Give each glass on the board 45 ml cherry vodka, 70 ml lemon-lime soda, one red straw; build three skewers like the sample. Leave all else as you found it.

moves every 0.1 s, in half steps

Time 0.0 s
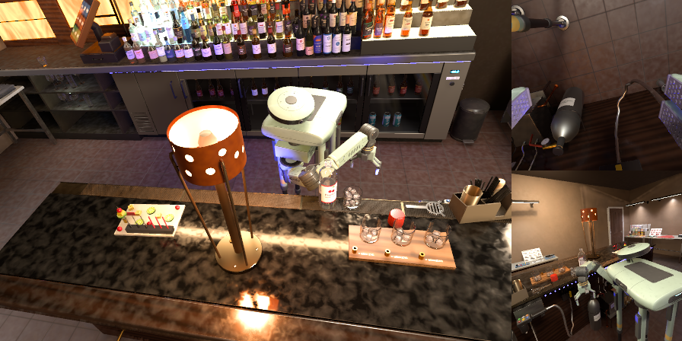C542 R605808578500600500589500455120e530774536

hold
B495501501
B484502502
B469503504
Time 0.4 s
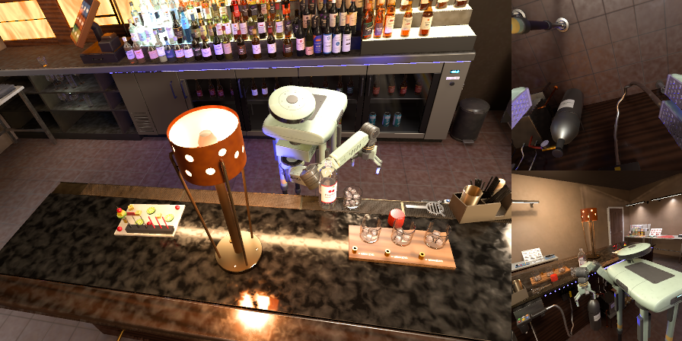C542 R608808581500600500589500455120e532774538

B455504507
B447505508
B444506508
B447506508
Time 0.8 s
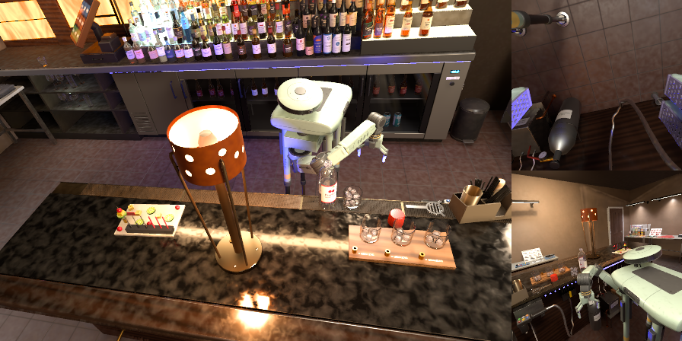C542 R622808603500600500591500458120e546774557

B453505507
B464504505
B479502503
B494501501
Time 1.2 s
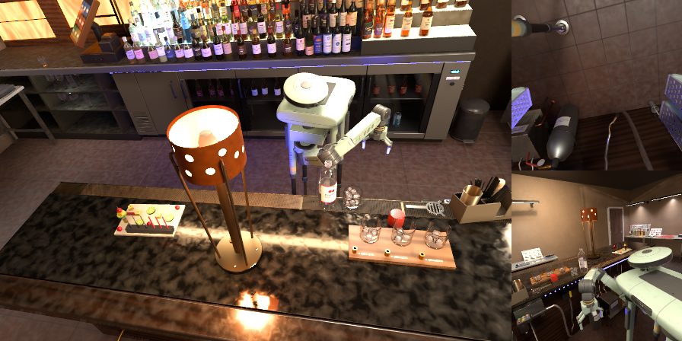C542 R631808616500600500591500459120e557774571

B501503501
B501508503
B499513506
B498518508
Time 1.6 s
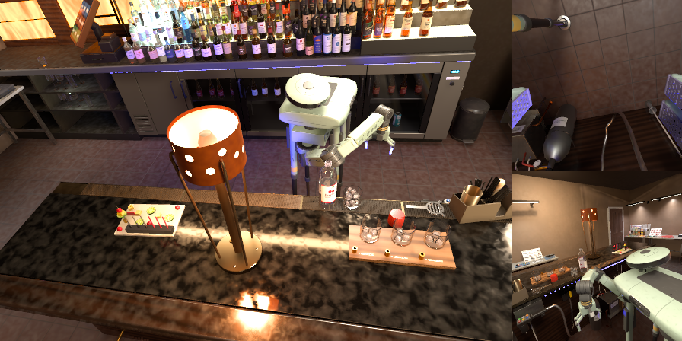C542 R634808615500600500591500460120e561774569

B497522509
B496527510
B495530512
B495533514
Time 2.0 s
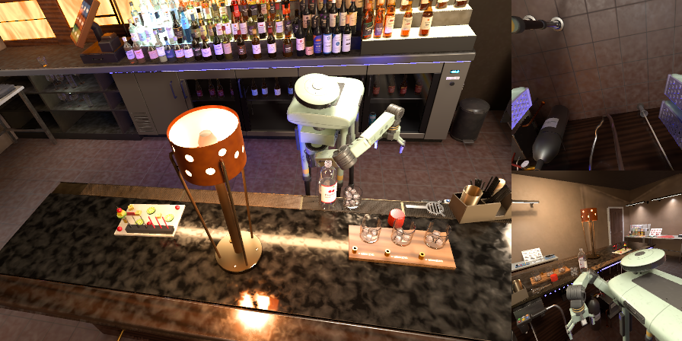C542 R649808614500600500593500463120e575774566

B495536515
B495539516
B495540516
B495541517
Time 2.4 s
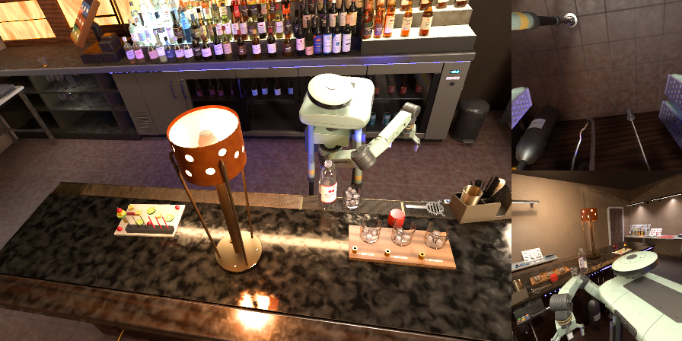C542 R669808614500600500595500468120e598774563

B495542517
B494543518
B494542517
B495541517
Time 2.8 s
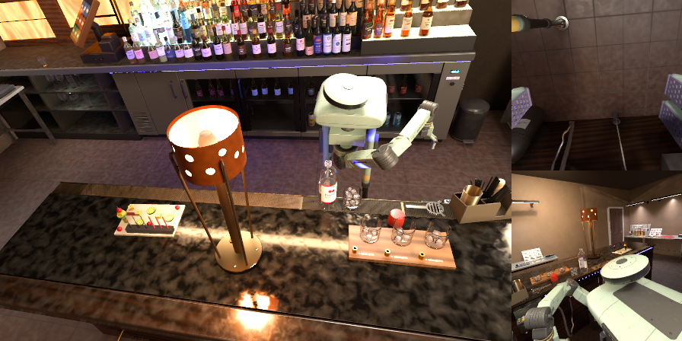C542 R689808614500600500596500472120e623774560

B495540516
B495537515
B496534514
B496532514
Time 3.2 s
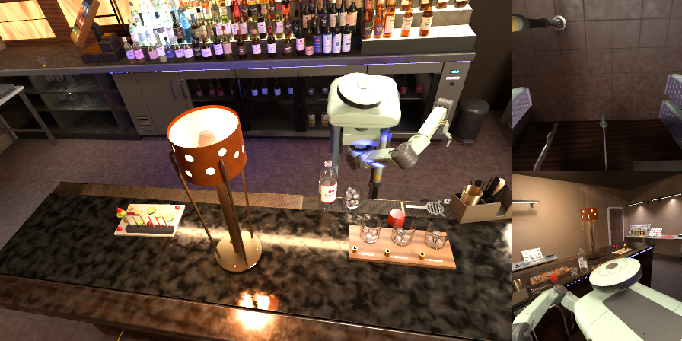C542 R709808616500600500597500477120e645774558

B496529512
B497526510
B498521509
B498516507
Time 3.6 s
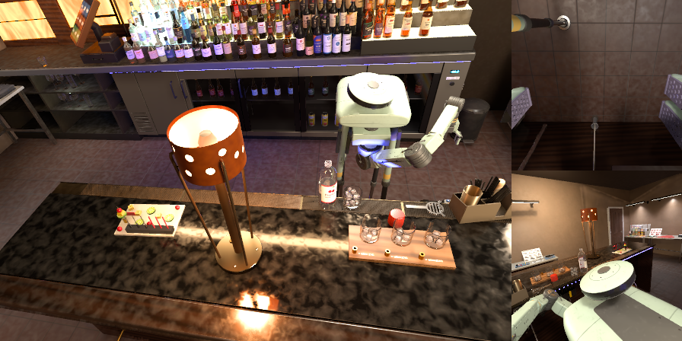C542 R724808618500600500598500480120e661774558

B498512505
B499508503
hold
hold
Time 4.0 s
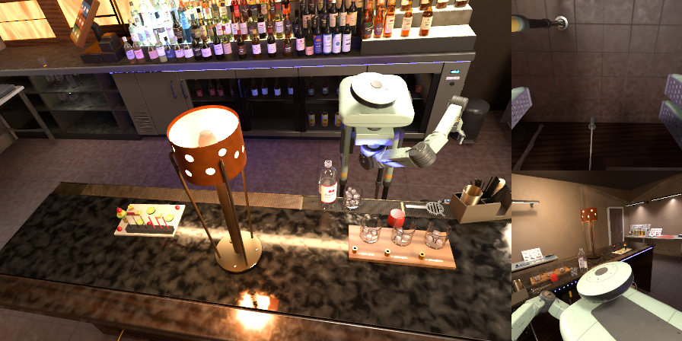C542 R727808618500600500598500481120e666774558

hold
hold
hold
R500496500
R500486500e500486500
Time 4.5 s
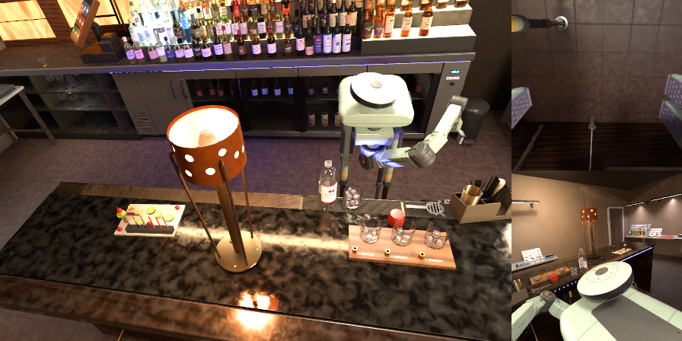C542 R727808618500600500598500481120e665774558

R500472500e500470500
R500458500e500458500
R500448500e500454503
R500450500e500456503
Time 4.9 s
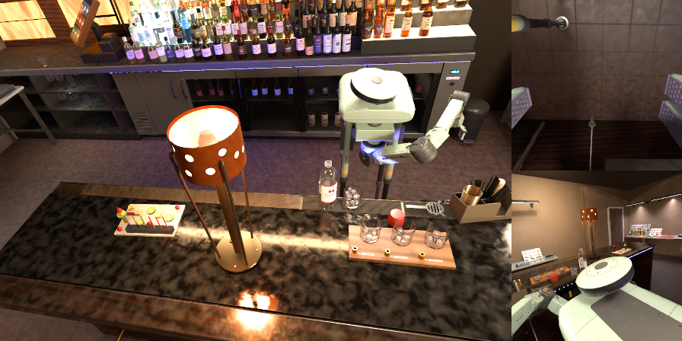C542 R727799618500600500598500481120e666766558

R500456500e501458501
R500460500e500460500
R500460500e500460500
R500460500e500460500
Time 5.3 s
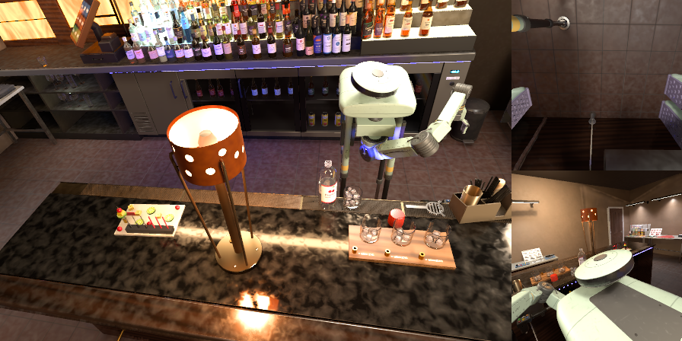C542 R727790618500600500598500481120e666757558

R500464500e500460500
R500464500e500460500
R500466500e501462499
R500474500e501468496
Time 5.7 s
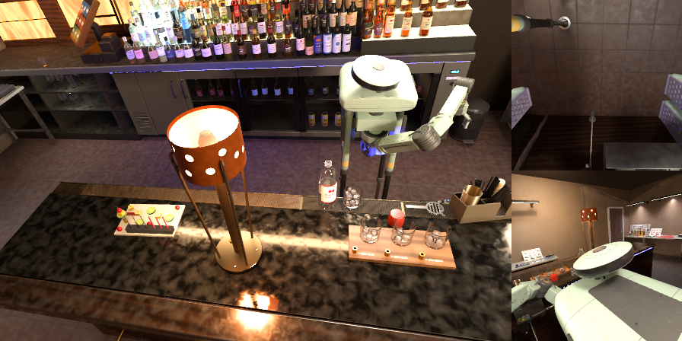C542 R727782618500600500598500481120e666748558

Re500482497
hold
hold
hold
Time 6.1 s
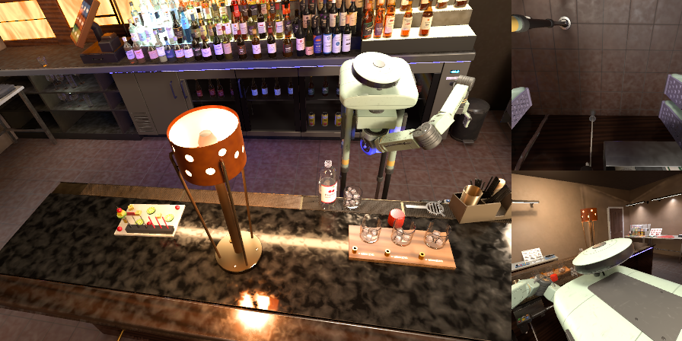C542 R727780618500600500598500481120e665746558

hold
R496496483500508497486e497514486
R490492461501516496500e487526472
R483488433501526493500e457522461
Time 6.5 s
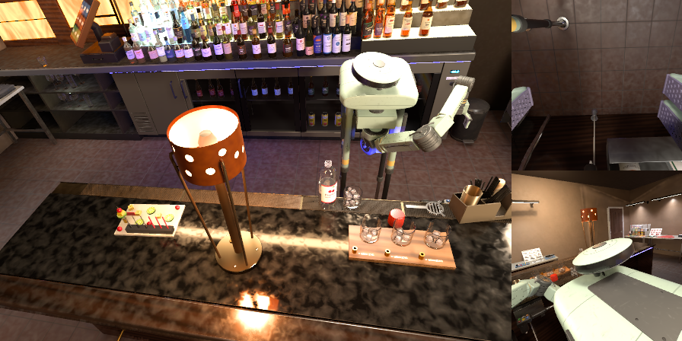C542 R726779614502600500597498475116e664749555

R476484410501538490500e427512458
R467482397501546484500e402510456
R458484386501554482500e385512457
R444490389501556482500
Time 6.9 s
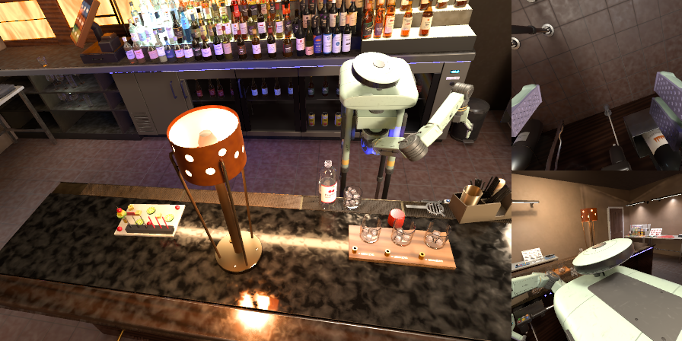C542 R718775592513599499582489444106e644752545

R434496394502560480500
R426500406502560477500
R423500418499558477500
R416502426500558476500e358524516
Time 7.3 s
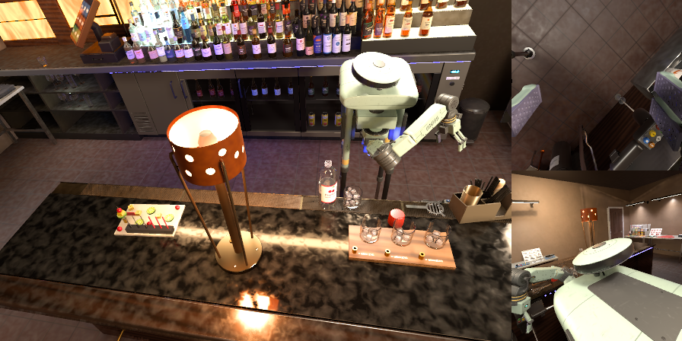C542 R702775571528596491546478414106e613758541

R414502434500558476500
R405500438499560475500
R401498442497556473500
R398498445495556473500
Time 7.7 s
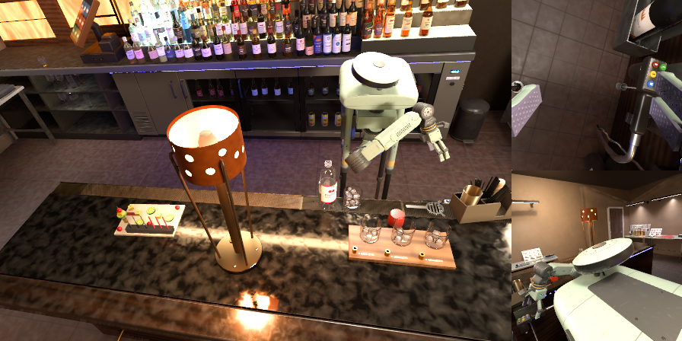C542 R682775557540588475500473404106e583766549

R390496445493556472500e387560562
R386492450492554473500e400566565
R382490449492554473500e402564581
R379486452490550475500e408556597
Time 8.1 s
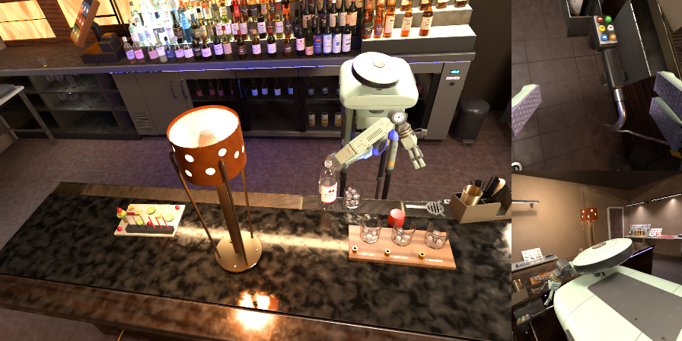C542 R657774546543577452454473415106e559781565

R381486459489546476500e422554603
R375486462488546478500e426552619
R374484466486544479500e445552610
R370480470485544481500
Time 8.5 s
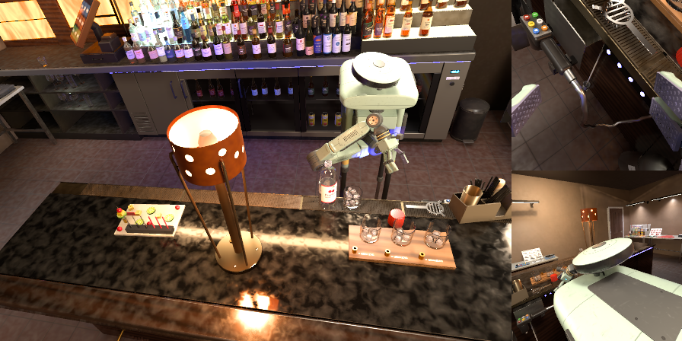C542 R629770537535564432424477439106e543793589

R373482473484540482500
R373482476484540482500
R373482482485538484500
R372480489484538485500
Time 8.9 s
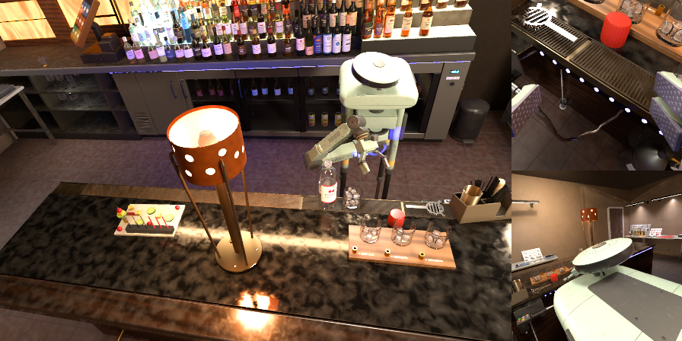C542 R601766533521551416407484467106e539807605

R370480494481538485500e501554552
R370480503482538487500e503552544
R371478507481536488500
R373478508480536490500
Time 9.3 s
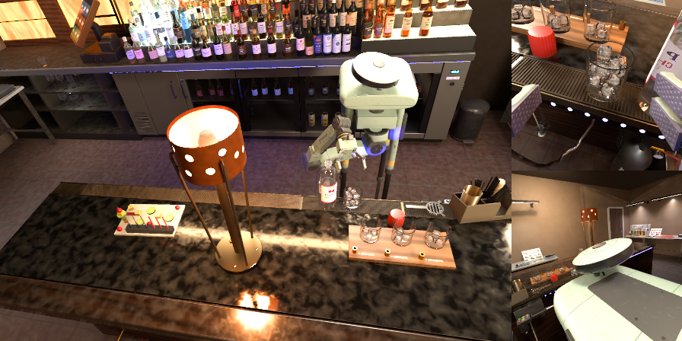C542 R573762533501537407400492496106e540819616

R379480508483534489500
R399486497485528492500
R427494485488520495500
R455504469493512496500
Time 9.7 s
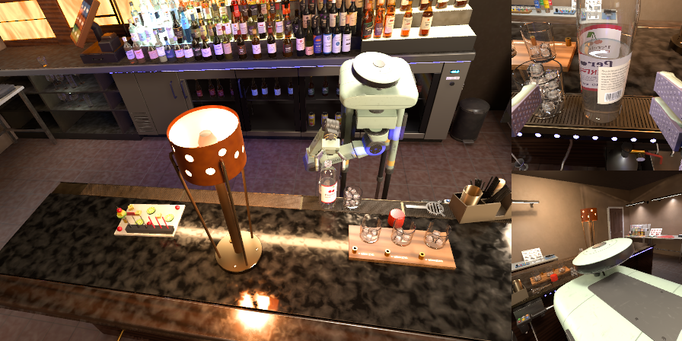C542 R550758533483527405402499517106e541825621

R480508463
R495506473
hold
hold
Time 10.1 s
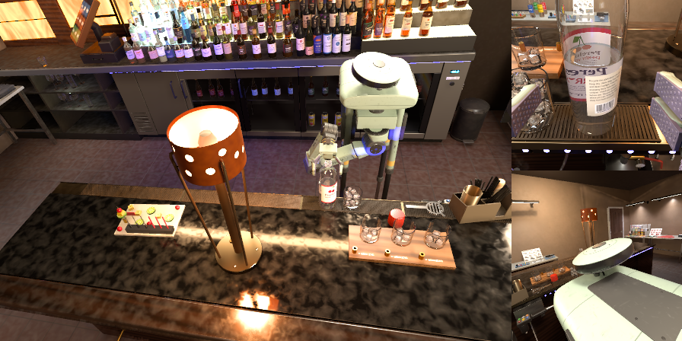C542 R547760528482526405402500519106e542827618

hold
R502496483
R501494466
R496502451
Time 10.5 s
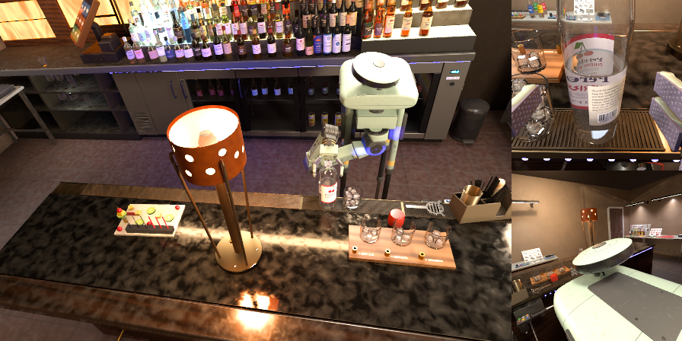C542 R547759525482526405402500519106e541825616

R492510444
R489514441
R489516444
R491514454
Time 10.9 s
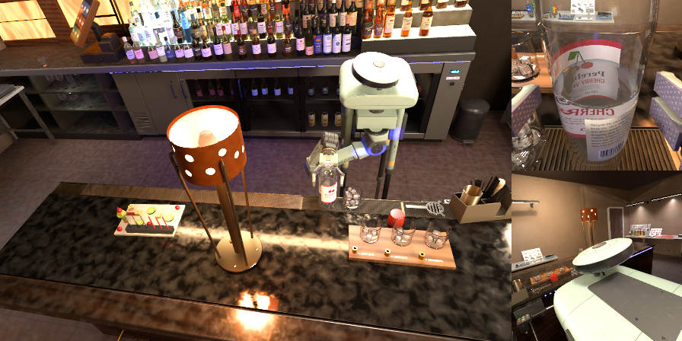C542 R545762511482526405402500519106e542826610

R494510465
R496506480
hold
hold
hold
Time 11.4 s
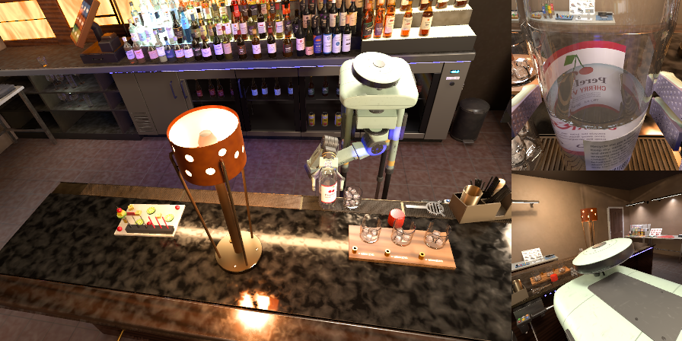C542 R544763507482526405402500519106e542826607

hold
R500500500500500500460
R500500500500500500460
R500500500500500500460
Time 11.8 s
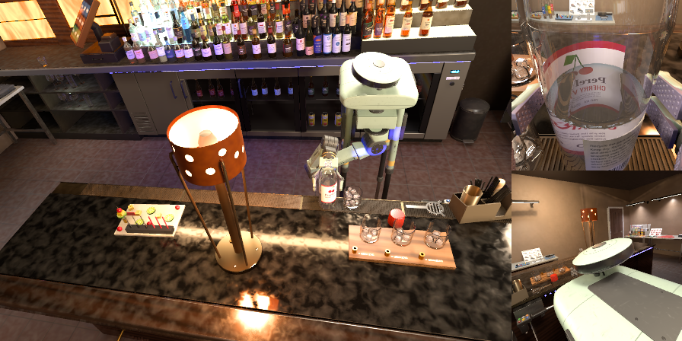C542 R544763507482526405402500519096e542826607

R500500500500500500464
hold
hold
hold
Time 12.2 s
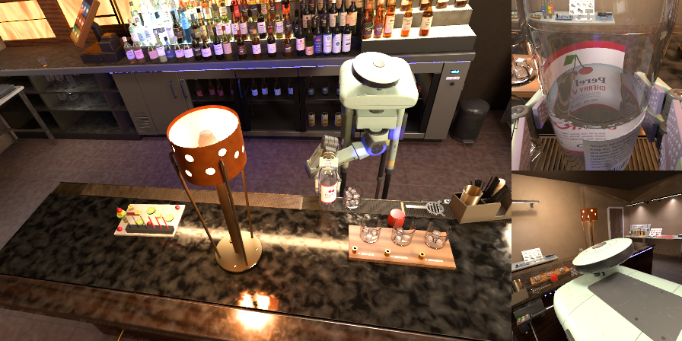C542 R544763507482526405402500519077e542826607

hold
hold
hold
hold
hold
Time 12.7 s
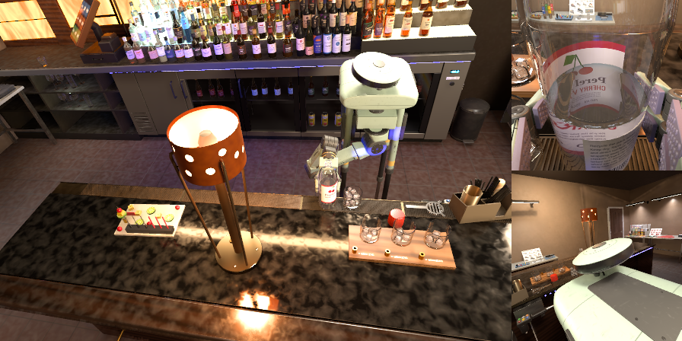C542 R544763507482526405402500519077e542826607

R500482500
R501462499
R506436497499500504500
R515420492502500510500
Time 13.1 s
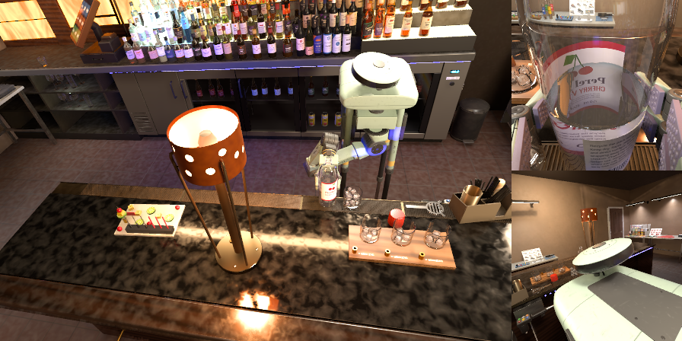C542 R544759506482526405402500519077e541820606

R526422480504498517500
R535432467504498522500e498428463
R541446461507498525500
R545460460507496525500
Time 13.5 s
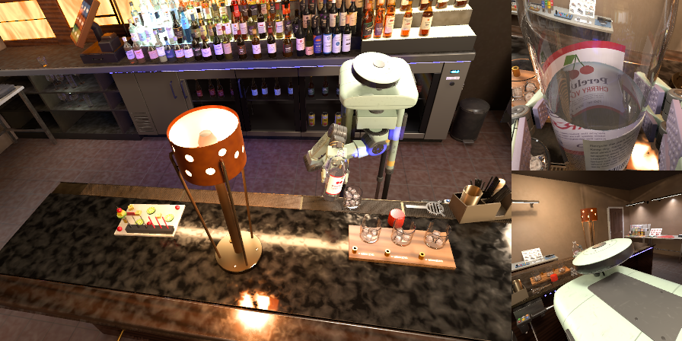C542 R551743499479528406403483517077e540802598

R546470458505496527500
R545478457507496528500
R546484458508496527500
R545488460508496527500
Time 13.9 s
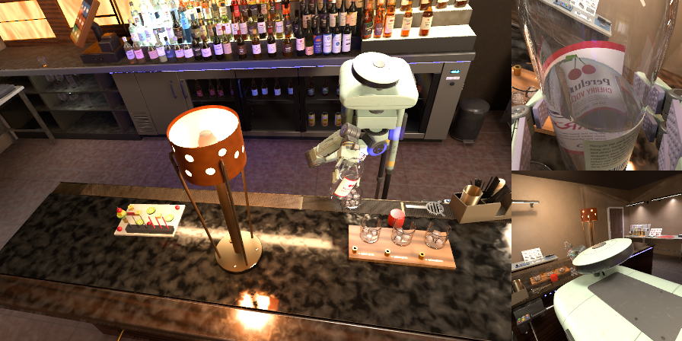C542 R561738489476529407408463512077e542791592

R545492460507496528500
R546494458507496528500
R548494457507496528500
R548494457508496527500
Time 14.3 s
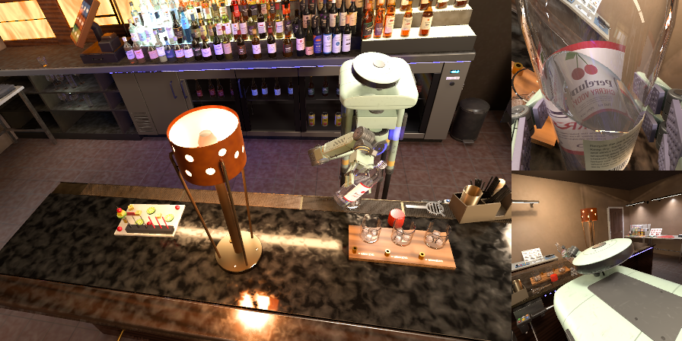C542 R570738481473529408416446508077e546783585

R546496458508496527500
R545496460507496528500
R546498458507496528500
R546500458508496527500e528474463
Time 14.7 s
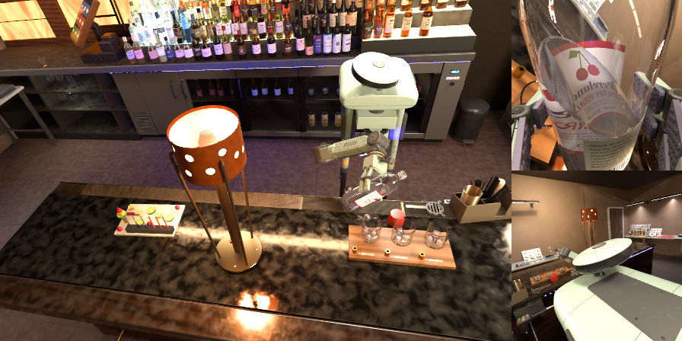C542 R581738469469528409431428501077e552775578

R546502458508496527500
R546506458508496529500
R546510458508496529500
R544516461508496527500
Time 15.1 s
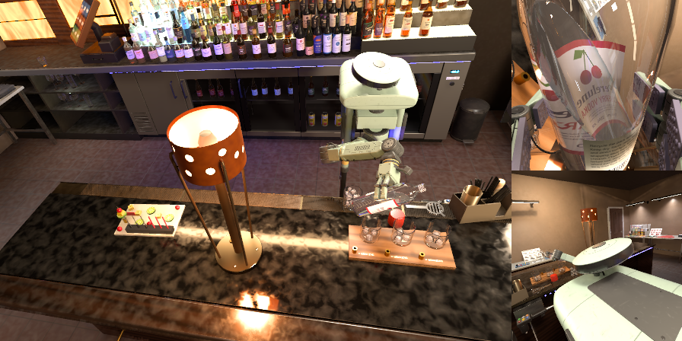C542 R591740459466528410447415494077e558769571

R541522461507496525500
R535524467505496524500
R527522476507496520500
R519518485505498515500
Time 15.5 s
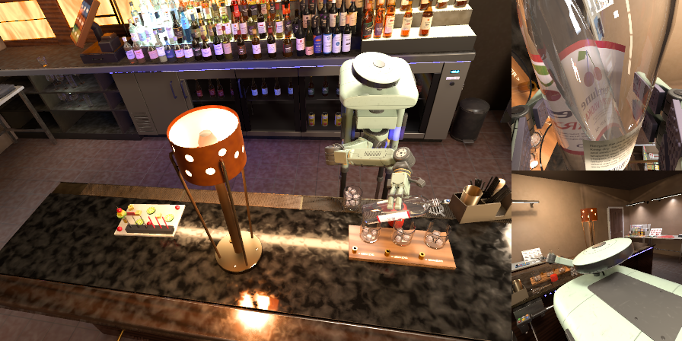C542 R599746451464526410462408488077e563767565

R507510495503498514500
R500506503506498517500
R496502504508500515500
R496500504506500514500
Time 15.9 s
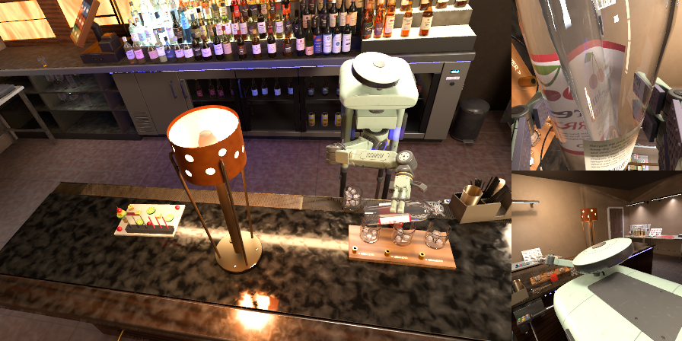C542 R600749451462526411473405484077e564766566

R497502503505500513500
R497500503505500513500
R500492503506498514500
R500486503505498513500
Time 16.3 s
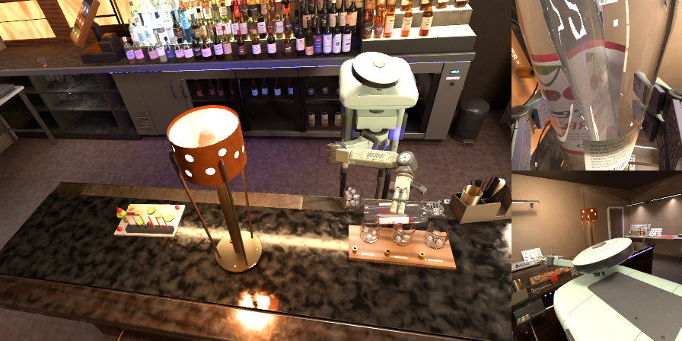C542 R599750451460526412482404480077e565764566

R500484503505500510500
R499486501503500508500
R500486503503500508500
R500488503502500507500
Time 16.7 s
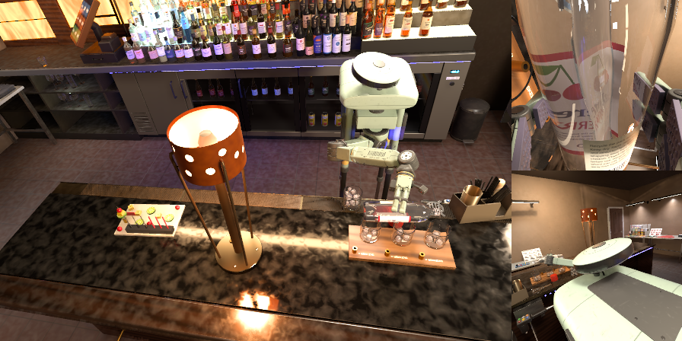C542 R599748451459526413488403477077e566761567

R502488504502500504500e503506494
R501492501502500504500e502514489
R501494501e502514489
Re501514490
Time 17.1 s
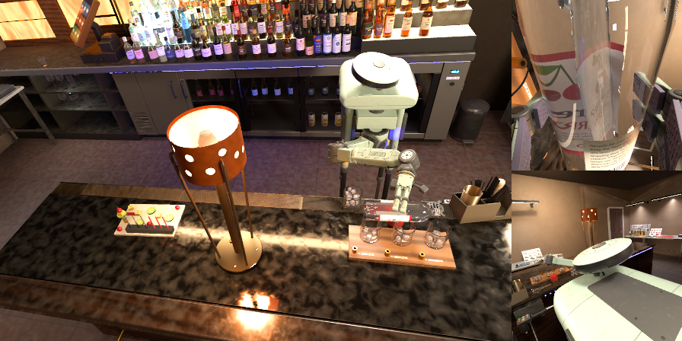C542 R599747451458526413490403476077e566763565

hold
hold
hold
R500494503
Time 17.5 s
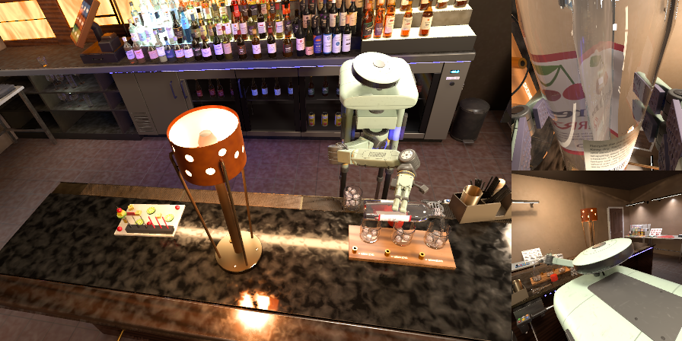C542 R599747451458526413490403476077e566765564

hold
hold
hold
hold
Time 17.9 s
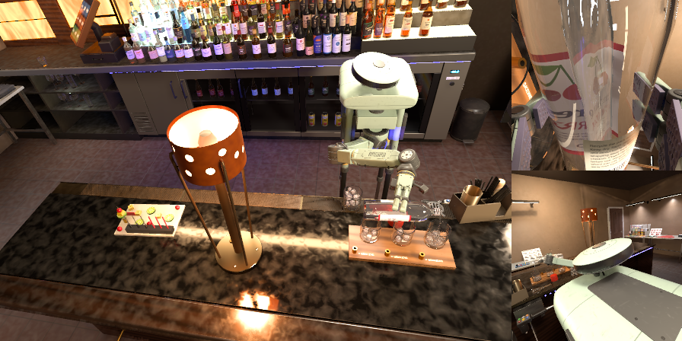C542 R599746451458526413490403476077e566765564

R500492503
hold
hold
hold
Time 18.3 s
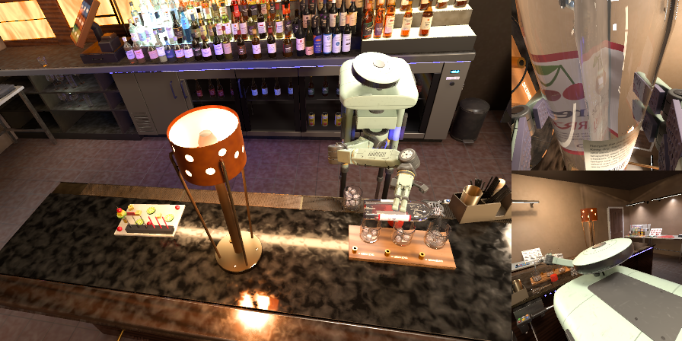C542 R599746451458526413490403476077e566764564

hold
hold
hold
hold
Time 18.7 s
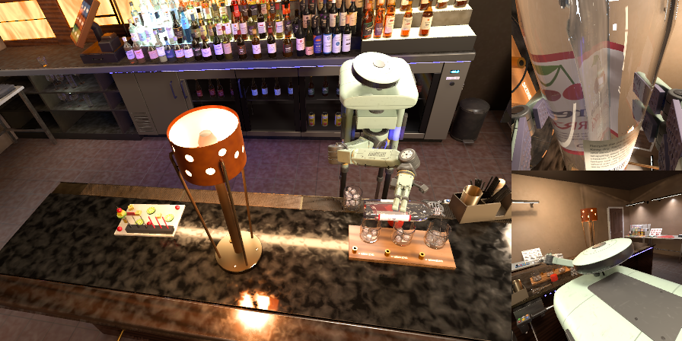C542 R599746451458526413490403476077e566764564

hold
hold
hold
R500496503
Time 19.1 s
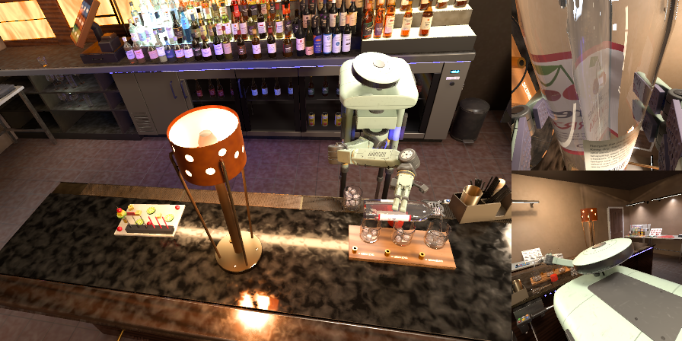C542 R599746451458526413490403476077e566764564

R500498503499500499500
R500502503498500496500
R500504503497500494500
R500506503495500493500
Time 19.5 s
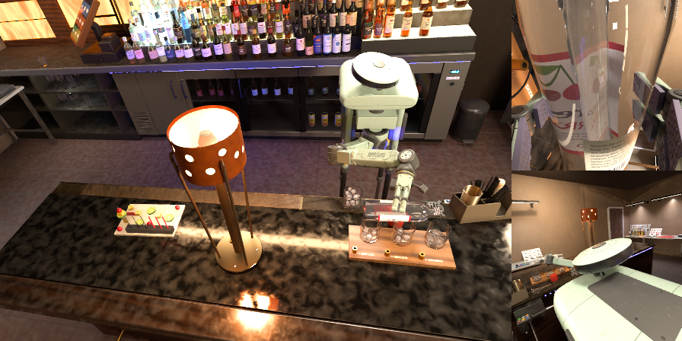C542 R599747451459526413487403477077e565766564

R503508503495500490500
R503506503495500487500
R501498501494502486500
R501492501494502486500
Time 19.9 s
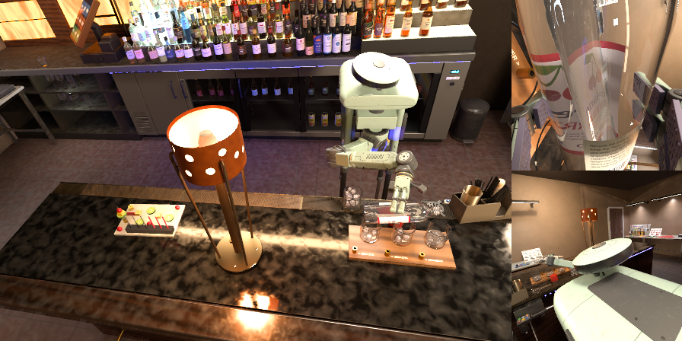C542 R599749451461526412477404482077e564769564

R497490503494500489500
R486488506495500493500
R468490508497500494500
R452492511498500496500
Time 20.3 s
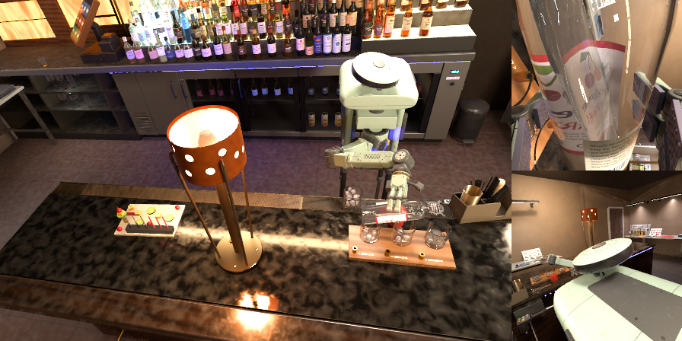C542 R597748452463526411470406485077e562771565

R436496514
R429496519
R423500519
R427504517
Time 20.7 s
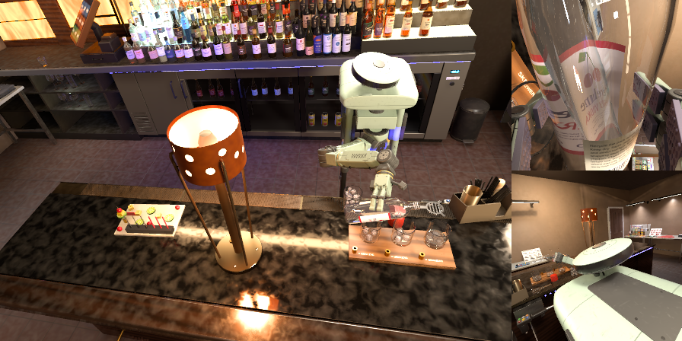C542 R580748455463526411469406485077e555775573

R441504514502502504500
R458502510502502507500
R473498508502500510500
R486498506503500511500
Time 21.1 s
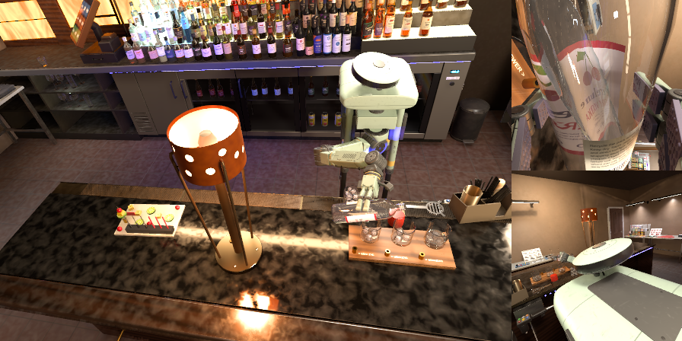C542 R571750457462526411471406485077e551777579

R493496505505500513500
R499492501505500513500
R500490503505500513500
R500490503506498511500
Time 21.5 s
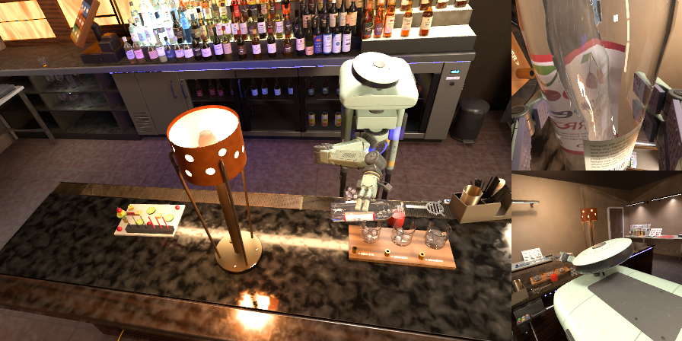C542 R569750457460526412480404481077e551775579

R500488503506498511500
R500484503505500513500
R500482503503500511500
R500484503503500508500
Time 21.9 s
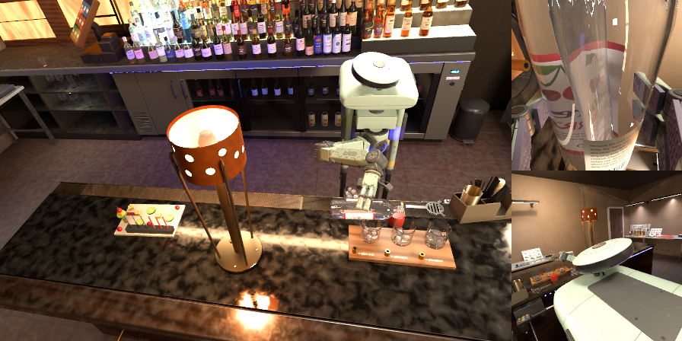C542 R569748457458526413488403477077e552772580

R500486503503500506500
R501488501503500506500
R501490501503500506500
R501492501502500504500
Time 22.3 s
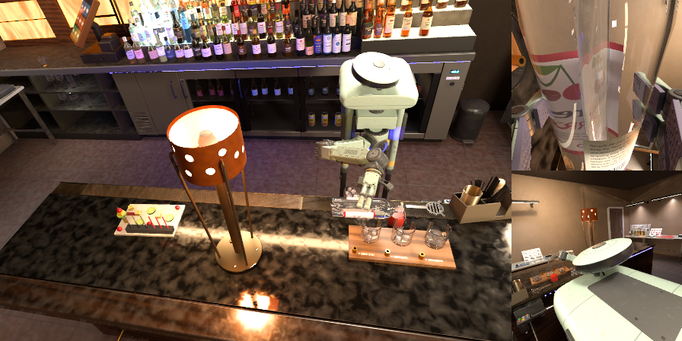C542 R569746457457526413492404475077e553770580

R500492503500500503500
hold
hold
R503494503
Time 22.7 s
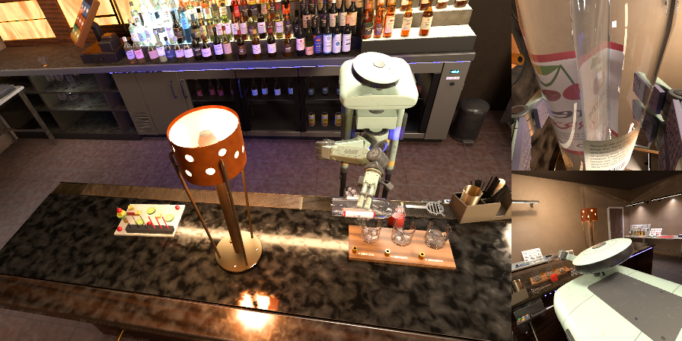C542 R569746457457526413492404475077e553769580

hold
hold
hold
hold
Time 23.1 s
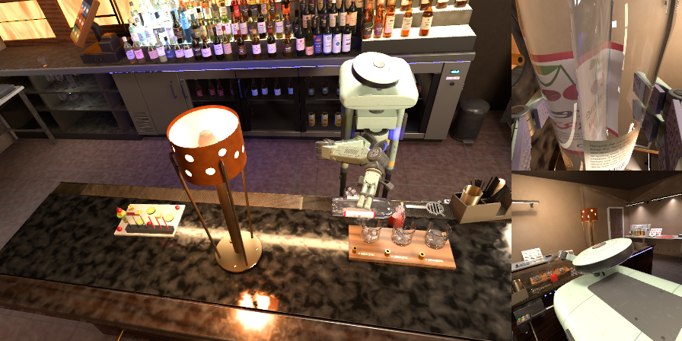C542 R569745457457526413492404475077e553769580

hold
hold
hold
hold
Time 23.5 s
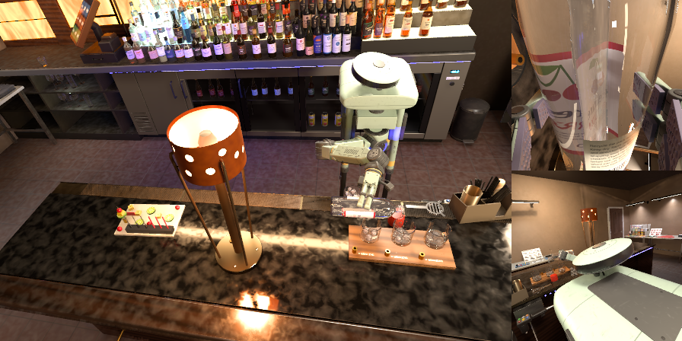C542 R569745457457526413492404475077e553769580

hold
hold
hold
hold
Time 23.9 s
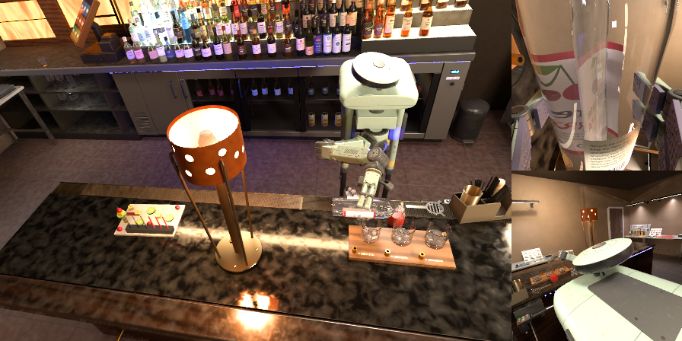C542 R569745457457526413492404475077e553769580

hold
hold
R500498503499500499500
R500500503497500497500
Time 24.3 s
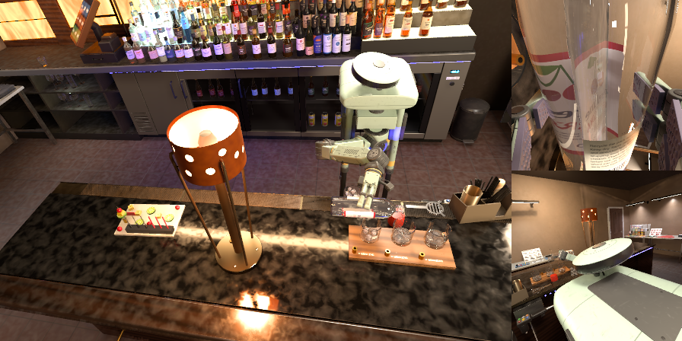C542 R569745457457526413492404475077e553769580

R500504503497500494500
R501508501497500492500
R501512501495500490500
R501512501494500489500
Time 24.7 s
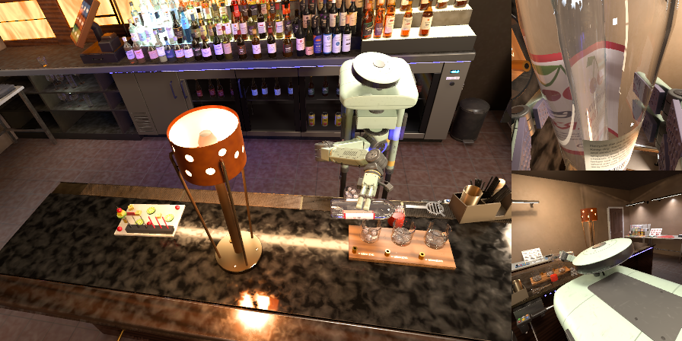C542 R569748457459526413487404477077e552773580

R501506501492500488500
R501502501494500486500
R494498503495500487500
R485498505495502490500
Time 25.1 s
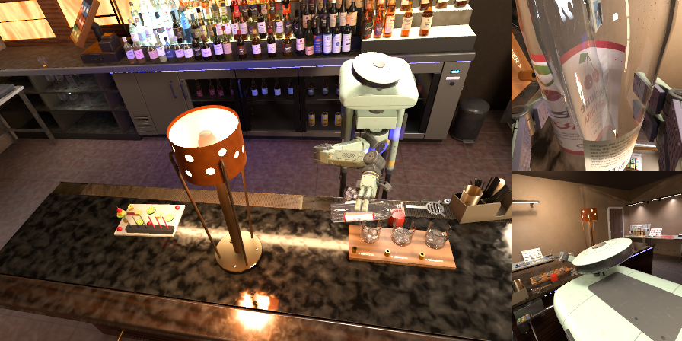C542 R569750457462526411475405483077e550776580

R468498508495502493500
R454498512497500497500
R436500517499500499500
R427506517e479532532
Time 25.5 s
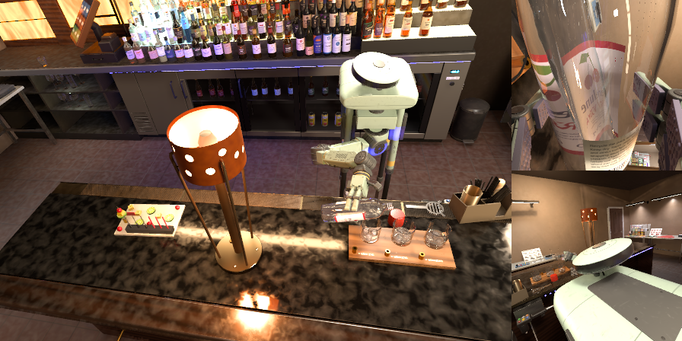C542 R559751459462526411471406485077e547780584

R424520517e480534531
R429536516
R443538512502500504500
R458532510503500506500
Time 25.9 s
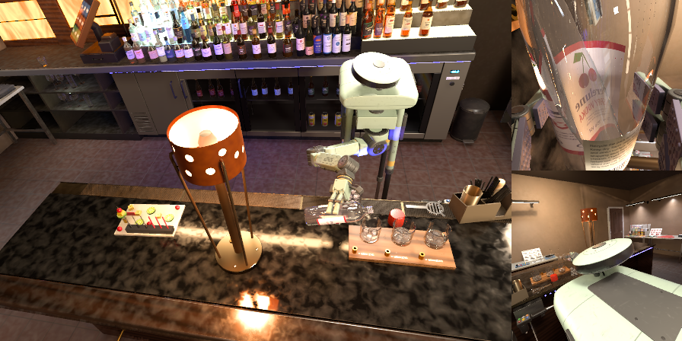C542 R543758462463526411471405485077e543788591

R476520508503500508500
R489510506505500510500
R496498504505500513500
R497488503506500514500
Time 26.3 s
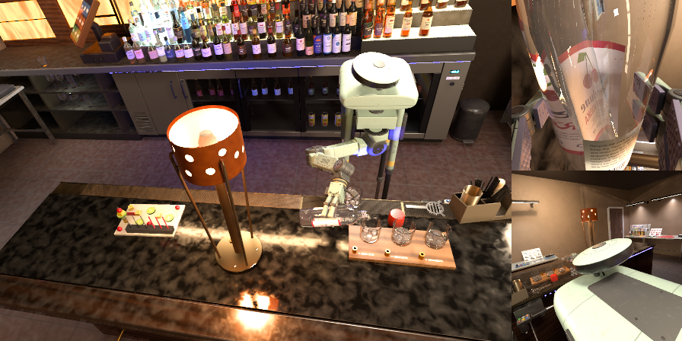C542 R539762463461526412477404482077e542790594

R500486503506500514500
R500486503505500513500
R500484503503500511500
R500484503505500510500
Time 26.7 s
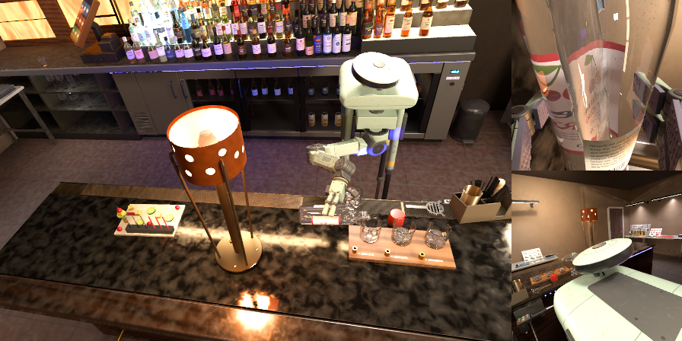C542 R539760464459526413486403478077e542786594

R501484501505500510500
R501484501505500510500
R501486501503500508500
R501488501502500507500
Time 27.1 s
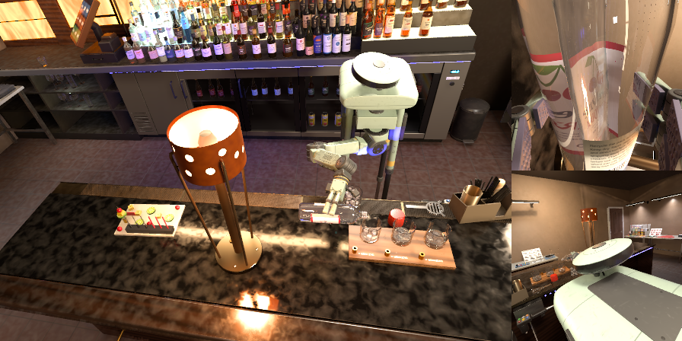C542 R539757463457526413492404475077e543783594

R501490501
R502490504502500504500
hold
hold
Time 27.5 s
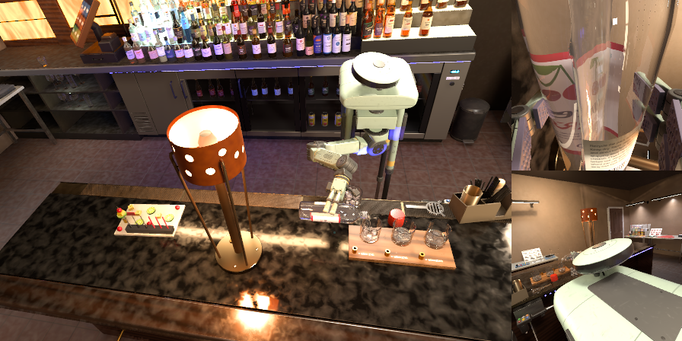C542 R539756464456526414495404474077e543782594

hold
hold
R501494501
hold
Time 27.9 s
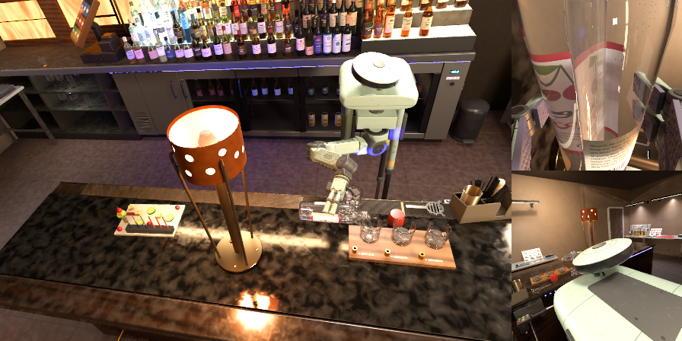C542 R539756464456526414495404474077e543782594

hold
hold
hold
hold
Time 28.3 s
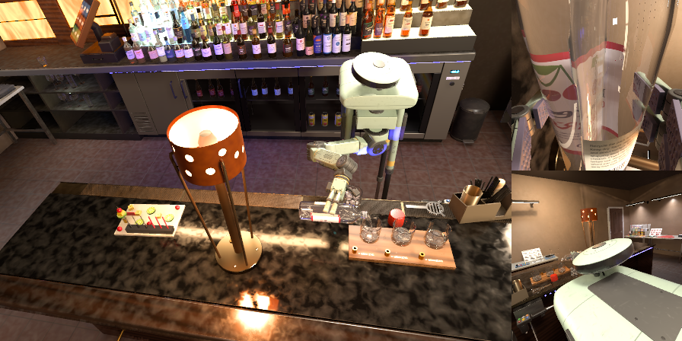C542 R539756464456526414495404474077e543782594

hold
hold
hold
hold
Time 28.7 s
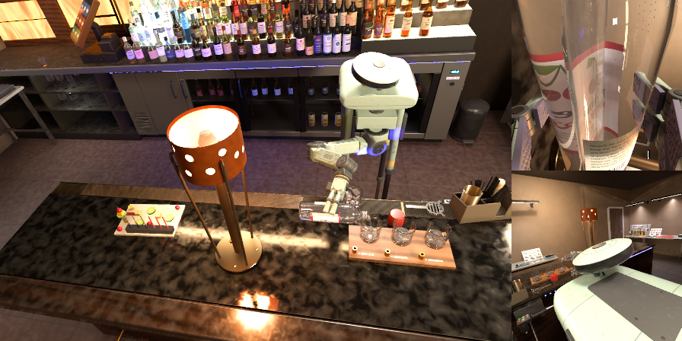C542 R539756464456526414495404474077e543782594

hold
hold
R501496501
R501498501499500499500
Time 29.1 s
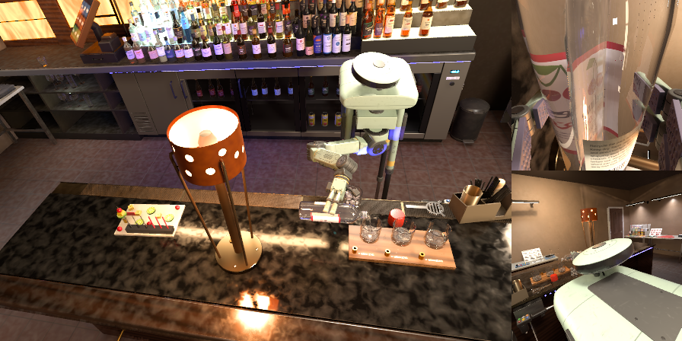C542 R539756464456526414495404474077e543782594

R501502501498500496500
R500504503497500494500
R500506503495500493500
R501508501495500490500
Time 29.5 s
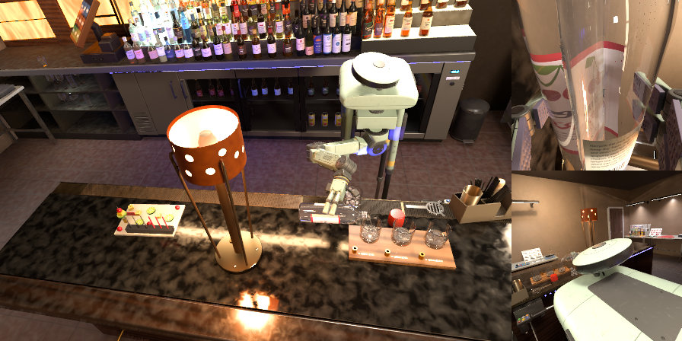C542 R539758464458526413490403476077e543784594

R501510501495500487500
R501512501495500487500
R501508501492500488500
R501504501494500489500
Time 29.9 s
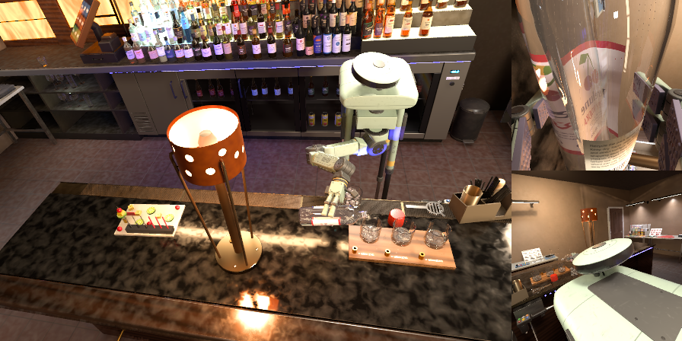C542 R539761463460526412480404481077e542788594

R504502501495500490500
R503502500494500489500
R497498497494502486500
R488494495495502485500
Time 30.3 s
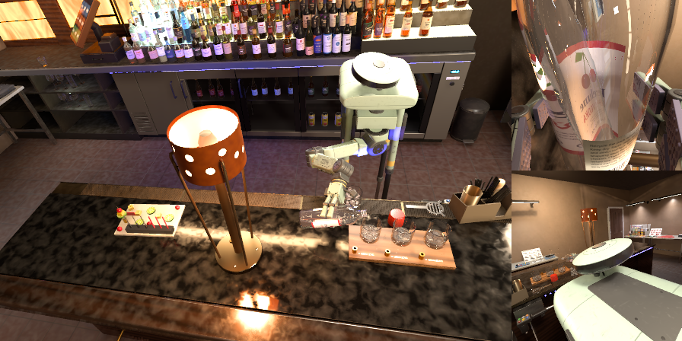C542 R539763463462526411471405484077e542792593

R481492491493504480500
R477492490490504475500
R475490488490504472500
R477490487492504473500
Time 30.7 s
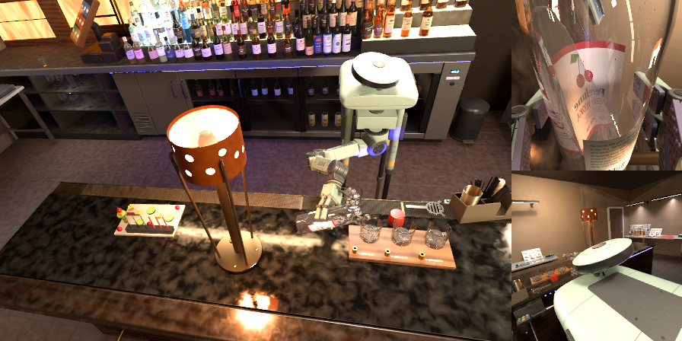C542 R534762460466528410451413491077e543794590

R478488488492506473500
R478490488492506473500
R478490488490504472500
R475490488492504473500
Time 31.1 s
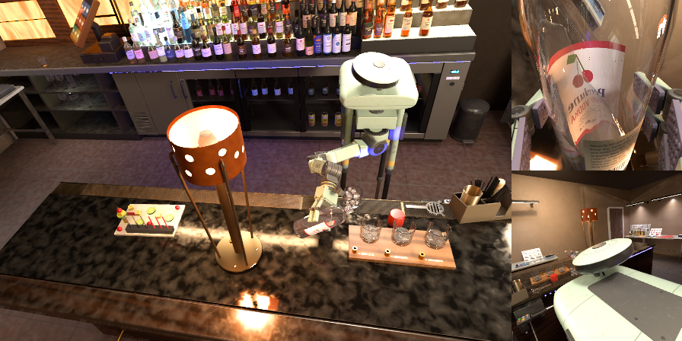C542 R529761457469529410433426499077e544795586

R477488487490504475500
R478488488489504474500
R478490488490504472500
R477490490492506473500
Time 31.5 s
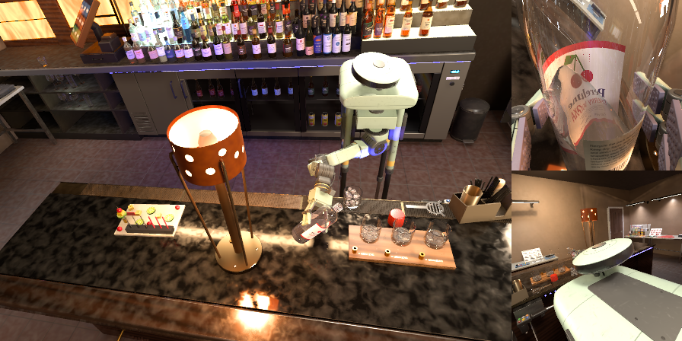C542 R524759454473529408420440505077e546796582

R477488490492506473500
R478488488490504472500
R477490487490504472500
R477492487492504473500
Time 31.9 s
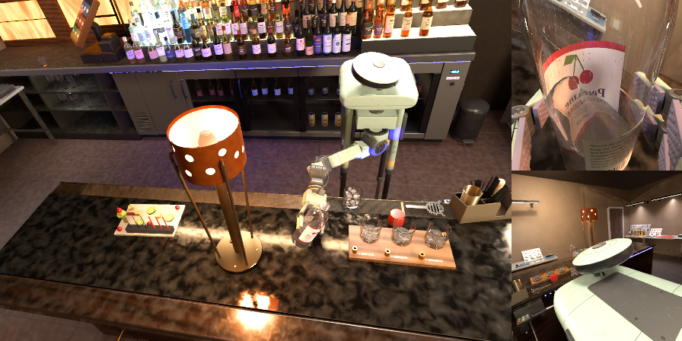C542 R518758451477529407408463512077e548795578

R475488488490506472500
R480488490490504472500
R477492490492504473500
R477498490492504473500
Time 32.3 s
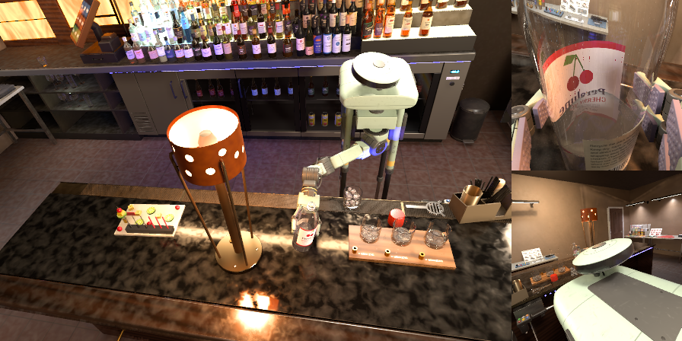C542 R514757448480527406403483516077e551794574

R481508491493504478500
R487518493494504483500
R494522497497502492500
R500522500
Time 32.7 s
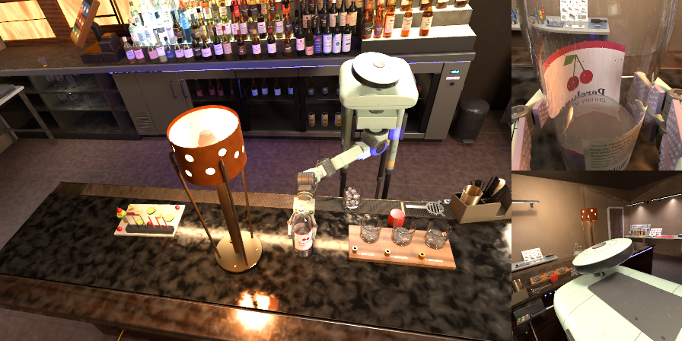C542 R510761446481526405402499519077e551796572

R500512503500500500500
hold
R501498501501500499500
hold
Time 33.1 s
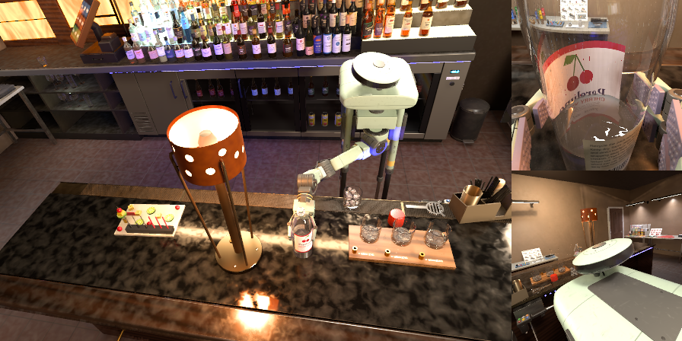C542 R509763446481526405402500519077e551798573

hold
hold
R501498501500500500521
R501500501
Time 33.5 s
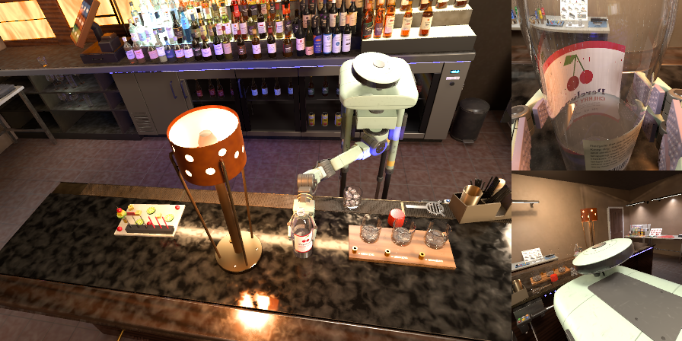C542 R509763446481526405402500519077e551798573

hold
R499506499501500499500
hold
R500500500
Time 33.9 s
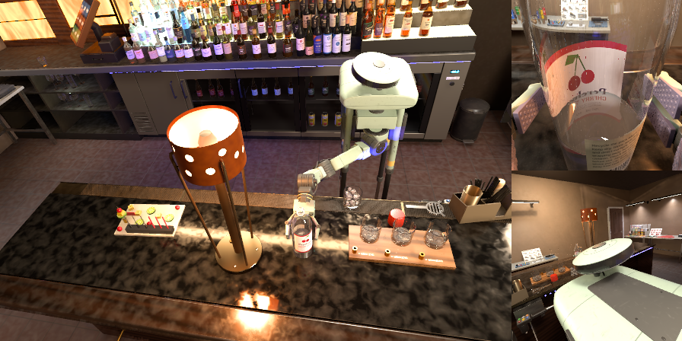C542 R510763446481526405402500519098e551798573

hold
R502496513
R506488532
R511478556
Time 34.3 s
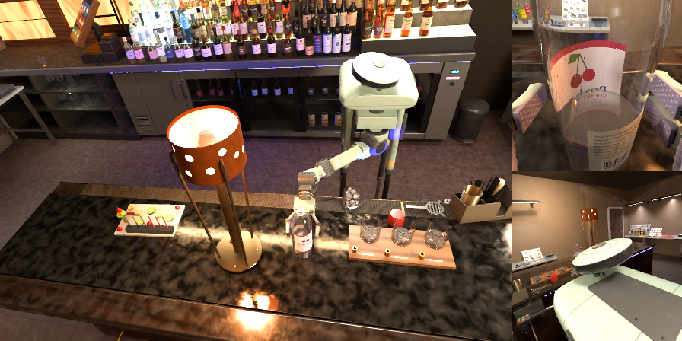C542 R510762449481526405402500519098e549799575

R516468574
R522464574503500500500
R527464560506500500500e484496529
R541470532510498498500
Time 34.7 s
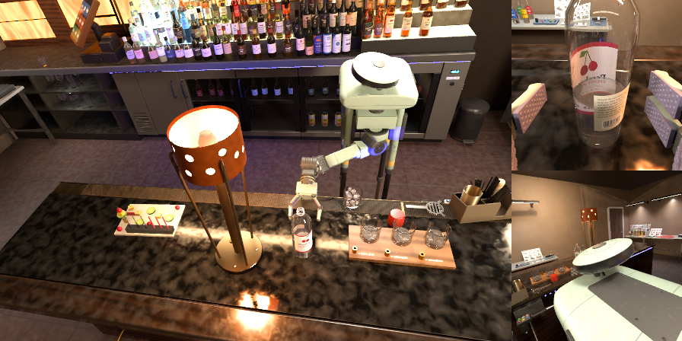C542 R515755464481527406402500520098e545800585

R560478506514498497500
R580482489517500496500
R594486486520500496500
R603492486520500496500
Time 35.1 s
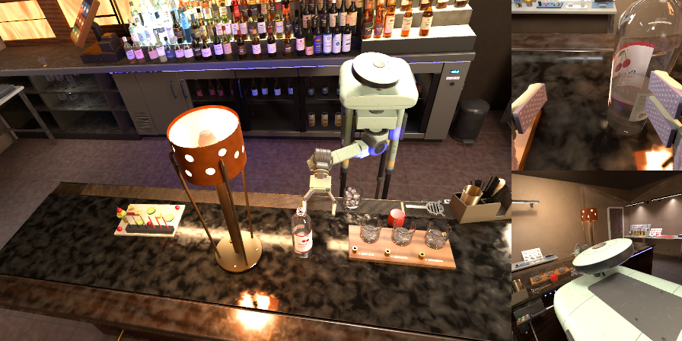C542 R529751464482537409402500520098e547792581

R606494485517500496500
R604498484517500496500
R603500486517498496500e529464459
R606500485517498496500e536464452
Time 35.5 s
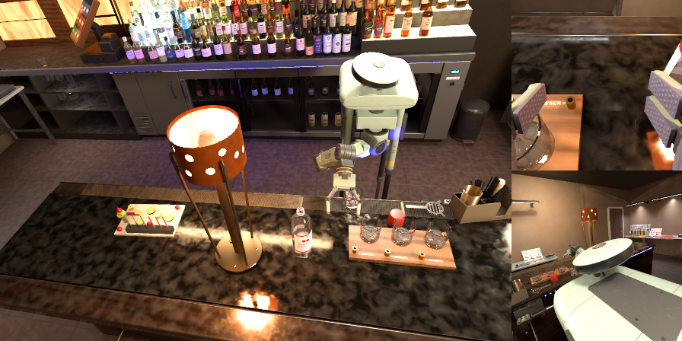C542 R554750460483550415402500520098e552784574

R604500484517500496500
R604500484517500496500
R603502486517498496500
R604502487517498496500
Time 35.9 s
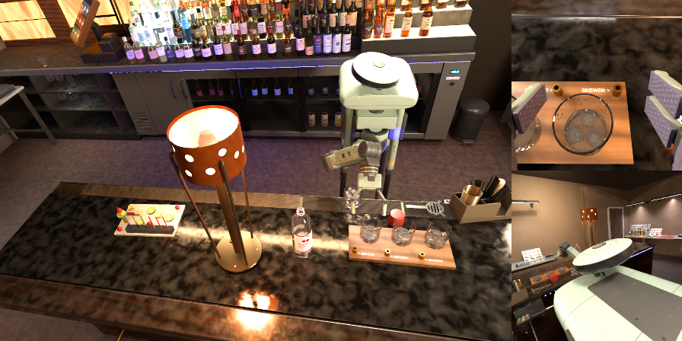C542 R578750457485561422402500519098e561775564

R603502486517500496500
R606500485517500496500
R606500485517500496500
R603500486515500498500e577470454
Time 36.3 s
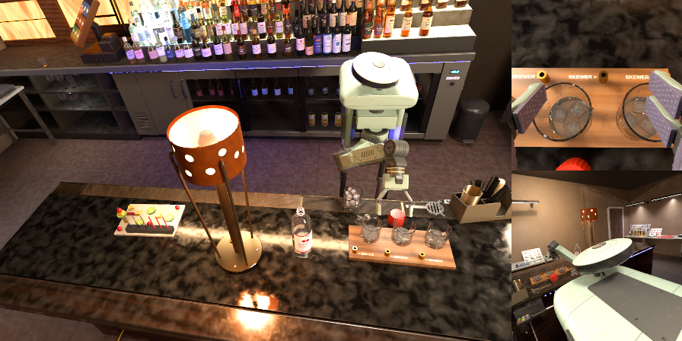C542 R598750454486570430402500519098e575766555

R603500486515500498500
R604502487517500496500
R603500488518500495500
R596500487518498498500
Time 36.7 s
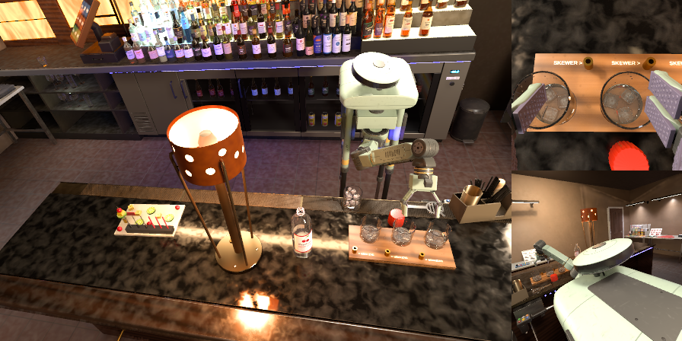C542 R623751450488580441402500520098e595760546

R587500488517498496500
R569504490514500497500
R542510492510500498500
R518520495
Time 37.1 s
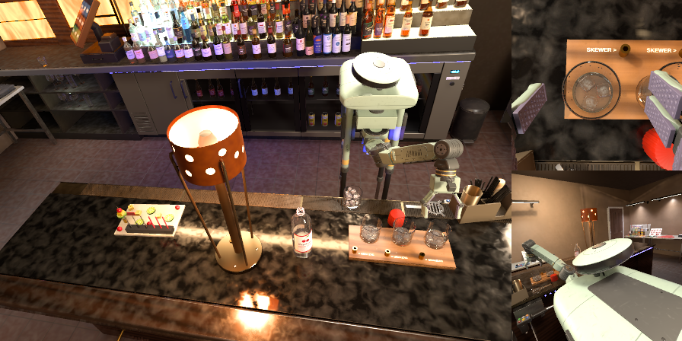C542 R638752448490586450402500519098e614755543

R505532494
R500528494500500500500
R500514497
hold
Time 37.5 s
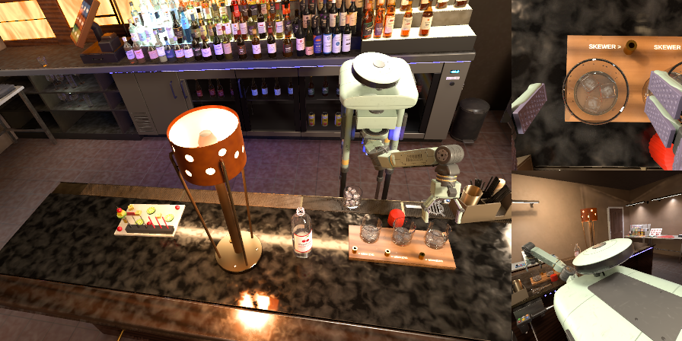C542 R639757447490587451402500519098e612758542

hold
hold
hold
hold
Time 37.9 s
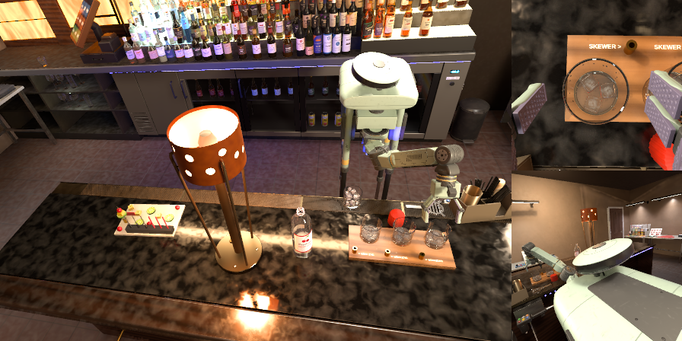C542 R639757447490586451402500519098e612758542

R499500499
hold
hold
R501504499500500500497
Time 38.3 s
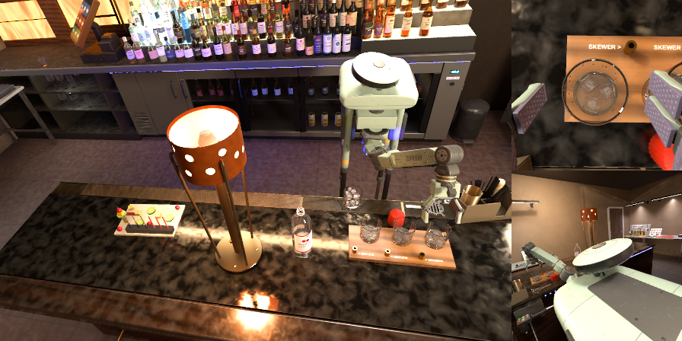C542 R639757447490587451402500519098e612758542

R500516497
R500530494
R498538493
R498542493
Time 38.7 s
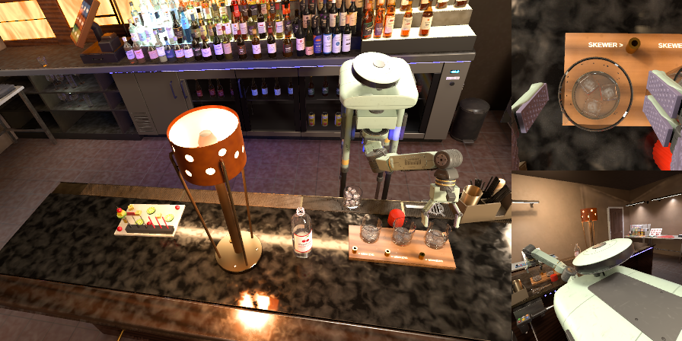C542 R639762446490586451402500519095e608761541

R498542493e481532488
R498542493
R500538494
R500530494
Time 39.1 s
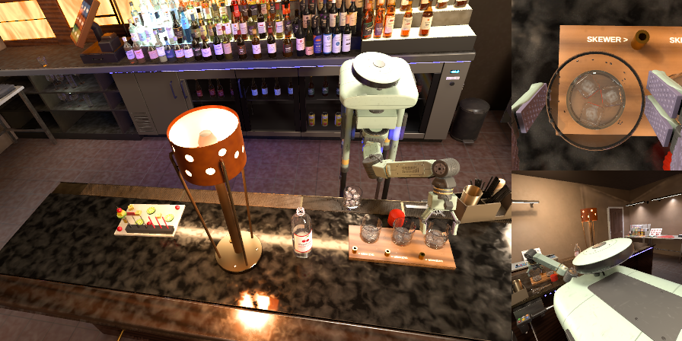C542 R639771445490586451402500519095e604768539

R500518497
hold
R500500500
hold
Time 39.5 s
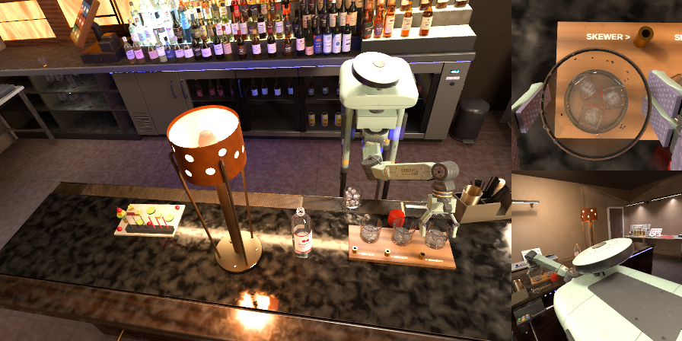C542 R639774444490587451402500519095e603769539

R500500500500500500477
hold
hold
hold
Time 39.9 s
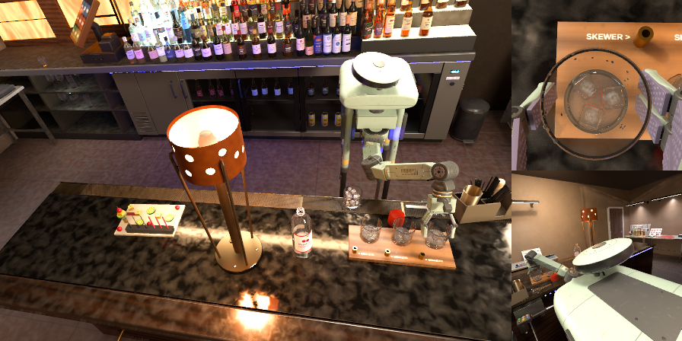C542 R639774444490586451402500519079e603769539

hold
hold
hold
R500500500500500500490
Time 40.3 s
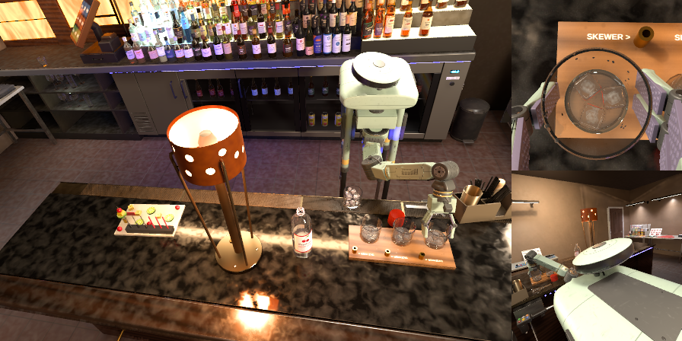C542 R639774444490586451402500519079e603769539

R500498500
R500484500
R497468503
R499456518
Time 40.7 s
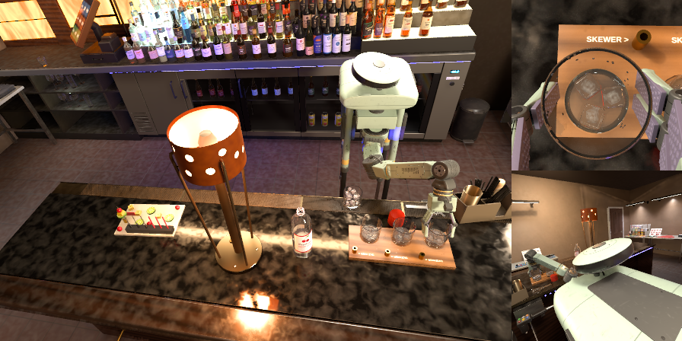C542 R638771444490587451402500519078e605767539

R499454534500498500500
R497462557500494500500
R493476575500492500500
R487482586500488500500
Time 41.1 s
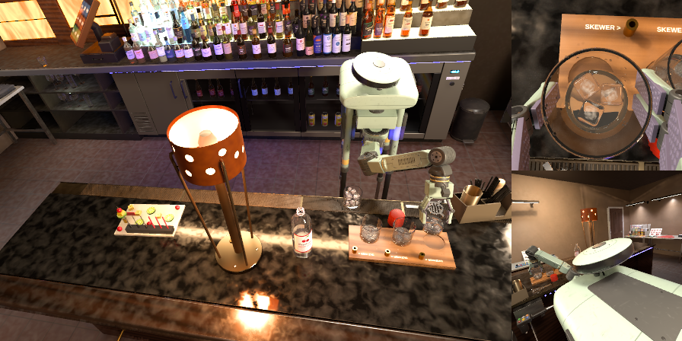C542 R638764454492586450401500516078e597765542

R481482589501484499500e424494539
R470484589503478500500e415484555
R460486588503474500500e415486560
R450490579503470500500e416496565
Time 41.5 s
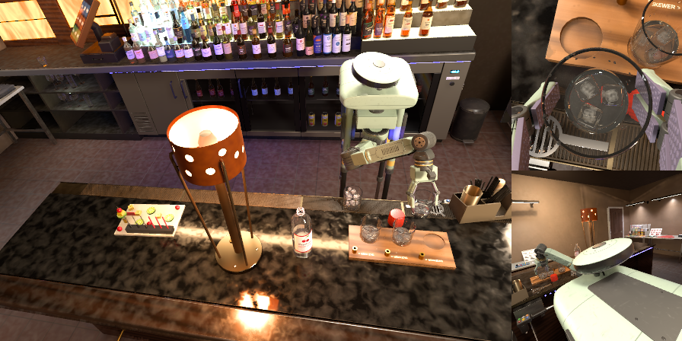C542 R633760473498586449400500503078e579763553

R442494572503464500500e419508564
R436496564501462499500e425510567
R436498555501464499500e433518561
R433500550500464500500e443524553
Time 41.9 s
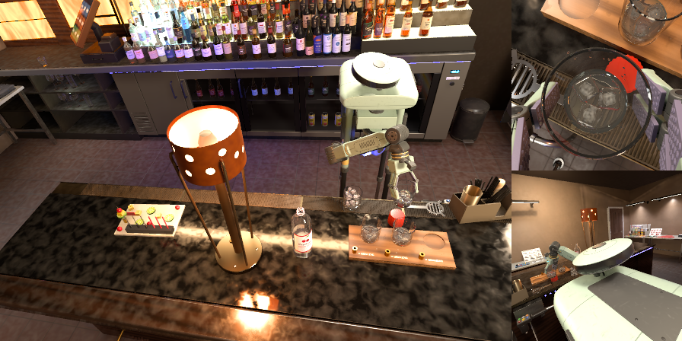C542 R619759489513586451404500474078e563766567

R431504540500462500500e450520555
R427510520501462501500e461516548
R428516502501466501500e471512541
R432524476500472500500e485518513
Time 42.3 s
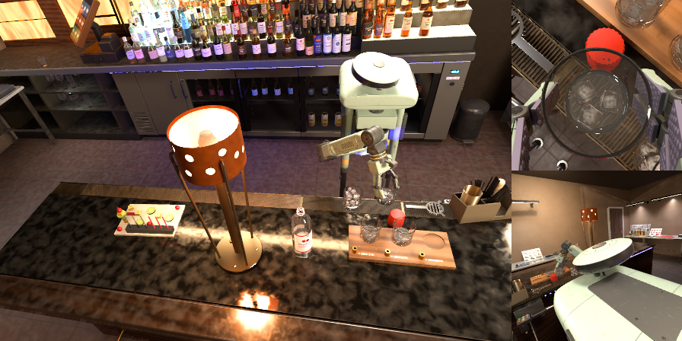C542 R603762494526587457414500448078e554770577

R440528456500478500500e498522490
R454532450500486500500
R468534455500492500500
R485534472
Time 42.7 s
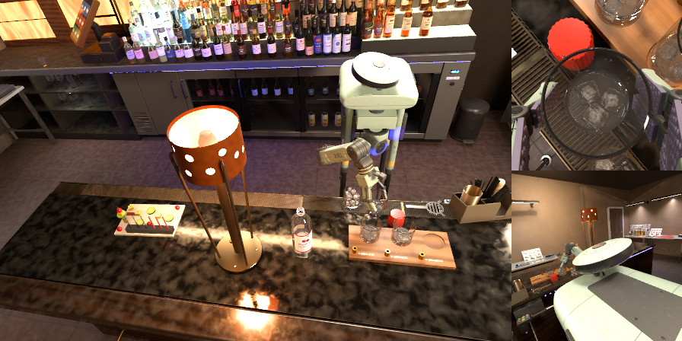C542 R593769484531587461422500438078e554775574

R492534488
R497528497499500501500
R500522500
R501512501
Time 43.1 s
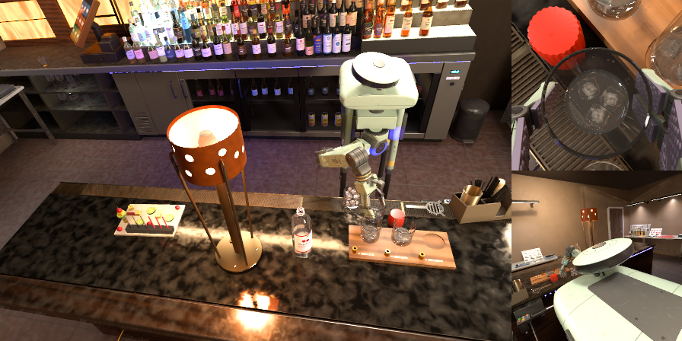C542 R592775483531587461422500438078e552779575

hold
hold
R500500500500500500514
hold
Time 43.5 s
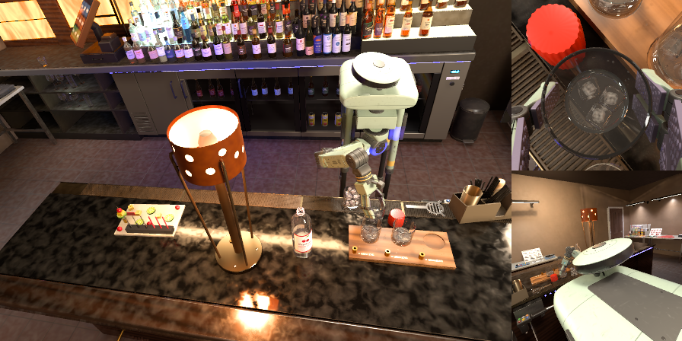C542 R592777483531586461422500438080e552780575

hold
hold
hold
hold
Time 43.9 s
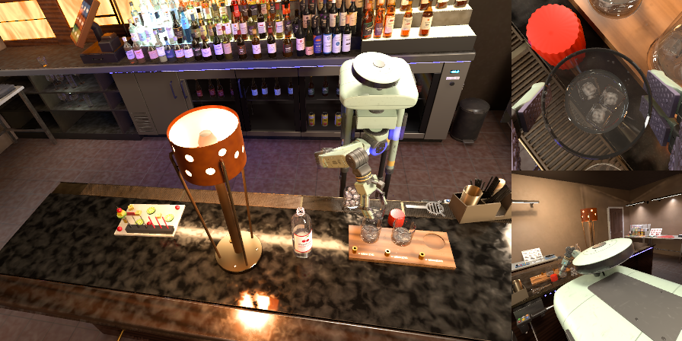C542 R592777483531587461422500437093e552780575

R499488501
R497466503
R497444506
R496430507
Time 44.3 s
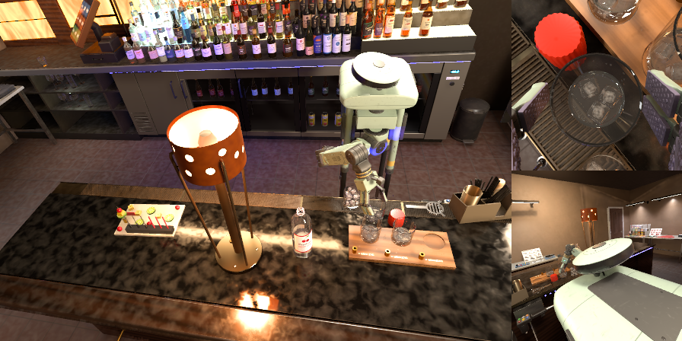C542 R591770483531587461422500438093e554775574

R495442506
R497470503
hold
hold
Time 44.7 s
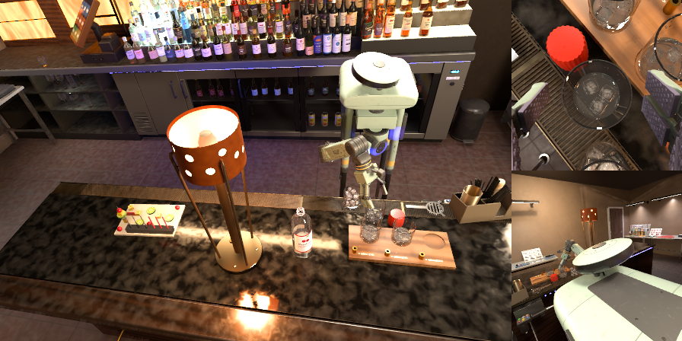C542 R591762484531587461422500437093e556770573

R517496508500494500460
R539492517501490499460
R565490524499484499460
R582490532499480499460
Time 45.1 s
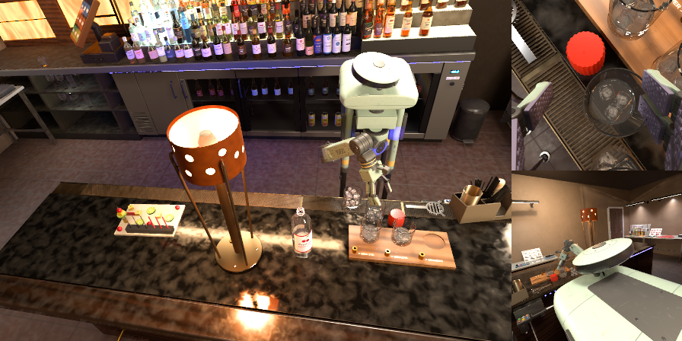C542 R599761487534586463427500432083e557769573

R594492537500480497465
R598494538500480497500
R599496539500478497500
R597498540500478497500
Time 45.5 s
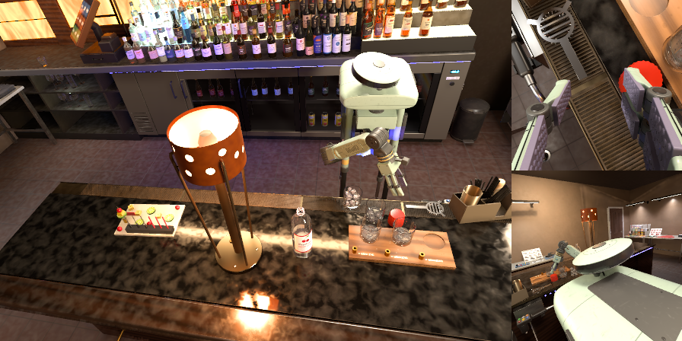C542 R618759495540586467437500423053e559769569

R597500540500480497500e520504472
R598500538500480497500e524506468
R598500538500480497500
R599502539500480497500
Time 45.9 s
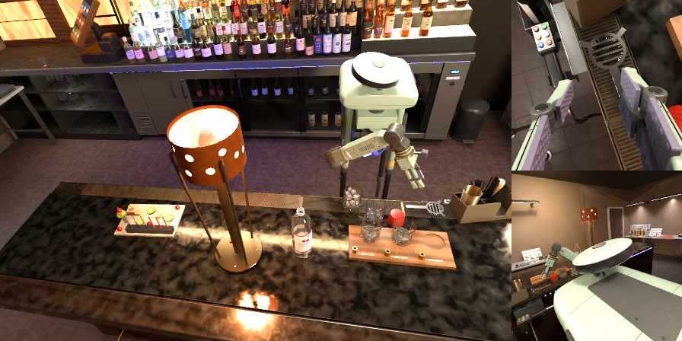C542 R642759504546585475451501413048e564770563

R595506538499480499500
R594514537499480499500
R594530537500480497500
R588544534500480497500
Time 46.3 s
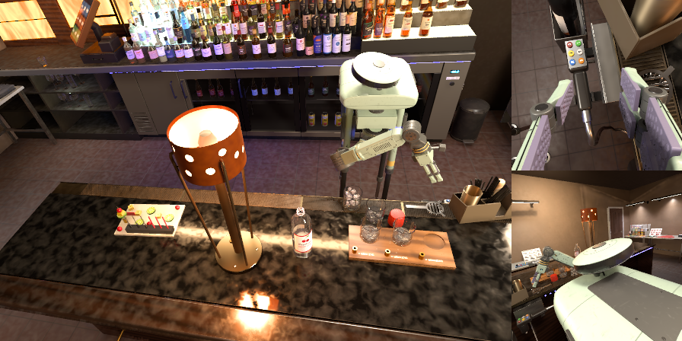C542 R663763513550584481465500406048e571769557

R575560531500482497500
R563574526500484497500
R552586520500488497500
R540592515500490497500
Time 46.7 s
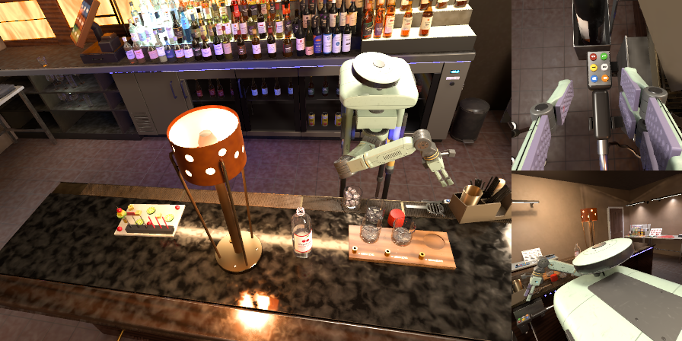C542 R678778519553583487476500403048e574777551

R527594509499492499500
R517586502499494499500
R507568495e493550496
R500544492
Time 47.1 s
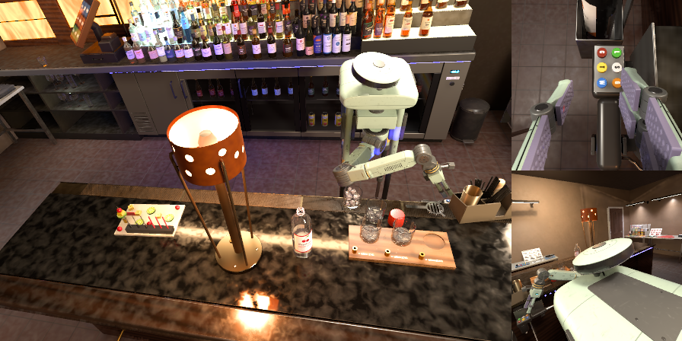C542 R683797519555583489481500402048e573789550

R498524493
hold
hold
hold
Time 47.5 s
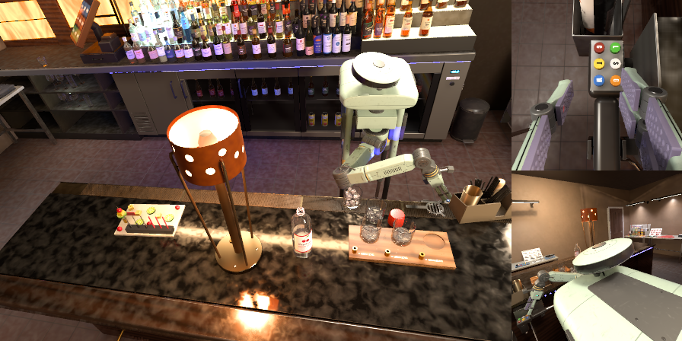C542 R682800519555583489481500402048e572791550

R487508496
R476518491
R471528490
R473534491
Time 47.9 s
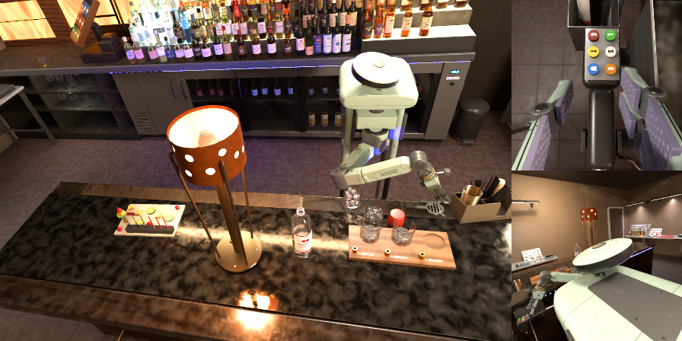C542 R678804517555583489481500402048e569794552

R483542495500502500500
R491548498
R499546499
R499538499
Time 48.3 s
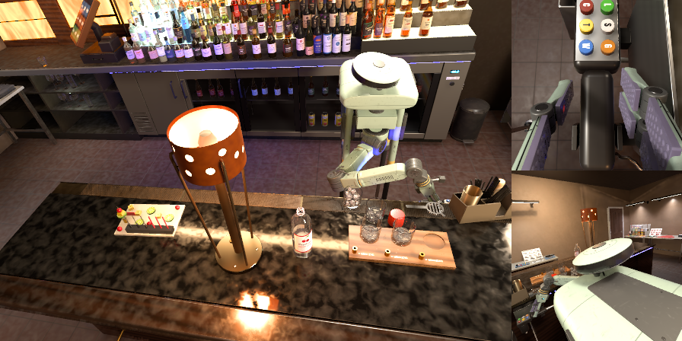C542 R676813516555583488480500402048e566801554

R500524500
hold
R500500500
hold
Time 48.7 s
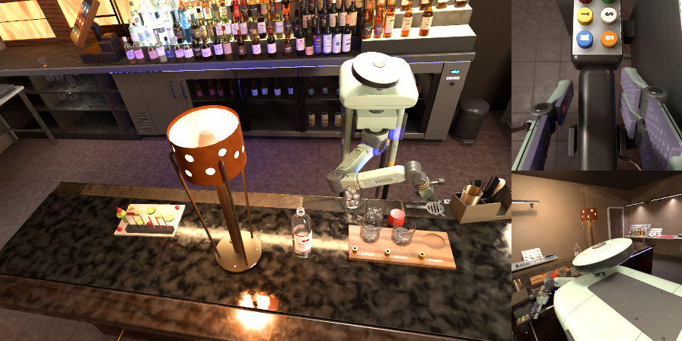C542 R676816516555583488480500402048e566802555

R500500500501500501478
R500500500
R500500500500500500500
hold
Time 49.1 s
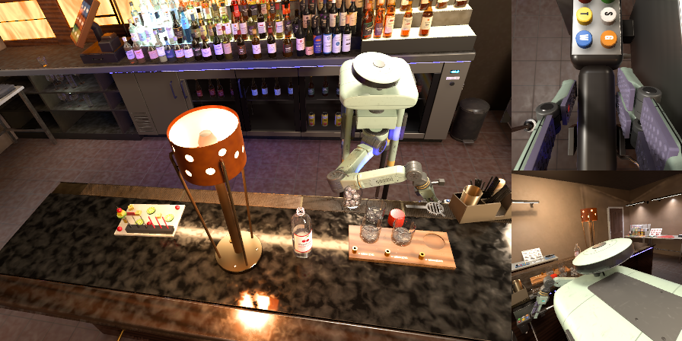C542 R676816516555583489480500402037e566802555

hold
hold
hold
hold
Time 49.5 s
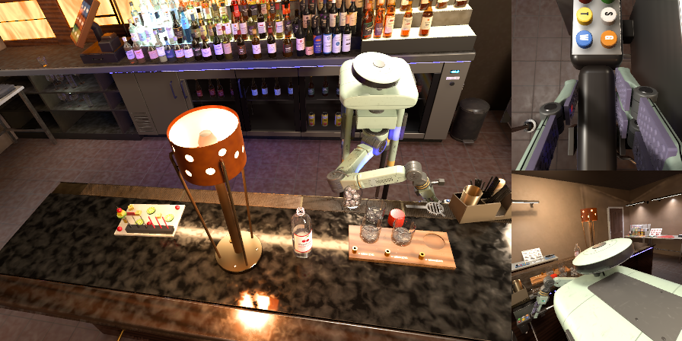C542 R676816516555583489480500402036e566802555

R500496500
R500476500
R500450500
R499422501
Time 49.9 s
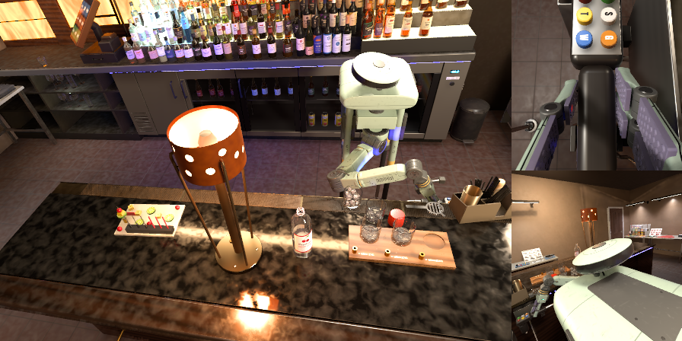C542 R676812516555583489480500402036e566799554

R497402506
R497414524
R491440543
R473452559500508500500
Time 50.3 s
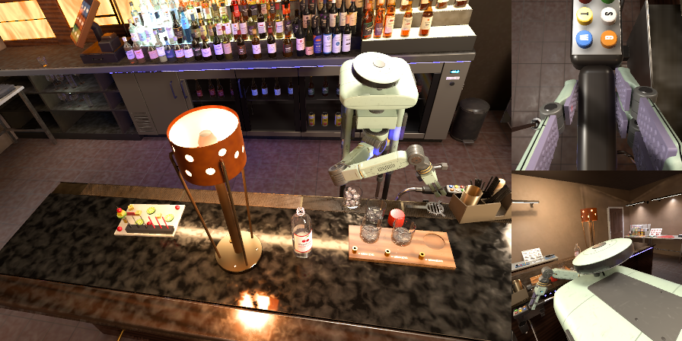C542 R675794521555583488480500402036e567789554

R455454564500518500500
R438452547499528499500e454480553
R427450520499532499500e457480556
R425450496500536500500
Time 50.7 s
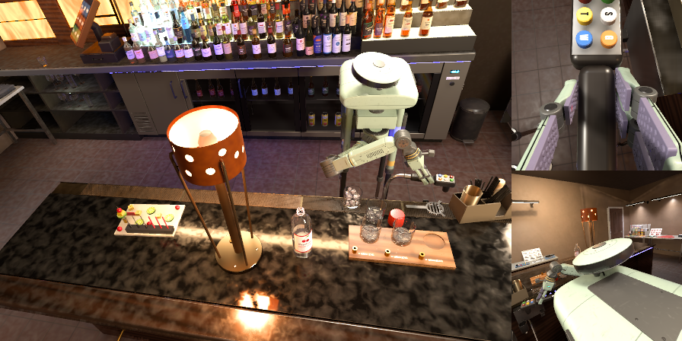C542 R662784531553582477462498408036e558784565

R426452483500538500500
R428454478499538499500
R427454471499540499500
R426452468499540501500
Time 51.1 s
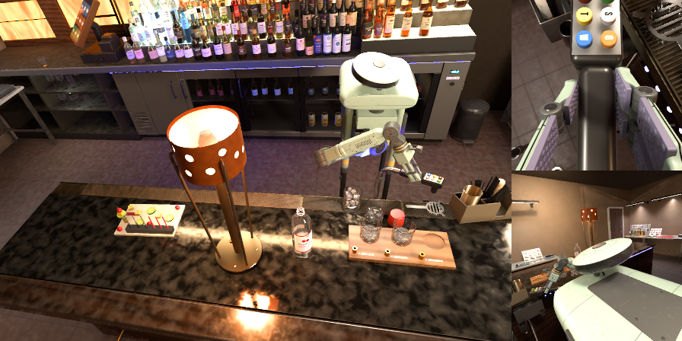C542 R646774526545581462437498422036e551778577

R426452468499538501500
R428454472499538499500
R429456471499538499500
R429456471497538500500
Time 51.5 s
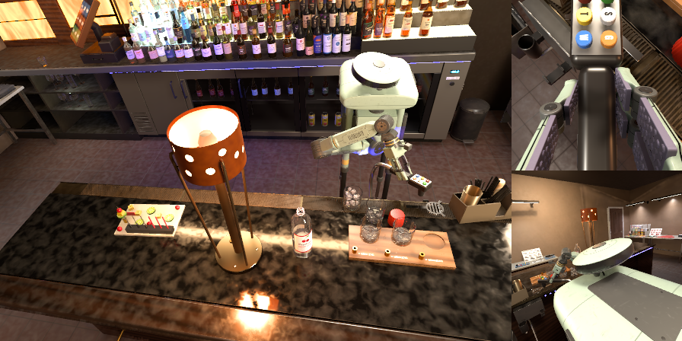C542 R630765519532580450417498444036e549771587

R431456469497538500500
R432458468500538500500
R438462465500538500500
R439464460497538500500
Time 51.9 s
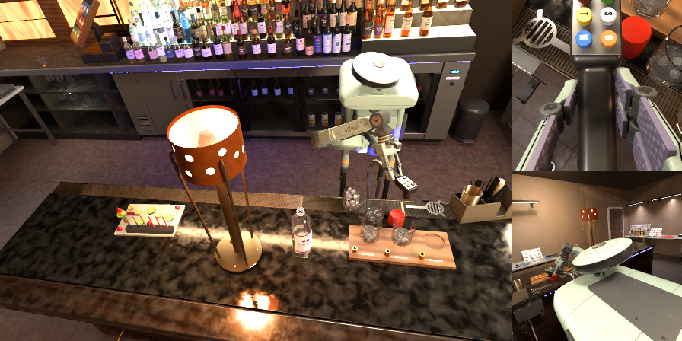C542 R615756512517579441405498470036e550763593

R443466459497538500500e514466505
R447468457499538499500
R450470451499538499500
R454474447497538500500e528468482
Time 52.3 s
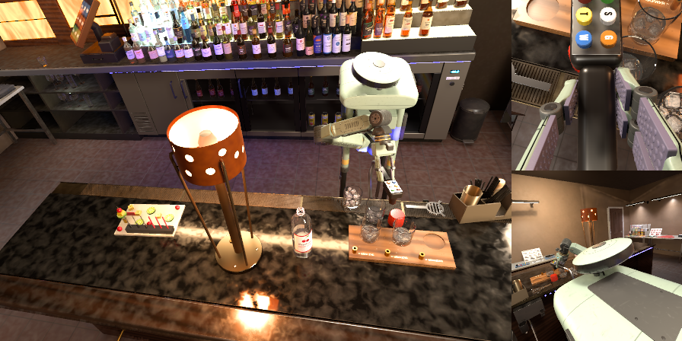C542 R603750502500578438400499498036e553755593

R458476445497538500500e528482461
R461478442499538499500e532480456
R463482439499536499500e535484450
R468492441499534501500e533494446
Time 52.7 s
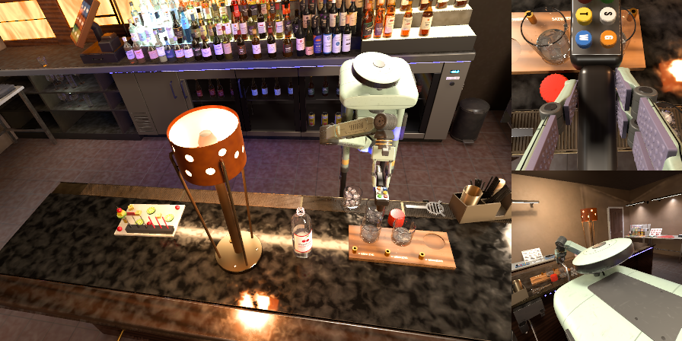C542 R594745489483577439404500527036e560751585

R475506444499532501500e531496455
R486526462500522500500
R495540485500510500500
R498546496
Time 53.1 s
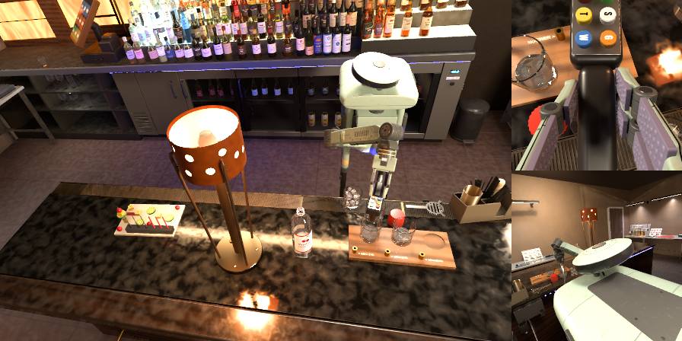C542 R590750481472577442410500543036e563752579

R500548500
R501542501
R501536501
R501518501
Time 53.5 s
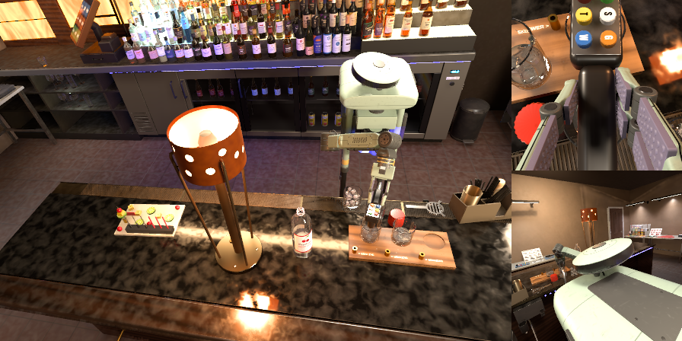C542 R590760481472576442410500543036e559757580

R501504501
hold
hold
hold
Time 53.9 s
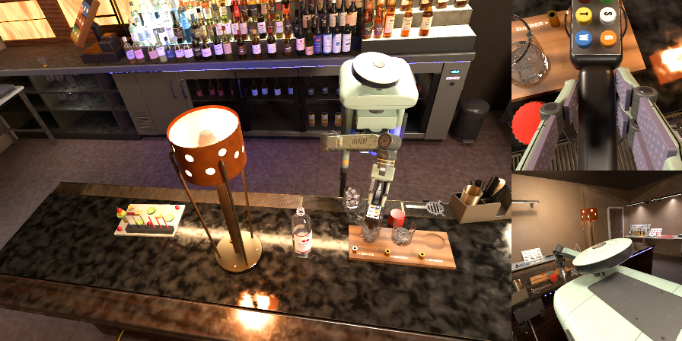C542 R590761480472577442410500543036e559758579

hold
R500496503
hold
hold
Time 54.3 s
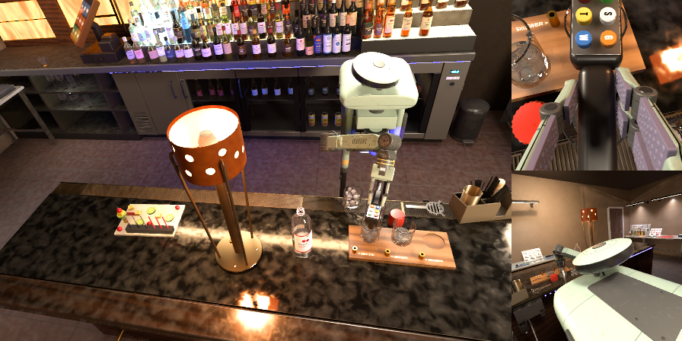C542 R590761481472577442410500543036e559758580

hold
R501498501500500500514
hold
hold
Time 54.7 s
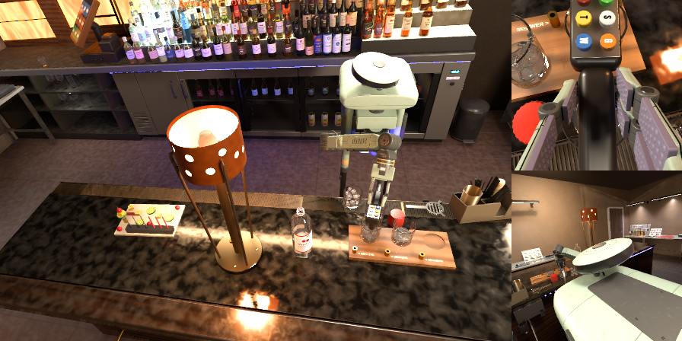C542 R590761481472576442409500542038e559758580

hold
hold
R500490500
R500472500
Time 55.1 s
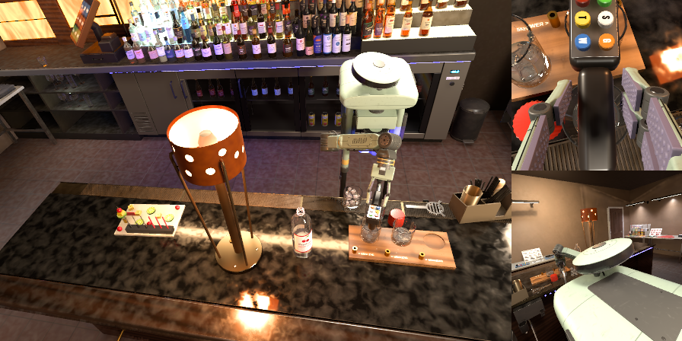C542 R590760481472577442410500543050e559757579

R497456497
R493446493
R484448479
R473464464
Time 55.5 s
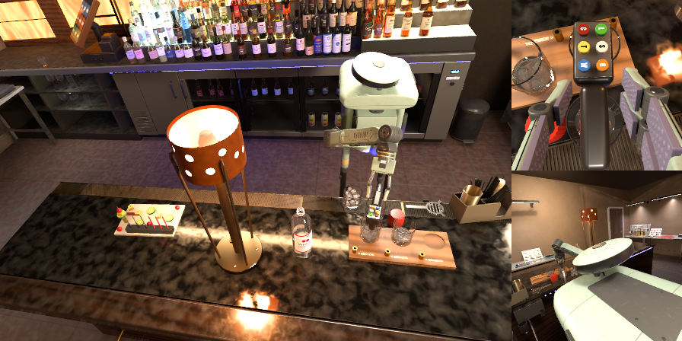C542 R588749479473577442409500542050e564752578

R470478459
R476488467e512508475
R485494481e505514480
hold
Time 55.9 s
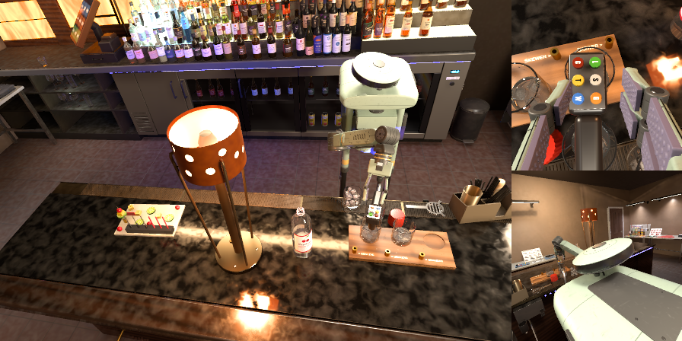C542 R583746472473577442409500542050e567752573

hold
hold
R487502491
R471508481500498500500
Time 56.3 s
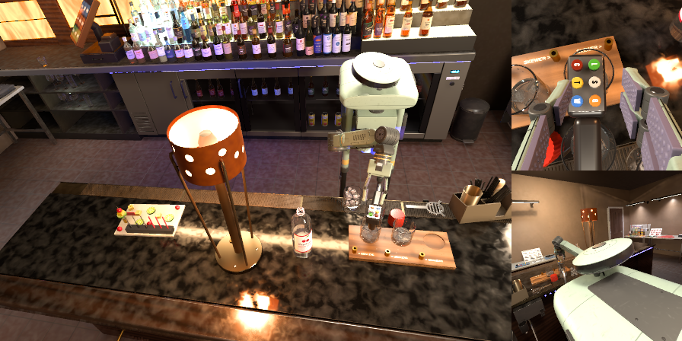C542 R582746471472577442409500543050e567753572

R459512473500496500500
R455512472500496500500
R464512478
R475512486
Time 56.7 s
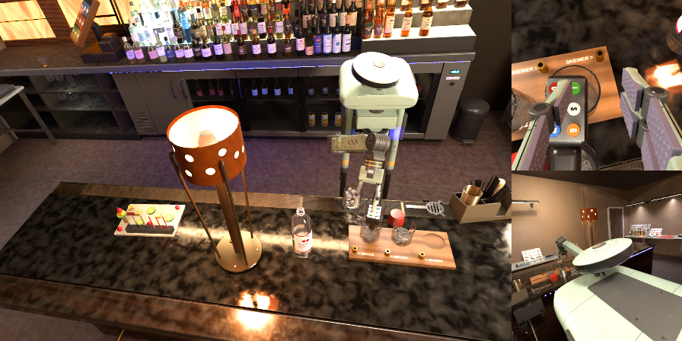C542 R574749466474577442408500540050e566755571

R487520491
R496526496
R500518500500498500500
hold
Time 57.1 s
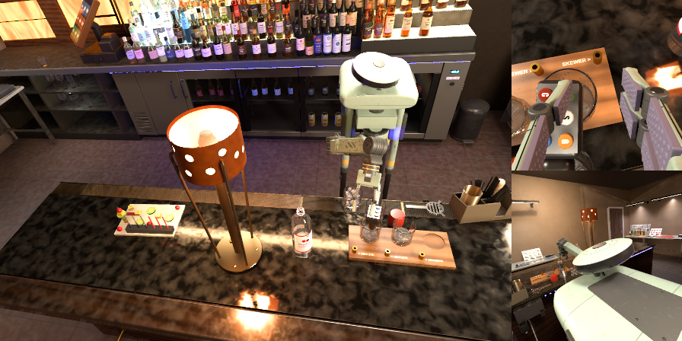C542 R571752465474576441408500540050e564757571

hold
hold
hold
hold
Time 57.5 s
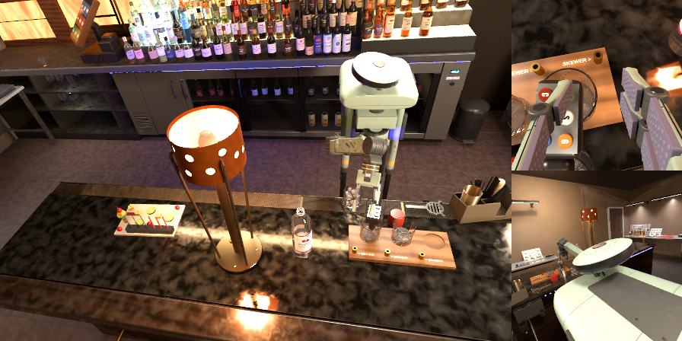C542 R571752465475576440408501539050e564757571

hold
R499510499501500501500
hold
hold
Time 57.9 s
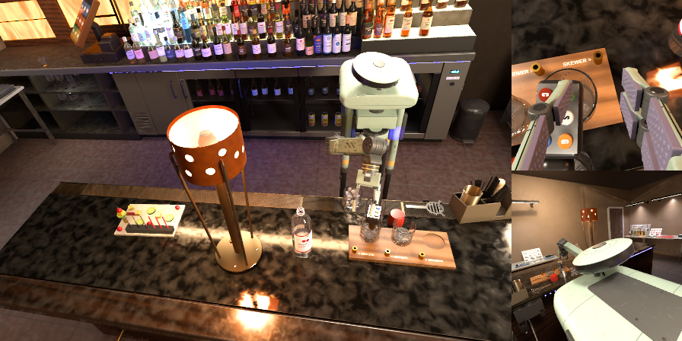C542 R571752465475576440408501539050e564758572

hold
R499508499
R499504499
R499496499
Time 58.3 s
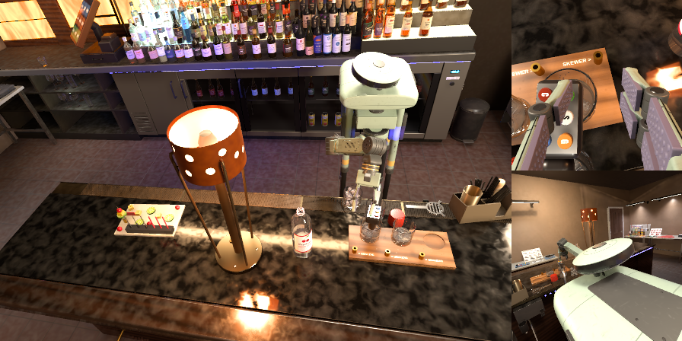C542 R571752465475576440408501539050e564757572

R501488499
R500484500
R503476503
R510470507
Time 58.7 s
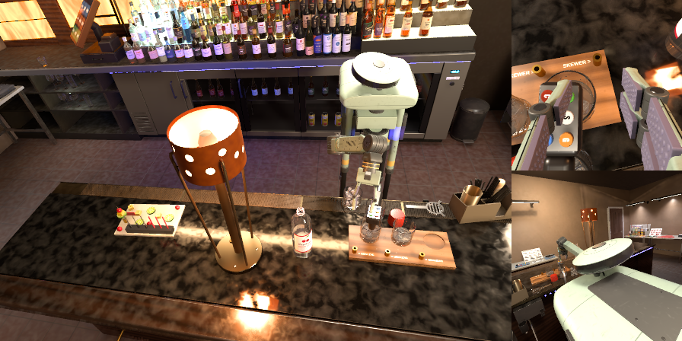C542 R571749465475577441408500539050e566755571

R526478519
R544490529
R554498539
R559500543
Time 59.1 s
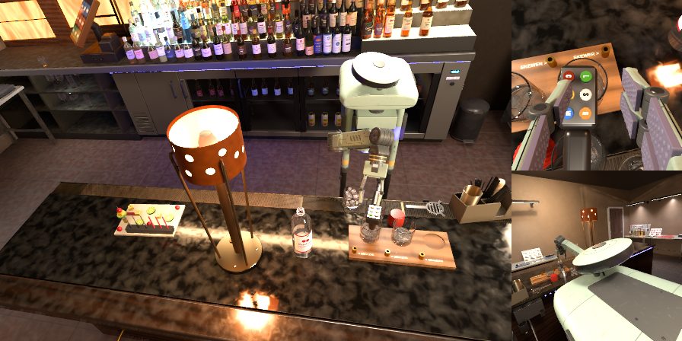C542 R580745471474576441408500540050e566753573

R548502533
R534500523
R516502512
hold
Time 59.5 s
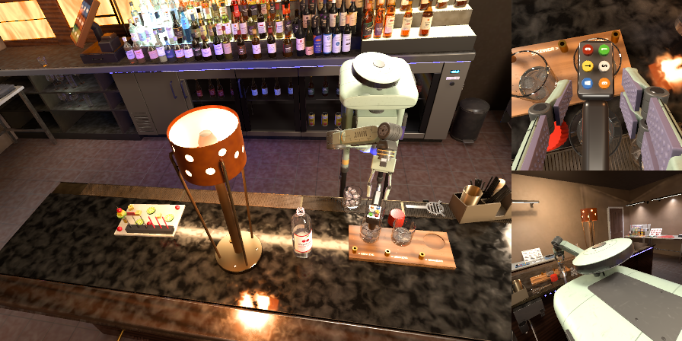C542 R588745476474576441408500540050e566752575

hold
hold
hold
hold
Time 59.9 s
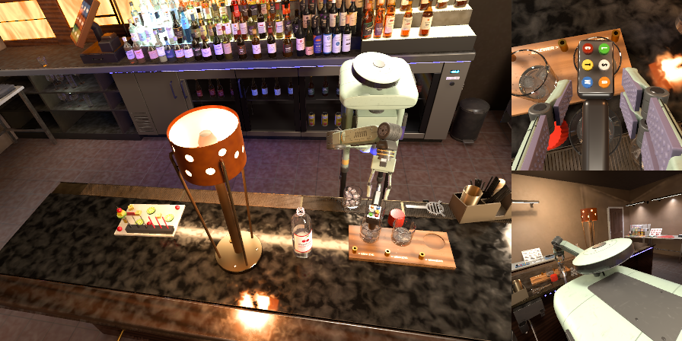C542 R588746476474576441408500540050e566752575

hold
R500502497
hold
R500500500
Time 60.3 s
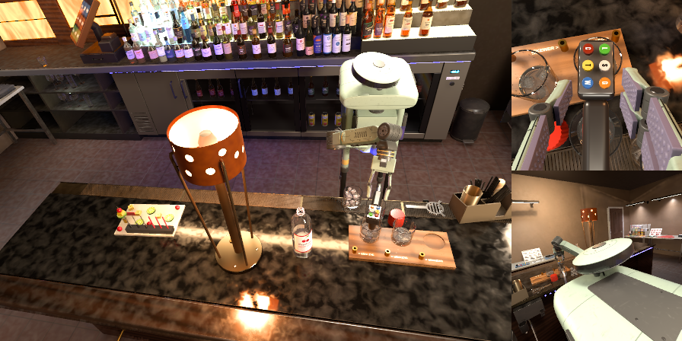C542 R588746476474577441408500539050e566752575

hold
hold
R487504491
R471506479
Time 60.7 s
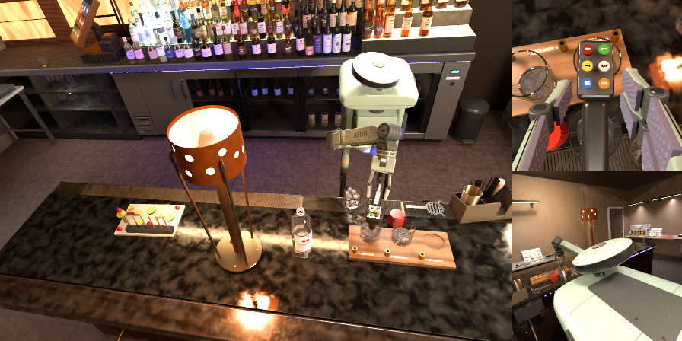C542 R587746475474576441408500539050e566752575

R461510472e499514486
R456510468
R455510467
R455510469
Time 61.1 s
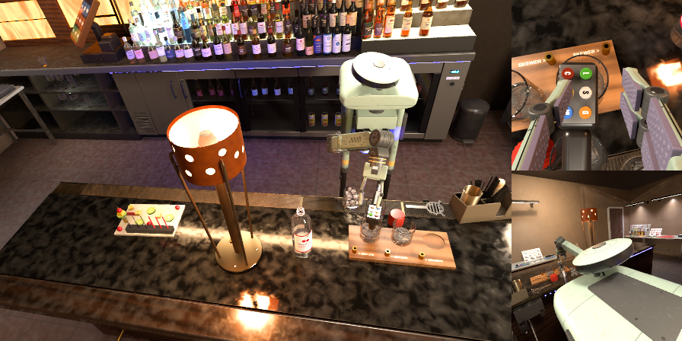C542 R577748468475577441408500539050e566755572

R463512475
R474514481
R487518491
R496522496
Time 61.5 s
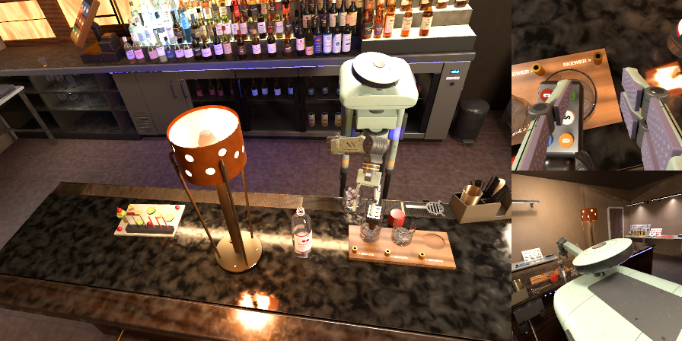C542 R571751464475577441408500539050e565757571

R500506500
R500490500
R501478501
R506470505
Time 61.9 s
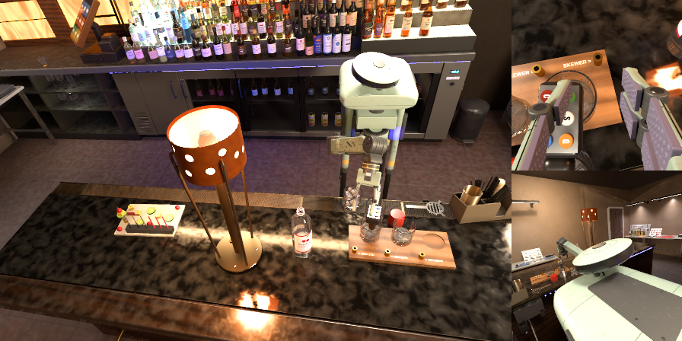C542 R571750464475577441408500539050e566756571

R523474516
R539486528
R554496539
R561500543
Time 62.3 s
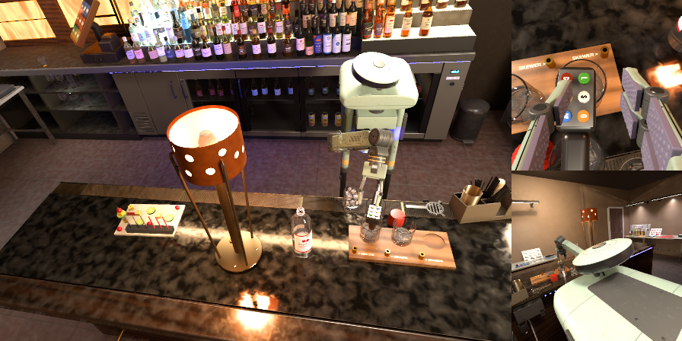C542 R579746470474576441408500540050e566753573

R551502536
R537502525
R516502512
hold
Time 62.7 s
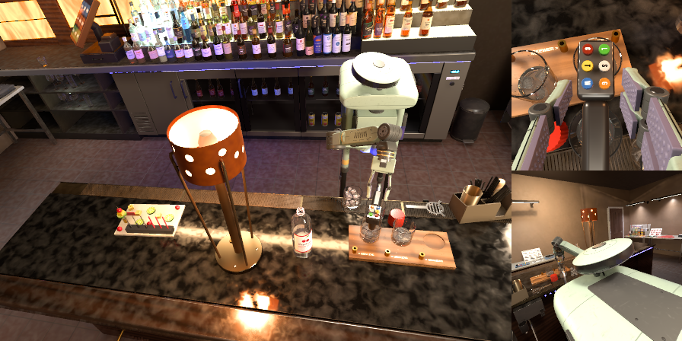C542 R587746476474576441408500540050e565752575

R500500500
hold
R501502501
R505512510
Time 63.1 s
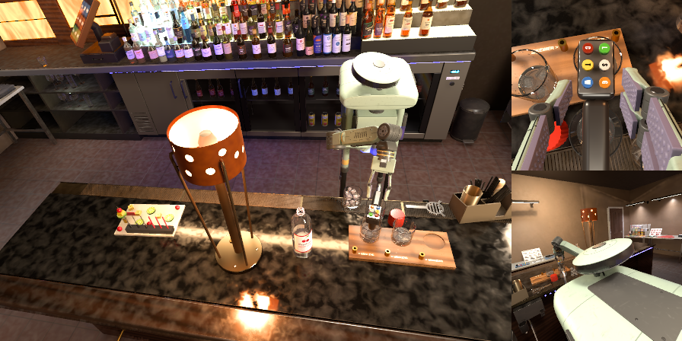C542 R588746476474576441408500540050e565752575

R508524518
R509534522e478522509
R508538521
R505540513
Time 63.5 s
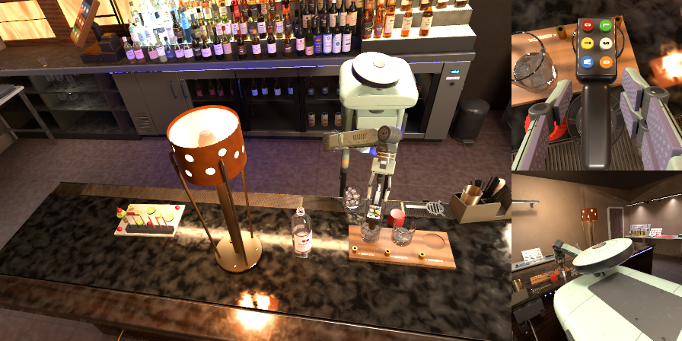C542 R590753480474576441408500539050e561756578

R502540504
R501538501
R500530500
R500516500
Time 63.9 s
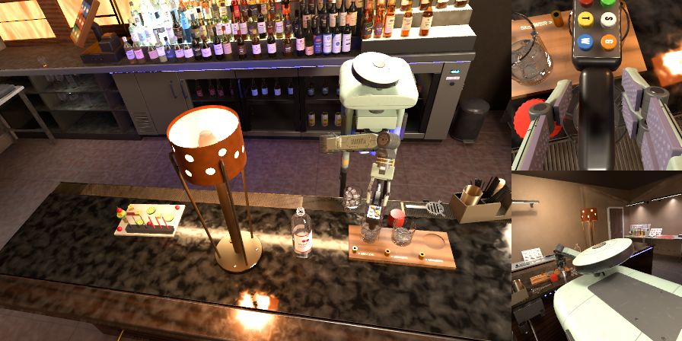C542 R590761481474576441408500540050e558760579

hold
hold
R500498500500500500476
hold
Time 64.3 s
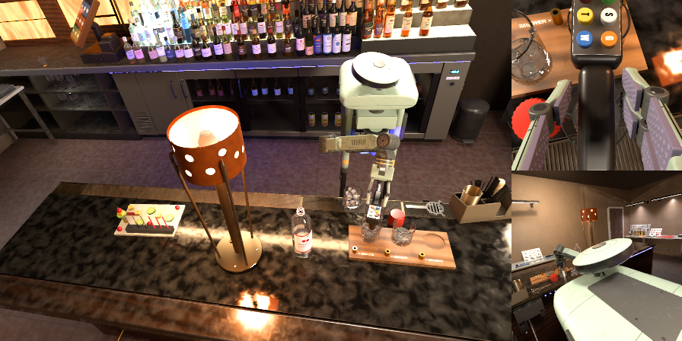C542 R590762481474576441408500540050e558760579

hold
hold
hold
hold
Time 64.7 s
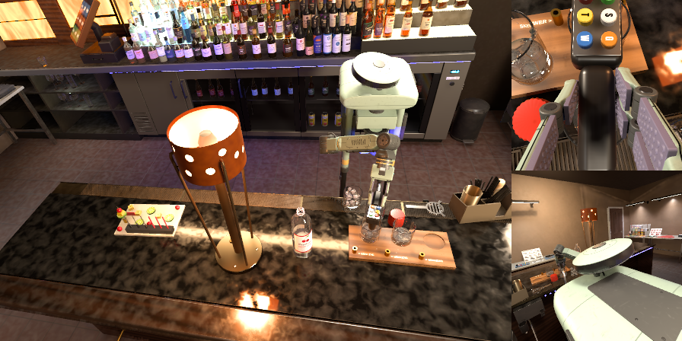C542 R590761481474576441408500539036e558760579

hold
hold
R499496499
R500478500
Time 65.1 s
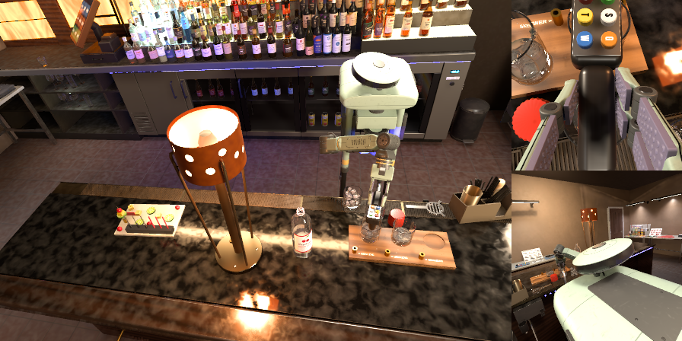C542 R590761481475576441408500539036e558760579

R499454501
R502428504
R500418506501496499500
R495434512503484500500
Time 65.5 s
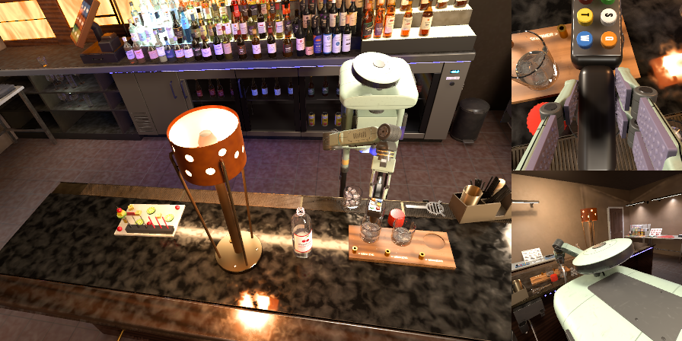C542 R590748481476577441408500538036e562754578

R487456518501474501500
R481478521503468503500
R483492522504464501500
R484498523506464500500e476532508
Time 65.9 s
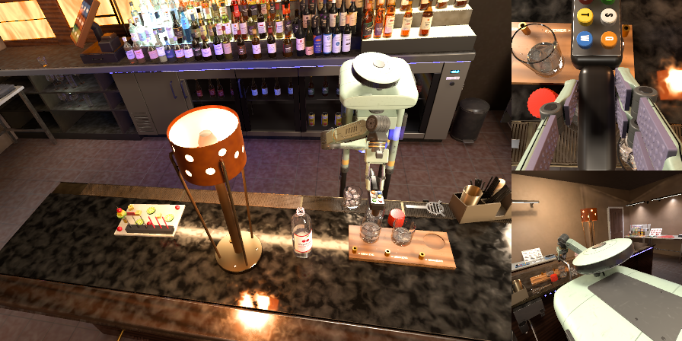C542 R587743485487577438402499518036e559756581

R484500523504464501500
R484502523504464501500
R481502523504466501500
R480502525506464500500
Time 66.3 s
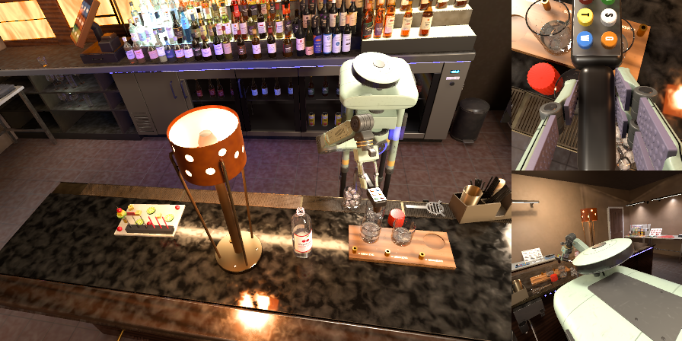C542 R583744490507579439401498487036e554762583

R483500525506464503500
R484500523506464503500
R484500523504464501500e496504504
R483502525504464501500e496496510
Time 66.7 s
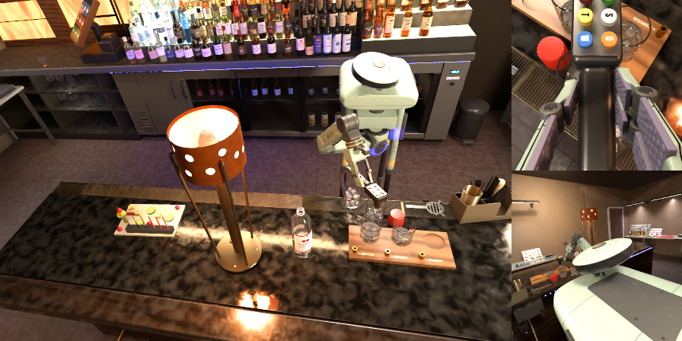C542 R579744494521581445407499463036e553765583

R481504526504464501500e498496509
R483510525506464503500e499494513
R483520522506466503500e496496516
R488532516503476503500e488508519
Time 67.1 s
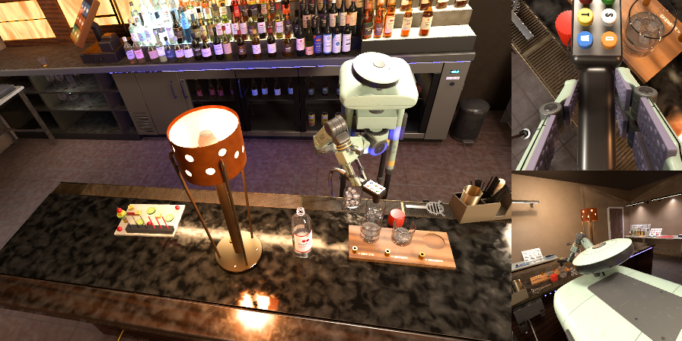C542 R575747500536582456423500436036e551765586

R493542510501488501500e483516525
R497546506501494501500e483522522
R497544503
R499540501
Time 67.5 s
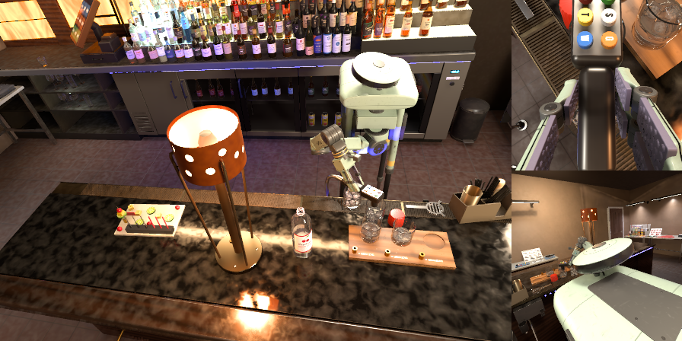C542 R574758501539582459428500431036e547771591

R499534501e489514517
R501520501e495502514
hold
R500498500
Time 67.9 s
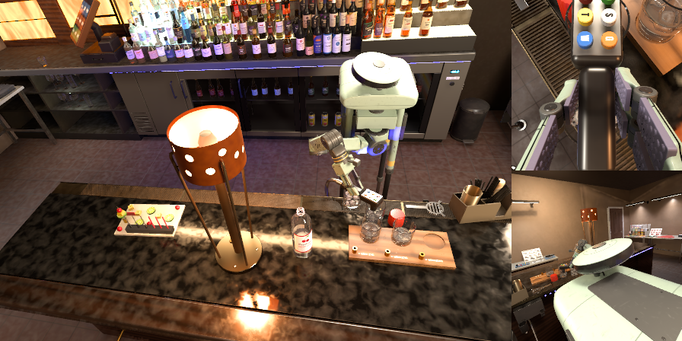C542 R574763502539583459428500431036e546773593

hold
hold
R500500500500500500514
hold
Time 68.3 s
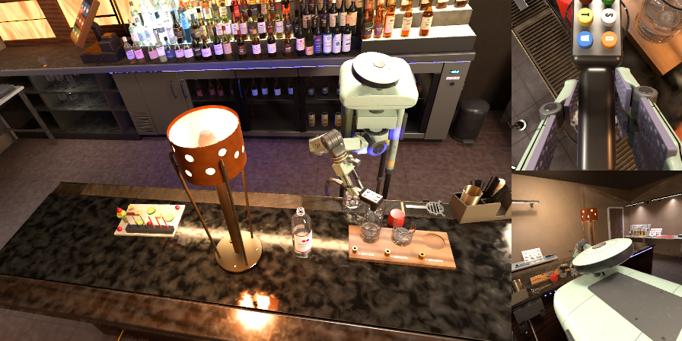C542 R574763501539583459428500431036e546773593

hold
hold
hold
hold
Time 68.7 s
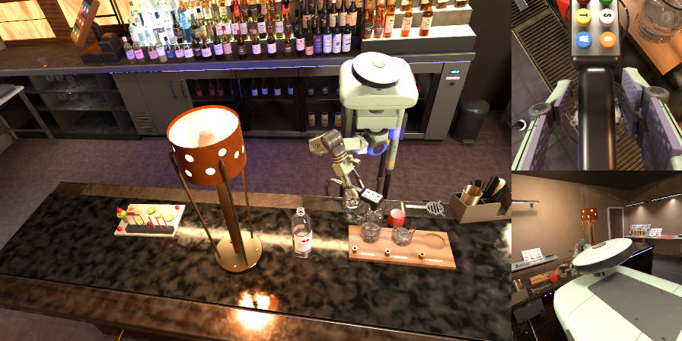C542 R574763501539583459428500431050e546773593

R500496500
R500482500
R500464500
R504450496
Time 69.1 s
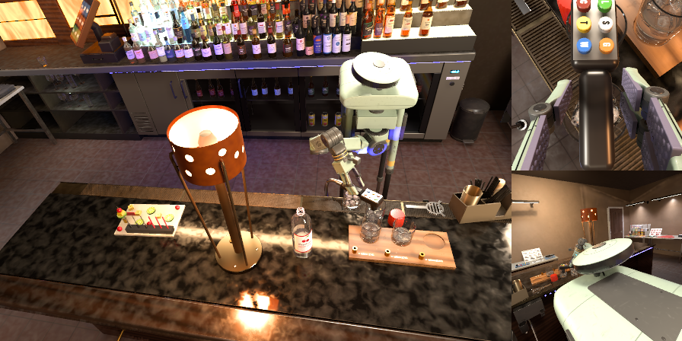C542 R574758501539583459428500431050e547770592

R509448487497500497500
R520458469493500493500
R525474458491502492500
R525486458491502492500
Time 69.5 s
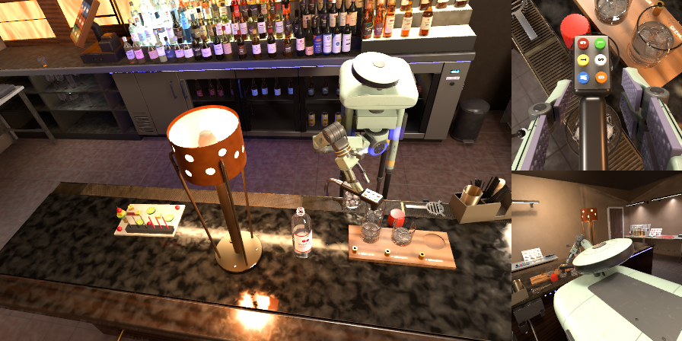C542 R578749495542579456428500431050e552765586

R519494471493500493500
R508498485
hold
hold
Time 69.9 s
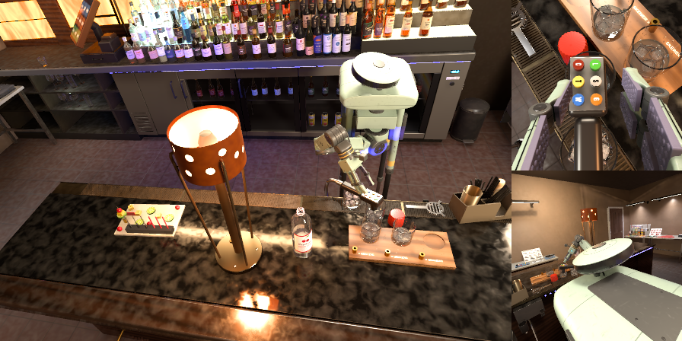C542 R580749491544577454428500431050e552765584

R501502499
R504506484
R506510467500498500500
R509514454500496500500
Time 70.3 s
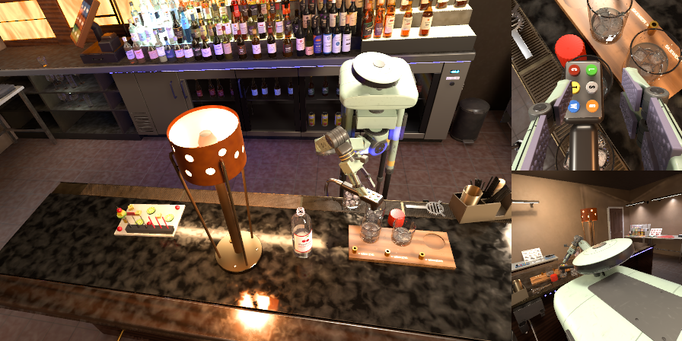C542 R581750488545577454428500431050e554765581

R511516450
R508516456500498500500
R506516467
R503520481
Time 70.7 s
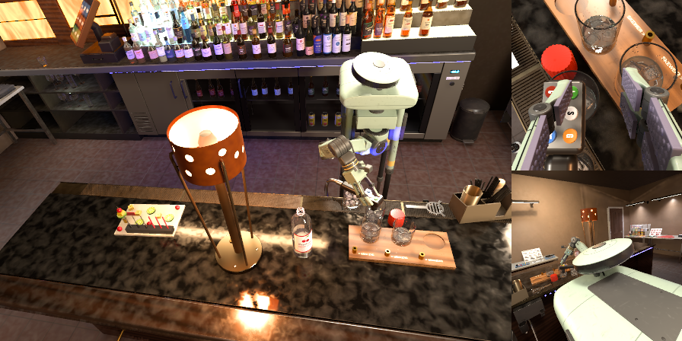C542 R583753479546577455430501429050e558766574

R501526496499500501500
R500518500
hold
hold
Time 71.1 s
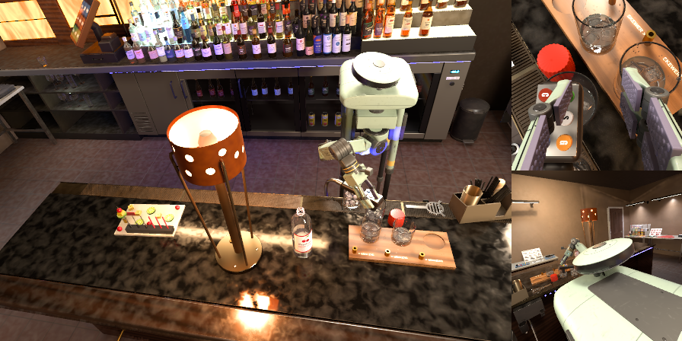C542 R583756478546576454430500429050e557768575

hold
hold
hold
hold
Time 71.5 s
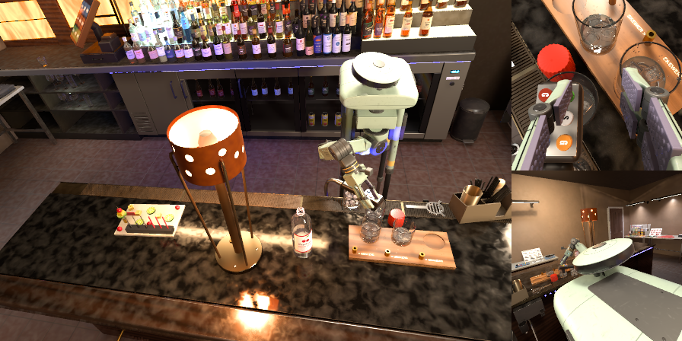C542 R583756478546576455430500429050e557768575

hold
hold
hold
hold
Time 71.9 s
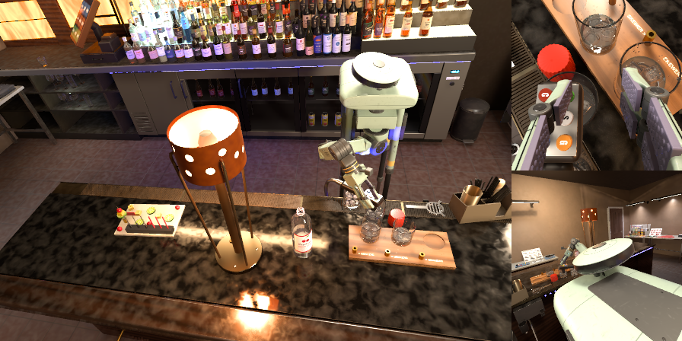C542 R583756478546576455430500429050e557768575

hold
hold
hold
R497498500
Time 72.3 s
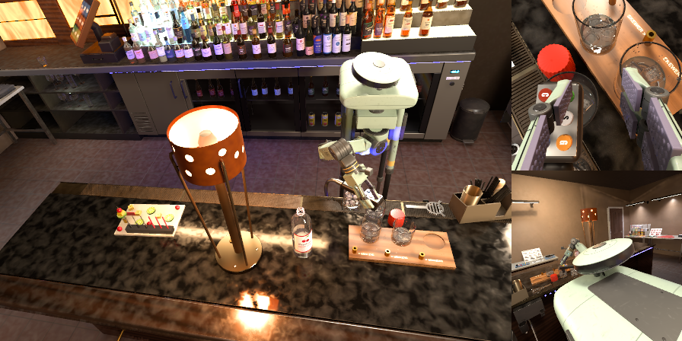C542 R583756478546576455430500429050e557768575

R497486500
R499472501
R499466507
R494470527
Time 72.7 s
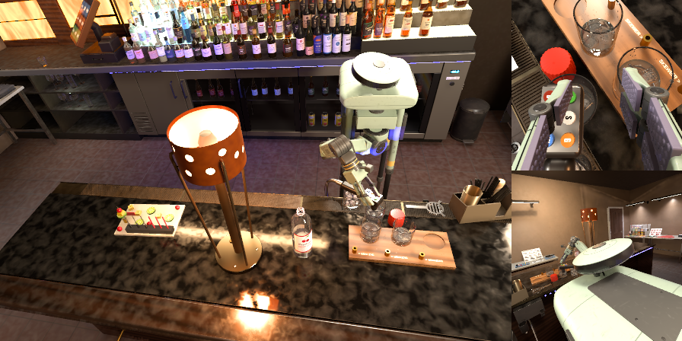C542 R583752478546577455430500429050e559764574

R487480550
R480486569
R481488574
R484492562
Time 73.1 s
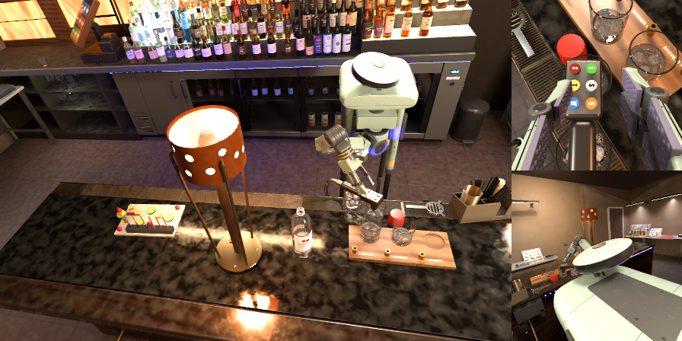C542 R579747492545577454429499429050e553764584

R491496543
R495498520
hold
R500500500
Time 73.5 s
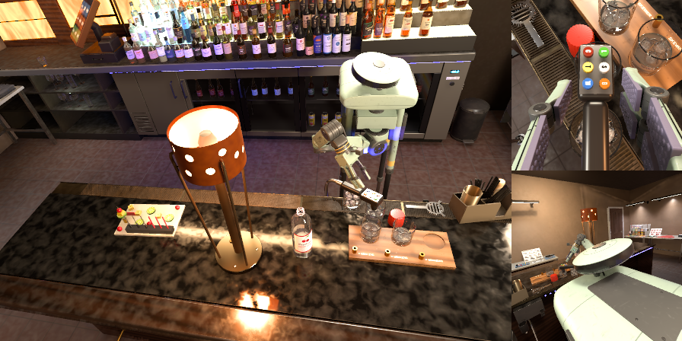C542 R578746498545577454429500429050e551765588

hold
R499502501
R493512507503500503500
R486522515507500507500
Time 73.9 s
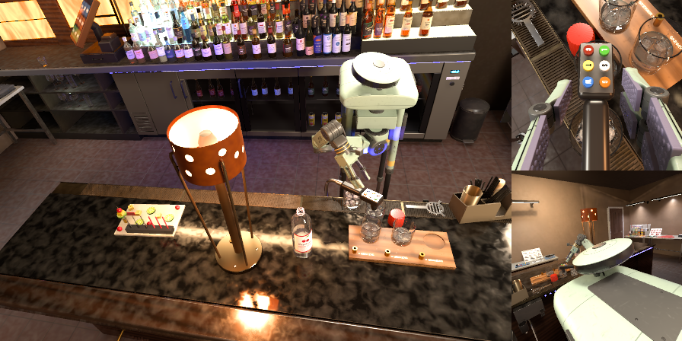C542 R578747498545577455430500429050e551765588

R482534519510500509500
R482540519510500509500
R488542510506500505500
R493542505503500503500
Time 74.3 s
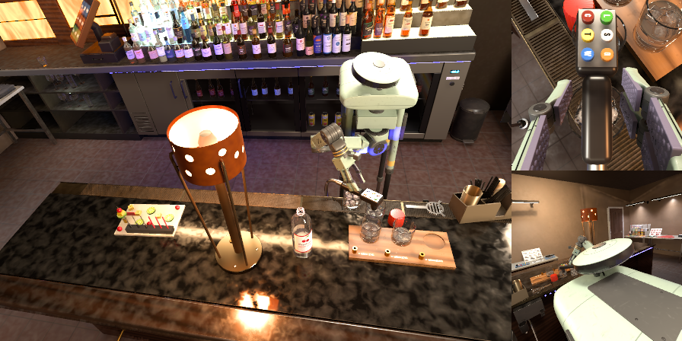C542 R574756502540583460429500429050e548768591

R499536501
R500530500
R500518500
hold
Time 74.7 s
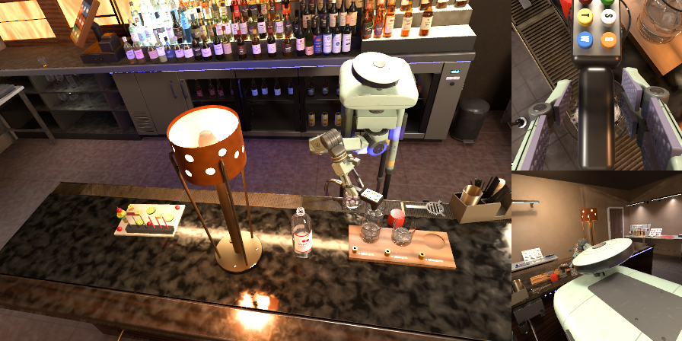C542 R574762502540583460429500429050e546772593

hold
hold
R500500500500500500476
hold
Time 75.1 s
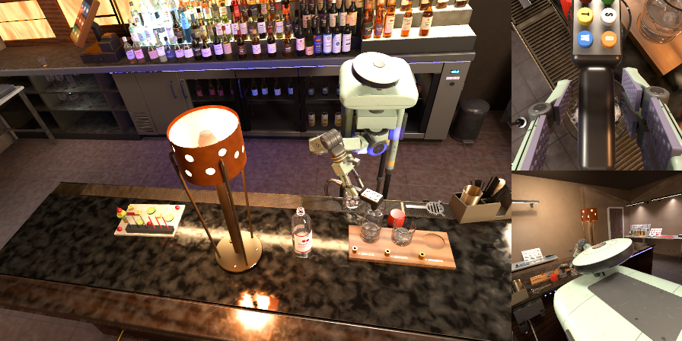C542 R574762502540583461429500429050e546772593

hold
hold
hold
hold
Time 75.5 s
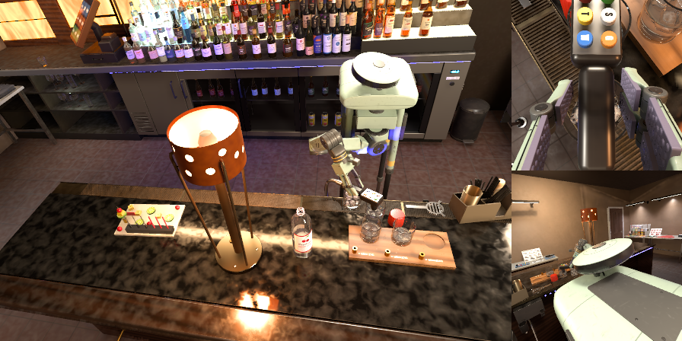C542 R574762502540583461429500429045e546772593

hold
hold
hold
hold
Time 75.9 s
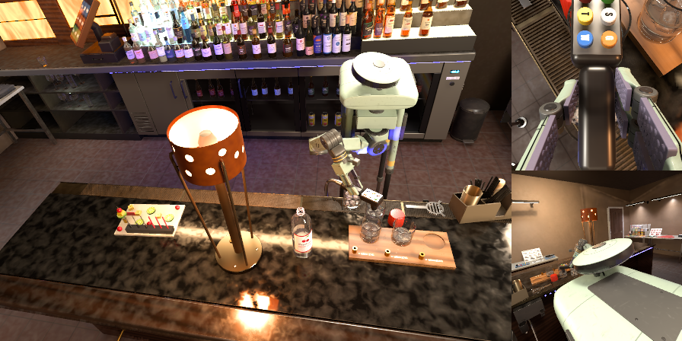C542 R574762502540583461429500429036e546772593

hold
hold
R500488500
R500468500
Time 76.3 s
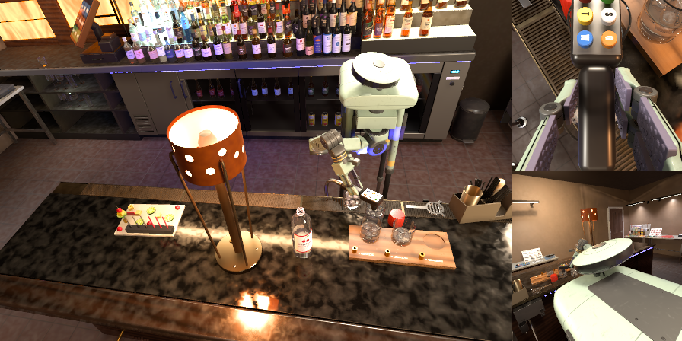C542 R574762502540583461429500429036e546772593

R501440501
R501414501
R511418491499506501500
R527440473497512500500
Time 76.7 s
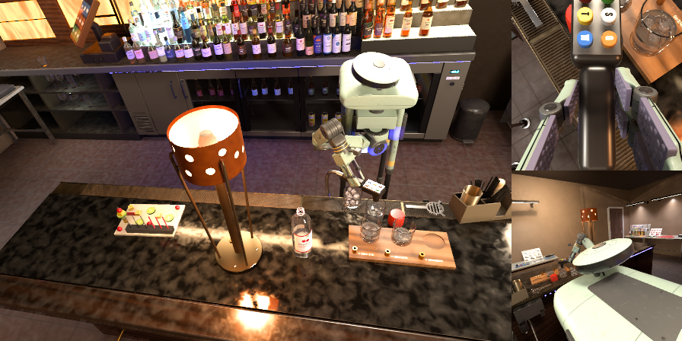C542 R575747501540582460428500430036e552761588

R543468456496522499500
R557490438494530497500
R568500429493534496500
R569502428493534496500e520492472
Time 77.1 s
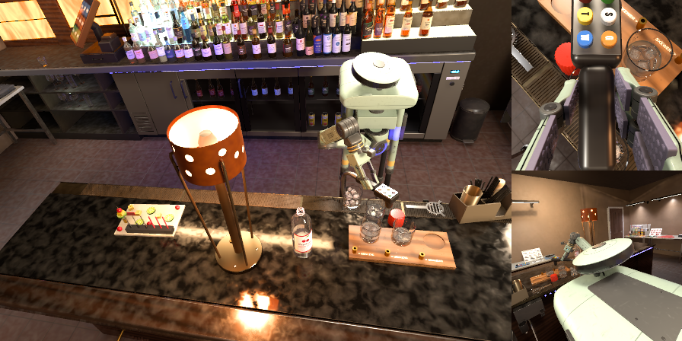C542 R585743490533580450417500444036e557757584

R564506433493532496500e518506460
R554516444494526497500e515512463
R538528462497518497500
R520540481497510497500
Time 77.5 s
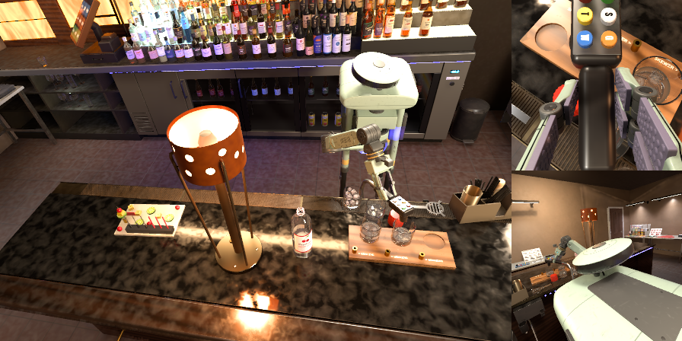C542 R598746476523577441407500463036e560758577

R505544494
R499548499
R499544501
R500538503
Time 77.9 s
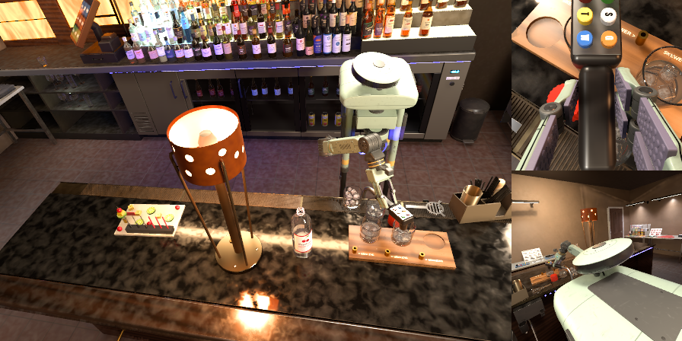C542 R599757475522576439406500466036e556764579

R499526501
R500510500
hold
hold
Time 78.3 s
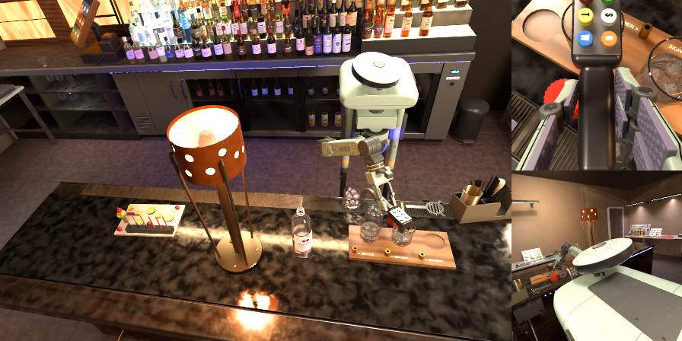C542 R599761475522577440406501466036e555766579

hold
R500498500500500500500
hold
hold
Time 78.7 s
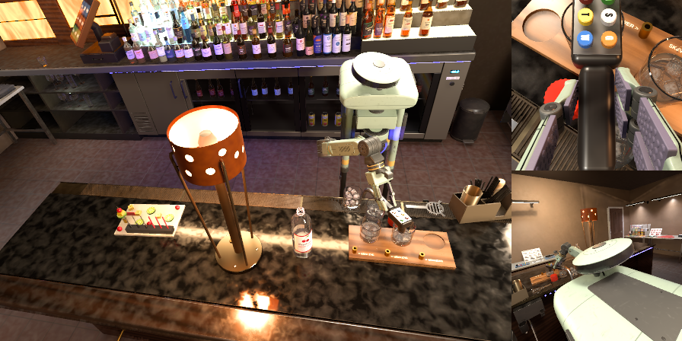C542 R599761475522577440406501466036e555766579

hold
R500500500499500501514
hold
hold
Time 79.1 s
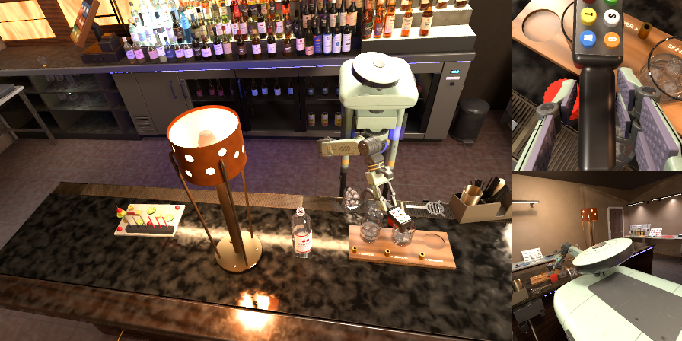C542 R599761475522577440406500467043e555766579

hold
R500498500
R499484499
R500466497497498500500
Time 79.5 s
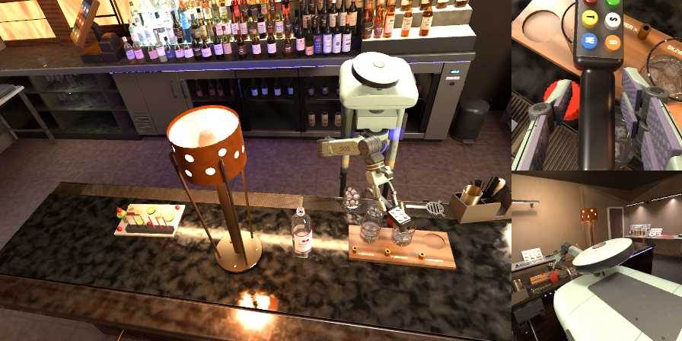C542 R599760475522577440406500466050e555765579

R500452494
R502446486500500500500
R504454466e540484453
R506470452e546494441
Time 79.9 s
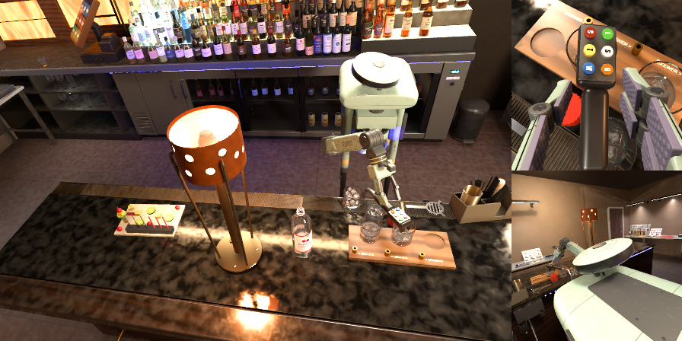C542 R599748471522576439406500466050e562760573

R506486452
R504492466
R502494483
hold
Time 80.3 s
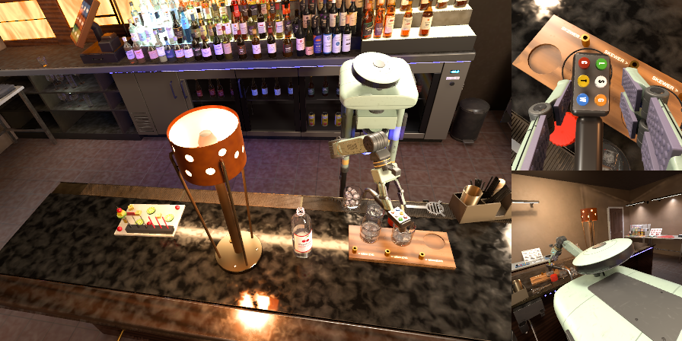C542 R601746463522577440406500466050e568758566

hold
R499502499
R494504483
R487508467501502501500
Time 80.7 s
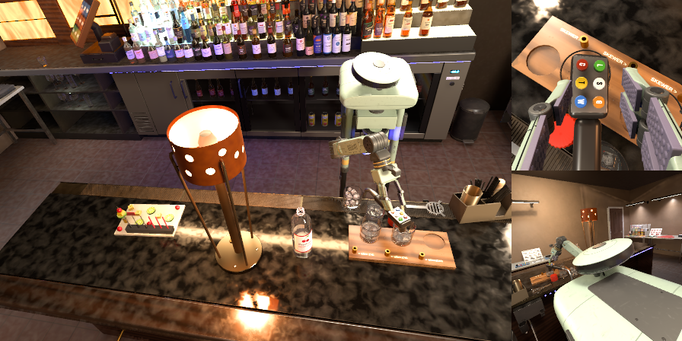C542 R600747462522576439406500466050e569758566

R484510455501504501500
R481510450500504500500
R483512457
R489514468
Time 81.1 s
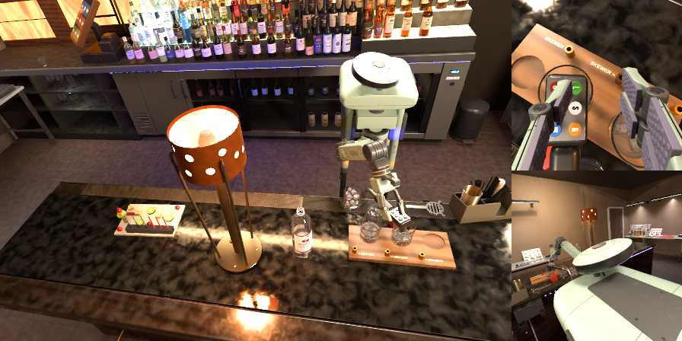C542 R596749452521577440405500468050e575758560

R495520485
R498524496
R499518499
R497510500500502500500
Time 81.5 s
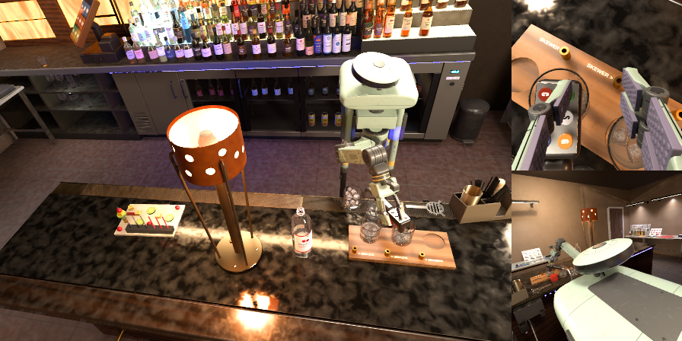C542 R596752450521576439405500468050e574760559

R497510497
hold
hold
hold
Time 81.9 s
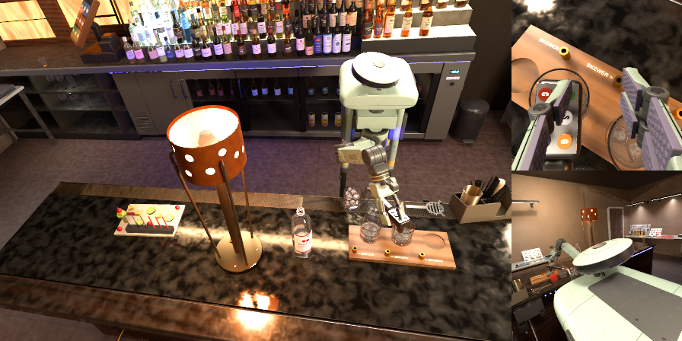C542 R596752450521576439405501468050e574760559

hold
hold
hold
hold
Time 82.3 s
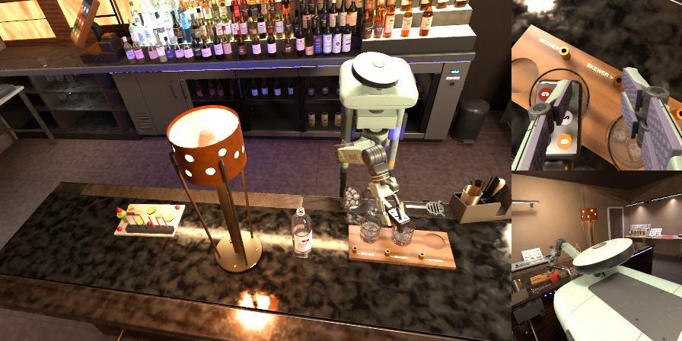C542 R596752450521576439405501468050e574760559

hold
hold
hold
R498508496
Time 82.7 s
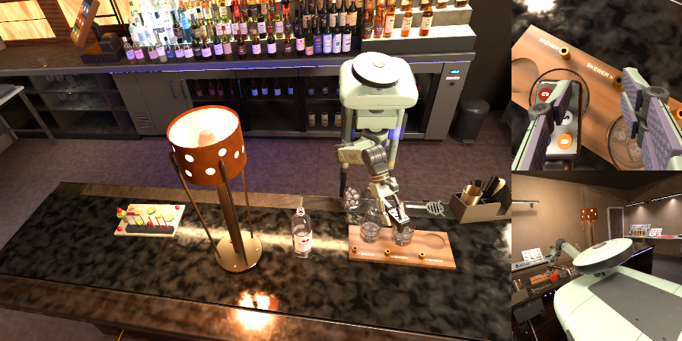C542 R596752450521576439405501468050e574760559

R498500496
R500492497
R500488497
R500484500
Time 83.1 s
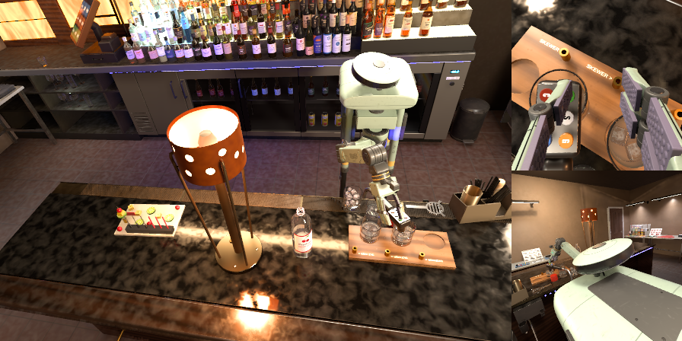C542 R595751450521577439405500468050e576759559

R502476504
R503472511
R508482529
R512492549
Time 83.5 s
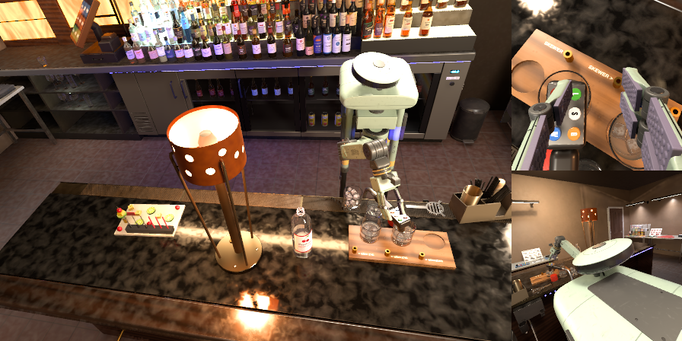C542 R596746453520577439405500469050e576756560

R514500567
R517502573
R514504559
R510502539
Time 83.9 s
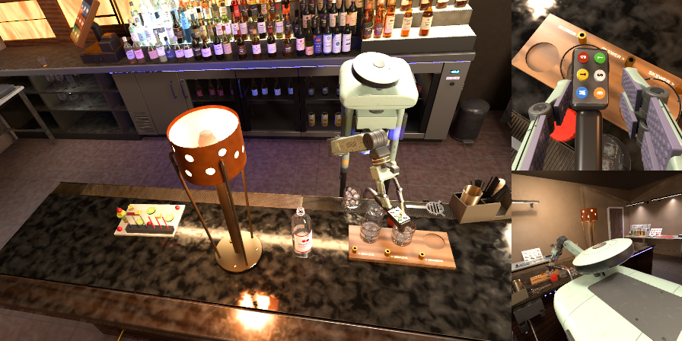C542 R600746467520576438405500469050e565758570

R505502521
hold
hold
hold
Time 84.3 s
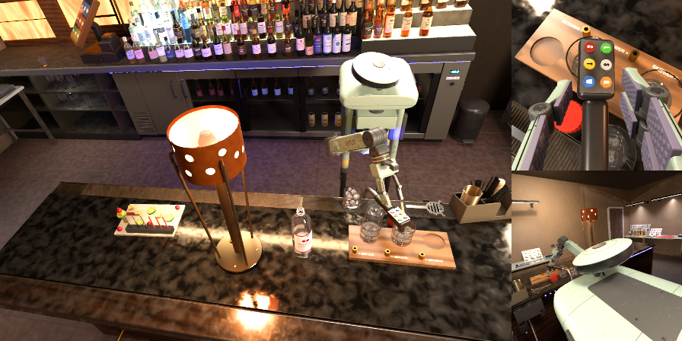C542 R600746470520576439405500469050e564758572

hold
hold
hold
hold
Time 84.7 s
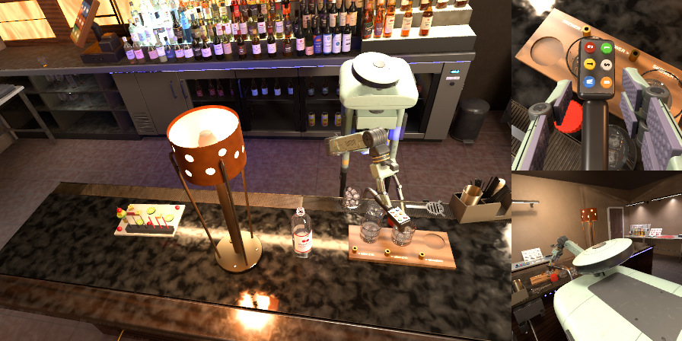C542 R600746470520577439405500469050e564758572

hold
hold
hold
hold
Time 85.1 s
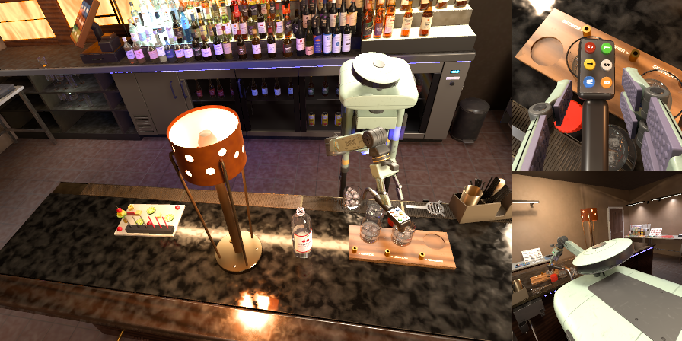C542 R600746470520577439405500469050e564758572

hold
hold
R496512510
R494524519500502500500e475522515
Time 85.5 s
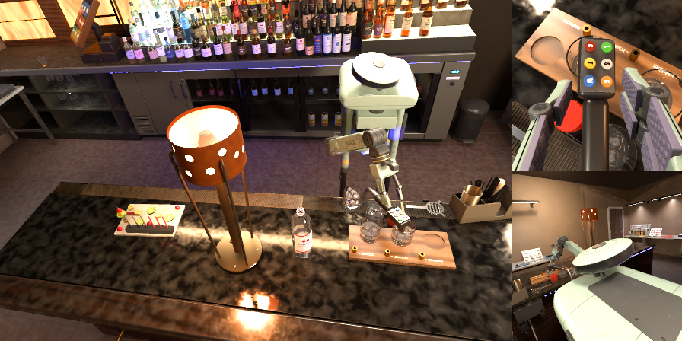C542 R600747471520577439405500469050e563759572

R491532524e468530520
R493538523500502500500
R495542514
R499540504500500500500
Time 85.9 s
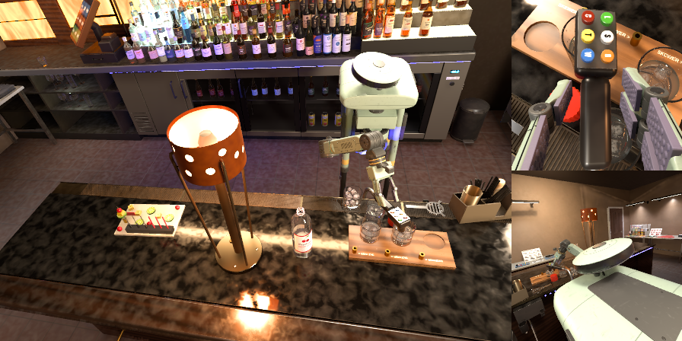C542 R599755475519576438405500470050e557765577

R500536500
R500530500
R499518501
hold
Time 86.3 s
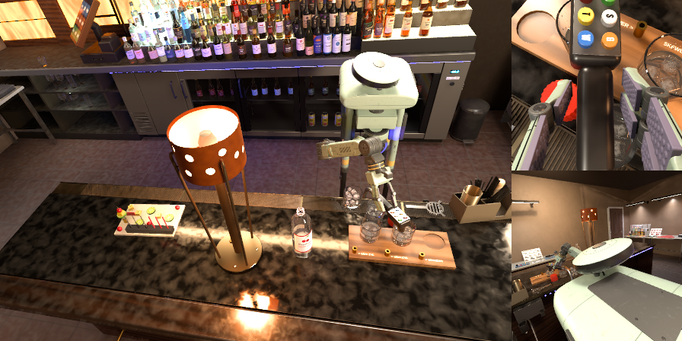C542 R599762475519576438405500470050e554769578

hold
hold
hold
hold
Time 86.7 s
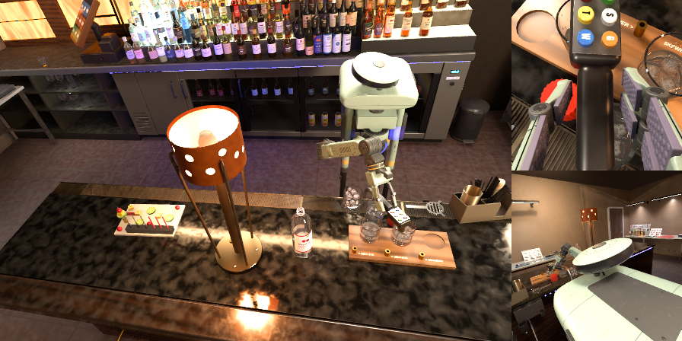C542 R599762475519576438405500470050e554769578

hold
hold
hold
hold
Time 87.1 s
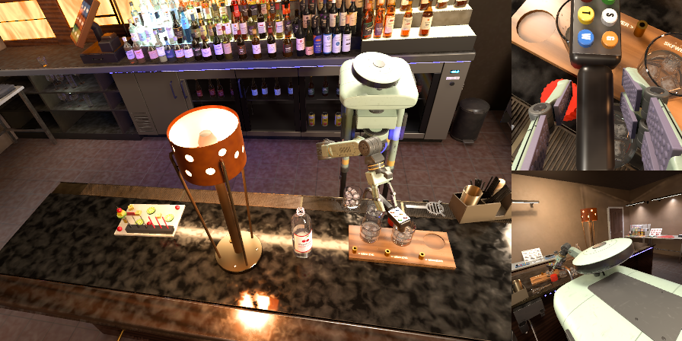C542 R599761475519576438405500470050e554769578

R500500500500500500476
hold
hold
hold
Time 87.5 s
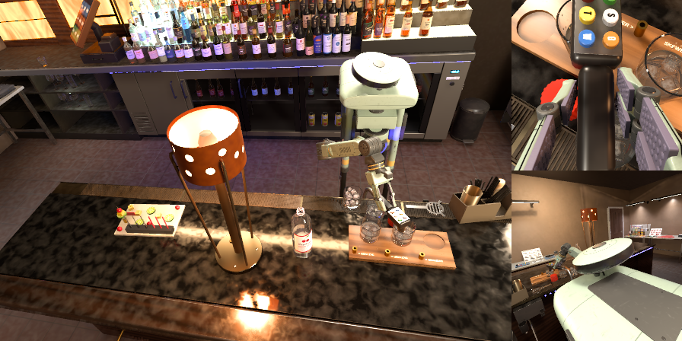C542 R599761475519576438405500470039e554769578

hold
hold
hold
hold
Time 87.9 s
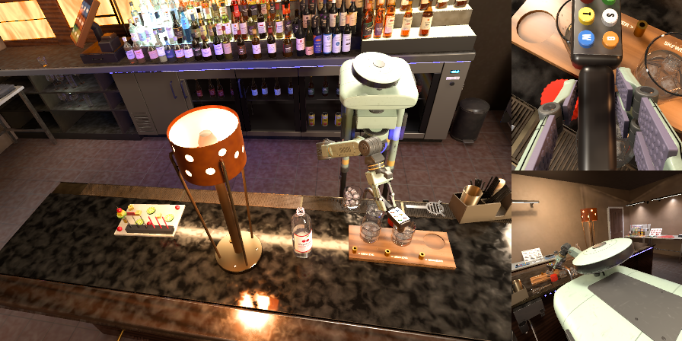C542 R599761475519576438405500470037e554769578

R500498500
R500482500
R500460500
R501432501
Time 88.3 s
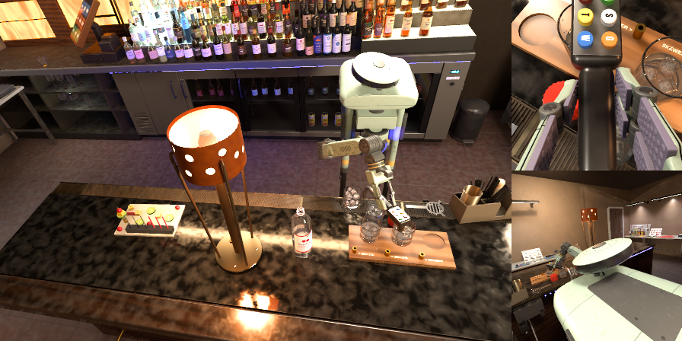C542 R599758475519576439405500470036e556766577

R502412507
R511424524500498500500
R519458544499494501500
R531488567499490501500
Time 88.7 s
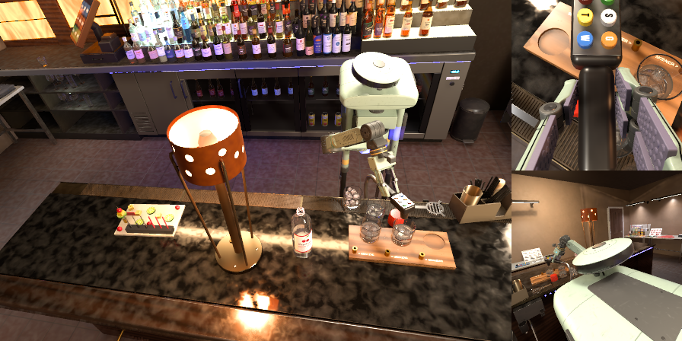C542 R601744480521576438405500468036e559758578

R540510583501488501500
R551524587503484503500e472526528
R559532587503480503500
R564538581506476503500
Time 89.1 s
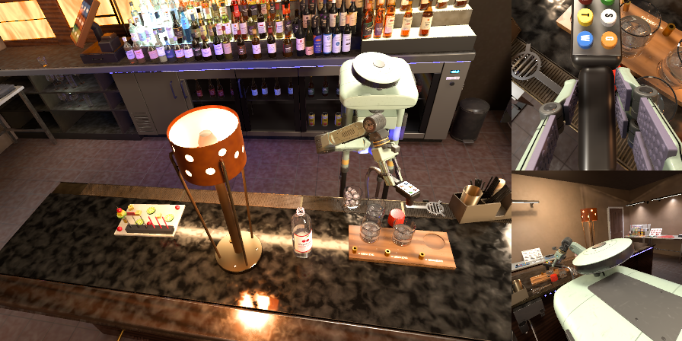C542 R612748498526576440410498457036e553763585

R568540573506474503500
R574544565503472503500
R576550556503472503500
R580552552504470504500
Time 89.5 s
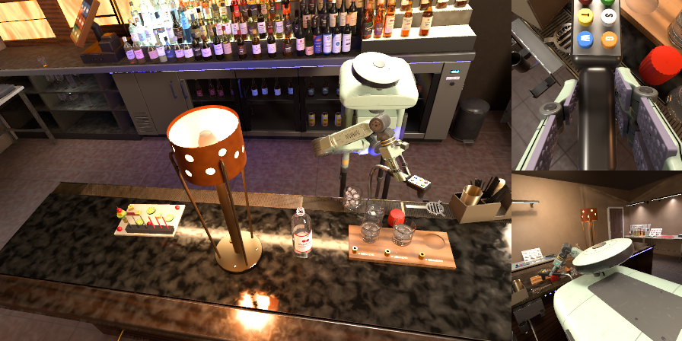C542 R627758512536577448420497440036e550770585

R583554549504468504500
R581554547503468503500
R580554546503468503500
R581554545502468504500
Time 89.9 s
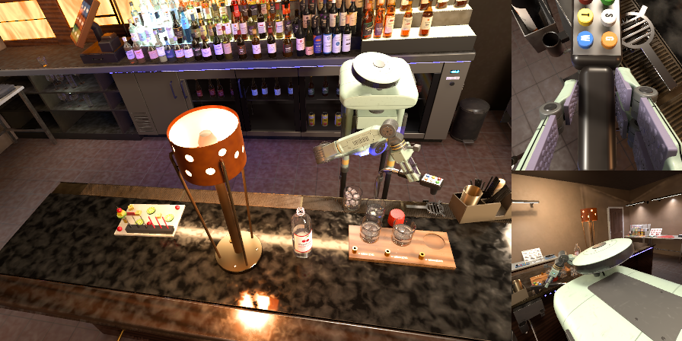C542 R643769521544579457435496424036e552775578

R581554542502470504500
R581554536503468503500e530522446
R580556525504466504500
R575558501503466506500
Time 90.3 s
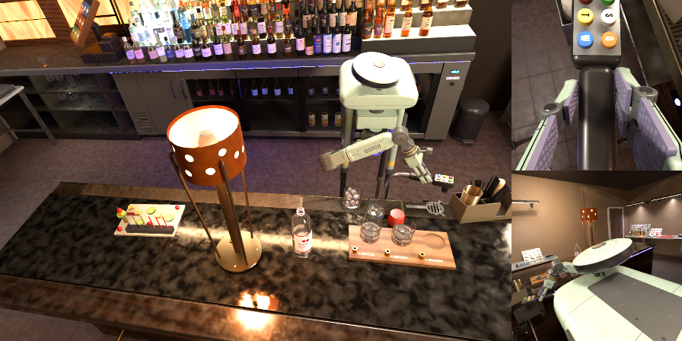C542 R664784529551581472458496409036e557780567

R568554476502468504500
R550546451500472503500
R527536438500480503500
R511536450500490500500
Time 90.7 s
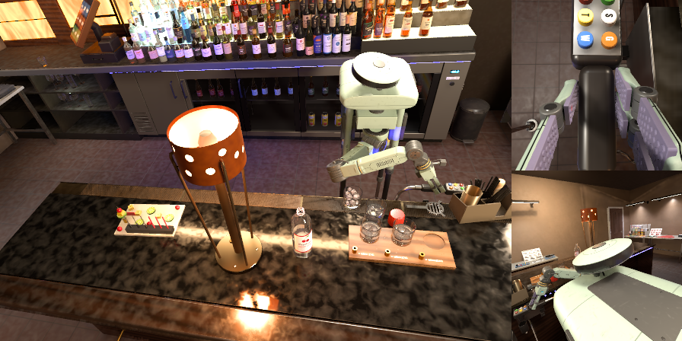C542 R675795521554583485479496402036e566786555

R503544470500496500500
R499548486
R498546496
R497544500
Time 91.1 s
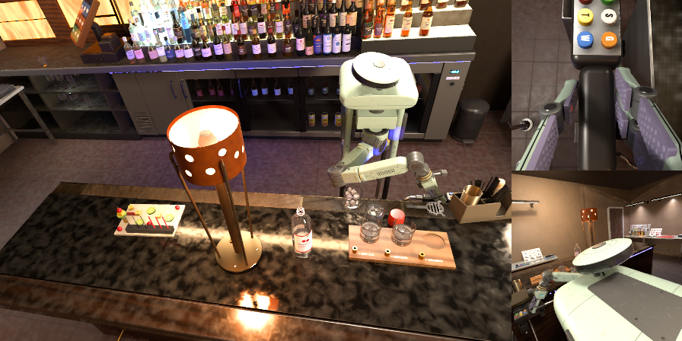C542 R676805517554583486481496402036e566793554

R497544500
R497542500
R499536501
R500520500
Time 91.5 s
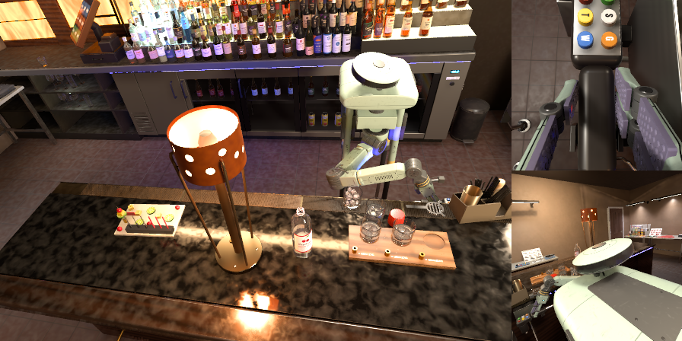C542 R676815517554583486481496402036e564798556

R499506501
hold
hold
hold
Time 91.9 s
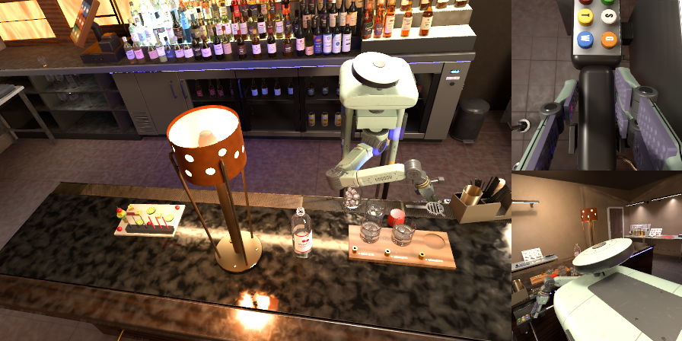C542 R676816517554583486481496402036e564799556

R500498500
hold
hold
hold
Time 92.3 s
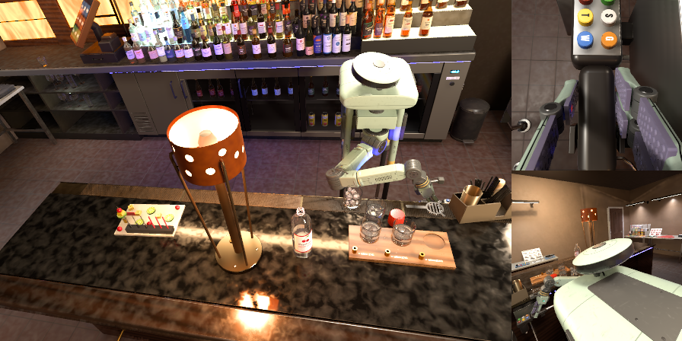C542 R676816517554583486481496402036e564799556

R500500500500500500511
hold
hold
hold
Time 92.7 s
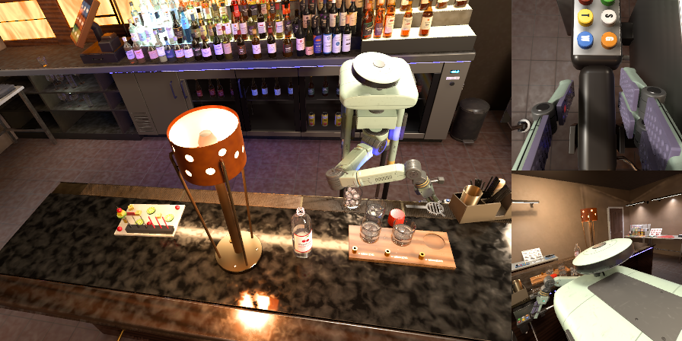C542 R676816517554583486481496402047e564799556

R500496500
R500480500
R500460500
R502434504
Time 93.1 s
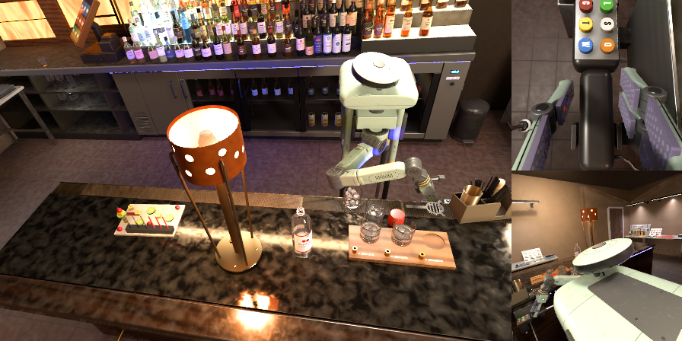C542 R675811517554583486481496402047e565796555

R503416508
R502410513
R502420515
R502454510
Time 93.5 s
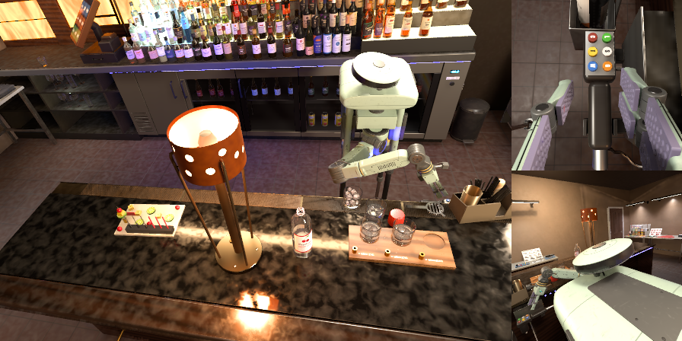C542 R676793519554583486481496402047e568785554

R502484504
hold
hold
R496480496500502500540
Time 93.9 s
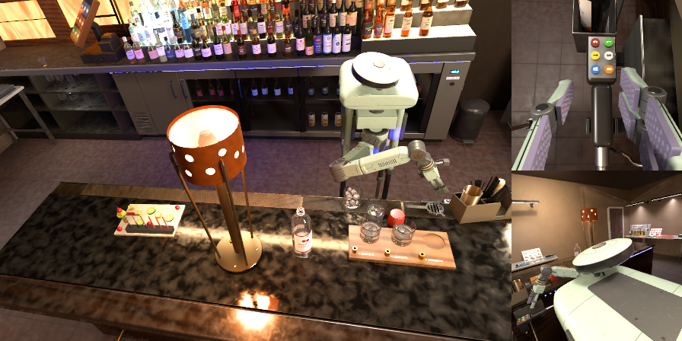C542 R676791520554583486481496402047e568784554

R490454493500502500540
R481428494500504500540
R476410491500506500540
R464402486501506501500
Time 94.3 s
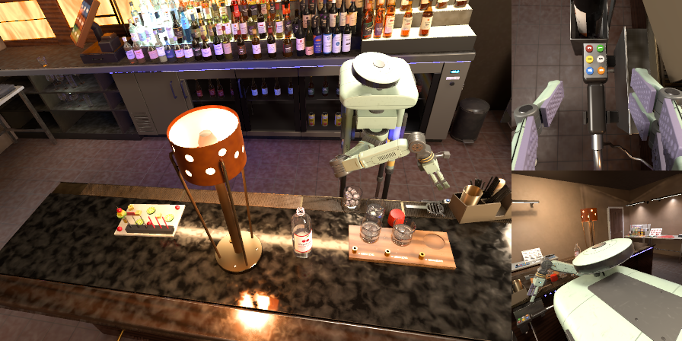C542 R672776518554583484477496403071e569776556

R452410481501508501500
R437422474501512501500
R425434469501514501500
R415454466501514501500
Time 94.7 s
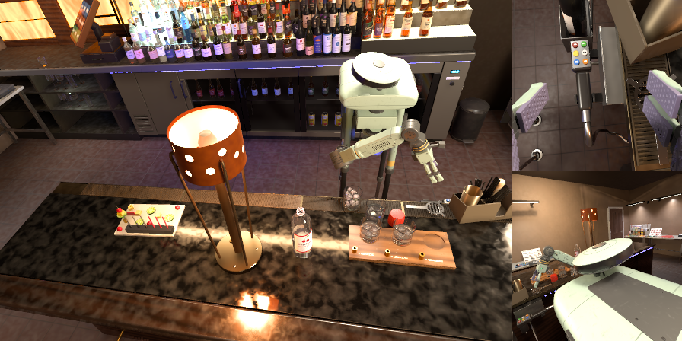C542 R661760514552583482471497404095e569767560

R405470462501516501500
R401486461501518501500
R401494461501516501500
R399500459503516503500e481508518
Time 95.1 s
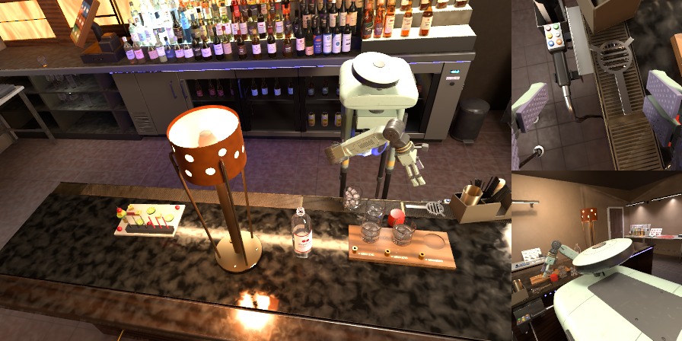C542 R640754505549584477460498408095e564766566

R402502459502516504500
R400502458502518504500
R399500459501518501500
R401500461501518501500
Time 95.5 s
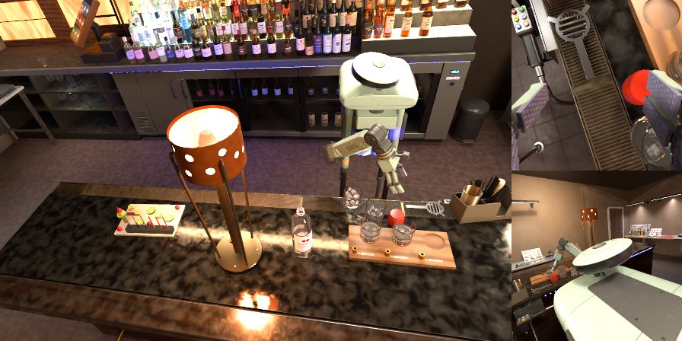C542 R618754497545585473449499414095e561767569

R399500459502518504500
R409500463502516504500
R415502466501516501500
R439506474501512501500
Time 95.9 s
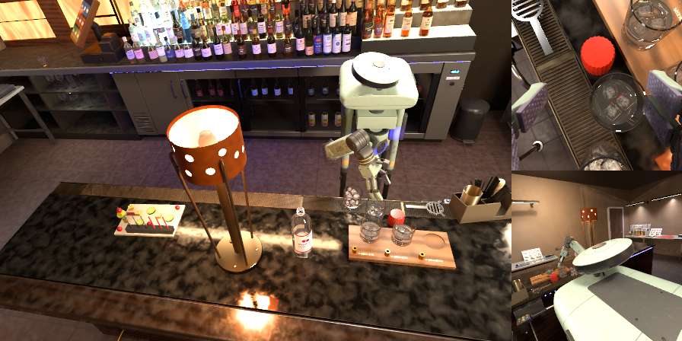C542 R595754488540586469437501422095e561764571

R464512483500508503500
R488524489
R498534493499502501500
R501524496500502500500
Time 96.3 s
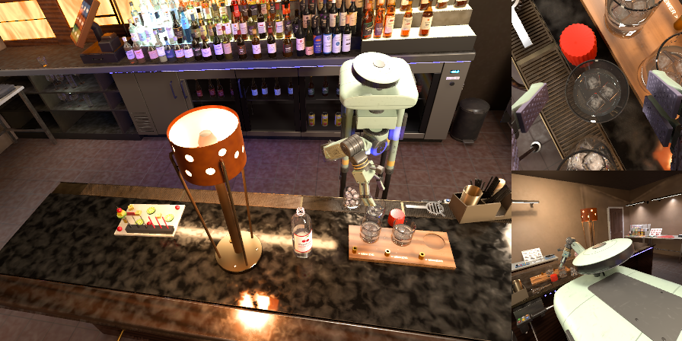C542 R590759485538587467435500424095e559767571

hold
hold
R501500501
hold
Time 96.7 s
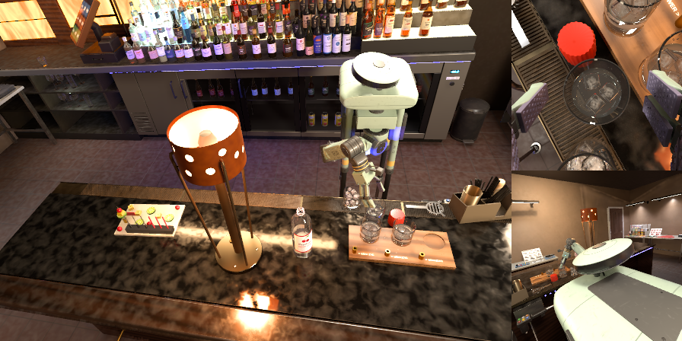C542 R590760485538587467434500425095e559767572

R501508499
R503520497
R504534496
R504540496e484518512
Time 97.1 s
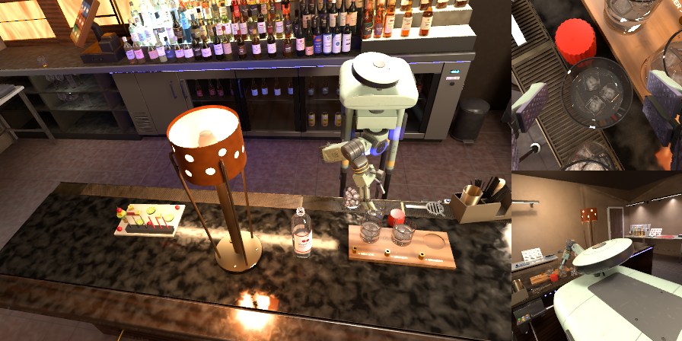C542 R590764484538587467434500425095e557770572

R504544496e482510519
R504542496e485516513
R504540496
R504536496
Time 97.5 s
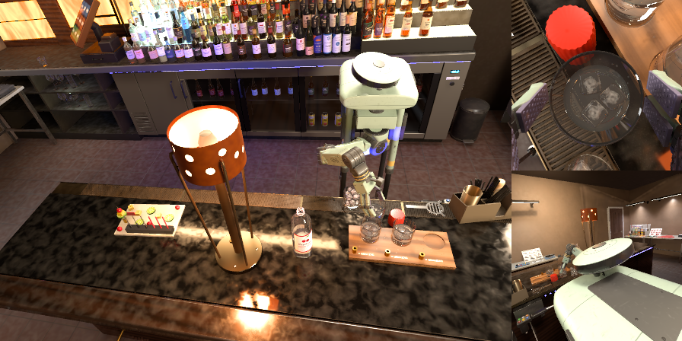C542 R591774483538587467434500425095e554774575

R503522497
R503510500
hold
R500500500
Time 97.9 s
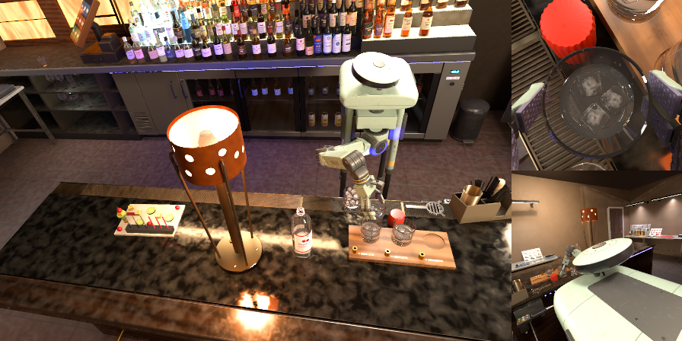C542 R592777483538587467434500425095e553776575

hold
R500498500500500500477
hold
R500500500
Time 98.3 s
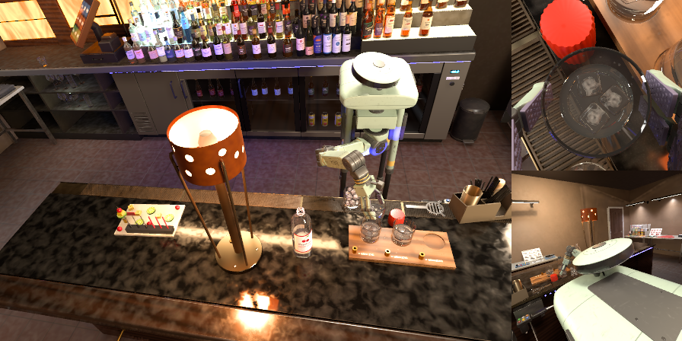C542 R592776483538587467434500425087e553776575

hold
hold
hold
hold
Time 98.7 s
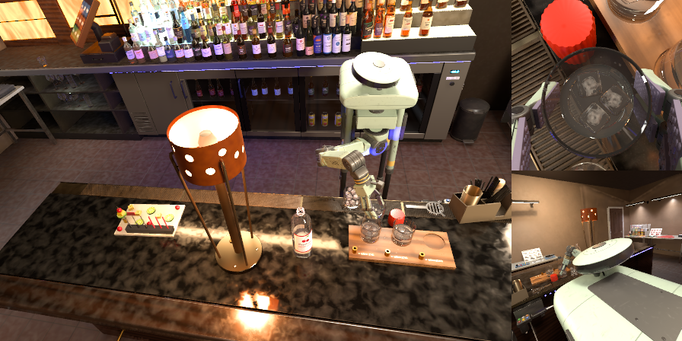C542 R592777483538587467434500425077e553776575

R500500500499500501493
R500492500499500501504
R500476500
R505460507500502500500
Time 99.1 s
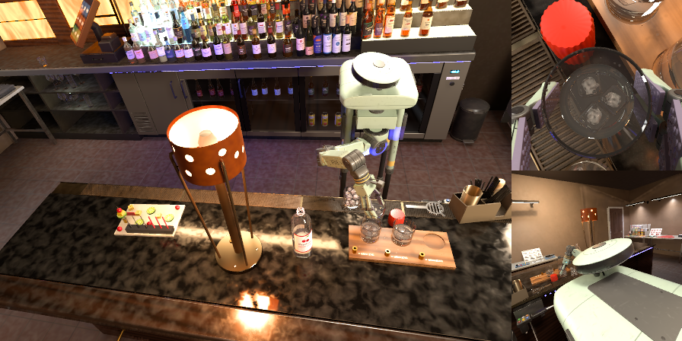C542 R592775483537587467434500425077e554775575

R512452519500504500500
R523450534500508500500
R535456551500512500500
R548462552500518500500
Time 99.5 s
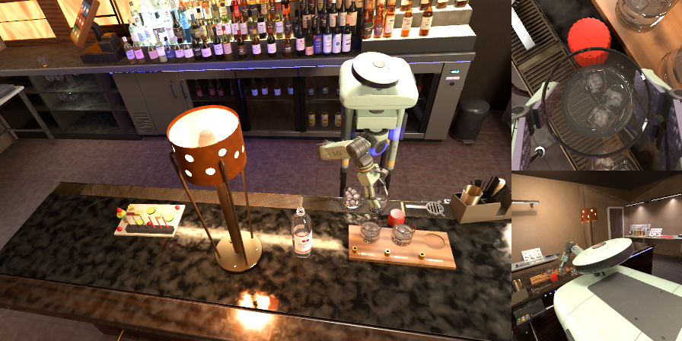C542 R597765490535587465430500429077e554769578

R557468539500526500500
R563474520500532500500
R564482499499534499500
R560488482500536497500
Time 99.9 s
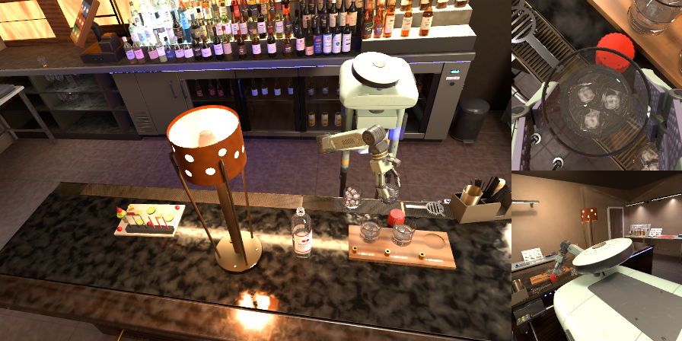C542 R610760494526587457415499447077e556761582

R555494469501536499500e534478463
R554494462500536500500e540486450
R553496457500536500500e546490444
R552498455499536501500e551488444
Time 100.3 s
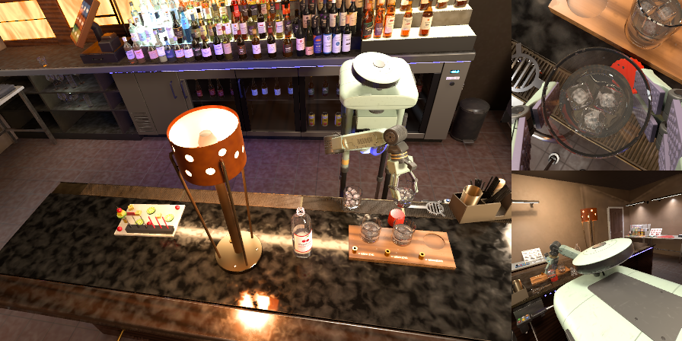C542 R622759486514587452404500472077e564757572

R550500451497536500500e557494441
R548502441499534499500e565494440
R545504433500532500500e573486447
R539506425500532500500
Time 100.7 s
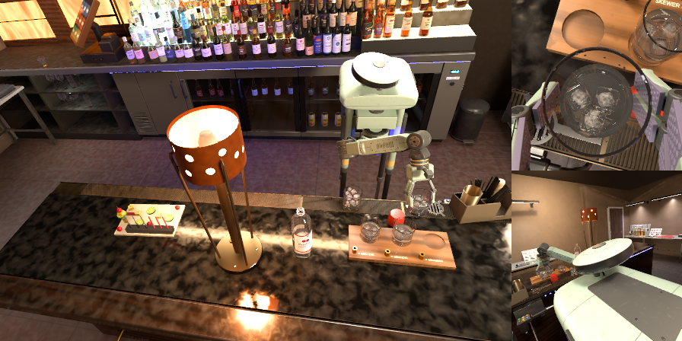C542 R633760473501587451400500498077e579754559

R532508418497528500500e580500446
R520510416497520500500e575518444
R513516412499514499500
R506520422499510501500
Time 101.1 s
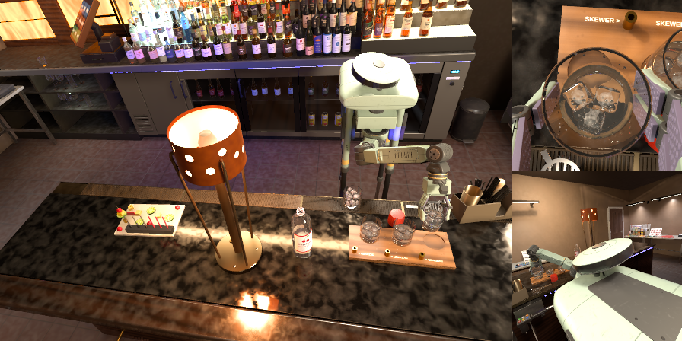C542 R638763457493587451401500514077e597756547

R503520438499508501500
R501524457
R499528477
R498528493
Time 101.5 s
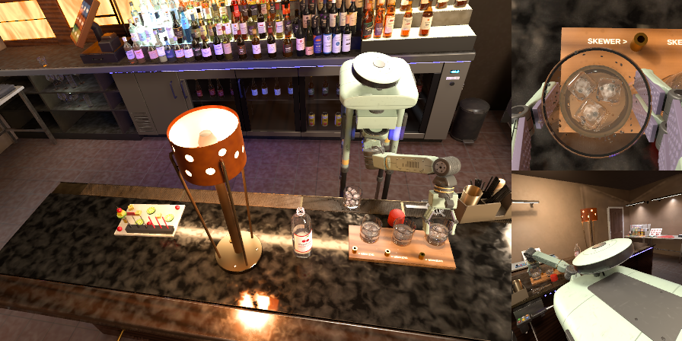C542 R639769444490587451402500519077e604759543

R497524500500502500500
R499518501
R499508501500500500500
hold
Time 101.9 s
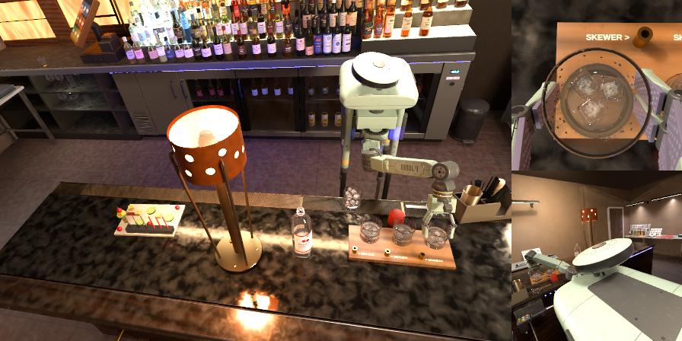C542 R639773444490587451402500520077e602761543

hold
hold
hold
hold
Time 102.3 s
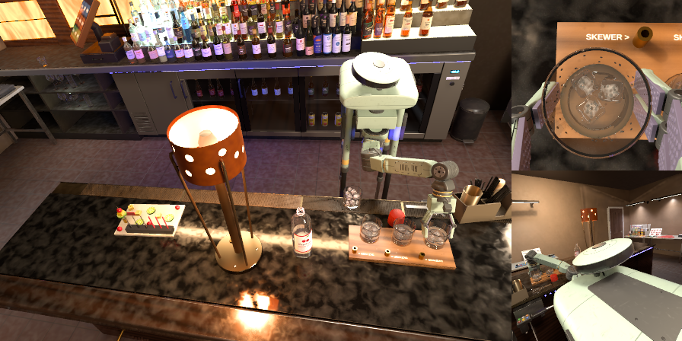C542 R638773444490587451402500519077e601761543

hold
R501498501500500500540
R500500500500500500540
R500500500500500500540
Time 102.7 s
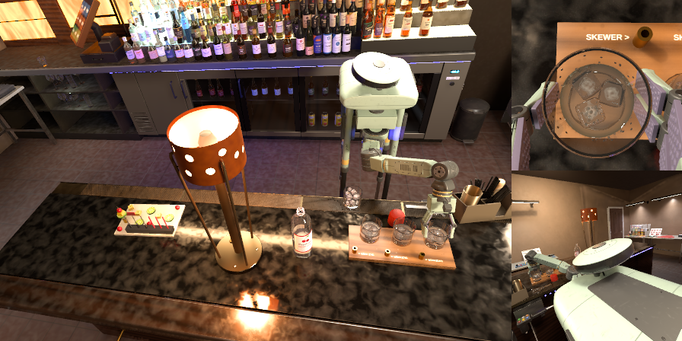C542 R638773444490586451402500519081e601761543

R500500500500500500539
hold
hold
hold
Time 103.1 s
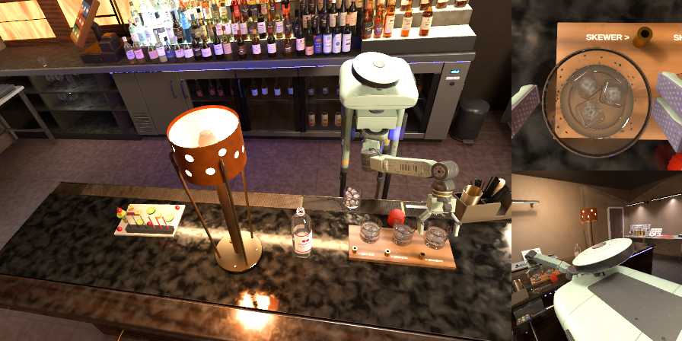C542 R638773444490586451402500519113e601761543

hold
hold
R501488501
R502468504
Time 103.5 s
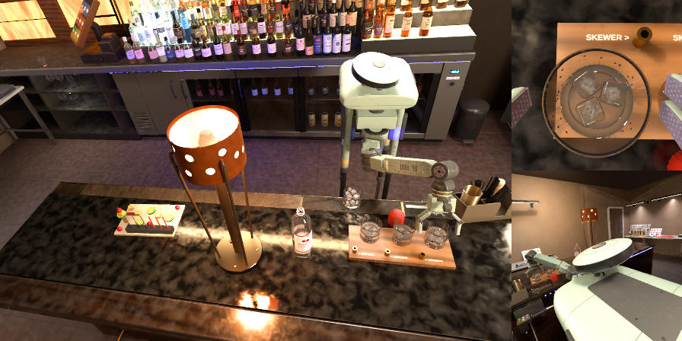C542 R638773444490586451402500520120e602760543

R497446506
R493428505499502501500
R480434498495508506500
R466458490492512509500
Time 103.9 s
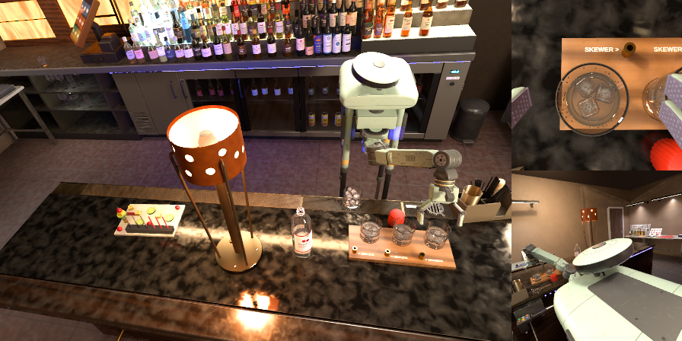C542 R637759445488585450402499522120e609753545

R442470493486518512500
R419466502482524516500e459498512
R405458518478528518500e443504515
R398456531477530519500e432504521
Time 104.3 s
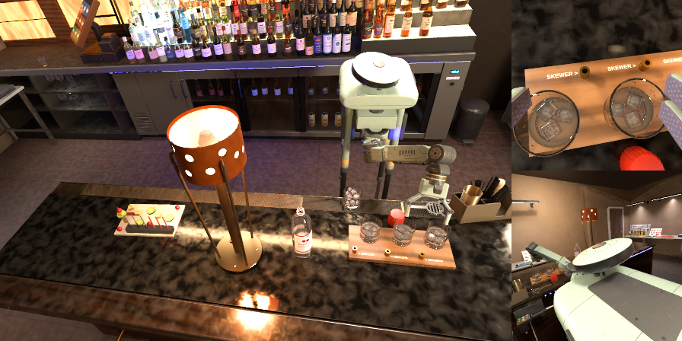C542 R620751446470576443408492539120e602752548

R396454540477532519500e432494533
R399454546478530518500e438488538
R397454550480530519500e442498534
R397454550480530519500e446500532
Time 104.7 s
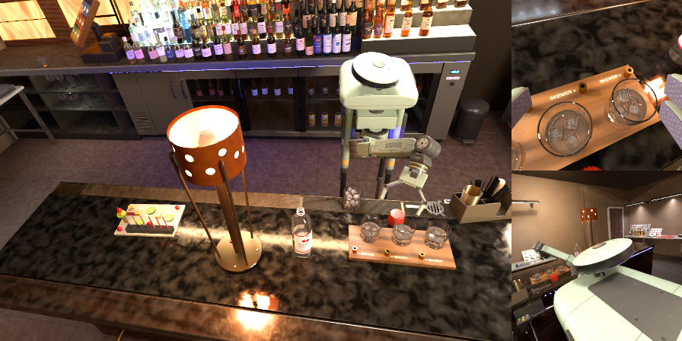C542 R601742454449562441419489557120e587752555

R399456548480530519500
R400454550480530519500
R402454551480530519500
R402456554480530519500
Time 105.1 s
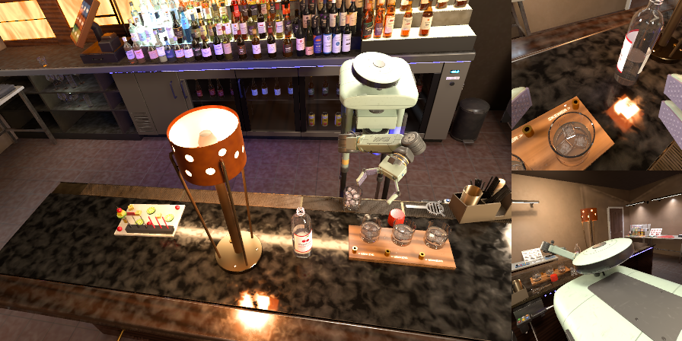C542 R578732465428544446436489576120e577749565

R408456559480528519500
R411456568480530519500
R420460570479528516500
R434468569482526516500e469498542
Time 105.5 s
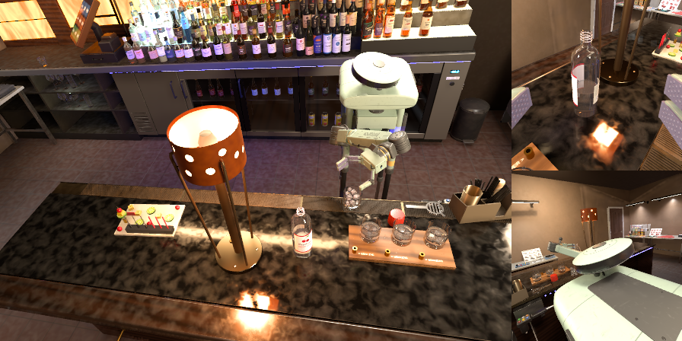C542 R558723479413525458455494589120e569746577

R453476560486520512500e476504532
R472486542490514508500e485502522
R487492523496508504500
R495496509
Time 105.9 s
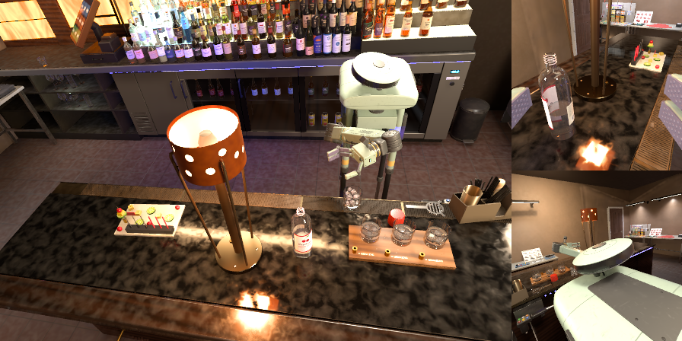C542 R549718491406514468467500595120e565746582

hold
hold
hold
hold
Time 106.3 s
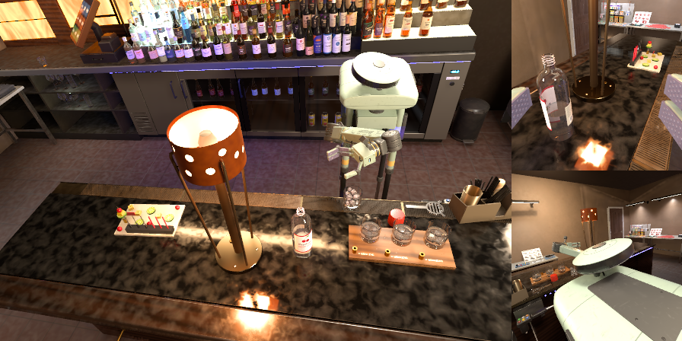C542 R549718491406514468468500595120e565746582

R499504513501492499500
R498508526504480496500
R495510538510470492500
R495510547511464491500
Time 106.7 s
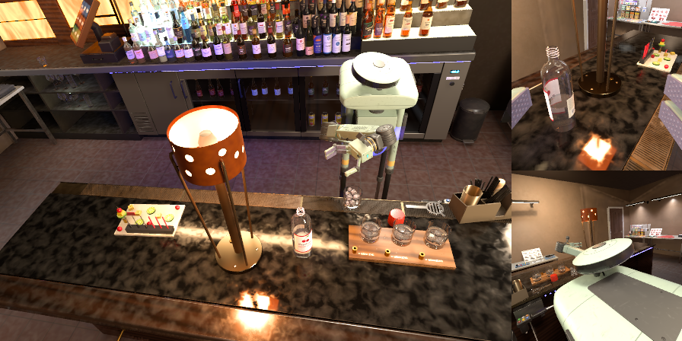C542 R548719496412518456455498589120e559749590

R495512550512464490500
R497512551512462490500
R497512551512460490500
R495512553512462490500
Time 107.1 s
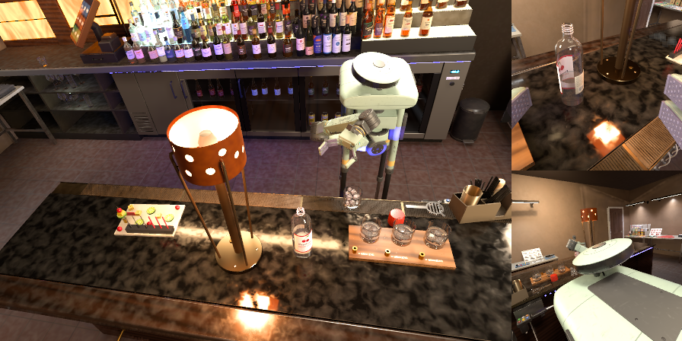C542 R548722508430529435431495572120e548759605

R497512551512462490500
R498514552511460488500
R497514551511462488500
R495512550512462490500e482546519
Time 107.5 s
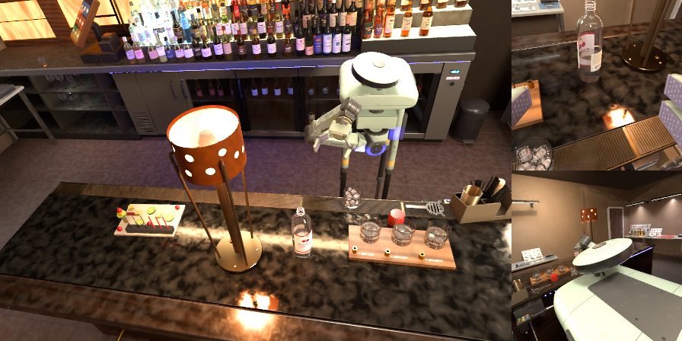C542 R547724519454539421413496549120e542770614

R497512551512462490500
R496514548511464491500
R498512541510470492500e495516526
R500506527508480494500e500500533
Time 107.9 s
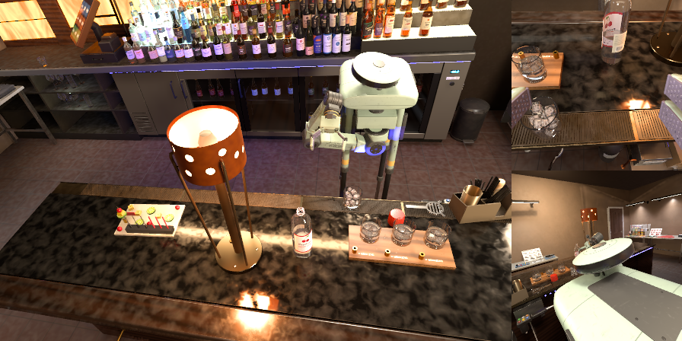C542 R547727529477547415403499526120e540778619

R501504514506490497500e501494523
Re500498508
R499502499500500500500
hold
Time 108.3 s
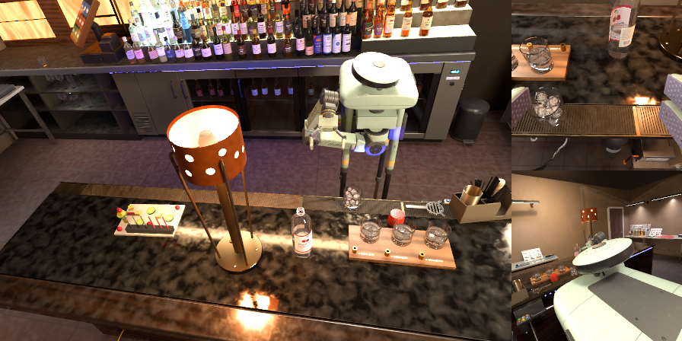C542 R547728531484550415402500519120e540777622

hold
B500499500
B501497500
B501494500
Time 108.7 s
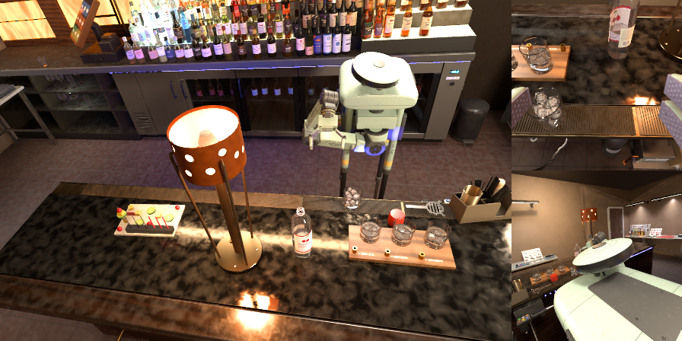C542 R546727532483550415402500519120e540777622

B501492500
B502490500
B503488500
B503486500
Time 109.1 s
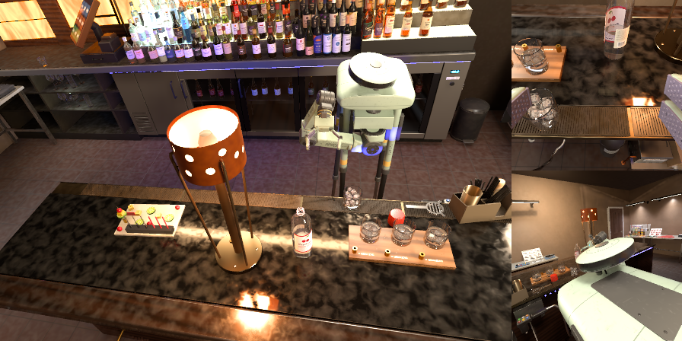C542 R542727531483550415402500519120e535777622

B503484500
B504482500
B505479500
B505477500
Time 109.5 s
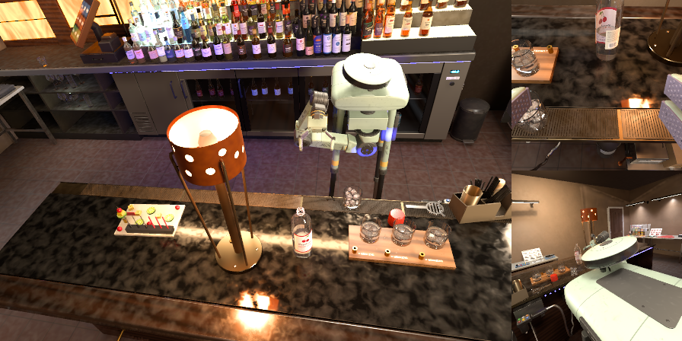C542 R534727531483550415402500519120e527777622

B505476500
B505474500
B506472500
B506471501
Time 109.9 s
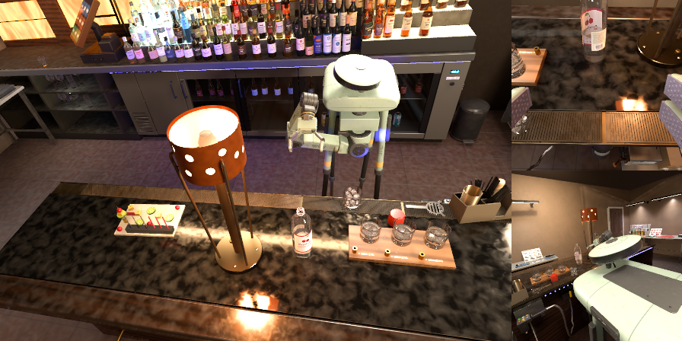C542 R522727531483550415402500519120e516777622

B506468501
B507467500
B507466500
B508464500
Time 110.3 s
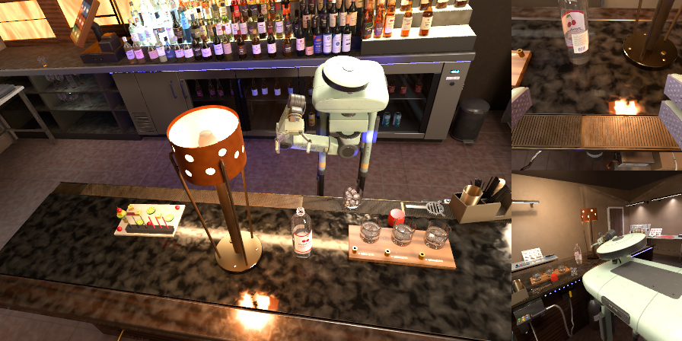C542 R508727531484550415402500519120e501777621

B508462500
B508461500
B508461500
B508459500
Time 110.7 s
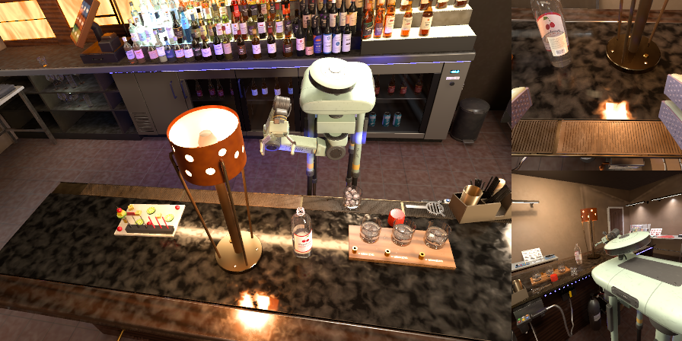C542 R491727530484550415402500519120e484777621

B508459500
B509457500
B509457500
B509456501
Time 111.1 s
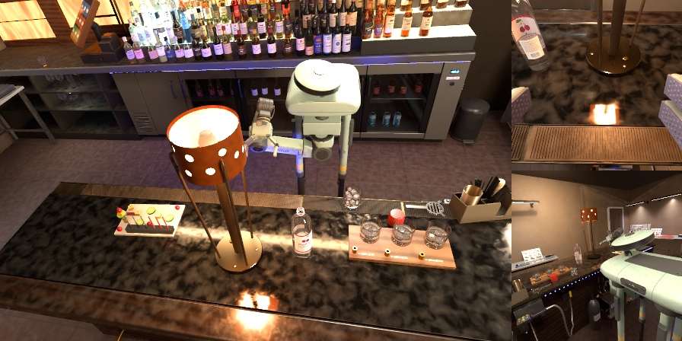C542 R471728530484550415402500519120e465777621

B509455501
B509455500
B510455500
B510454500
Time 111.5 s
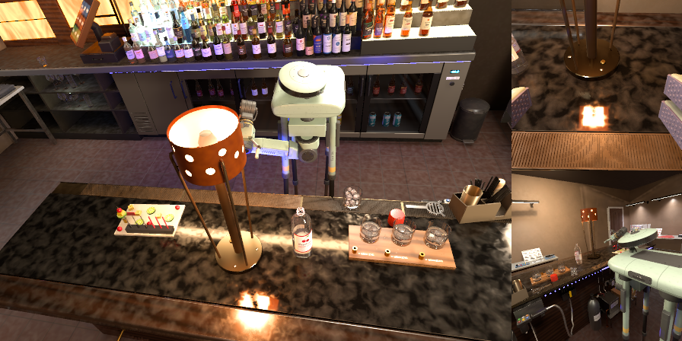C542 R454727530484550415402500519120e444777620

B509455500
B509454500
B510454500
B510455500
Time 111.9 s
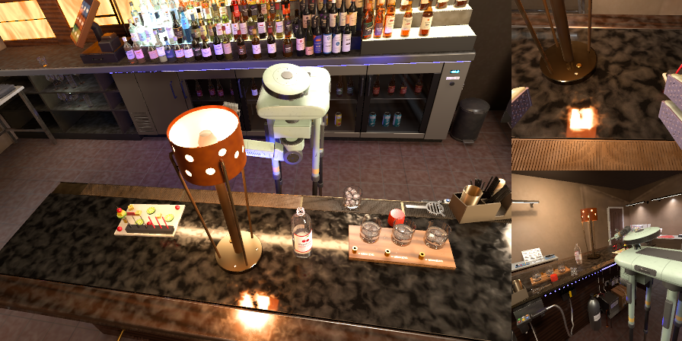C542 R433727530484550415402500519120e423777620

B509456500
B509455501
B509456500
B509456500
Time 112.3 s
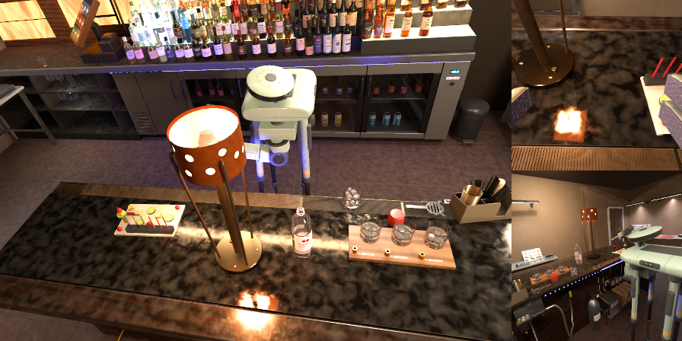C542 R410727529484550415402500519120e403777619

B509457500
B509459500
B508460500
B508460501
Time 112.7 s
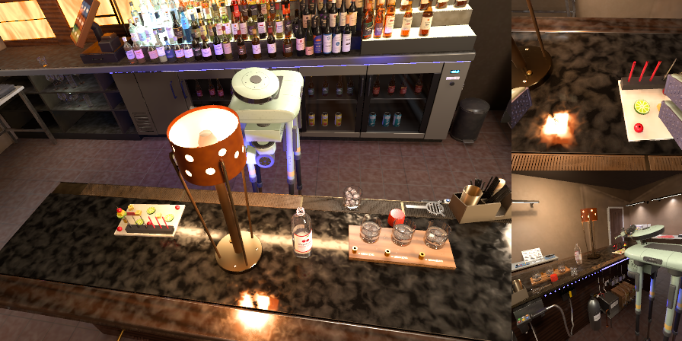C542 R391728529484550415402500519120e384777619

B508461501
B508463500
B508464500
B507464500
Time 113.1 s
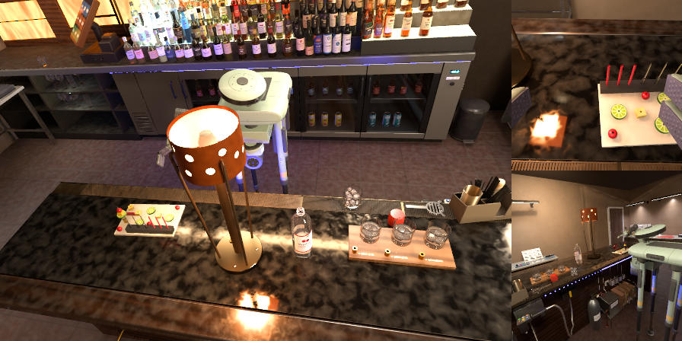C542 R375727528484550415402500518120e367777618

B507467500
B507468500
B506470500
B505472500
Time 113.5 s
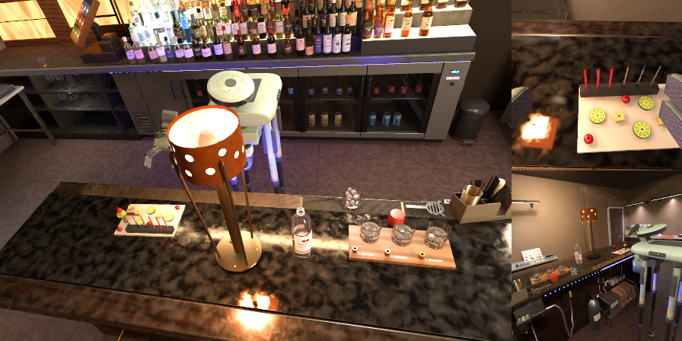C542 R361727528484550415402500518120e353777618

B505473500
B505475500
B505477500
B505479500
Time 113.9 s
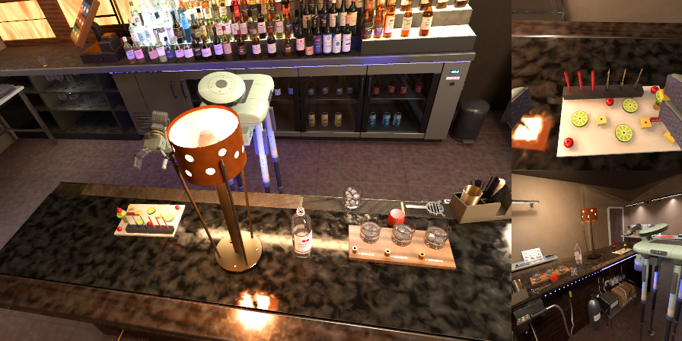C542 R349728528484550415402500518120e341777618

B504481500
B504483500
B503484500
B503487500
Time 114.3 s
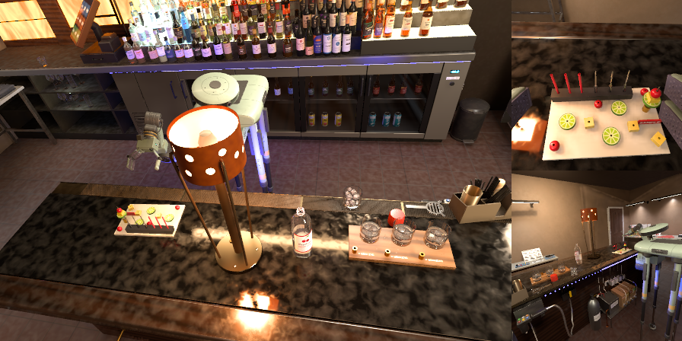C542 R341727528484550415402500518120e333777618

B502489500
B502491500
B501493500
B501496500
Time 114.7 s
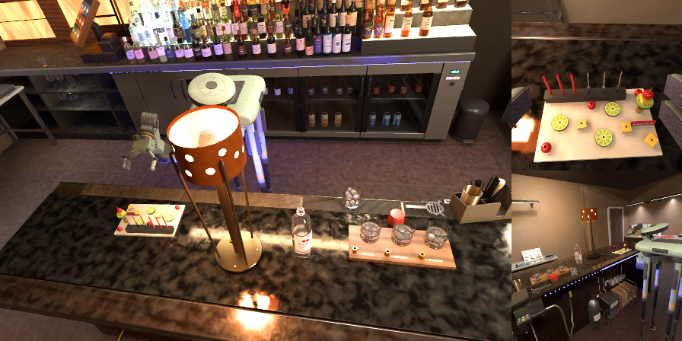C542 R336727527484550415402500518120e329777618

hold
hold
hold
hold
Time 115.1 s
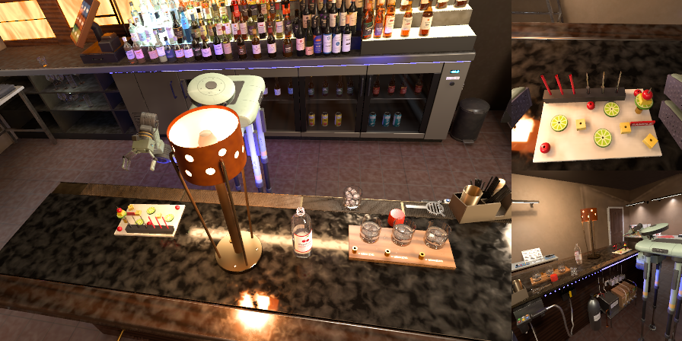C542 R336727527484550415402500518120e329777618

R512510487501502499460
R526524472504504498460
R542538454506504500460
R553546445507506498460
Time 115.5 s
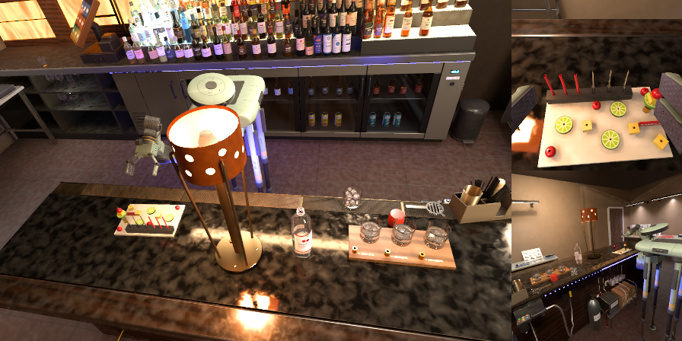C542 R339731523483552416402500520113e329777615

R560552438508508497460
R561554436510508498460
R561556436508508500460
R558554439507508498460e510490447
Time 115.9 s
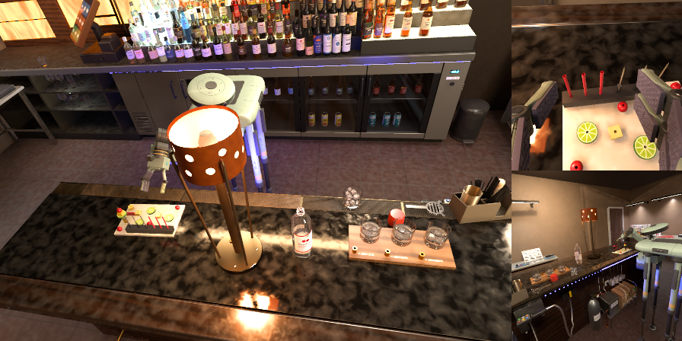C542 R354744508478558421404500527073e330774606

R554554441507506498460
R544554446506504497460
R525548458504504498465
R506536476
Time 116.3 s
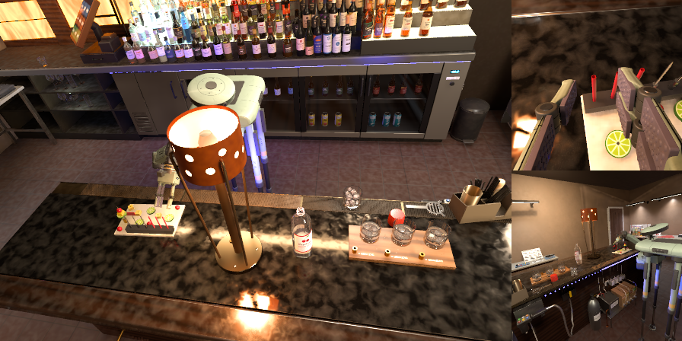C542 R363756496475562425405500531037e332773597

R498520490
hold
R500500500
hold
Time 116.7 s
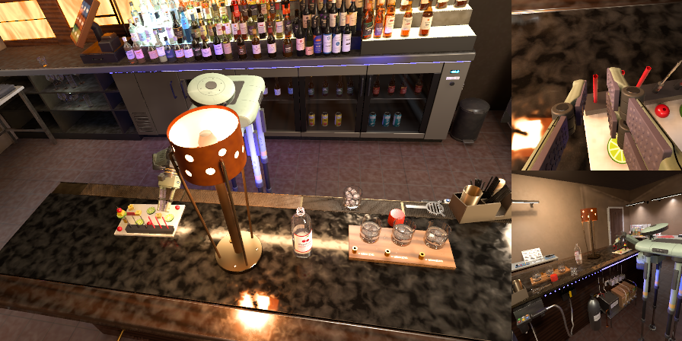C542 R363758495475562425405500531020e332775596

hold
hold
R495510490500500500491
R492522479
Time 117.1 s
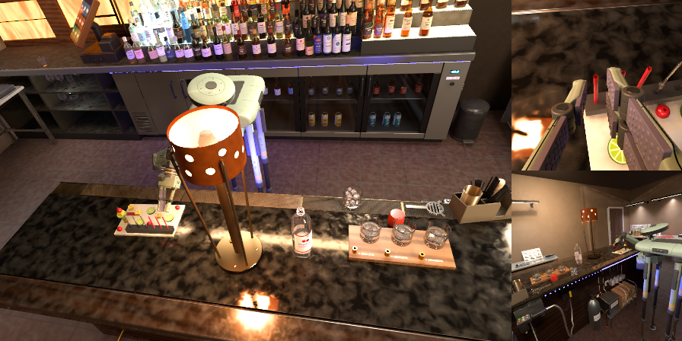C542 R363758495475561425405500531020e332775596

R492530471
R492530471
R492528473
R493524478
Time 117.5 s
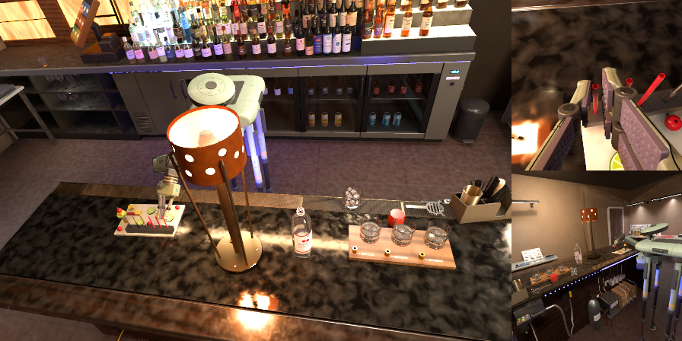C542 R361765488475562425405500531011e331778594

R497514486
hold
hold
hold
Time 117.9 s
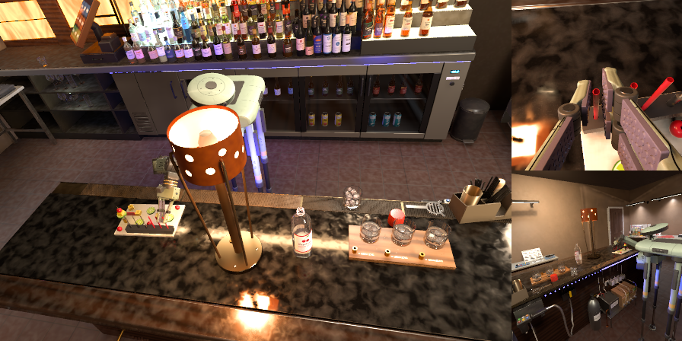C542 R360767486475562425405500531011e331779593

hold
R500500500500500500497
hold
hold
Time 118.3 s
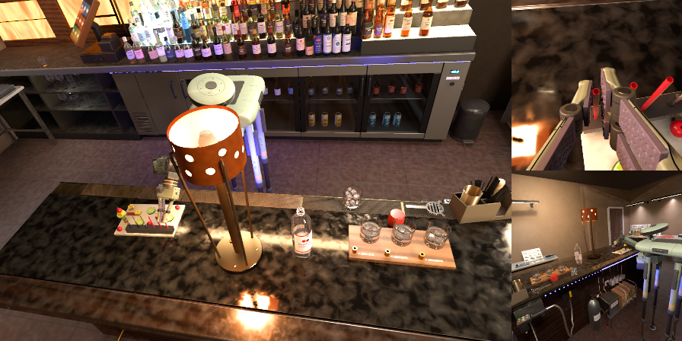C542 R360767486475562425405500531006e331779593

hold
hold
hold
R500480500
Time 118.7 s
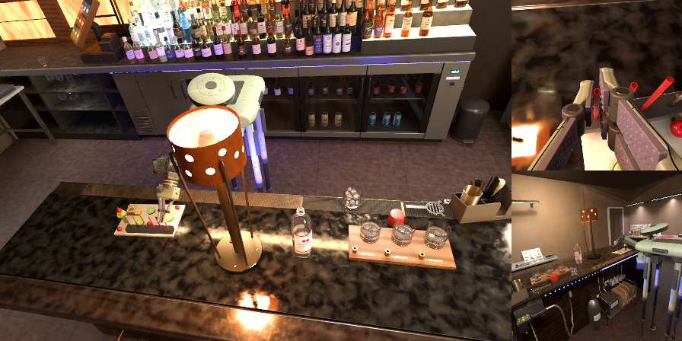C542 R360767486475562425405500531005e331779593

R501460501
R507442501
R517436502
R543446504
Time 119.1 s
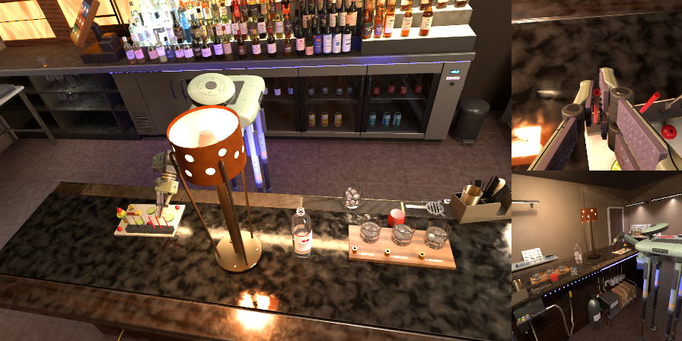C542 R362756486475562425405500531005e334772591

R570464507
R584474506
R585480508e527466468
R567486507
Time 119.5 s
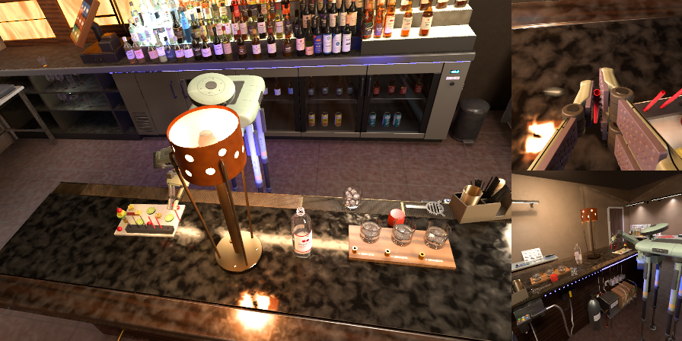C542 R379749488475561425405499531005e340763585

R543492504
R520496502
hold
hold
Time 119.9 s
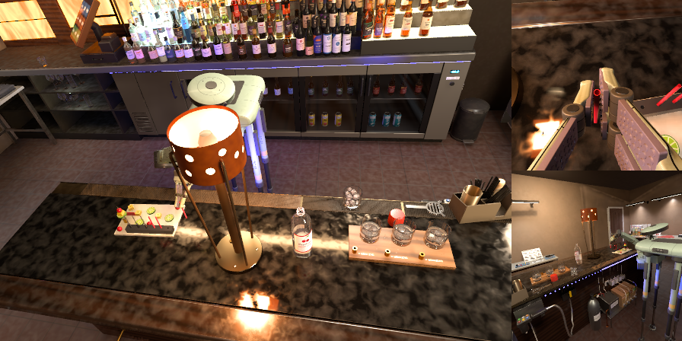C542 R385748488475562425405499531005e342760582

hold
B500502500
B499504500
R501500499 B498506500
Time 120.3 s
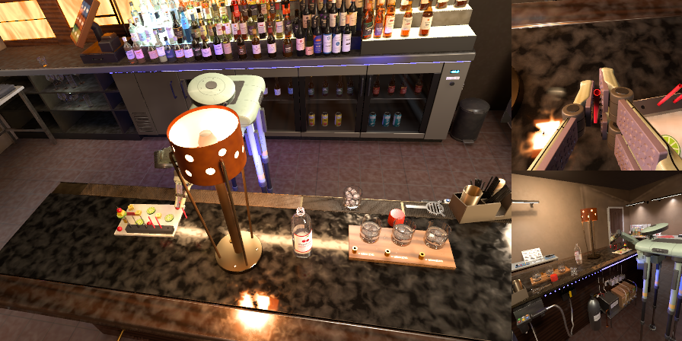C542 R385748488475562425405500531005e343760582

B497509500
B497512500
B496515500
B496517500
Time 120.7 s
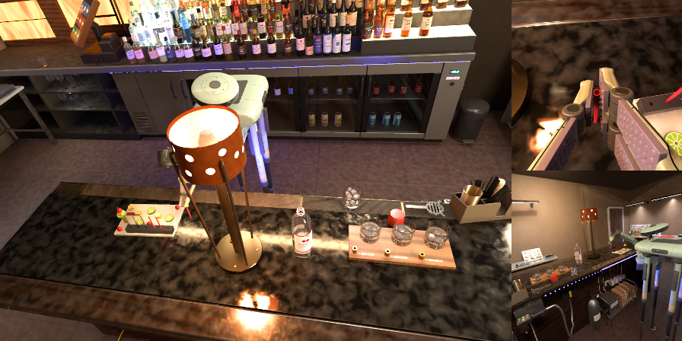C542 R391748489475562425405500531005e348760583

B495519499
B494522499
B494524500
B493527500
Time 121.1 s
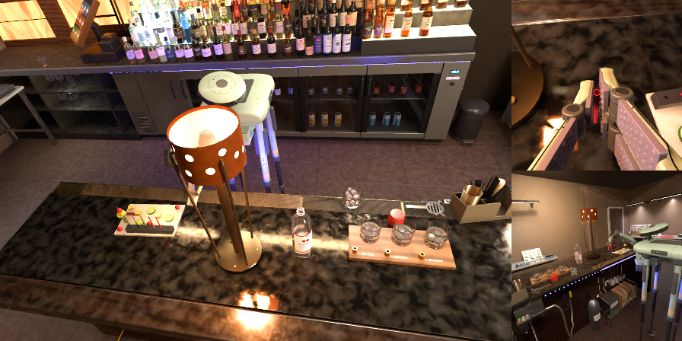C542 R400748490475562425405500531005e358760584

B492529500
B492531499
B492533499
B491535500
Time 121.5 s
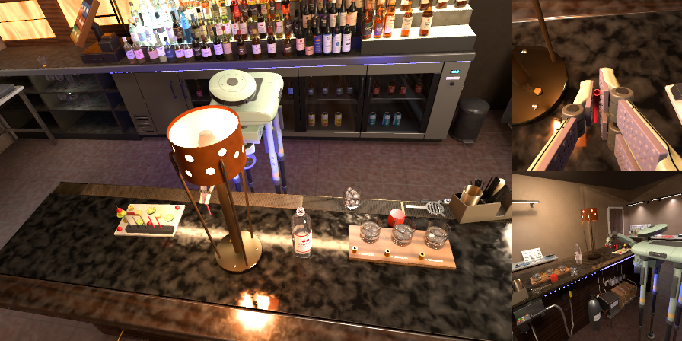C542 R412748490475562425405500532005e372760585

B490536500
B490537500
B490539499
B490540499
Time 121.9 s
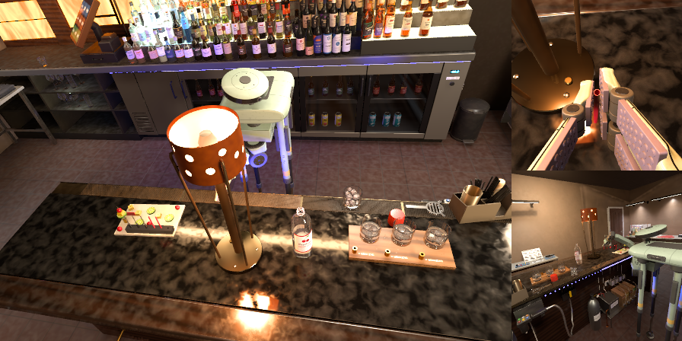C542 R431748492475562425405500532005e389760586

B489542499
B488543500
B488543500
B489544499
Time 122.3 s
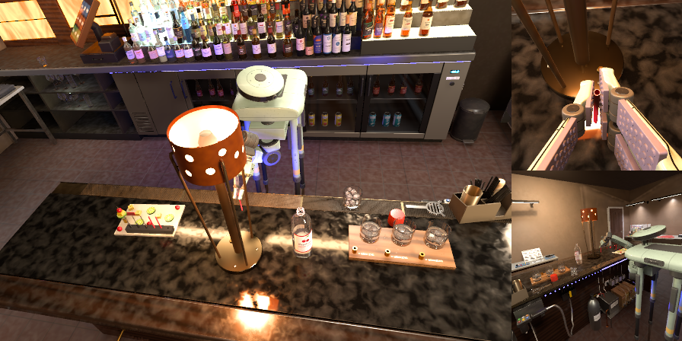C542 R450748493475562425405500532005e408760588

B489545499
B489544500
B488545500
B488545499
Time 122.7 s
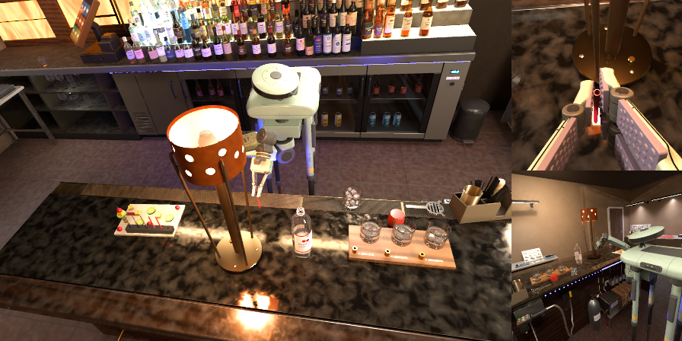C542 R470748494475562425405500532005e428760589

B488546499
B488546499
B488544499
B488543500
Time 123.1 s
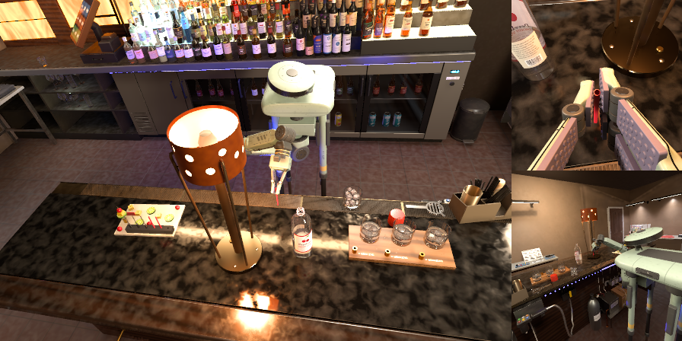C542 R490748496474562425405500532005e449760590

B489543500
B490542499
B490540499
B489539500
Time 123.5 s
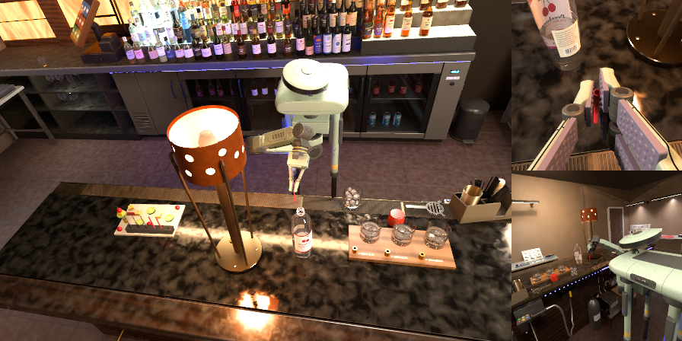C542 R509748497474562426405500532005e468760592

B489538500
B490538499
B491535499
B492533500
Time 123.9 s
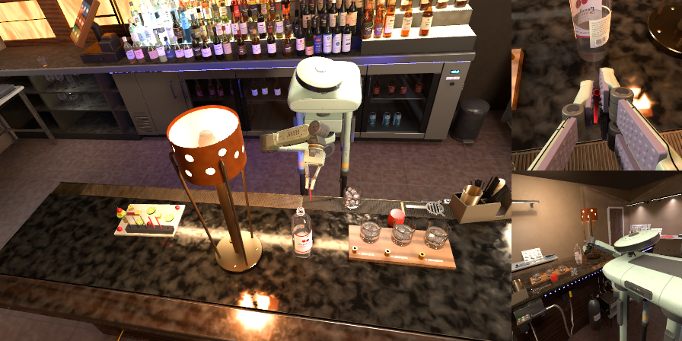C542 R526748498474562426405500533005e484760593

B492532500
B492529500
B493527499
B494524499
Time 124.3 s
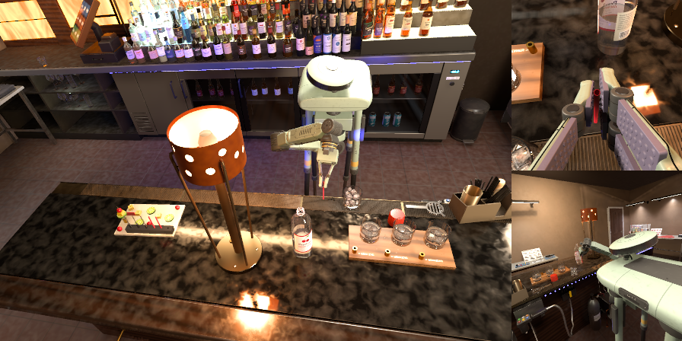C542 R538748499474562426405500533005e498760594

B494523500
B495520500
B495518500
B496515500
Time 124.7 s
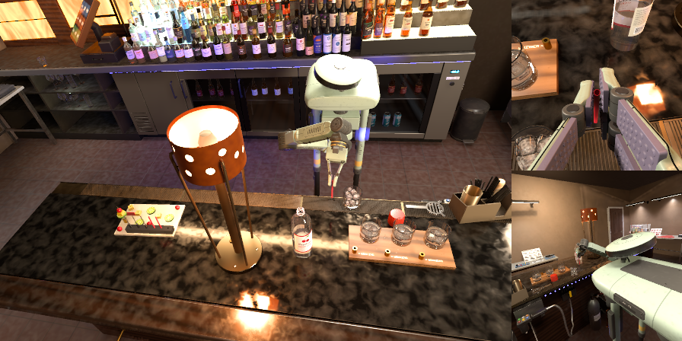C542 R549748500474562426405500533005e507760594

B496513500
B497510500
B498508500
B499505500
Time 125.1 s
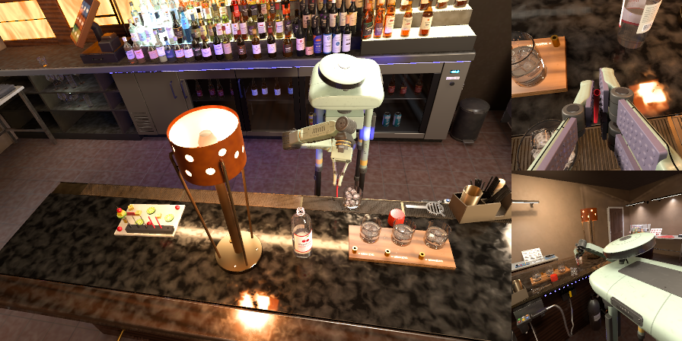C542 R554748500474562426405500533005e512760595

hold
hold
hold
hold
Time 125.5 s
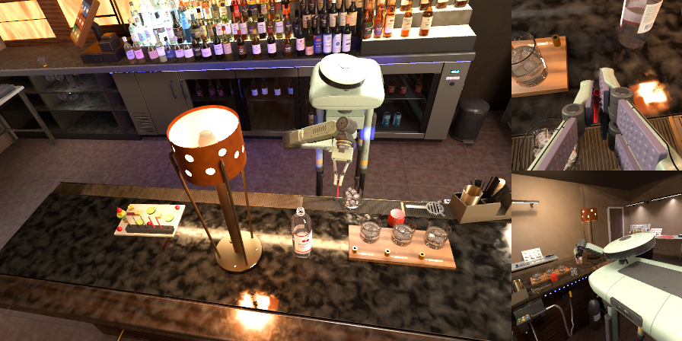C542 R554748500474562426405500533005e513760595

hold
hold
R515490489
R534480477497498500500
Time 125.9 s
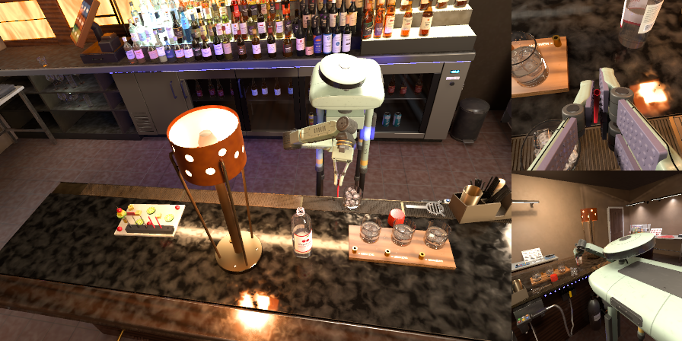C542 R555747499474562426405500533005e514759594

R559476462494496503500
R574478451494496503500e547474446
R584484447494496503500e555492425
R590488444494496503500e559496424
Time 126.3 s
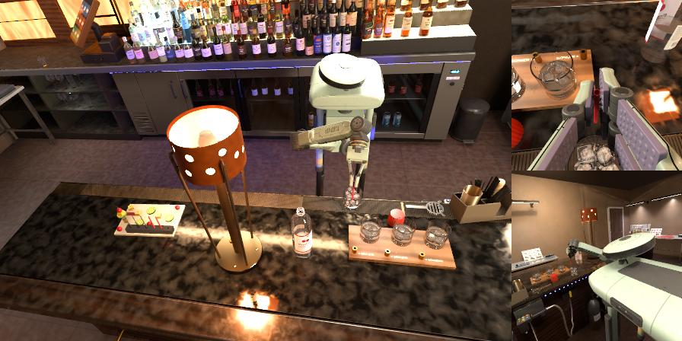C542 R568743491475559423405499530005e524755582

R588492442493496502500e563500425
R588494442492496503500e565506429
R588500442494496503500e567502439
R591500442494496503500e574506440
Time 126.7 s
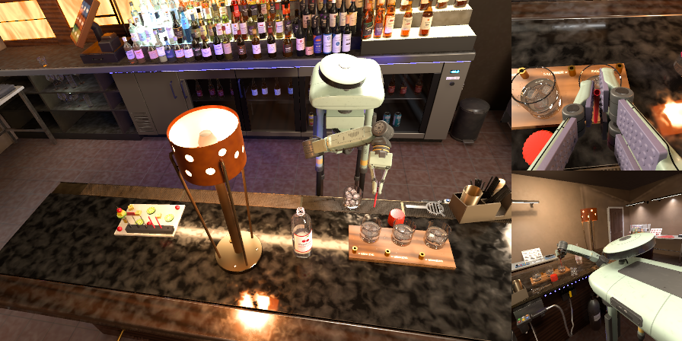C542 R590742476476555420404498527005e539754566

R587498444493496502500e574514443
R588500442493494502500e576510450
R587500444492494503500e577512454
R587498444492496503500e587518455
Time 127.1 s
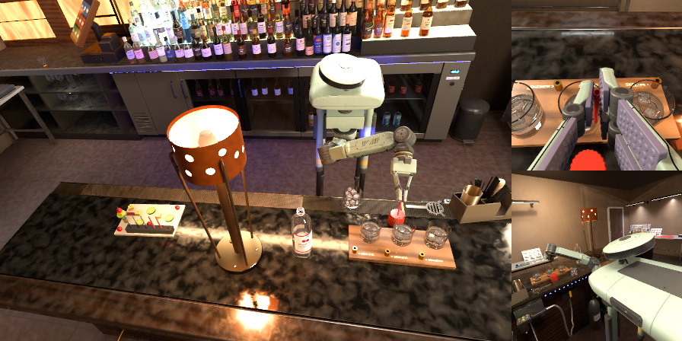C542 R609741464478551417403497524005e556756555

R589500441493496502500e590512463
R589502441494494503500
R585500445493494502500
R580500448493496502500
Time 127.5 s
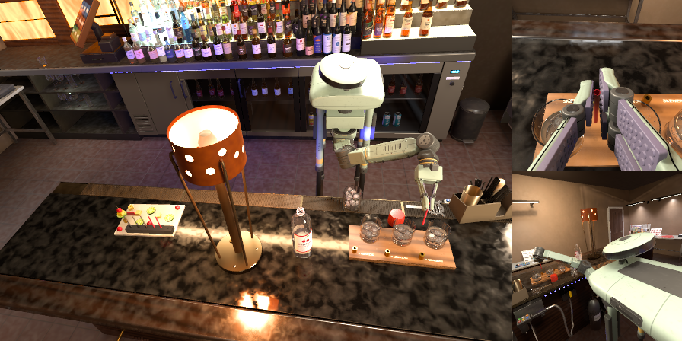C542 R628741451479548414402496521005e577757548

R562500459493496502500
R543498471494496503500
R519498485
hold
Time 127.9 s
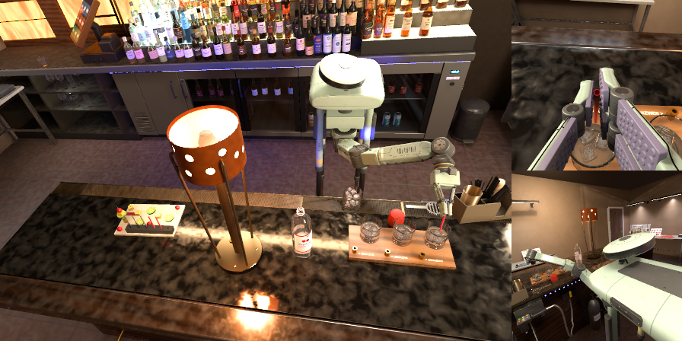C542 R639741445480545413402495520005e589758548

R499500499499500499500
R497500500
hold
R499502499
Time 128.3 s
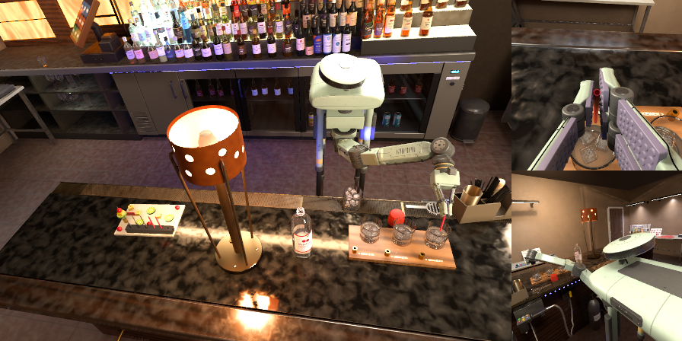C542 R638741444480544413402496520005e589758548

R499518499
R500538500
R500556500
R500566500
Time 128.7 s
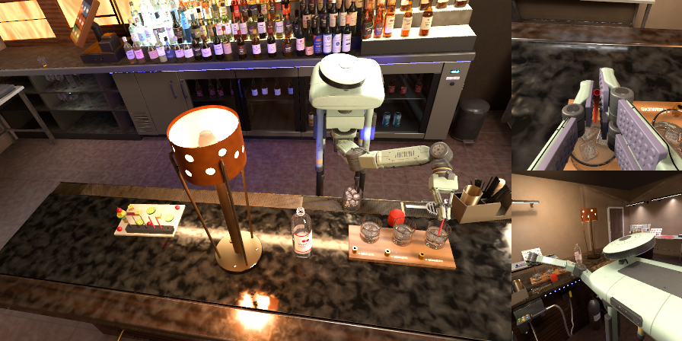C542 R638749444480544412402496520005e585761546

R499562499
R500554500
R500542500
R501532499
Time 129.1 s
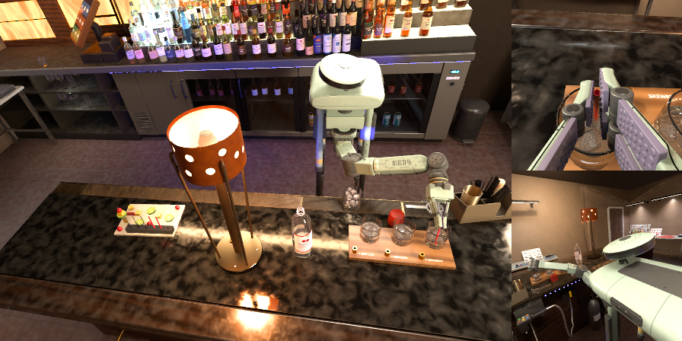C542 R638760444480544412402496520005e580767544

R500518500
R500506500
hold
hold
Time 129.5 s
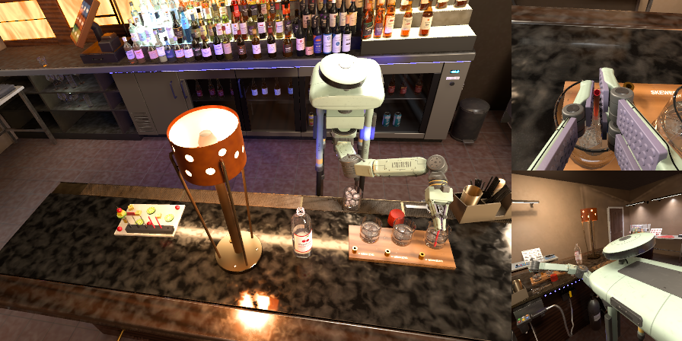C542 R638763444480544412402496520005e579768543

hold
hold
hold
hold
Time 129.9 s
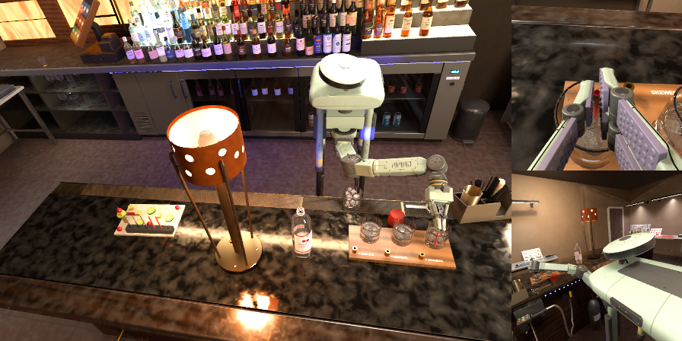C542 R638763444480544413402496520005e579768543

hold
hold
hold
hold
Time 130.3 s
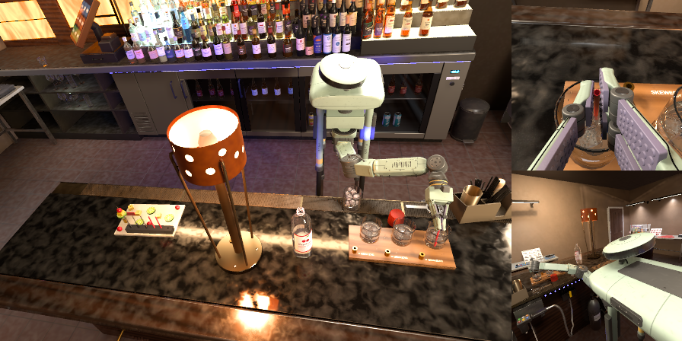C542 R638763444480544413402496520005e579768543

R500500500500500500514
hold
hold
hold
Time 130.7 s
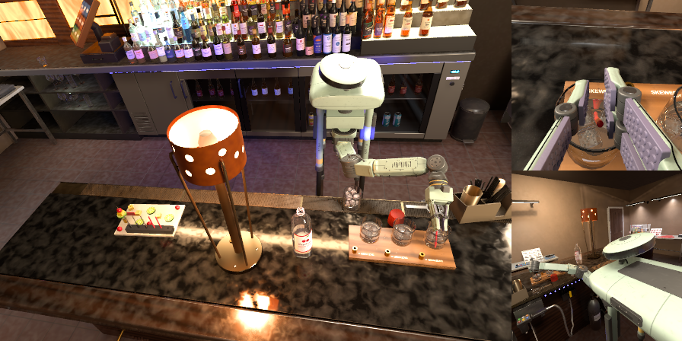C542 R638763444480544413402496520015e579768543

hold
hold
R500490503
R502472510
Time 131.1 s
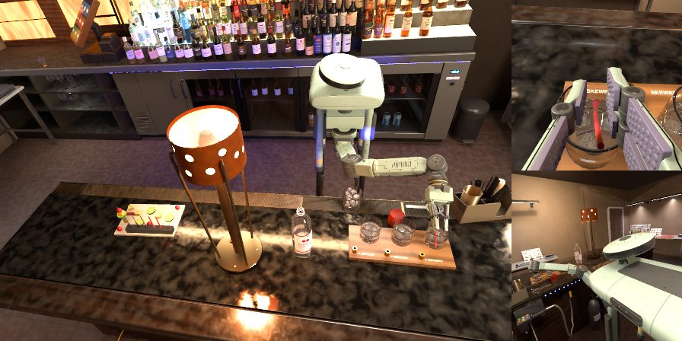C542 R638762444480544413402496520020e579767544

R492456520
R472452531501500499500
R444462538504502498500
R417482543504502498500e421498515
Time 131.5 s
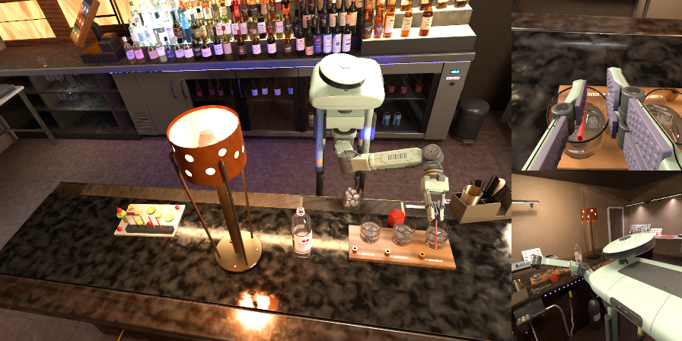C542 R632753451480545413402496520020e574763546

R400498547504504498500
R392504550506504497500
R390504552506504497500
R390504552507504498500
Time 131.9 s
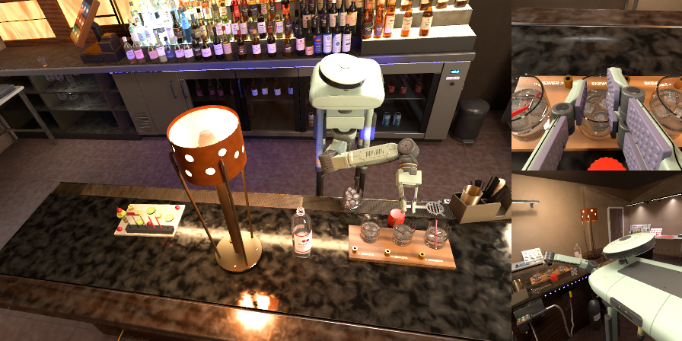C542 R610752462479548415403497522020e552765552

R393504549507504498500
R392504550507504498500
R392504550507504498500e423524546
R393504549506504497500e427528547
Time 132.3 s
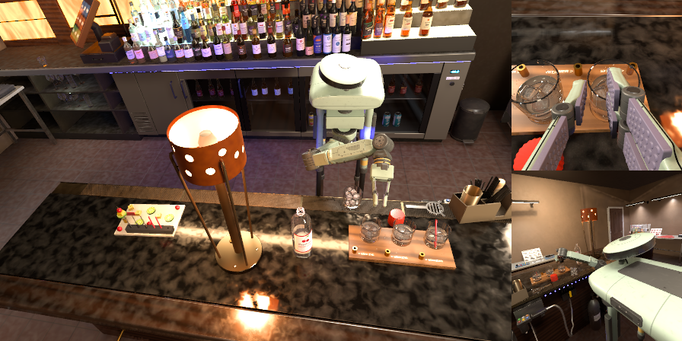C542 R590753472478551417403498524020e533768562

R390504549506506497500e430526553
R392504550507506498500
R395504550507504498500
R393504549506504497500e438510576
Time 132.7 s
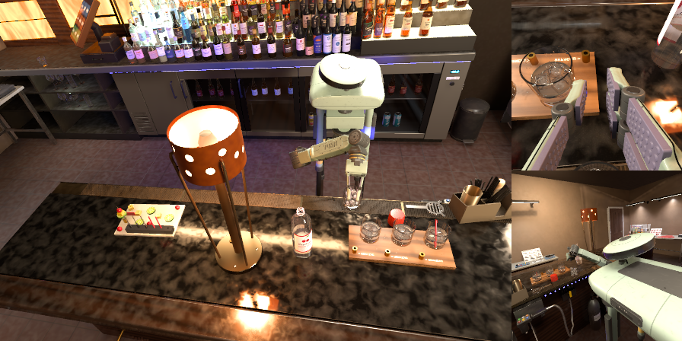C542 R566754483477555420404499527020e519774575

R393502549506504497500e443504583
R395500550507504498500
R397502547507504498500
R401504545506504497500
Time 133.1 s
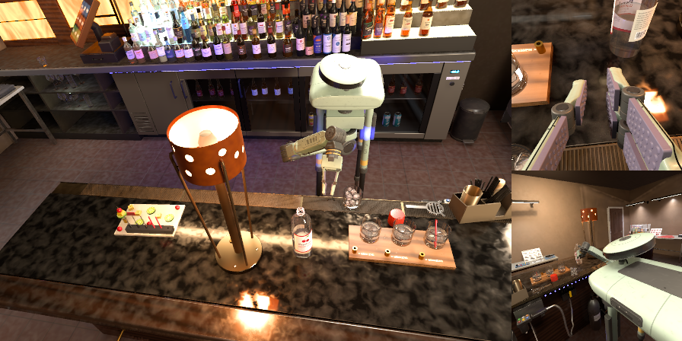C542 R540754495476559423405499530020e508777591

R414502541506502497500
R439500528504502498500
R465502517
R486502506
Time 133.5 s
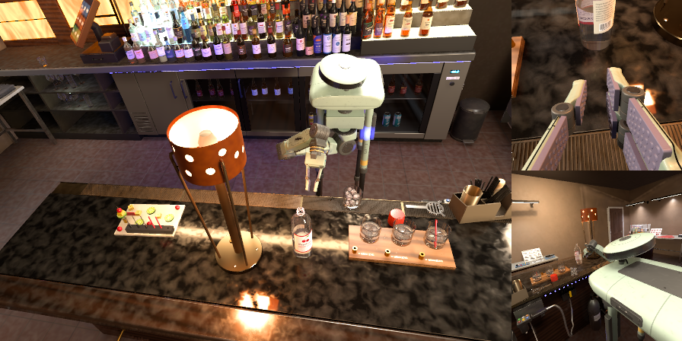C542 R526754502476561425405500531020e503780600

hold
hold
hold
hold
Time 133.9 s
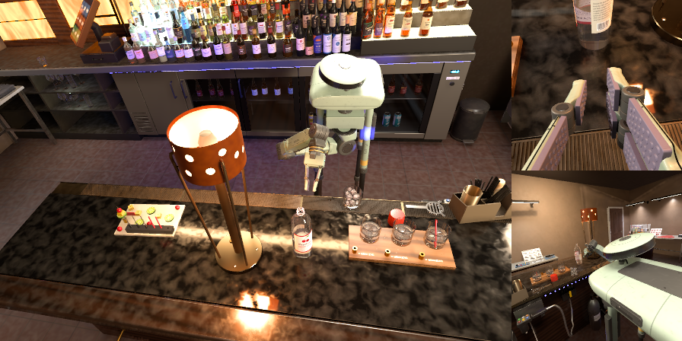C542 R526754502476562425405500531020e503780600

B501497500
B502494500
B503491500
B504488500
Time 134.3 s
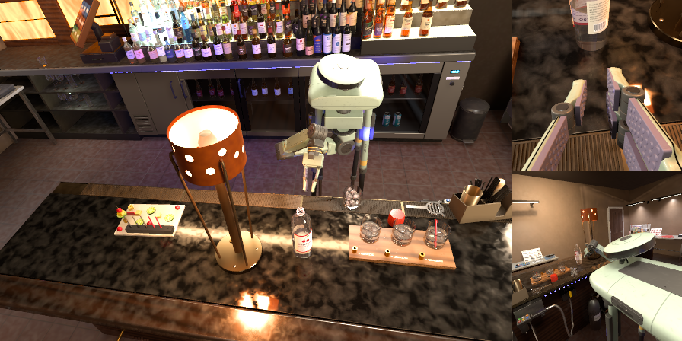C542 R523754502475562425405500531020e501780600

B505484500
B506481500
B507478500
B507476500
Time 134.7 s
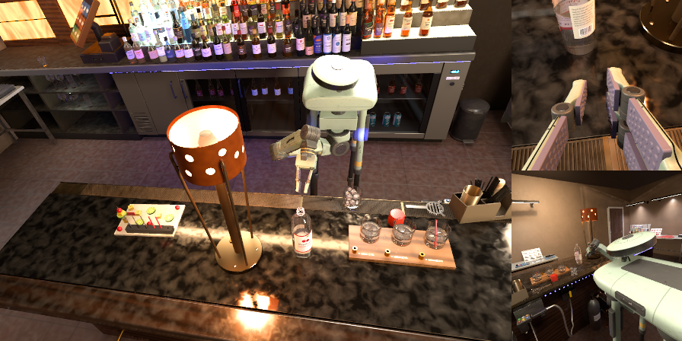C542 R515754501475562425405500531020e493780599

B508473500
B510471500
B511469500
R500500500 B511466500
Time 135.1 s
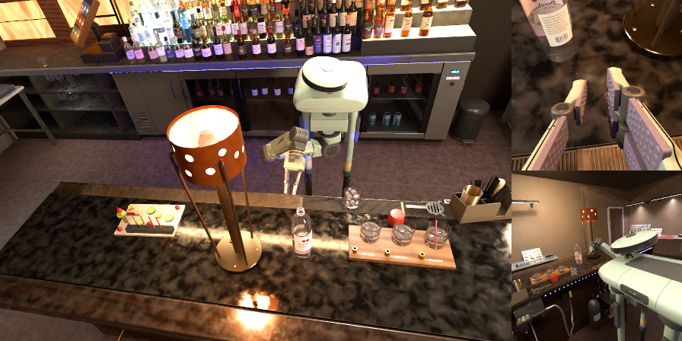C542 R502754499475562425405500531020e479780597

B511464501
B512462500
B512461500
B513460500
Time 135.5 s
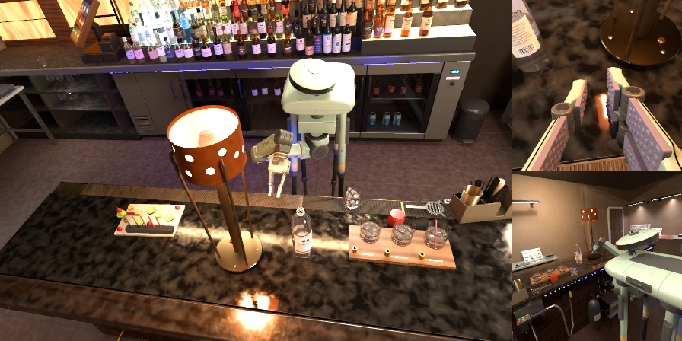C542 R484754498475562425405500531020e462780596

R500500500 B513458500
B514456500
B514455500
B514456500
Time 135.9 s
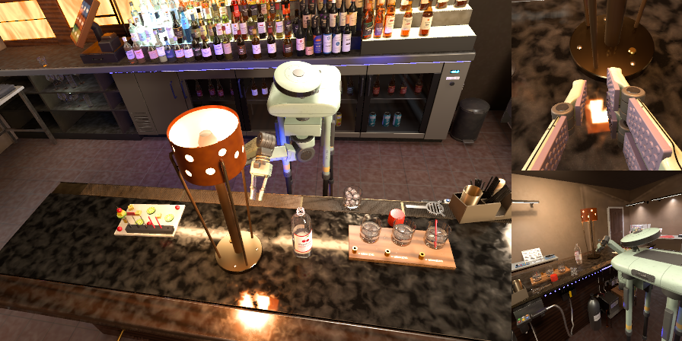C542 R467754496475562425405500531020e442780593

B514457501
B514456501
B514456500
B514455500
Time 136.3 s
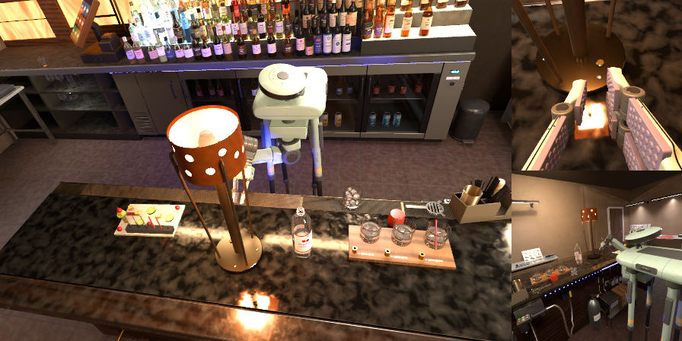C542 R445754493476562425405500531020e422780591

B514456500
B514458500
B514459500
B513461500
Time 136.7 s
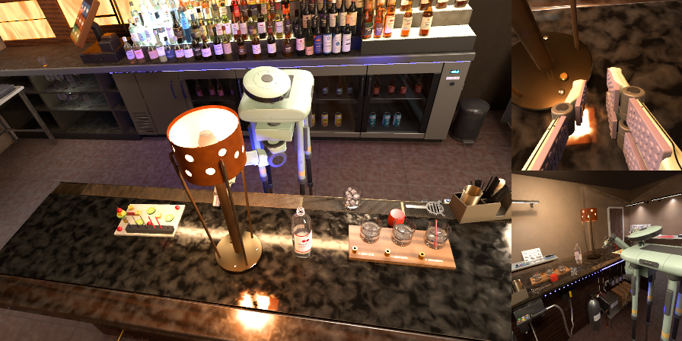C542 R425754491476562425405500531020e402780589

B512461500
B511463500
B511465500
B510468500
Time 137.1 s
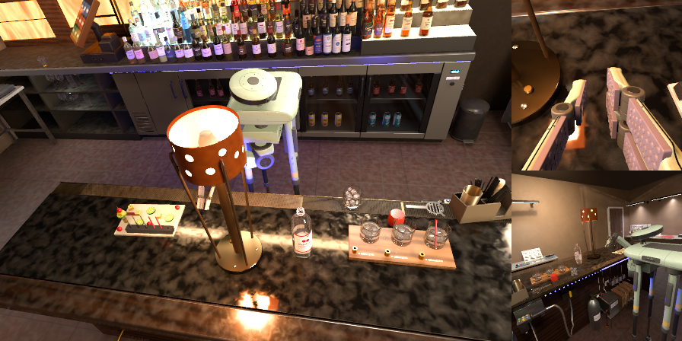C542 R407754489476562425405500531020e385780587

B510470500
B509472500
B508475500
B507478501
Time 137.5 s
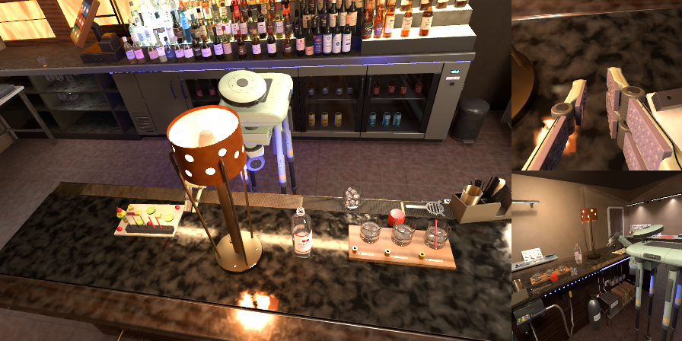C542 R394754487476562425405500531020e372780585

B506480501
B505483500
B505486499
B504490500
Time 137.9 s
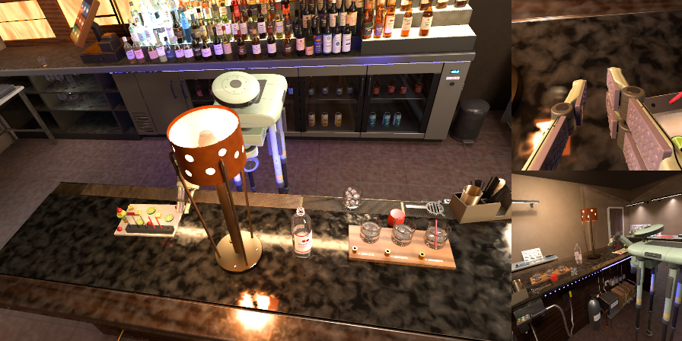C542 R386754486476562425405500531020e364780584

B502493500
B501496500
hold
hold
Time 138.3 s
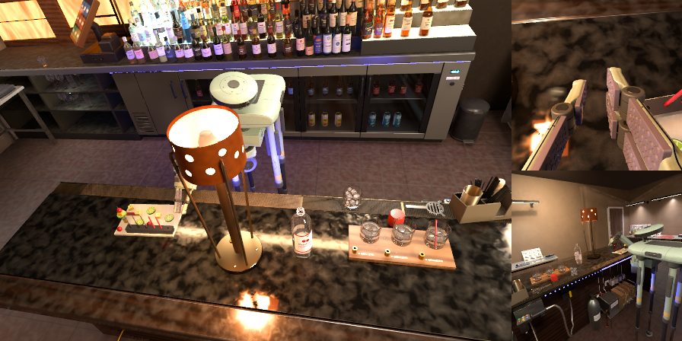C542 R384754486476562425405500531020e362780584

R485500508
R464498516
R439498525
R425498532
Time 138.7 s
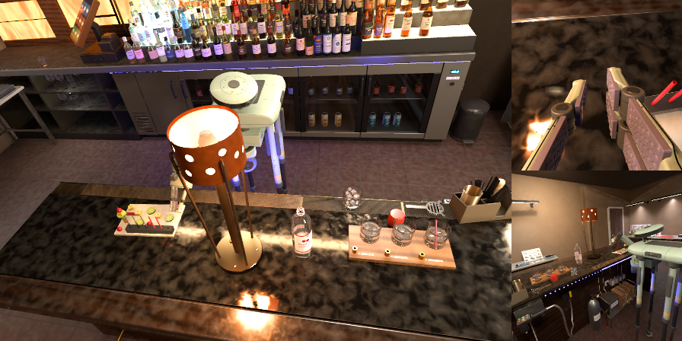C542 R377754489476562425405500531020e360782588

R418496536
R417496535
R428504526
R445512515
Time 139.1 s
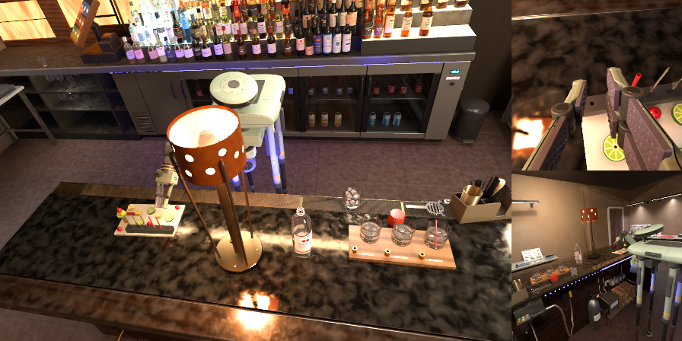C542 R360754496476562425405500531020e358786597

R467522500e496524504
R484528491
R495518490
hold
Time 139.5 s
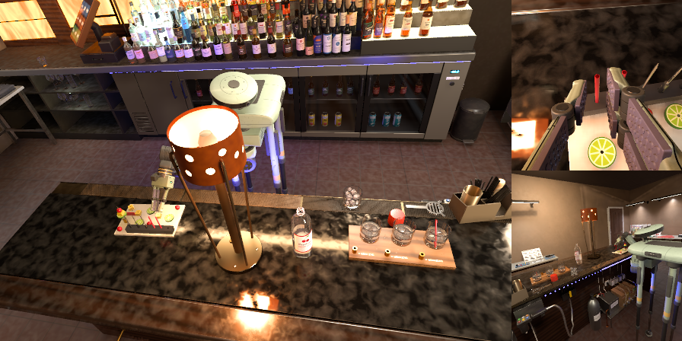C542 R355759496476562425405500531020e357791597

hold
hold
R497512489500500500490
R495524479
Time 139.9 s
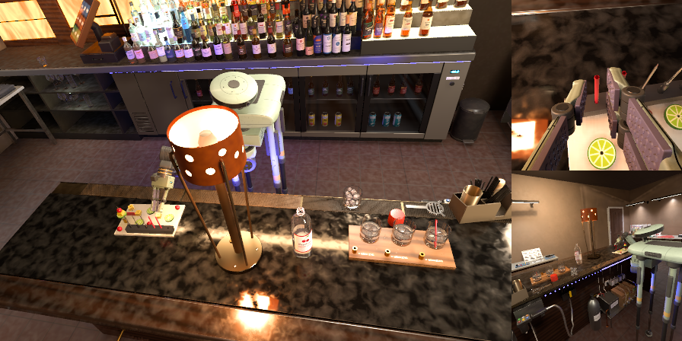C542 R355758495476562425405500531020e357791597

R492530473
R492530471
R492528473
R493524478
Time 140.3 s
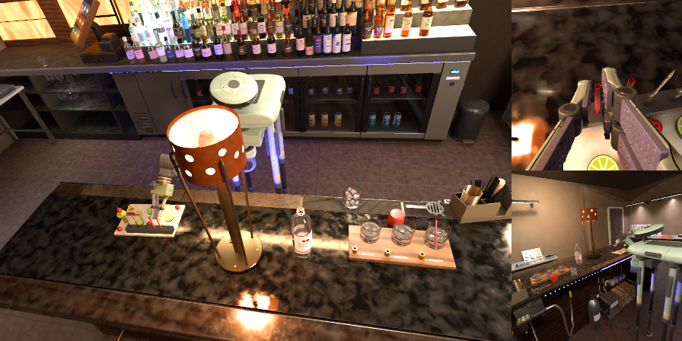C542 R353766489476562425405500531010e357794595

R495514487
hold
hold
hold
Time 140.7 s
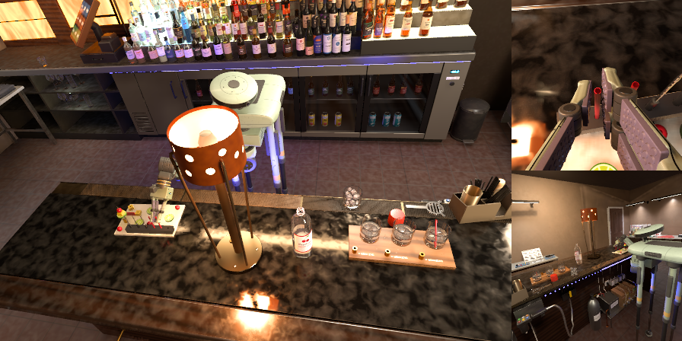C542 R353767487476562425405500531010e357795594

R500500500500500500503
hold
hold
R500500500500500500495
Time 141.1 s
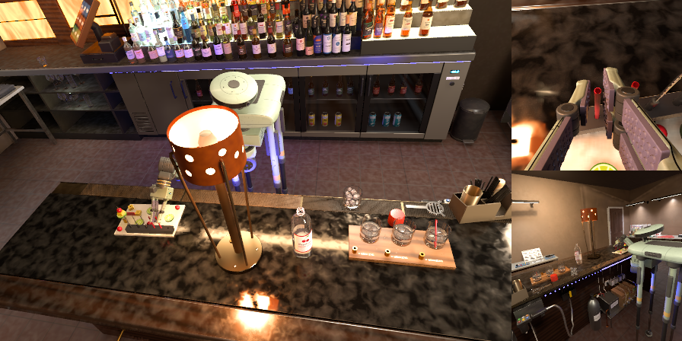C542 R353767487476562425405500531013e357795594

hold
hold
hold
hold
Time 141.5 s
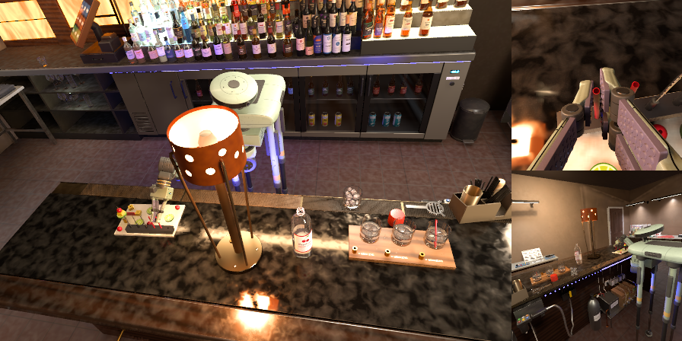C542 R353767487476562425405500531006e357795594

hold
hold
R500500500500500500504
hold
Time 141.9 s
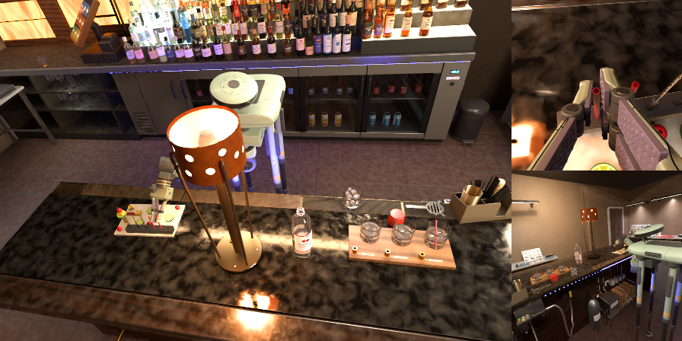C542 R353767487476562425405500531006e357795594

hold
hold
hold
hold
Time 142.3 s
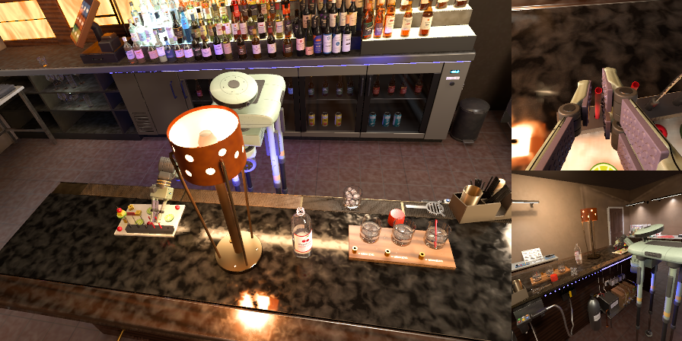C542 R353767487476562425405500531010e357795594

hold
R500500500500500500503
hold
hold
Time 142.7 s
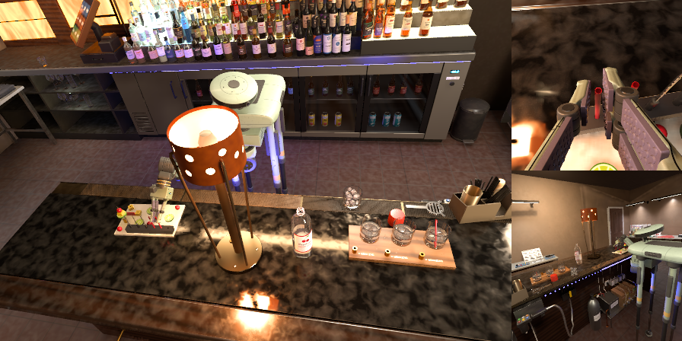C542 R353767487476562425405500531013e357795594

R500500500500500500494
hold
hold
hold
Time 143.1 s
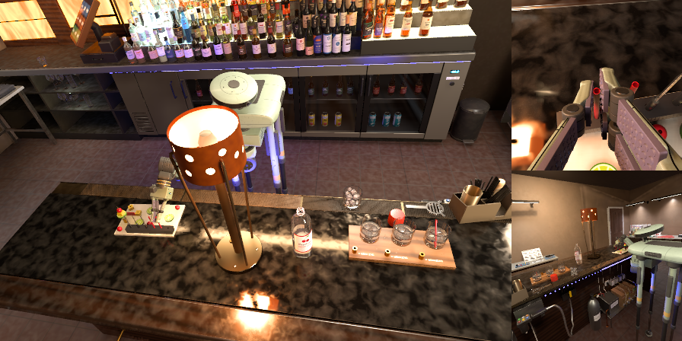C542 R353767487476562425405500531005e357795594

hold
hold
R500478500
R503454500
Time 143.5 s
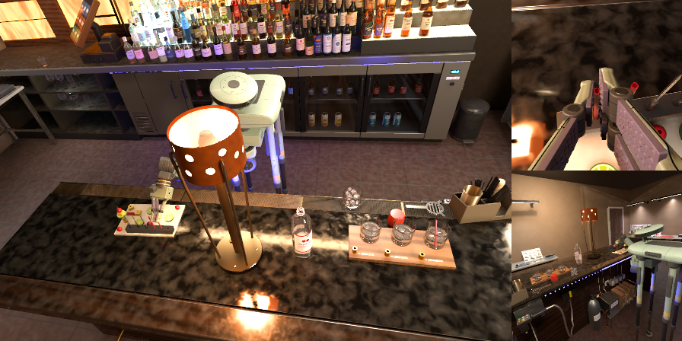C542 R352766487476562425405500531004e357794594

R513436498
R528434496
R558450490
R587468485e515468465
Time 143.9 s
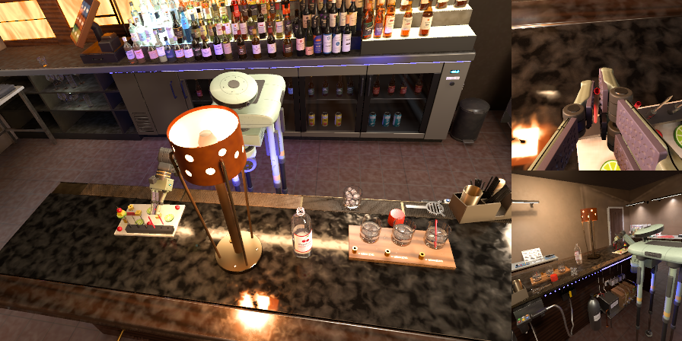C542 R359753486476562425405500531004e360783590

R601480484
R601482484
R579486488
R555490491
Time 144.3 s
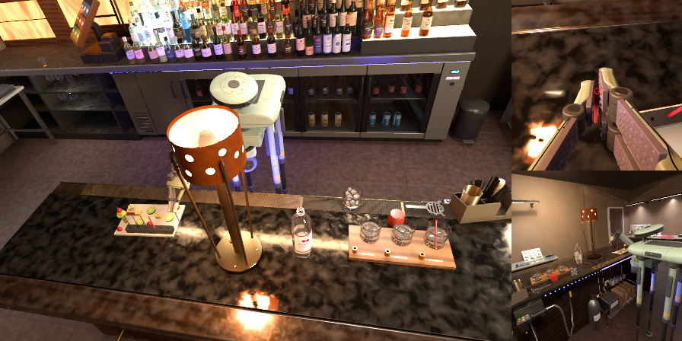C542 R378749483475561425405500531004e364777582

R525496496
hold
R500500500
hold
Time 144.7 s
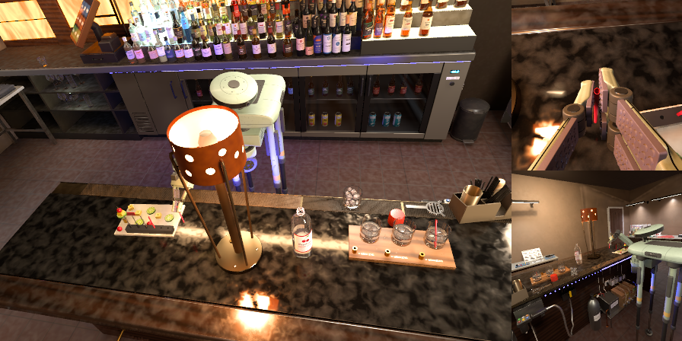C542 R383748482475562425405500531004e364775581

hold
B499502500
B498505500
B496510500
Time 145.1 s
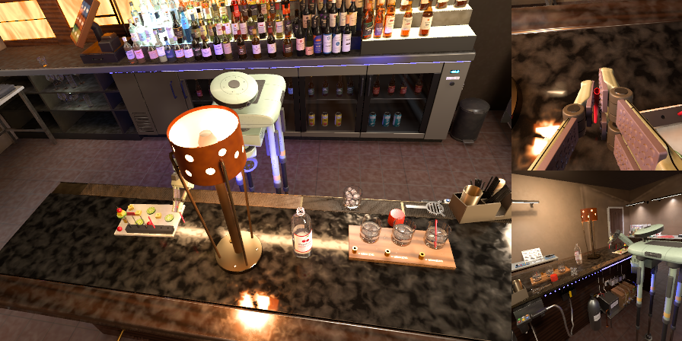C542 R384748482476562425405500531004e365775581

B494514500
B492518500
B491521500
B490524500
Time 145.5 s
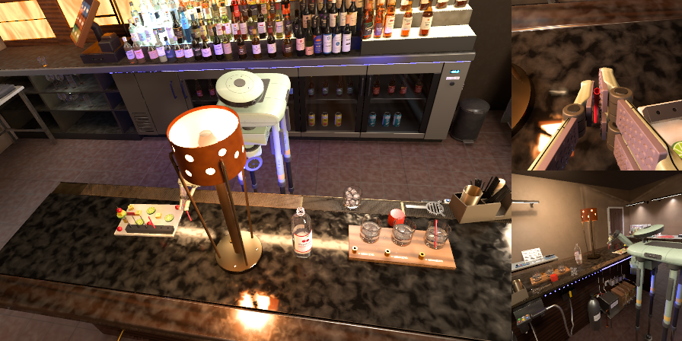C542 R392748484476562425405500531004e373775583

B489528500
B487531500
B486534500
B485535500
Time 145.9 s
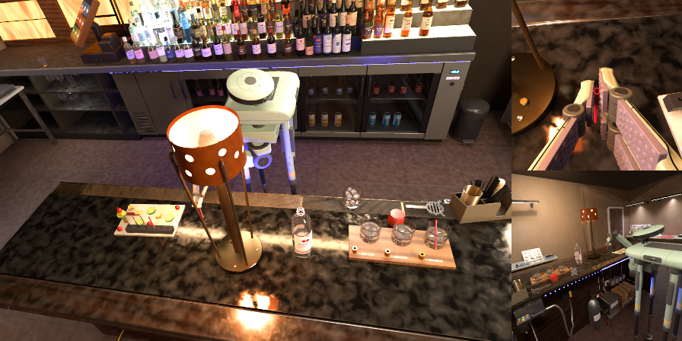C542 R407748487476562425405500531004e388775586

B484538500
B484540500
B483541500
B482543500
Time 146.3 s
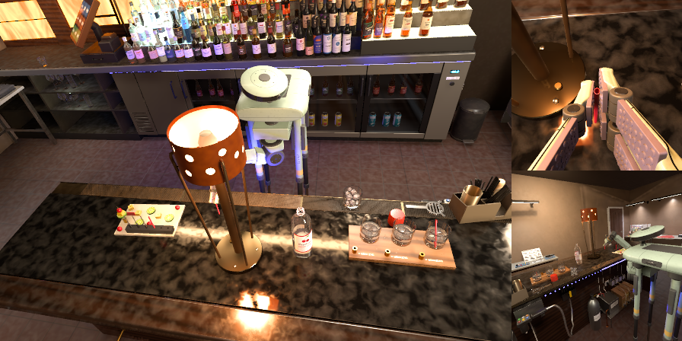C542 R425748491476562425405500531004e406775589

B482544499
B482543499
B482543500
B482542500
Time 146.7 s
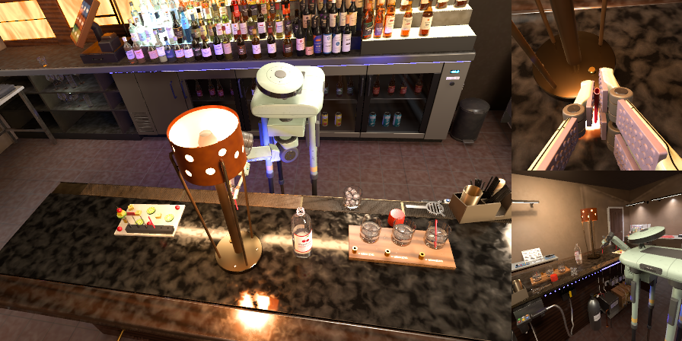C542 R445748495476562425405500531004e426775594

B482542500
B483541500
B483540500
B484539500
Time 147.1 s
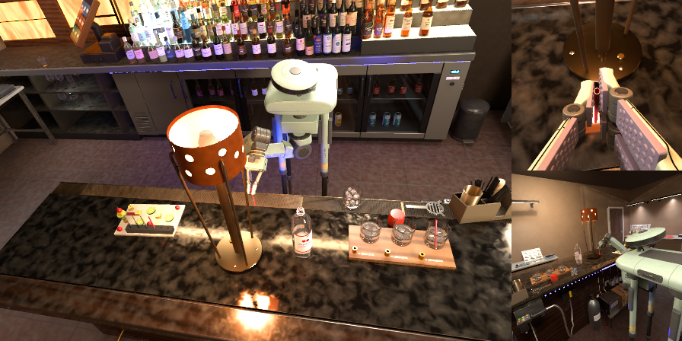C542 R465748499476562425405500531004e446775598

B485536500
B486534500
B487531500
B489528500
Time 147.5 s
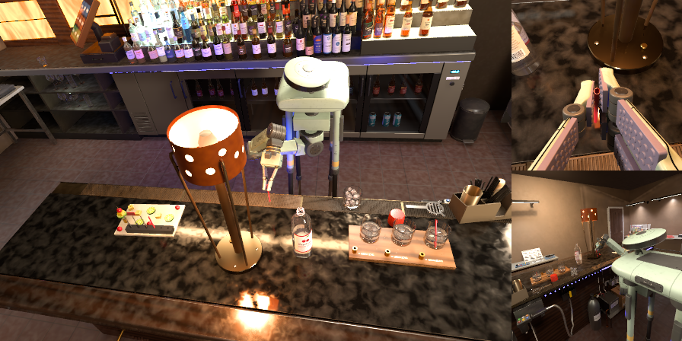C542 R481748502476561425405500531004e462775601

B490524500
B491521500
B492518500
B494514500
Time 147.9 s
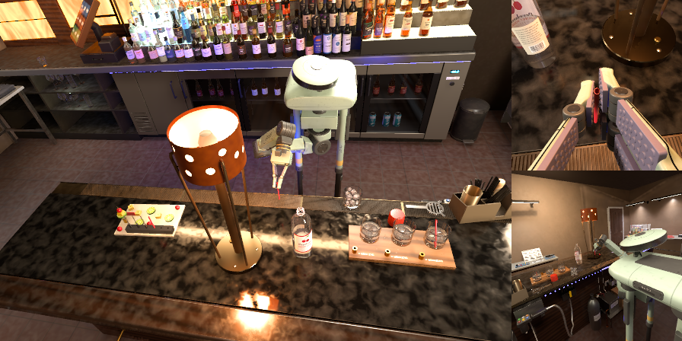C542 R490748504476561425405500531004e472775603

B496510500
B498506500
hold
hold
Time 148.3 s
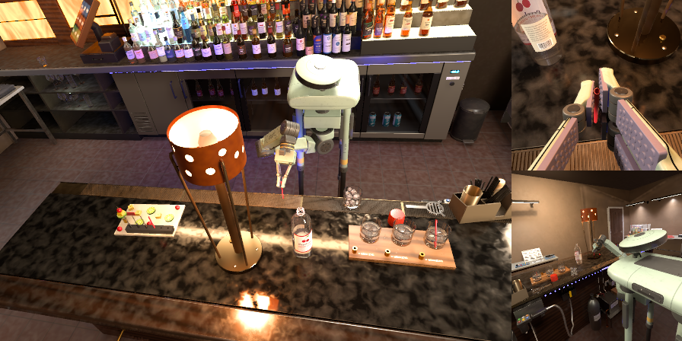C542 R494748505476561425405500531004e475775603

hold
hold
R519490491
R539482481497498500500
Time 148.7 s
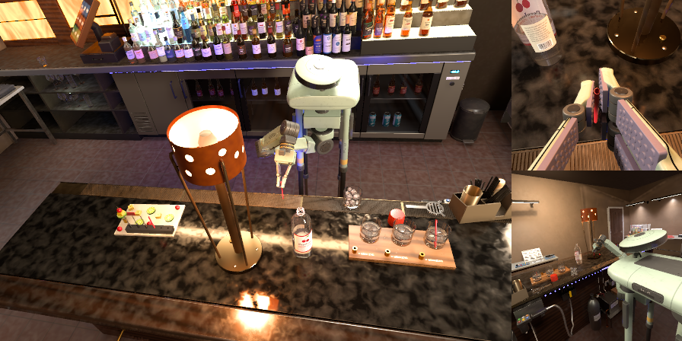C542 R494748504476562425405500531004e476775603

R565478470496498499500
R583478462494498497500
R597482456494496497500
R599488455496496499500
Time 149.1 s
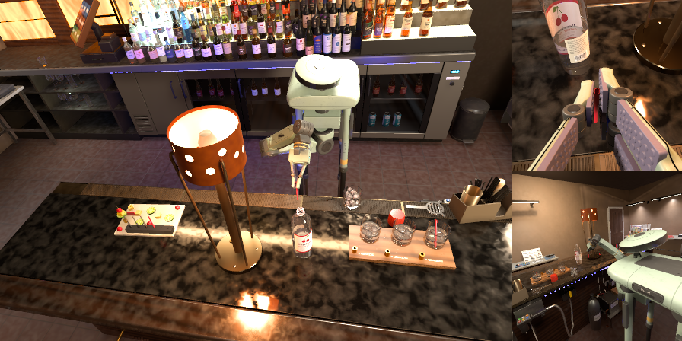C542 R513743496478559422404502529004e482768593

R596492455494498500500e543478447
R596494455493498499500e546484444
R597498453494496497500
R599498455496496499500
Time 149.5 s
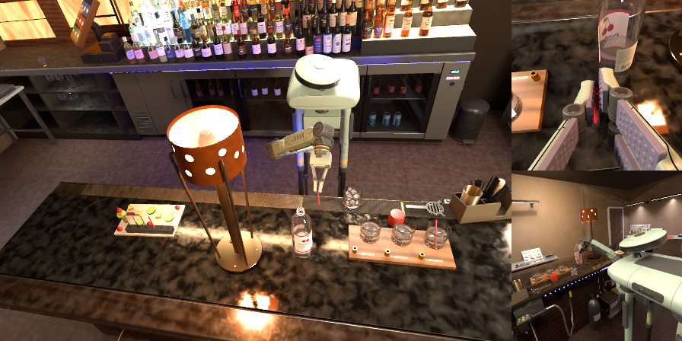C542 R534742486480556420404504527004e493763581

R596500458496498499500
R597500456496498499500
R599500455494496497500
R599498455493496499500
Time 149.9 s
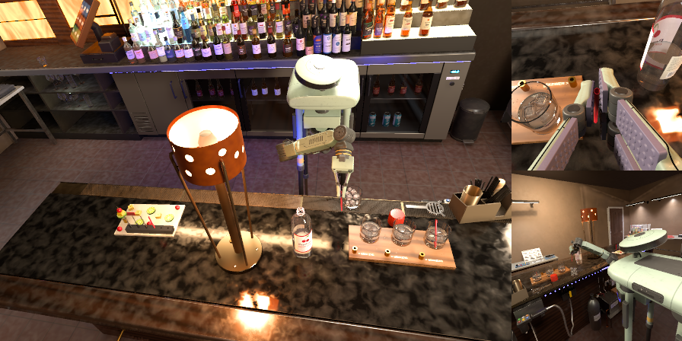C542 R552742477481555418403505525004e506759571

R599498455494496500500e577506446
R599500455496496499500e584518441
R597502453494496497500e581508453
R596500455e582496467
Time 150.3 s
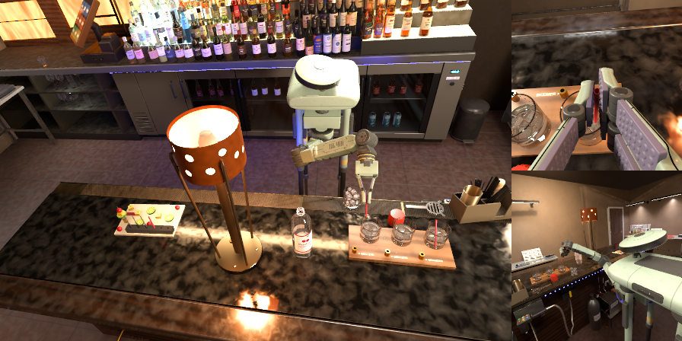C542 R574742467484552416403507523004e524760560

R597500456493498499500e585494472
R599500455493496499500e587498476
R593500458494496497500
R587498461494496497500
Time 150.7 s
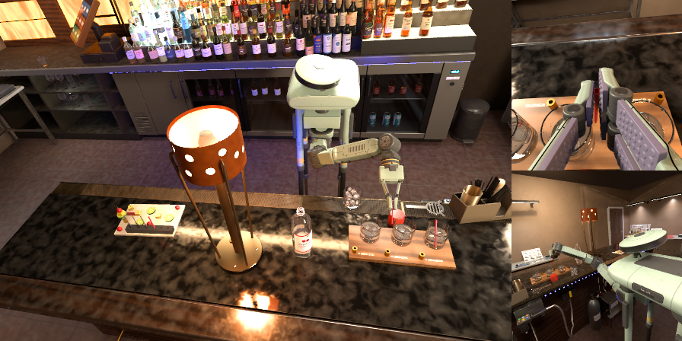C542 R598742456487549414403509520004e544758555

R568498467494496500500
R546500477494498500500
R522500488
R506500497
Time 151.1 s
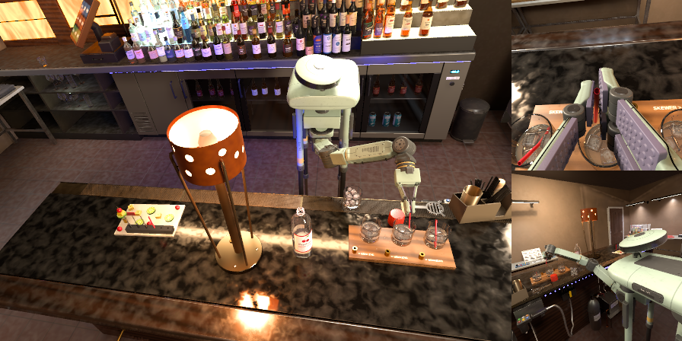C542 R609741451488546412402510519004e556758554

hold
hold
hold
R500518500
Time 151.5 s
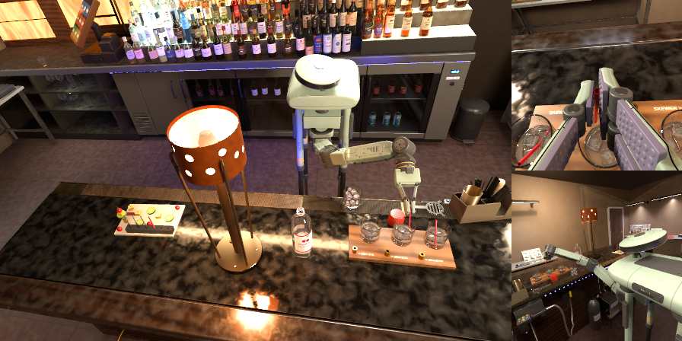C542 R609741450488546412402510519004e556758554

R500538500
R499558499
R499566499
R499560499
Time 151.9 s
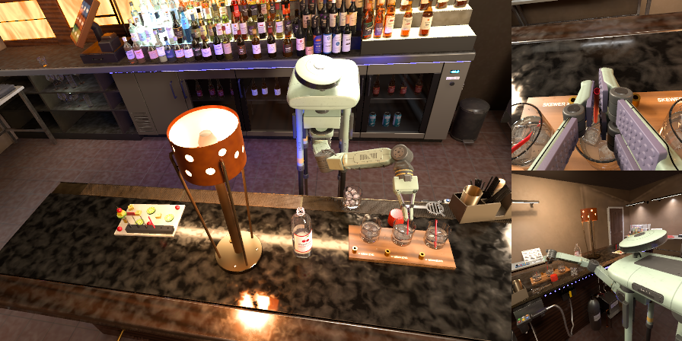C542 R609753450488546412402510519004e550764551

R500550500
R501542501
R500534500
R500518500
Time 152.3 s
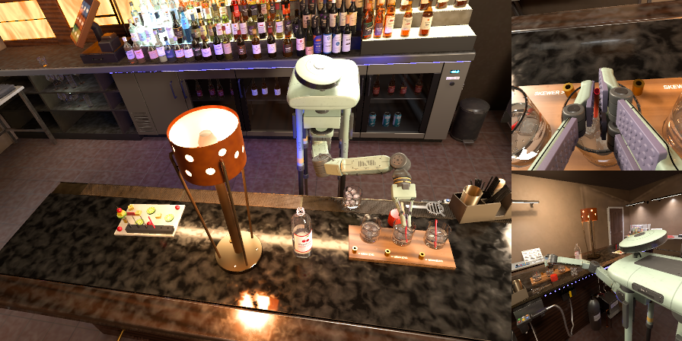C542 R609762450488546412402510519004e546769550

R500504500
hold
hold
hold
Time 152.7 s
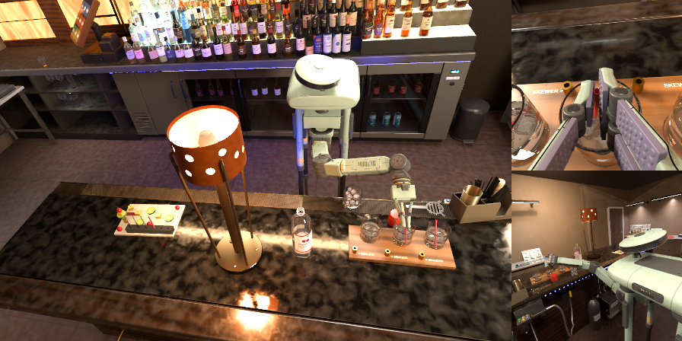C542 R609763450488546412402510519004e546769550

hold
hold
R503500500
hold
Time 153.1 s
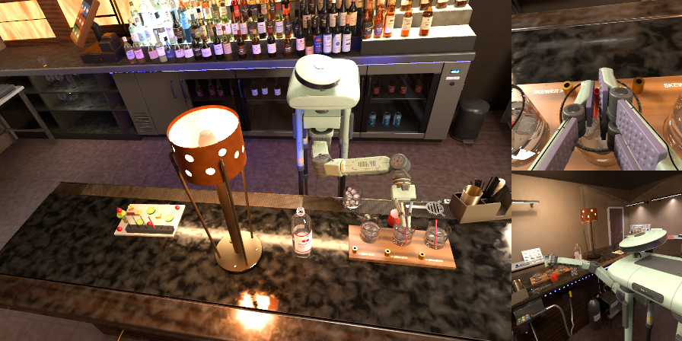C542 R609763450488546412402510519004e546769550

hold
hold
R499500501500500500514
hold
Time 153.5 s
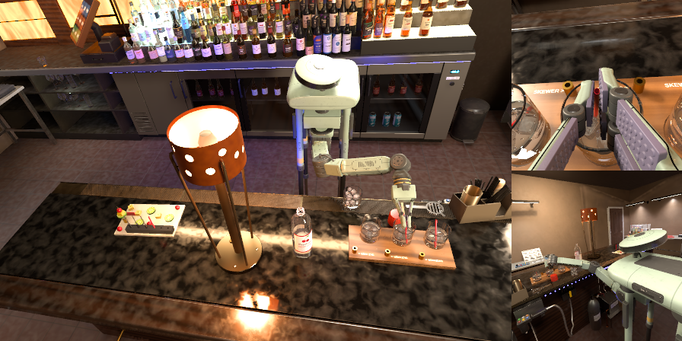C542 R609763450488546412402510519005e546769550

hold
hold
hold
hold
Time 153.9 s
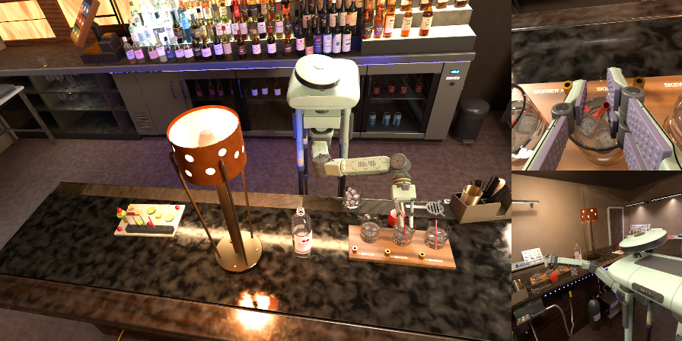C542 R609763451488546412402510519020e546769550

R500488503
R500468508
R488454522
R467452533503500500500
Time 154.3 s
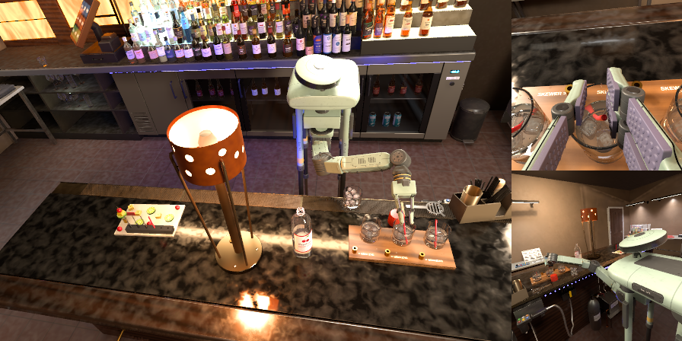C542 R609757453488546412402510519020e546766551

R438464538504502501500
R414484543504502501500
R397498550504504501500e403508523
R393504549507504501500
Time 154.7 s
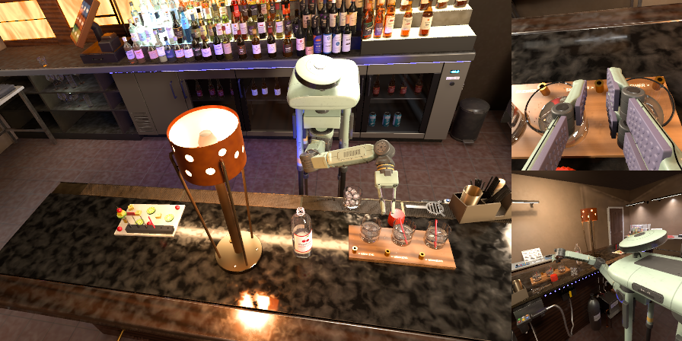C542 R591752463486548413403509520020e530764556

R394504547507504501500
R392504550507504501500
R390502552506504503500
R389502550506504503500
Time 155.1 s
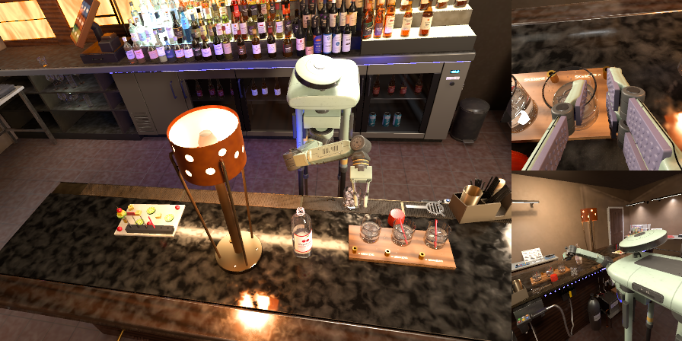C542 R568753474484551416403507523020e510766564

R392504550507504501500
R392506550509504502500e430524550
R392504550509504502500
R392504547507504501500
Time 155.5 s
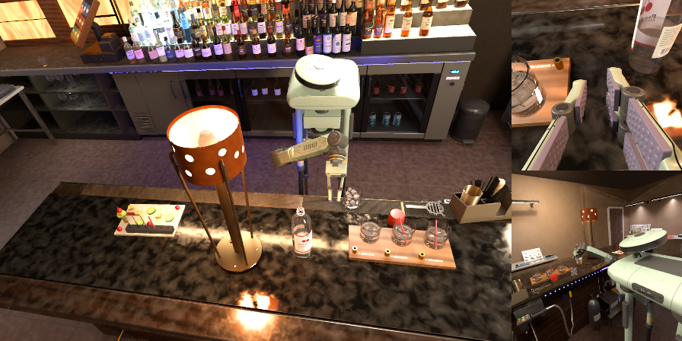C542 R544753485481555419403505526020e494771576

R393502549507504501500
R392504550507504501500
R395502550506504503500
R393502549506504503500e457526559
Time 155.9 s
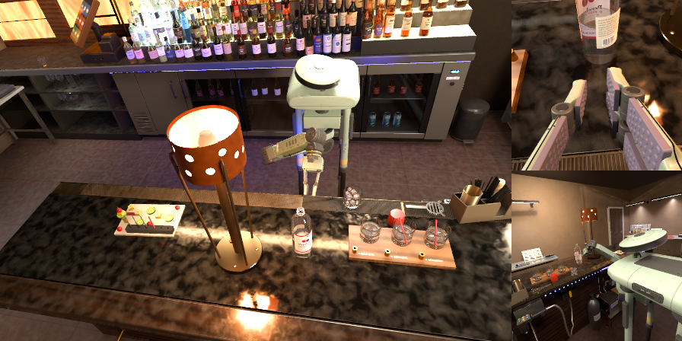C542 R521754496479558422404503528020e482776590

R396502548504504501500e463528555
R403504544506504500500e466510567
R417502538506504503500e472492572
R439500531e482494552
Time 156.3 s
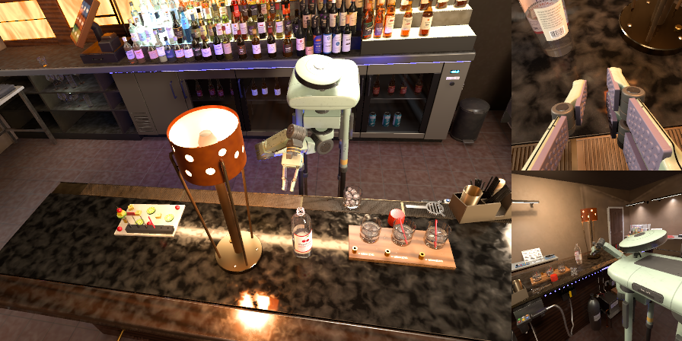C542 R502754505477561424405501530020e474779604

R465502517503502500500e491502524
R487502505
hold
hold
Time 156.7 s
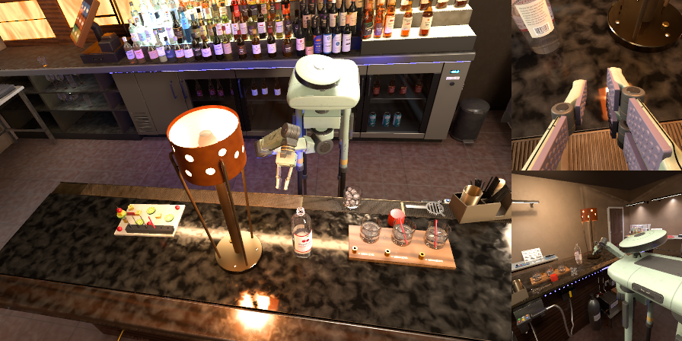C542 R495754508476562425405500531020e473779608

hold
B501497500
B503493500
B504489500
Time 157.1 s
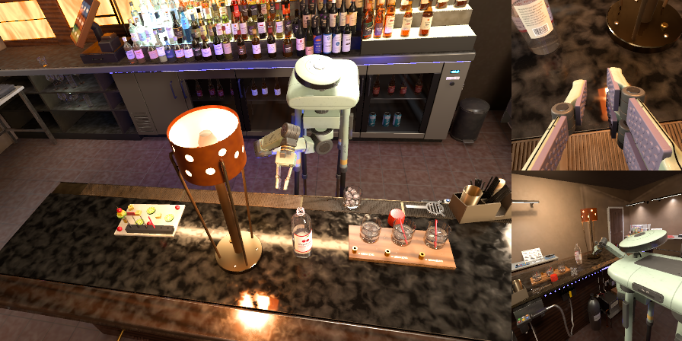C542 R494754508475562425405500531020e472779607

B506485500
B507482500
B508479500
B509476500
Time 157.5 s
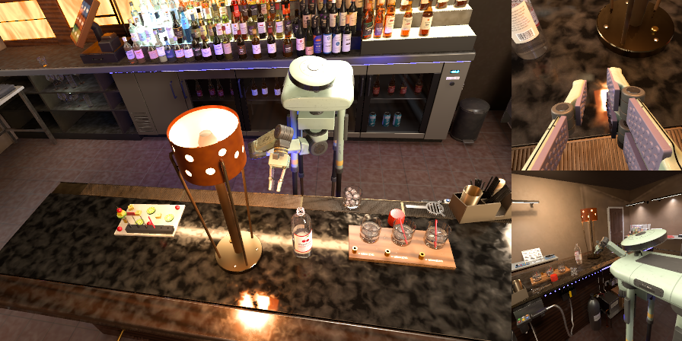C542 R486754507475562425405500531020e463779606

B511472500
B512469500
B513466500
B514465501
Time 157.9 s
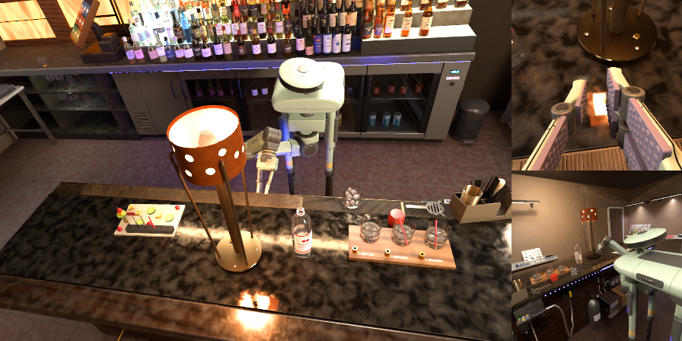C542 R474754505475562425405500531020e449779603

B514463501
B515461500
B516458500
B517457500
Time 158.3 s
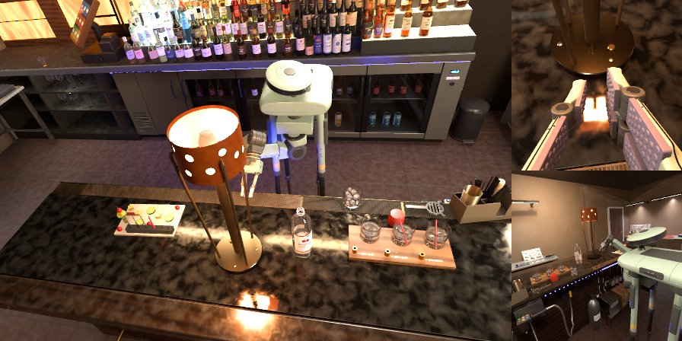C542 R454754501476562425405500531020e431779600

B516457500
B516457500
B517456500
B517457500
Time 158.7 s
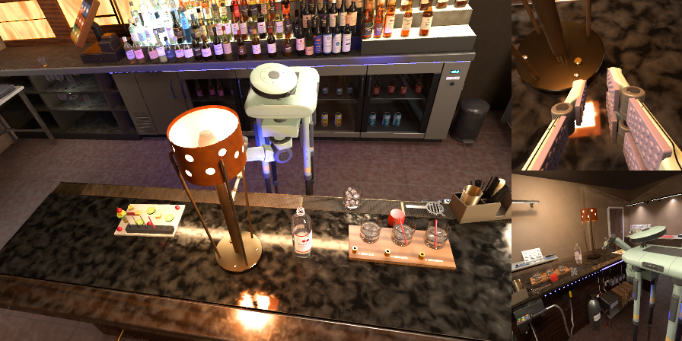C542 R434754498476562425405500531020e411779597

B517456500
B517456501
B517457501
B516459500
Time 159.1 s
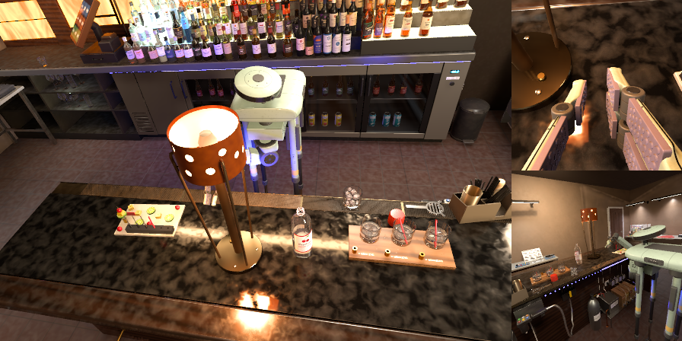C542 R416754494476562425405500531020e391779593

B515461500
B514464500
B513465500
B512468500
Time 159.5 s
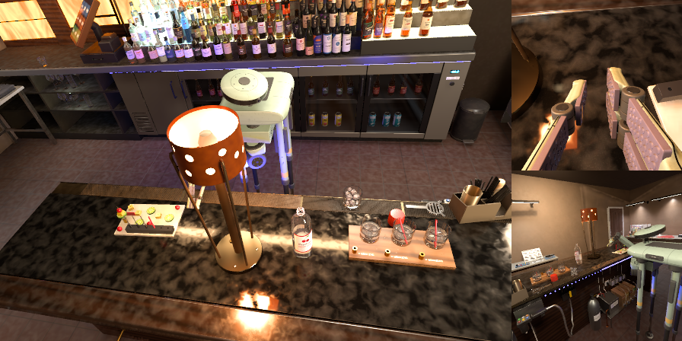C542 R396754491476562425405500531020e374779590

B512470500
B511473500
B509476500
B508479500
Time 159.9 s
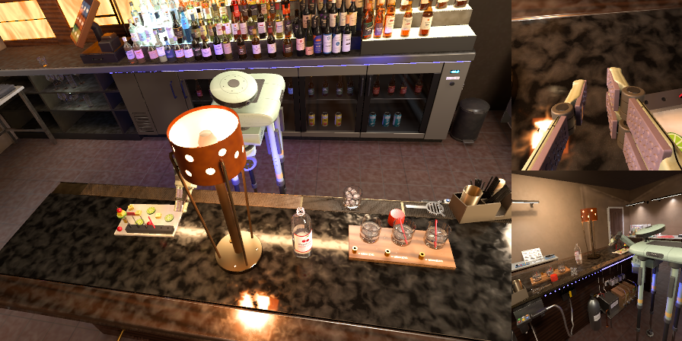C542 R383754488476562425405500531020e361779588

B507483500
B505487500
B504489500
B502493500
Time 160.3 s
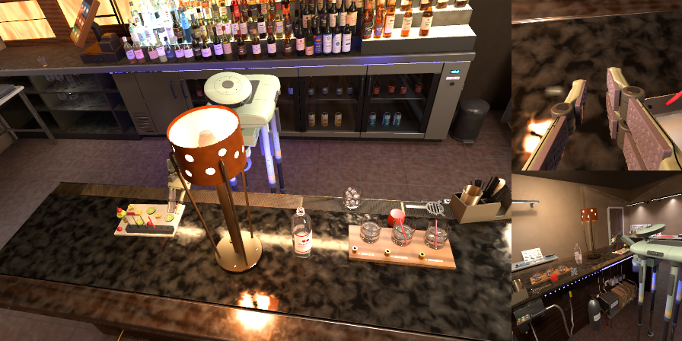C542 R377754487476562425405500531020e354779586

hold
hold
hold
hold
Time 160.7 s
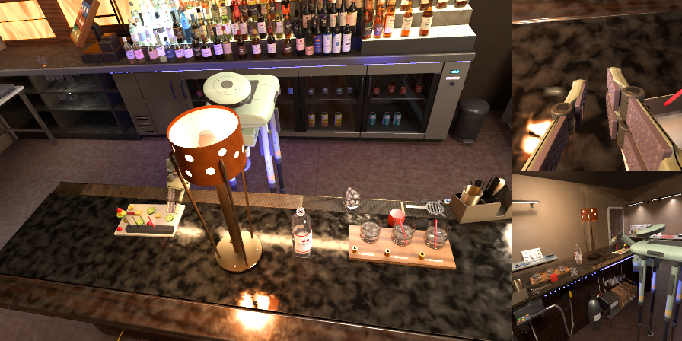C542 R376754487476562425405500531020e353779586

hold
hold
R485500508
R464498516
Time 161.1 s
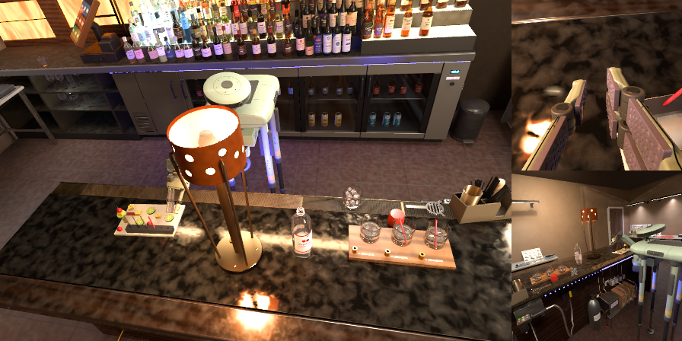C542 R375754488476562425405500531020e353779587

R442496525
R426496533
R418496536
R417498535
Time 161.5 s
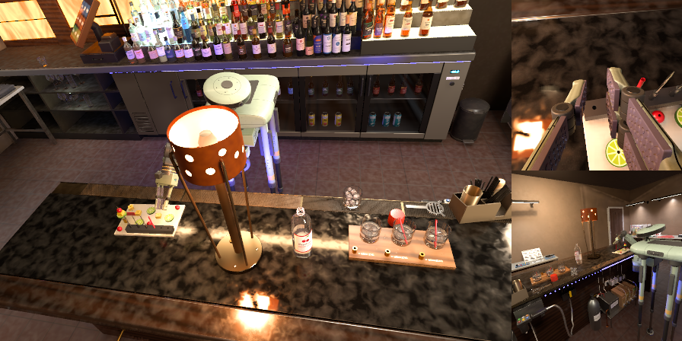C542 R362754494476562425405500531020e350783596

R432504524
R447514514
R467522500
R484526491
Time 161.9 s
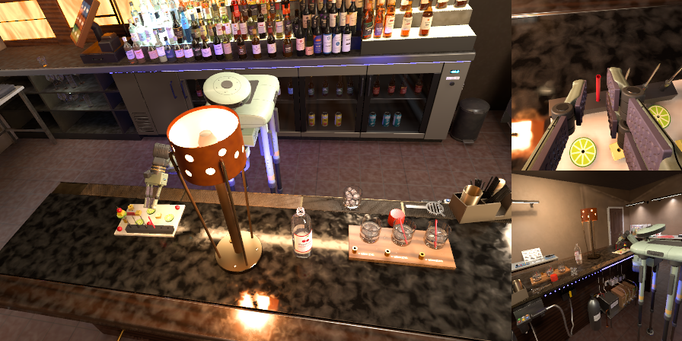C542 R348756498476562425405501531020e348787601

R497516492e500514492
R500506497
hold
hold
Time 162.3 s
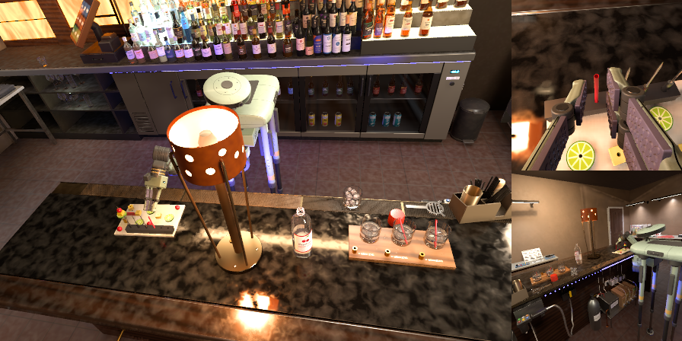C542 R347758497476562425405500531020e348789600

R497510489500500500490
R493522478
R490530472
R490530472
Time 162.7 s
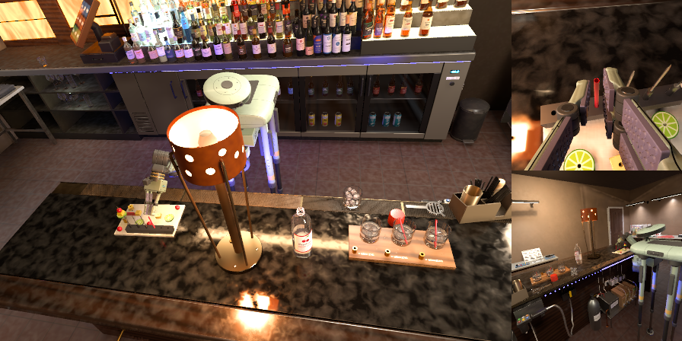C542 R346762494476562425405500531013e348792598

R492528473
R493522478
R495514487
hold
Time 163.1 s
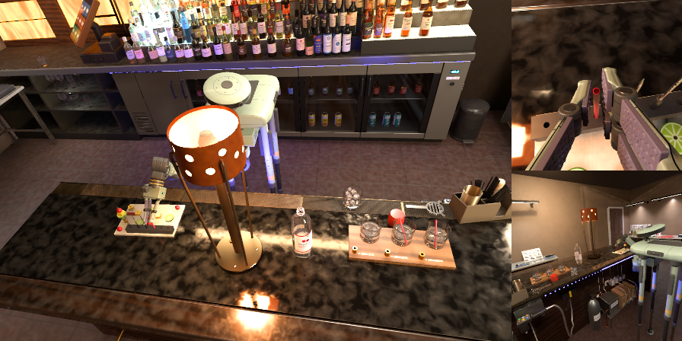C542 R344767488476562425405500531010e348794596

hold
hold
R500500500500500500503
hold
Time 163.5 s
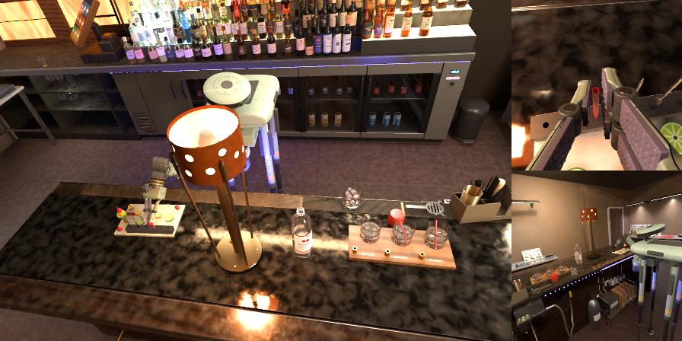C542 R344767488476562425405500531010e348794596

hold
R500500500500500500495
hold
hold
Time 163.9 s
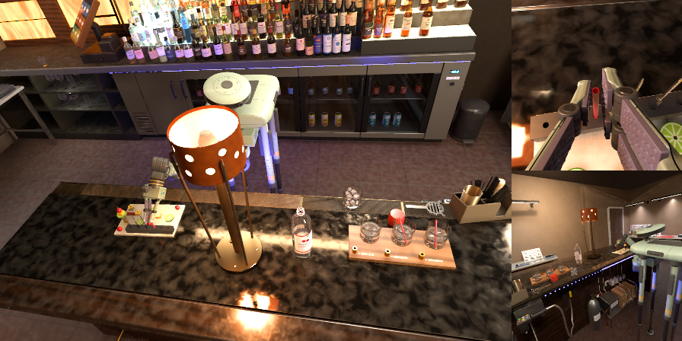C542 R344767488476562425405500531007e348794596

hold
hold
R500476500
R503452500
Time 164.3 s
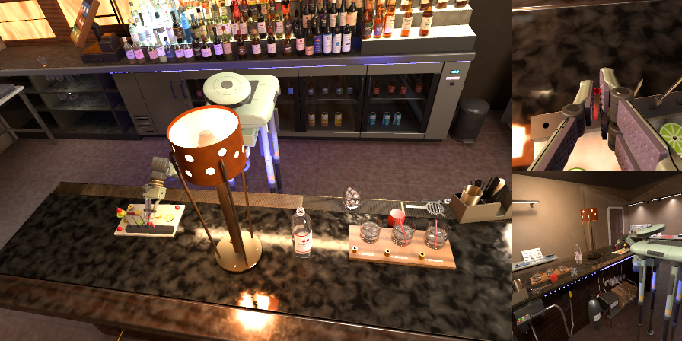C542 R344766488476562425405500531006e349793596

R514438499
R525436496
R558448490
R587468488
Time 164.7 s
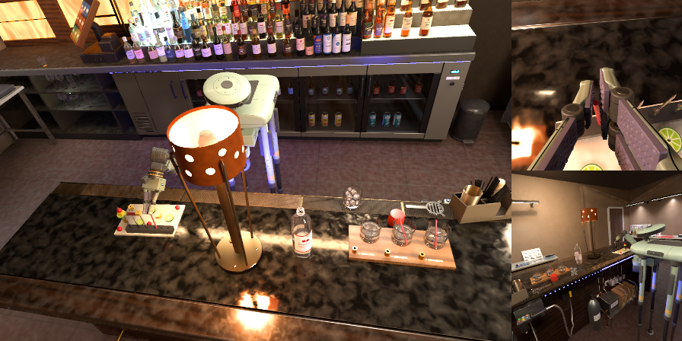C542 R351753488476562425405501531006e351782592

R604478484e517472464
R601484484e518472462
R579488488e516476471
R552490493e512482481
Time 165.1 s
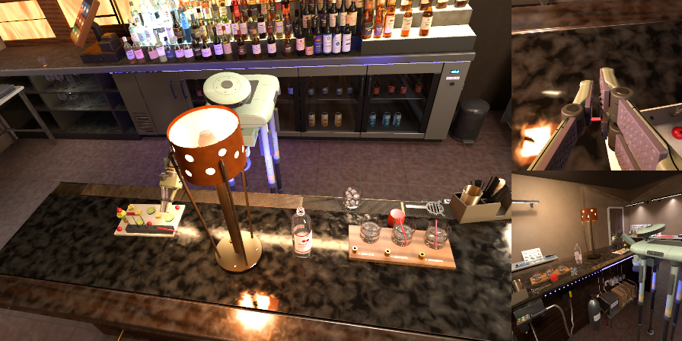C542 R372749484475562425405500531006e355776585

R525496496e507492490
R507498498e503498494
hold
R499500501
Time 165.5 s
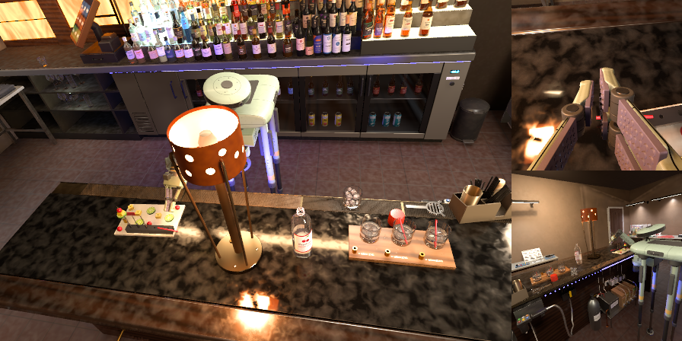C542 R375748484476562425405500531006e356775583

R500502500500500500540
R500500500500500500540
R500500500500500500540
R500500500500500500540
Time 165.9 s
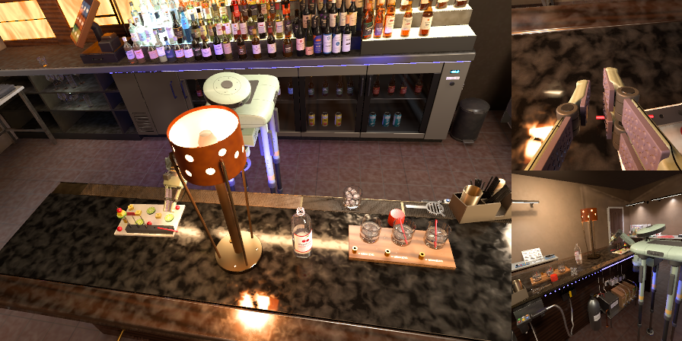C542 R375748484476562425405500531017e356775583

R500500500500500500540
R500500500500500500540
R499500501500500500540
R499500501500500500540
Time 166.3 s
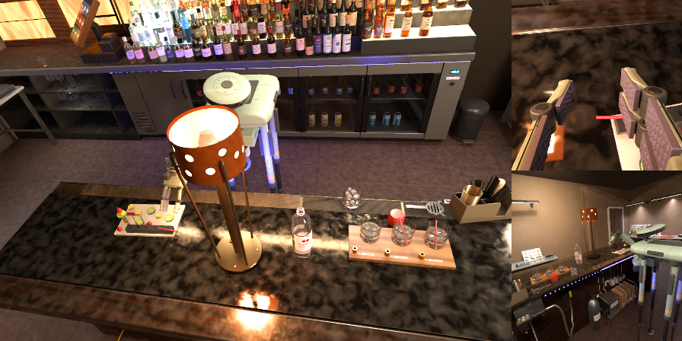C542 R375748484476562425405500531052e355775583

R500500500500500500538
hold
hold
hold
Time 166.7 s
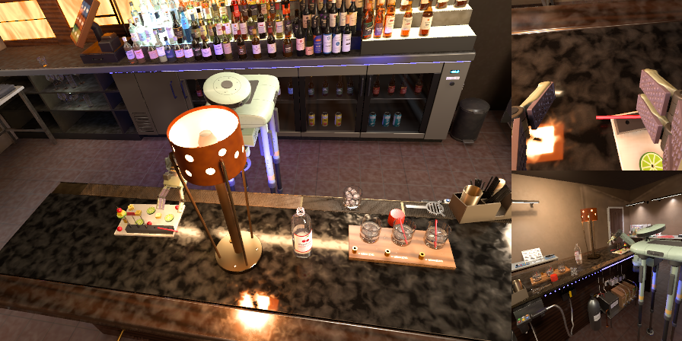C542 R375748484476562425405500531088e355775583

hold
hold
hold
hold
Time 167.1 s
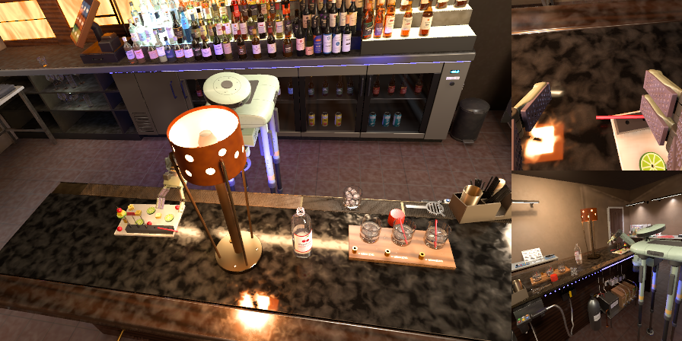C542 R375748484476562425405500531090e355775583

R501506501507494507460
R503512500515486516460
R506514500521482522460
R506518500524480524460
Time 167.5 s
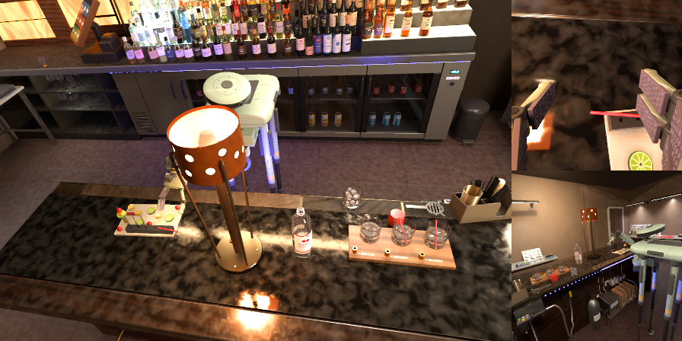C542 R375750484475566429403488522078e356772583

R504520501525478526460
R506520503528478526460
R507518501527478524461
R507520501525478526500
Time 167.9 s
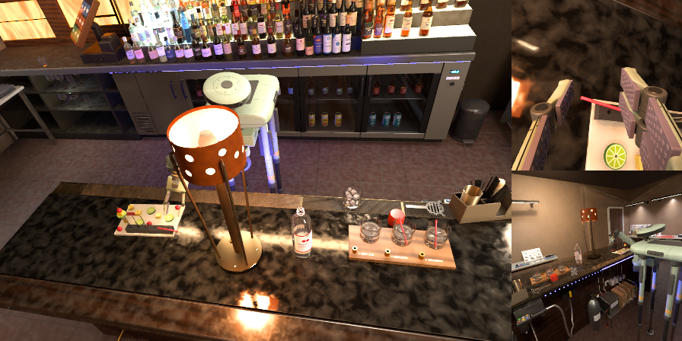C542 R377754484473575439406467501043e359767581

R504520501525478526500
R504520501525478526500
R504518501525478526500
R504518501528478526500
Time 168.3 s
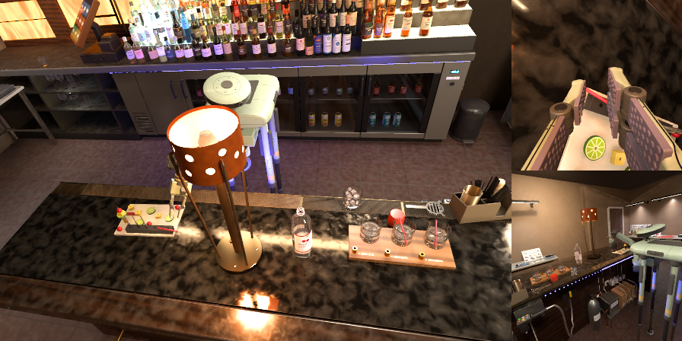C542 R378758485468579448414452481022e361763579

R506518500528478526500
R504518501525478526500
R504518501525478526500
R506518503525478526500e514490485
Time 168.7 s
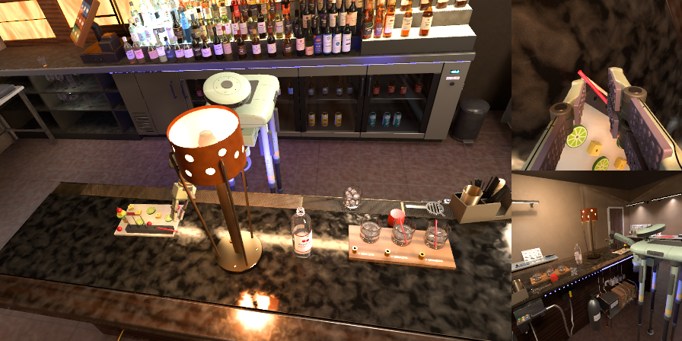C542 R379763485459581459433443453022e365759577

R504518501525480526500
R504518501525478526500
R506518500527478524500
R506520500527478524500
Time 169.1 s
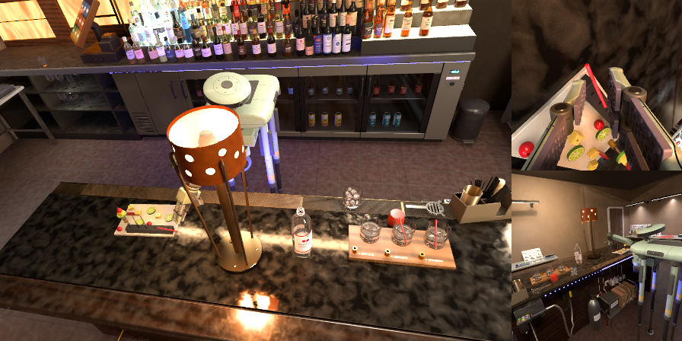C542 R380766485450580467451442435022e368756574

R503522500525478526500
R499524499524480524500
R490526496515486516500
R484526494509492508500
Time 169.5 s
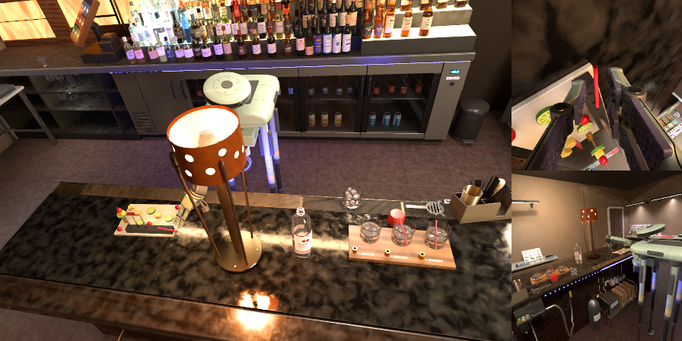C542 R379772485440575473473449418022e369755573

R487516493
R496506496
hold
hold
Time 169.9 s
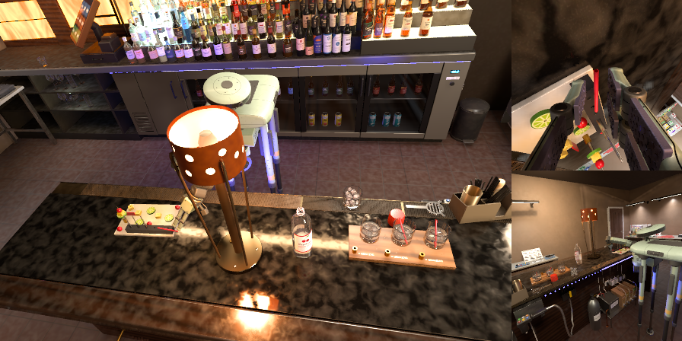C542 R378774484439575473475450417022e369756573

R491510498500500500488
R484520494
R481526491
R481524491
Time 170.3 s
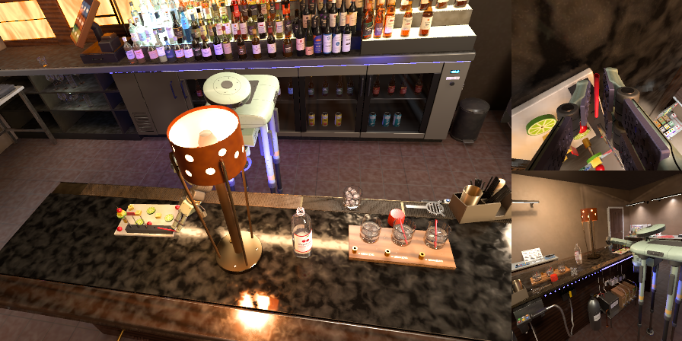C542 R375778483439575473475450417010e368758573

R480522492
R481522494
R490514496
hold
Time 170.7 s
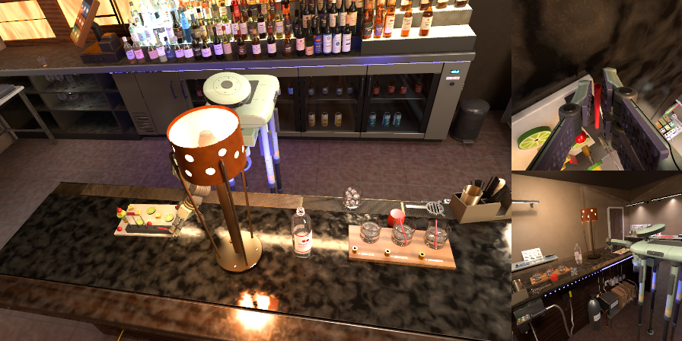C542 R371782481439575473475450417010e366760574

hold
R500500500500500500503
R500500500500500500503
R500500500500500500497
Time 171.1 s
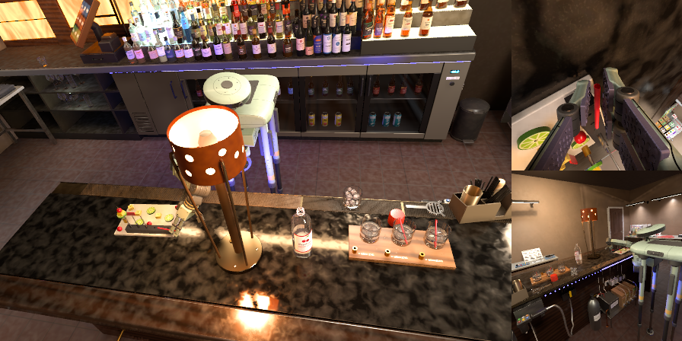C542 R371782481439575473475450417013e366760574

hold
hold
hold
hold
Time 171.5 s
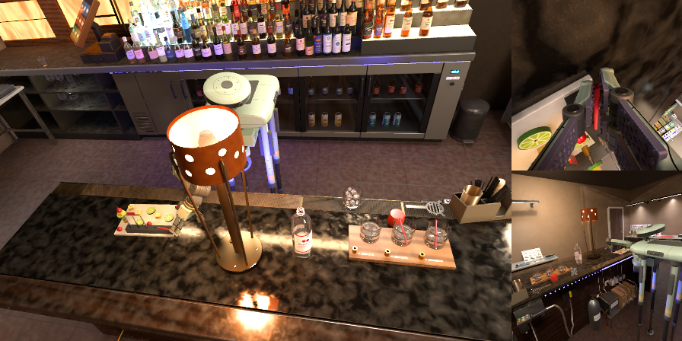C542 R371782481439575473475450417005e366760574

hold
R500482500
R503462500
R516456504499500499500e511486494
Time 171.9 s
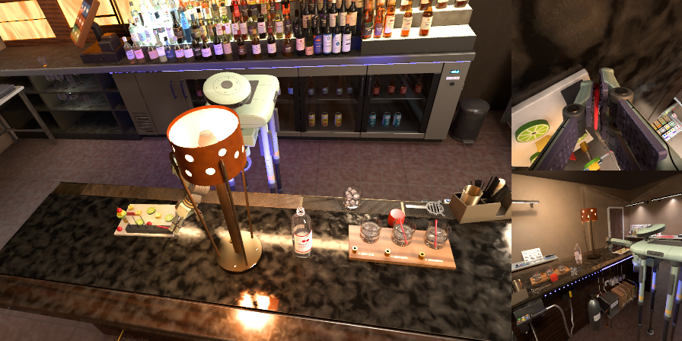C542 R372778481439575473475450417004e367758574

R530458506498498496500
R556466510498496496500
R580472516498496493500
R589480519498496493500
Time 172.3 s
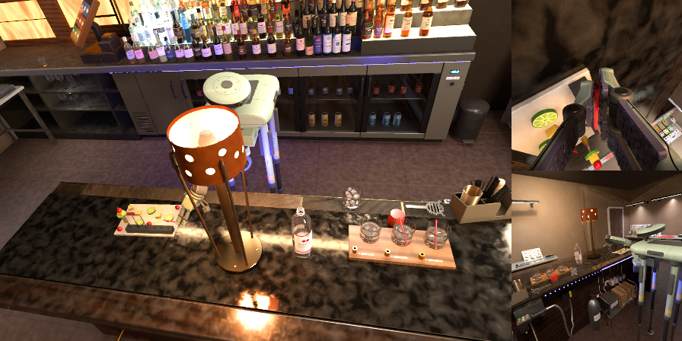C542 R383771484443577471475450417004e371754572

R581482518498496493500
R566486514498496493500
R543490509500498494500
R519496503
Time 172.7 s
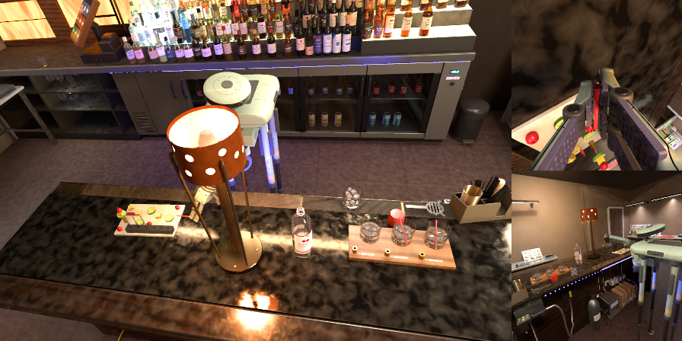C542 R397768486447579468475450417004e374752569

hold
hold
hold
hold
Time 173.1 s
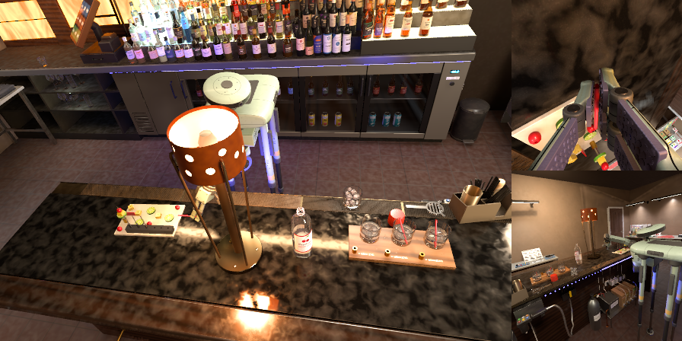C542 R398767487448579469475450417004e374752569

hold
B500501500
B499502500
B498503500
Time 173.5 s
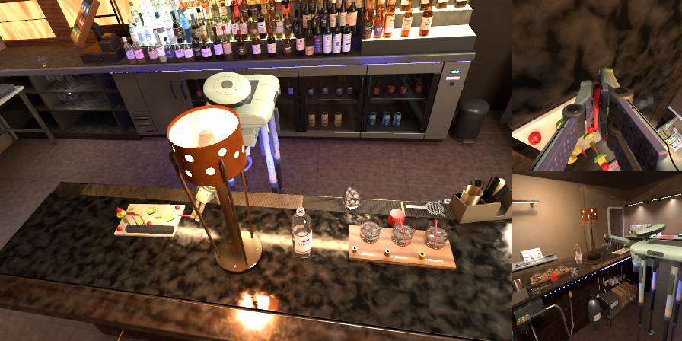C542 R399767487448579469475450417004e375752569

B497505500
B497506500
B496507500
B496507500
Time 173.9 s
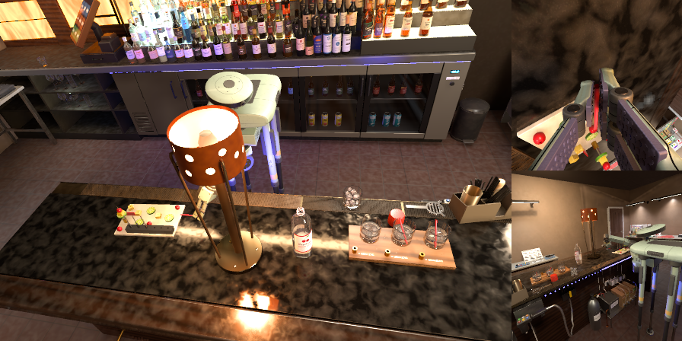C542 R401767488448579469475450417004e378752570

B496508500
B495509500
B495509500
B495509500
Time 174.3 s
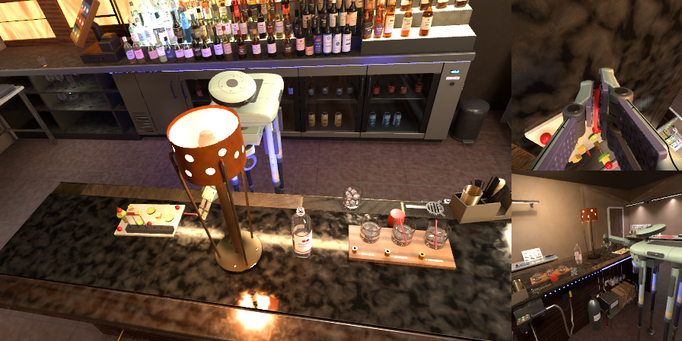C542 R405767489448579469475450417004e382752571

B496508500
B496508500
B496507500
B496507500
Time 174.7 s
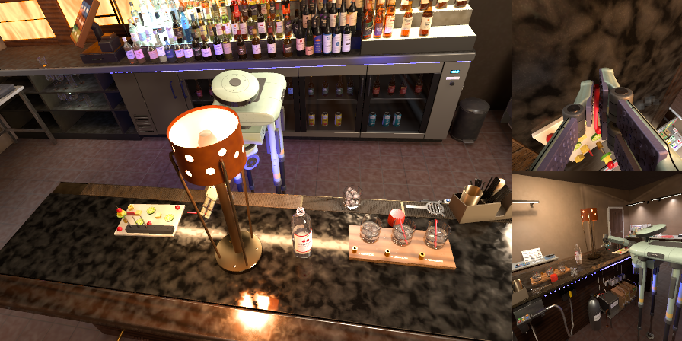C542 R409767490448579469475450417004e386752572

B497506500
B497505500
B498504500
hold
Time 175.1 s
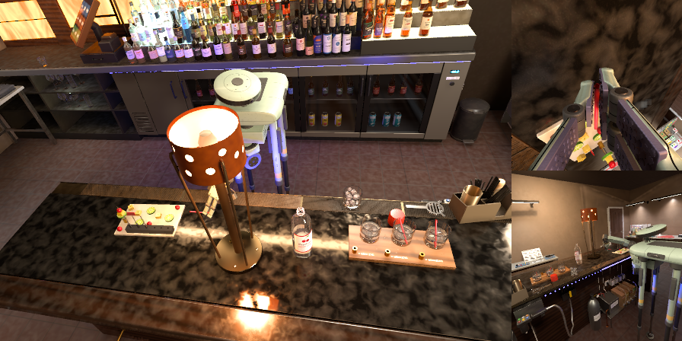C542 R412767491448579468475450417004e388752573

hold
B499501500
hold
B498503500
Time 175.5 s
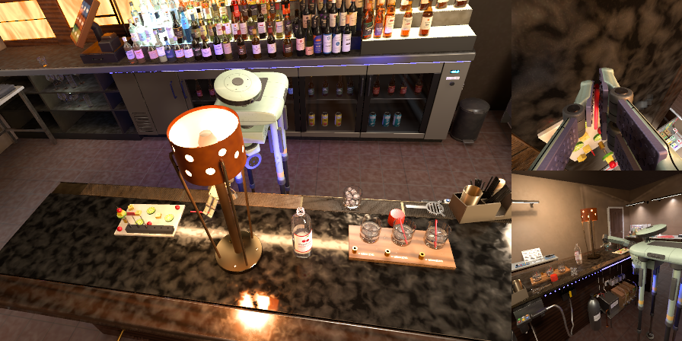C542 R412767491448579469475450417004e389752573

B497505500
B497506500
B497507500
B496507500
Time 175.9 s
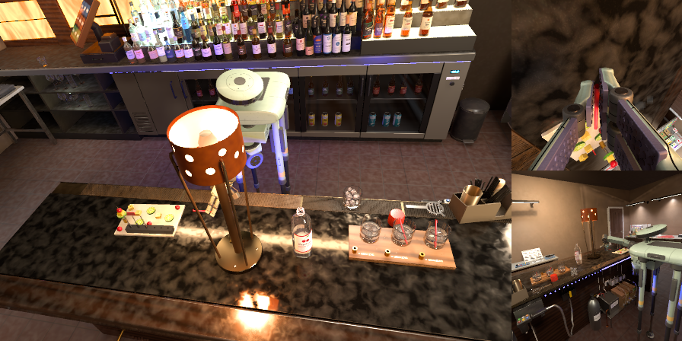C542 R415767492448579468475450417004e391752574

B495508499
B495509500
B495509500
B495509500
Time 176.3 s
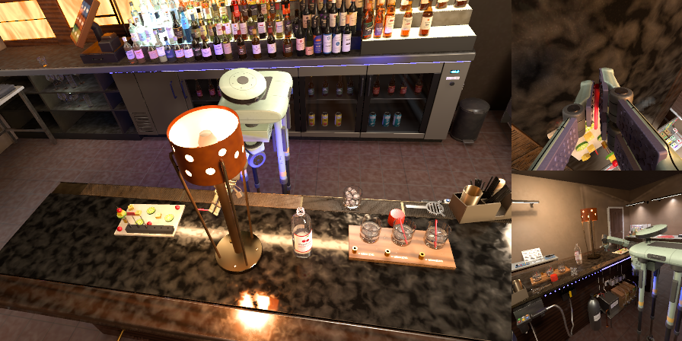C542 R419767493448579469475450417004e395752575

B495509500
B496508500
B496507500
B496507500
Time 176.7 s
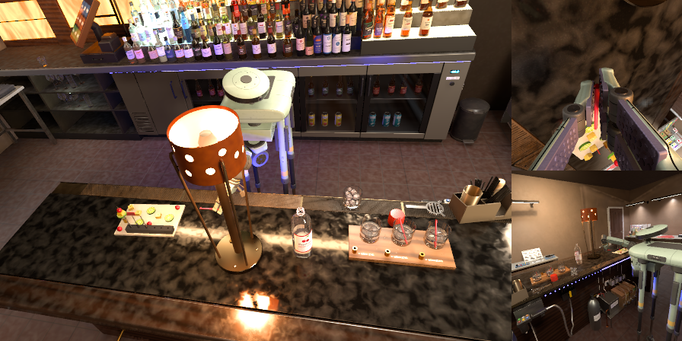C542 R423767494448579469475450417004e399752577

B497506500
B498505500
B498503500
B498502500
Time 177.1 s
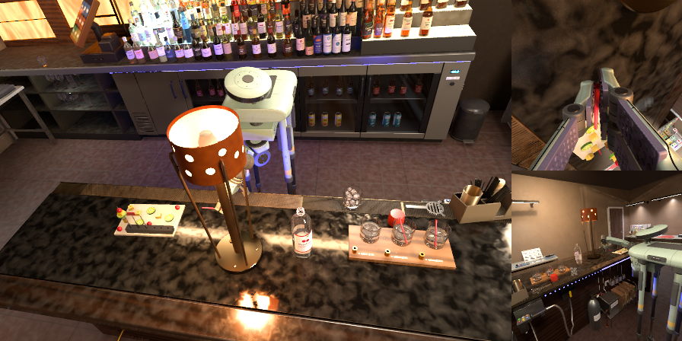C542 R425767495448579469475450417004e402752577

hold
B500501500
B500502500
B498503500
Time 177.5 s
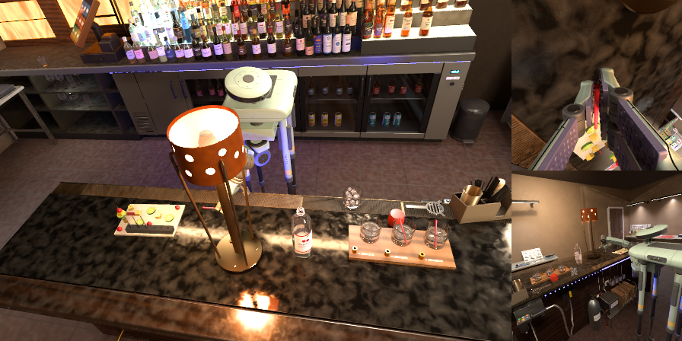C542 R426767495448579469475450417004e402752578

B497505500
B497506500
B497507500
B496507500
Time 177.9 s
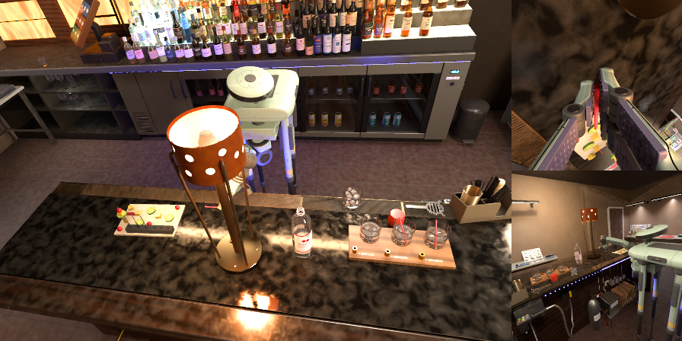C542 R428767496448579469475450417004e405752578

B495508500
B495509500
B495509499
B495509499
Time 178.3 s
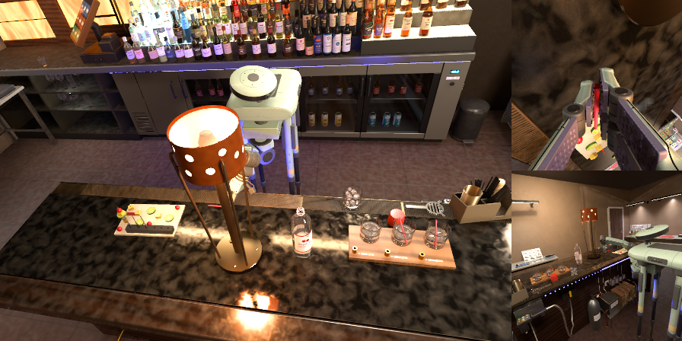C542 R433767498448579469474450417004e409752580

B495509500
B496508500
B496507500
B496507500
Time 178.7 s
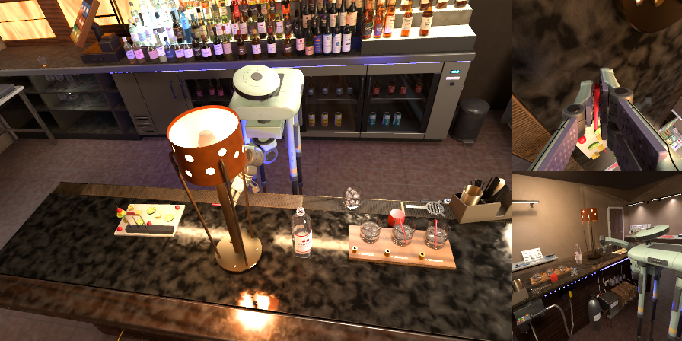C542 R436767499448579469474450417004e413752581

B497506500
B498505500
B498504500
hold
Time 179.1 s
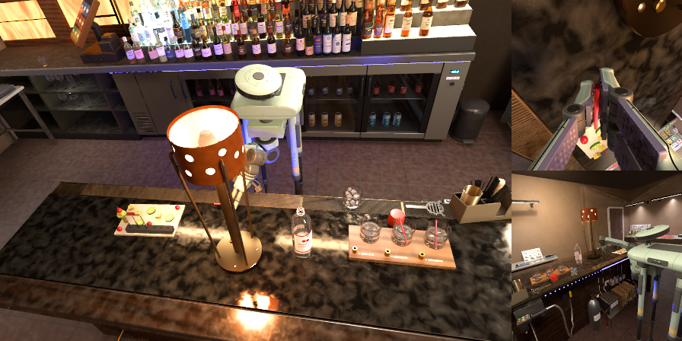C542 R439767499448579469474450417004e415752582

hold
B500501500
B499502500
B498503500
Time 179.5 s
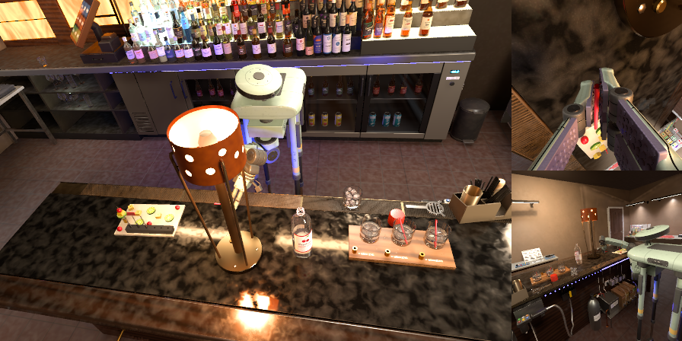C542 R439767500448579469474450417004e416752582

B497505500
B497506500
B496507500
B496507500
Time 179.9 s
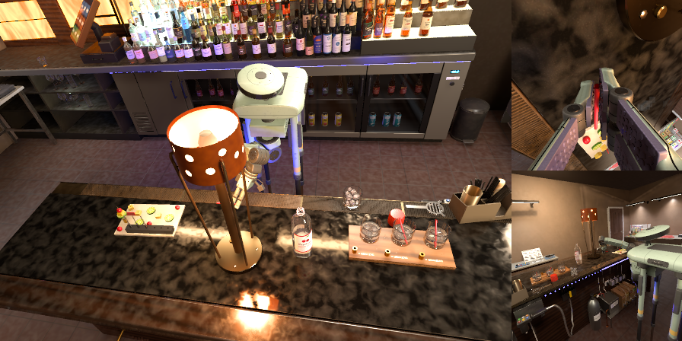C542 R442767500448579469474450417004e418752583

B496508500
B495509500
B495509500
B495509500
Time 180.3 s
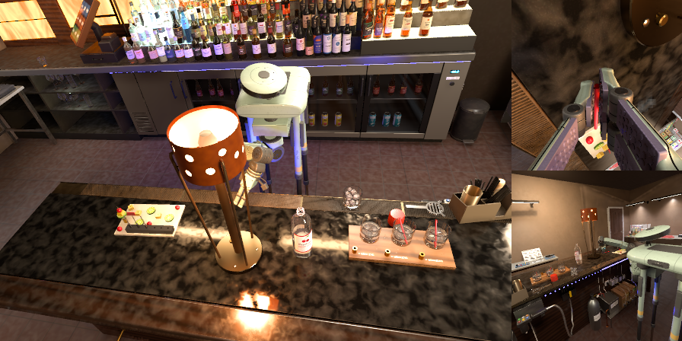C542 R446767502448579469474450417004e422752584

B495509500
B496508500
B496507500
B496507500
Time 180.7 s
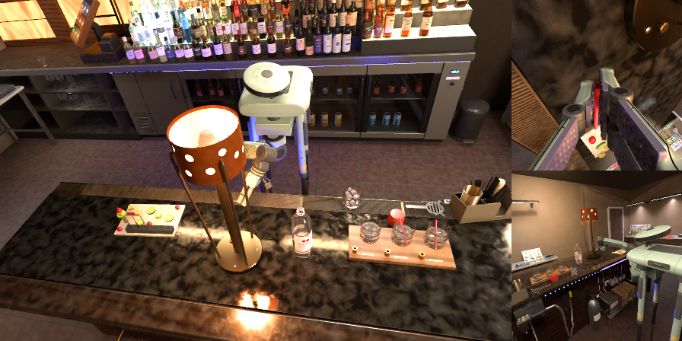C542 R450767503448579469474450417004e426752585

B497506500
B498505500
B498503500
B498502500
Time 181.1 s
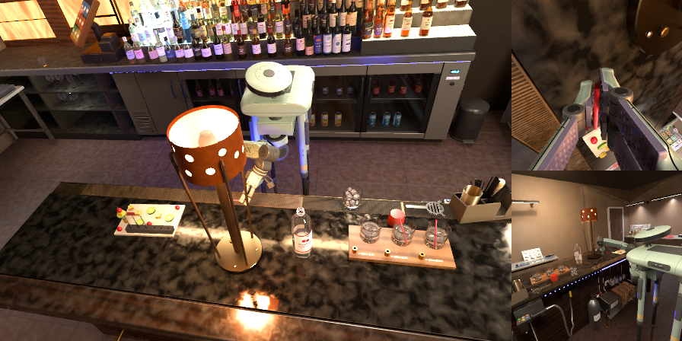C542 R452767504448579469474450417004e429752586

hold
B500501500
B499502500
B498503500
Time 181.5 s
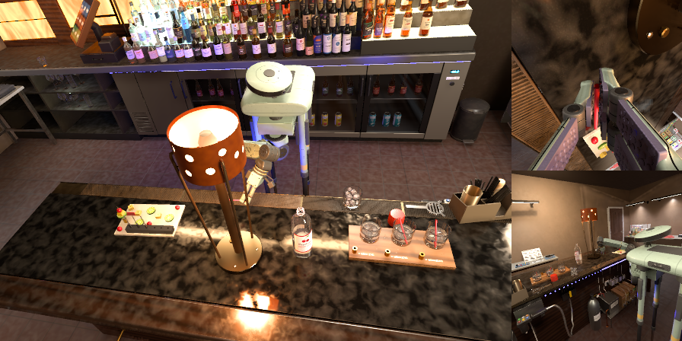C542 R453767504448579469474450417004e429752586

B498505500
B497506500
B496507500
B496507500
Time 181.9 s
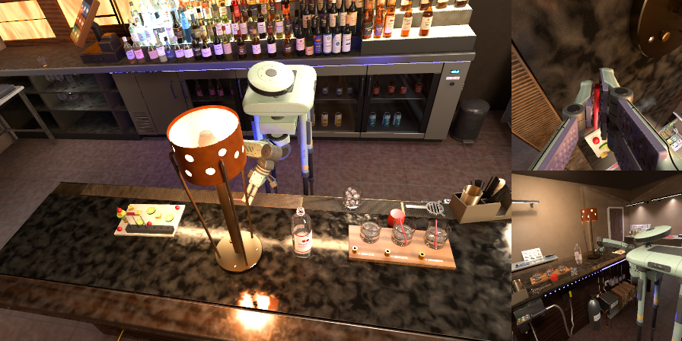C542 R456767505448579469474450417004e432752587

B496508500
B495508500
B495509500
B495509500
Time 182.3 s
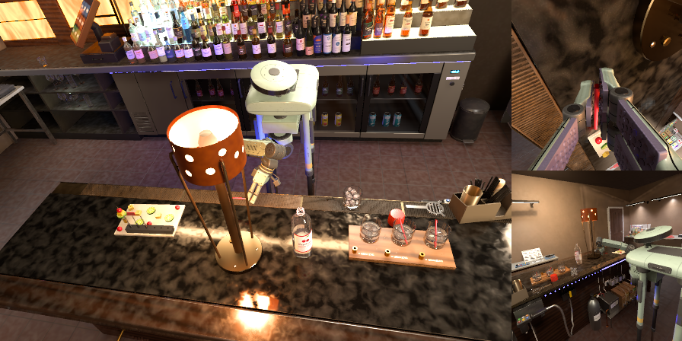C542 R460767506448579469474450417004e436752588

B495509500
B496508500
B496508500
B496507500
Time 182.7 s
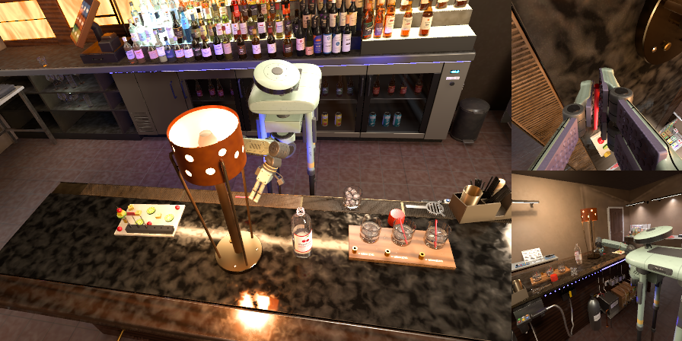C542 R463767507448579469474450417004e440752590

B497506500
B498504500
B498503499
B499502500
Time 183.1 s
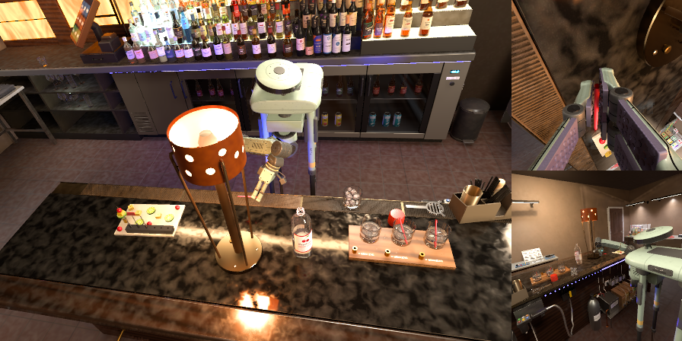C542 R466767508448579469474450417004e442752590

hold
B499501500
B499502499
B498503500
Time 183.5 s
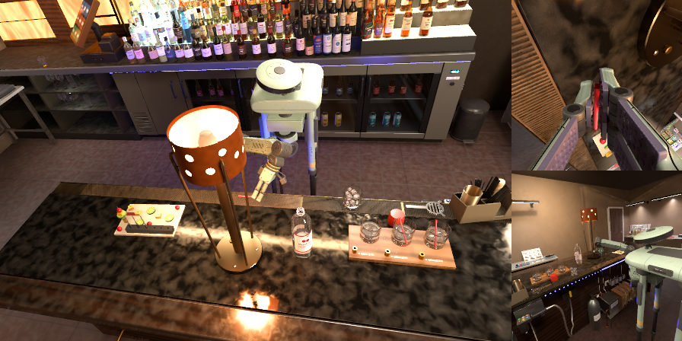C542 R466767508448579469474450417004e443752591

B497505500
B497506500
B497507500
B496508500
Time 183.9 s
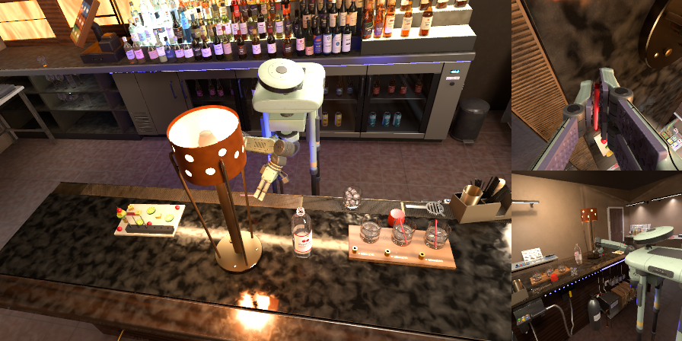C542 R469767509448579469474450417004e446752591

B495508500
B495508500
B495509500
B495509500
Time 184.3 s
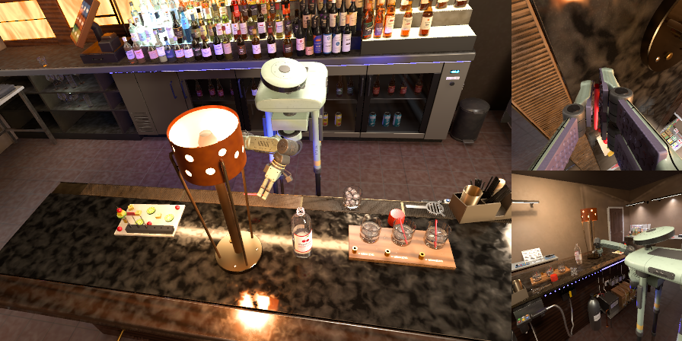C542 R473767511448579469474450417004e450752593

B496508500
B496508500
B496508500
B496507500
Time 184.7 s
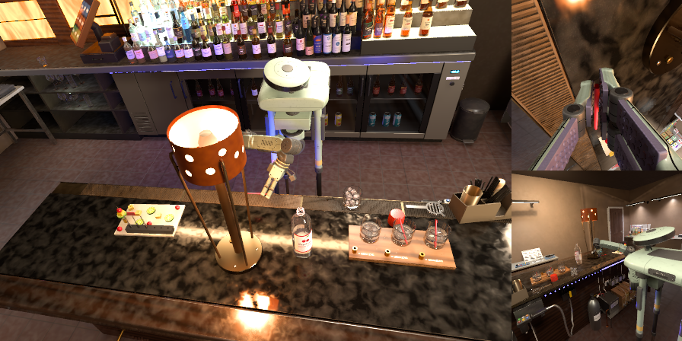C542 R477767512448579469474450417004e454752594

B497505500
B498504500
B498503500
hold
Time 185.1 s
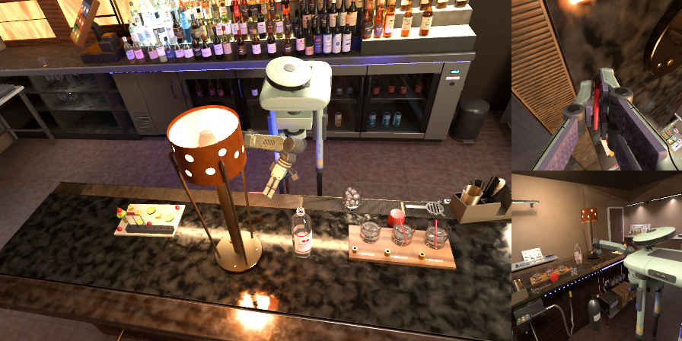C542 R479767512448579469474450417004e456752595

hold
B499502500
B498504500
B497506500
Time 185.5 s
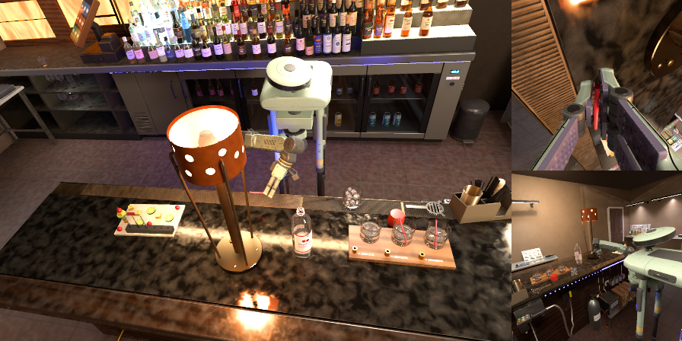C542 R480767513448579469474450417004e457752595

B496508500
B496508500
B496508500
B496507500
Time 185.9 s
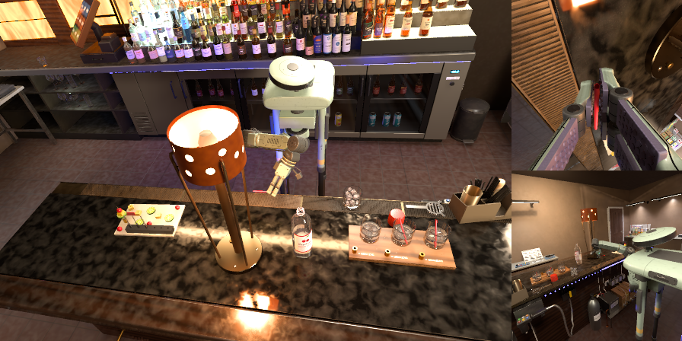C542 R484767514448579469474450417004e460752596

B497505500
hold
hold
hold
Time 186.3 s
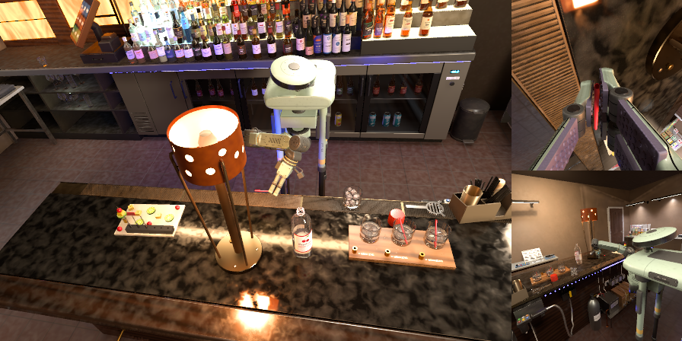C542 R485767514447579469474450417004e462752597

hold
hold
R506484497497500494500
R512466492492498488500
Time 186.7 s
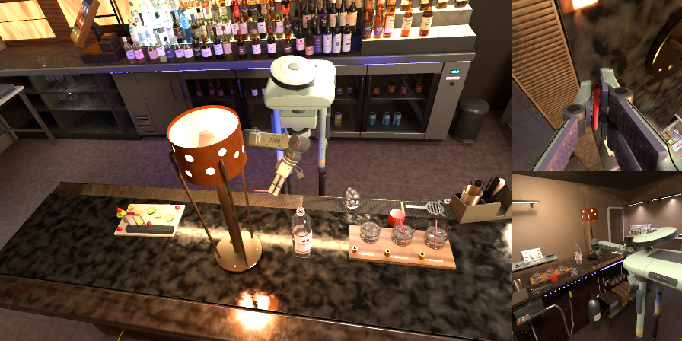C542 R485767514448579469474450417004e462751596

R523450486488498478500
R535440480485500472500
R543440474483502471500
R550444470480502471500
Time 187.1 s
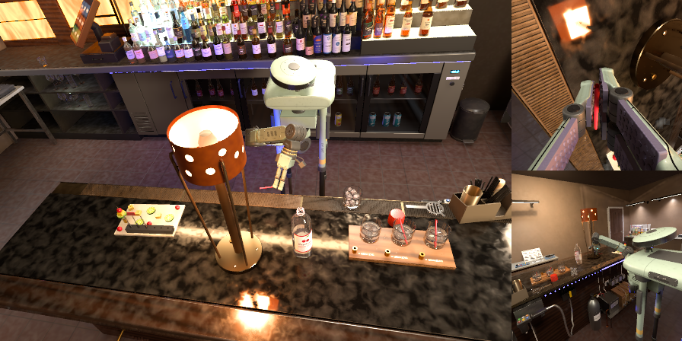C542 R493754510465584459464447423004e465749594

R554454468480504471500
R559460465480506468500
R565468462482508470500
R569474457480510471500e527506468
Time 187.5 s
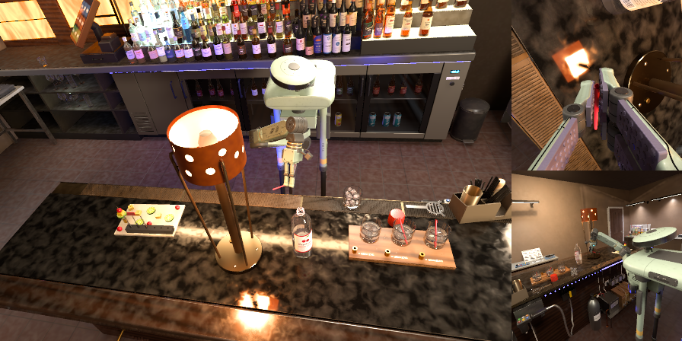C542 R506745502482584448448447433004e471748589

R573482456480512471500
R573490456482512472500
R577494454482514472500
R580496451482514472500e532512465
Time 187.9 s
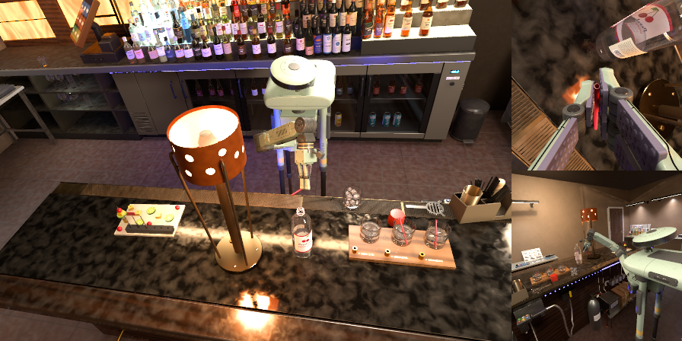C542 R522742492493579438431452446004e478749582

R581498450482514472500e537530450
R583500451482516472500e539532452
R583500451480516471500e539524460
R581498453482514472500e545532457
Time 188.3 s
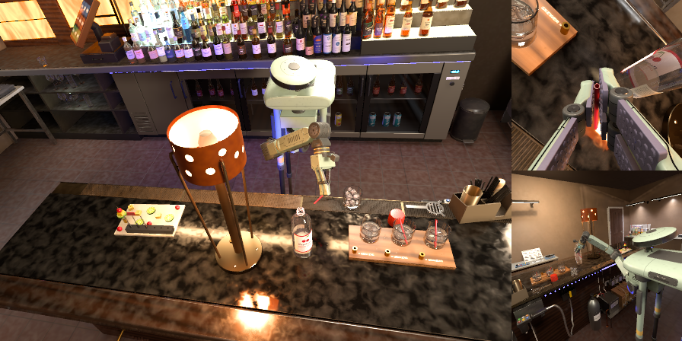C542 R538741482500571430418460459004e487755572

R579500453482514472500e546534458
R578500450482514472500
R576498453482514472500
R575498457482514472500
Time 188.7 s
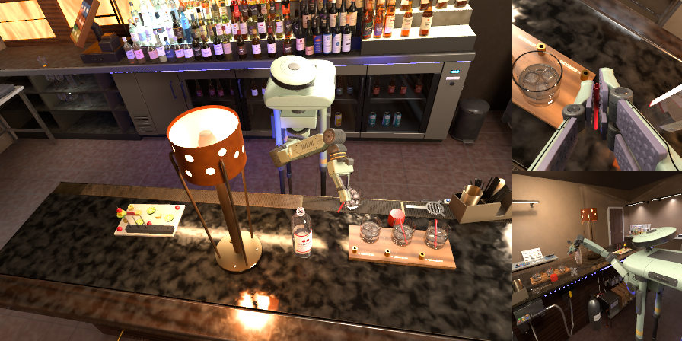C542 R556741471506561421407475473004e498760564

R573500456480514471500
R569500457480514471500
R562498462482514472500
R558498463482512472500
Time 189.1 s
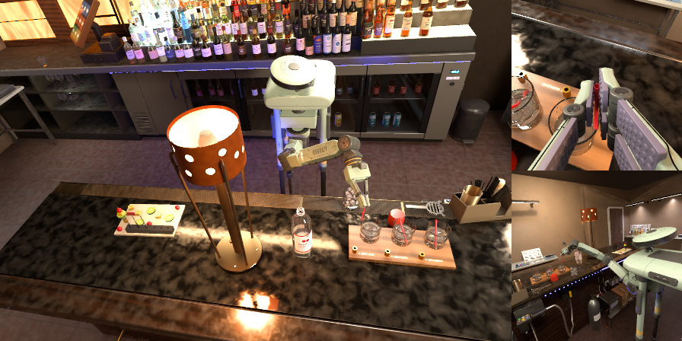C542 R573741461509547412401495487004e508763560

R544498473484510479500
R528498482488506486500
R514498491494502492500
hold
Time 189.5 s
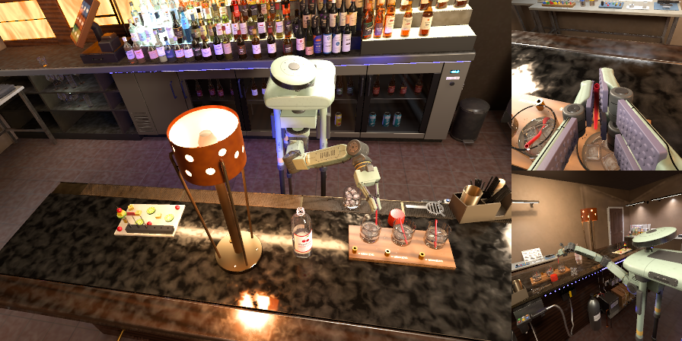C542 R580741456509538408400506493004e513765558

hold
hold
hold
hold
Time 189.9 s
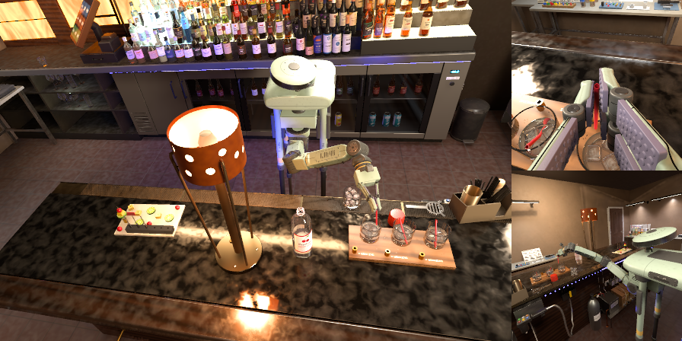C542 R580741456509538408400506492004e512765558

R497502500
hold
hold
hold
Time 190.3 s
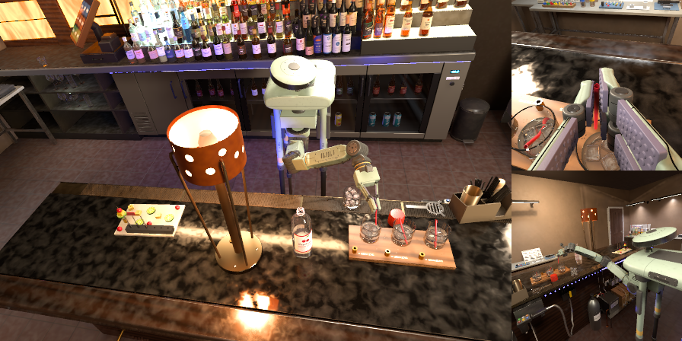C542 R580741456509538408400506492004e512765558

R500518500
R500538500
R499556499
R500564500e481542488
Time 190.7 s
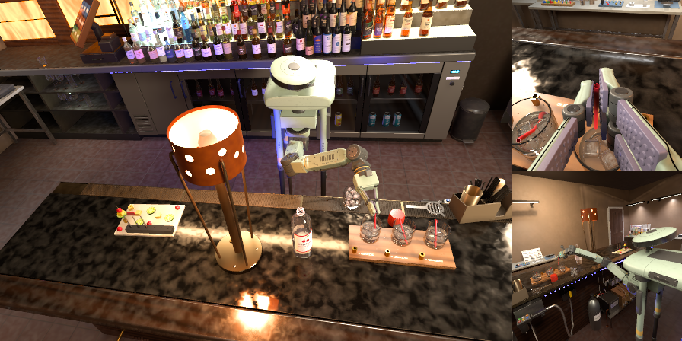C542 R580746456509537408400506492004e509769557

R500560500e481540491
R500552500
R500542500
R500534500
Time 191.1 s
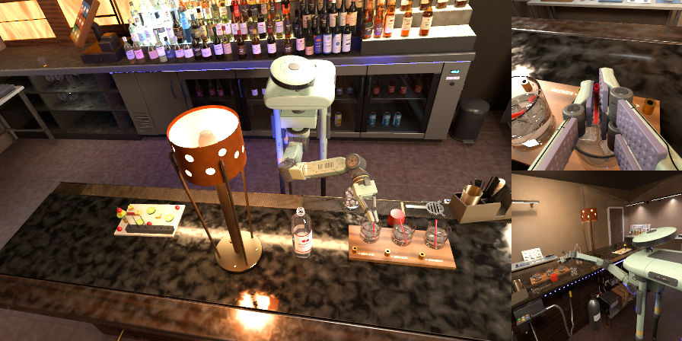C542 R580760457509537408400506492004e505777556

R500518500
R500506500
hold
hold
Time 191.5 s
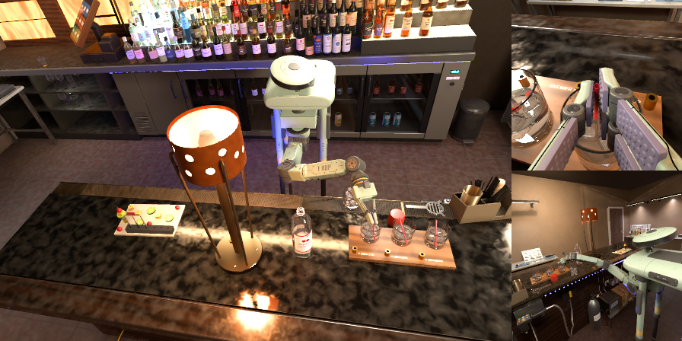C542 R580762457509537408400506492004e504778555

R500500500500500500516
hold
hold
hold
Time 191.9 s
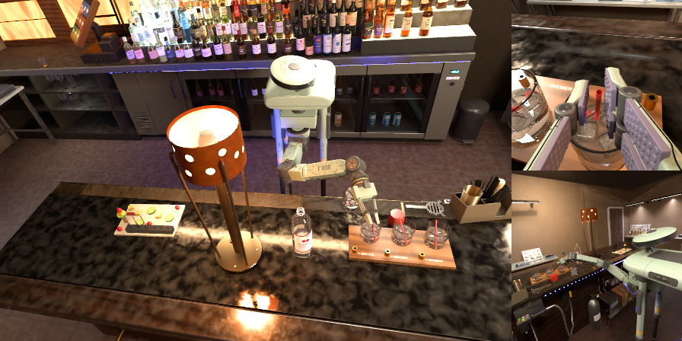C542 R580762457509537408400506492016e504778555

hold
hold
R500496500
R499478507
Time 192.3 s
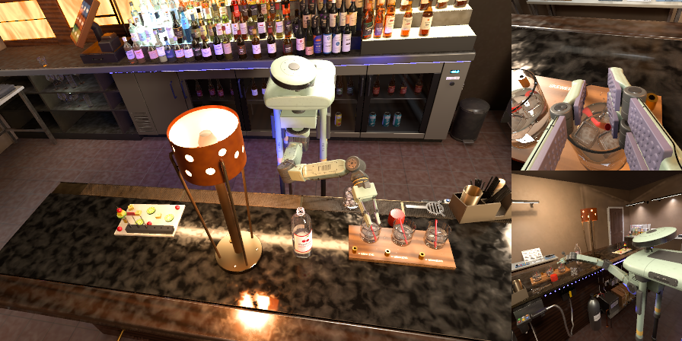C542 R580762456509537408400506492022e504778555

R494460516
R472452528504502501500
R446456535510504501500
R420470540516504501500
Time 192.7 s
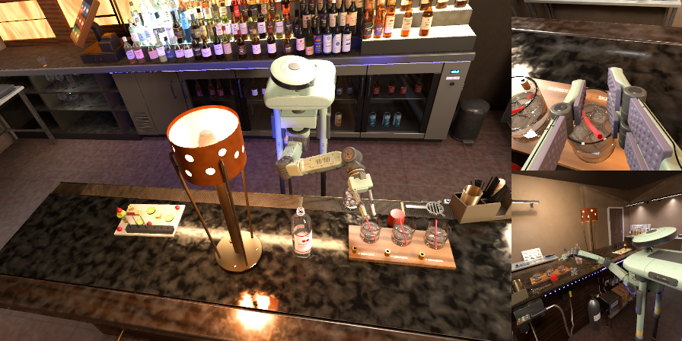C542 R574753462508540409400506494022e501772558

R401490543520504499500
R390498543521504500500
R386500545523506502500
R387498546523506502500
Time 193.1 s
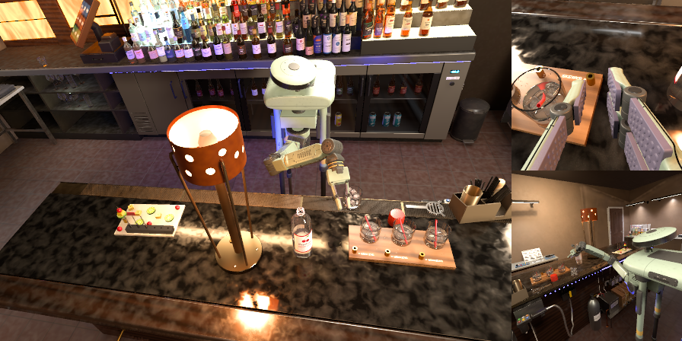C542 R554751471506552415400507497022e486770564

R387498546523504502500e443498532
R387498546523504502500e450498530
R389500545523506502500
R389498545523506502500
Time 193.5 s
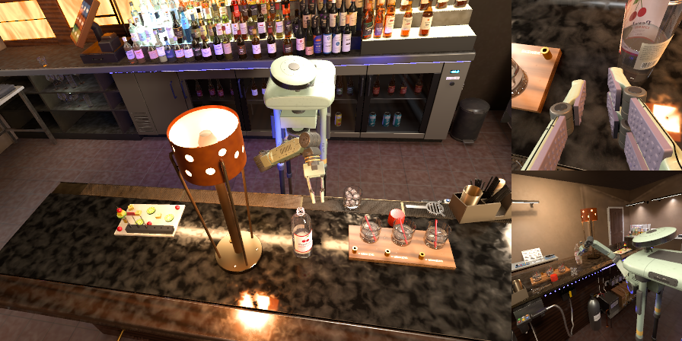C542 R530751481502565424400506502022e474770572

R385498546524506500500
R389498545521506500500
R386498545523506502500e460476550
R390498546523506502500e465472550
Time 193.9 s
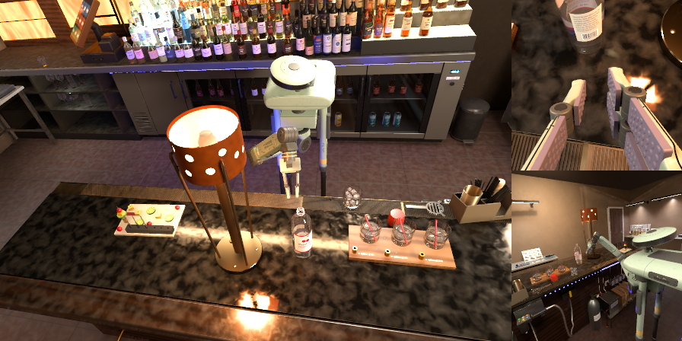C542 R505750491499576435400505507022e465767581

R389498547521506500500e469476545
R390498546521504500500e473472551
R389498545523504502500e481466548
R394496544520506502500e487476535
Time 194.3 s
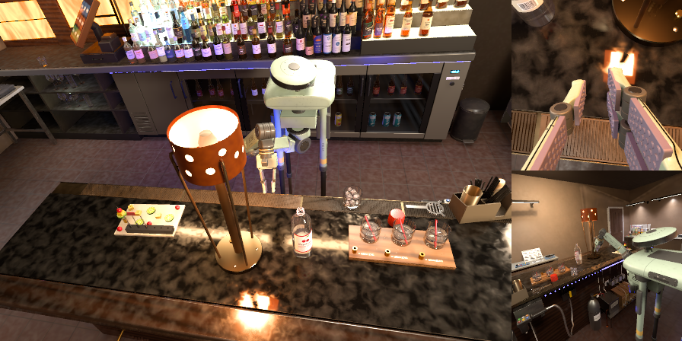C542 R478749503496587451401502511022e459761592

R410498539518506501500
R429498530514504502500
R453498519509502502500
R475500510506502503500
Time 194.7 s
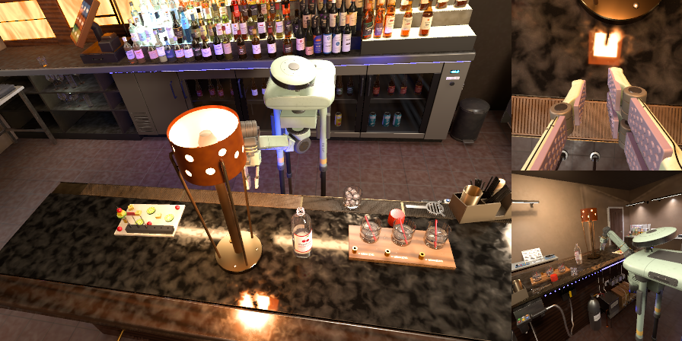C542 R462749510495592460401501514022e458758596

hold
R501500499500500500500
hold
hold
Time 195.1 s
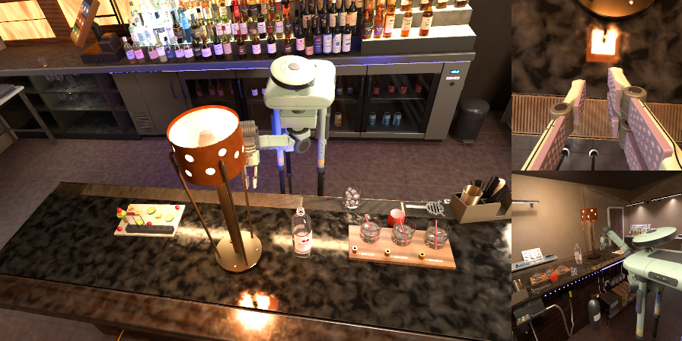C542 R461749510495592461401500514022e458758596

B501498500
B503494500
B506489500
B508484500
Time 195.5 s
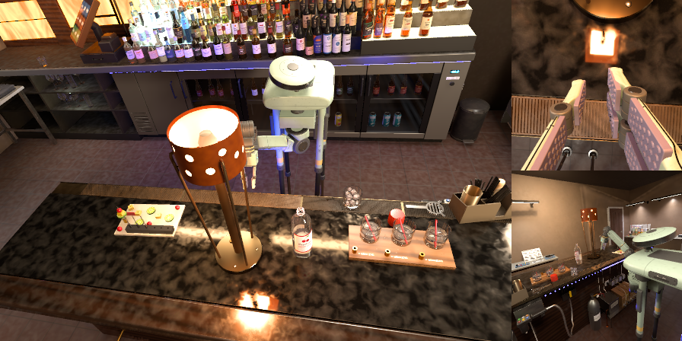C542 R459749509494592461401500514022e455758595

B510480500
B512476500
B514472500
B515469500
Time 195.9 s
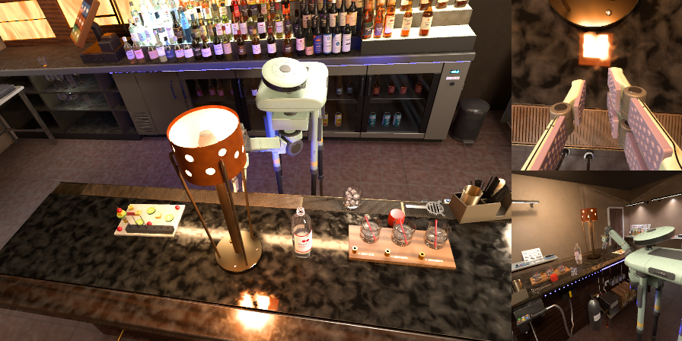C542 R447749506494592461401500514022e444758592

B517466500
B518464500
B520461501
B520459501
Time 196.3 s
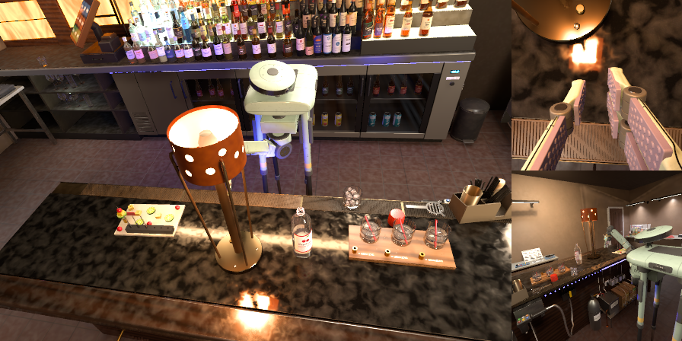C542 R430749502495592461401500514022e427758588

B521458500
B521458500
B521457500
B521457500
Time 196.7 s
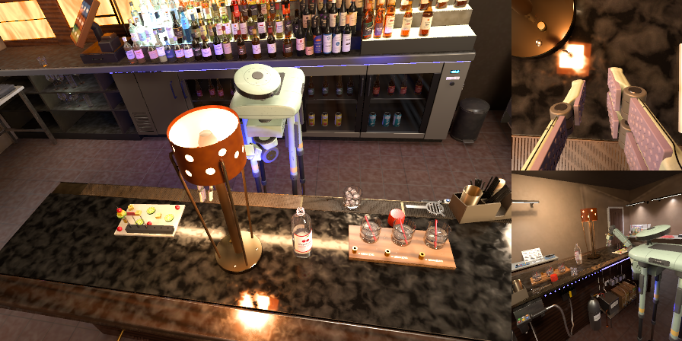C542 R410749496495592461401500514022e407758582

B521458500
B521460500
B520460500
B519462500
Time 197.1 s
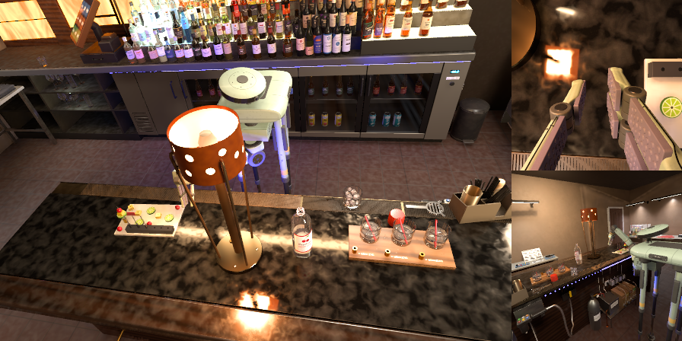C542 R391749491495592461401500514022e388757577

B518465500
B516468501
B514471501
B512475500
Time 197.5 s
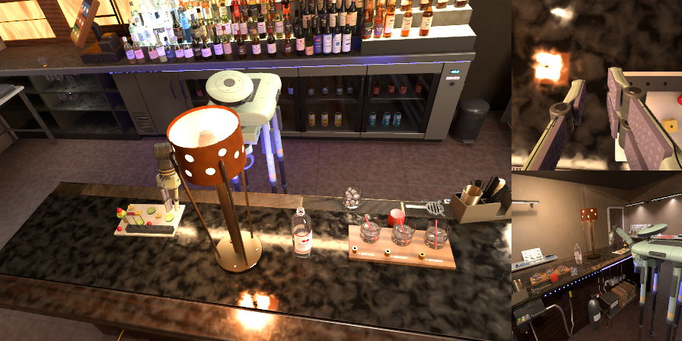C542 R377749486495592461401500514022e372758572

B511478500
B509482500
B506488500
B504492500
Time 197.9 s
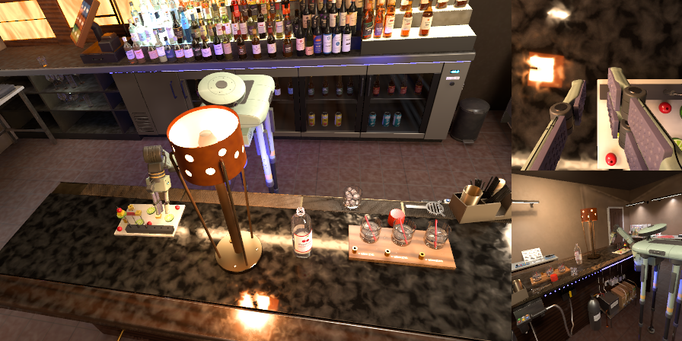C542 R366749484495592461401500514022e363758570

hold
hold
hold
hold
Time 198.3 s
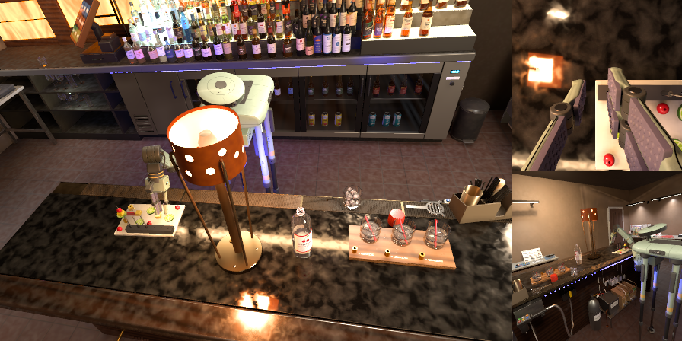C542 R366749484495592461401500514022e363758570

hold
R480502507
R462502514
R437504524
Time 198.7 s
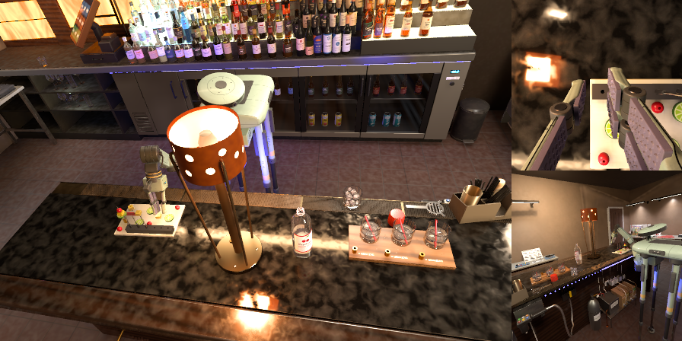C542 R362749485495592461401500514022e361758572

R421504530
R412504534
R412506534
R425512526
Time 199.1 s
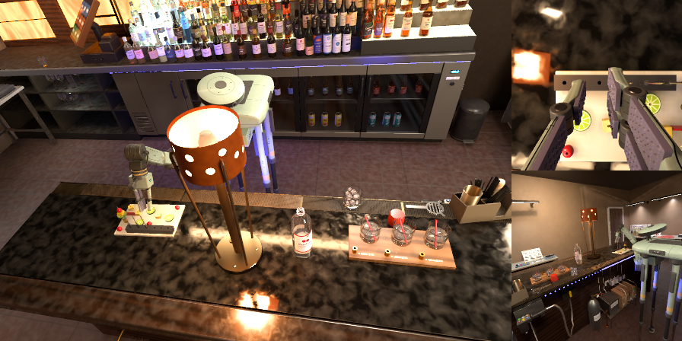C542 R344750492495592461401501514022e357759578

R441520517
R465528506
R486532498
R496520496
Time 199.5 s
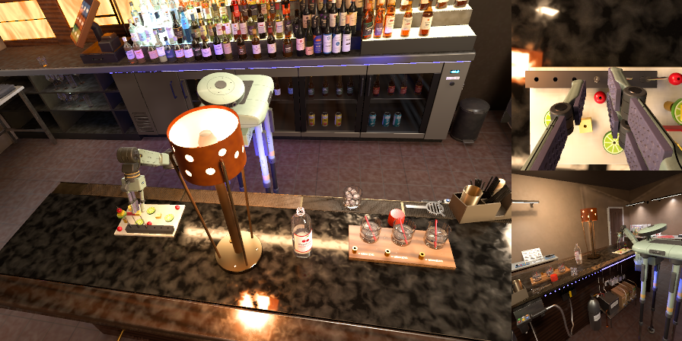C542 R335756494495592461401500514022e354762581

R499506499
hold
hold
hold
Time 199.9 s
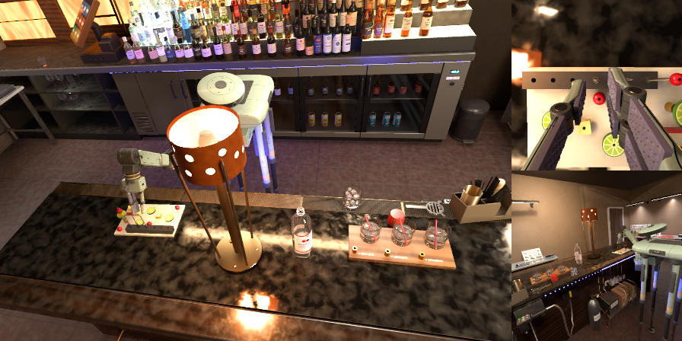C542 R335756494495592461401500514022e353763581

hold
hold
R503500500
hold
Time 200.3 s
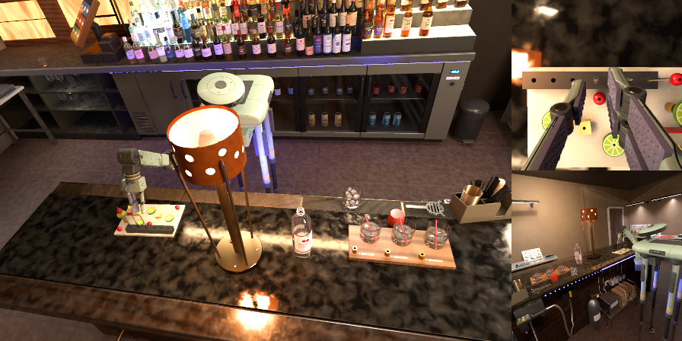C542 R335756494495592461401500514022e353763581

hold
hold
R500516494
R498534487e491510510
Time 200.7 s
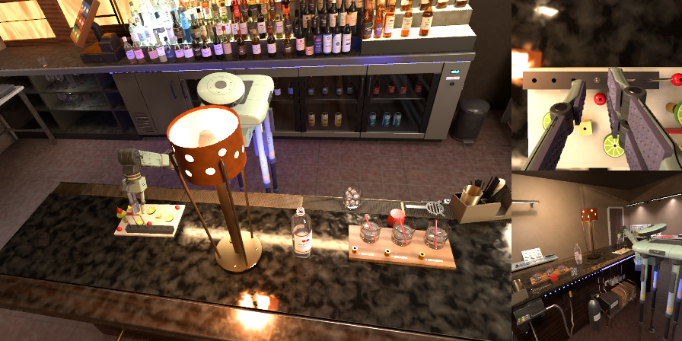C542 R335757494495592461401500514022e353764581

R497544486e488510513
R498542487e488516510
R499540486500500500500
R499534486
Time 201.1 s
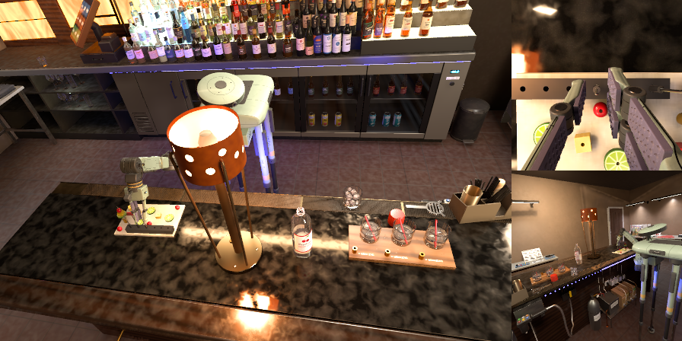C542 R335767490494592461401500514022e351767583

R498522493
R499506499
hold
hold
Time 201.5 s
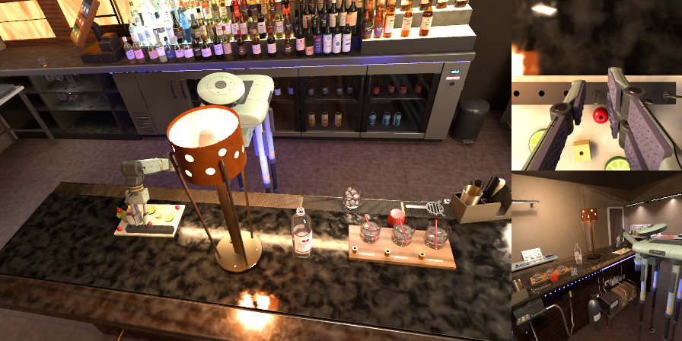C542 R335770489494592461401500514022e350769583

R500500500500500500478
hold
hold
hold
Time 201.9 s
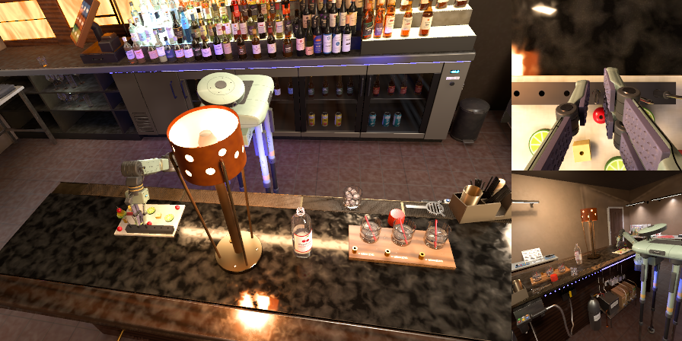C542 R335770489494592461401500514010e350769583

hold
hold
hold
hold
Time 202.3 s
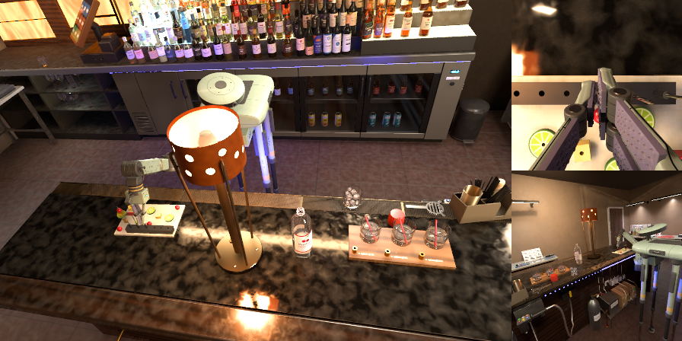C542 R335770489494592461401500514002e350769583

R500496500
R500480500
R503458500
R510442501
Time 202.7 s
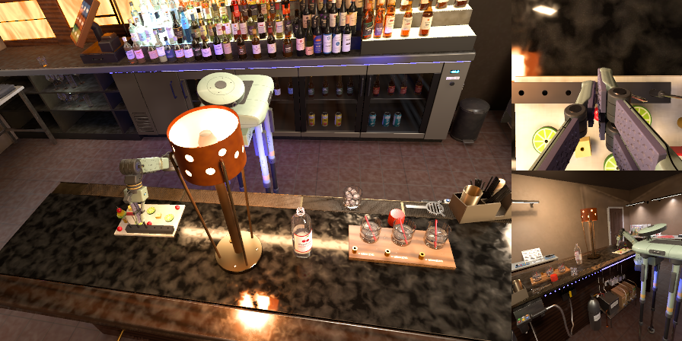C542 R335765489495592461401500514002e352765582

R522440506
R549456512500500503500
R576480518500502506500
R596494523502502507500
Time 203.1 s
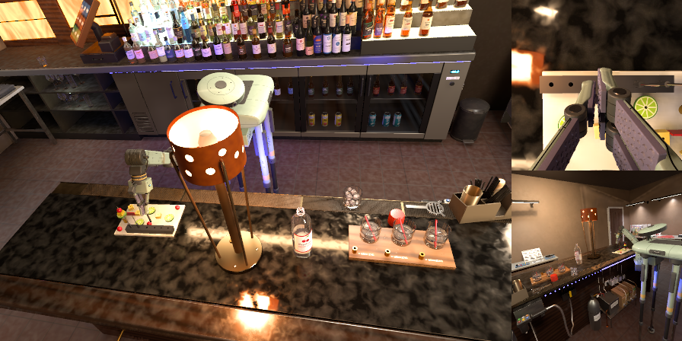C542 R345756492492592461401498515002e354760583

R607496528503502506500
R613498528502502504500e499496504
R612498526502500504500e504494496
R606500526502500504500
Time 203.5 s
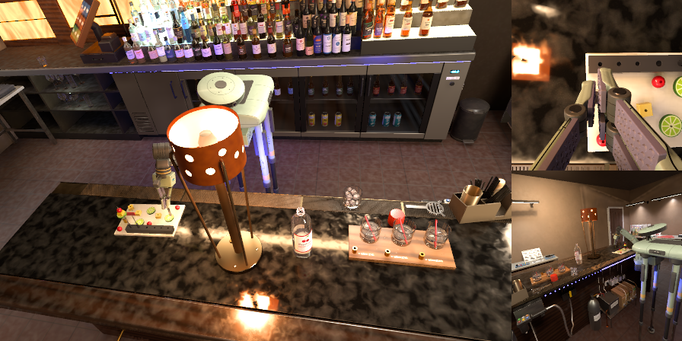C542 R366755497487592462402493516002e354759585

R597500524503502503500
R573498518503502503500
R549498512
R524500506
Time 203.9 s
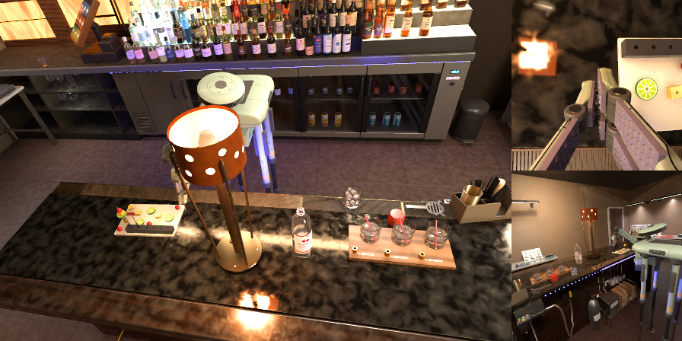C542 R385755502484592463402489517002e357755583

hold
hold
R500500500
hold
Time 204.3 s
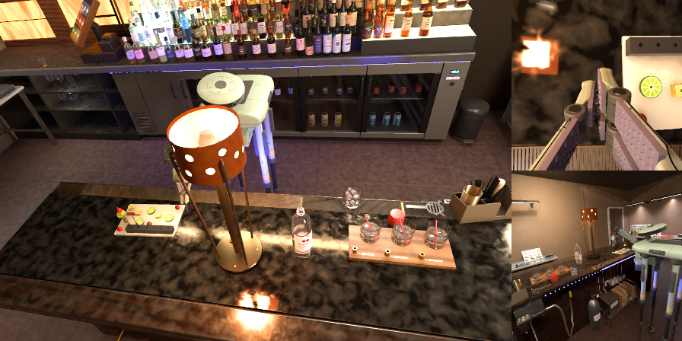C542 R386755502484592463402490517002e357755583

B500501500
B500504500
B499506500
B499508500
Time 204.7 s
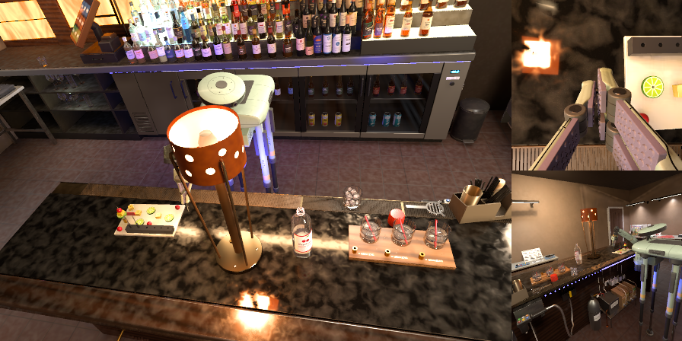C542 R388755502484592463402490517002e358755583

B499510500
B499513500
B499515500
B499517500
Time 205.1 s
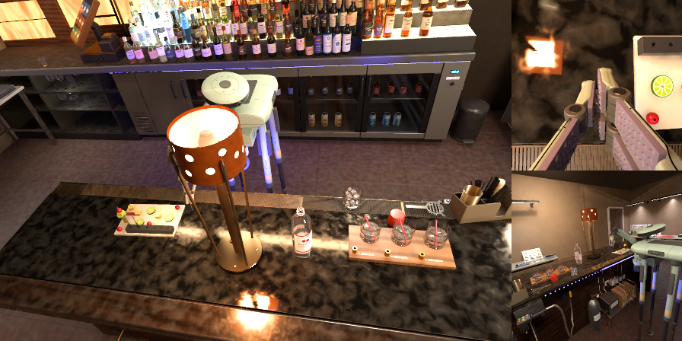C542 R392755501484592463402490517002e364755582

B498519501
B498521501
B498523500
B498525500
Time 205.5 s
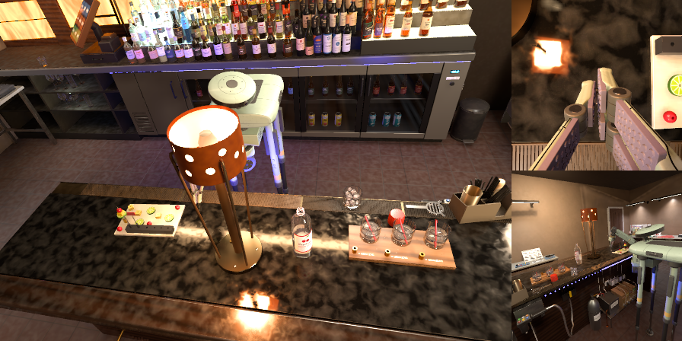C542 R403755500484592463402490517002e373755581

B498527500
B498529500
B497530500
B497532501
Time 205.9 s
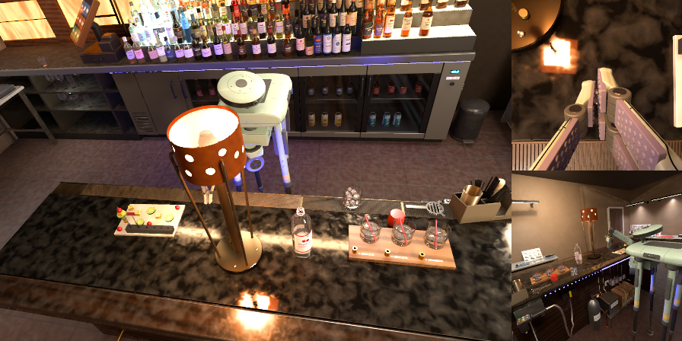C542 R415755498484592463402490517002e385755580

B497534501
B497535500
B497537500
B497538501
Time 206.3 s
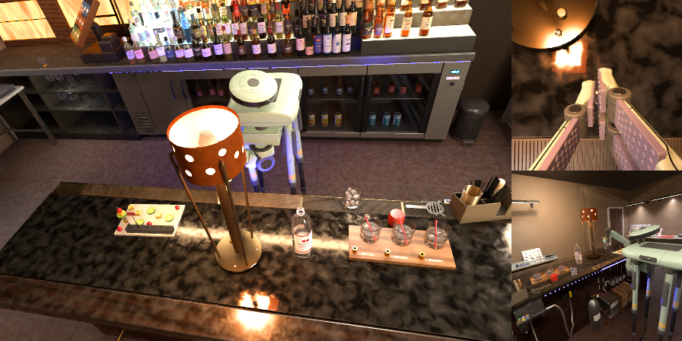C542 R431755497484592463402490517002e401755578

B497540501
B497541500
B496541500
B496542501
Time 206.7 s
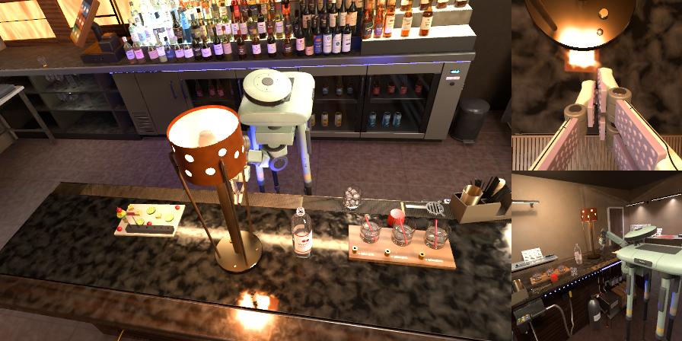C542 R447755495484592463402490516002e419755576

B496543501
B496545500
B496544500
B497545501
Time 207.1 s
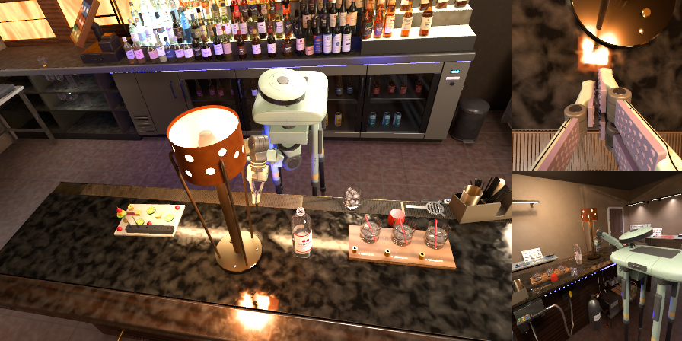C542 R466755493484592463402490516002e439755574

B497545501
B496546500
B496546500
B496545501
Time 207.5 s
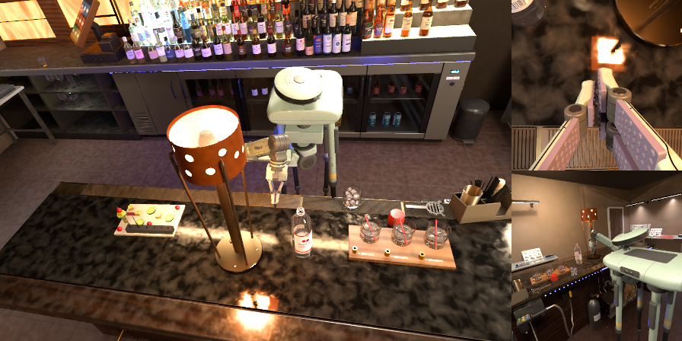C542 R487755491484592463402490516002e459755571

B496546501
B496545501
B496544500
B496544500
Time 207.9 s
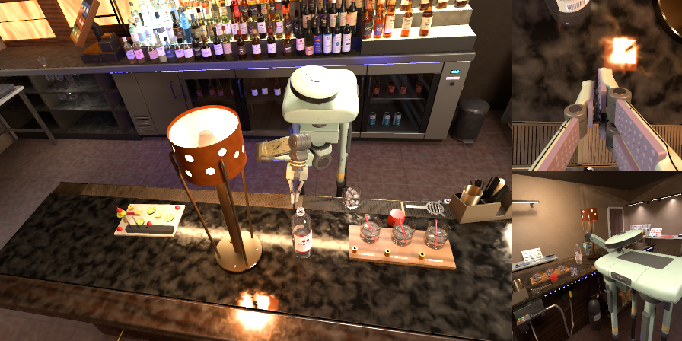C542 R509755488485592463402490516002e479755569

B497545500
B497543501
B496541501
B496542501
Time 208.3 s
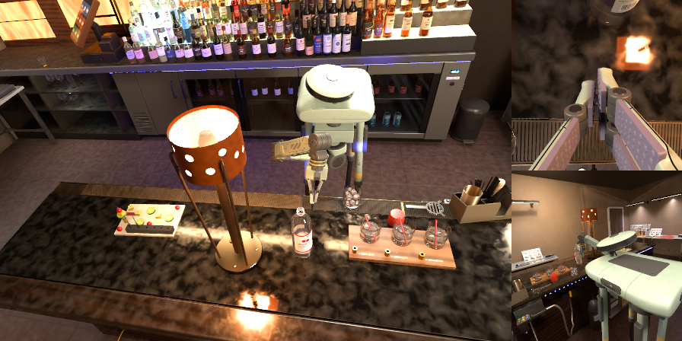C542 R528755486485592463402490516002e498755567

B497541500
B497538500
B497538500
B497537501
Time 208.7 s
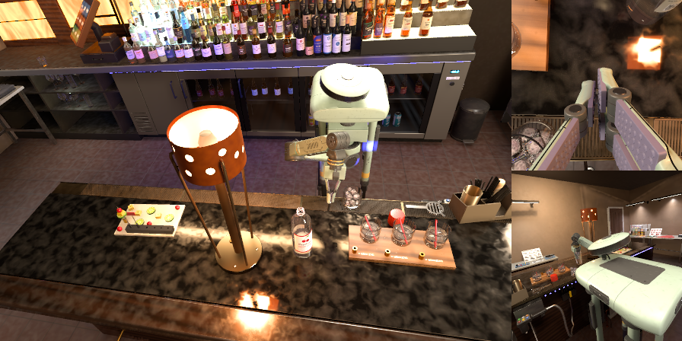C542 R544755485485592463402490516002e515755565

B497535501
B497533500
B497531500
B497530500
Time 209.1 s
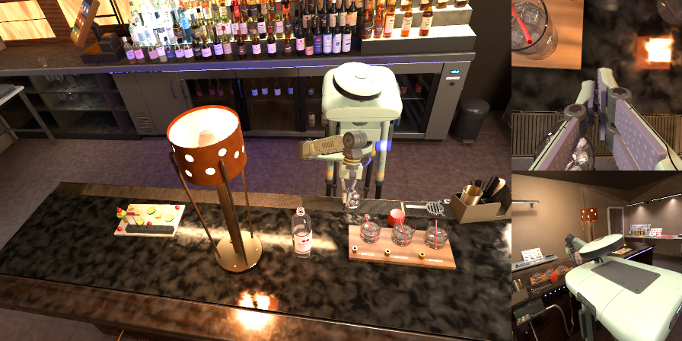C542 R561755483485592463402490516002e530755564

B498529501
B498526501
B498524500
B498522500
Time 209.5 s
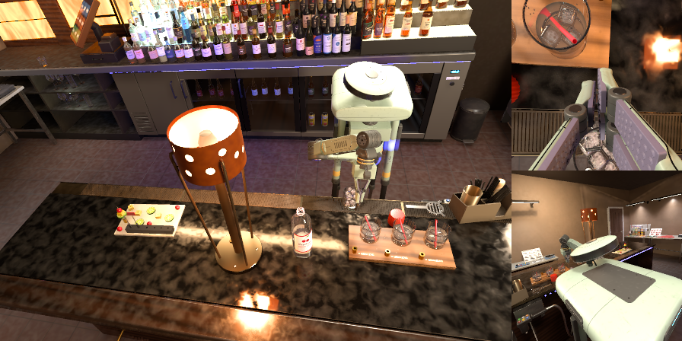C542 R573755482485592463402490515002e542755562

B498521500
B498518500
B499516500
B499514500
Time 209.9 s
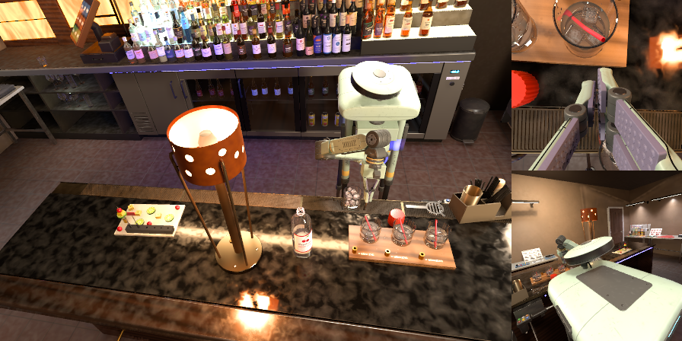C542 R581755481485592463402490515002e551755562

B499512500
B499510500
B500507500
B500504500
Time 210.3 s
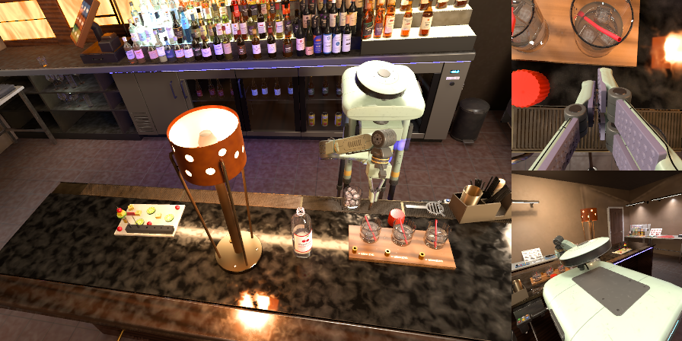C542 R586755481485592463402490515002e555755561

B500502500
hold
hold
hold
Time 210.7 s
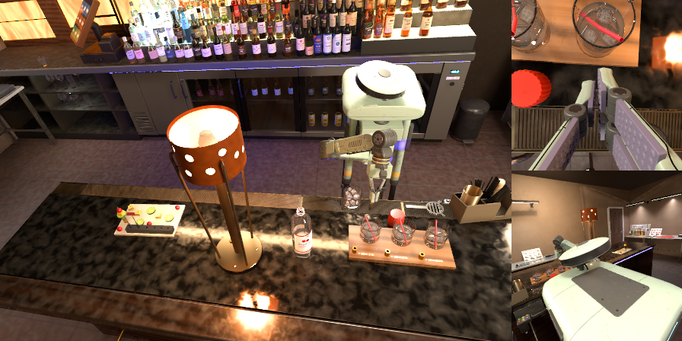C542 R586755480485592463402490515002e556755561

R507482490496500502500
R516462477490500502500
R531448458487500505500
R541444440486498506500
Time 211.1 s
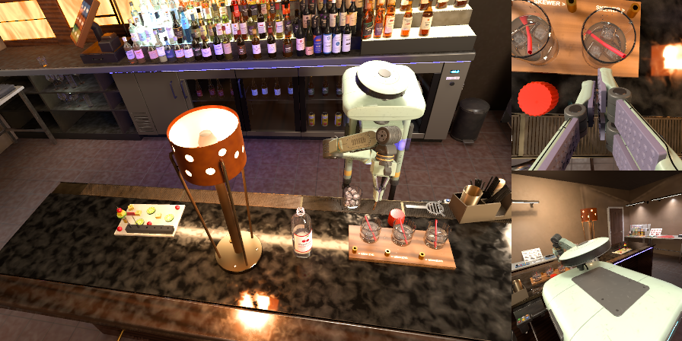C542 R590748475483589458402489516002e560750558

R552452426486500506500
R559466418489500506500e565476438
R561480412493500507500e573492420
R564494409496502507500e580502416
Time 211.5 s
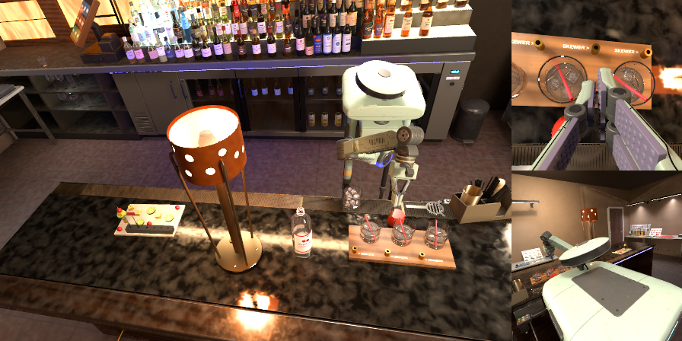C542 R602740458479586453402486516002e575745544

R564506409499502507500e588506418
R561514412500502506500e593508428
R561530415504502504500e598510435
R556548421509504502500
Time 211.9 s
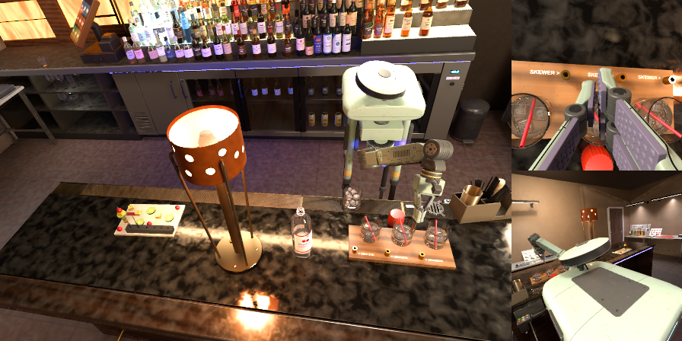C542 R614742441476586454403482518002e596746528

R547566434513504501500
R536576449516504501500
R523568469510502501500
R509550487504502501500
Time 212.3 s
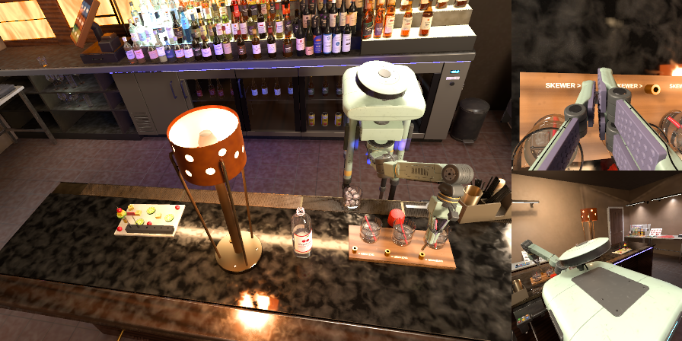C542 R624757428473590465404479519002e610752519

R500526497
R500508500501500499500
hold
hold
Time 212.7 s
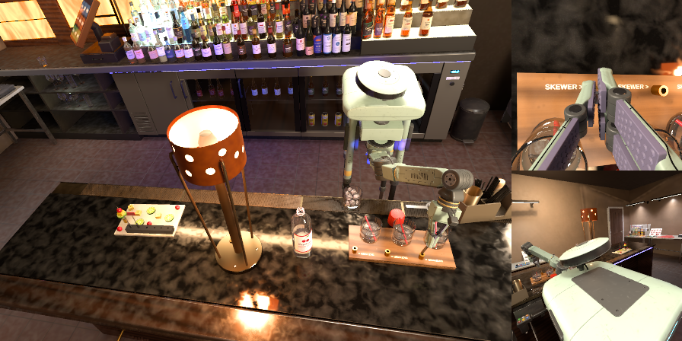C542 R624761427473590466404479519002e609753519

R500502500
R501506499
R504510498
R506508500
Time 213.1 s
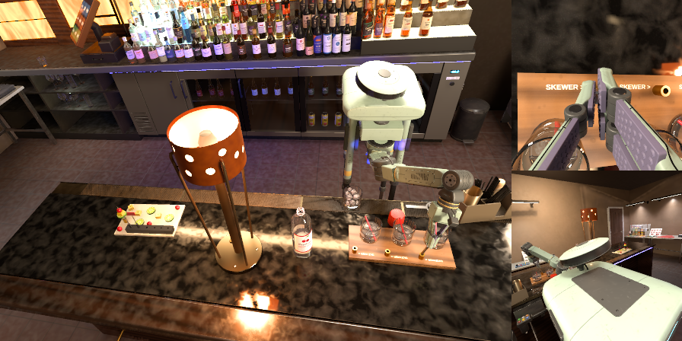C542 R624762427473590465404479519002e608754518

R503504500500500497500
R497500500498500490500
R493500502498500485500
R490502502496500483500
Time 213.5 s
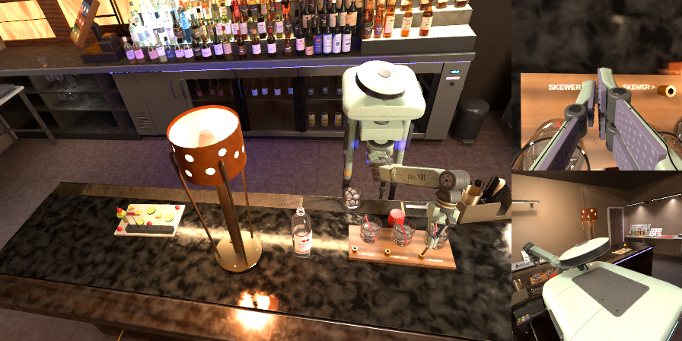C542 R624762427479591464403485519002e605754519

R490504502498500485500
R492504500499500486500
R493502502498500487500
R493502502498500487500
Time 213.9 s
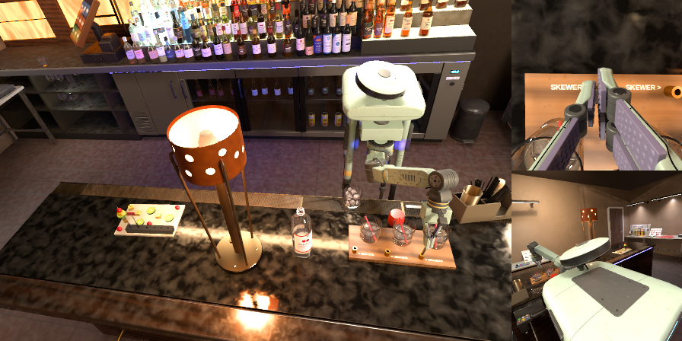C542 R621763428488592463402496520002e599756520

R493504502498500490500
R497508500
R500510500
R500512500
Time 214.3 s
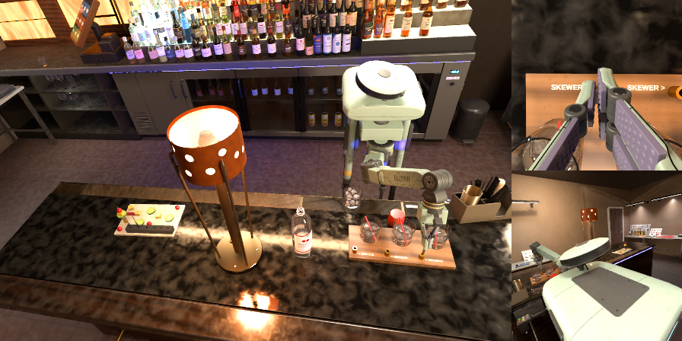C542 R620764428492592462402500520002e596758520

R500512500
R500512500
R500510500
R499508501
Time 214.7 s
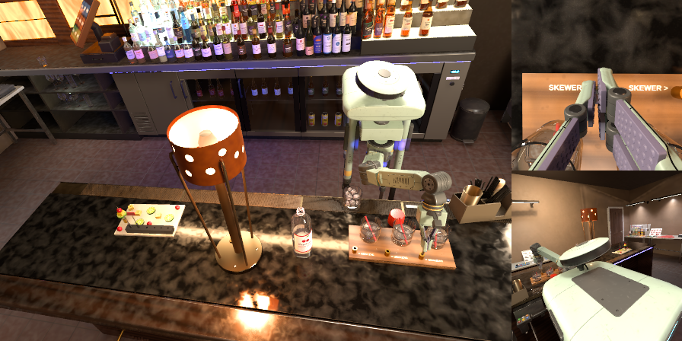C542 R620767428492592462402500520002e594759520

hold
R500502500
hold
hold
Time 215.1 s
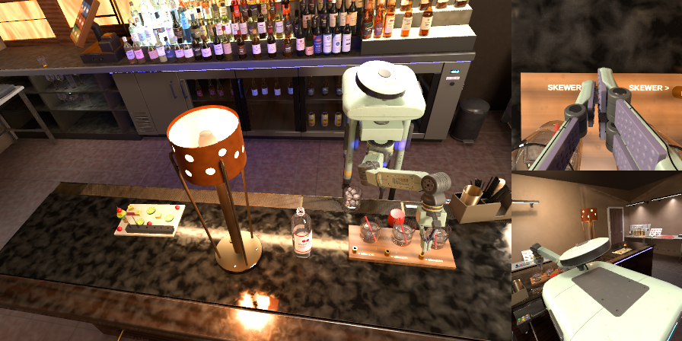C542 R620768428492592462402500520002e593760520

R500500500500500500540
R500500500500500500540
R500500500500500500540
R500500500500500500540
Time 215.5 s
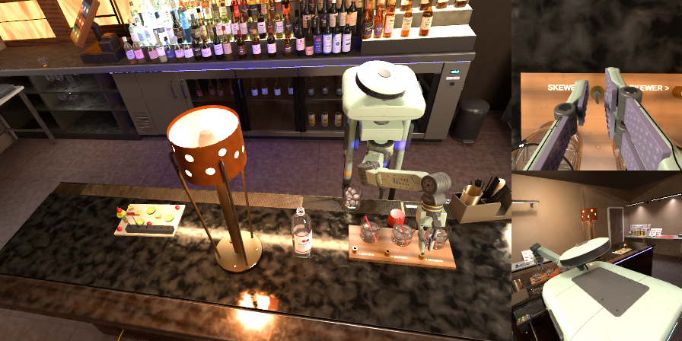C542 R620768428492592462402500520017e593760520

R500500500500500500535
hold
hold
hold
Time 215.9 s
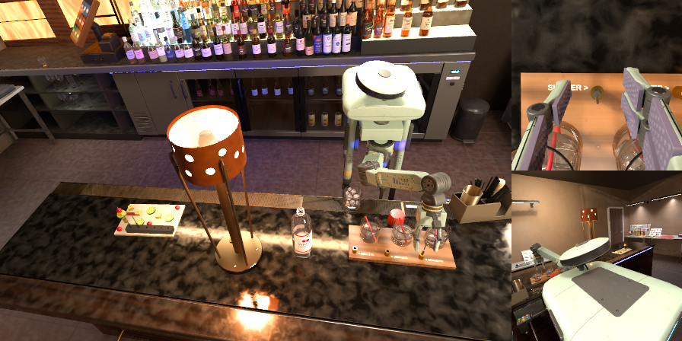C542 R620768428492592462402500520056e593760520

hold
hold
R500492503
R502476510
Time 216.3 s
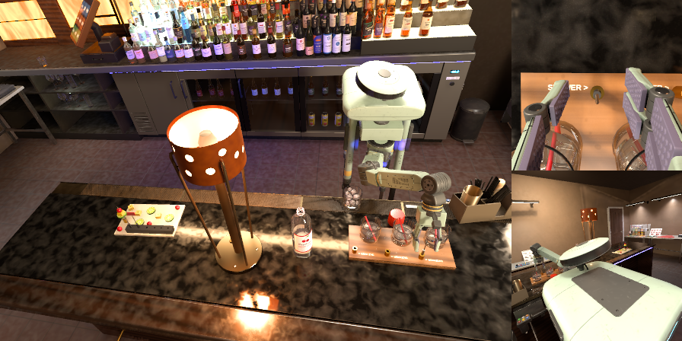C542 R620767428492592462402500520056e593759520

R502458518
R498448528500502500500
R487454535500506500500
R472474537500510500500
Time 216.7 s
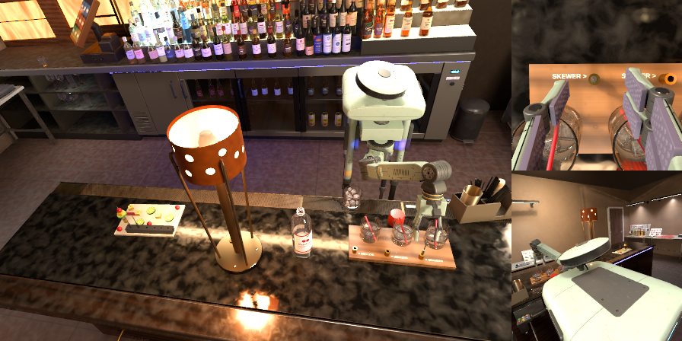C542 R620757434492592462402500522056e594754523

R454494542499516501500
R434500554499522501500e431510534
R421500566497526500500e424512539
R414500573497528500500
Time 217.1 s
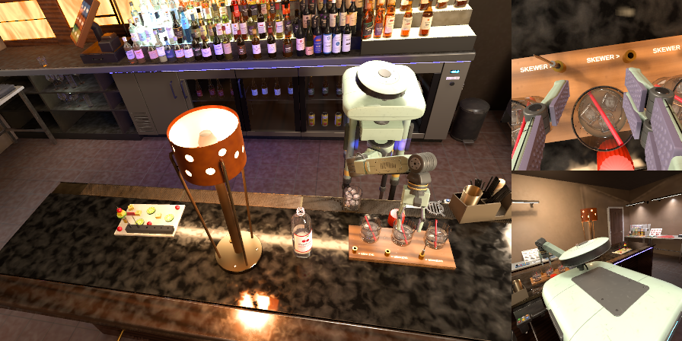C542 R606756445485591462407500537056e580755531

R413502575499528501500
R413500575499528501500
R413500572499528501500
R411502573499528501500e446498570
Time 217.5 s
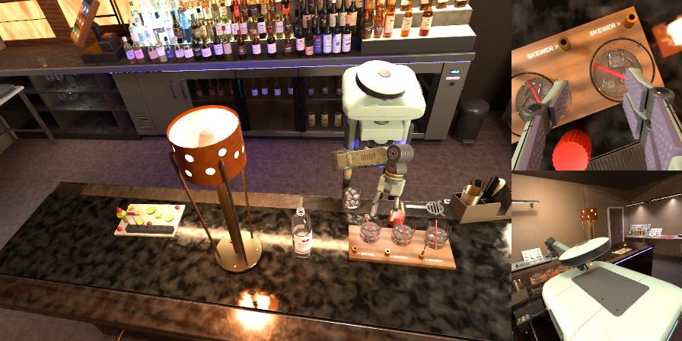C542 R587756462476590463417500555056e565757544

R411504576500528503500e451492580
R413504575501528501500e458492578
R415508572501528499500e462496577
R424516566503526497500e469500569
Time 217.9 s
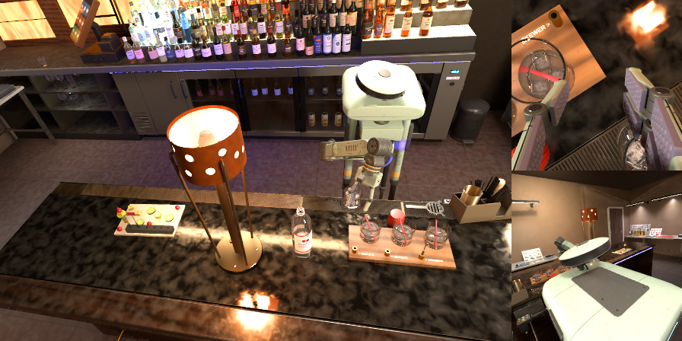C542 R568757478468589469430500572056e554756562

R437518554504522496500e478500556
R456516539505516494500e486500539
R473512524504510496500e493500523
R489508509
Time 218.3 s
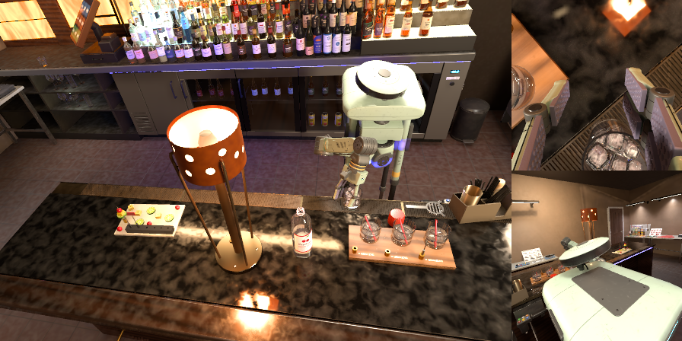C542 R558761487468591475440501580056e551756572

hold
hold
hold
hold
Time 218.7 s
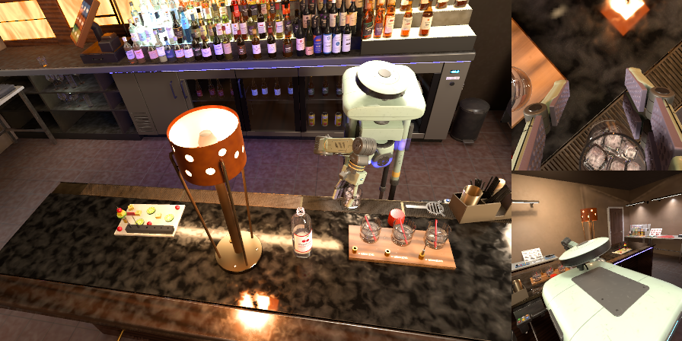C542 R558761487468591475440500580056e551756572

B500498500
B500496500
B501493500
B501490500
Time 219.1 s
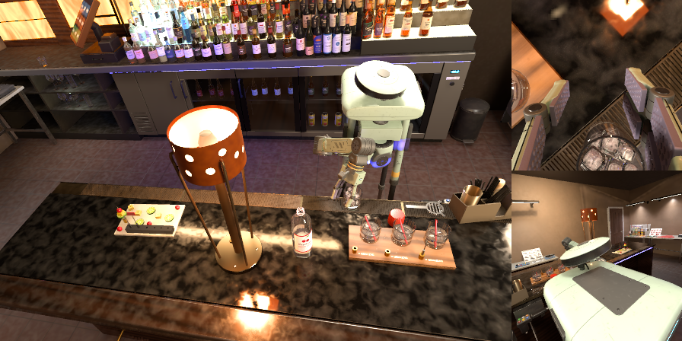C542 R556761488467591475440500580056e549756572

B501488500
R499500501 B501486500
B502484500
B502481500
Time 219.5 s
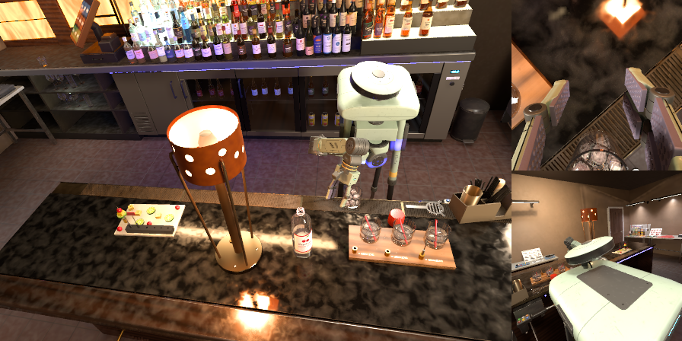C542 R550761488467591475440500580056e543756573

B502479500
B502477499
B502474499
B502472500
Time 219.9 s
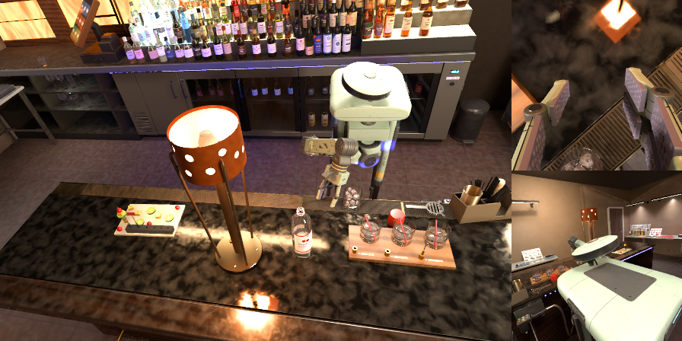C542 R541761489467591475440500580056e533756574

B502470500
B503469500
B503467500
B503465500
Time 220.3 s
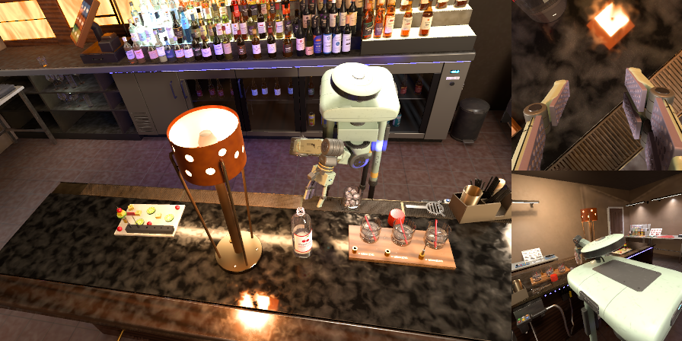C542 R526761491467591475440500580056e519756575

B503464500
B503463499
B504461499
B504460500
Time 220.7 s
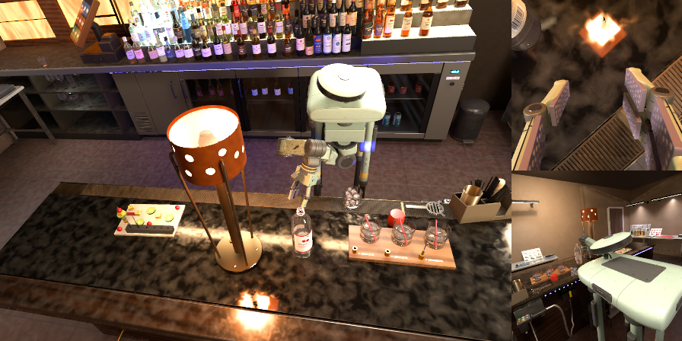C542 R509761492467591475440500580056e502756577

B504458500
B503458500
B504457500
B504456499
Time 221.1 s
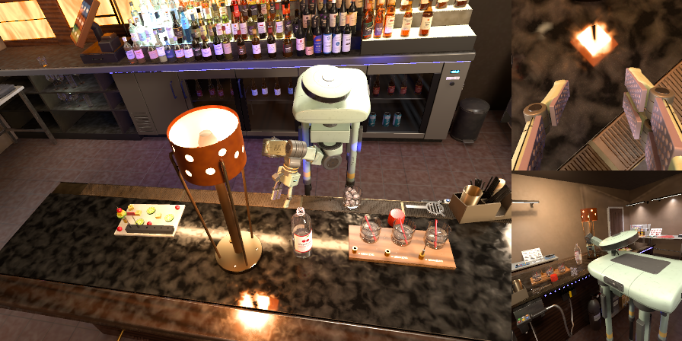C542 R490761494468591475440500580056e484756579

B504454499
B504455500
B504455500
B504455500
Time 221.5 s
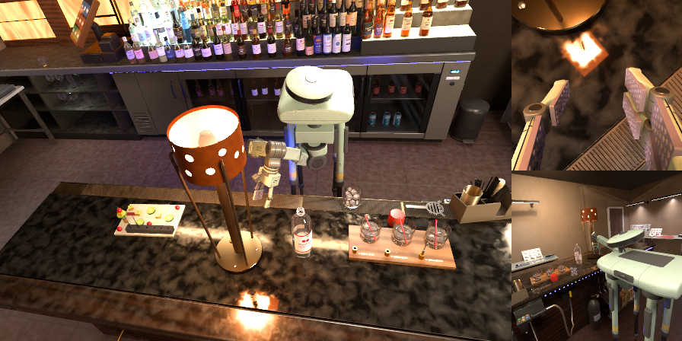C542 R472761496467591475440500580056e463756581

B504455499
B504455499
B504456500
B504455500
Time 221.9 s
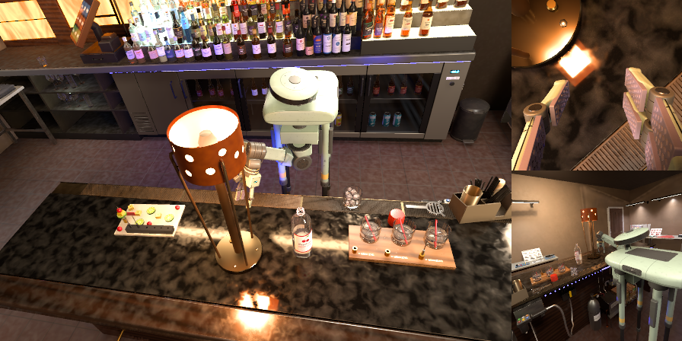C542 R450761498467591475441500580056e443756583

B504455500
B504456499
B503457499
B503458500
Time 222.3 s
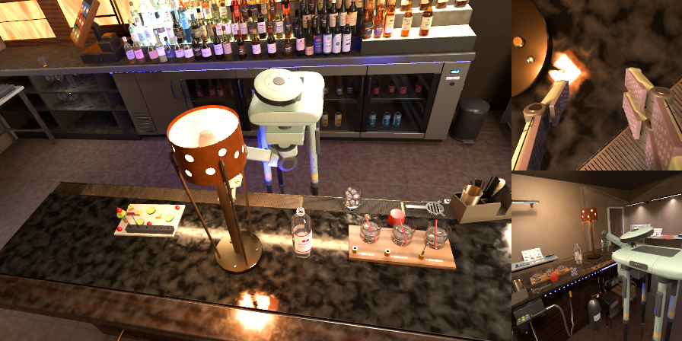C542 R432761500467591476441500581056e424756585

B504460500
B504462500
R501500499 B503462500
B503463500
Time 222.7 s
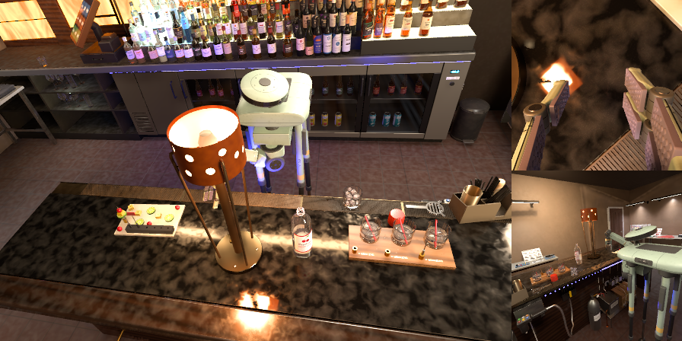C542 R415761501467591476441500580056e406756587

B503465499
B503466499
B503468500
B503470500
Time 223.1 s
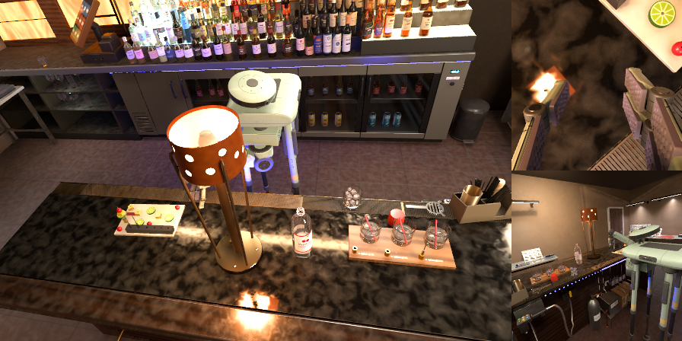C542 R397761504467591476441500581056e391756588

B502472500
B502474500
B502476500
B502478500
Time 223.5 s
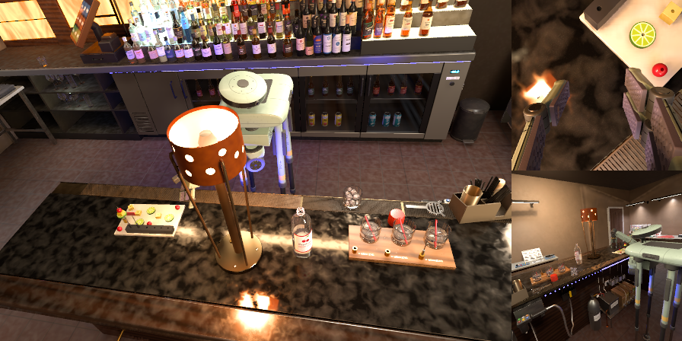C542 R386761505467591476441500581056e380756589

B502481500
B502484499
B501486499
B501488500
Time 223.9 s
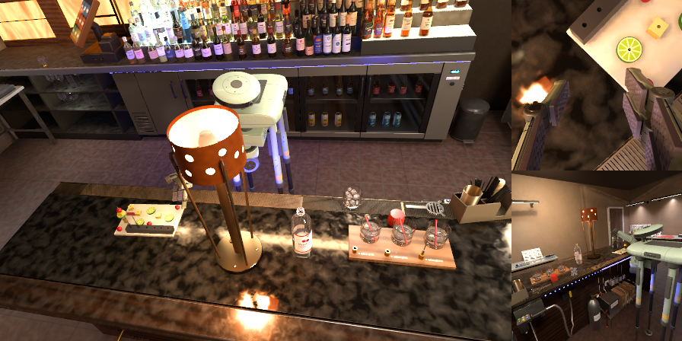C542 R378761506467591476441500581056e372756590

B501490500
B501492500
B500495500
hold
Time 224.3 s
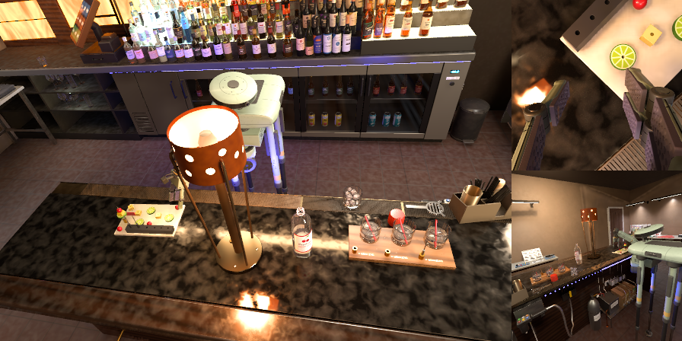C542 R375761506467591476441500581056e369756591

hold
hold
hold
hold
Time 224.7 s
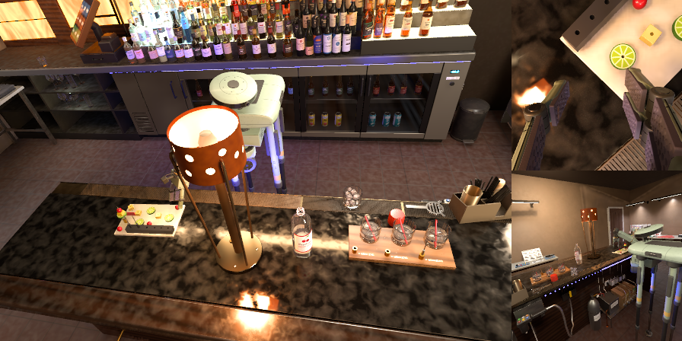C542 R375761506467591476441500581056e369756591

hold
R487508499504504496500e503492506
R470518500507508490500e503488514
R453528501509514484500e500498503
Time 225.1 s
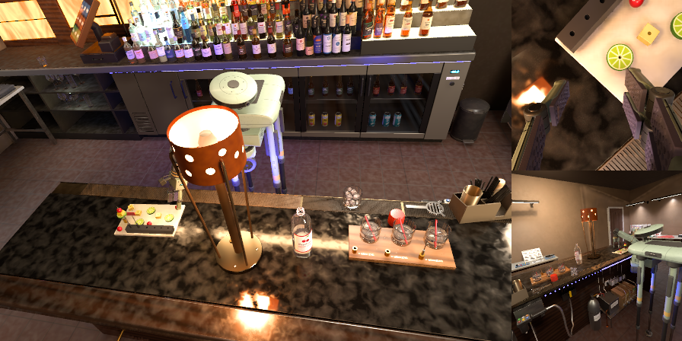C542 R373763506469593478443500582056e369755592

R439534501512518481500
R438540500512516481500
R445540501511516483500
R465538500508510488500
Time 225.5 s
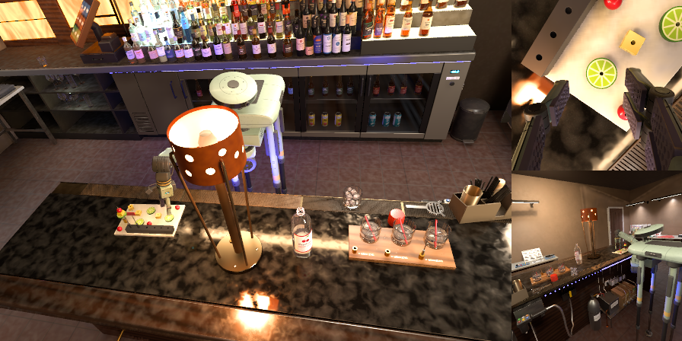C542 R358771506482598491455500589056e368759589

R484534499503504494500
R496522499
hold
hold
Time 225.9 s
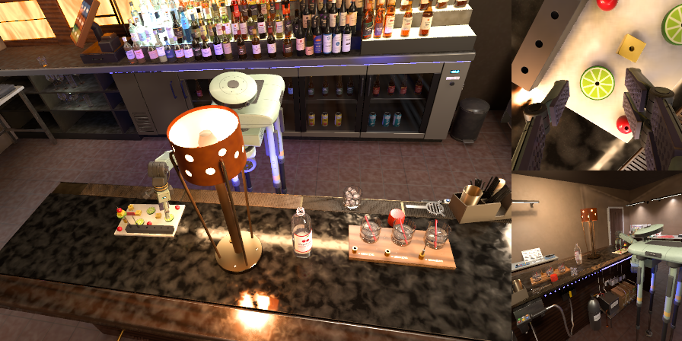C542 R356776506485599492456500590056e367761589

R501510501e499496507
R501522501e498496514
R500528500e498494517
R500530500e496500513
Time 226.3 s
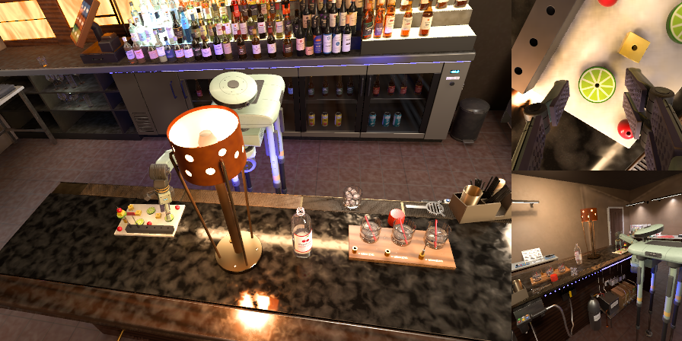C542 R357780506484598492456500590056e366760592

R500528500
R500524500
R499514501
hold
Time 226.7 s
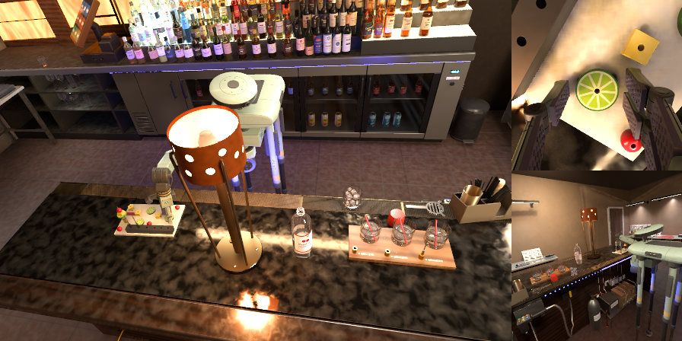C542 R357785506485598492456500590056e365762593

R500502500
hold
R500502500500500500484
R500500500
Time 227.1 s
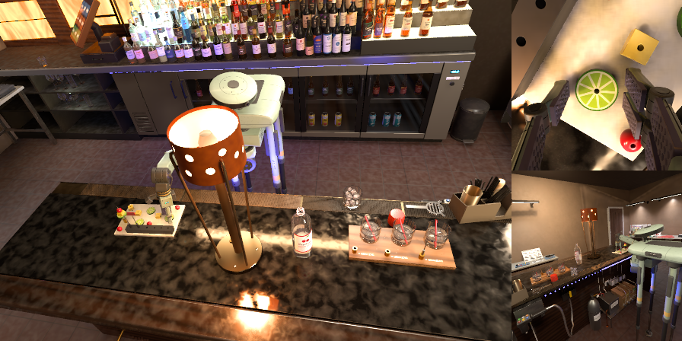C542 R357785506485599492456500590056e365762593

R500498500
R500498497500500500500
hold
hold
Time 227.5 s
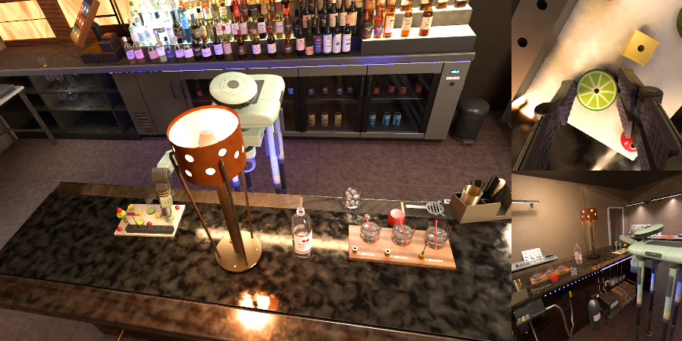C542 R357785506485599493456500590042e365762593

hold
hold
hold
R503480500
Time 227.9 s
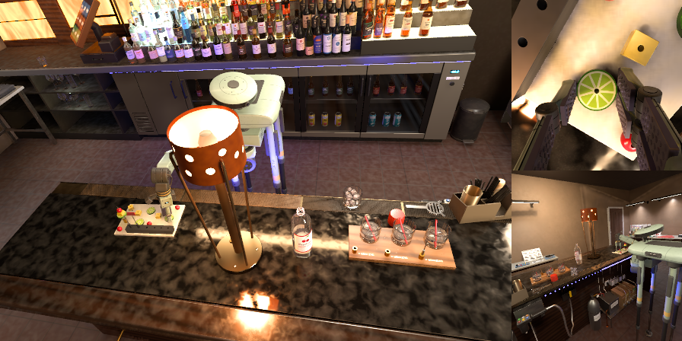C542 R357785506485599493456500590041e365762593

R508458500499498501500
R534448496496490504500
R559448492495484506500
R580446487493478507500
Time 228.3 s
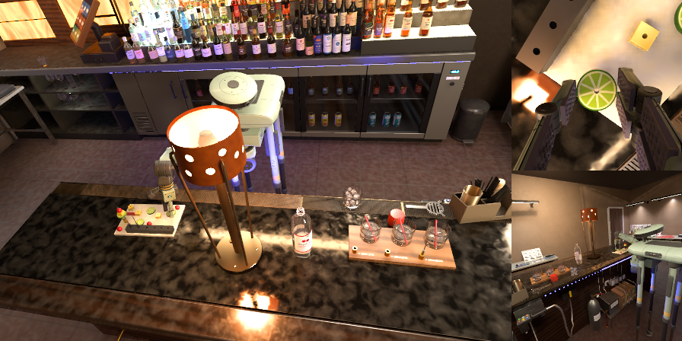C542 R364774505483598489450501587041e368757592

R593448485492474509500
R601446484491472510500
R597448486491474510500
R593450485491474510500
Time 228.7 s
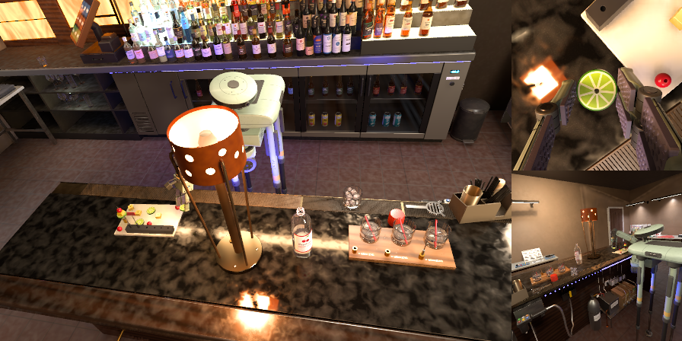C542 R385763502478595478434502575041e374749589

R579458488493478507500e520480478
R560468490495484506500
R541478494496488504500
R518492498
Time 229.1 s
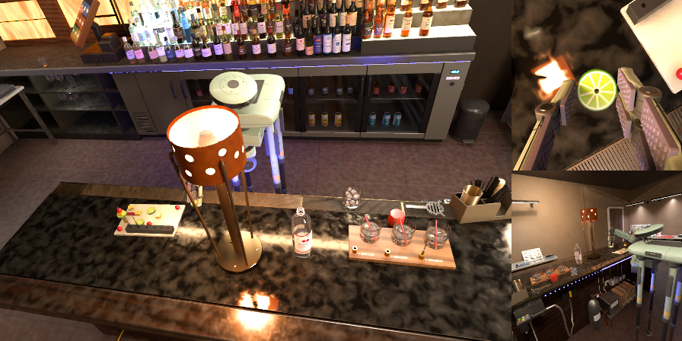C542 R398756500476593472425501566041e378745586

R504498498
hold
R500500500
hold
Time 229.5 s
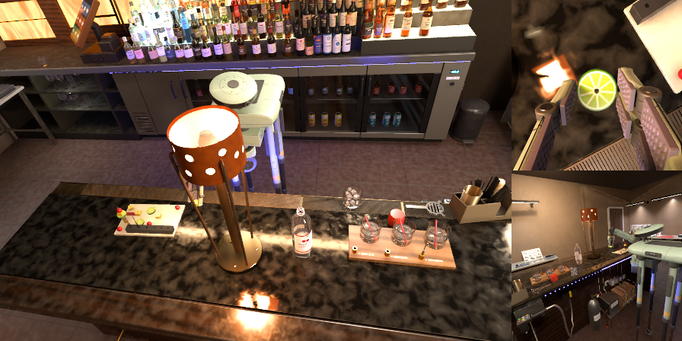C542 R399755499476593471424501565041e378745585

B500501500
B500504500
B499506500
B499509500
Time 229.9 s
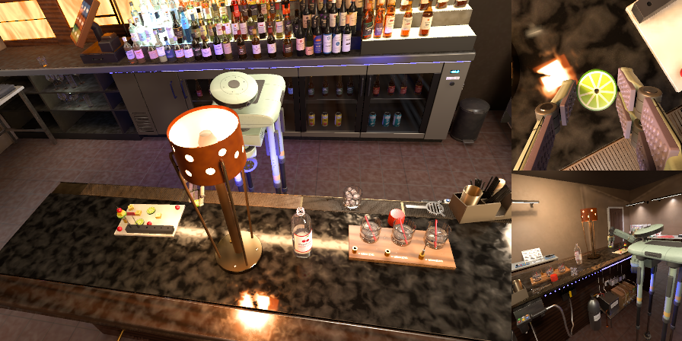C542 R401755499477593471424501565041e379745585

B499511500
B499514500
B499516500
B498518500
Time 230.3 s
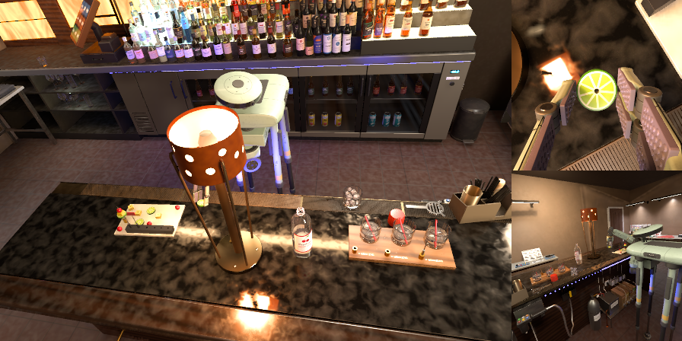C542 R406755499477593471424501565041e385745585

B498520500
B498523500
B498525499
B498527499
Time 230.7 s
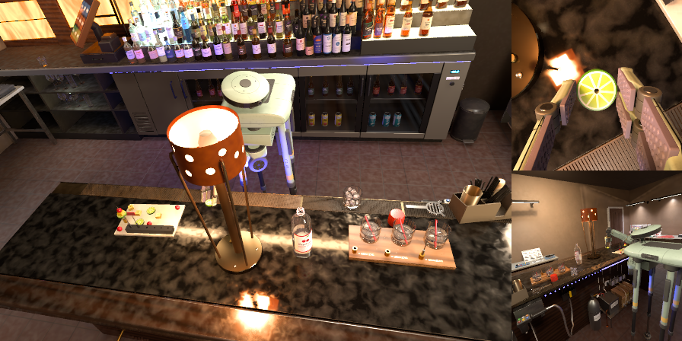C542 R416755498476593471424501565041e395745584

B498529500
B497530500
B497532500
B497534500
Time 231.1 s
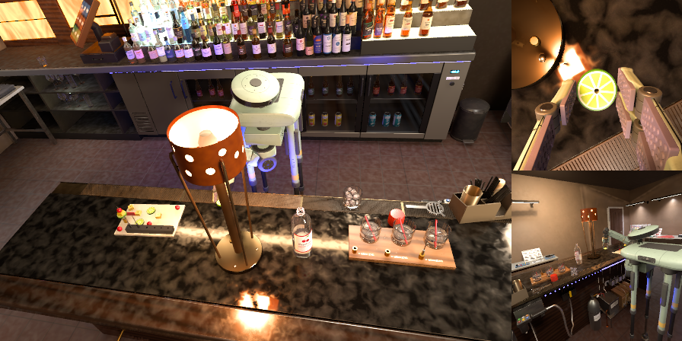C542 R428755496476593471424501565041e408745582

B497537500
B497538499
B496539499
B496540500
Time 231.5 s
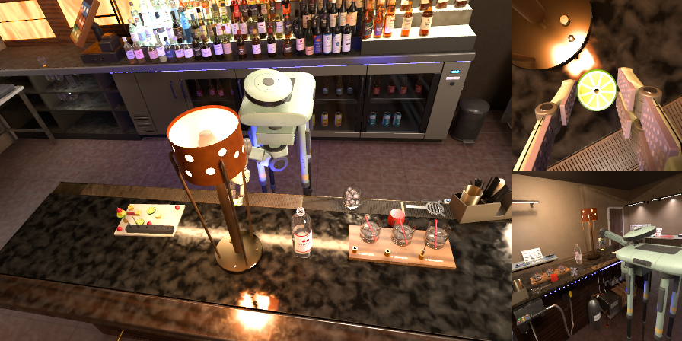C542 R446755495476593471424501565041e424745581

B496540500
B497542500
B497543499
B496544499
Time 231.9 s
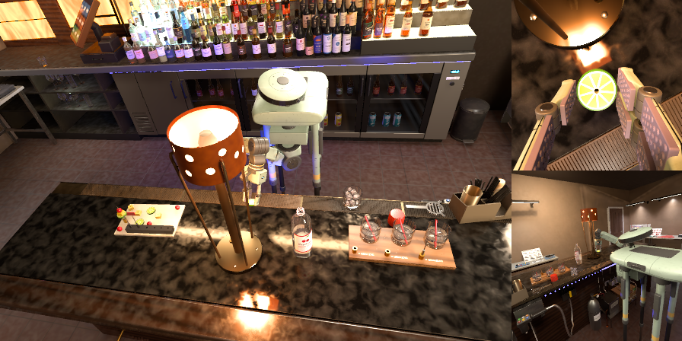C542 R464755493476593471424501565041e443745579

B496544500
B496545500
B496546500
B496546500
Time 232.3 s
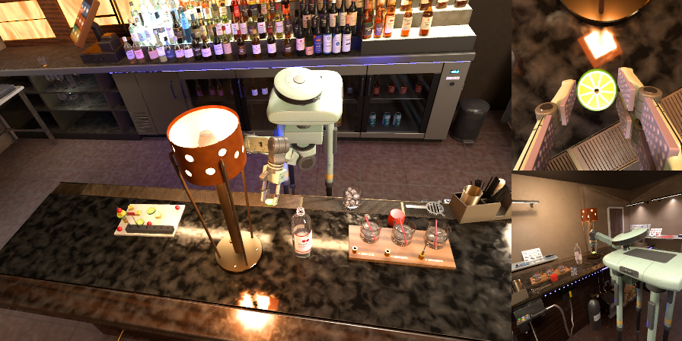C542 R484755491476593471424501565041e463745577

B496545500
B496545499
B496546499
B496544500
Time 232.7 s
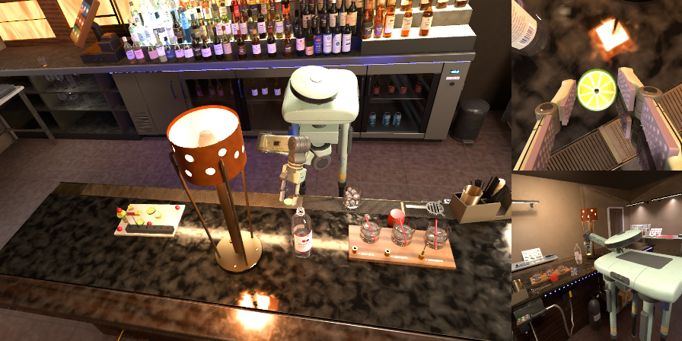C542 R504755489476593471425501566041e482745575

B496545500
B496544499
B496543499
B496542500
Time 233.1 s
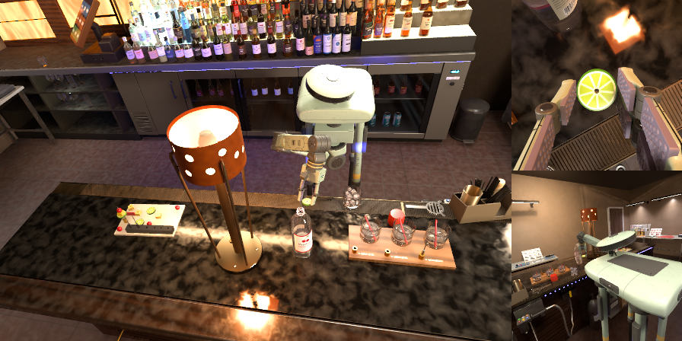C542 R523755487476593471425501566041e502745573

B497541500
B497540500
B497538500
B496537500
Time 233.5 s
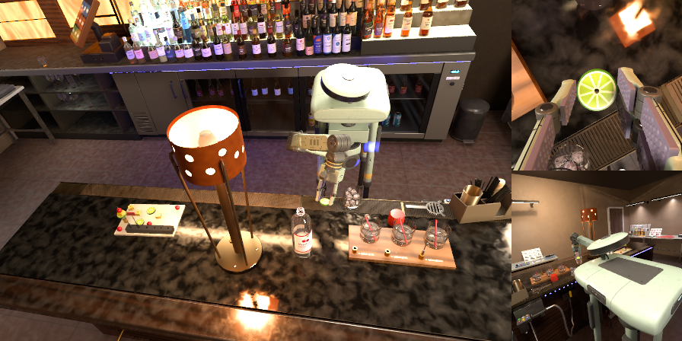C542 R538755485476593471425501566041e519745571

B496536499
B497535499
B498533500
B498531500
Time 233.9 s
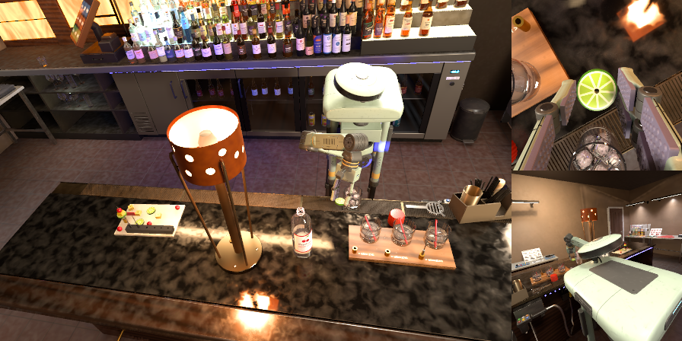C542 R556755483476593471425501566041e535745569

B497529500
B497527500
B498524500
B498522500
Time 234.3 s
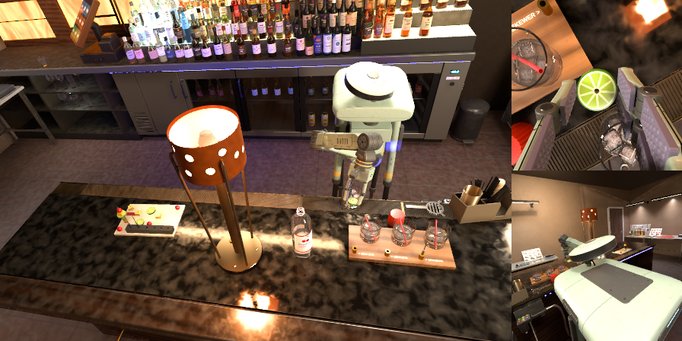C542 R568755482476593471425501566041e546745568

B498521500
B498519500
B499516499
B499514499
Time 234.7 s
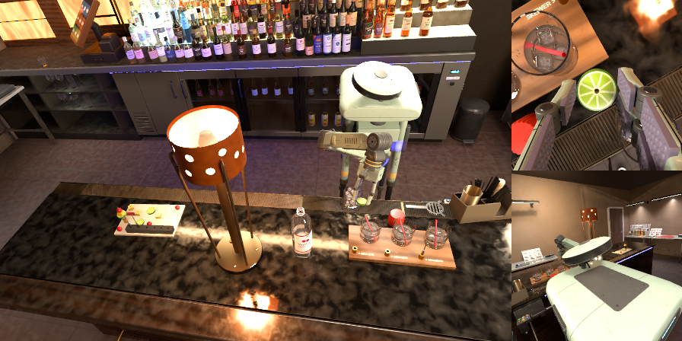C542 R576755481476593471425501566041e555745567

B499511500
B499509500
B499506500
B500504500
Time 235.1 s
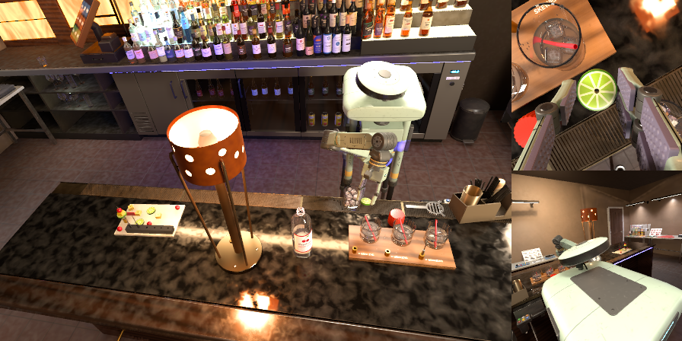C542 R580755480476593471425501566041e559745567

hold
hold
hold
hold
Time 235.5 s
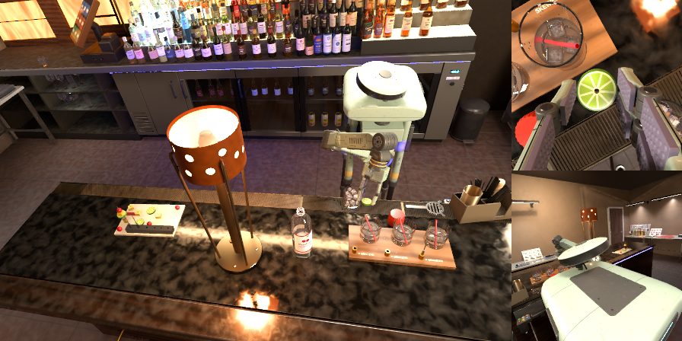C542 R580755480476593471425501566041e559745566

hold
R512500484500496500500
R525498463501492499500
R541496443503486500500e528500439
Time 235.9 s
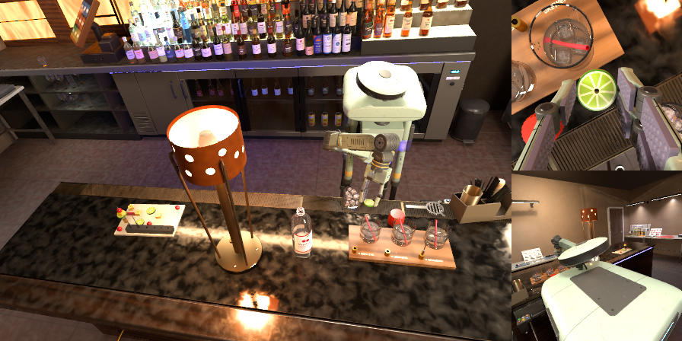C542 R582755478477593471423501564041e561745563

R552496428503482500500e538506423
R559498418503480500500e547506416
R560496417501480499500e556504418
R563494414501478499500e564504421
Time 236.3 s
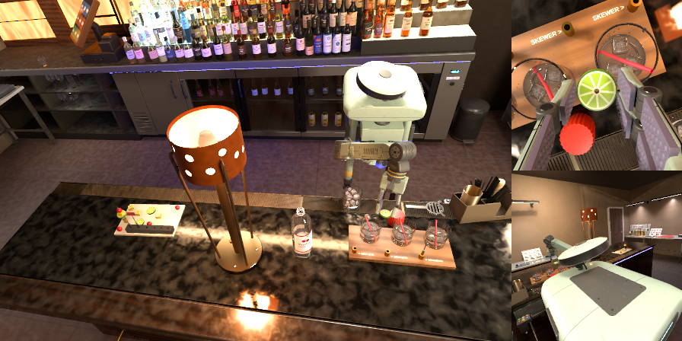C542 R593754462482594471415500553041e572746545

R563496414501478499500e575504425
R561496415501480499500e583504430
R563496414500480500500e597504429
R563496417500480500500e610504436
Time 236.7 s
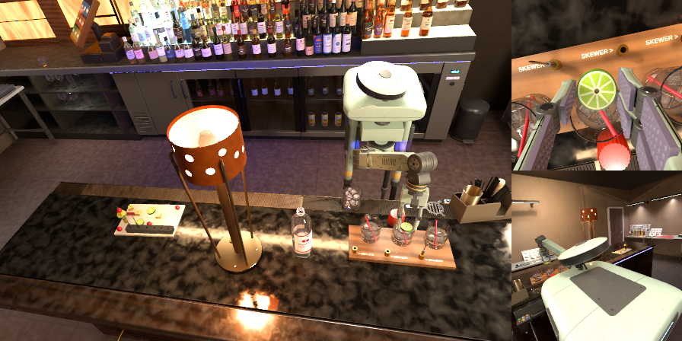C542 R606753443488595471408500540041e591747528

R562496426500482500500e621504445
R554500449500488500500
R543502474
R521500489
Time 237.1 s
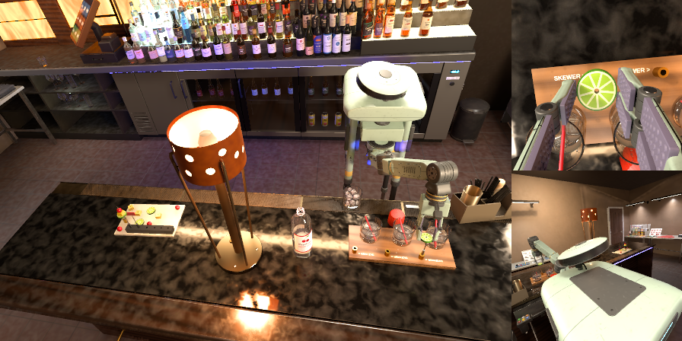C542 R620753430491595472404500529041e612747520

hold
R499500499
hold
hold
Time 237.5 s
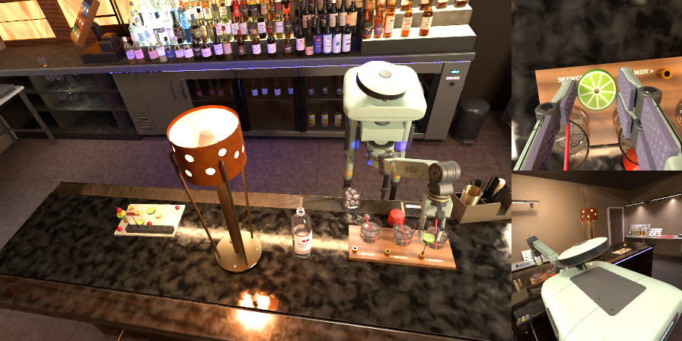C542 R621753429491595471404500529041e613747520

hold
R499500499
hold
hold
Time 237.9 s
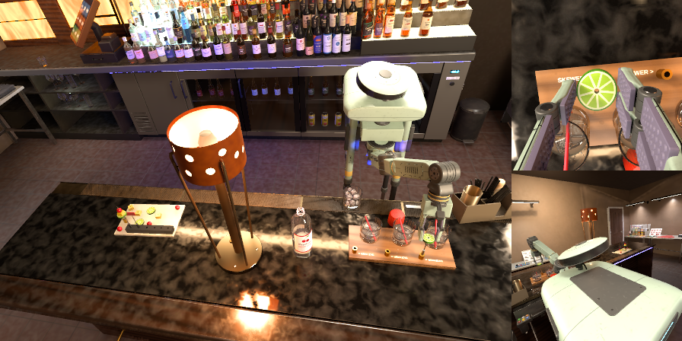C542 R621753429491595471404500529041e613747519

R499500501
hold
hold
R500502497
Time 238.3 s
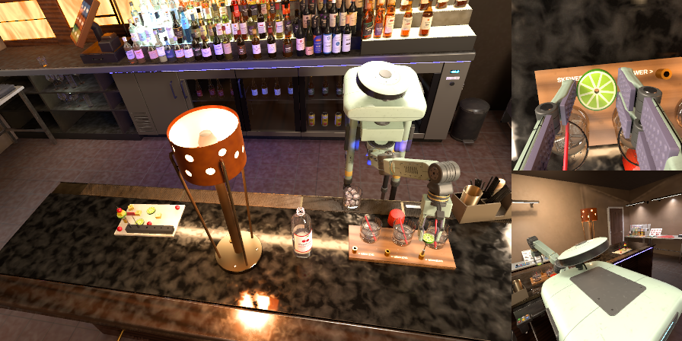C542 R620753429491595471404500529041e612747520

R500504497
R501510499
R500516500
R499522499507500498500
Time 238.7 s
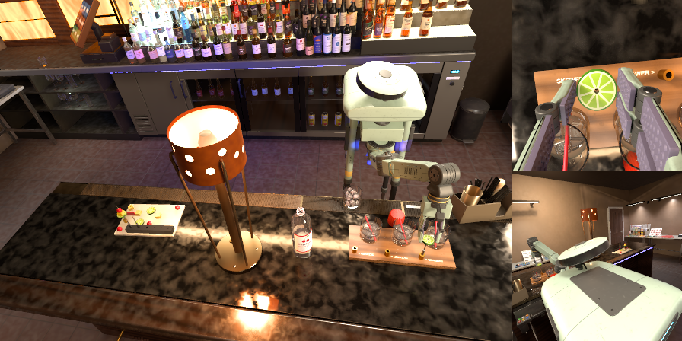C542 R620755429491595471404500529041e610748519

R500528497513500495500
R503540497513500495500
R499550499508500497500
R497550500504500498500
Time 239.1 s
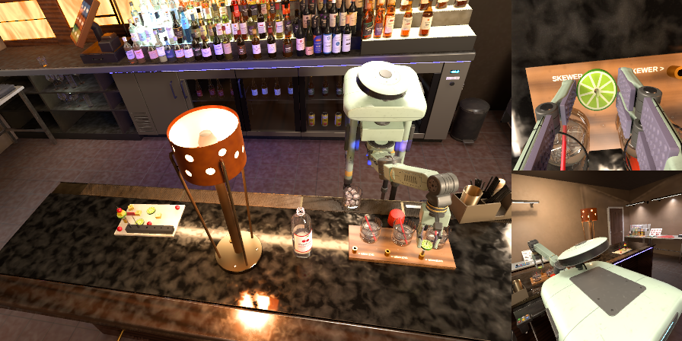C542 R621764428494597479404500529041e610752517

R499542501503500500500
R501524501
R500508500
hold
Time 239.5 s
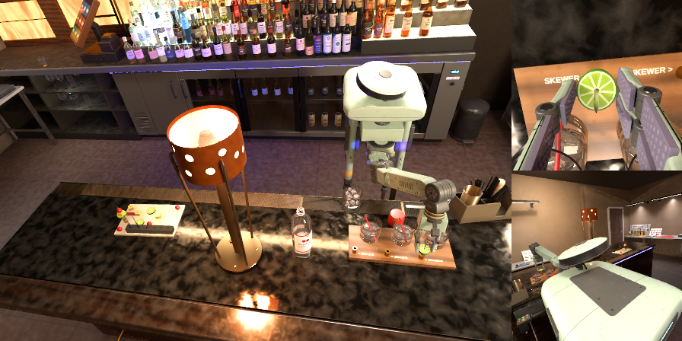C542 R620770429494598480404500529041e604755517

hold
R500500500500500500512
hold
hold
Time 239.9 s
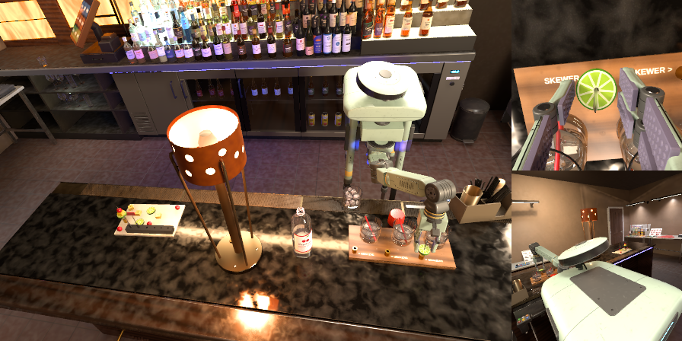C542 R620770429494598480404500529048e604755517

hold
R501496501
R502478504
R500458508
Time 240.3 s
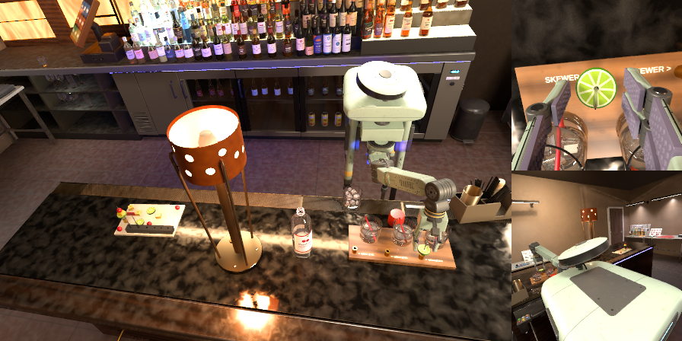C542 R620769429494598480404500529053e606754517

R493438513493498502500
R481424521485496505500
R456424539479496505500
R437436554479494505500
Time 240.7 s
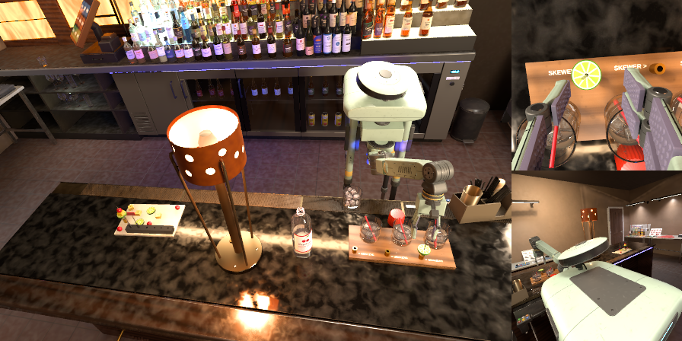C542 R616752434492595470404500527053e601747523

R424456566483490504500e382494563
R420472570490490502500
R413486575496490502500
R413494577500490500500
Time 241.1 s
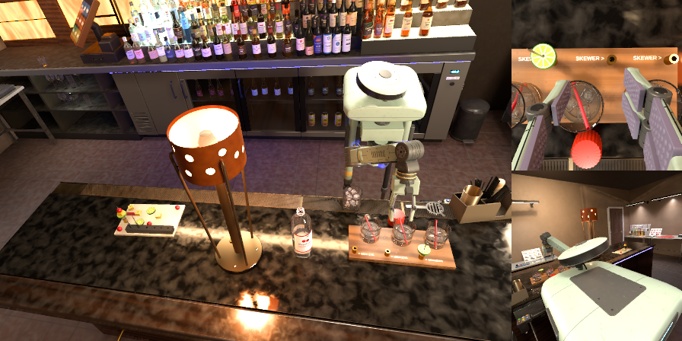C542 R599745449492592461402500520053e577747538

R411500579503490500500
R410502578504490498500
R411506576507488498500
R414512576507490498500
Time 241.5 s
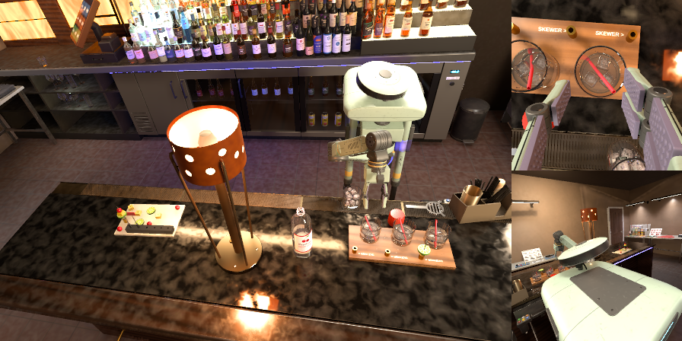C542 R582745464495592461401500513053e562750553

R416522575507490498500
R417536573508490500500e452526567
R426552566511490500500e459524568
R440558554514492499500e470514568
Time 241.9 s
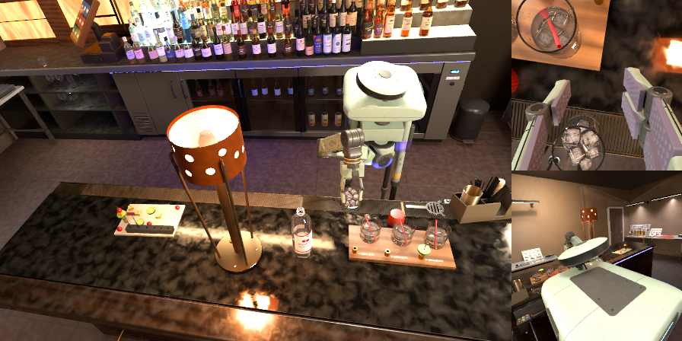C542 R564751481498594465400500506053e551756568

R459552536511494500500e481510548
R477540522508498500500
R489522509
hold
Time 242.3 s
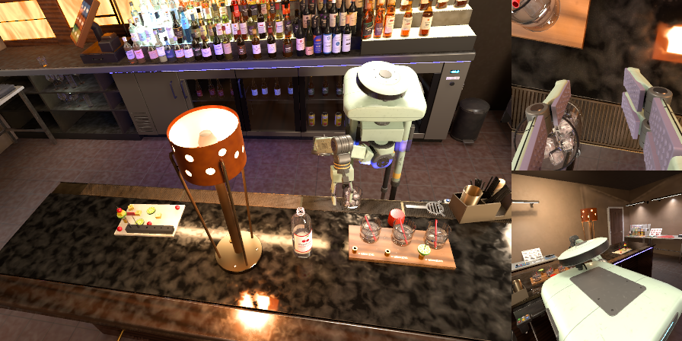C542 R556761488499596472400500502053e548759575

hold
hold
R500500500
B500498500
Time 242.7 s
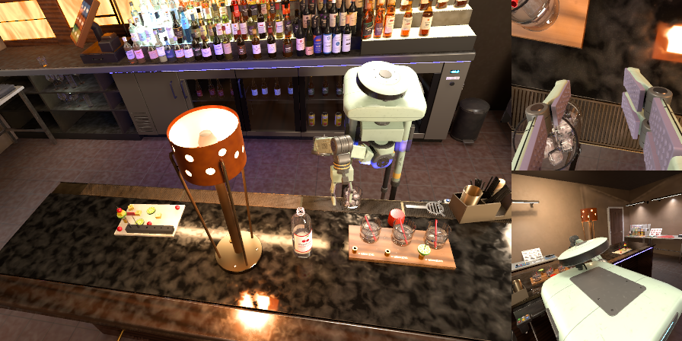C542 R556761488499596472400500502053e548759575

B500495500
B501493500
B501491500
B501488500
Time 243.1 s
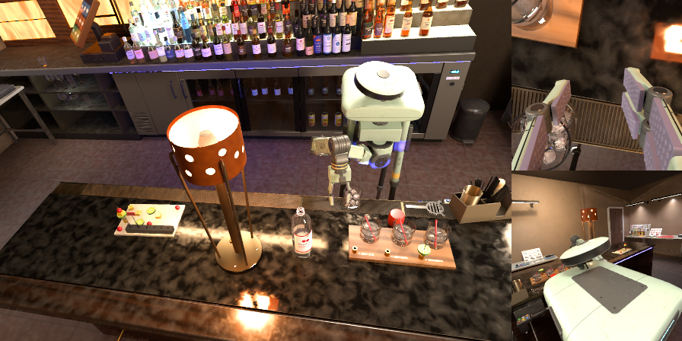C542 R553761488499596472400500502053e545759575

B501486500
R499500501 B501484500
B501482500
B502480500
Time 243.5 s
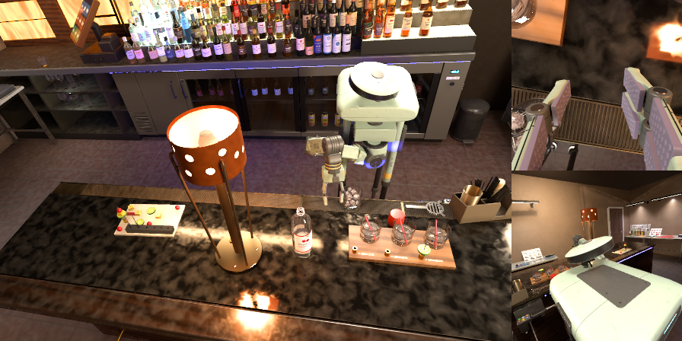C542 R547761489499596472400500502053e538759576

B502478500
B502476499
B502474499
B502472500
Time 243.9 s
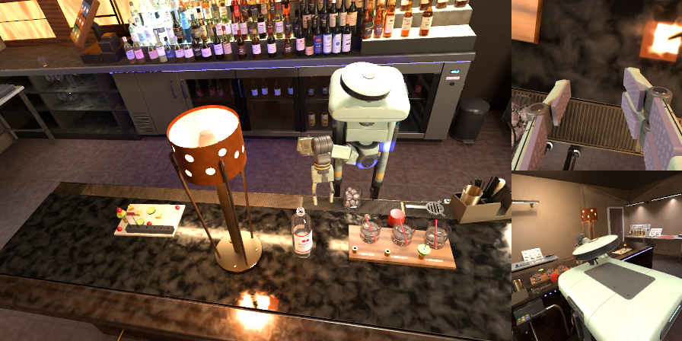C542 R535761491499596472400500503053e528759577

B503470500
B503469500
B503467500
B502465500
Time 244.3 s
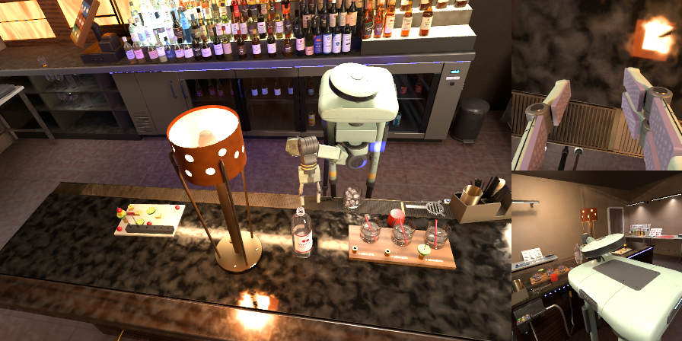C542 R522761492499596472400500503053e514759579

B503463500
B503463499
B503461499
B503460500
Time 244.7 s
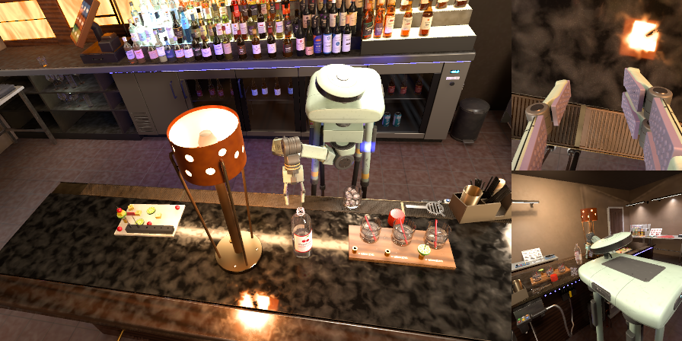C542 R505761494499596472400500503053e497759581

B503460500
B504458500
B504458500
B504457500
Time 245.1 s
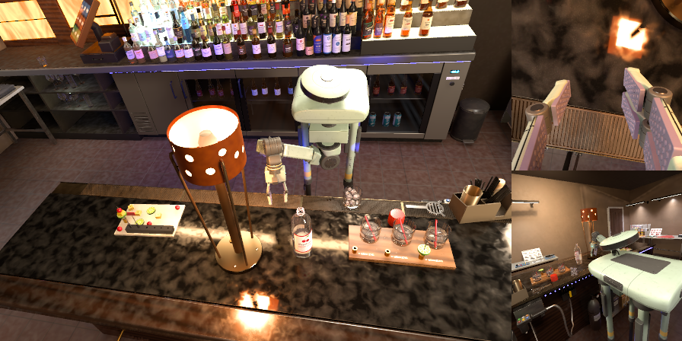C542 R489761496499596472400500503053e479759583

B503455499
B503454499
B504454500
B504455500
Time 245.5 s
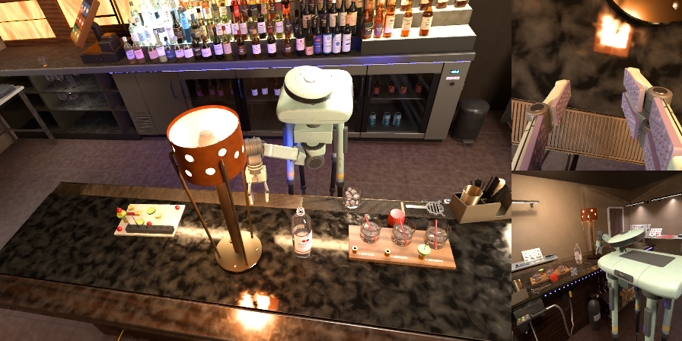C542 R466761499499596472400500503053e459759586

B504454500
B503455500
B504454500
B504455499
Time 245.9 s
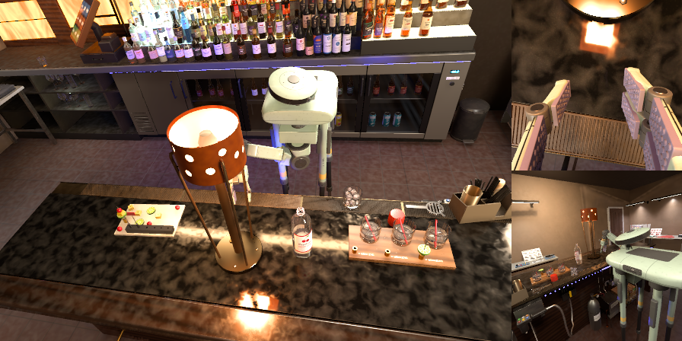C542 R446761502499596472400500503053e439759589

B504456499
B503456500
B503455500
B503457500
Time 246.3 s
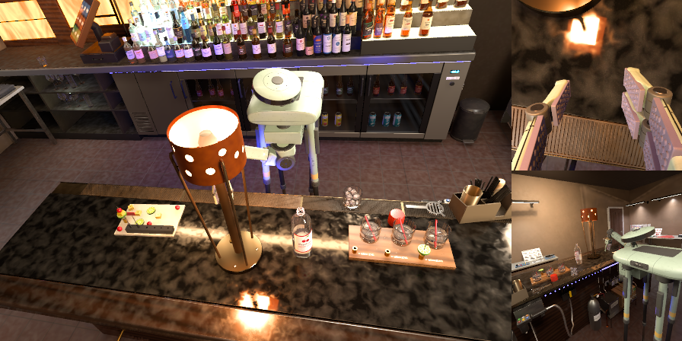C542 R426761504499596472400500503053e419759591

B504458500
B504458500
B503459499
B503460499
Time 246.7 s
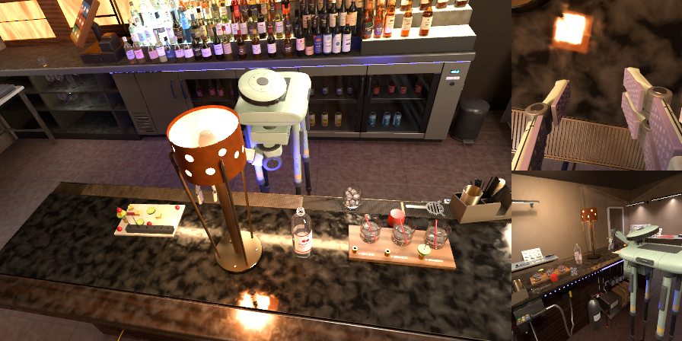C542 R408761507499596472400500503053e401759594

B503462500
B503462500
B503464500
B503466500
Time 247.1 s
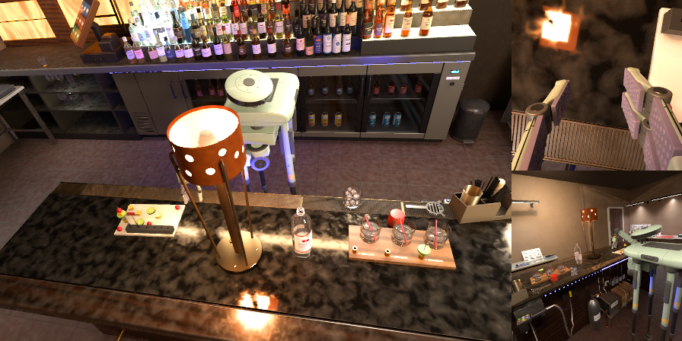C542 R391761509499596472400500503053e384759596

B503469500
B502470499
B502471499
B502473500
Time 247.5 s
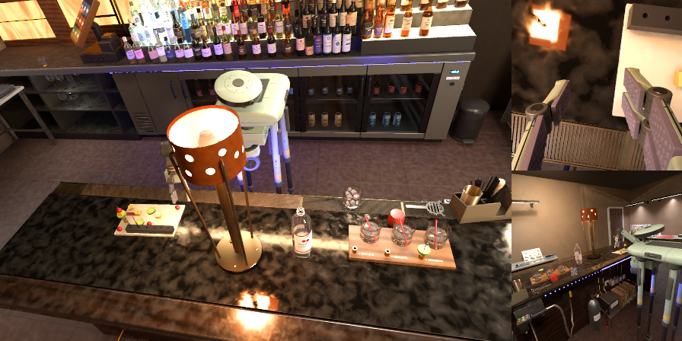C542 R377761511499596472400500503053e370759598

B502475500
B502476500
B502479500
B502481500
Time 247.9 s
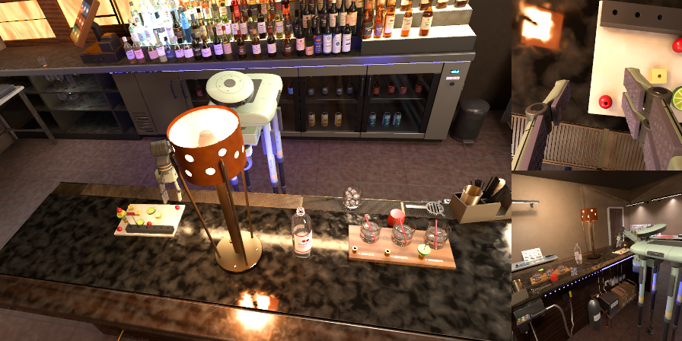C542 R368761512499596472400500503053e360759599

B501483500
B501485500
B501487500
B501490500
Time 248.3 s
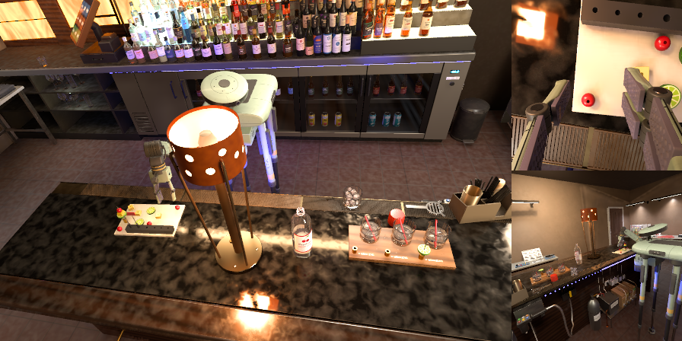C542 R360761513499596472400500503053e353759600

B501492500
B501494500
B500497500
hold
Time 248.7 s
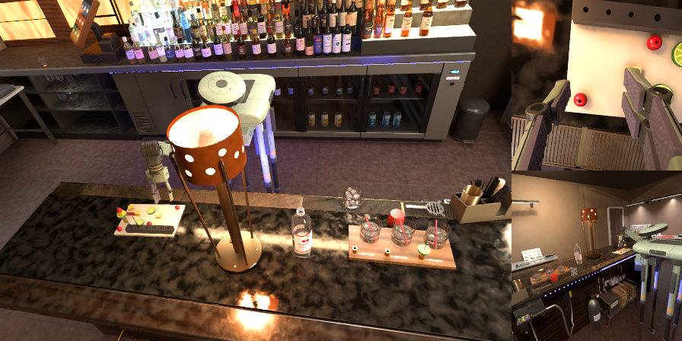C542 R358761513499596472400500503053e351759600

hold
hold
hold
R489508498500500500483
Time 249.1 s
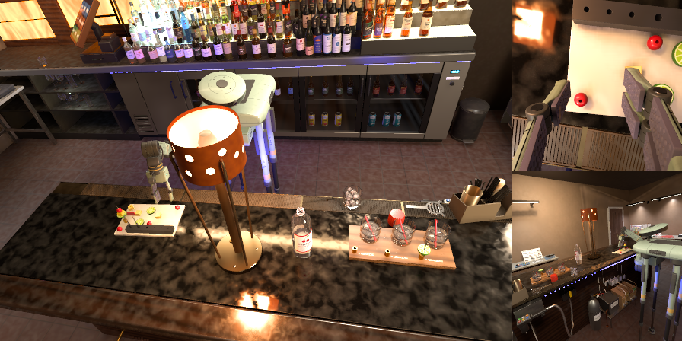C542 R358761513499596472400500503053e351759600

R474518495
R456530492500498500500
R444536490
R447540490500498500500
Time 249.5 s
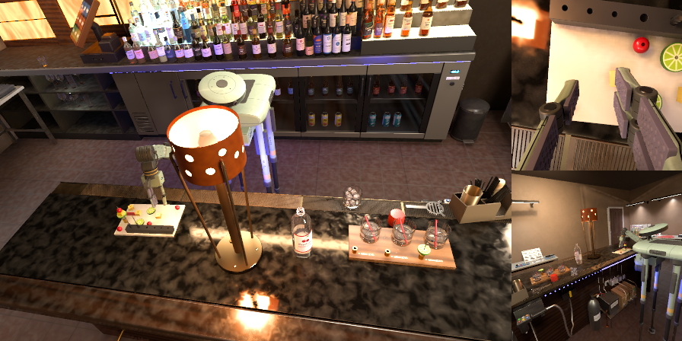C542 R351766512499596472400500502036e349763601

R456542492500498500500e491518510
R471538496e495502520
R489528498e497500519
R500514500
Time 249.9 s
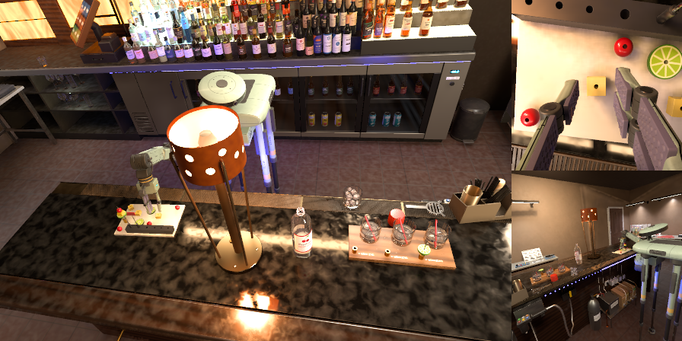C542 R343775511500596472400500501036e347765603

hold
R500500500
hold
R500502500
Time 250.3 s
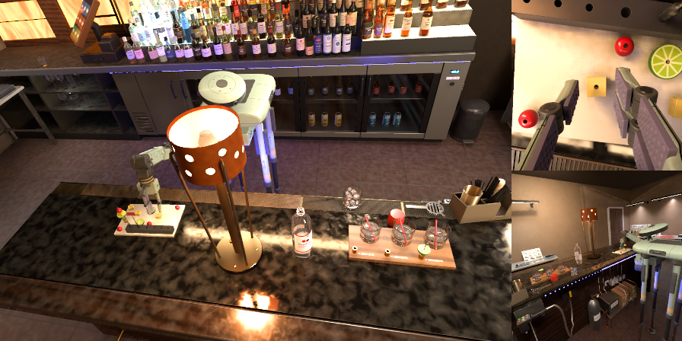C542 R343776511500596472400500501036e347765604

R500516500
R500532500
R500540500
R499536501
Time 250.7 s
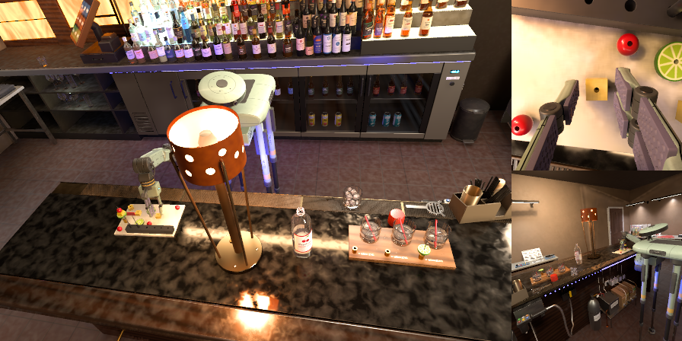C542 R343782511500596472400500501036e346768605

R499520501
R500506500
hold
hold
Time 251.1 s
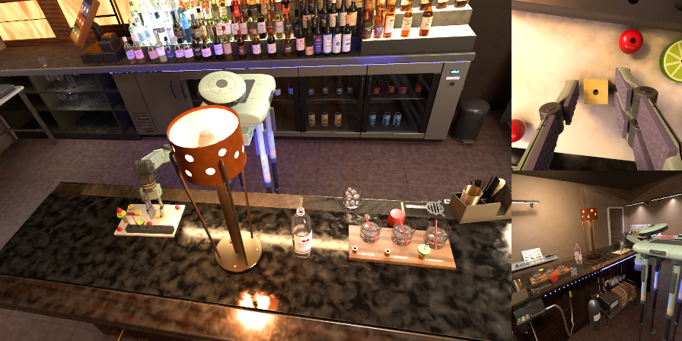C542 R343784511500596472400500501036e345770606

R500500500500500500485
hold
hold
hold
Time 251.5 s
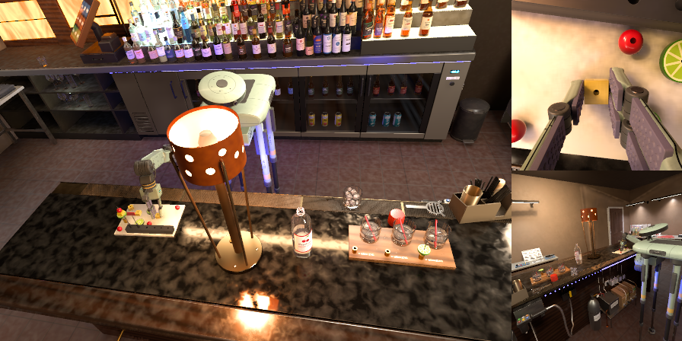C542 R343784511500596472400500501025e345770606

hold
hold
R501490501
R503472500
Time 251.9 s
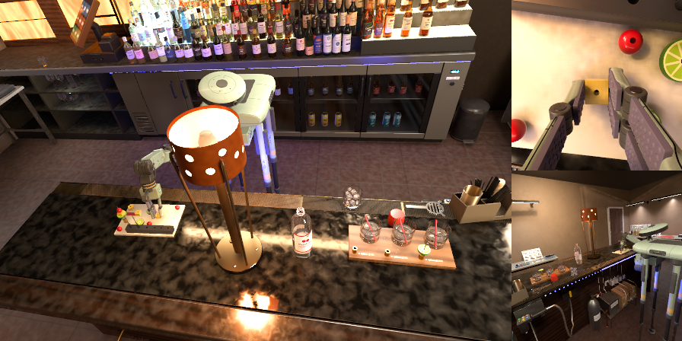C542 R343784511500596472400500501023e345769606

R517452502
R538434505
R554430509
R563434511
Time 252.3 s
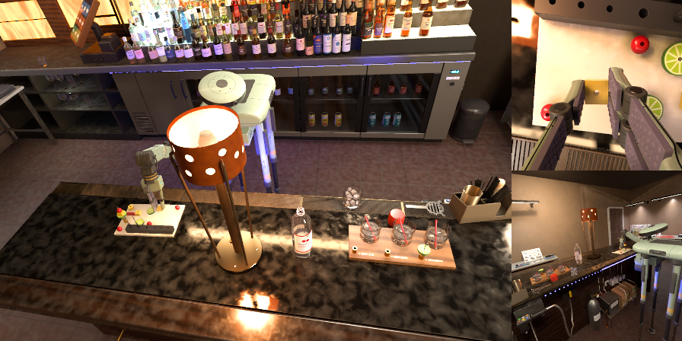C542 R350771512500596472400500501023e349762604

R558446510
R543460507
R526478505
R509492502
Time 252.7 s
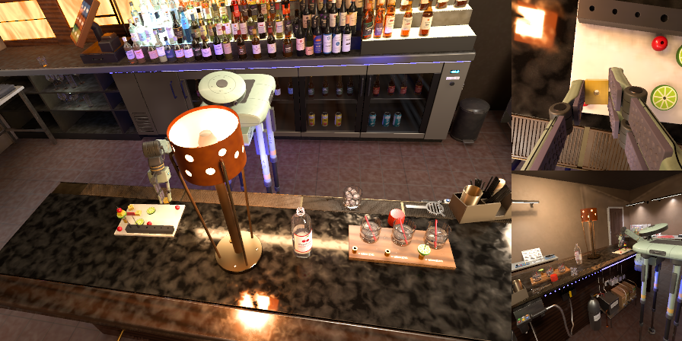C542 R359762513499596472400500501023e352756603

hold
hold
R500500500
hold
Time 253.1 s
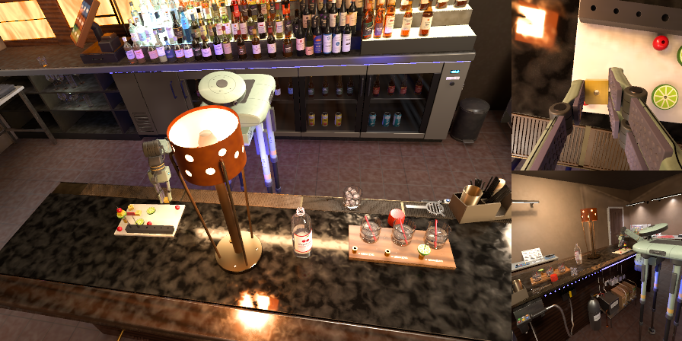C542 R360761514500596472400500501023e352756603

B500502500
B500505500
B499507500
B499509500
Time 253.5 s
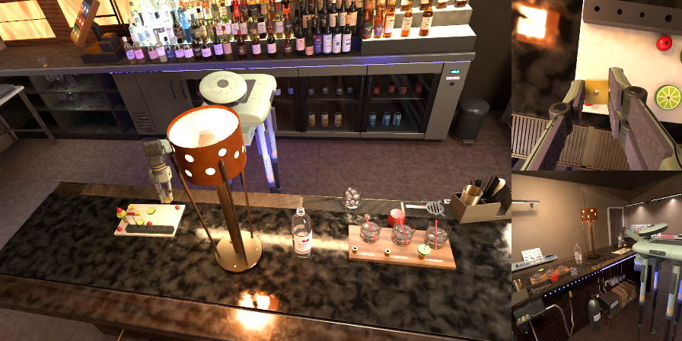C542 R362761513500596472400500501023e354756603

B499512500
B499514500
B499516500
B499518500
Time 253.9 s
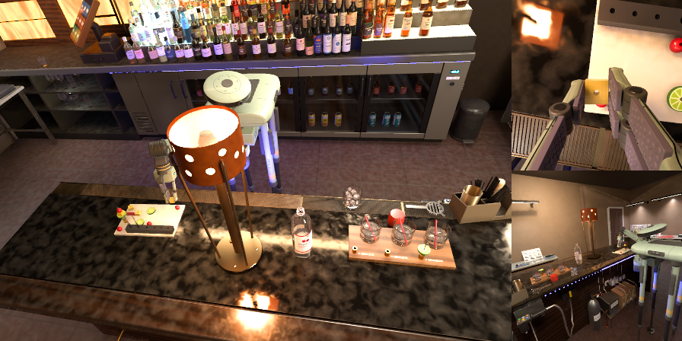C542 R367761513500596472400500501023e360756602

B498520500
B498523501
B498525501
B498526500
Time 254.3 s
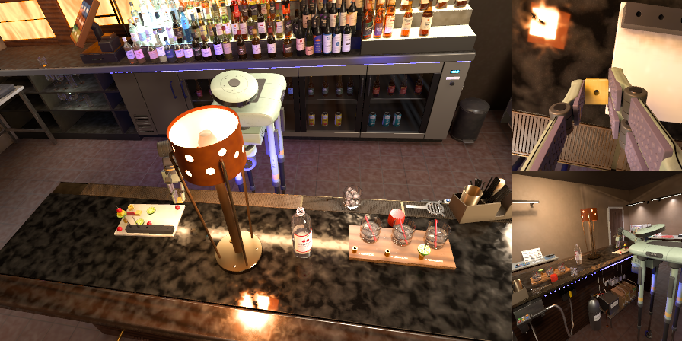C542 R378761511500596472400500501023e369756601

B498528500
B497530500
B497532500
B497533500
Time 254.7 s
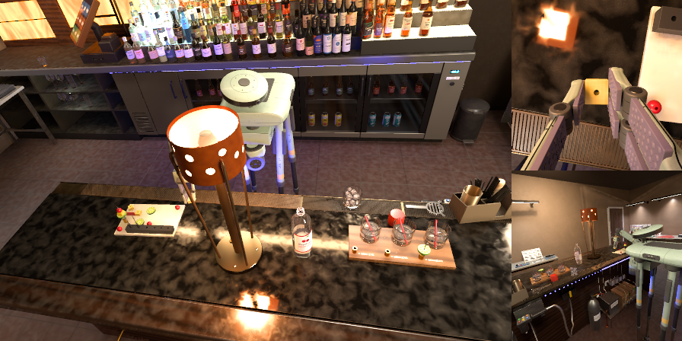C542 R389761510500596472400500501023e383756599

B498535501
B497537501
B497538500
B497539500
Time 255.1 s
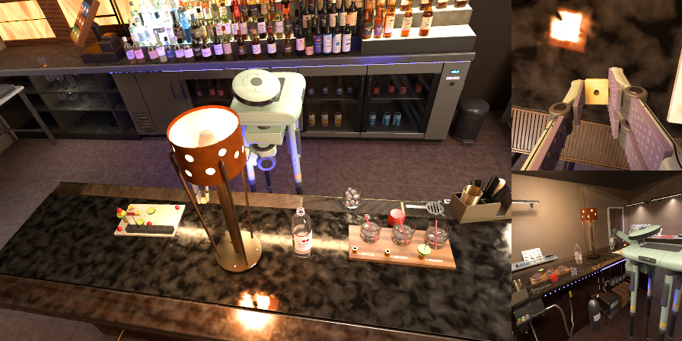C542 R407761507500596472400500501023e399756597

B497540500
B497541501
B496542501
B496543500
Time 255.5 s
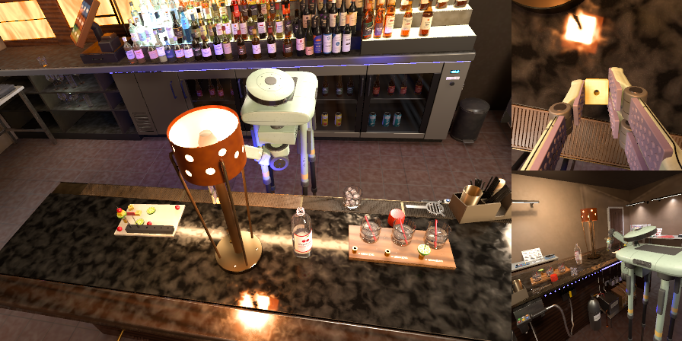C542 R425761505500596472400500501023e417756594

B497544500
B497544500
B496545501
B496546501
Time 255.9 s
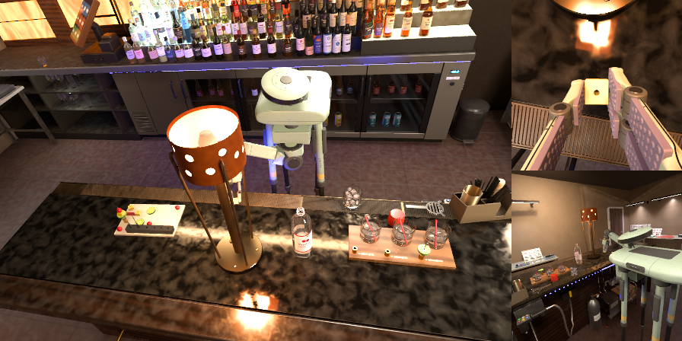C542 R445761502500596472400500501023e436756592

B496545500
B497546500
B497545501
B496546501
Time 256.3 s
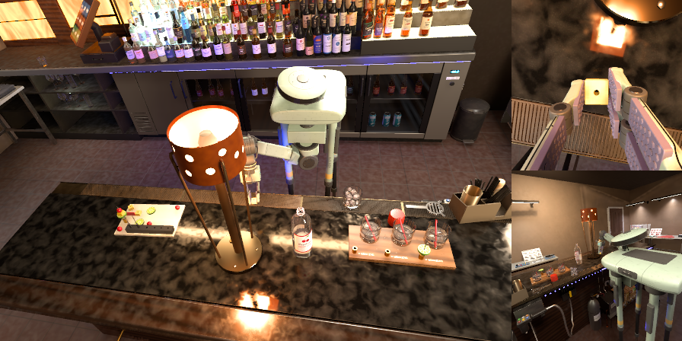C542 R463761500500596472400500501023e457756589

B496545500
B496544500
B497544500
B497543501
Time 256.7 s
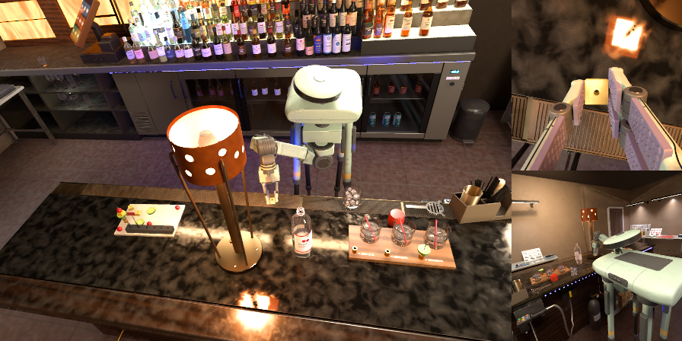C542 R485761497500596472400500501023e476756587

B497544501
B496543500
B496541500
B497539500
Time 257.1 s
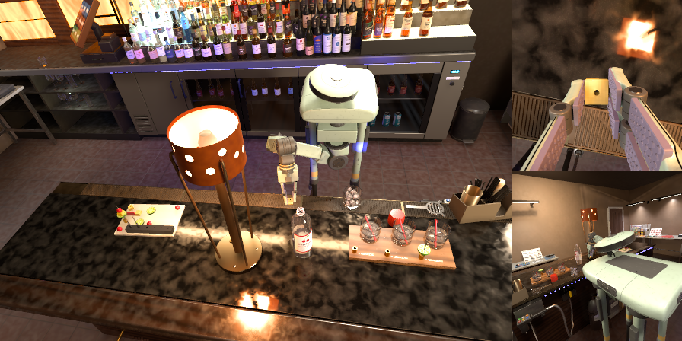C542 R504761495500596472400500500023e495756584

B497538500
B497538500
B497537501
B497535501
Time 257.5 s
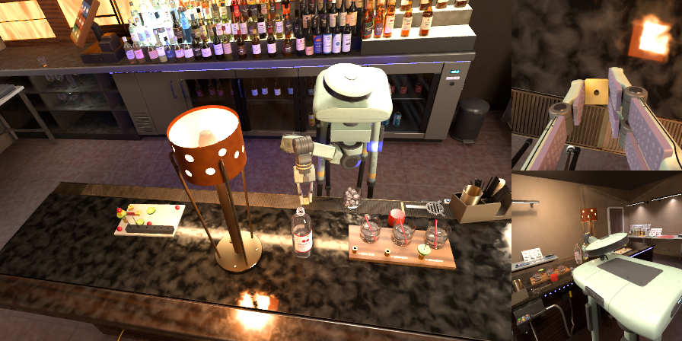C542 R519761493500596472400500500023e512756582

B498533500
B498531500
B498530500
B497529501
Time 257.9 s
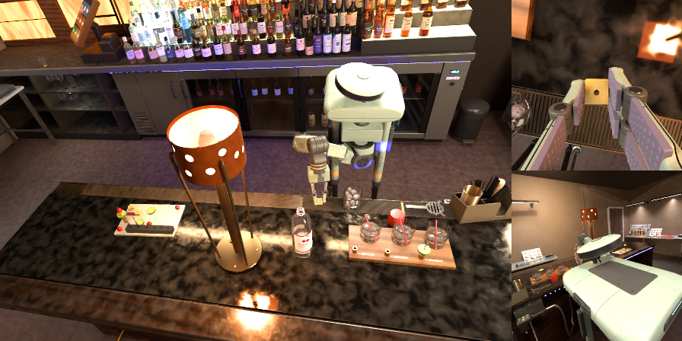C542 R535761491500596472400500500023e526756580

B497527500
B498524500
B499522500
B499520500
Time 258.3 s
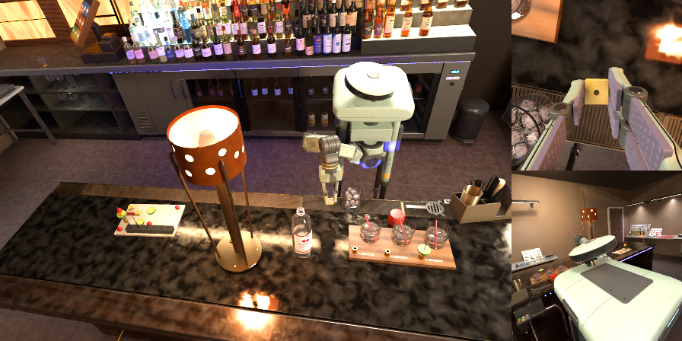C542 R546761490500596472400500500023e537756579

B498518500
B498516500
B499514501
B500511501
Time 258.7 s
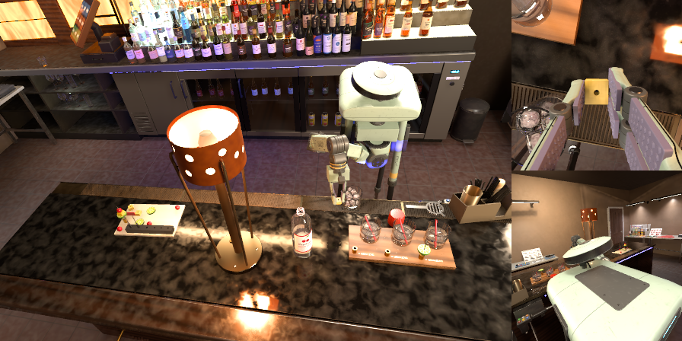C542 R553761489500596472400500500023e544756578

B499509500
B499506500
B500504500
hold
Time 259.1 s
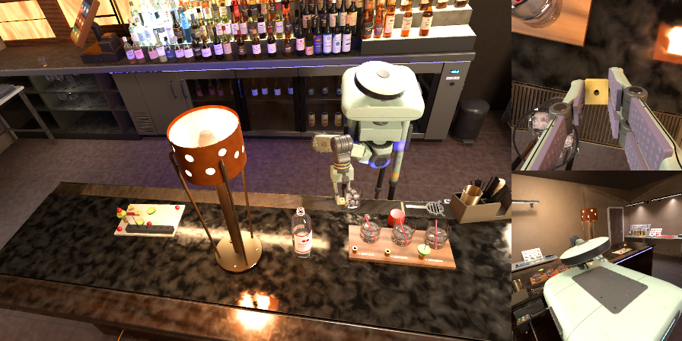C542 R556761488500596472400500500023e547756578

hold
hold
hold
hold
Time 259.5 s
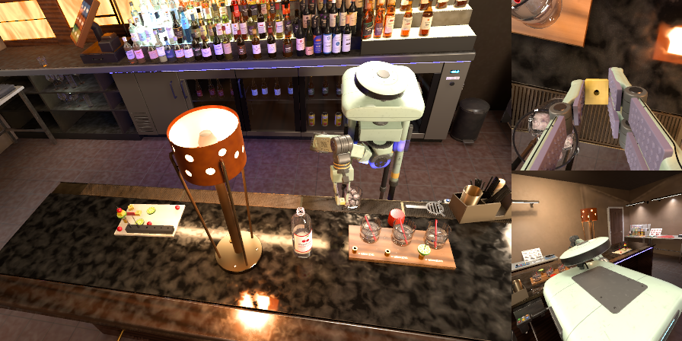C542 R556761488500596472400500500023e547756577

R514486488
R527470473
R548464454
R564464439
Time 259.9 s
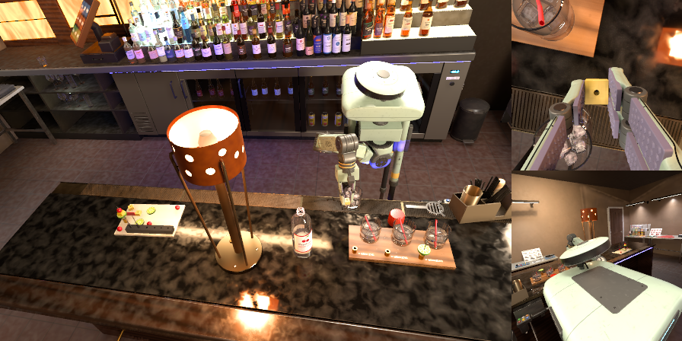C542 R562756482500596472400500500023e551751571

R572472430497498500500
R577480424
R576492426
R577498424497500500500
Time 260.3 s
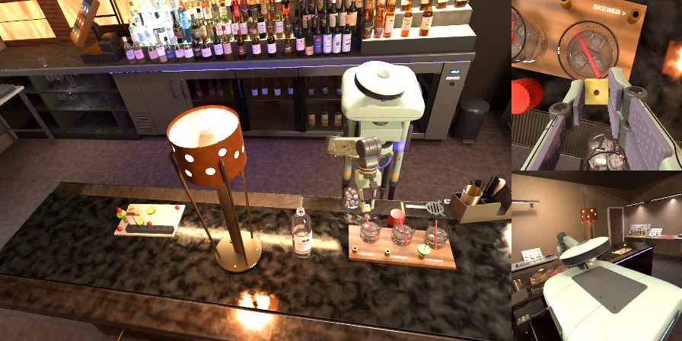C542 R578752466501596472400500499023e562746555

R579498423e555500425
R577500424e559508424
R579502423497500500500e566506425
R577502424e576504429
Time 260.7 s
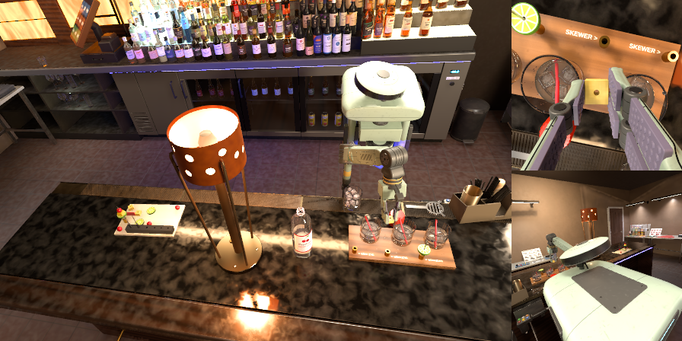C542 R595752450501596471400500499023e576746538

R579500423e591506434
R577500424496498502500e599506436
R568500435e598504449
R556502448e592504462
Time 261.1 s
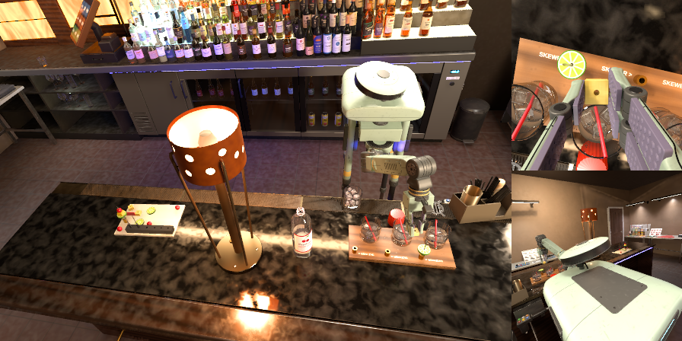C542 R612752434501595470400500498023e598747524

R547502467e567504477
R540506480e542504487
R522504491e518502495
hold
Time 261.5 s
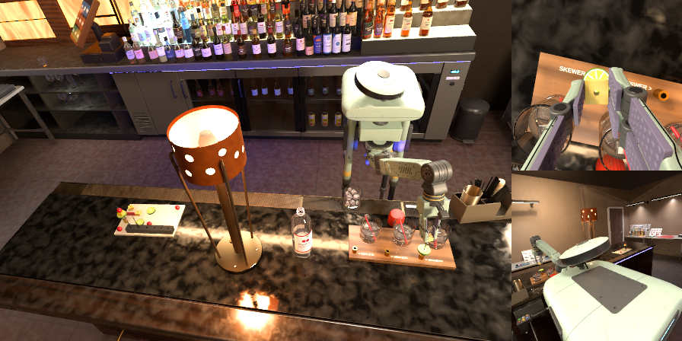C542 R621752429500595470400500498023e609747520

hold
R497500500
R497504497
R497510497
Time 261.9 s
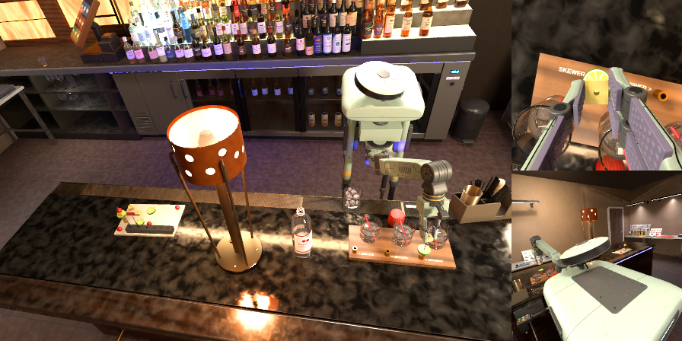C542 R620753429500595469400500498023e609747520

R499516499
R500520500
R500526500
R500538500
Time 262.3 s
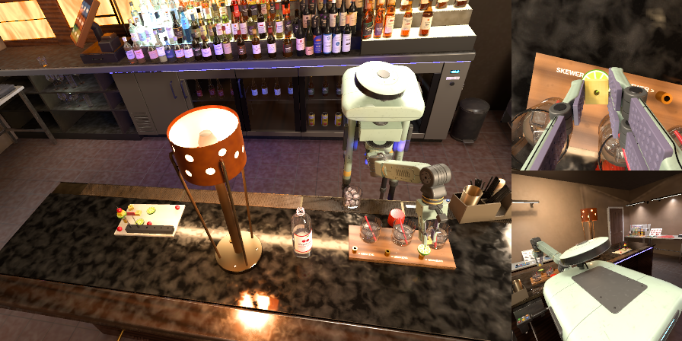C542 R620757429500595469400499498023e602750520

R500548500
R499546501
R499536501
R500518500
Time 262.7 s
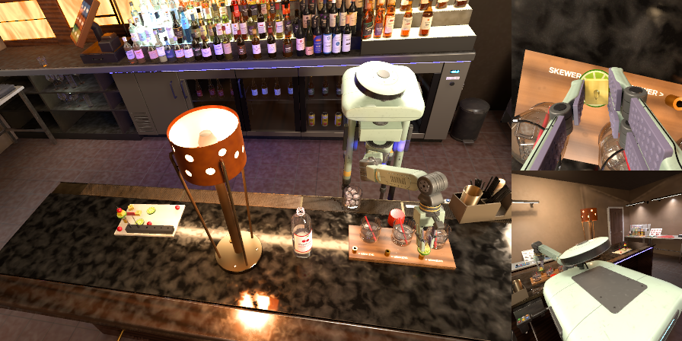C542 R620766429500595469400499498023e593754521

hold
R500500500
hold
R500500500500500500513
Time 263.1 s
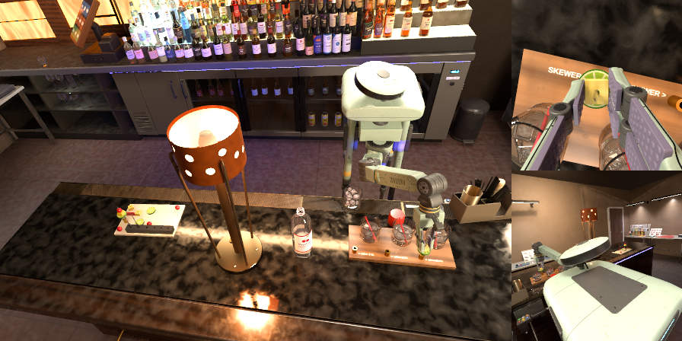C542 R620767429500595469400500498023e593755521

hold
hold
hold
hold
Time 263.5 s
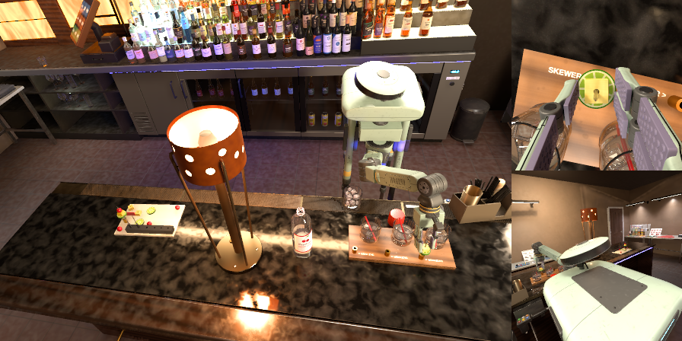C542 R620767429500595469400500498036e593755520

hold
R499496501
R499480507
R498462514
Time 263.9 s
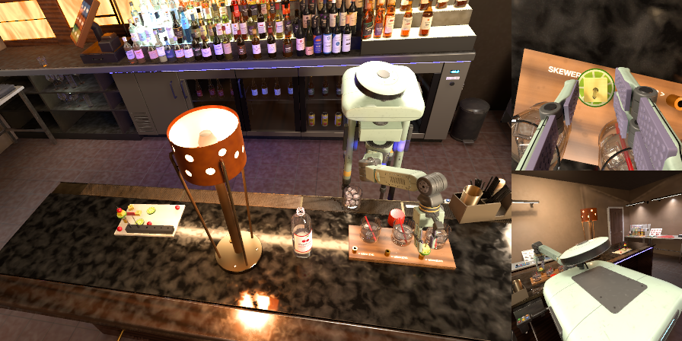C542 R620765429500595469400500498036e593754521

R496454531500502500500
R488456549500504500500
R472470569500506500500
R456482584500508500500
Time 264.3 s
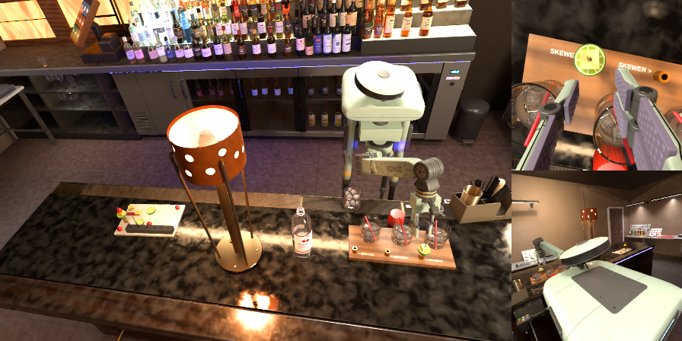C542 R617757440499595469400499501036e587749527

R442490588499510499500
R430494588499512499500
R422498586500512500500e421512569
R417500582500512500500
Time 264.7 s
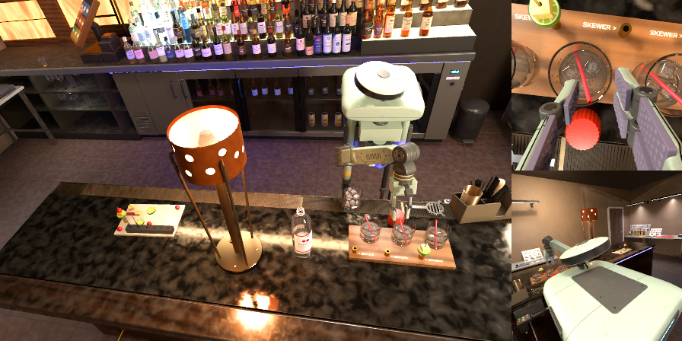C542 R602755459496594467400500510036e568750543

R414502576500512500500
R413500575500514500500
R411502573499514499500
R410506572499514499500
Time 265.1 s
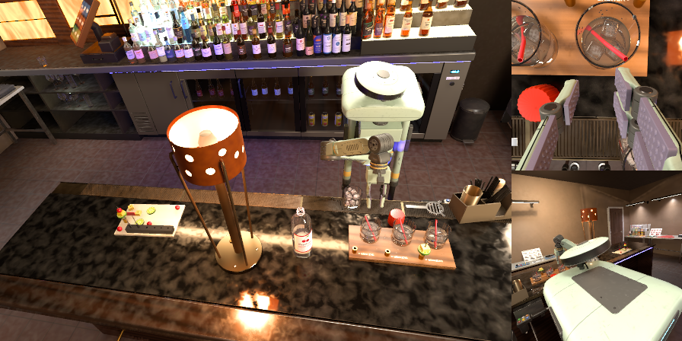C542 R586755474493594465402500519036e554754560

R405514568500514500500
R406524558504514501500e468512576
R410538539510512498500e477510560
R420548519511512497500
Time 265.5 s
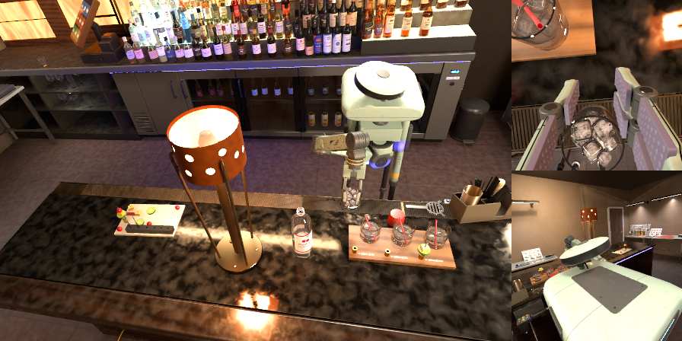C542 R563760488490594468404500529036e547757575

R442546504511510497500
R467534494508506497500
R487518493
R497506497501500501500
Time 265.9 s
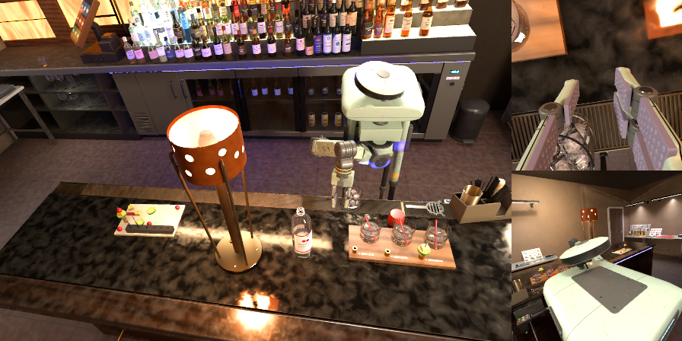C542 R555767488491596474406501534036e545761576

hold
hold
hold
hold
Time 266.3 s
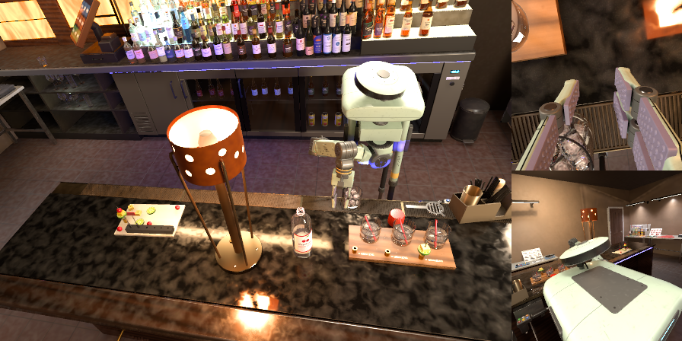C542 R555768488491596474406500534036e545761576

B500499500
B500496500
B501493500
B501491500
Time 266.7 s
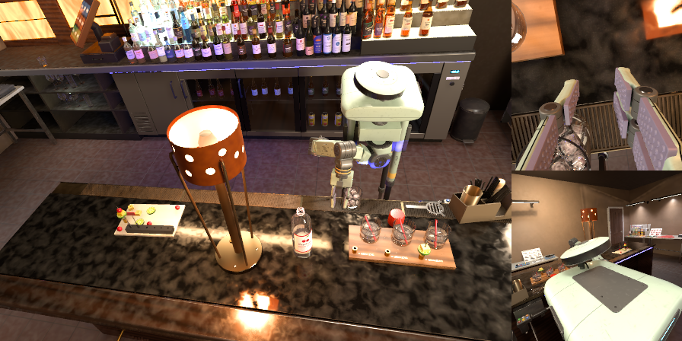C542 R553768488491596474406500534036e543761576

B501489500
B501486500
B501483500
B502481500
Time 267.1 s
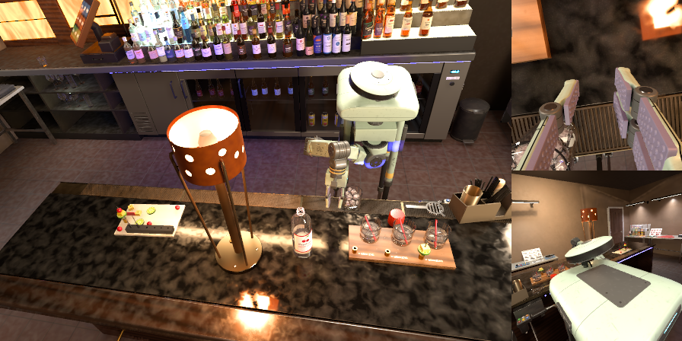C542 R547768489491596474406500534036e537761577

B502479500
B502477500
B502474500
R499500501 B503472500
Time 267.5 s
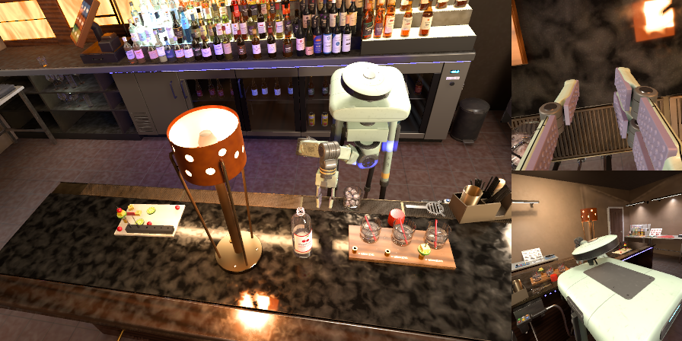C542 R539768490491596474406500534036e527761578

B503470500
B503469499
B503466499
B503465500
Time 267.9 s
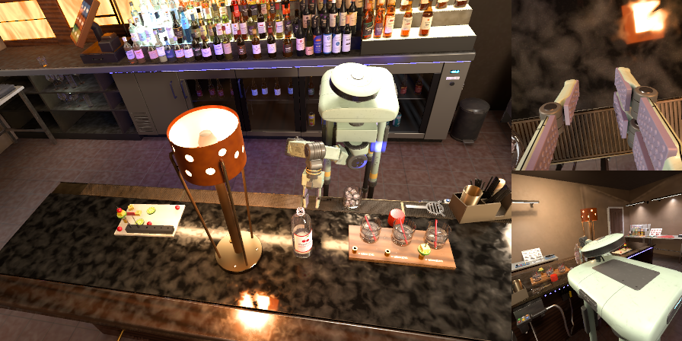C542 R525768491491596474406500534036e513761580

B503464500
B503462500
B504460500
B504459500
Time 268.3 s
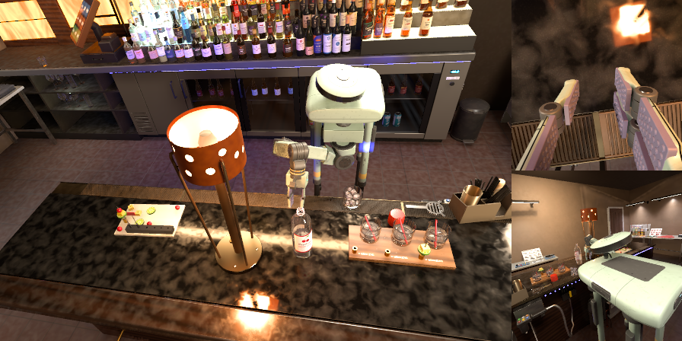C542 R506768494491596474406500534036e497761582

B504458500
B504458500
B504456500
B504456499
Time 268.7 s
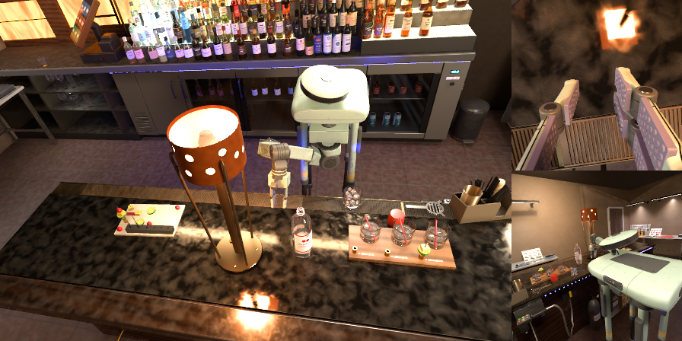C542 R487768495491596474406500534036e478761584

B504456499
B504455500
B504455500
B504455500
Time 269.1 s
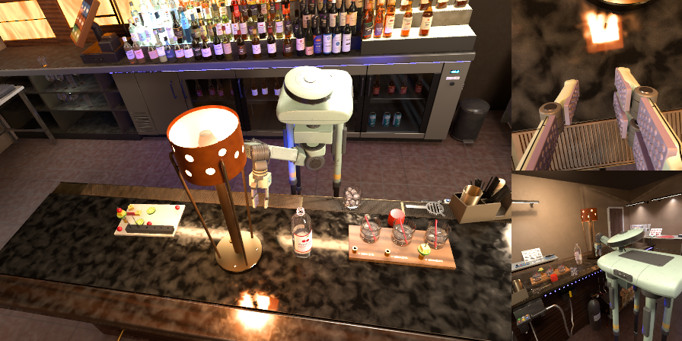C542 R467768498491596474406500534036e458761586

B504455500
B504455500
B504456500
B504457500
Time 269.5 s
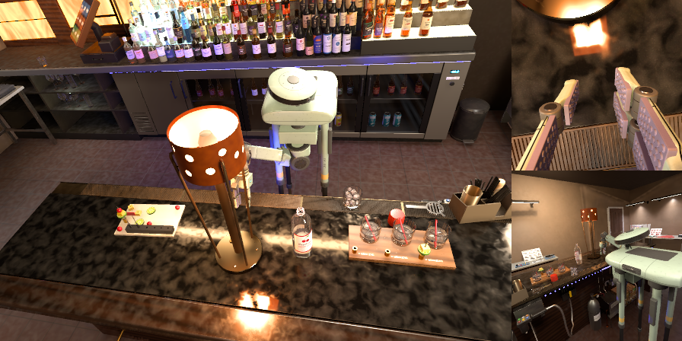C542 R450768500491596474406500534036e438761588

B504456500
B504456499
B504457499
B504459500
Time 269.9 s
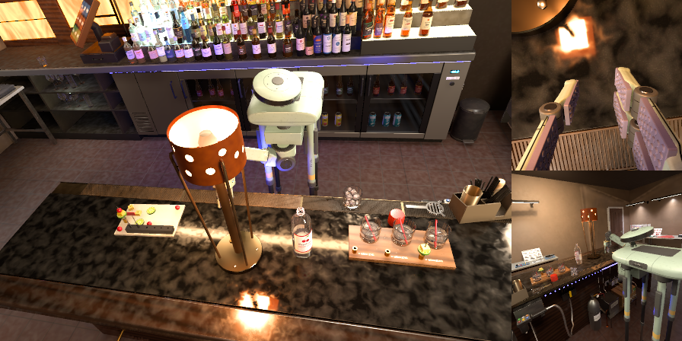C542 R430768502491596474406500534036e419761590

B503461500
B503462500
B503463500
B503465500
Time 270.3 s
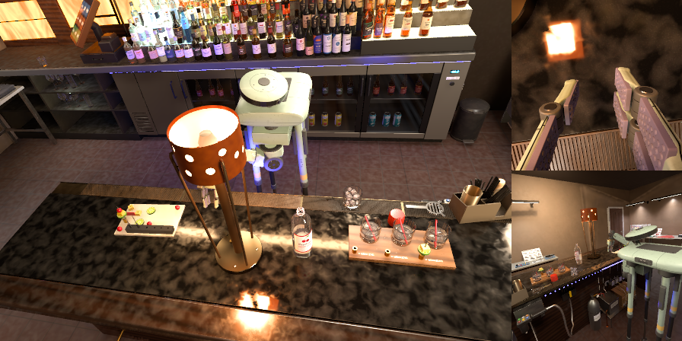C542 R413768504491596474406500534036e402761592

B503467500
B503469500
B503471500
B503472500
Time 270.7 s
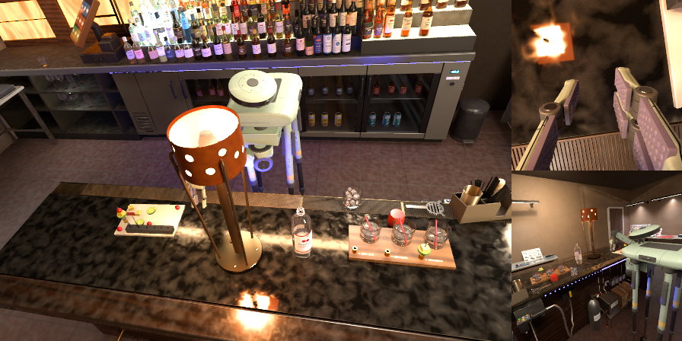C542 R397768506490596474406500534036e388761594

B502475500
B502477500
B502479500
B502481499
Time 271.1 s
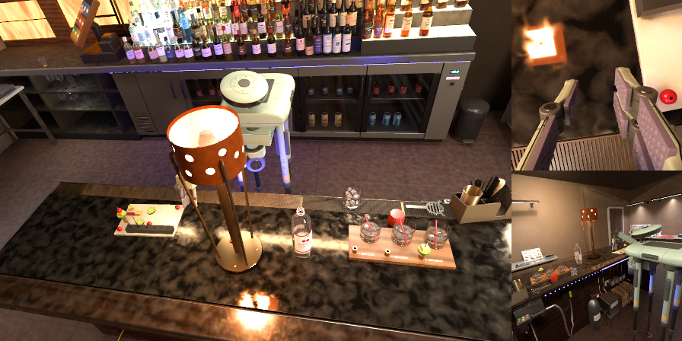C542 R387768507491596474406500534036e378761595

B501484499
B501486500
B501489501
B501492500
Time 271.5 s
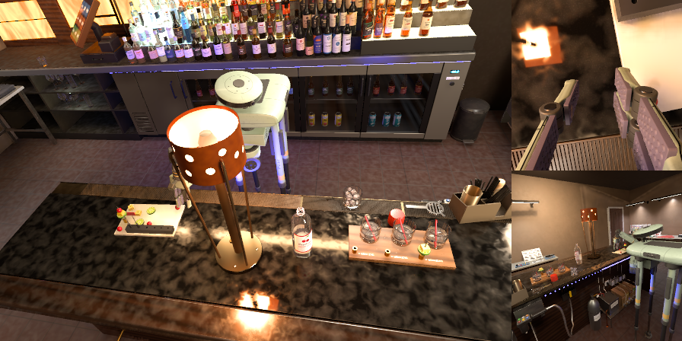C542 R381768508491596474406500534036e371761596

B501494500
hold
hold
hold
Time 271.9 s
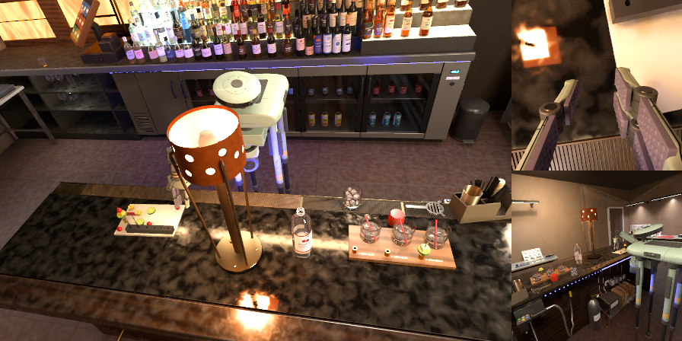C542 R379768508491596474406500534036e370761596

R489502512
R473506524e496498534
R458512537e495494555
R448514548e491504560
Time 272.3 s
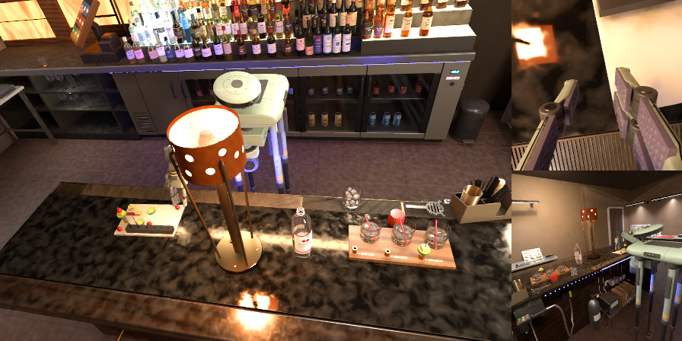C542 R374769513490596474406500535036e369760603

R451516545500498500500
R458520537
R476526524
R491526510
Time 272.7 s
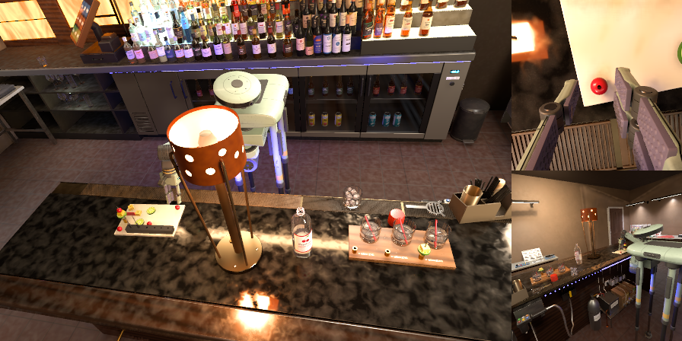C542 R365773521491596474406500534036e366765612

R499518501
hold
hold
hold
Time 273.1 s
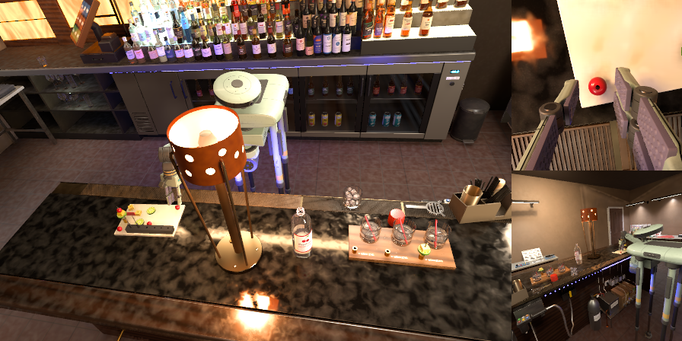C542 R365776521491596474406500534036e366766612

R499516499e502496513
R500534500e502494524
R500540503e498504523
R500534500e496512513
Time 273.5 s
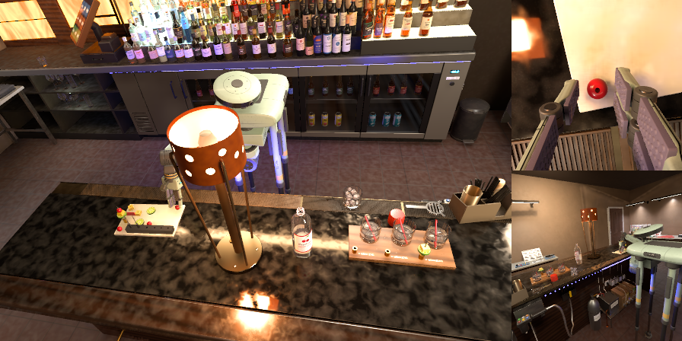C542 R365781521490596474406500534036e366766616

R500520500
hold
hold
R500500500
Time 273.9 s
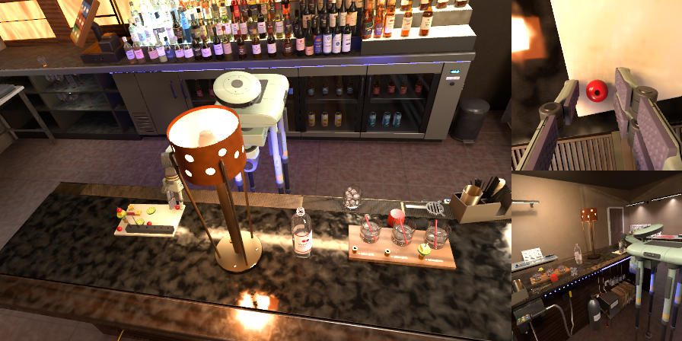C542 R365784521491596474406500534036e366767617

R500500500500500500485
R500500500
hold
hold
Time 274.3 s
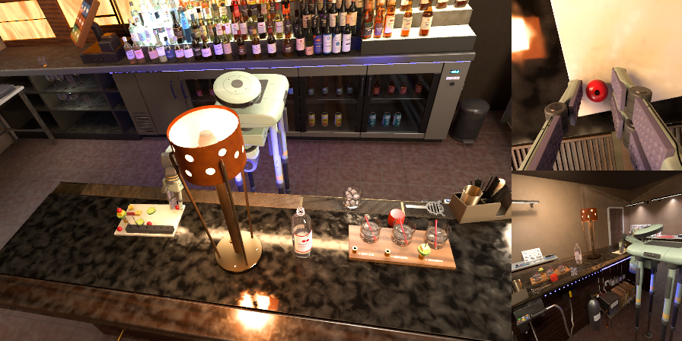C542 R365784521491596474406500534025e366767617

hold
hold
R500498500
R501482499
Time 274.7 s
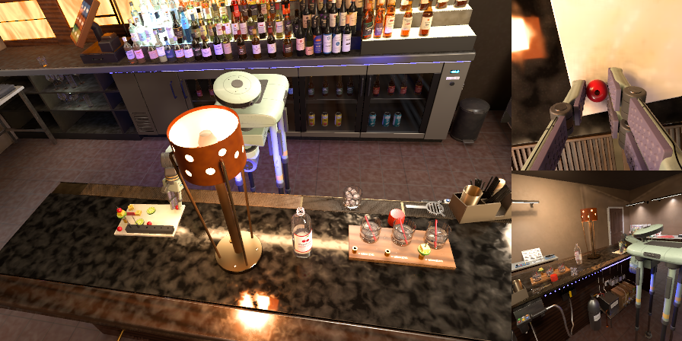C542 R365784521491596474406500534022e366767617

R507460495
R525442482
R542432468
R552432461e519464438
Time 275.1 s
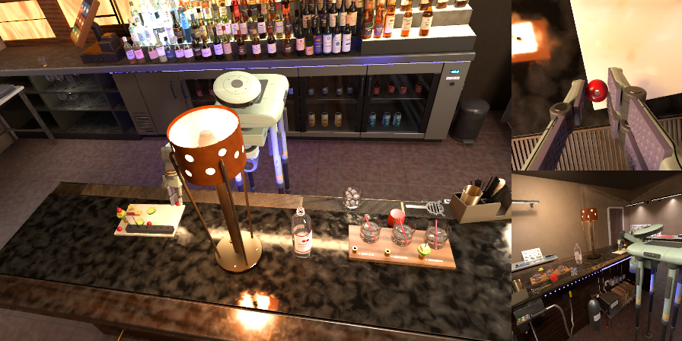C542 R370772517491596474406500534022e369759611

R553440459e517478431
R544454467e515482446
R530468479
R514486491
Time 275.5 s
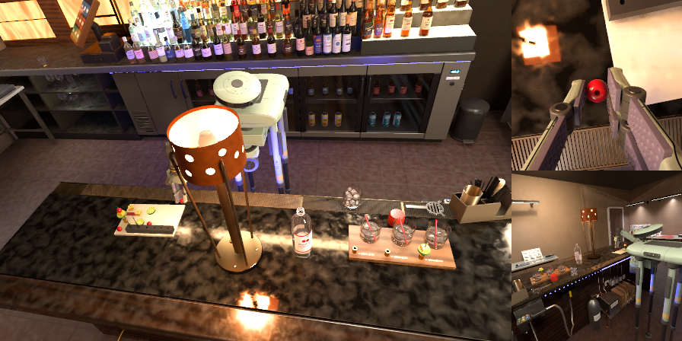C542 R379762510491596474406500534022e372754599

hold
hold
R500500500
hold
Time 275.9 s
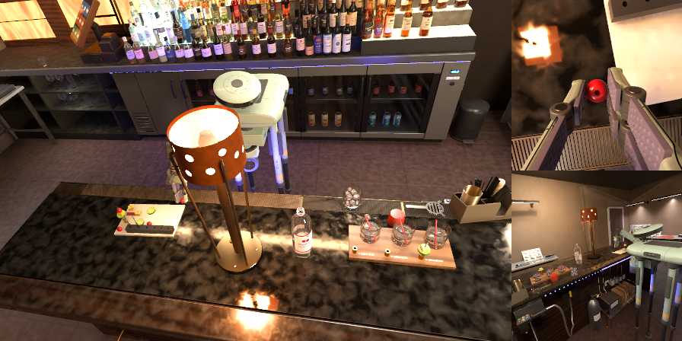C542 R380761510491596474406500534022e373754599

Re498508493
Re494518486
hold
hold
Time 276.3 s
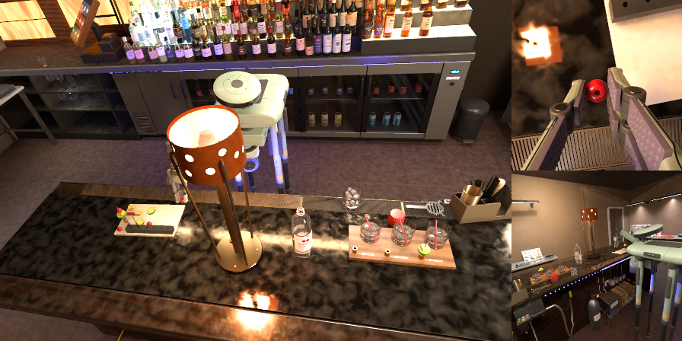C542 R380761510491596474406500534022e372756597

R500500500
hold
hold
hold
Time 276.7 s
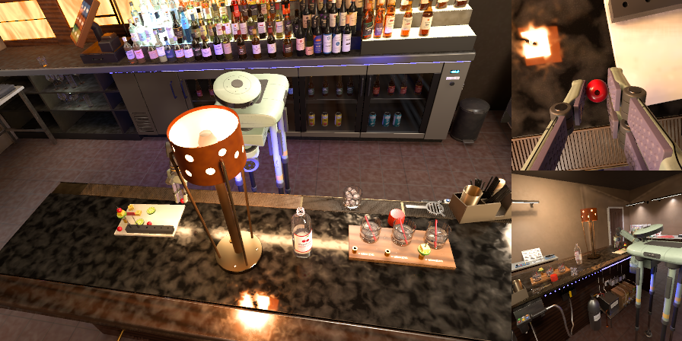C542 R380761510491596474406500534022e372756597

hold
B500502500
B500505500
B499507500
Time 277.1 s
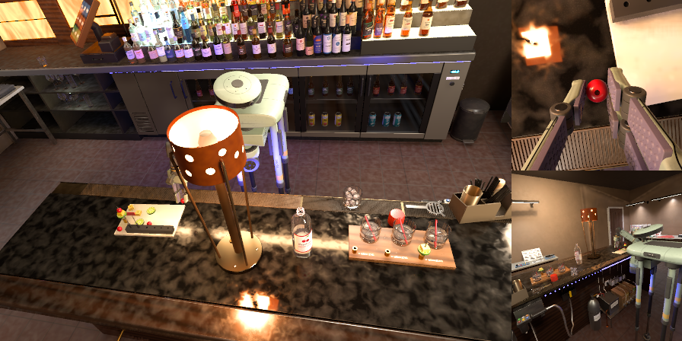C542 R380761510491596474406500534022e373756596

B499510500
B499512500
B499515500
B498517500
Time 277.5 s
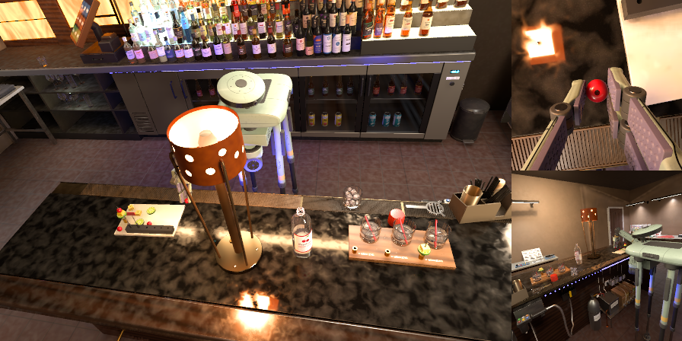C542 R386761509491596474406500534022e378756596

B498520500
B498522500
B498525500
B497527500
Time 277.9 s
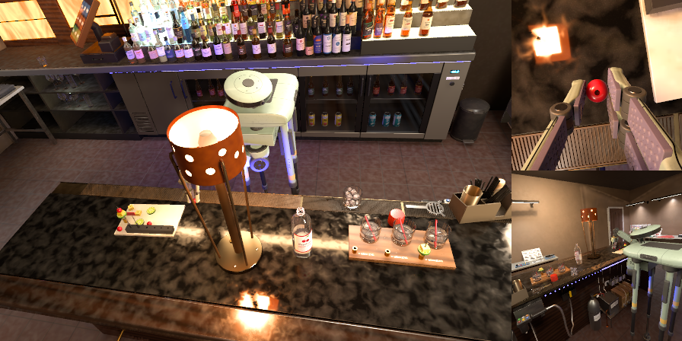C542 R394761508491596474406500534022e388756595

B497528500
B497530500
B497532500
B497534500
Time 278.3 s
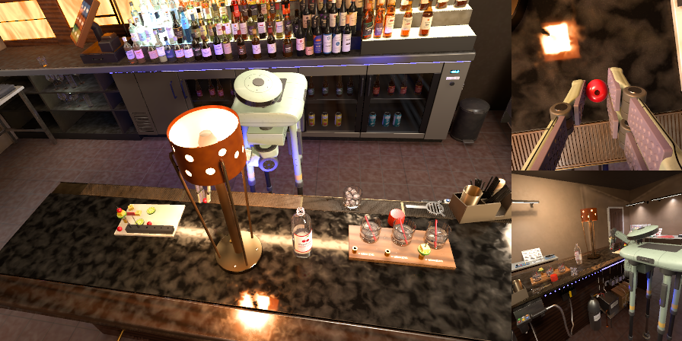C542 R407761507491596474406500534022e401756594

B497536500
B497537501
B497539501
B496540500
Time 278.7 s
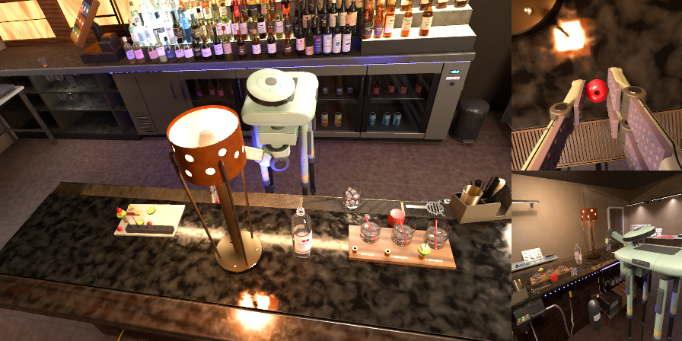C542 R425761504491596474406500534022e417756591

B496541500
B496542500
B496543500
B496544500
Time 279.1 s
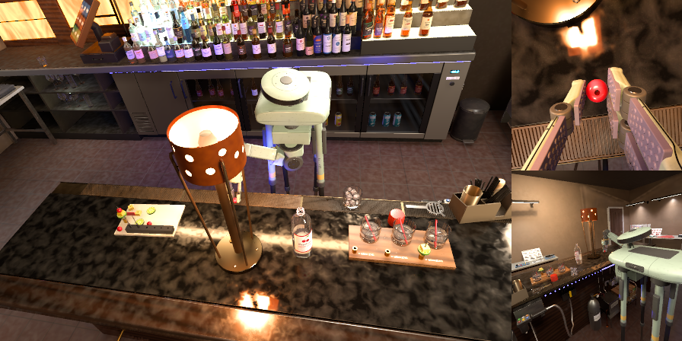C542 R441761503491596474406500534022e436756589

B496545500
B496545500
B496546500
B496546500
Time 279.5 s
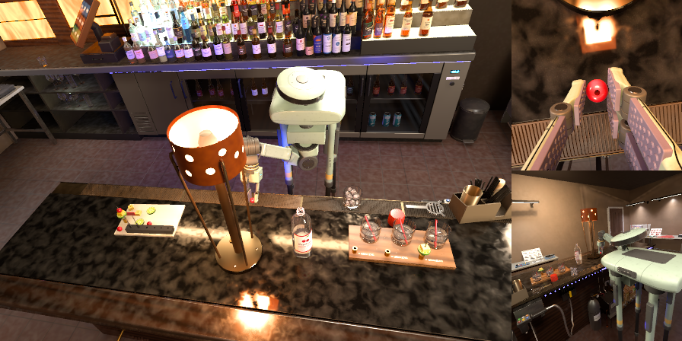C542 R464761500491596474406500534022e456756587

B496545500
B496544500
B496544500
B495545500
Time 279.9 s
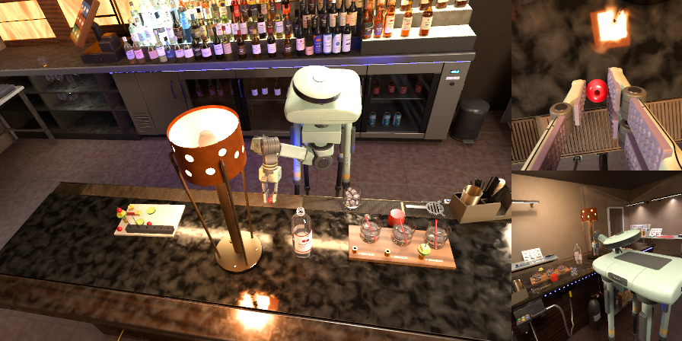C542 R483761498491596474406500534022e475756585

B496544500
B496543501
B496543500
B496541500
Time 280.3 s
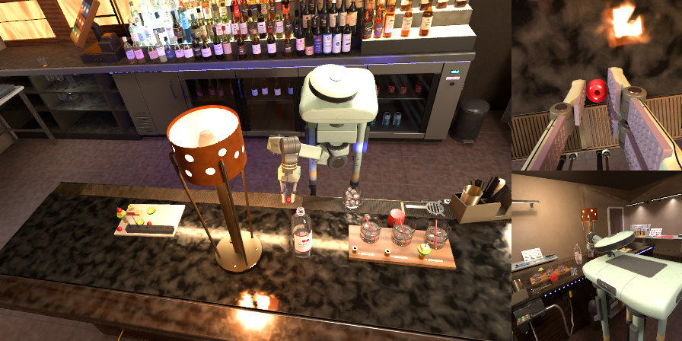C542 R503761496491596474406500534022e495756583

B496540500
B497539500
B497538500
B497537500
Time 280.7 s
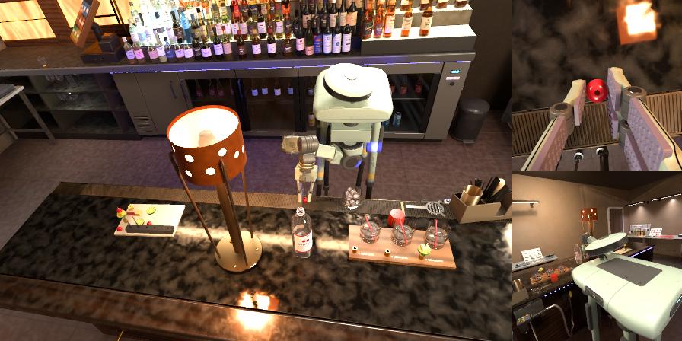C542 R520761494491596474406500534022e512756581

B496535500
B497532500
B497530500
B497529500
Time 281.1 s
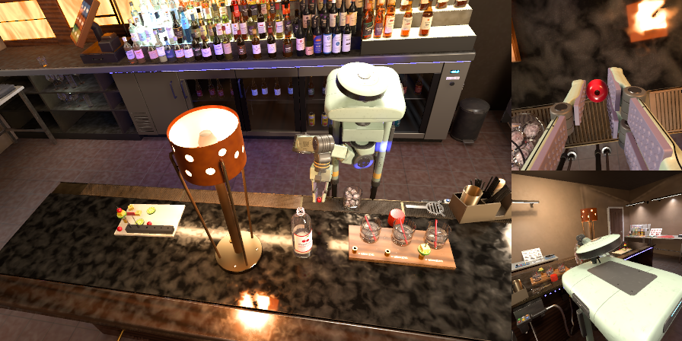C542 R535761493491596474406500534022e527756579

B498527501
B498525501
B498522500
B498520499
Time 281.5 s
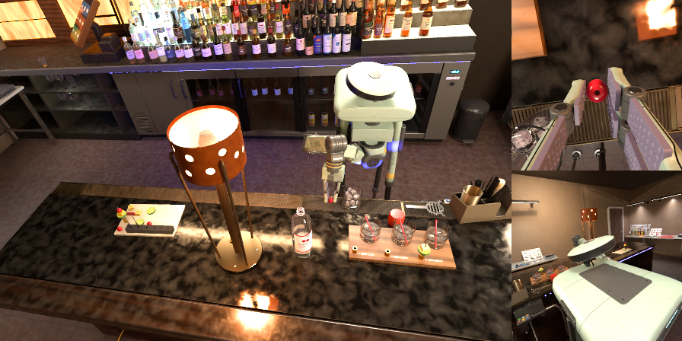C542 R546761491491596474406500533022e538756578

B498518500
B499515500
B499513500
B499511500
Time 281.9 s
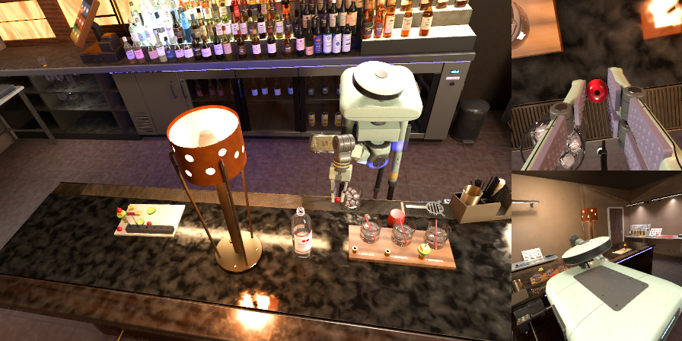C542 R553761491491596474406500533022e545756577

B499508500
B499505500
B500503500
hold
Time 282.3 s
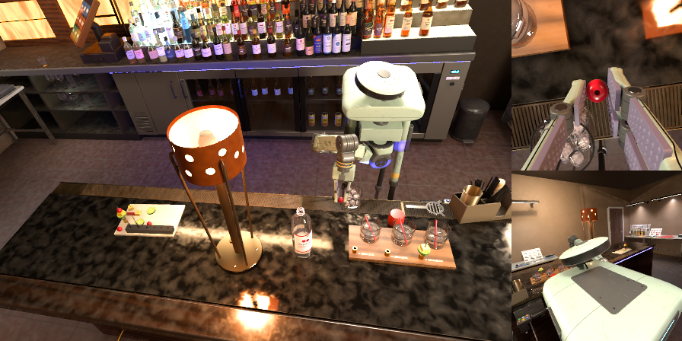C542 R556761490491596474406500533022e547756577

hold
hold
hold
hold
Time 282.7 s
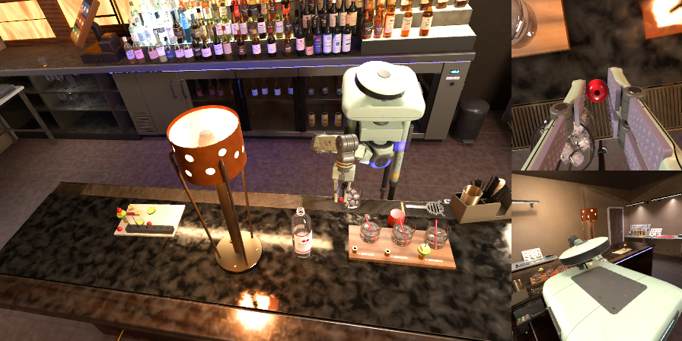C542 R556761490491596474406500533022e547756577

R512486487497500500500
R527470473493498502500
R549462453492496503500
R562464438494496503500
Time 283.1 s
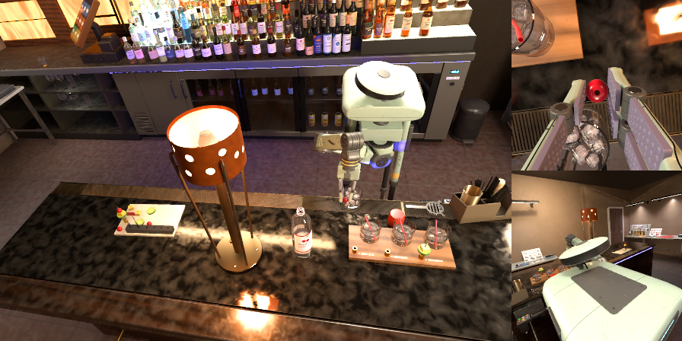C542 R561756484490595470405500532022e551753572

R573472426494494503500
R577482424496494502500
R579490423497494500500
R577496422497494500500
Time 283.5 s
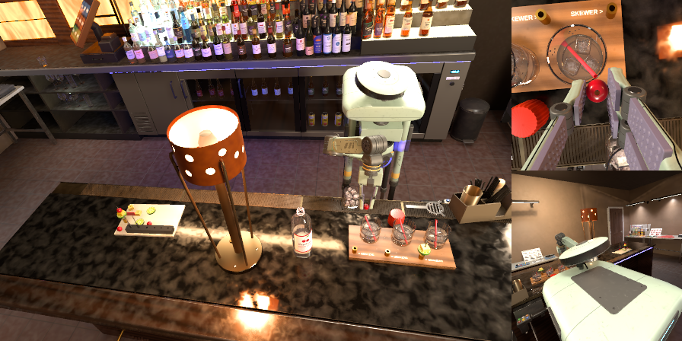C542 R578751468490594468404500528022e561747557

R576500423
R577500424500496500500e560498425
R580500421500494500500e570504420
R577502422500494500500e579506423
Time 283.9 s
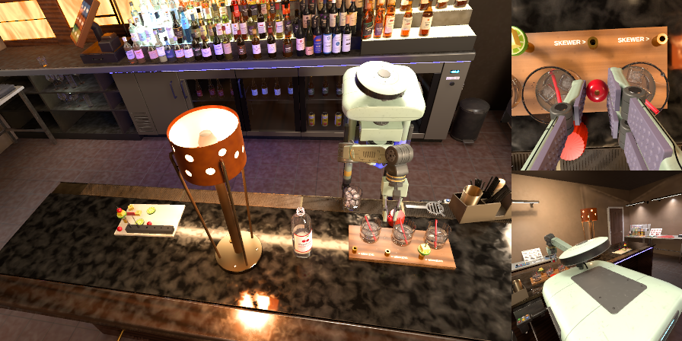C542 R595751451492594468403500524022e575745540

R579500423500494500500e590506425
R577500424500494500500e602506430
R566502433501496499500e605506442
R558504445501496499500e607506454
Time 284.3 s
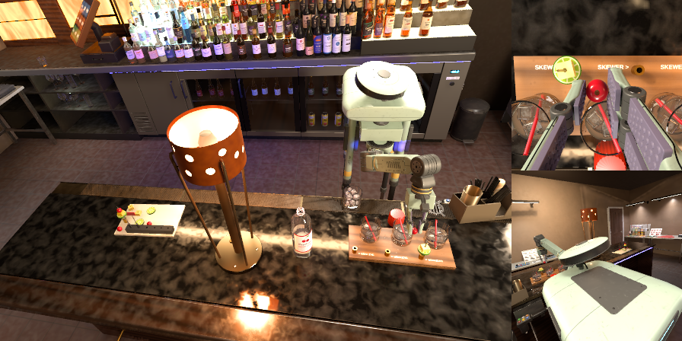C542 R612751435494595469402500520022e598746524

R549506464e582502469
R540504480e553502484
R522502491499500501500e527500492
Re503500497
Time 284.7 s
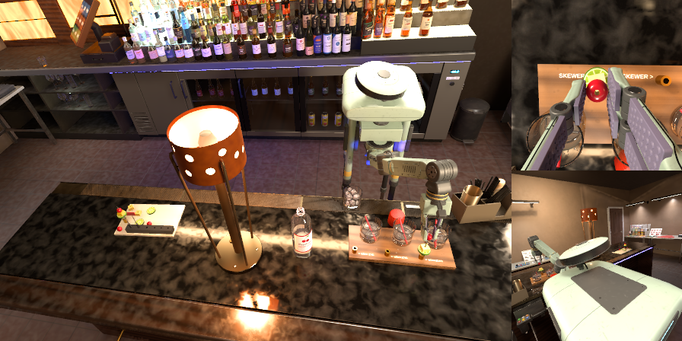C542 R621752430494595470402500519022e612747520

hold
R499500499
hold
hold
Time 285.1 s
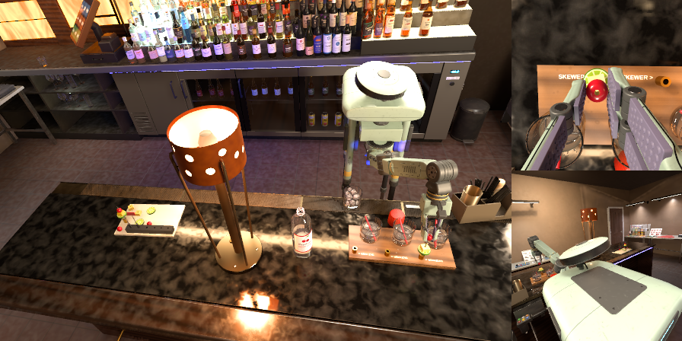C542 R621752429494595469402500519022e612747520

R499508499
R499518499
R500528500
R501532501
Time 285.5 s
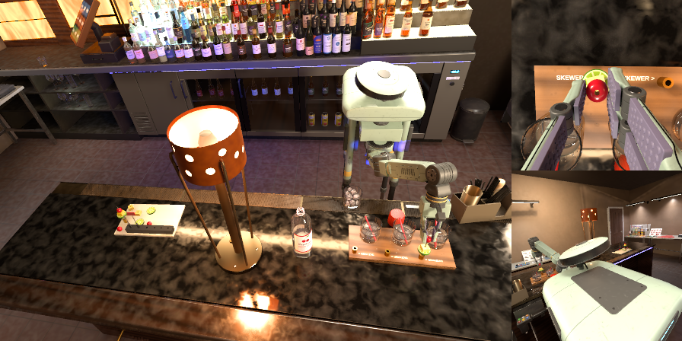C542 R620755429494595469402500519022e606749520

R500538500
R500538500
R500524500
hold
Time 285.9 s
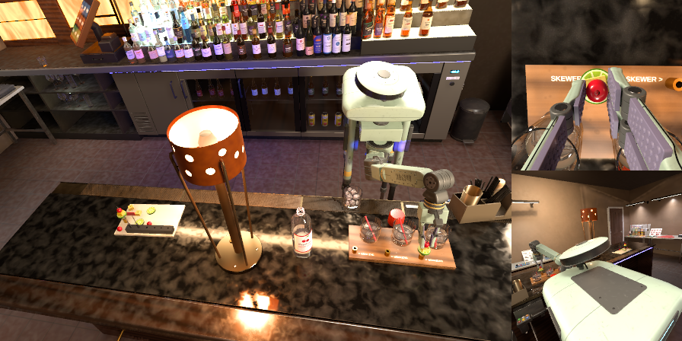C542 R620763429494595469402500519022e598753520

R501500501
hold
hold
R499500499500500500511
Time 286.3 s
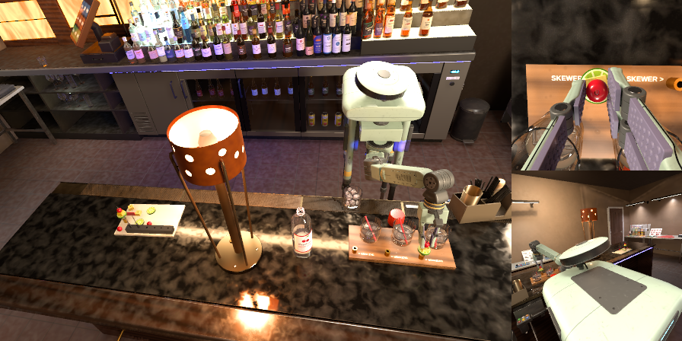C542 R621763429494595469402500519022e598753520

hold
hold
hold
R501496501
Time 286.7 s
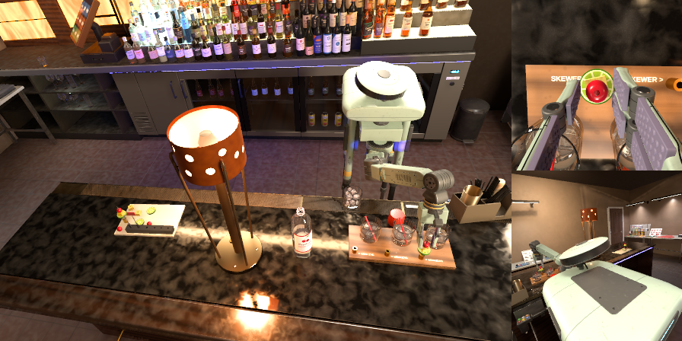C542 R620763429494595469402500519033e598753520

R502478507
R500458511
R491446519494500500500
R476442527490500502500
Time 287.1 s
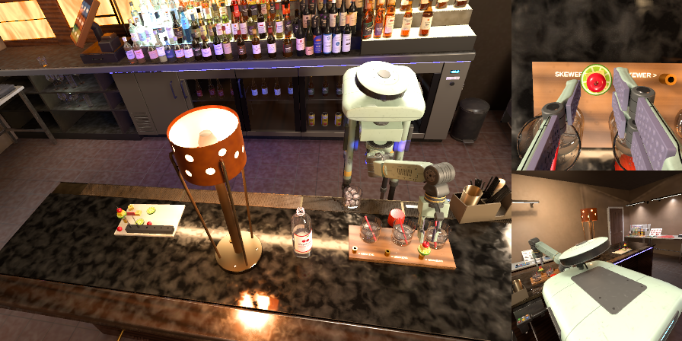C542 R620755431494595468402500519033e600749521

R448452542490500502500
R426464554490498502500
R412476563492498500500
R405486571496498502500
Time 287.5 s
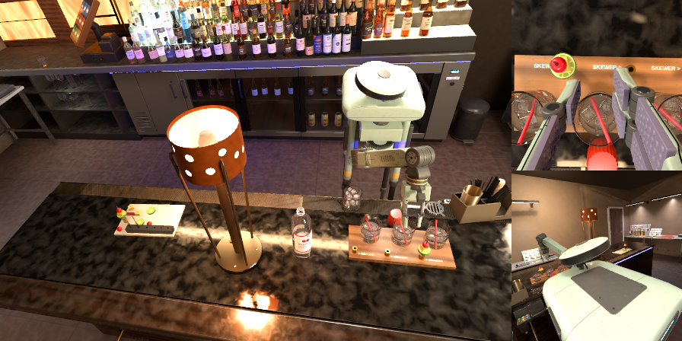C542 R606746442493592460402500518033e583746533

R403494574500498500500e412514561
R404500569
R400502571504498498500
R404502572
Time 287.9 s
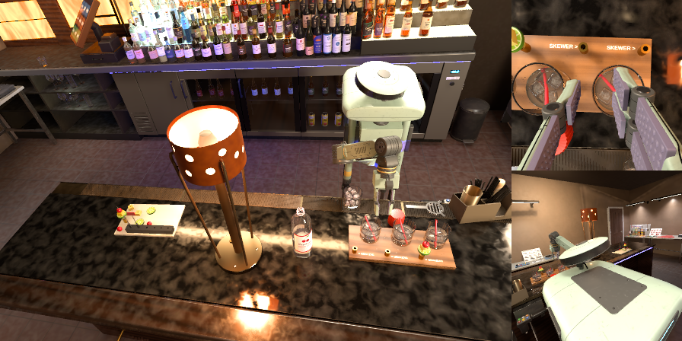C542 R585746458493591460401500517033e566749546

R403504574503498500500
R404504572503498500500
R408508568503498500500
R415512563503498500500
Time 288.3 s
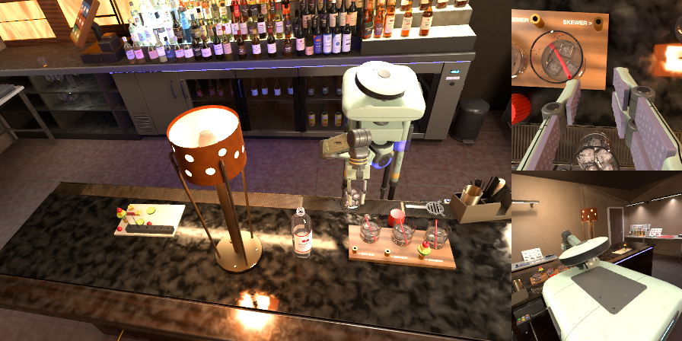C542 R564746474494592461401500515033e554753561

R437512545
R456510530e481520523
R479508514
hold
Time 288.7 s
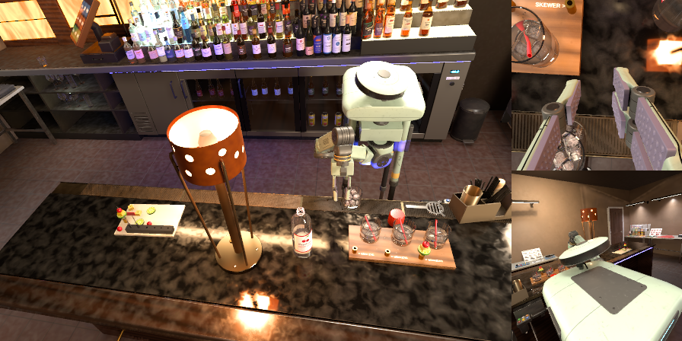C542 R554748482495592461401500515033e549757568

R500500500
hold
hold
B500499500
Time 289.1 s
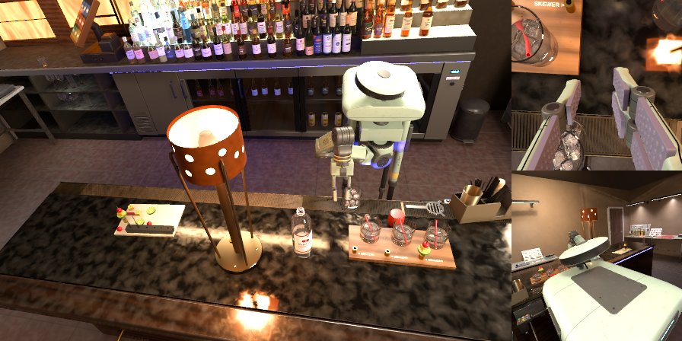C542 R553749482494592462401500515033e549757567

B500497500
B500494500
B501492500
B501490500
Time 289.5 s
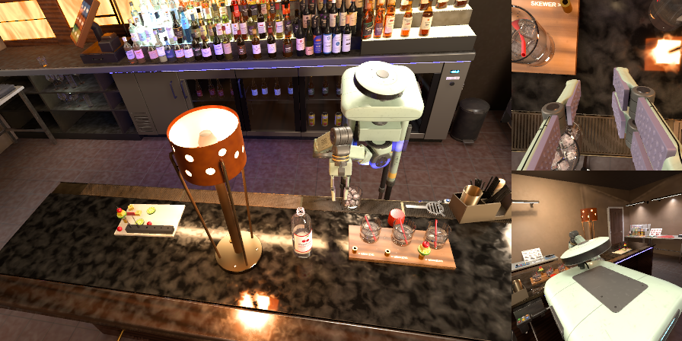C542 R552749482494592462401500515033e547757568

B501488500
B501487500
B501485500
B501482500
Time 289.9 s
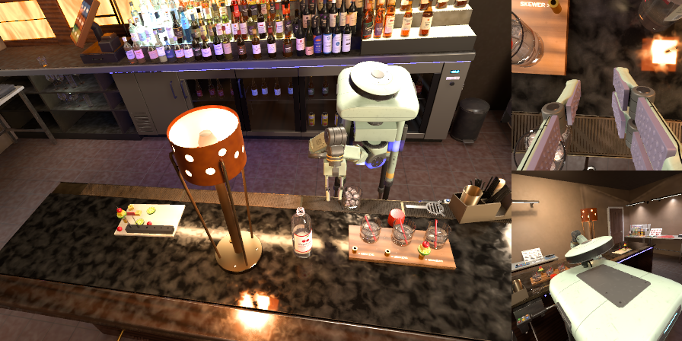C542 R546749483494592462401500515033e542757568

B502480500
B502478500
B502476500
B502474500
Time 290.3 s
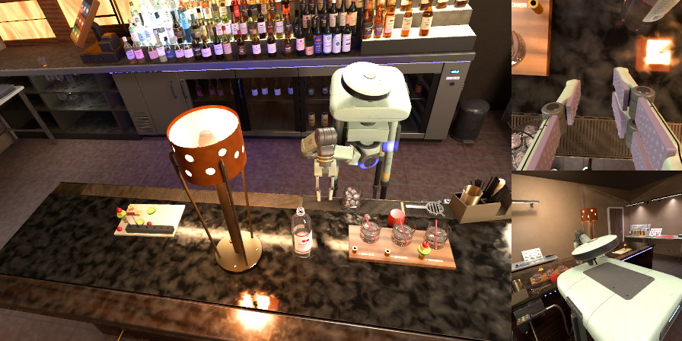C542 R536749484494592462401500515033e532757570

B502473500
B502471500
B502470500
B502468500
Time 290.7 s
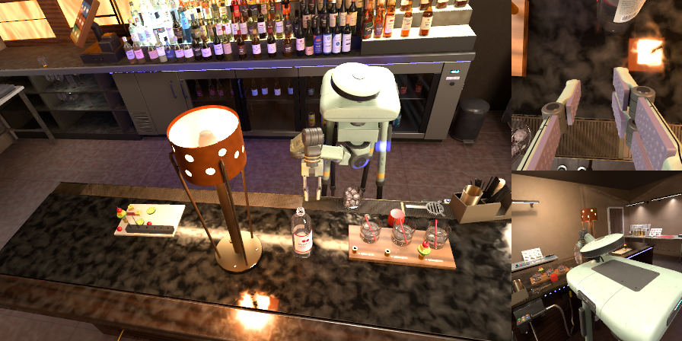C542 R523749485494592462401500515033e519757571

B502466501
B503465501
B503464500
B503463500
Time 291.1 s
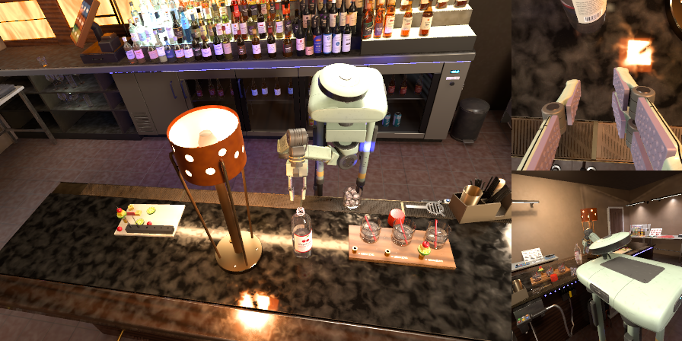C542 R508749487494592462401500515033e504757573

B503461500
B503460500
B503459500
B503457500
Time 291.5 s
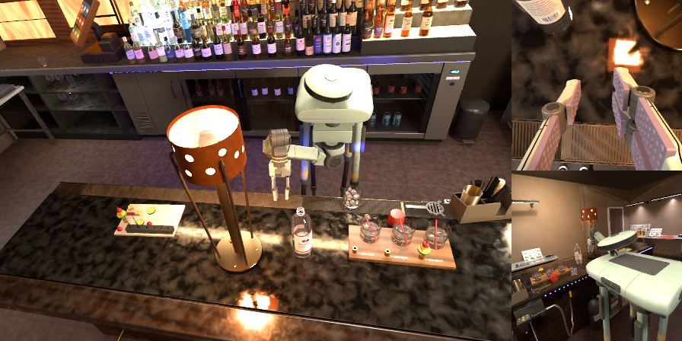C542 R491749489494592462401500515033e486757575

B503458500
B503457500
B503456500
B503455500
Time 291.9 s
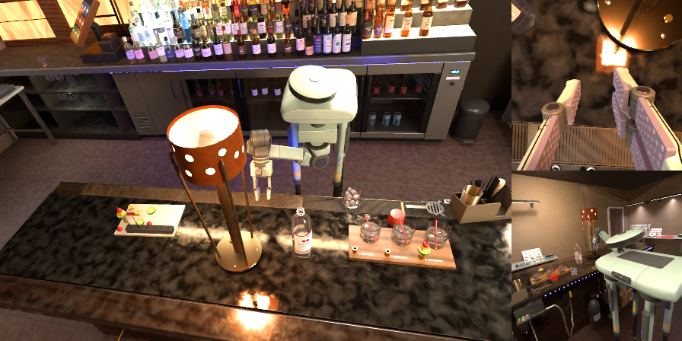C542 R474749491494592462401500515033e468757578

B503454500
B503455500
B504455501
B504455501
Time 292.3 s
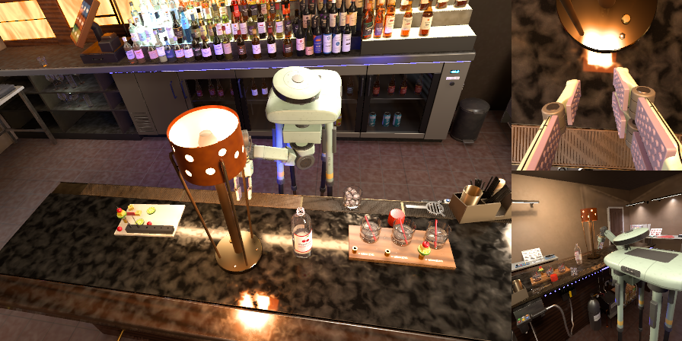C542 R454749494494592462401500515033e448757580

B503454500
B503454500
B503454500
B503455500
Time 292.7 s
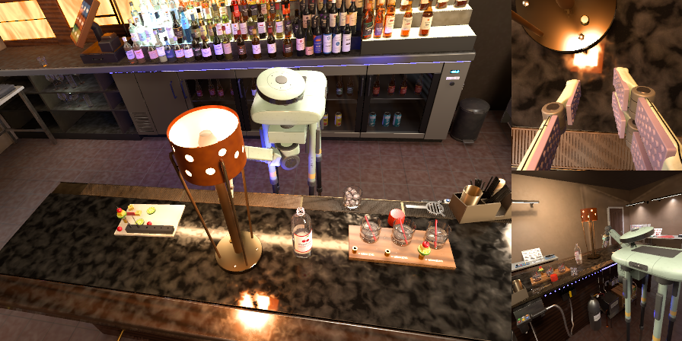C542 R432749497495592462401500514033e428757582

B504455500
R499500501 B504456500
B503457500
B503458500
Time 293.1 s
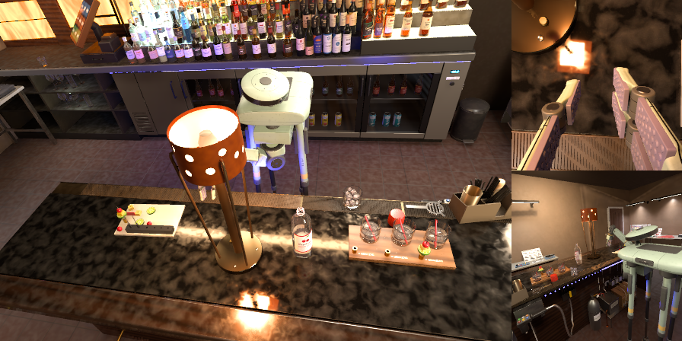C542 R414749499494592462401500514033e408757585

B503458500
B503459500
B503460500
B503461500
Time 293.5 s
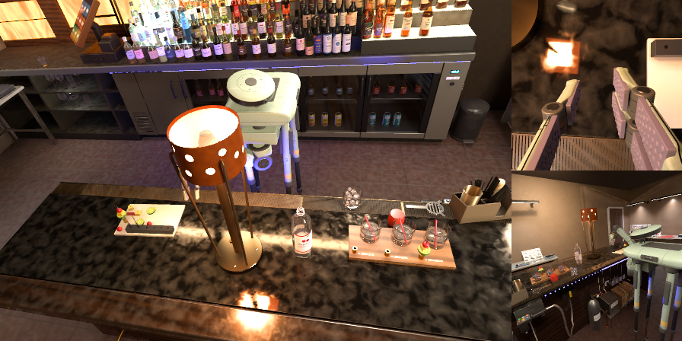C542 R394749501495592462401500514033e390757587

B503462501
B503463501
B502464500
B502466500
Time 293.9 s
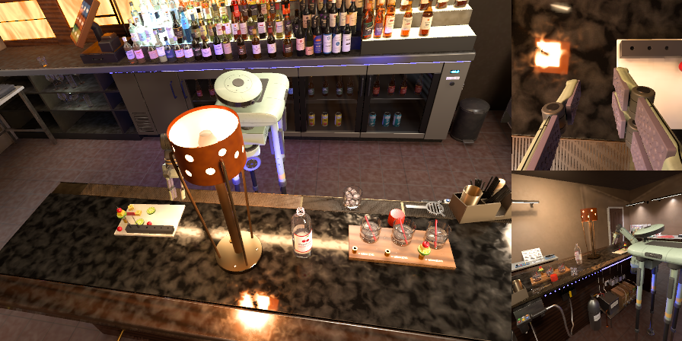C542 R380749503495592462401500514033e374757589

B502468500
B502469500
B502471500
B502473500
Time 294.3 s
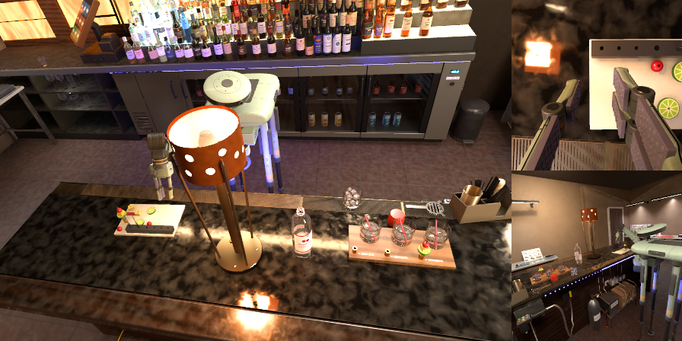C542 R364749505495592462401500514033e360757591

B502474500
B502476500
B502478500
B502480500
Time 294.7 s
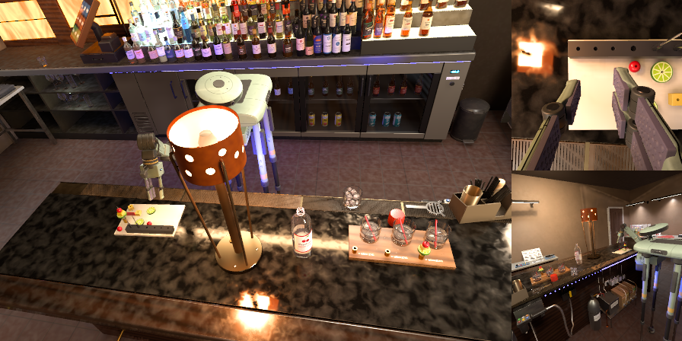C542 R353749506495592462401500514033e349757592

B501482500
B501484500
B501486500
B501488500
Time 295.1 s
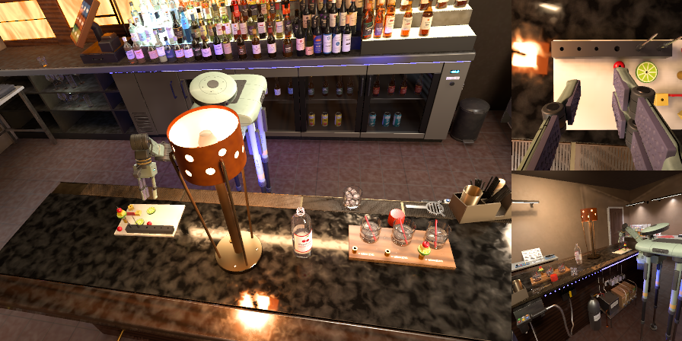C542 R347749507495592462401500514033e342757593

B501490500
B501492500
B500494500
hold
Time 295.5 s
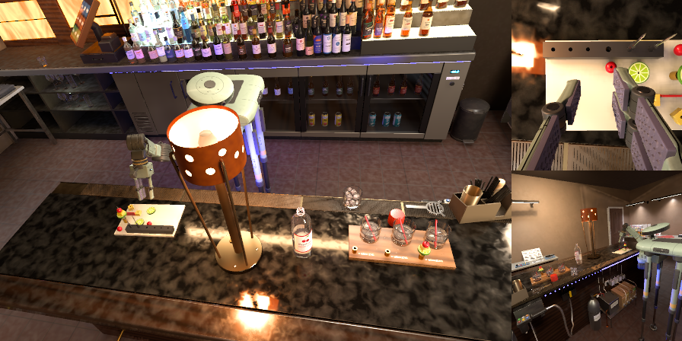C542 R343749508495592462401500514033e338757593

hold
hold
hold
hold
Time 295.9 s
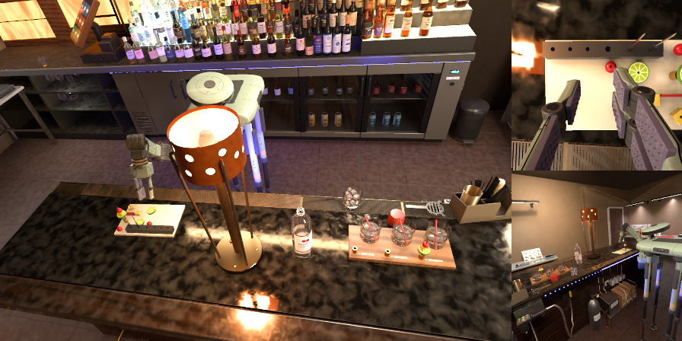C542 R343749508495592462401500514033e338757593

R484502491500500500489
R468504479
R449506467
R436506460
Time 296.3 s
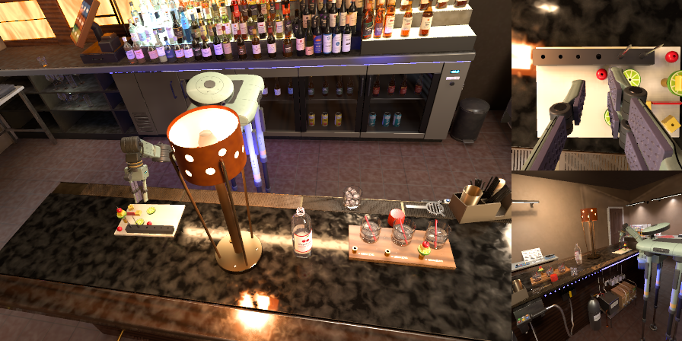C542 R336749503495592462401500514022e339757591

R442514460
R450522465499500501500
R469530474
R488528486
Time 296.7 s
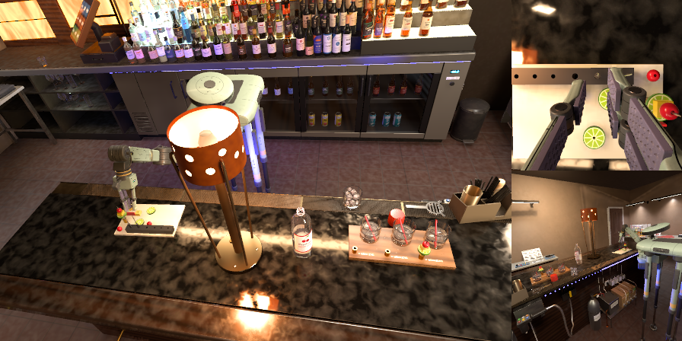C542 R326753497495592462401500514022e341758586

R497518494
hold
hold
hold
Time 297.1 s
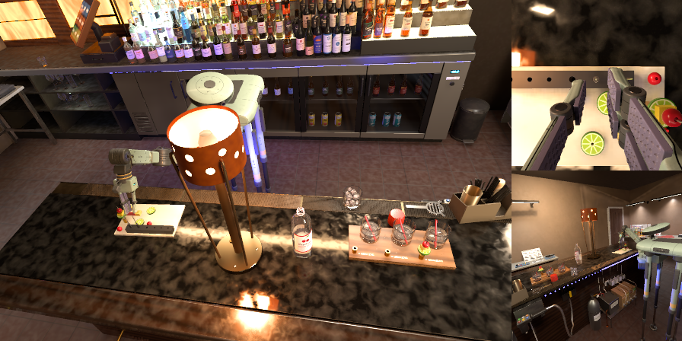C542 R325756495495592462401500514022e340759586

hold
R500516494
R500534489
R498546485
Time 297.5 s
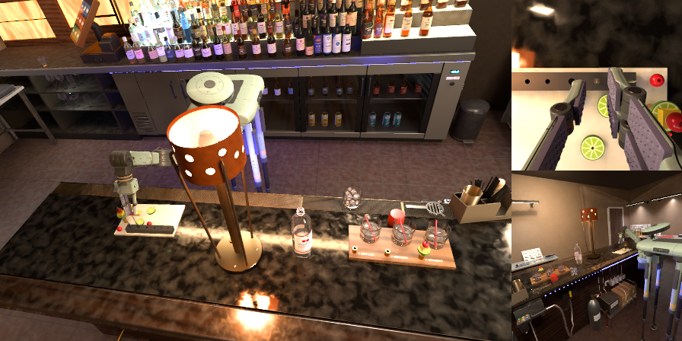C542 R325760494494592462401500514022e338762586

R498544485
R499540486
R498536487
R498522493
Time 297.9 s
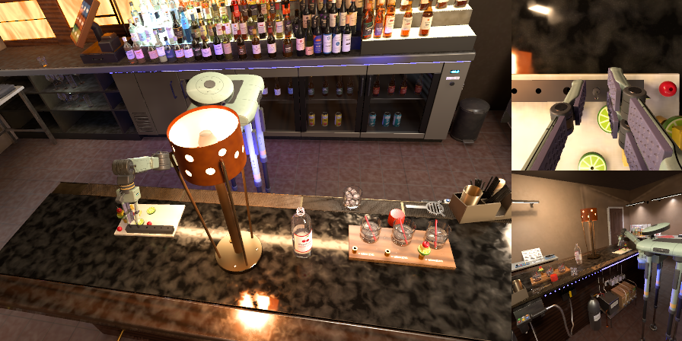C542 R325769491494592462401500514022e336767586

hold
hold
hold
hold
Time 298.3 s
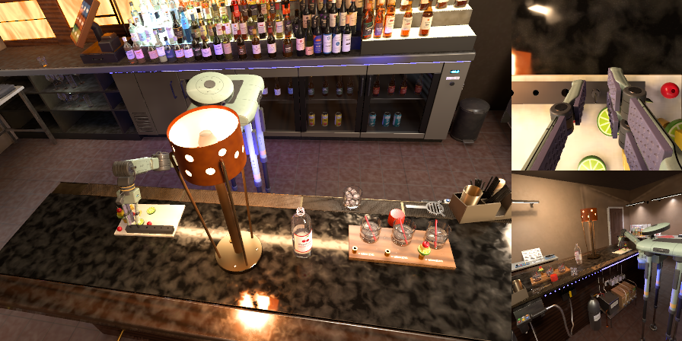C542 R324770491494592461401500514022e336767586

hold
R500500500500500500478
hold
hold
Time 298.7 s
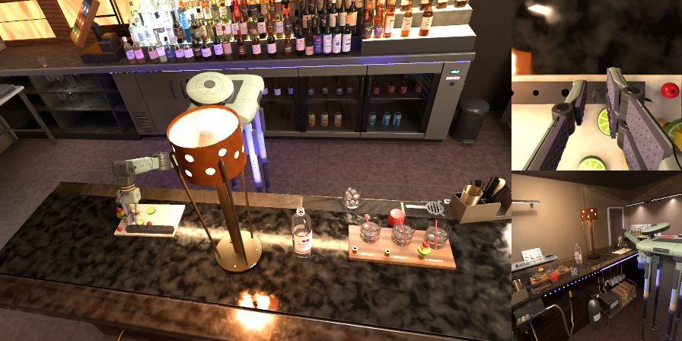C542 R324770491495592461401500514020e336767586

hold
hold
hold
hold
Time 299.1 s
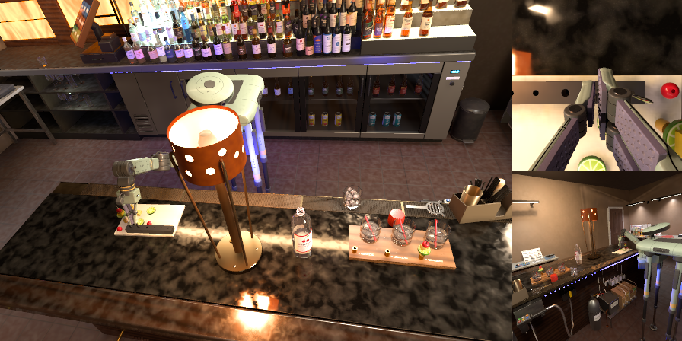C542 R324770491495592462401500514002e336767586

hold
R500488500
R500466500
R506446503
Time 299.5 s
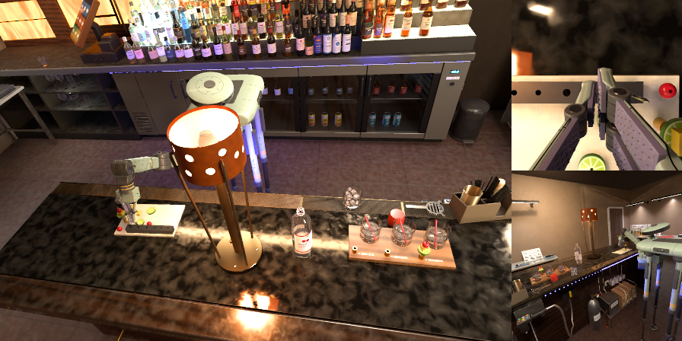C542 R324766491495592462401500514002e337765585

R514436505
R537448513
R569472522500500497500e498498511
R592490533500498494500
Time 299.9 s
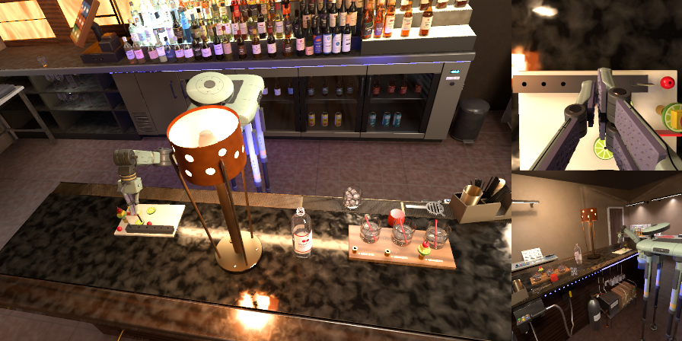C542 R333756494495592461401501514002e340759585

R606498538500498494500
R611498539500498494500e492490533
R615500540501498493500e497482530
R615500540501498493500
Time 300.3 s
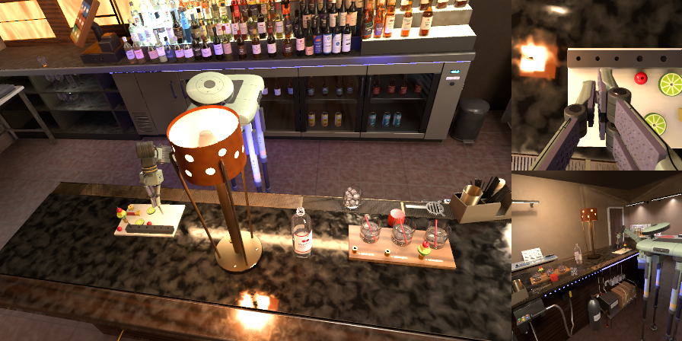C542 R357755502498592460401504513002e338759591

R616500539501498493500
R611498539501498493500
R609498538501498493500
R593498531501498493500
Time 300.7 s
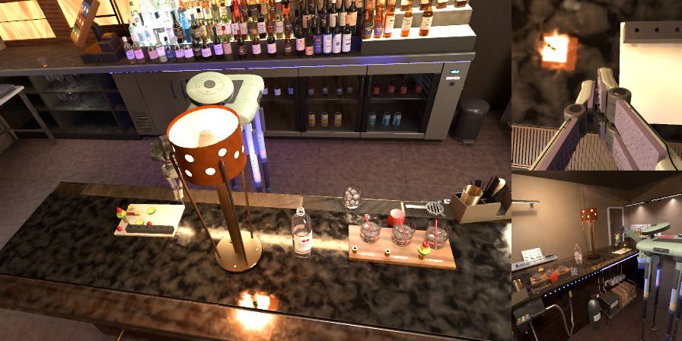C542 R381755510502592460401508512002e339756592

R566500523500498494500
R540500515
R516500506
hold
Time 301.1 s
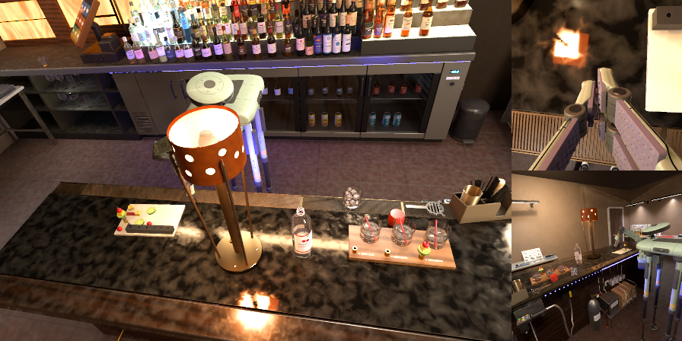C542 R391755514504591460401510511002e340754591

R500500497501500499500
R500500500
B500501500
B500503500
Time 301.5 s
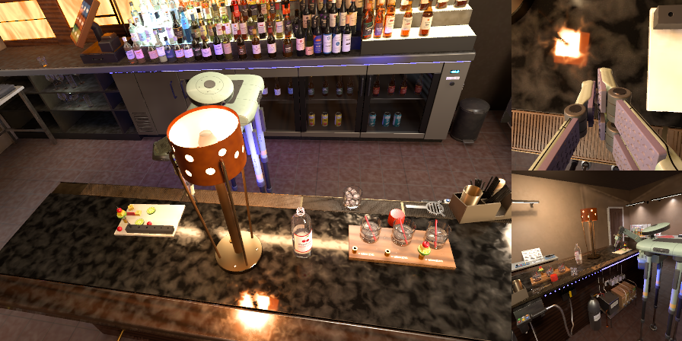C542 R391755514505592460401510511002e341754591

B500506500
B501509500
B501512500
B501515500
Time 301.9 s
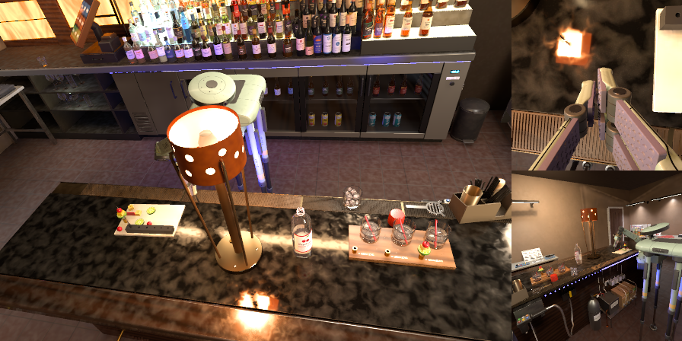C542 R395755513505592460401510511002e344754590

B501517500
B501520500
B501523500
B502526500
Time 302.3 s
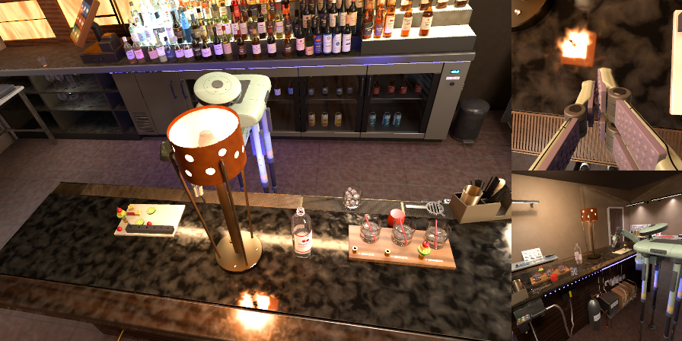C542 R403755511505592460401510511002e352754588

B502528500
B502530500
B502532500
B502534500
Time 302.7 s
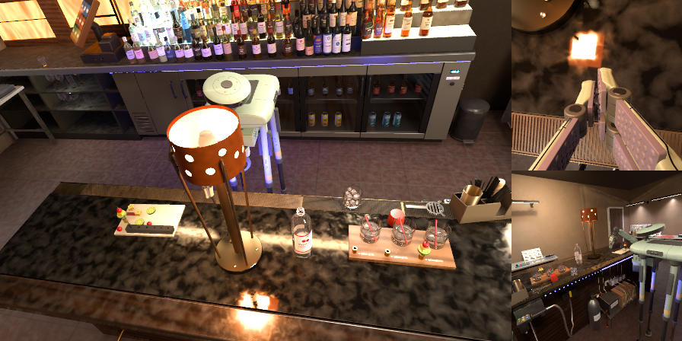C542 R414755508505592460401510511002e365754585

R501500499 B502535500
B502538500
B503539500
B503541500
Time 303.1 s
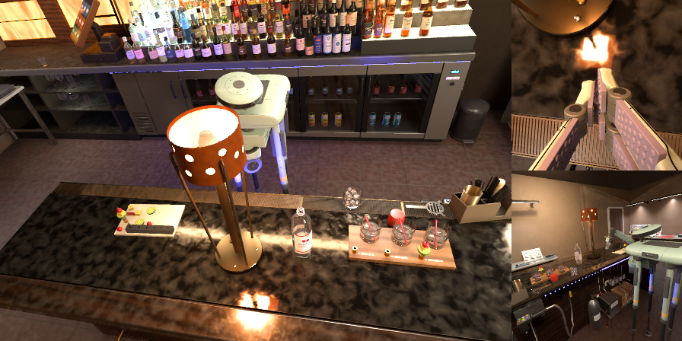C542 R430755504505592460401510511002e381754580

B503542500
B502544500
B502544500
B503544500
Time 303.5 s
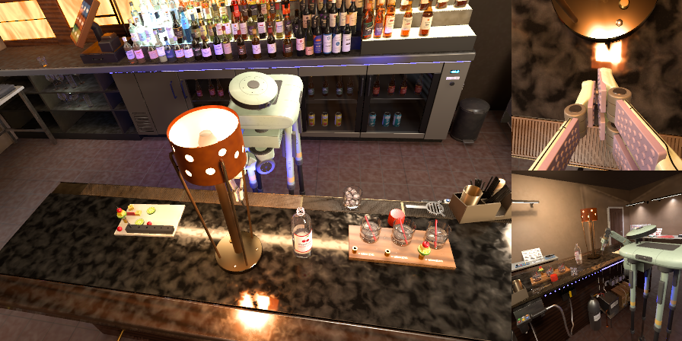C542 R448755499505592460401510511002e400754576

B503544500
B503544500
B503545500
B503545500
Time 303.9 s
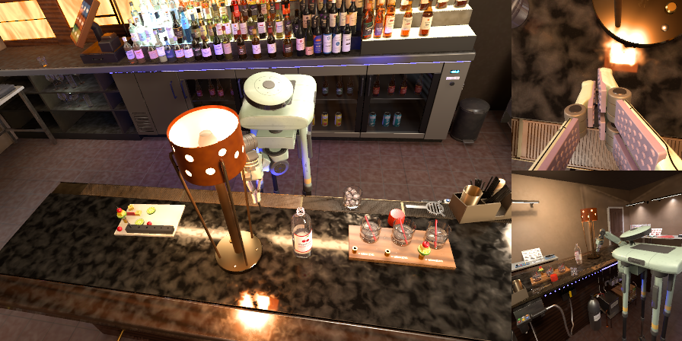C542 R469755493505592460401510511002e419754570

B503545501
B502543501
B502542500
B503542499
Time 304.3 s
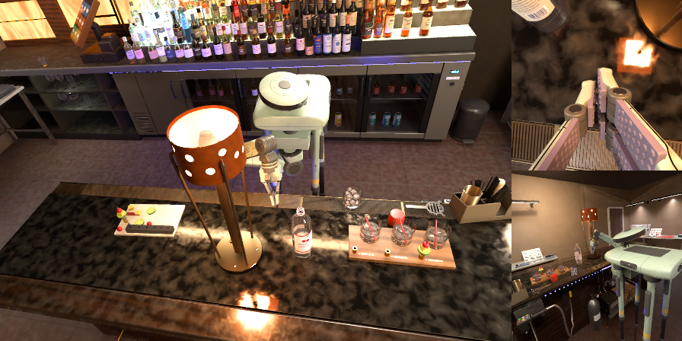C542 R488755488505592460401510511002e438754565

B503540500
B502538500
B502537500
B502535500
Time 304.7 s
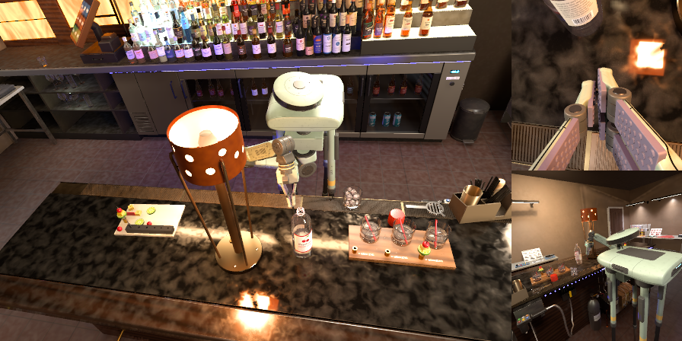C542 R505755484505592460401510511002e454754561

B502534500
B502533500
B502531500
B502527500
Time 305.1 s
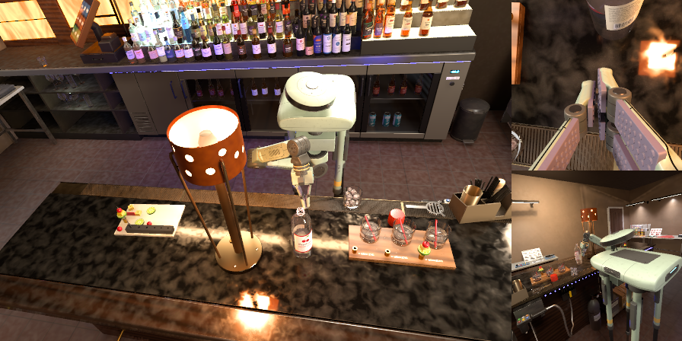C542 R520755480505592460401510511002e469754557

B502524500
B502522500
B501520500
B501517500
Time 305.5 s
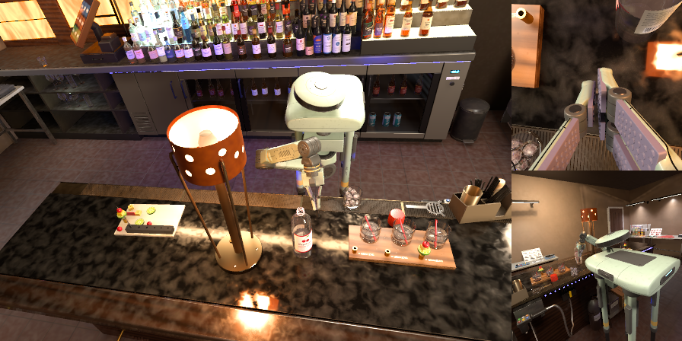C542 R528755478505592460401510511002e478754555

B501514500
B501511500
B500508500
B500505500
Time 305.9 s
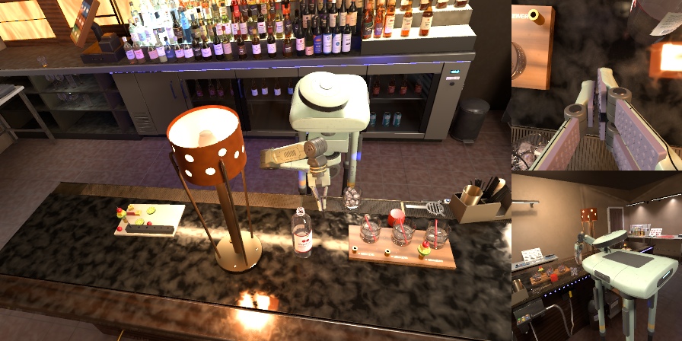C542 R534755476505592460401510511002e483754554

B500502500
hold
hold
hold
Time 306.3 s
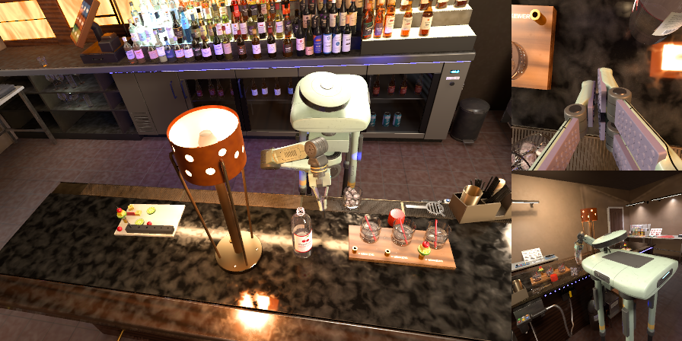C542 R534755476505592460401510511002e484754553

R508500480
R518502457
R537502433500500497500
R550502419498500496500
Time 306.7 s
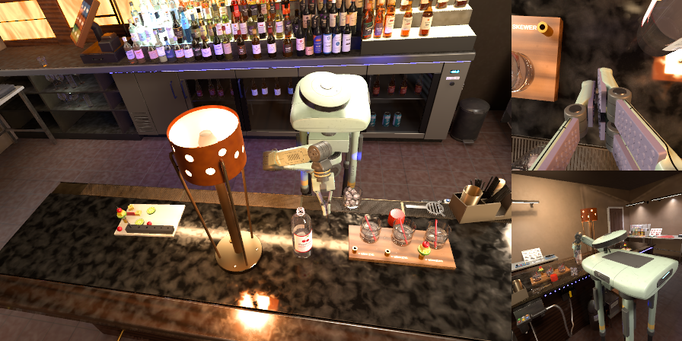C542 R538755468506592461401511511002e488752547

R561502415
R571502419496498496500
R579502426497498494500e553506424
R583504430497498494500e559516418
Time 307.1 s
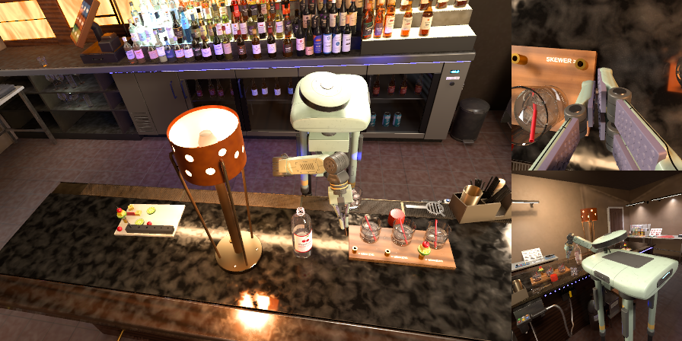C542 R553756450509591461402514510002e499750531

R586506432497500494500e566510425
R588504437497500494500
R594502448497498494500
R593502461497498494500e567512447
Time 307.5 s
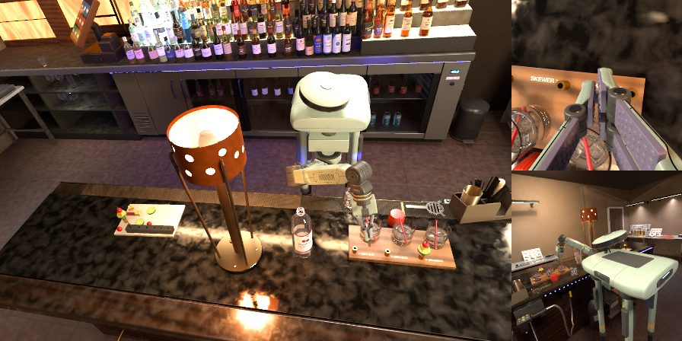C542 R570757438512591460402518510002e515751517

R580502481e552518458
R561506499498500496500
R534514507
R514522505
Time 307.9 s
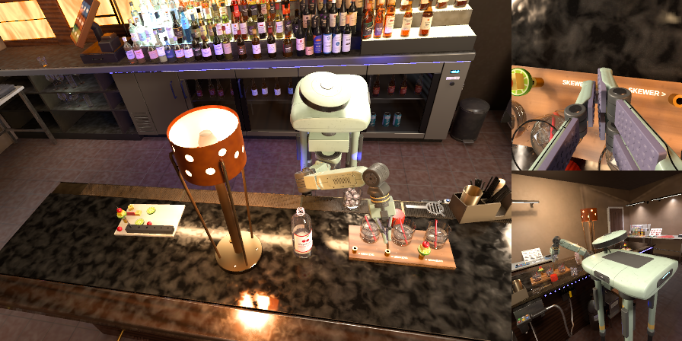C542 R586758434515590459402520509002e522753511

R504518501
R500508500
hold
hold
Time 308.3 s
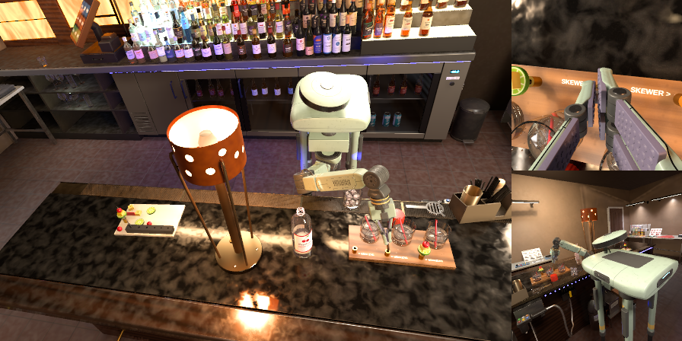C542 R587761435515590459403521509002e521755511

R500502500
R500506500
R499510499
R496508499
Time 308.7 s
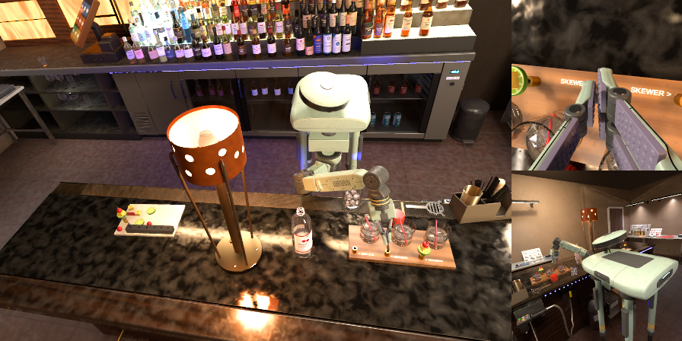C542 R587762435515590459403521509002e521755511

R497504500500500503500
R503500500500500508500
R508500500502500515500
R508500500502500518500
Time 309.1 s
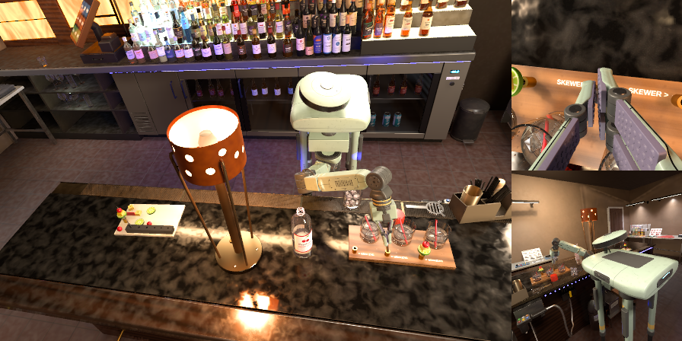C542 R587762434510591460402515509002e523754511

R508500500502500515500
R508500500502500513500
R508502500502500513500
R510502501501500514500
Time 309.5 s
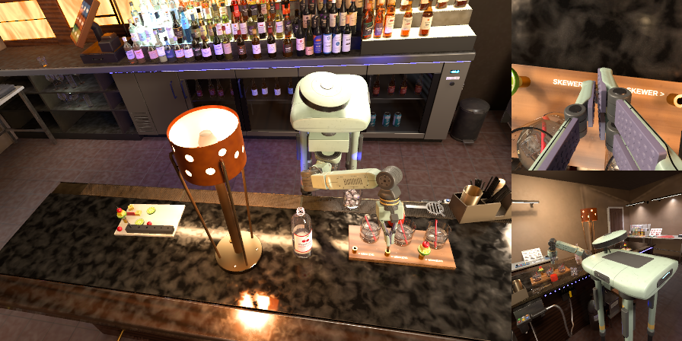C542 R589763434502592461401505509002e530751510

R507506501
R503508500500500503500
R500510500
R500512500
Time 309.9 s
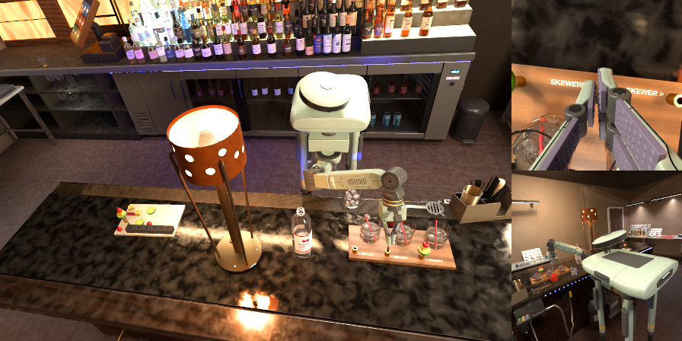C542 R590764434497592461400500509002e531750509

R500512500
R500512500
R500510500
R500508500
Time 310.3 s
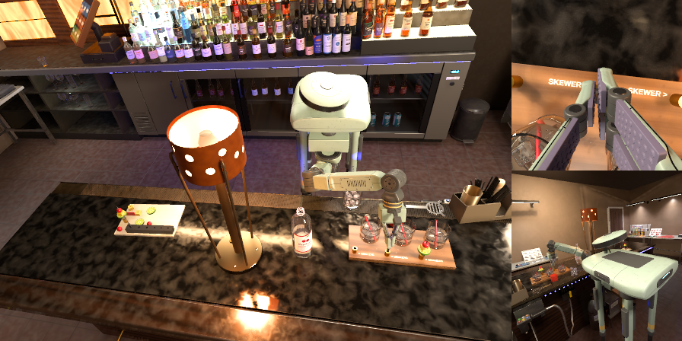C542 R590767434497592461400500509002e530751509

hold
hold
R501500501
hold
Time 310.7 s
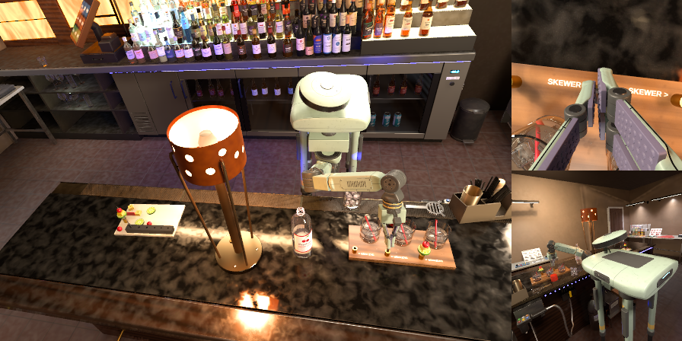C542 R590768434497592461400500509002e530752509

R500500500500500500540
R500500500500500500540
R500500500500500500540
R500500500500500500540
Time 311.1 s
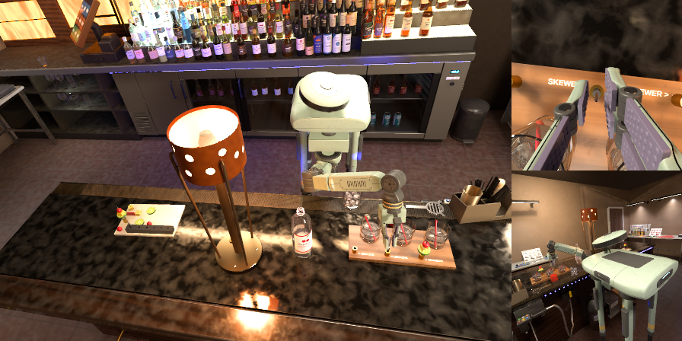C542 R590768434497592461400500509021e530752509

R500500500500500500535
hold
hold
hold
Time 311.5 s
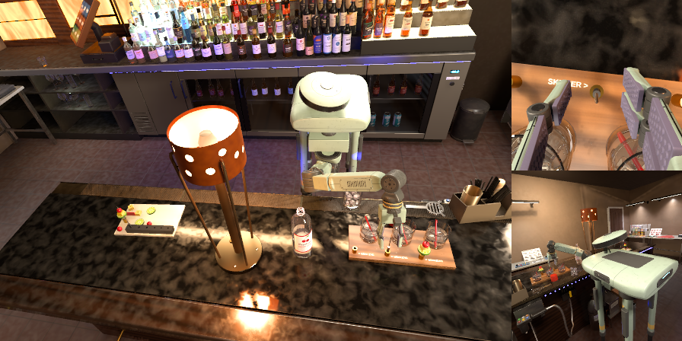C542 R590768434497592461400500509052e530752509

hold
hold
R499490504
R499470513
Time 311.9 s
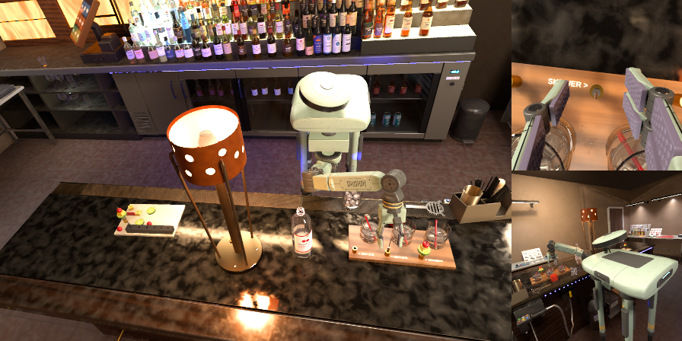C542 R590767434497592461400500509056e530751509

R500454521
R495450526
R480458528503500500500
R456480530
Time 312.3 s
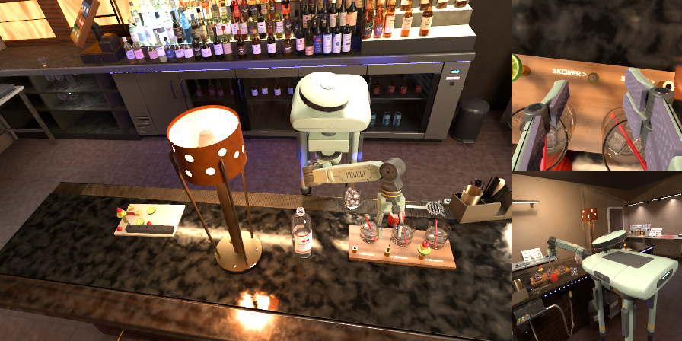C542 R588757440497592461400500509056e530747513

R432496536503500500500
R410502545503500500500e419514532
R396500551506500500500
R392500553
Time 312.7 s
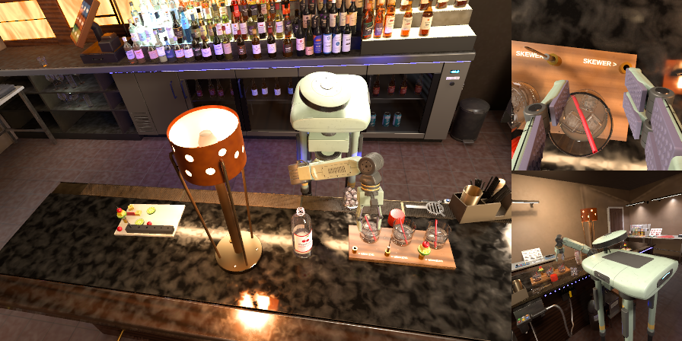C542 R570756449497593463400500509056e514749520

R389500556506502500500
R389502556506502500500
R392502553506500500500e431526551
R392502553506500500500e436520561
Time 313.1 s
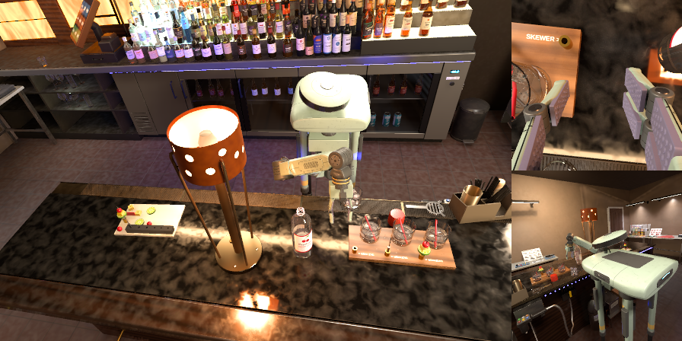C542 R546756462497594465400501510056e496753533

R392502553506500500500e444504579
R391500554504502501500e448506583
R393500554504502501500e457500585
R393506554507500501500e461504587
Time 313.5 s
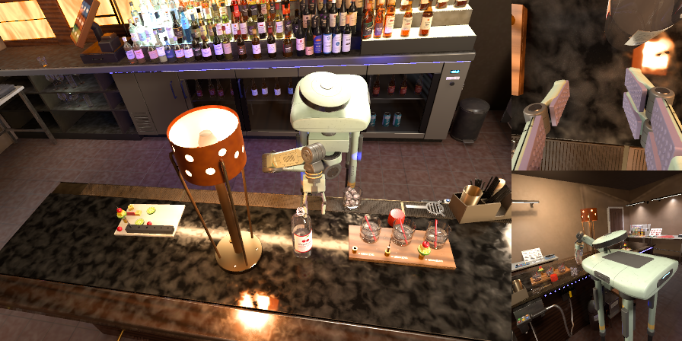C542 R523757473497595468401500510056e484755551

R395510553506500500500e470500589
R400514550506500500500e475508580
R415516542e481512562
R436518531504502501500e490504553
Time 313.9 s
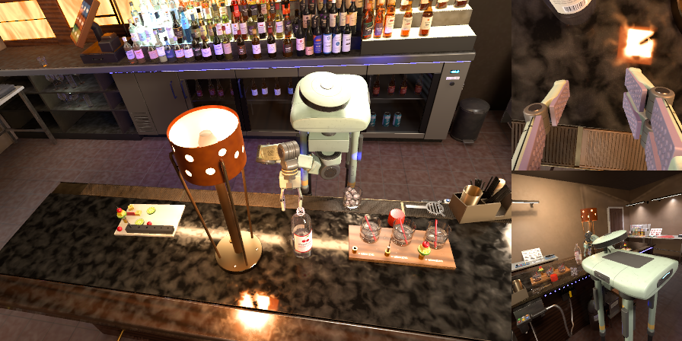C542 R501759484498596471400500510056e478757568

R461514519e497494538
R488506508e501494517
R499502501
hold
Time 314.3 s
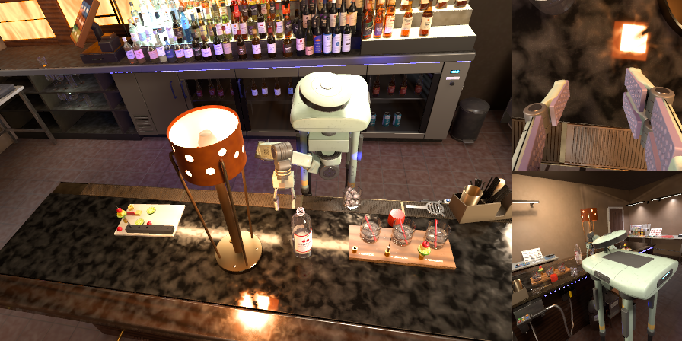C542 R496761487497596472401500511056e478756574

hold
Re498506493
Re492522479
Re487534467
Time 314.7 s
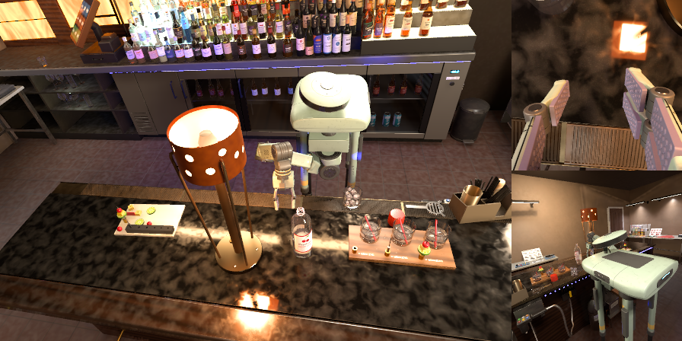C542 R496761487497596472401500511056e477759571

hold
Re497510489
hold
hold
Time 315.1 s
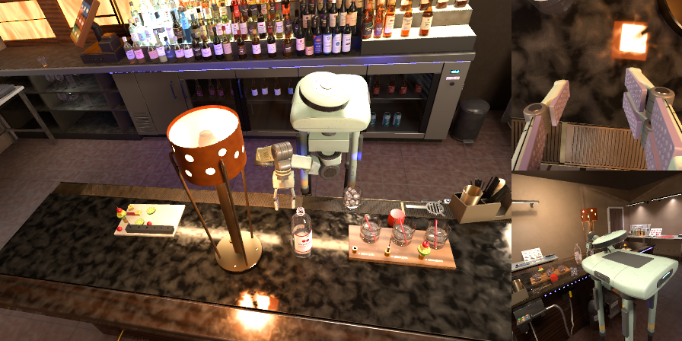C542 R496761487497596472401500511056e476762568

hold
B500499500
B500497500
B500494500
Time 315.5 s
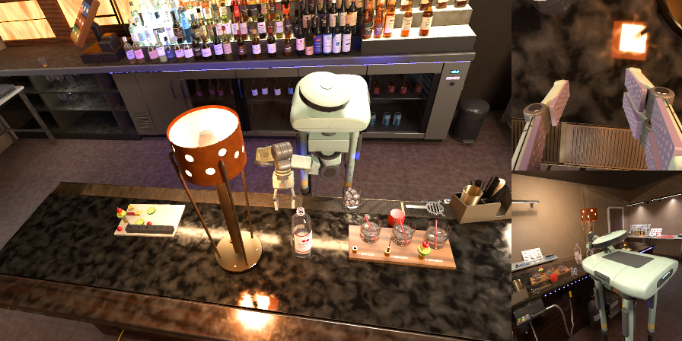C542 R496761487497596473401500511056e475762568

B499490500
B499487500
B499484500
B499482500
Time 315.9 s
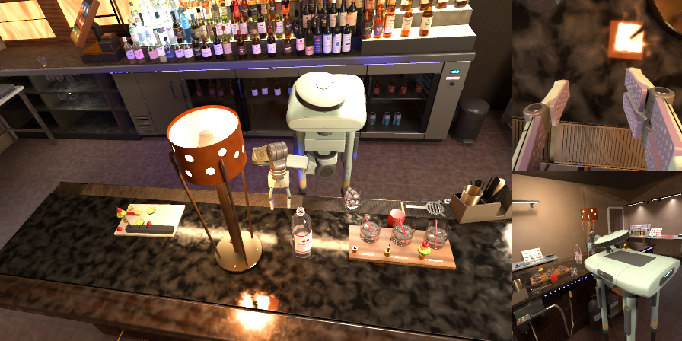C542 R491761488497596473401500511056e470762570

B499479500
B499477500
B498474500
B498471500
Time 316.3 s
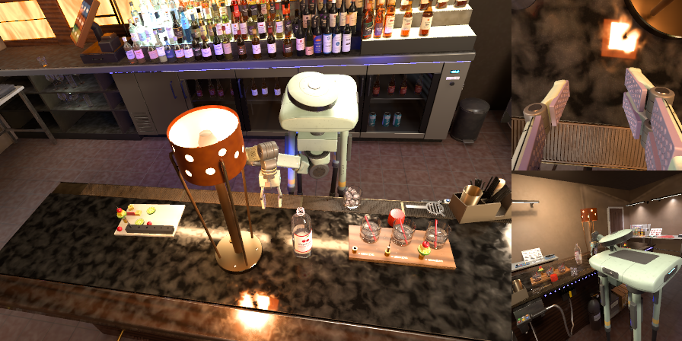C542 R482761491497596473401500511056e460762572

B498469500
B498467500
B498465500
B498463500
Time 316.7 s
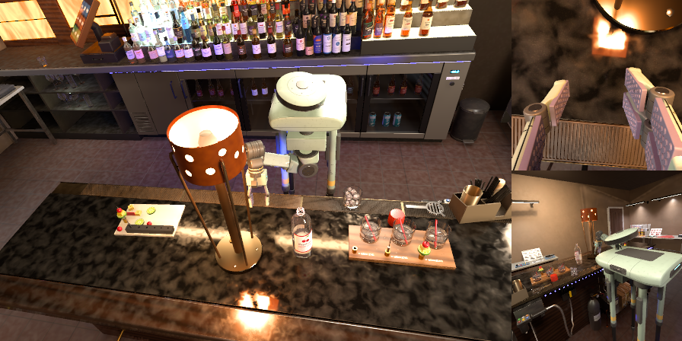C542 R469761494497596473401500511056e446762576

B498461501
B497461501
B497459500
B497458500
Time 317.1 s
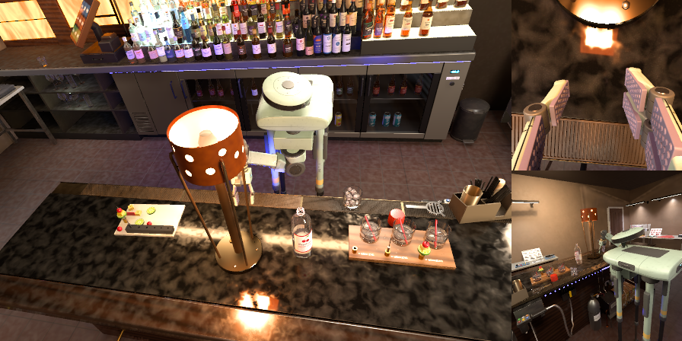C542 R450761499497596473401500511056e429762580

B498457500
B498457500
B497457500
B497456500
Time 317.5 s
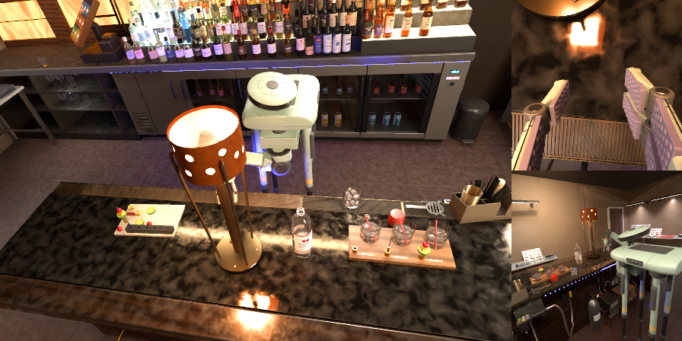C542 R433761503497596473401500511056e411762585

B497454500
B497454500
B497456500
B498456500
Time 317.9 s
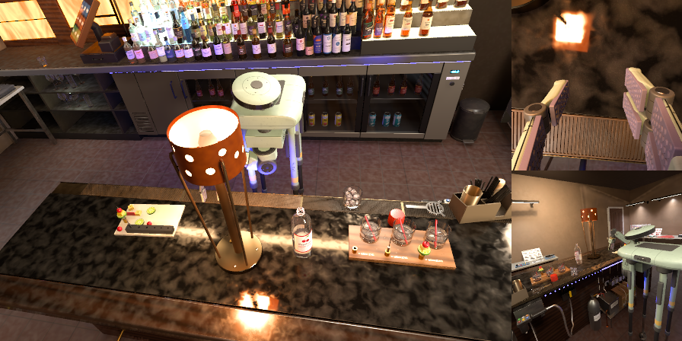C542 R412761509497596473401500511056e391762590

B498457500
R499500499 B497458501
B497460501
B498461500
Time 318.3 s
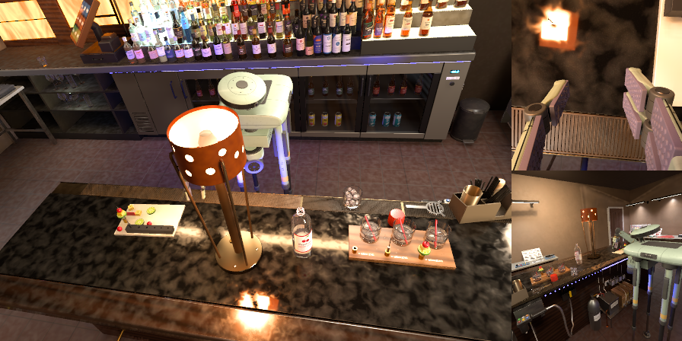C542 R394761514497596473401500511056e373762595

B498462500
B498463500
B498465500
B498468500
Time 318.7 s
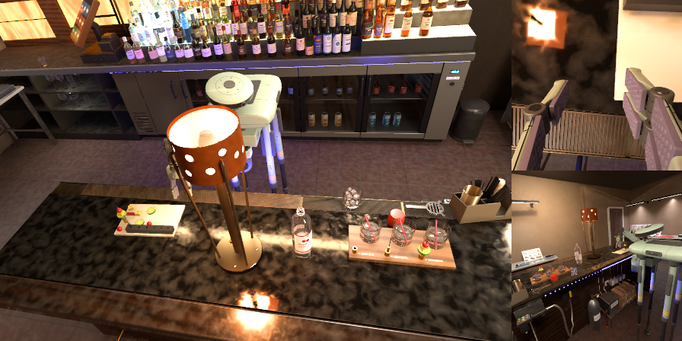C542 R378761518497596473401500511056e357762599

B498470500
B498472500
B498474500
B498476500
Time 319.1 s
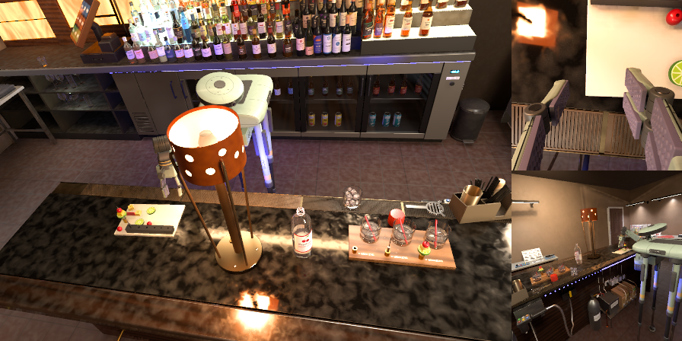C542 R366761521497596473401500511056e345762602

B499479500
B499482500
B499485500
B499488500
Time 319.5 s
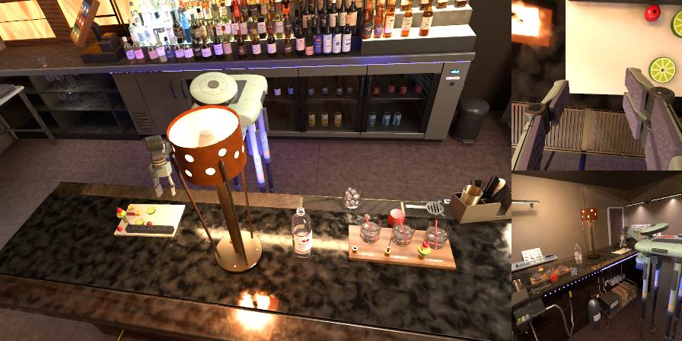C542 R358761523497596473401500511056e337762604

B500490500
B500493500
hold
hold
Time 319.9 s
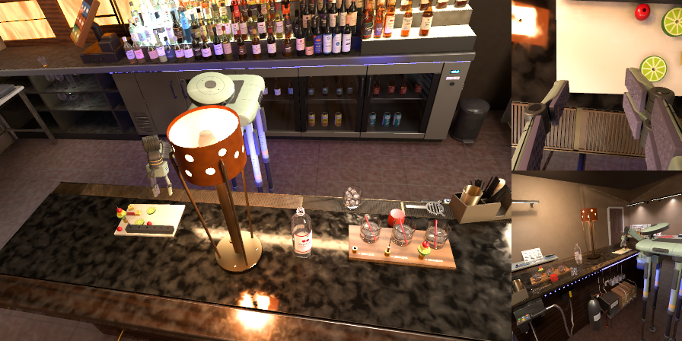C542 R355761523497596473401500511056e334762605

hold
hold
hold
R482508499503500500500e500494511
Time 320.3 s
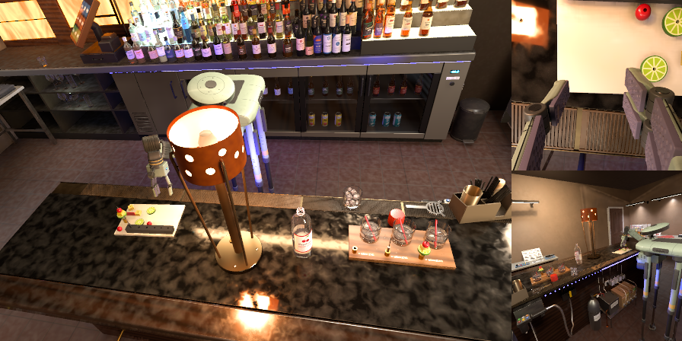C542 R355761523497596473401500511056e334762604

R459518495506500500500e504484525
R435528492507500498500e506480529
R419536491510500498500e502494515
R415538492510500498500
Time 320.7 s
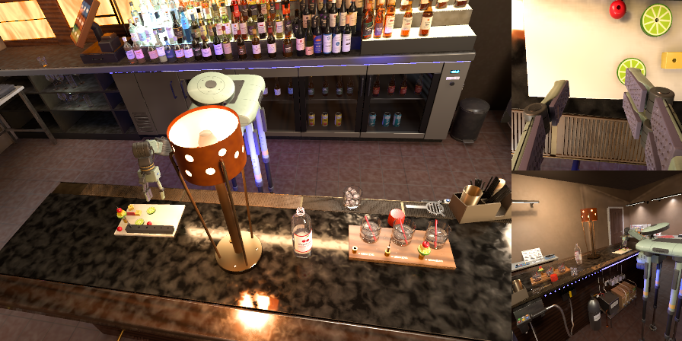C542 R342767522498598478401500511056e335759609

R426538492508500500500
R452538494
R479536497501500501500
R493522499
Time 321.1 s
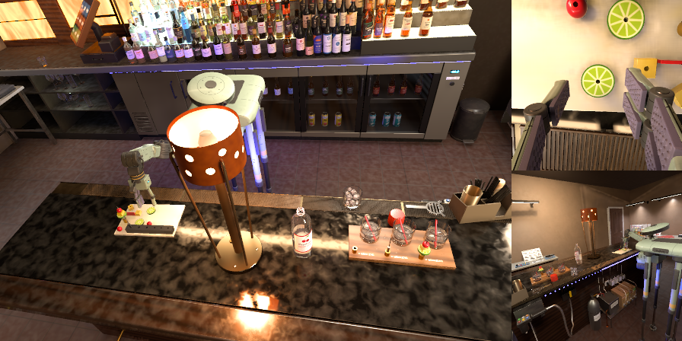C542 R331775521499598483401500510056e333763608

hold
R500500500
hold
R500502500
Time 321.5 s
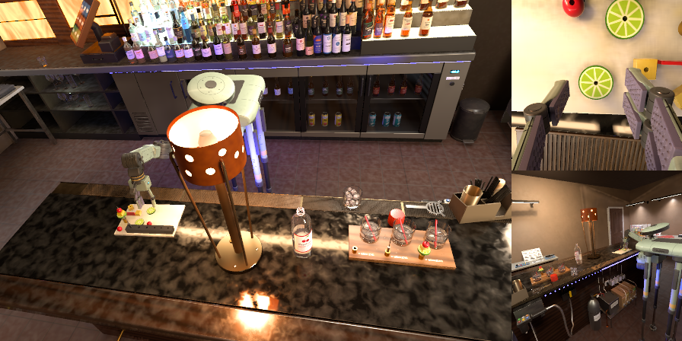C542 R330776521498598482401500510056e333764608

R500518500
R500532500e496504516
R500538500e500496521
R501534501e498500517
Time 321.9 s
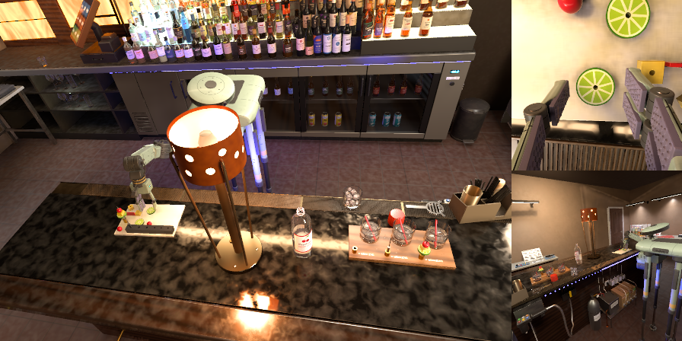C542 R330782521498598483401500510056e333764611

R500520500
hold
R500500500
hold
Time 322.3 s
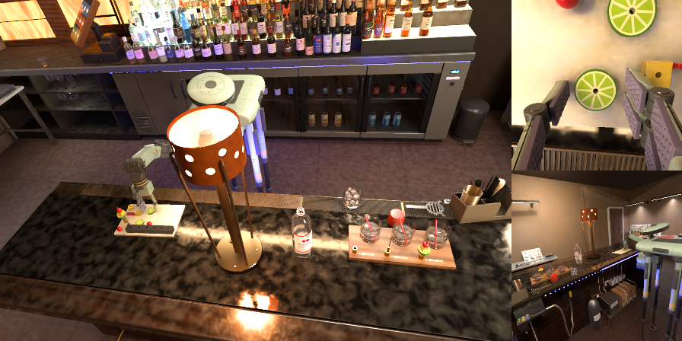C542 R330785521498598482401500510056e332765612

hold
hold
R500500500500500500484
hold
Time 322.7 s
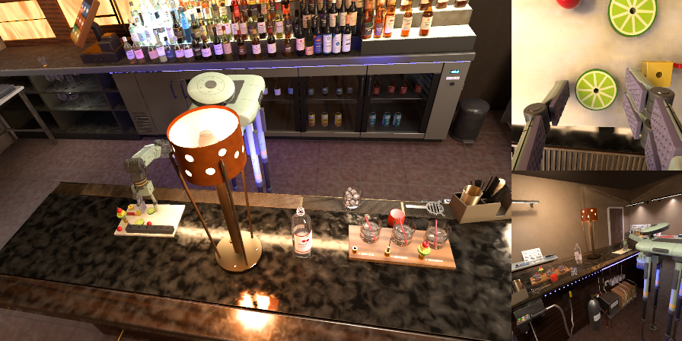C542 R330785521498598482401500510056e332765612

hold
hold
hold
hold
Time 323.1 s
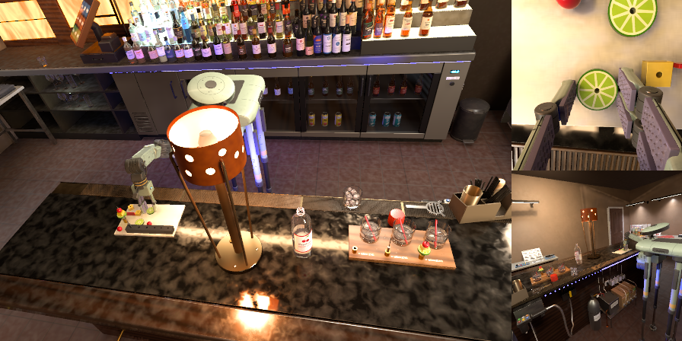C542 R330785521498598482401500510042e332765612

R501490501
R504472501
R521462498
R549464496500496500500
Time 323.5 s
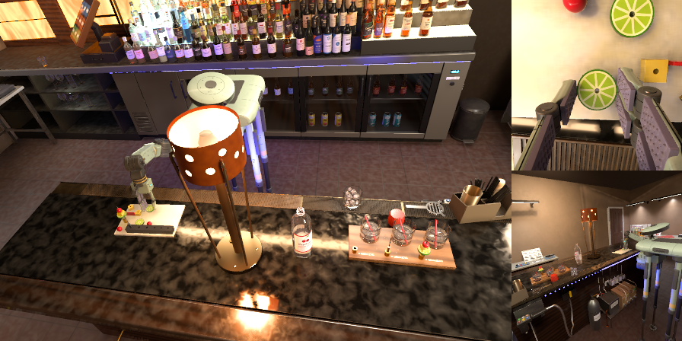C542 R331781521498598482401500511041e334762611

R576472494500494500500
R597478491497492500500
R611480491497490500500
R616480492499490499500
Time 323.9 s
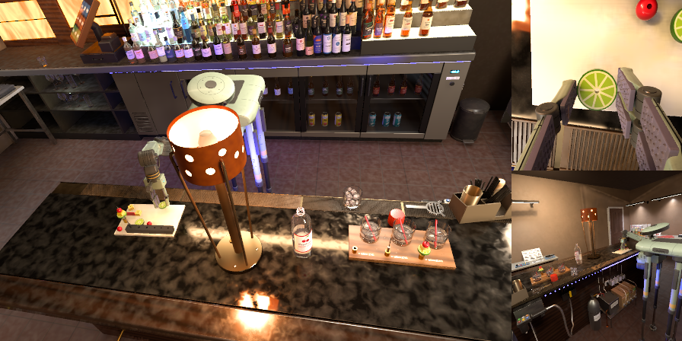C542 R353774519499598481400500504041e336757608

R610482492499492499500
R610482492499492499500
R611482491499490499500
R606482491499492499500
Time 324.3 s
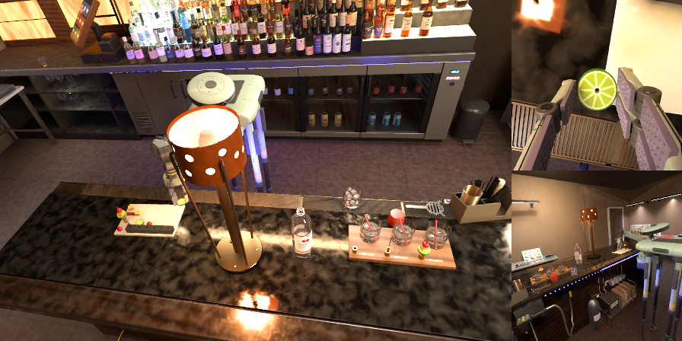C542 R377770517500598480400500498041e341751601

R586486495499494499500e518486465
R562488497499494499500e508504461
R534494496e500514467
hold
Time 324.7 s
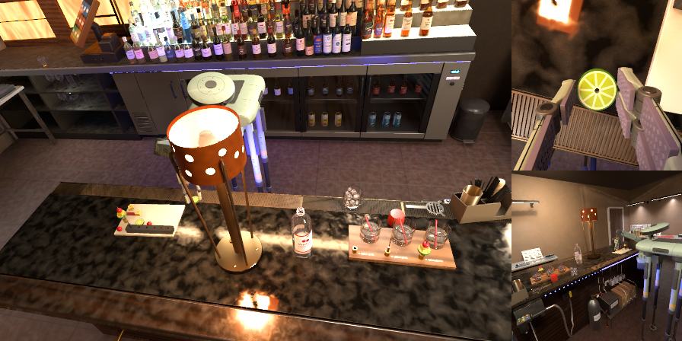C542 R391768516501598479400500494041e344750593

R503500500
R499500501499500499500
R500500500
hold
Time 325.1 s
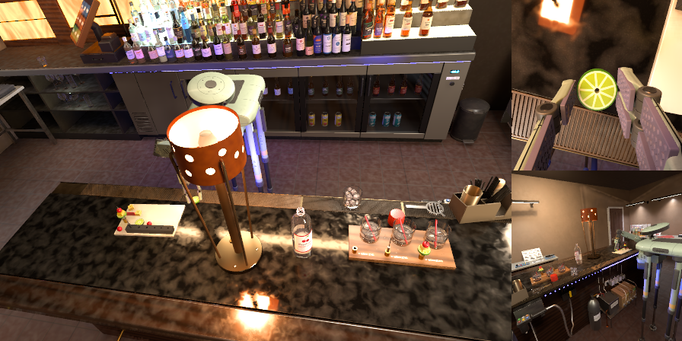C542 R392768516502598478400500494041e343751593

B500501500
B500503500
B500506500
B501509500
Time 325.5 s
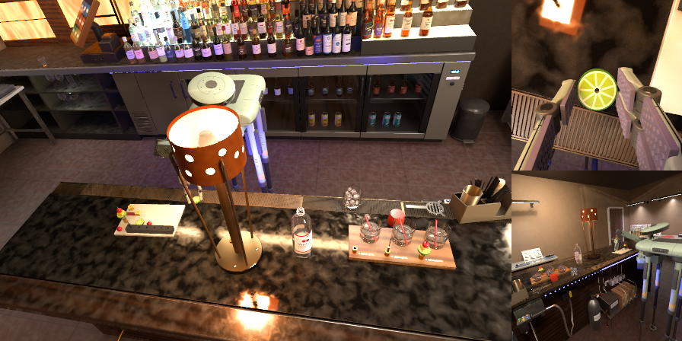C542 R393768516502598478400501494041e345751593

B501512500
B501515500
B501518500
B501520500
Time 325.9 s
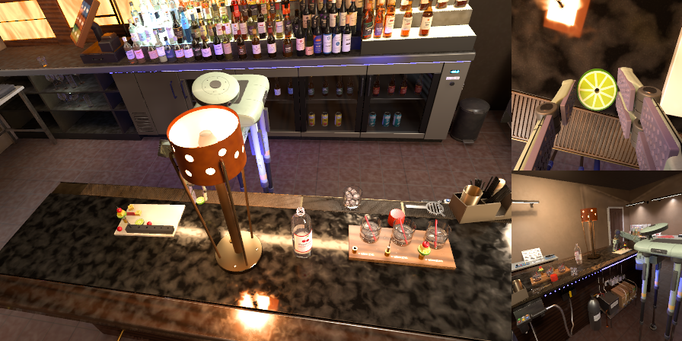C542 R398768514502598478400501494041e351751591

B501523500
B502526499
B502529499
B502531500
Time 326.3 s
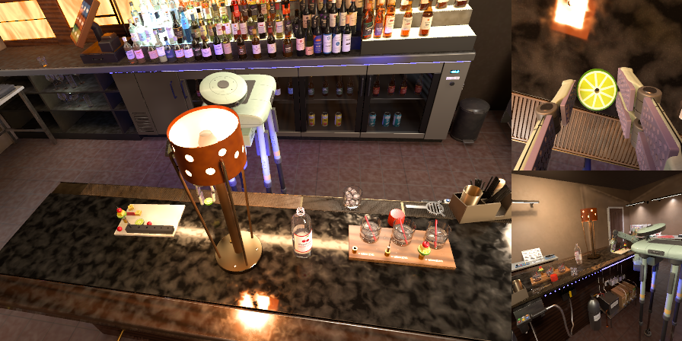C542 R410768511502598478400501494041e361751589

B502532500
B502535500
B502537500
B503539500
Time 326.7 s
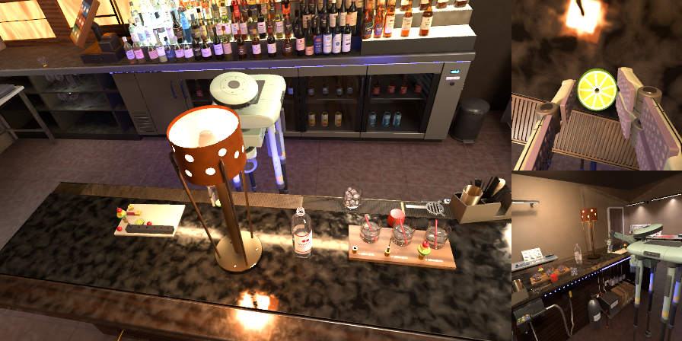C542 R424768508502598478400501494041e376751585

B503540499
B503541499
B502543500
B502543500
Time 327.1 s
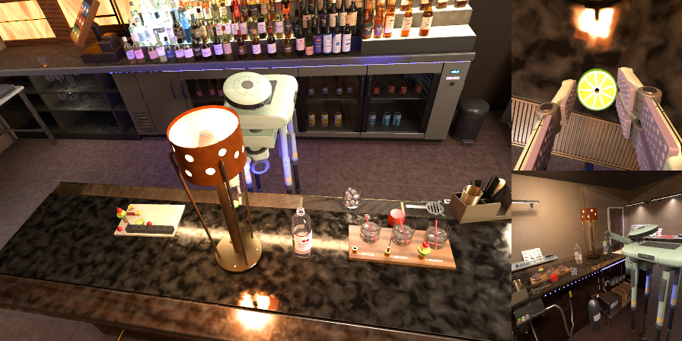C542 R442768503502598478400500494041e393751580

B503544500
B503544499
B503545499
B503545500
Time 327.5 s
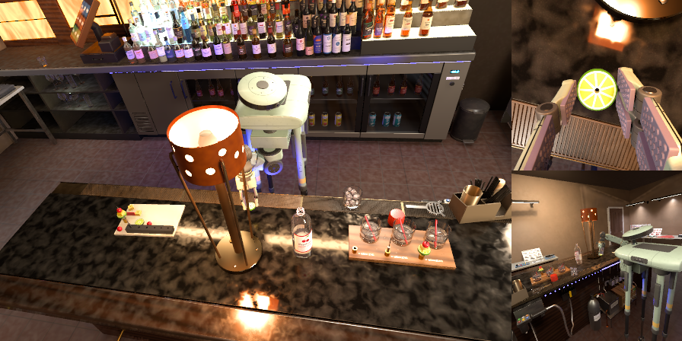C542 R460768498502598478400501495041e412751575

B503544500
B503544500
B503544499
B503543500
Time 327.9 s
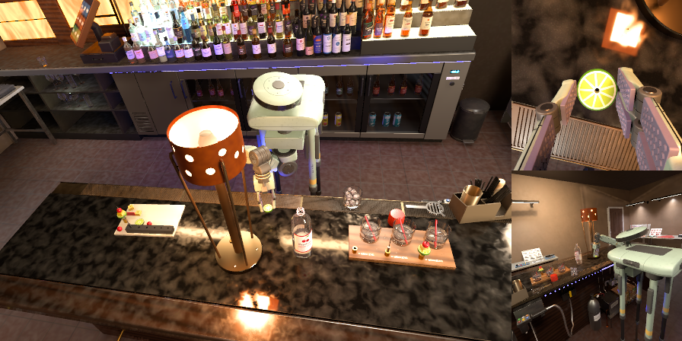C542 R477768494502598478400501495041e431751570

B502542500
B502541500
B502539499
B503538499
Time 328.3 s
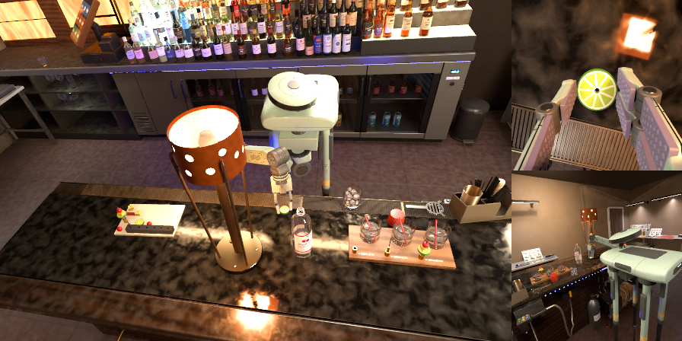C542 R495768489502598478400500495041e449751566

B503537500
B502535500
B502533500
B502530500
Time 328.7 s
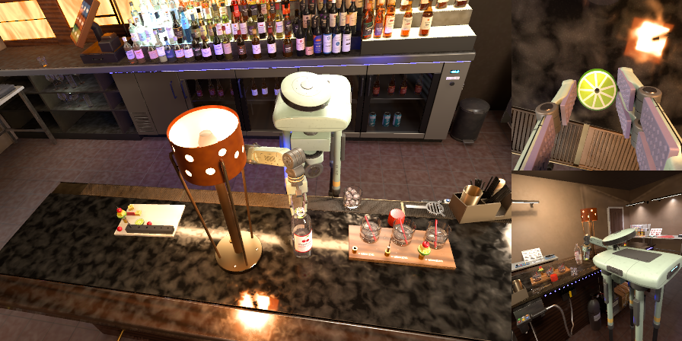C542 R512768484502598478400500495041e464751562

B502528500
B502526499
B501523499
B501520500
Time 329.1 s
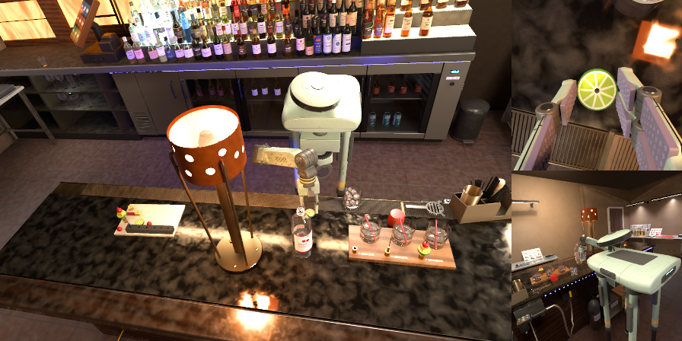C542 R523768481502598478400500495041e475751559

B501517500
B501515500
B501512500
B501508500
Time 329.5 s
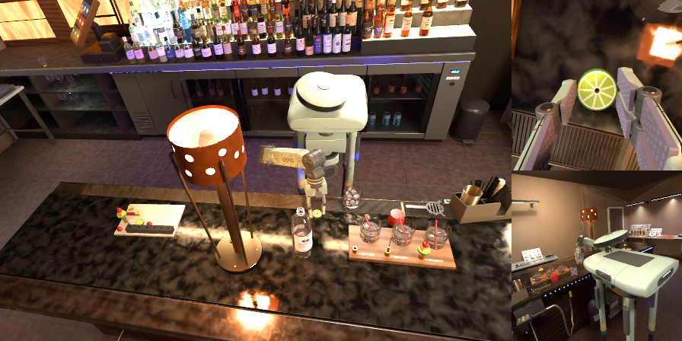C542 R529768480501598478400500495041e481751557

B500506500
hold
hold
hold
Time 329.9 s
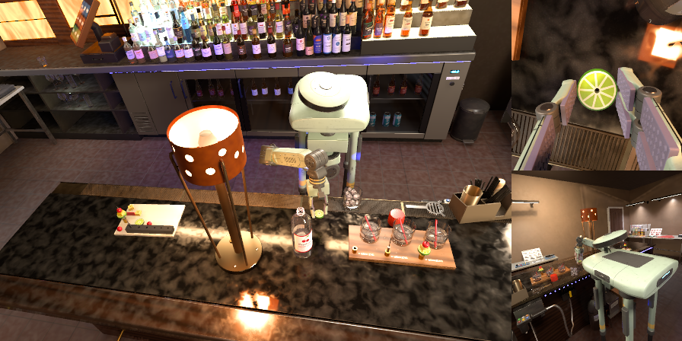C542 R531768479501598478400500495041e483751557

hold
hold
R516496488500498500500
R534490474
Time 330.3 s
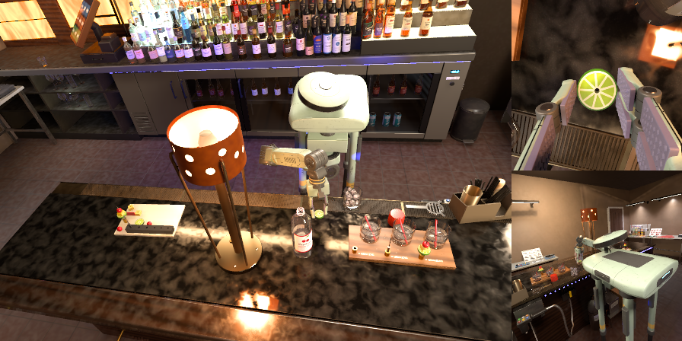C542 R532767478502598478400501494041e484750556

R555484458499496501500
R568480446497494500500e540496420
R575478441497492500500e548502412
R579478437497492500500e559492421
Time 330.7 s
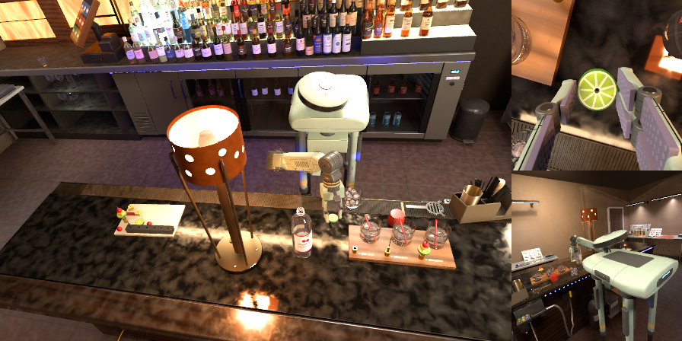C542 R546763467503597478401500490041e493748541

R579476440497492500500e563498419
R581476441496492499500e569498425
R579480437497494500500e577490437
R579478437497494500500e584488444
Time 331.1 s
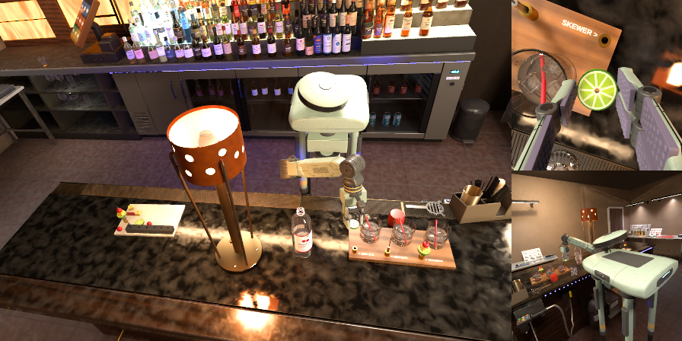C542 R561759456504597477401500485041e509746524

R579476440496492499500e587496444
R578478439496492499500e592502446
R578480441497494500500e600502453
R574484449496496502500e597502462
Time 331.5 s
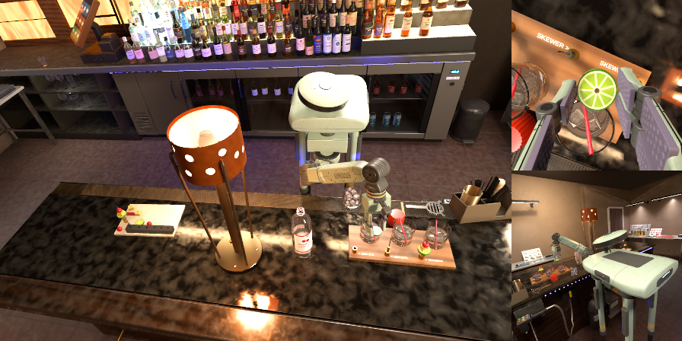C542 R581753441505597477402501479041e530746512

R559492462
R540500477497498500500
R519500491
R506500497
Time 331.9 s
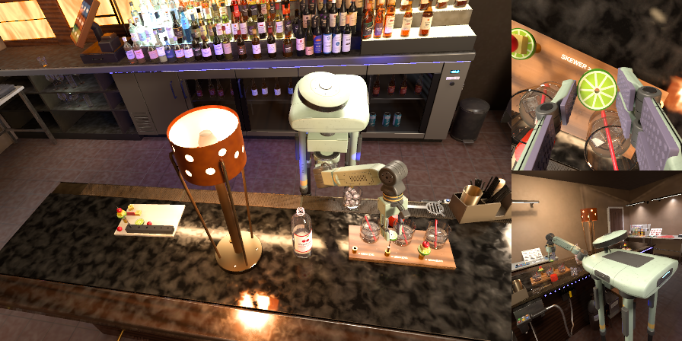C542 R590753435505597475403500478041e542746509

hold
R500500500499500499500
R500500500
hold
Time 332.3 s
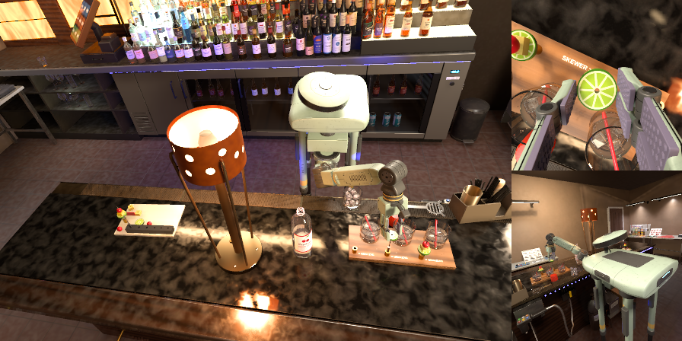C542 R590753435506597475403500478041e542746509

hold
R499502499
R499504499
R499510499
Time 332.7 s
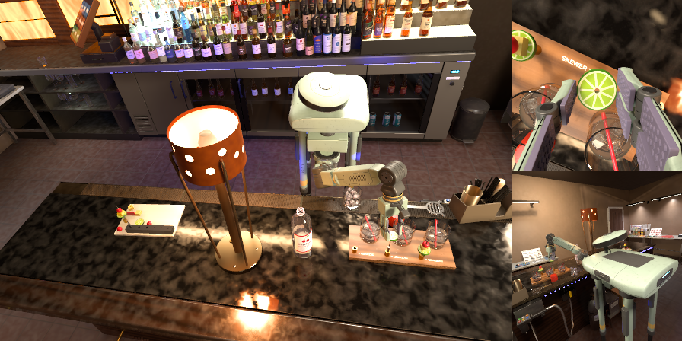C542 R590753435506597475403500478041e541746509

R500516500
R500522500506500503500
R501528499511500502500
R503542497
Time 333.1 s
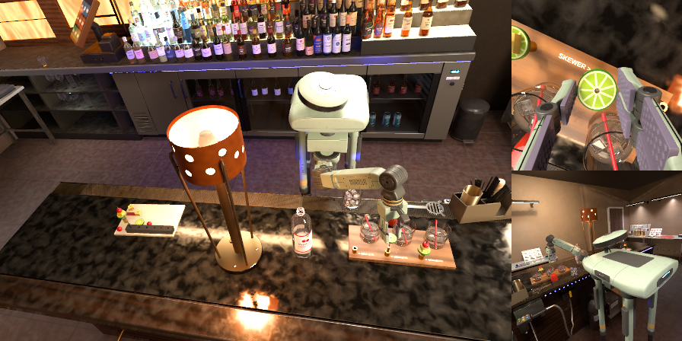C542 R590757435505597477403500478041e541748507

R499552499
R497548500
R500538500
R501522501
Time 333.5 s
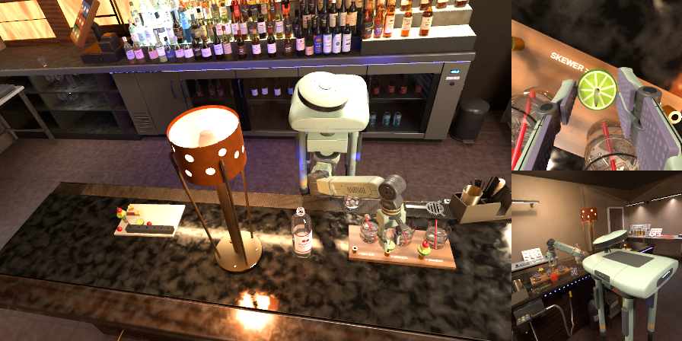C542 R590768435505598479402500478041e535753506

hold
hold
R500500500
R500500500501500501512
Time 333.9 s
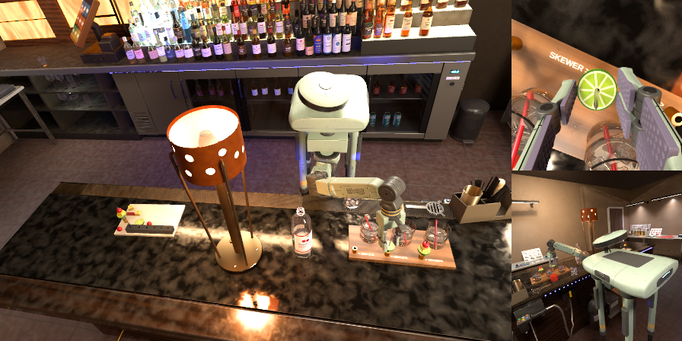C542 R590769435505598479402500478041e534754505

R500500500
hold
hold
hold
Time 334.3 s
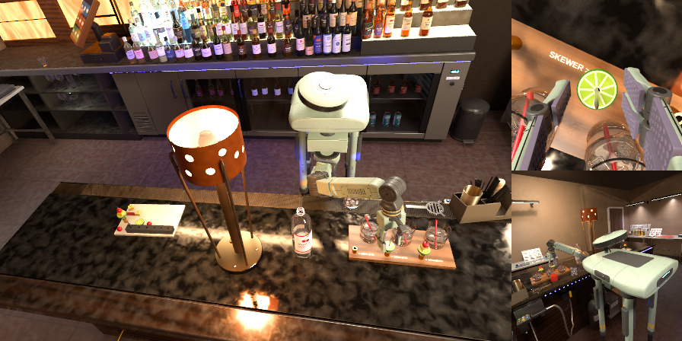C542 R590769435504598480402500478053e535754505

hold
R500496500
R499478504
R496460513499500499500
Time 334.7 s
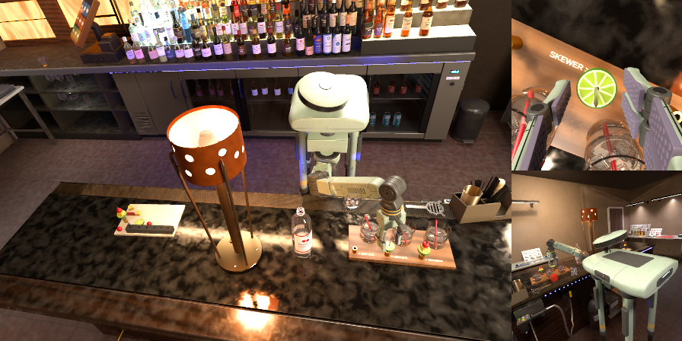C542 R590768435504598480402500478053e536753506

R491454530496504499500
R479456546493510499500
R459468566489516500500
R440482578486524501500e404490548
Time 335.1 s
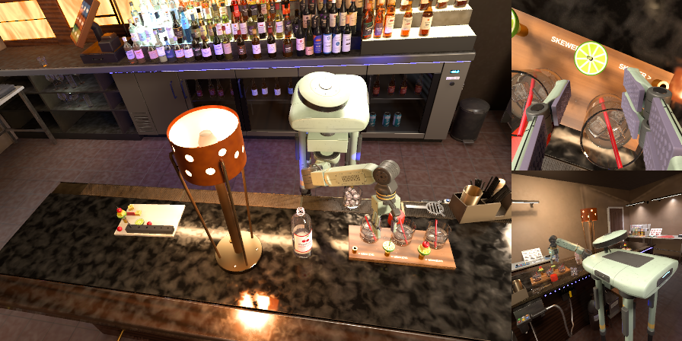C542 R585758445503596474401499485053e527748512

R420490579485532502500e399494560
R408496571485538502500e407494566
R401498564486540503500e414496570
R398500555489540503500
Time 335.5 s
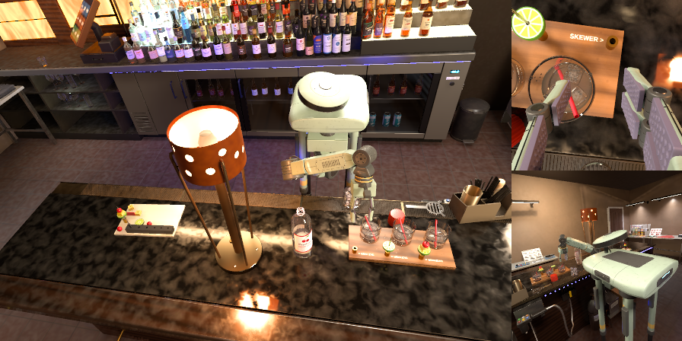C542 R566756461493592462401497512053e506746526

R390504549492542500500
R391508539496542499500
R393514522504540498500
R405518503511534497500
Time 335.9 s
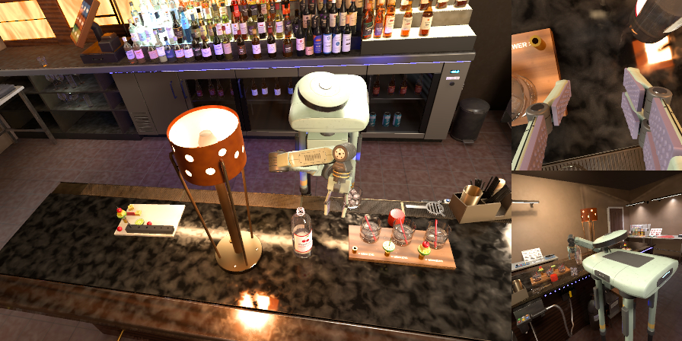C542 R546758469482590461408498538053e493748540

R432518489513522495500e485516505
R458516486511512494500
R481508491
R494502497503502500500
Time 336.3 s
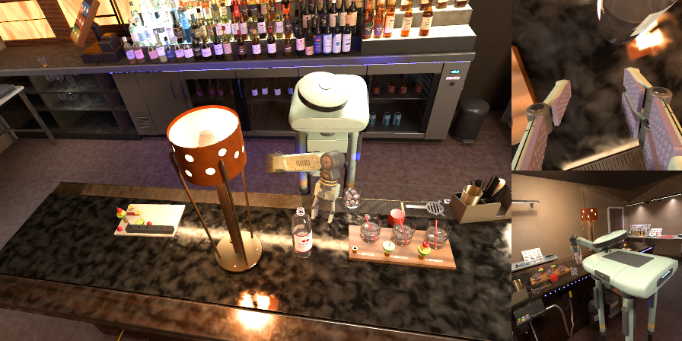C542 R533761467482594471414499551053e491750541

R500500500
hold
hold
B500498500
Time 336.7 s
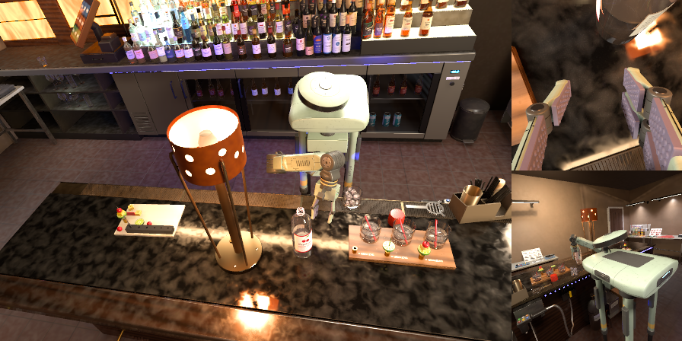C542 R532761467481594472414498551053e491750540

B499496500
B498493500
B498490500
B497487500
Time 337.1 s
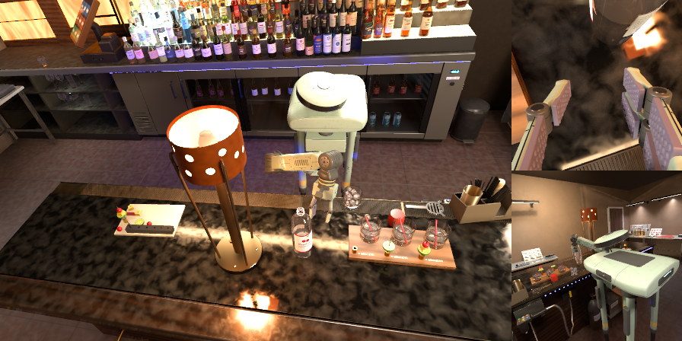C542 R530761468481594472414498551053e488750542

B496484500
B496482500
B496479500
B495477500
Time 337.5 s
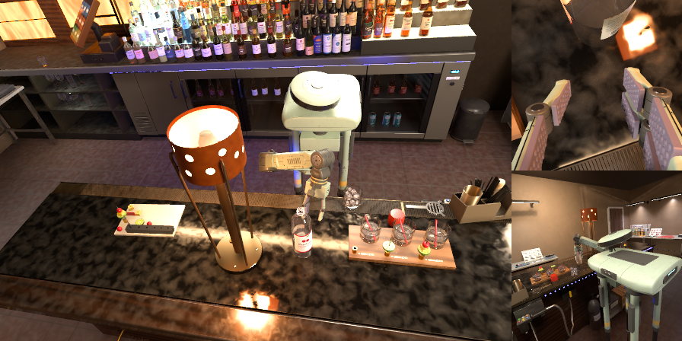C542 R524761471481594472414498551053e481750545

B494474500
B494472500
B493469501
B493468501
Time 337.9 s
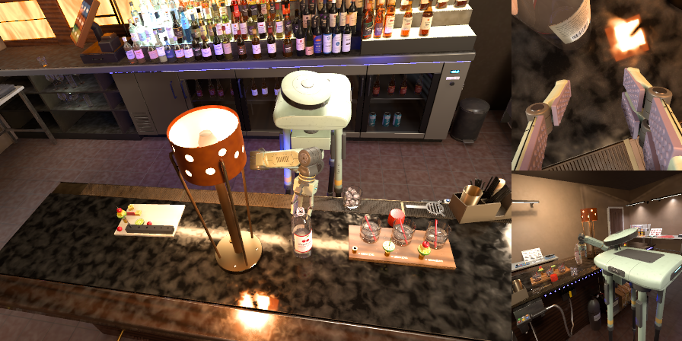C542 R513761476481594472414498551053e469750550

B492466500
B492464500
B492462500
B491461500
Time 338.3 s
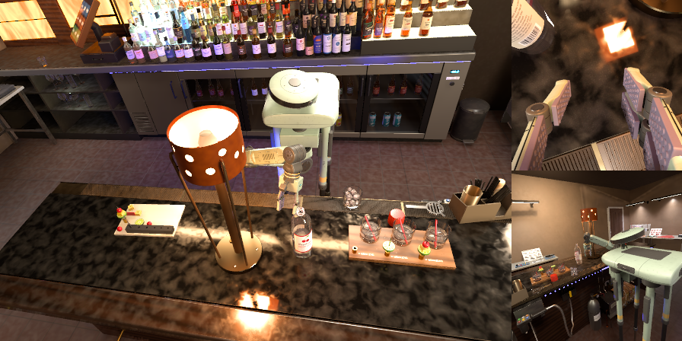C542 R499761482481594472414498551053e455750556

B491459500
B490457501
B491457500
B490457500
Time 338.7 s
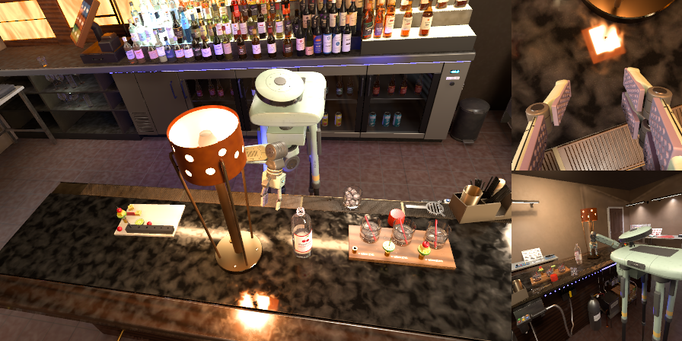C542 R479761491481594472414498551053e438750564

B490456500
B490455501
B490454501
B490454500
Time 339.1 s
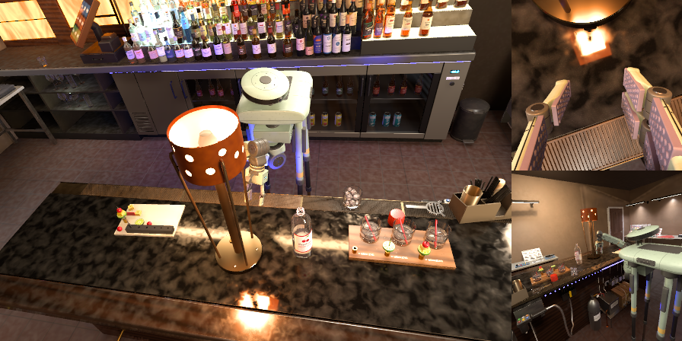C542 R461761499481594472414498551053e419750572

B490456500
B490457500
B491457500
B491456500
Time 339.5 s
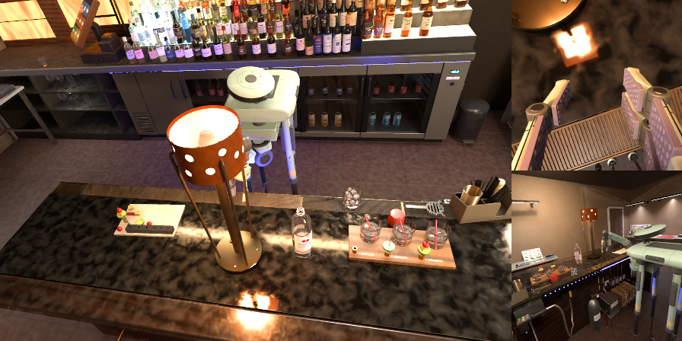C542 R443761507481594472414498551053e401750580

B491458501
B490458501
B491460500
B491461500
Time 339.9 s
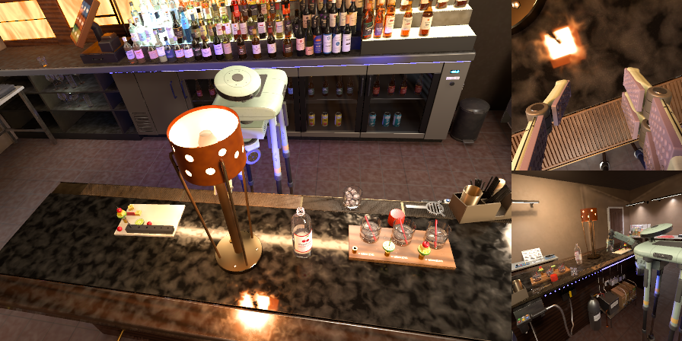C542 R426761514481594472414498551053e384750588

B492462500
B492465500
B492466500
B493468500
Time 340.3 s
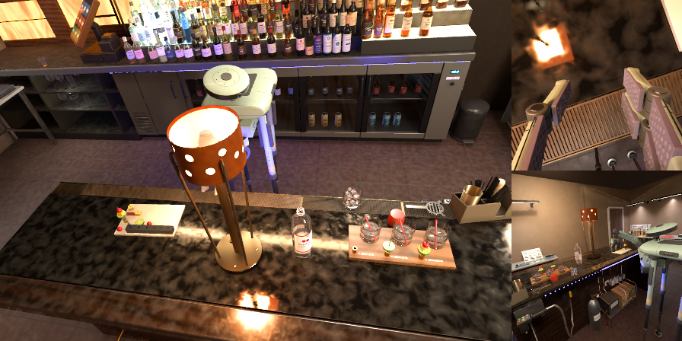C542 R411761521481594472414498551053e369750594

B494471500
B494473500
B494475501
B495478501
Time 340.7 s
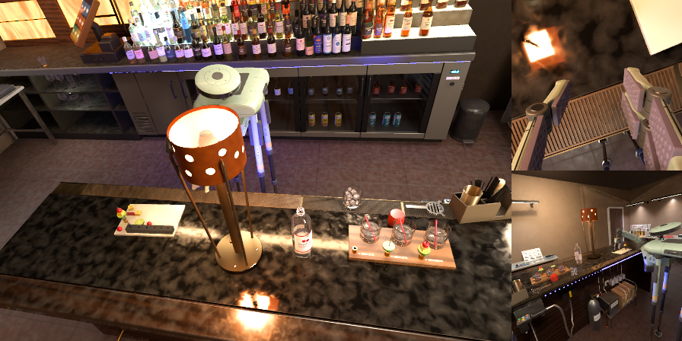C542 R399761526481594472414498551053e357750599

B496481500
B496483500
B497485500
B498488500
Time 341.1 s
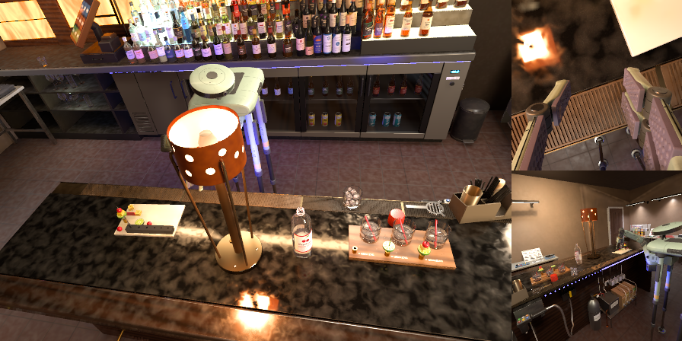C542 R392761529481594472414498551053e350750602

B498492500
B498495500
B499497500
hold
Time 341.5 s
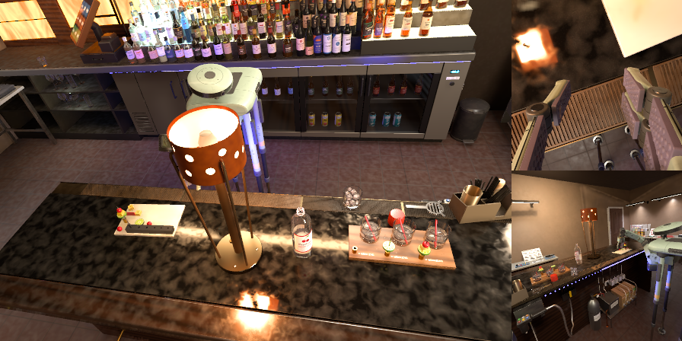C542 R389761530481594472414498551053e347750604

hold
hold
hold
hold
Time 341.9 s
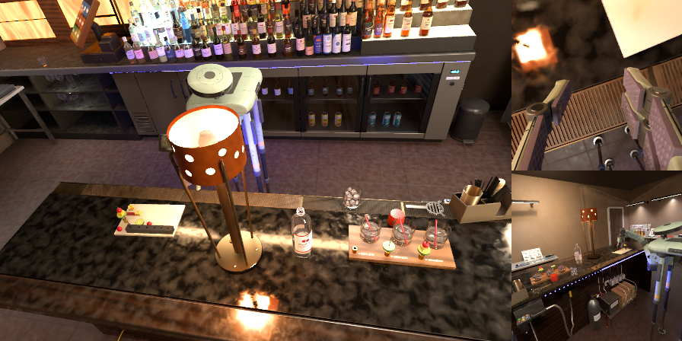C542 R389761530481594472414498551053e347750604

R484502496500508500483
R466504493500516500500
R447508490500524497500
R436510487500530497500
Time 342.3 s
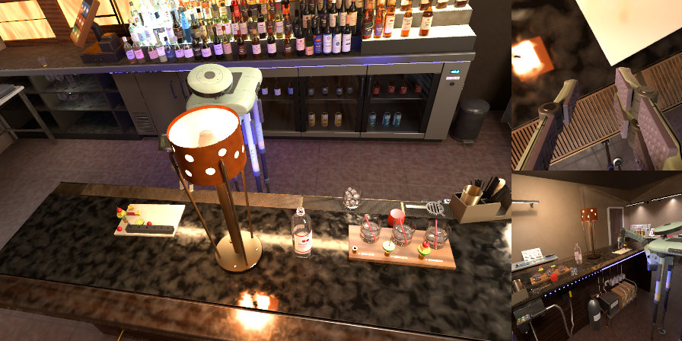C542 R381762529479594475422499563036e346750605

R429510486501532499500
R429510486501534499500
R426510486500536497500
R423512486499536499500
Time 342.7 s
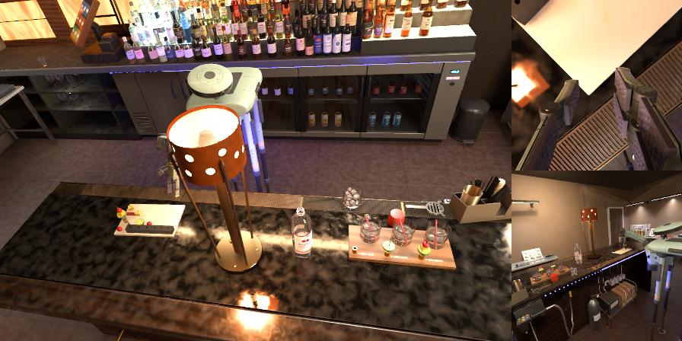C542 R367764526475595481438500579036e345751607

R424512485500534500500
R426510483500534500500
R427510485500536497500
R429510486500534497500e502510486
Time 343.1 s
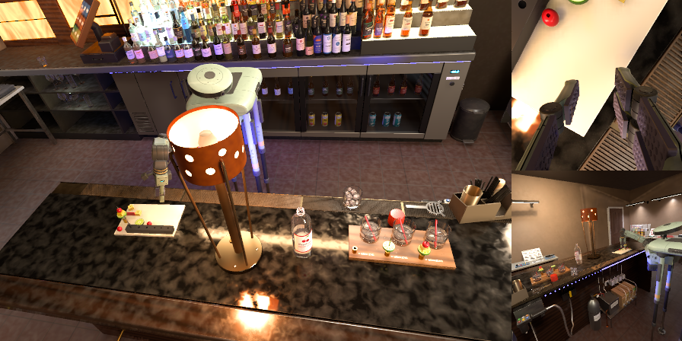C542 R350767523473595488461500592036e345751606

R427510485500534500500
R424512485500536500500
R426510486500534500500
R426512486500534500500
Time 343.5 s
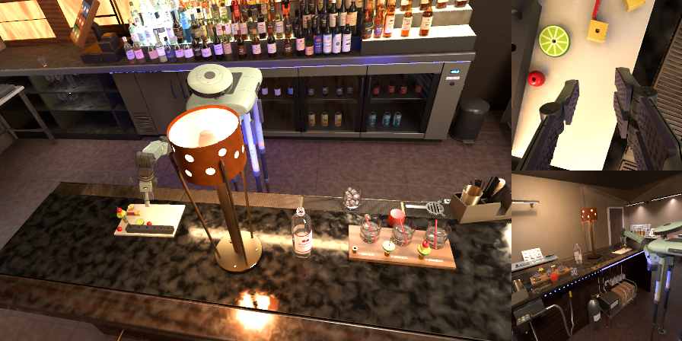C542 R332769519472596497490500599036e347753602

R431514486500532500500
R439516487499528499500
R456524492500518500500
R477528495500508500500
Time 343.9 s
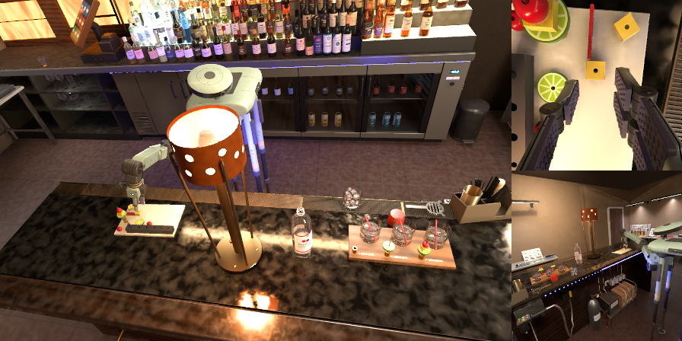C542 R320774517473596503508499600036e349755596

R491518498
hold
R500500500
hold
R500504500
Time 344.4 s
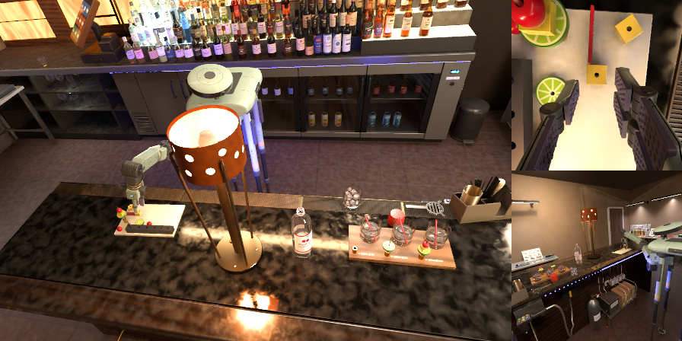C542 R319776517473596502508500600036e348756596

R494518500
R489532500
R489540500
R492536500
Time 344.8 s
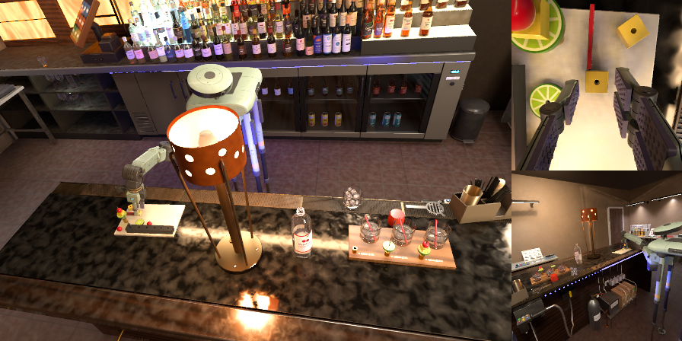C542 R318780517473596502508500600036e345759598

R494520500
R497506500
hold
hold
R500500500500500500486
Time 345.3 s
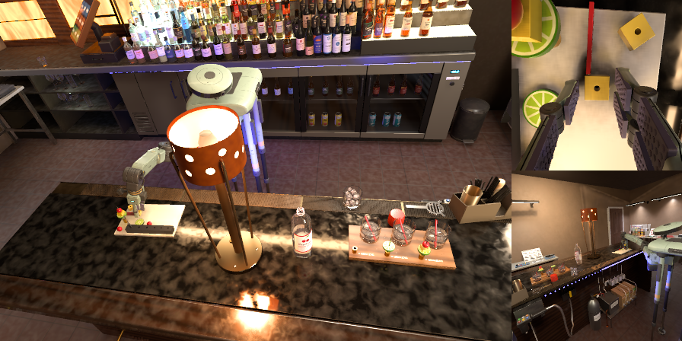C542 R317784517473596502508500600036e344760599

hold
hold
hold
hold
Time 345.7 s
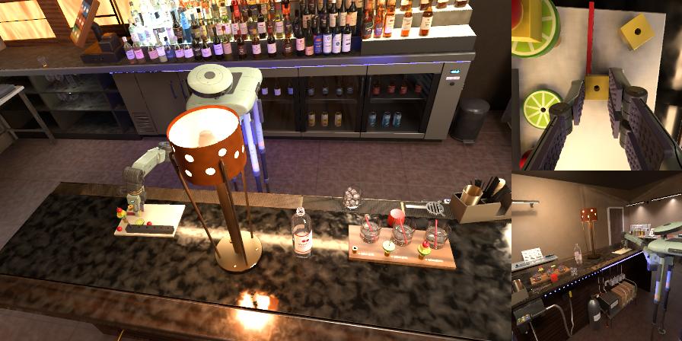C542 R317784517473596502508500600023e344760599

R500500500500500500497
hold
hold
R506490500
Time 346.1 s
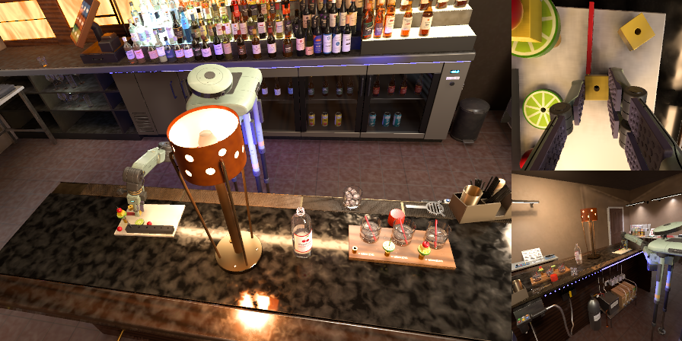C542 R317784517473596502508500600023e344760599

R513472501500498500500
R528460499500490500500
R550462499500476500500
R566470498500466500500
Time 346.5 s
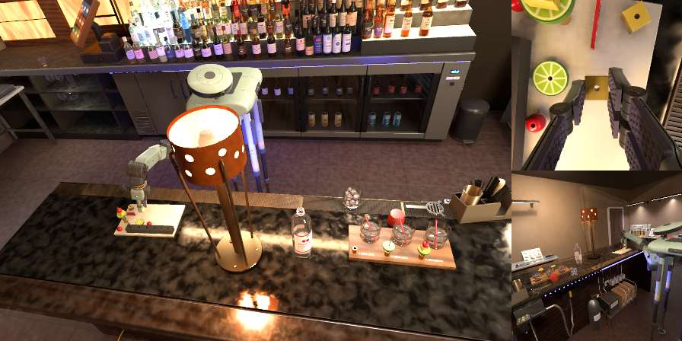C542 R325776517473596499496500600023e346757599

R572476498500460500500
R572482498500458500500
R574484500500458500500
R574484500500458500500
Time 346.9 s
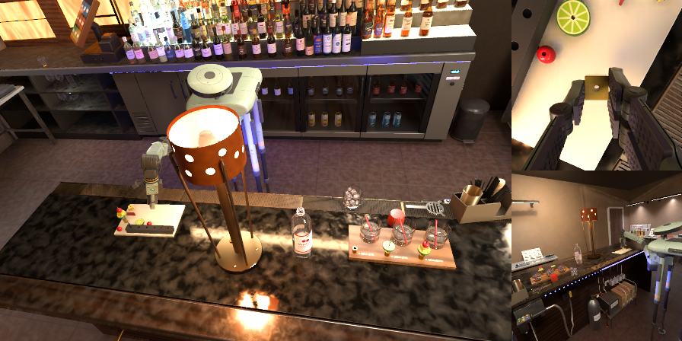C542 R341772517474596490465500594023e345754602

R575484498501456499500
R572484498501458499500
R574484500501458499500
R574484500500458500500
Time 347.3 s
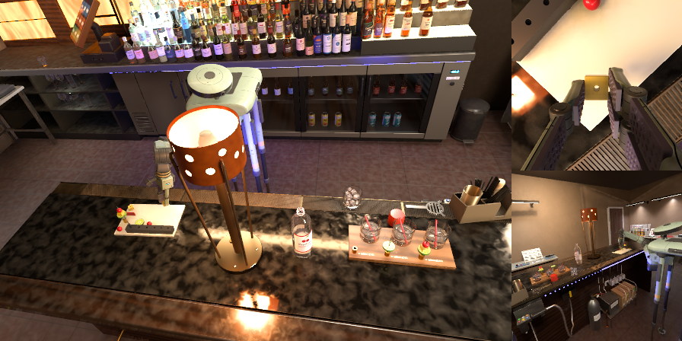C542 R358769517478596483437499577023e346753603

R574484500499458499500e504504487
R575484498500458497500
R574484500501458499500
R574484500500458500500
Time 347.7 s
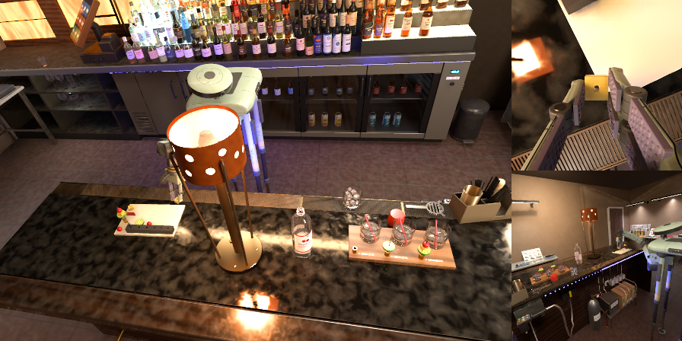C542 R374765516485596477415500553023e347753600

R576482499500458500500
R572484498501460499500
R572484498500458500500
R574484500500458500500
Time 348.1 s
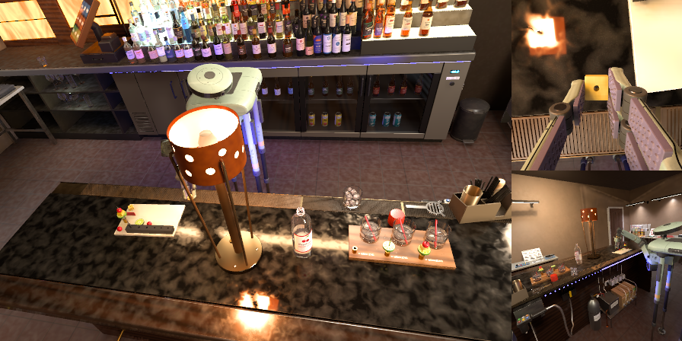C542 R390761516493596473403499523023e352752595

R575484501500458500500
R574484500501458499500
R574484500501458499500
R572484501499460499500
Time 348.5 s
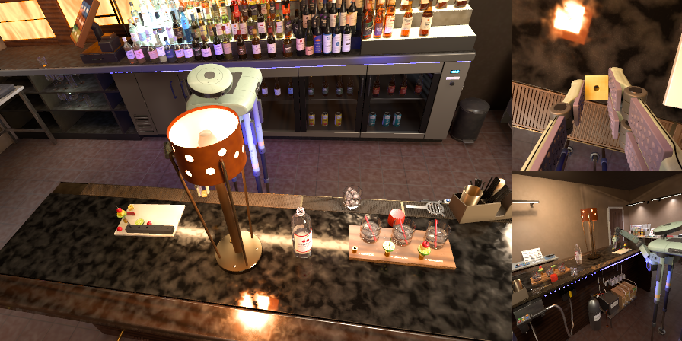C542 R405758516501596473400500495023e358751590

R568486500499462499500
R558488499500466500500e528504472
R547490499500474500500
R527494500500484500500
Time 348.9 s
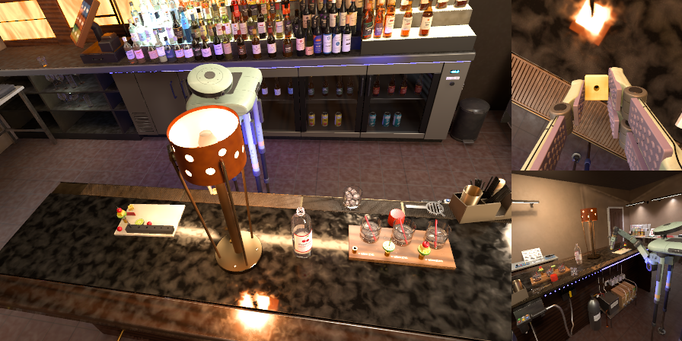C542 R418755516508596474405499470023e364751584

R510496501
hold
hold
hold
B500502500
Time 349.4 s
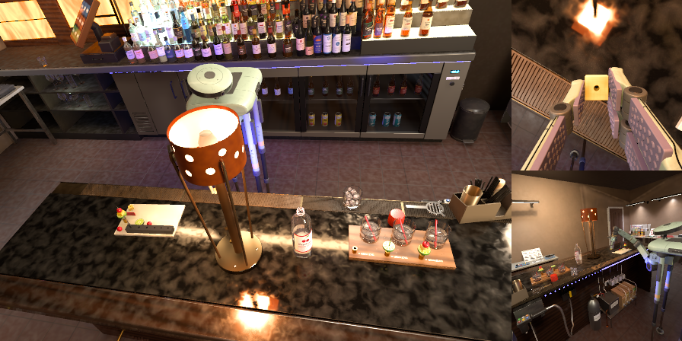C542 R419755516508596474405499468023e364751584

B501504500
B502507500
B503510500
B503513500
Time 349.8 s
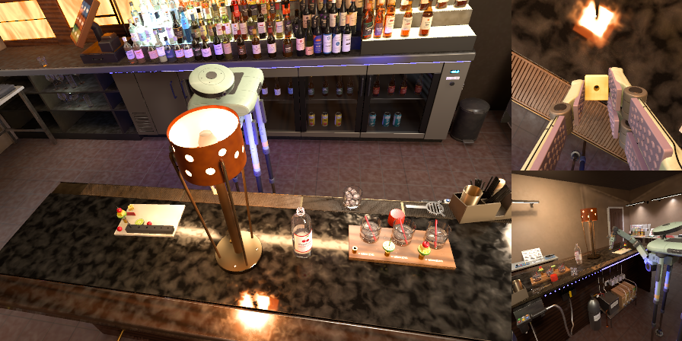C542 R422755514509596474405500468023e367751582

B503516500
B504519500
B505522500
B505524500
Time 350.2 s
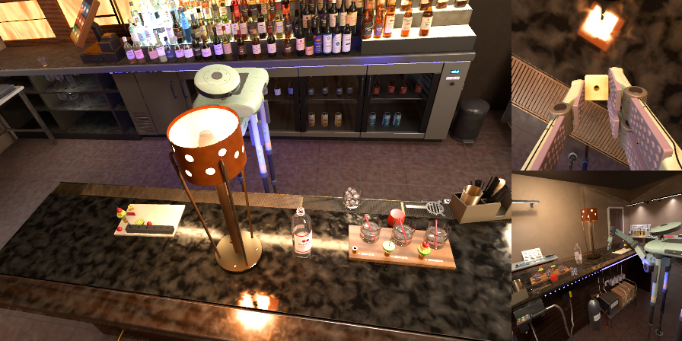C542 R431755511509596474405500468023e375751579

B506526500
B507529500
B507530500
B507533500
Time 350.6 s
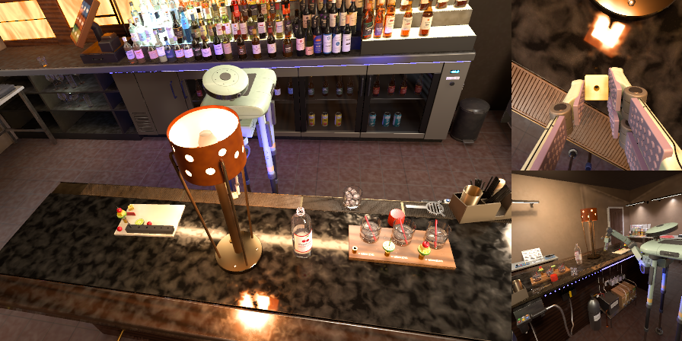C542 R443755506508596474405500468023e386751574

B508535500
B509537500
R501502499 B509539500
B509540500
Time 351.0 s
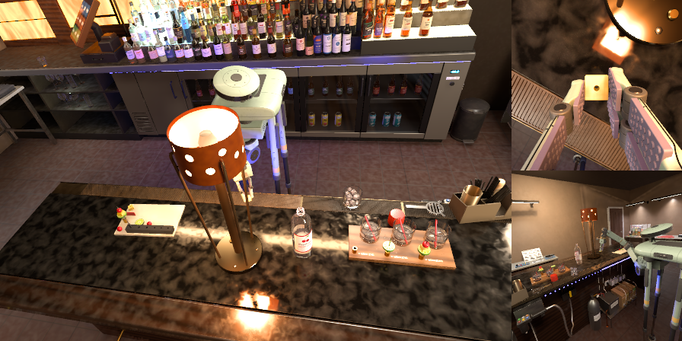C542 R458755499509596474405500468023e401751567

B509541500
B509542500
B510543500
B510544500
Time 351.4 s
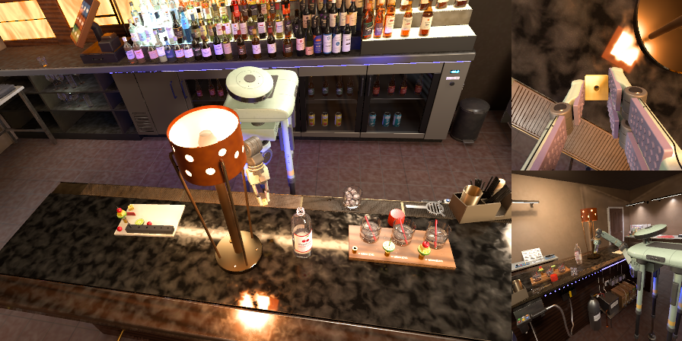C542 R476755491509596474405500468023e419751560

B510545500
B510544500
B510545500
B510544500
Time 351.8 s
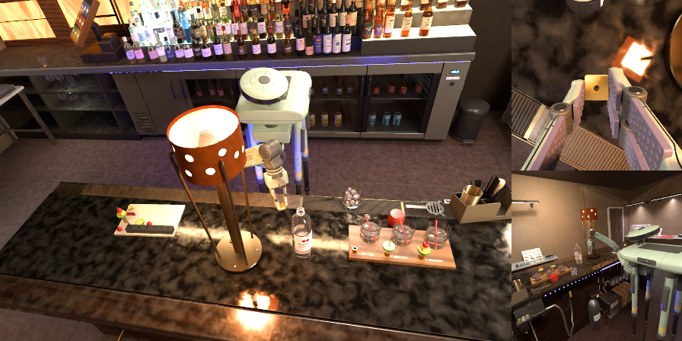C542 R495755483508596474405500468023e437751552

B510545500
B510544500
B510544500
B510542500
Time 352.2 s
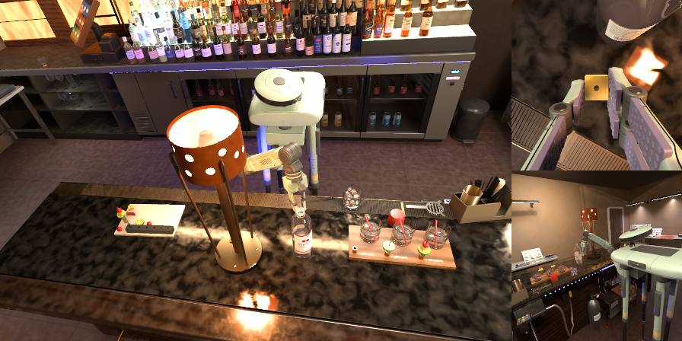C542 R513755475508596474405500468023e456751543

B510542500
B509540500
B508538500
B508537500
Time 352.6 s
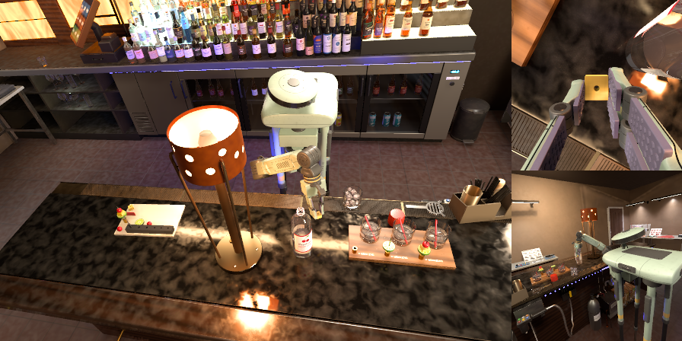C542 R529755468508596474405499468023e473751536

B508536500
B508534500
B507532500
B507529500
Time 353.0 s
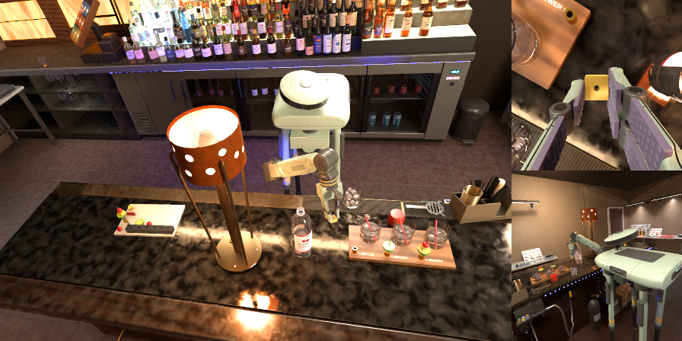C542 R542755462508596474405499468023e487751530

B506527500
B506525500
B505522500
B504519500
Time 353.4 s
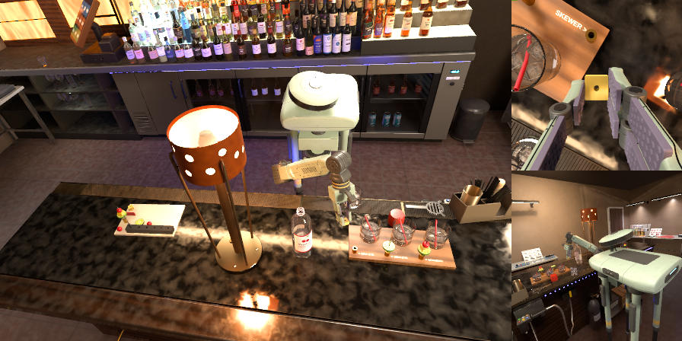C542 R553755457508596474405499468023e497751525

B504517500
B503515500
B503512500
B502508500
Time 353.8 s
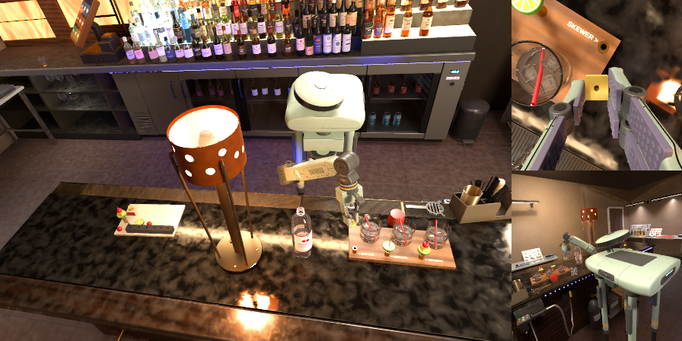C542 R559755455508596474405499468023e503751522

B501505500
hold
hold
hold
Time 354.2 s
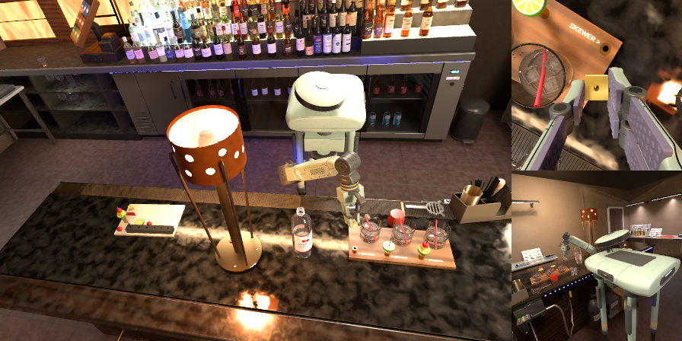C542 R559755454508596474405499468023e505751522

hold
hold
R514498491
R530496479
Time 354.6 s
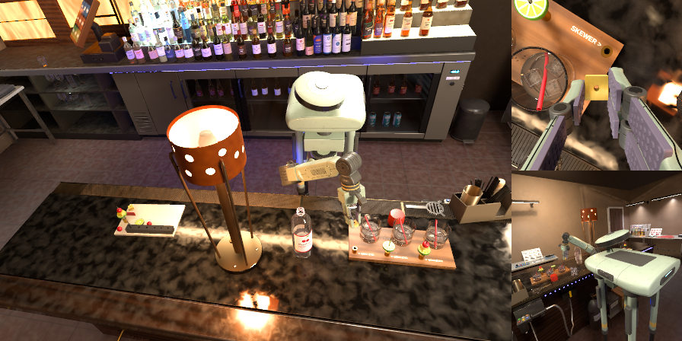C542 R560755454509596474405500468023e506751521

R549494467
R562492459
R570488456
R574488451
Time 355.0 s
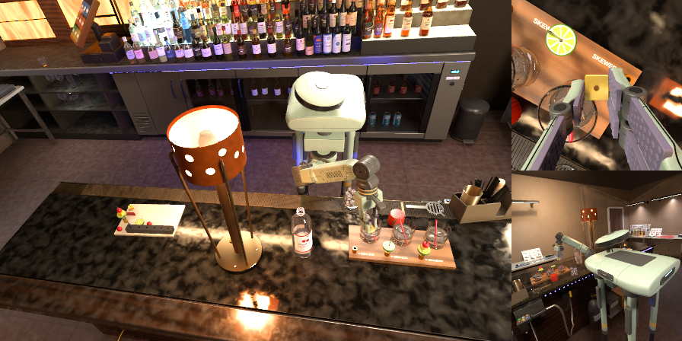C542 R573753445508596475405500468023e520748515

R574492454
R568496462
R551498474499500499500
R537500483
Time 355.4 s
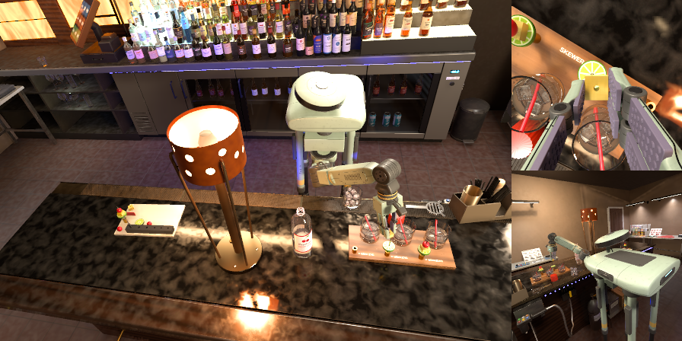C542 R588752436509596475405500468023e538746510

R518502492
hold
hold
hold
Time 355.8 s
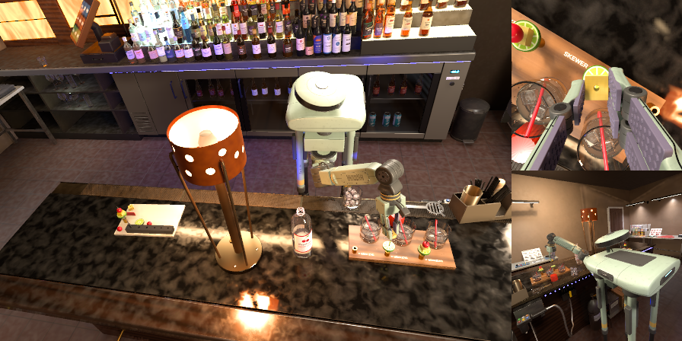C542 R590752436509596474405500468023e540746510

R499504499
R499510499
R500514500
R500520500
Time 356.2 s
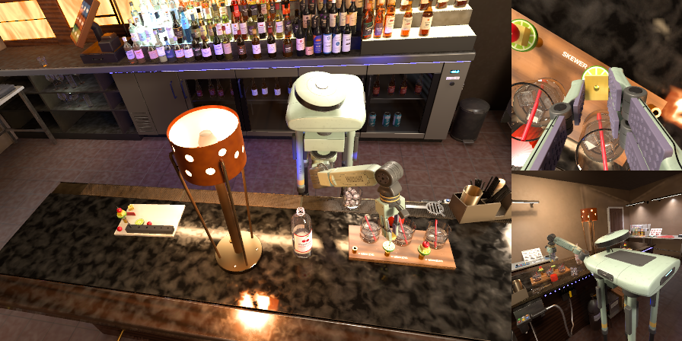C542 R590755436509596474405500468023e538747510

R501526501
R500540500
R500548500
R499546499
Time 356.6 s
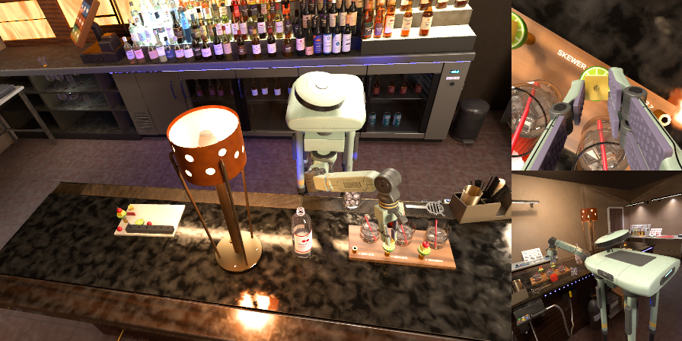C542 R590764436509596474405500468023e532751508

R500534500
R499518501
hold
R500500500
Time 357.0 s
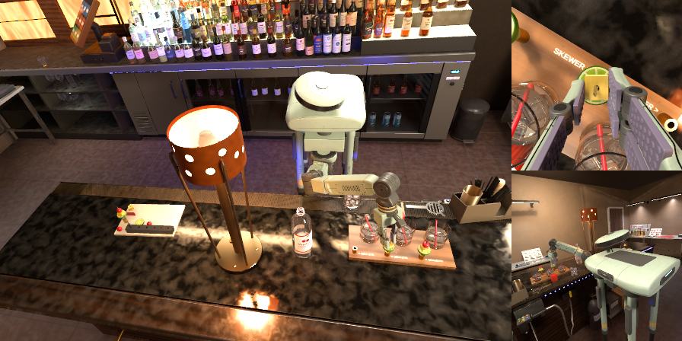C542 R590767436509596474405500468023e529753508

hold
R500500500500500500513
hold
hold
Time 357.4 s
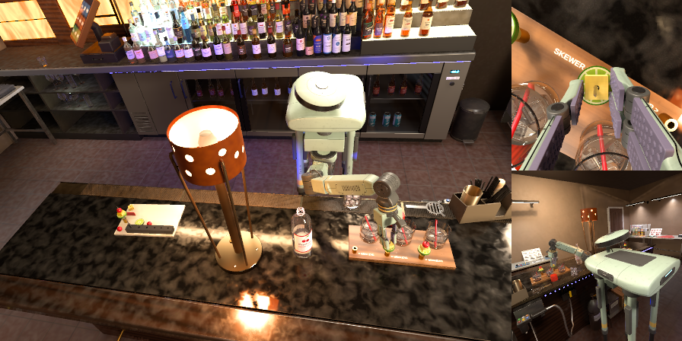C542 R590767436509596474405500468030e530753508

hold
hold
hold
R500496500
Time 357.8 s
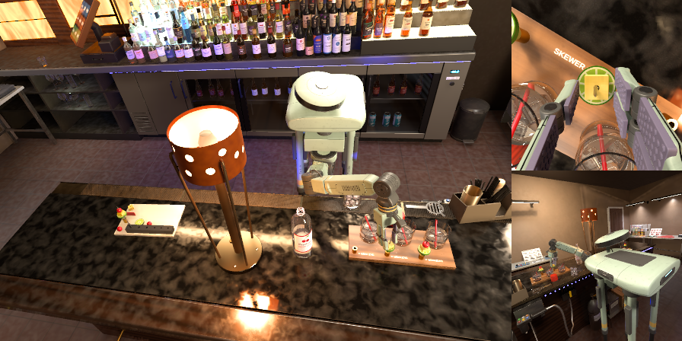C542 R590767436509596474405500468036e529753508

R499480504
R496464510
R489458515500502500500
R481462521500504500500
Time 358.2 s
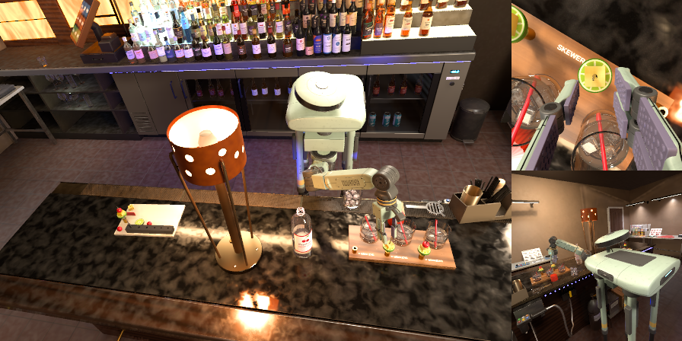C542 R588760438509596474405500469036e531750509

R463478529500506500500
R445494539500510500500e439502520
R429500551500514500500e421508528
R415500560500516500500
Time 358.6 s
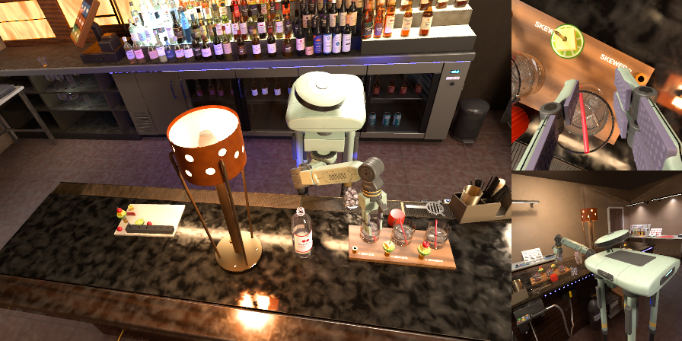C542 R575758448506596472403500477036e519749514

R411500565501518501500
R409500566503518500500
R411502565503516500500
R407504566503518500500
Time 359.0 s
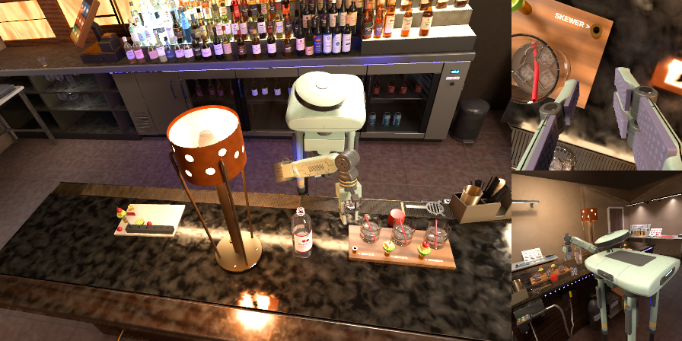C542 R555758462503596472401500490036e500751526

R409510566503518500500
R414518562501516501500e433526558
R418528557501516501500e435522571
R429536551503514500500e444512579
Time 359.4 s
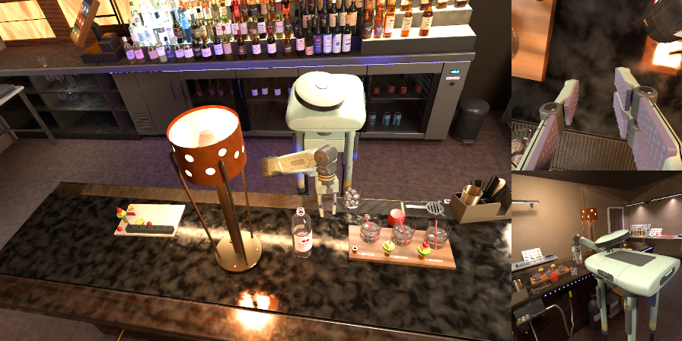C542 R539762474500596472400500501036e484755541

R451534536503510500500e460512558
R470528521
R486518509501502501500
hold
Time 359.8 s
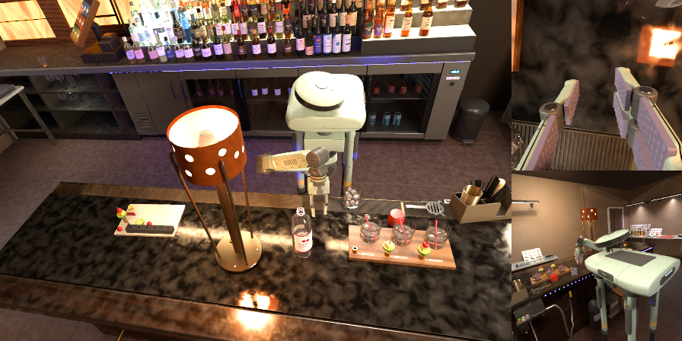C542 R531768480498596472400500506036e478758550

hold
hold
B500499500
B500497500
B500494500
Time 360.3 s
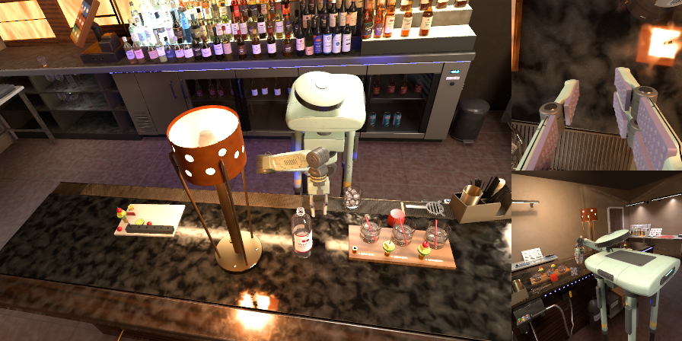C542 R531768480498596473400499506036e478758550

B499490500
B499486500
B499484500
B499481500
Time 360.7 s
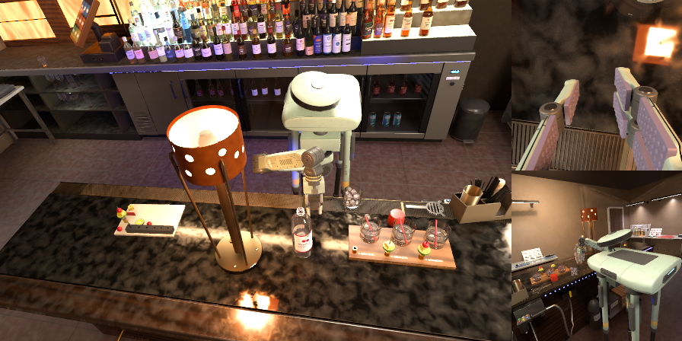C542 R526768481498596473400499506036e472758551

R500500500 B498478499
B498474499
B498472500
B498469500
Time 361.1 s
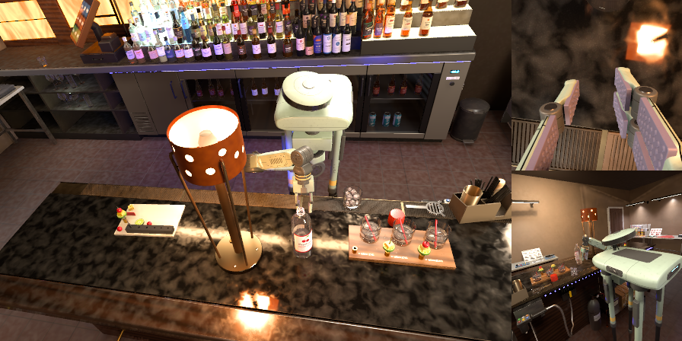C542 R515768484498596473400499506036e462758554

B498467500
B498466499
B498464499
B497462500
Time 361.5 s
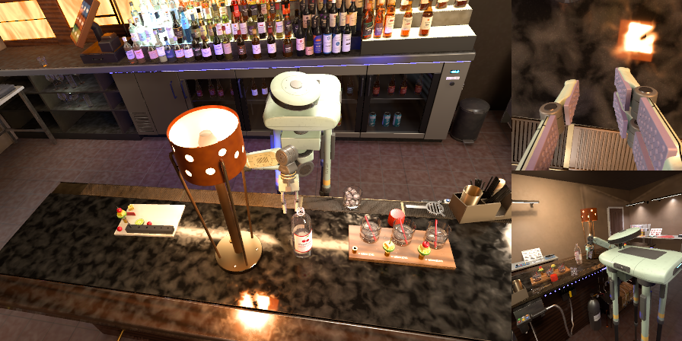C542 R500768488498596473400499506036e447758558

B497459500
B497459499
B497458499
B497457500
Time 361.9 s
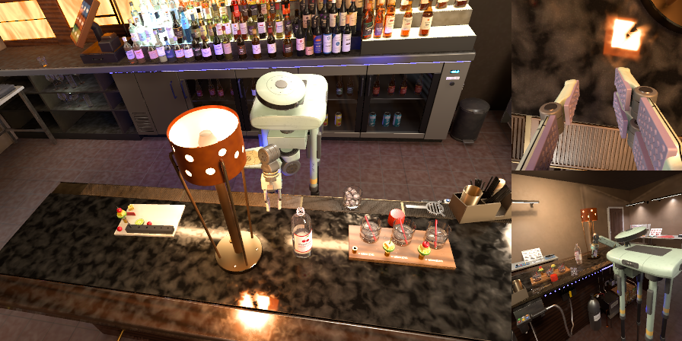C542 R482768493498596473400499506036e429758563

B498456500
B497455499
B497455499
B497456500
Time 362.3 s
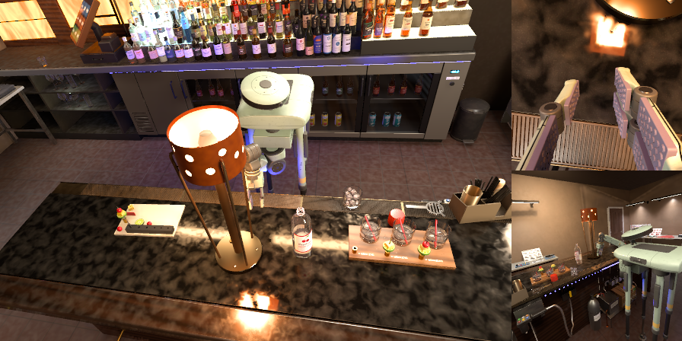C542 R465768498498596473400500506036e410758569

B497457500
B497456499
B497458499
B497458500
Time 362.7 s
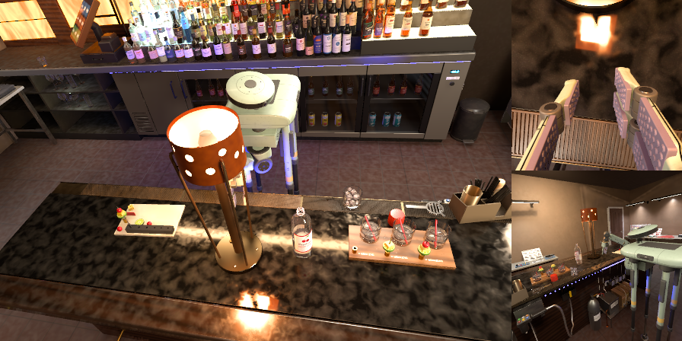C542 R446768503498596473400500507036e391758574

B498461500
B498462499
B498464499
B498466500
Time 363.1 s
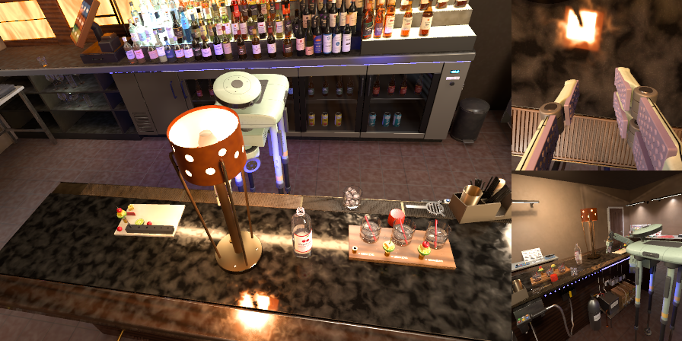C542 R427768508498596473400500507036e375758578

B498467500
B498470500
B498473499
B498476499
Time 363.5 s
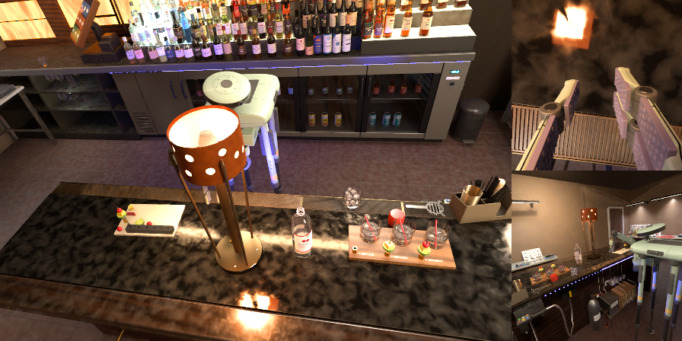C542 R413768512498596473400500507036e361758582

B498479500
B499482500
B499485500
B499488500
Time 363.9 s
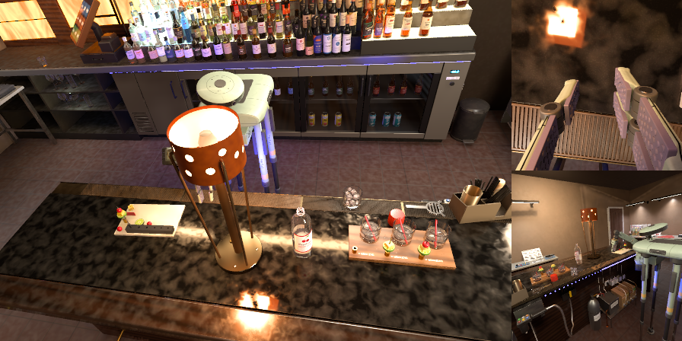C542 R405768514498596473400500507036e353758584

B499491500
B500494500
hold
hold
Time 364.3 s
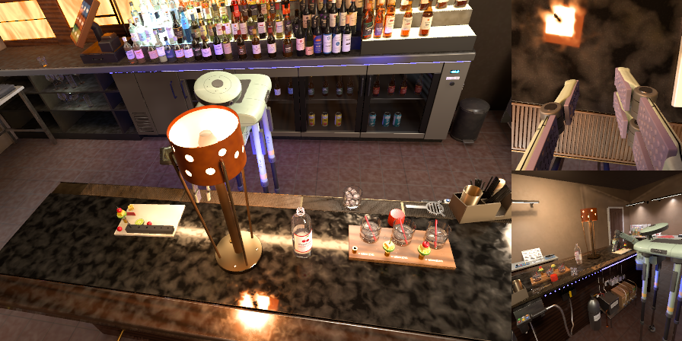C542 R403768515498596473400500507036e351758585

hold
hold
hold
hold
R481500497500504500500
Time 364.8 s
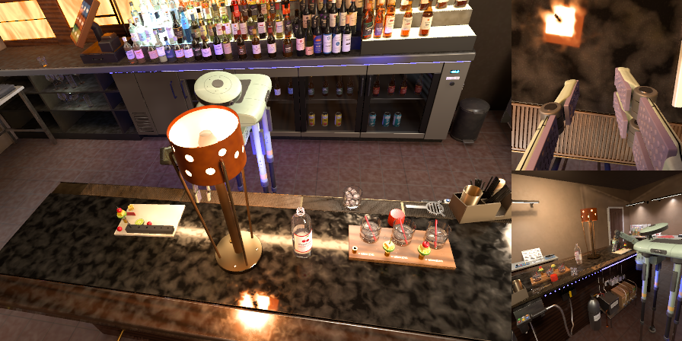C542 R403768514498596473400500507036e351758585

R460502493500506500500
R436504490500510500500e486500533
R417504487500514500500e488490546
R406504484500516500500e488498540
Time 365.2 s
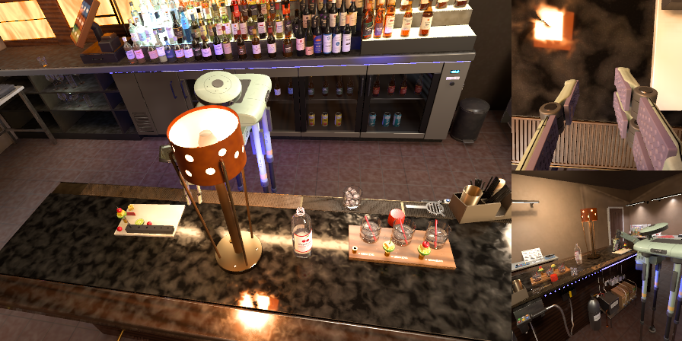C542 R390768512496596473401499514036e348757591

R404506483500516500500
R402506483500516500500
R403504484499516501500
R402504483499518501500
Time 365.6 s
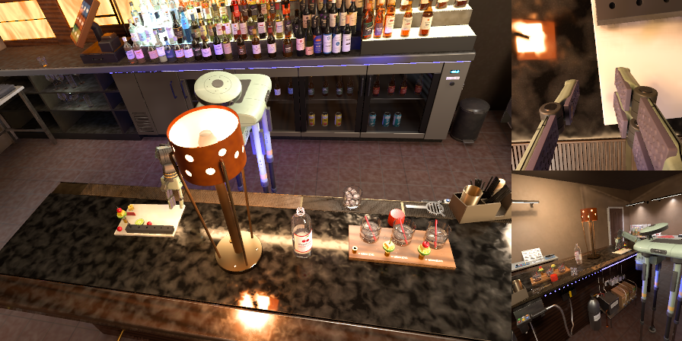C542 R369769509493596474403500526036e346759596

R400506482499518501500
R402506483499516501500
R403506484499516501500
R416508485500514500500
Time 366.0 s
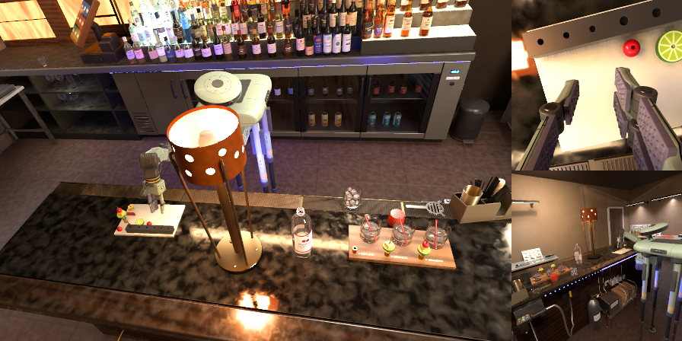C542 R347771505490596475407500538036e345761596

R430512485500512500500
R456520486499508501500
R480526490
R495516493
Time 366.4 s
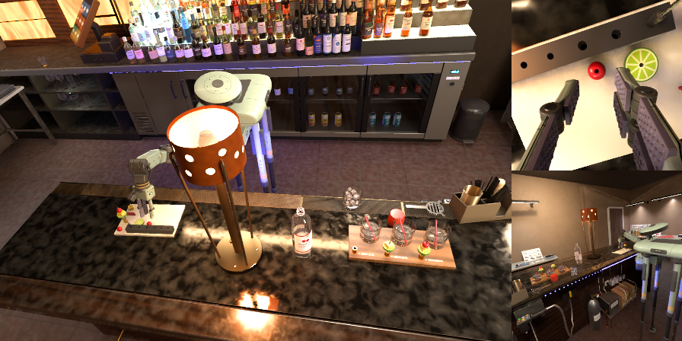C542 R336775503489596475410501544036e345763595

hold
R500500500
hold
R500502500
R498518496
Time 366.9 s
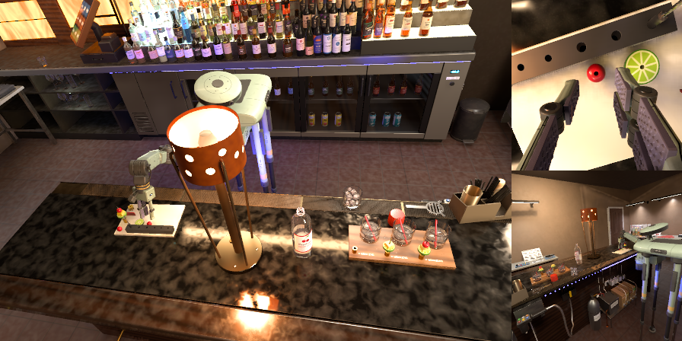C542 R336776502488596475410500544036e344763595

R497534492
R495540490
R495536490
R497520494
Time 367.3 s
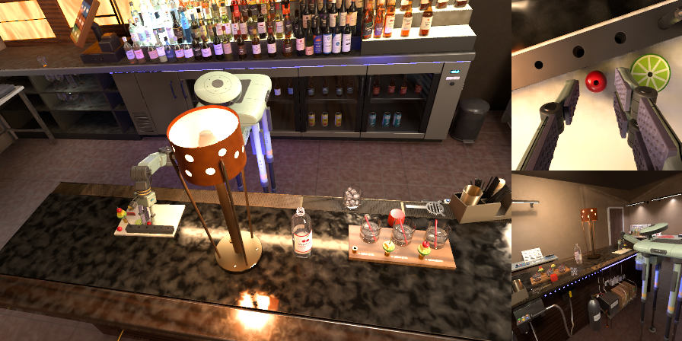C542 R335783500488596475410500544036e343767596

hold
R500500500
hold
R500500500500500500485
hold
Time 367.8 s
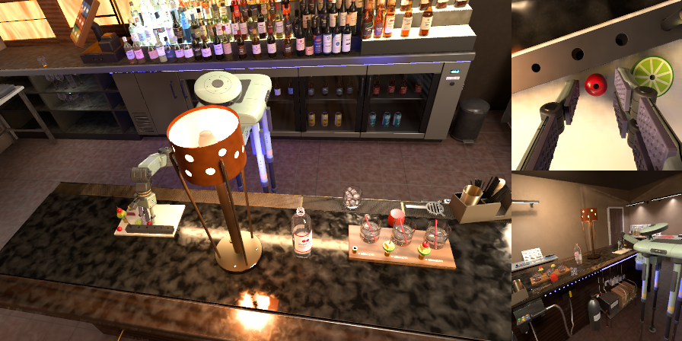C542 R335784500488596475410500544034e343767595

hold
hold
hold
hold
R501498501
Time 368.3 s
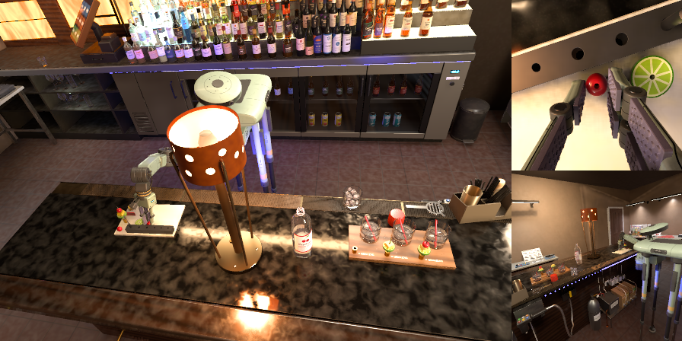C542 R335784500488596475410500544022e343767596

R506480505
R516462512500498500500
R545456516500494500500
R573460521500488500500e504488501
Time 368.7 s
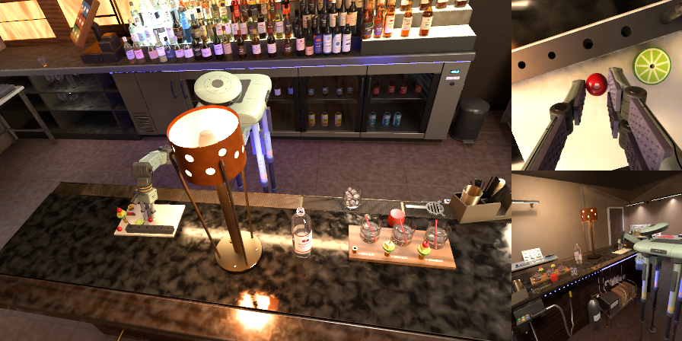C542 R338779502488596475409500543022e344764596

R596468523500484500500e504490501
R611470523500480500500
R613470525501480499500
R616470525501480499500
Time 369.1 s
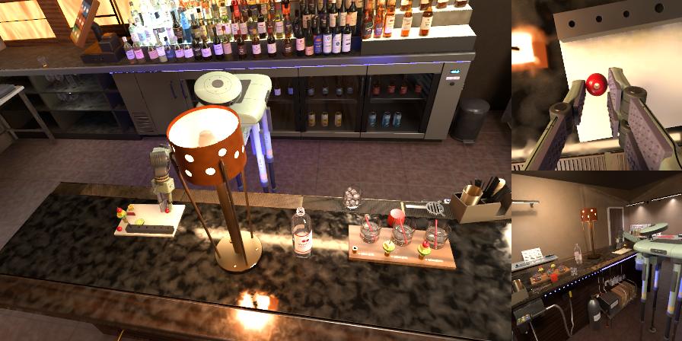C542 R363770508492596473404500529022e345761597

R616472525501480499500
R614474523501480499500
R610474522501480499500
R603474521501480499500
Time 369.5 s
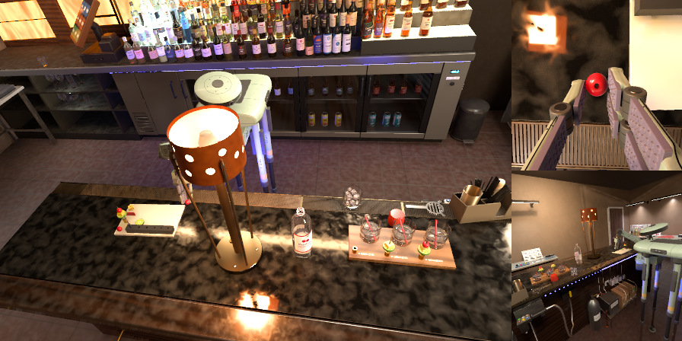C542 R387764513495596473401499514022e349755593

R579480518501486499500
R550488511501492499500
R524494503500496497500
hold
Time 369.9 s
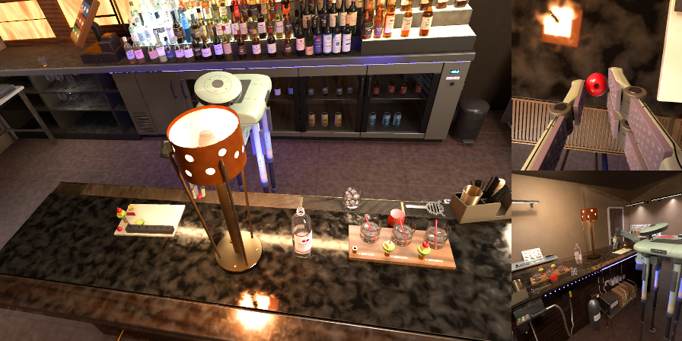C542 R400761515498596473400500507022e352752590

hold
R500500500
hold
B500502500
B500505500
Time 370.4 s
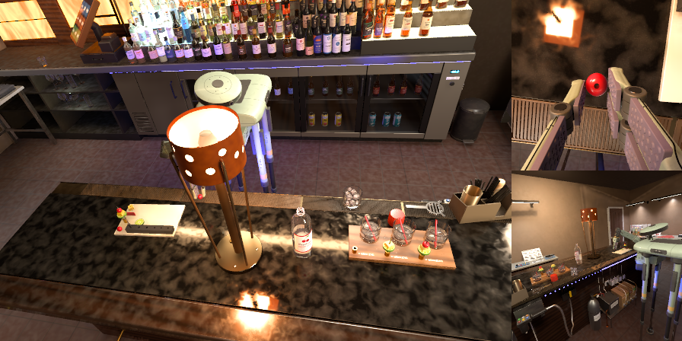C542 R400761515498596472400500507022e352752590

B501508500
B501511500
B501514500
B501517500
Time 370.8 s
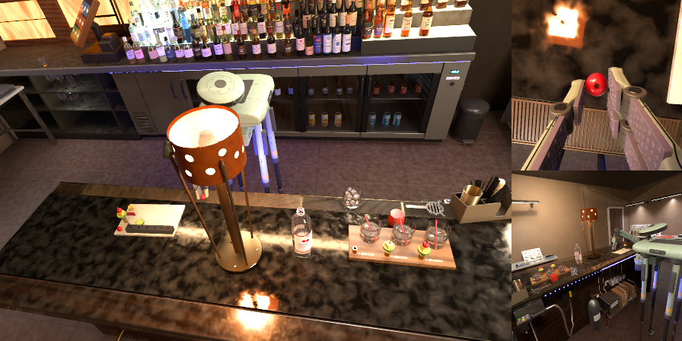C542 R403761514499596473400500507022e357752589

B501521500
B501524500
B502526501
B502528501
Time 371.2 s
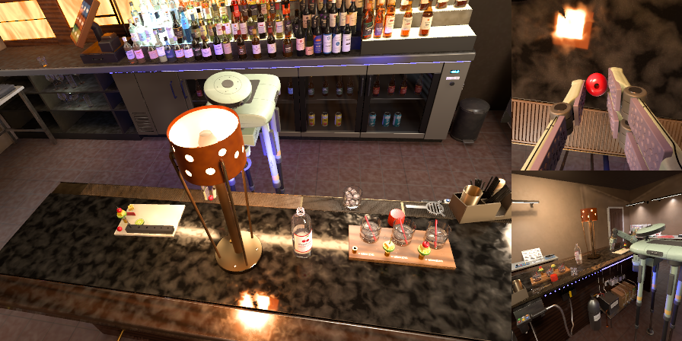C542 R413761512498596473400500507022e367752586

B502531500
B502533500
B503535500
B503537500
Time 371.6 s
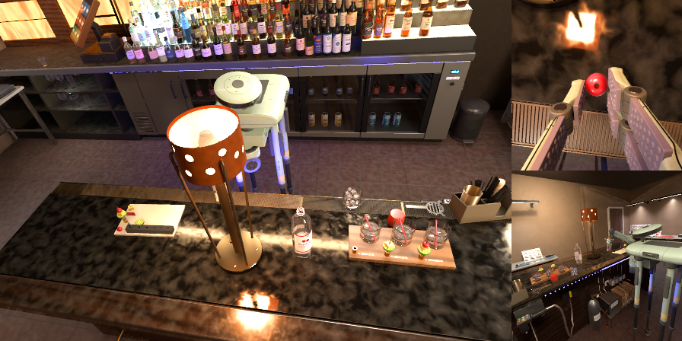C542 R428761508499596472400500507022e381752582

B503538500
B502540501
B502542501
B503543501
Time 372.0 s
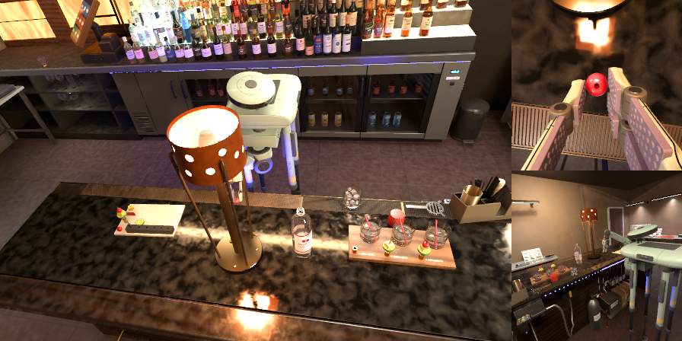C542 R446761503499596472400500507022e398752578

B503543500
B503543500
B503543500
B503545501
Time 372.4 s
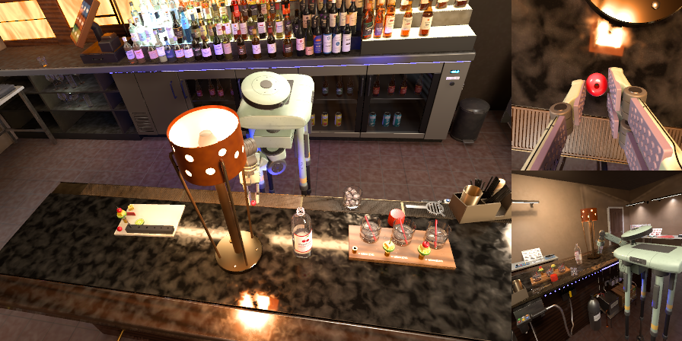C542 R464761498499596472400500507022e417752572

B503544501
B503545500
B503544500
B503543500
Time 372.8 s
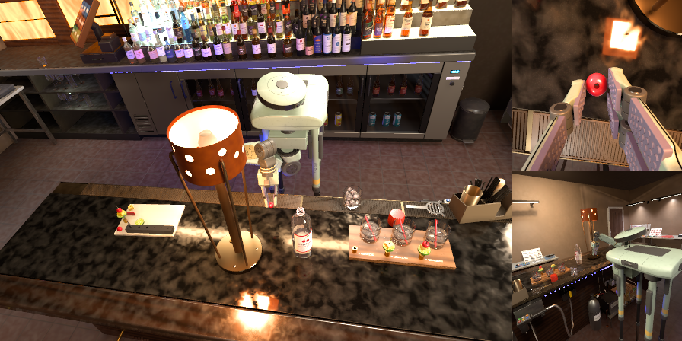C542 R484761492499596473400500506022e436752567

B503542501
B502540501
B502539500
B503537500
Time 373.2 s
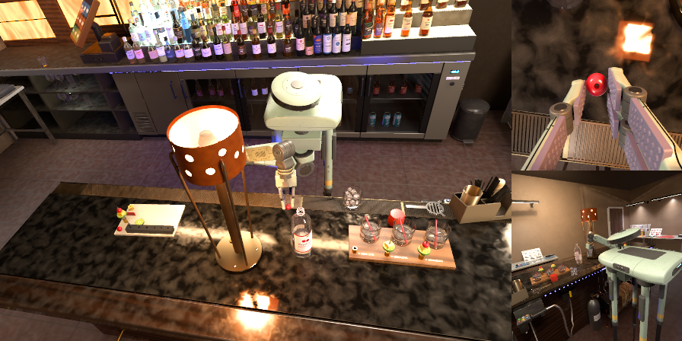C542 R501761488499596473400500506022e453752562

B503535500
B502533500
B502531500
B502528501
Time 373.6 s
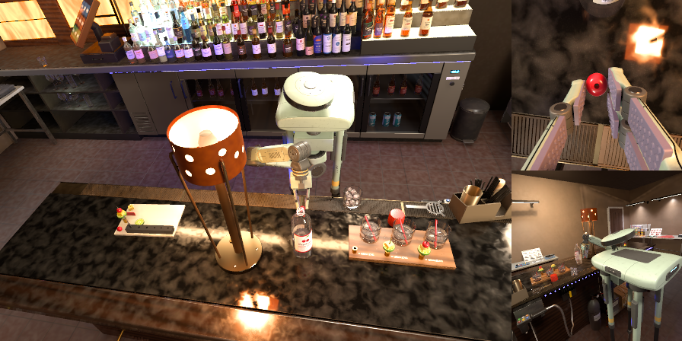C542 R516761484498596473400500506022e468752558

B502526501
B501523500
B501521500
B501518500
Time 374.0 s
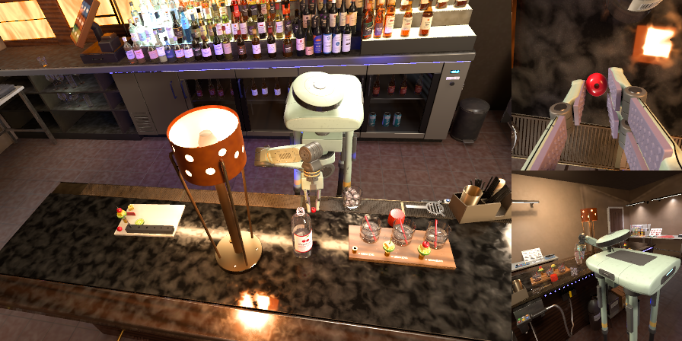C542 R525761481499596473400500506022e478752556

B501514500
B501511500
B501508500
B500505500
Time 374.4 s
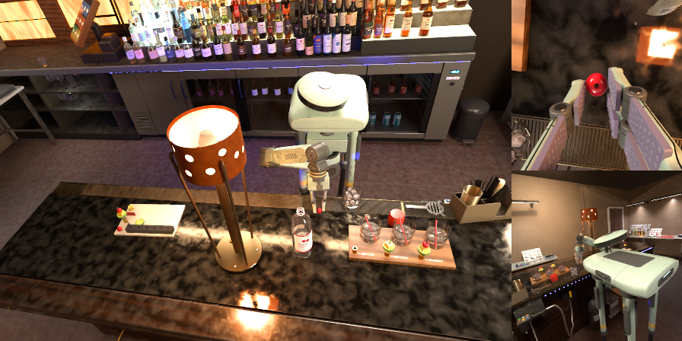C542 R531761480499596473400500506022e483752554

hold
hold
hold
hold
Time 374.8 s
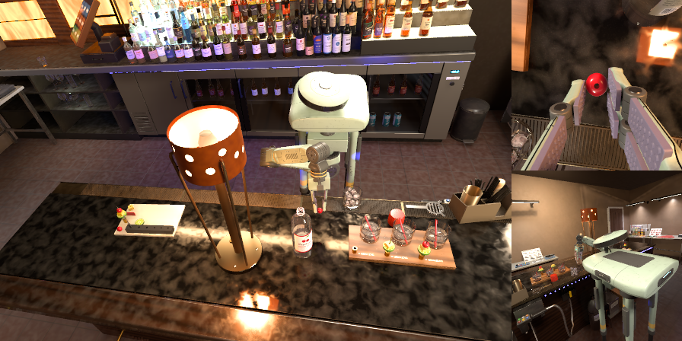C542 R532761480499596473400500506022e483752554

hold
R515496489500496500500
R531494475500494500500
R551492460500490500500
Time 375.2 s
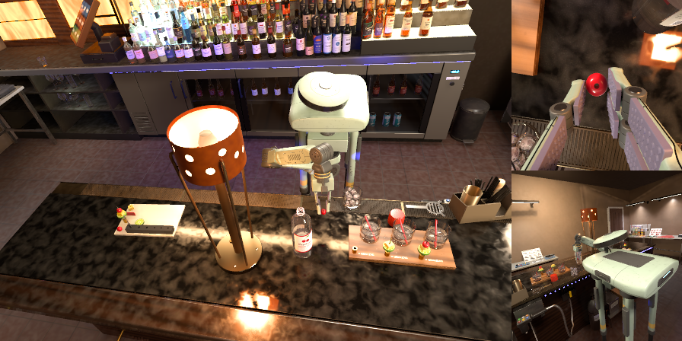C542 R536760476500596473400500503022e485751551

R566488449500486500500
R574486443500484500500
R577486440499484501500
R578486439497484500500
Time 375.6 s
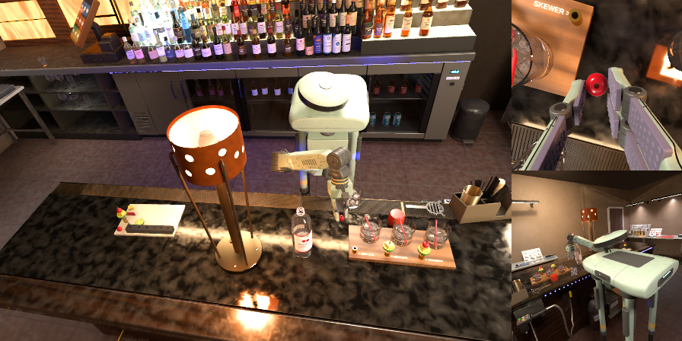C542 R552757463502596473400500491022e497746538

R578486439499484499500e565492435
R578484439499482499500e570500429
R578486439497482500500e575504433
R577486440497484500500e581504438
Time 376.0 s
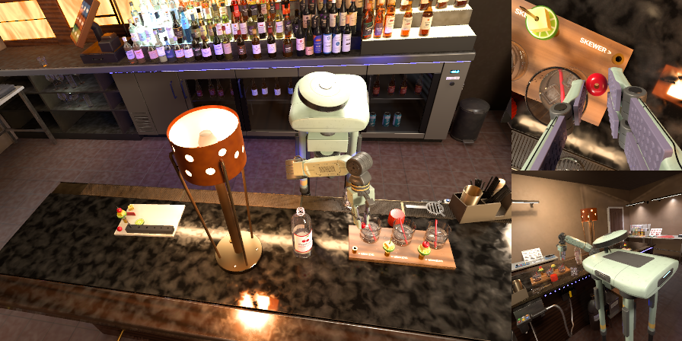C542 R570754450506596474402500478022e513745523

R578486439500484500500e590504444
R577488443500486500500e593502452
R571492452497488500500e586504462
R558498466497492500500e565504473
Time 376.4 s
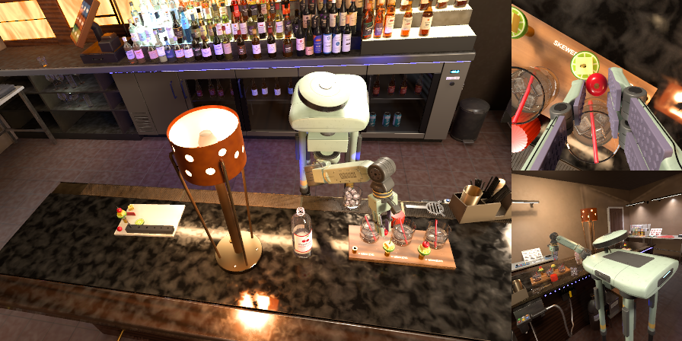C542 R586752438509596475405500468022e533745512

R543502480
R521502492
hold
R499500499
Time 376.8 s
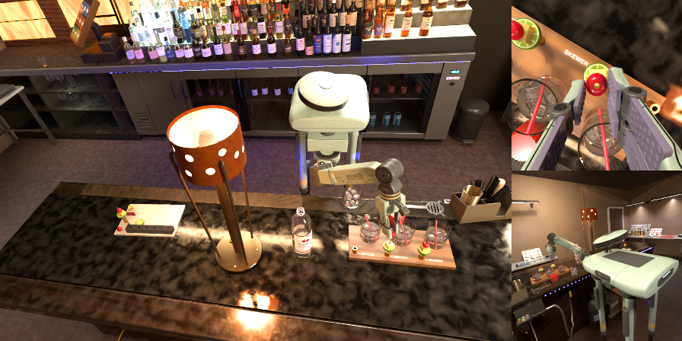C542 R590752437509596474405500468022e539746510

hold
hold
R499502499
R497504497
R499510499
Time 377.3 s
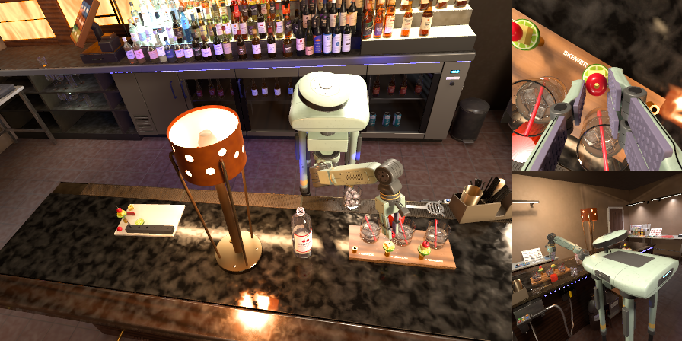C542 R589752436509596474405500468022e538746510

R500516500
R500526500
R500534500
R500538500
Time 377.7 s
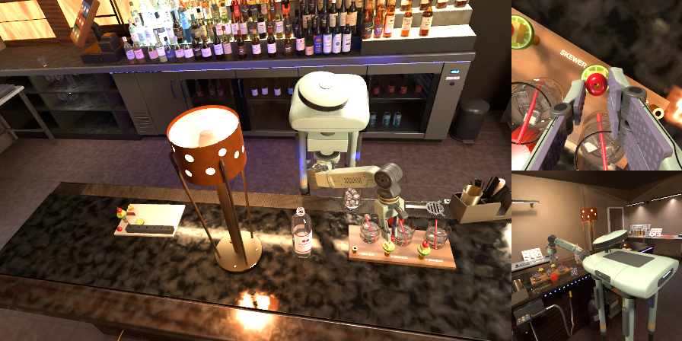C542 R589758436509596474405500468022e534749509

R500534500
R500520500
hold
hold
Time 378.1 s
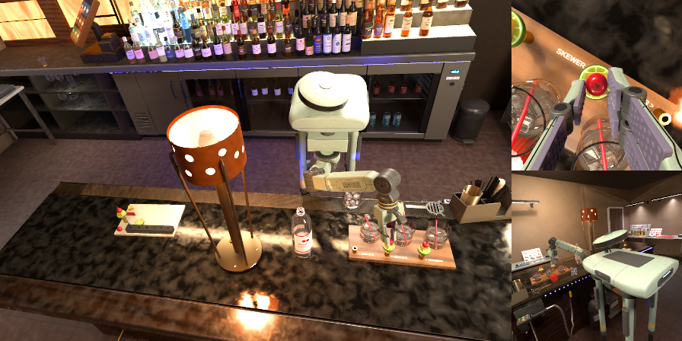C542 R589763436509596474405500468022e531751509

hold
R500500500500500500511
hold
hold
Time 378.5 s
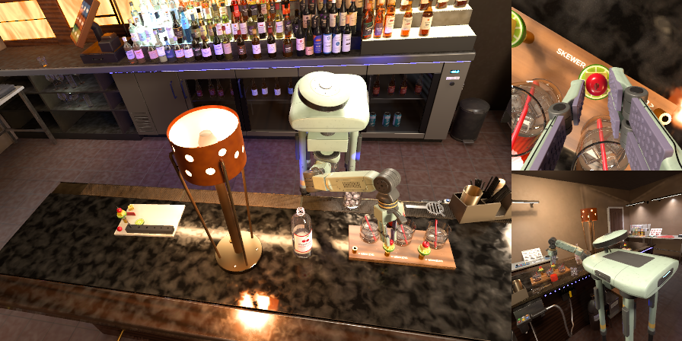C542 R589763436509596474405500468027e531751509

hold
hold
hold
R500490503
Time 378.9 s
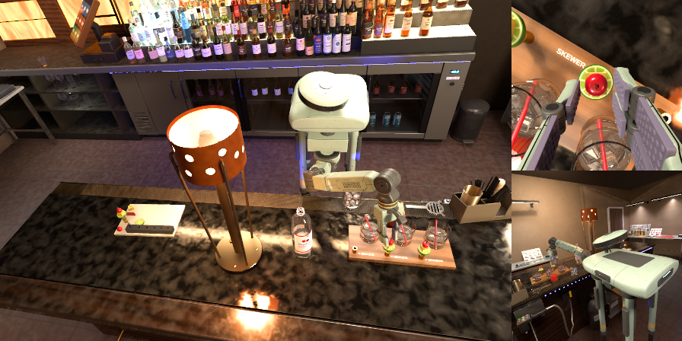C542 R589763436509596474405500468033e531751509

R497470506
R491448513496500499500
R480434519489502498500
R457430529484504496500e460478531
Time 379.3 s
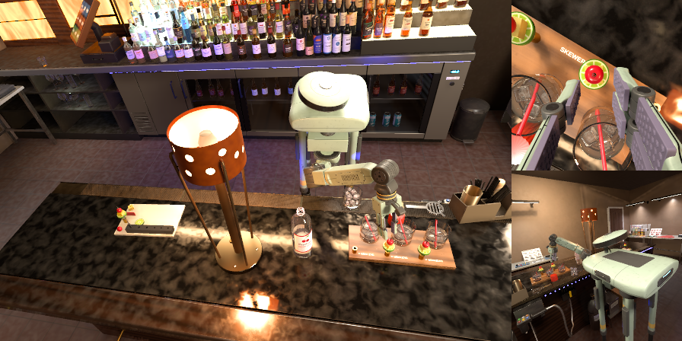C542 R587753439509595470405499468033e531746512

R435440541483506495500e432490538
R416458550487510496500e414496546
R405476557494512497500
R405490557499510499500
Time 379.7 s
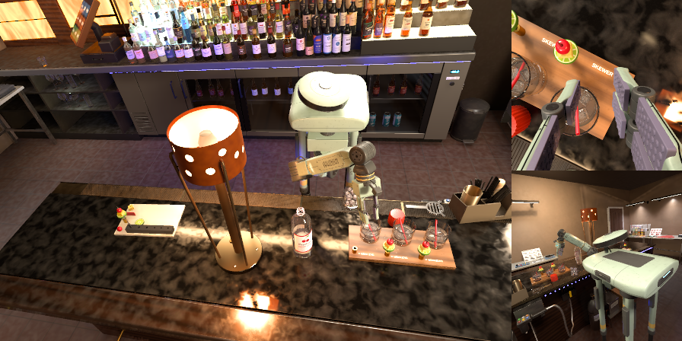C542 R573743448510591460403499474033e514745522

R399498560501512501500
R401500561504512501500
R402502560504512501500
R405502557504512501500e443520551
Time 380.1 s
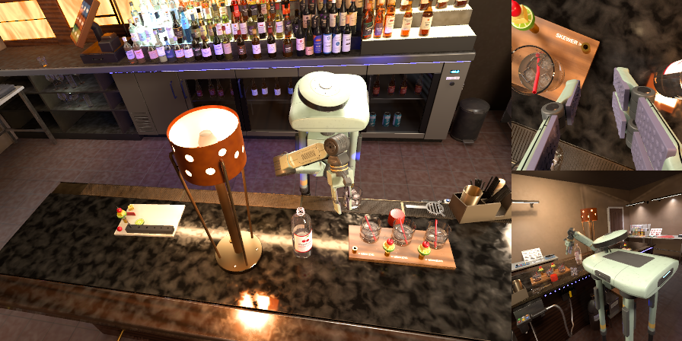C542 R551742461506591460402499482033e498747534

R410502553503510500500e450522546
R423502546503508500500
R445502534501506501500
R470502518e483498530
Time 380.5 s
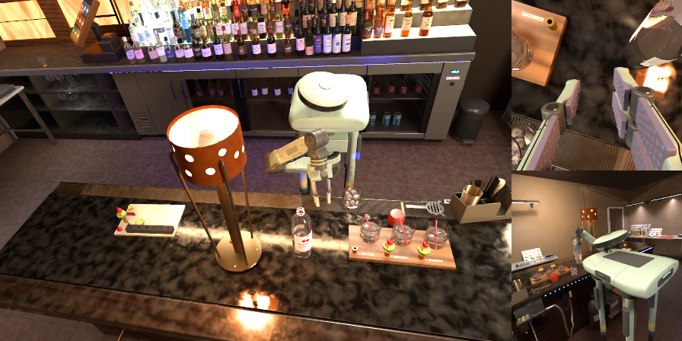C542 R532742473503591460401499490033e489751544

R489502506e494492519
R497500500
hold
hold
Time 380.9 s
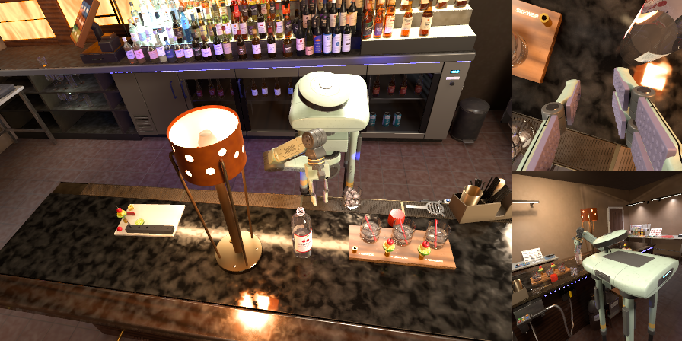C542 R531742473503592460401499490033e488750546

B500499500
B500497500
B500494500
B499491500
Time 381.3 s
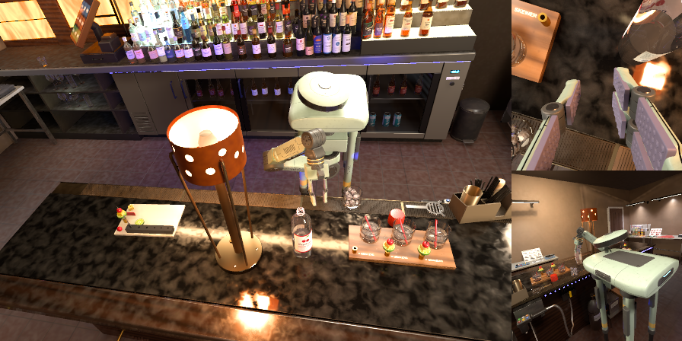C542 R530742474503592460401499490033e487750547

B499489500
B499486500
B499483500
B499480500
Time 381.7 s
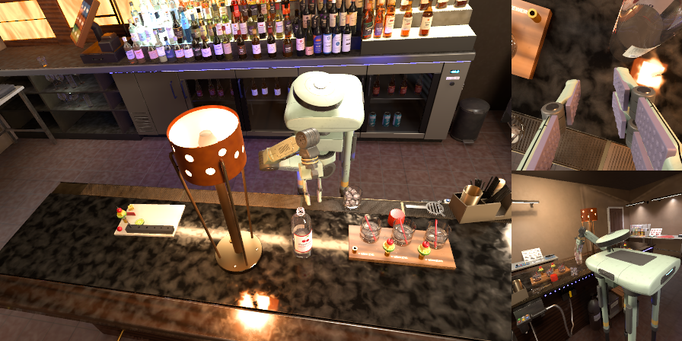C542 R524742475503592460400499490033e481750548

B499478500
B499475500
B498473500
B498471500
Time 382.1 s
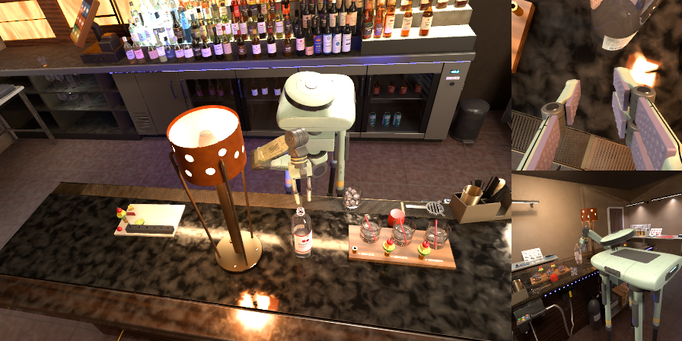C542 R513742478503592460400499490033e470750551

B498468500
B498466500
B498464500
B498462500
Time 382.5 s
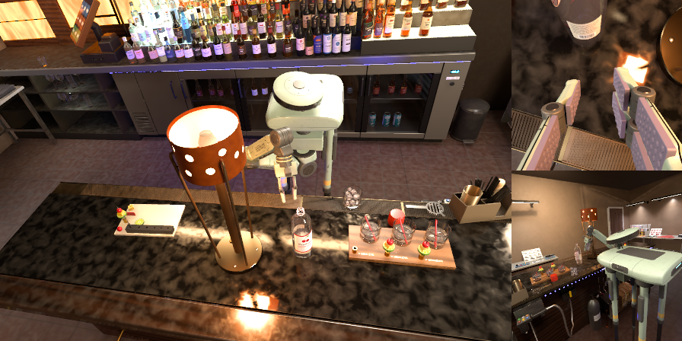C542 R501742481503592460400499490033e456750555

B498461500
B497460500
B497459500
B498457500
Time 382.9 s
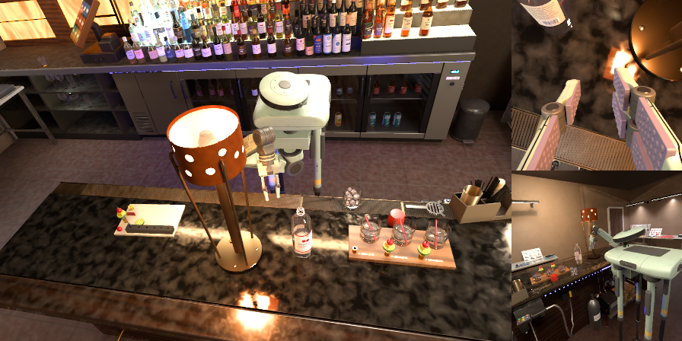C542 R482742486503592460401499490033e439750559

B498457500
B497455500
B497455500
B497454500
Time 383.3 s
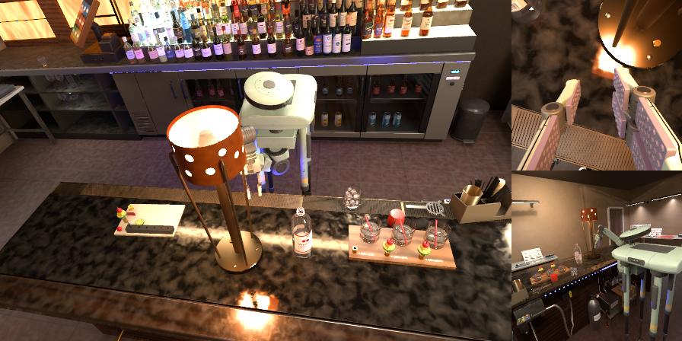C542 R465742490503592460400499490033e420750564

B497455500
B498455500
B498455500
B497457500
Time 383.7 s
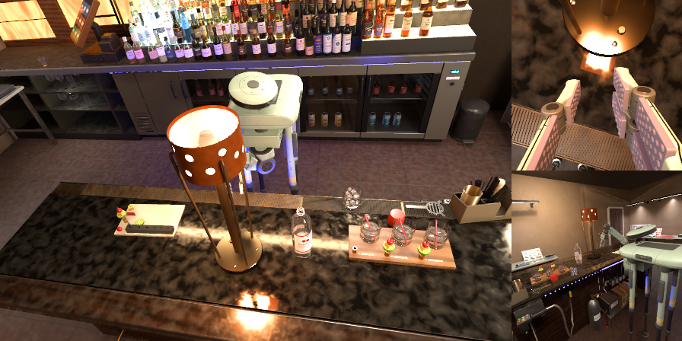C542 R443742496503592460400499490033e401750569

B497457500
B497457500
B498458500
B498459500
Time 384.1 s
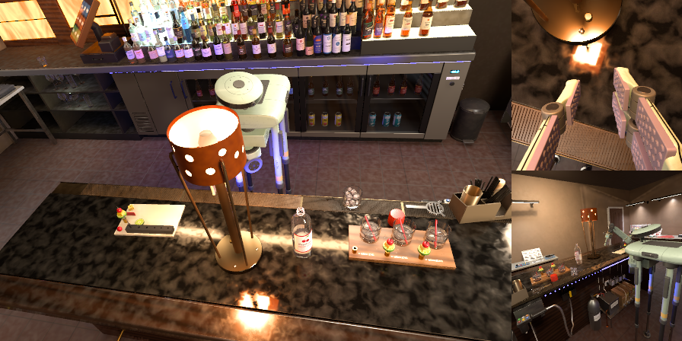C542 R425742501503592460400499490033e382750574

B498460500
B498463500
B498464500
B498467500
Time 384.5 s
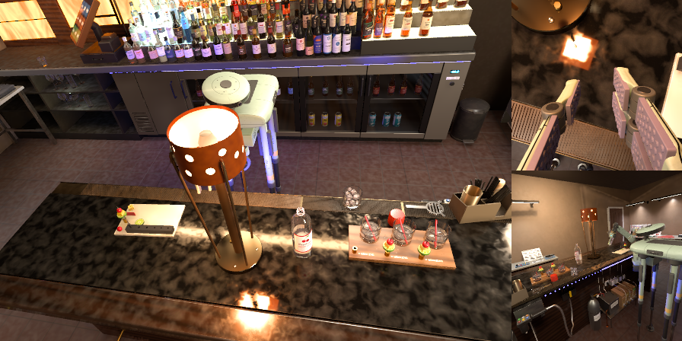C542 R409742505503592460400499490033e366750578

B498468500
B498470500
B498472500
B498475500
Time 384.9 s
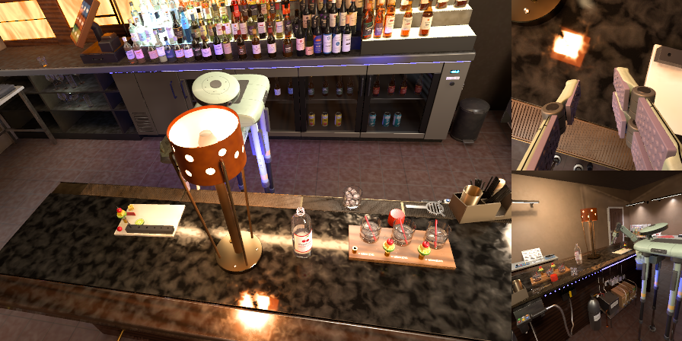C542 R396742508503592460400499490033e353750581

B499478500
B499480500
B499483500
B499486500
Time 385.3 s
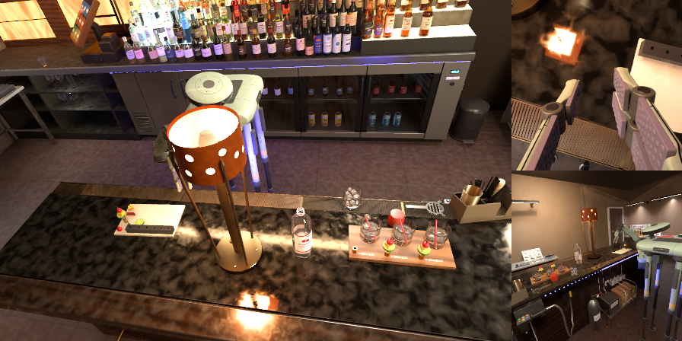C542 R388742510503592460400499490033e344750584

B499489500
B499491500
B500494500
B500497500
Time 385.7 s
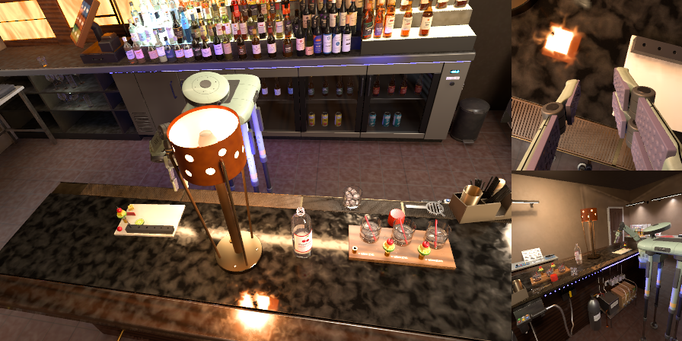C542 R384742512503592460401499490033e340750585

hold
hold
hold
hold
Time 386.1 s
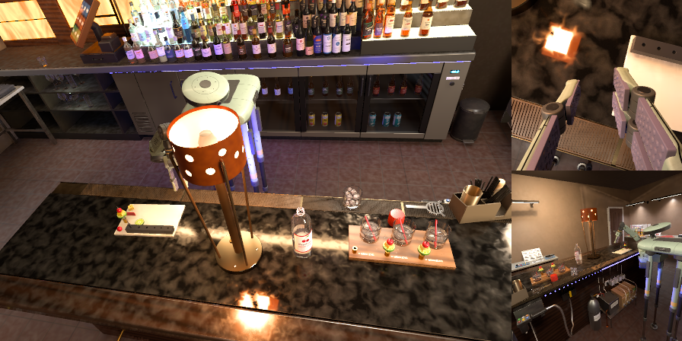C542 R383742512503592460400499490033e340750585

R480502495500502500489
R457504491500504500500
R431508486500506500500
R414512484500508500500
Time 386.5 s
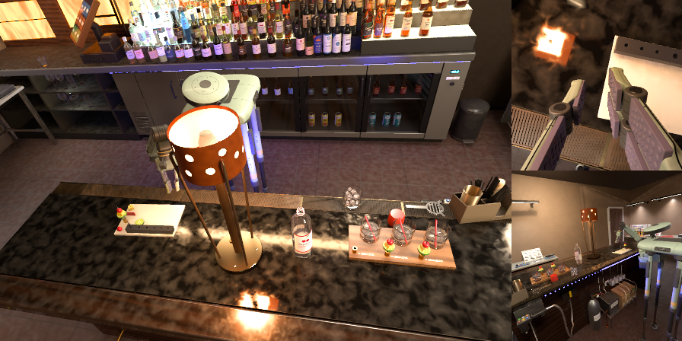C542 R372744509501592460400499494022e338752586

R403512482501510499500e484508526
R401512480501510499500e489496533
R400510479500512500500e491500522
R401510480499512501500
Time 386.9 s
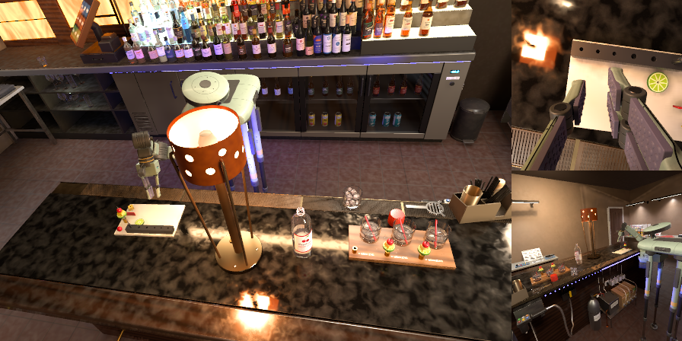C542 R350746505499592461400500502022e336753591

R397514479499510501500
R401512480500510500500
R403510479500510500500
R406512479499510501500
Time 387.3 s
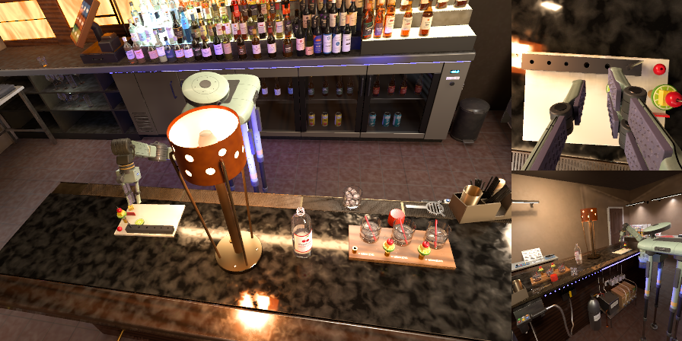C542 R328749501497592461400501509022e335754591

R416518480499510501500
R430522482499508501500
R461528483
R484532488500502503500
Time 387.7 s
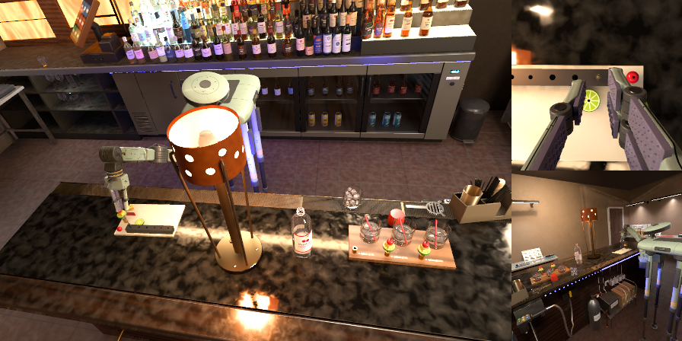C542 R315755497495592461401500513022e335756588

R495522493
R500506497
hold
hold
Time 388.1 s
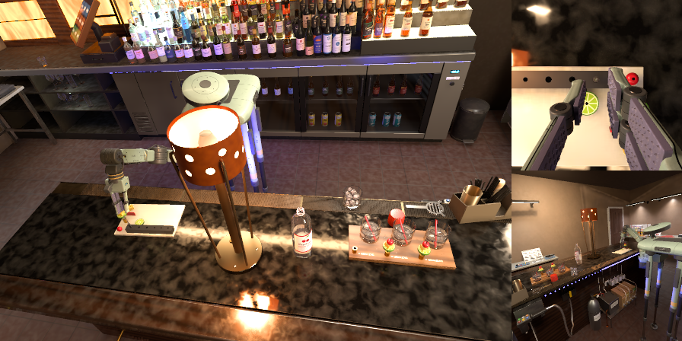C542 R315756497494592461401500514022e334757588

hold
hold
R500516494
R500534489
R498546485
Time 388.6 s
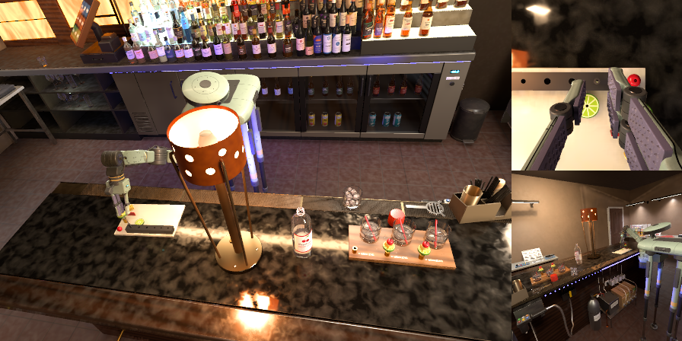C542 R315760496494592461401500514022e333759589

R496546483
R497542486
R498536487
R498520493
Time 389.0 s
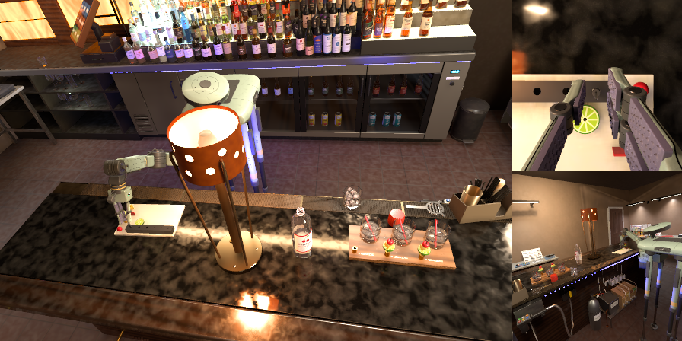C542 R315768493494592461401500514022e330765589

hold
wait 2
R500500500
R500500500500500500478
hold
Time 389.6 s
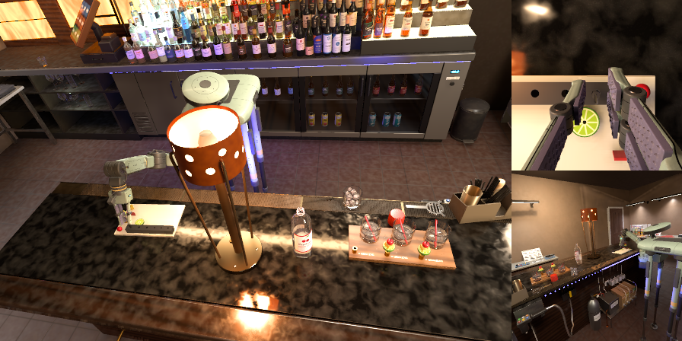C542 R315770492494592461401500514022e330765589

hold
hold
hold
hold
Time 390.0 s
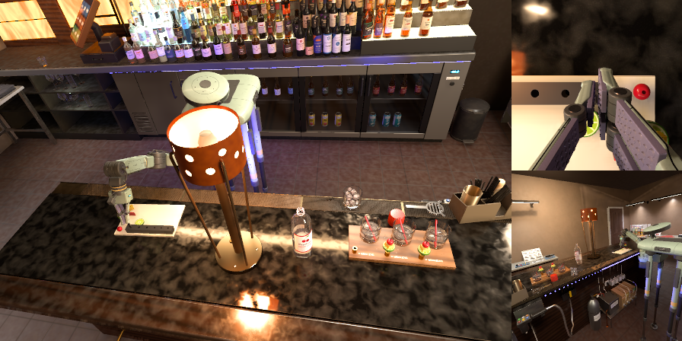C542 R315770492494592461401500514003e330765589

hold
hold
R500490500
R500470500
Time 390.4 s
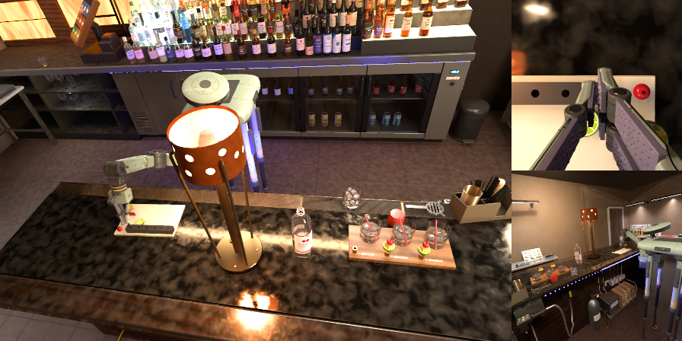C542 R315770492494592461401500514002e331765588

R504450501
R513438501500500500500
R534444501499500499500
R564470504500500497500
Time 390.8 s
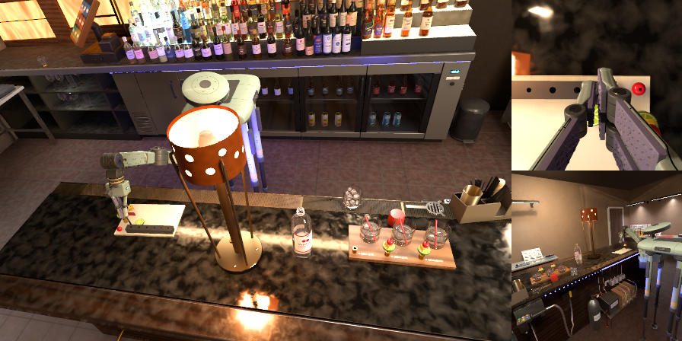C542 R317758492495592461401500514002e336757585

R587490506500500494500e496506504
R604496508500498494500
R612498508500498494500
R614500509501498493500
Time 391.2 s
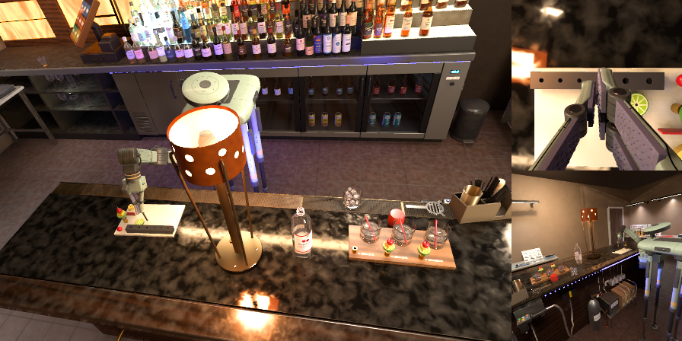C542 R340756494498592460401503513002e335758587

R612500508500498492500
R614500506500498492500
R615500508500498492500
R615498508500498492500e514496475
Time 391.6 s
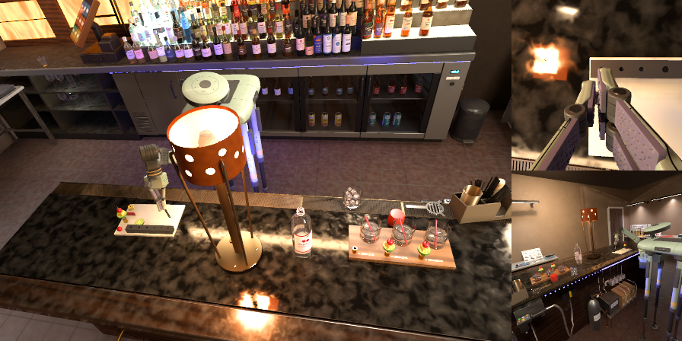C542 R365756495503592460401509512002e336757585

R612498508501498493500e517494472
R615500508501498493500e521490471
R614498509498498493500
R612498508498498493500
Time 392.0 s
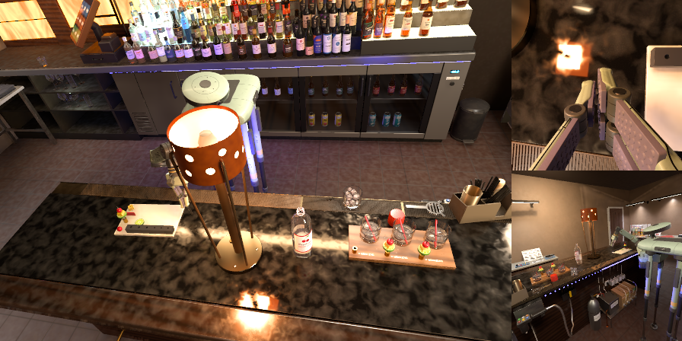C542 R390755497508591460402513511002e341754578

R611498506500498494500
R614498506500498494500
R609500508498498493500
R605500510500498492500e539490463
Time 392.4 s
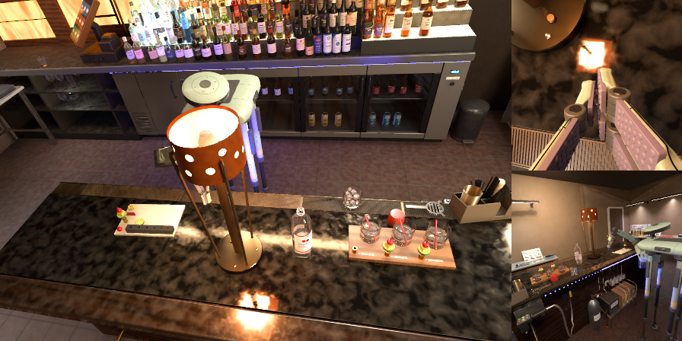C542 R412755498511591459402517510002e349749572

R584498506500498494500e538508453
R562498503498498496500e531512458
R534500501e517506478
R513500501
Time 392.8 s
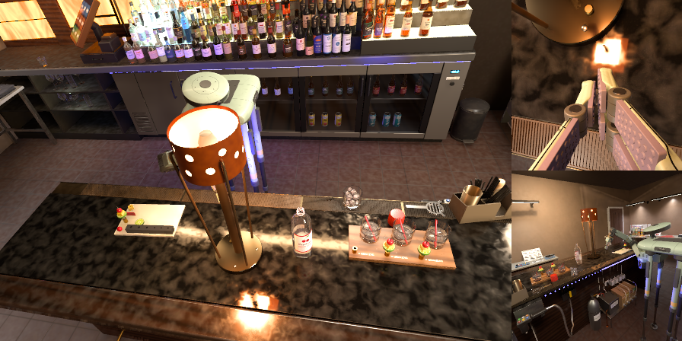C542 R429755500515590459402520509002e356750564

R501500501
R500500500501500499500
hold
hold
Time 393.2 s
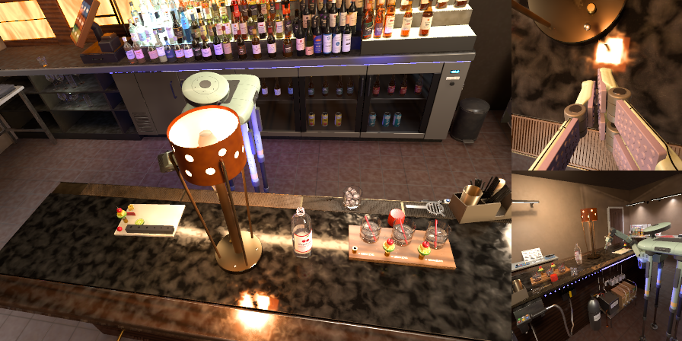C542 R429755500516590459403521509002e356751564

B500501500
B500504500
B500507500
B500511500
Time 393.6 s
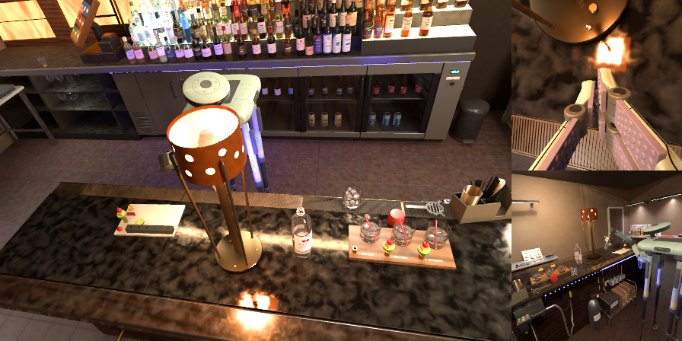C542 R430755500516590459403521509002e358751563

R500500500 B501515500
B501519500
B501522500
B500525500
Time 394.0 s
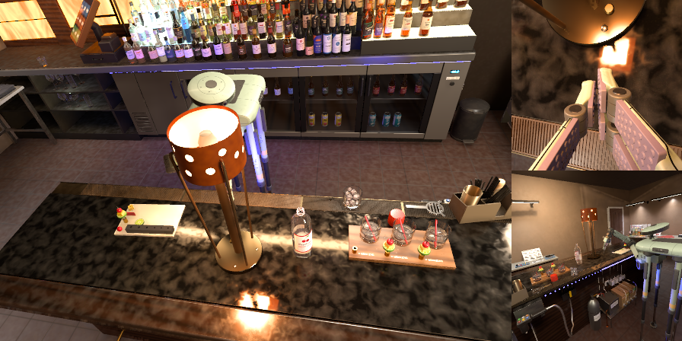C542 R439755497516590459403521509002e365751561

B500528500
B501531500
B501534500
B501537500
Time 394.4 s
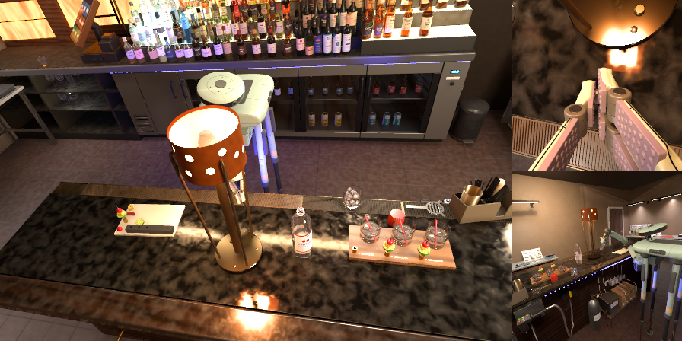C542 R452755495516590459403521509002e379751559

B501539500
B501540500
B501542499
B502542499
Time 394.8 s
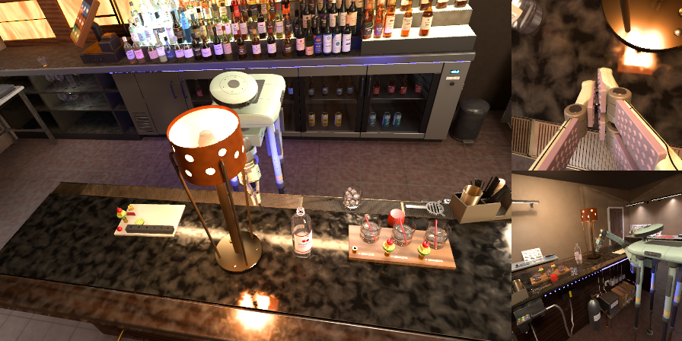C542 R469755491516590459403521509002e396751555

B502544500
B501544500
B501543500
B501542500
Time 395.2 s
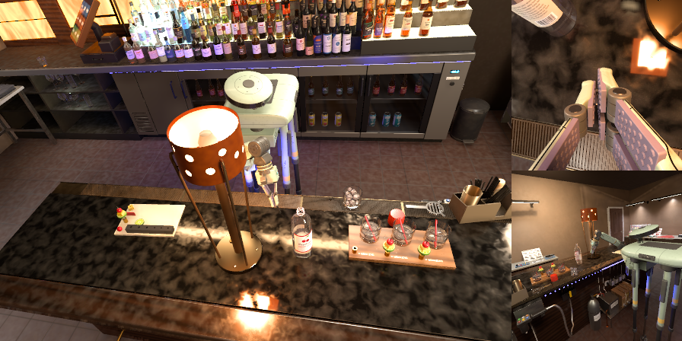C542 R488755486516590459403521509002e415751550

B501543500
B501542500
B501541500
B501539500
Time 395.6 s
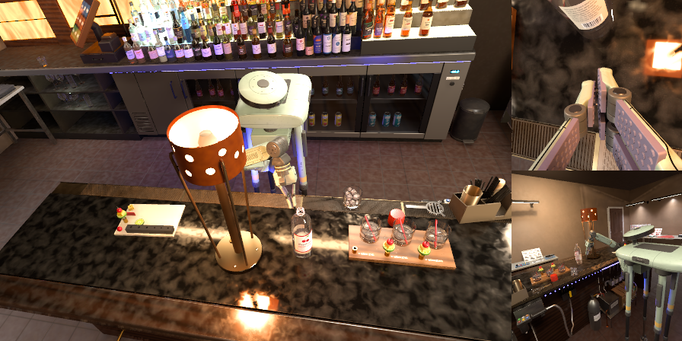C542 R504755483516590459403521509002e433751546

B501536500
B501535500
B501533500
B501530500
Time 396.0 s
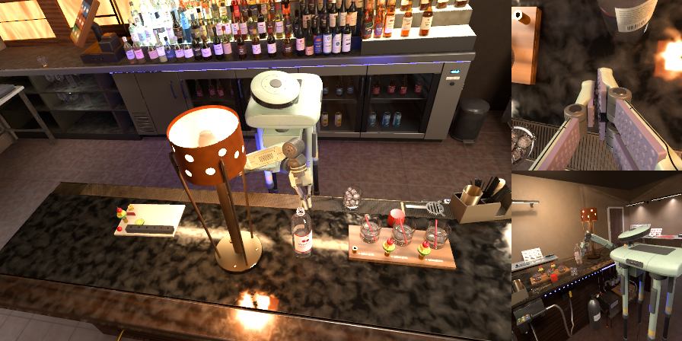C542 R519755479516590459403521509002e448751543

B501527500
B501523500
B501520500
B500516500
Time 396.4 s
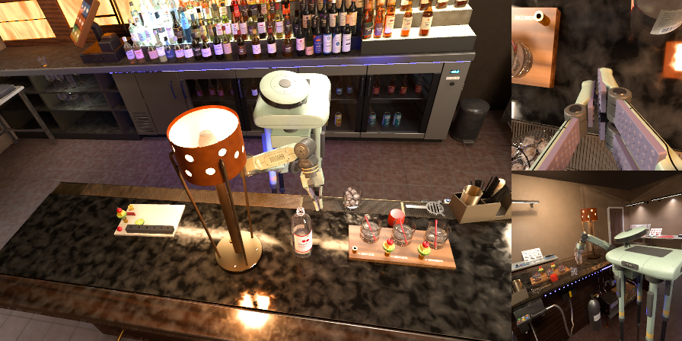C542 R531755476516590459403521509002e458751540

B500513499
B500509500
B500505500
hold
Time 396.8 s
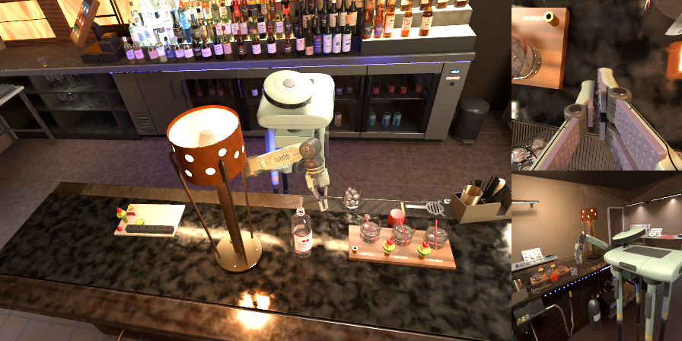C542 R535755476516590459403521509002e462751540

hold
hold
hold
R513502480
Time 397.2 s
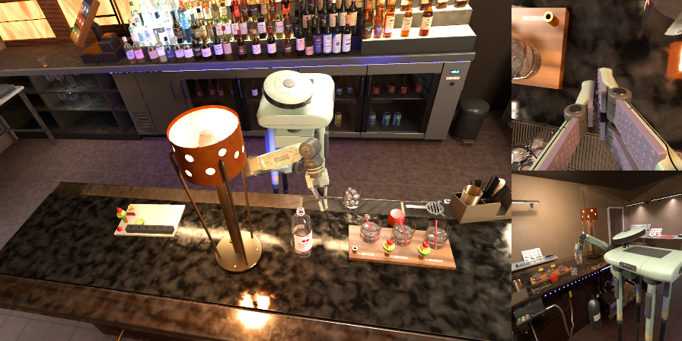C542 R535755476516590459403521509002e462751540

R526502456
R542504433
R552504417e572514439
R557506408e583520433
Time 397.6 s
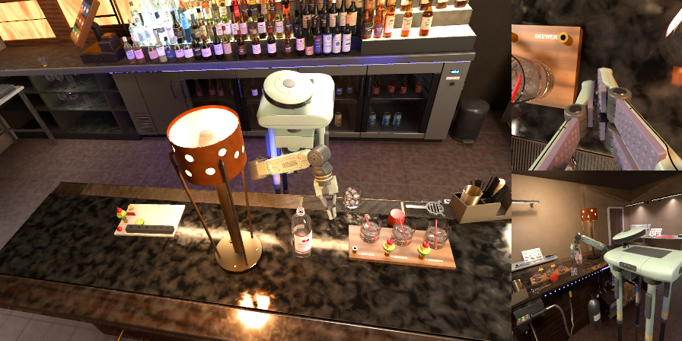C542 R542755465515590460403521509002e474751531

R558508407
R554506411
R546506426
R530516449
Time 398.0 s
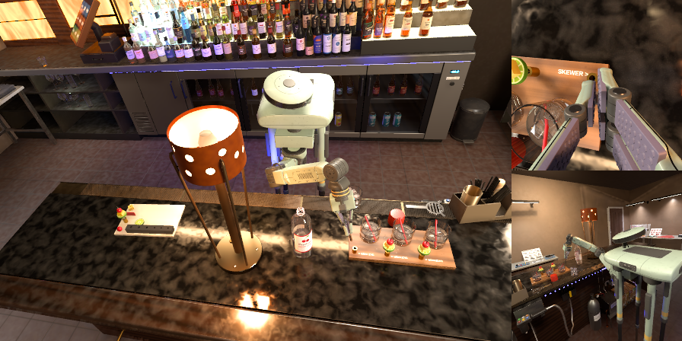C542 R555757443515591461403521509002e493752521

R514524475
R504516493
hold
R500500500500498500500
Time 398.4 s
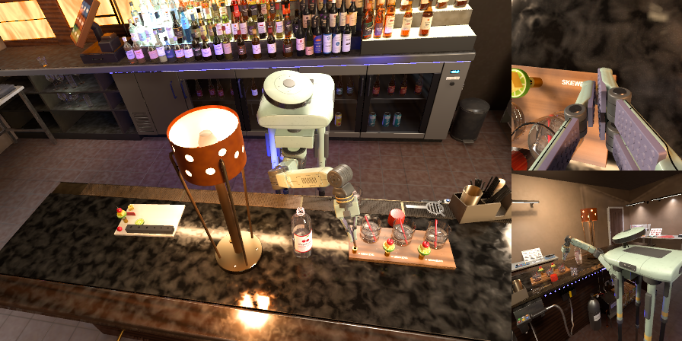C542 R557761440516590459403521509002e494753520

hold
hold
hold
R500504500
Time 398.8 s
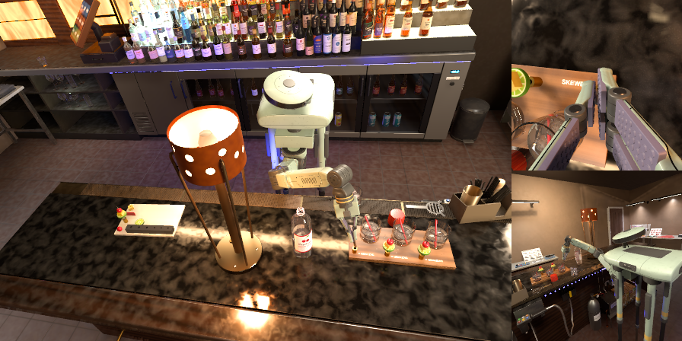C542 R557761440516590460403521508002e494753520

R499508499
R496508499
R494504500
R500502500500500506500
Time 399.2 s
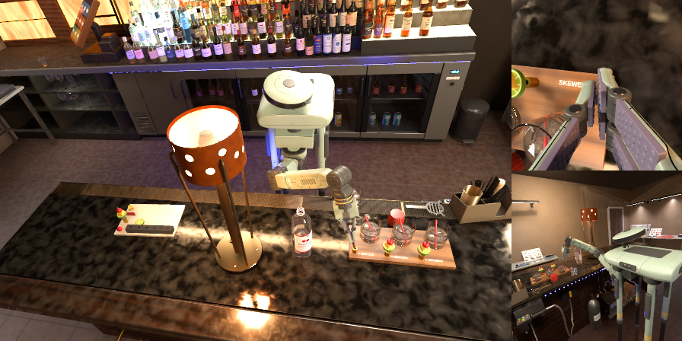C542 R556762440515590460403521509002e492754520

R507502501501500514500
R511502500501500517500
R510502498502500515500
R508502500501500514500
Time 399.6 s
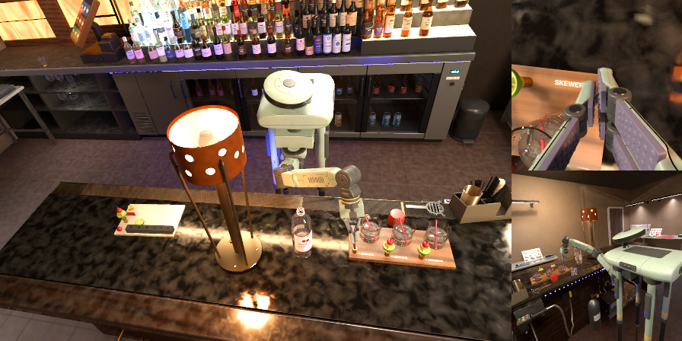C542 R558763440505592461401509508002e499752520

R510502501501500514500
R508502500502500513500
R508504500502500510500
R506506500500500506500
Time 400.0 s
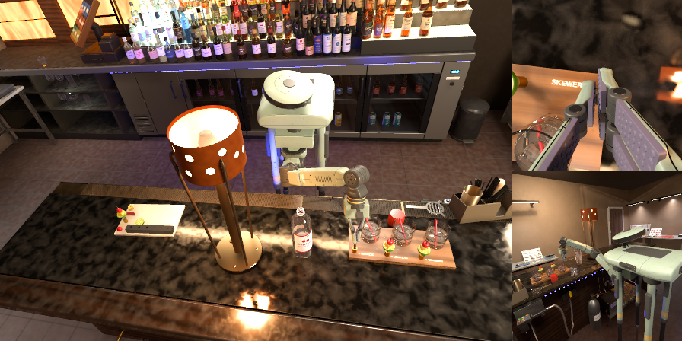C542 R560763440497592461400501509002e506750520

R503508500
R500510500
R500512500
R500512500
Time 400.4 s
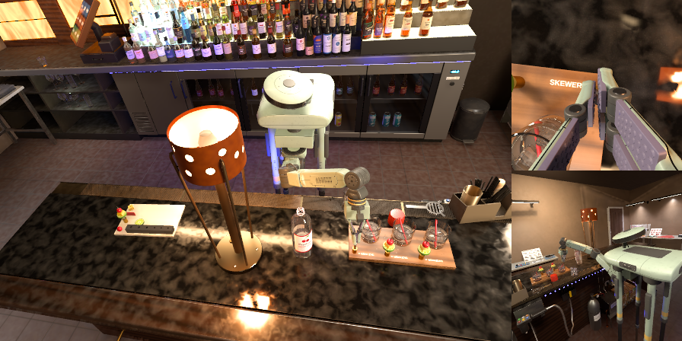C542 R560765440497592461400500509002e505751519

R500512500
R500510500
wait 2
R500500500
hold
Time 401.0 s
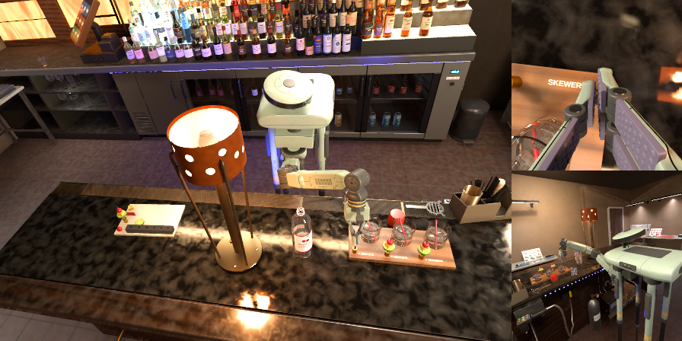C542 R560767440497592461400500508002e504752519

R500500500500500500540
R500500500500500500540
R500500500500500500540
R500500500500500500540
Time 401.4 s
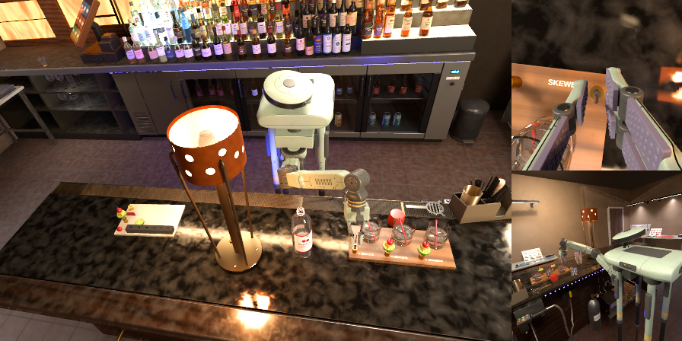C542 R560768440497592461400500508023e504752519

R500500500500500500538
hold
hold
hold
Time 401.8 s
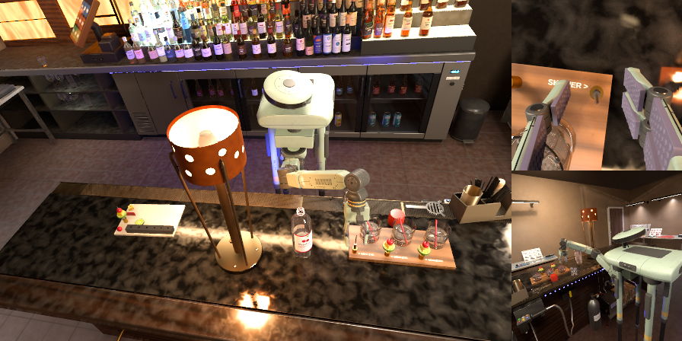C542 R560768440497592461400500508056e504752519

hold
hold
R501498501
R500482508
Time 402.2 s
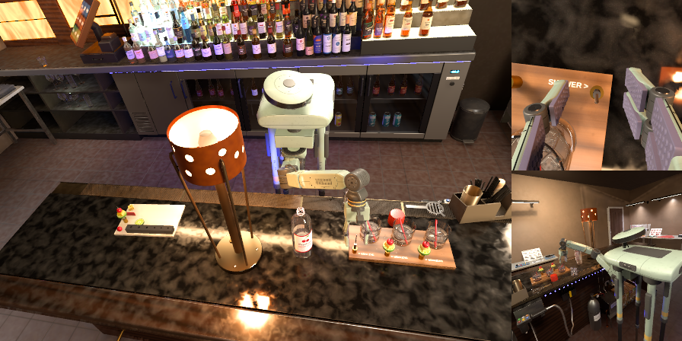C542 R560767440497592461400500508056e504752519

R497462519
R479448535
R458446549500502500500
R430458558
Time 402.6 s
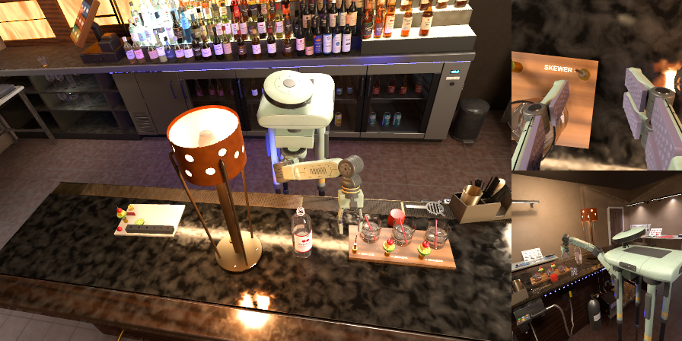C542 R554756449497592461400500509056e500747523

R412480563
R400488565e397502539
R397490565503502500500e403508541
R398490564e409508546
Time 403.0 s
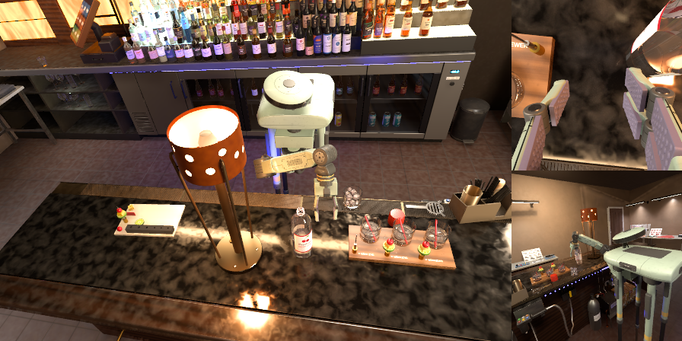C542 R532753463497592460401501510056e477746532

R401490564e416508550
R400490565503502500500e422510553
R395488567e425514556
R402488562e434516554
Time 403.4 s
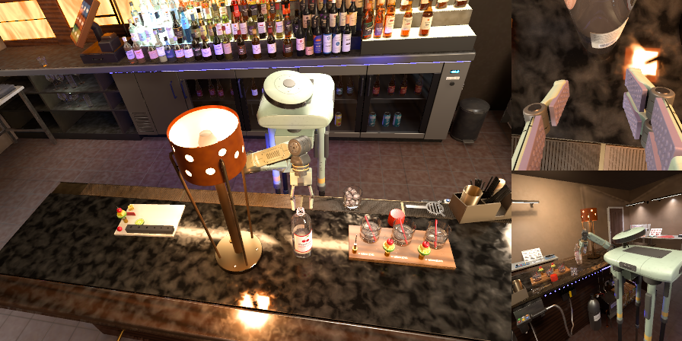C542 R511750477497592461401501511056e459749544

R408490559e440518554
R428494546503502503500
R452496532
R474498517
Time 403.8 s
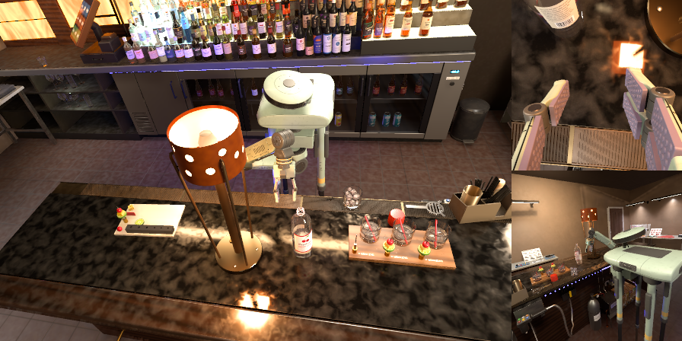C542 R497749486495592462401500512056e449752554

hold
hold
hold
hold
B500498500
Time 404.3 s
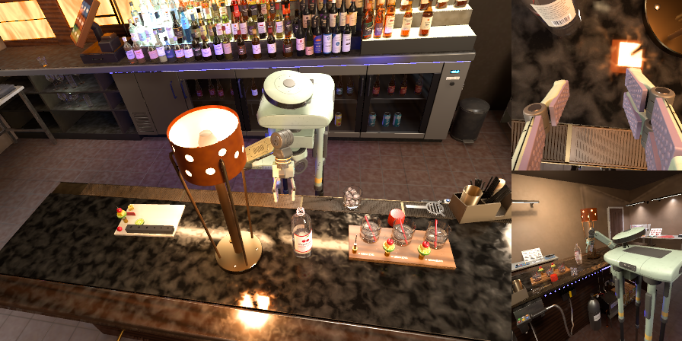C542 R497749487495592462401500512056e449752554

B500495500
B500491500
B500487500
B499483500
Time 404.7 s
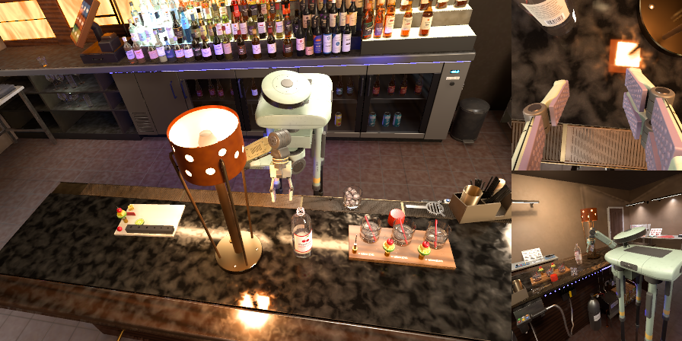C542 R494749487495592462401500512056e445752555

B499479500
B499475500
B499473499
B499470499
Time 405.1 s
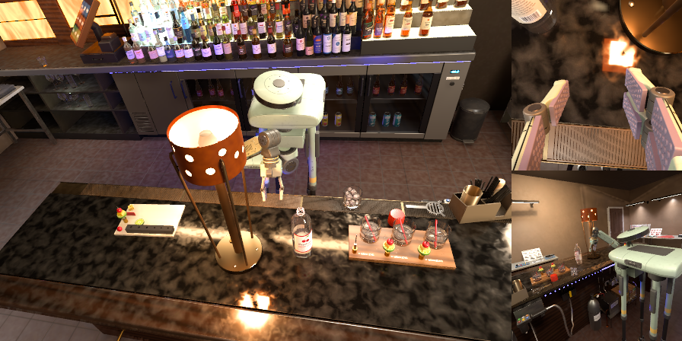C542 R484749489495592462401500512056e435752558

B500467500
B500465500
B499463500
B499461500
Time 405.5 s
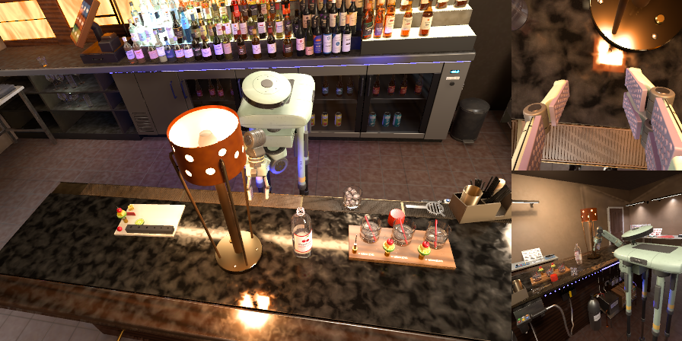C542 R470749492495592462401500512056e420752561

B499459500
B499458499
B498457499
R499500501 B498457500
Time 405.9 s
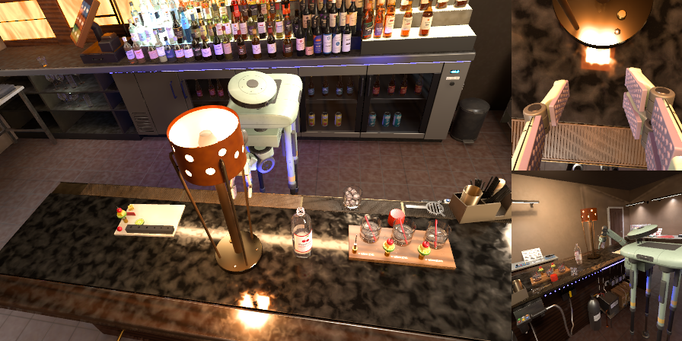C542 R449749497495592462401500512056e402752565

B499455500
B499456500
B499457499
B499459499
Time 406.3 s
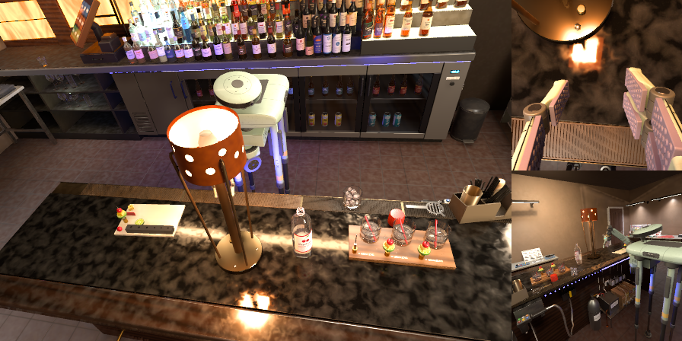C542 R432749501495592462401500512056e383752570

B499459500
B499460500
B499462500
B499465499
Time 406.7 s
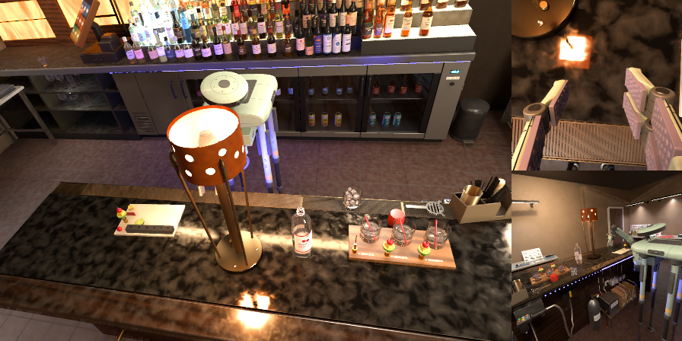C542 R413749506495592462401500512056e366752574

B499467500
B499470500
B500474500
B500477499
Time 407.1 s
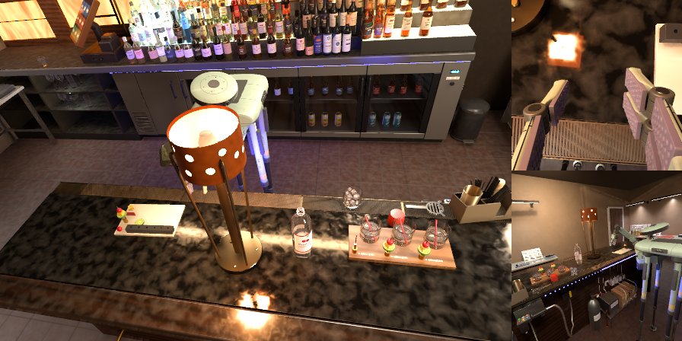C542 R400749509495592462401500512056e353752577

B499481500
B499484500
B500488500
B500491500
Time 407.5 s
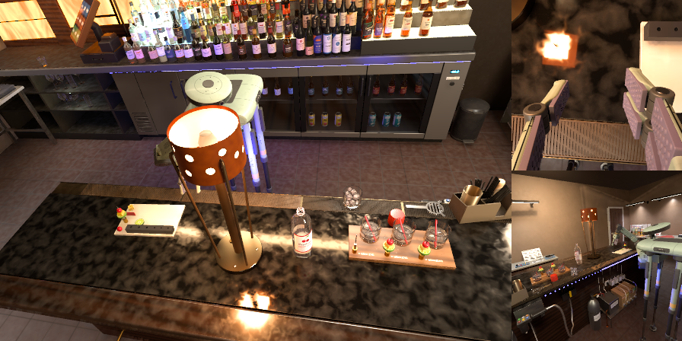C542 R393749510495592462401500512056e346752578

hold
hold
hold
hold
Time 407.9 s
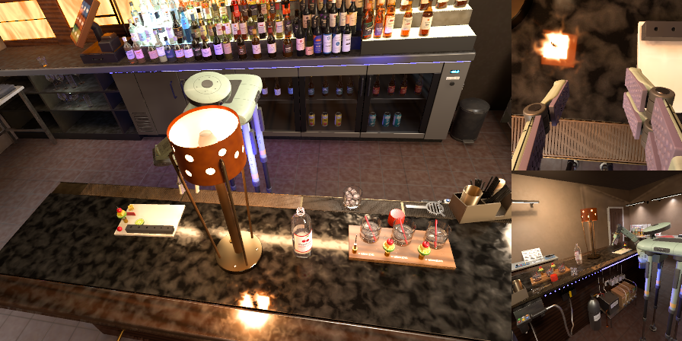C542 R392749511495592462401500512056e345752579

hold
hold
hold
R480508498503500500500e492502512
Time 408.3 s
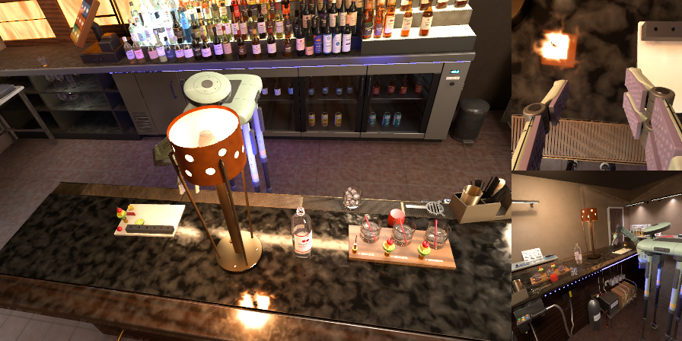C542 R392749511495592462401500512056e345752579

R456516495e482500532
R429522492506500500500e473506541
R410528491507500498500e472518531
R399532489510502498500e473516535
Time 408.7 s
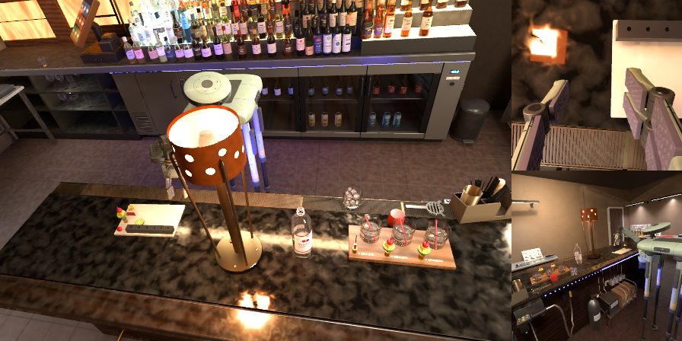C542 R375754509496594467401500513056e339754586

R399534489510502498500e479508538
R398532490508502500500e481512526
R399532489508500500500
R398534488508500500500
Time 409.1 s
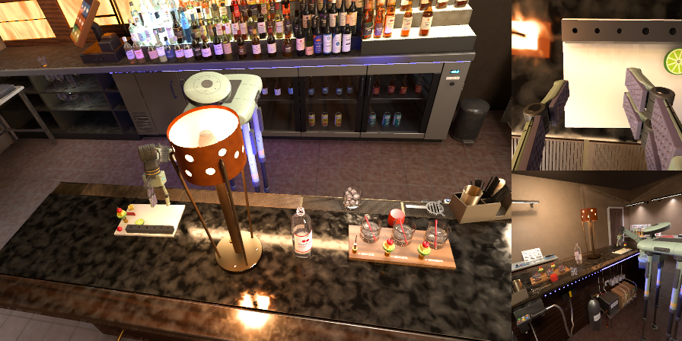C542 R352762506497596474401500513056e335757591

R399532489508502500500
R399532489508502500500
R402532489507502501500
R409532490507502501500
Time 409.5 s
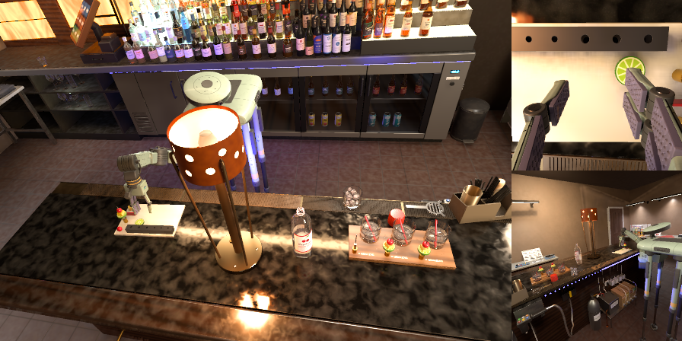C542 R330769504498598480401501514056e334761590

R419532491507500501500
R449532494e499506499
R479532497501500501500e495502512
R493520499e496498513
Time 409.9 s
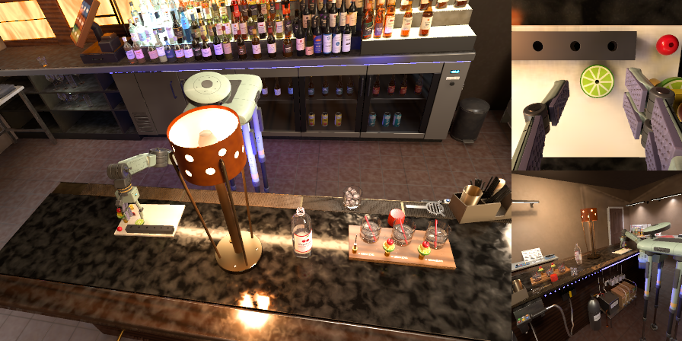C542 R321775503498599483401500514056e333762590

hold
R501500499
hold
hold
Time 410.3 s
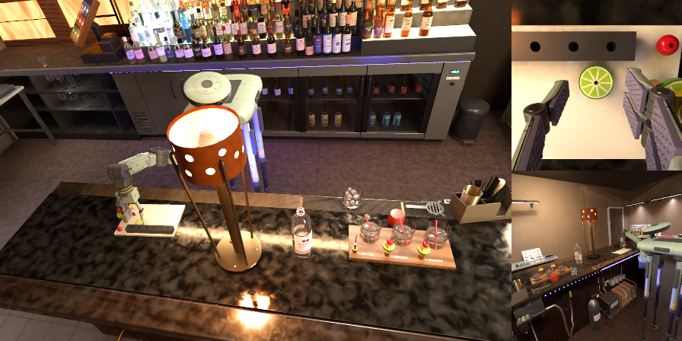C542 R320776503497599483401500514056e333762590

hold
hold
R503500500
hold
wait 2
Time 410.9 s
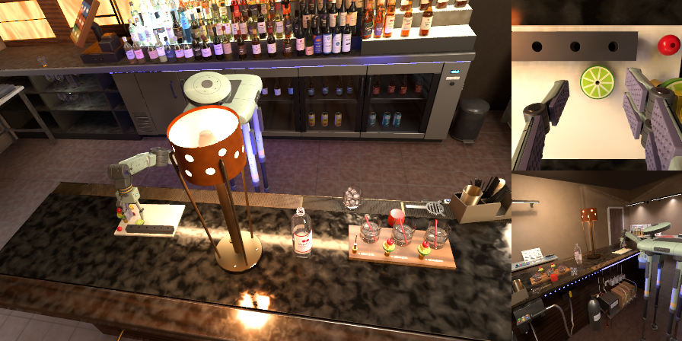C542 R321776503497599483401500514056e333762590

R500518500
R500534500
R499540501
R499534501
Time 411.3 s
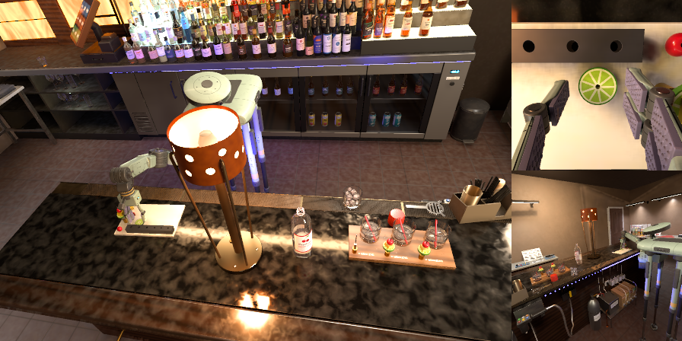C542 R321782503497599483401500514056e331765592

R500520500
hold
hold
R500500500
R500500500500500500484
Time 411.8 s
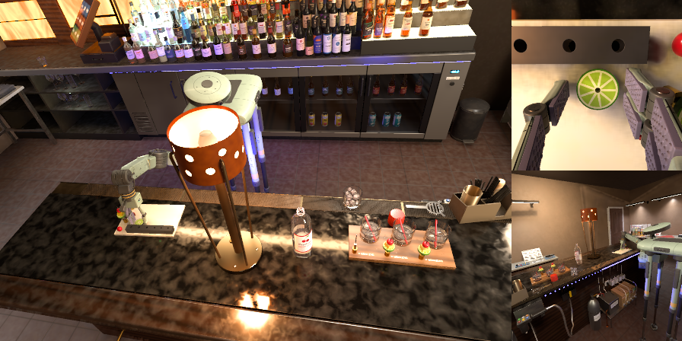C542 R321785503498599483401500514056e330767593

hold
hold
hold
hold
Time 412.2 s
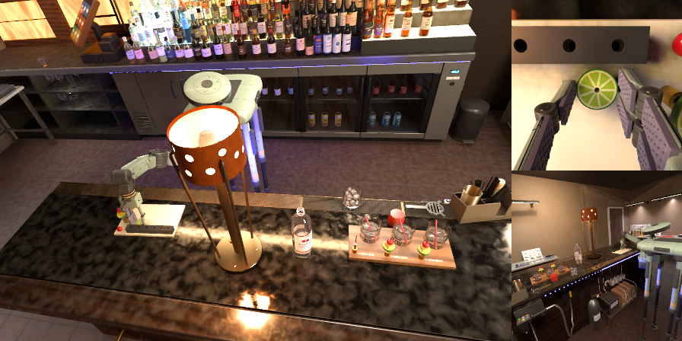C542 R321785503498599483401500514042e330767593

hold
R500498500
R503482500
R510462498
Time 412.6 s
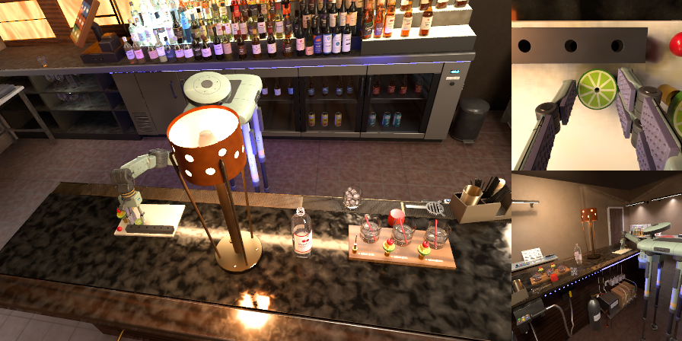C542 R321783503498599483401500514041e331766592

R535456500497498500500
R564460499496496499500
R588466499494494500500
R605470495494492500500
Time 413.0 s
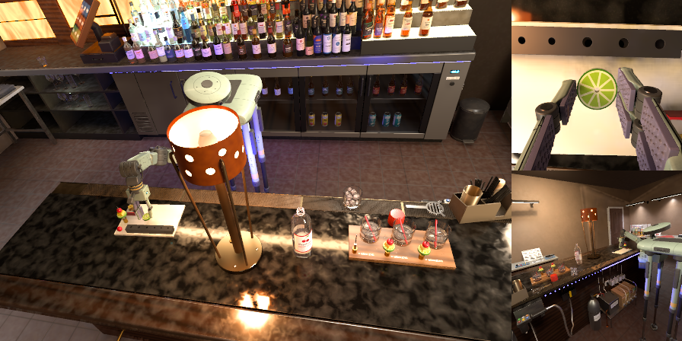C542 R336774503498598479401500511041e333761592

R609472497494492500500
R612470496494492500500
R613470498494492497500
R610470498494494497500e519484477
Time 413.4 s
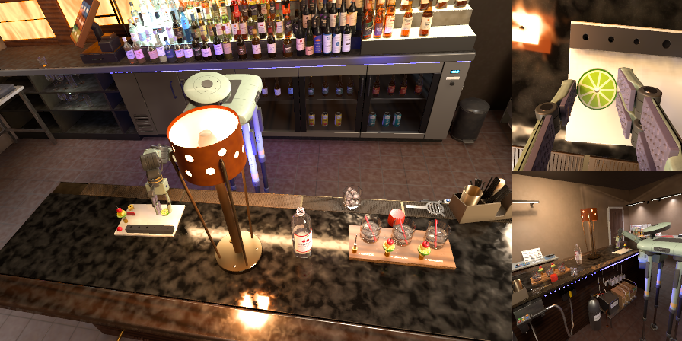C542 R361767502499597475400500505041e336757590

R609470497494494500500
R612470496494492500500
R610470498494492497500
R612470496494492497500
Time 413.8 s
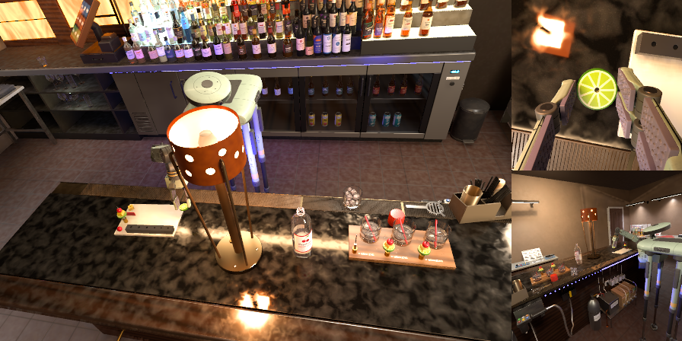C542 R385760501500596471400500500041e342751584

R612470496493492499500
R610472498493492499500
R610470498494492500500e547490446
R609470497494492500500e551494441
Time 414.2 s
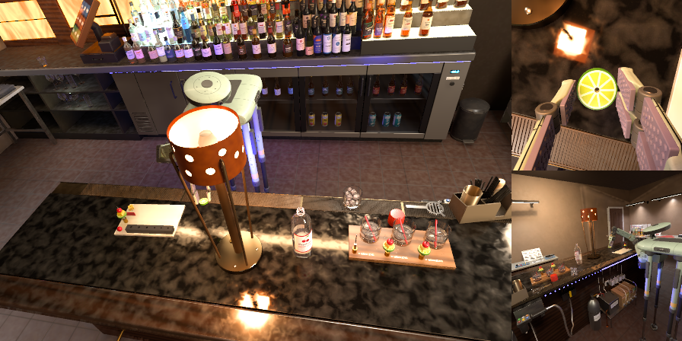C542 R410754501502594466400500494041e352746575

R602474496494492497500e553488454
R595474497494494497500e553490457
R572480498496496499500e544496461
R547488499497496500500e530500473
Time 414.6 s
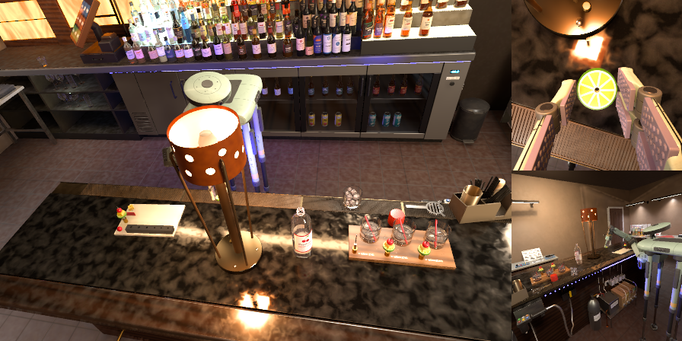C542 R428749500504593463401500490041e363744565

R523494499e515502487
hold
hold
hold
hold
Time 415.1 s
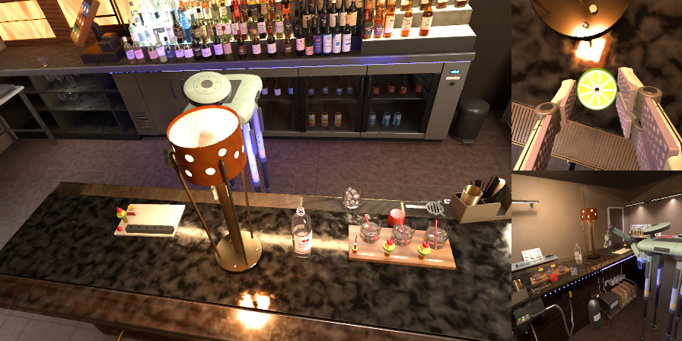C542 R429749500504593463401500489041e366744563

hold
B500502500
B500506500
B500510500
B500514500
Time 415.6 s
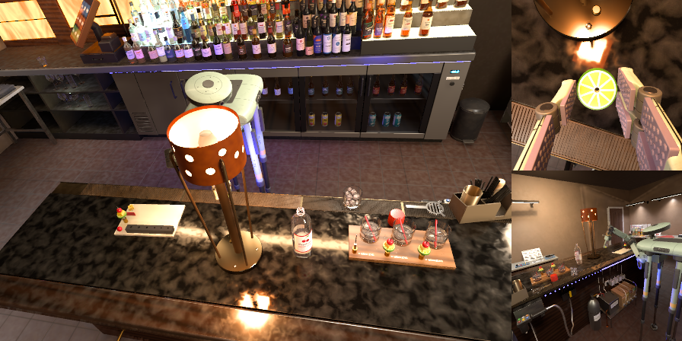C542 R431749499504593463401500489041e368744563

B501517501
B501521501
B501525500
B501527500
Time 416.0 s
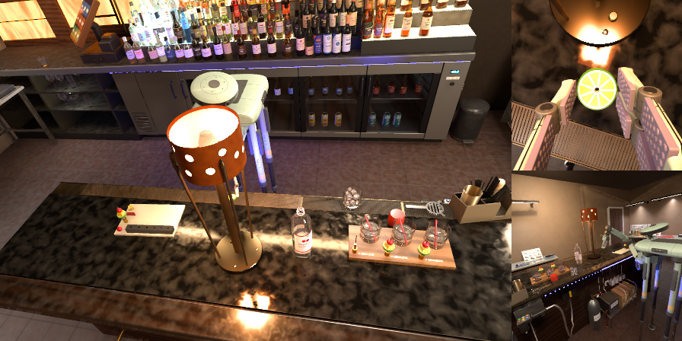C542 R441749497504593463401500489041e377744561

B501530501
B501533501
B501536501
B501538501
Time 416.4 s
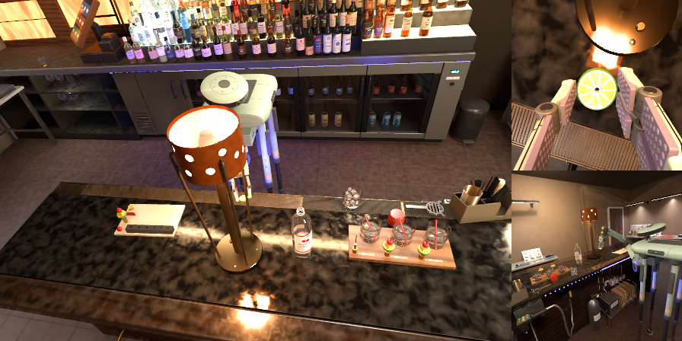C542 R455749494504593463401500488041e391744557

B501540501
B501541501
B501542501
B501544501
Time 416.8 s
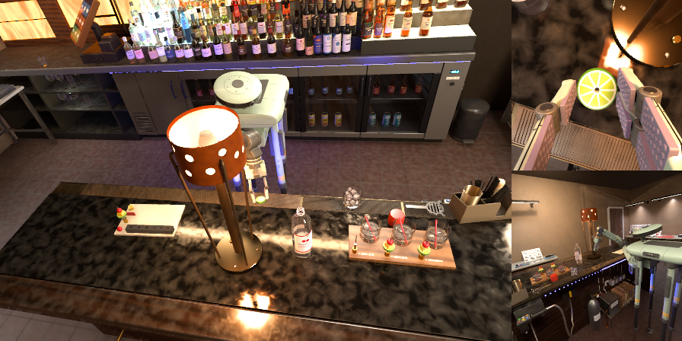C542 R473749490504593463401500488041e409744553

B501544501
B501544501
B501543501
B501543501
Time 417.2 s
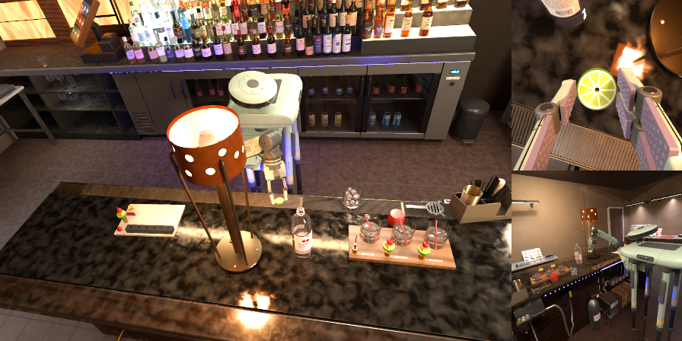C542 R493749486505593463401500488041e428744549

B501541500
B501540500
B501538501
B501537501
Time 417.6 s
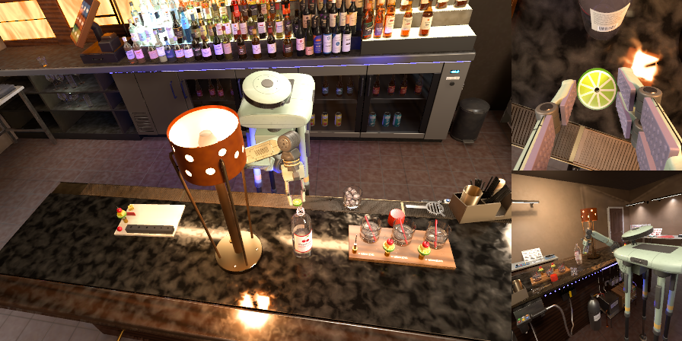C542 R509749482505593463401500488041e446744545

B501534501
B501531501
B501528501
B501525500
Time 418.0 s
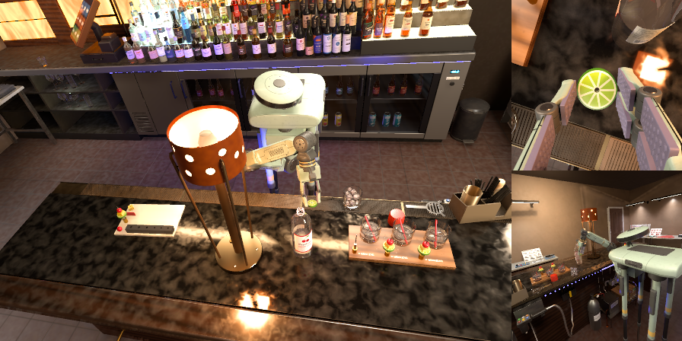C542 R523749479505593463401500487041e460744541

B500522500
B500519500
B500515501
B501511501
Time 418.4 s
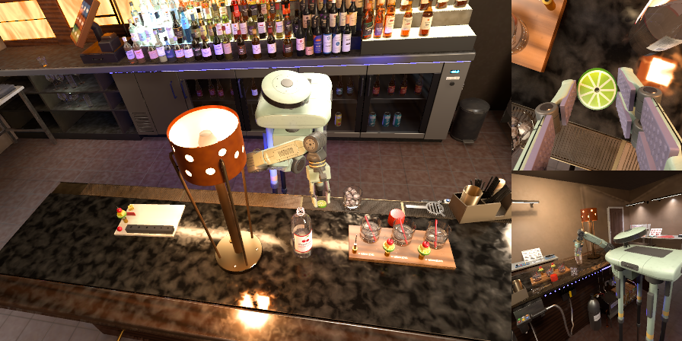C542 R534749477505593463401500487041e469744540

B501507500
hold
hold
R499500501
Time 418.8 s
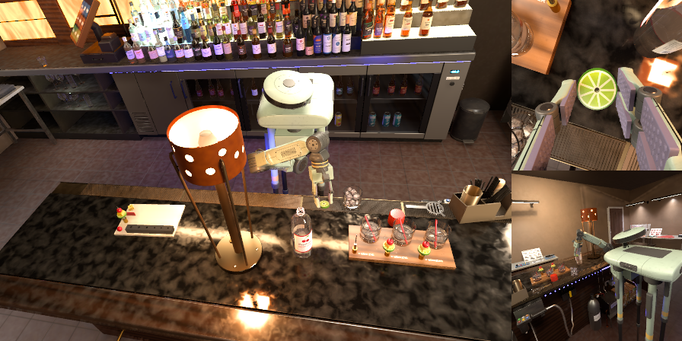C542 R535749477505593463401500487041e470744539

hold
hold
hold
hold
R512502481
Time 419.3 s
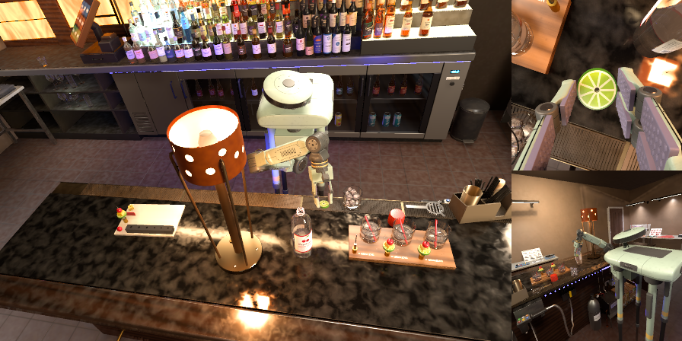C542 R535749477505593463401500487041e470744539

R524504459503500500500e538504470
R538506437507500501500e563506455
R547508419507500501500e584506447
R553508410506502503500e601506449
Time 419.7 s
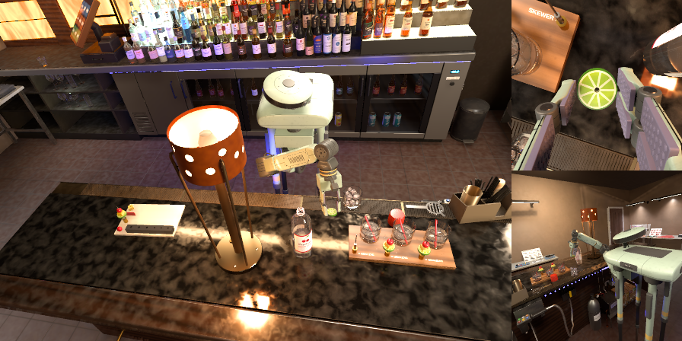C542 R541750466504594467401500487041e483745530

R554510408506502503500e614508455
R553508418504500501500e616506468
R552506426503500500500e628506479
R547506446e613504489
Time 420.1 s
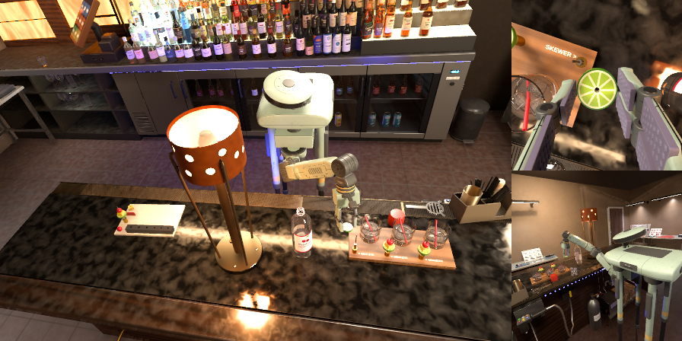C542 R554752446504596473401500488041e510746522

R544506467500500500500e588504499
R529502486e550500502
hold
hold
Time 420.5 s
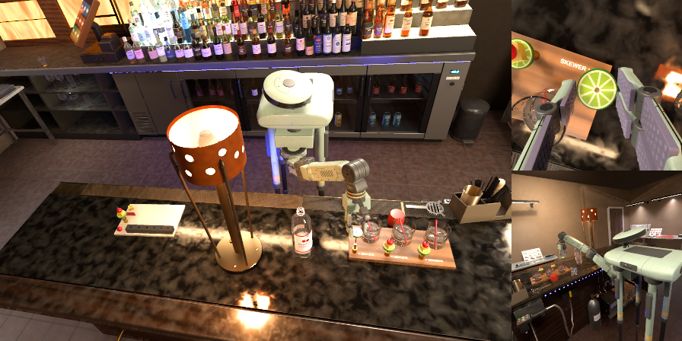C542 R560753442503596473401500488041e523747522

R500498497
R501500499
hold
hold
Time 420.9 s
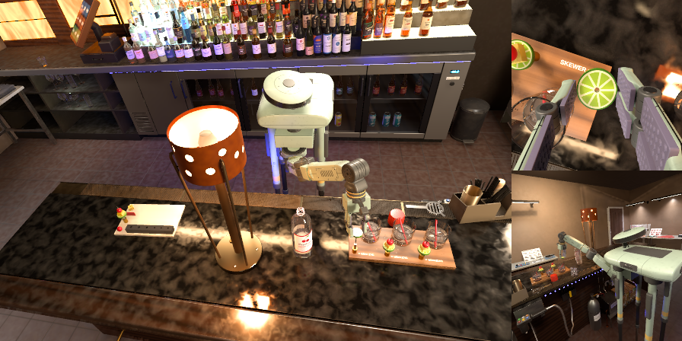C542 R560753441503596473401500488041e523746522

hold
R503504500
R501510499
R500516497
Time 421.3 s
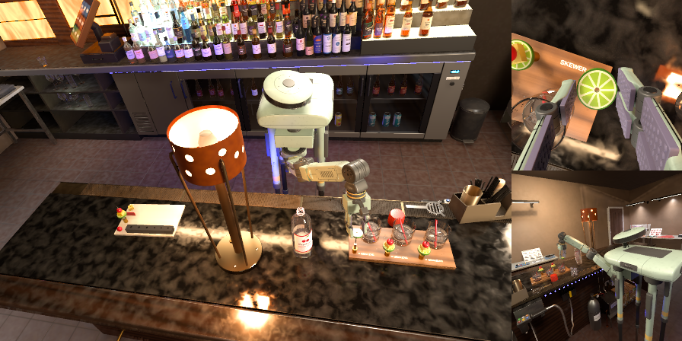C542 R561754441503596473401500488041e522747522

R500522497507500501500
R501528499511500502500
R503542500510500501500
R499552499
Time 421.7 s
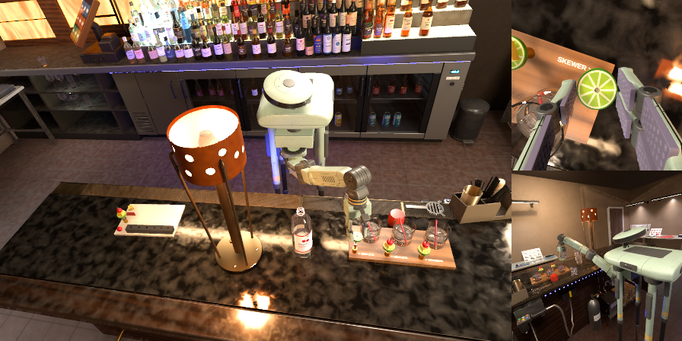C542 R561760441503598479401500488041e522750520

R496550499
R499542501
R501522501
hold
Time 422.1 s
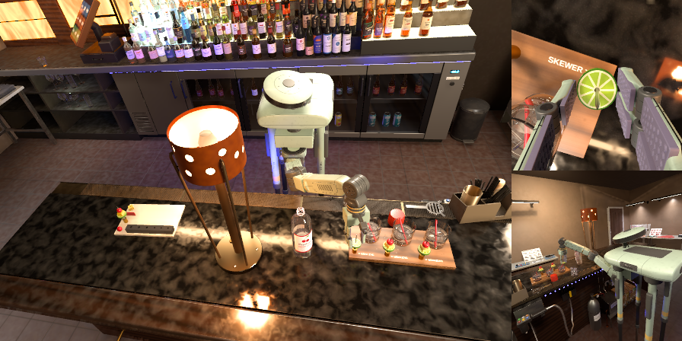C542 R560769441503598479401500488041e513755517

hold
R501500501500500500512
hold
hold
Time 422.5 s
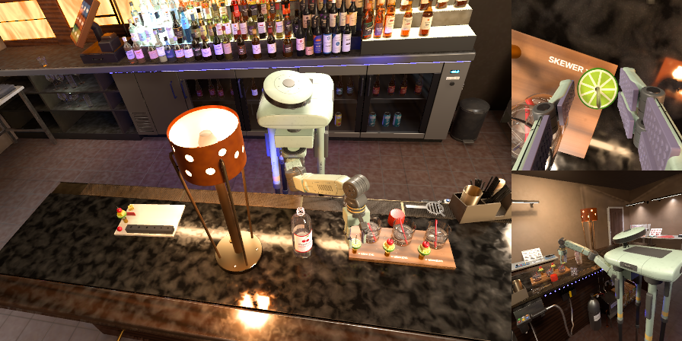C542 R561769441503598479401500488045e513755517

hold
R500496500
R499480504
R496462510
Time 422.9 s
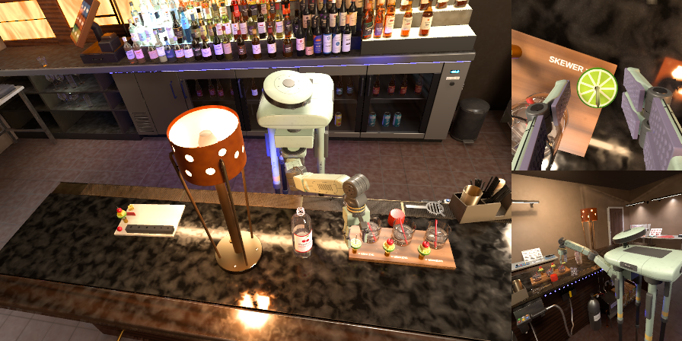C542 R561767441503598479401500488053e514754517

R491456524499502501500
R485460540496506502500
R469474558492510500500
R452490573490514499500
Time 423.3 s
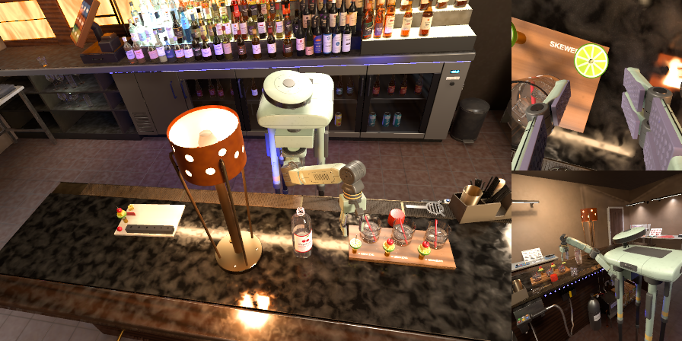C542 R557759450501597475400499492053e505749521

R433496577489518500500e379500528
R418494574489522503500e390498537
R410494569489524503500e396498546
R404494564487526502500e402500551
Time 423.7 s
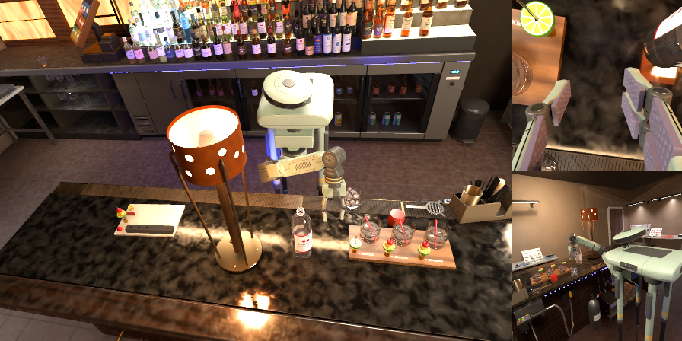C542 R540758466495594465400497508053e479749529

R399494560487526502500e410502556
R399494557489526503500e419504559
R397494550490526502500
R396492543493526502500
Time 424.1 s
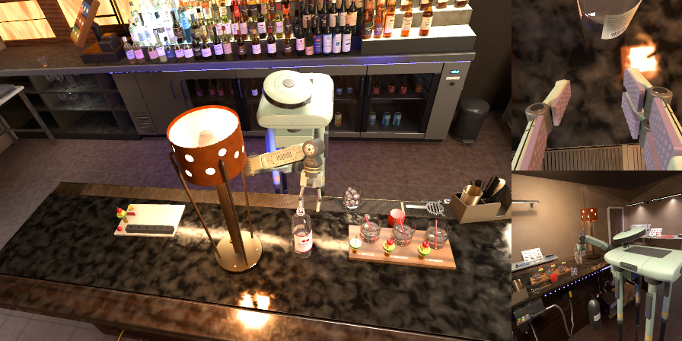C542 R518756478486589457404498527053e461750542

R395494526497526500500
R406494508501524499500
R429496495504518498500
R454498488504510498500
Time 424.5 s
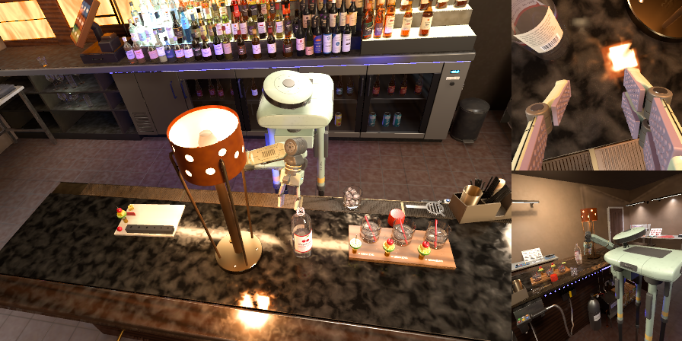C542 R500755482480589459409499542053e452751551

R478500491
R493500496
R500500500500502500500
hold
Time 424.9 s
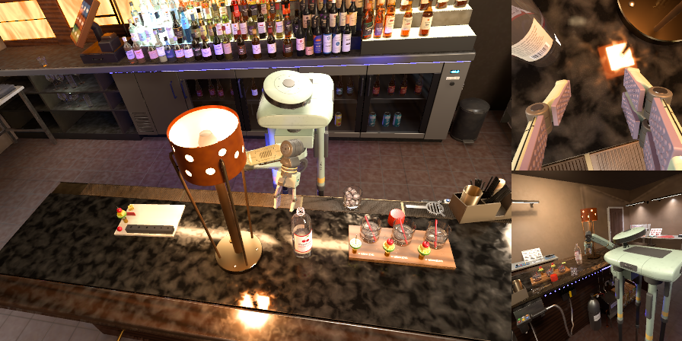C542 R496755480480590461411499545053e451751552

hold
hold
B500498500
B499495500
B499492500
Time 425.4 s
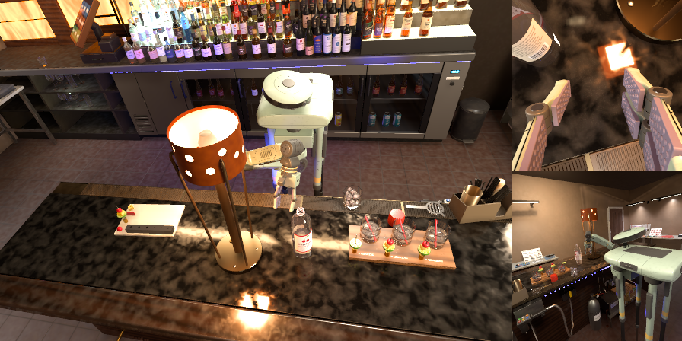C542 R495755481479590461411499545053e450751552

B499488500
B499485500
B498482500
B497479499
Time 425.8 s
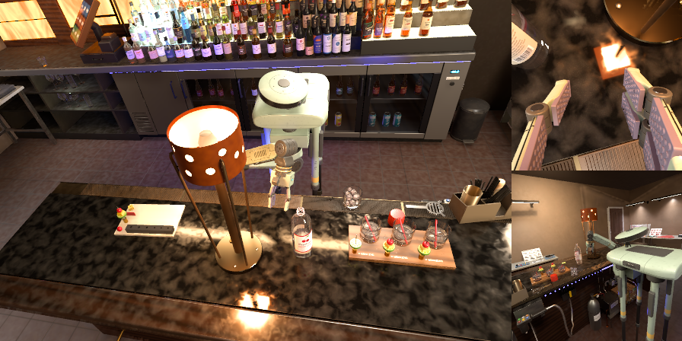C542 R489755482479590461411499545053e444751554

B497476499
B497474500
R499500499 B497471500
B497469500
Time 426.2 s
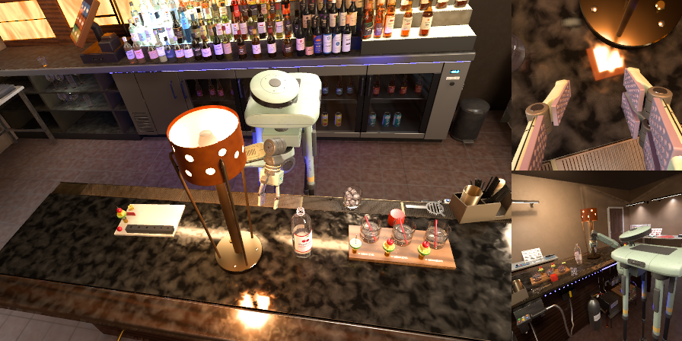C542 R478755486479590461411499545053e433751557

B496466499
B496464499
B496461500
B496461500
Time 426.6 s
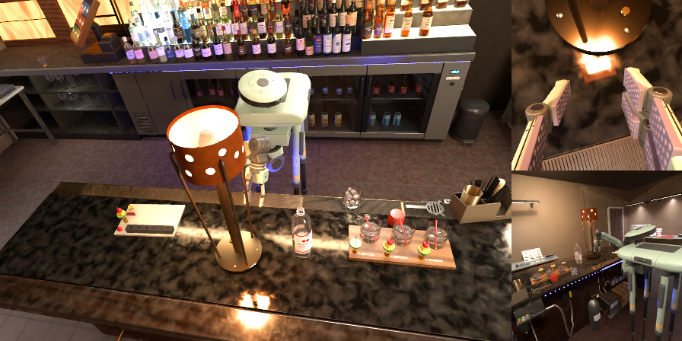C542 R462755491479590461411499545053e418751562

B495460499
B495458499
B495456500
B495455500
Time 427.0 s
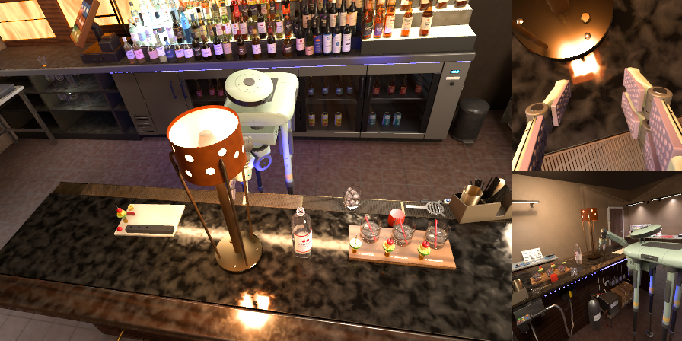C542 R444755496479590461411499546053e400751568

B495456499
B495456499
B496456499
B496456500
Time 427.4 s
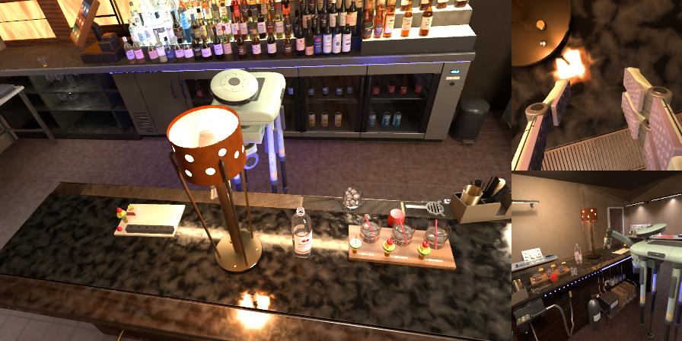C542 R427755501479590461411499546053e381751574

B495457500
B495458499
B495458499
B496460500
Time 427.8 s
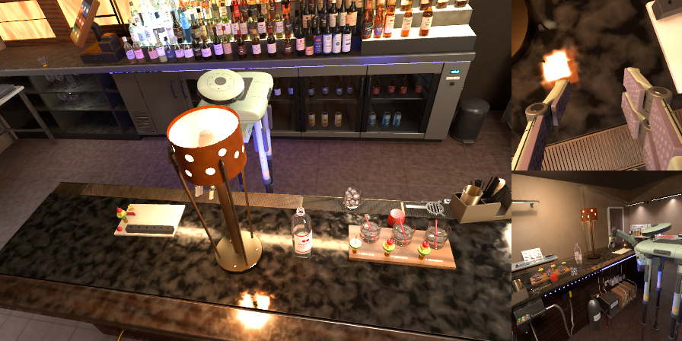C542 R406755508479590461411499546053e362751580

B496462500
B496463499
B496465499
B496468500
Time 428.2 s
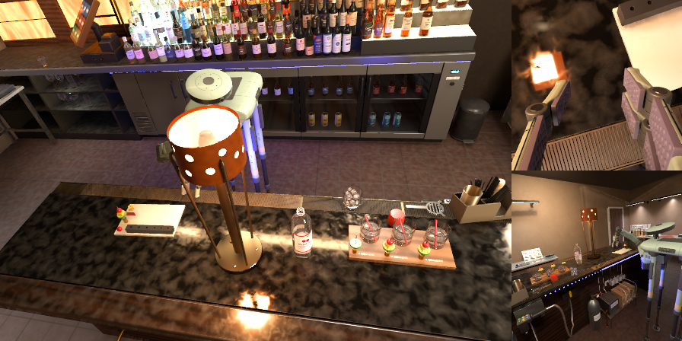C542 R390755513479590461411499546053e346751585

B497471500
B497473500
B497475499
B497478499
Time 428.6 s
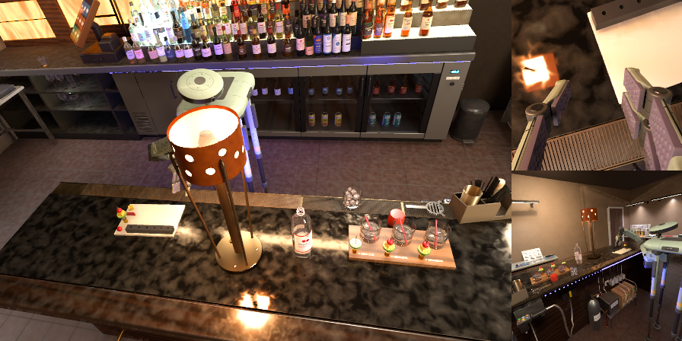C542 R378755517479590461411499546053e335751588

B498482500
B499485500
B499488500
B499491500
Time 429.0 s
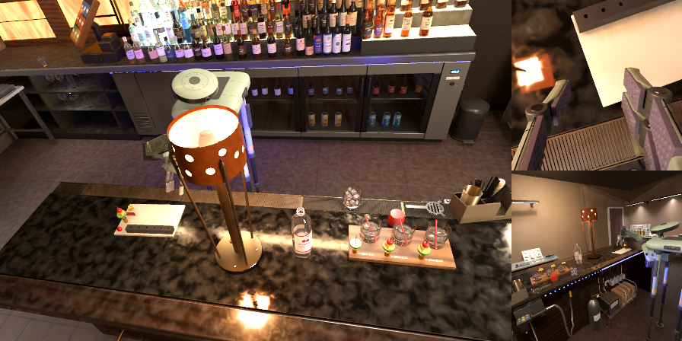C542 R372755519479590461411499546053e328751591

B499495500
hold
hold
R482504502501504499483
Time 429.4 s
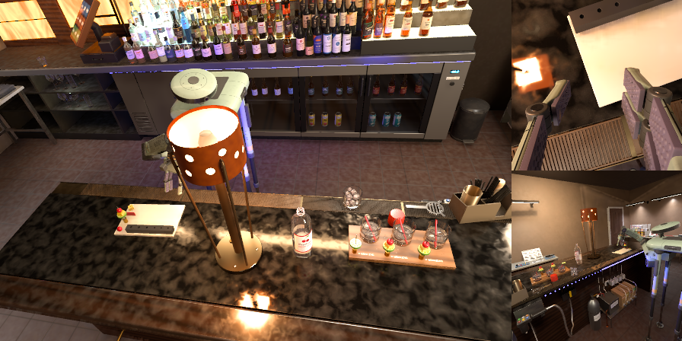C542 R371755519479590461411499546053e327751591

R459510506503510497500
R435516509503516497500
R418520509504520496500e469512540
R408522511505522494500e471500555
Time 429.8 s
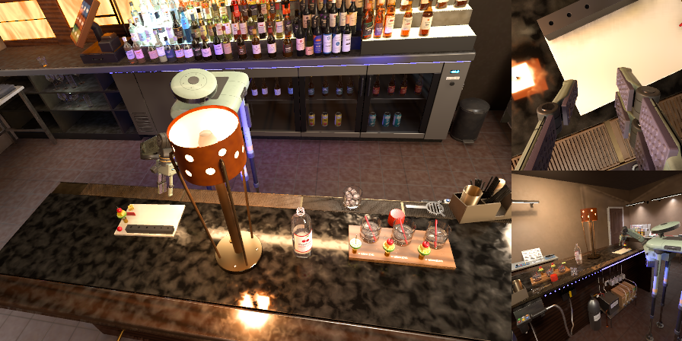C542 R358758521477591466417500556036e322754597

R403524514505524494500e474494561
R400524514504526496500
R399524513506526497500
R400526511507524495500
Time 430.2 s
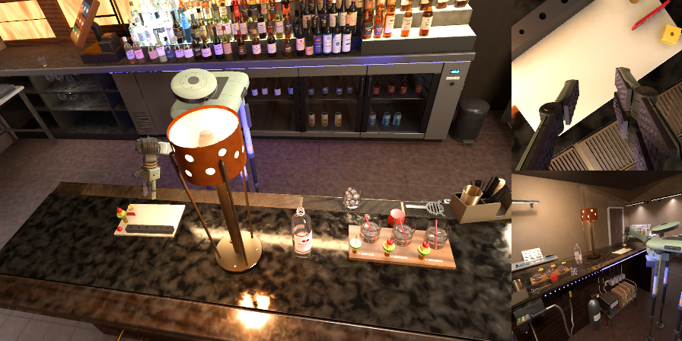C542 R335764524475593474429501571036e316755608

R404524513505524494500
R404524513504524496500
R406522511504524496500
R414522511506522497500
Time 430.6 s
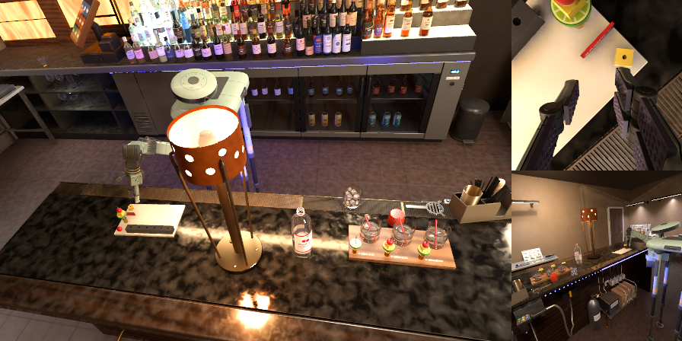C542 R314769526476595482443501582036e313758612

R428524510504518498500e498494520
R456528506501512499500e497494521
R483528504
R497520500
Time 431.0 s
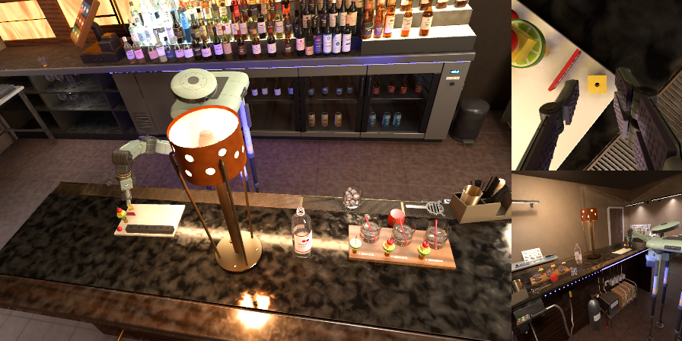C542 R304775528476596486451500587036e312758616

hold
R500500500
hold
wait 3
R497500500
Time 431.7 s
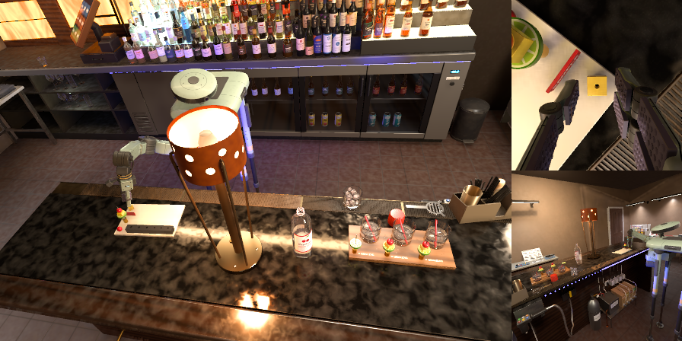C542 R304776528476596486451500587036e311759616

hold
hold
hold
R500518500
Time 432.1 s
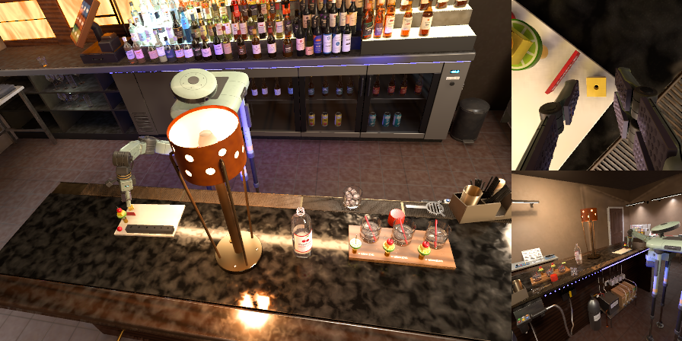C542 R303776528476596486451500587036e311759616

R500534500
R500540500
R501534499
R501520499501500499500
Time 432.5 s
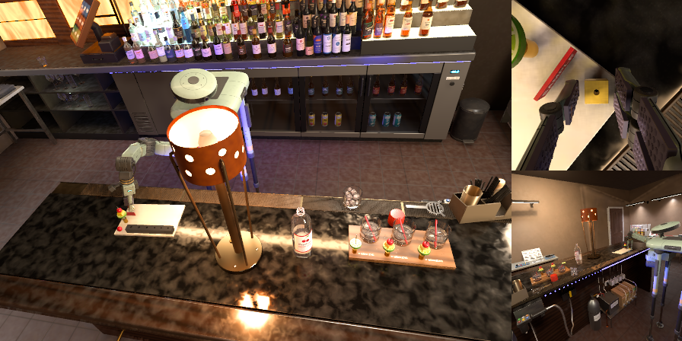C542 R303783528476596486451500587036e309763618

R500506500
hold
hold
R500500500500500500486
hold
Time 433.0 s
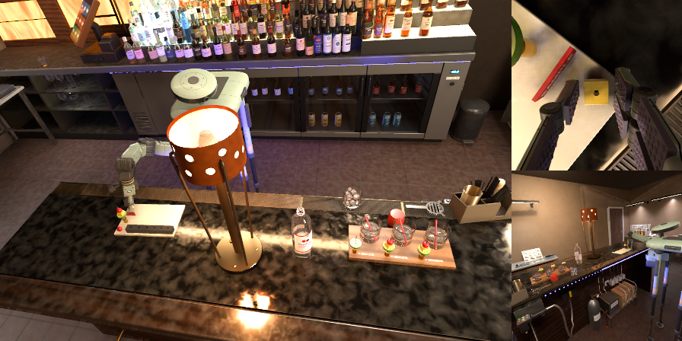C542 R303784528476596487451500587036e309763618

hold
hold
hold
R501500501500500500497
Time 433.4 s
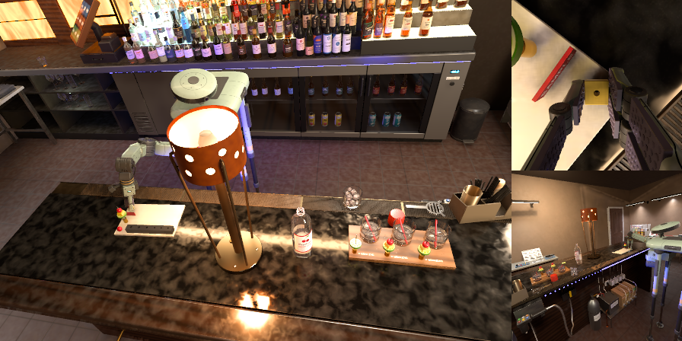C542 R303784528476596487451500587023e309763618

hold
R500500500
R501488499500500500496
R504470498500498500509
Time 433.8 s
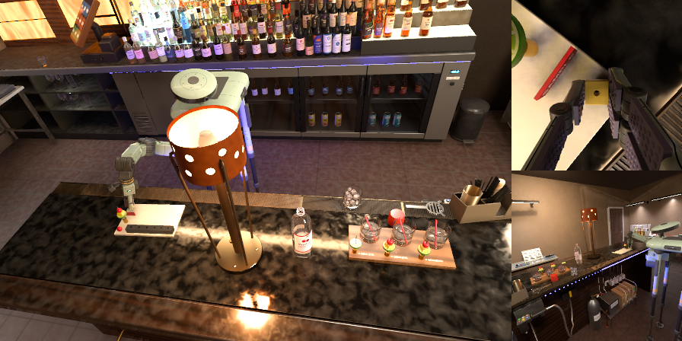C542 R304782528476596487451500587022e309763618

R520456496499494501500
R544454494496488504500
R570452491493482507500
R590454488493476507500
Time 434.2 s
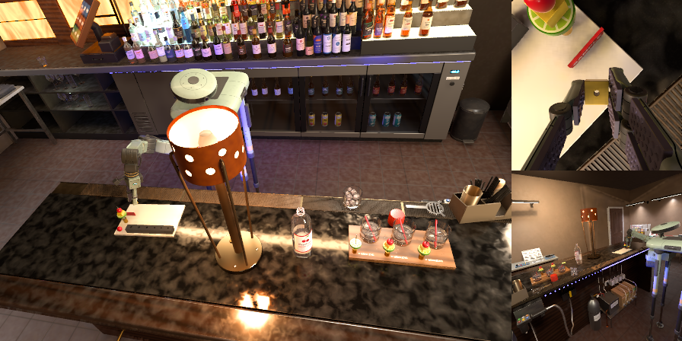C542 R315772526474595481442501581023e312757616

R600456483492472506500
R601458484492472506500
R603456486492472506500e519482474
R603456486492472506500
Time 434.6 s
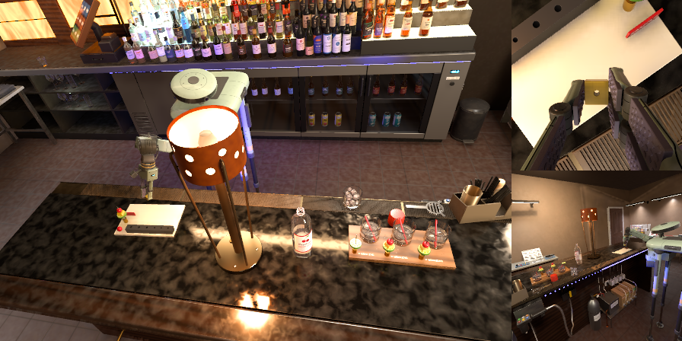C542 R338762523475592469426502567023e316752612

R601456484493472507500
R601456484493470507500
R600456486492472506500
R587462488493476505500
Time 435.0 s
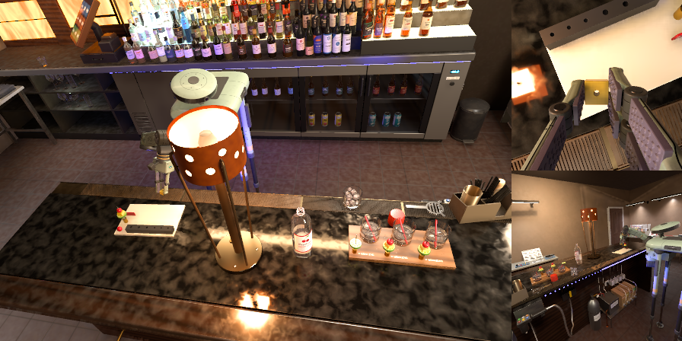C542 R360753520477588459413500550023e323746605

R572470490493480505500
R551478492494484503500e517496475
R531486496e509504478
R511496497500496500500
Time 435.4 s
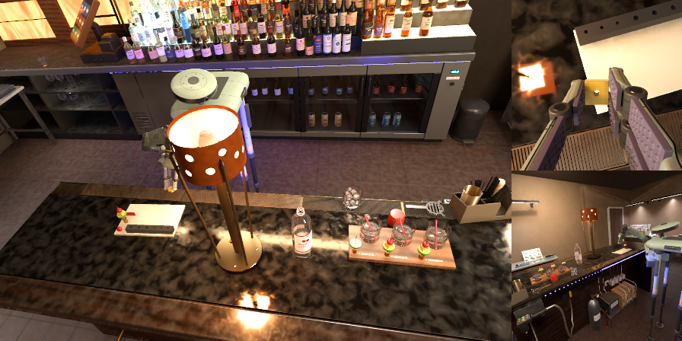C542 R369749518479587455409500541023e328744600

hold
hold
hold
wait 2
B500503500
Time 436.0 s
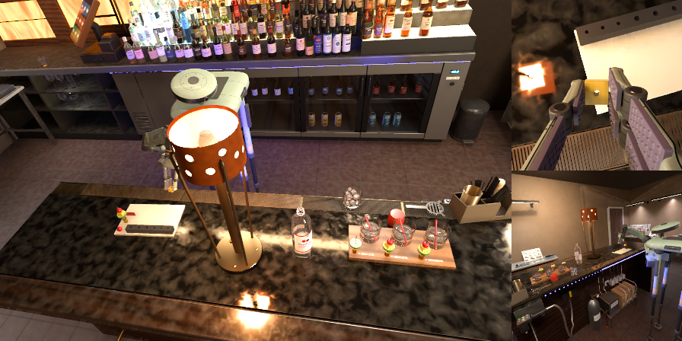C542 R369749518480587455409500541023e328744600

B501506500
B501510500
B501513500
B502517500
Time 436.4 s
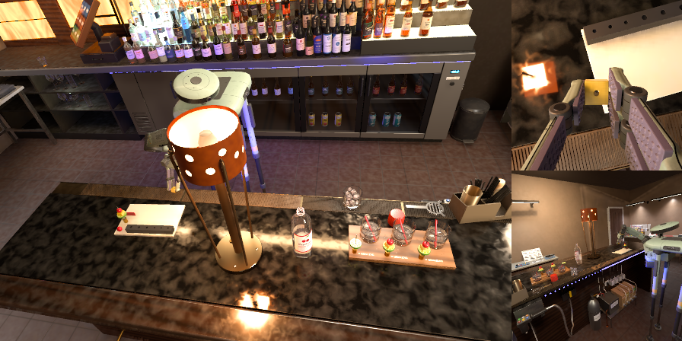C542 R374749517480587455409500541023e331744599

B502520500
B503523500
B503525500
B503528501
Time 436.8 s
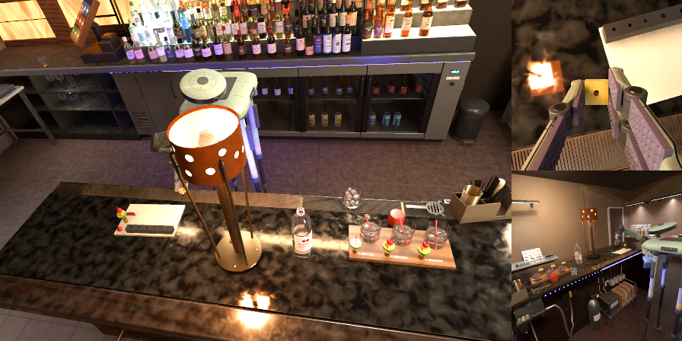C542 R384749513480587455409500541023e341744595

B503531501
B504533500
B504535500
B504537500
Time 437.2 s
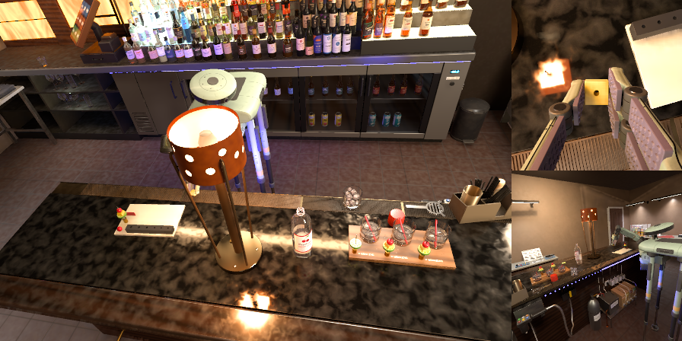C542 R399749509480587455409500540023e355744591

B504539500
B504540500
B504542501
B505544501
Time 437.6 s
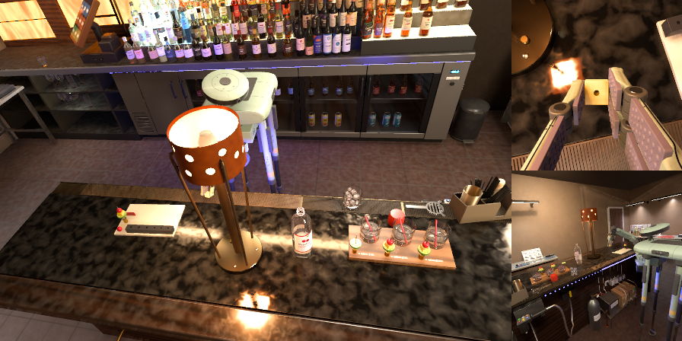C542 R416749503480587454408500540023e372744586

B505544500
R500500500 B505543500
B505544500
B505544501
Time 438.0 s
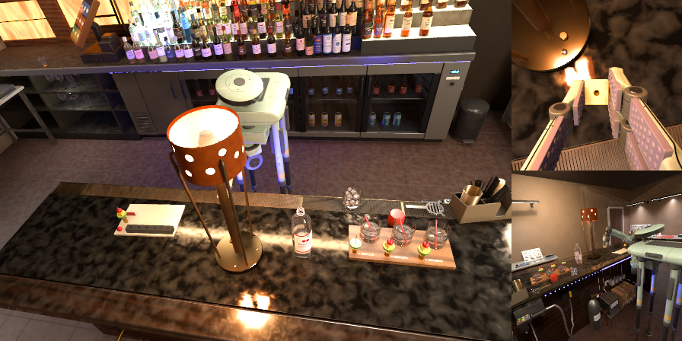C542 R435749498480587454408500540023e391744580

B505545501
B505545500
B505544500
B504542500
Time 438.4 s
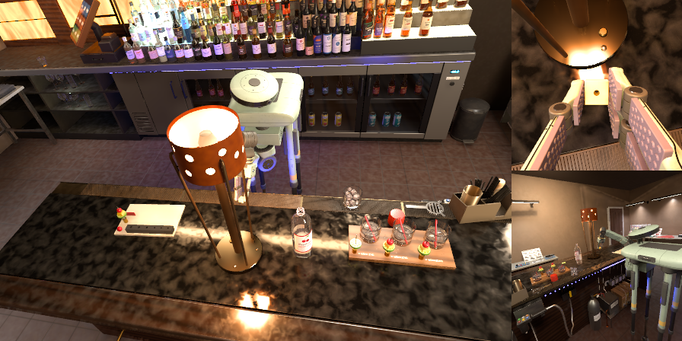C542 R452749492480587455408500540023e410744574

B504540500
B504538500
B504537501
B504536501
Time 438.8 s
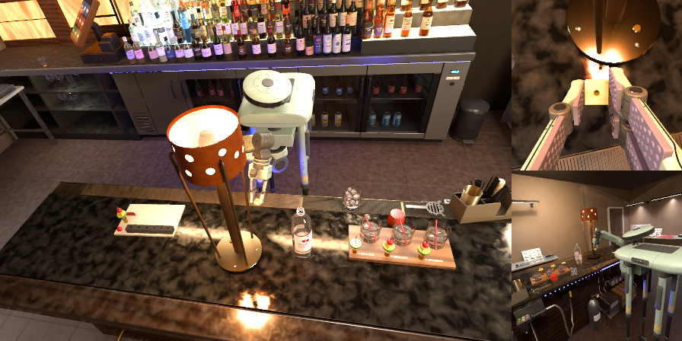C542 R470749486480587454408500540023e426744568

B504534500
B503531500
B503528500
B503525500
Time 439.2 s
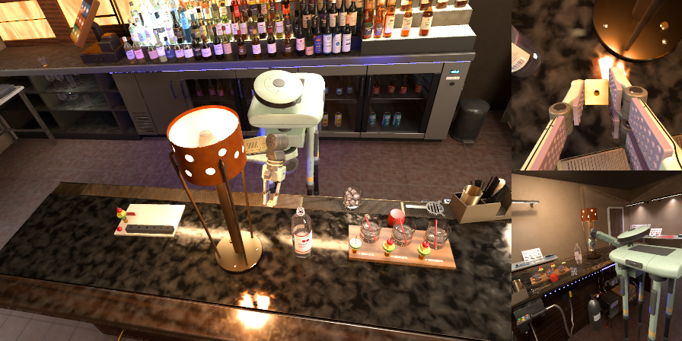C542 R482749483480587455408500540023e440744564

B503523500
B502520501
B502516501
B501513500
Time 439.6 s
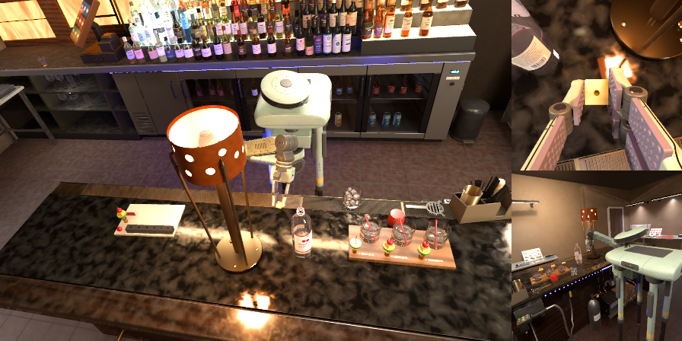C542 R491749480480587454408499540023e448744561

B501510500
B501507500
hold
hold
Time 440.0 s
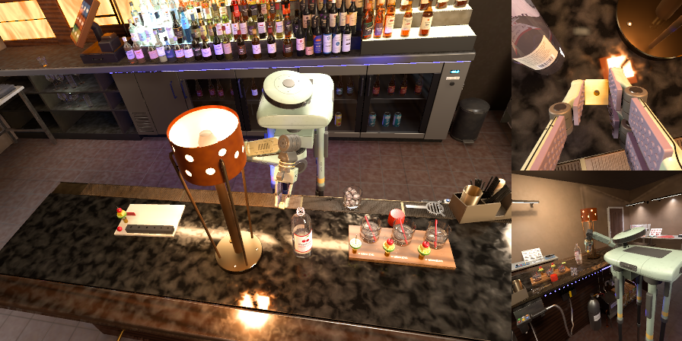C542 R494749479480587454408500540023e451744560

hold
hold
hold
R517500508500496500500
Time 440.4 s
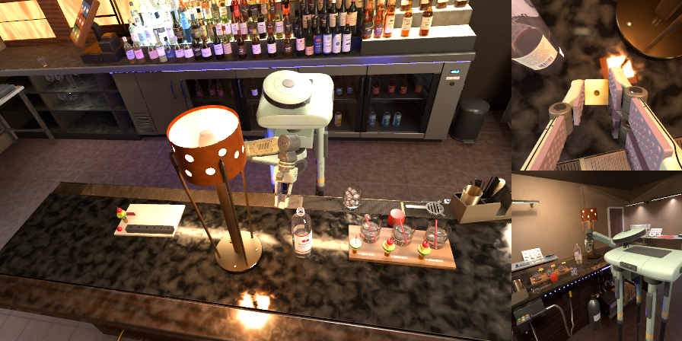C542 R494749479480587454408500540023e451744560

R537502513501490501500
R563502509501484501500e517500472
R582504499506478500500e528504452
R593506482508476500500e543502439
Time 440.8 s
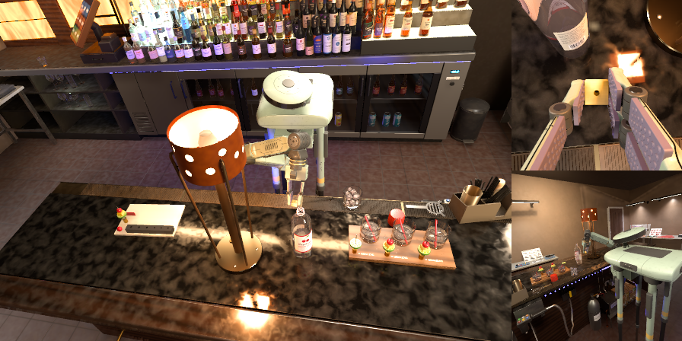C542 R509749480486588455404498527023e455744555

R593504466508474500500e554502433
R594504456510472498500e561504431
R590504452508474497500e565506435
R585504448507474498500e570506439
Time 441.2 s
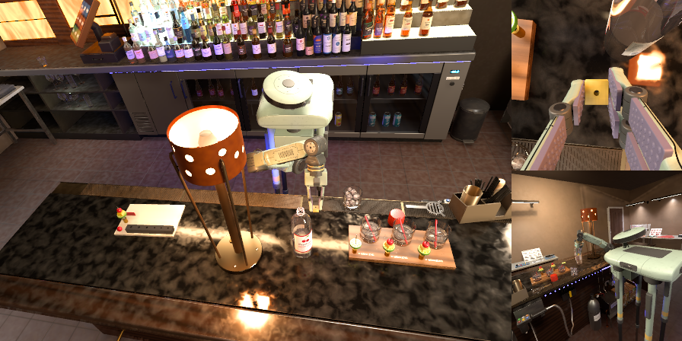C542 R529750470495591460400498507023e468744540

R585504445508474500500e577506443
R581506441510476498500e583506448
R578506436510476498500e590506452
R570504426508476500500e601506457
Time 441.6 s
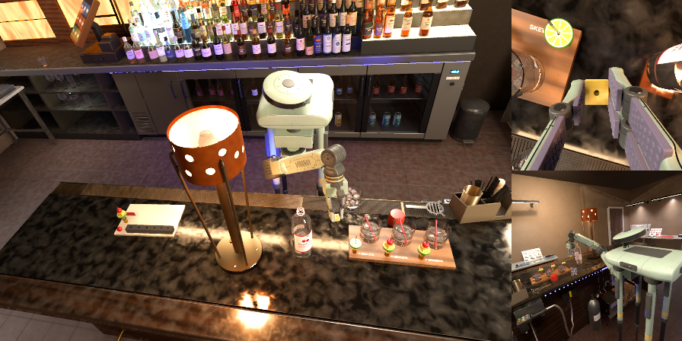C542 R547751457503595468401499488023e488745528

R560502422507480498500e612506464
R546502429507486498500e615508475
R538502437503490500500e618506486
R535504456501494501500e602506498
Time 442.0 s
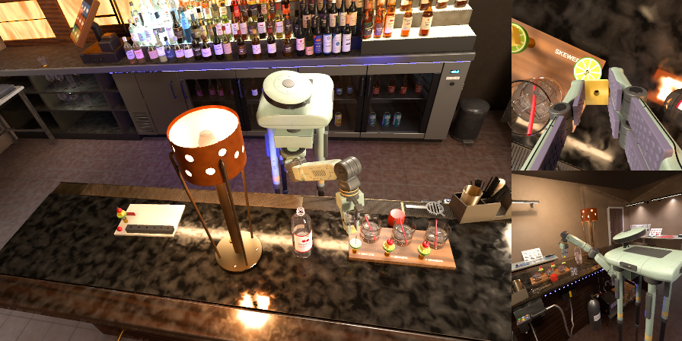C542 R557752443507596474403501477023e514746522

R532504477e572502504
R518502489e537500504
Re510500501
hold
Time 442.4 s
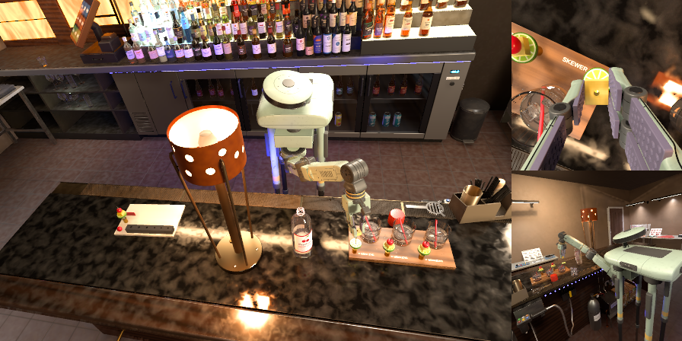C542 R561752441506596473403500477023e525747523

R499500499
hold
hold
R500506500
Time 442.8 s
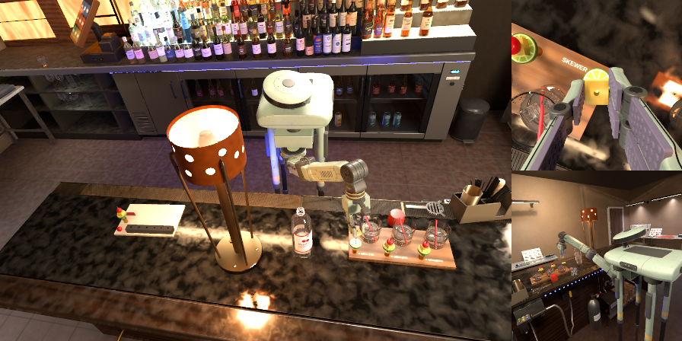C542 R561752441506596473403500477023e525747523

R500514500
R499522499
R499526499
R499538499
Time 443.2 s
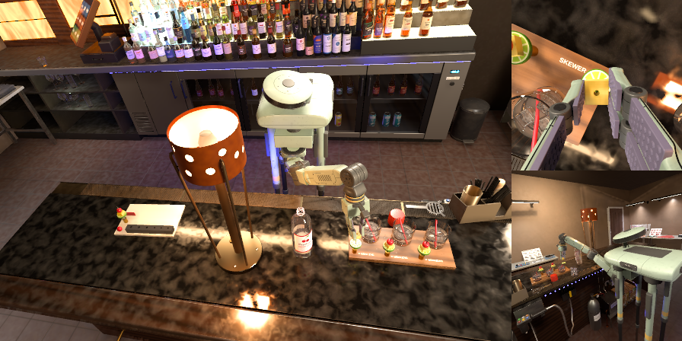C542 R561758441506596473403500477023e518749520

R500548500
R499548501
R499536501
R500518500
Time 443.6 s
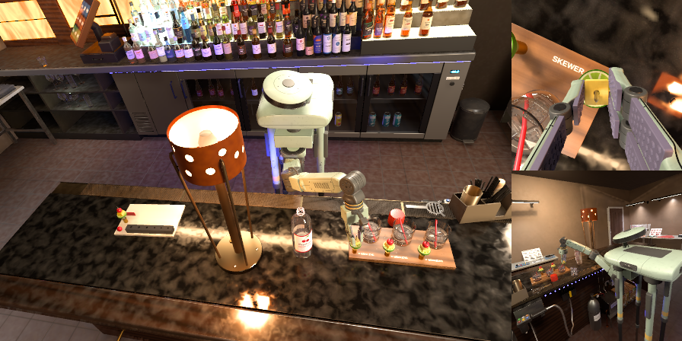C542 R560766441506596473403500477023e508754517

R500506500
hold
R500500500
R500500500500500500513
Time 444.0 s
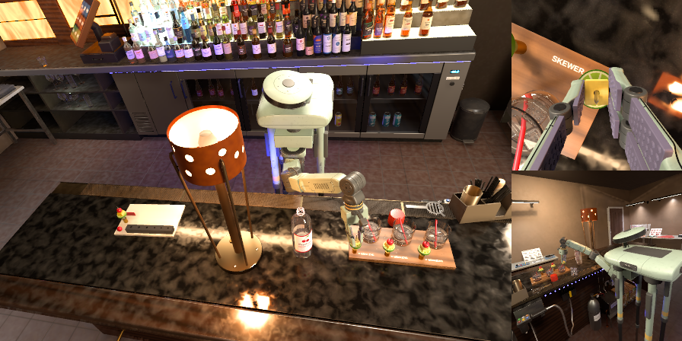C542 R560767441506596474403500477023e508755517

hold
R500500500
hold
hold
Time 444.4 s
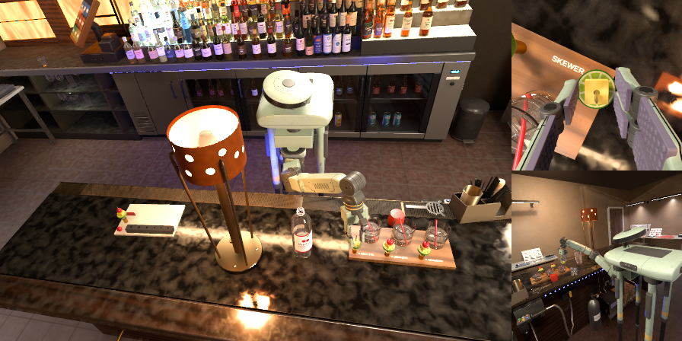C542 R560767441506596473403500477036e508755517

hold
R500496500
R499480504
R496466513500498500500
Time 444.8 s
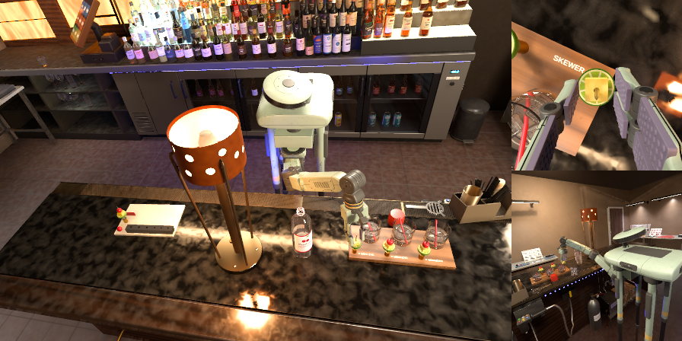C542 R560765441506596474403500477036e509754517

R484464529499490499500
R474472544499480499500
R461492554499470499500
R456510563499462499500
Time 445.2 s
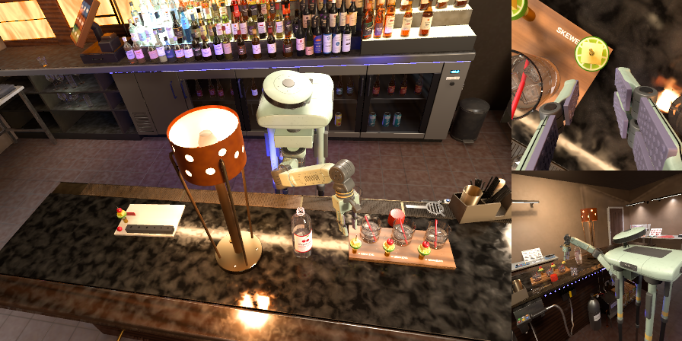C542 R554760452511596473408500460036e498752520

R451518569501458499500
R452518570501460499500
R452518570501460499500
R452518570501458499500e422530526
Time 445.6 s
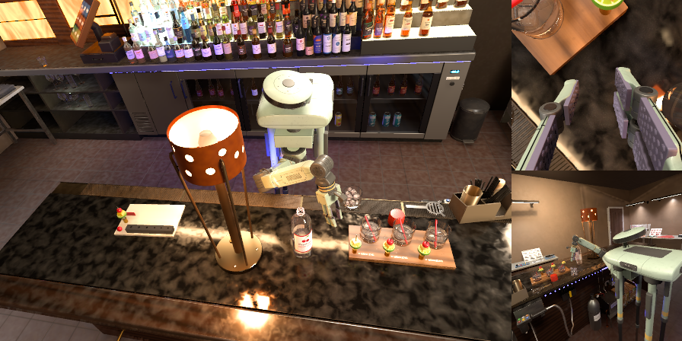C542 R544764467520595477424500435036e476759524

R452518567501460499500e425522534
R457516561501464499500e436522531
R468514547501472499500e452512529
R479510532501480499500e466498528
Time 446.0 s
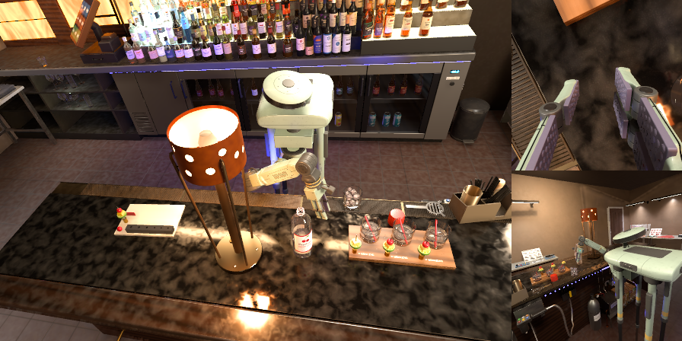C542 R536767478526595482440500420036e462763531

R488506516e484492518
hold
hold
hold
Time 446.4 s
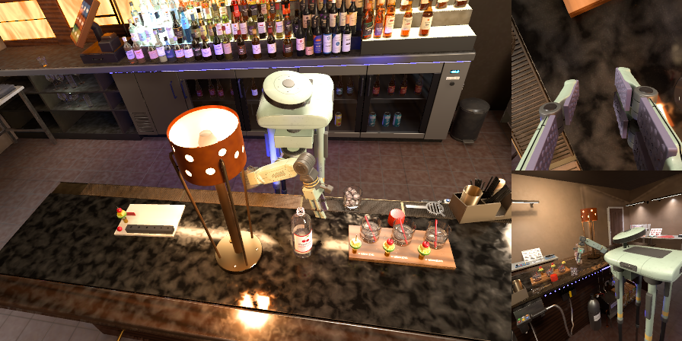C542 R535768480526595483444501417036e460763533

hold
B500499500
B500497500
R500500500 B500494500
B500492500
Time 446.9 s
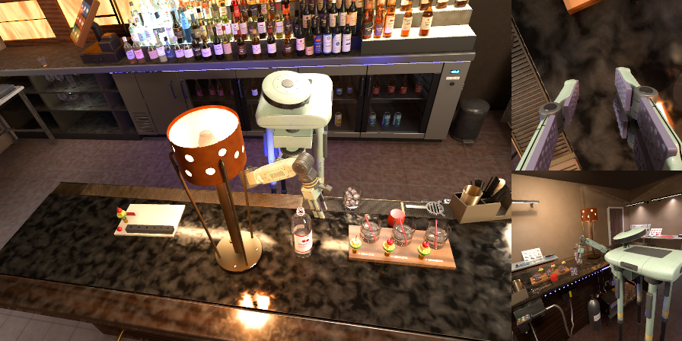C542 R533768480526595483444501417036e459763533

B500490500
B500487500
B500485500
B499483500
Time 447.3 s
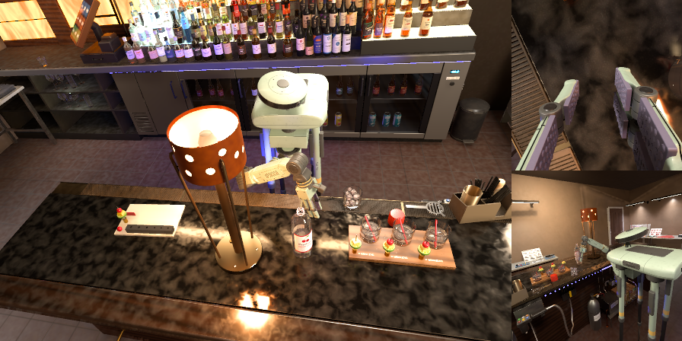C542 R527768481527595483444501417036e453763534

B499481500
B500479500
B500477500
B500475500
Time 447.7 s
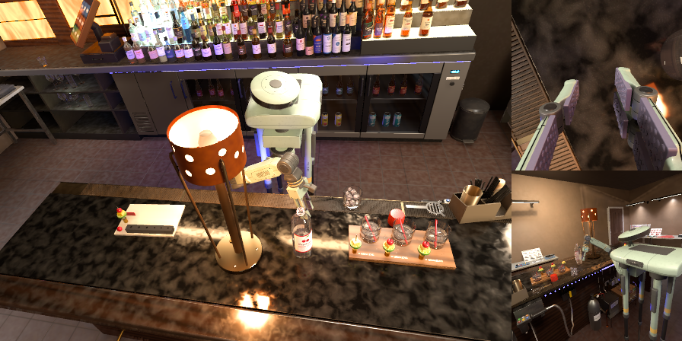C542 R518768483526595483444501417036e444763536

B499473500
B499471500
B500470500
B500468500
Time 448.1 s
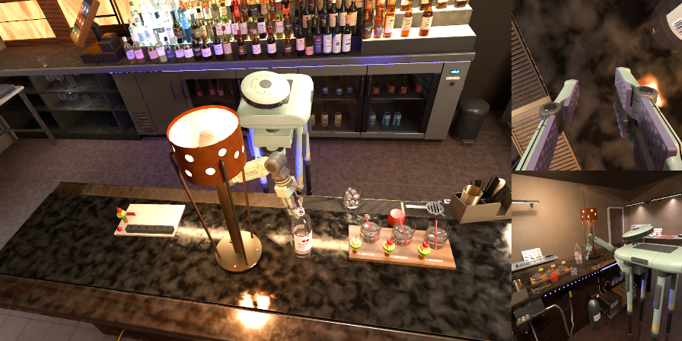C542 R505768486526595483444501417036e432763539

B499466499
B499464499
B500463500
B500462500
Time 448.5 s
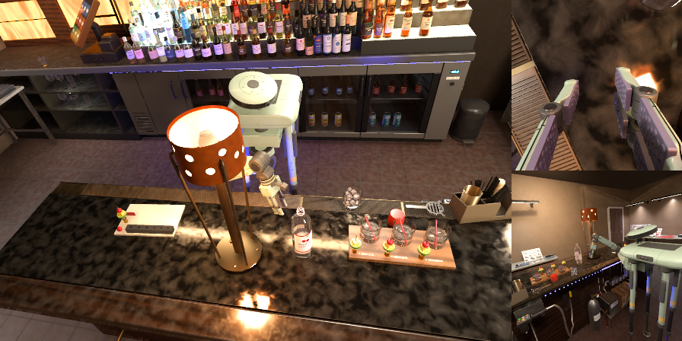C542 R489768489526595483444501417036e417763542

B499461500
B499460500
B499458500
B500457500
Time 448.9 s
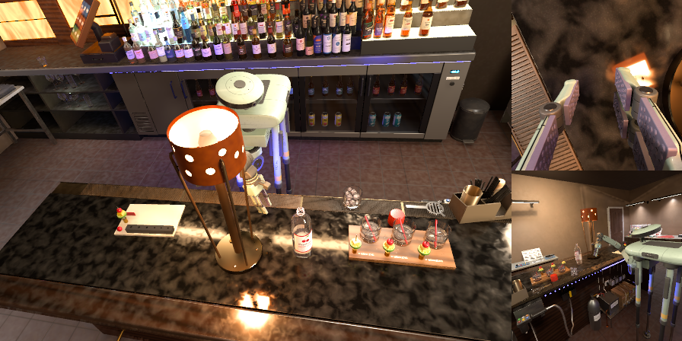C542 R474768492526595483444501417036e399763546

B500457500
B499456500
B499455500
B499455500
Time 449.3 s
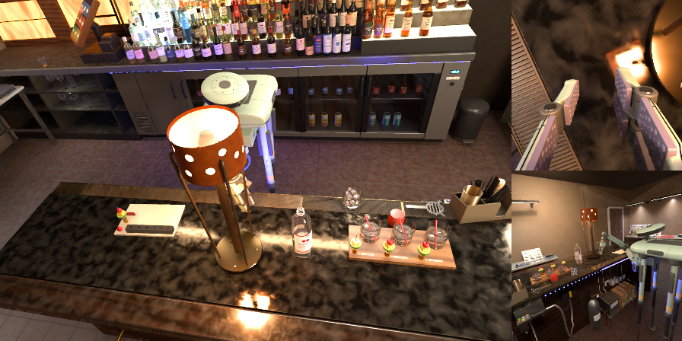C542 R453768497526595483444501417036e380763550

B500454500
B500455500
B499455499
B499455499
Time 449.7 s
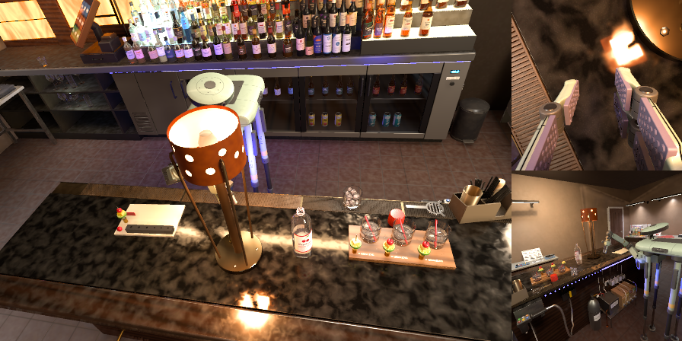C542 R435768500526595483444501417036e360763554

B499455500
B499454500
B499455500
B500456500
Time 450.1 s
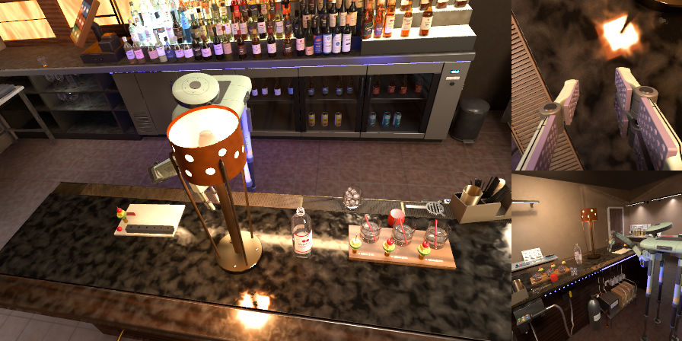C542 R413768505527595483443501418036e341763558

B500455500
B499456500
B499458500
B499459500
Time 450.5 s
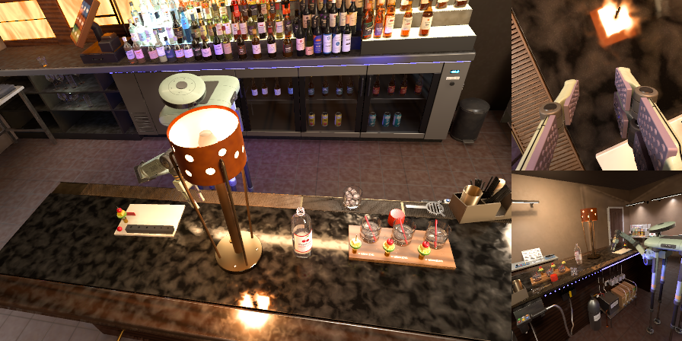C542 R397768509527595483443501418036e322763562

B500459500
B500460500
B499462500
B499463500
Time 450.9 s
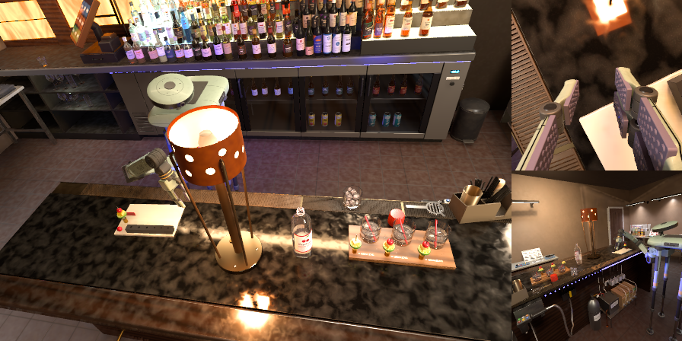C542 R380768512526595483443501418036e305763566

B499464500
B500466499
B500468500
B500469500
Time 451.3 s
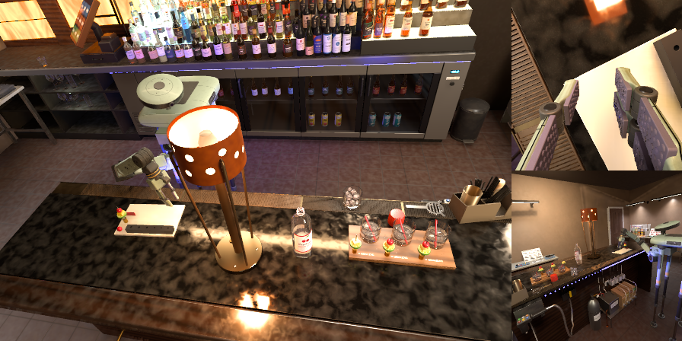C542 R365768515526595483443501418036e290763569

B499471500
B499473500
B500475500
B500477500
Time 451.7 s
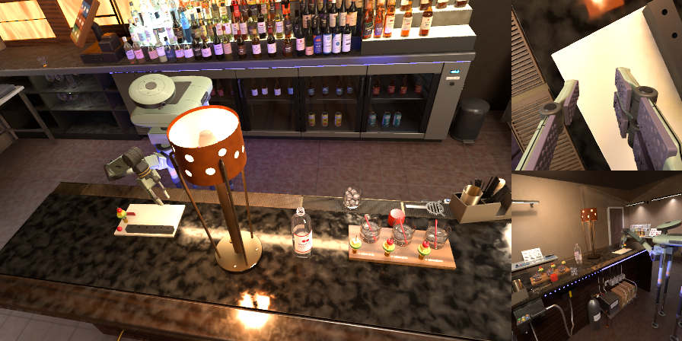C542 R351768518527595483443501418036e278763572

B500479500
B499480500
B499483500
B500485500
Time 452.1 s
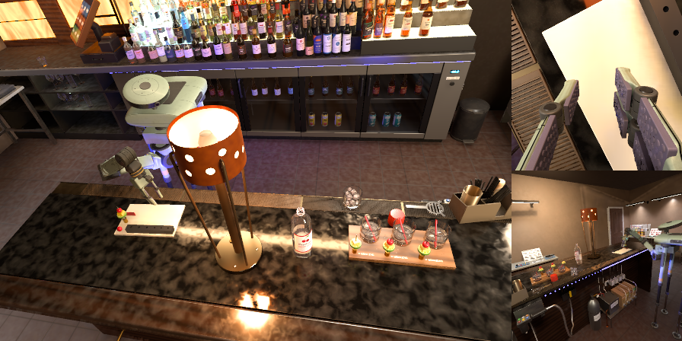C542 R344768520527595483443501418036e269763574

B500487500
B500490500
B500492500
B500494500
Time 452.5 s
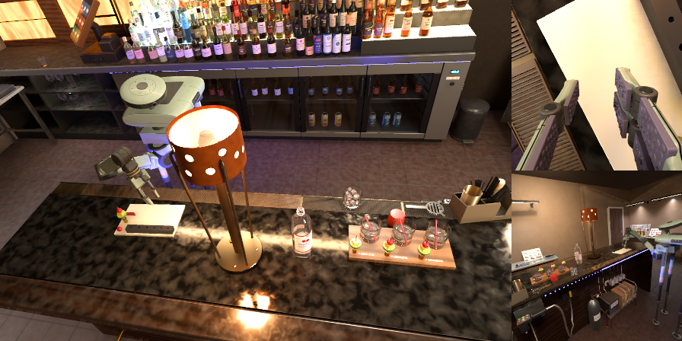C542 R339768521526595483443501418036e265763575

B500496500
hold
hold
hold
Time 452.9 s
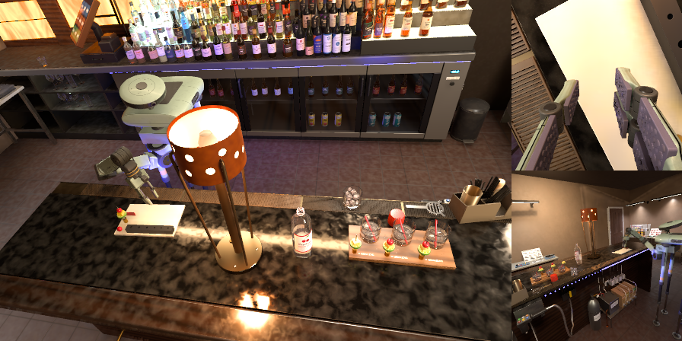C542 R339768521526595483443501418036e264763575

R488500484500496500500
R474500463500492500500
R456502444500488500500
R443500432499482499500
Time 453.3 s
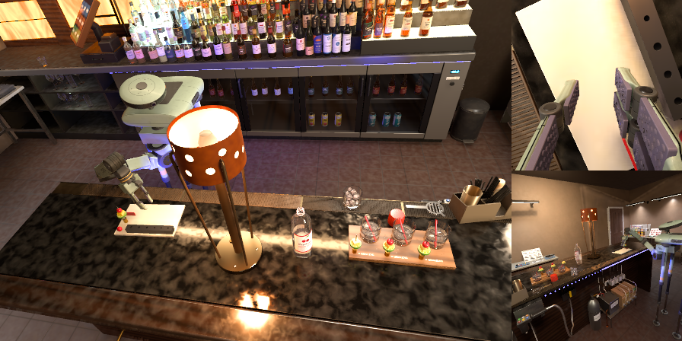C542 R331768512528595485450501414036e265764573

R430500428499476499500e507494498
R422500431499472499500e510488498
R414498437497470500500
R414502443497468500500
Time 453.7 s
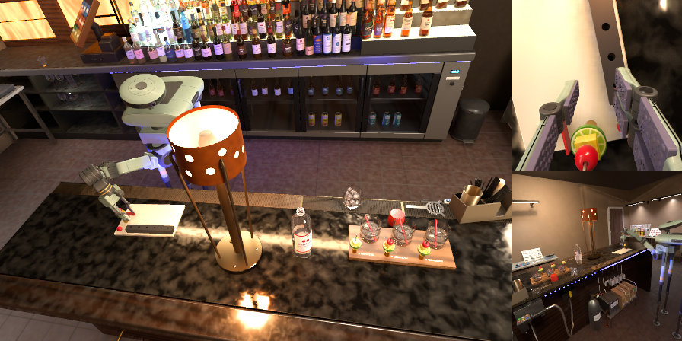C542 R316767499531595491467502406036e268763571

R420504454497466500500
R428506466497464500500e532478492
R441508481497464500500e528464502
R450508495497466500500e522460506
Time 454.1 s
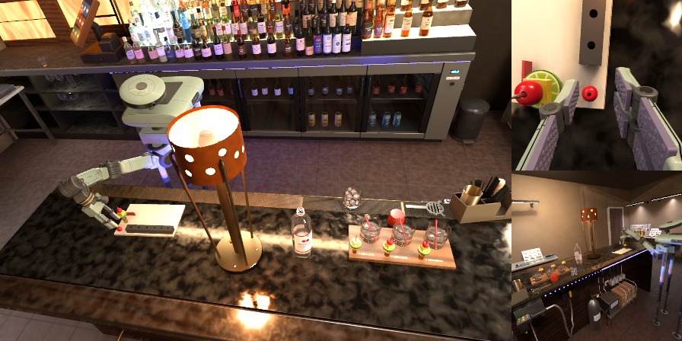C542 R299769491534594500496501400036e274759569

R461510505497468500500e510472509
R469516513497470500500e495486509
R488526513500480500500
R503530508500490500500
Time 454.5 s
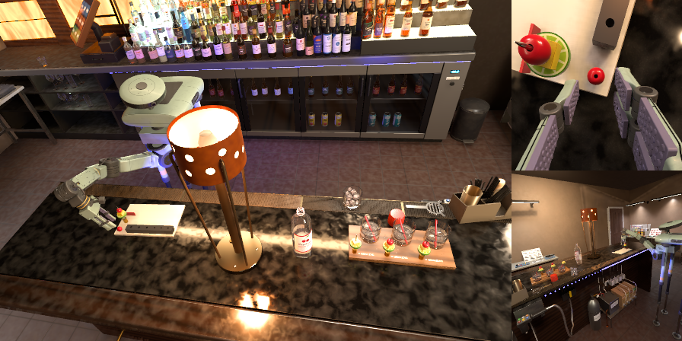C542 R294774494534594505515500401036e274756571

R506520503
hold
hold
R507516501
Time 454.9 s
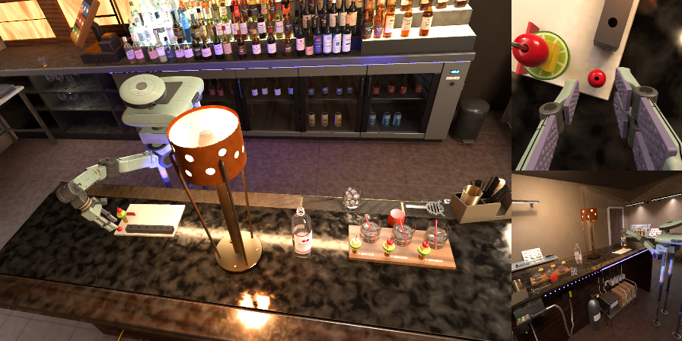C542 R295775494534594505516500401036e272757572

R511534502
R513540501
R513534501
R510522501
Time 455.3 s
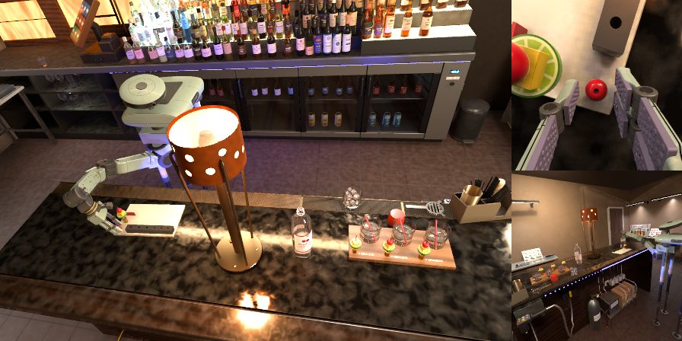C542 R298784494534594505516500401036e267761574

R501506501
hold
hold
R500500500500500500485
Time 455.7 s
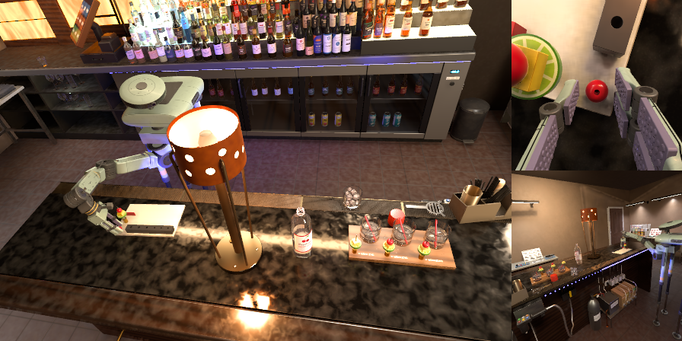C542 R298784494534594505515500401036e266761574

hold
hold
hold
hold
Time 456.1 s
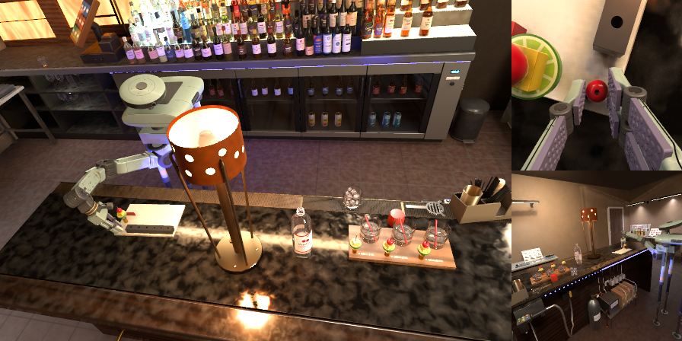C542 R298784494534594505515500401022e266761574

R500500500500500500497
hold
R500500500500500500496
R500496500500500500490
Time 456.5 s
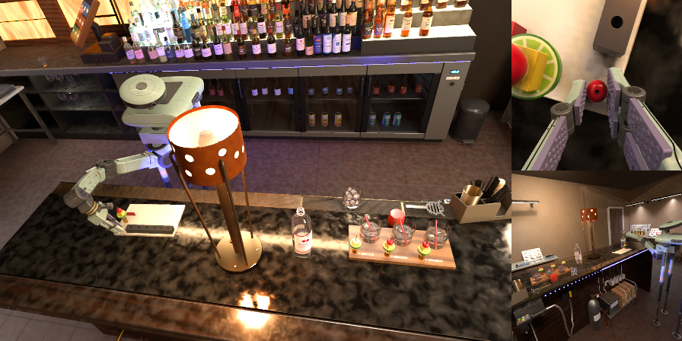C542 R298784494534594505515500401021e266761574

R496482499
R493464496500504500510
R497446492500514497500
R505436488500524494500
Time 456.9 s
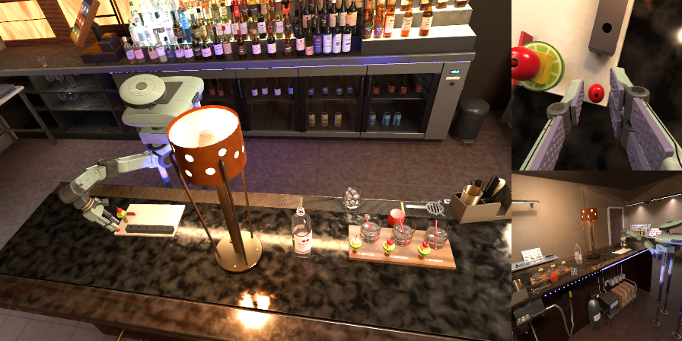C542 R297777493535594504511500401026e270758573

R519434491500532494495
R534440499501536496500
R526466505500524497500
hold
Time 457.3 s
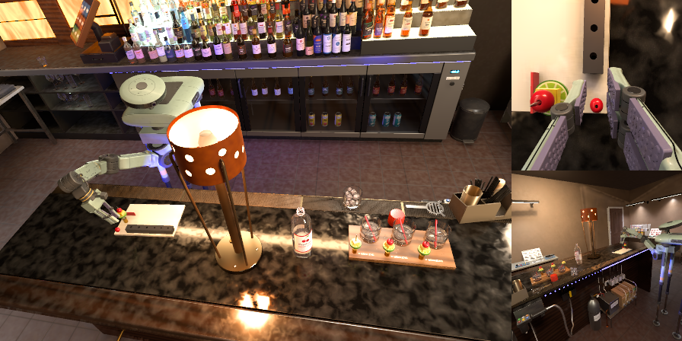C542 R302765493538592495489500401021e273752574

R499502499500500500500
hold
hold
hold
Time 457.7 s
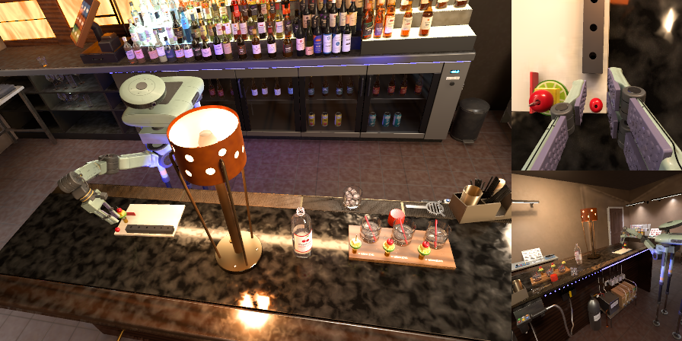C542 R302765493538592495489500401021e273752574

R497504500501510501513
R494506500503522506500
R494506500505530507500
R493508502506534508500
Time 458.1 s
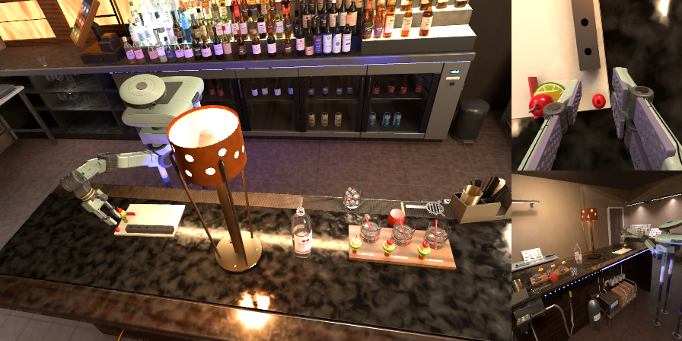C542 R301766493533594492472502404034e271751576

R492510500506536508500e486500512
R492510500506536508500e488502508
R493510499506536508500e490502508
R493508499505534507500e492506503
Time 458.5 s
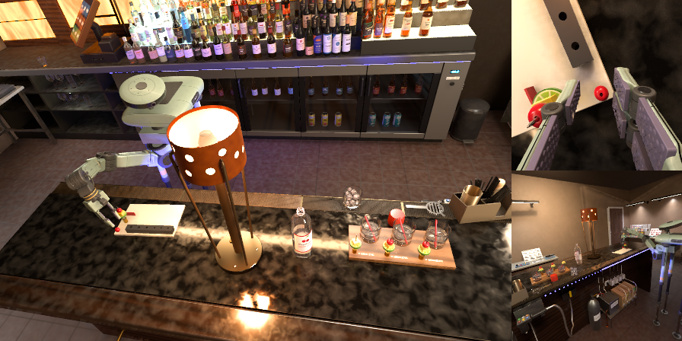C542 R300768493524596488446503416034e269751578

R492508500505536507500e494504503
R490510502506536508500
R493508502506534508500
R493510502506534508500e500504497
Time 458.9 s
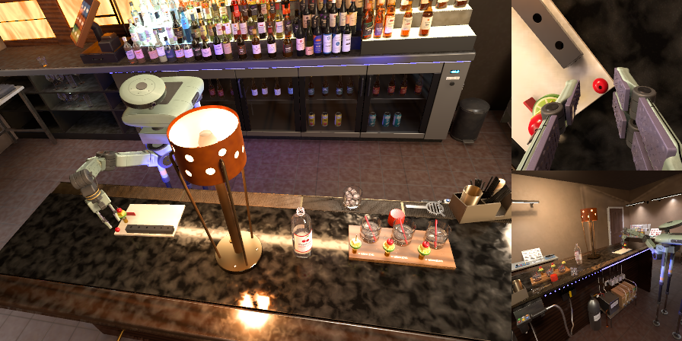C542 R298770493515598487426503433034e268751579

R493512502506534508500e500506494
R492516500506534508500e501500499
R494524500503524506500
R497528500502514504500
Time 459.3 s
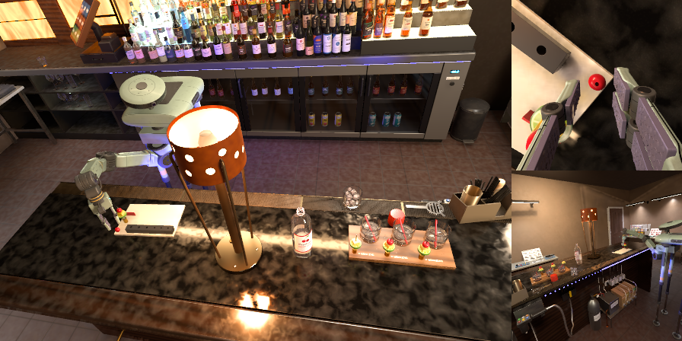C542 R296775493508599488413500451034e268751579

R499520501
hold
hold
hold
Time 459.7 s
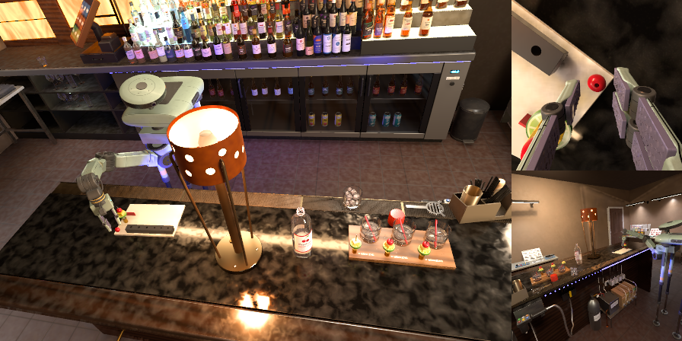C542 R296776493507599488412500452034e267752580

R499510499
R500522500
R500528500
R500528500
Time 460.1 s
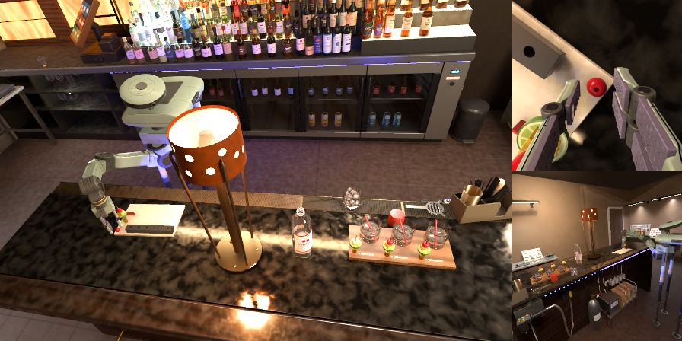C542 R296781493507599488413500452034e265754580

R500526500
R500522500
R500512500
hold
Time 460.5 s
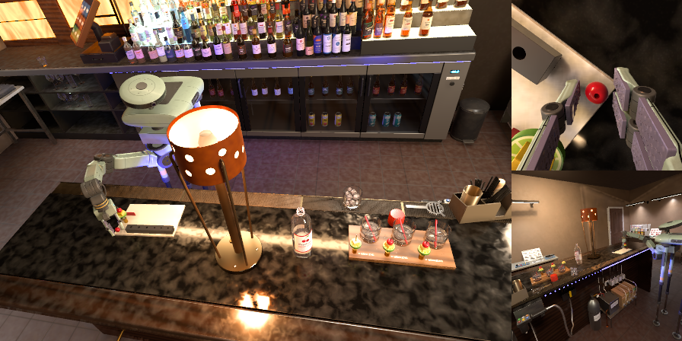C542 R296785493507599488413500452034e263755580

hold
R500500500500500500487
hold
hold
hold
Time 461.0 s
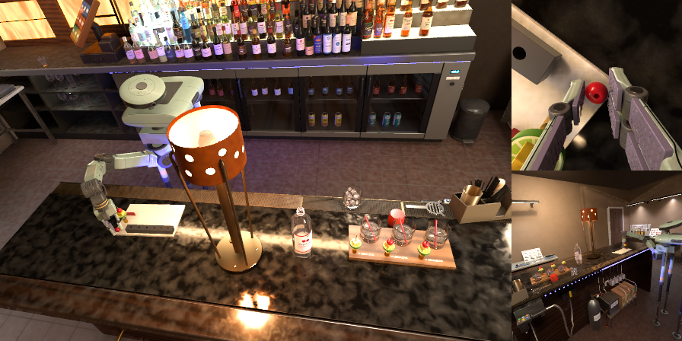C542 R296785493507599488413500452024e263755580

hold
hold
R500478500
R501452499499500499500
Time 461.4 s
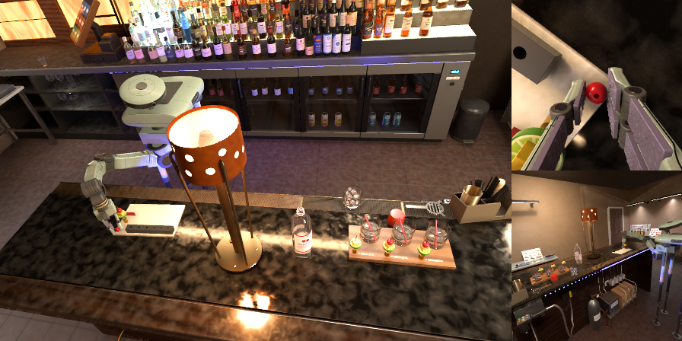C542 R296783493507599488412500452022e264755580

R507422495494500497500
R515404492491500495500
R527402500491500495500
R540410515491500495500e528474499
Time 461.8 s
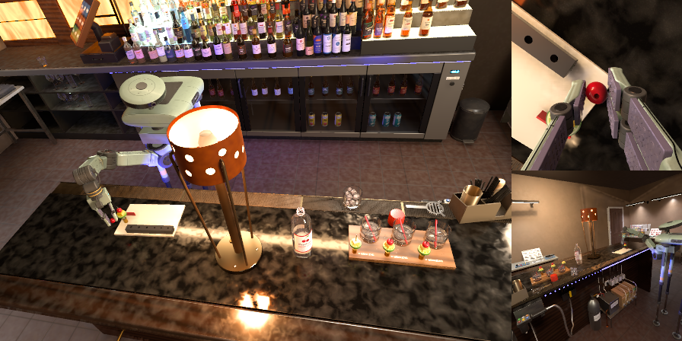C542 R299764492510598483412501452022e272748579

R556442543494498497500e499490510
R568472568e480494522
R570494586e469496531
R568508595504498501500e467496533
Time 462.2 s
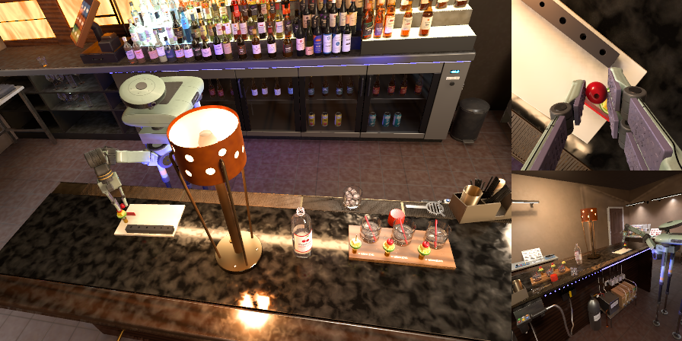C542 R314755506511597480413500451022e269746583

R558522594506498503500e469502528
R551528590e469520510
R536526571506500500500e476526502
R522518547506500500500e487514502
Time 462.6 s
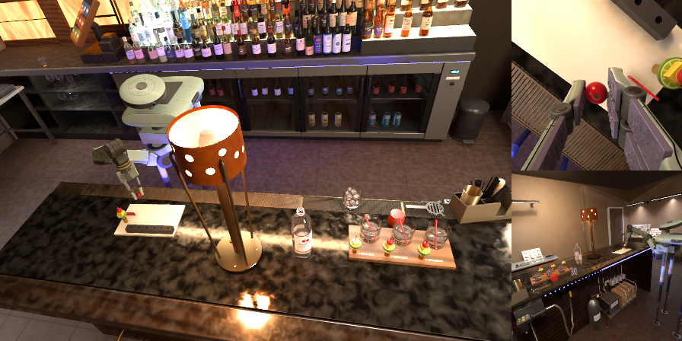C542 R324760524510598482413499450022e262748587

R509510522
R503504508
hold
R500502500
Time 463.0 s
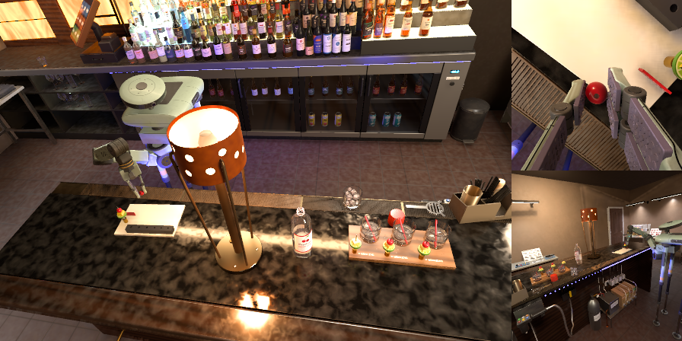C542 R326761527510598483413500450022e262749588

hold
hold
hold
B500502500
B500504500
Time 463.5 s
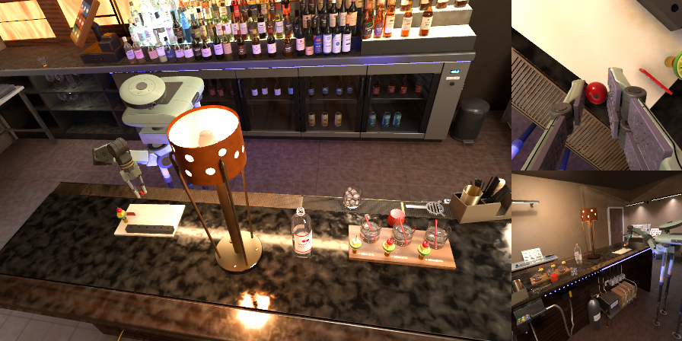C542 R326761527510598484413500450022e262749588

B500507500
B500509500
B500511500
B500512500
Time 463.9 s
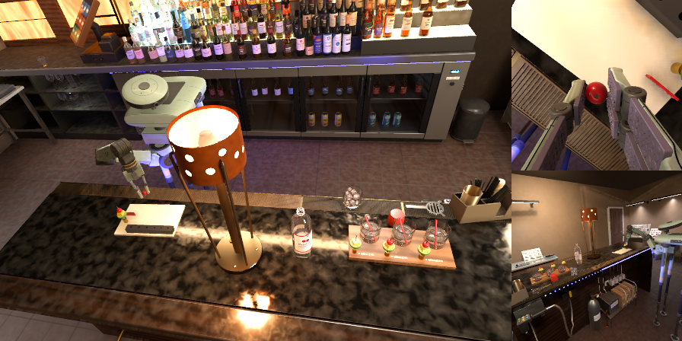C542 R330761526510598484413500450022e266749587

B501514500
B501517500
B500519500
B500521501
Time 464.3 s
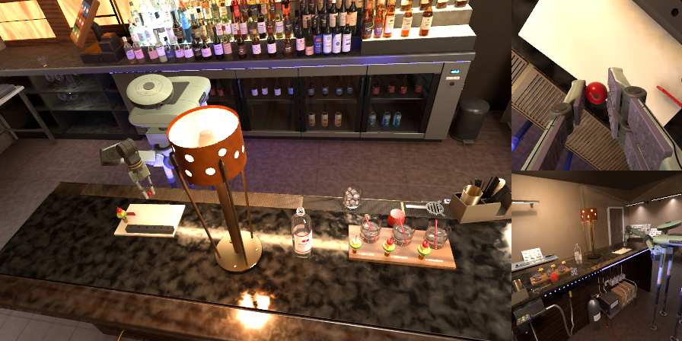C542 R338761524510598484413500450022e273749585

B500522501
B501524500
B501526500
B501528500
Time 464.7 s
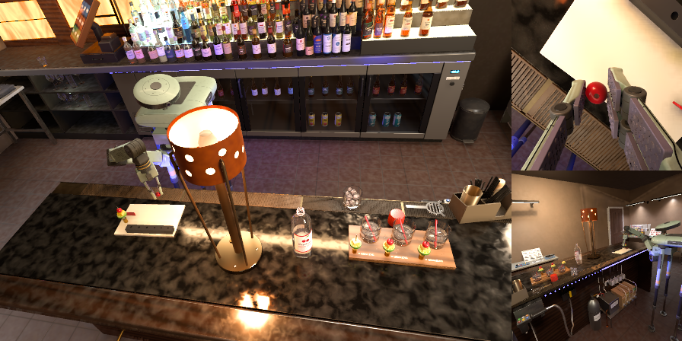C542 R349761522510598484413500450022e283749583

B500529500
B500532500
B500534501
B501534501
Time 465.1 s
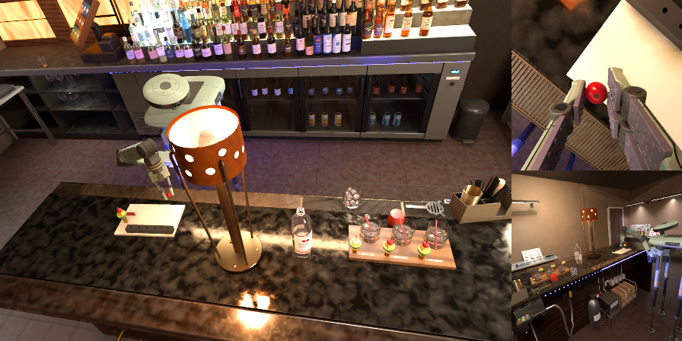C542 R361761520510598484413500450022e297749580

B501535500
B501536500
B501538500
B501539501
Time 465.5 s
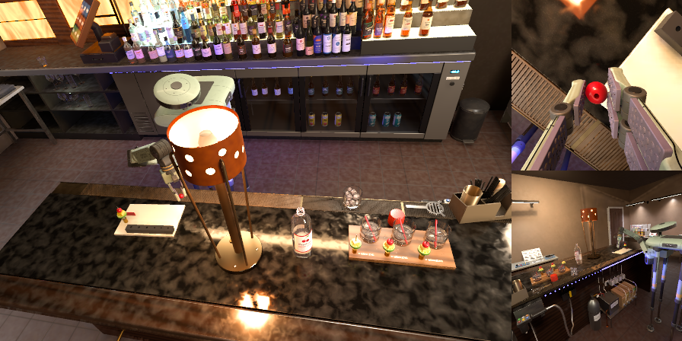C542 R377761516510598484413500450022e313749576

B500540501
B500542500
B501543500
B501543500
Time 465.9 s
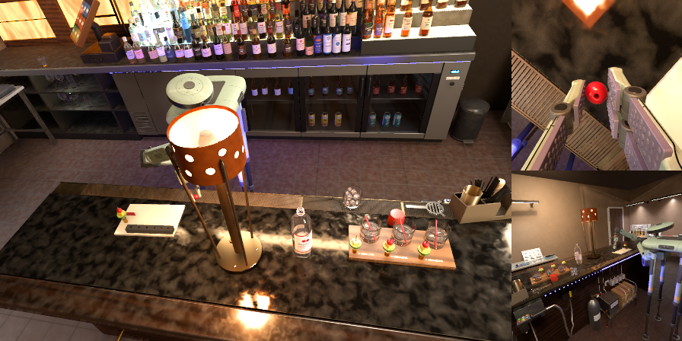C542 R397761512510598484414500450022e330749573

B501544501
B501545501
B501546501
B501545500
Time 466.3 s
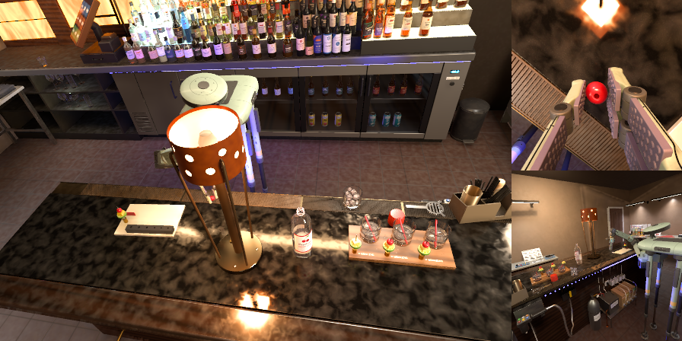C542 R417761508510598484414500450022e350749568

B501545500
B501545500
B501546500
B500546501
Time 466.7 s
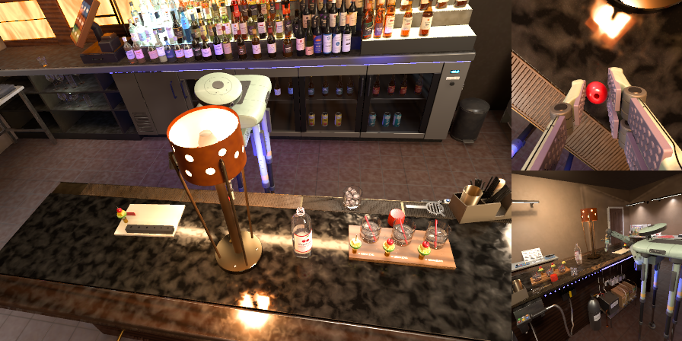C542 R437761504510598484414500450022e370749564

B500546501
B501545501
B501545500
B501545500
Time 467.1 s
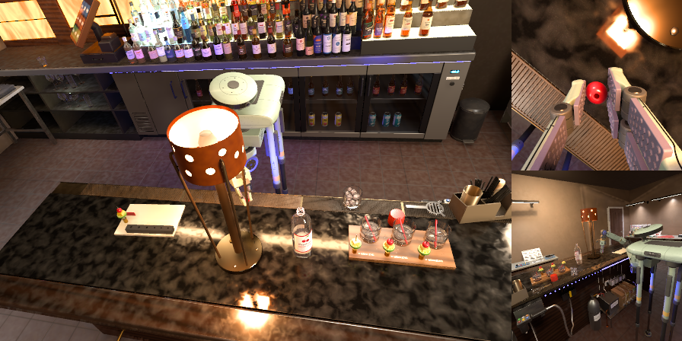C542 R457761499510598484414500449022e390749560

B501544500
B501543501
B501543501
B501542500
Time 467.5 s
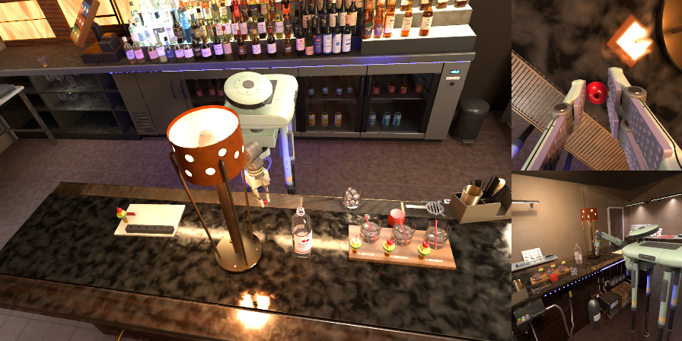C542 R474761496510598484414500449022e409749556

B501542500
B500540500
B500539501
B501539500
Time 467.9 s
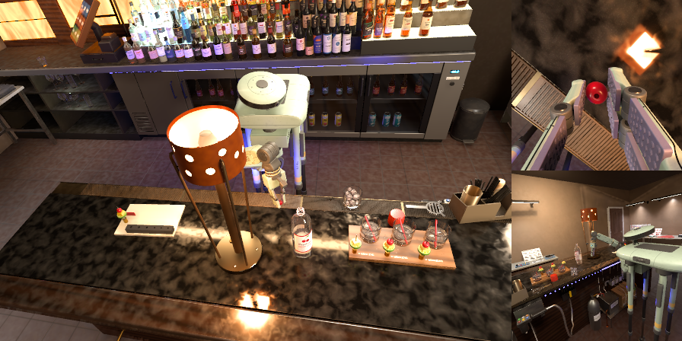C542 R493761492510598484414500449022e426749552

B501537500
B501535500
B501533501
B500532501
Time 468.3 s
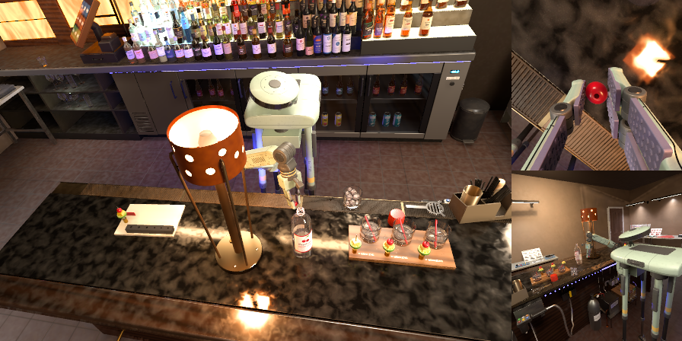C542 R508761489510598484414500449022e442749549

B500532500
B501530500
B501528500
B500526501
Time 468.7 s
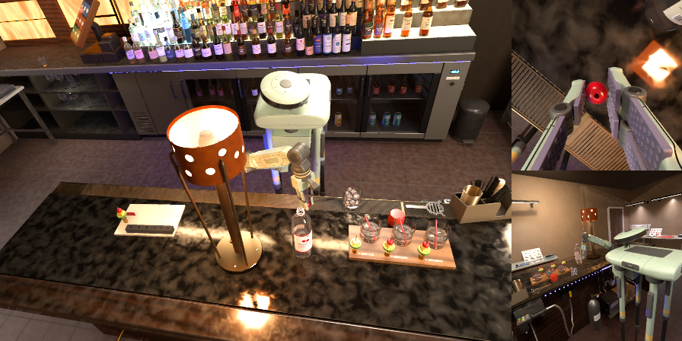C542 R521762486510598484414500449022e455749546

B500524500
B500522500
B501521500
B501519500
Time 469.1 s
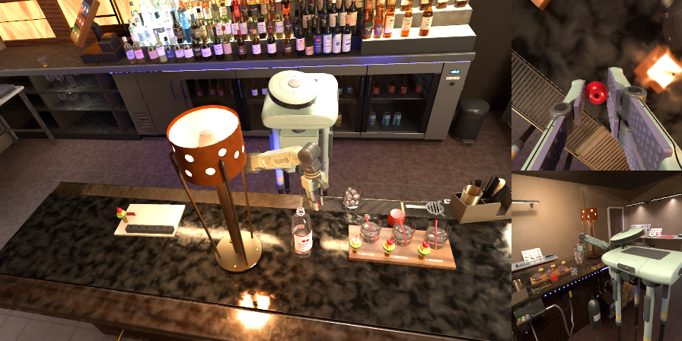C542 R531761484510598484414500449022e465749544

B500517500
B500514500
B500512501
B500510500
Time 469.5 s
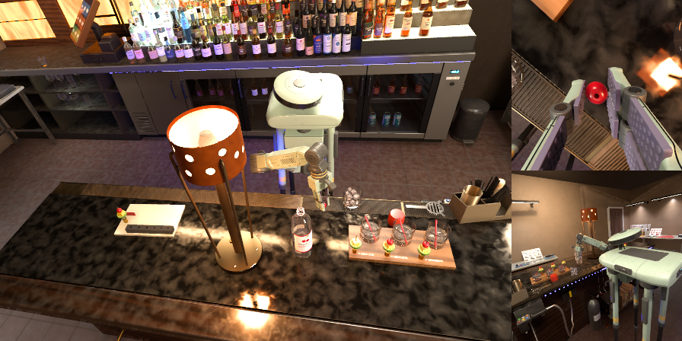C542 R537761483510598484414500449022e472749543

B500508500
B500506500
B500504500
hold
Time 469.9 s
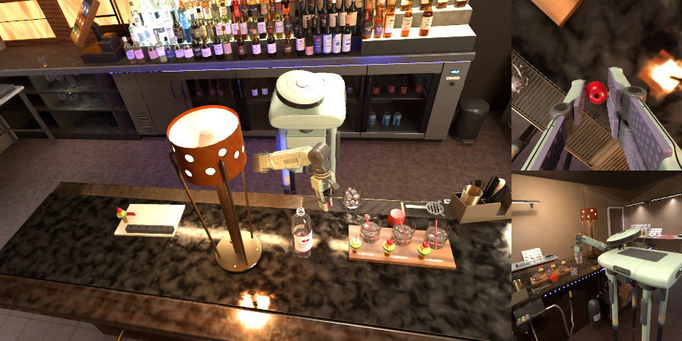C542 R539761483510598484414500449022e474749542

hold
R506496484
R515492463499500499500
R524486438
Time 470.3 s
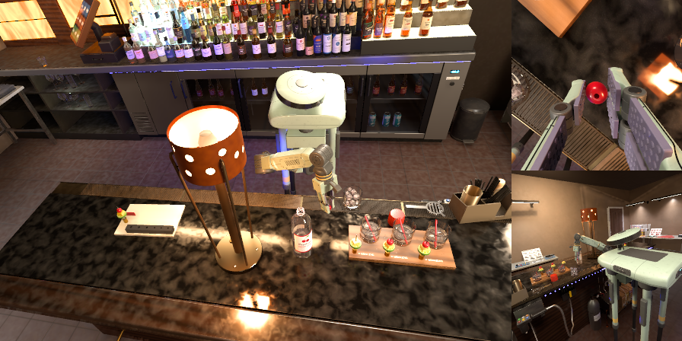C542 R541760479511598484414501449022e477748540

R529482424497500500500
R533480416496500499500
R534480409
R533480411496500499500e584500452
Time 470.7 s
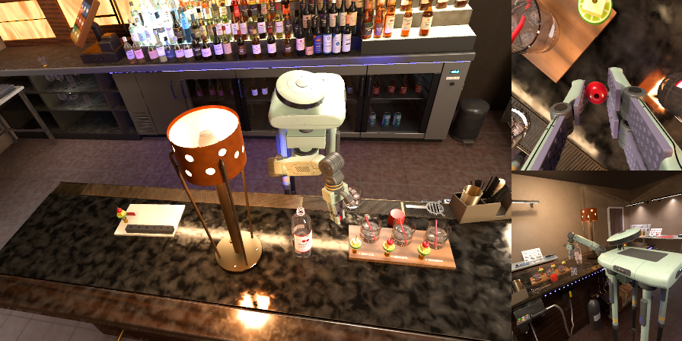C542 R548756459511598483414501449022e493746530

R534480412494500497500e593504452
R537482418e603506459
R539486430494500500500e605504468
R539496457
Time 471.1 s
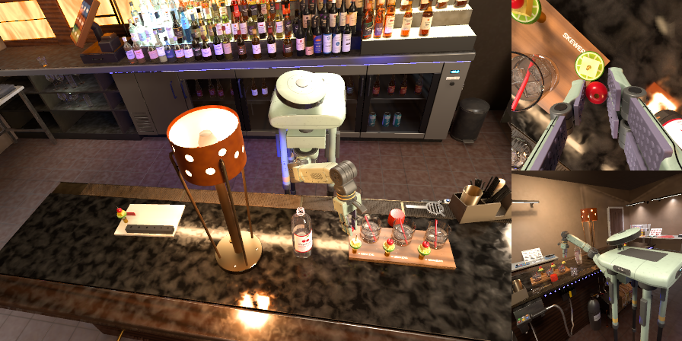C542 R555753444513597481414501449022e515747521

R535500480
R519500491
hold
hold
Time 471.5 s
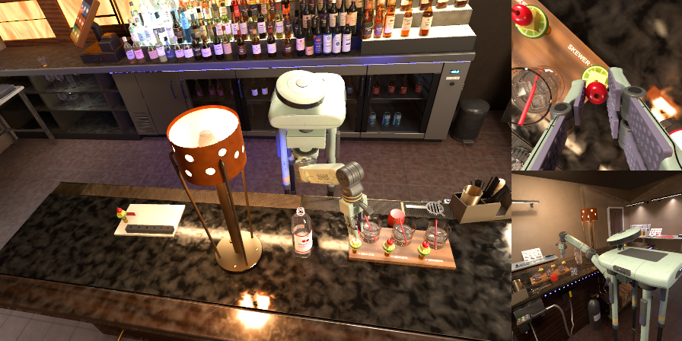C542 R560753441512597479414500449022e522747520

R500500500
hold
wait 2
R503500500
hold
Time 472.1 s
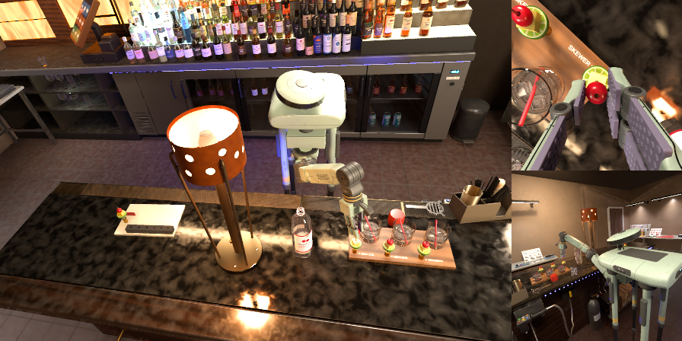C542 R560753441512597479414500449022e522747520

R500500500
hold
hold
R500506500
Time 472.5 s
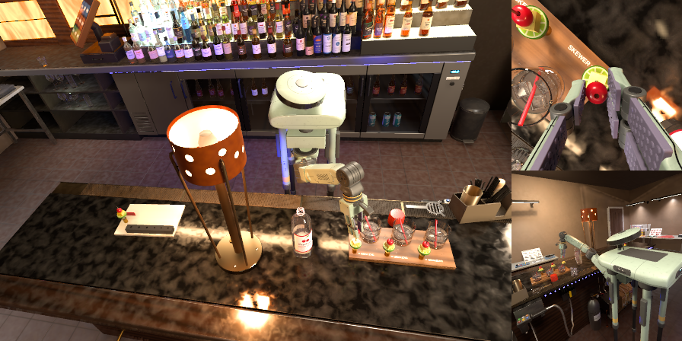C542 R560753441512597479414500449022e522747520

R501514499
R500518497503500500500
R501518499504500501500
R503522500507500504500
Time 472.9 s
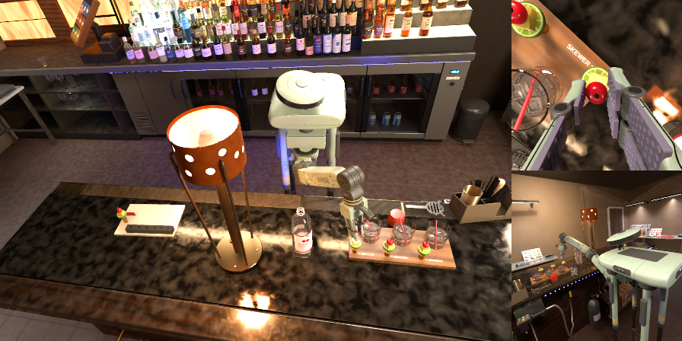C542 R560757440511598481414500449022e521748519

R501530499509500505500
R500532497507500504500
R500530500
R499518501
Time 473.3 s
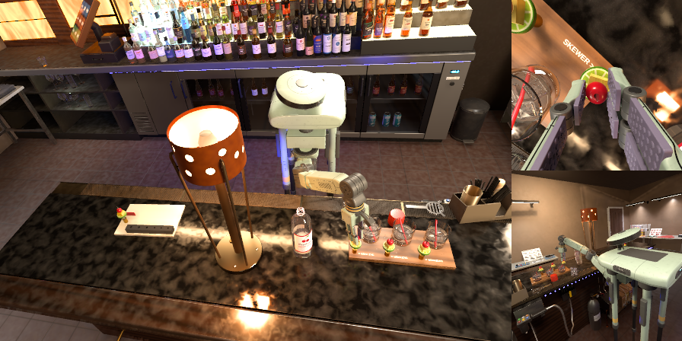C542 R561763440509599486414500449022e521751517

hold
hold
hold
R501500501500500500540
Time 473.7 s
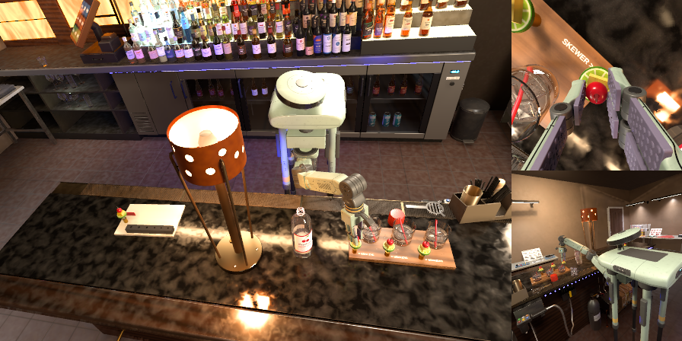C542 R560763440509599486414500449022e519751517

R500500500500500500540
R500500500500500500540
R500500500500500500540
R500500500500500500540
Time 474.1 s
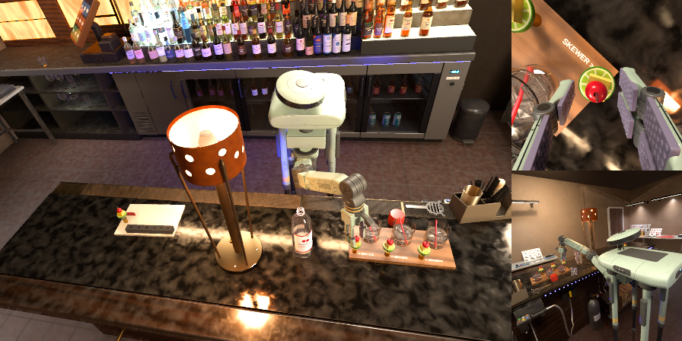C542 R560763440509599486414500449049e519751517

R500500500500500500540
R500500500500500500540
R500500500500500500540
R500500500500500500533
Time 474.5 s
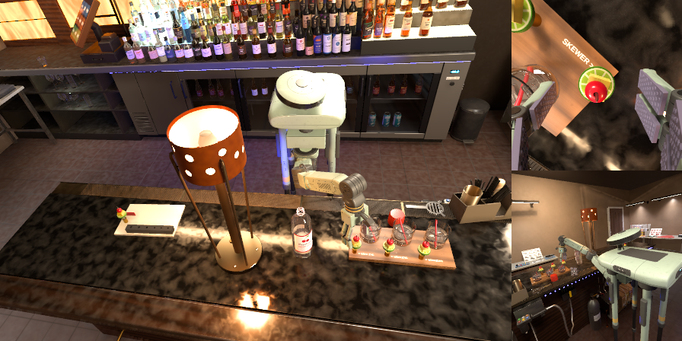C542 R560763440509599486414500449085e519751517

hold
hold
hold
hold
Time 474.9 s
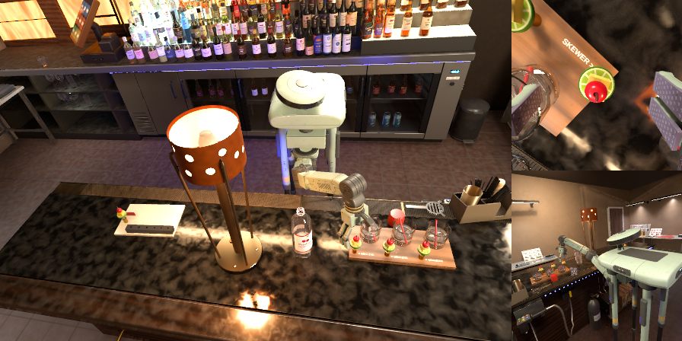C542 R560763440509599486414500449105e519751517

hold
R500490500497500500500
R497476503494500497500
R489462512493500496500
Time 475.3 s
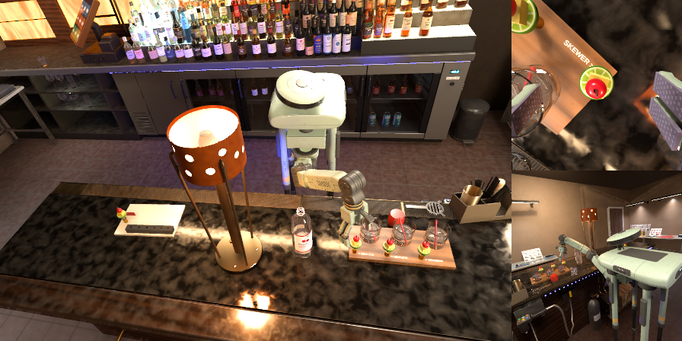C542 R560760441510598483414500449105e519750518

R475458521493500496500
R458468532493500496500
R442486542
R444500541
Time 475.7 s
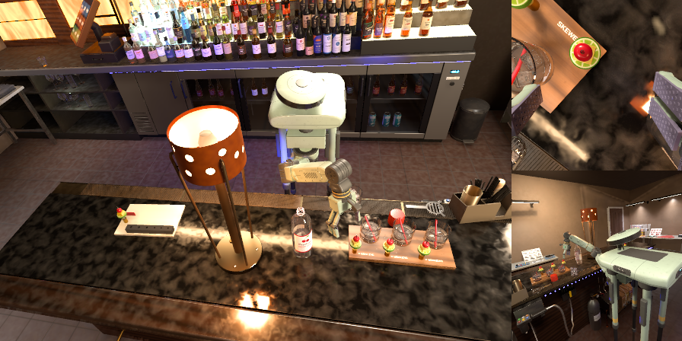C542 R550755449512597478414499449105e505748523

R459504530
R475502518
hold
hold
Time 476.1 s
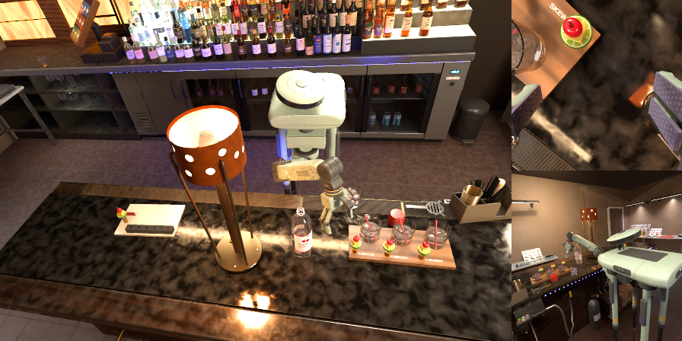C542 R546755452512597479414500449105e497748526

R501502501
hold
hold
B497501500
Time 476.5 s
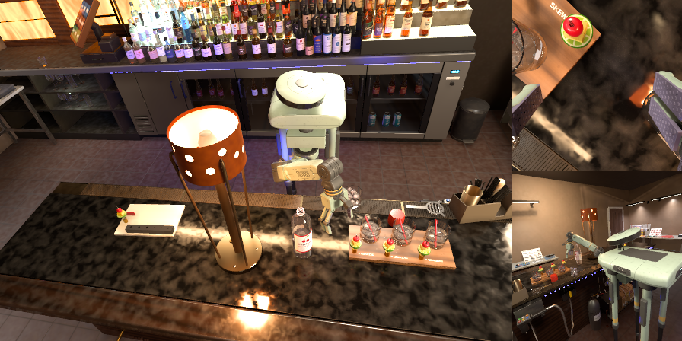C542 R546755452512597479414500449105e497749525

B487504499
R501498501 B473507499
B459510498
B450512498
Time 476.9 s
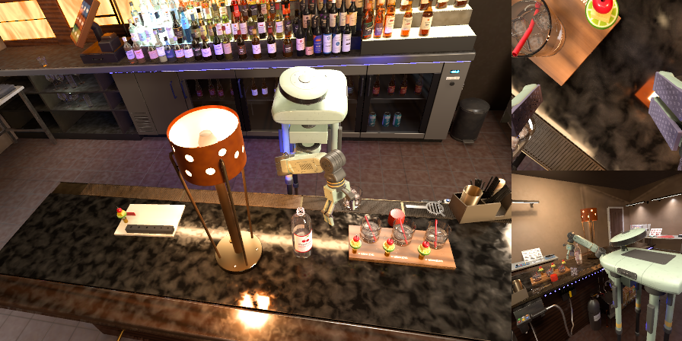C542 R551755465512597479414500449105e502749536

B445514498
B443514498
B445514497
B451512497
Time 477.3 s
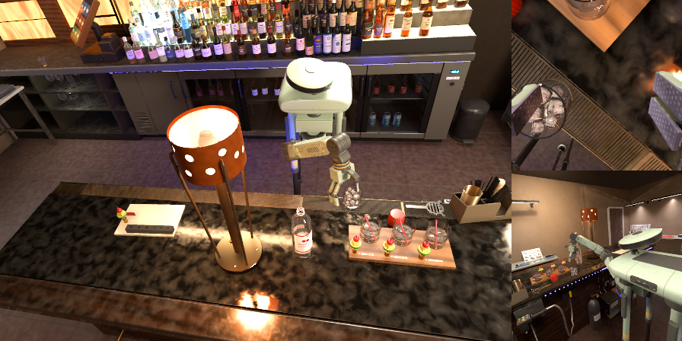C542 R560755488512597479414500450105e511749559

B462509498
B474506499
B487503500
hold
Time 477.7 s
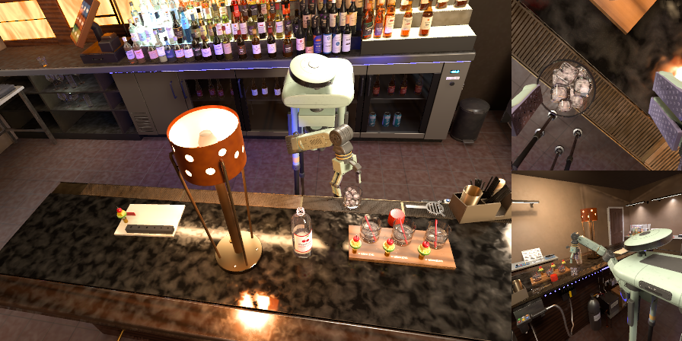C542 R564755498512597479413500450105e516749571

hold
hold
hold
hold
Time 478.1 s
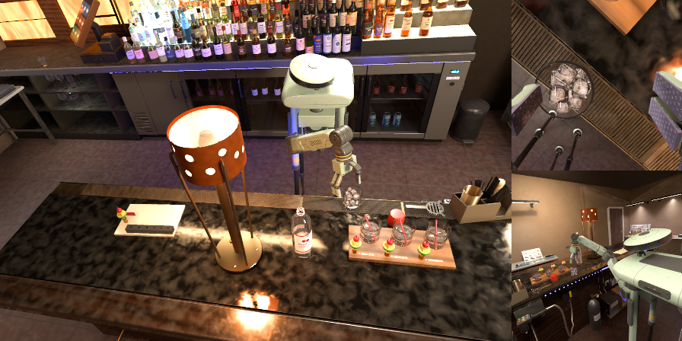C542 R564755497512597479413500450105e516749571

hold
R484500494496500496500
R465500485487498491500
R441502476478496485500
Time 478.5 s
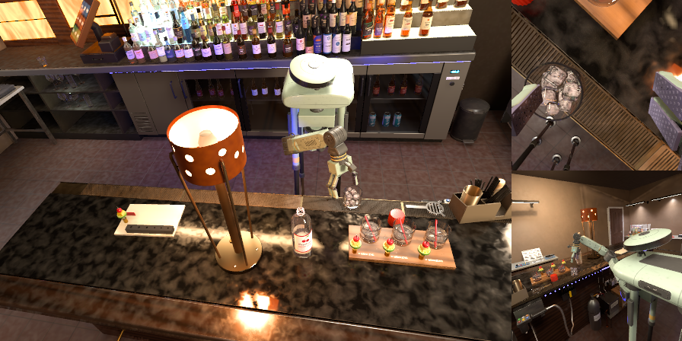C542 R559755495516595473414500449105e512750572

R425504469474496481500
R413502464469496477500
R409500460466494477500
R403502458465494476500
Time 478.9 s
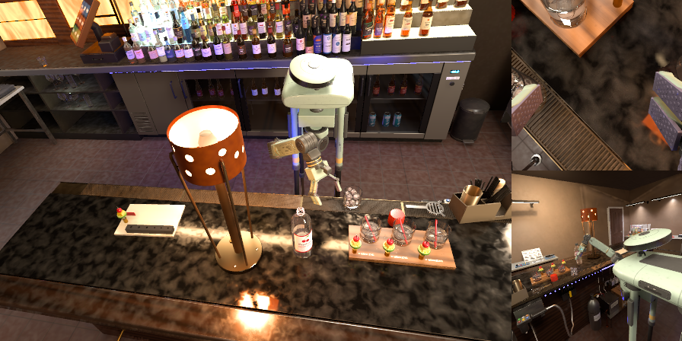C542 R539755486532582452416501445105e493760579

R405502459466494475500
R405502459465494476500
R406500460465496476500
R406502460465496476500
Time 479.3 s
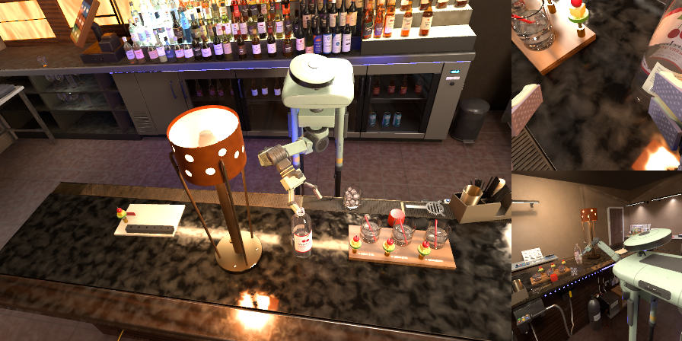C542 R518756478548559435419502441105e480776585

R406502460465494476500
R408502462466494477500
R416502461469496477500
R444504460475498483500
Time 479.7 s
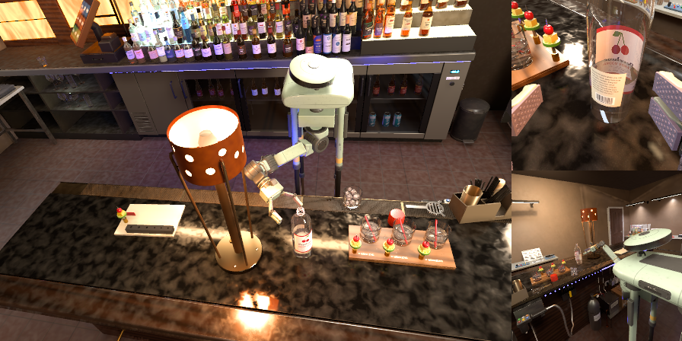C542 R499756469559533426422501438105e477790585

R474508457482498487500
R500510459
R514512467497500497500
R513504482
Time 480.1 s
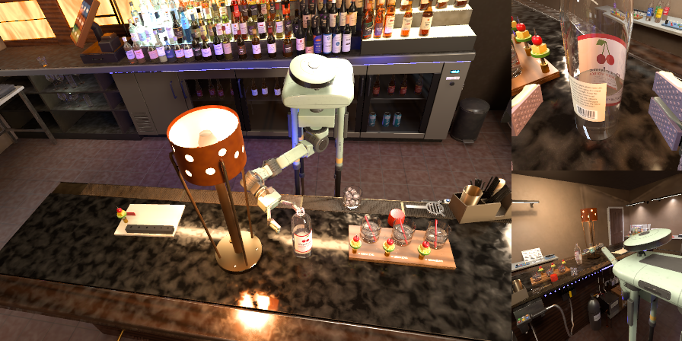C542 R499758462561526425423501437105e481793580

R505502494
hold
hold
R509504490
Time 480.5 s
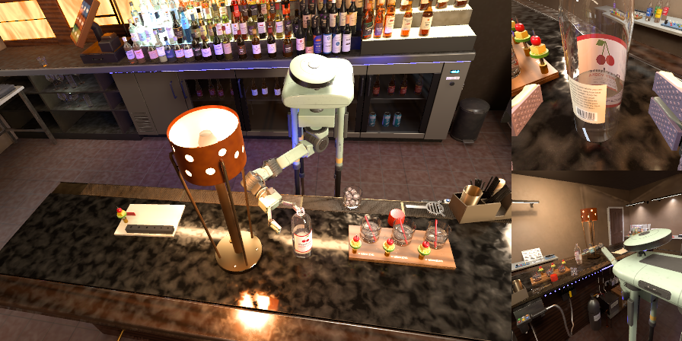C542 R500758461561526425422500437105e482793579

R519508477
R530512465
R534514460
R535514459
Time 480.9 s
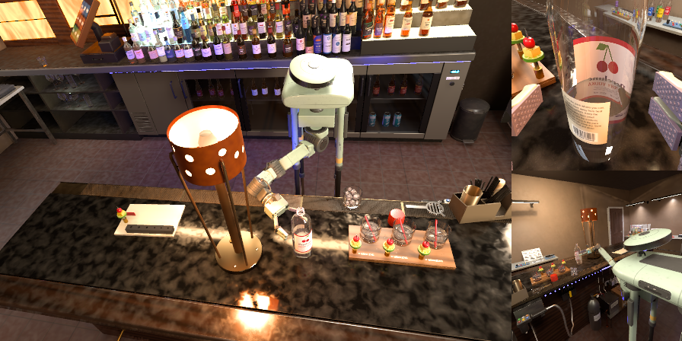C542 R506761453561526425423500437105e486792575

R531514460
R527512468
R520508475
R511504485
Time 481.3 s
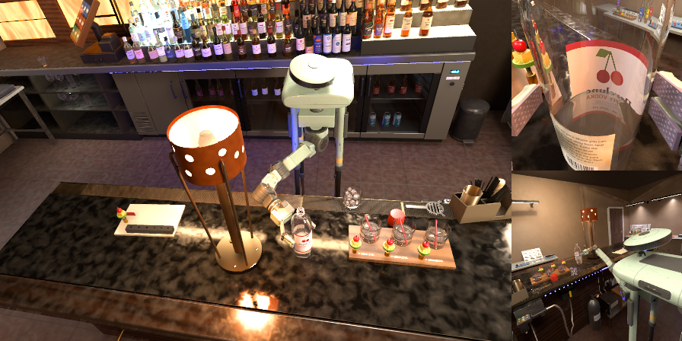C542 R511763446561526425422501437105e491791570

hold
hold
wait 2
R500500500500500500460
hold
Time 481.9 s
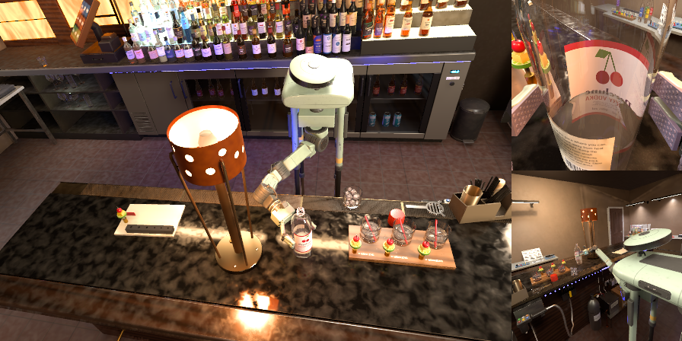C542 R511763446561526425422500437103e492791569

hold
hold
hold
hold
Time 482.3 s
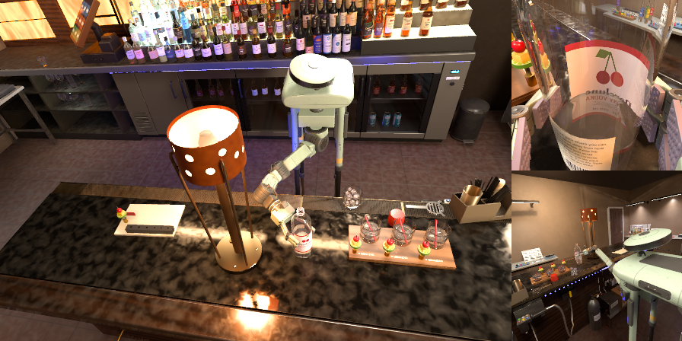C542 R511763446561526425422500437077e492791569

hold
R500500500
hold
hold
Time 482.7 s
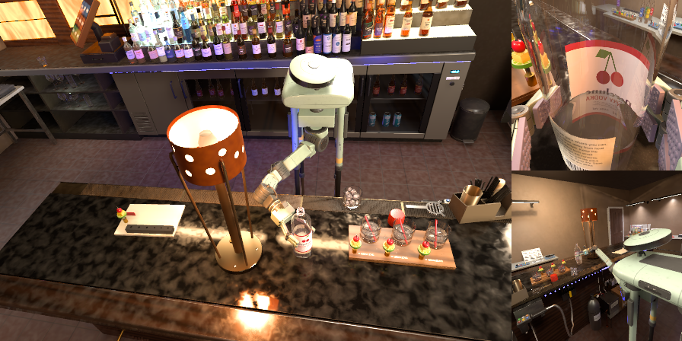C542 R511763446561526425422500437077e492791569

R500498500
R501484501
R503470506
R511464521
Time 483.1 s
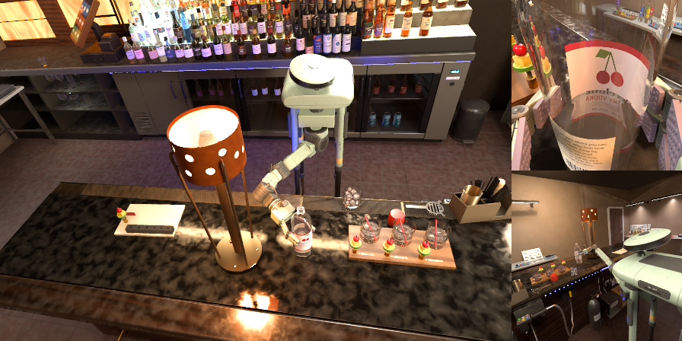C542 R512761447561526425422501437077e492790569

R520472537
R529482557e459536536
R539492573e454546542
R548492587
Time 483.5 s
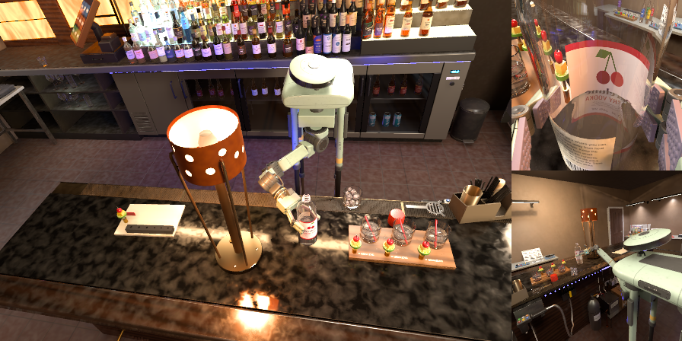C542 R519758460560526425422500438077e484796577

R549494591
R548496590
R549496591
R549496588
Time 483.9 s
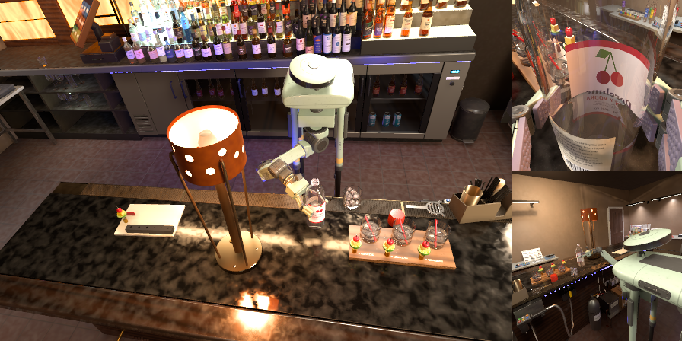C542 R530758479560526425422501438077e475803588

R551496590
R549496591
R546496586
R542496576e484506532
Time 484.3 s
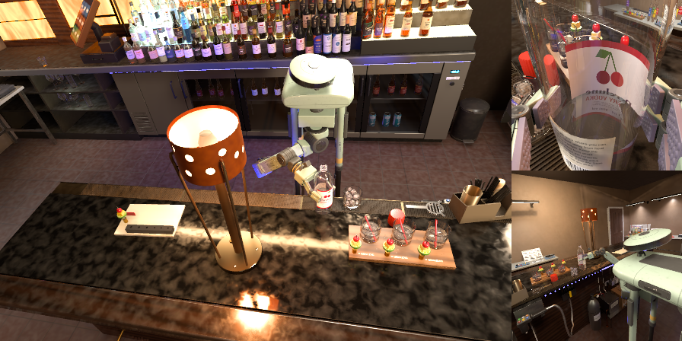C542 R541759499561526425422501437077e469805598

R537496569e488510525
R523504546
R514516526
R503520511
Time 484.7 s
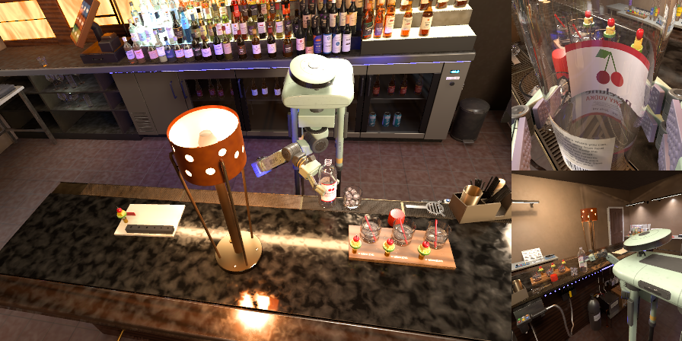C542 R546762507561526425422500437077e467808602

R500520506
R499510501
hold
hold
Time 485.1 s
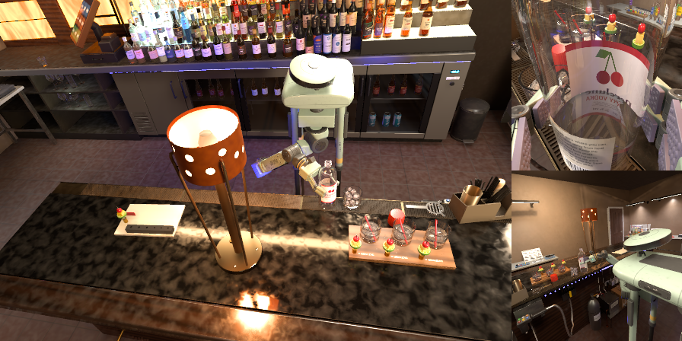C542 R546763508561526425422500437077e467811603

R499496501
hold
hold
hold
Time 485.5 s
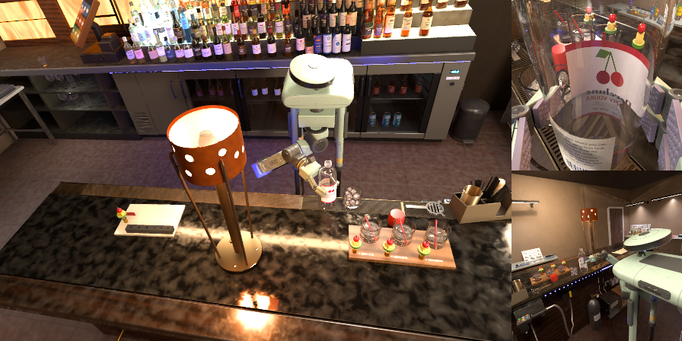C542 R546763508561526425422500437077e467811603

hold
hold
hold
hold
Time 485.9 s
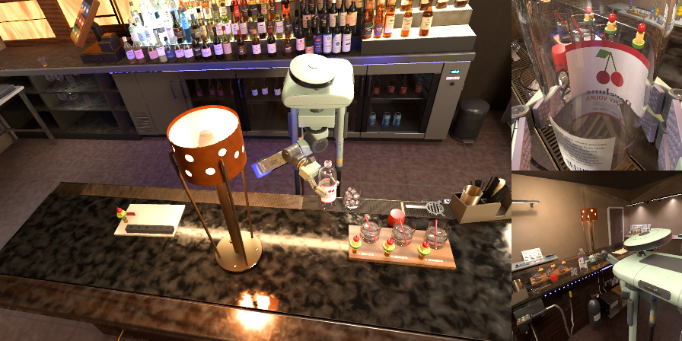C542 R546763508561526425422501437077e467810603

R501500501500500500527
hold
hold
R500502500
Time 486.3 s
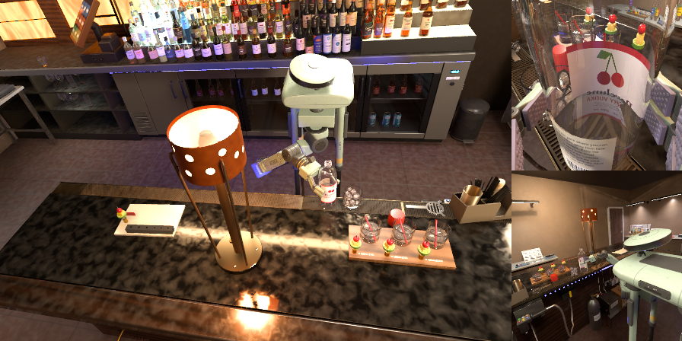C542 R546763508561526425422500437092e467810603

hold
hold
R497500503
R486496515
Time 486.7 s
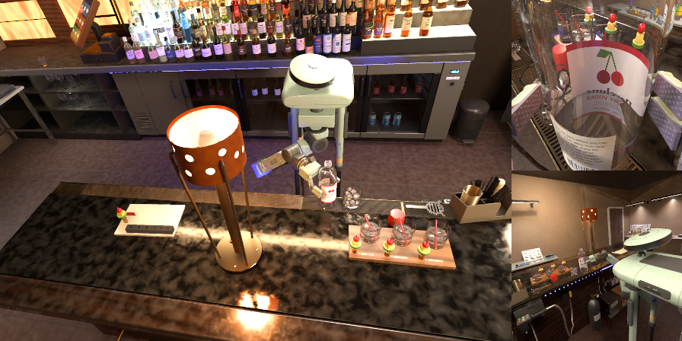C542 R546763509561526425422501437104e467811604

R474492528
R462484544
R456478554
R452468559
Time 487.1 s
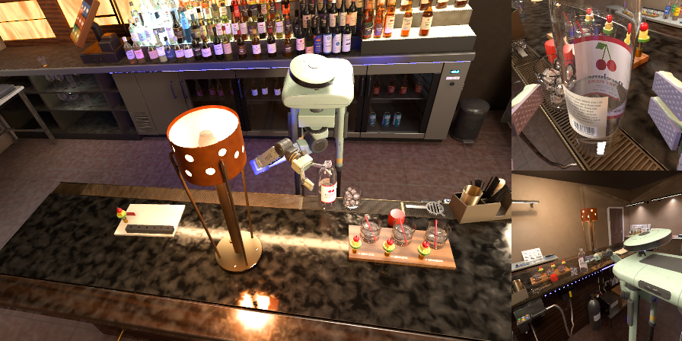C542 R537759519561526425422500437104e464812611

R454464556499500501500
R464470543
R479480526
R489488512
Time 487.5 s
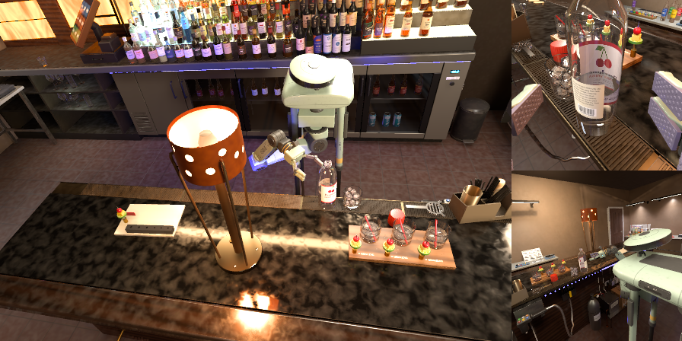C542 R530753527561525425422500437104e462810618

R497496503
hold
hold
R500500500
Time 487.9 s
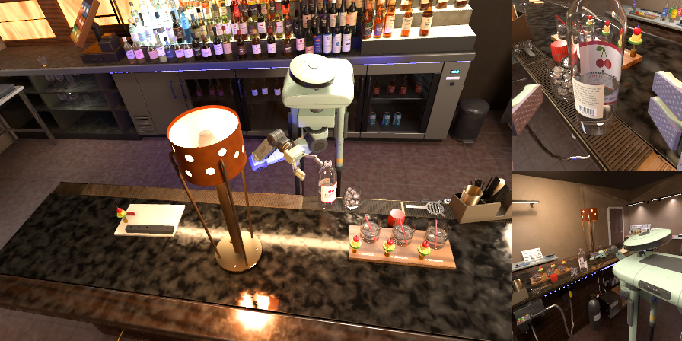C542 R530753527561526425422500437104e462810618

hold
hold
hold
hold
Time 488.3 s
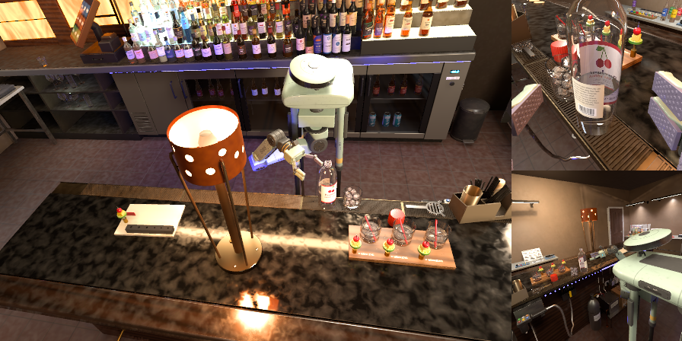C542 R530753527561526425422500437104e462810618

hold
hold
hold
hold
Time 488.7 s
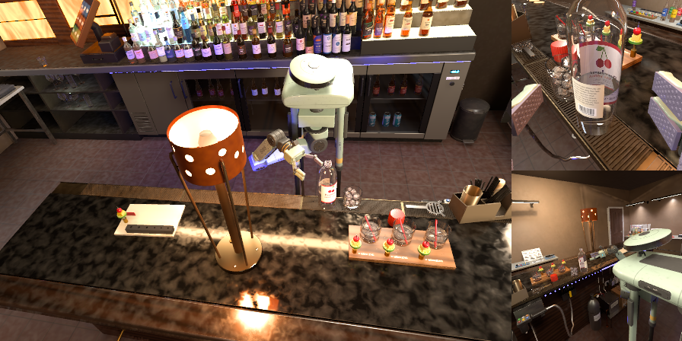C542 R530753527561526425422500437104e462810618

done
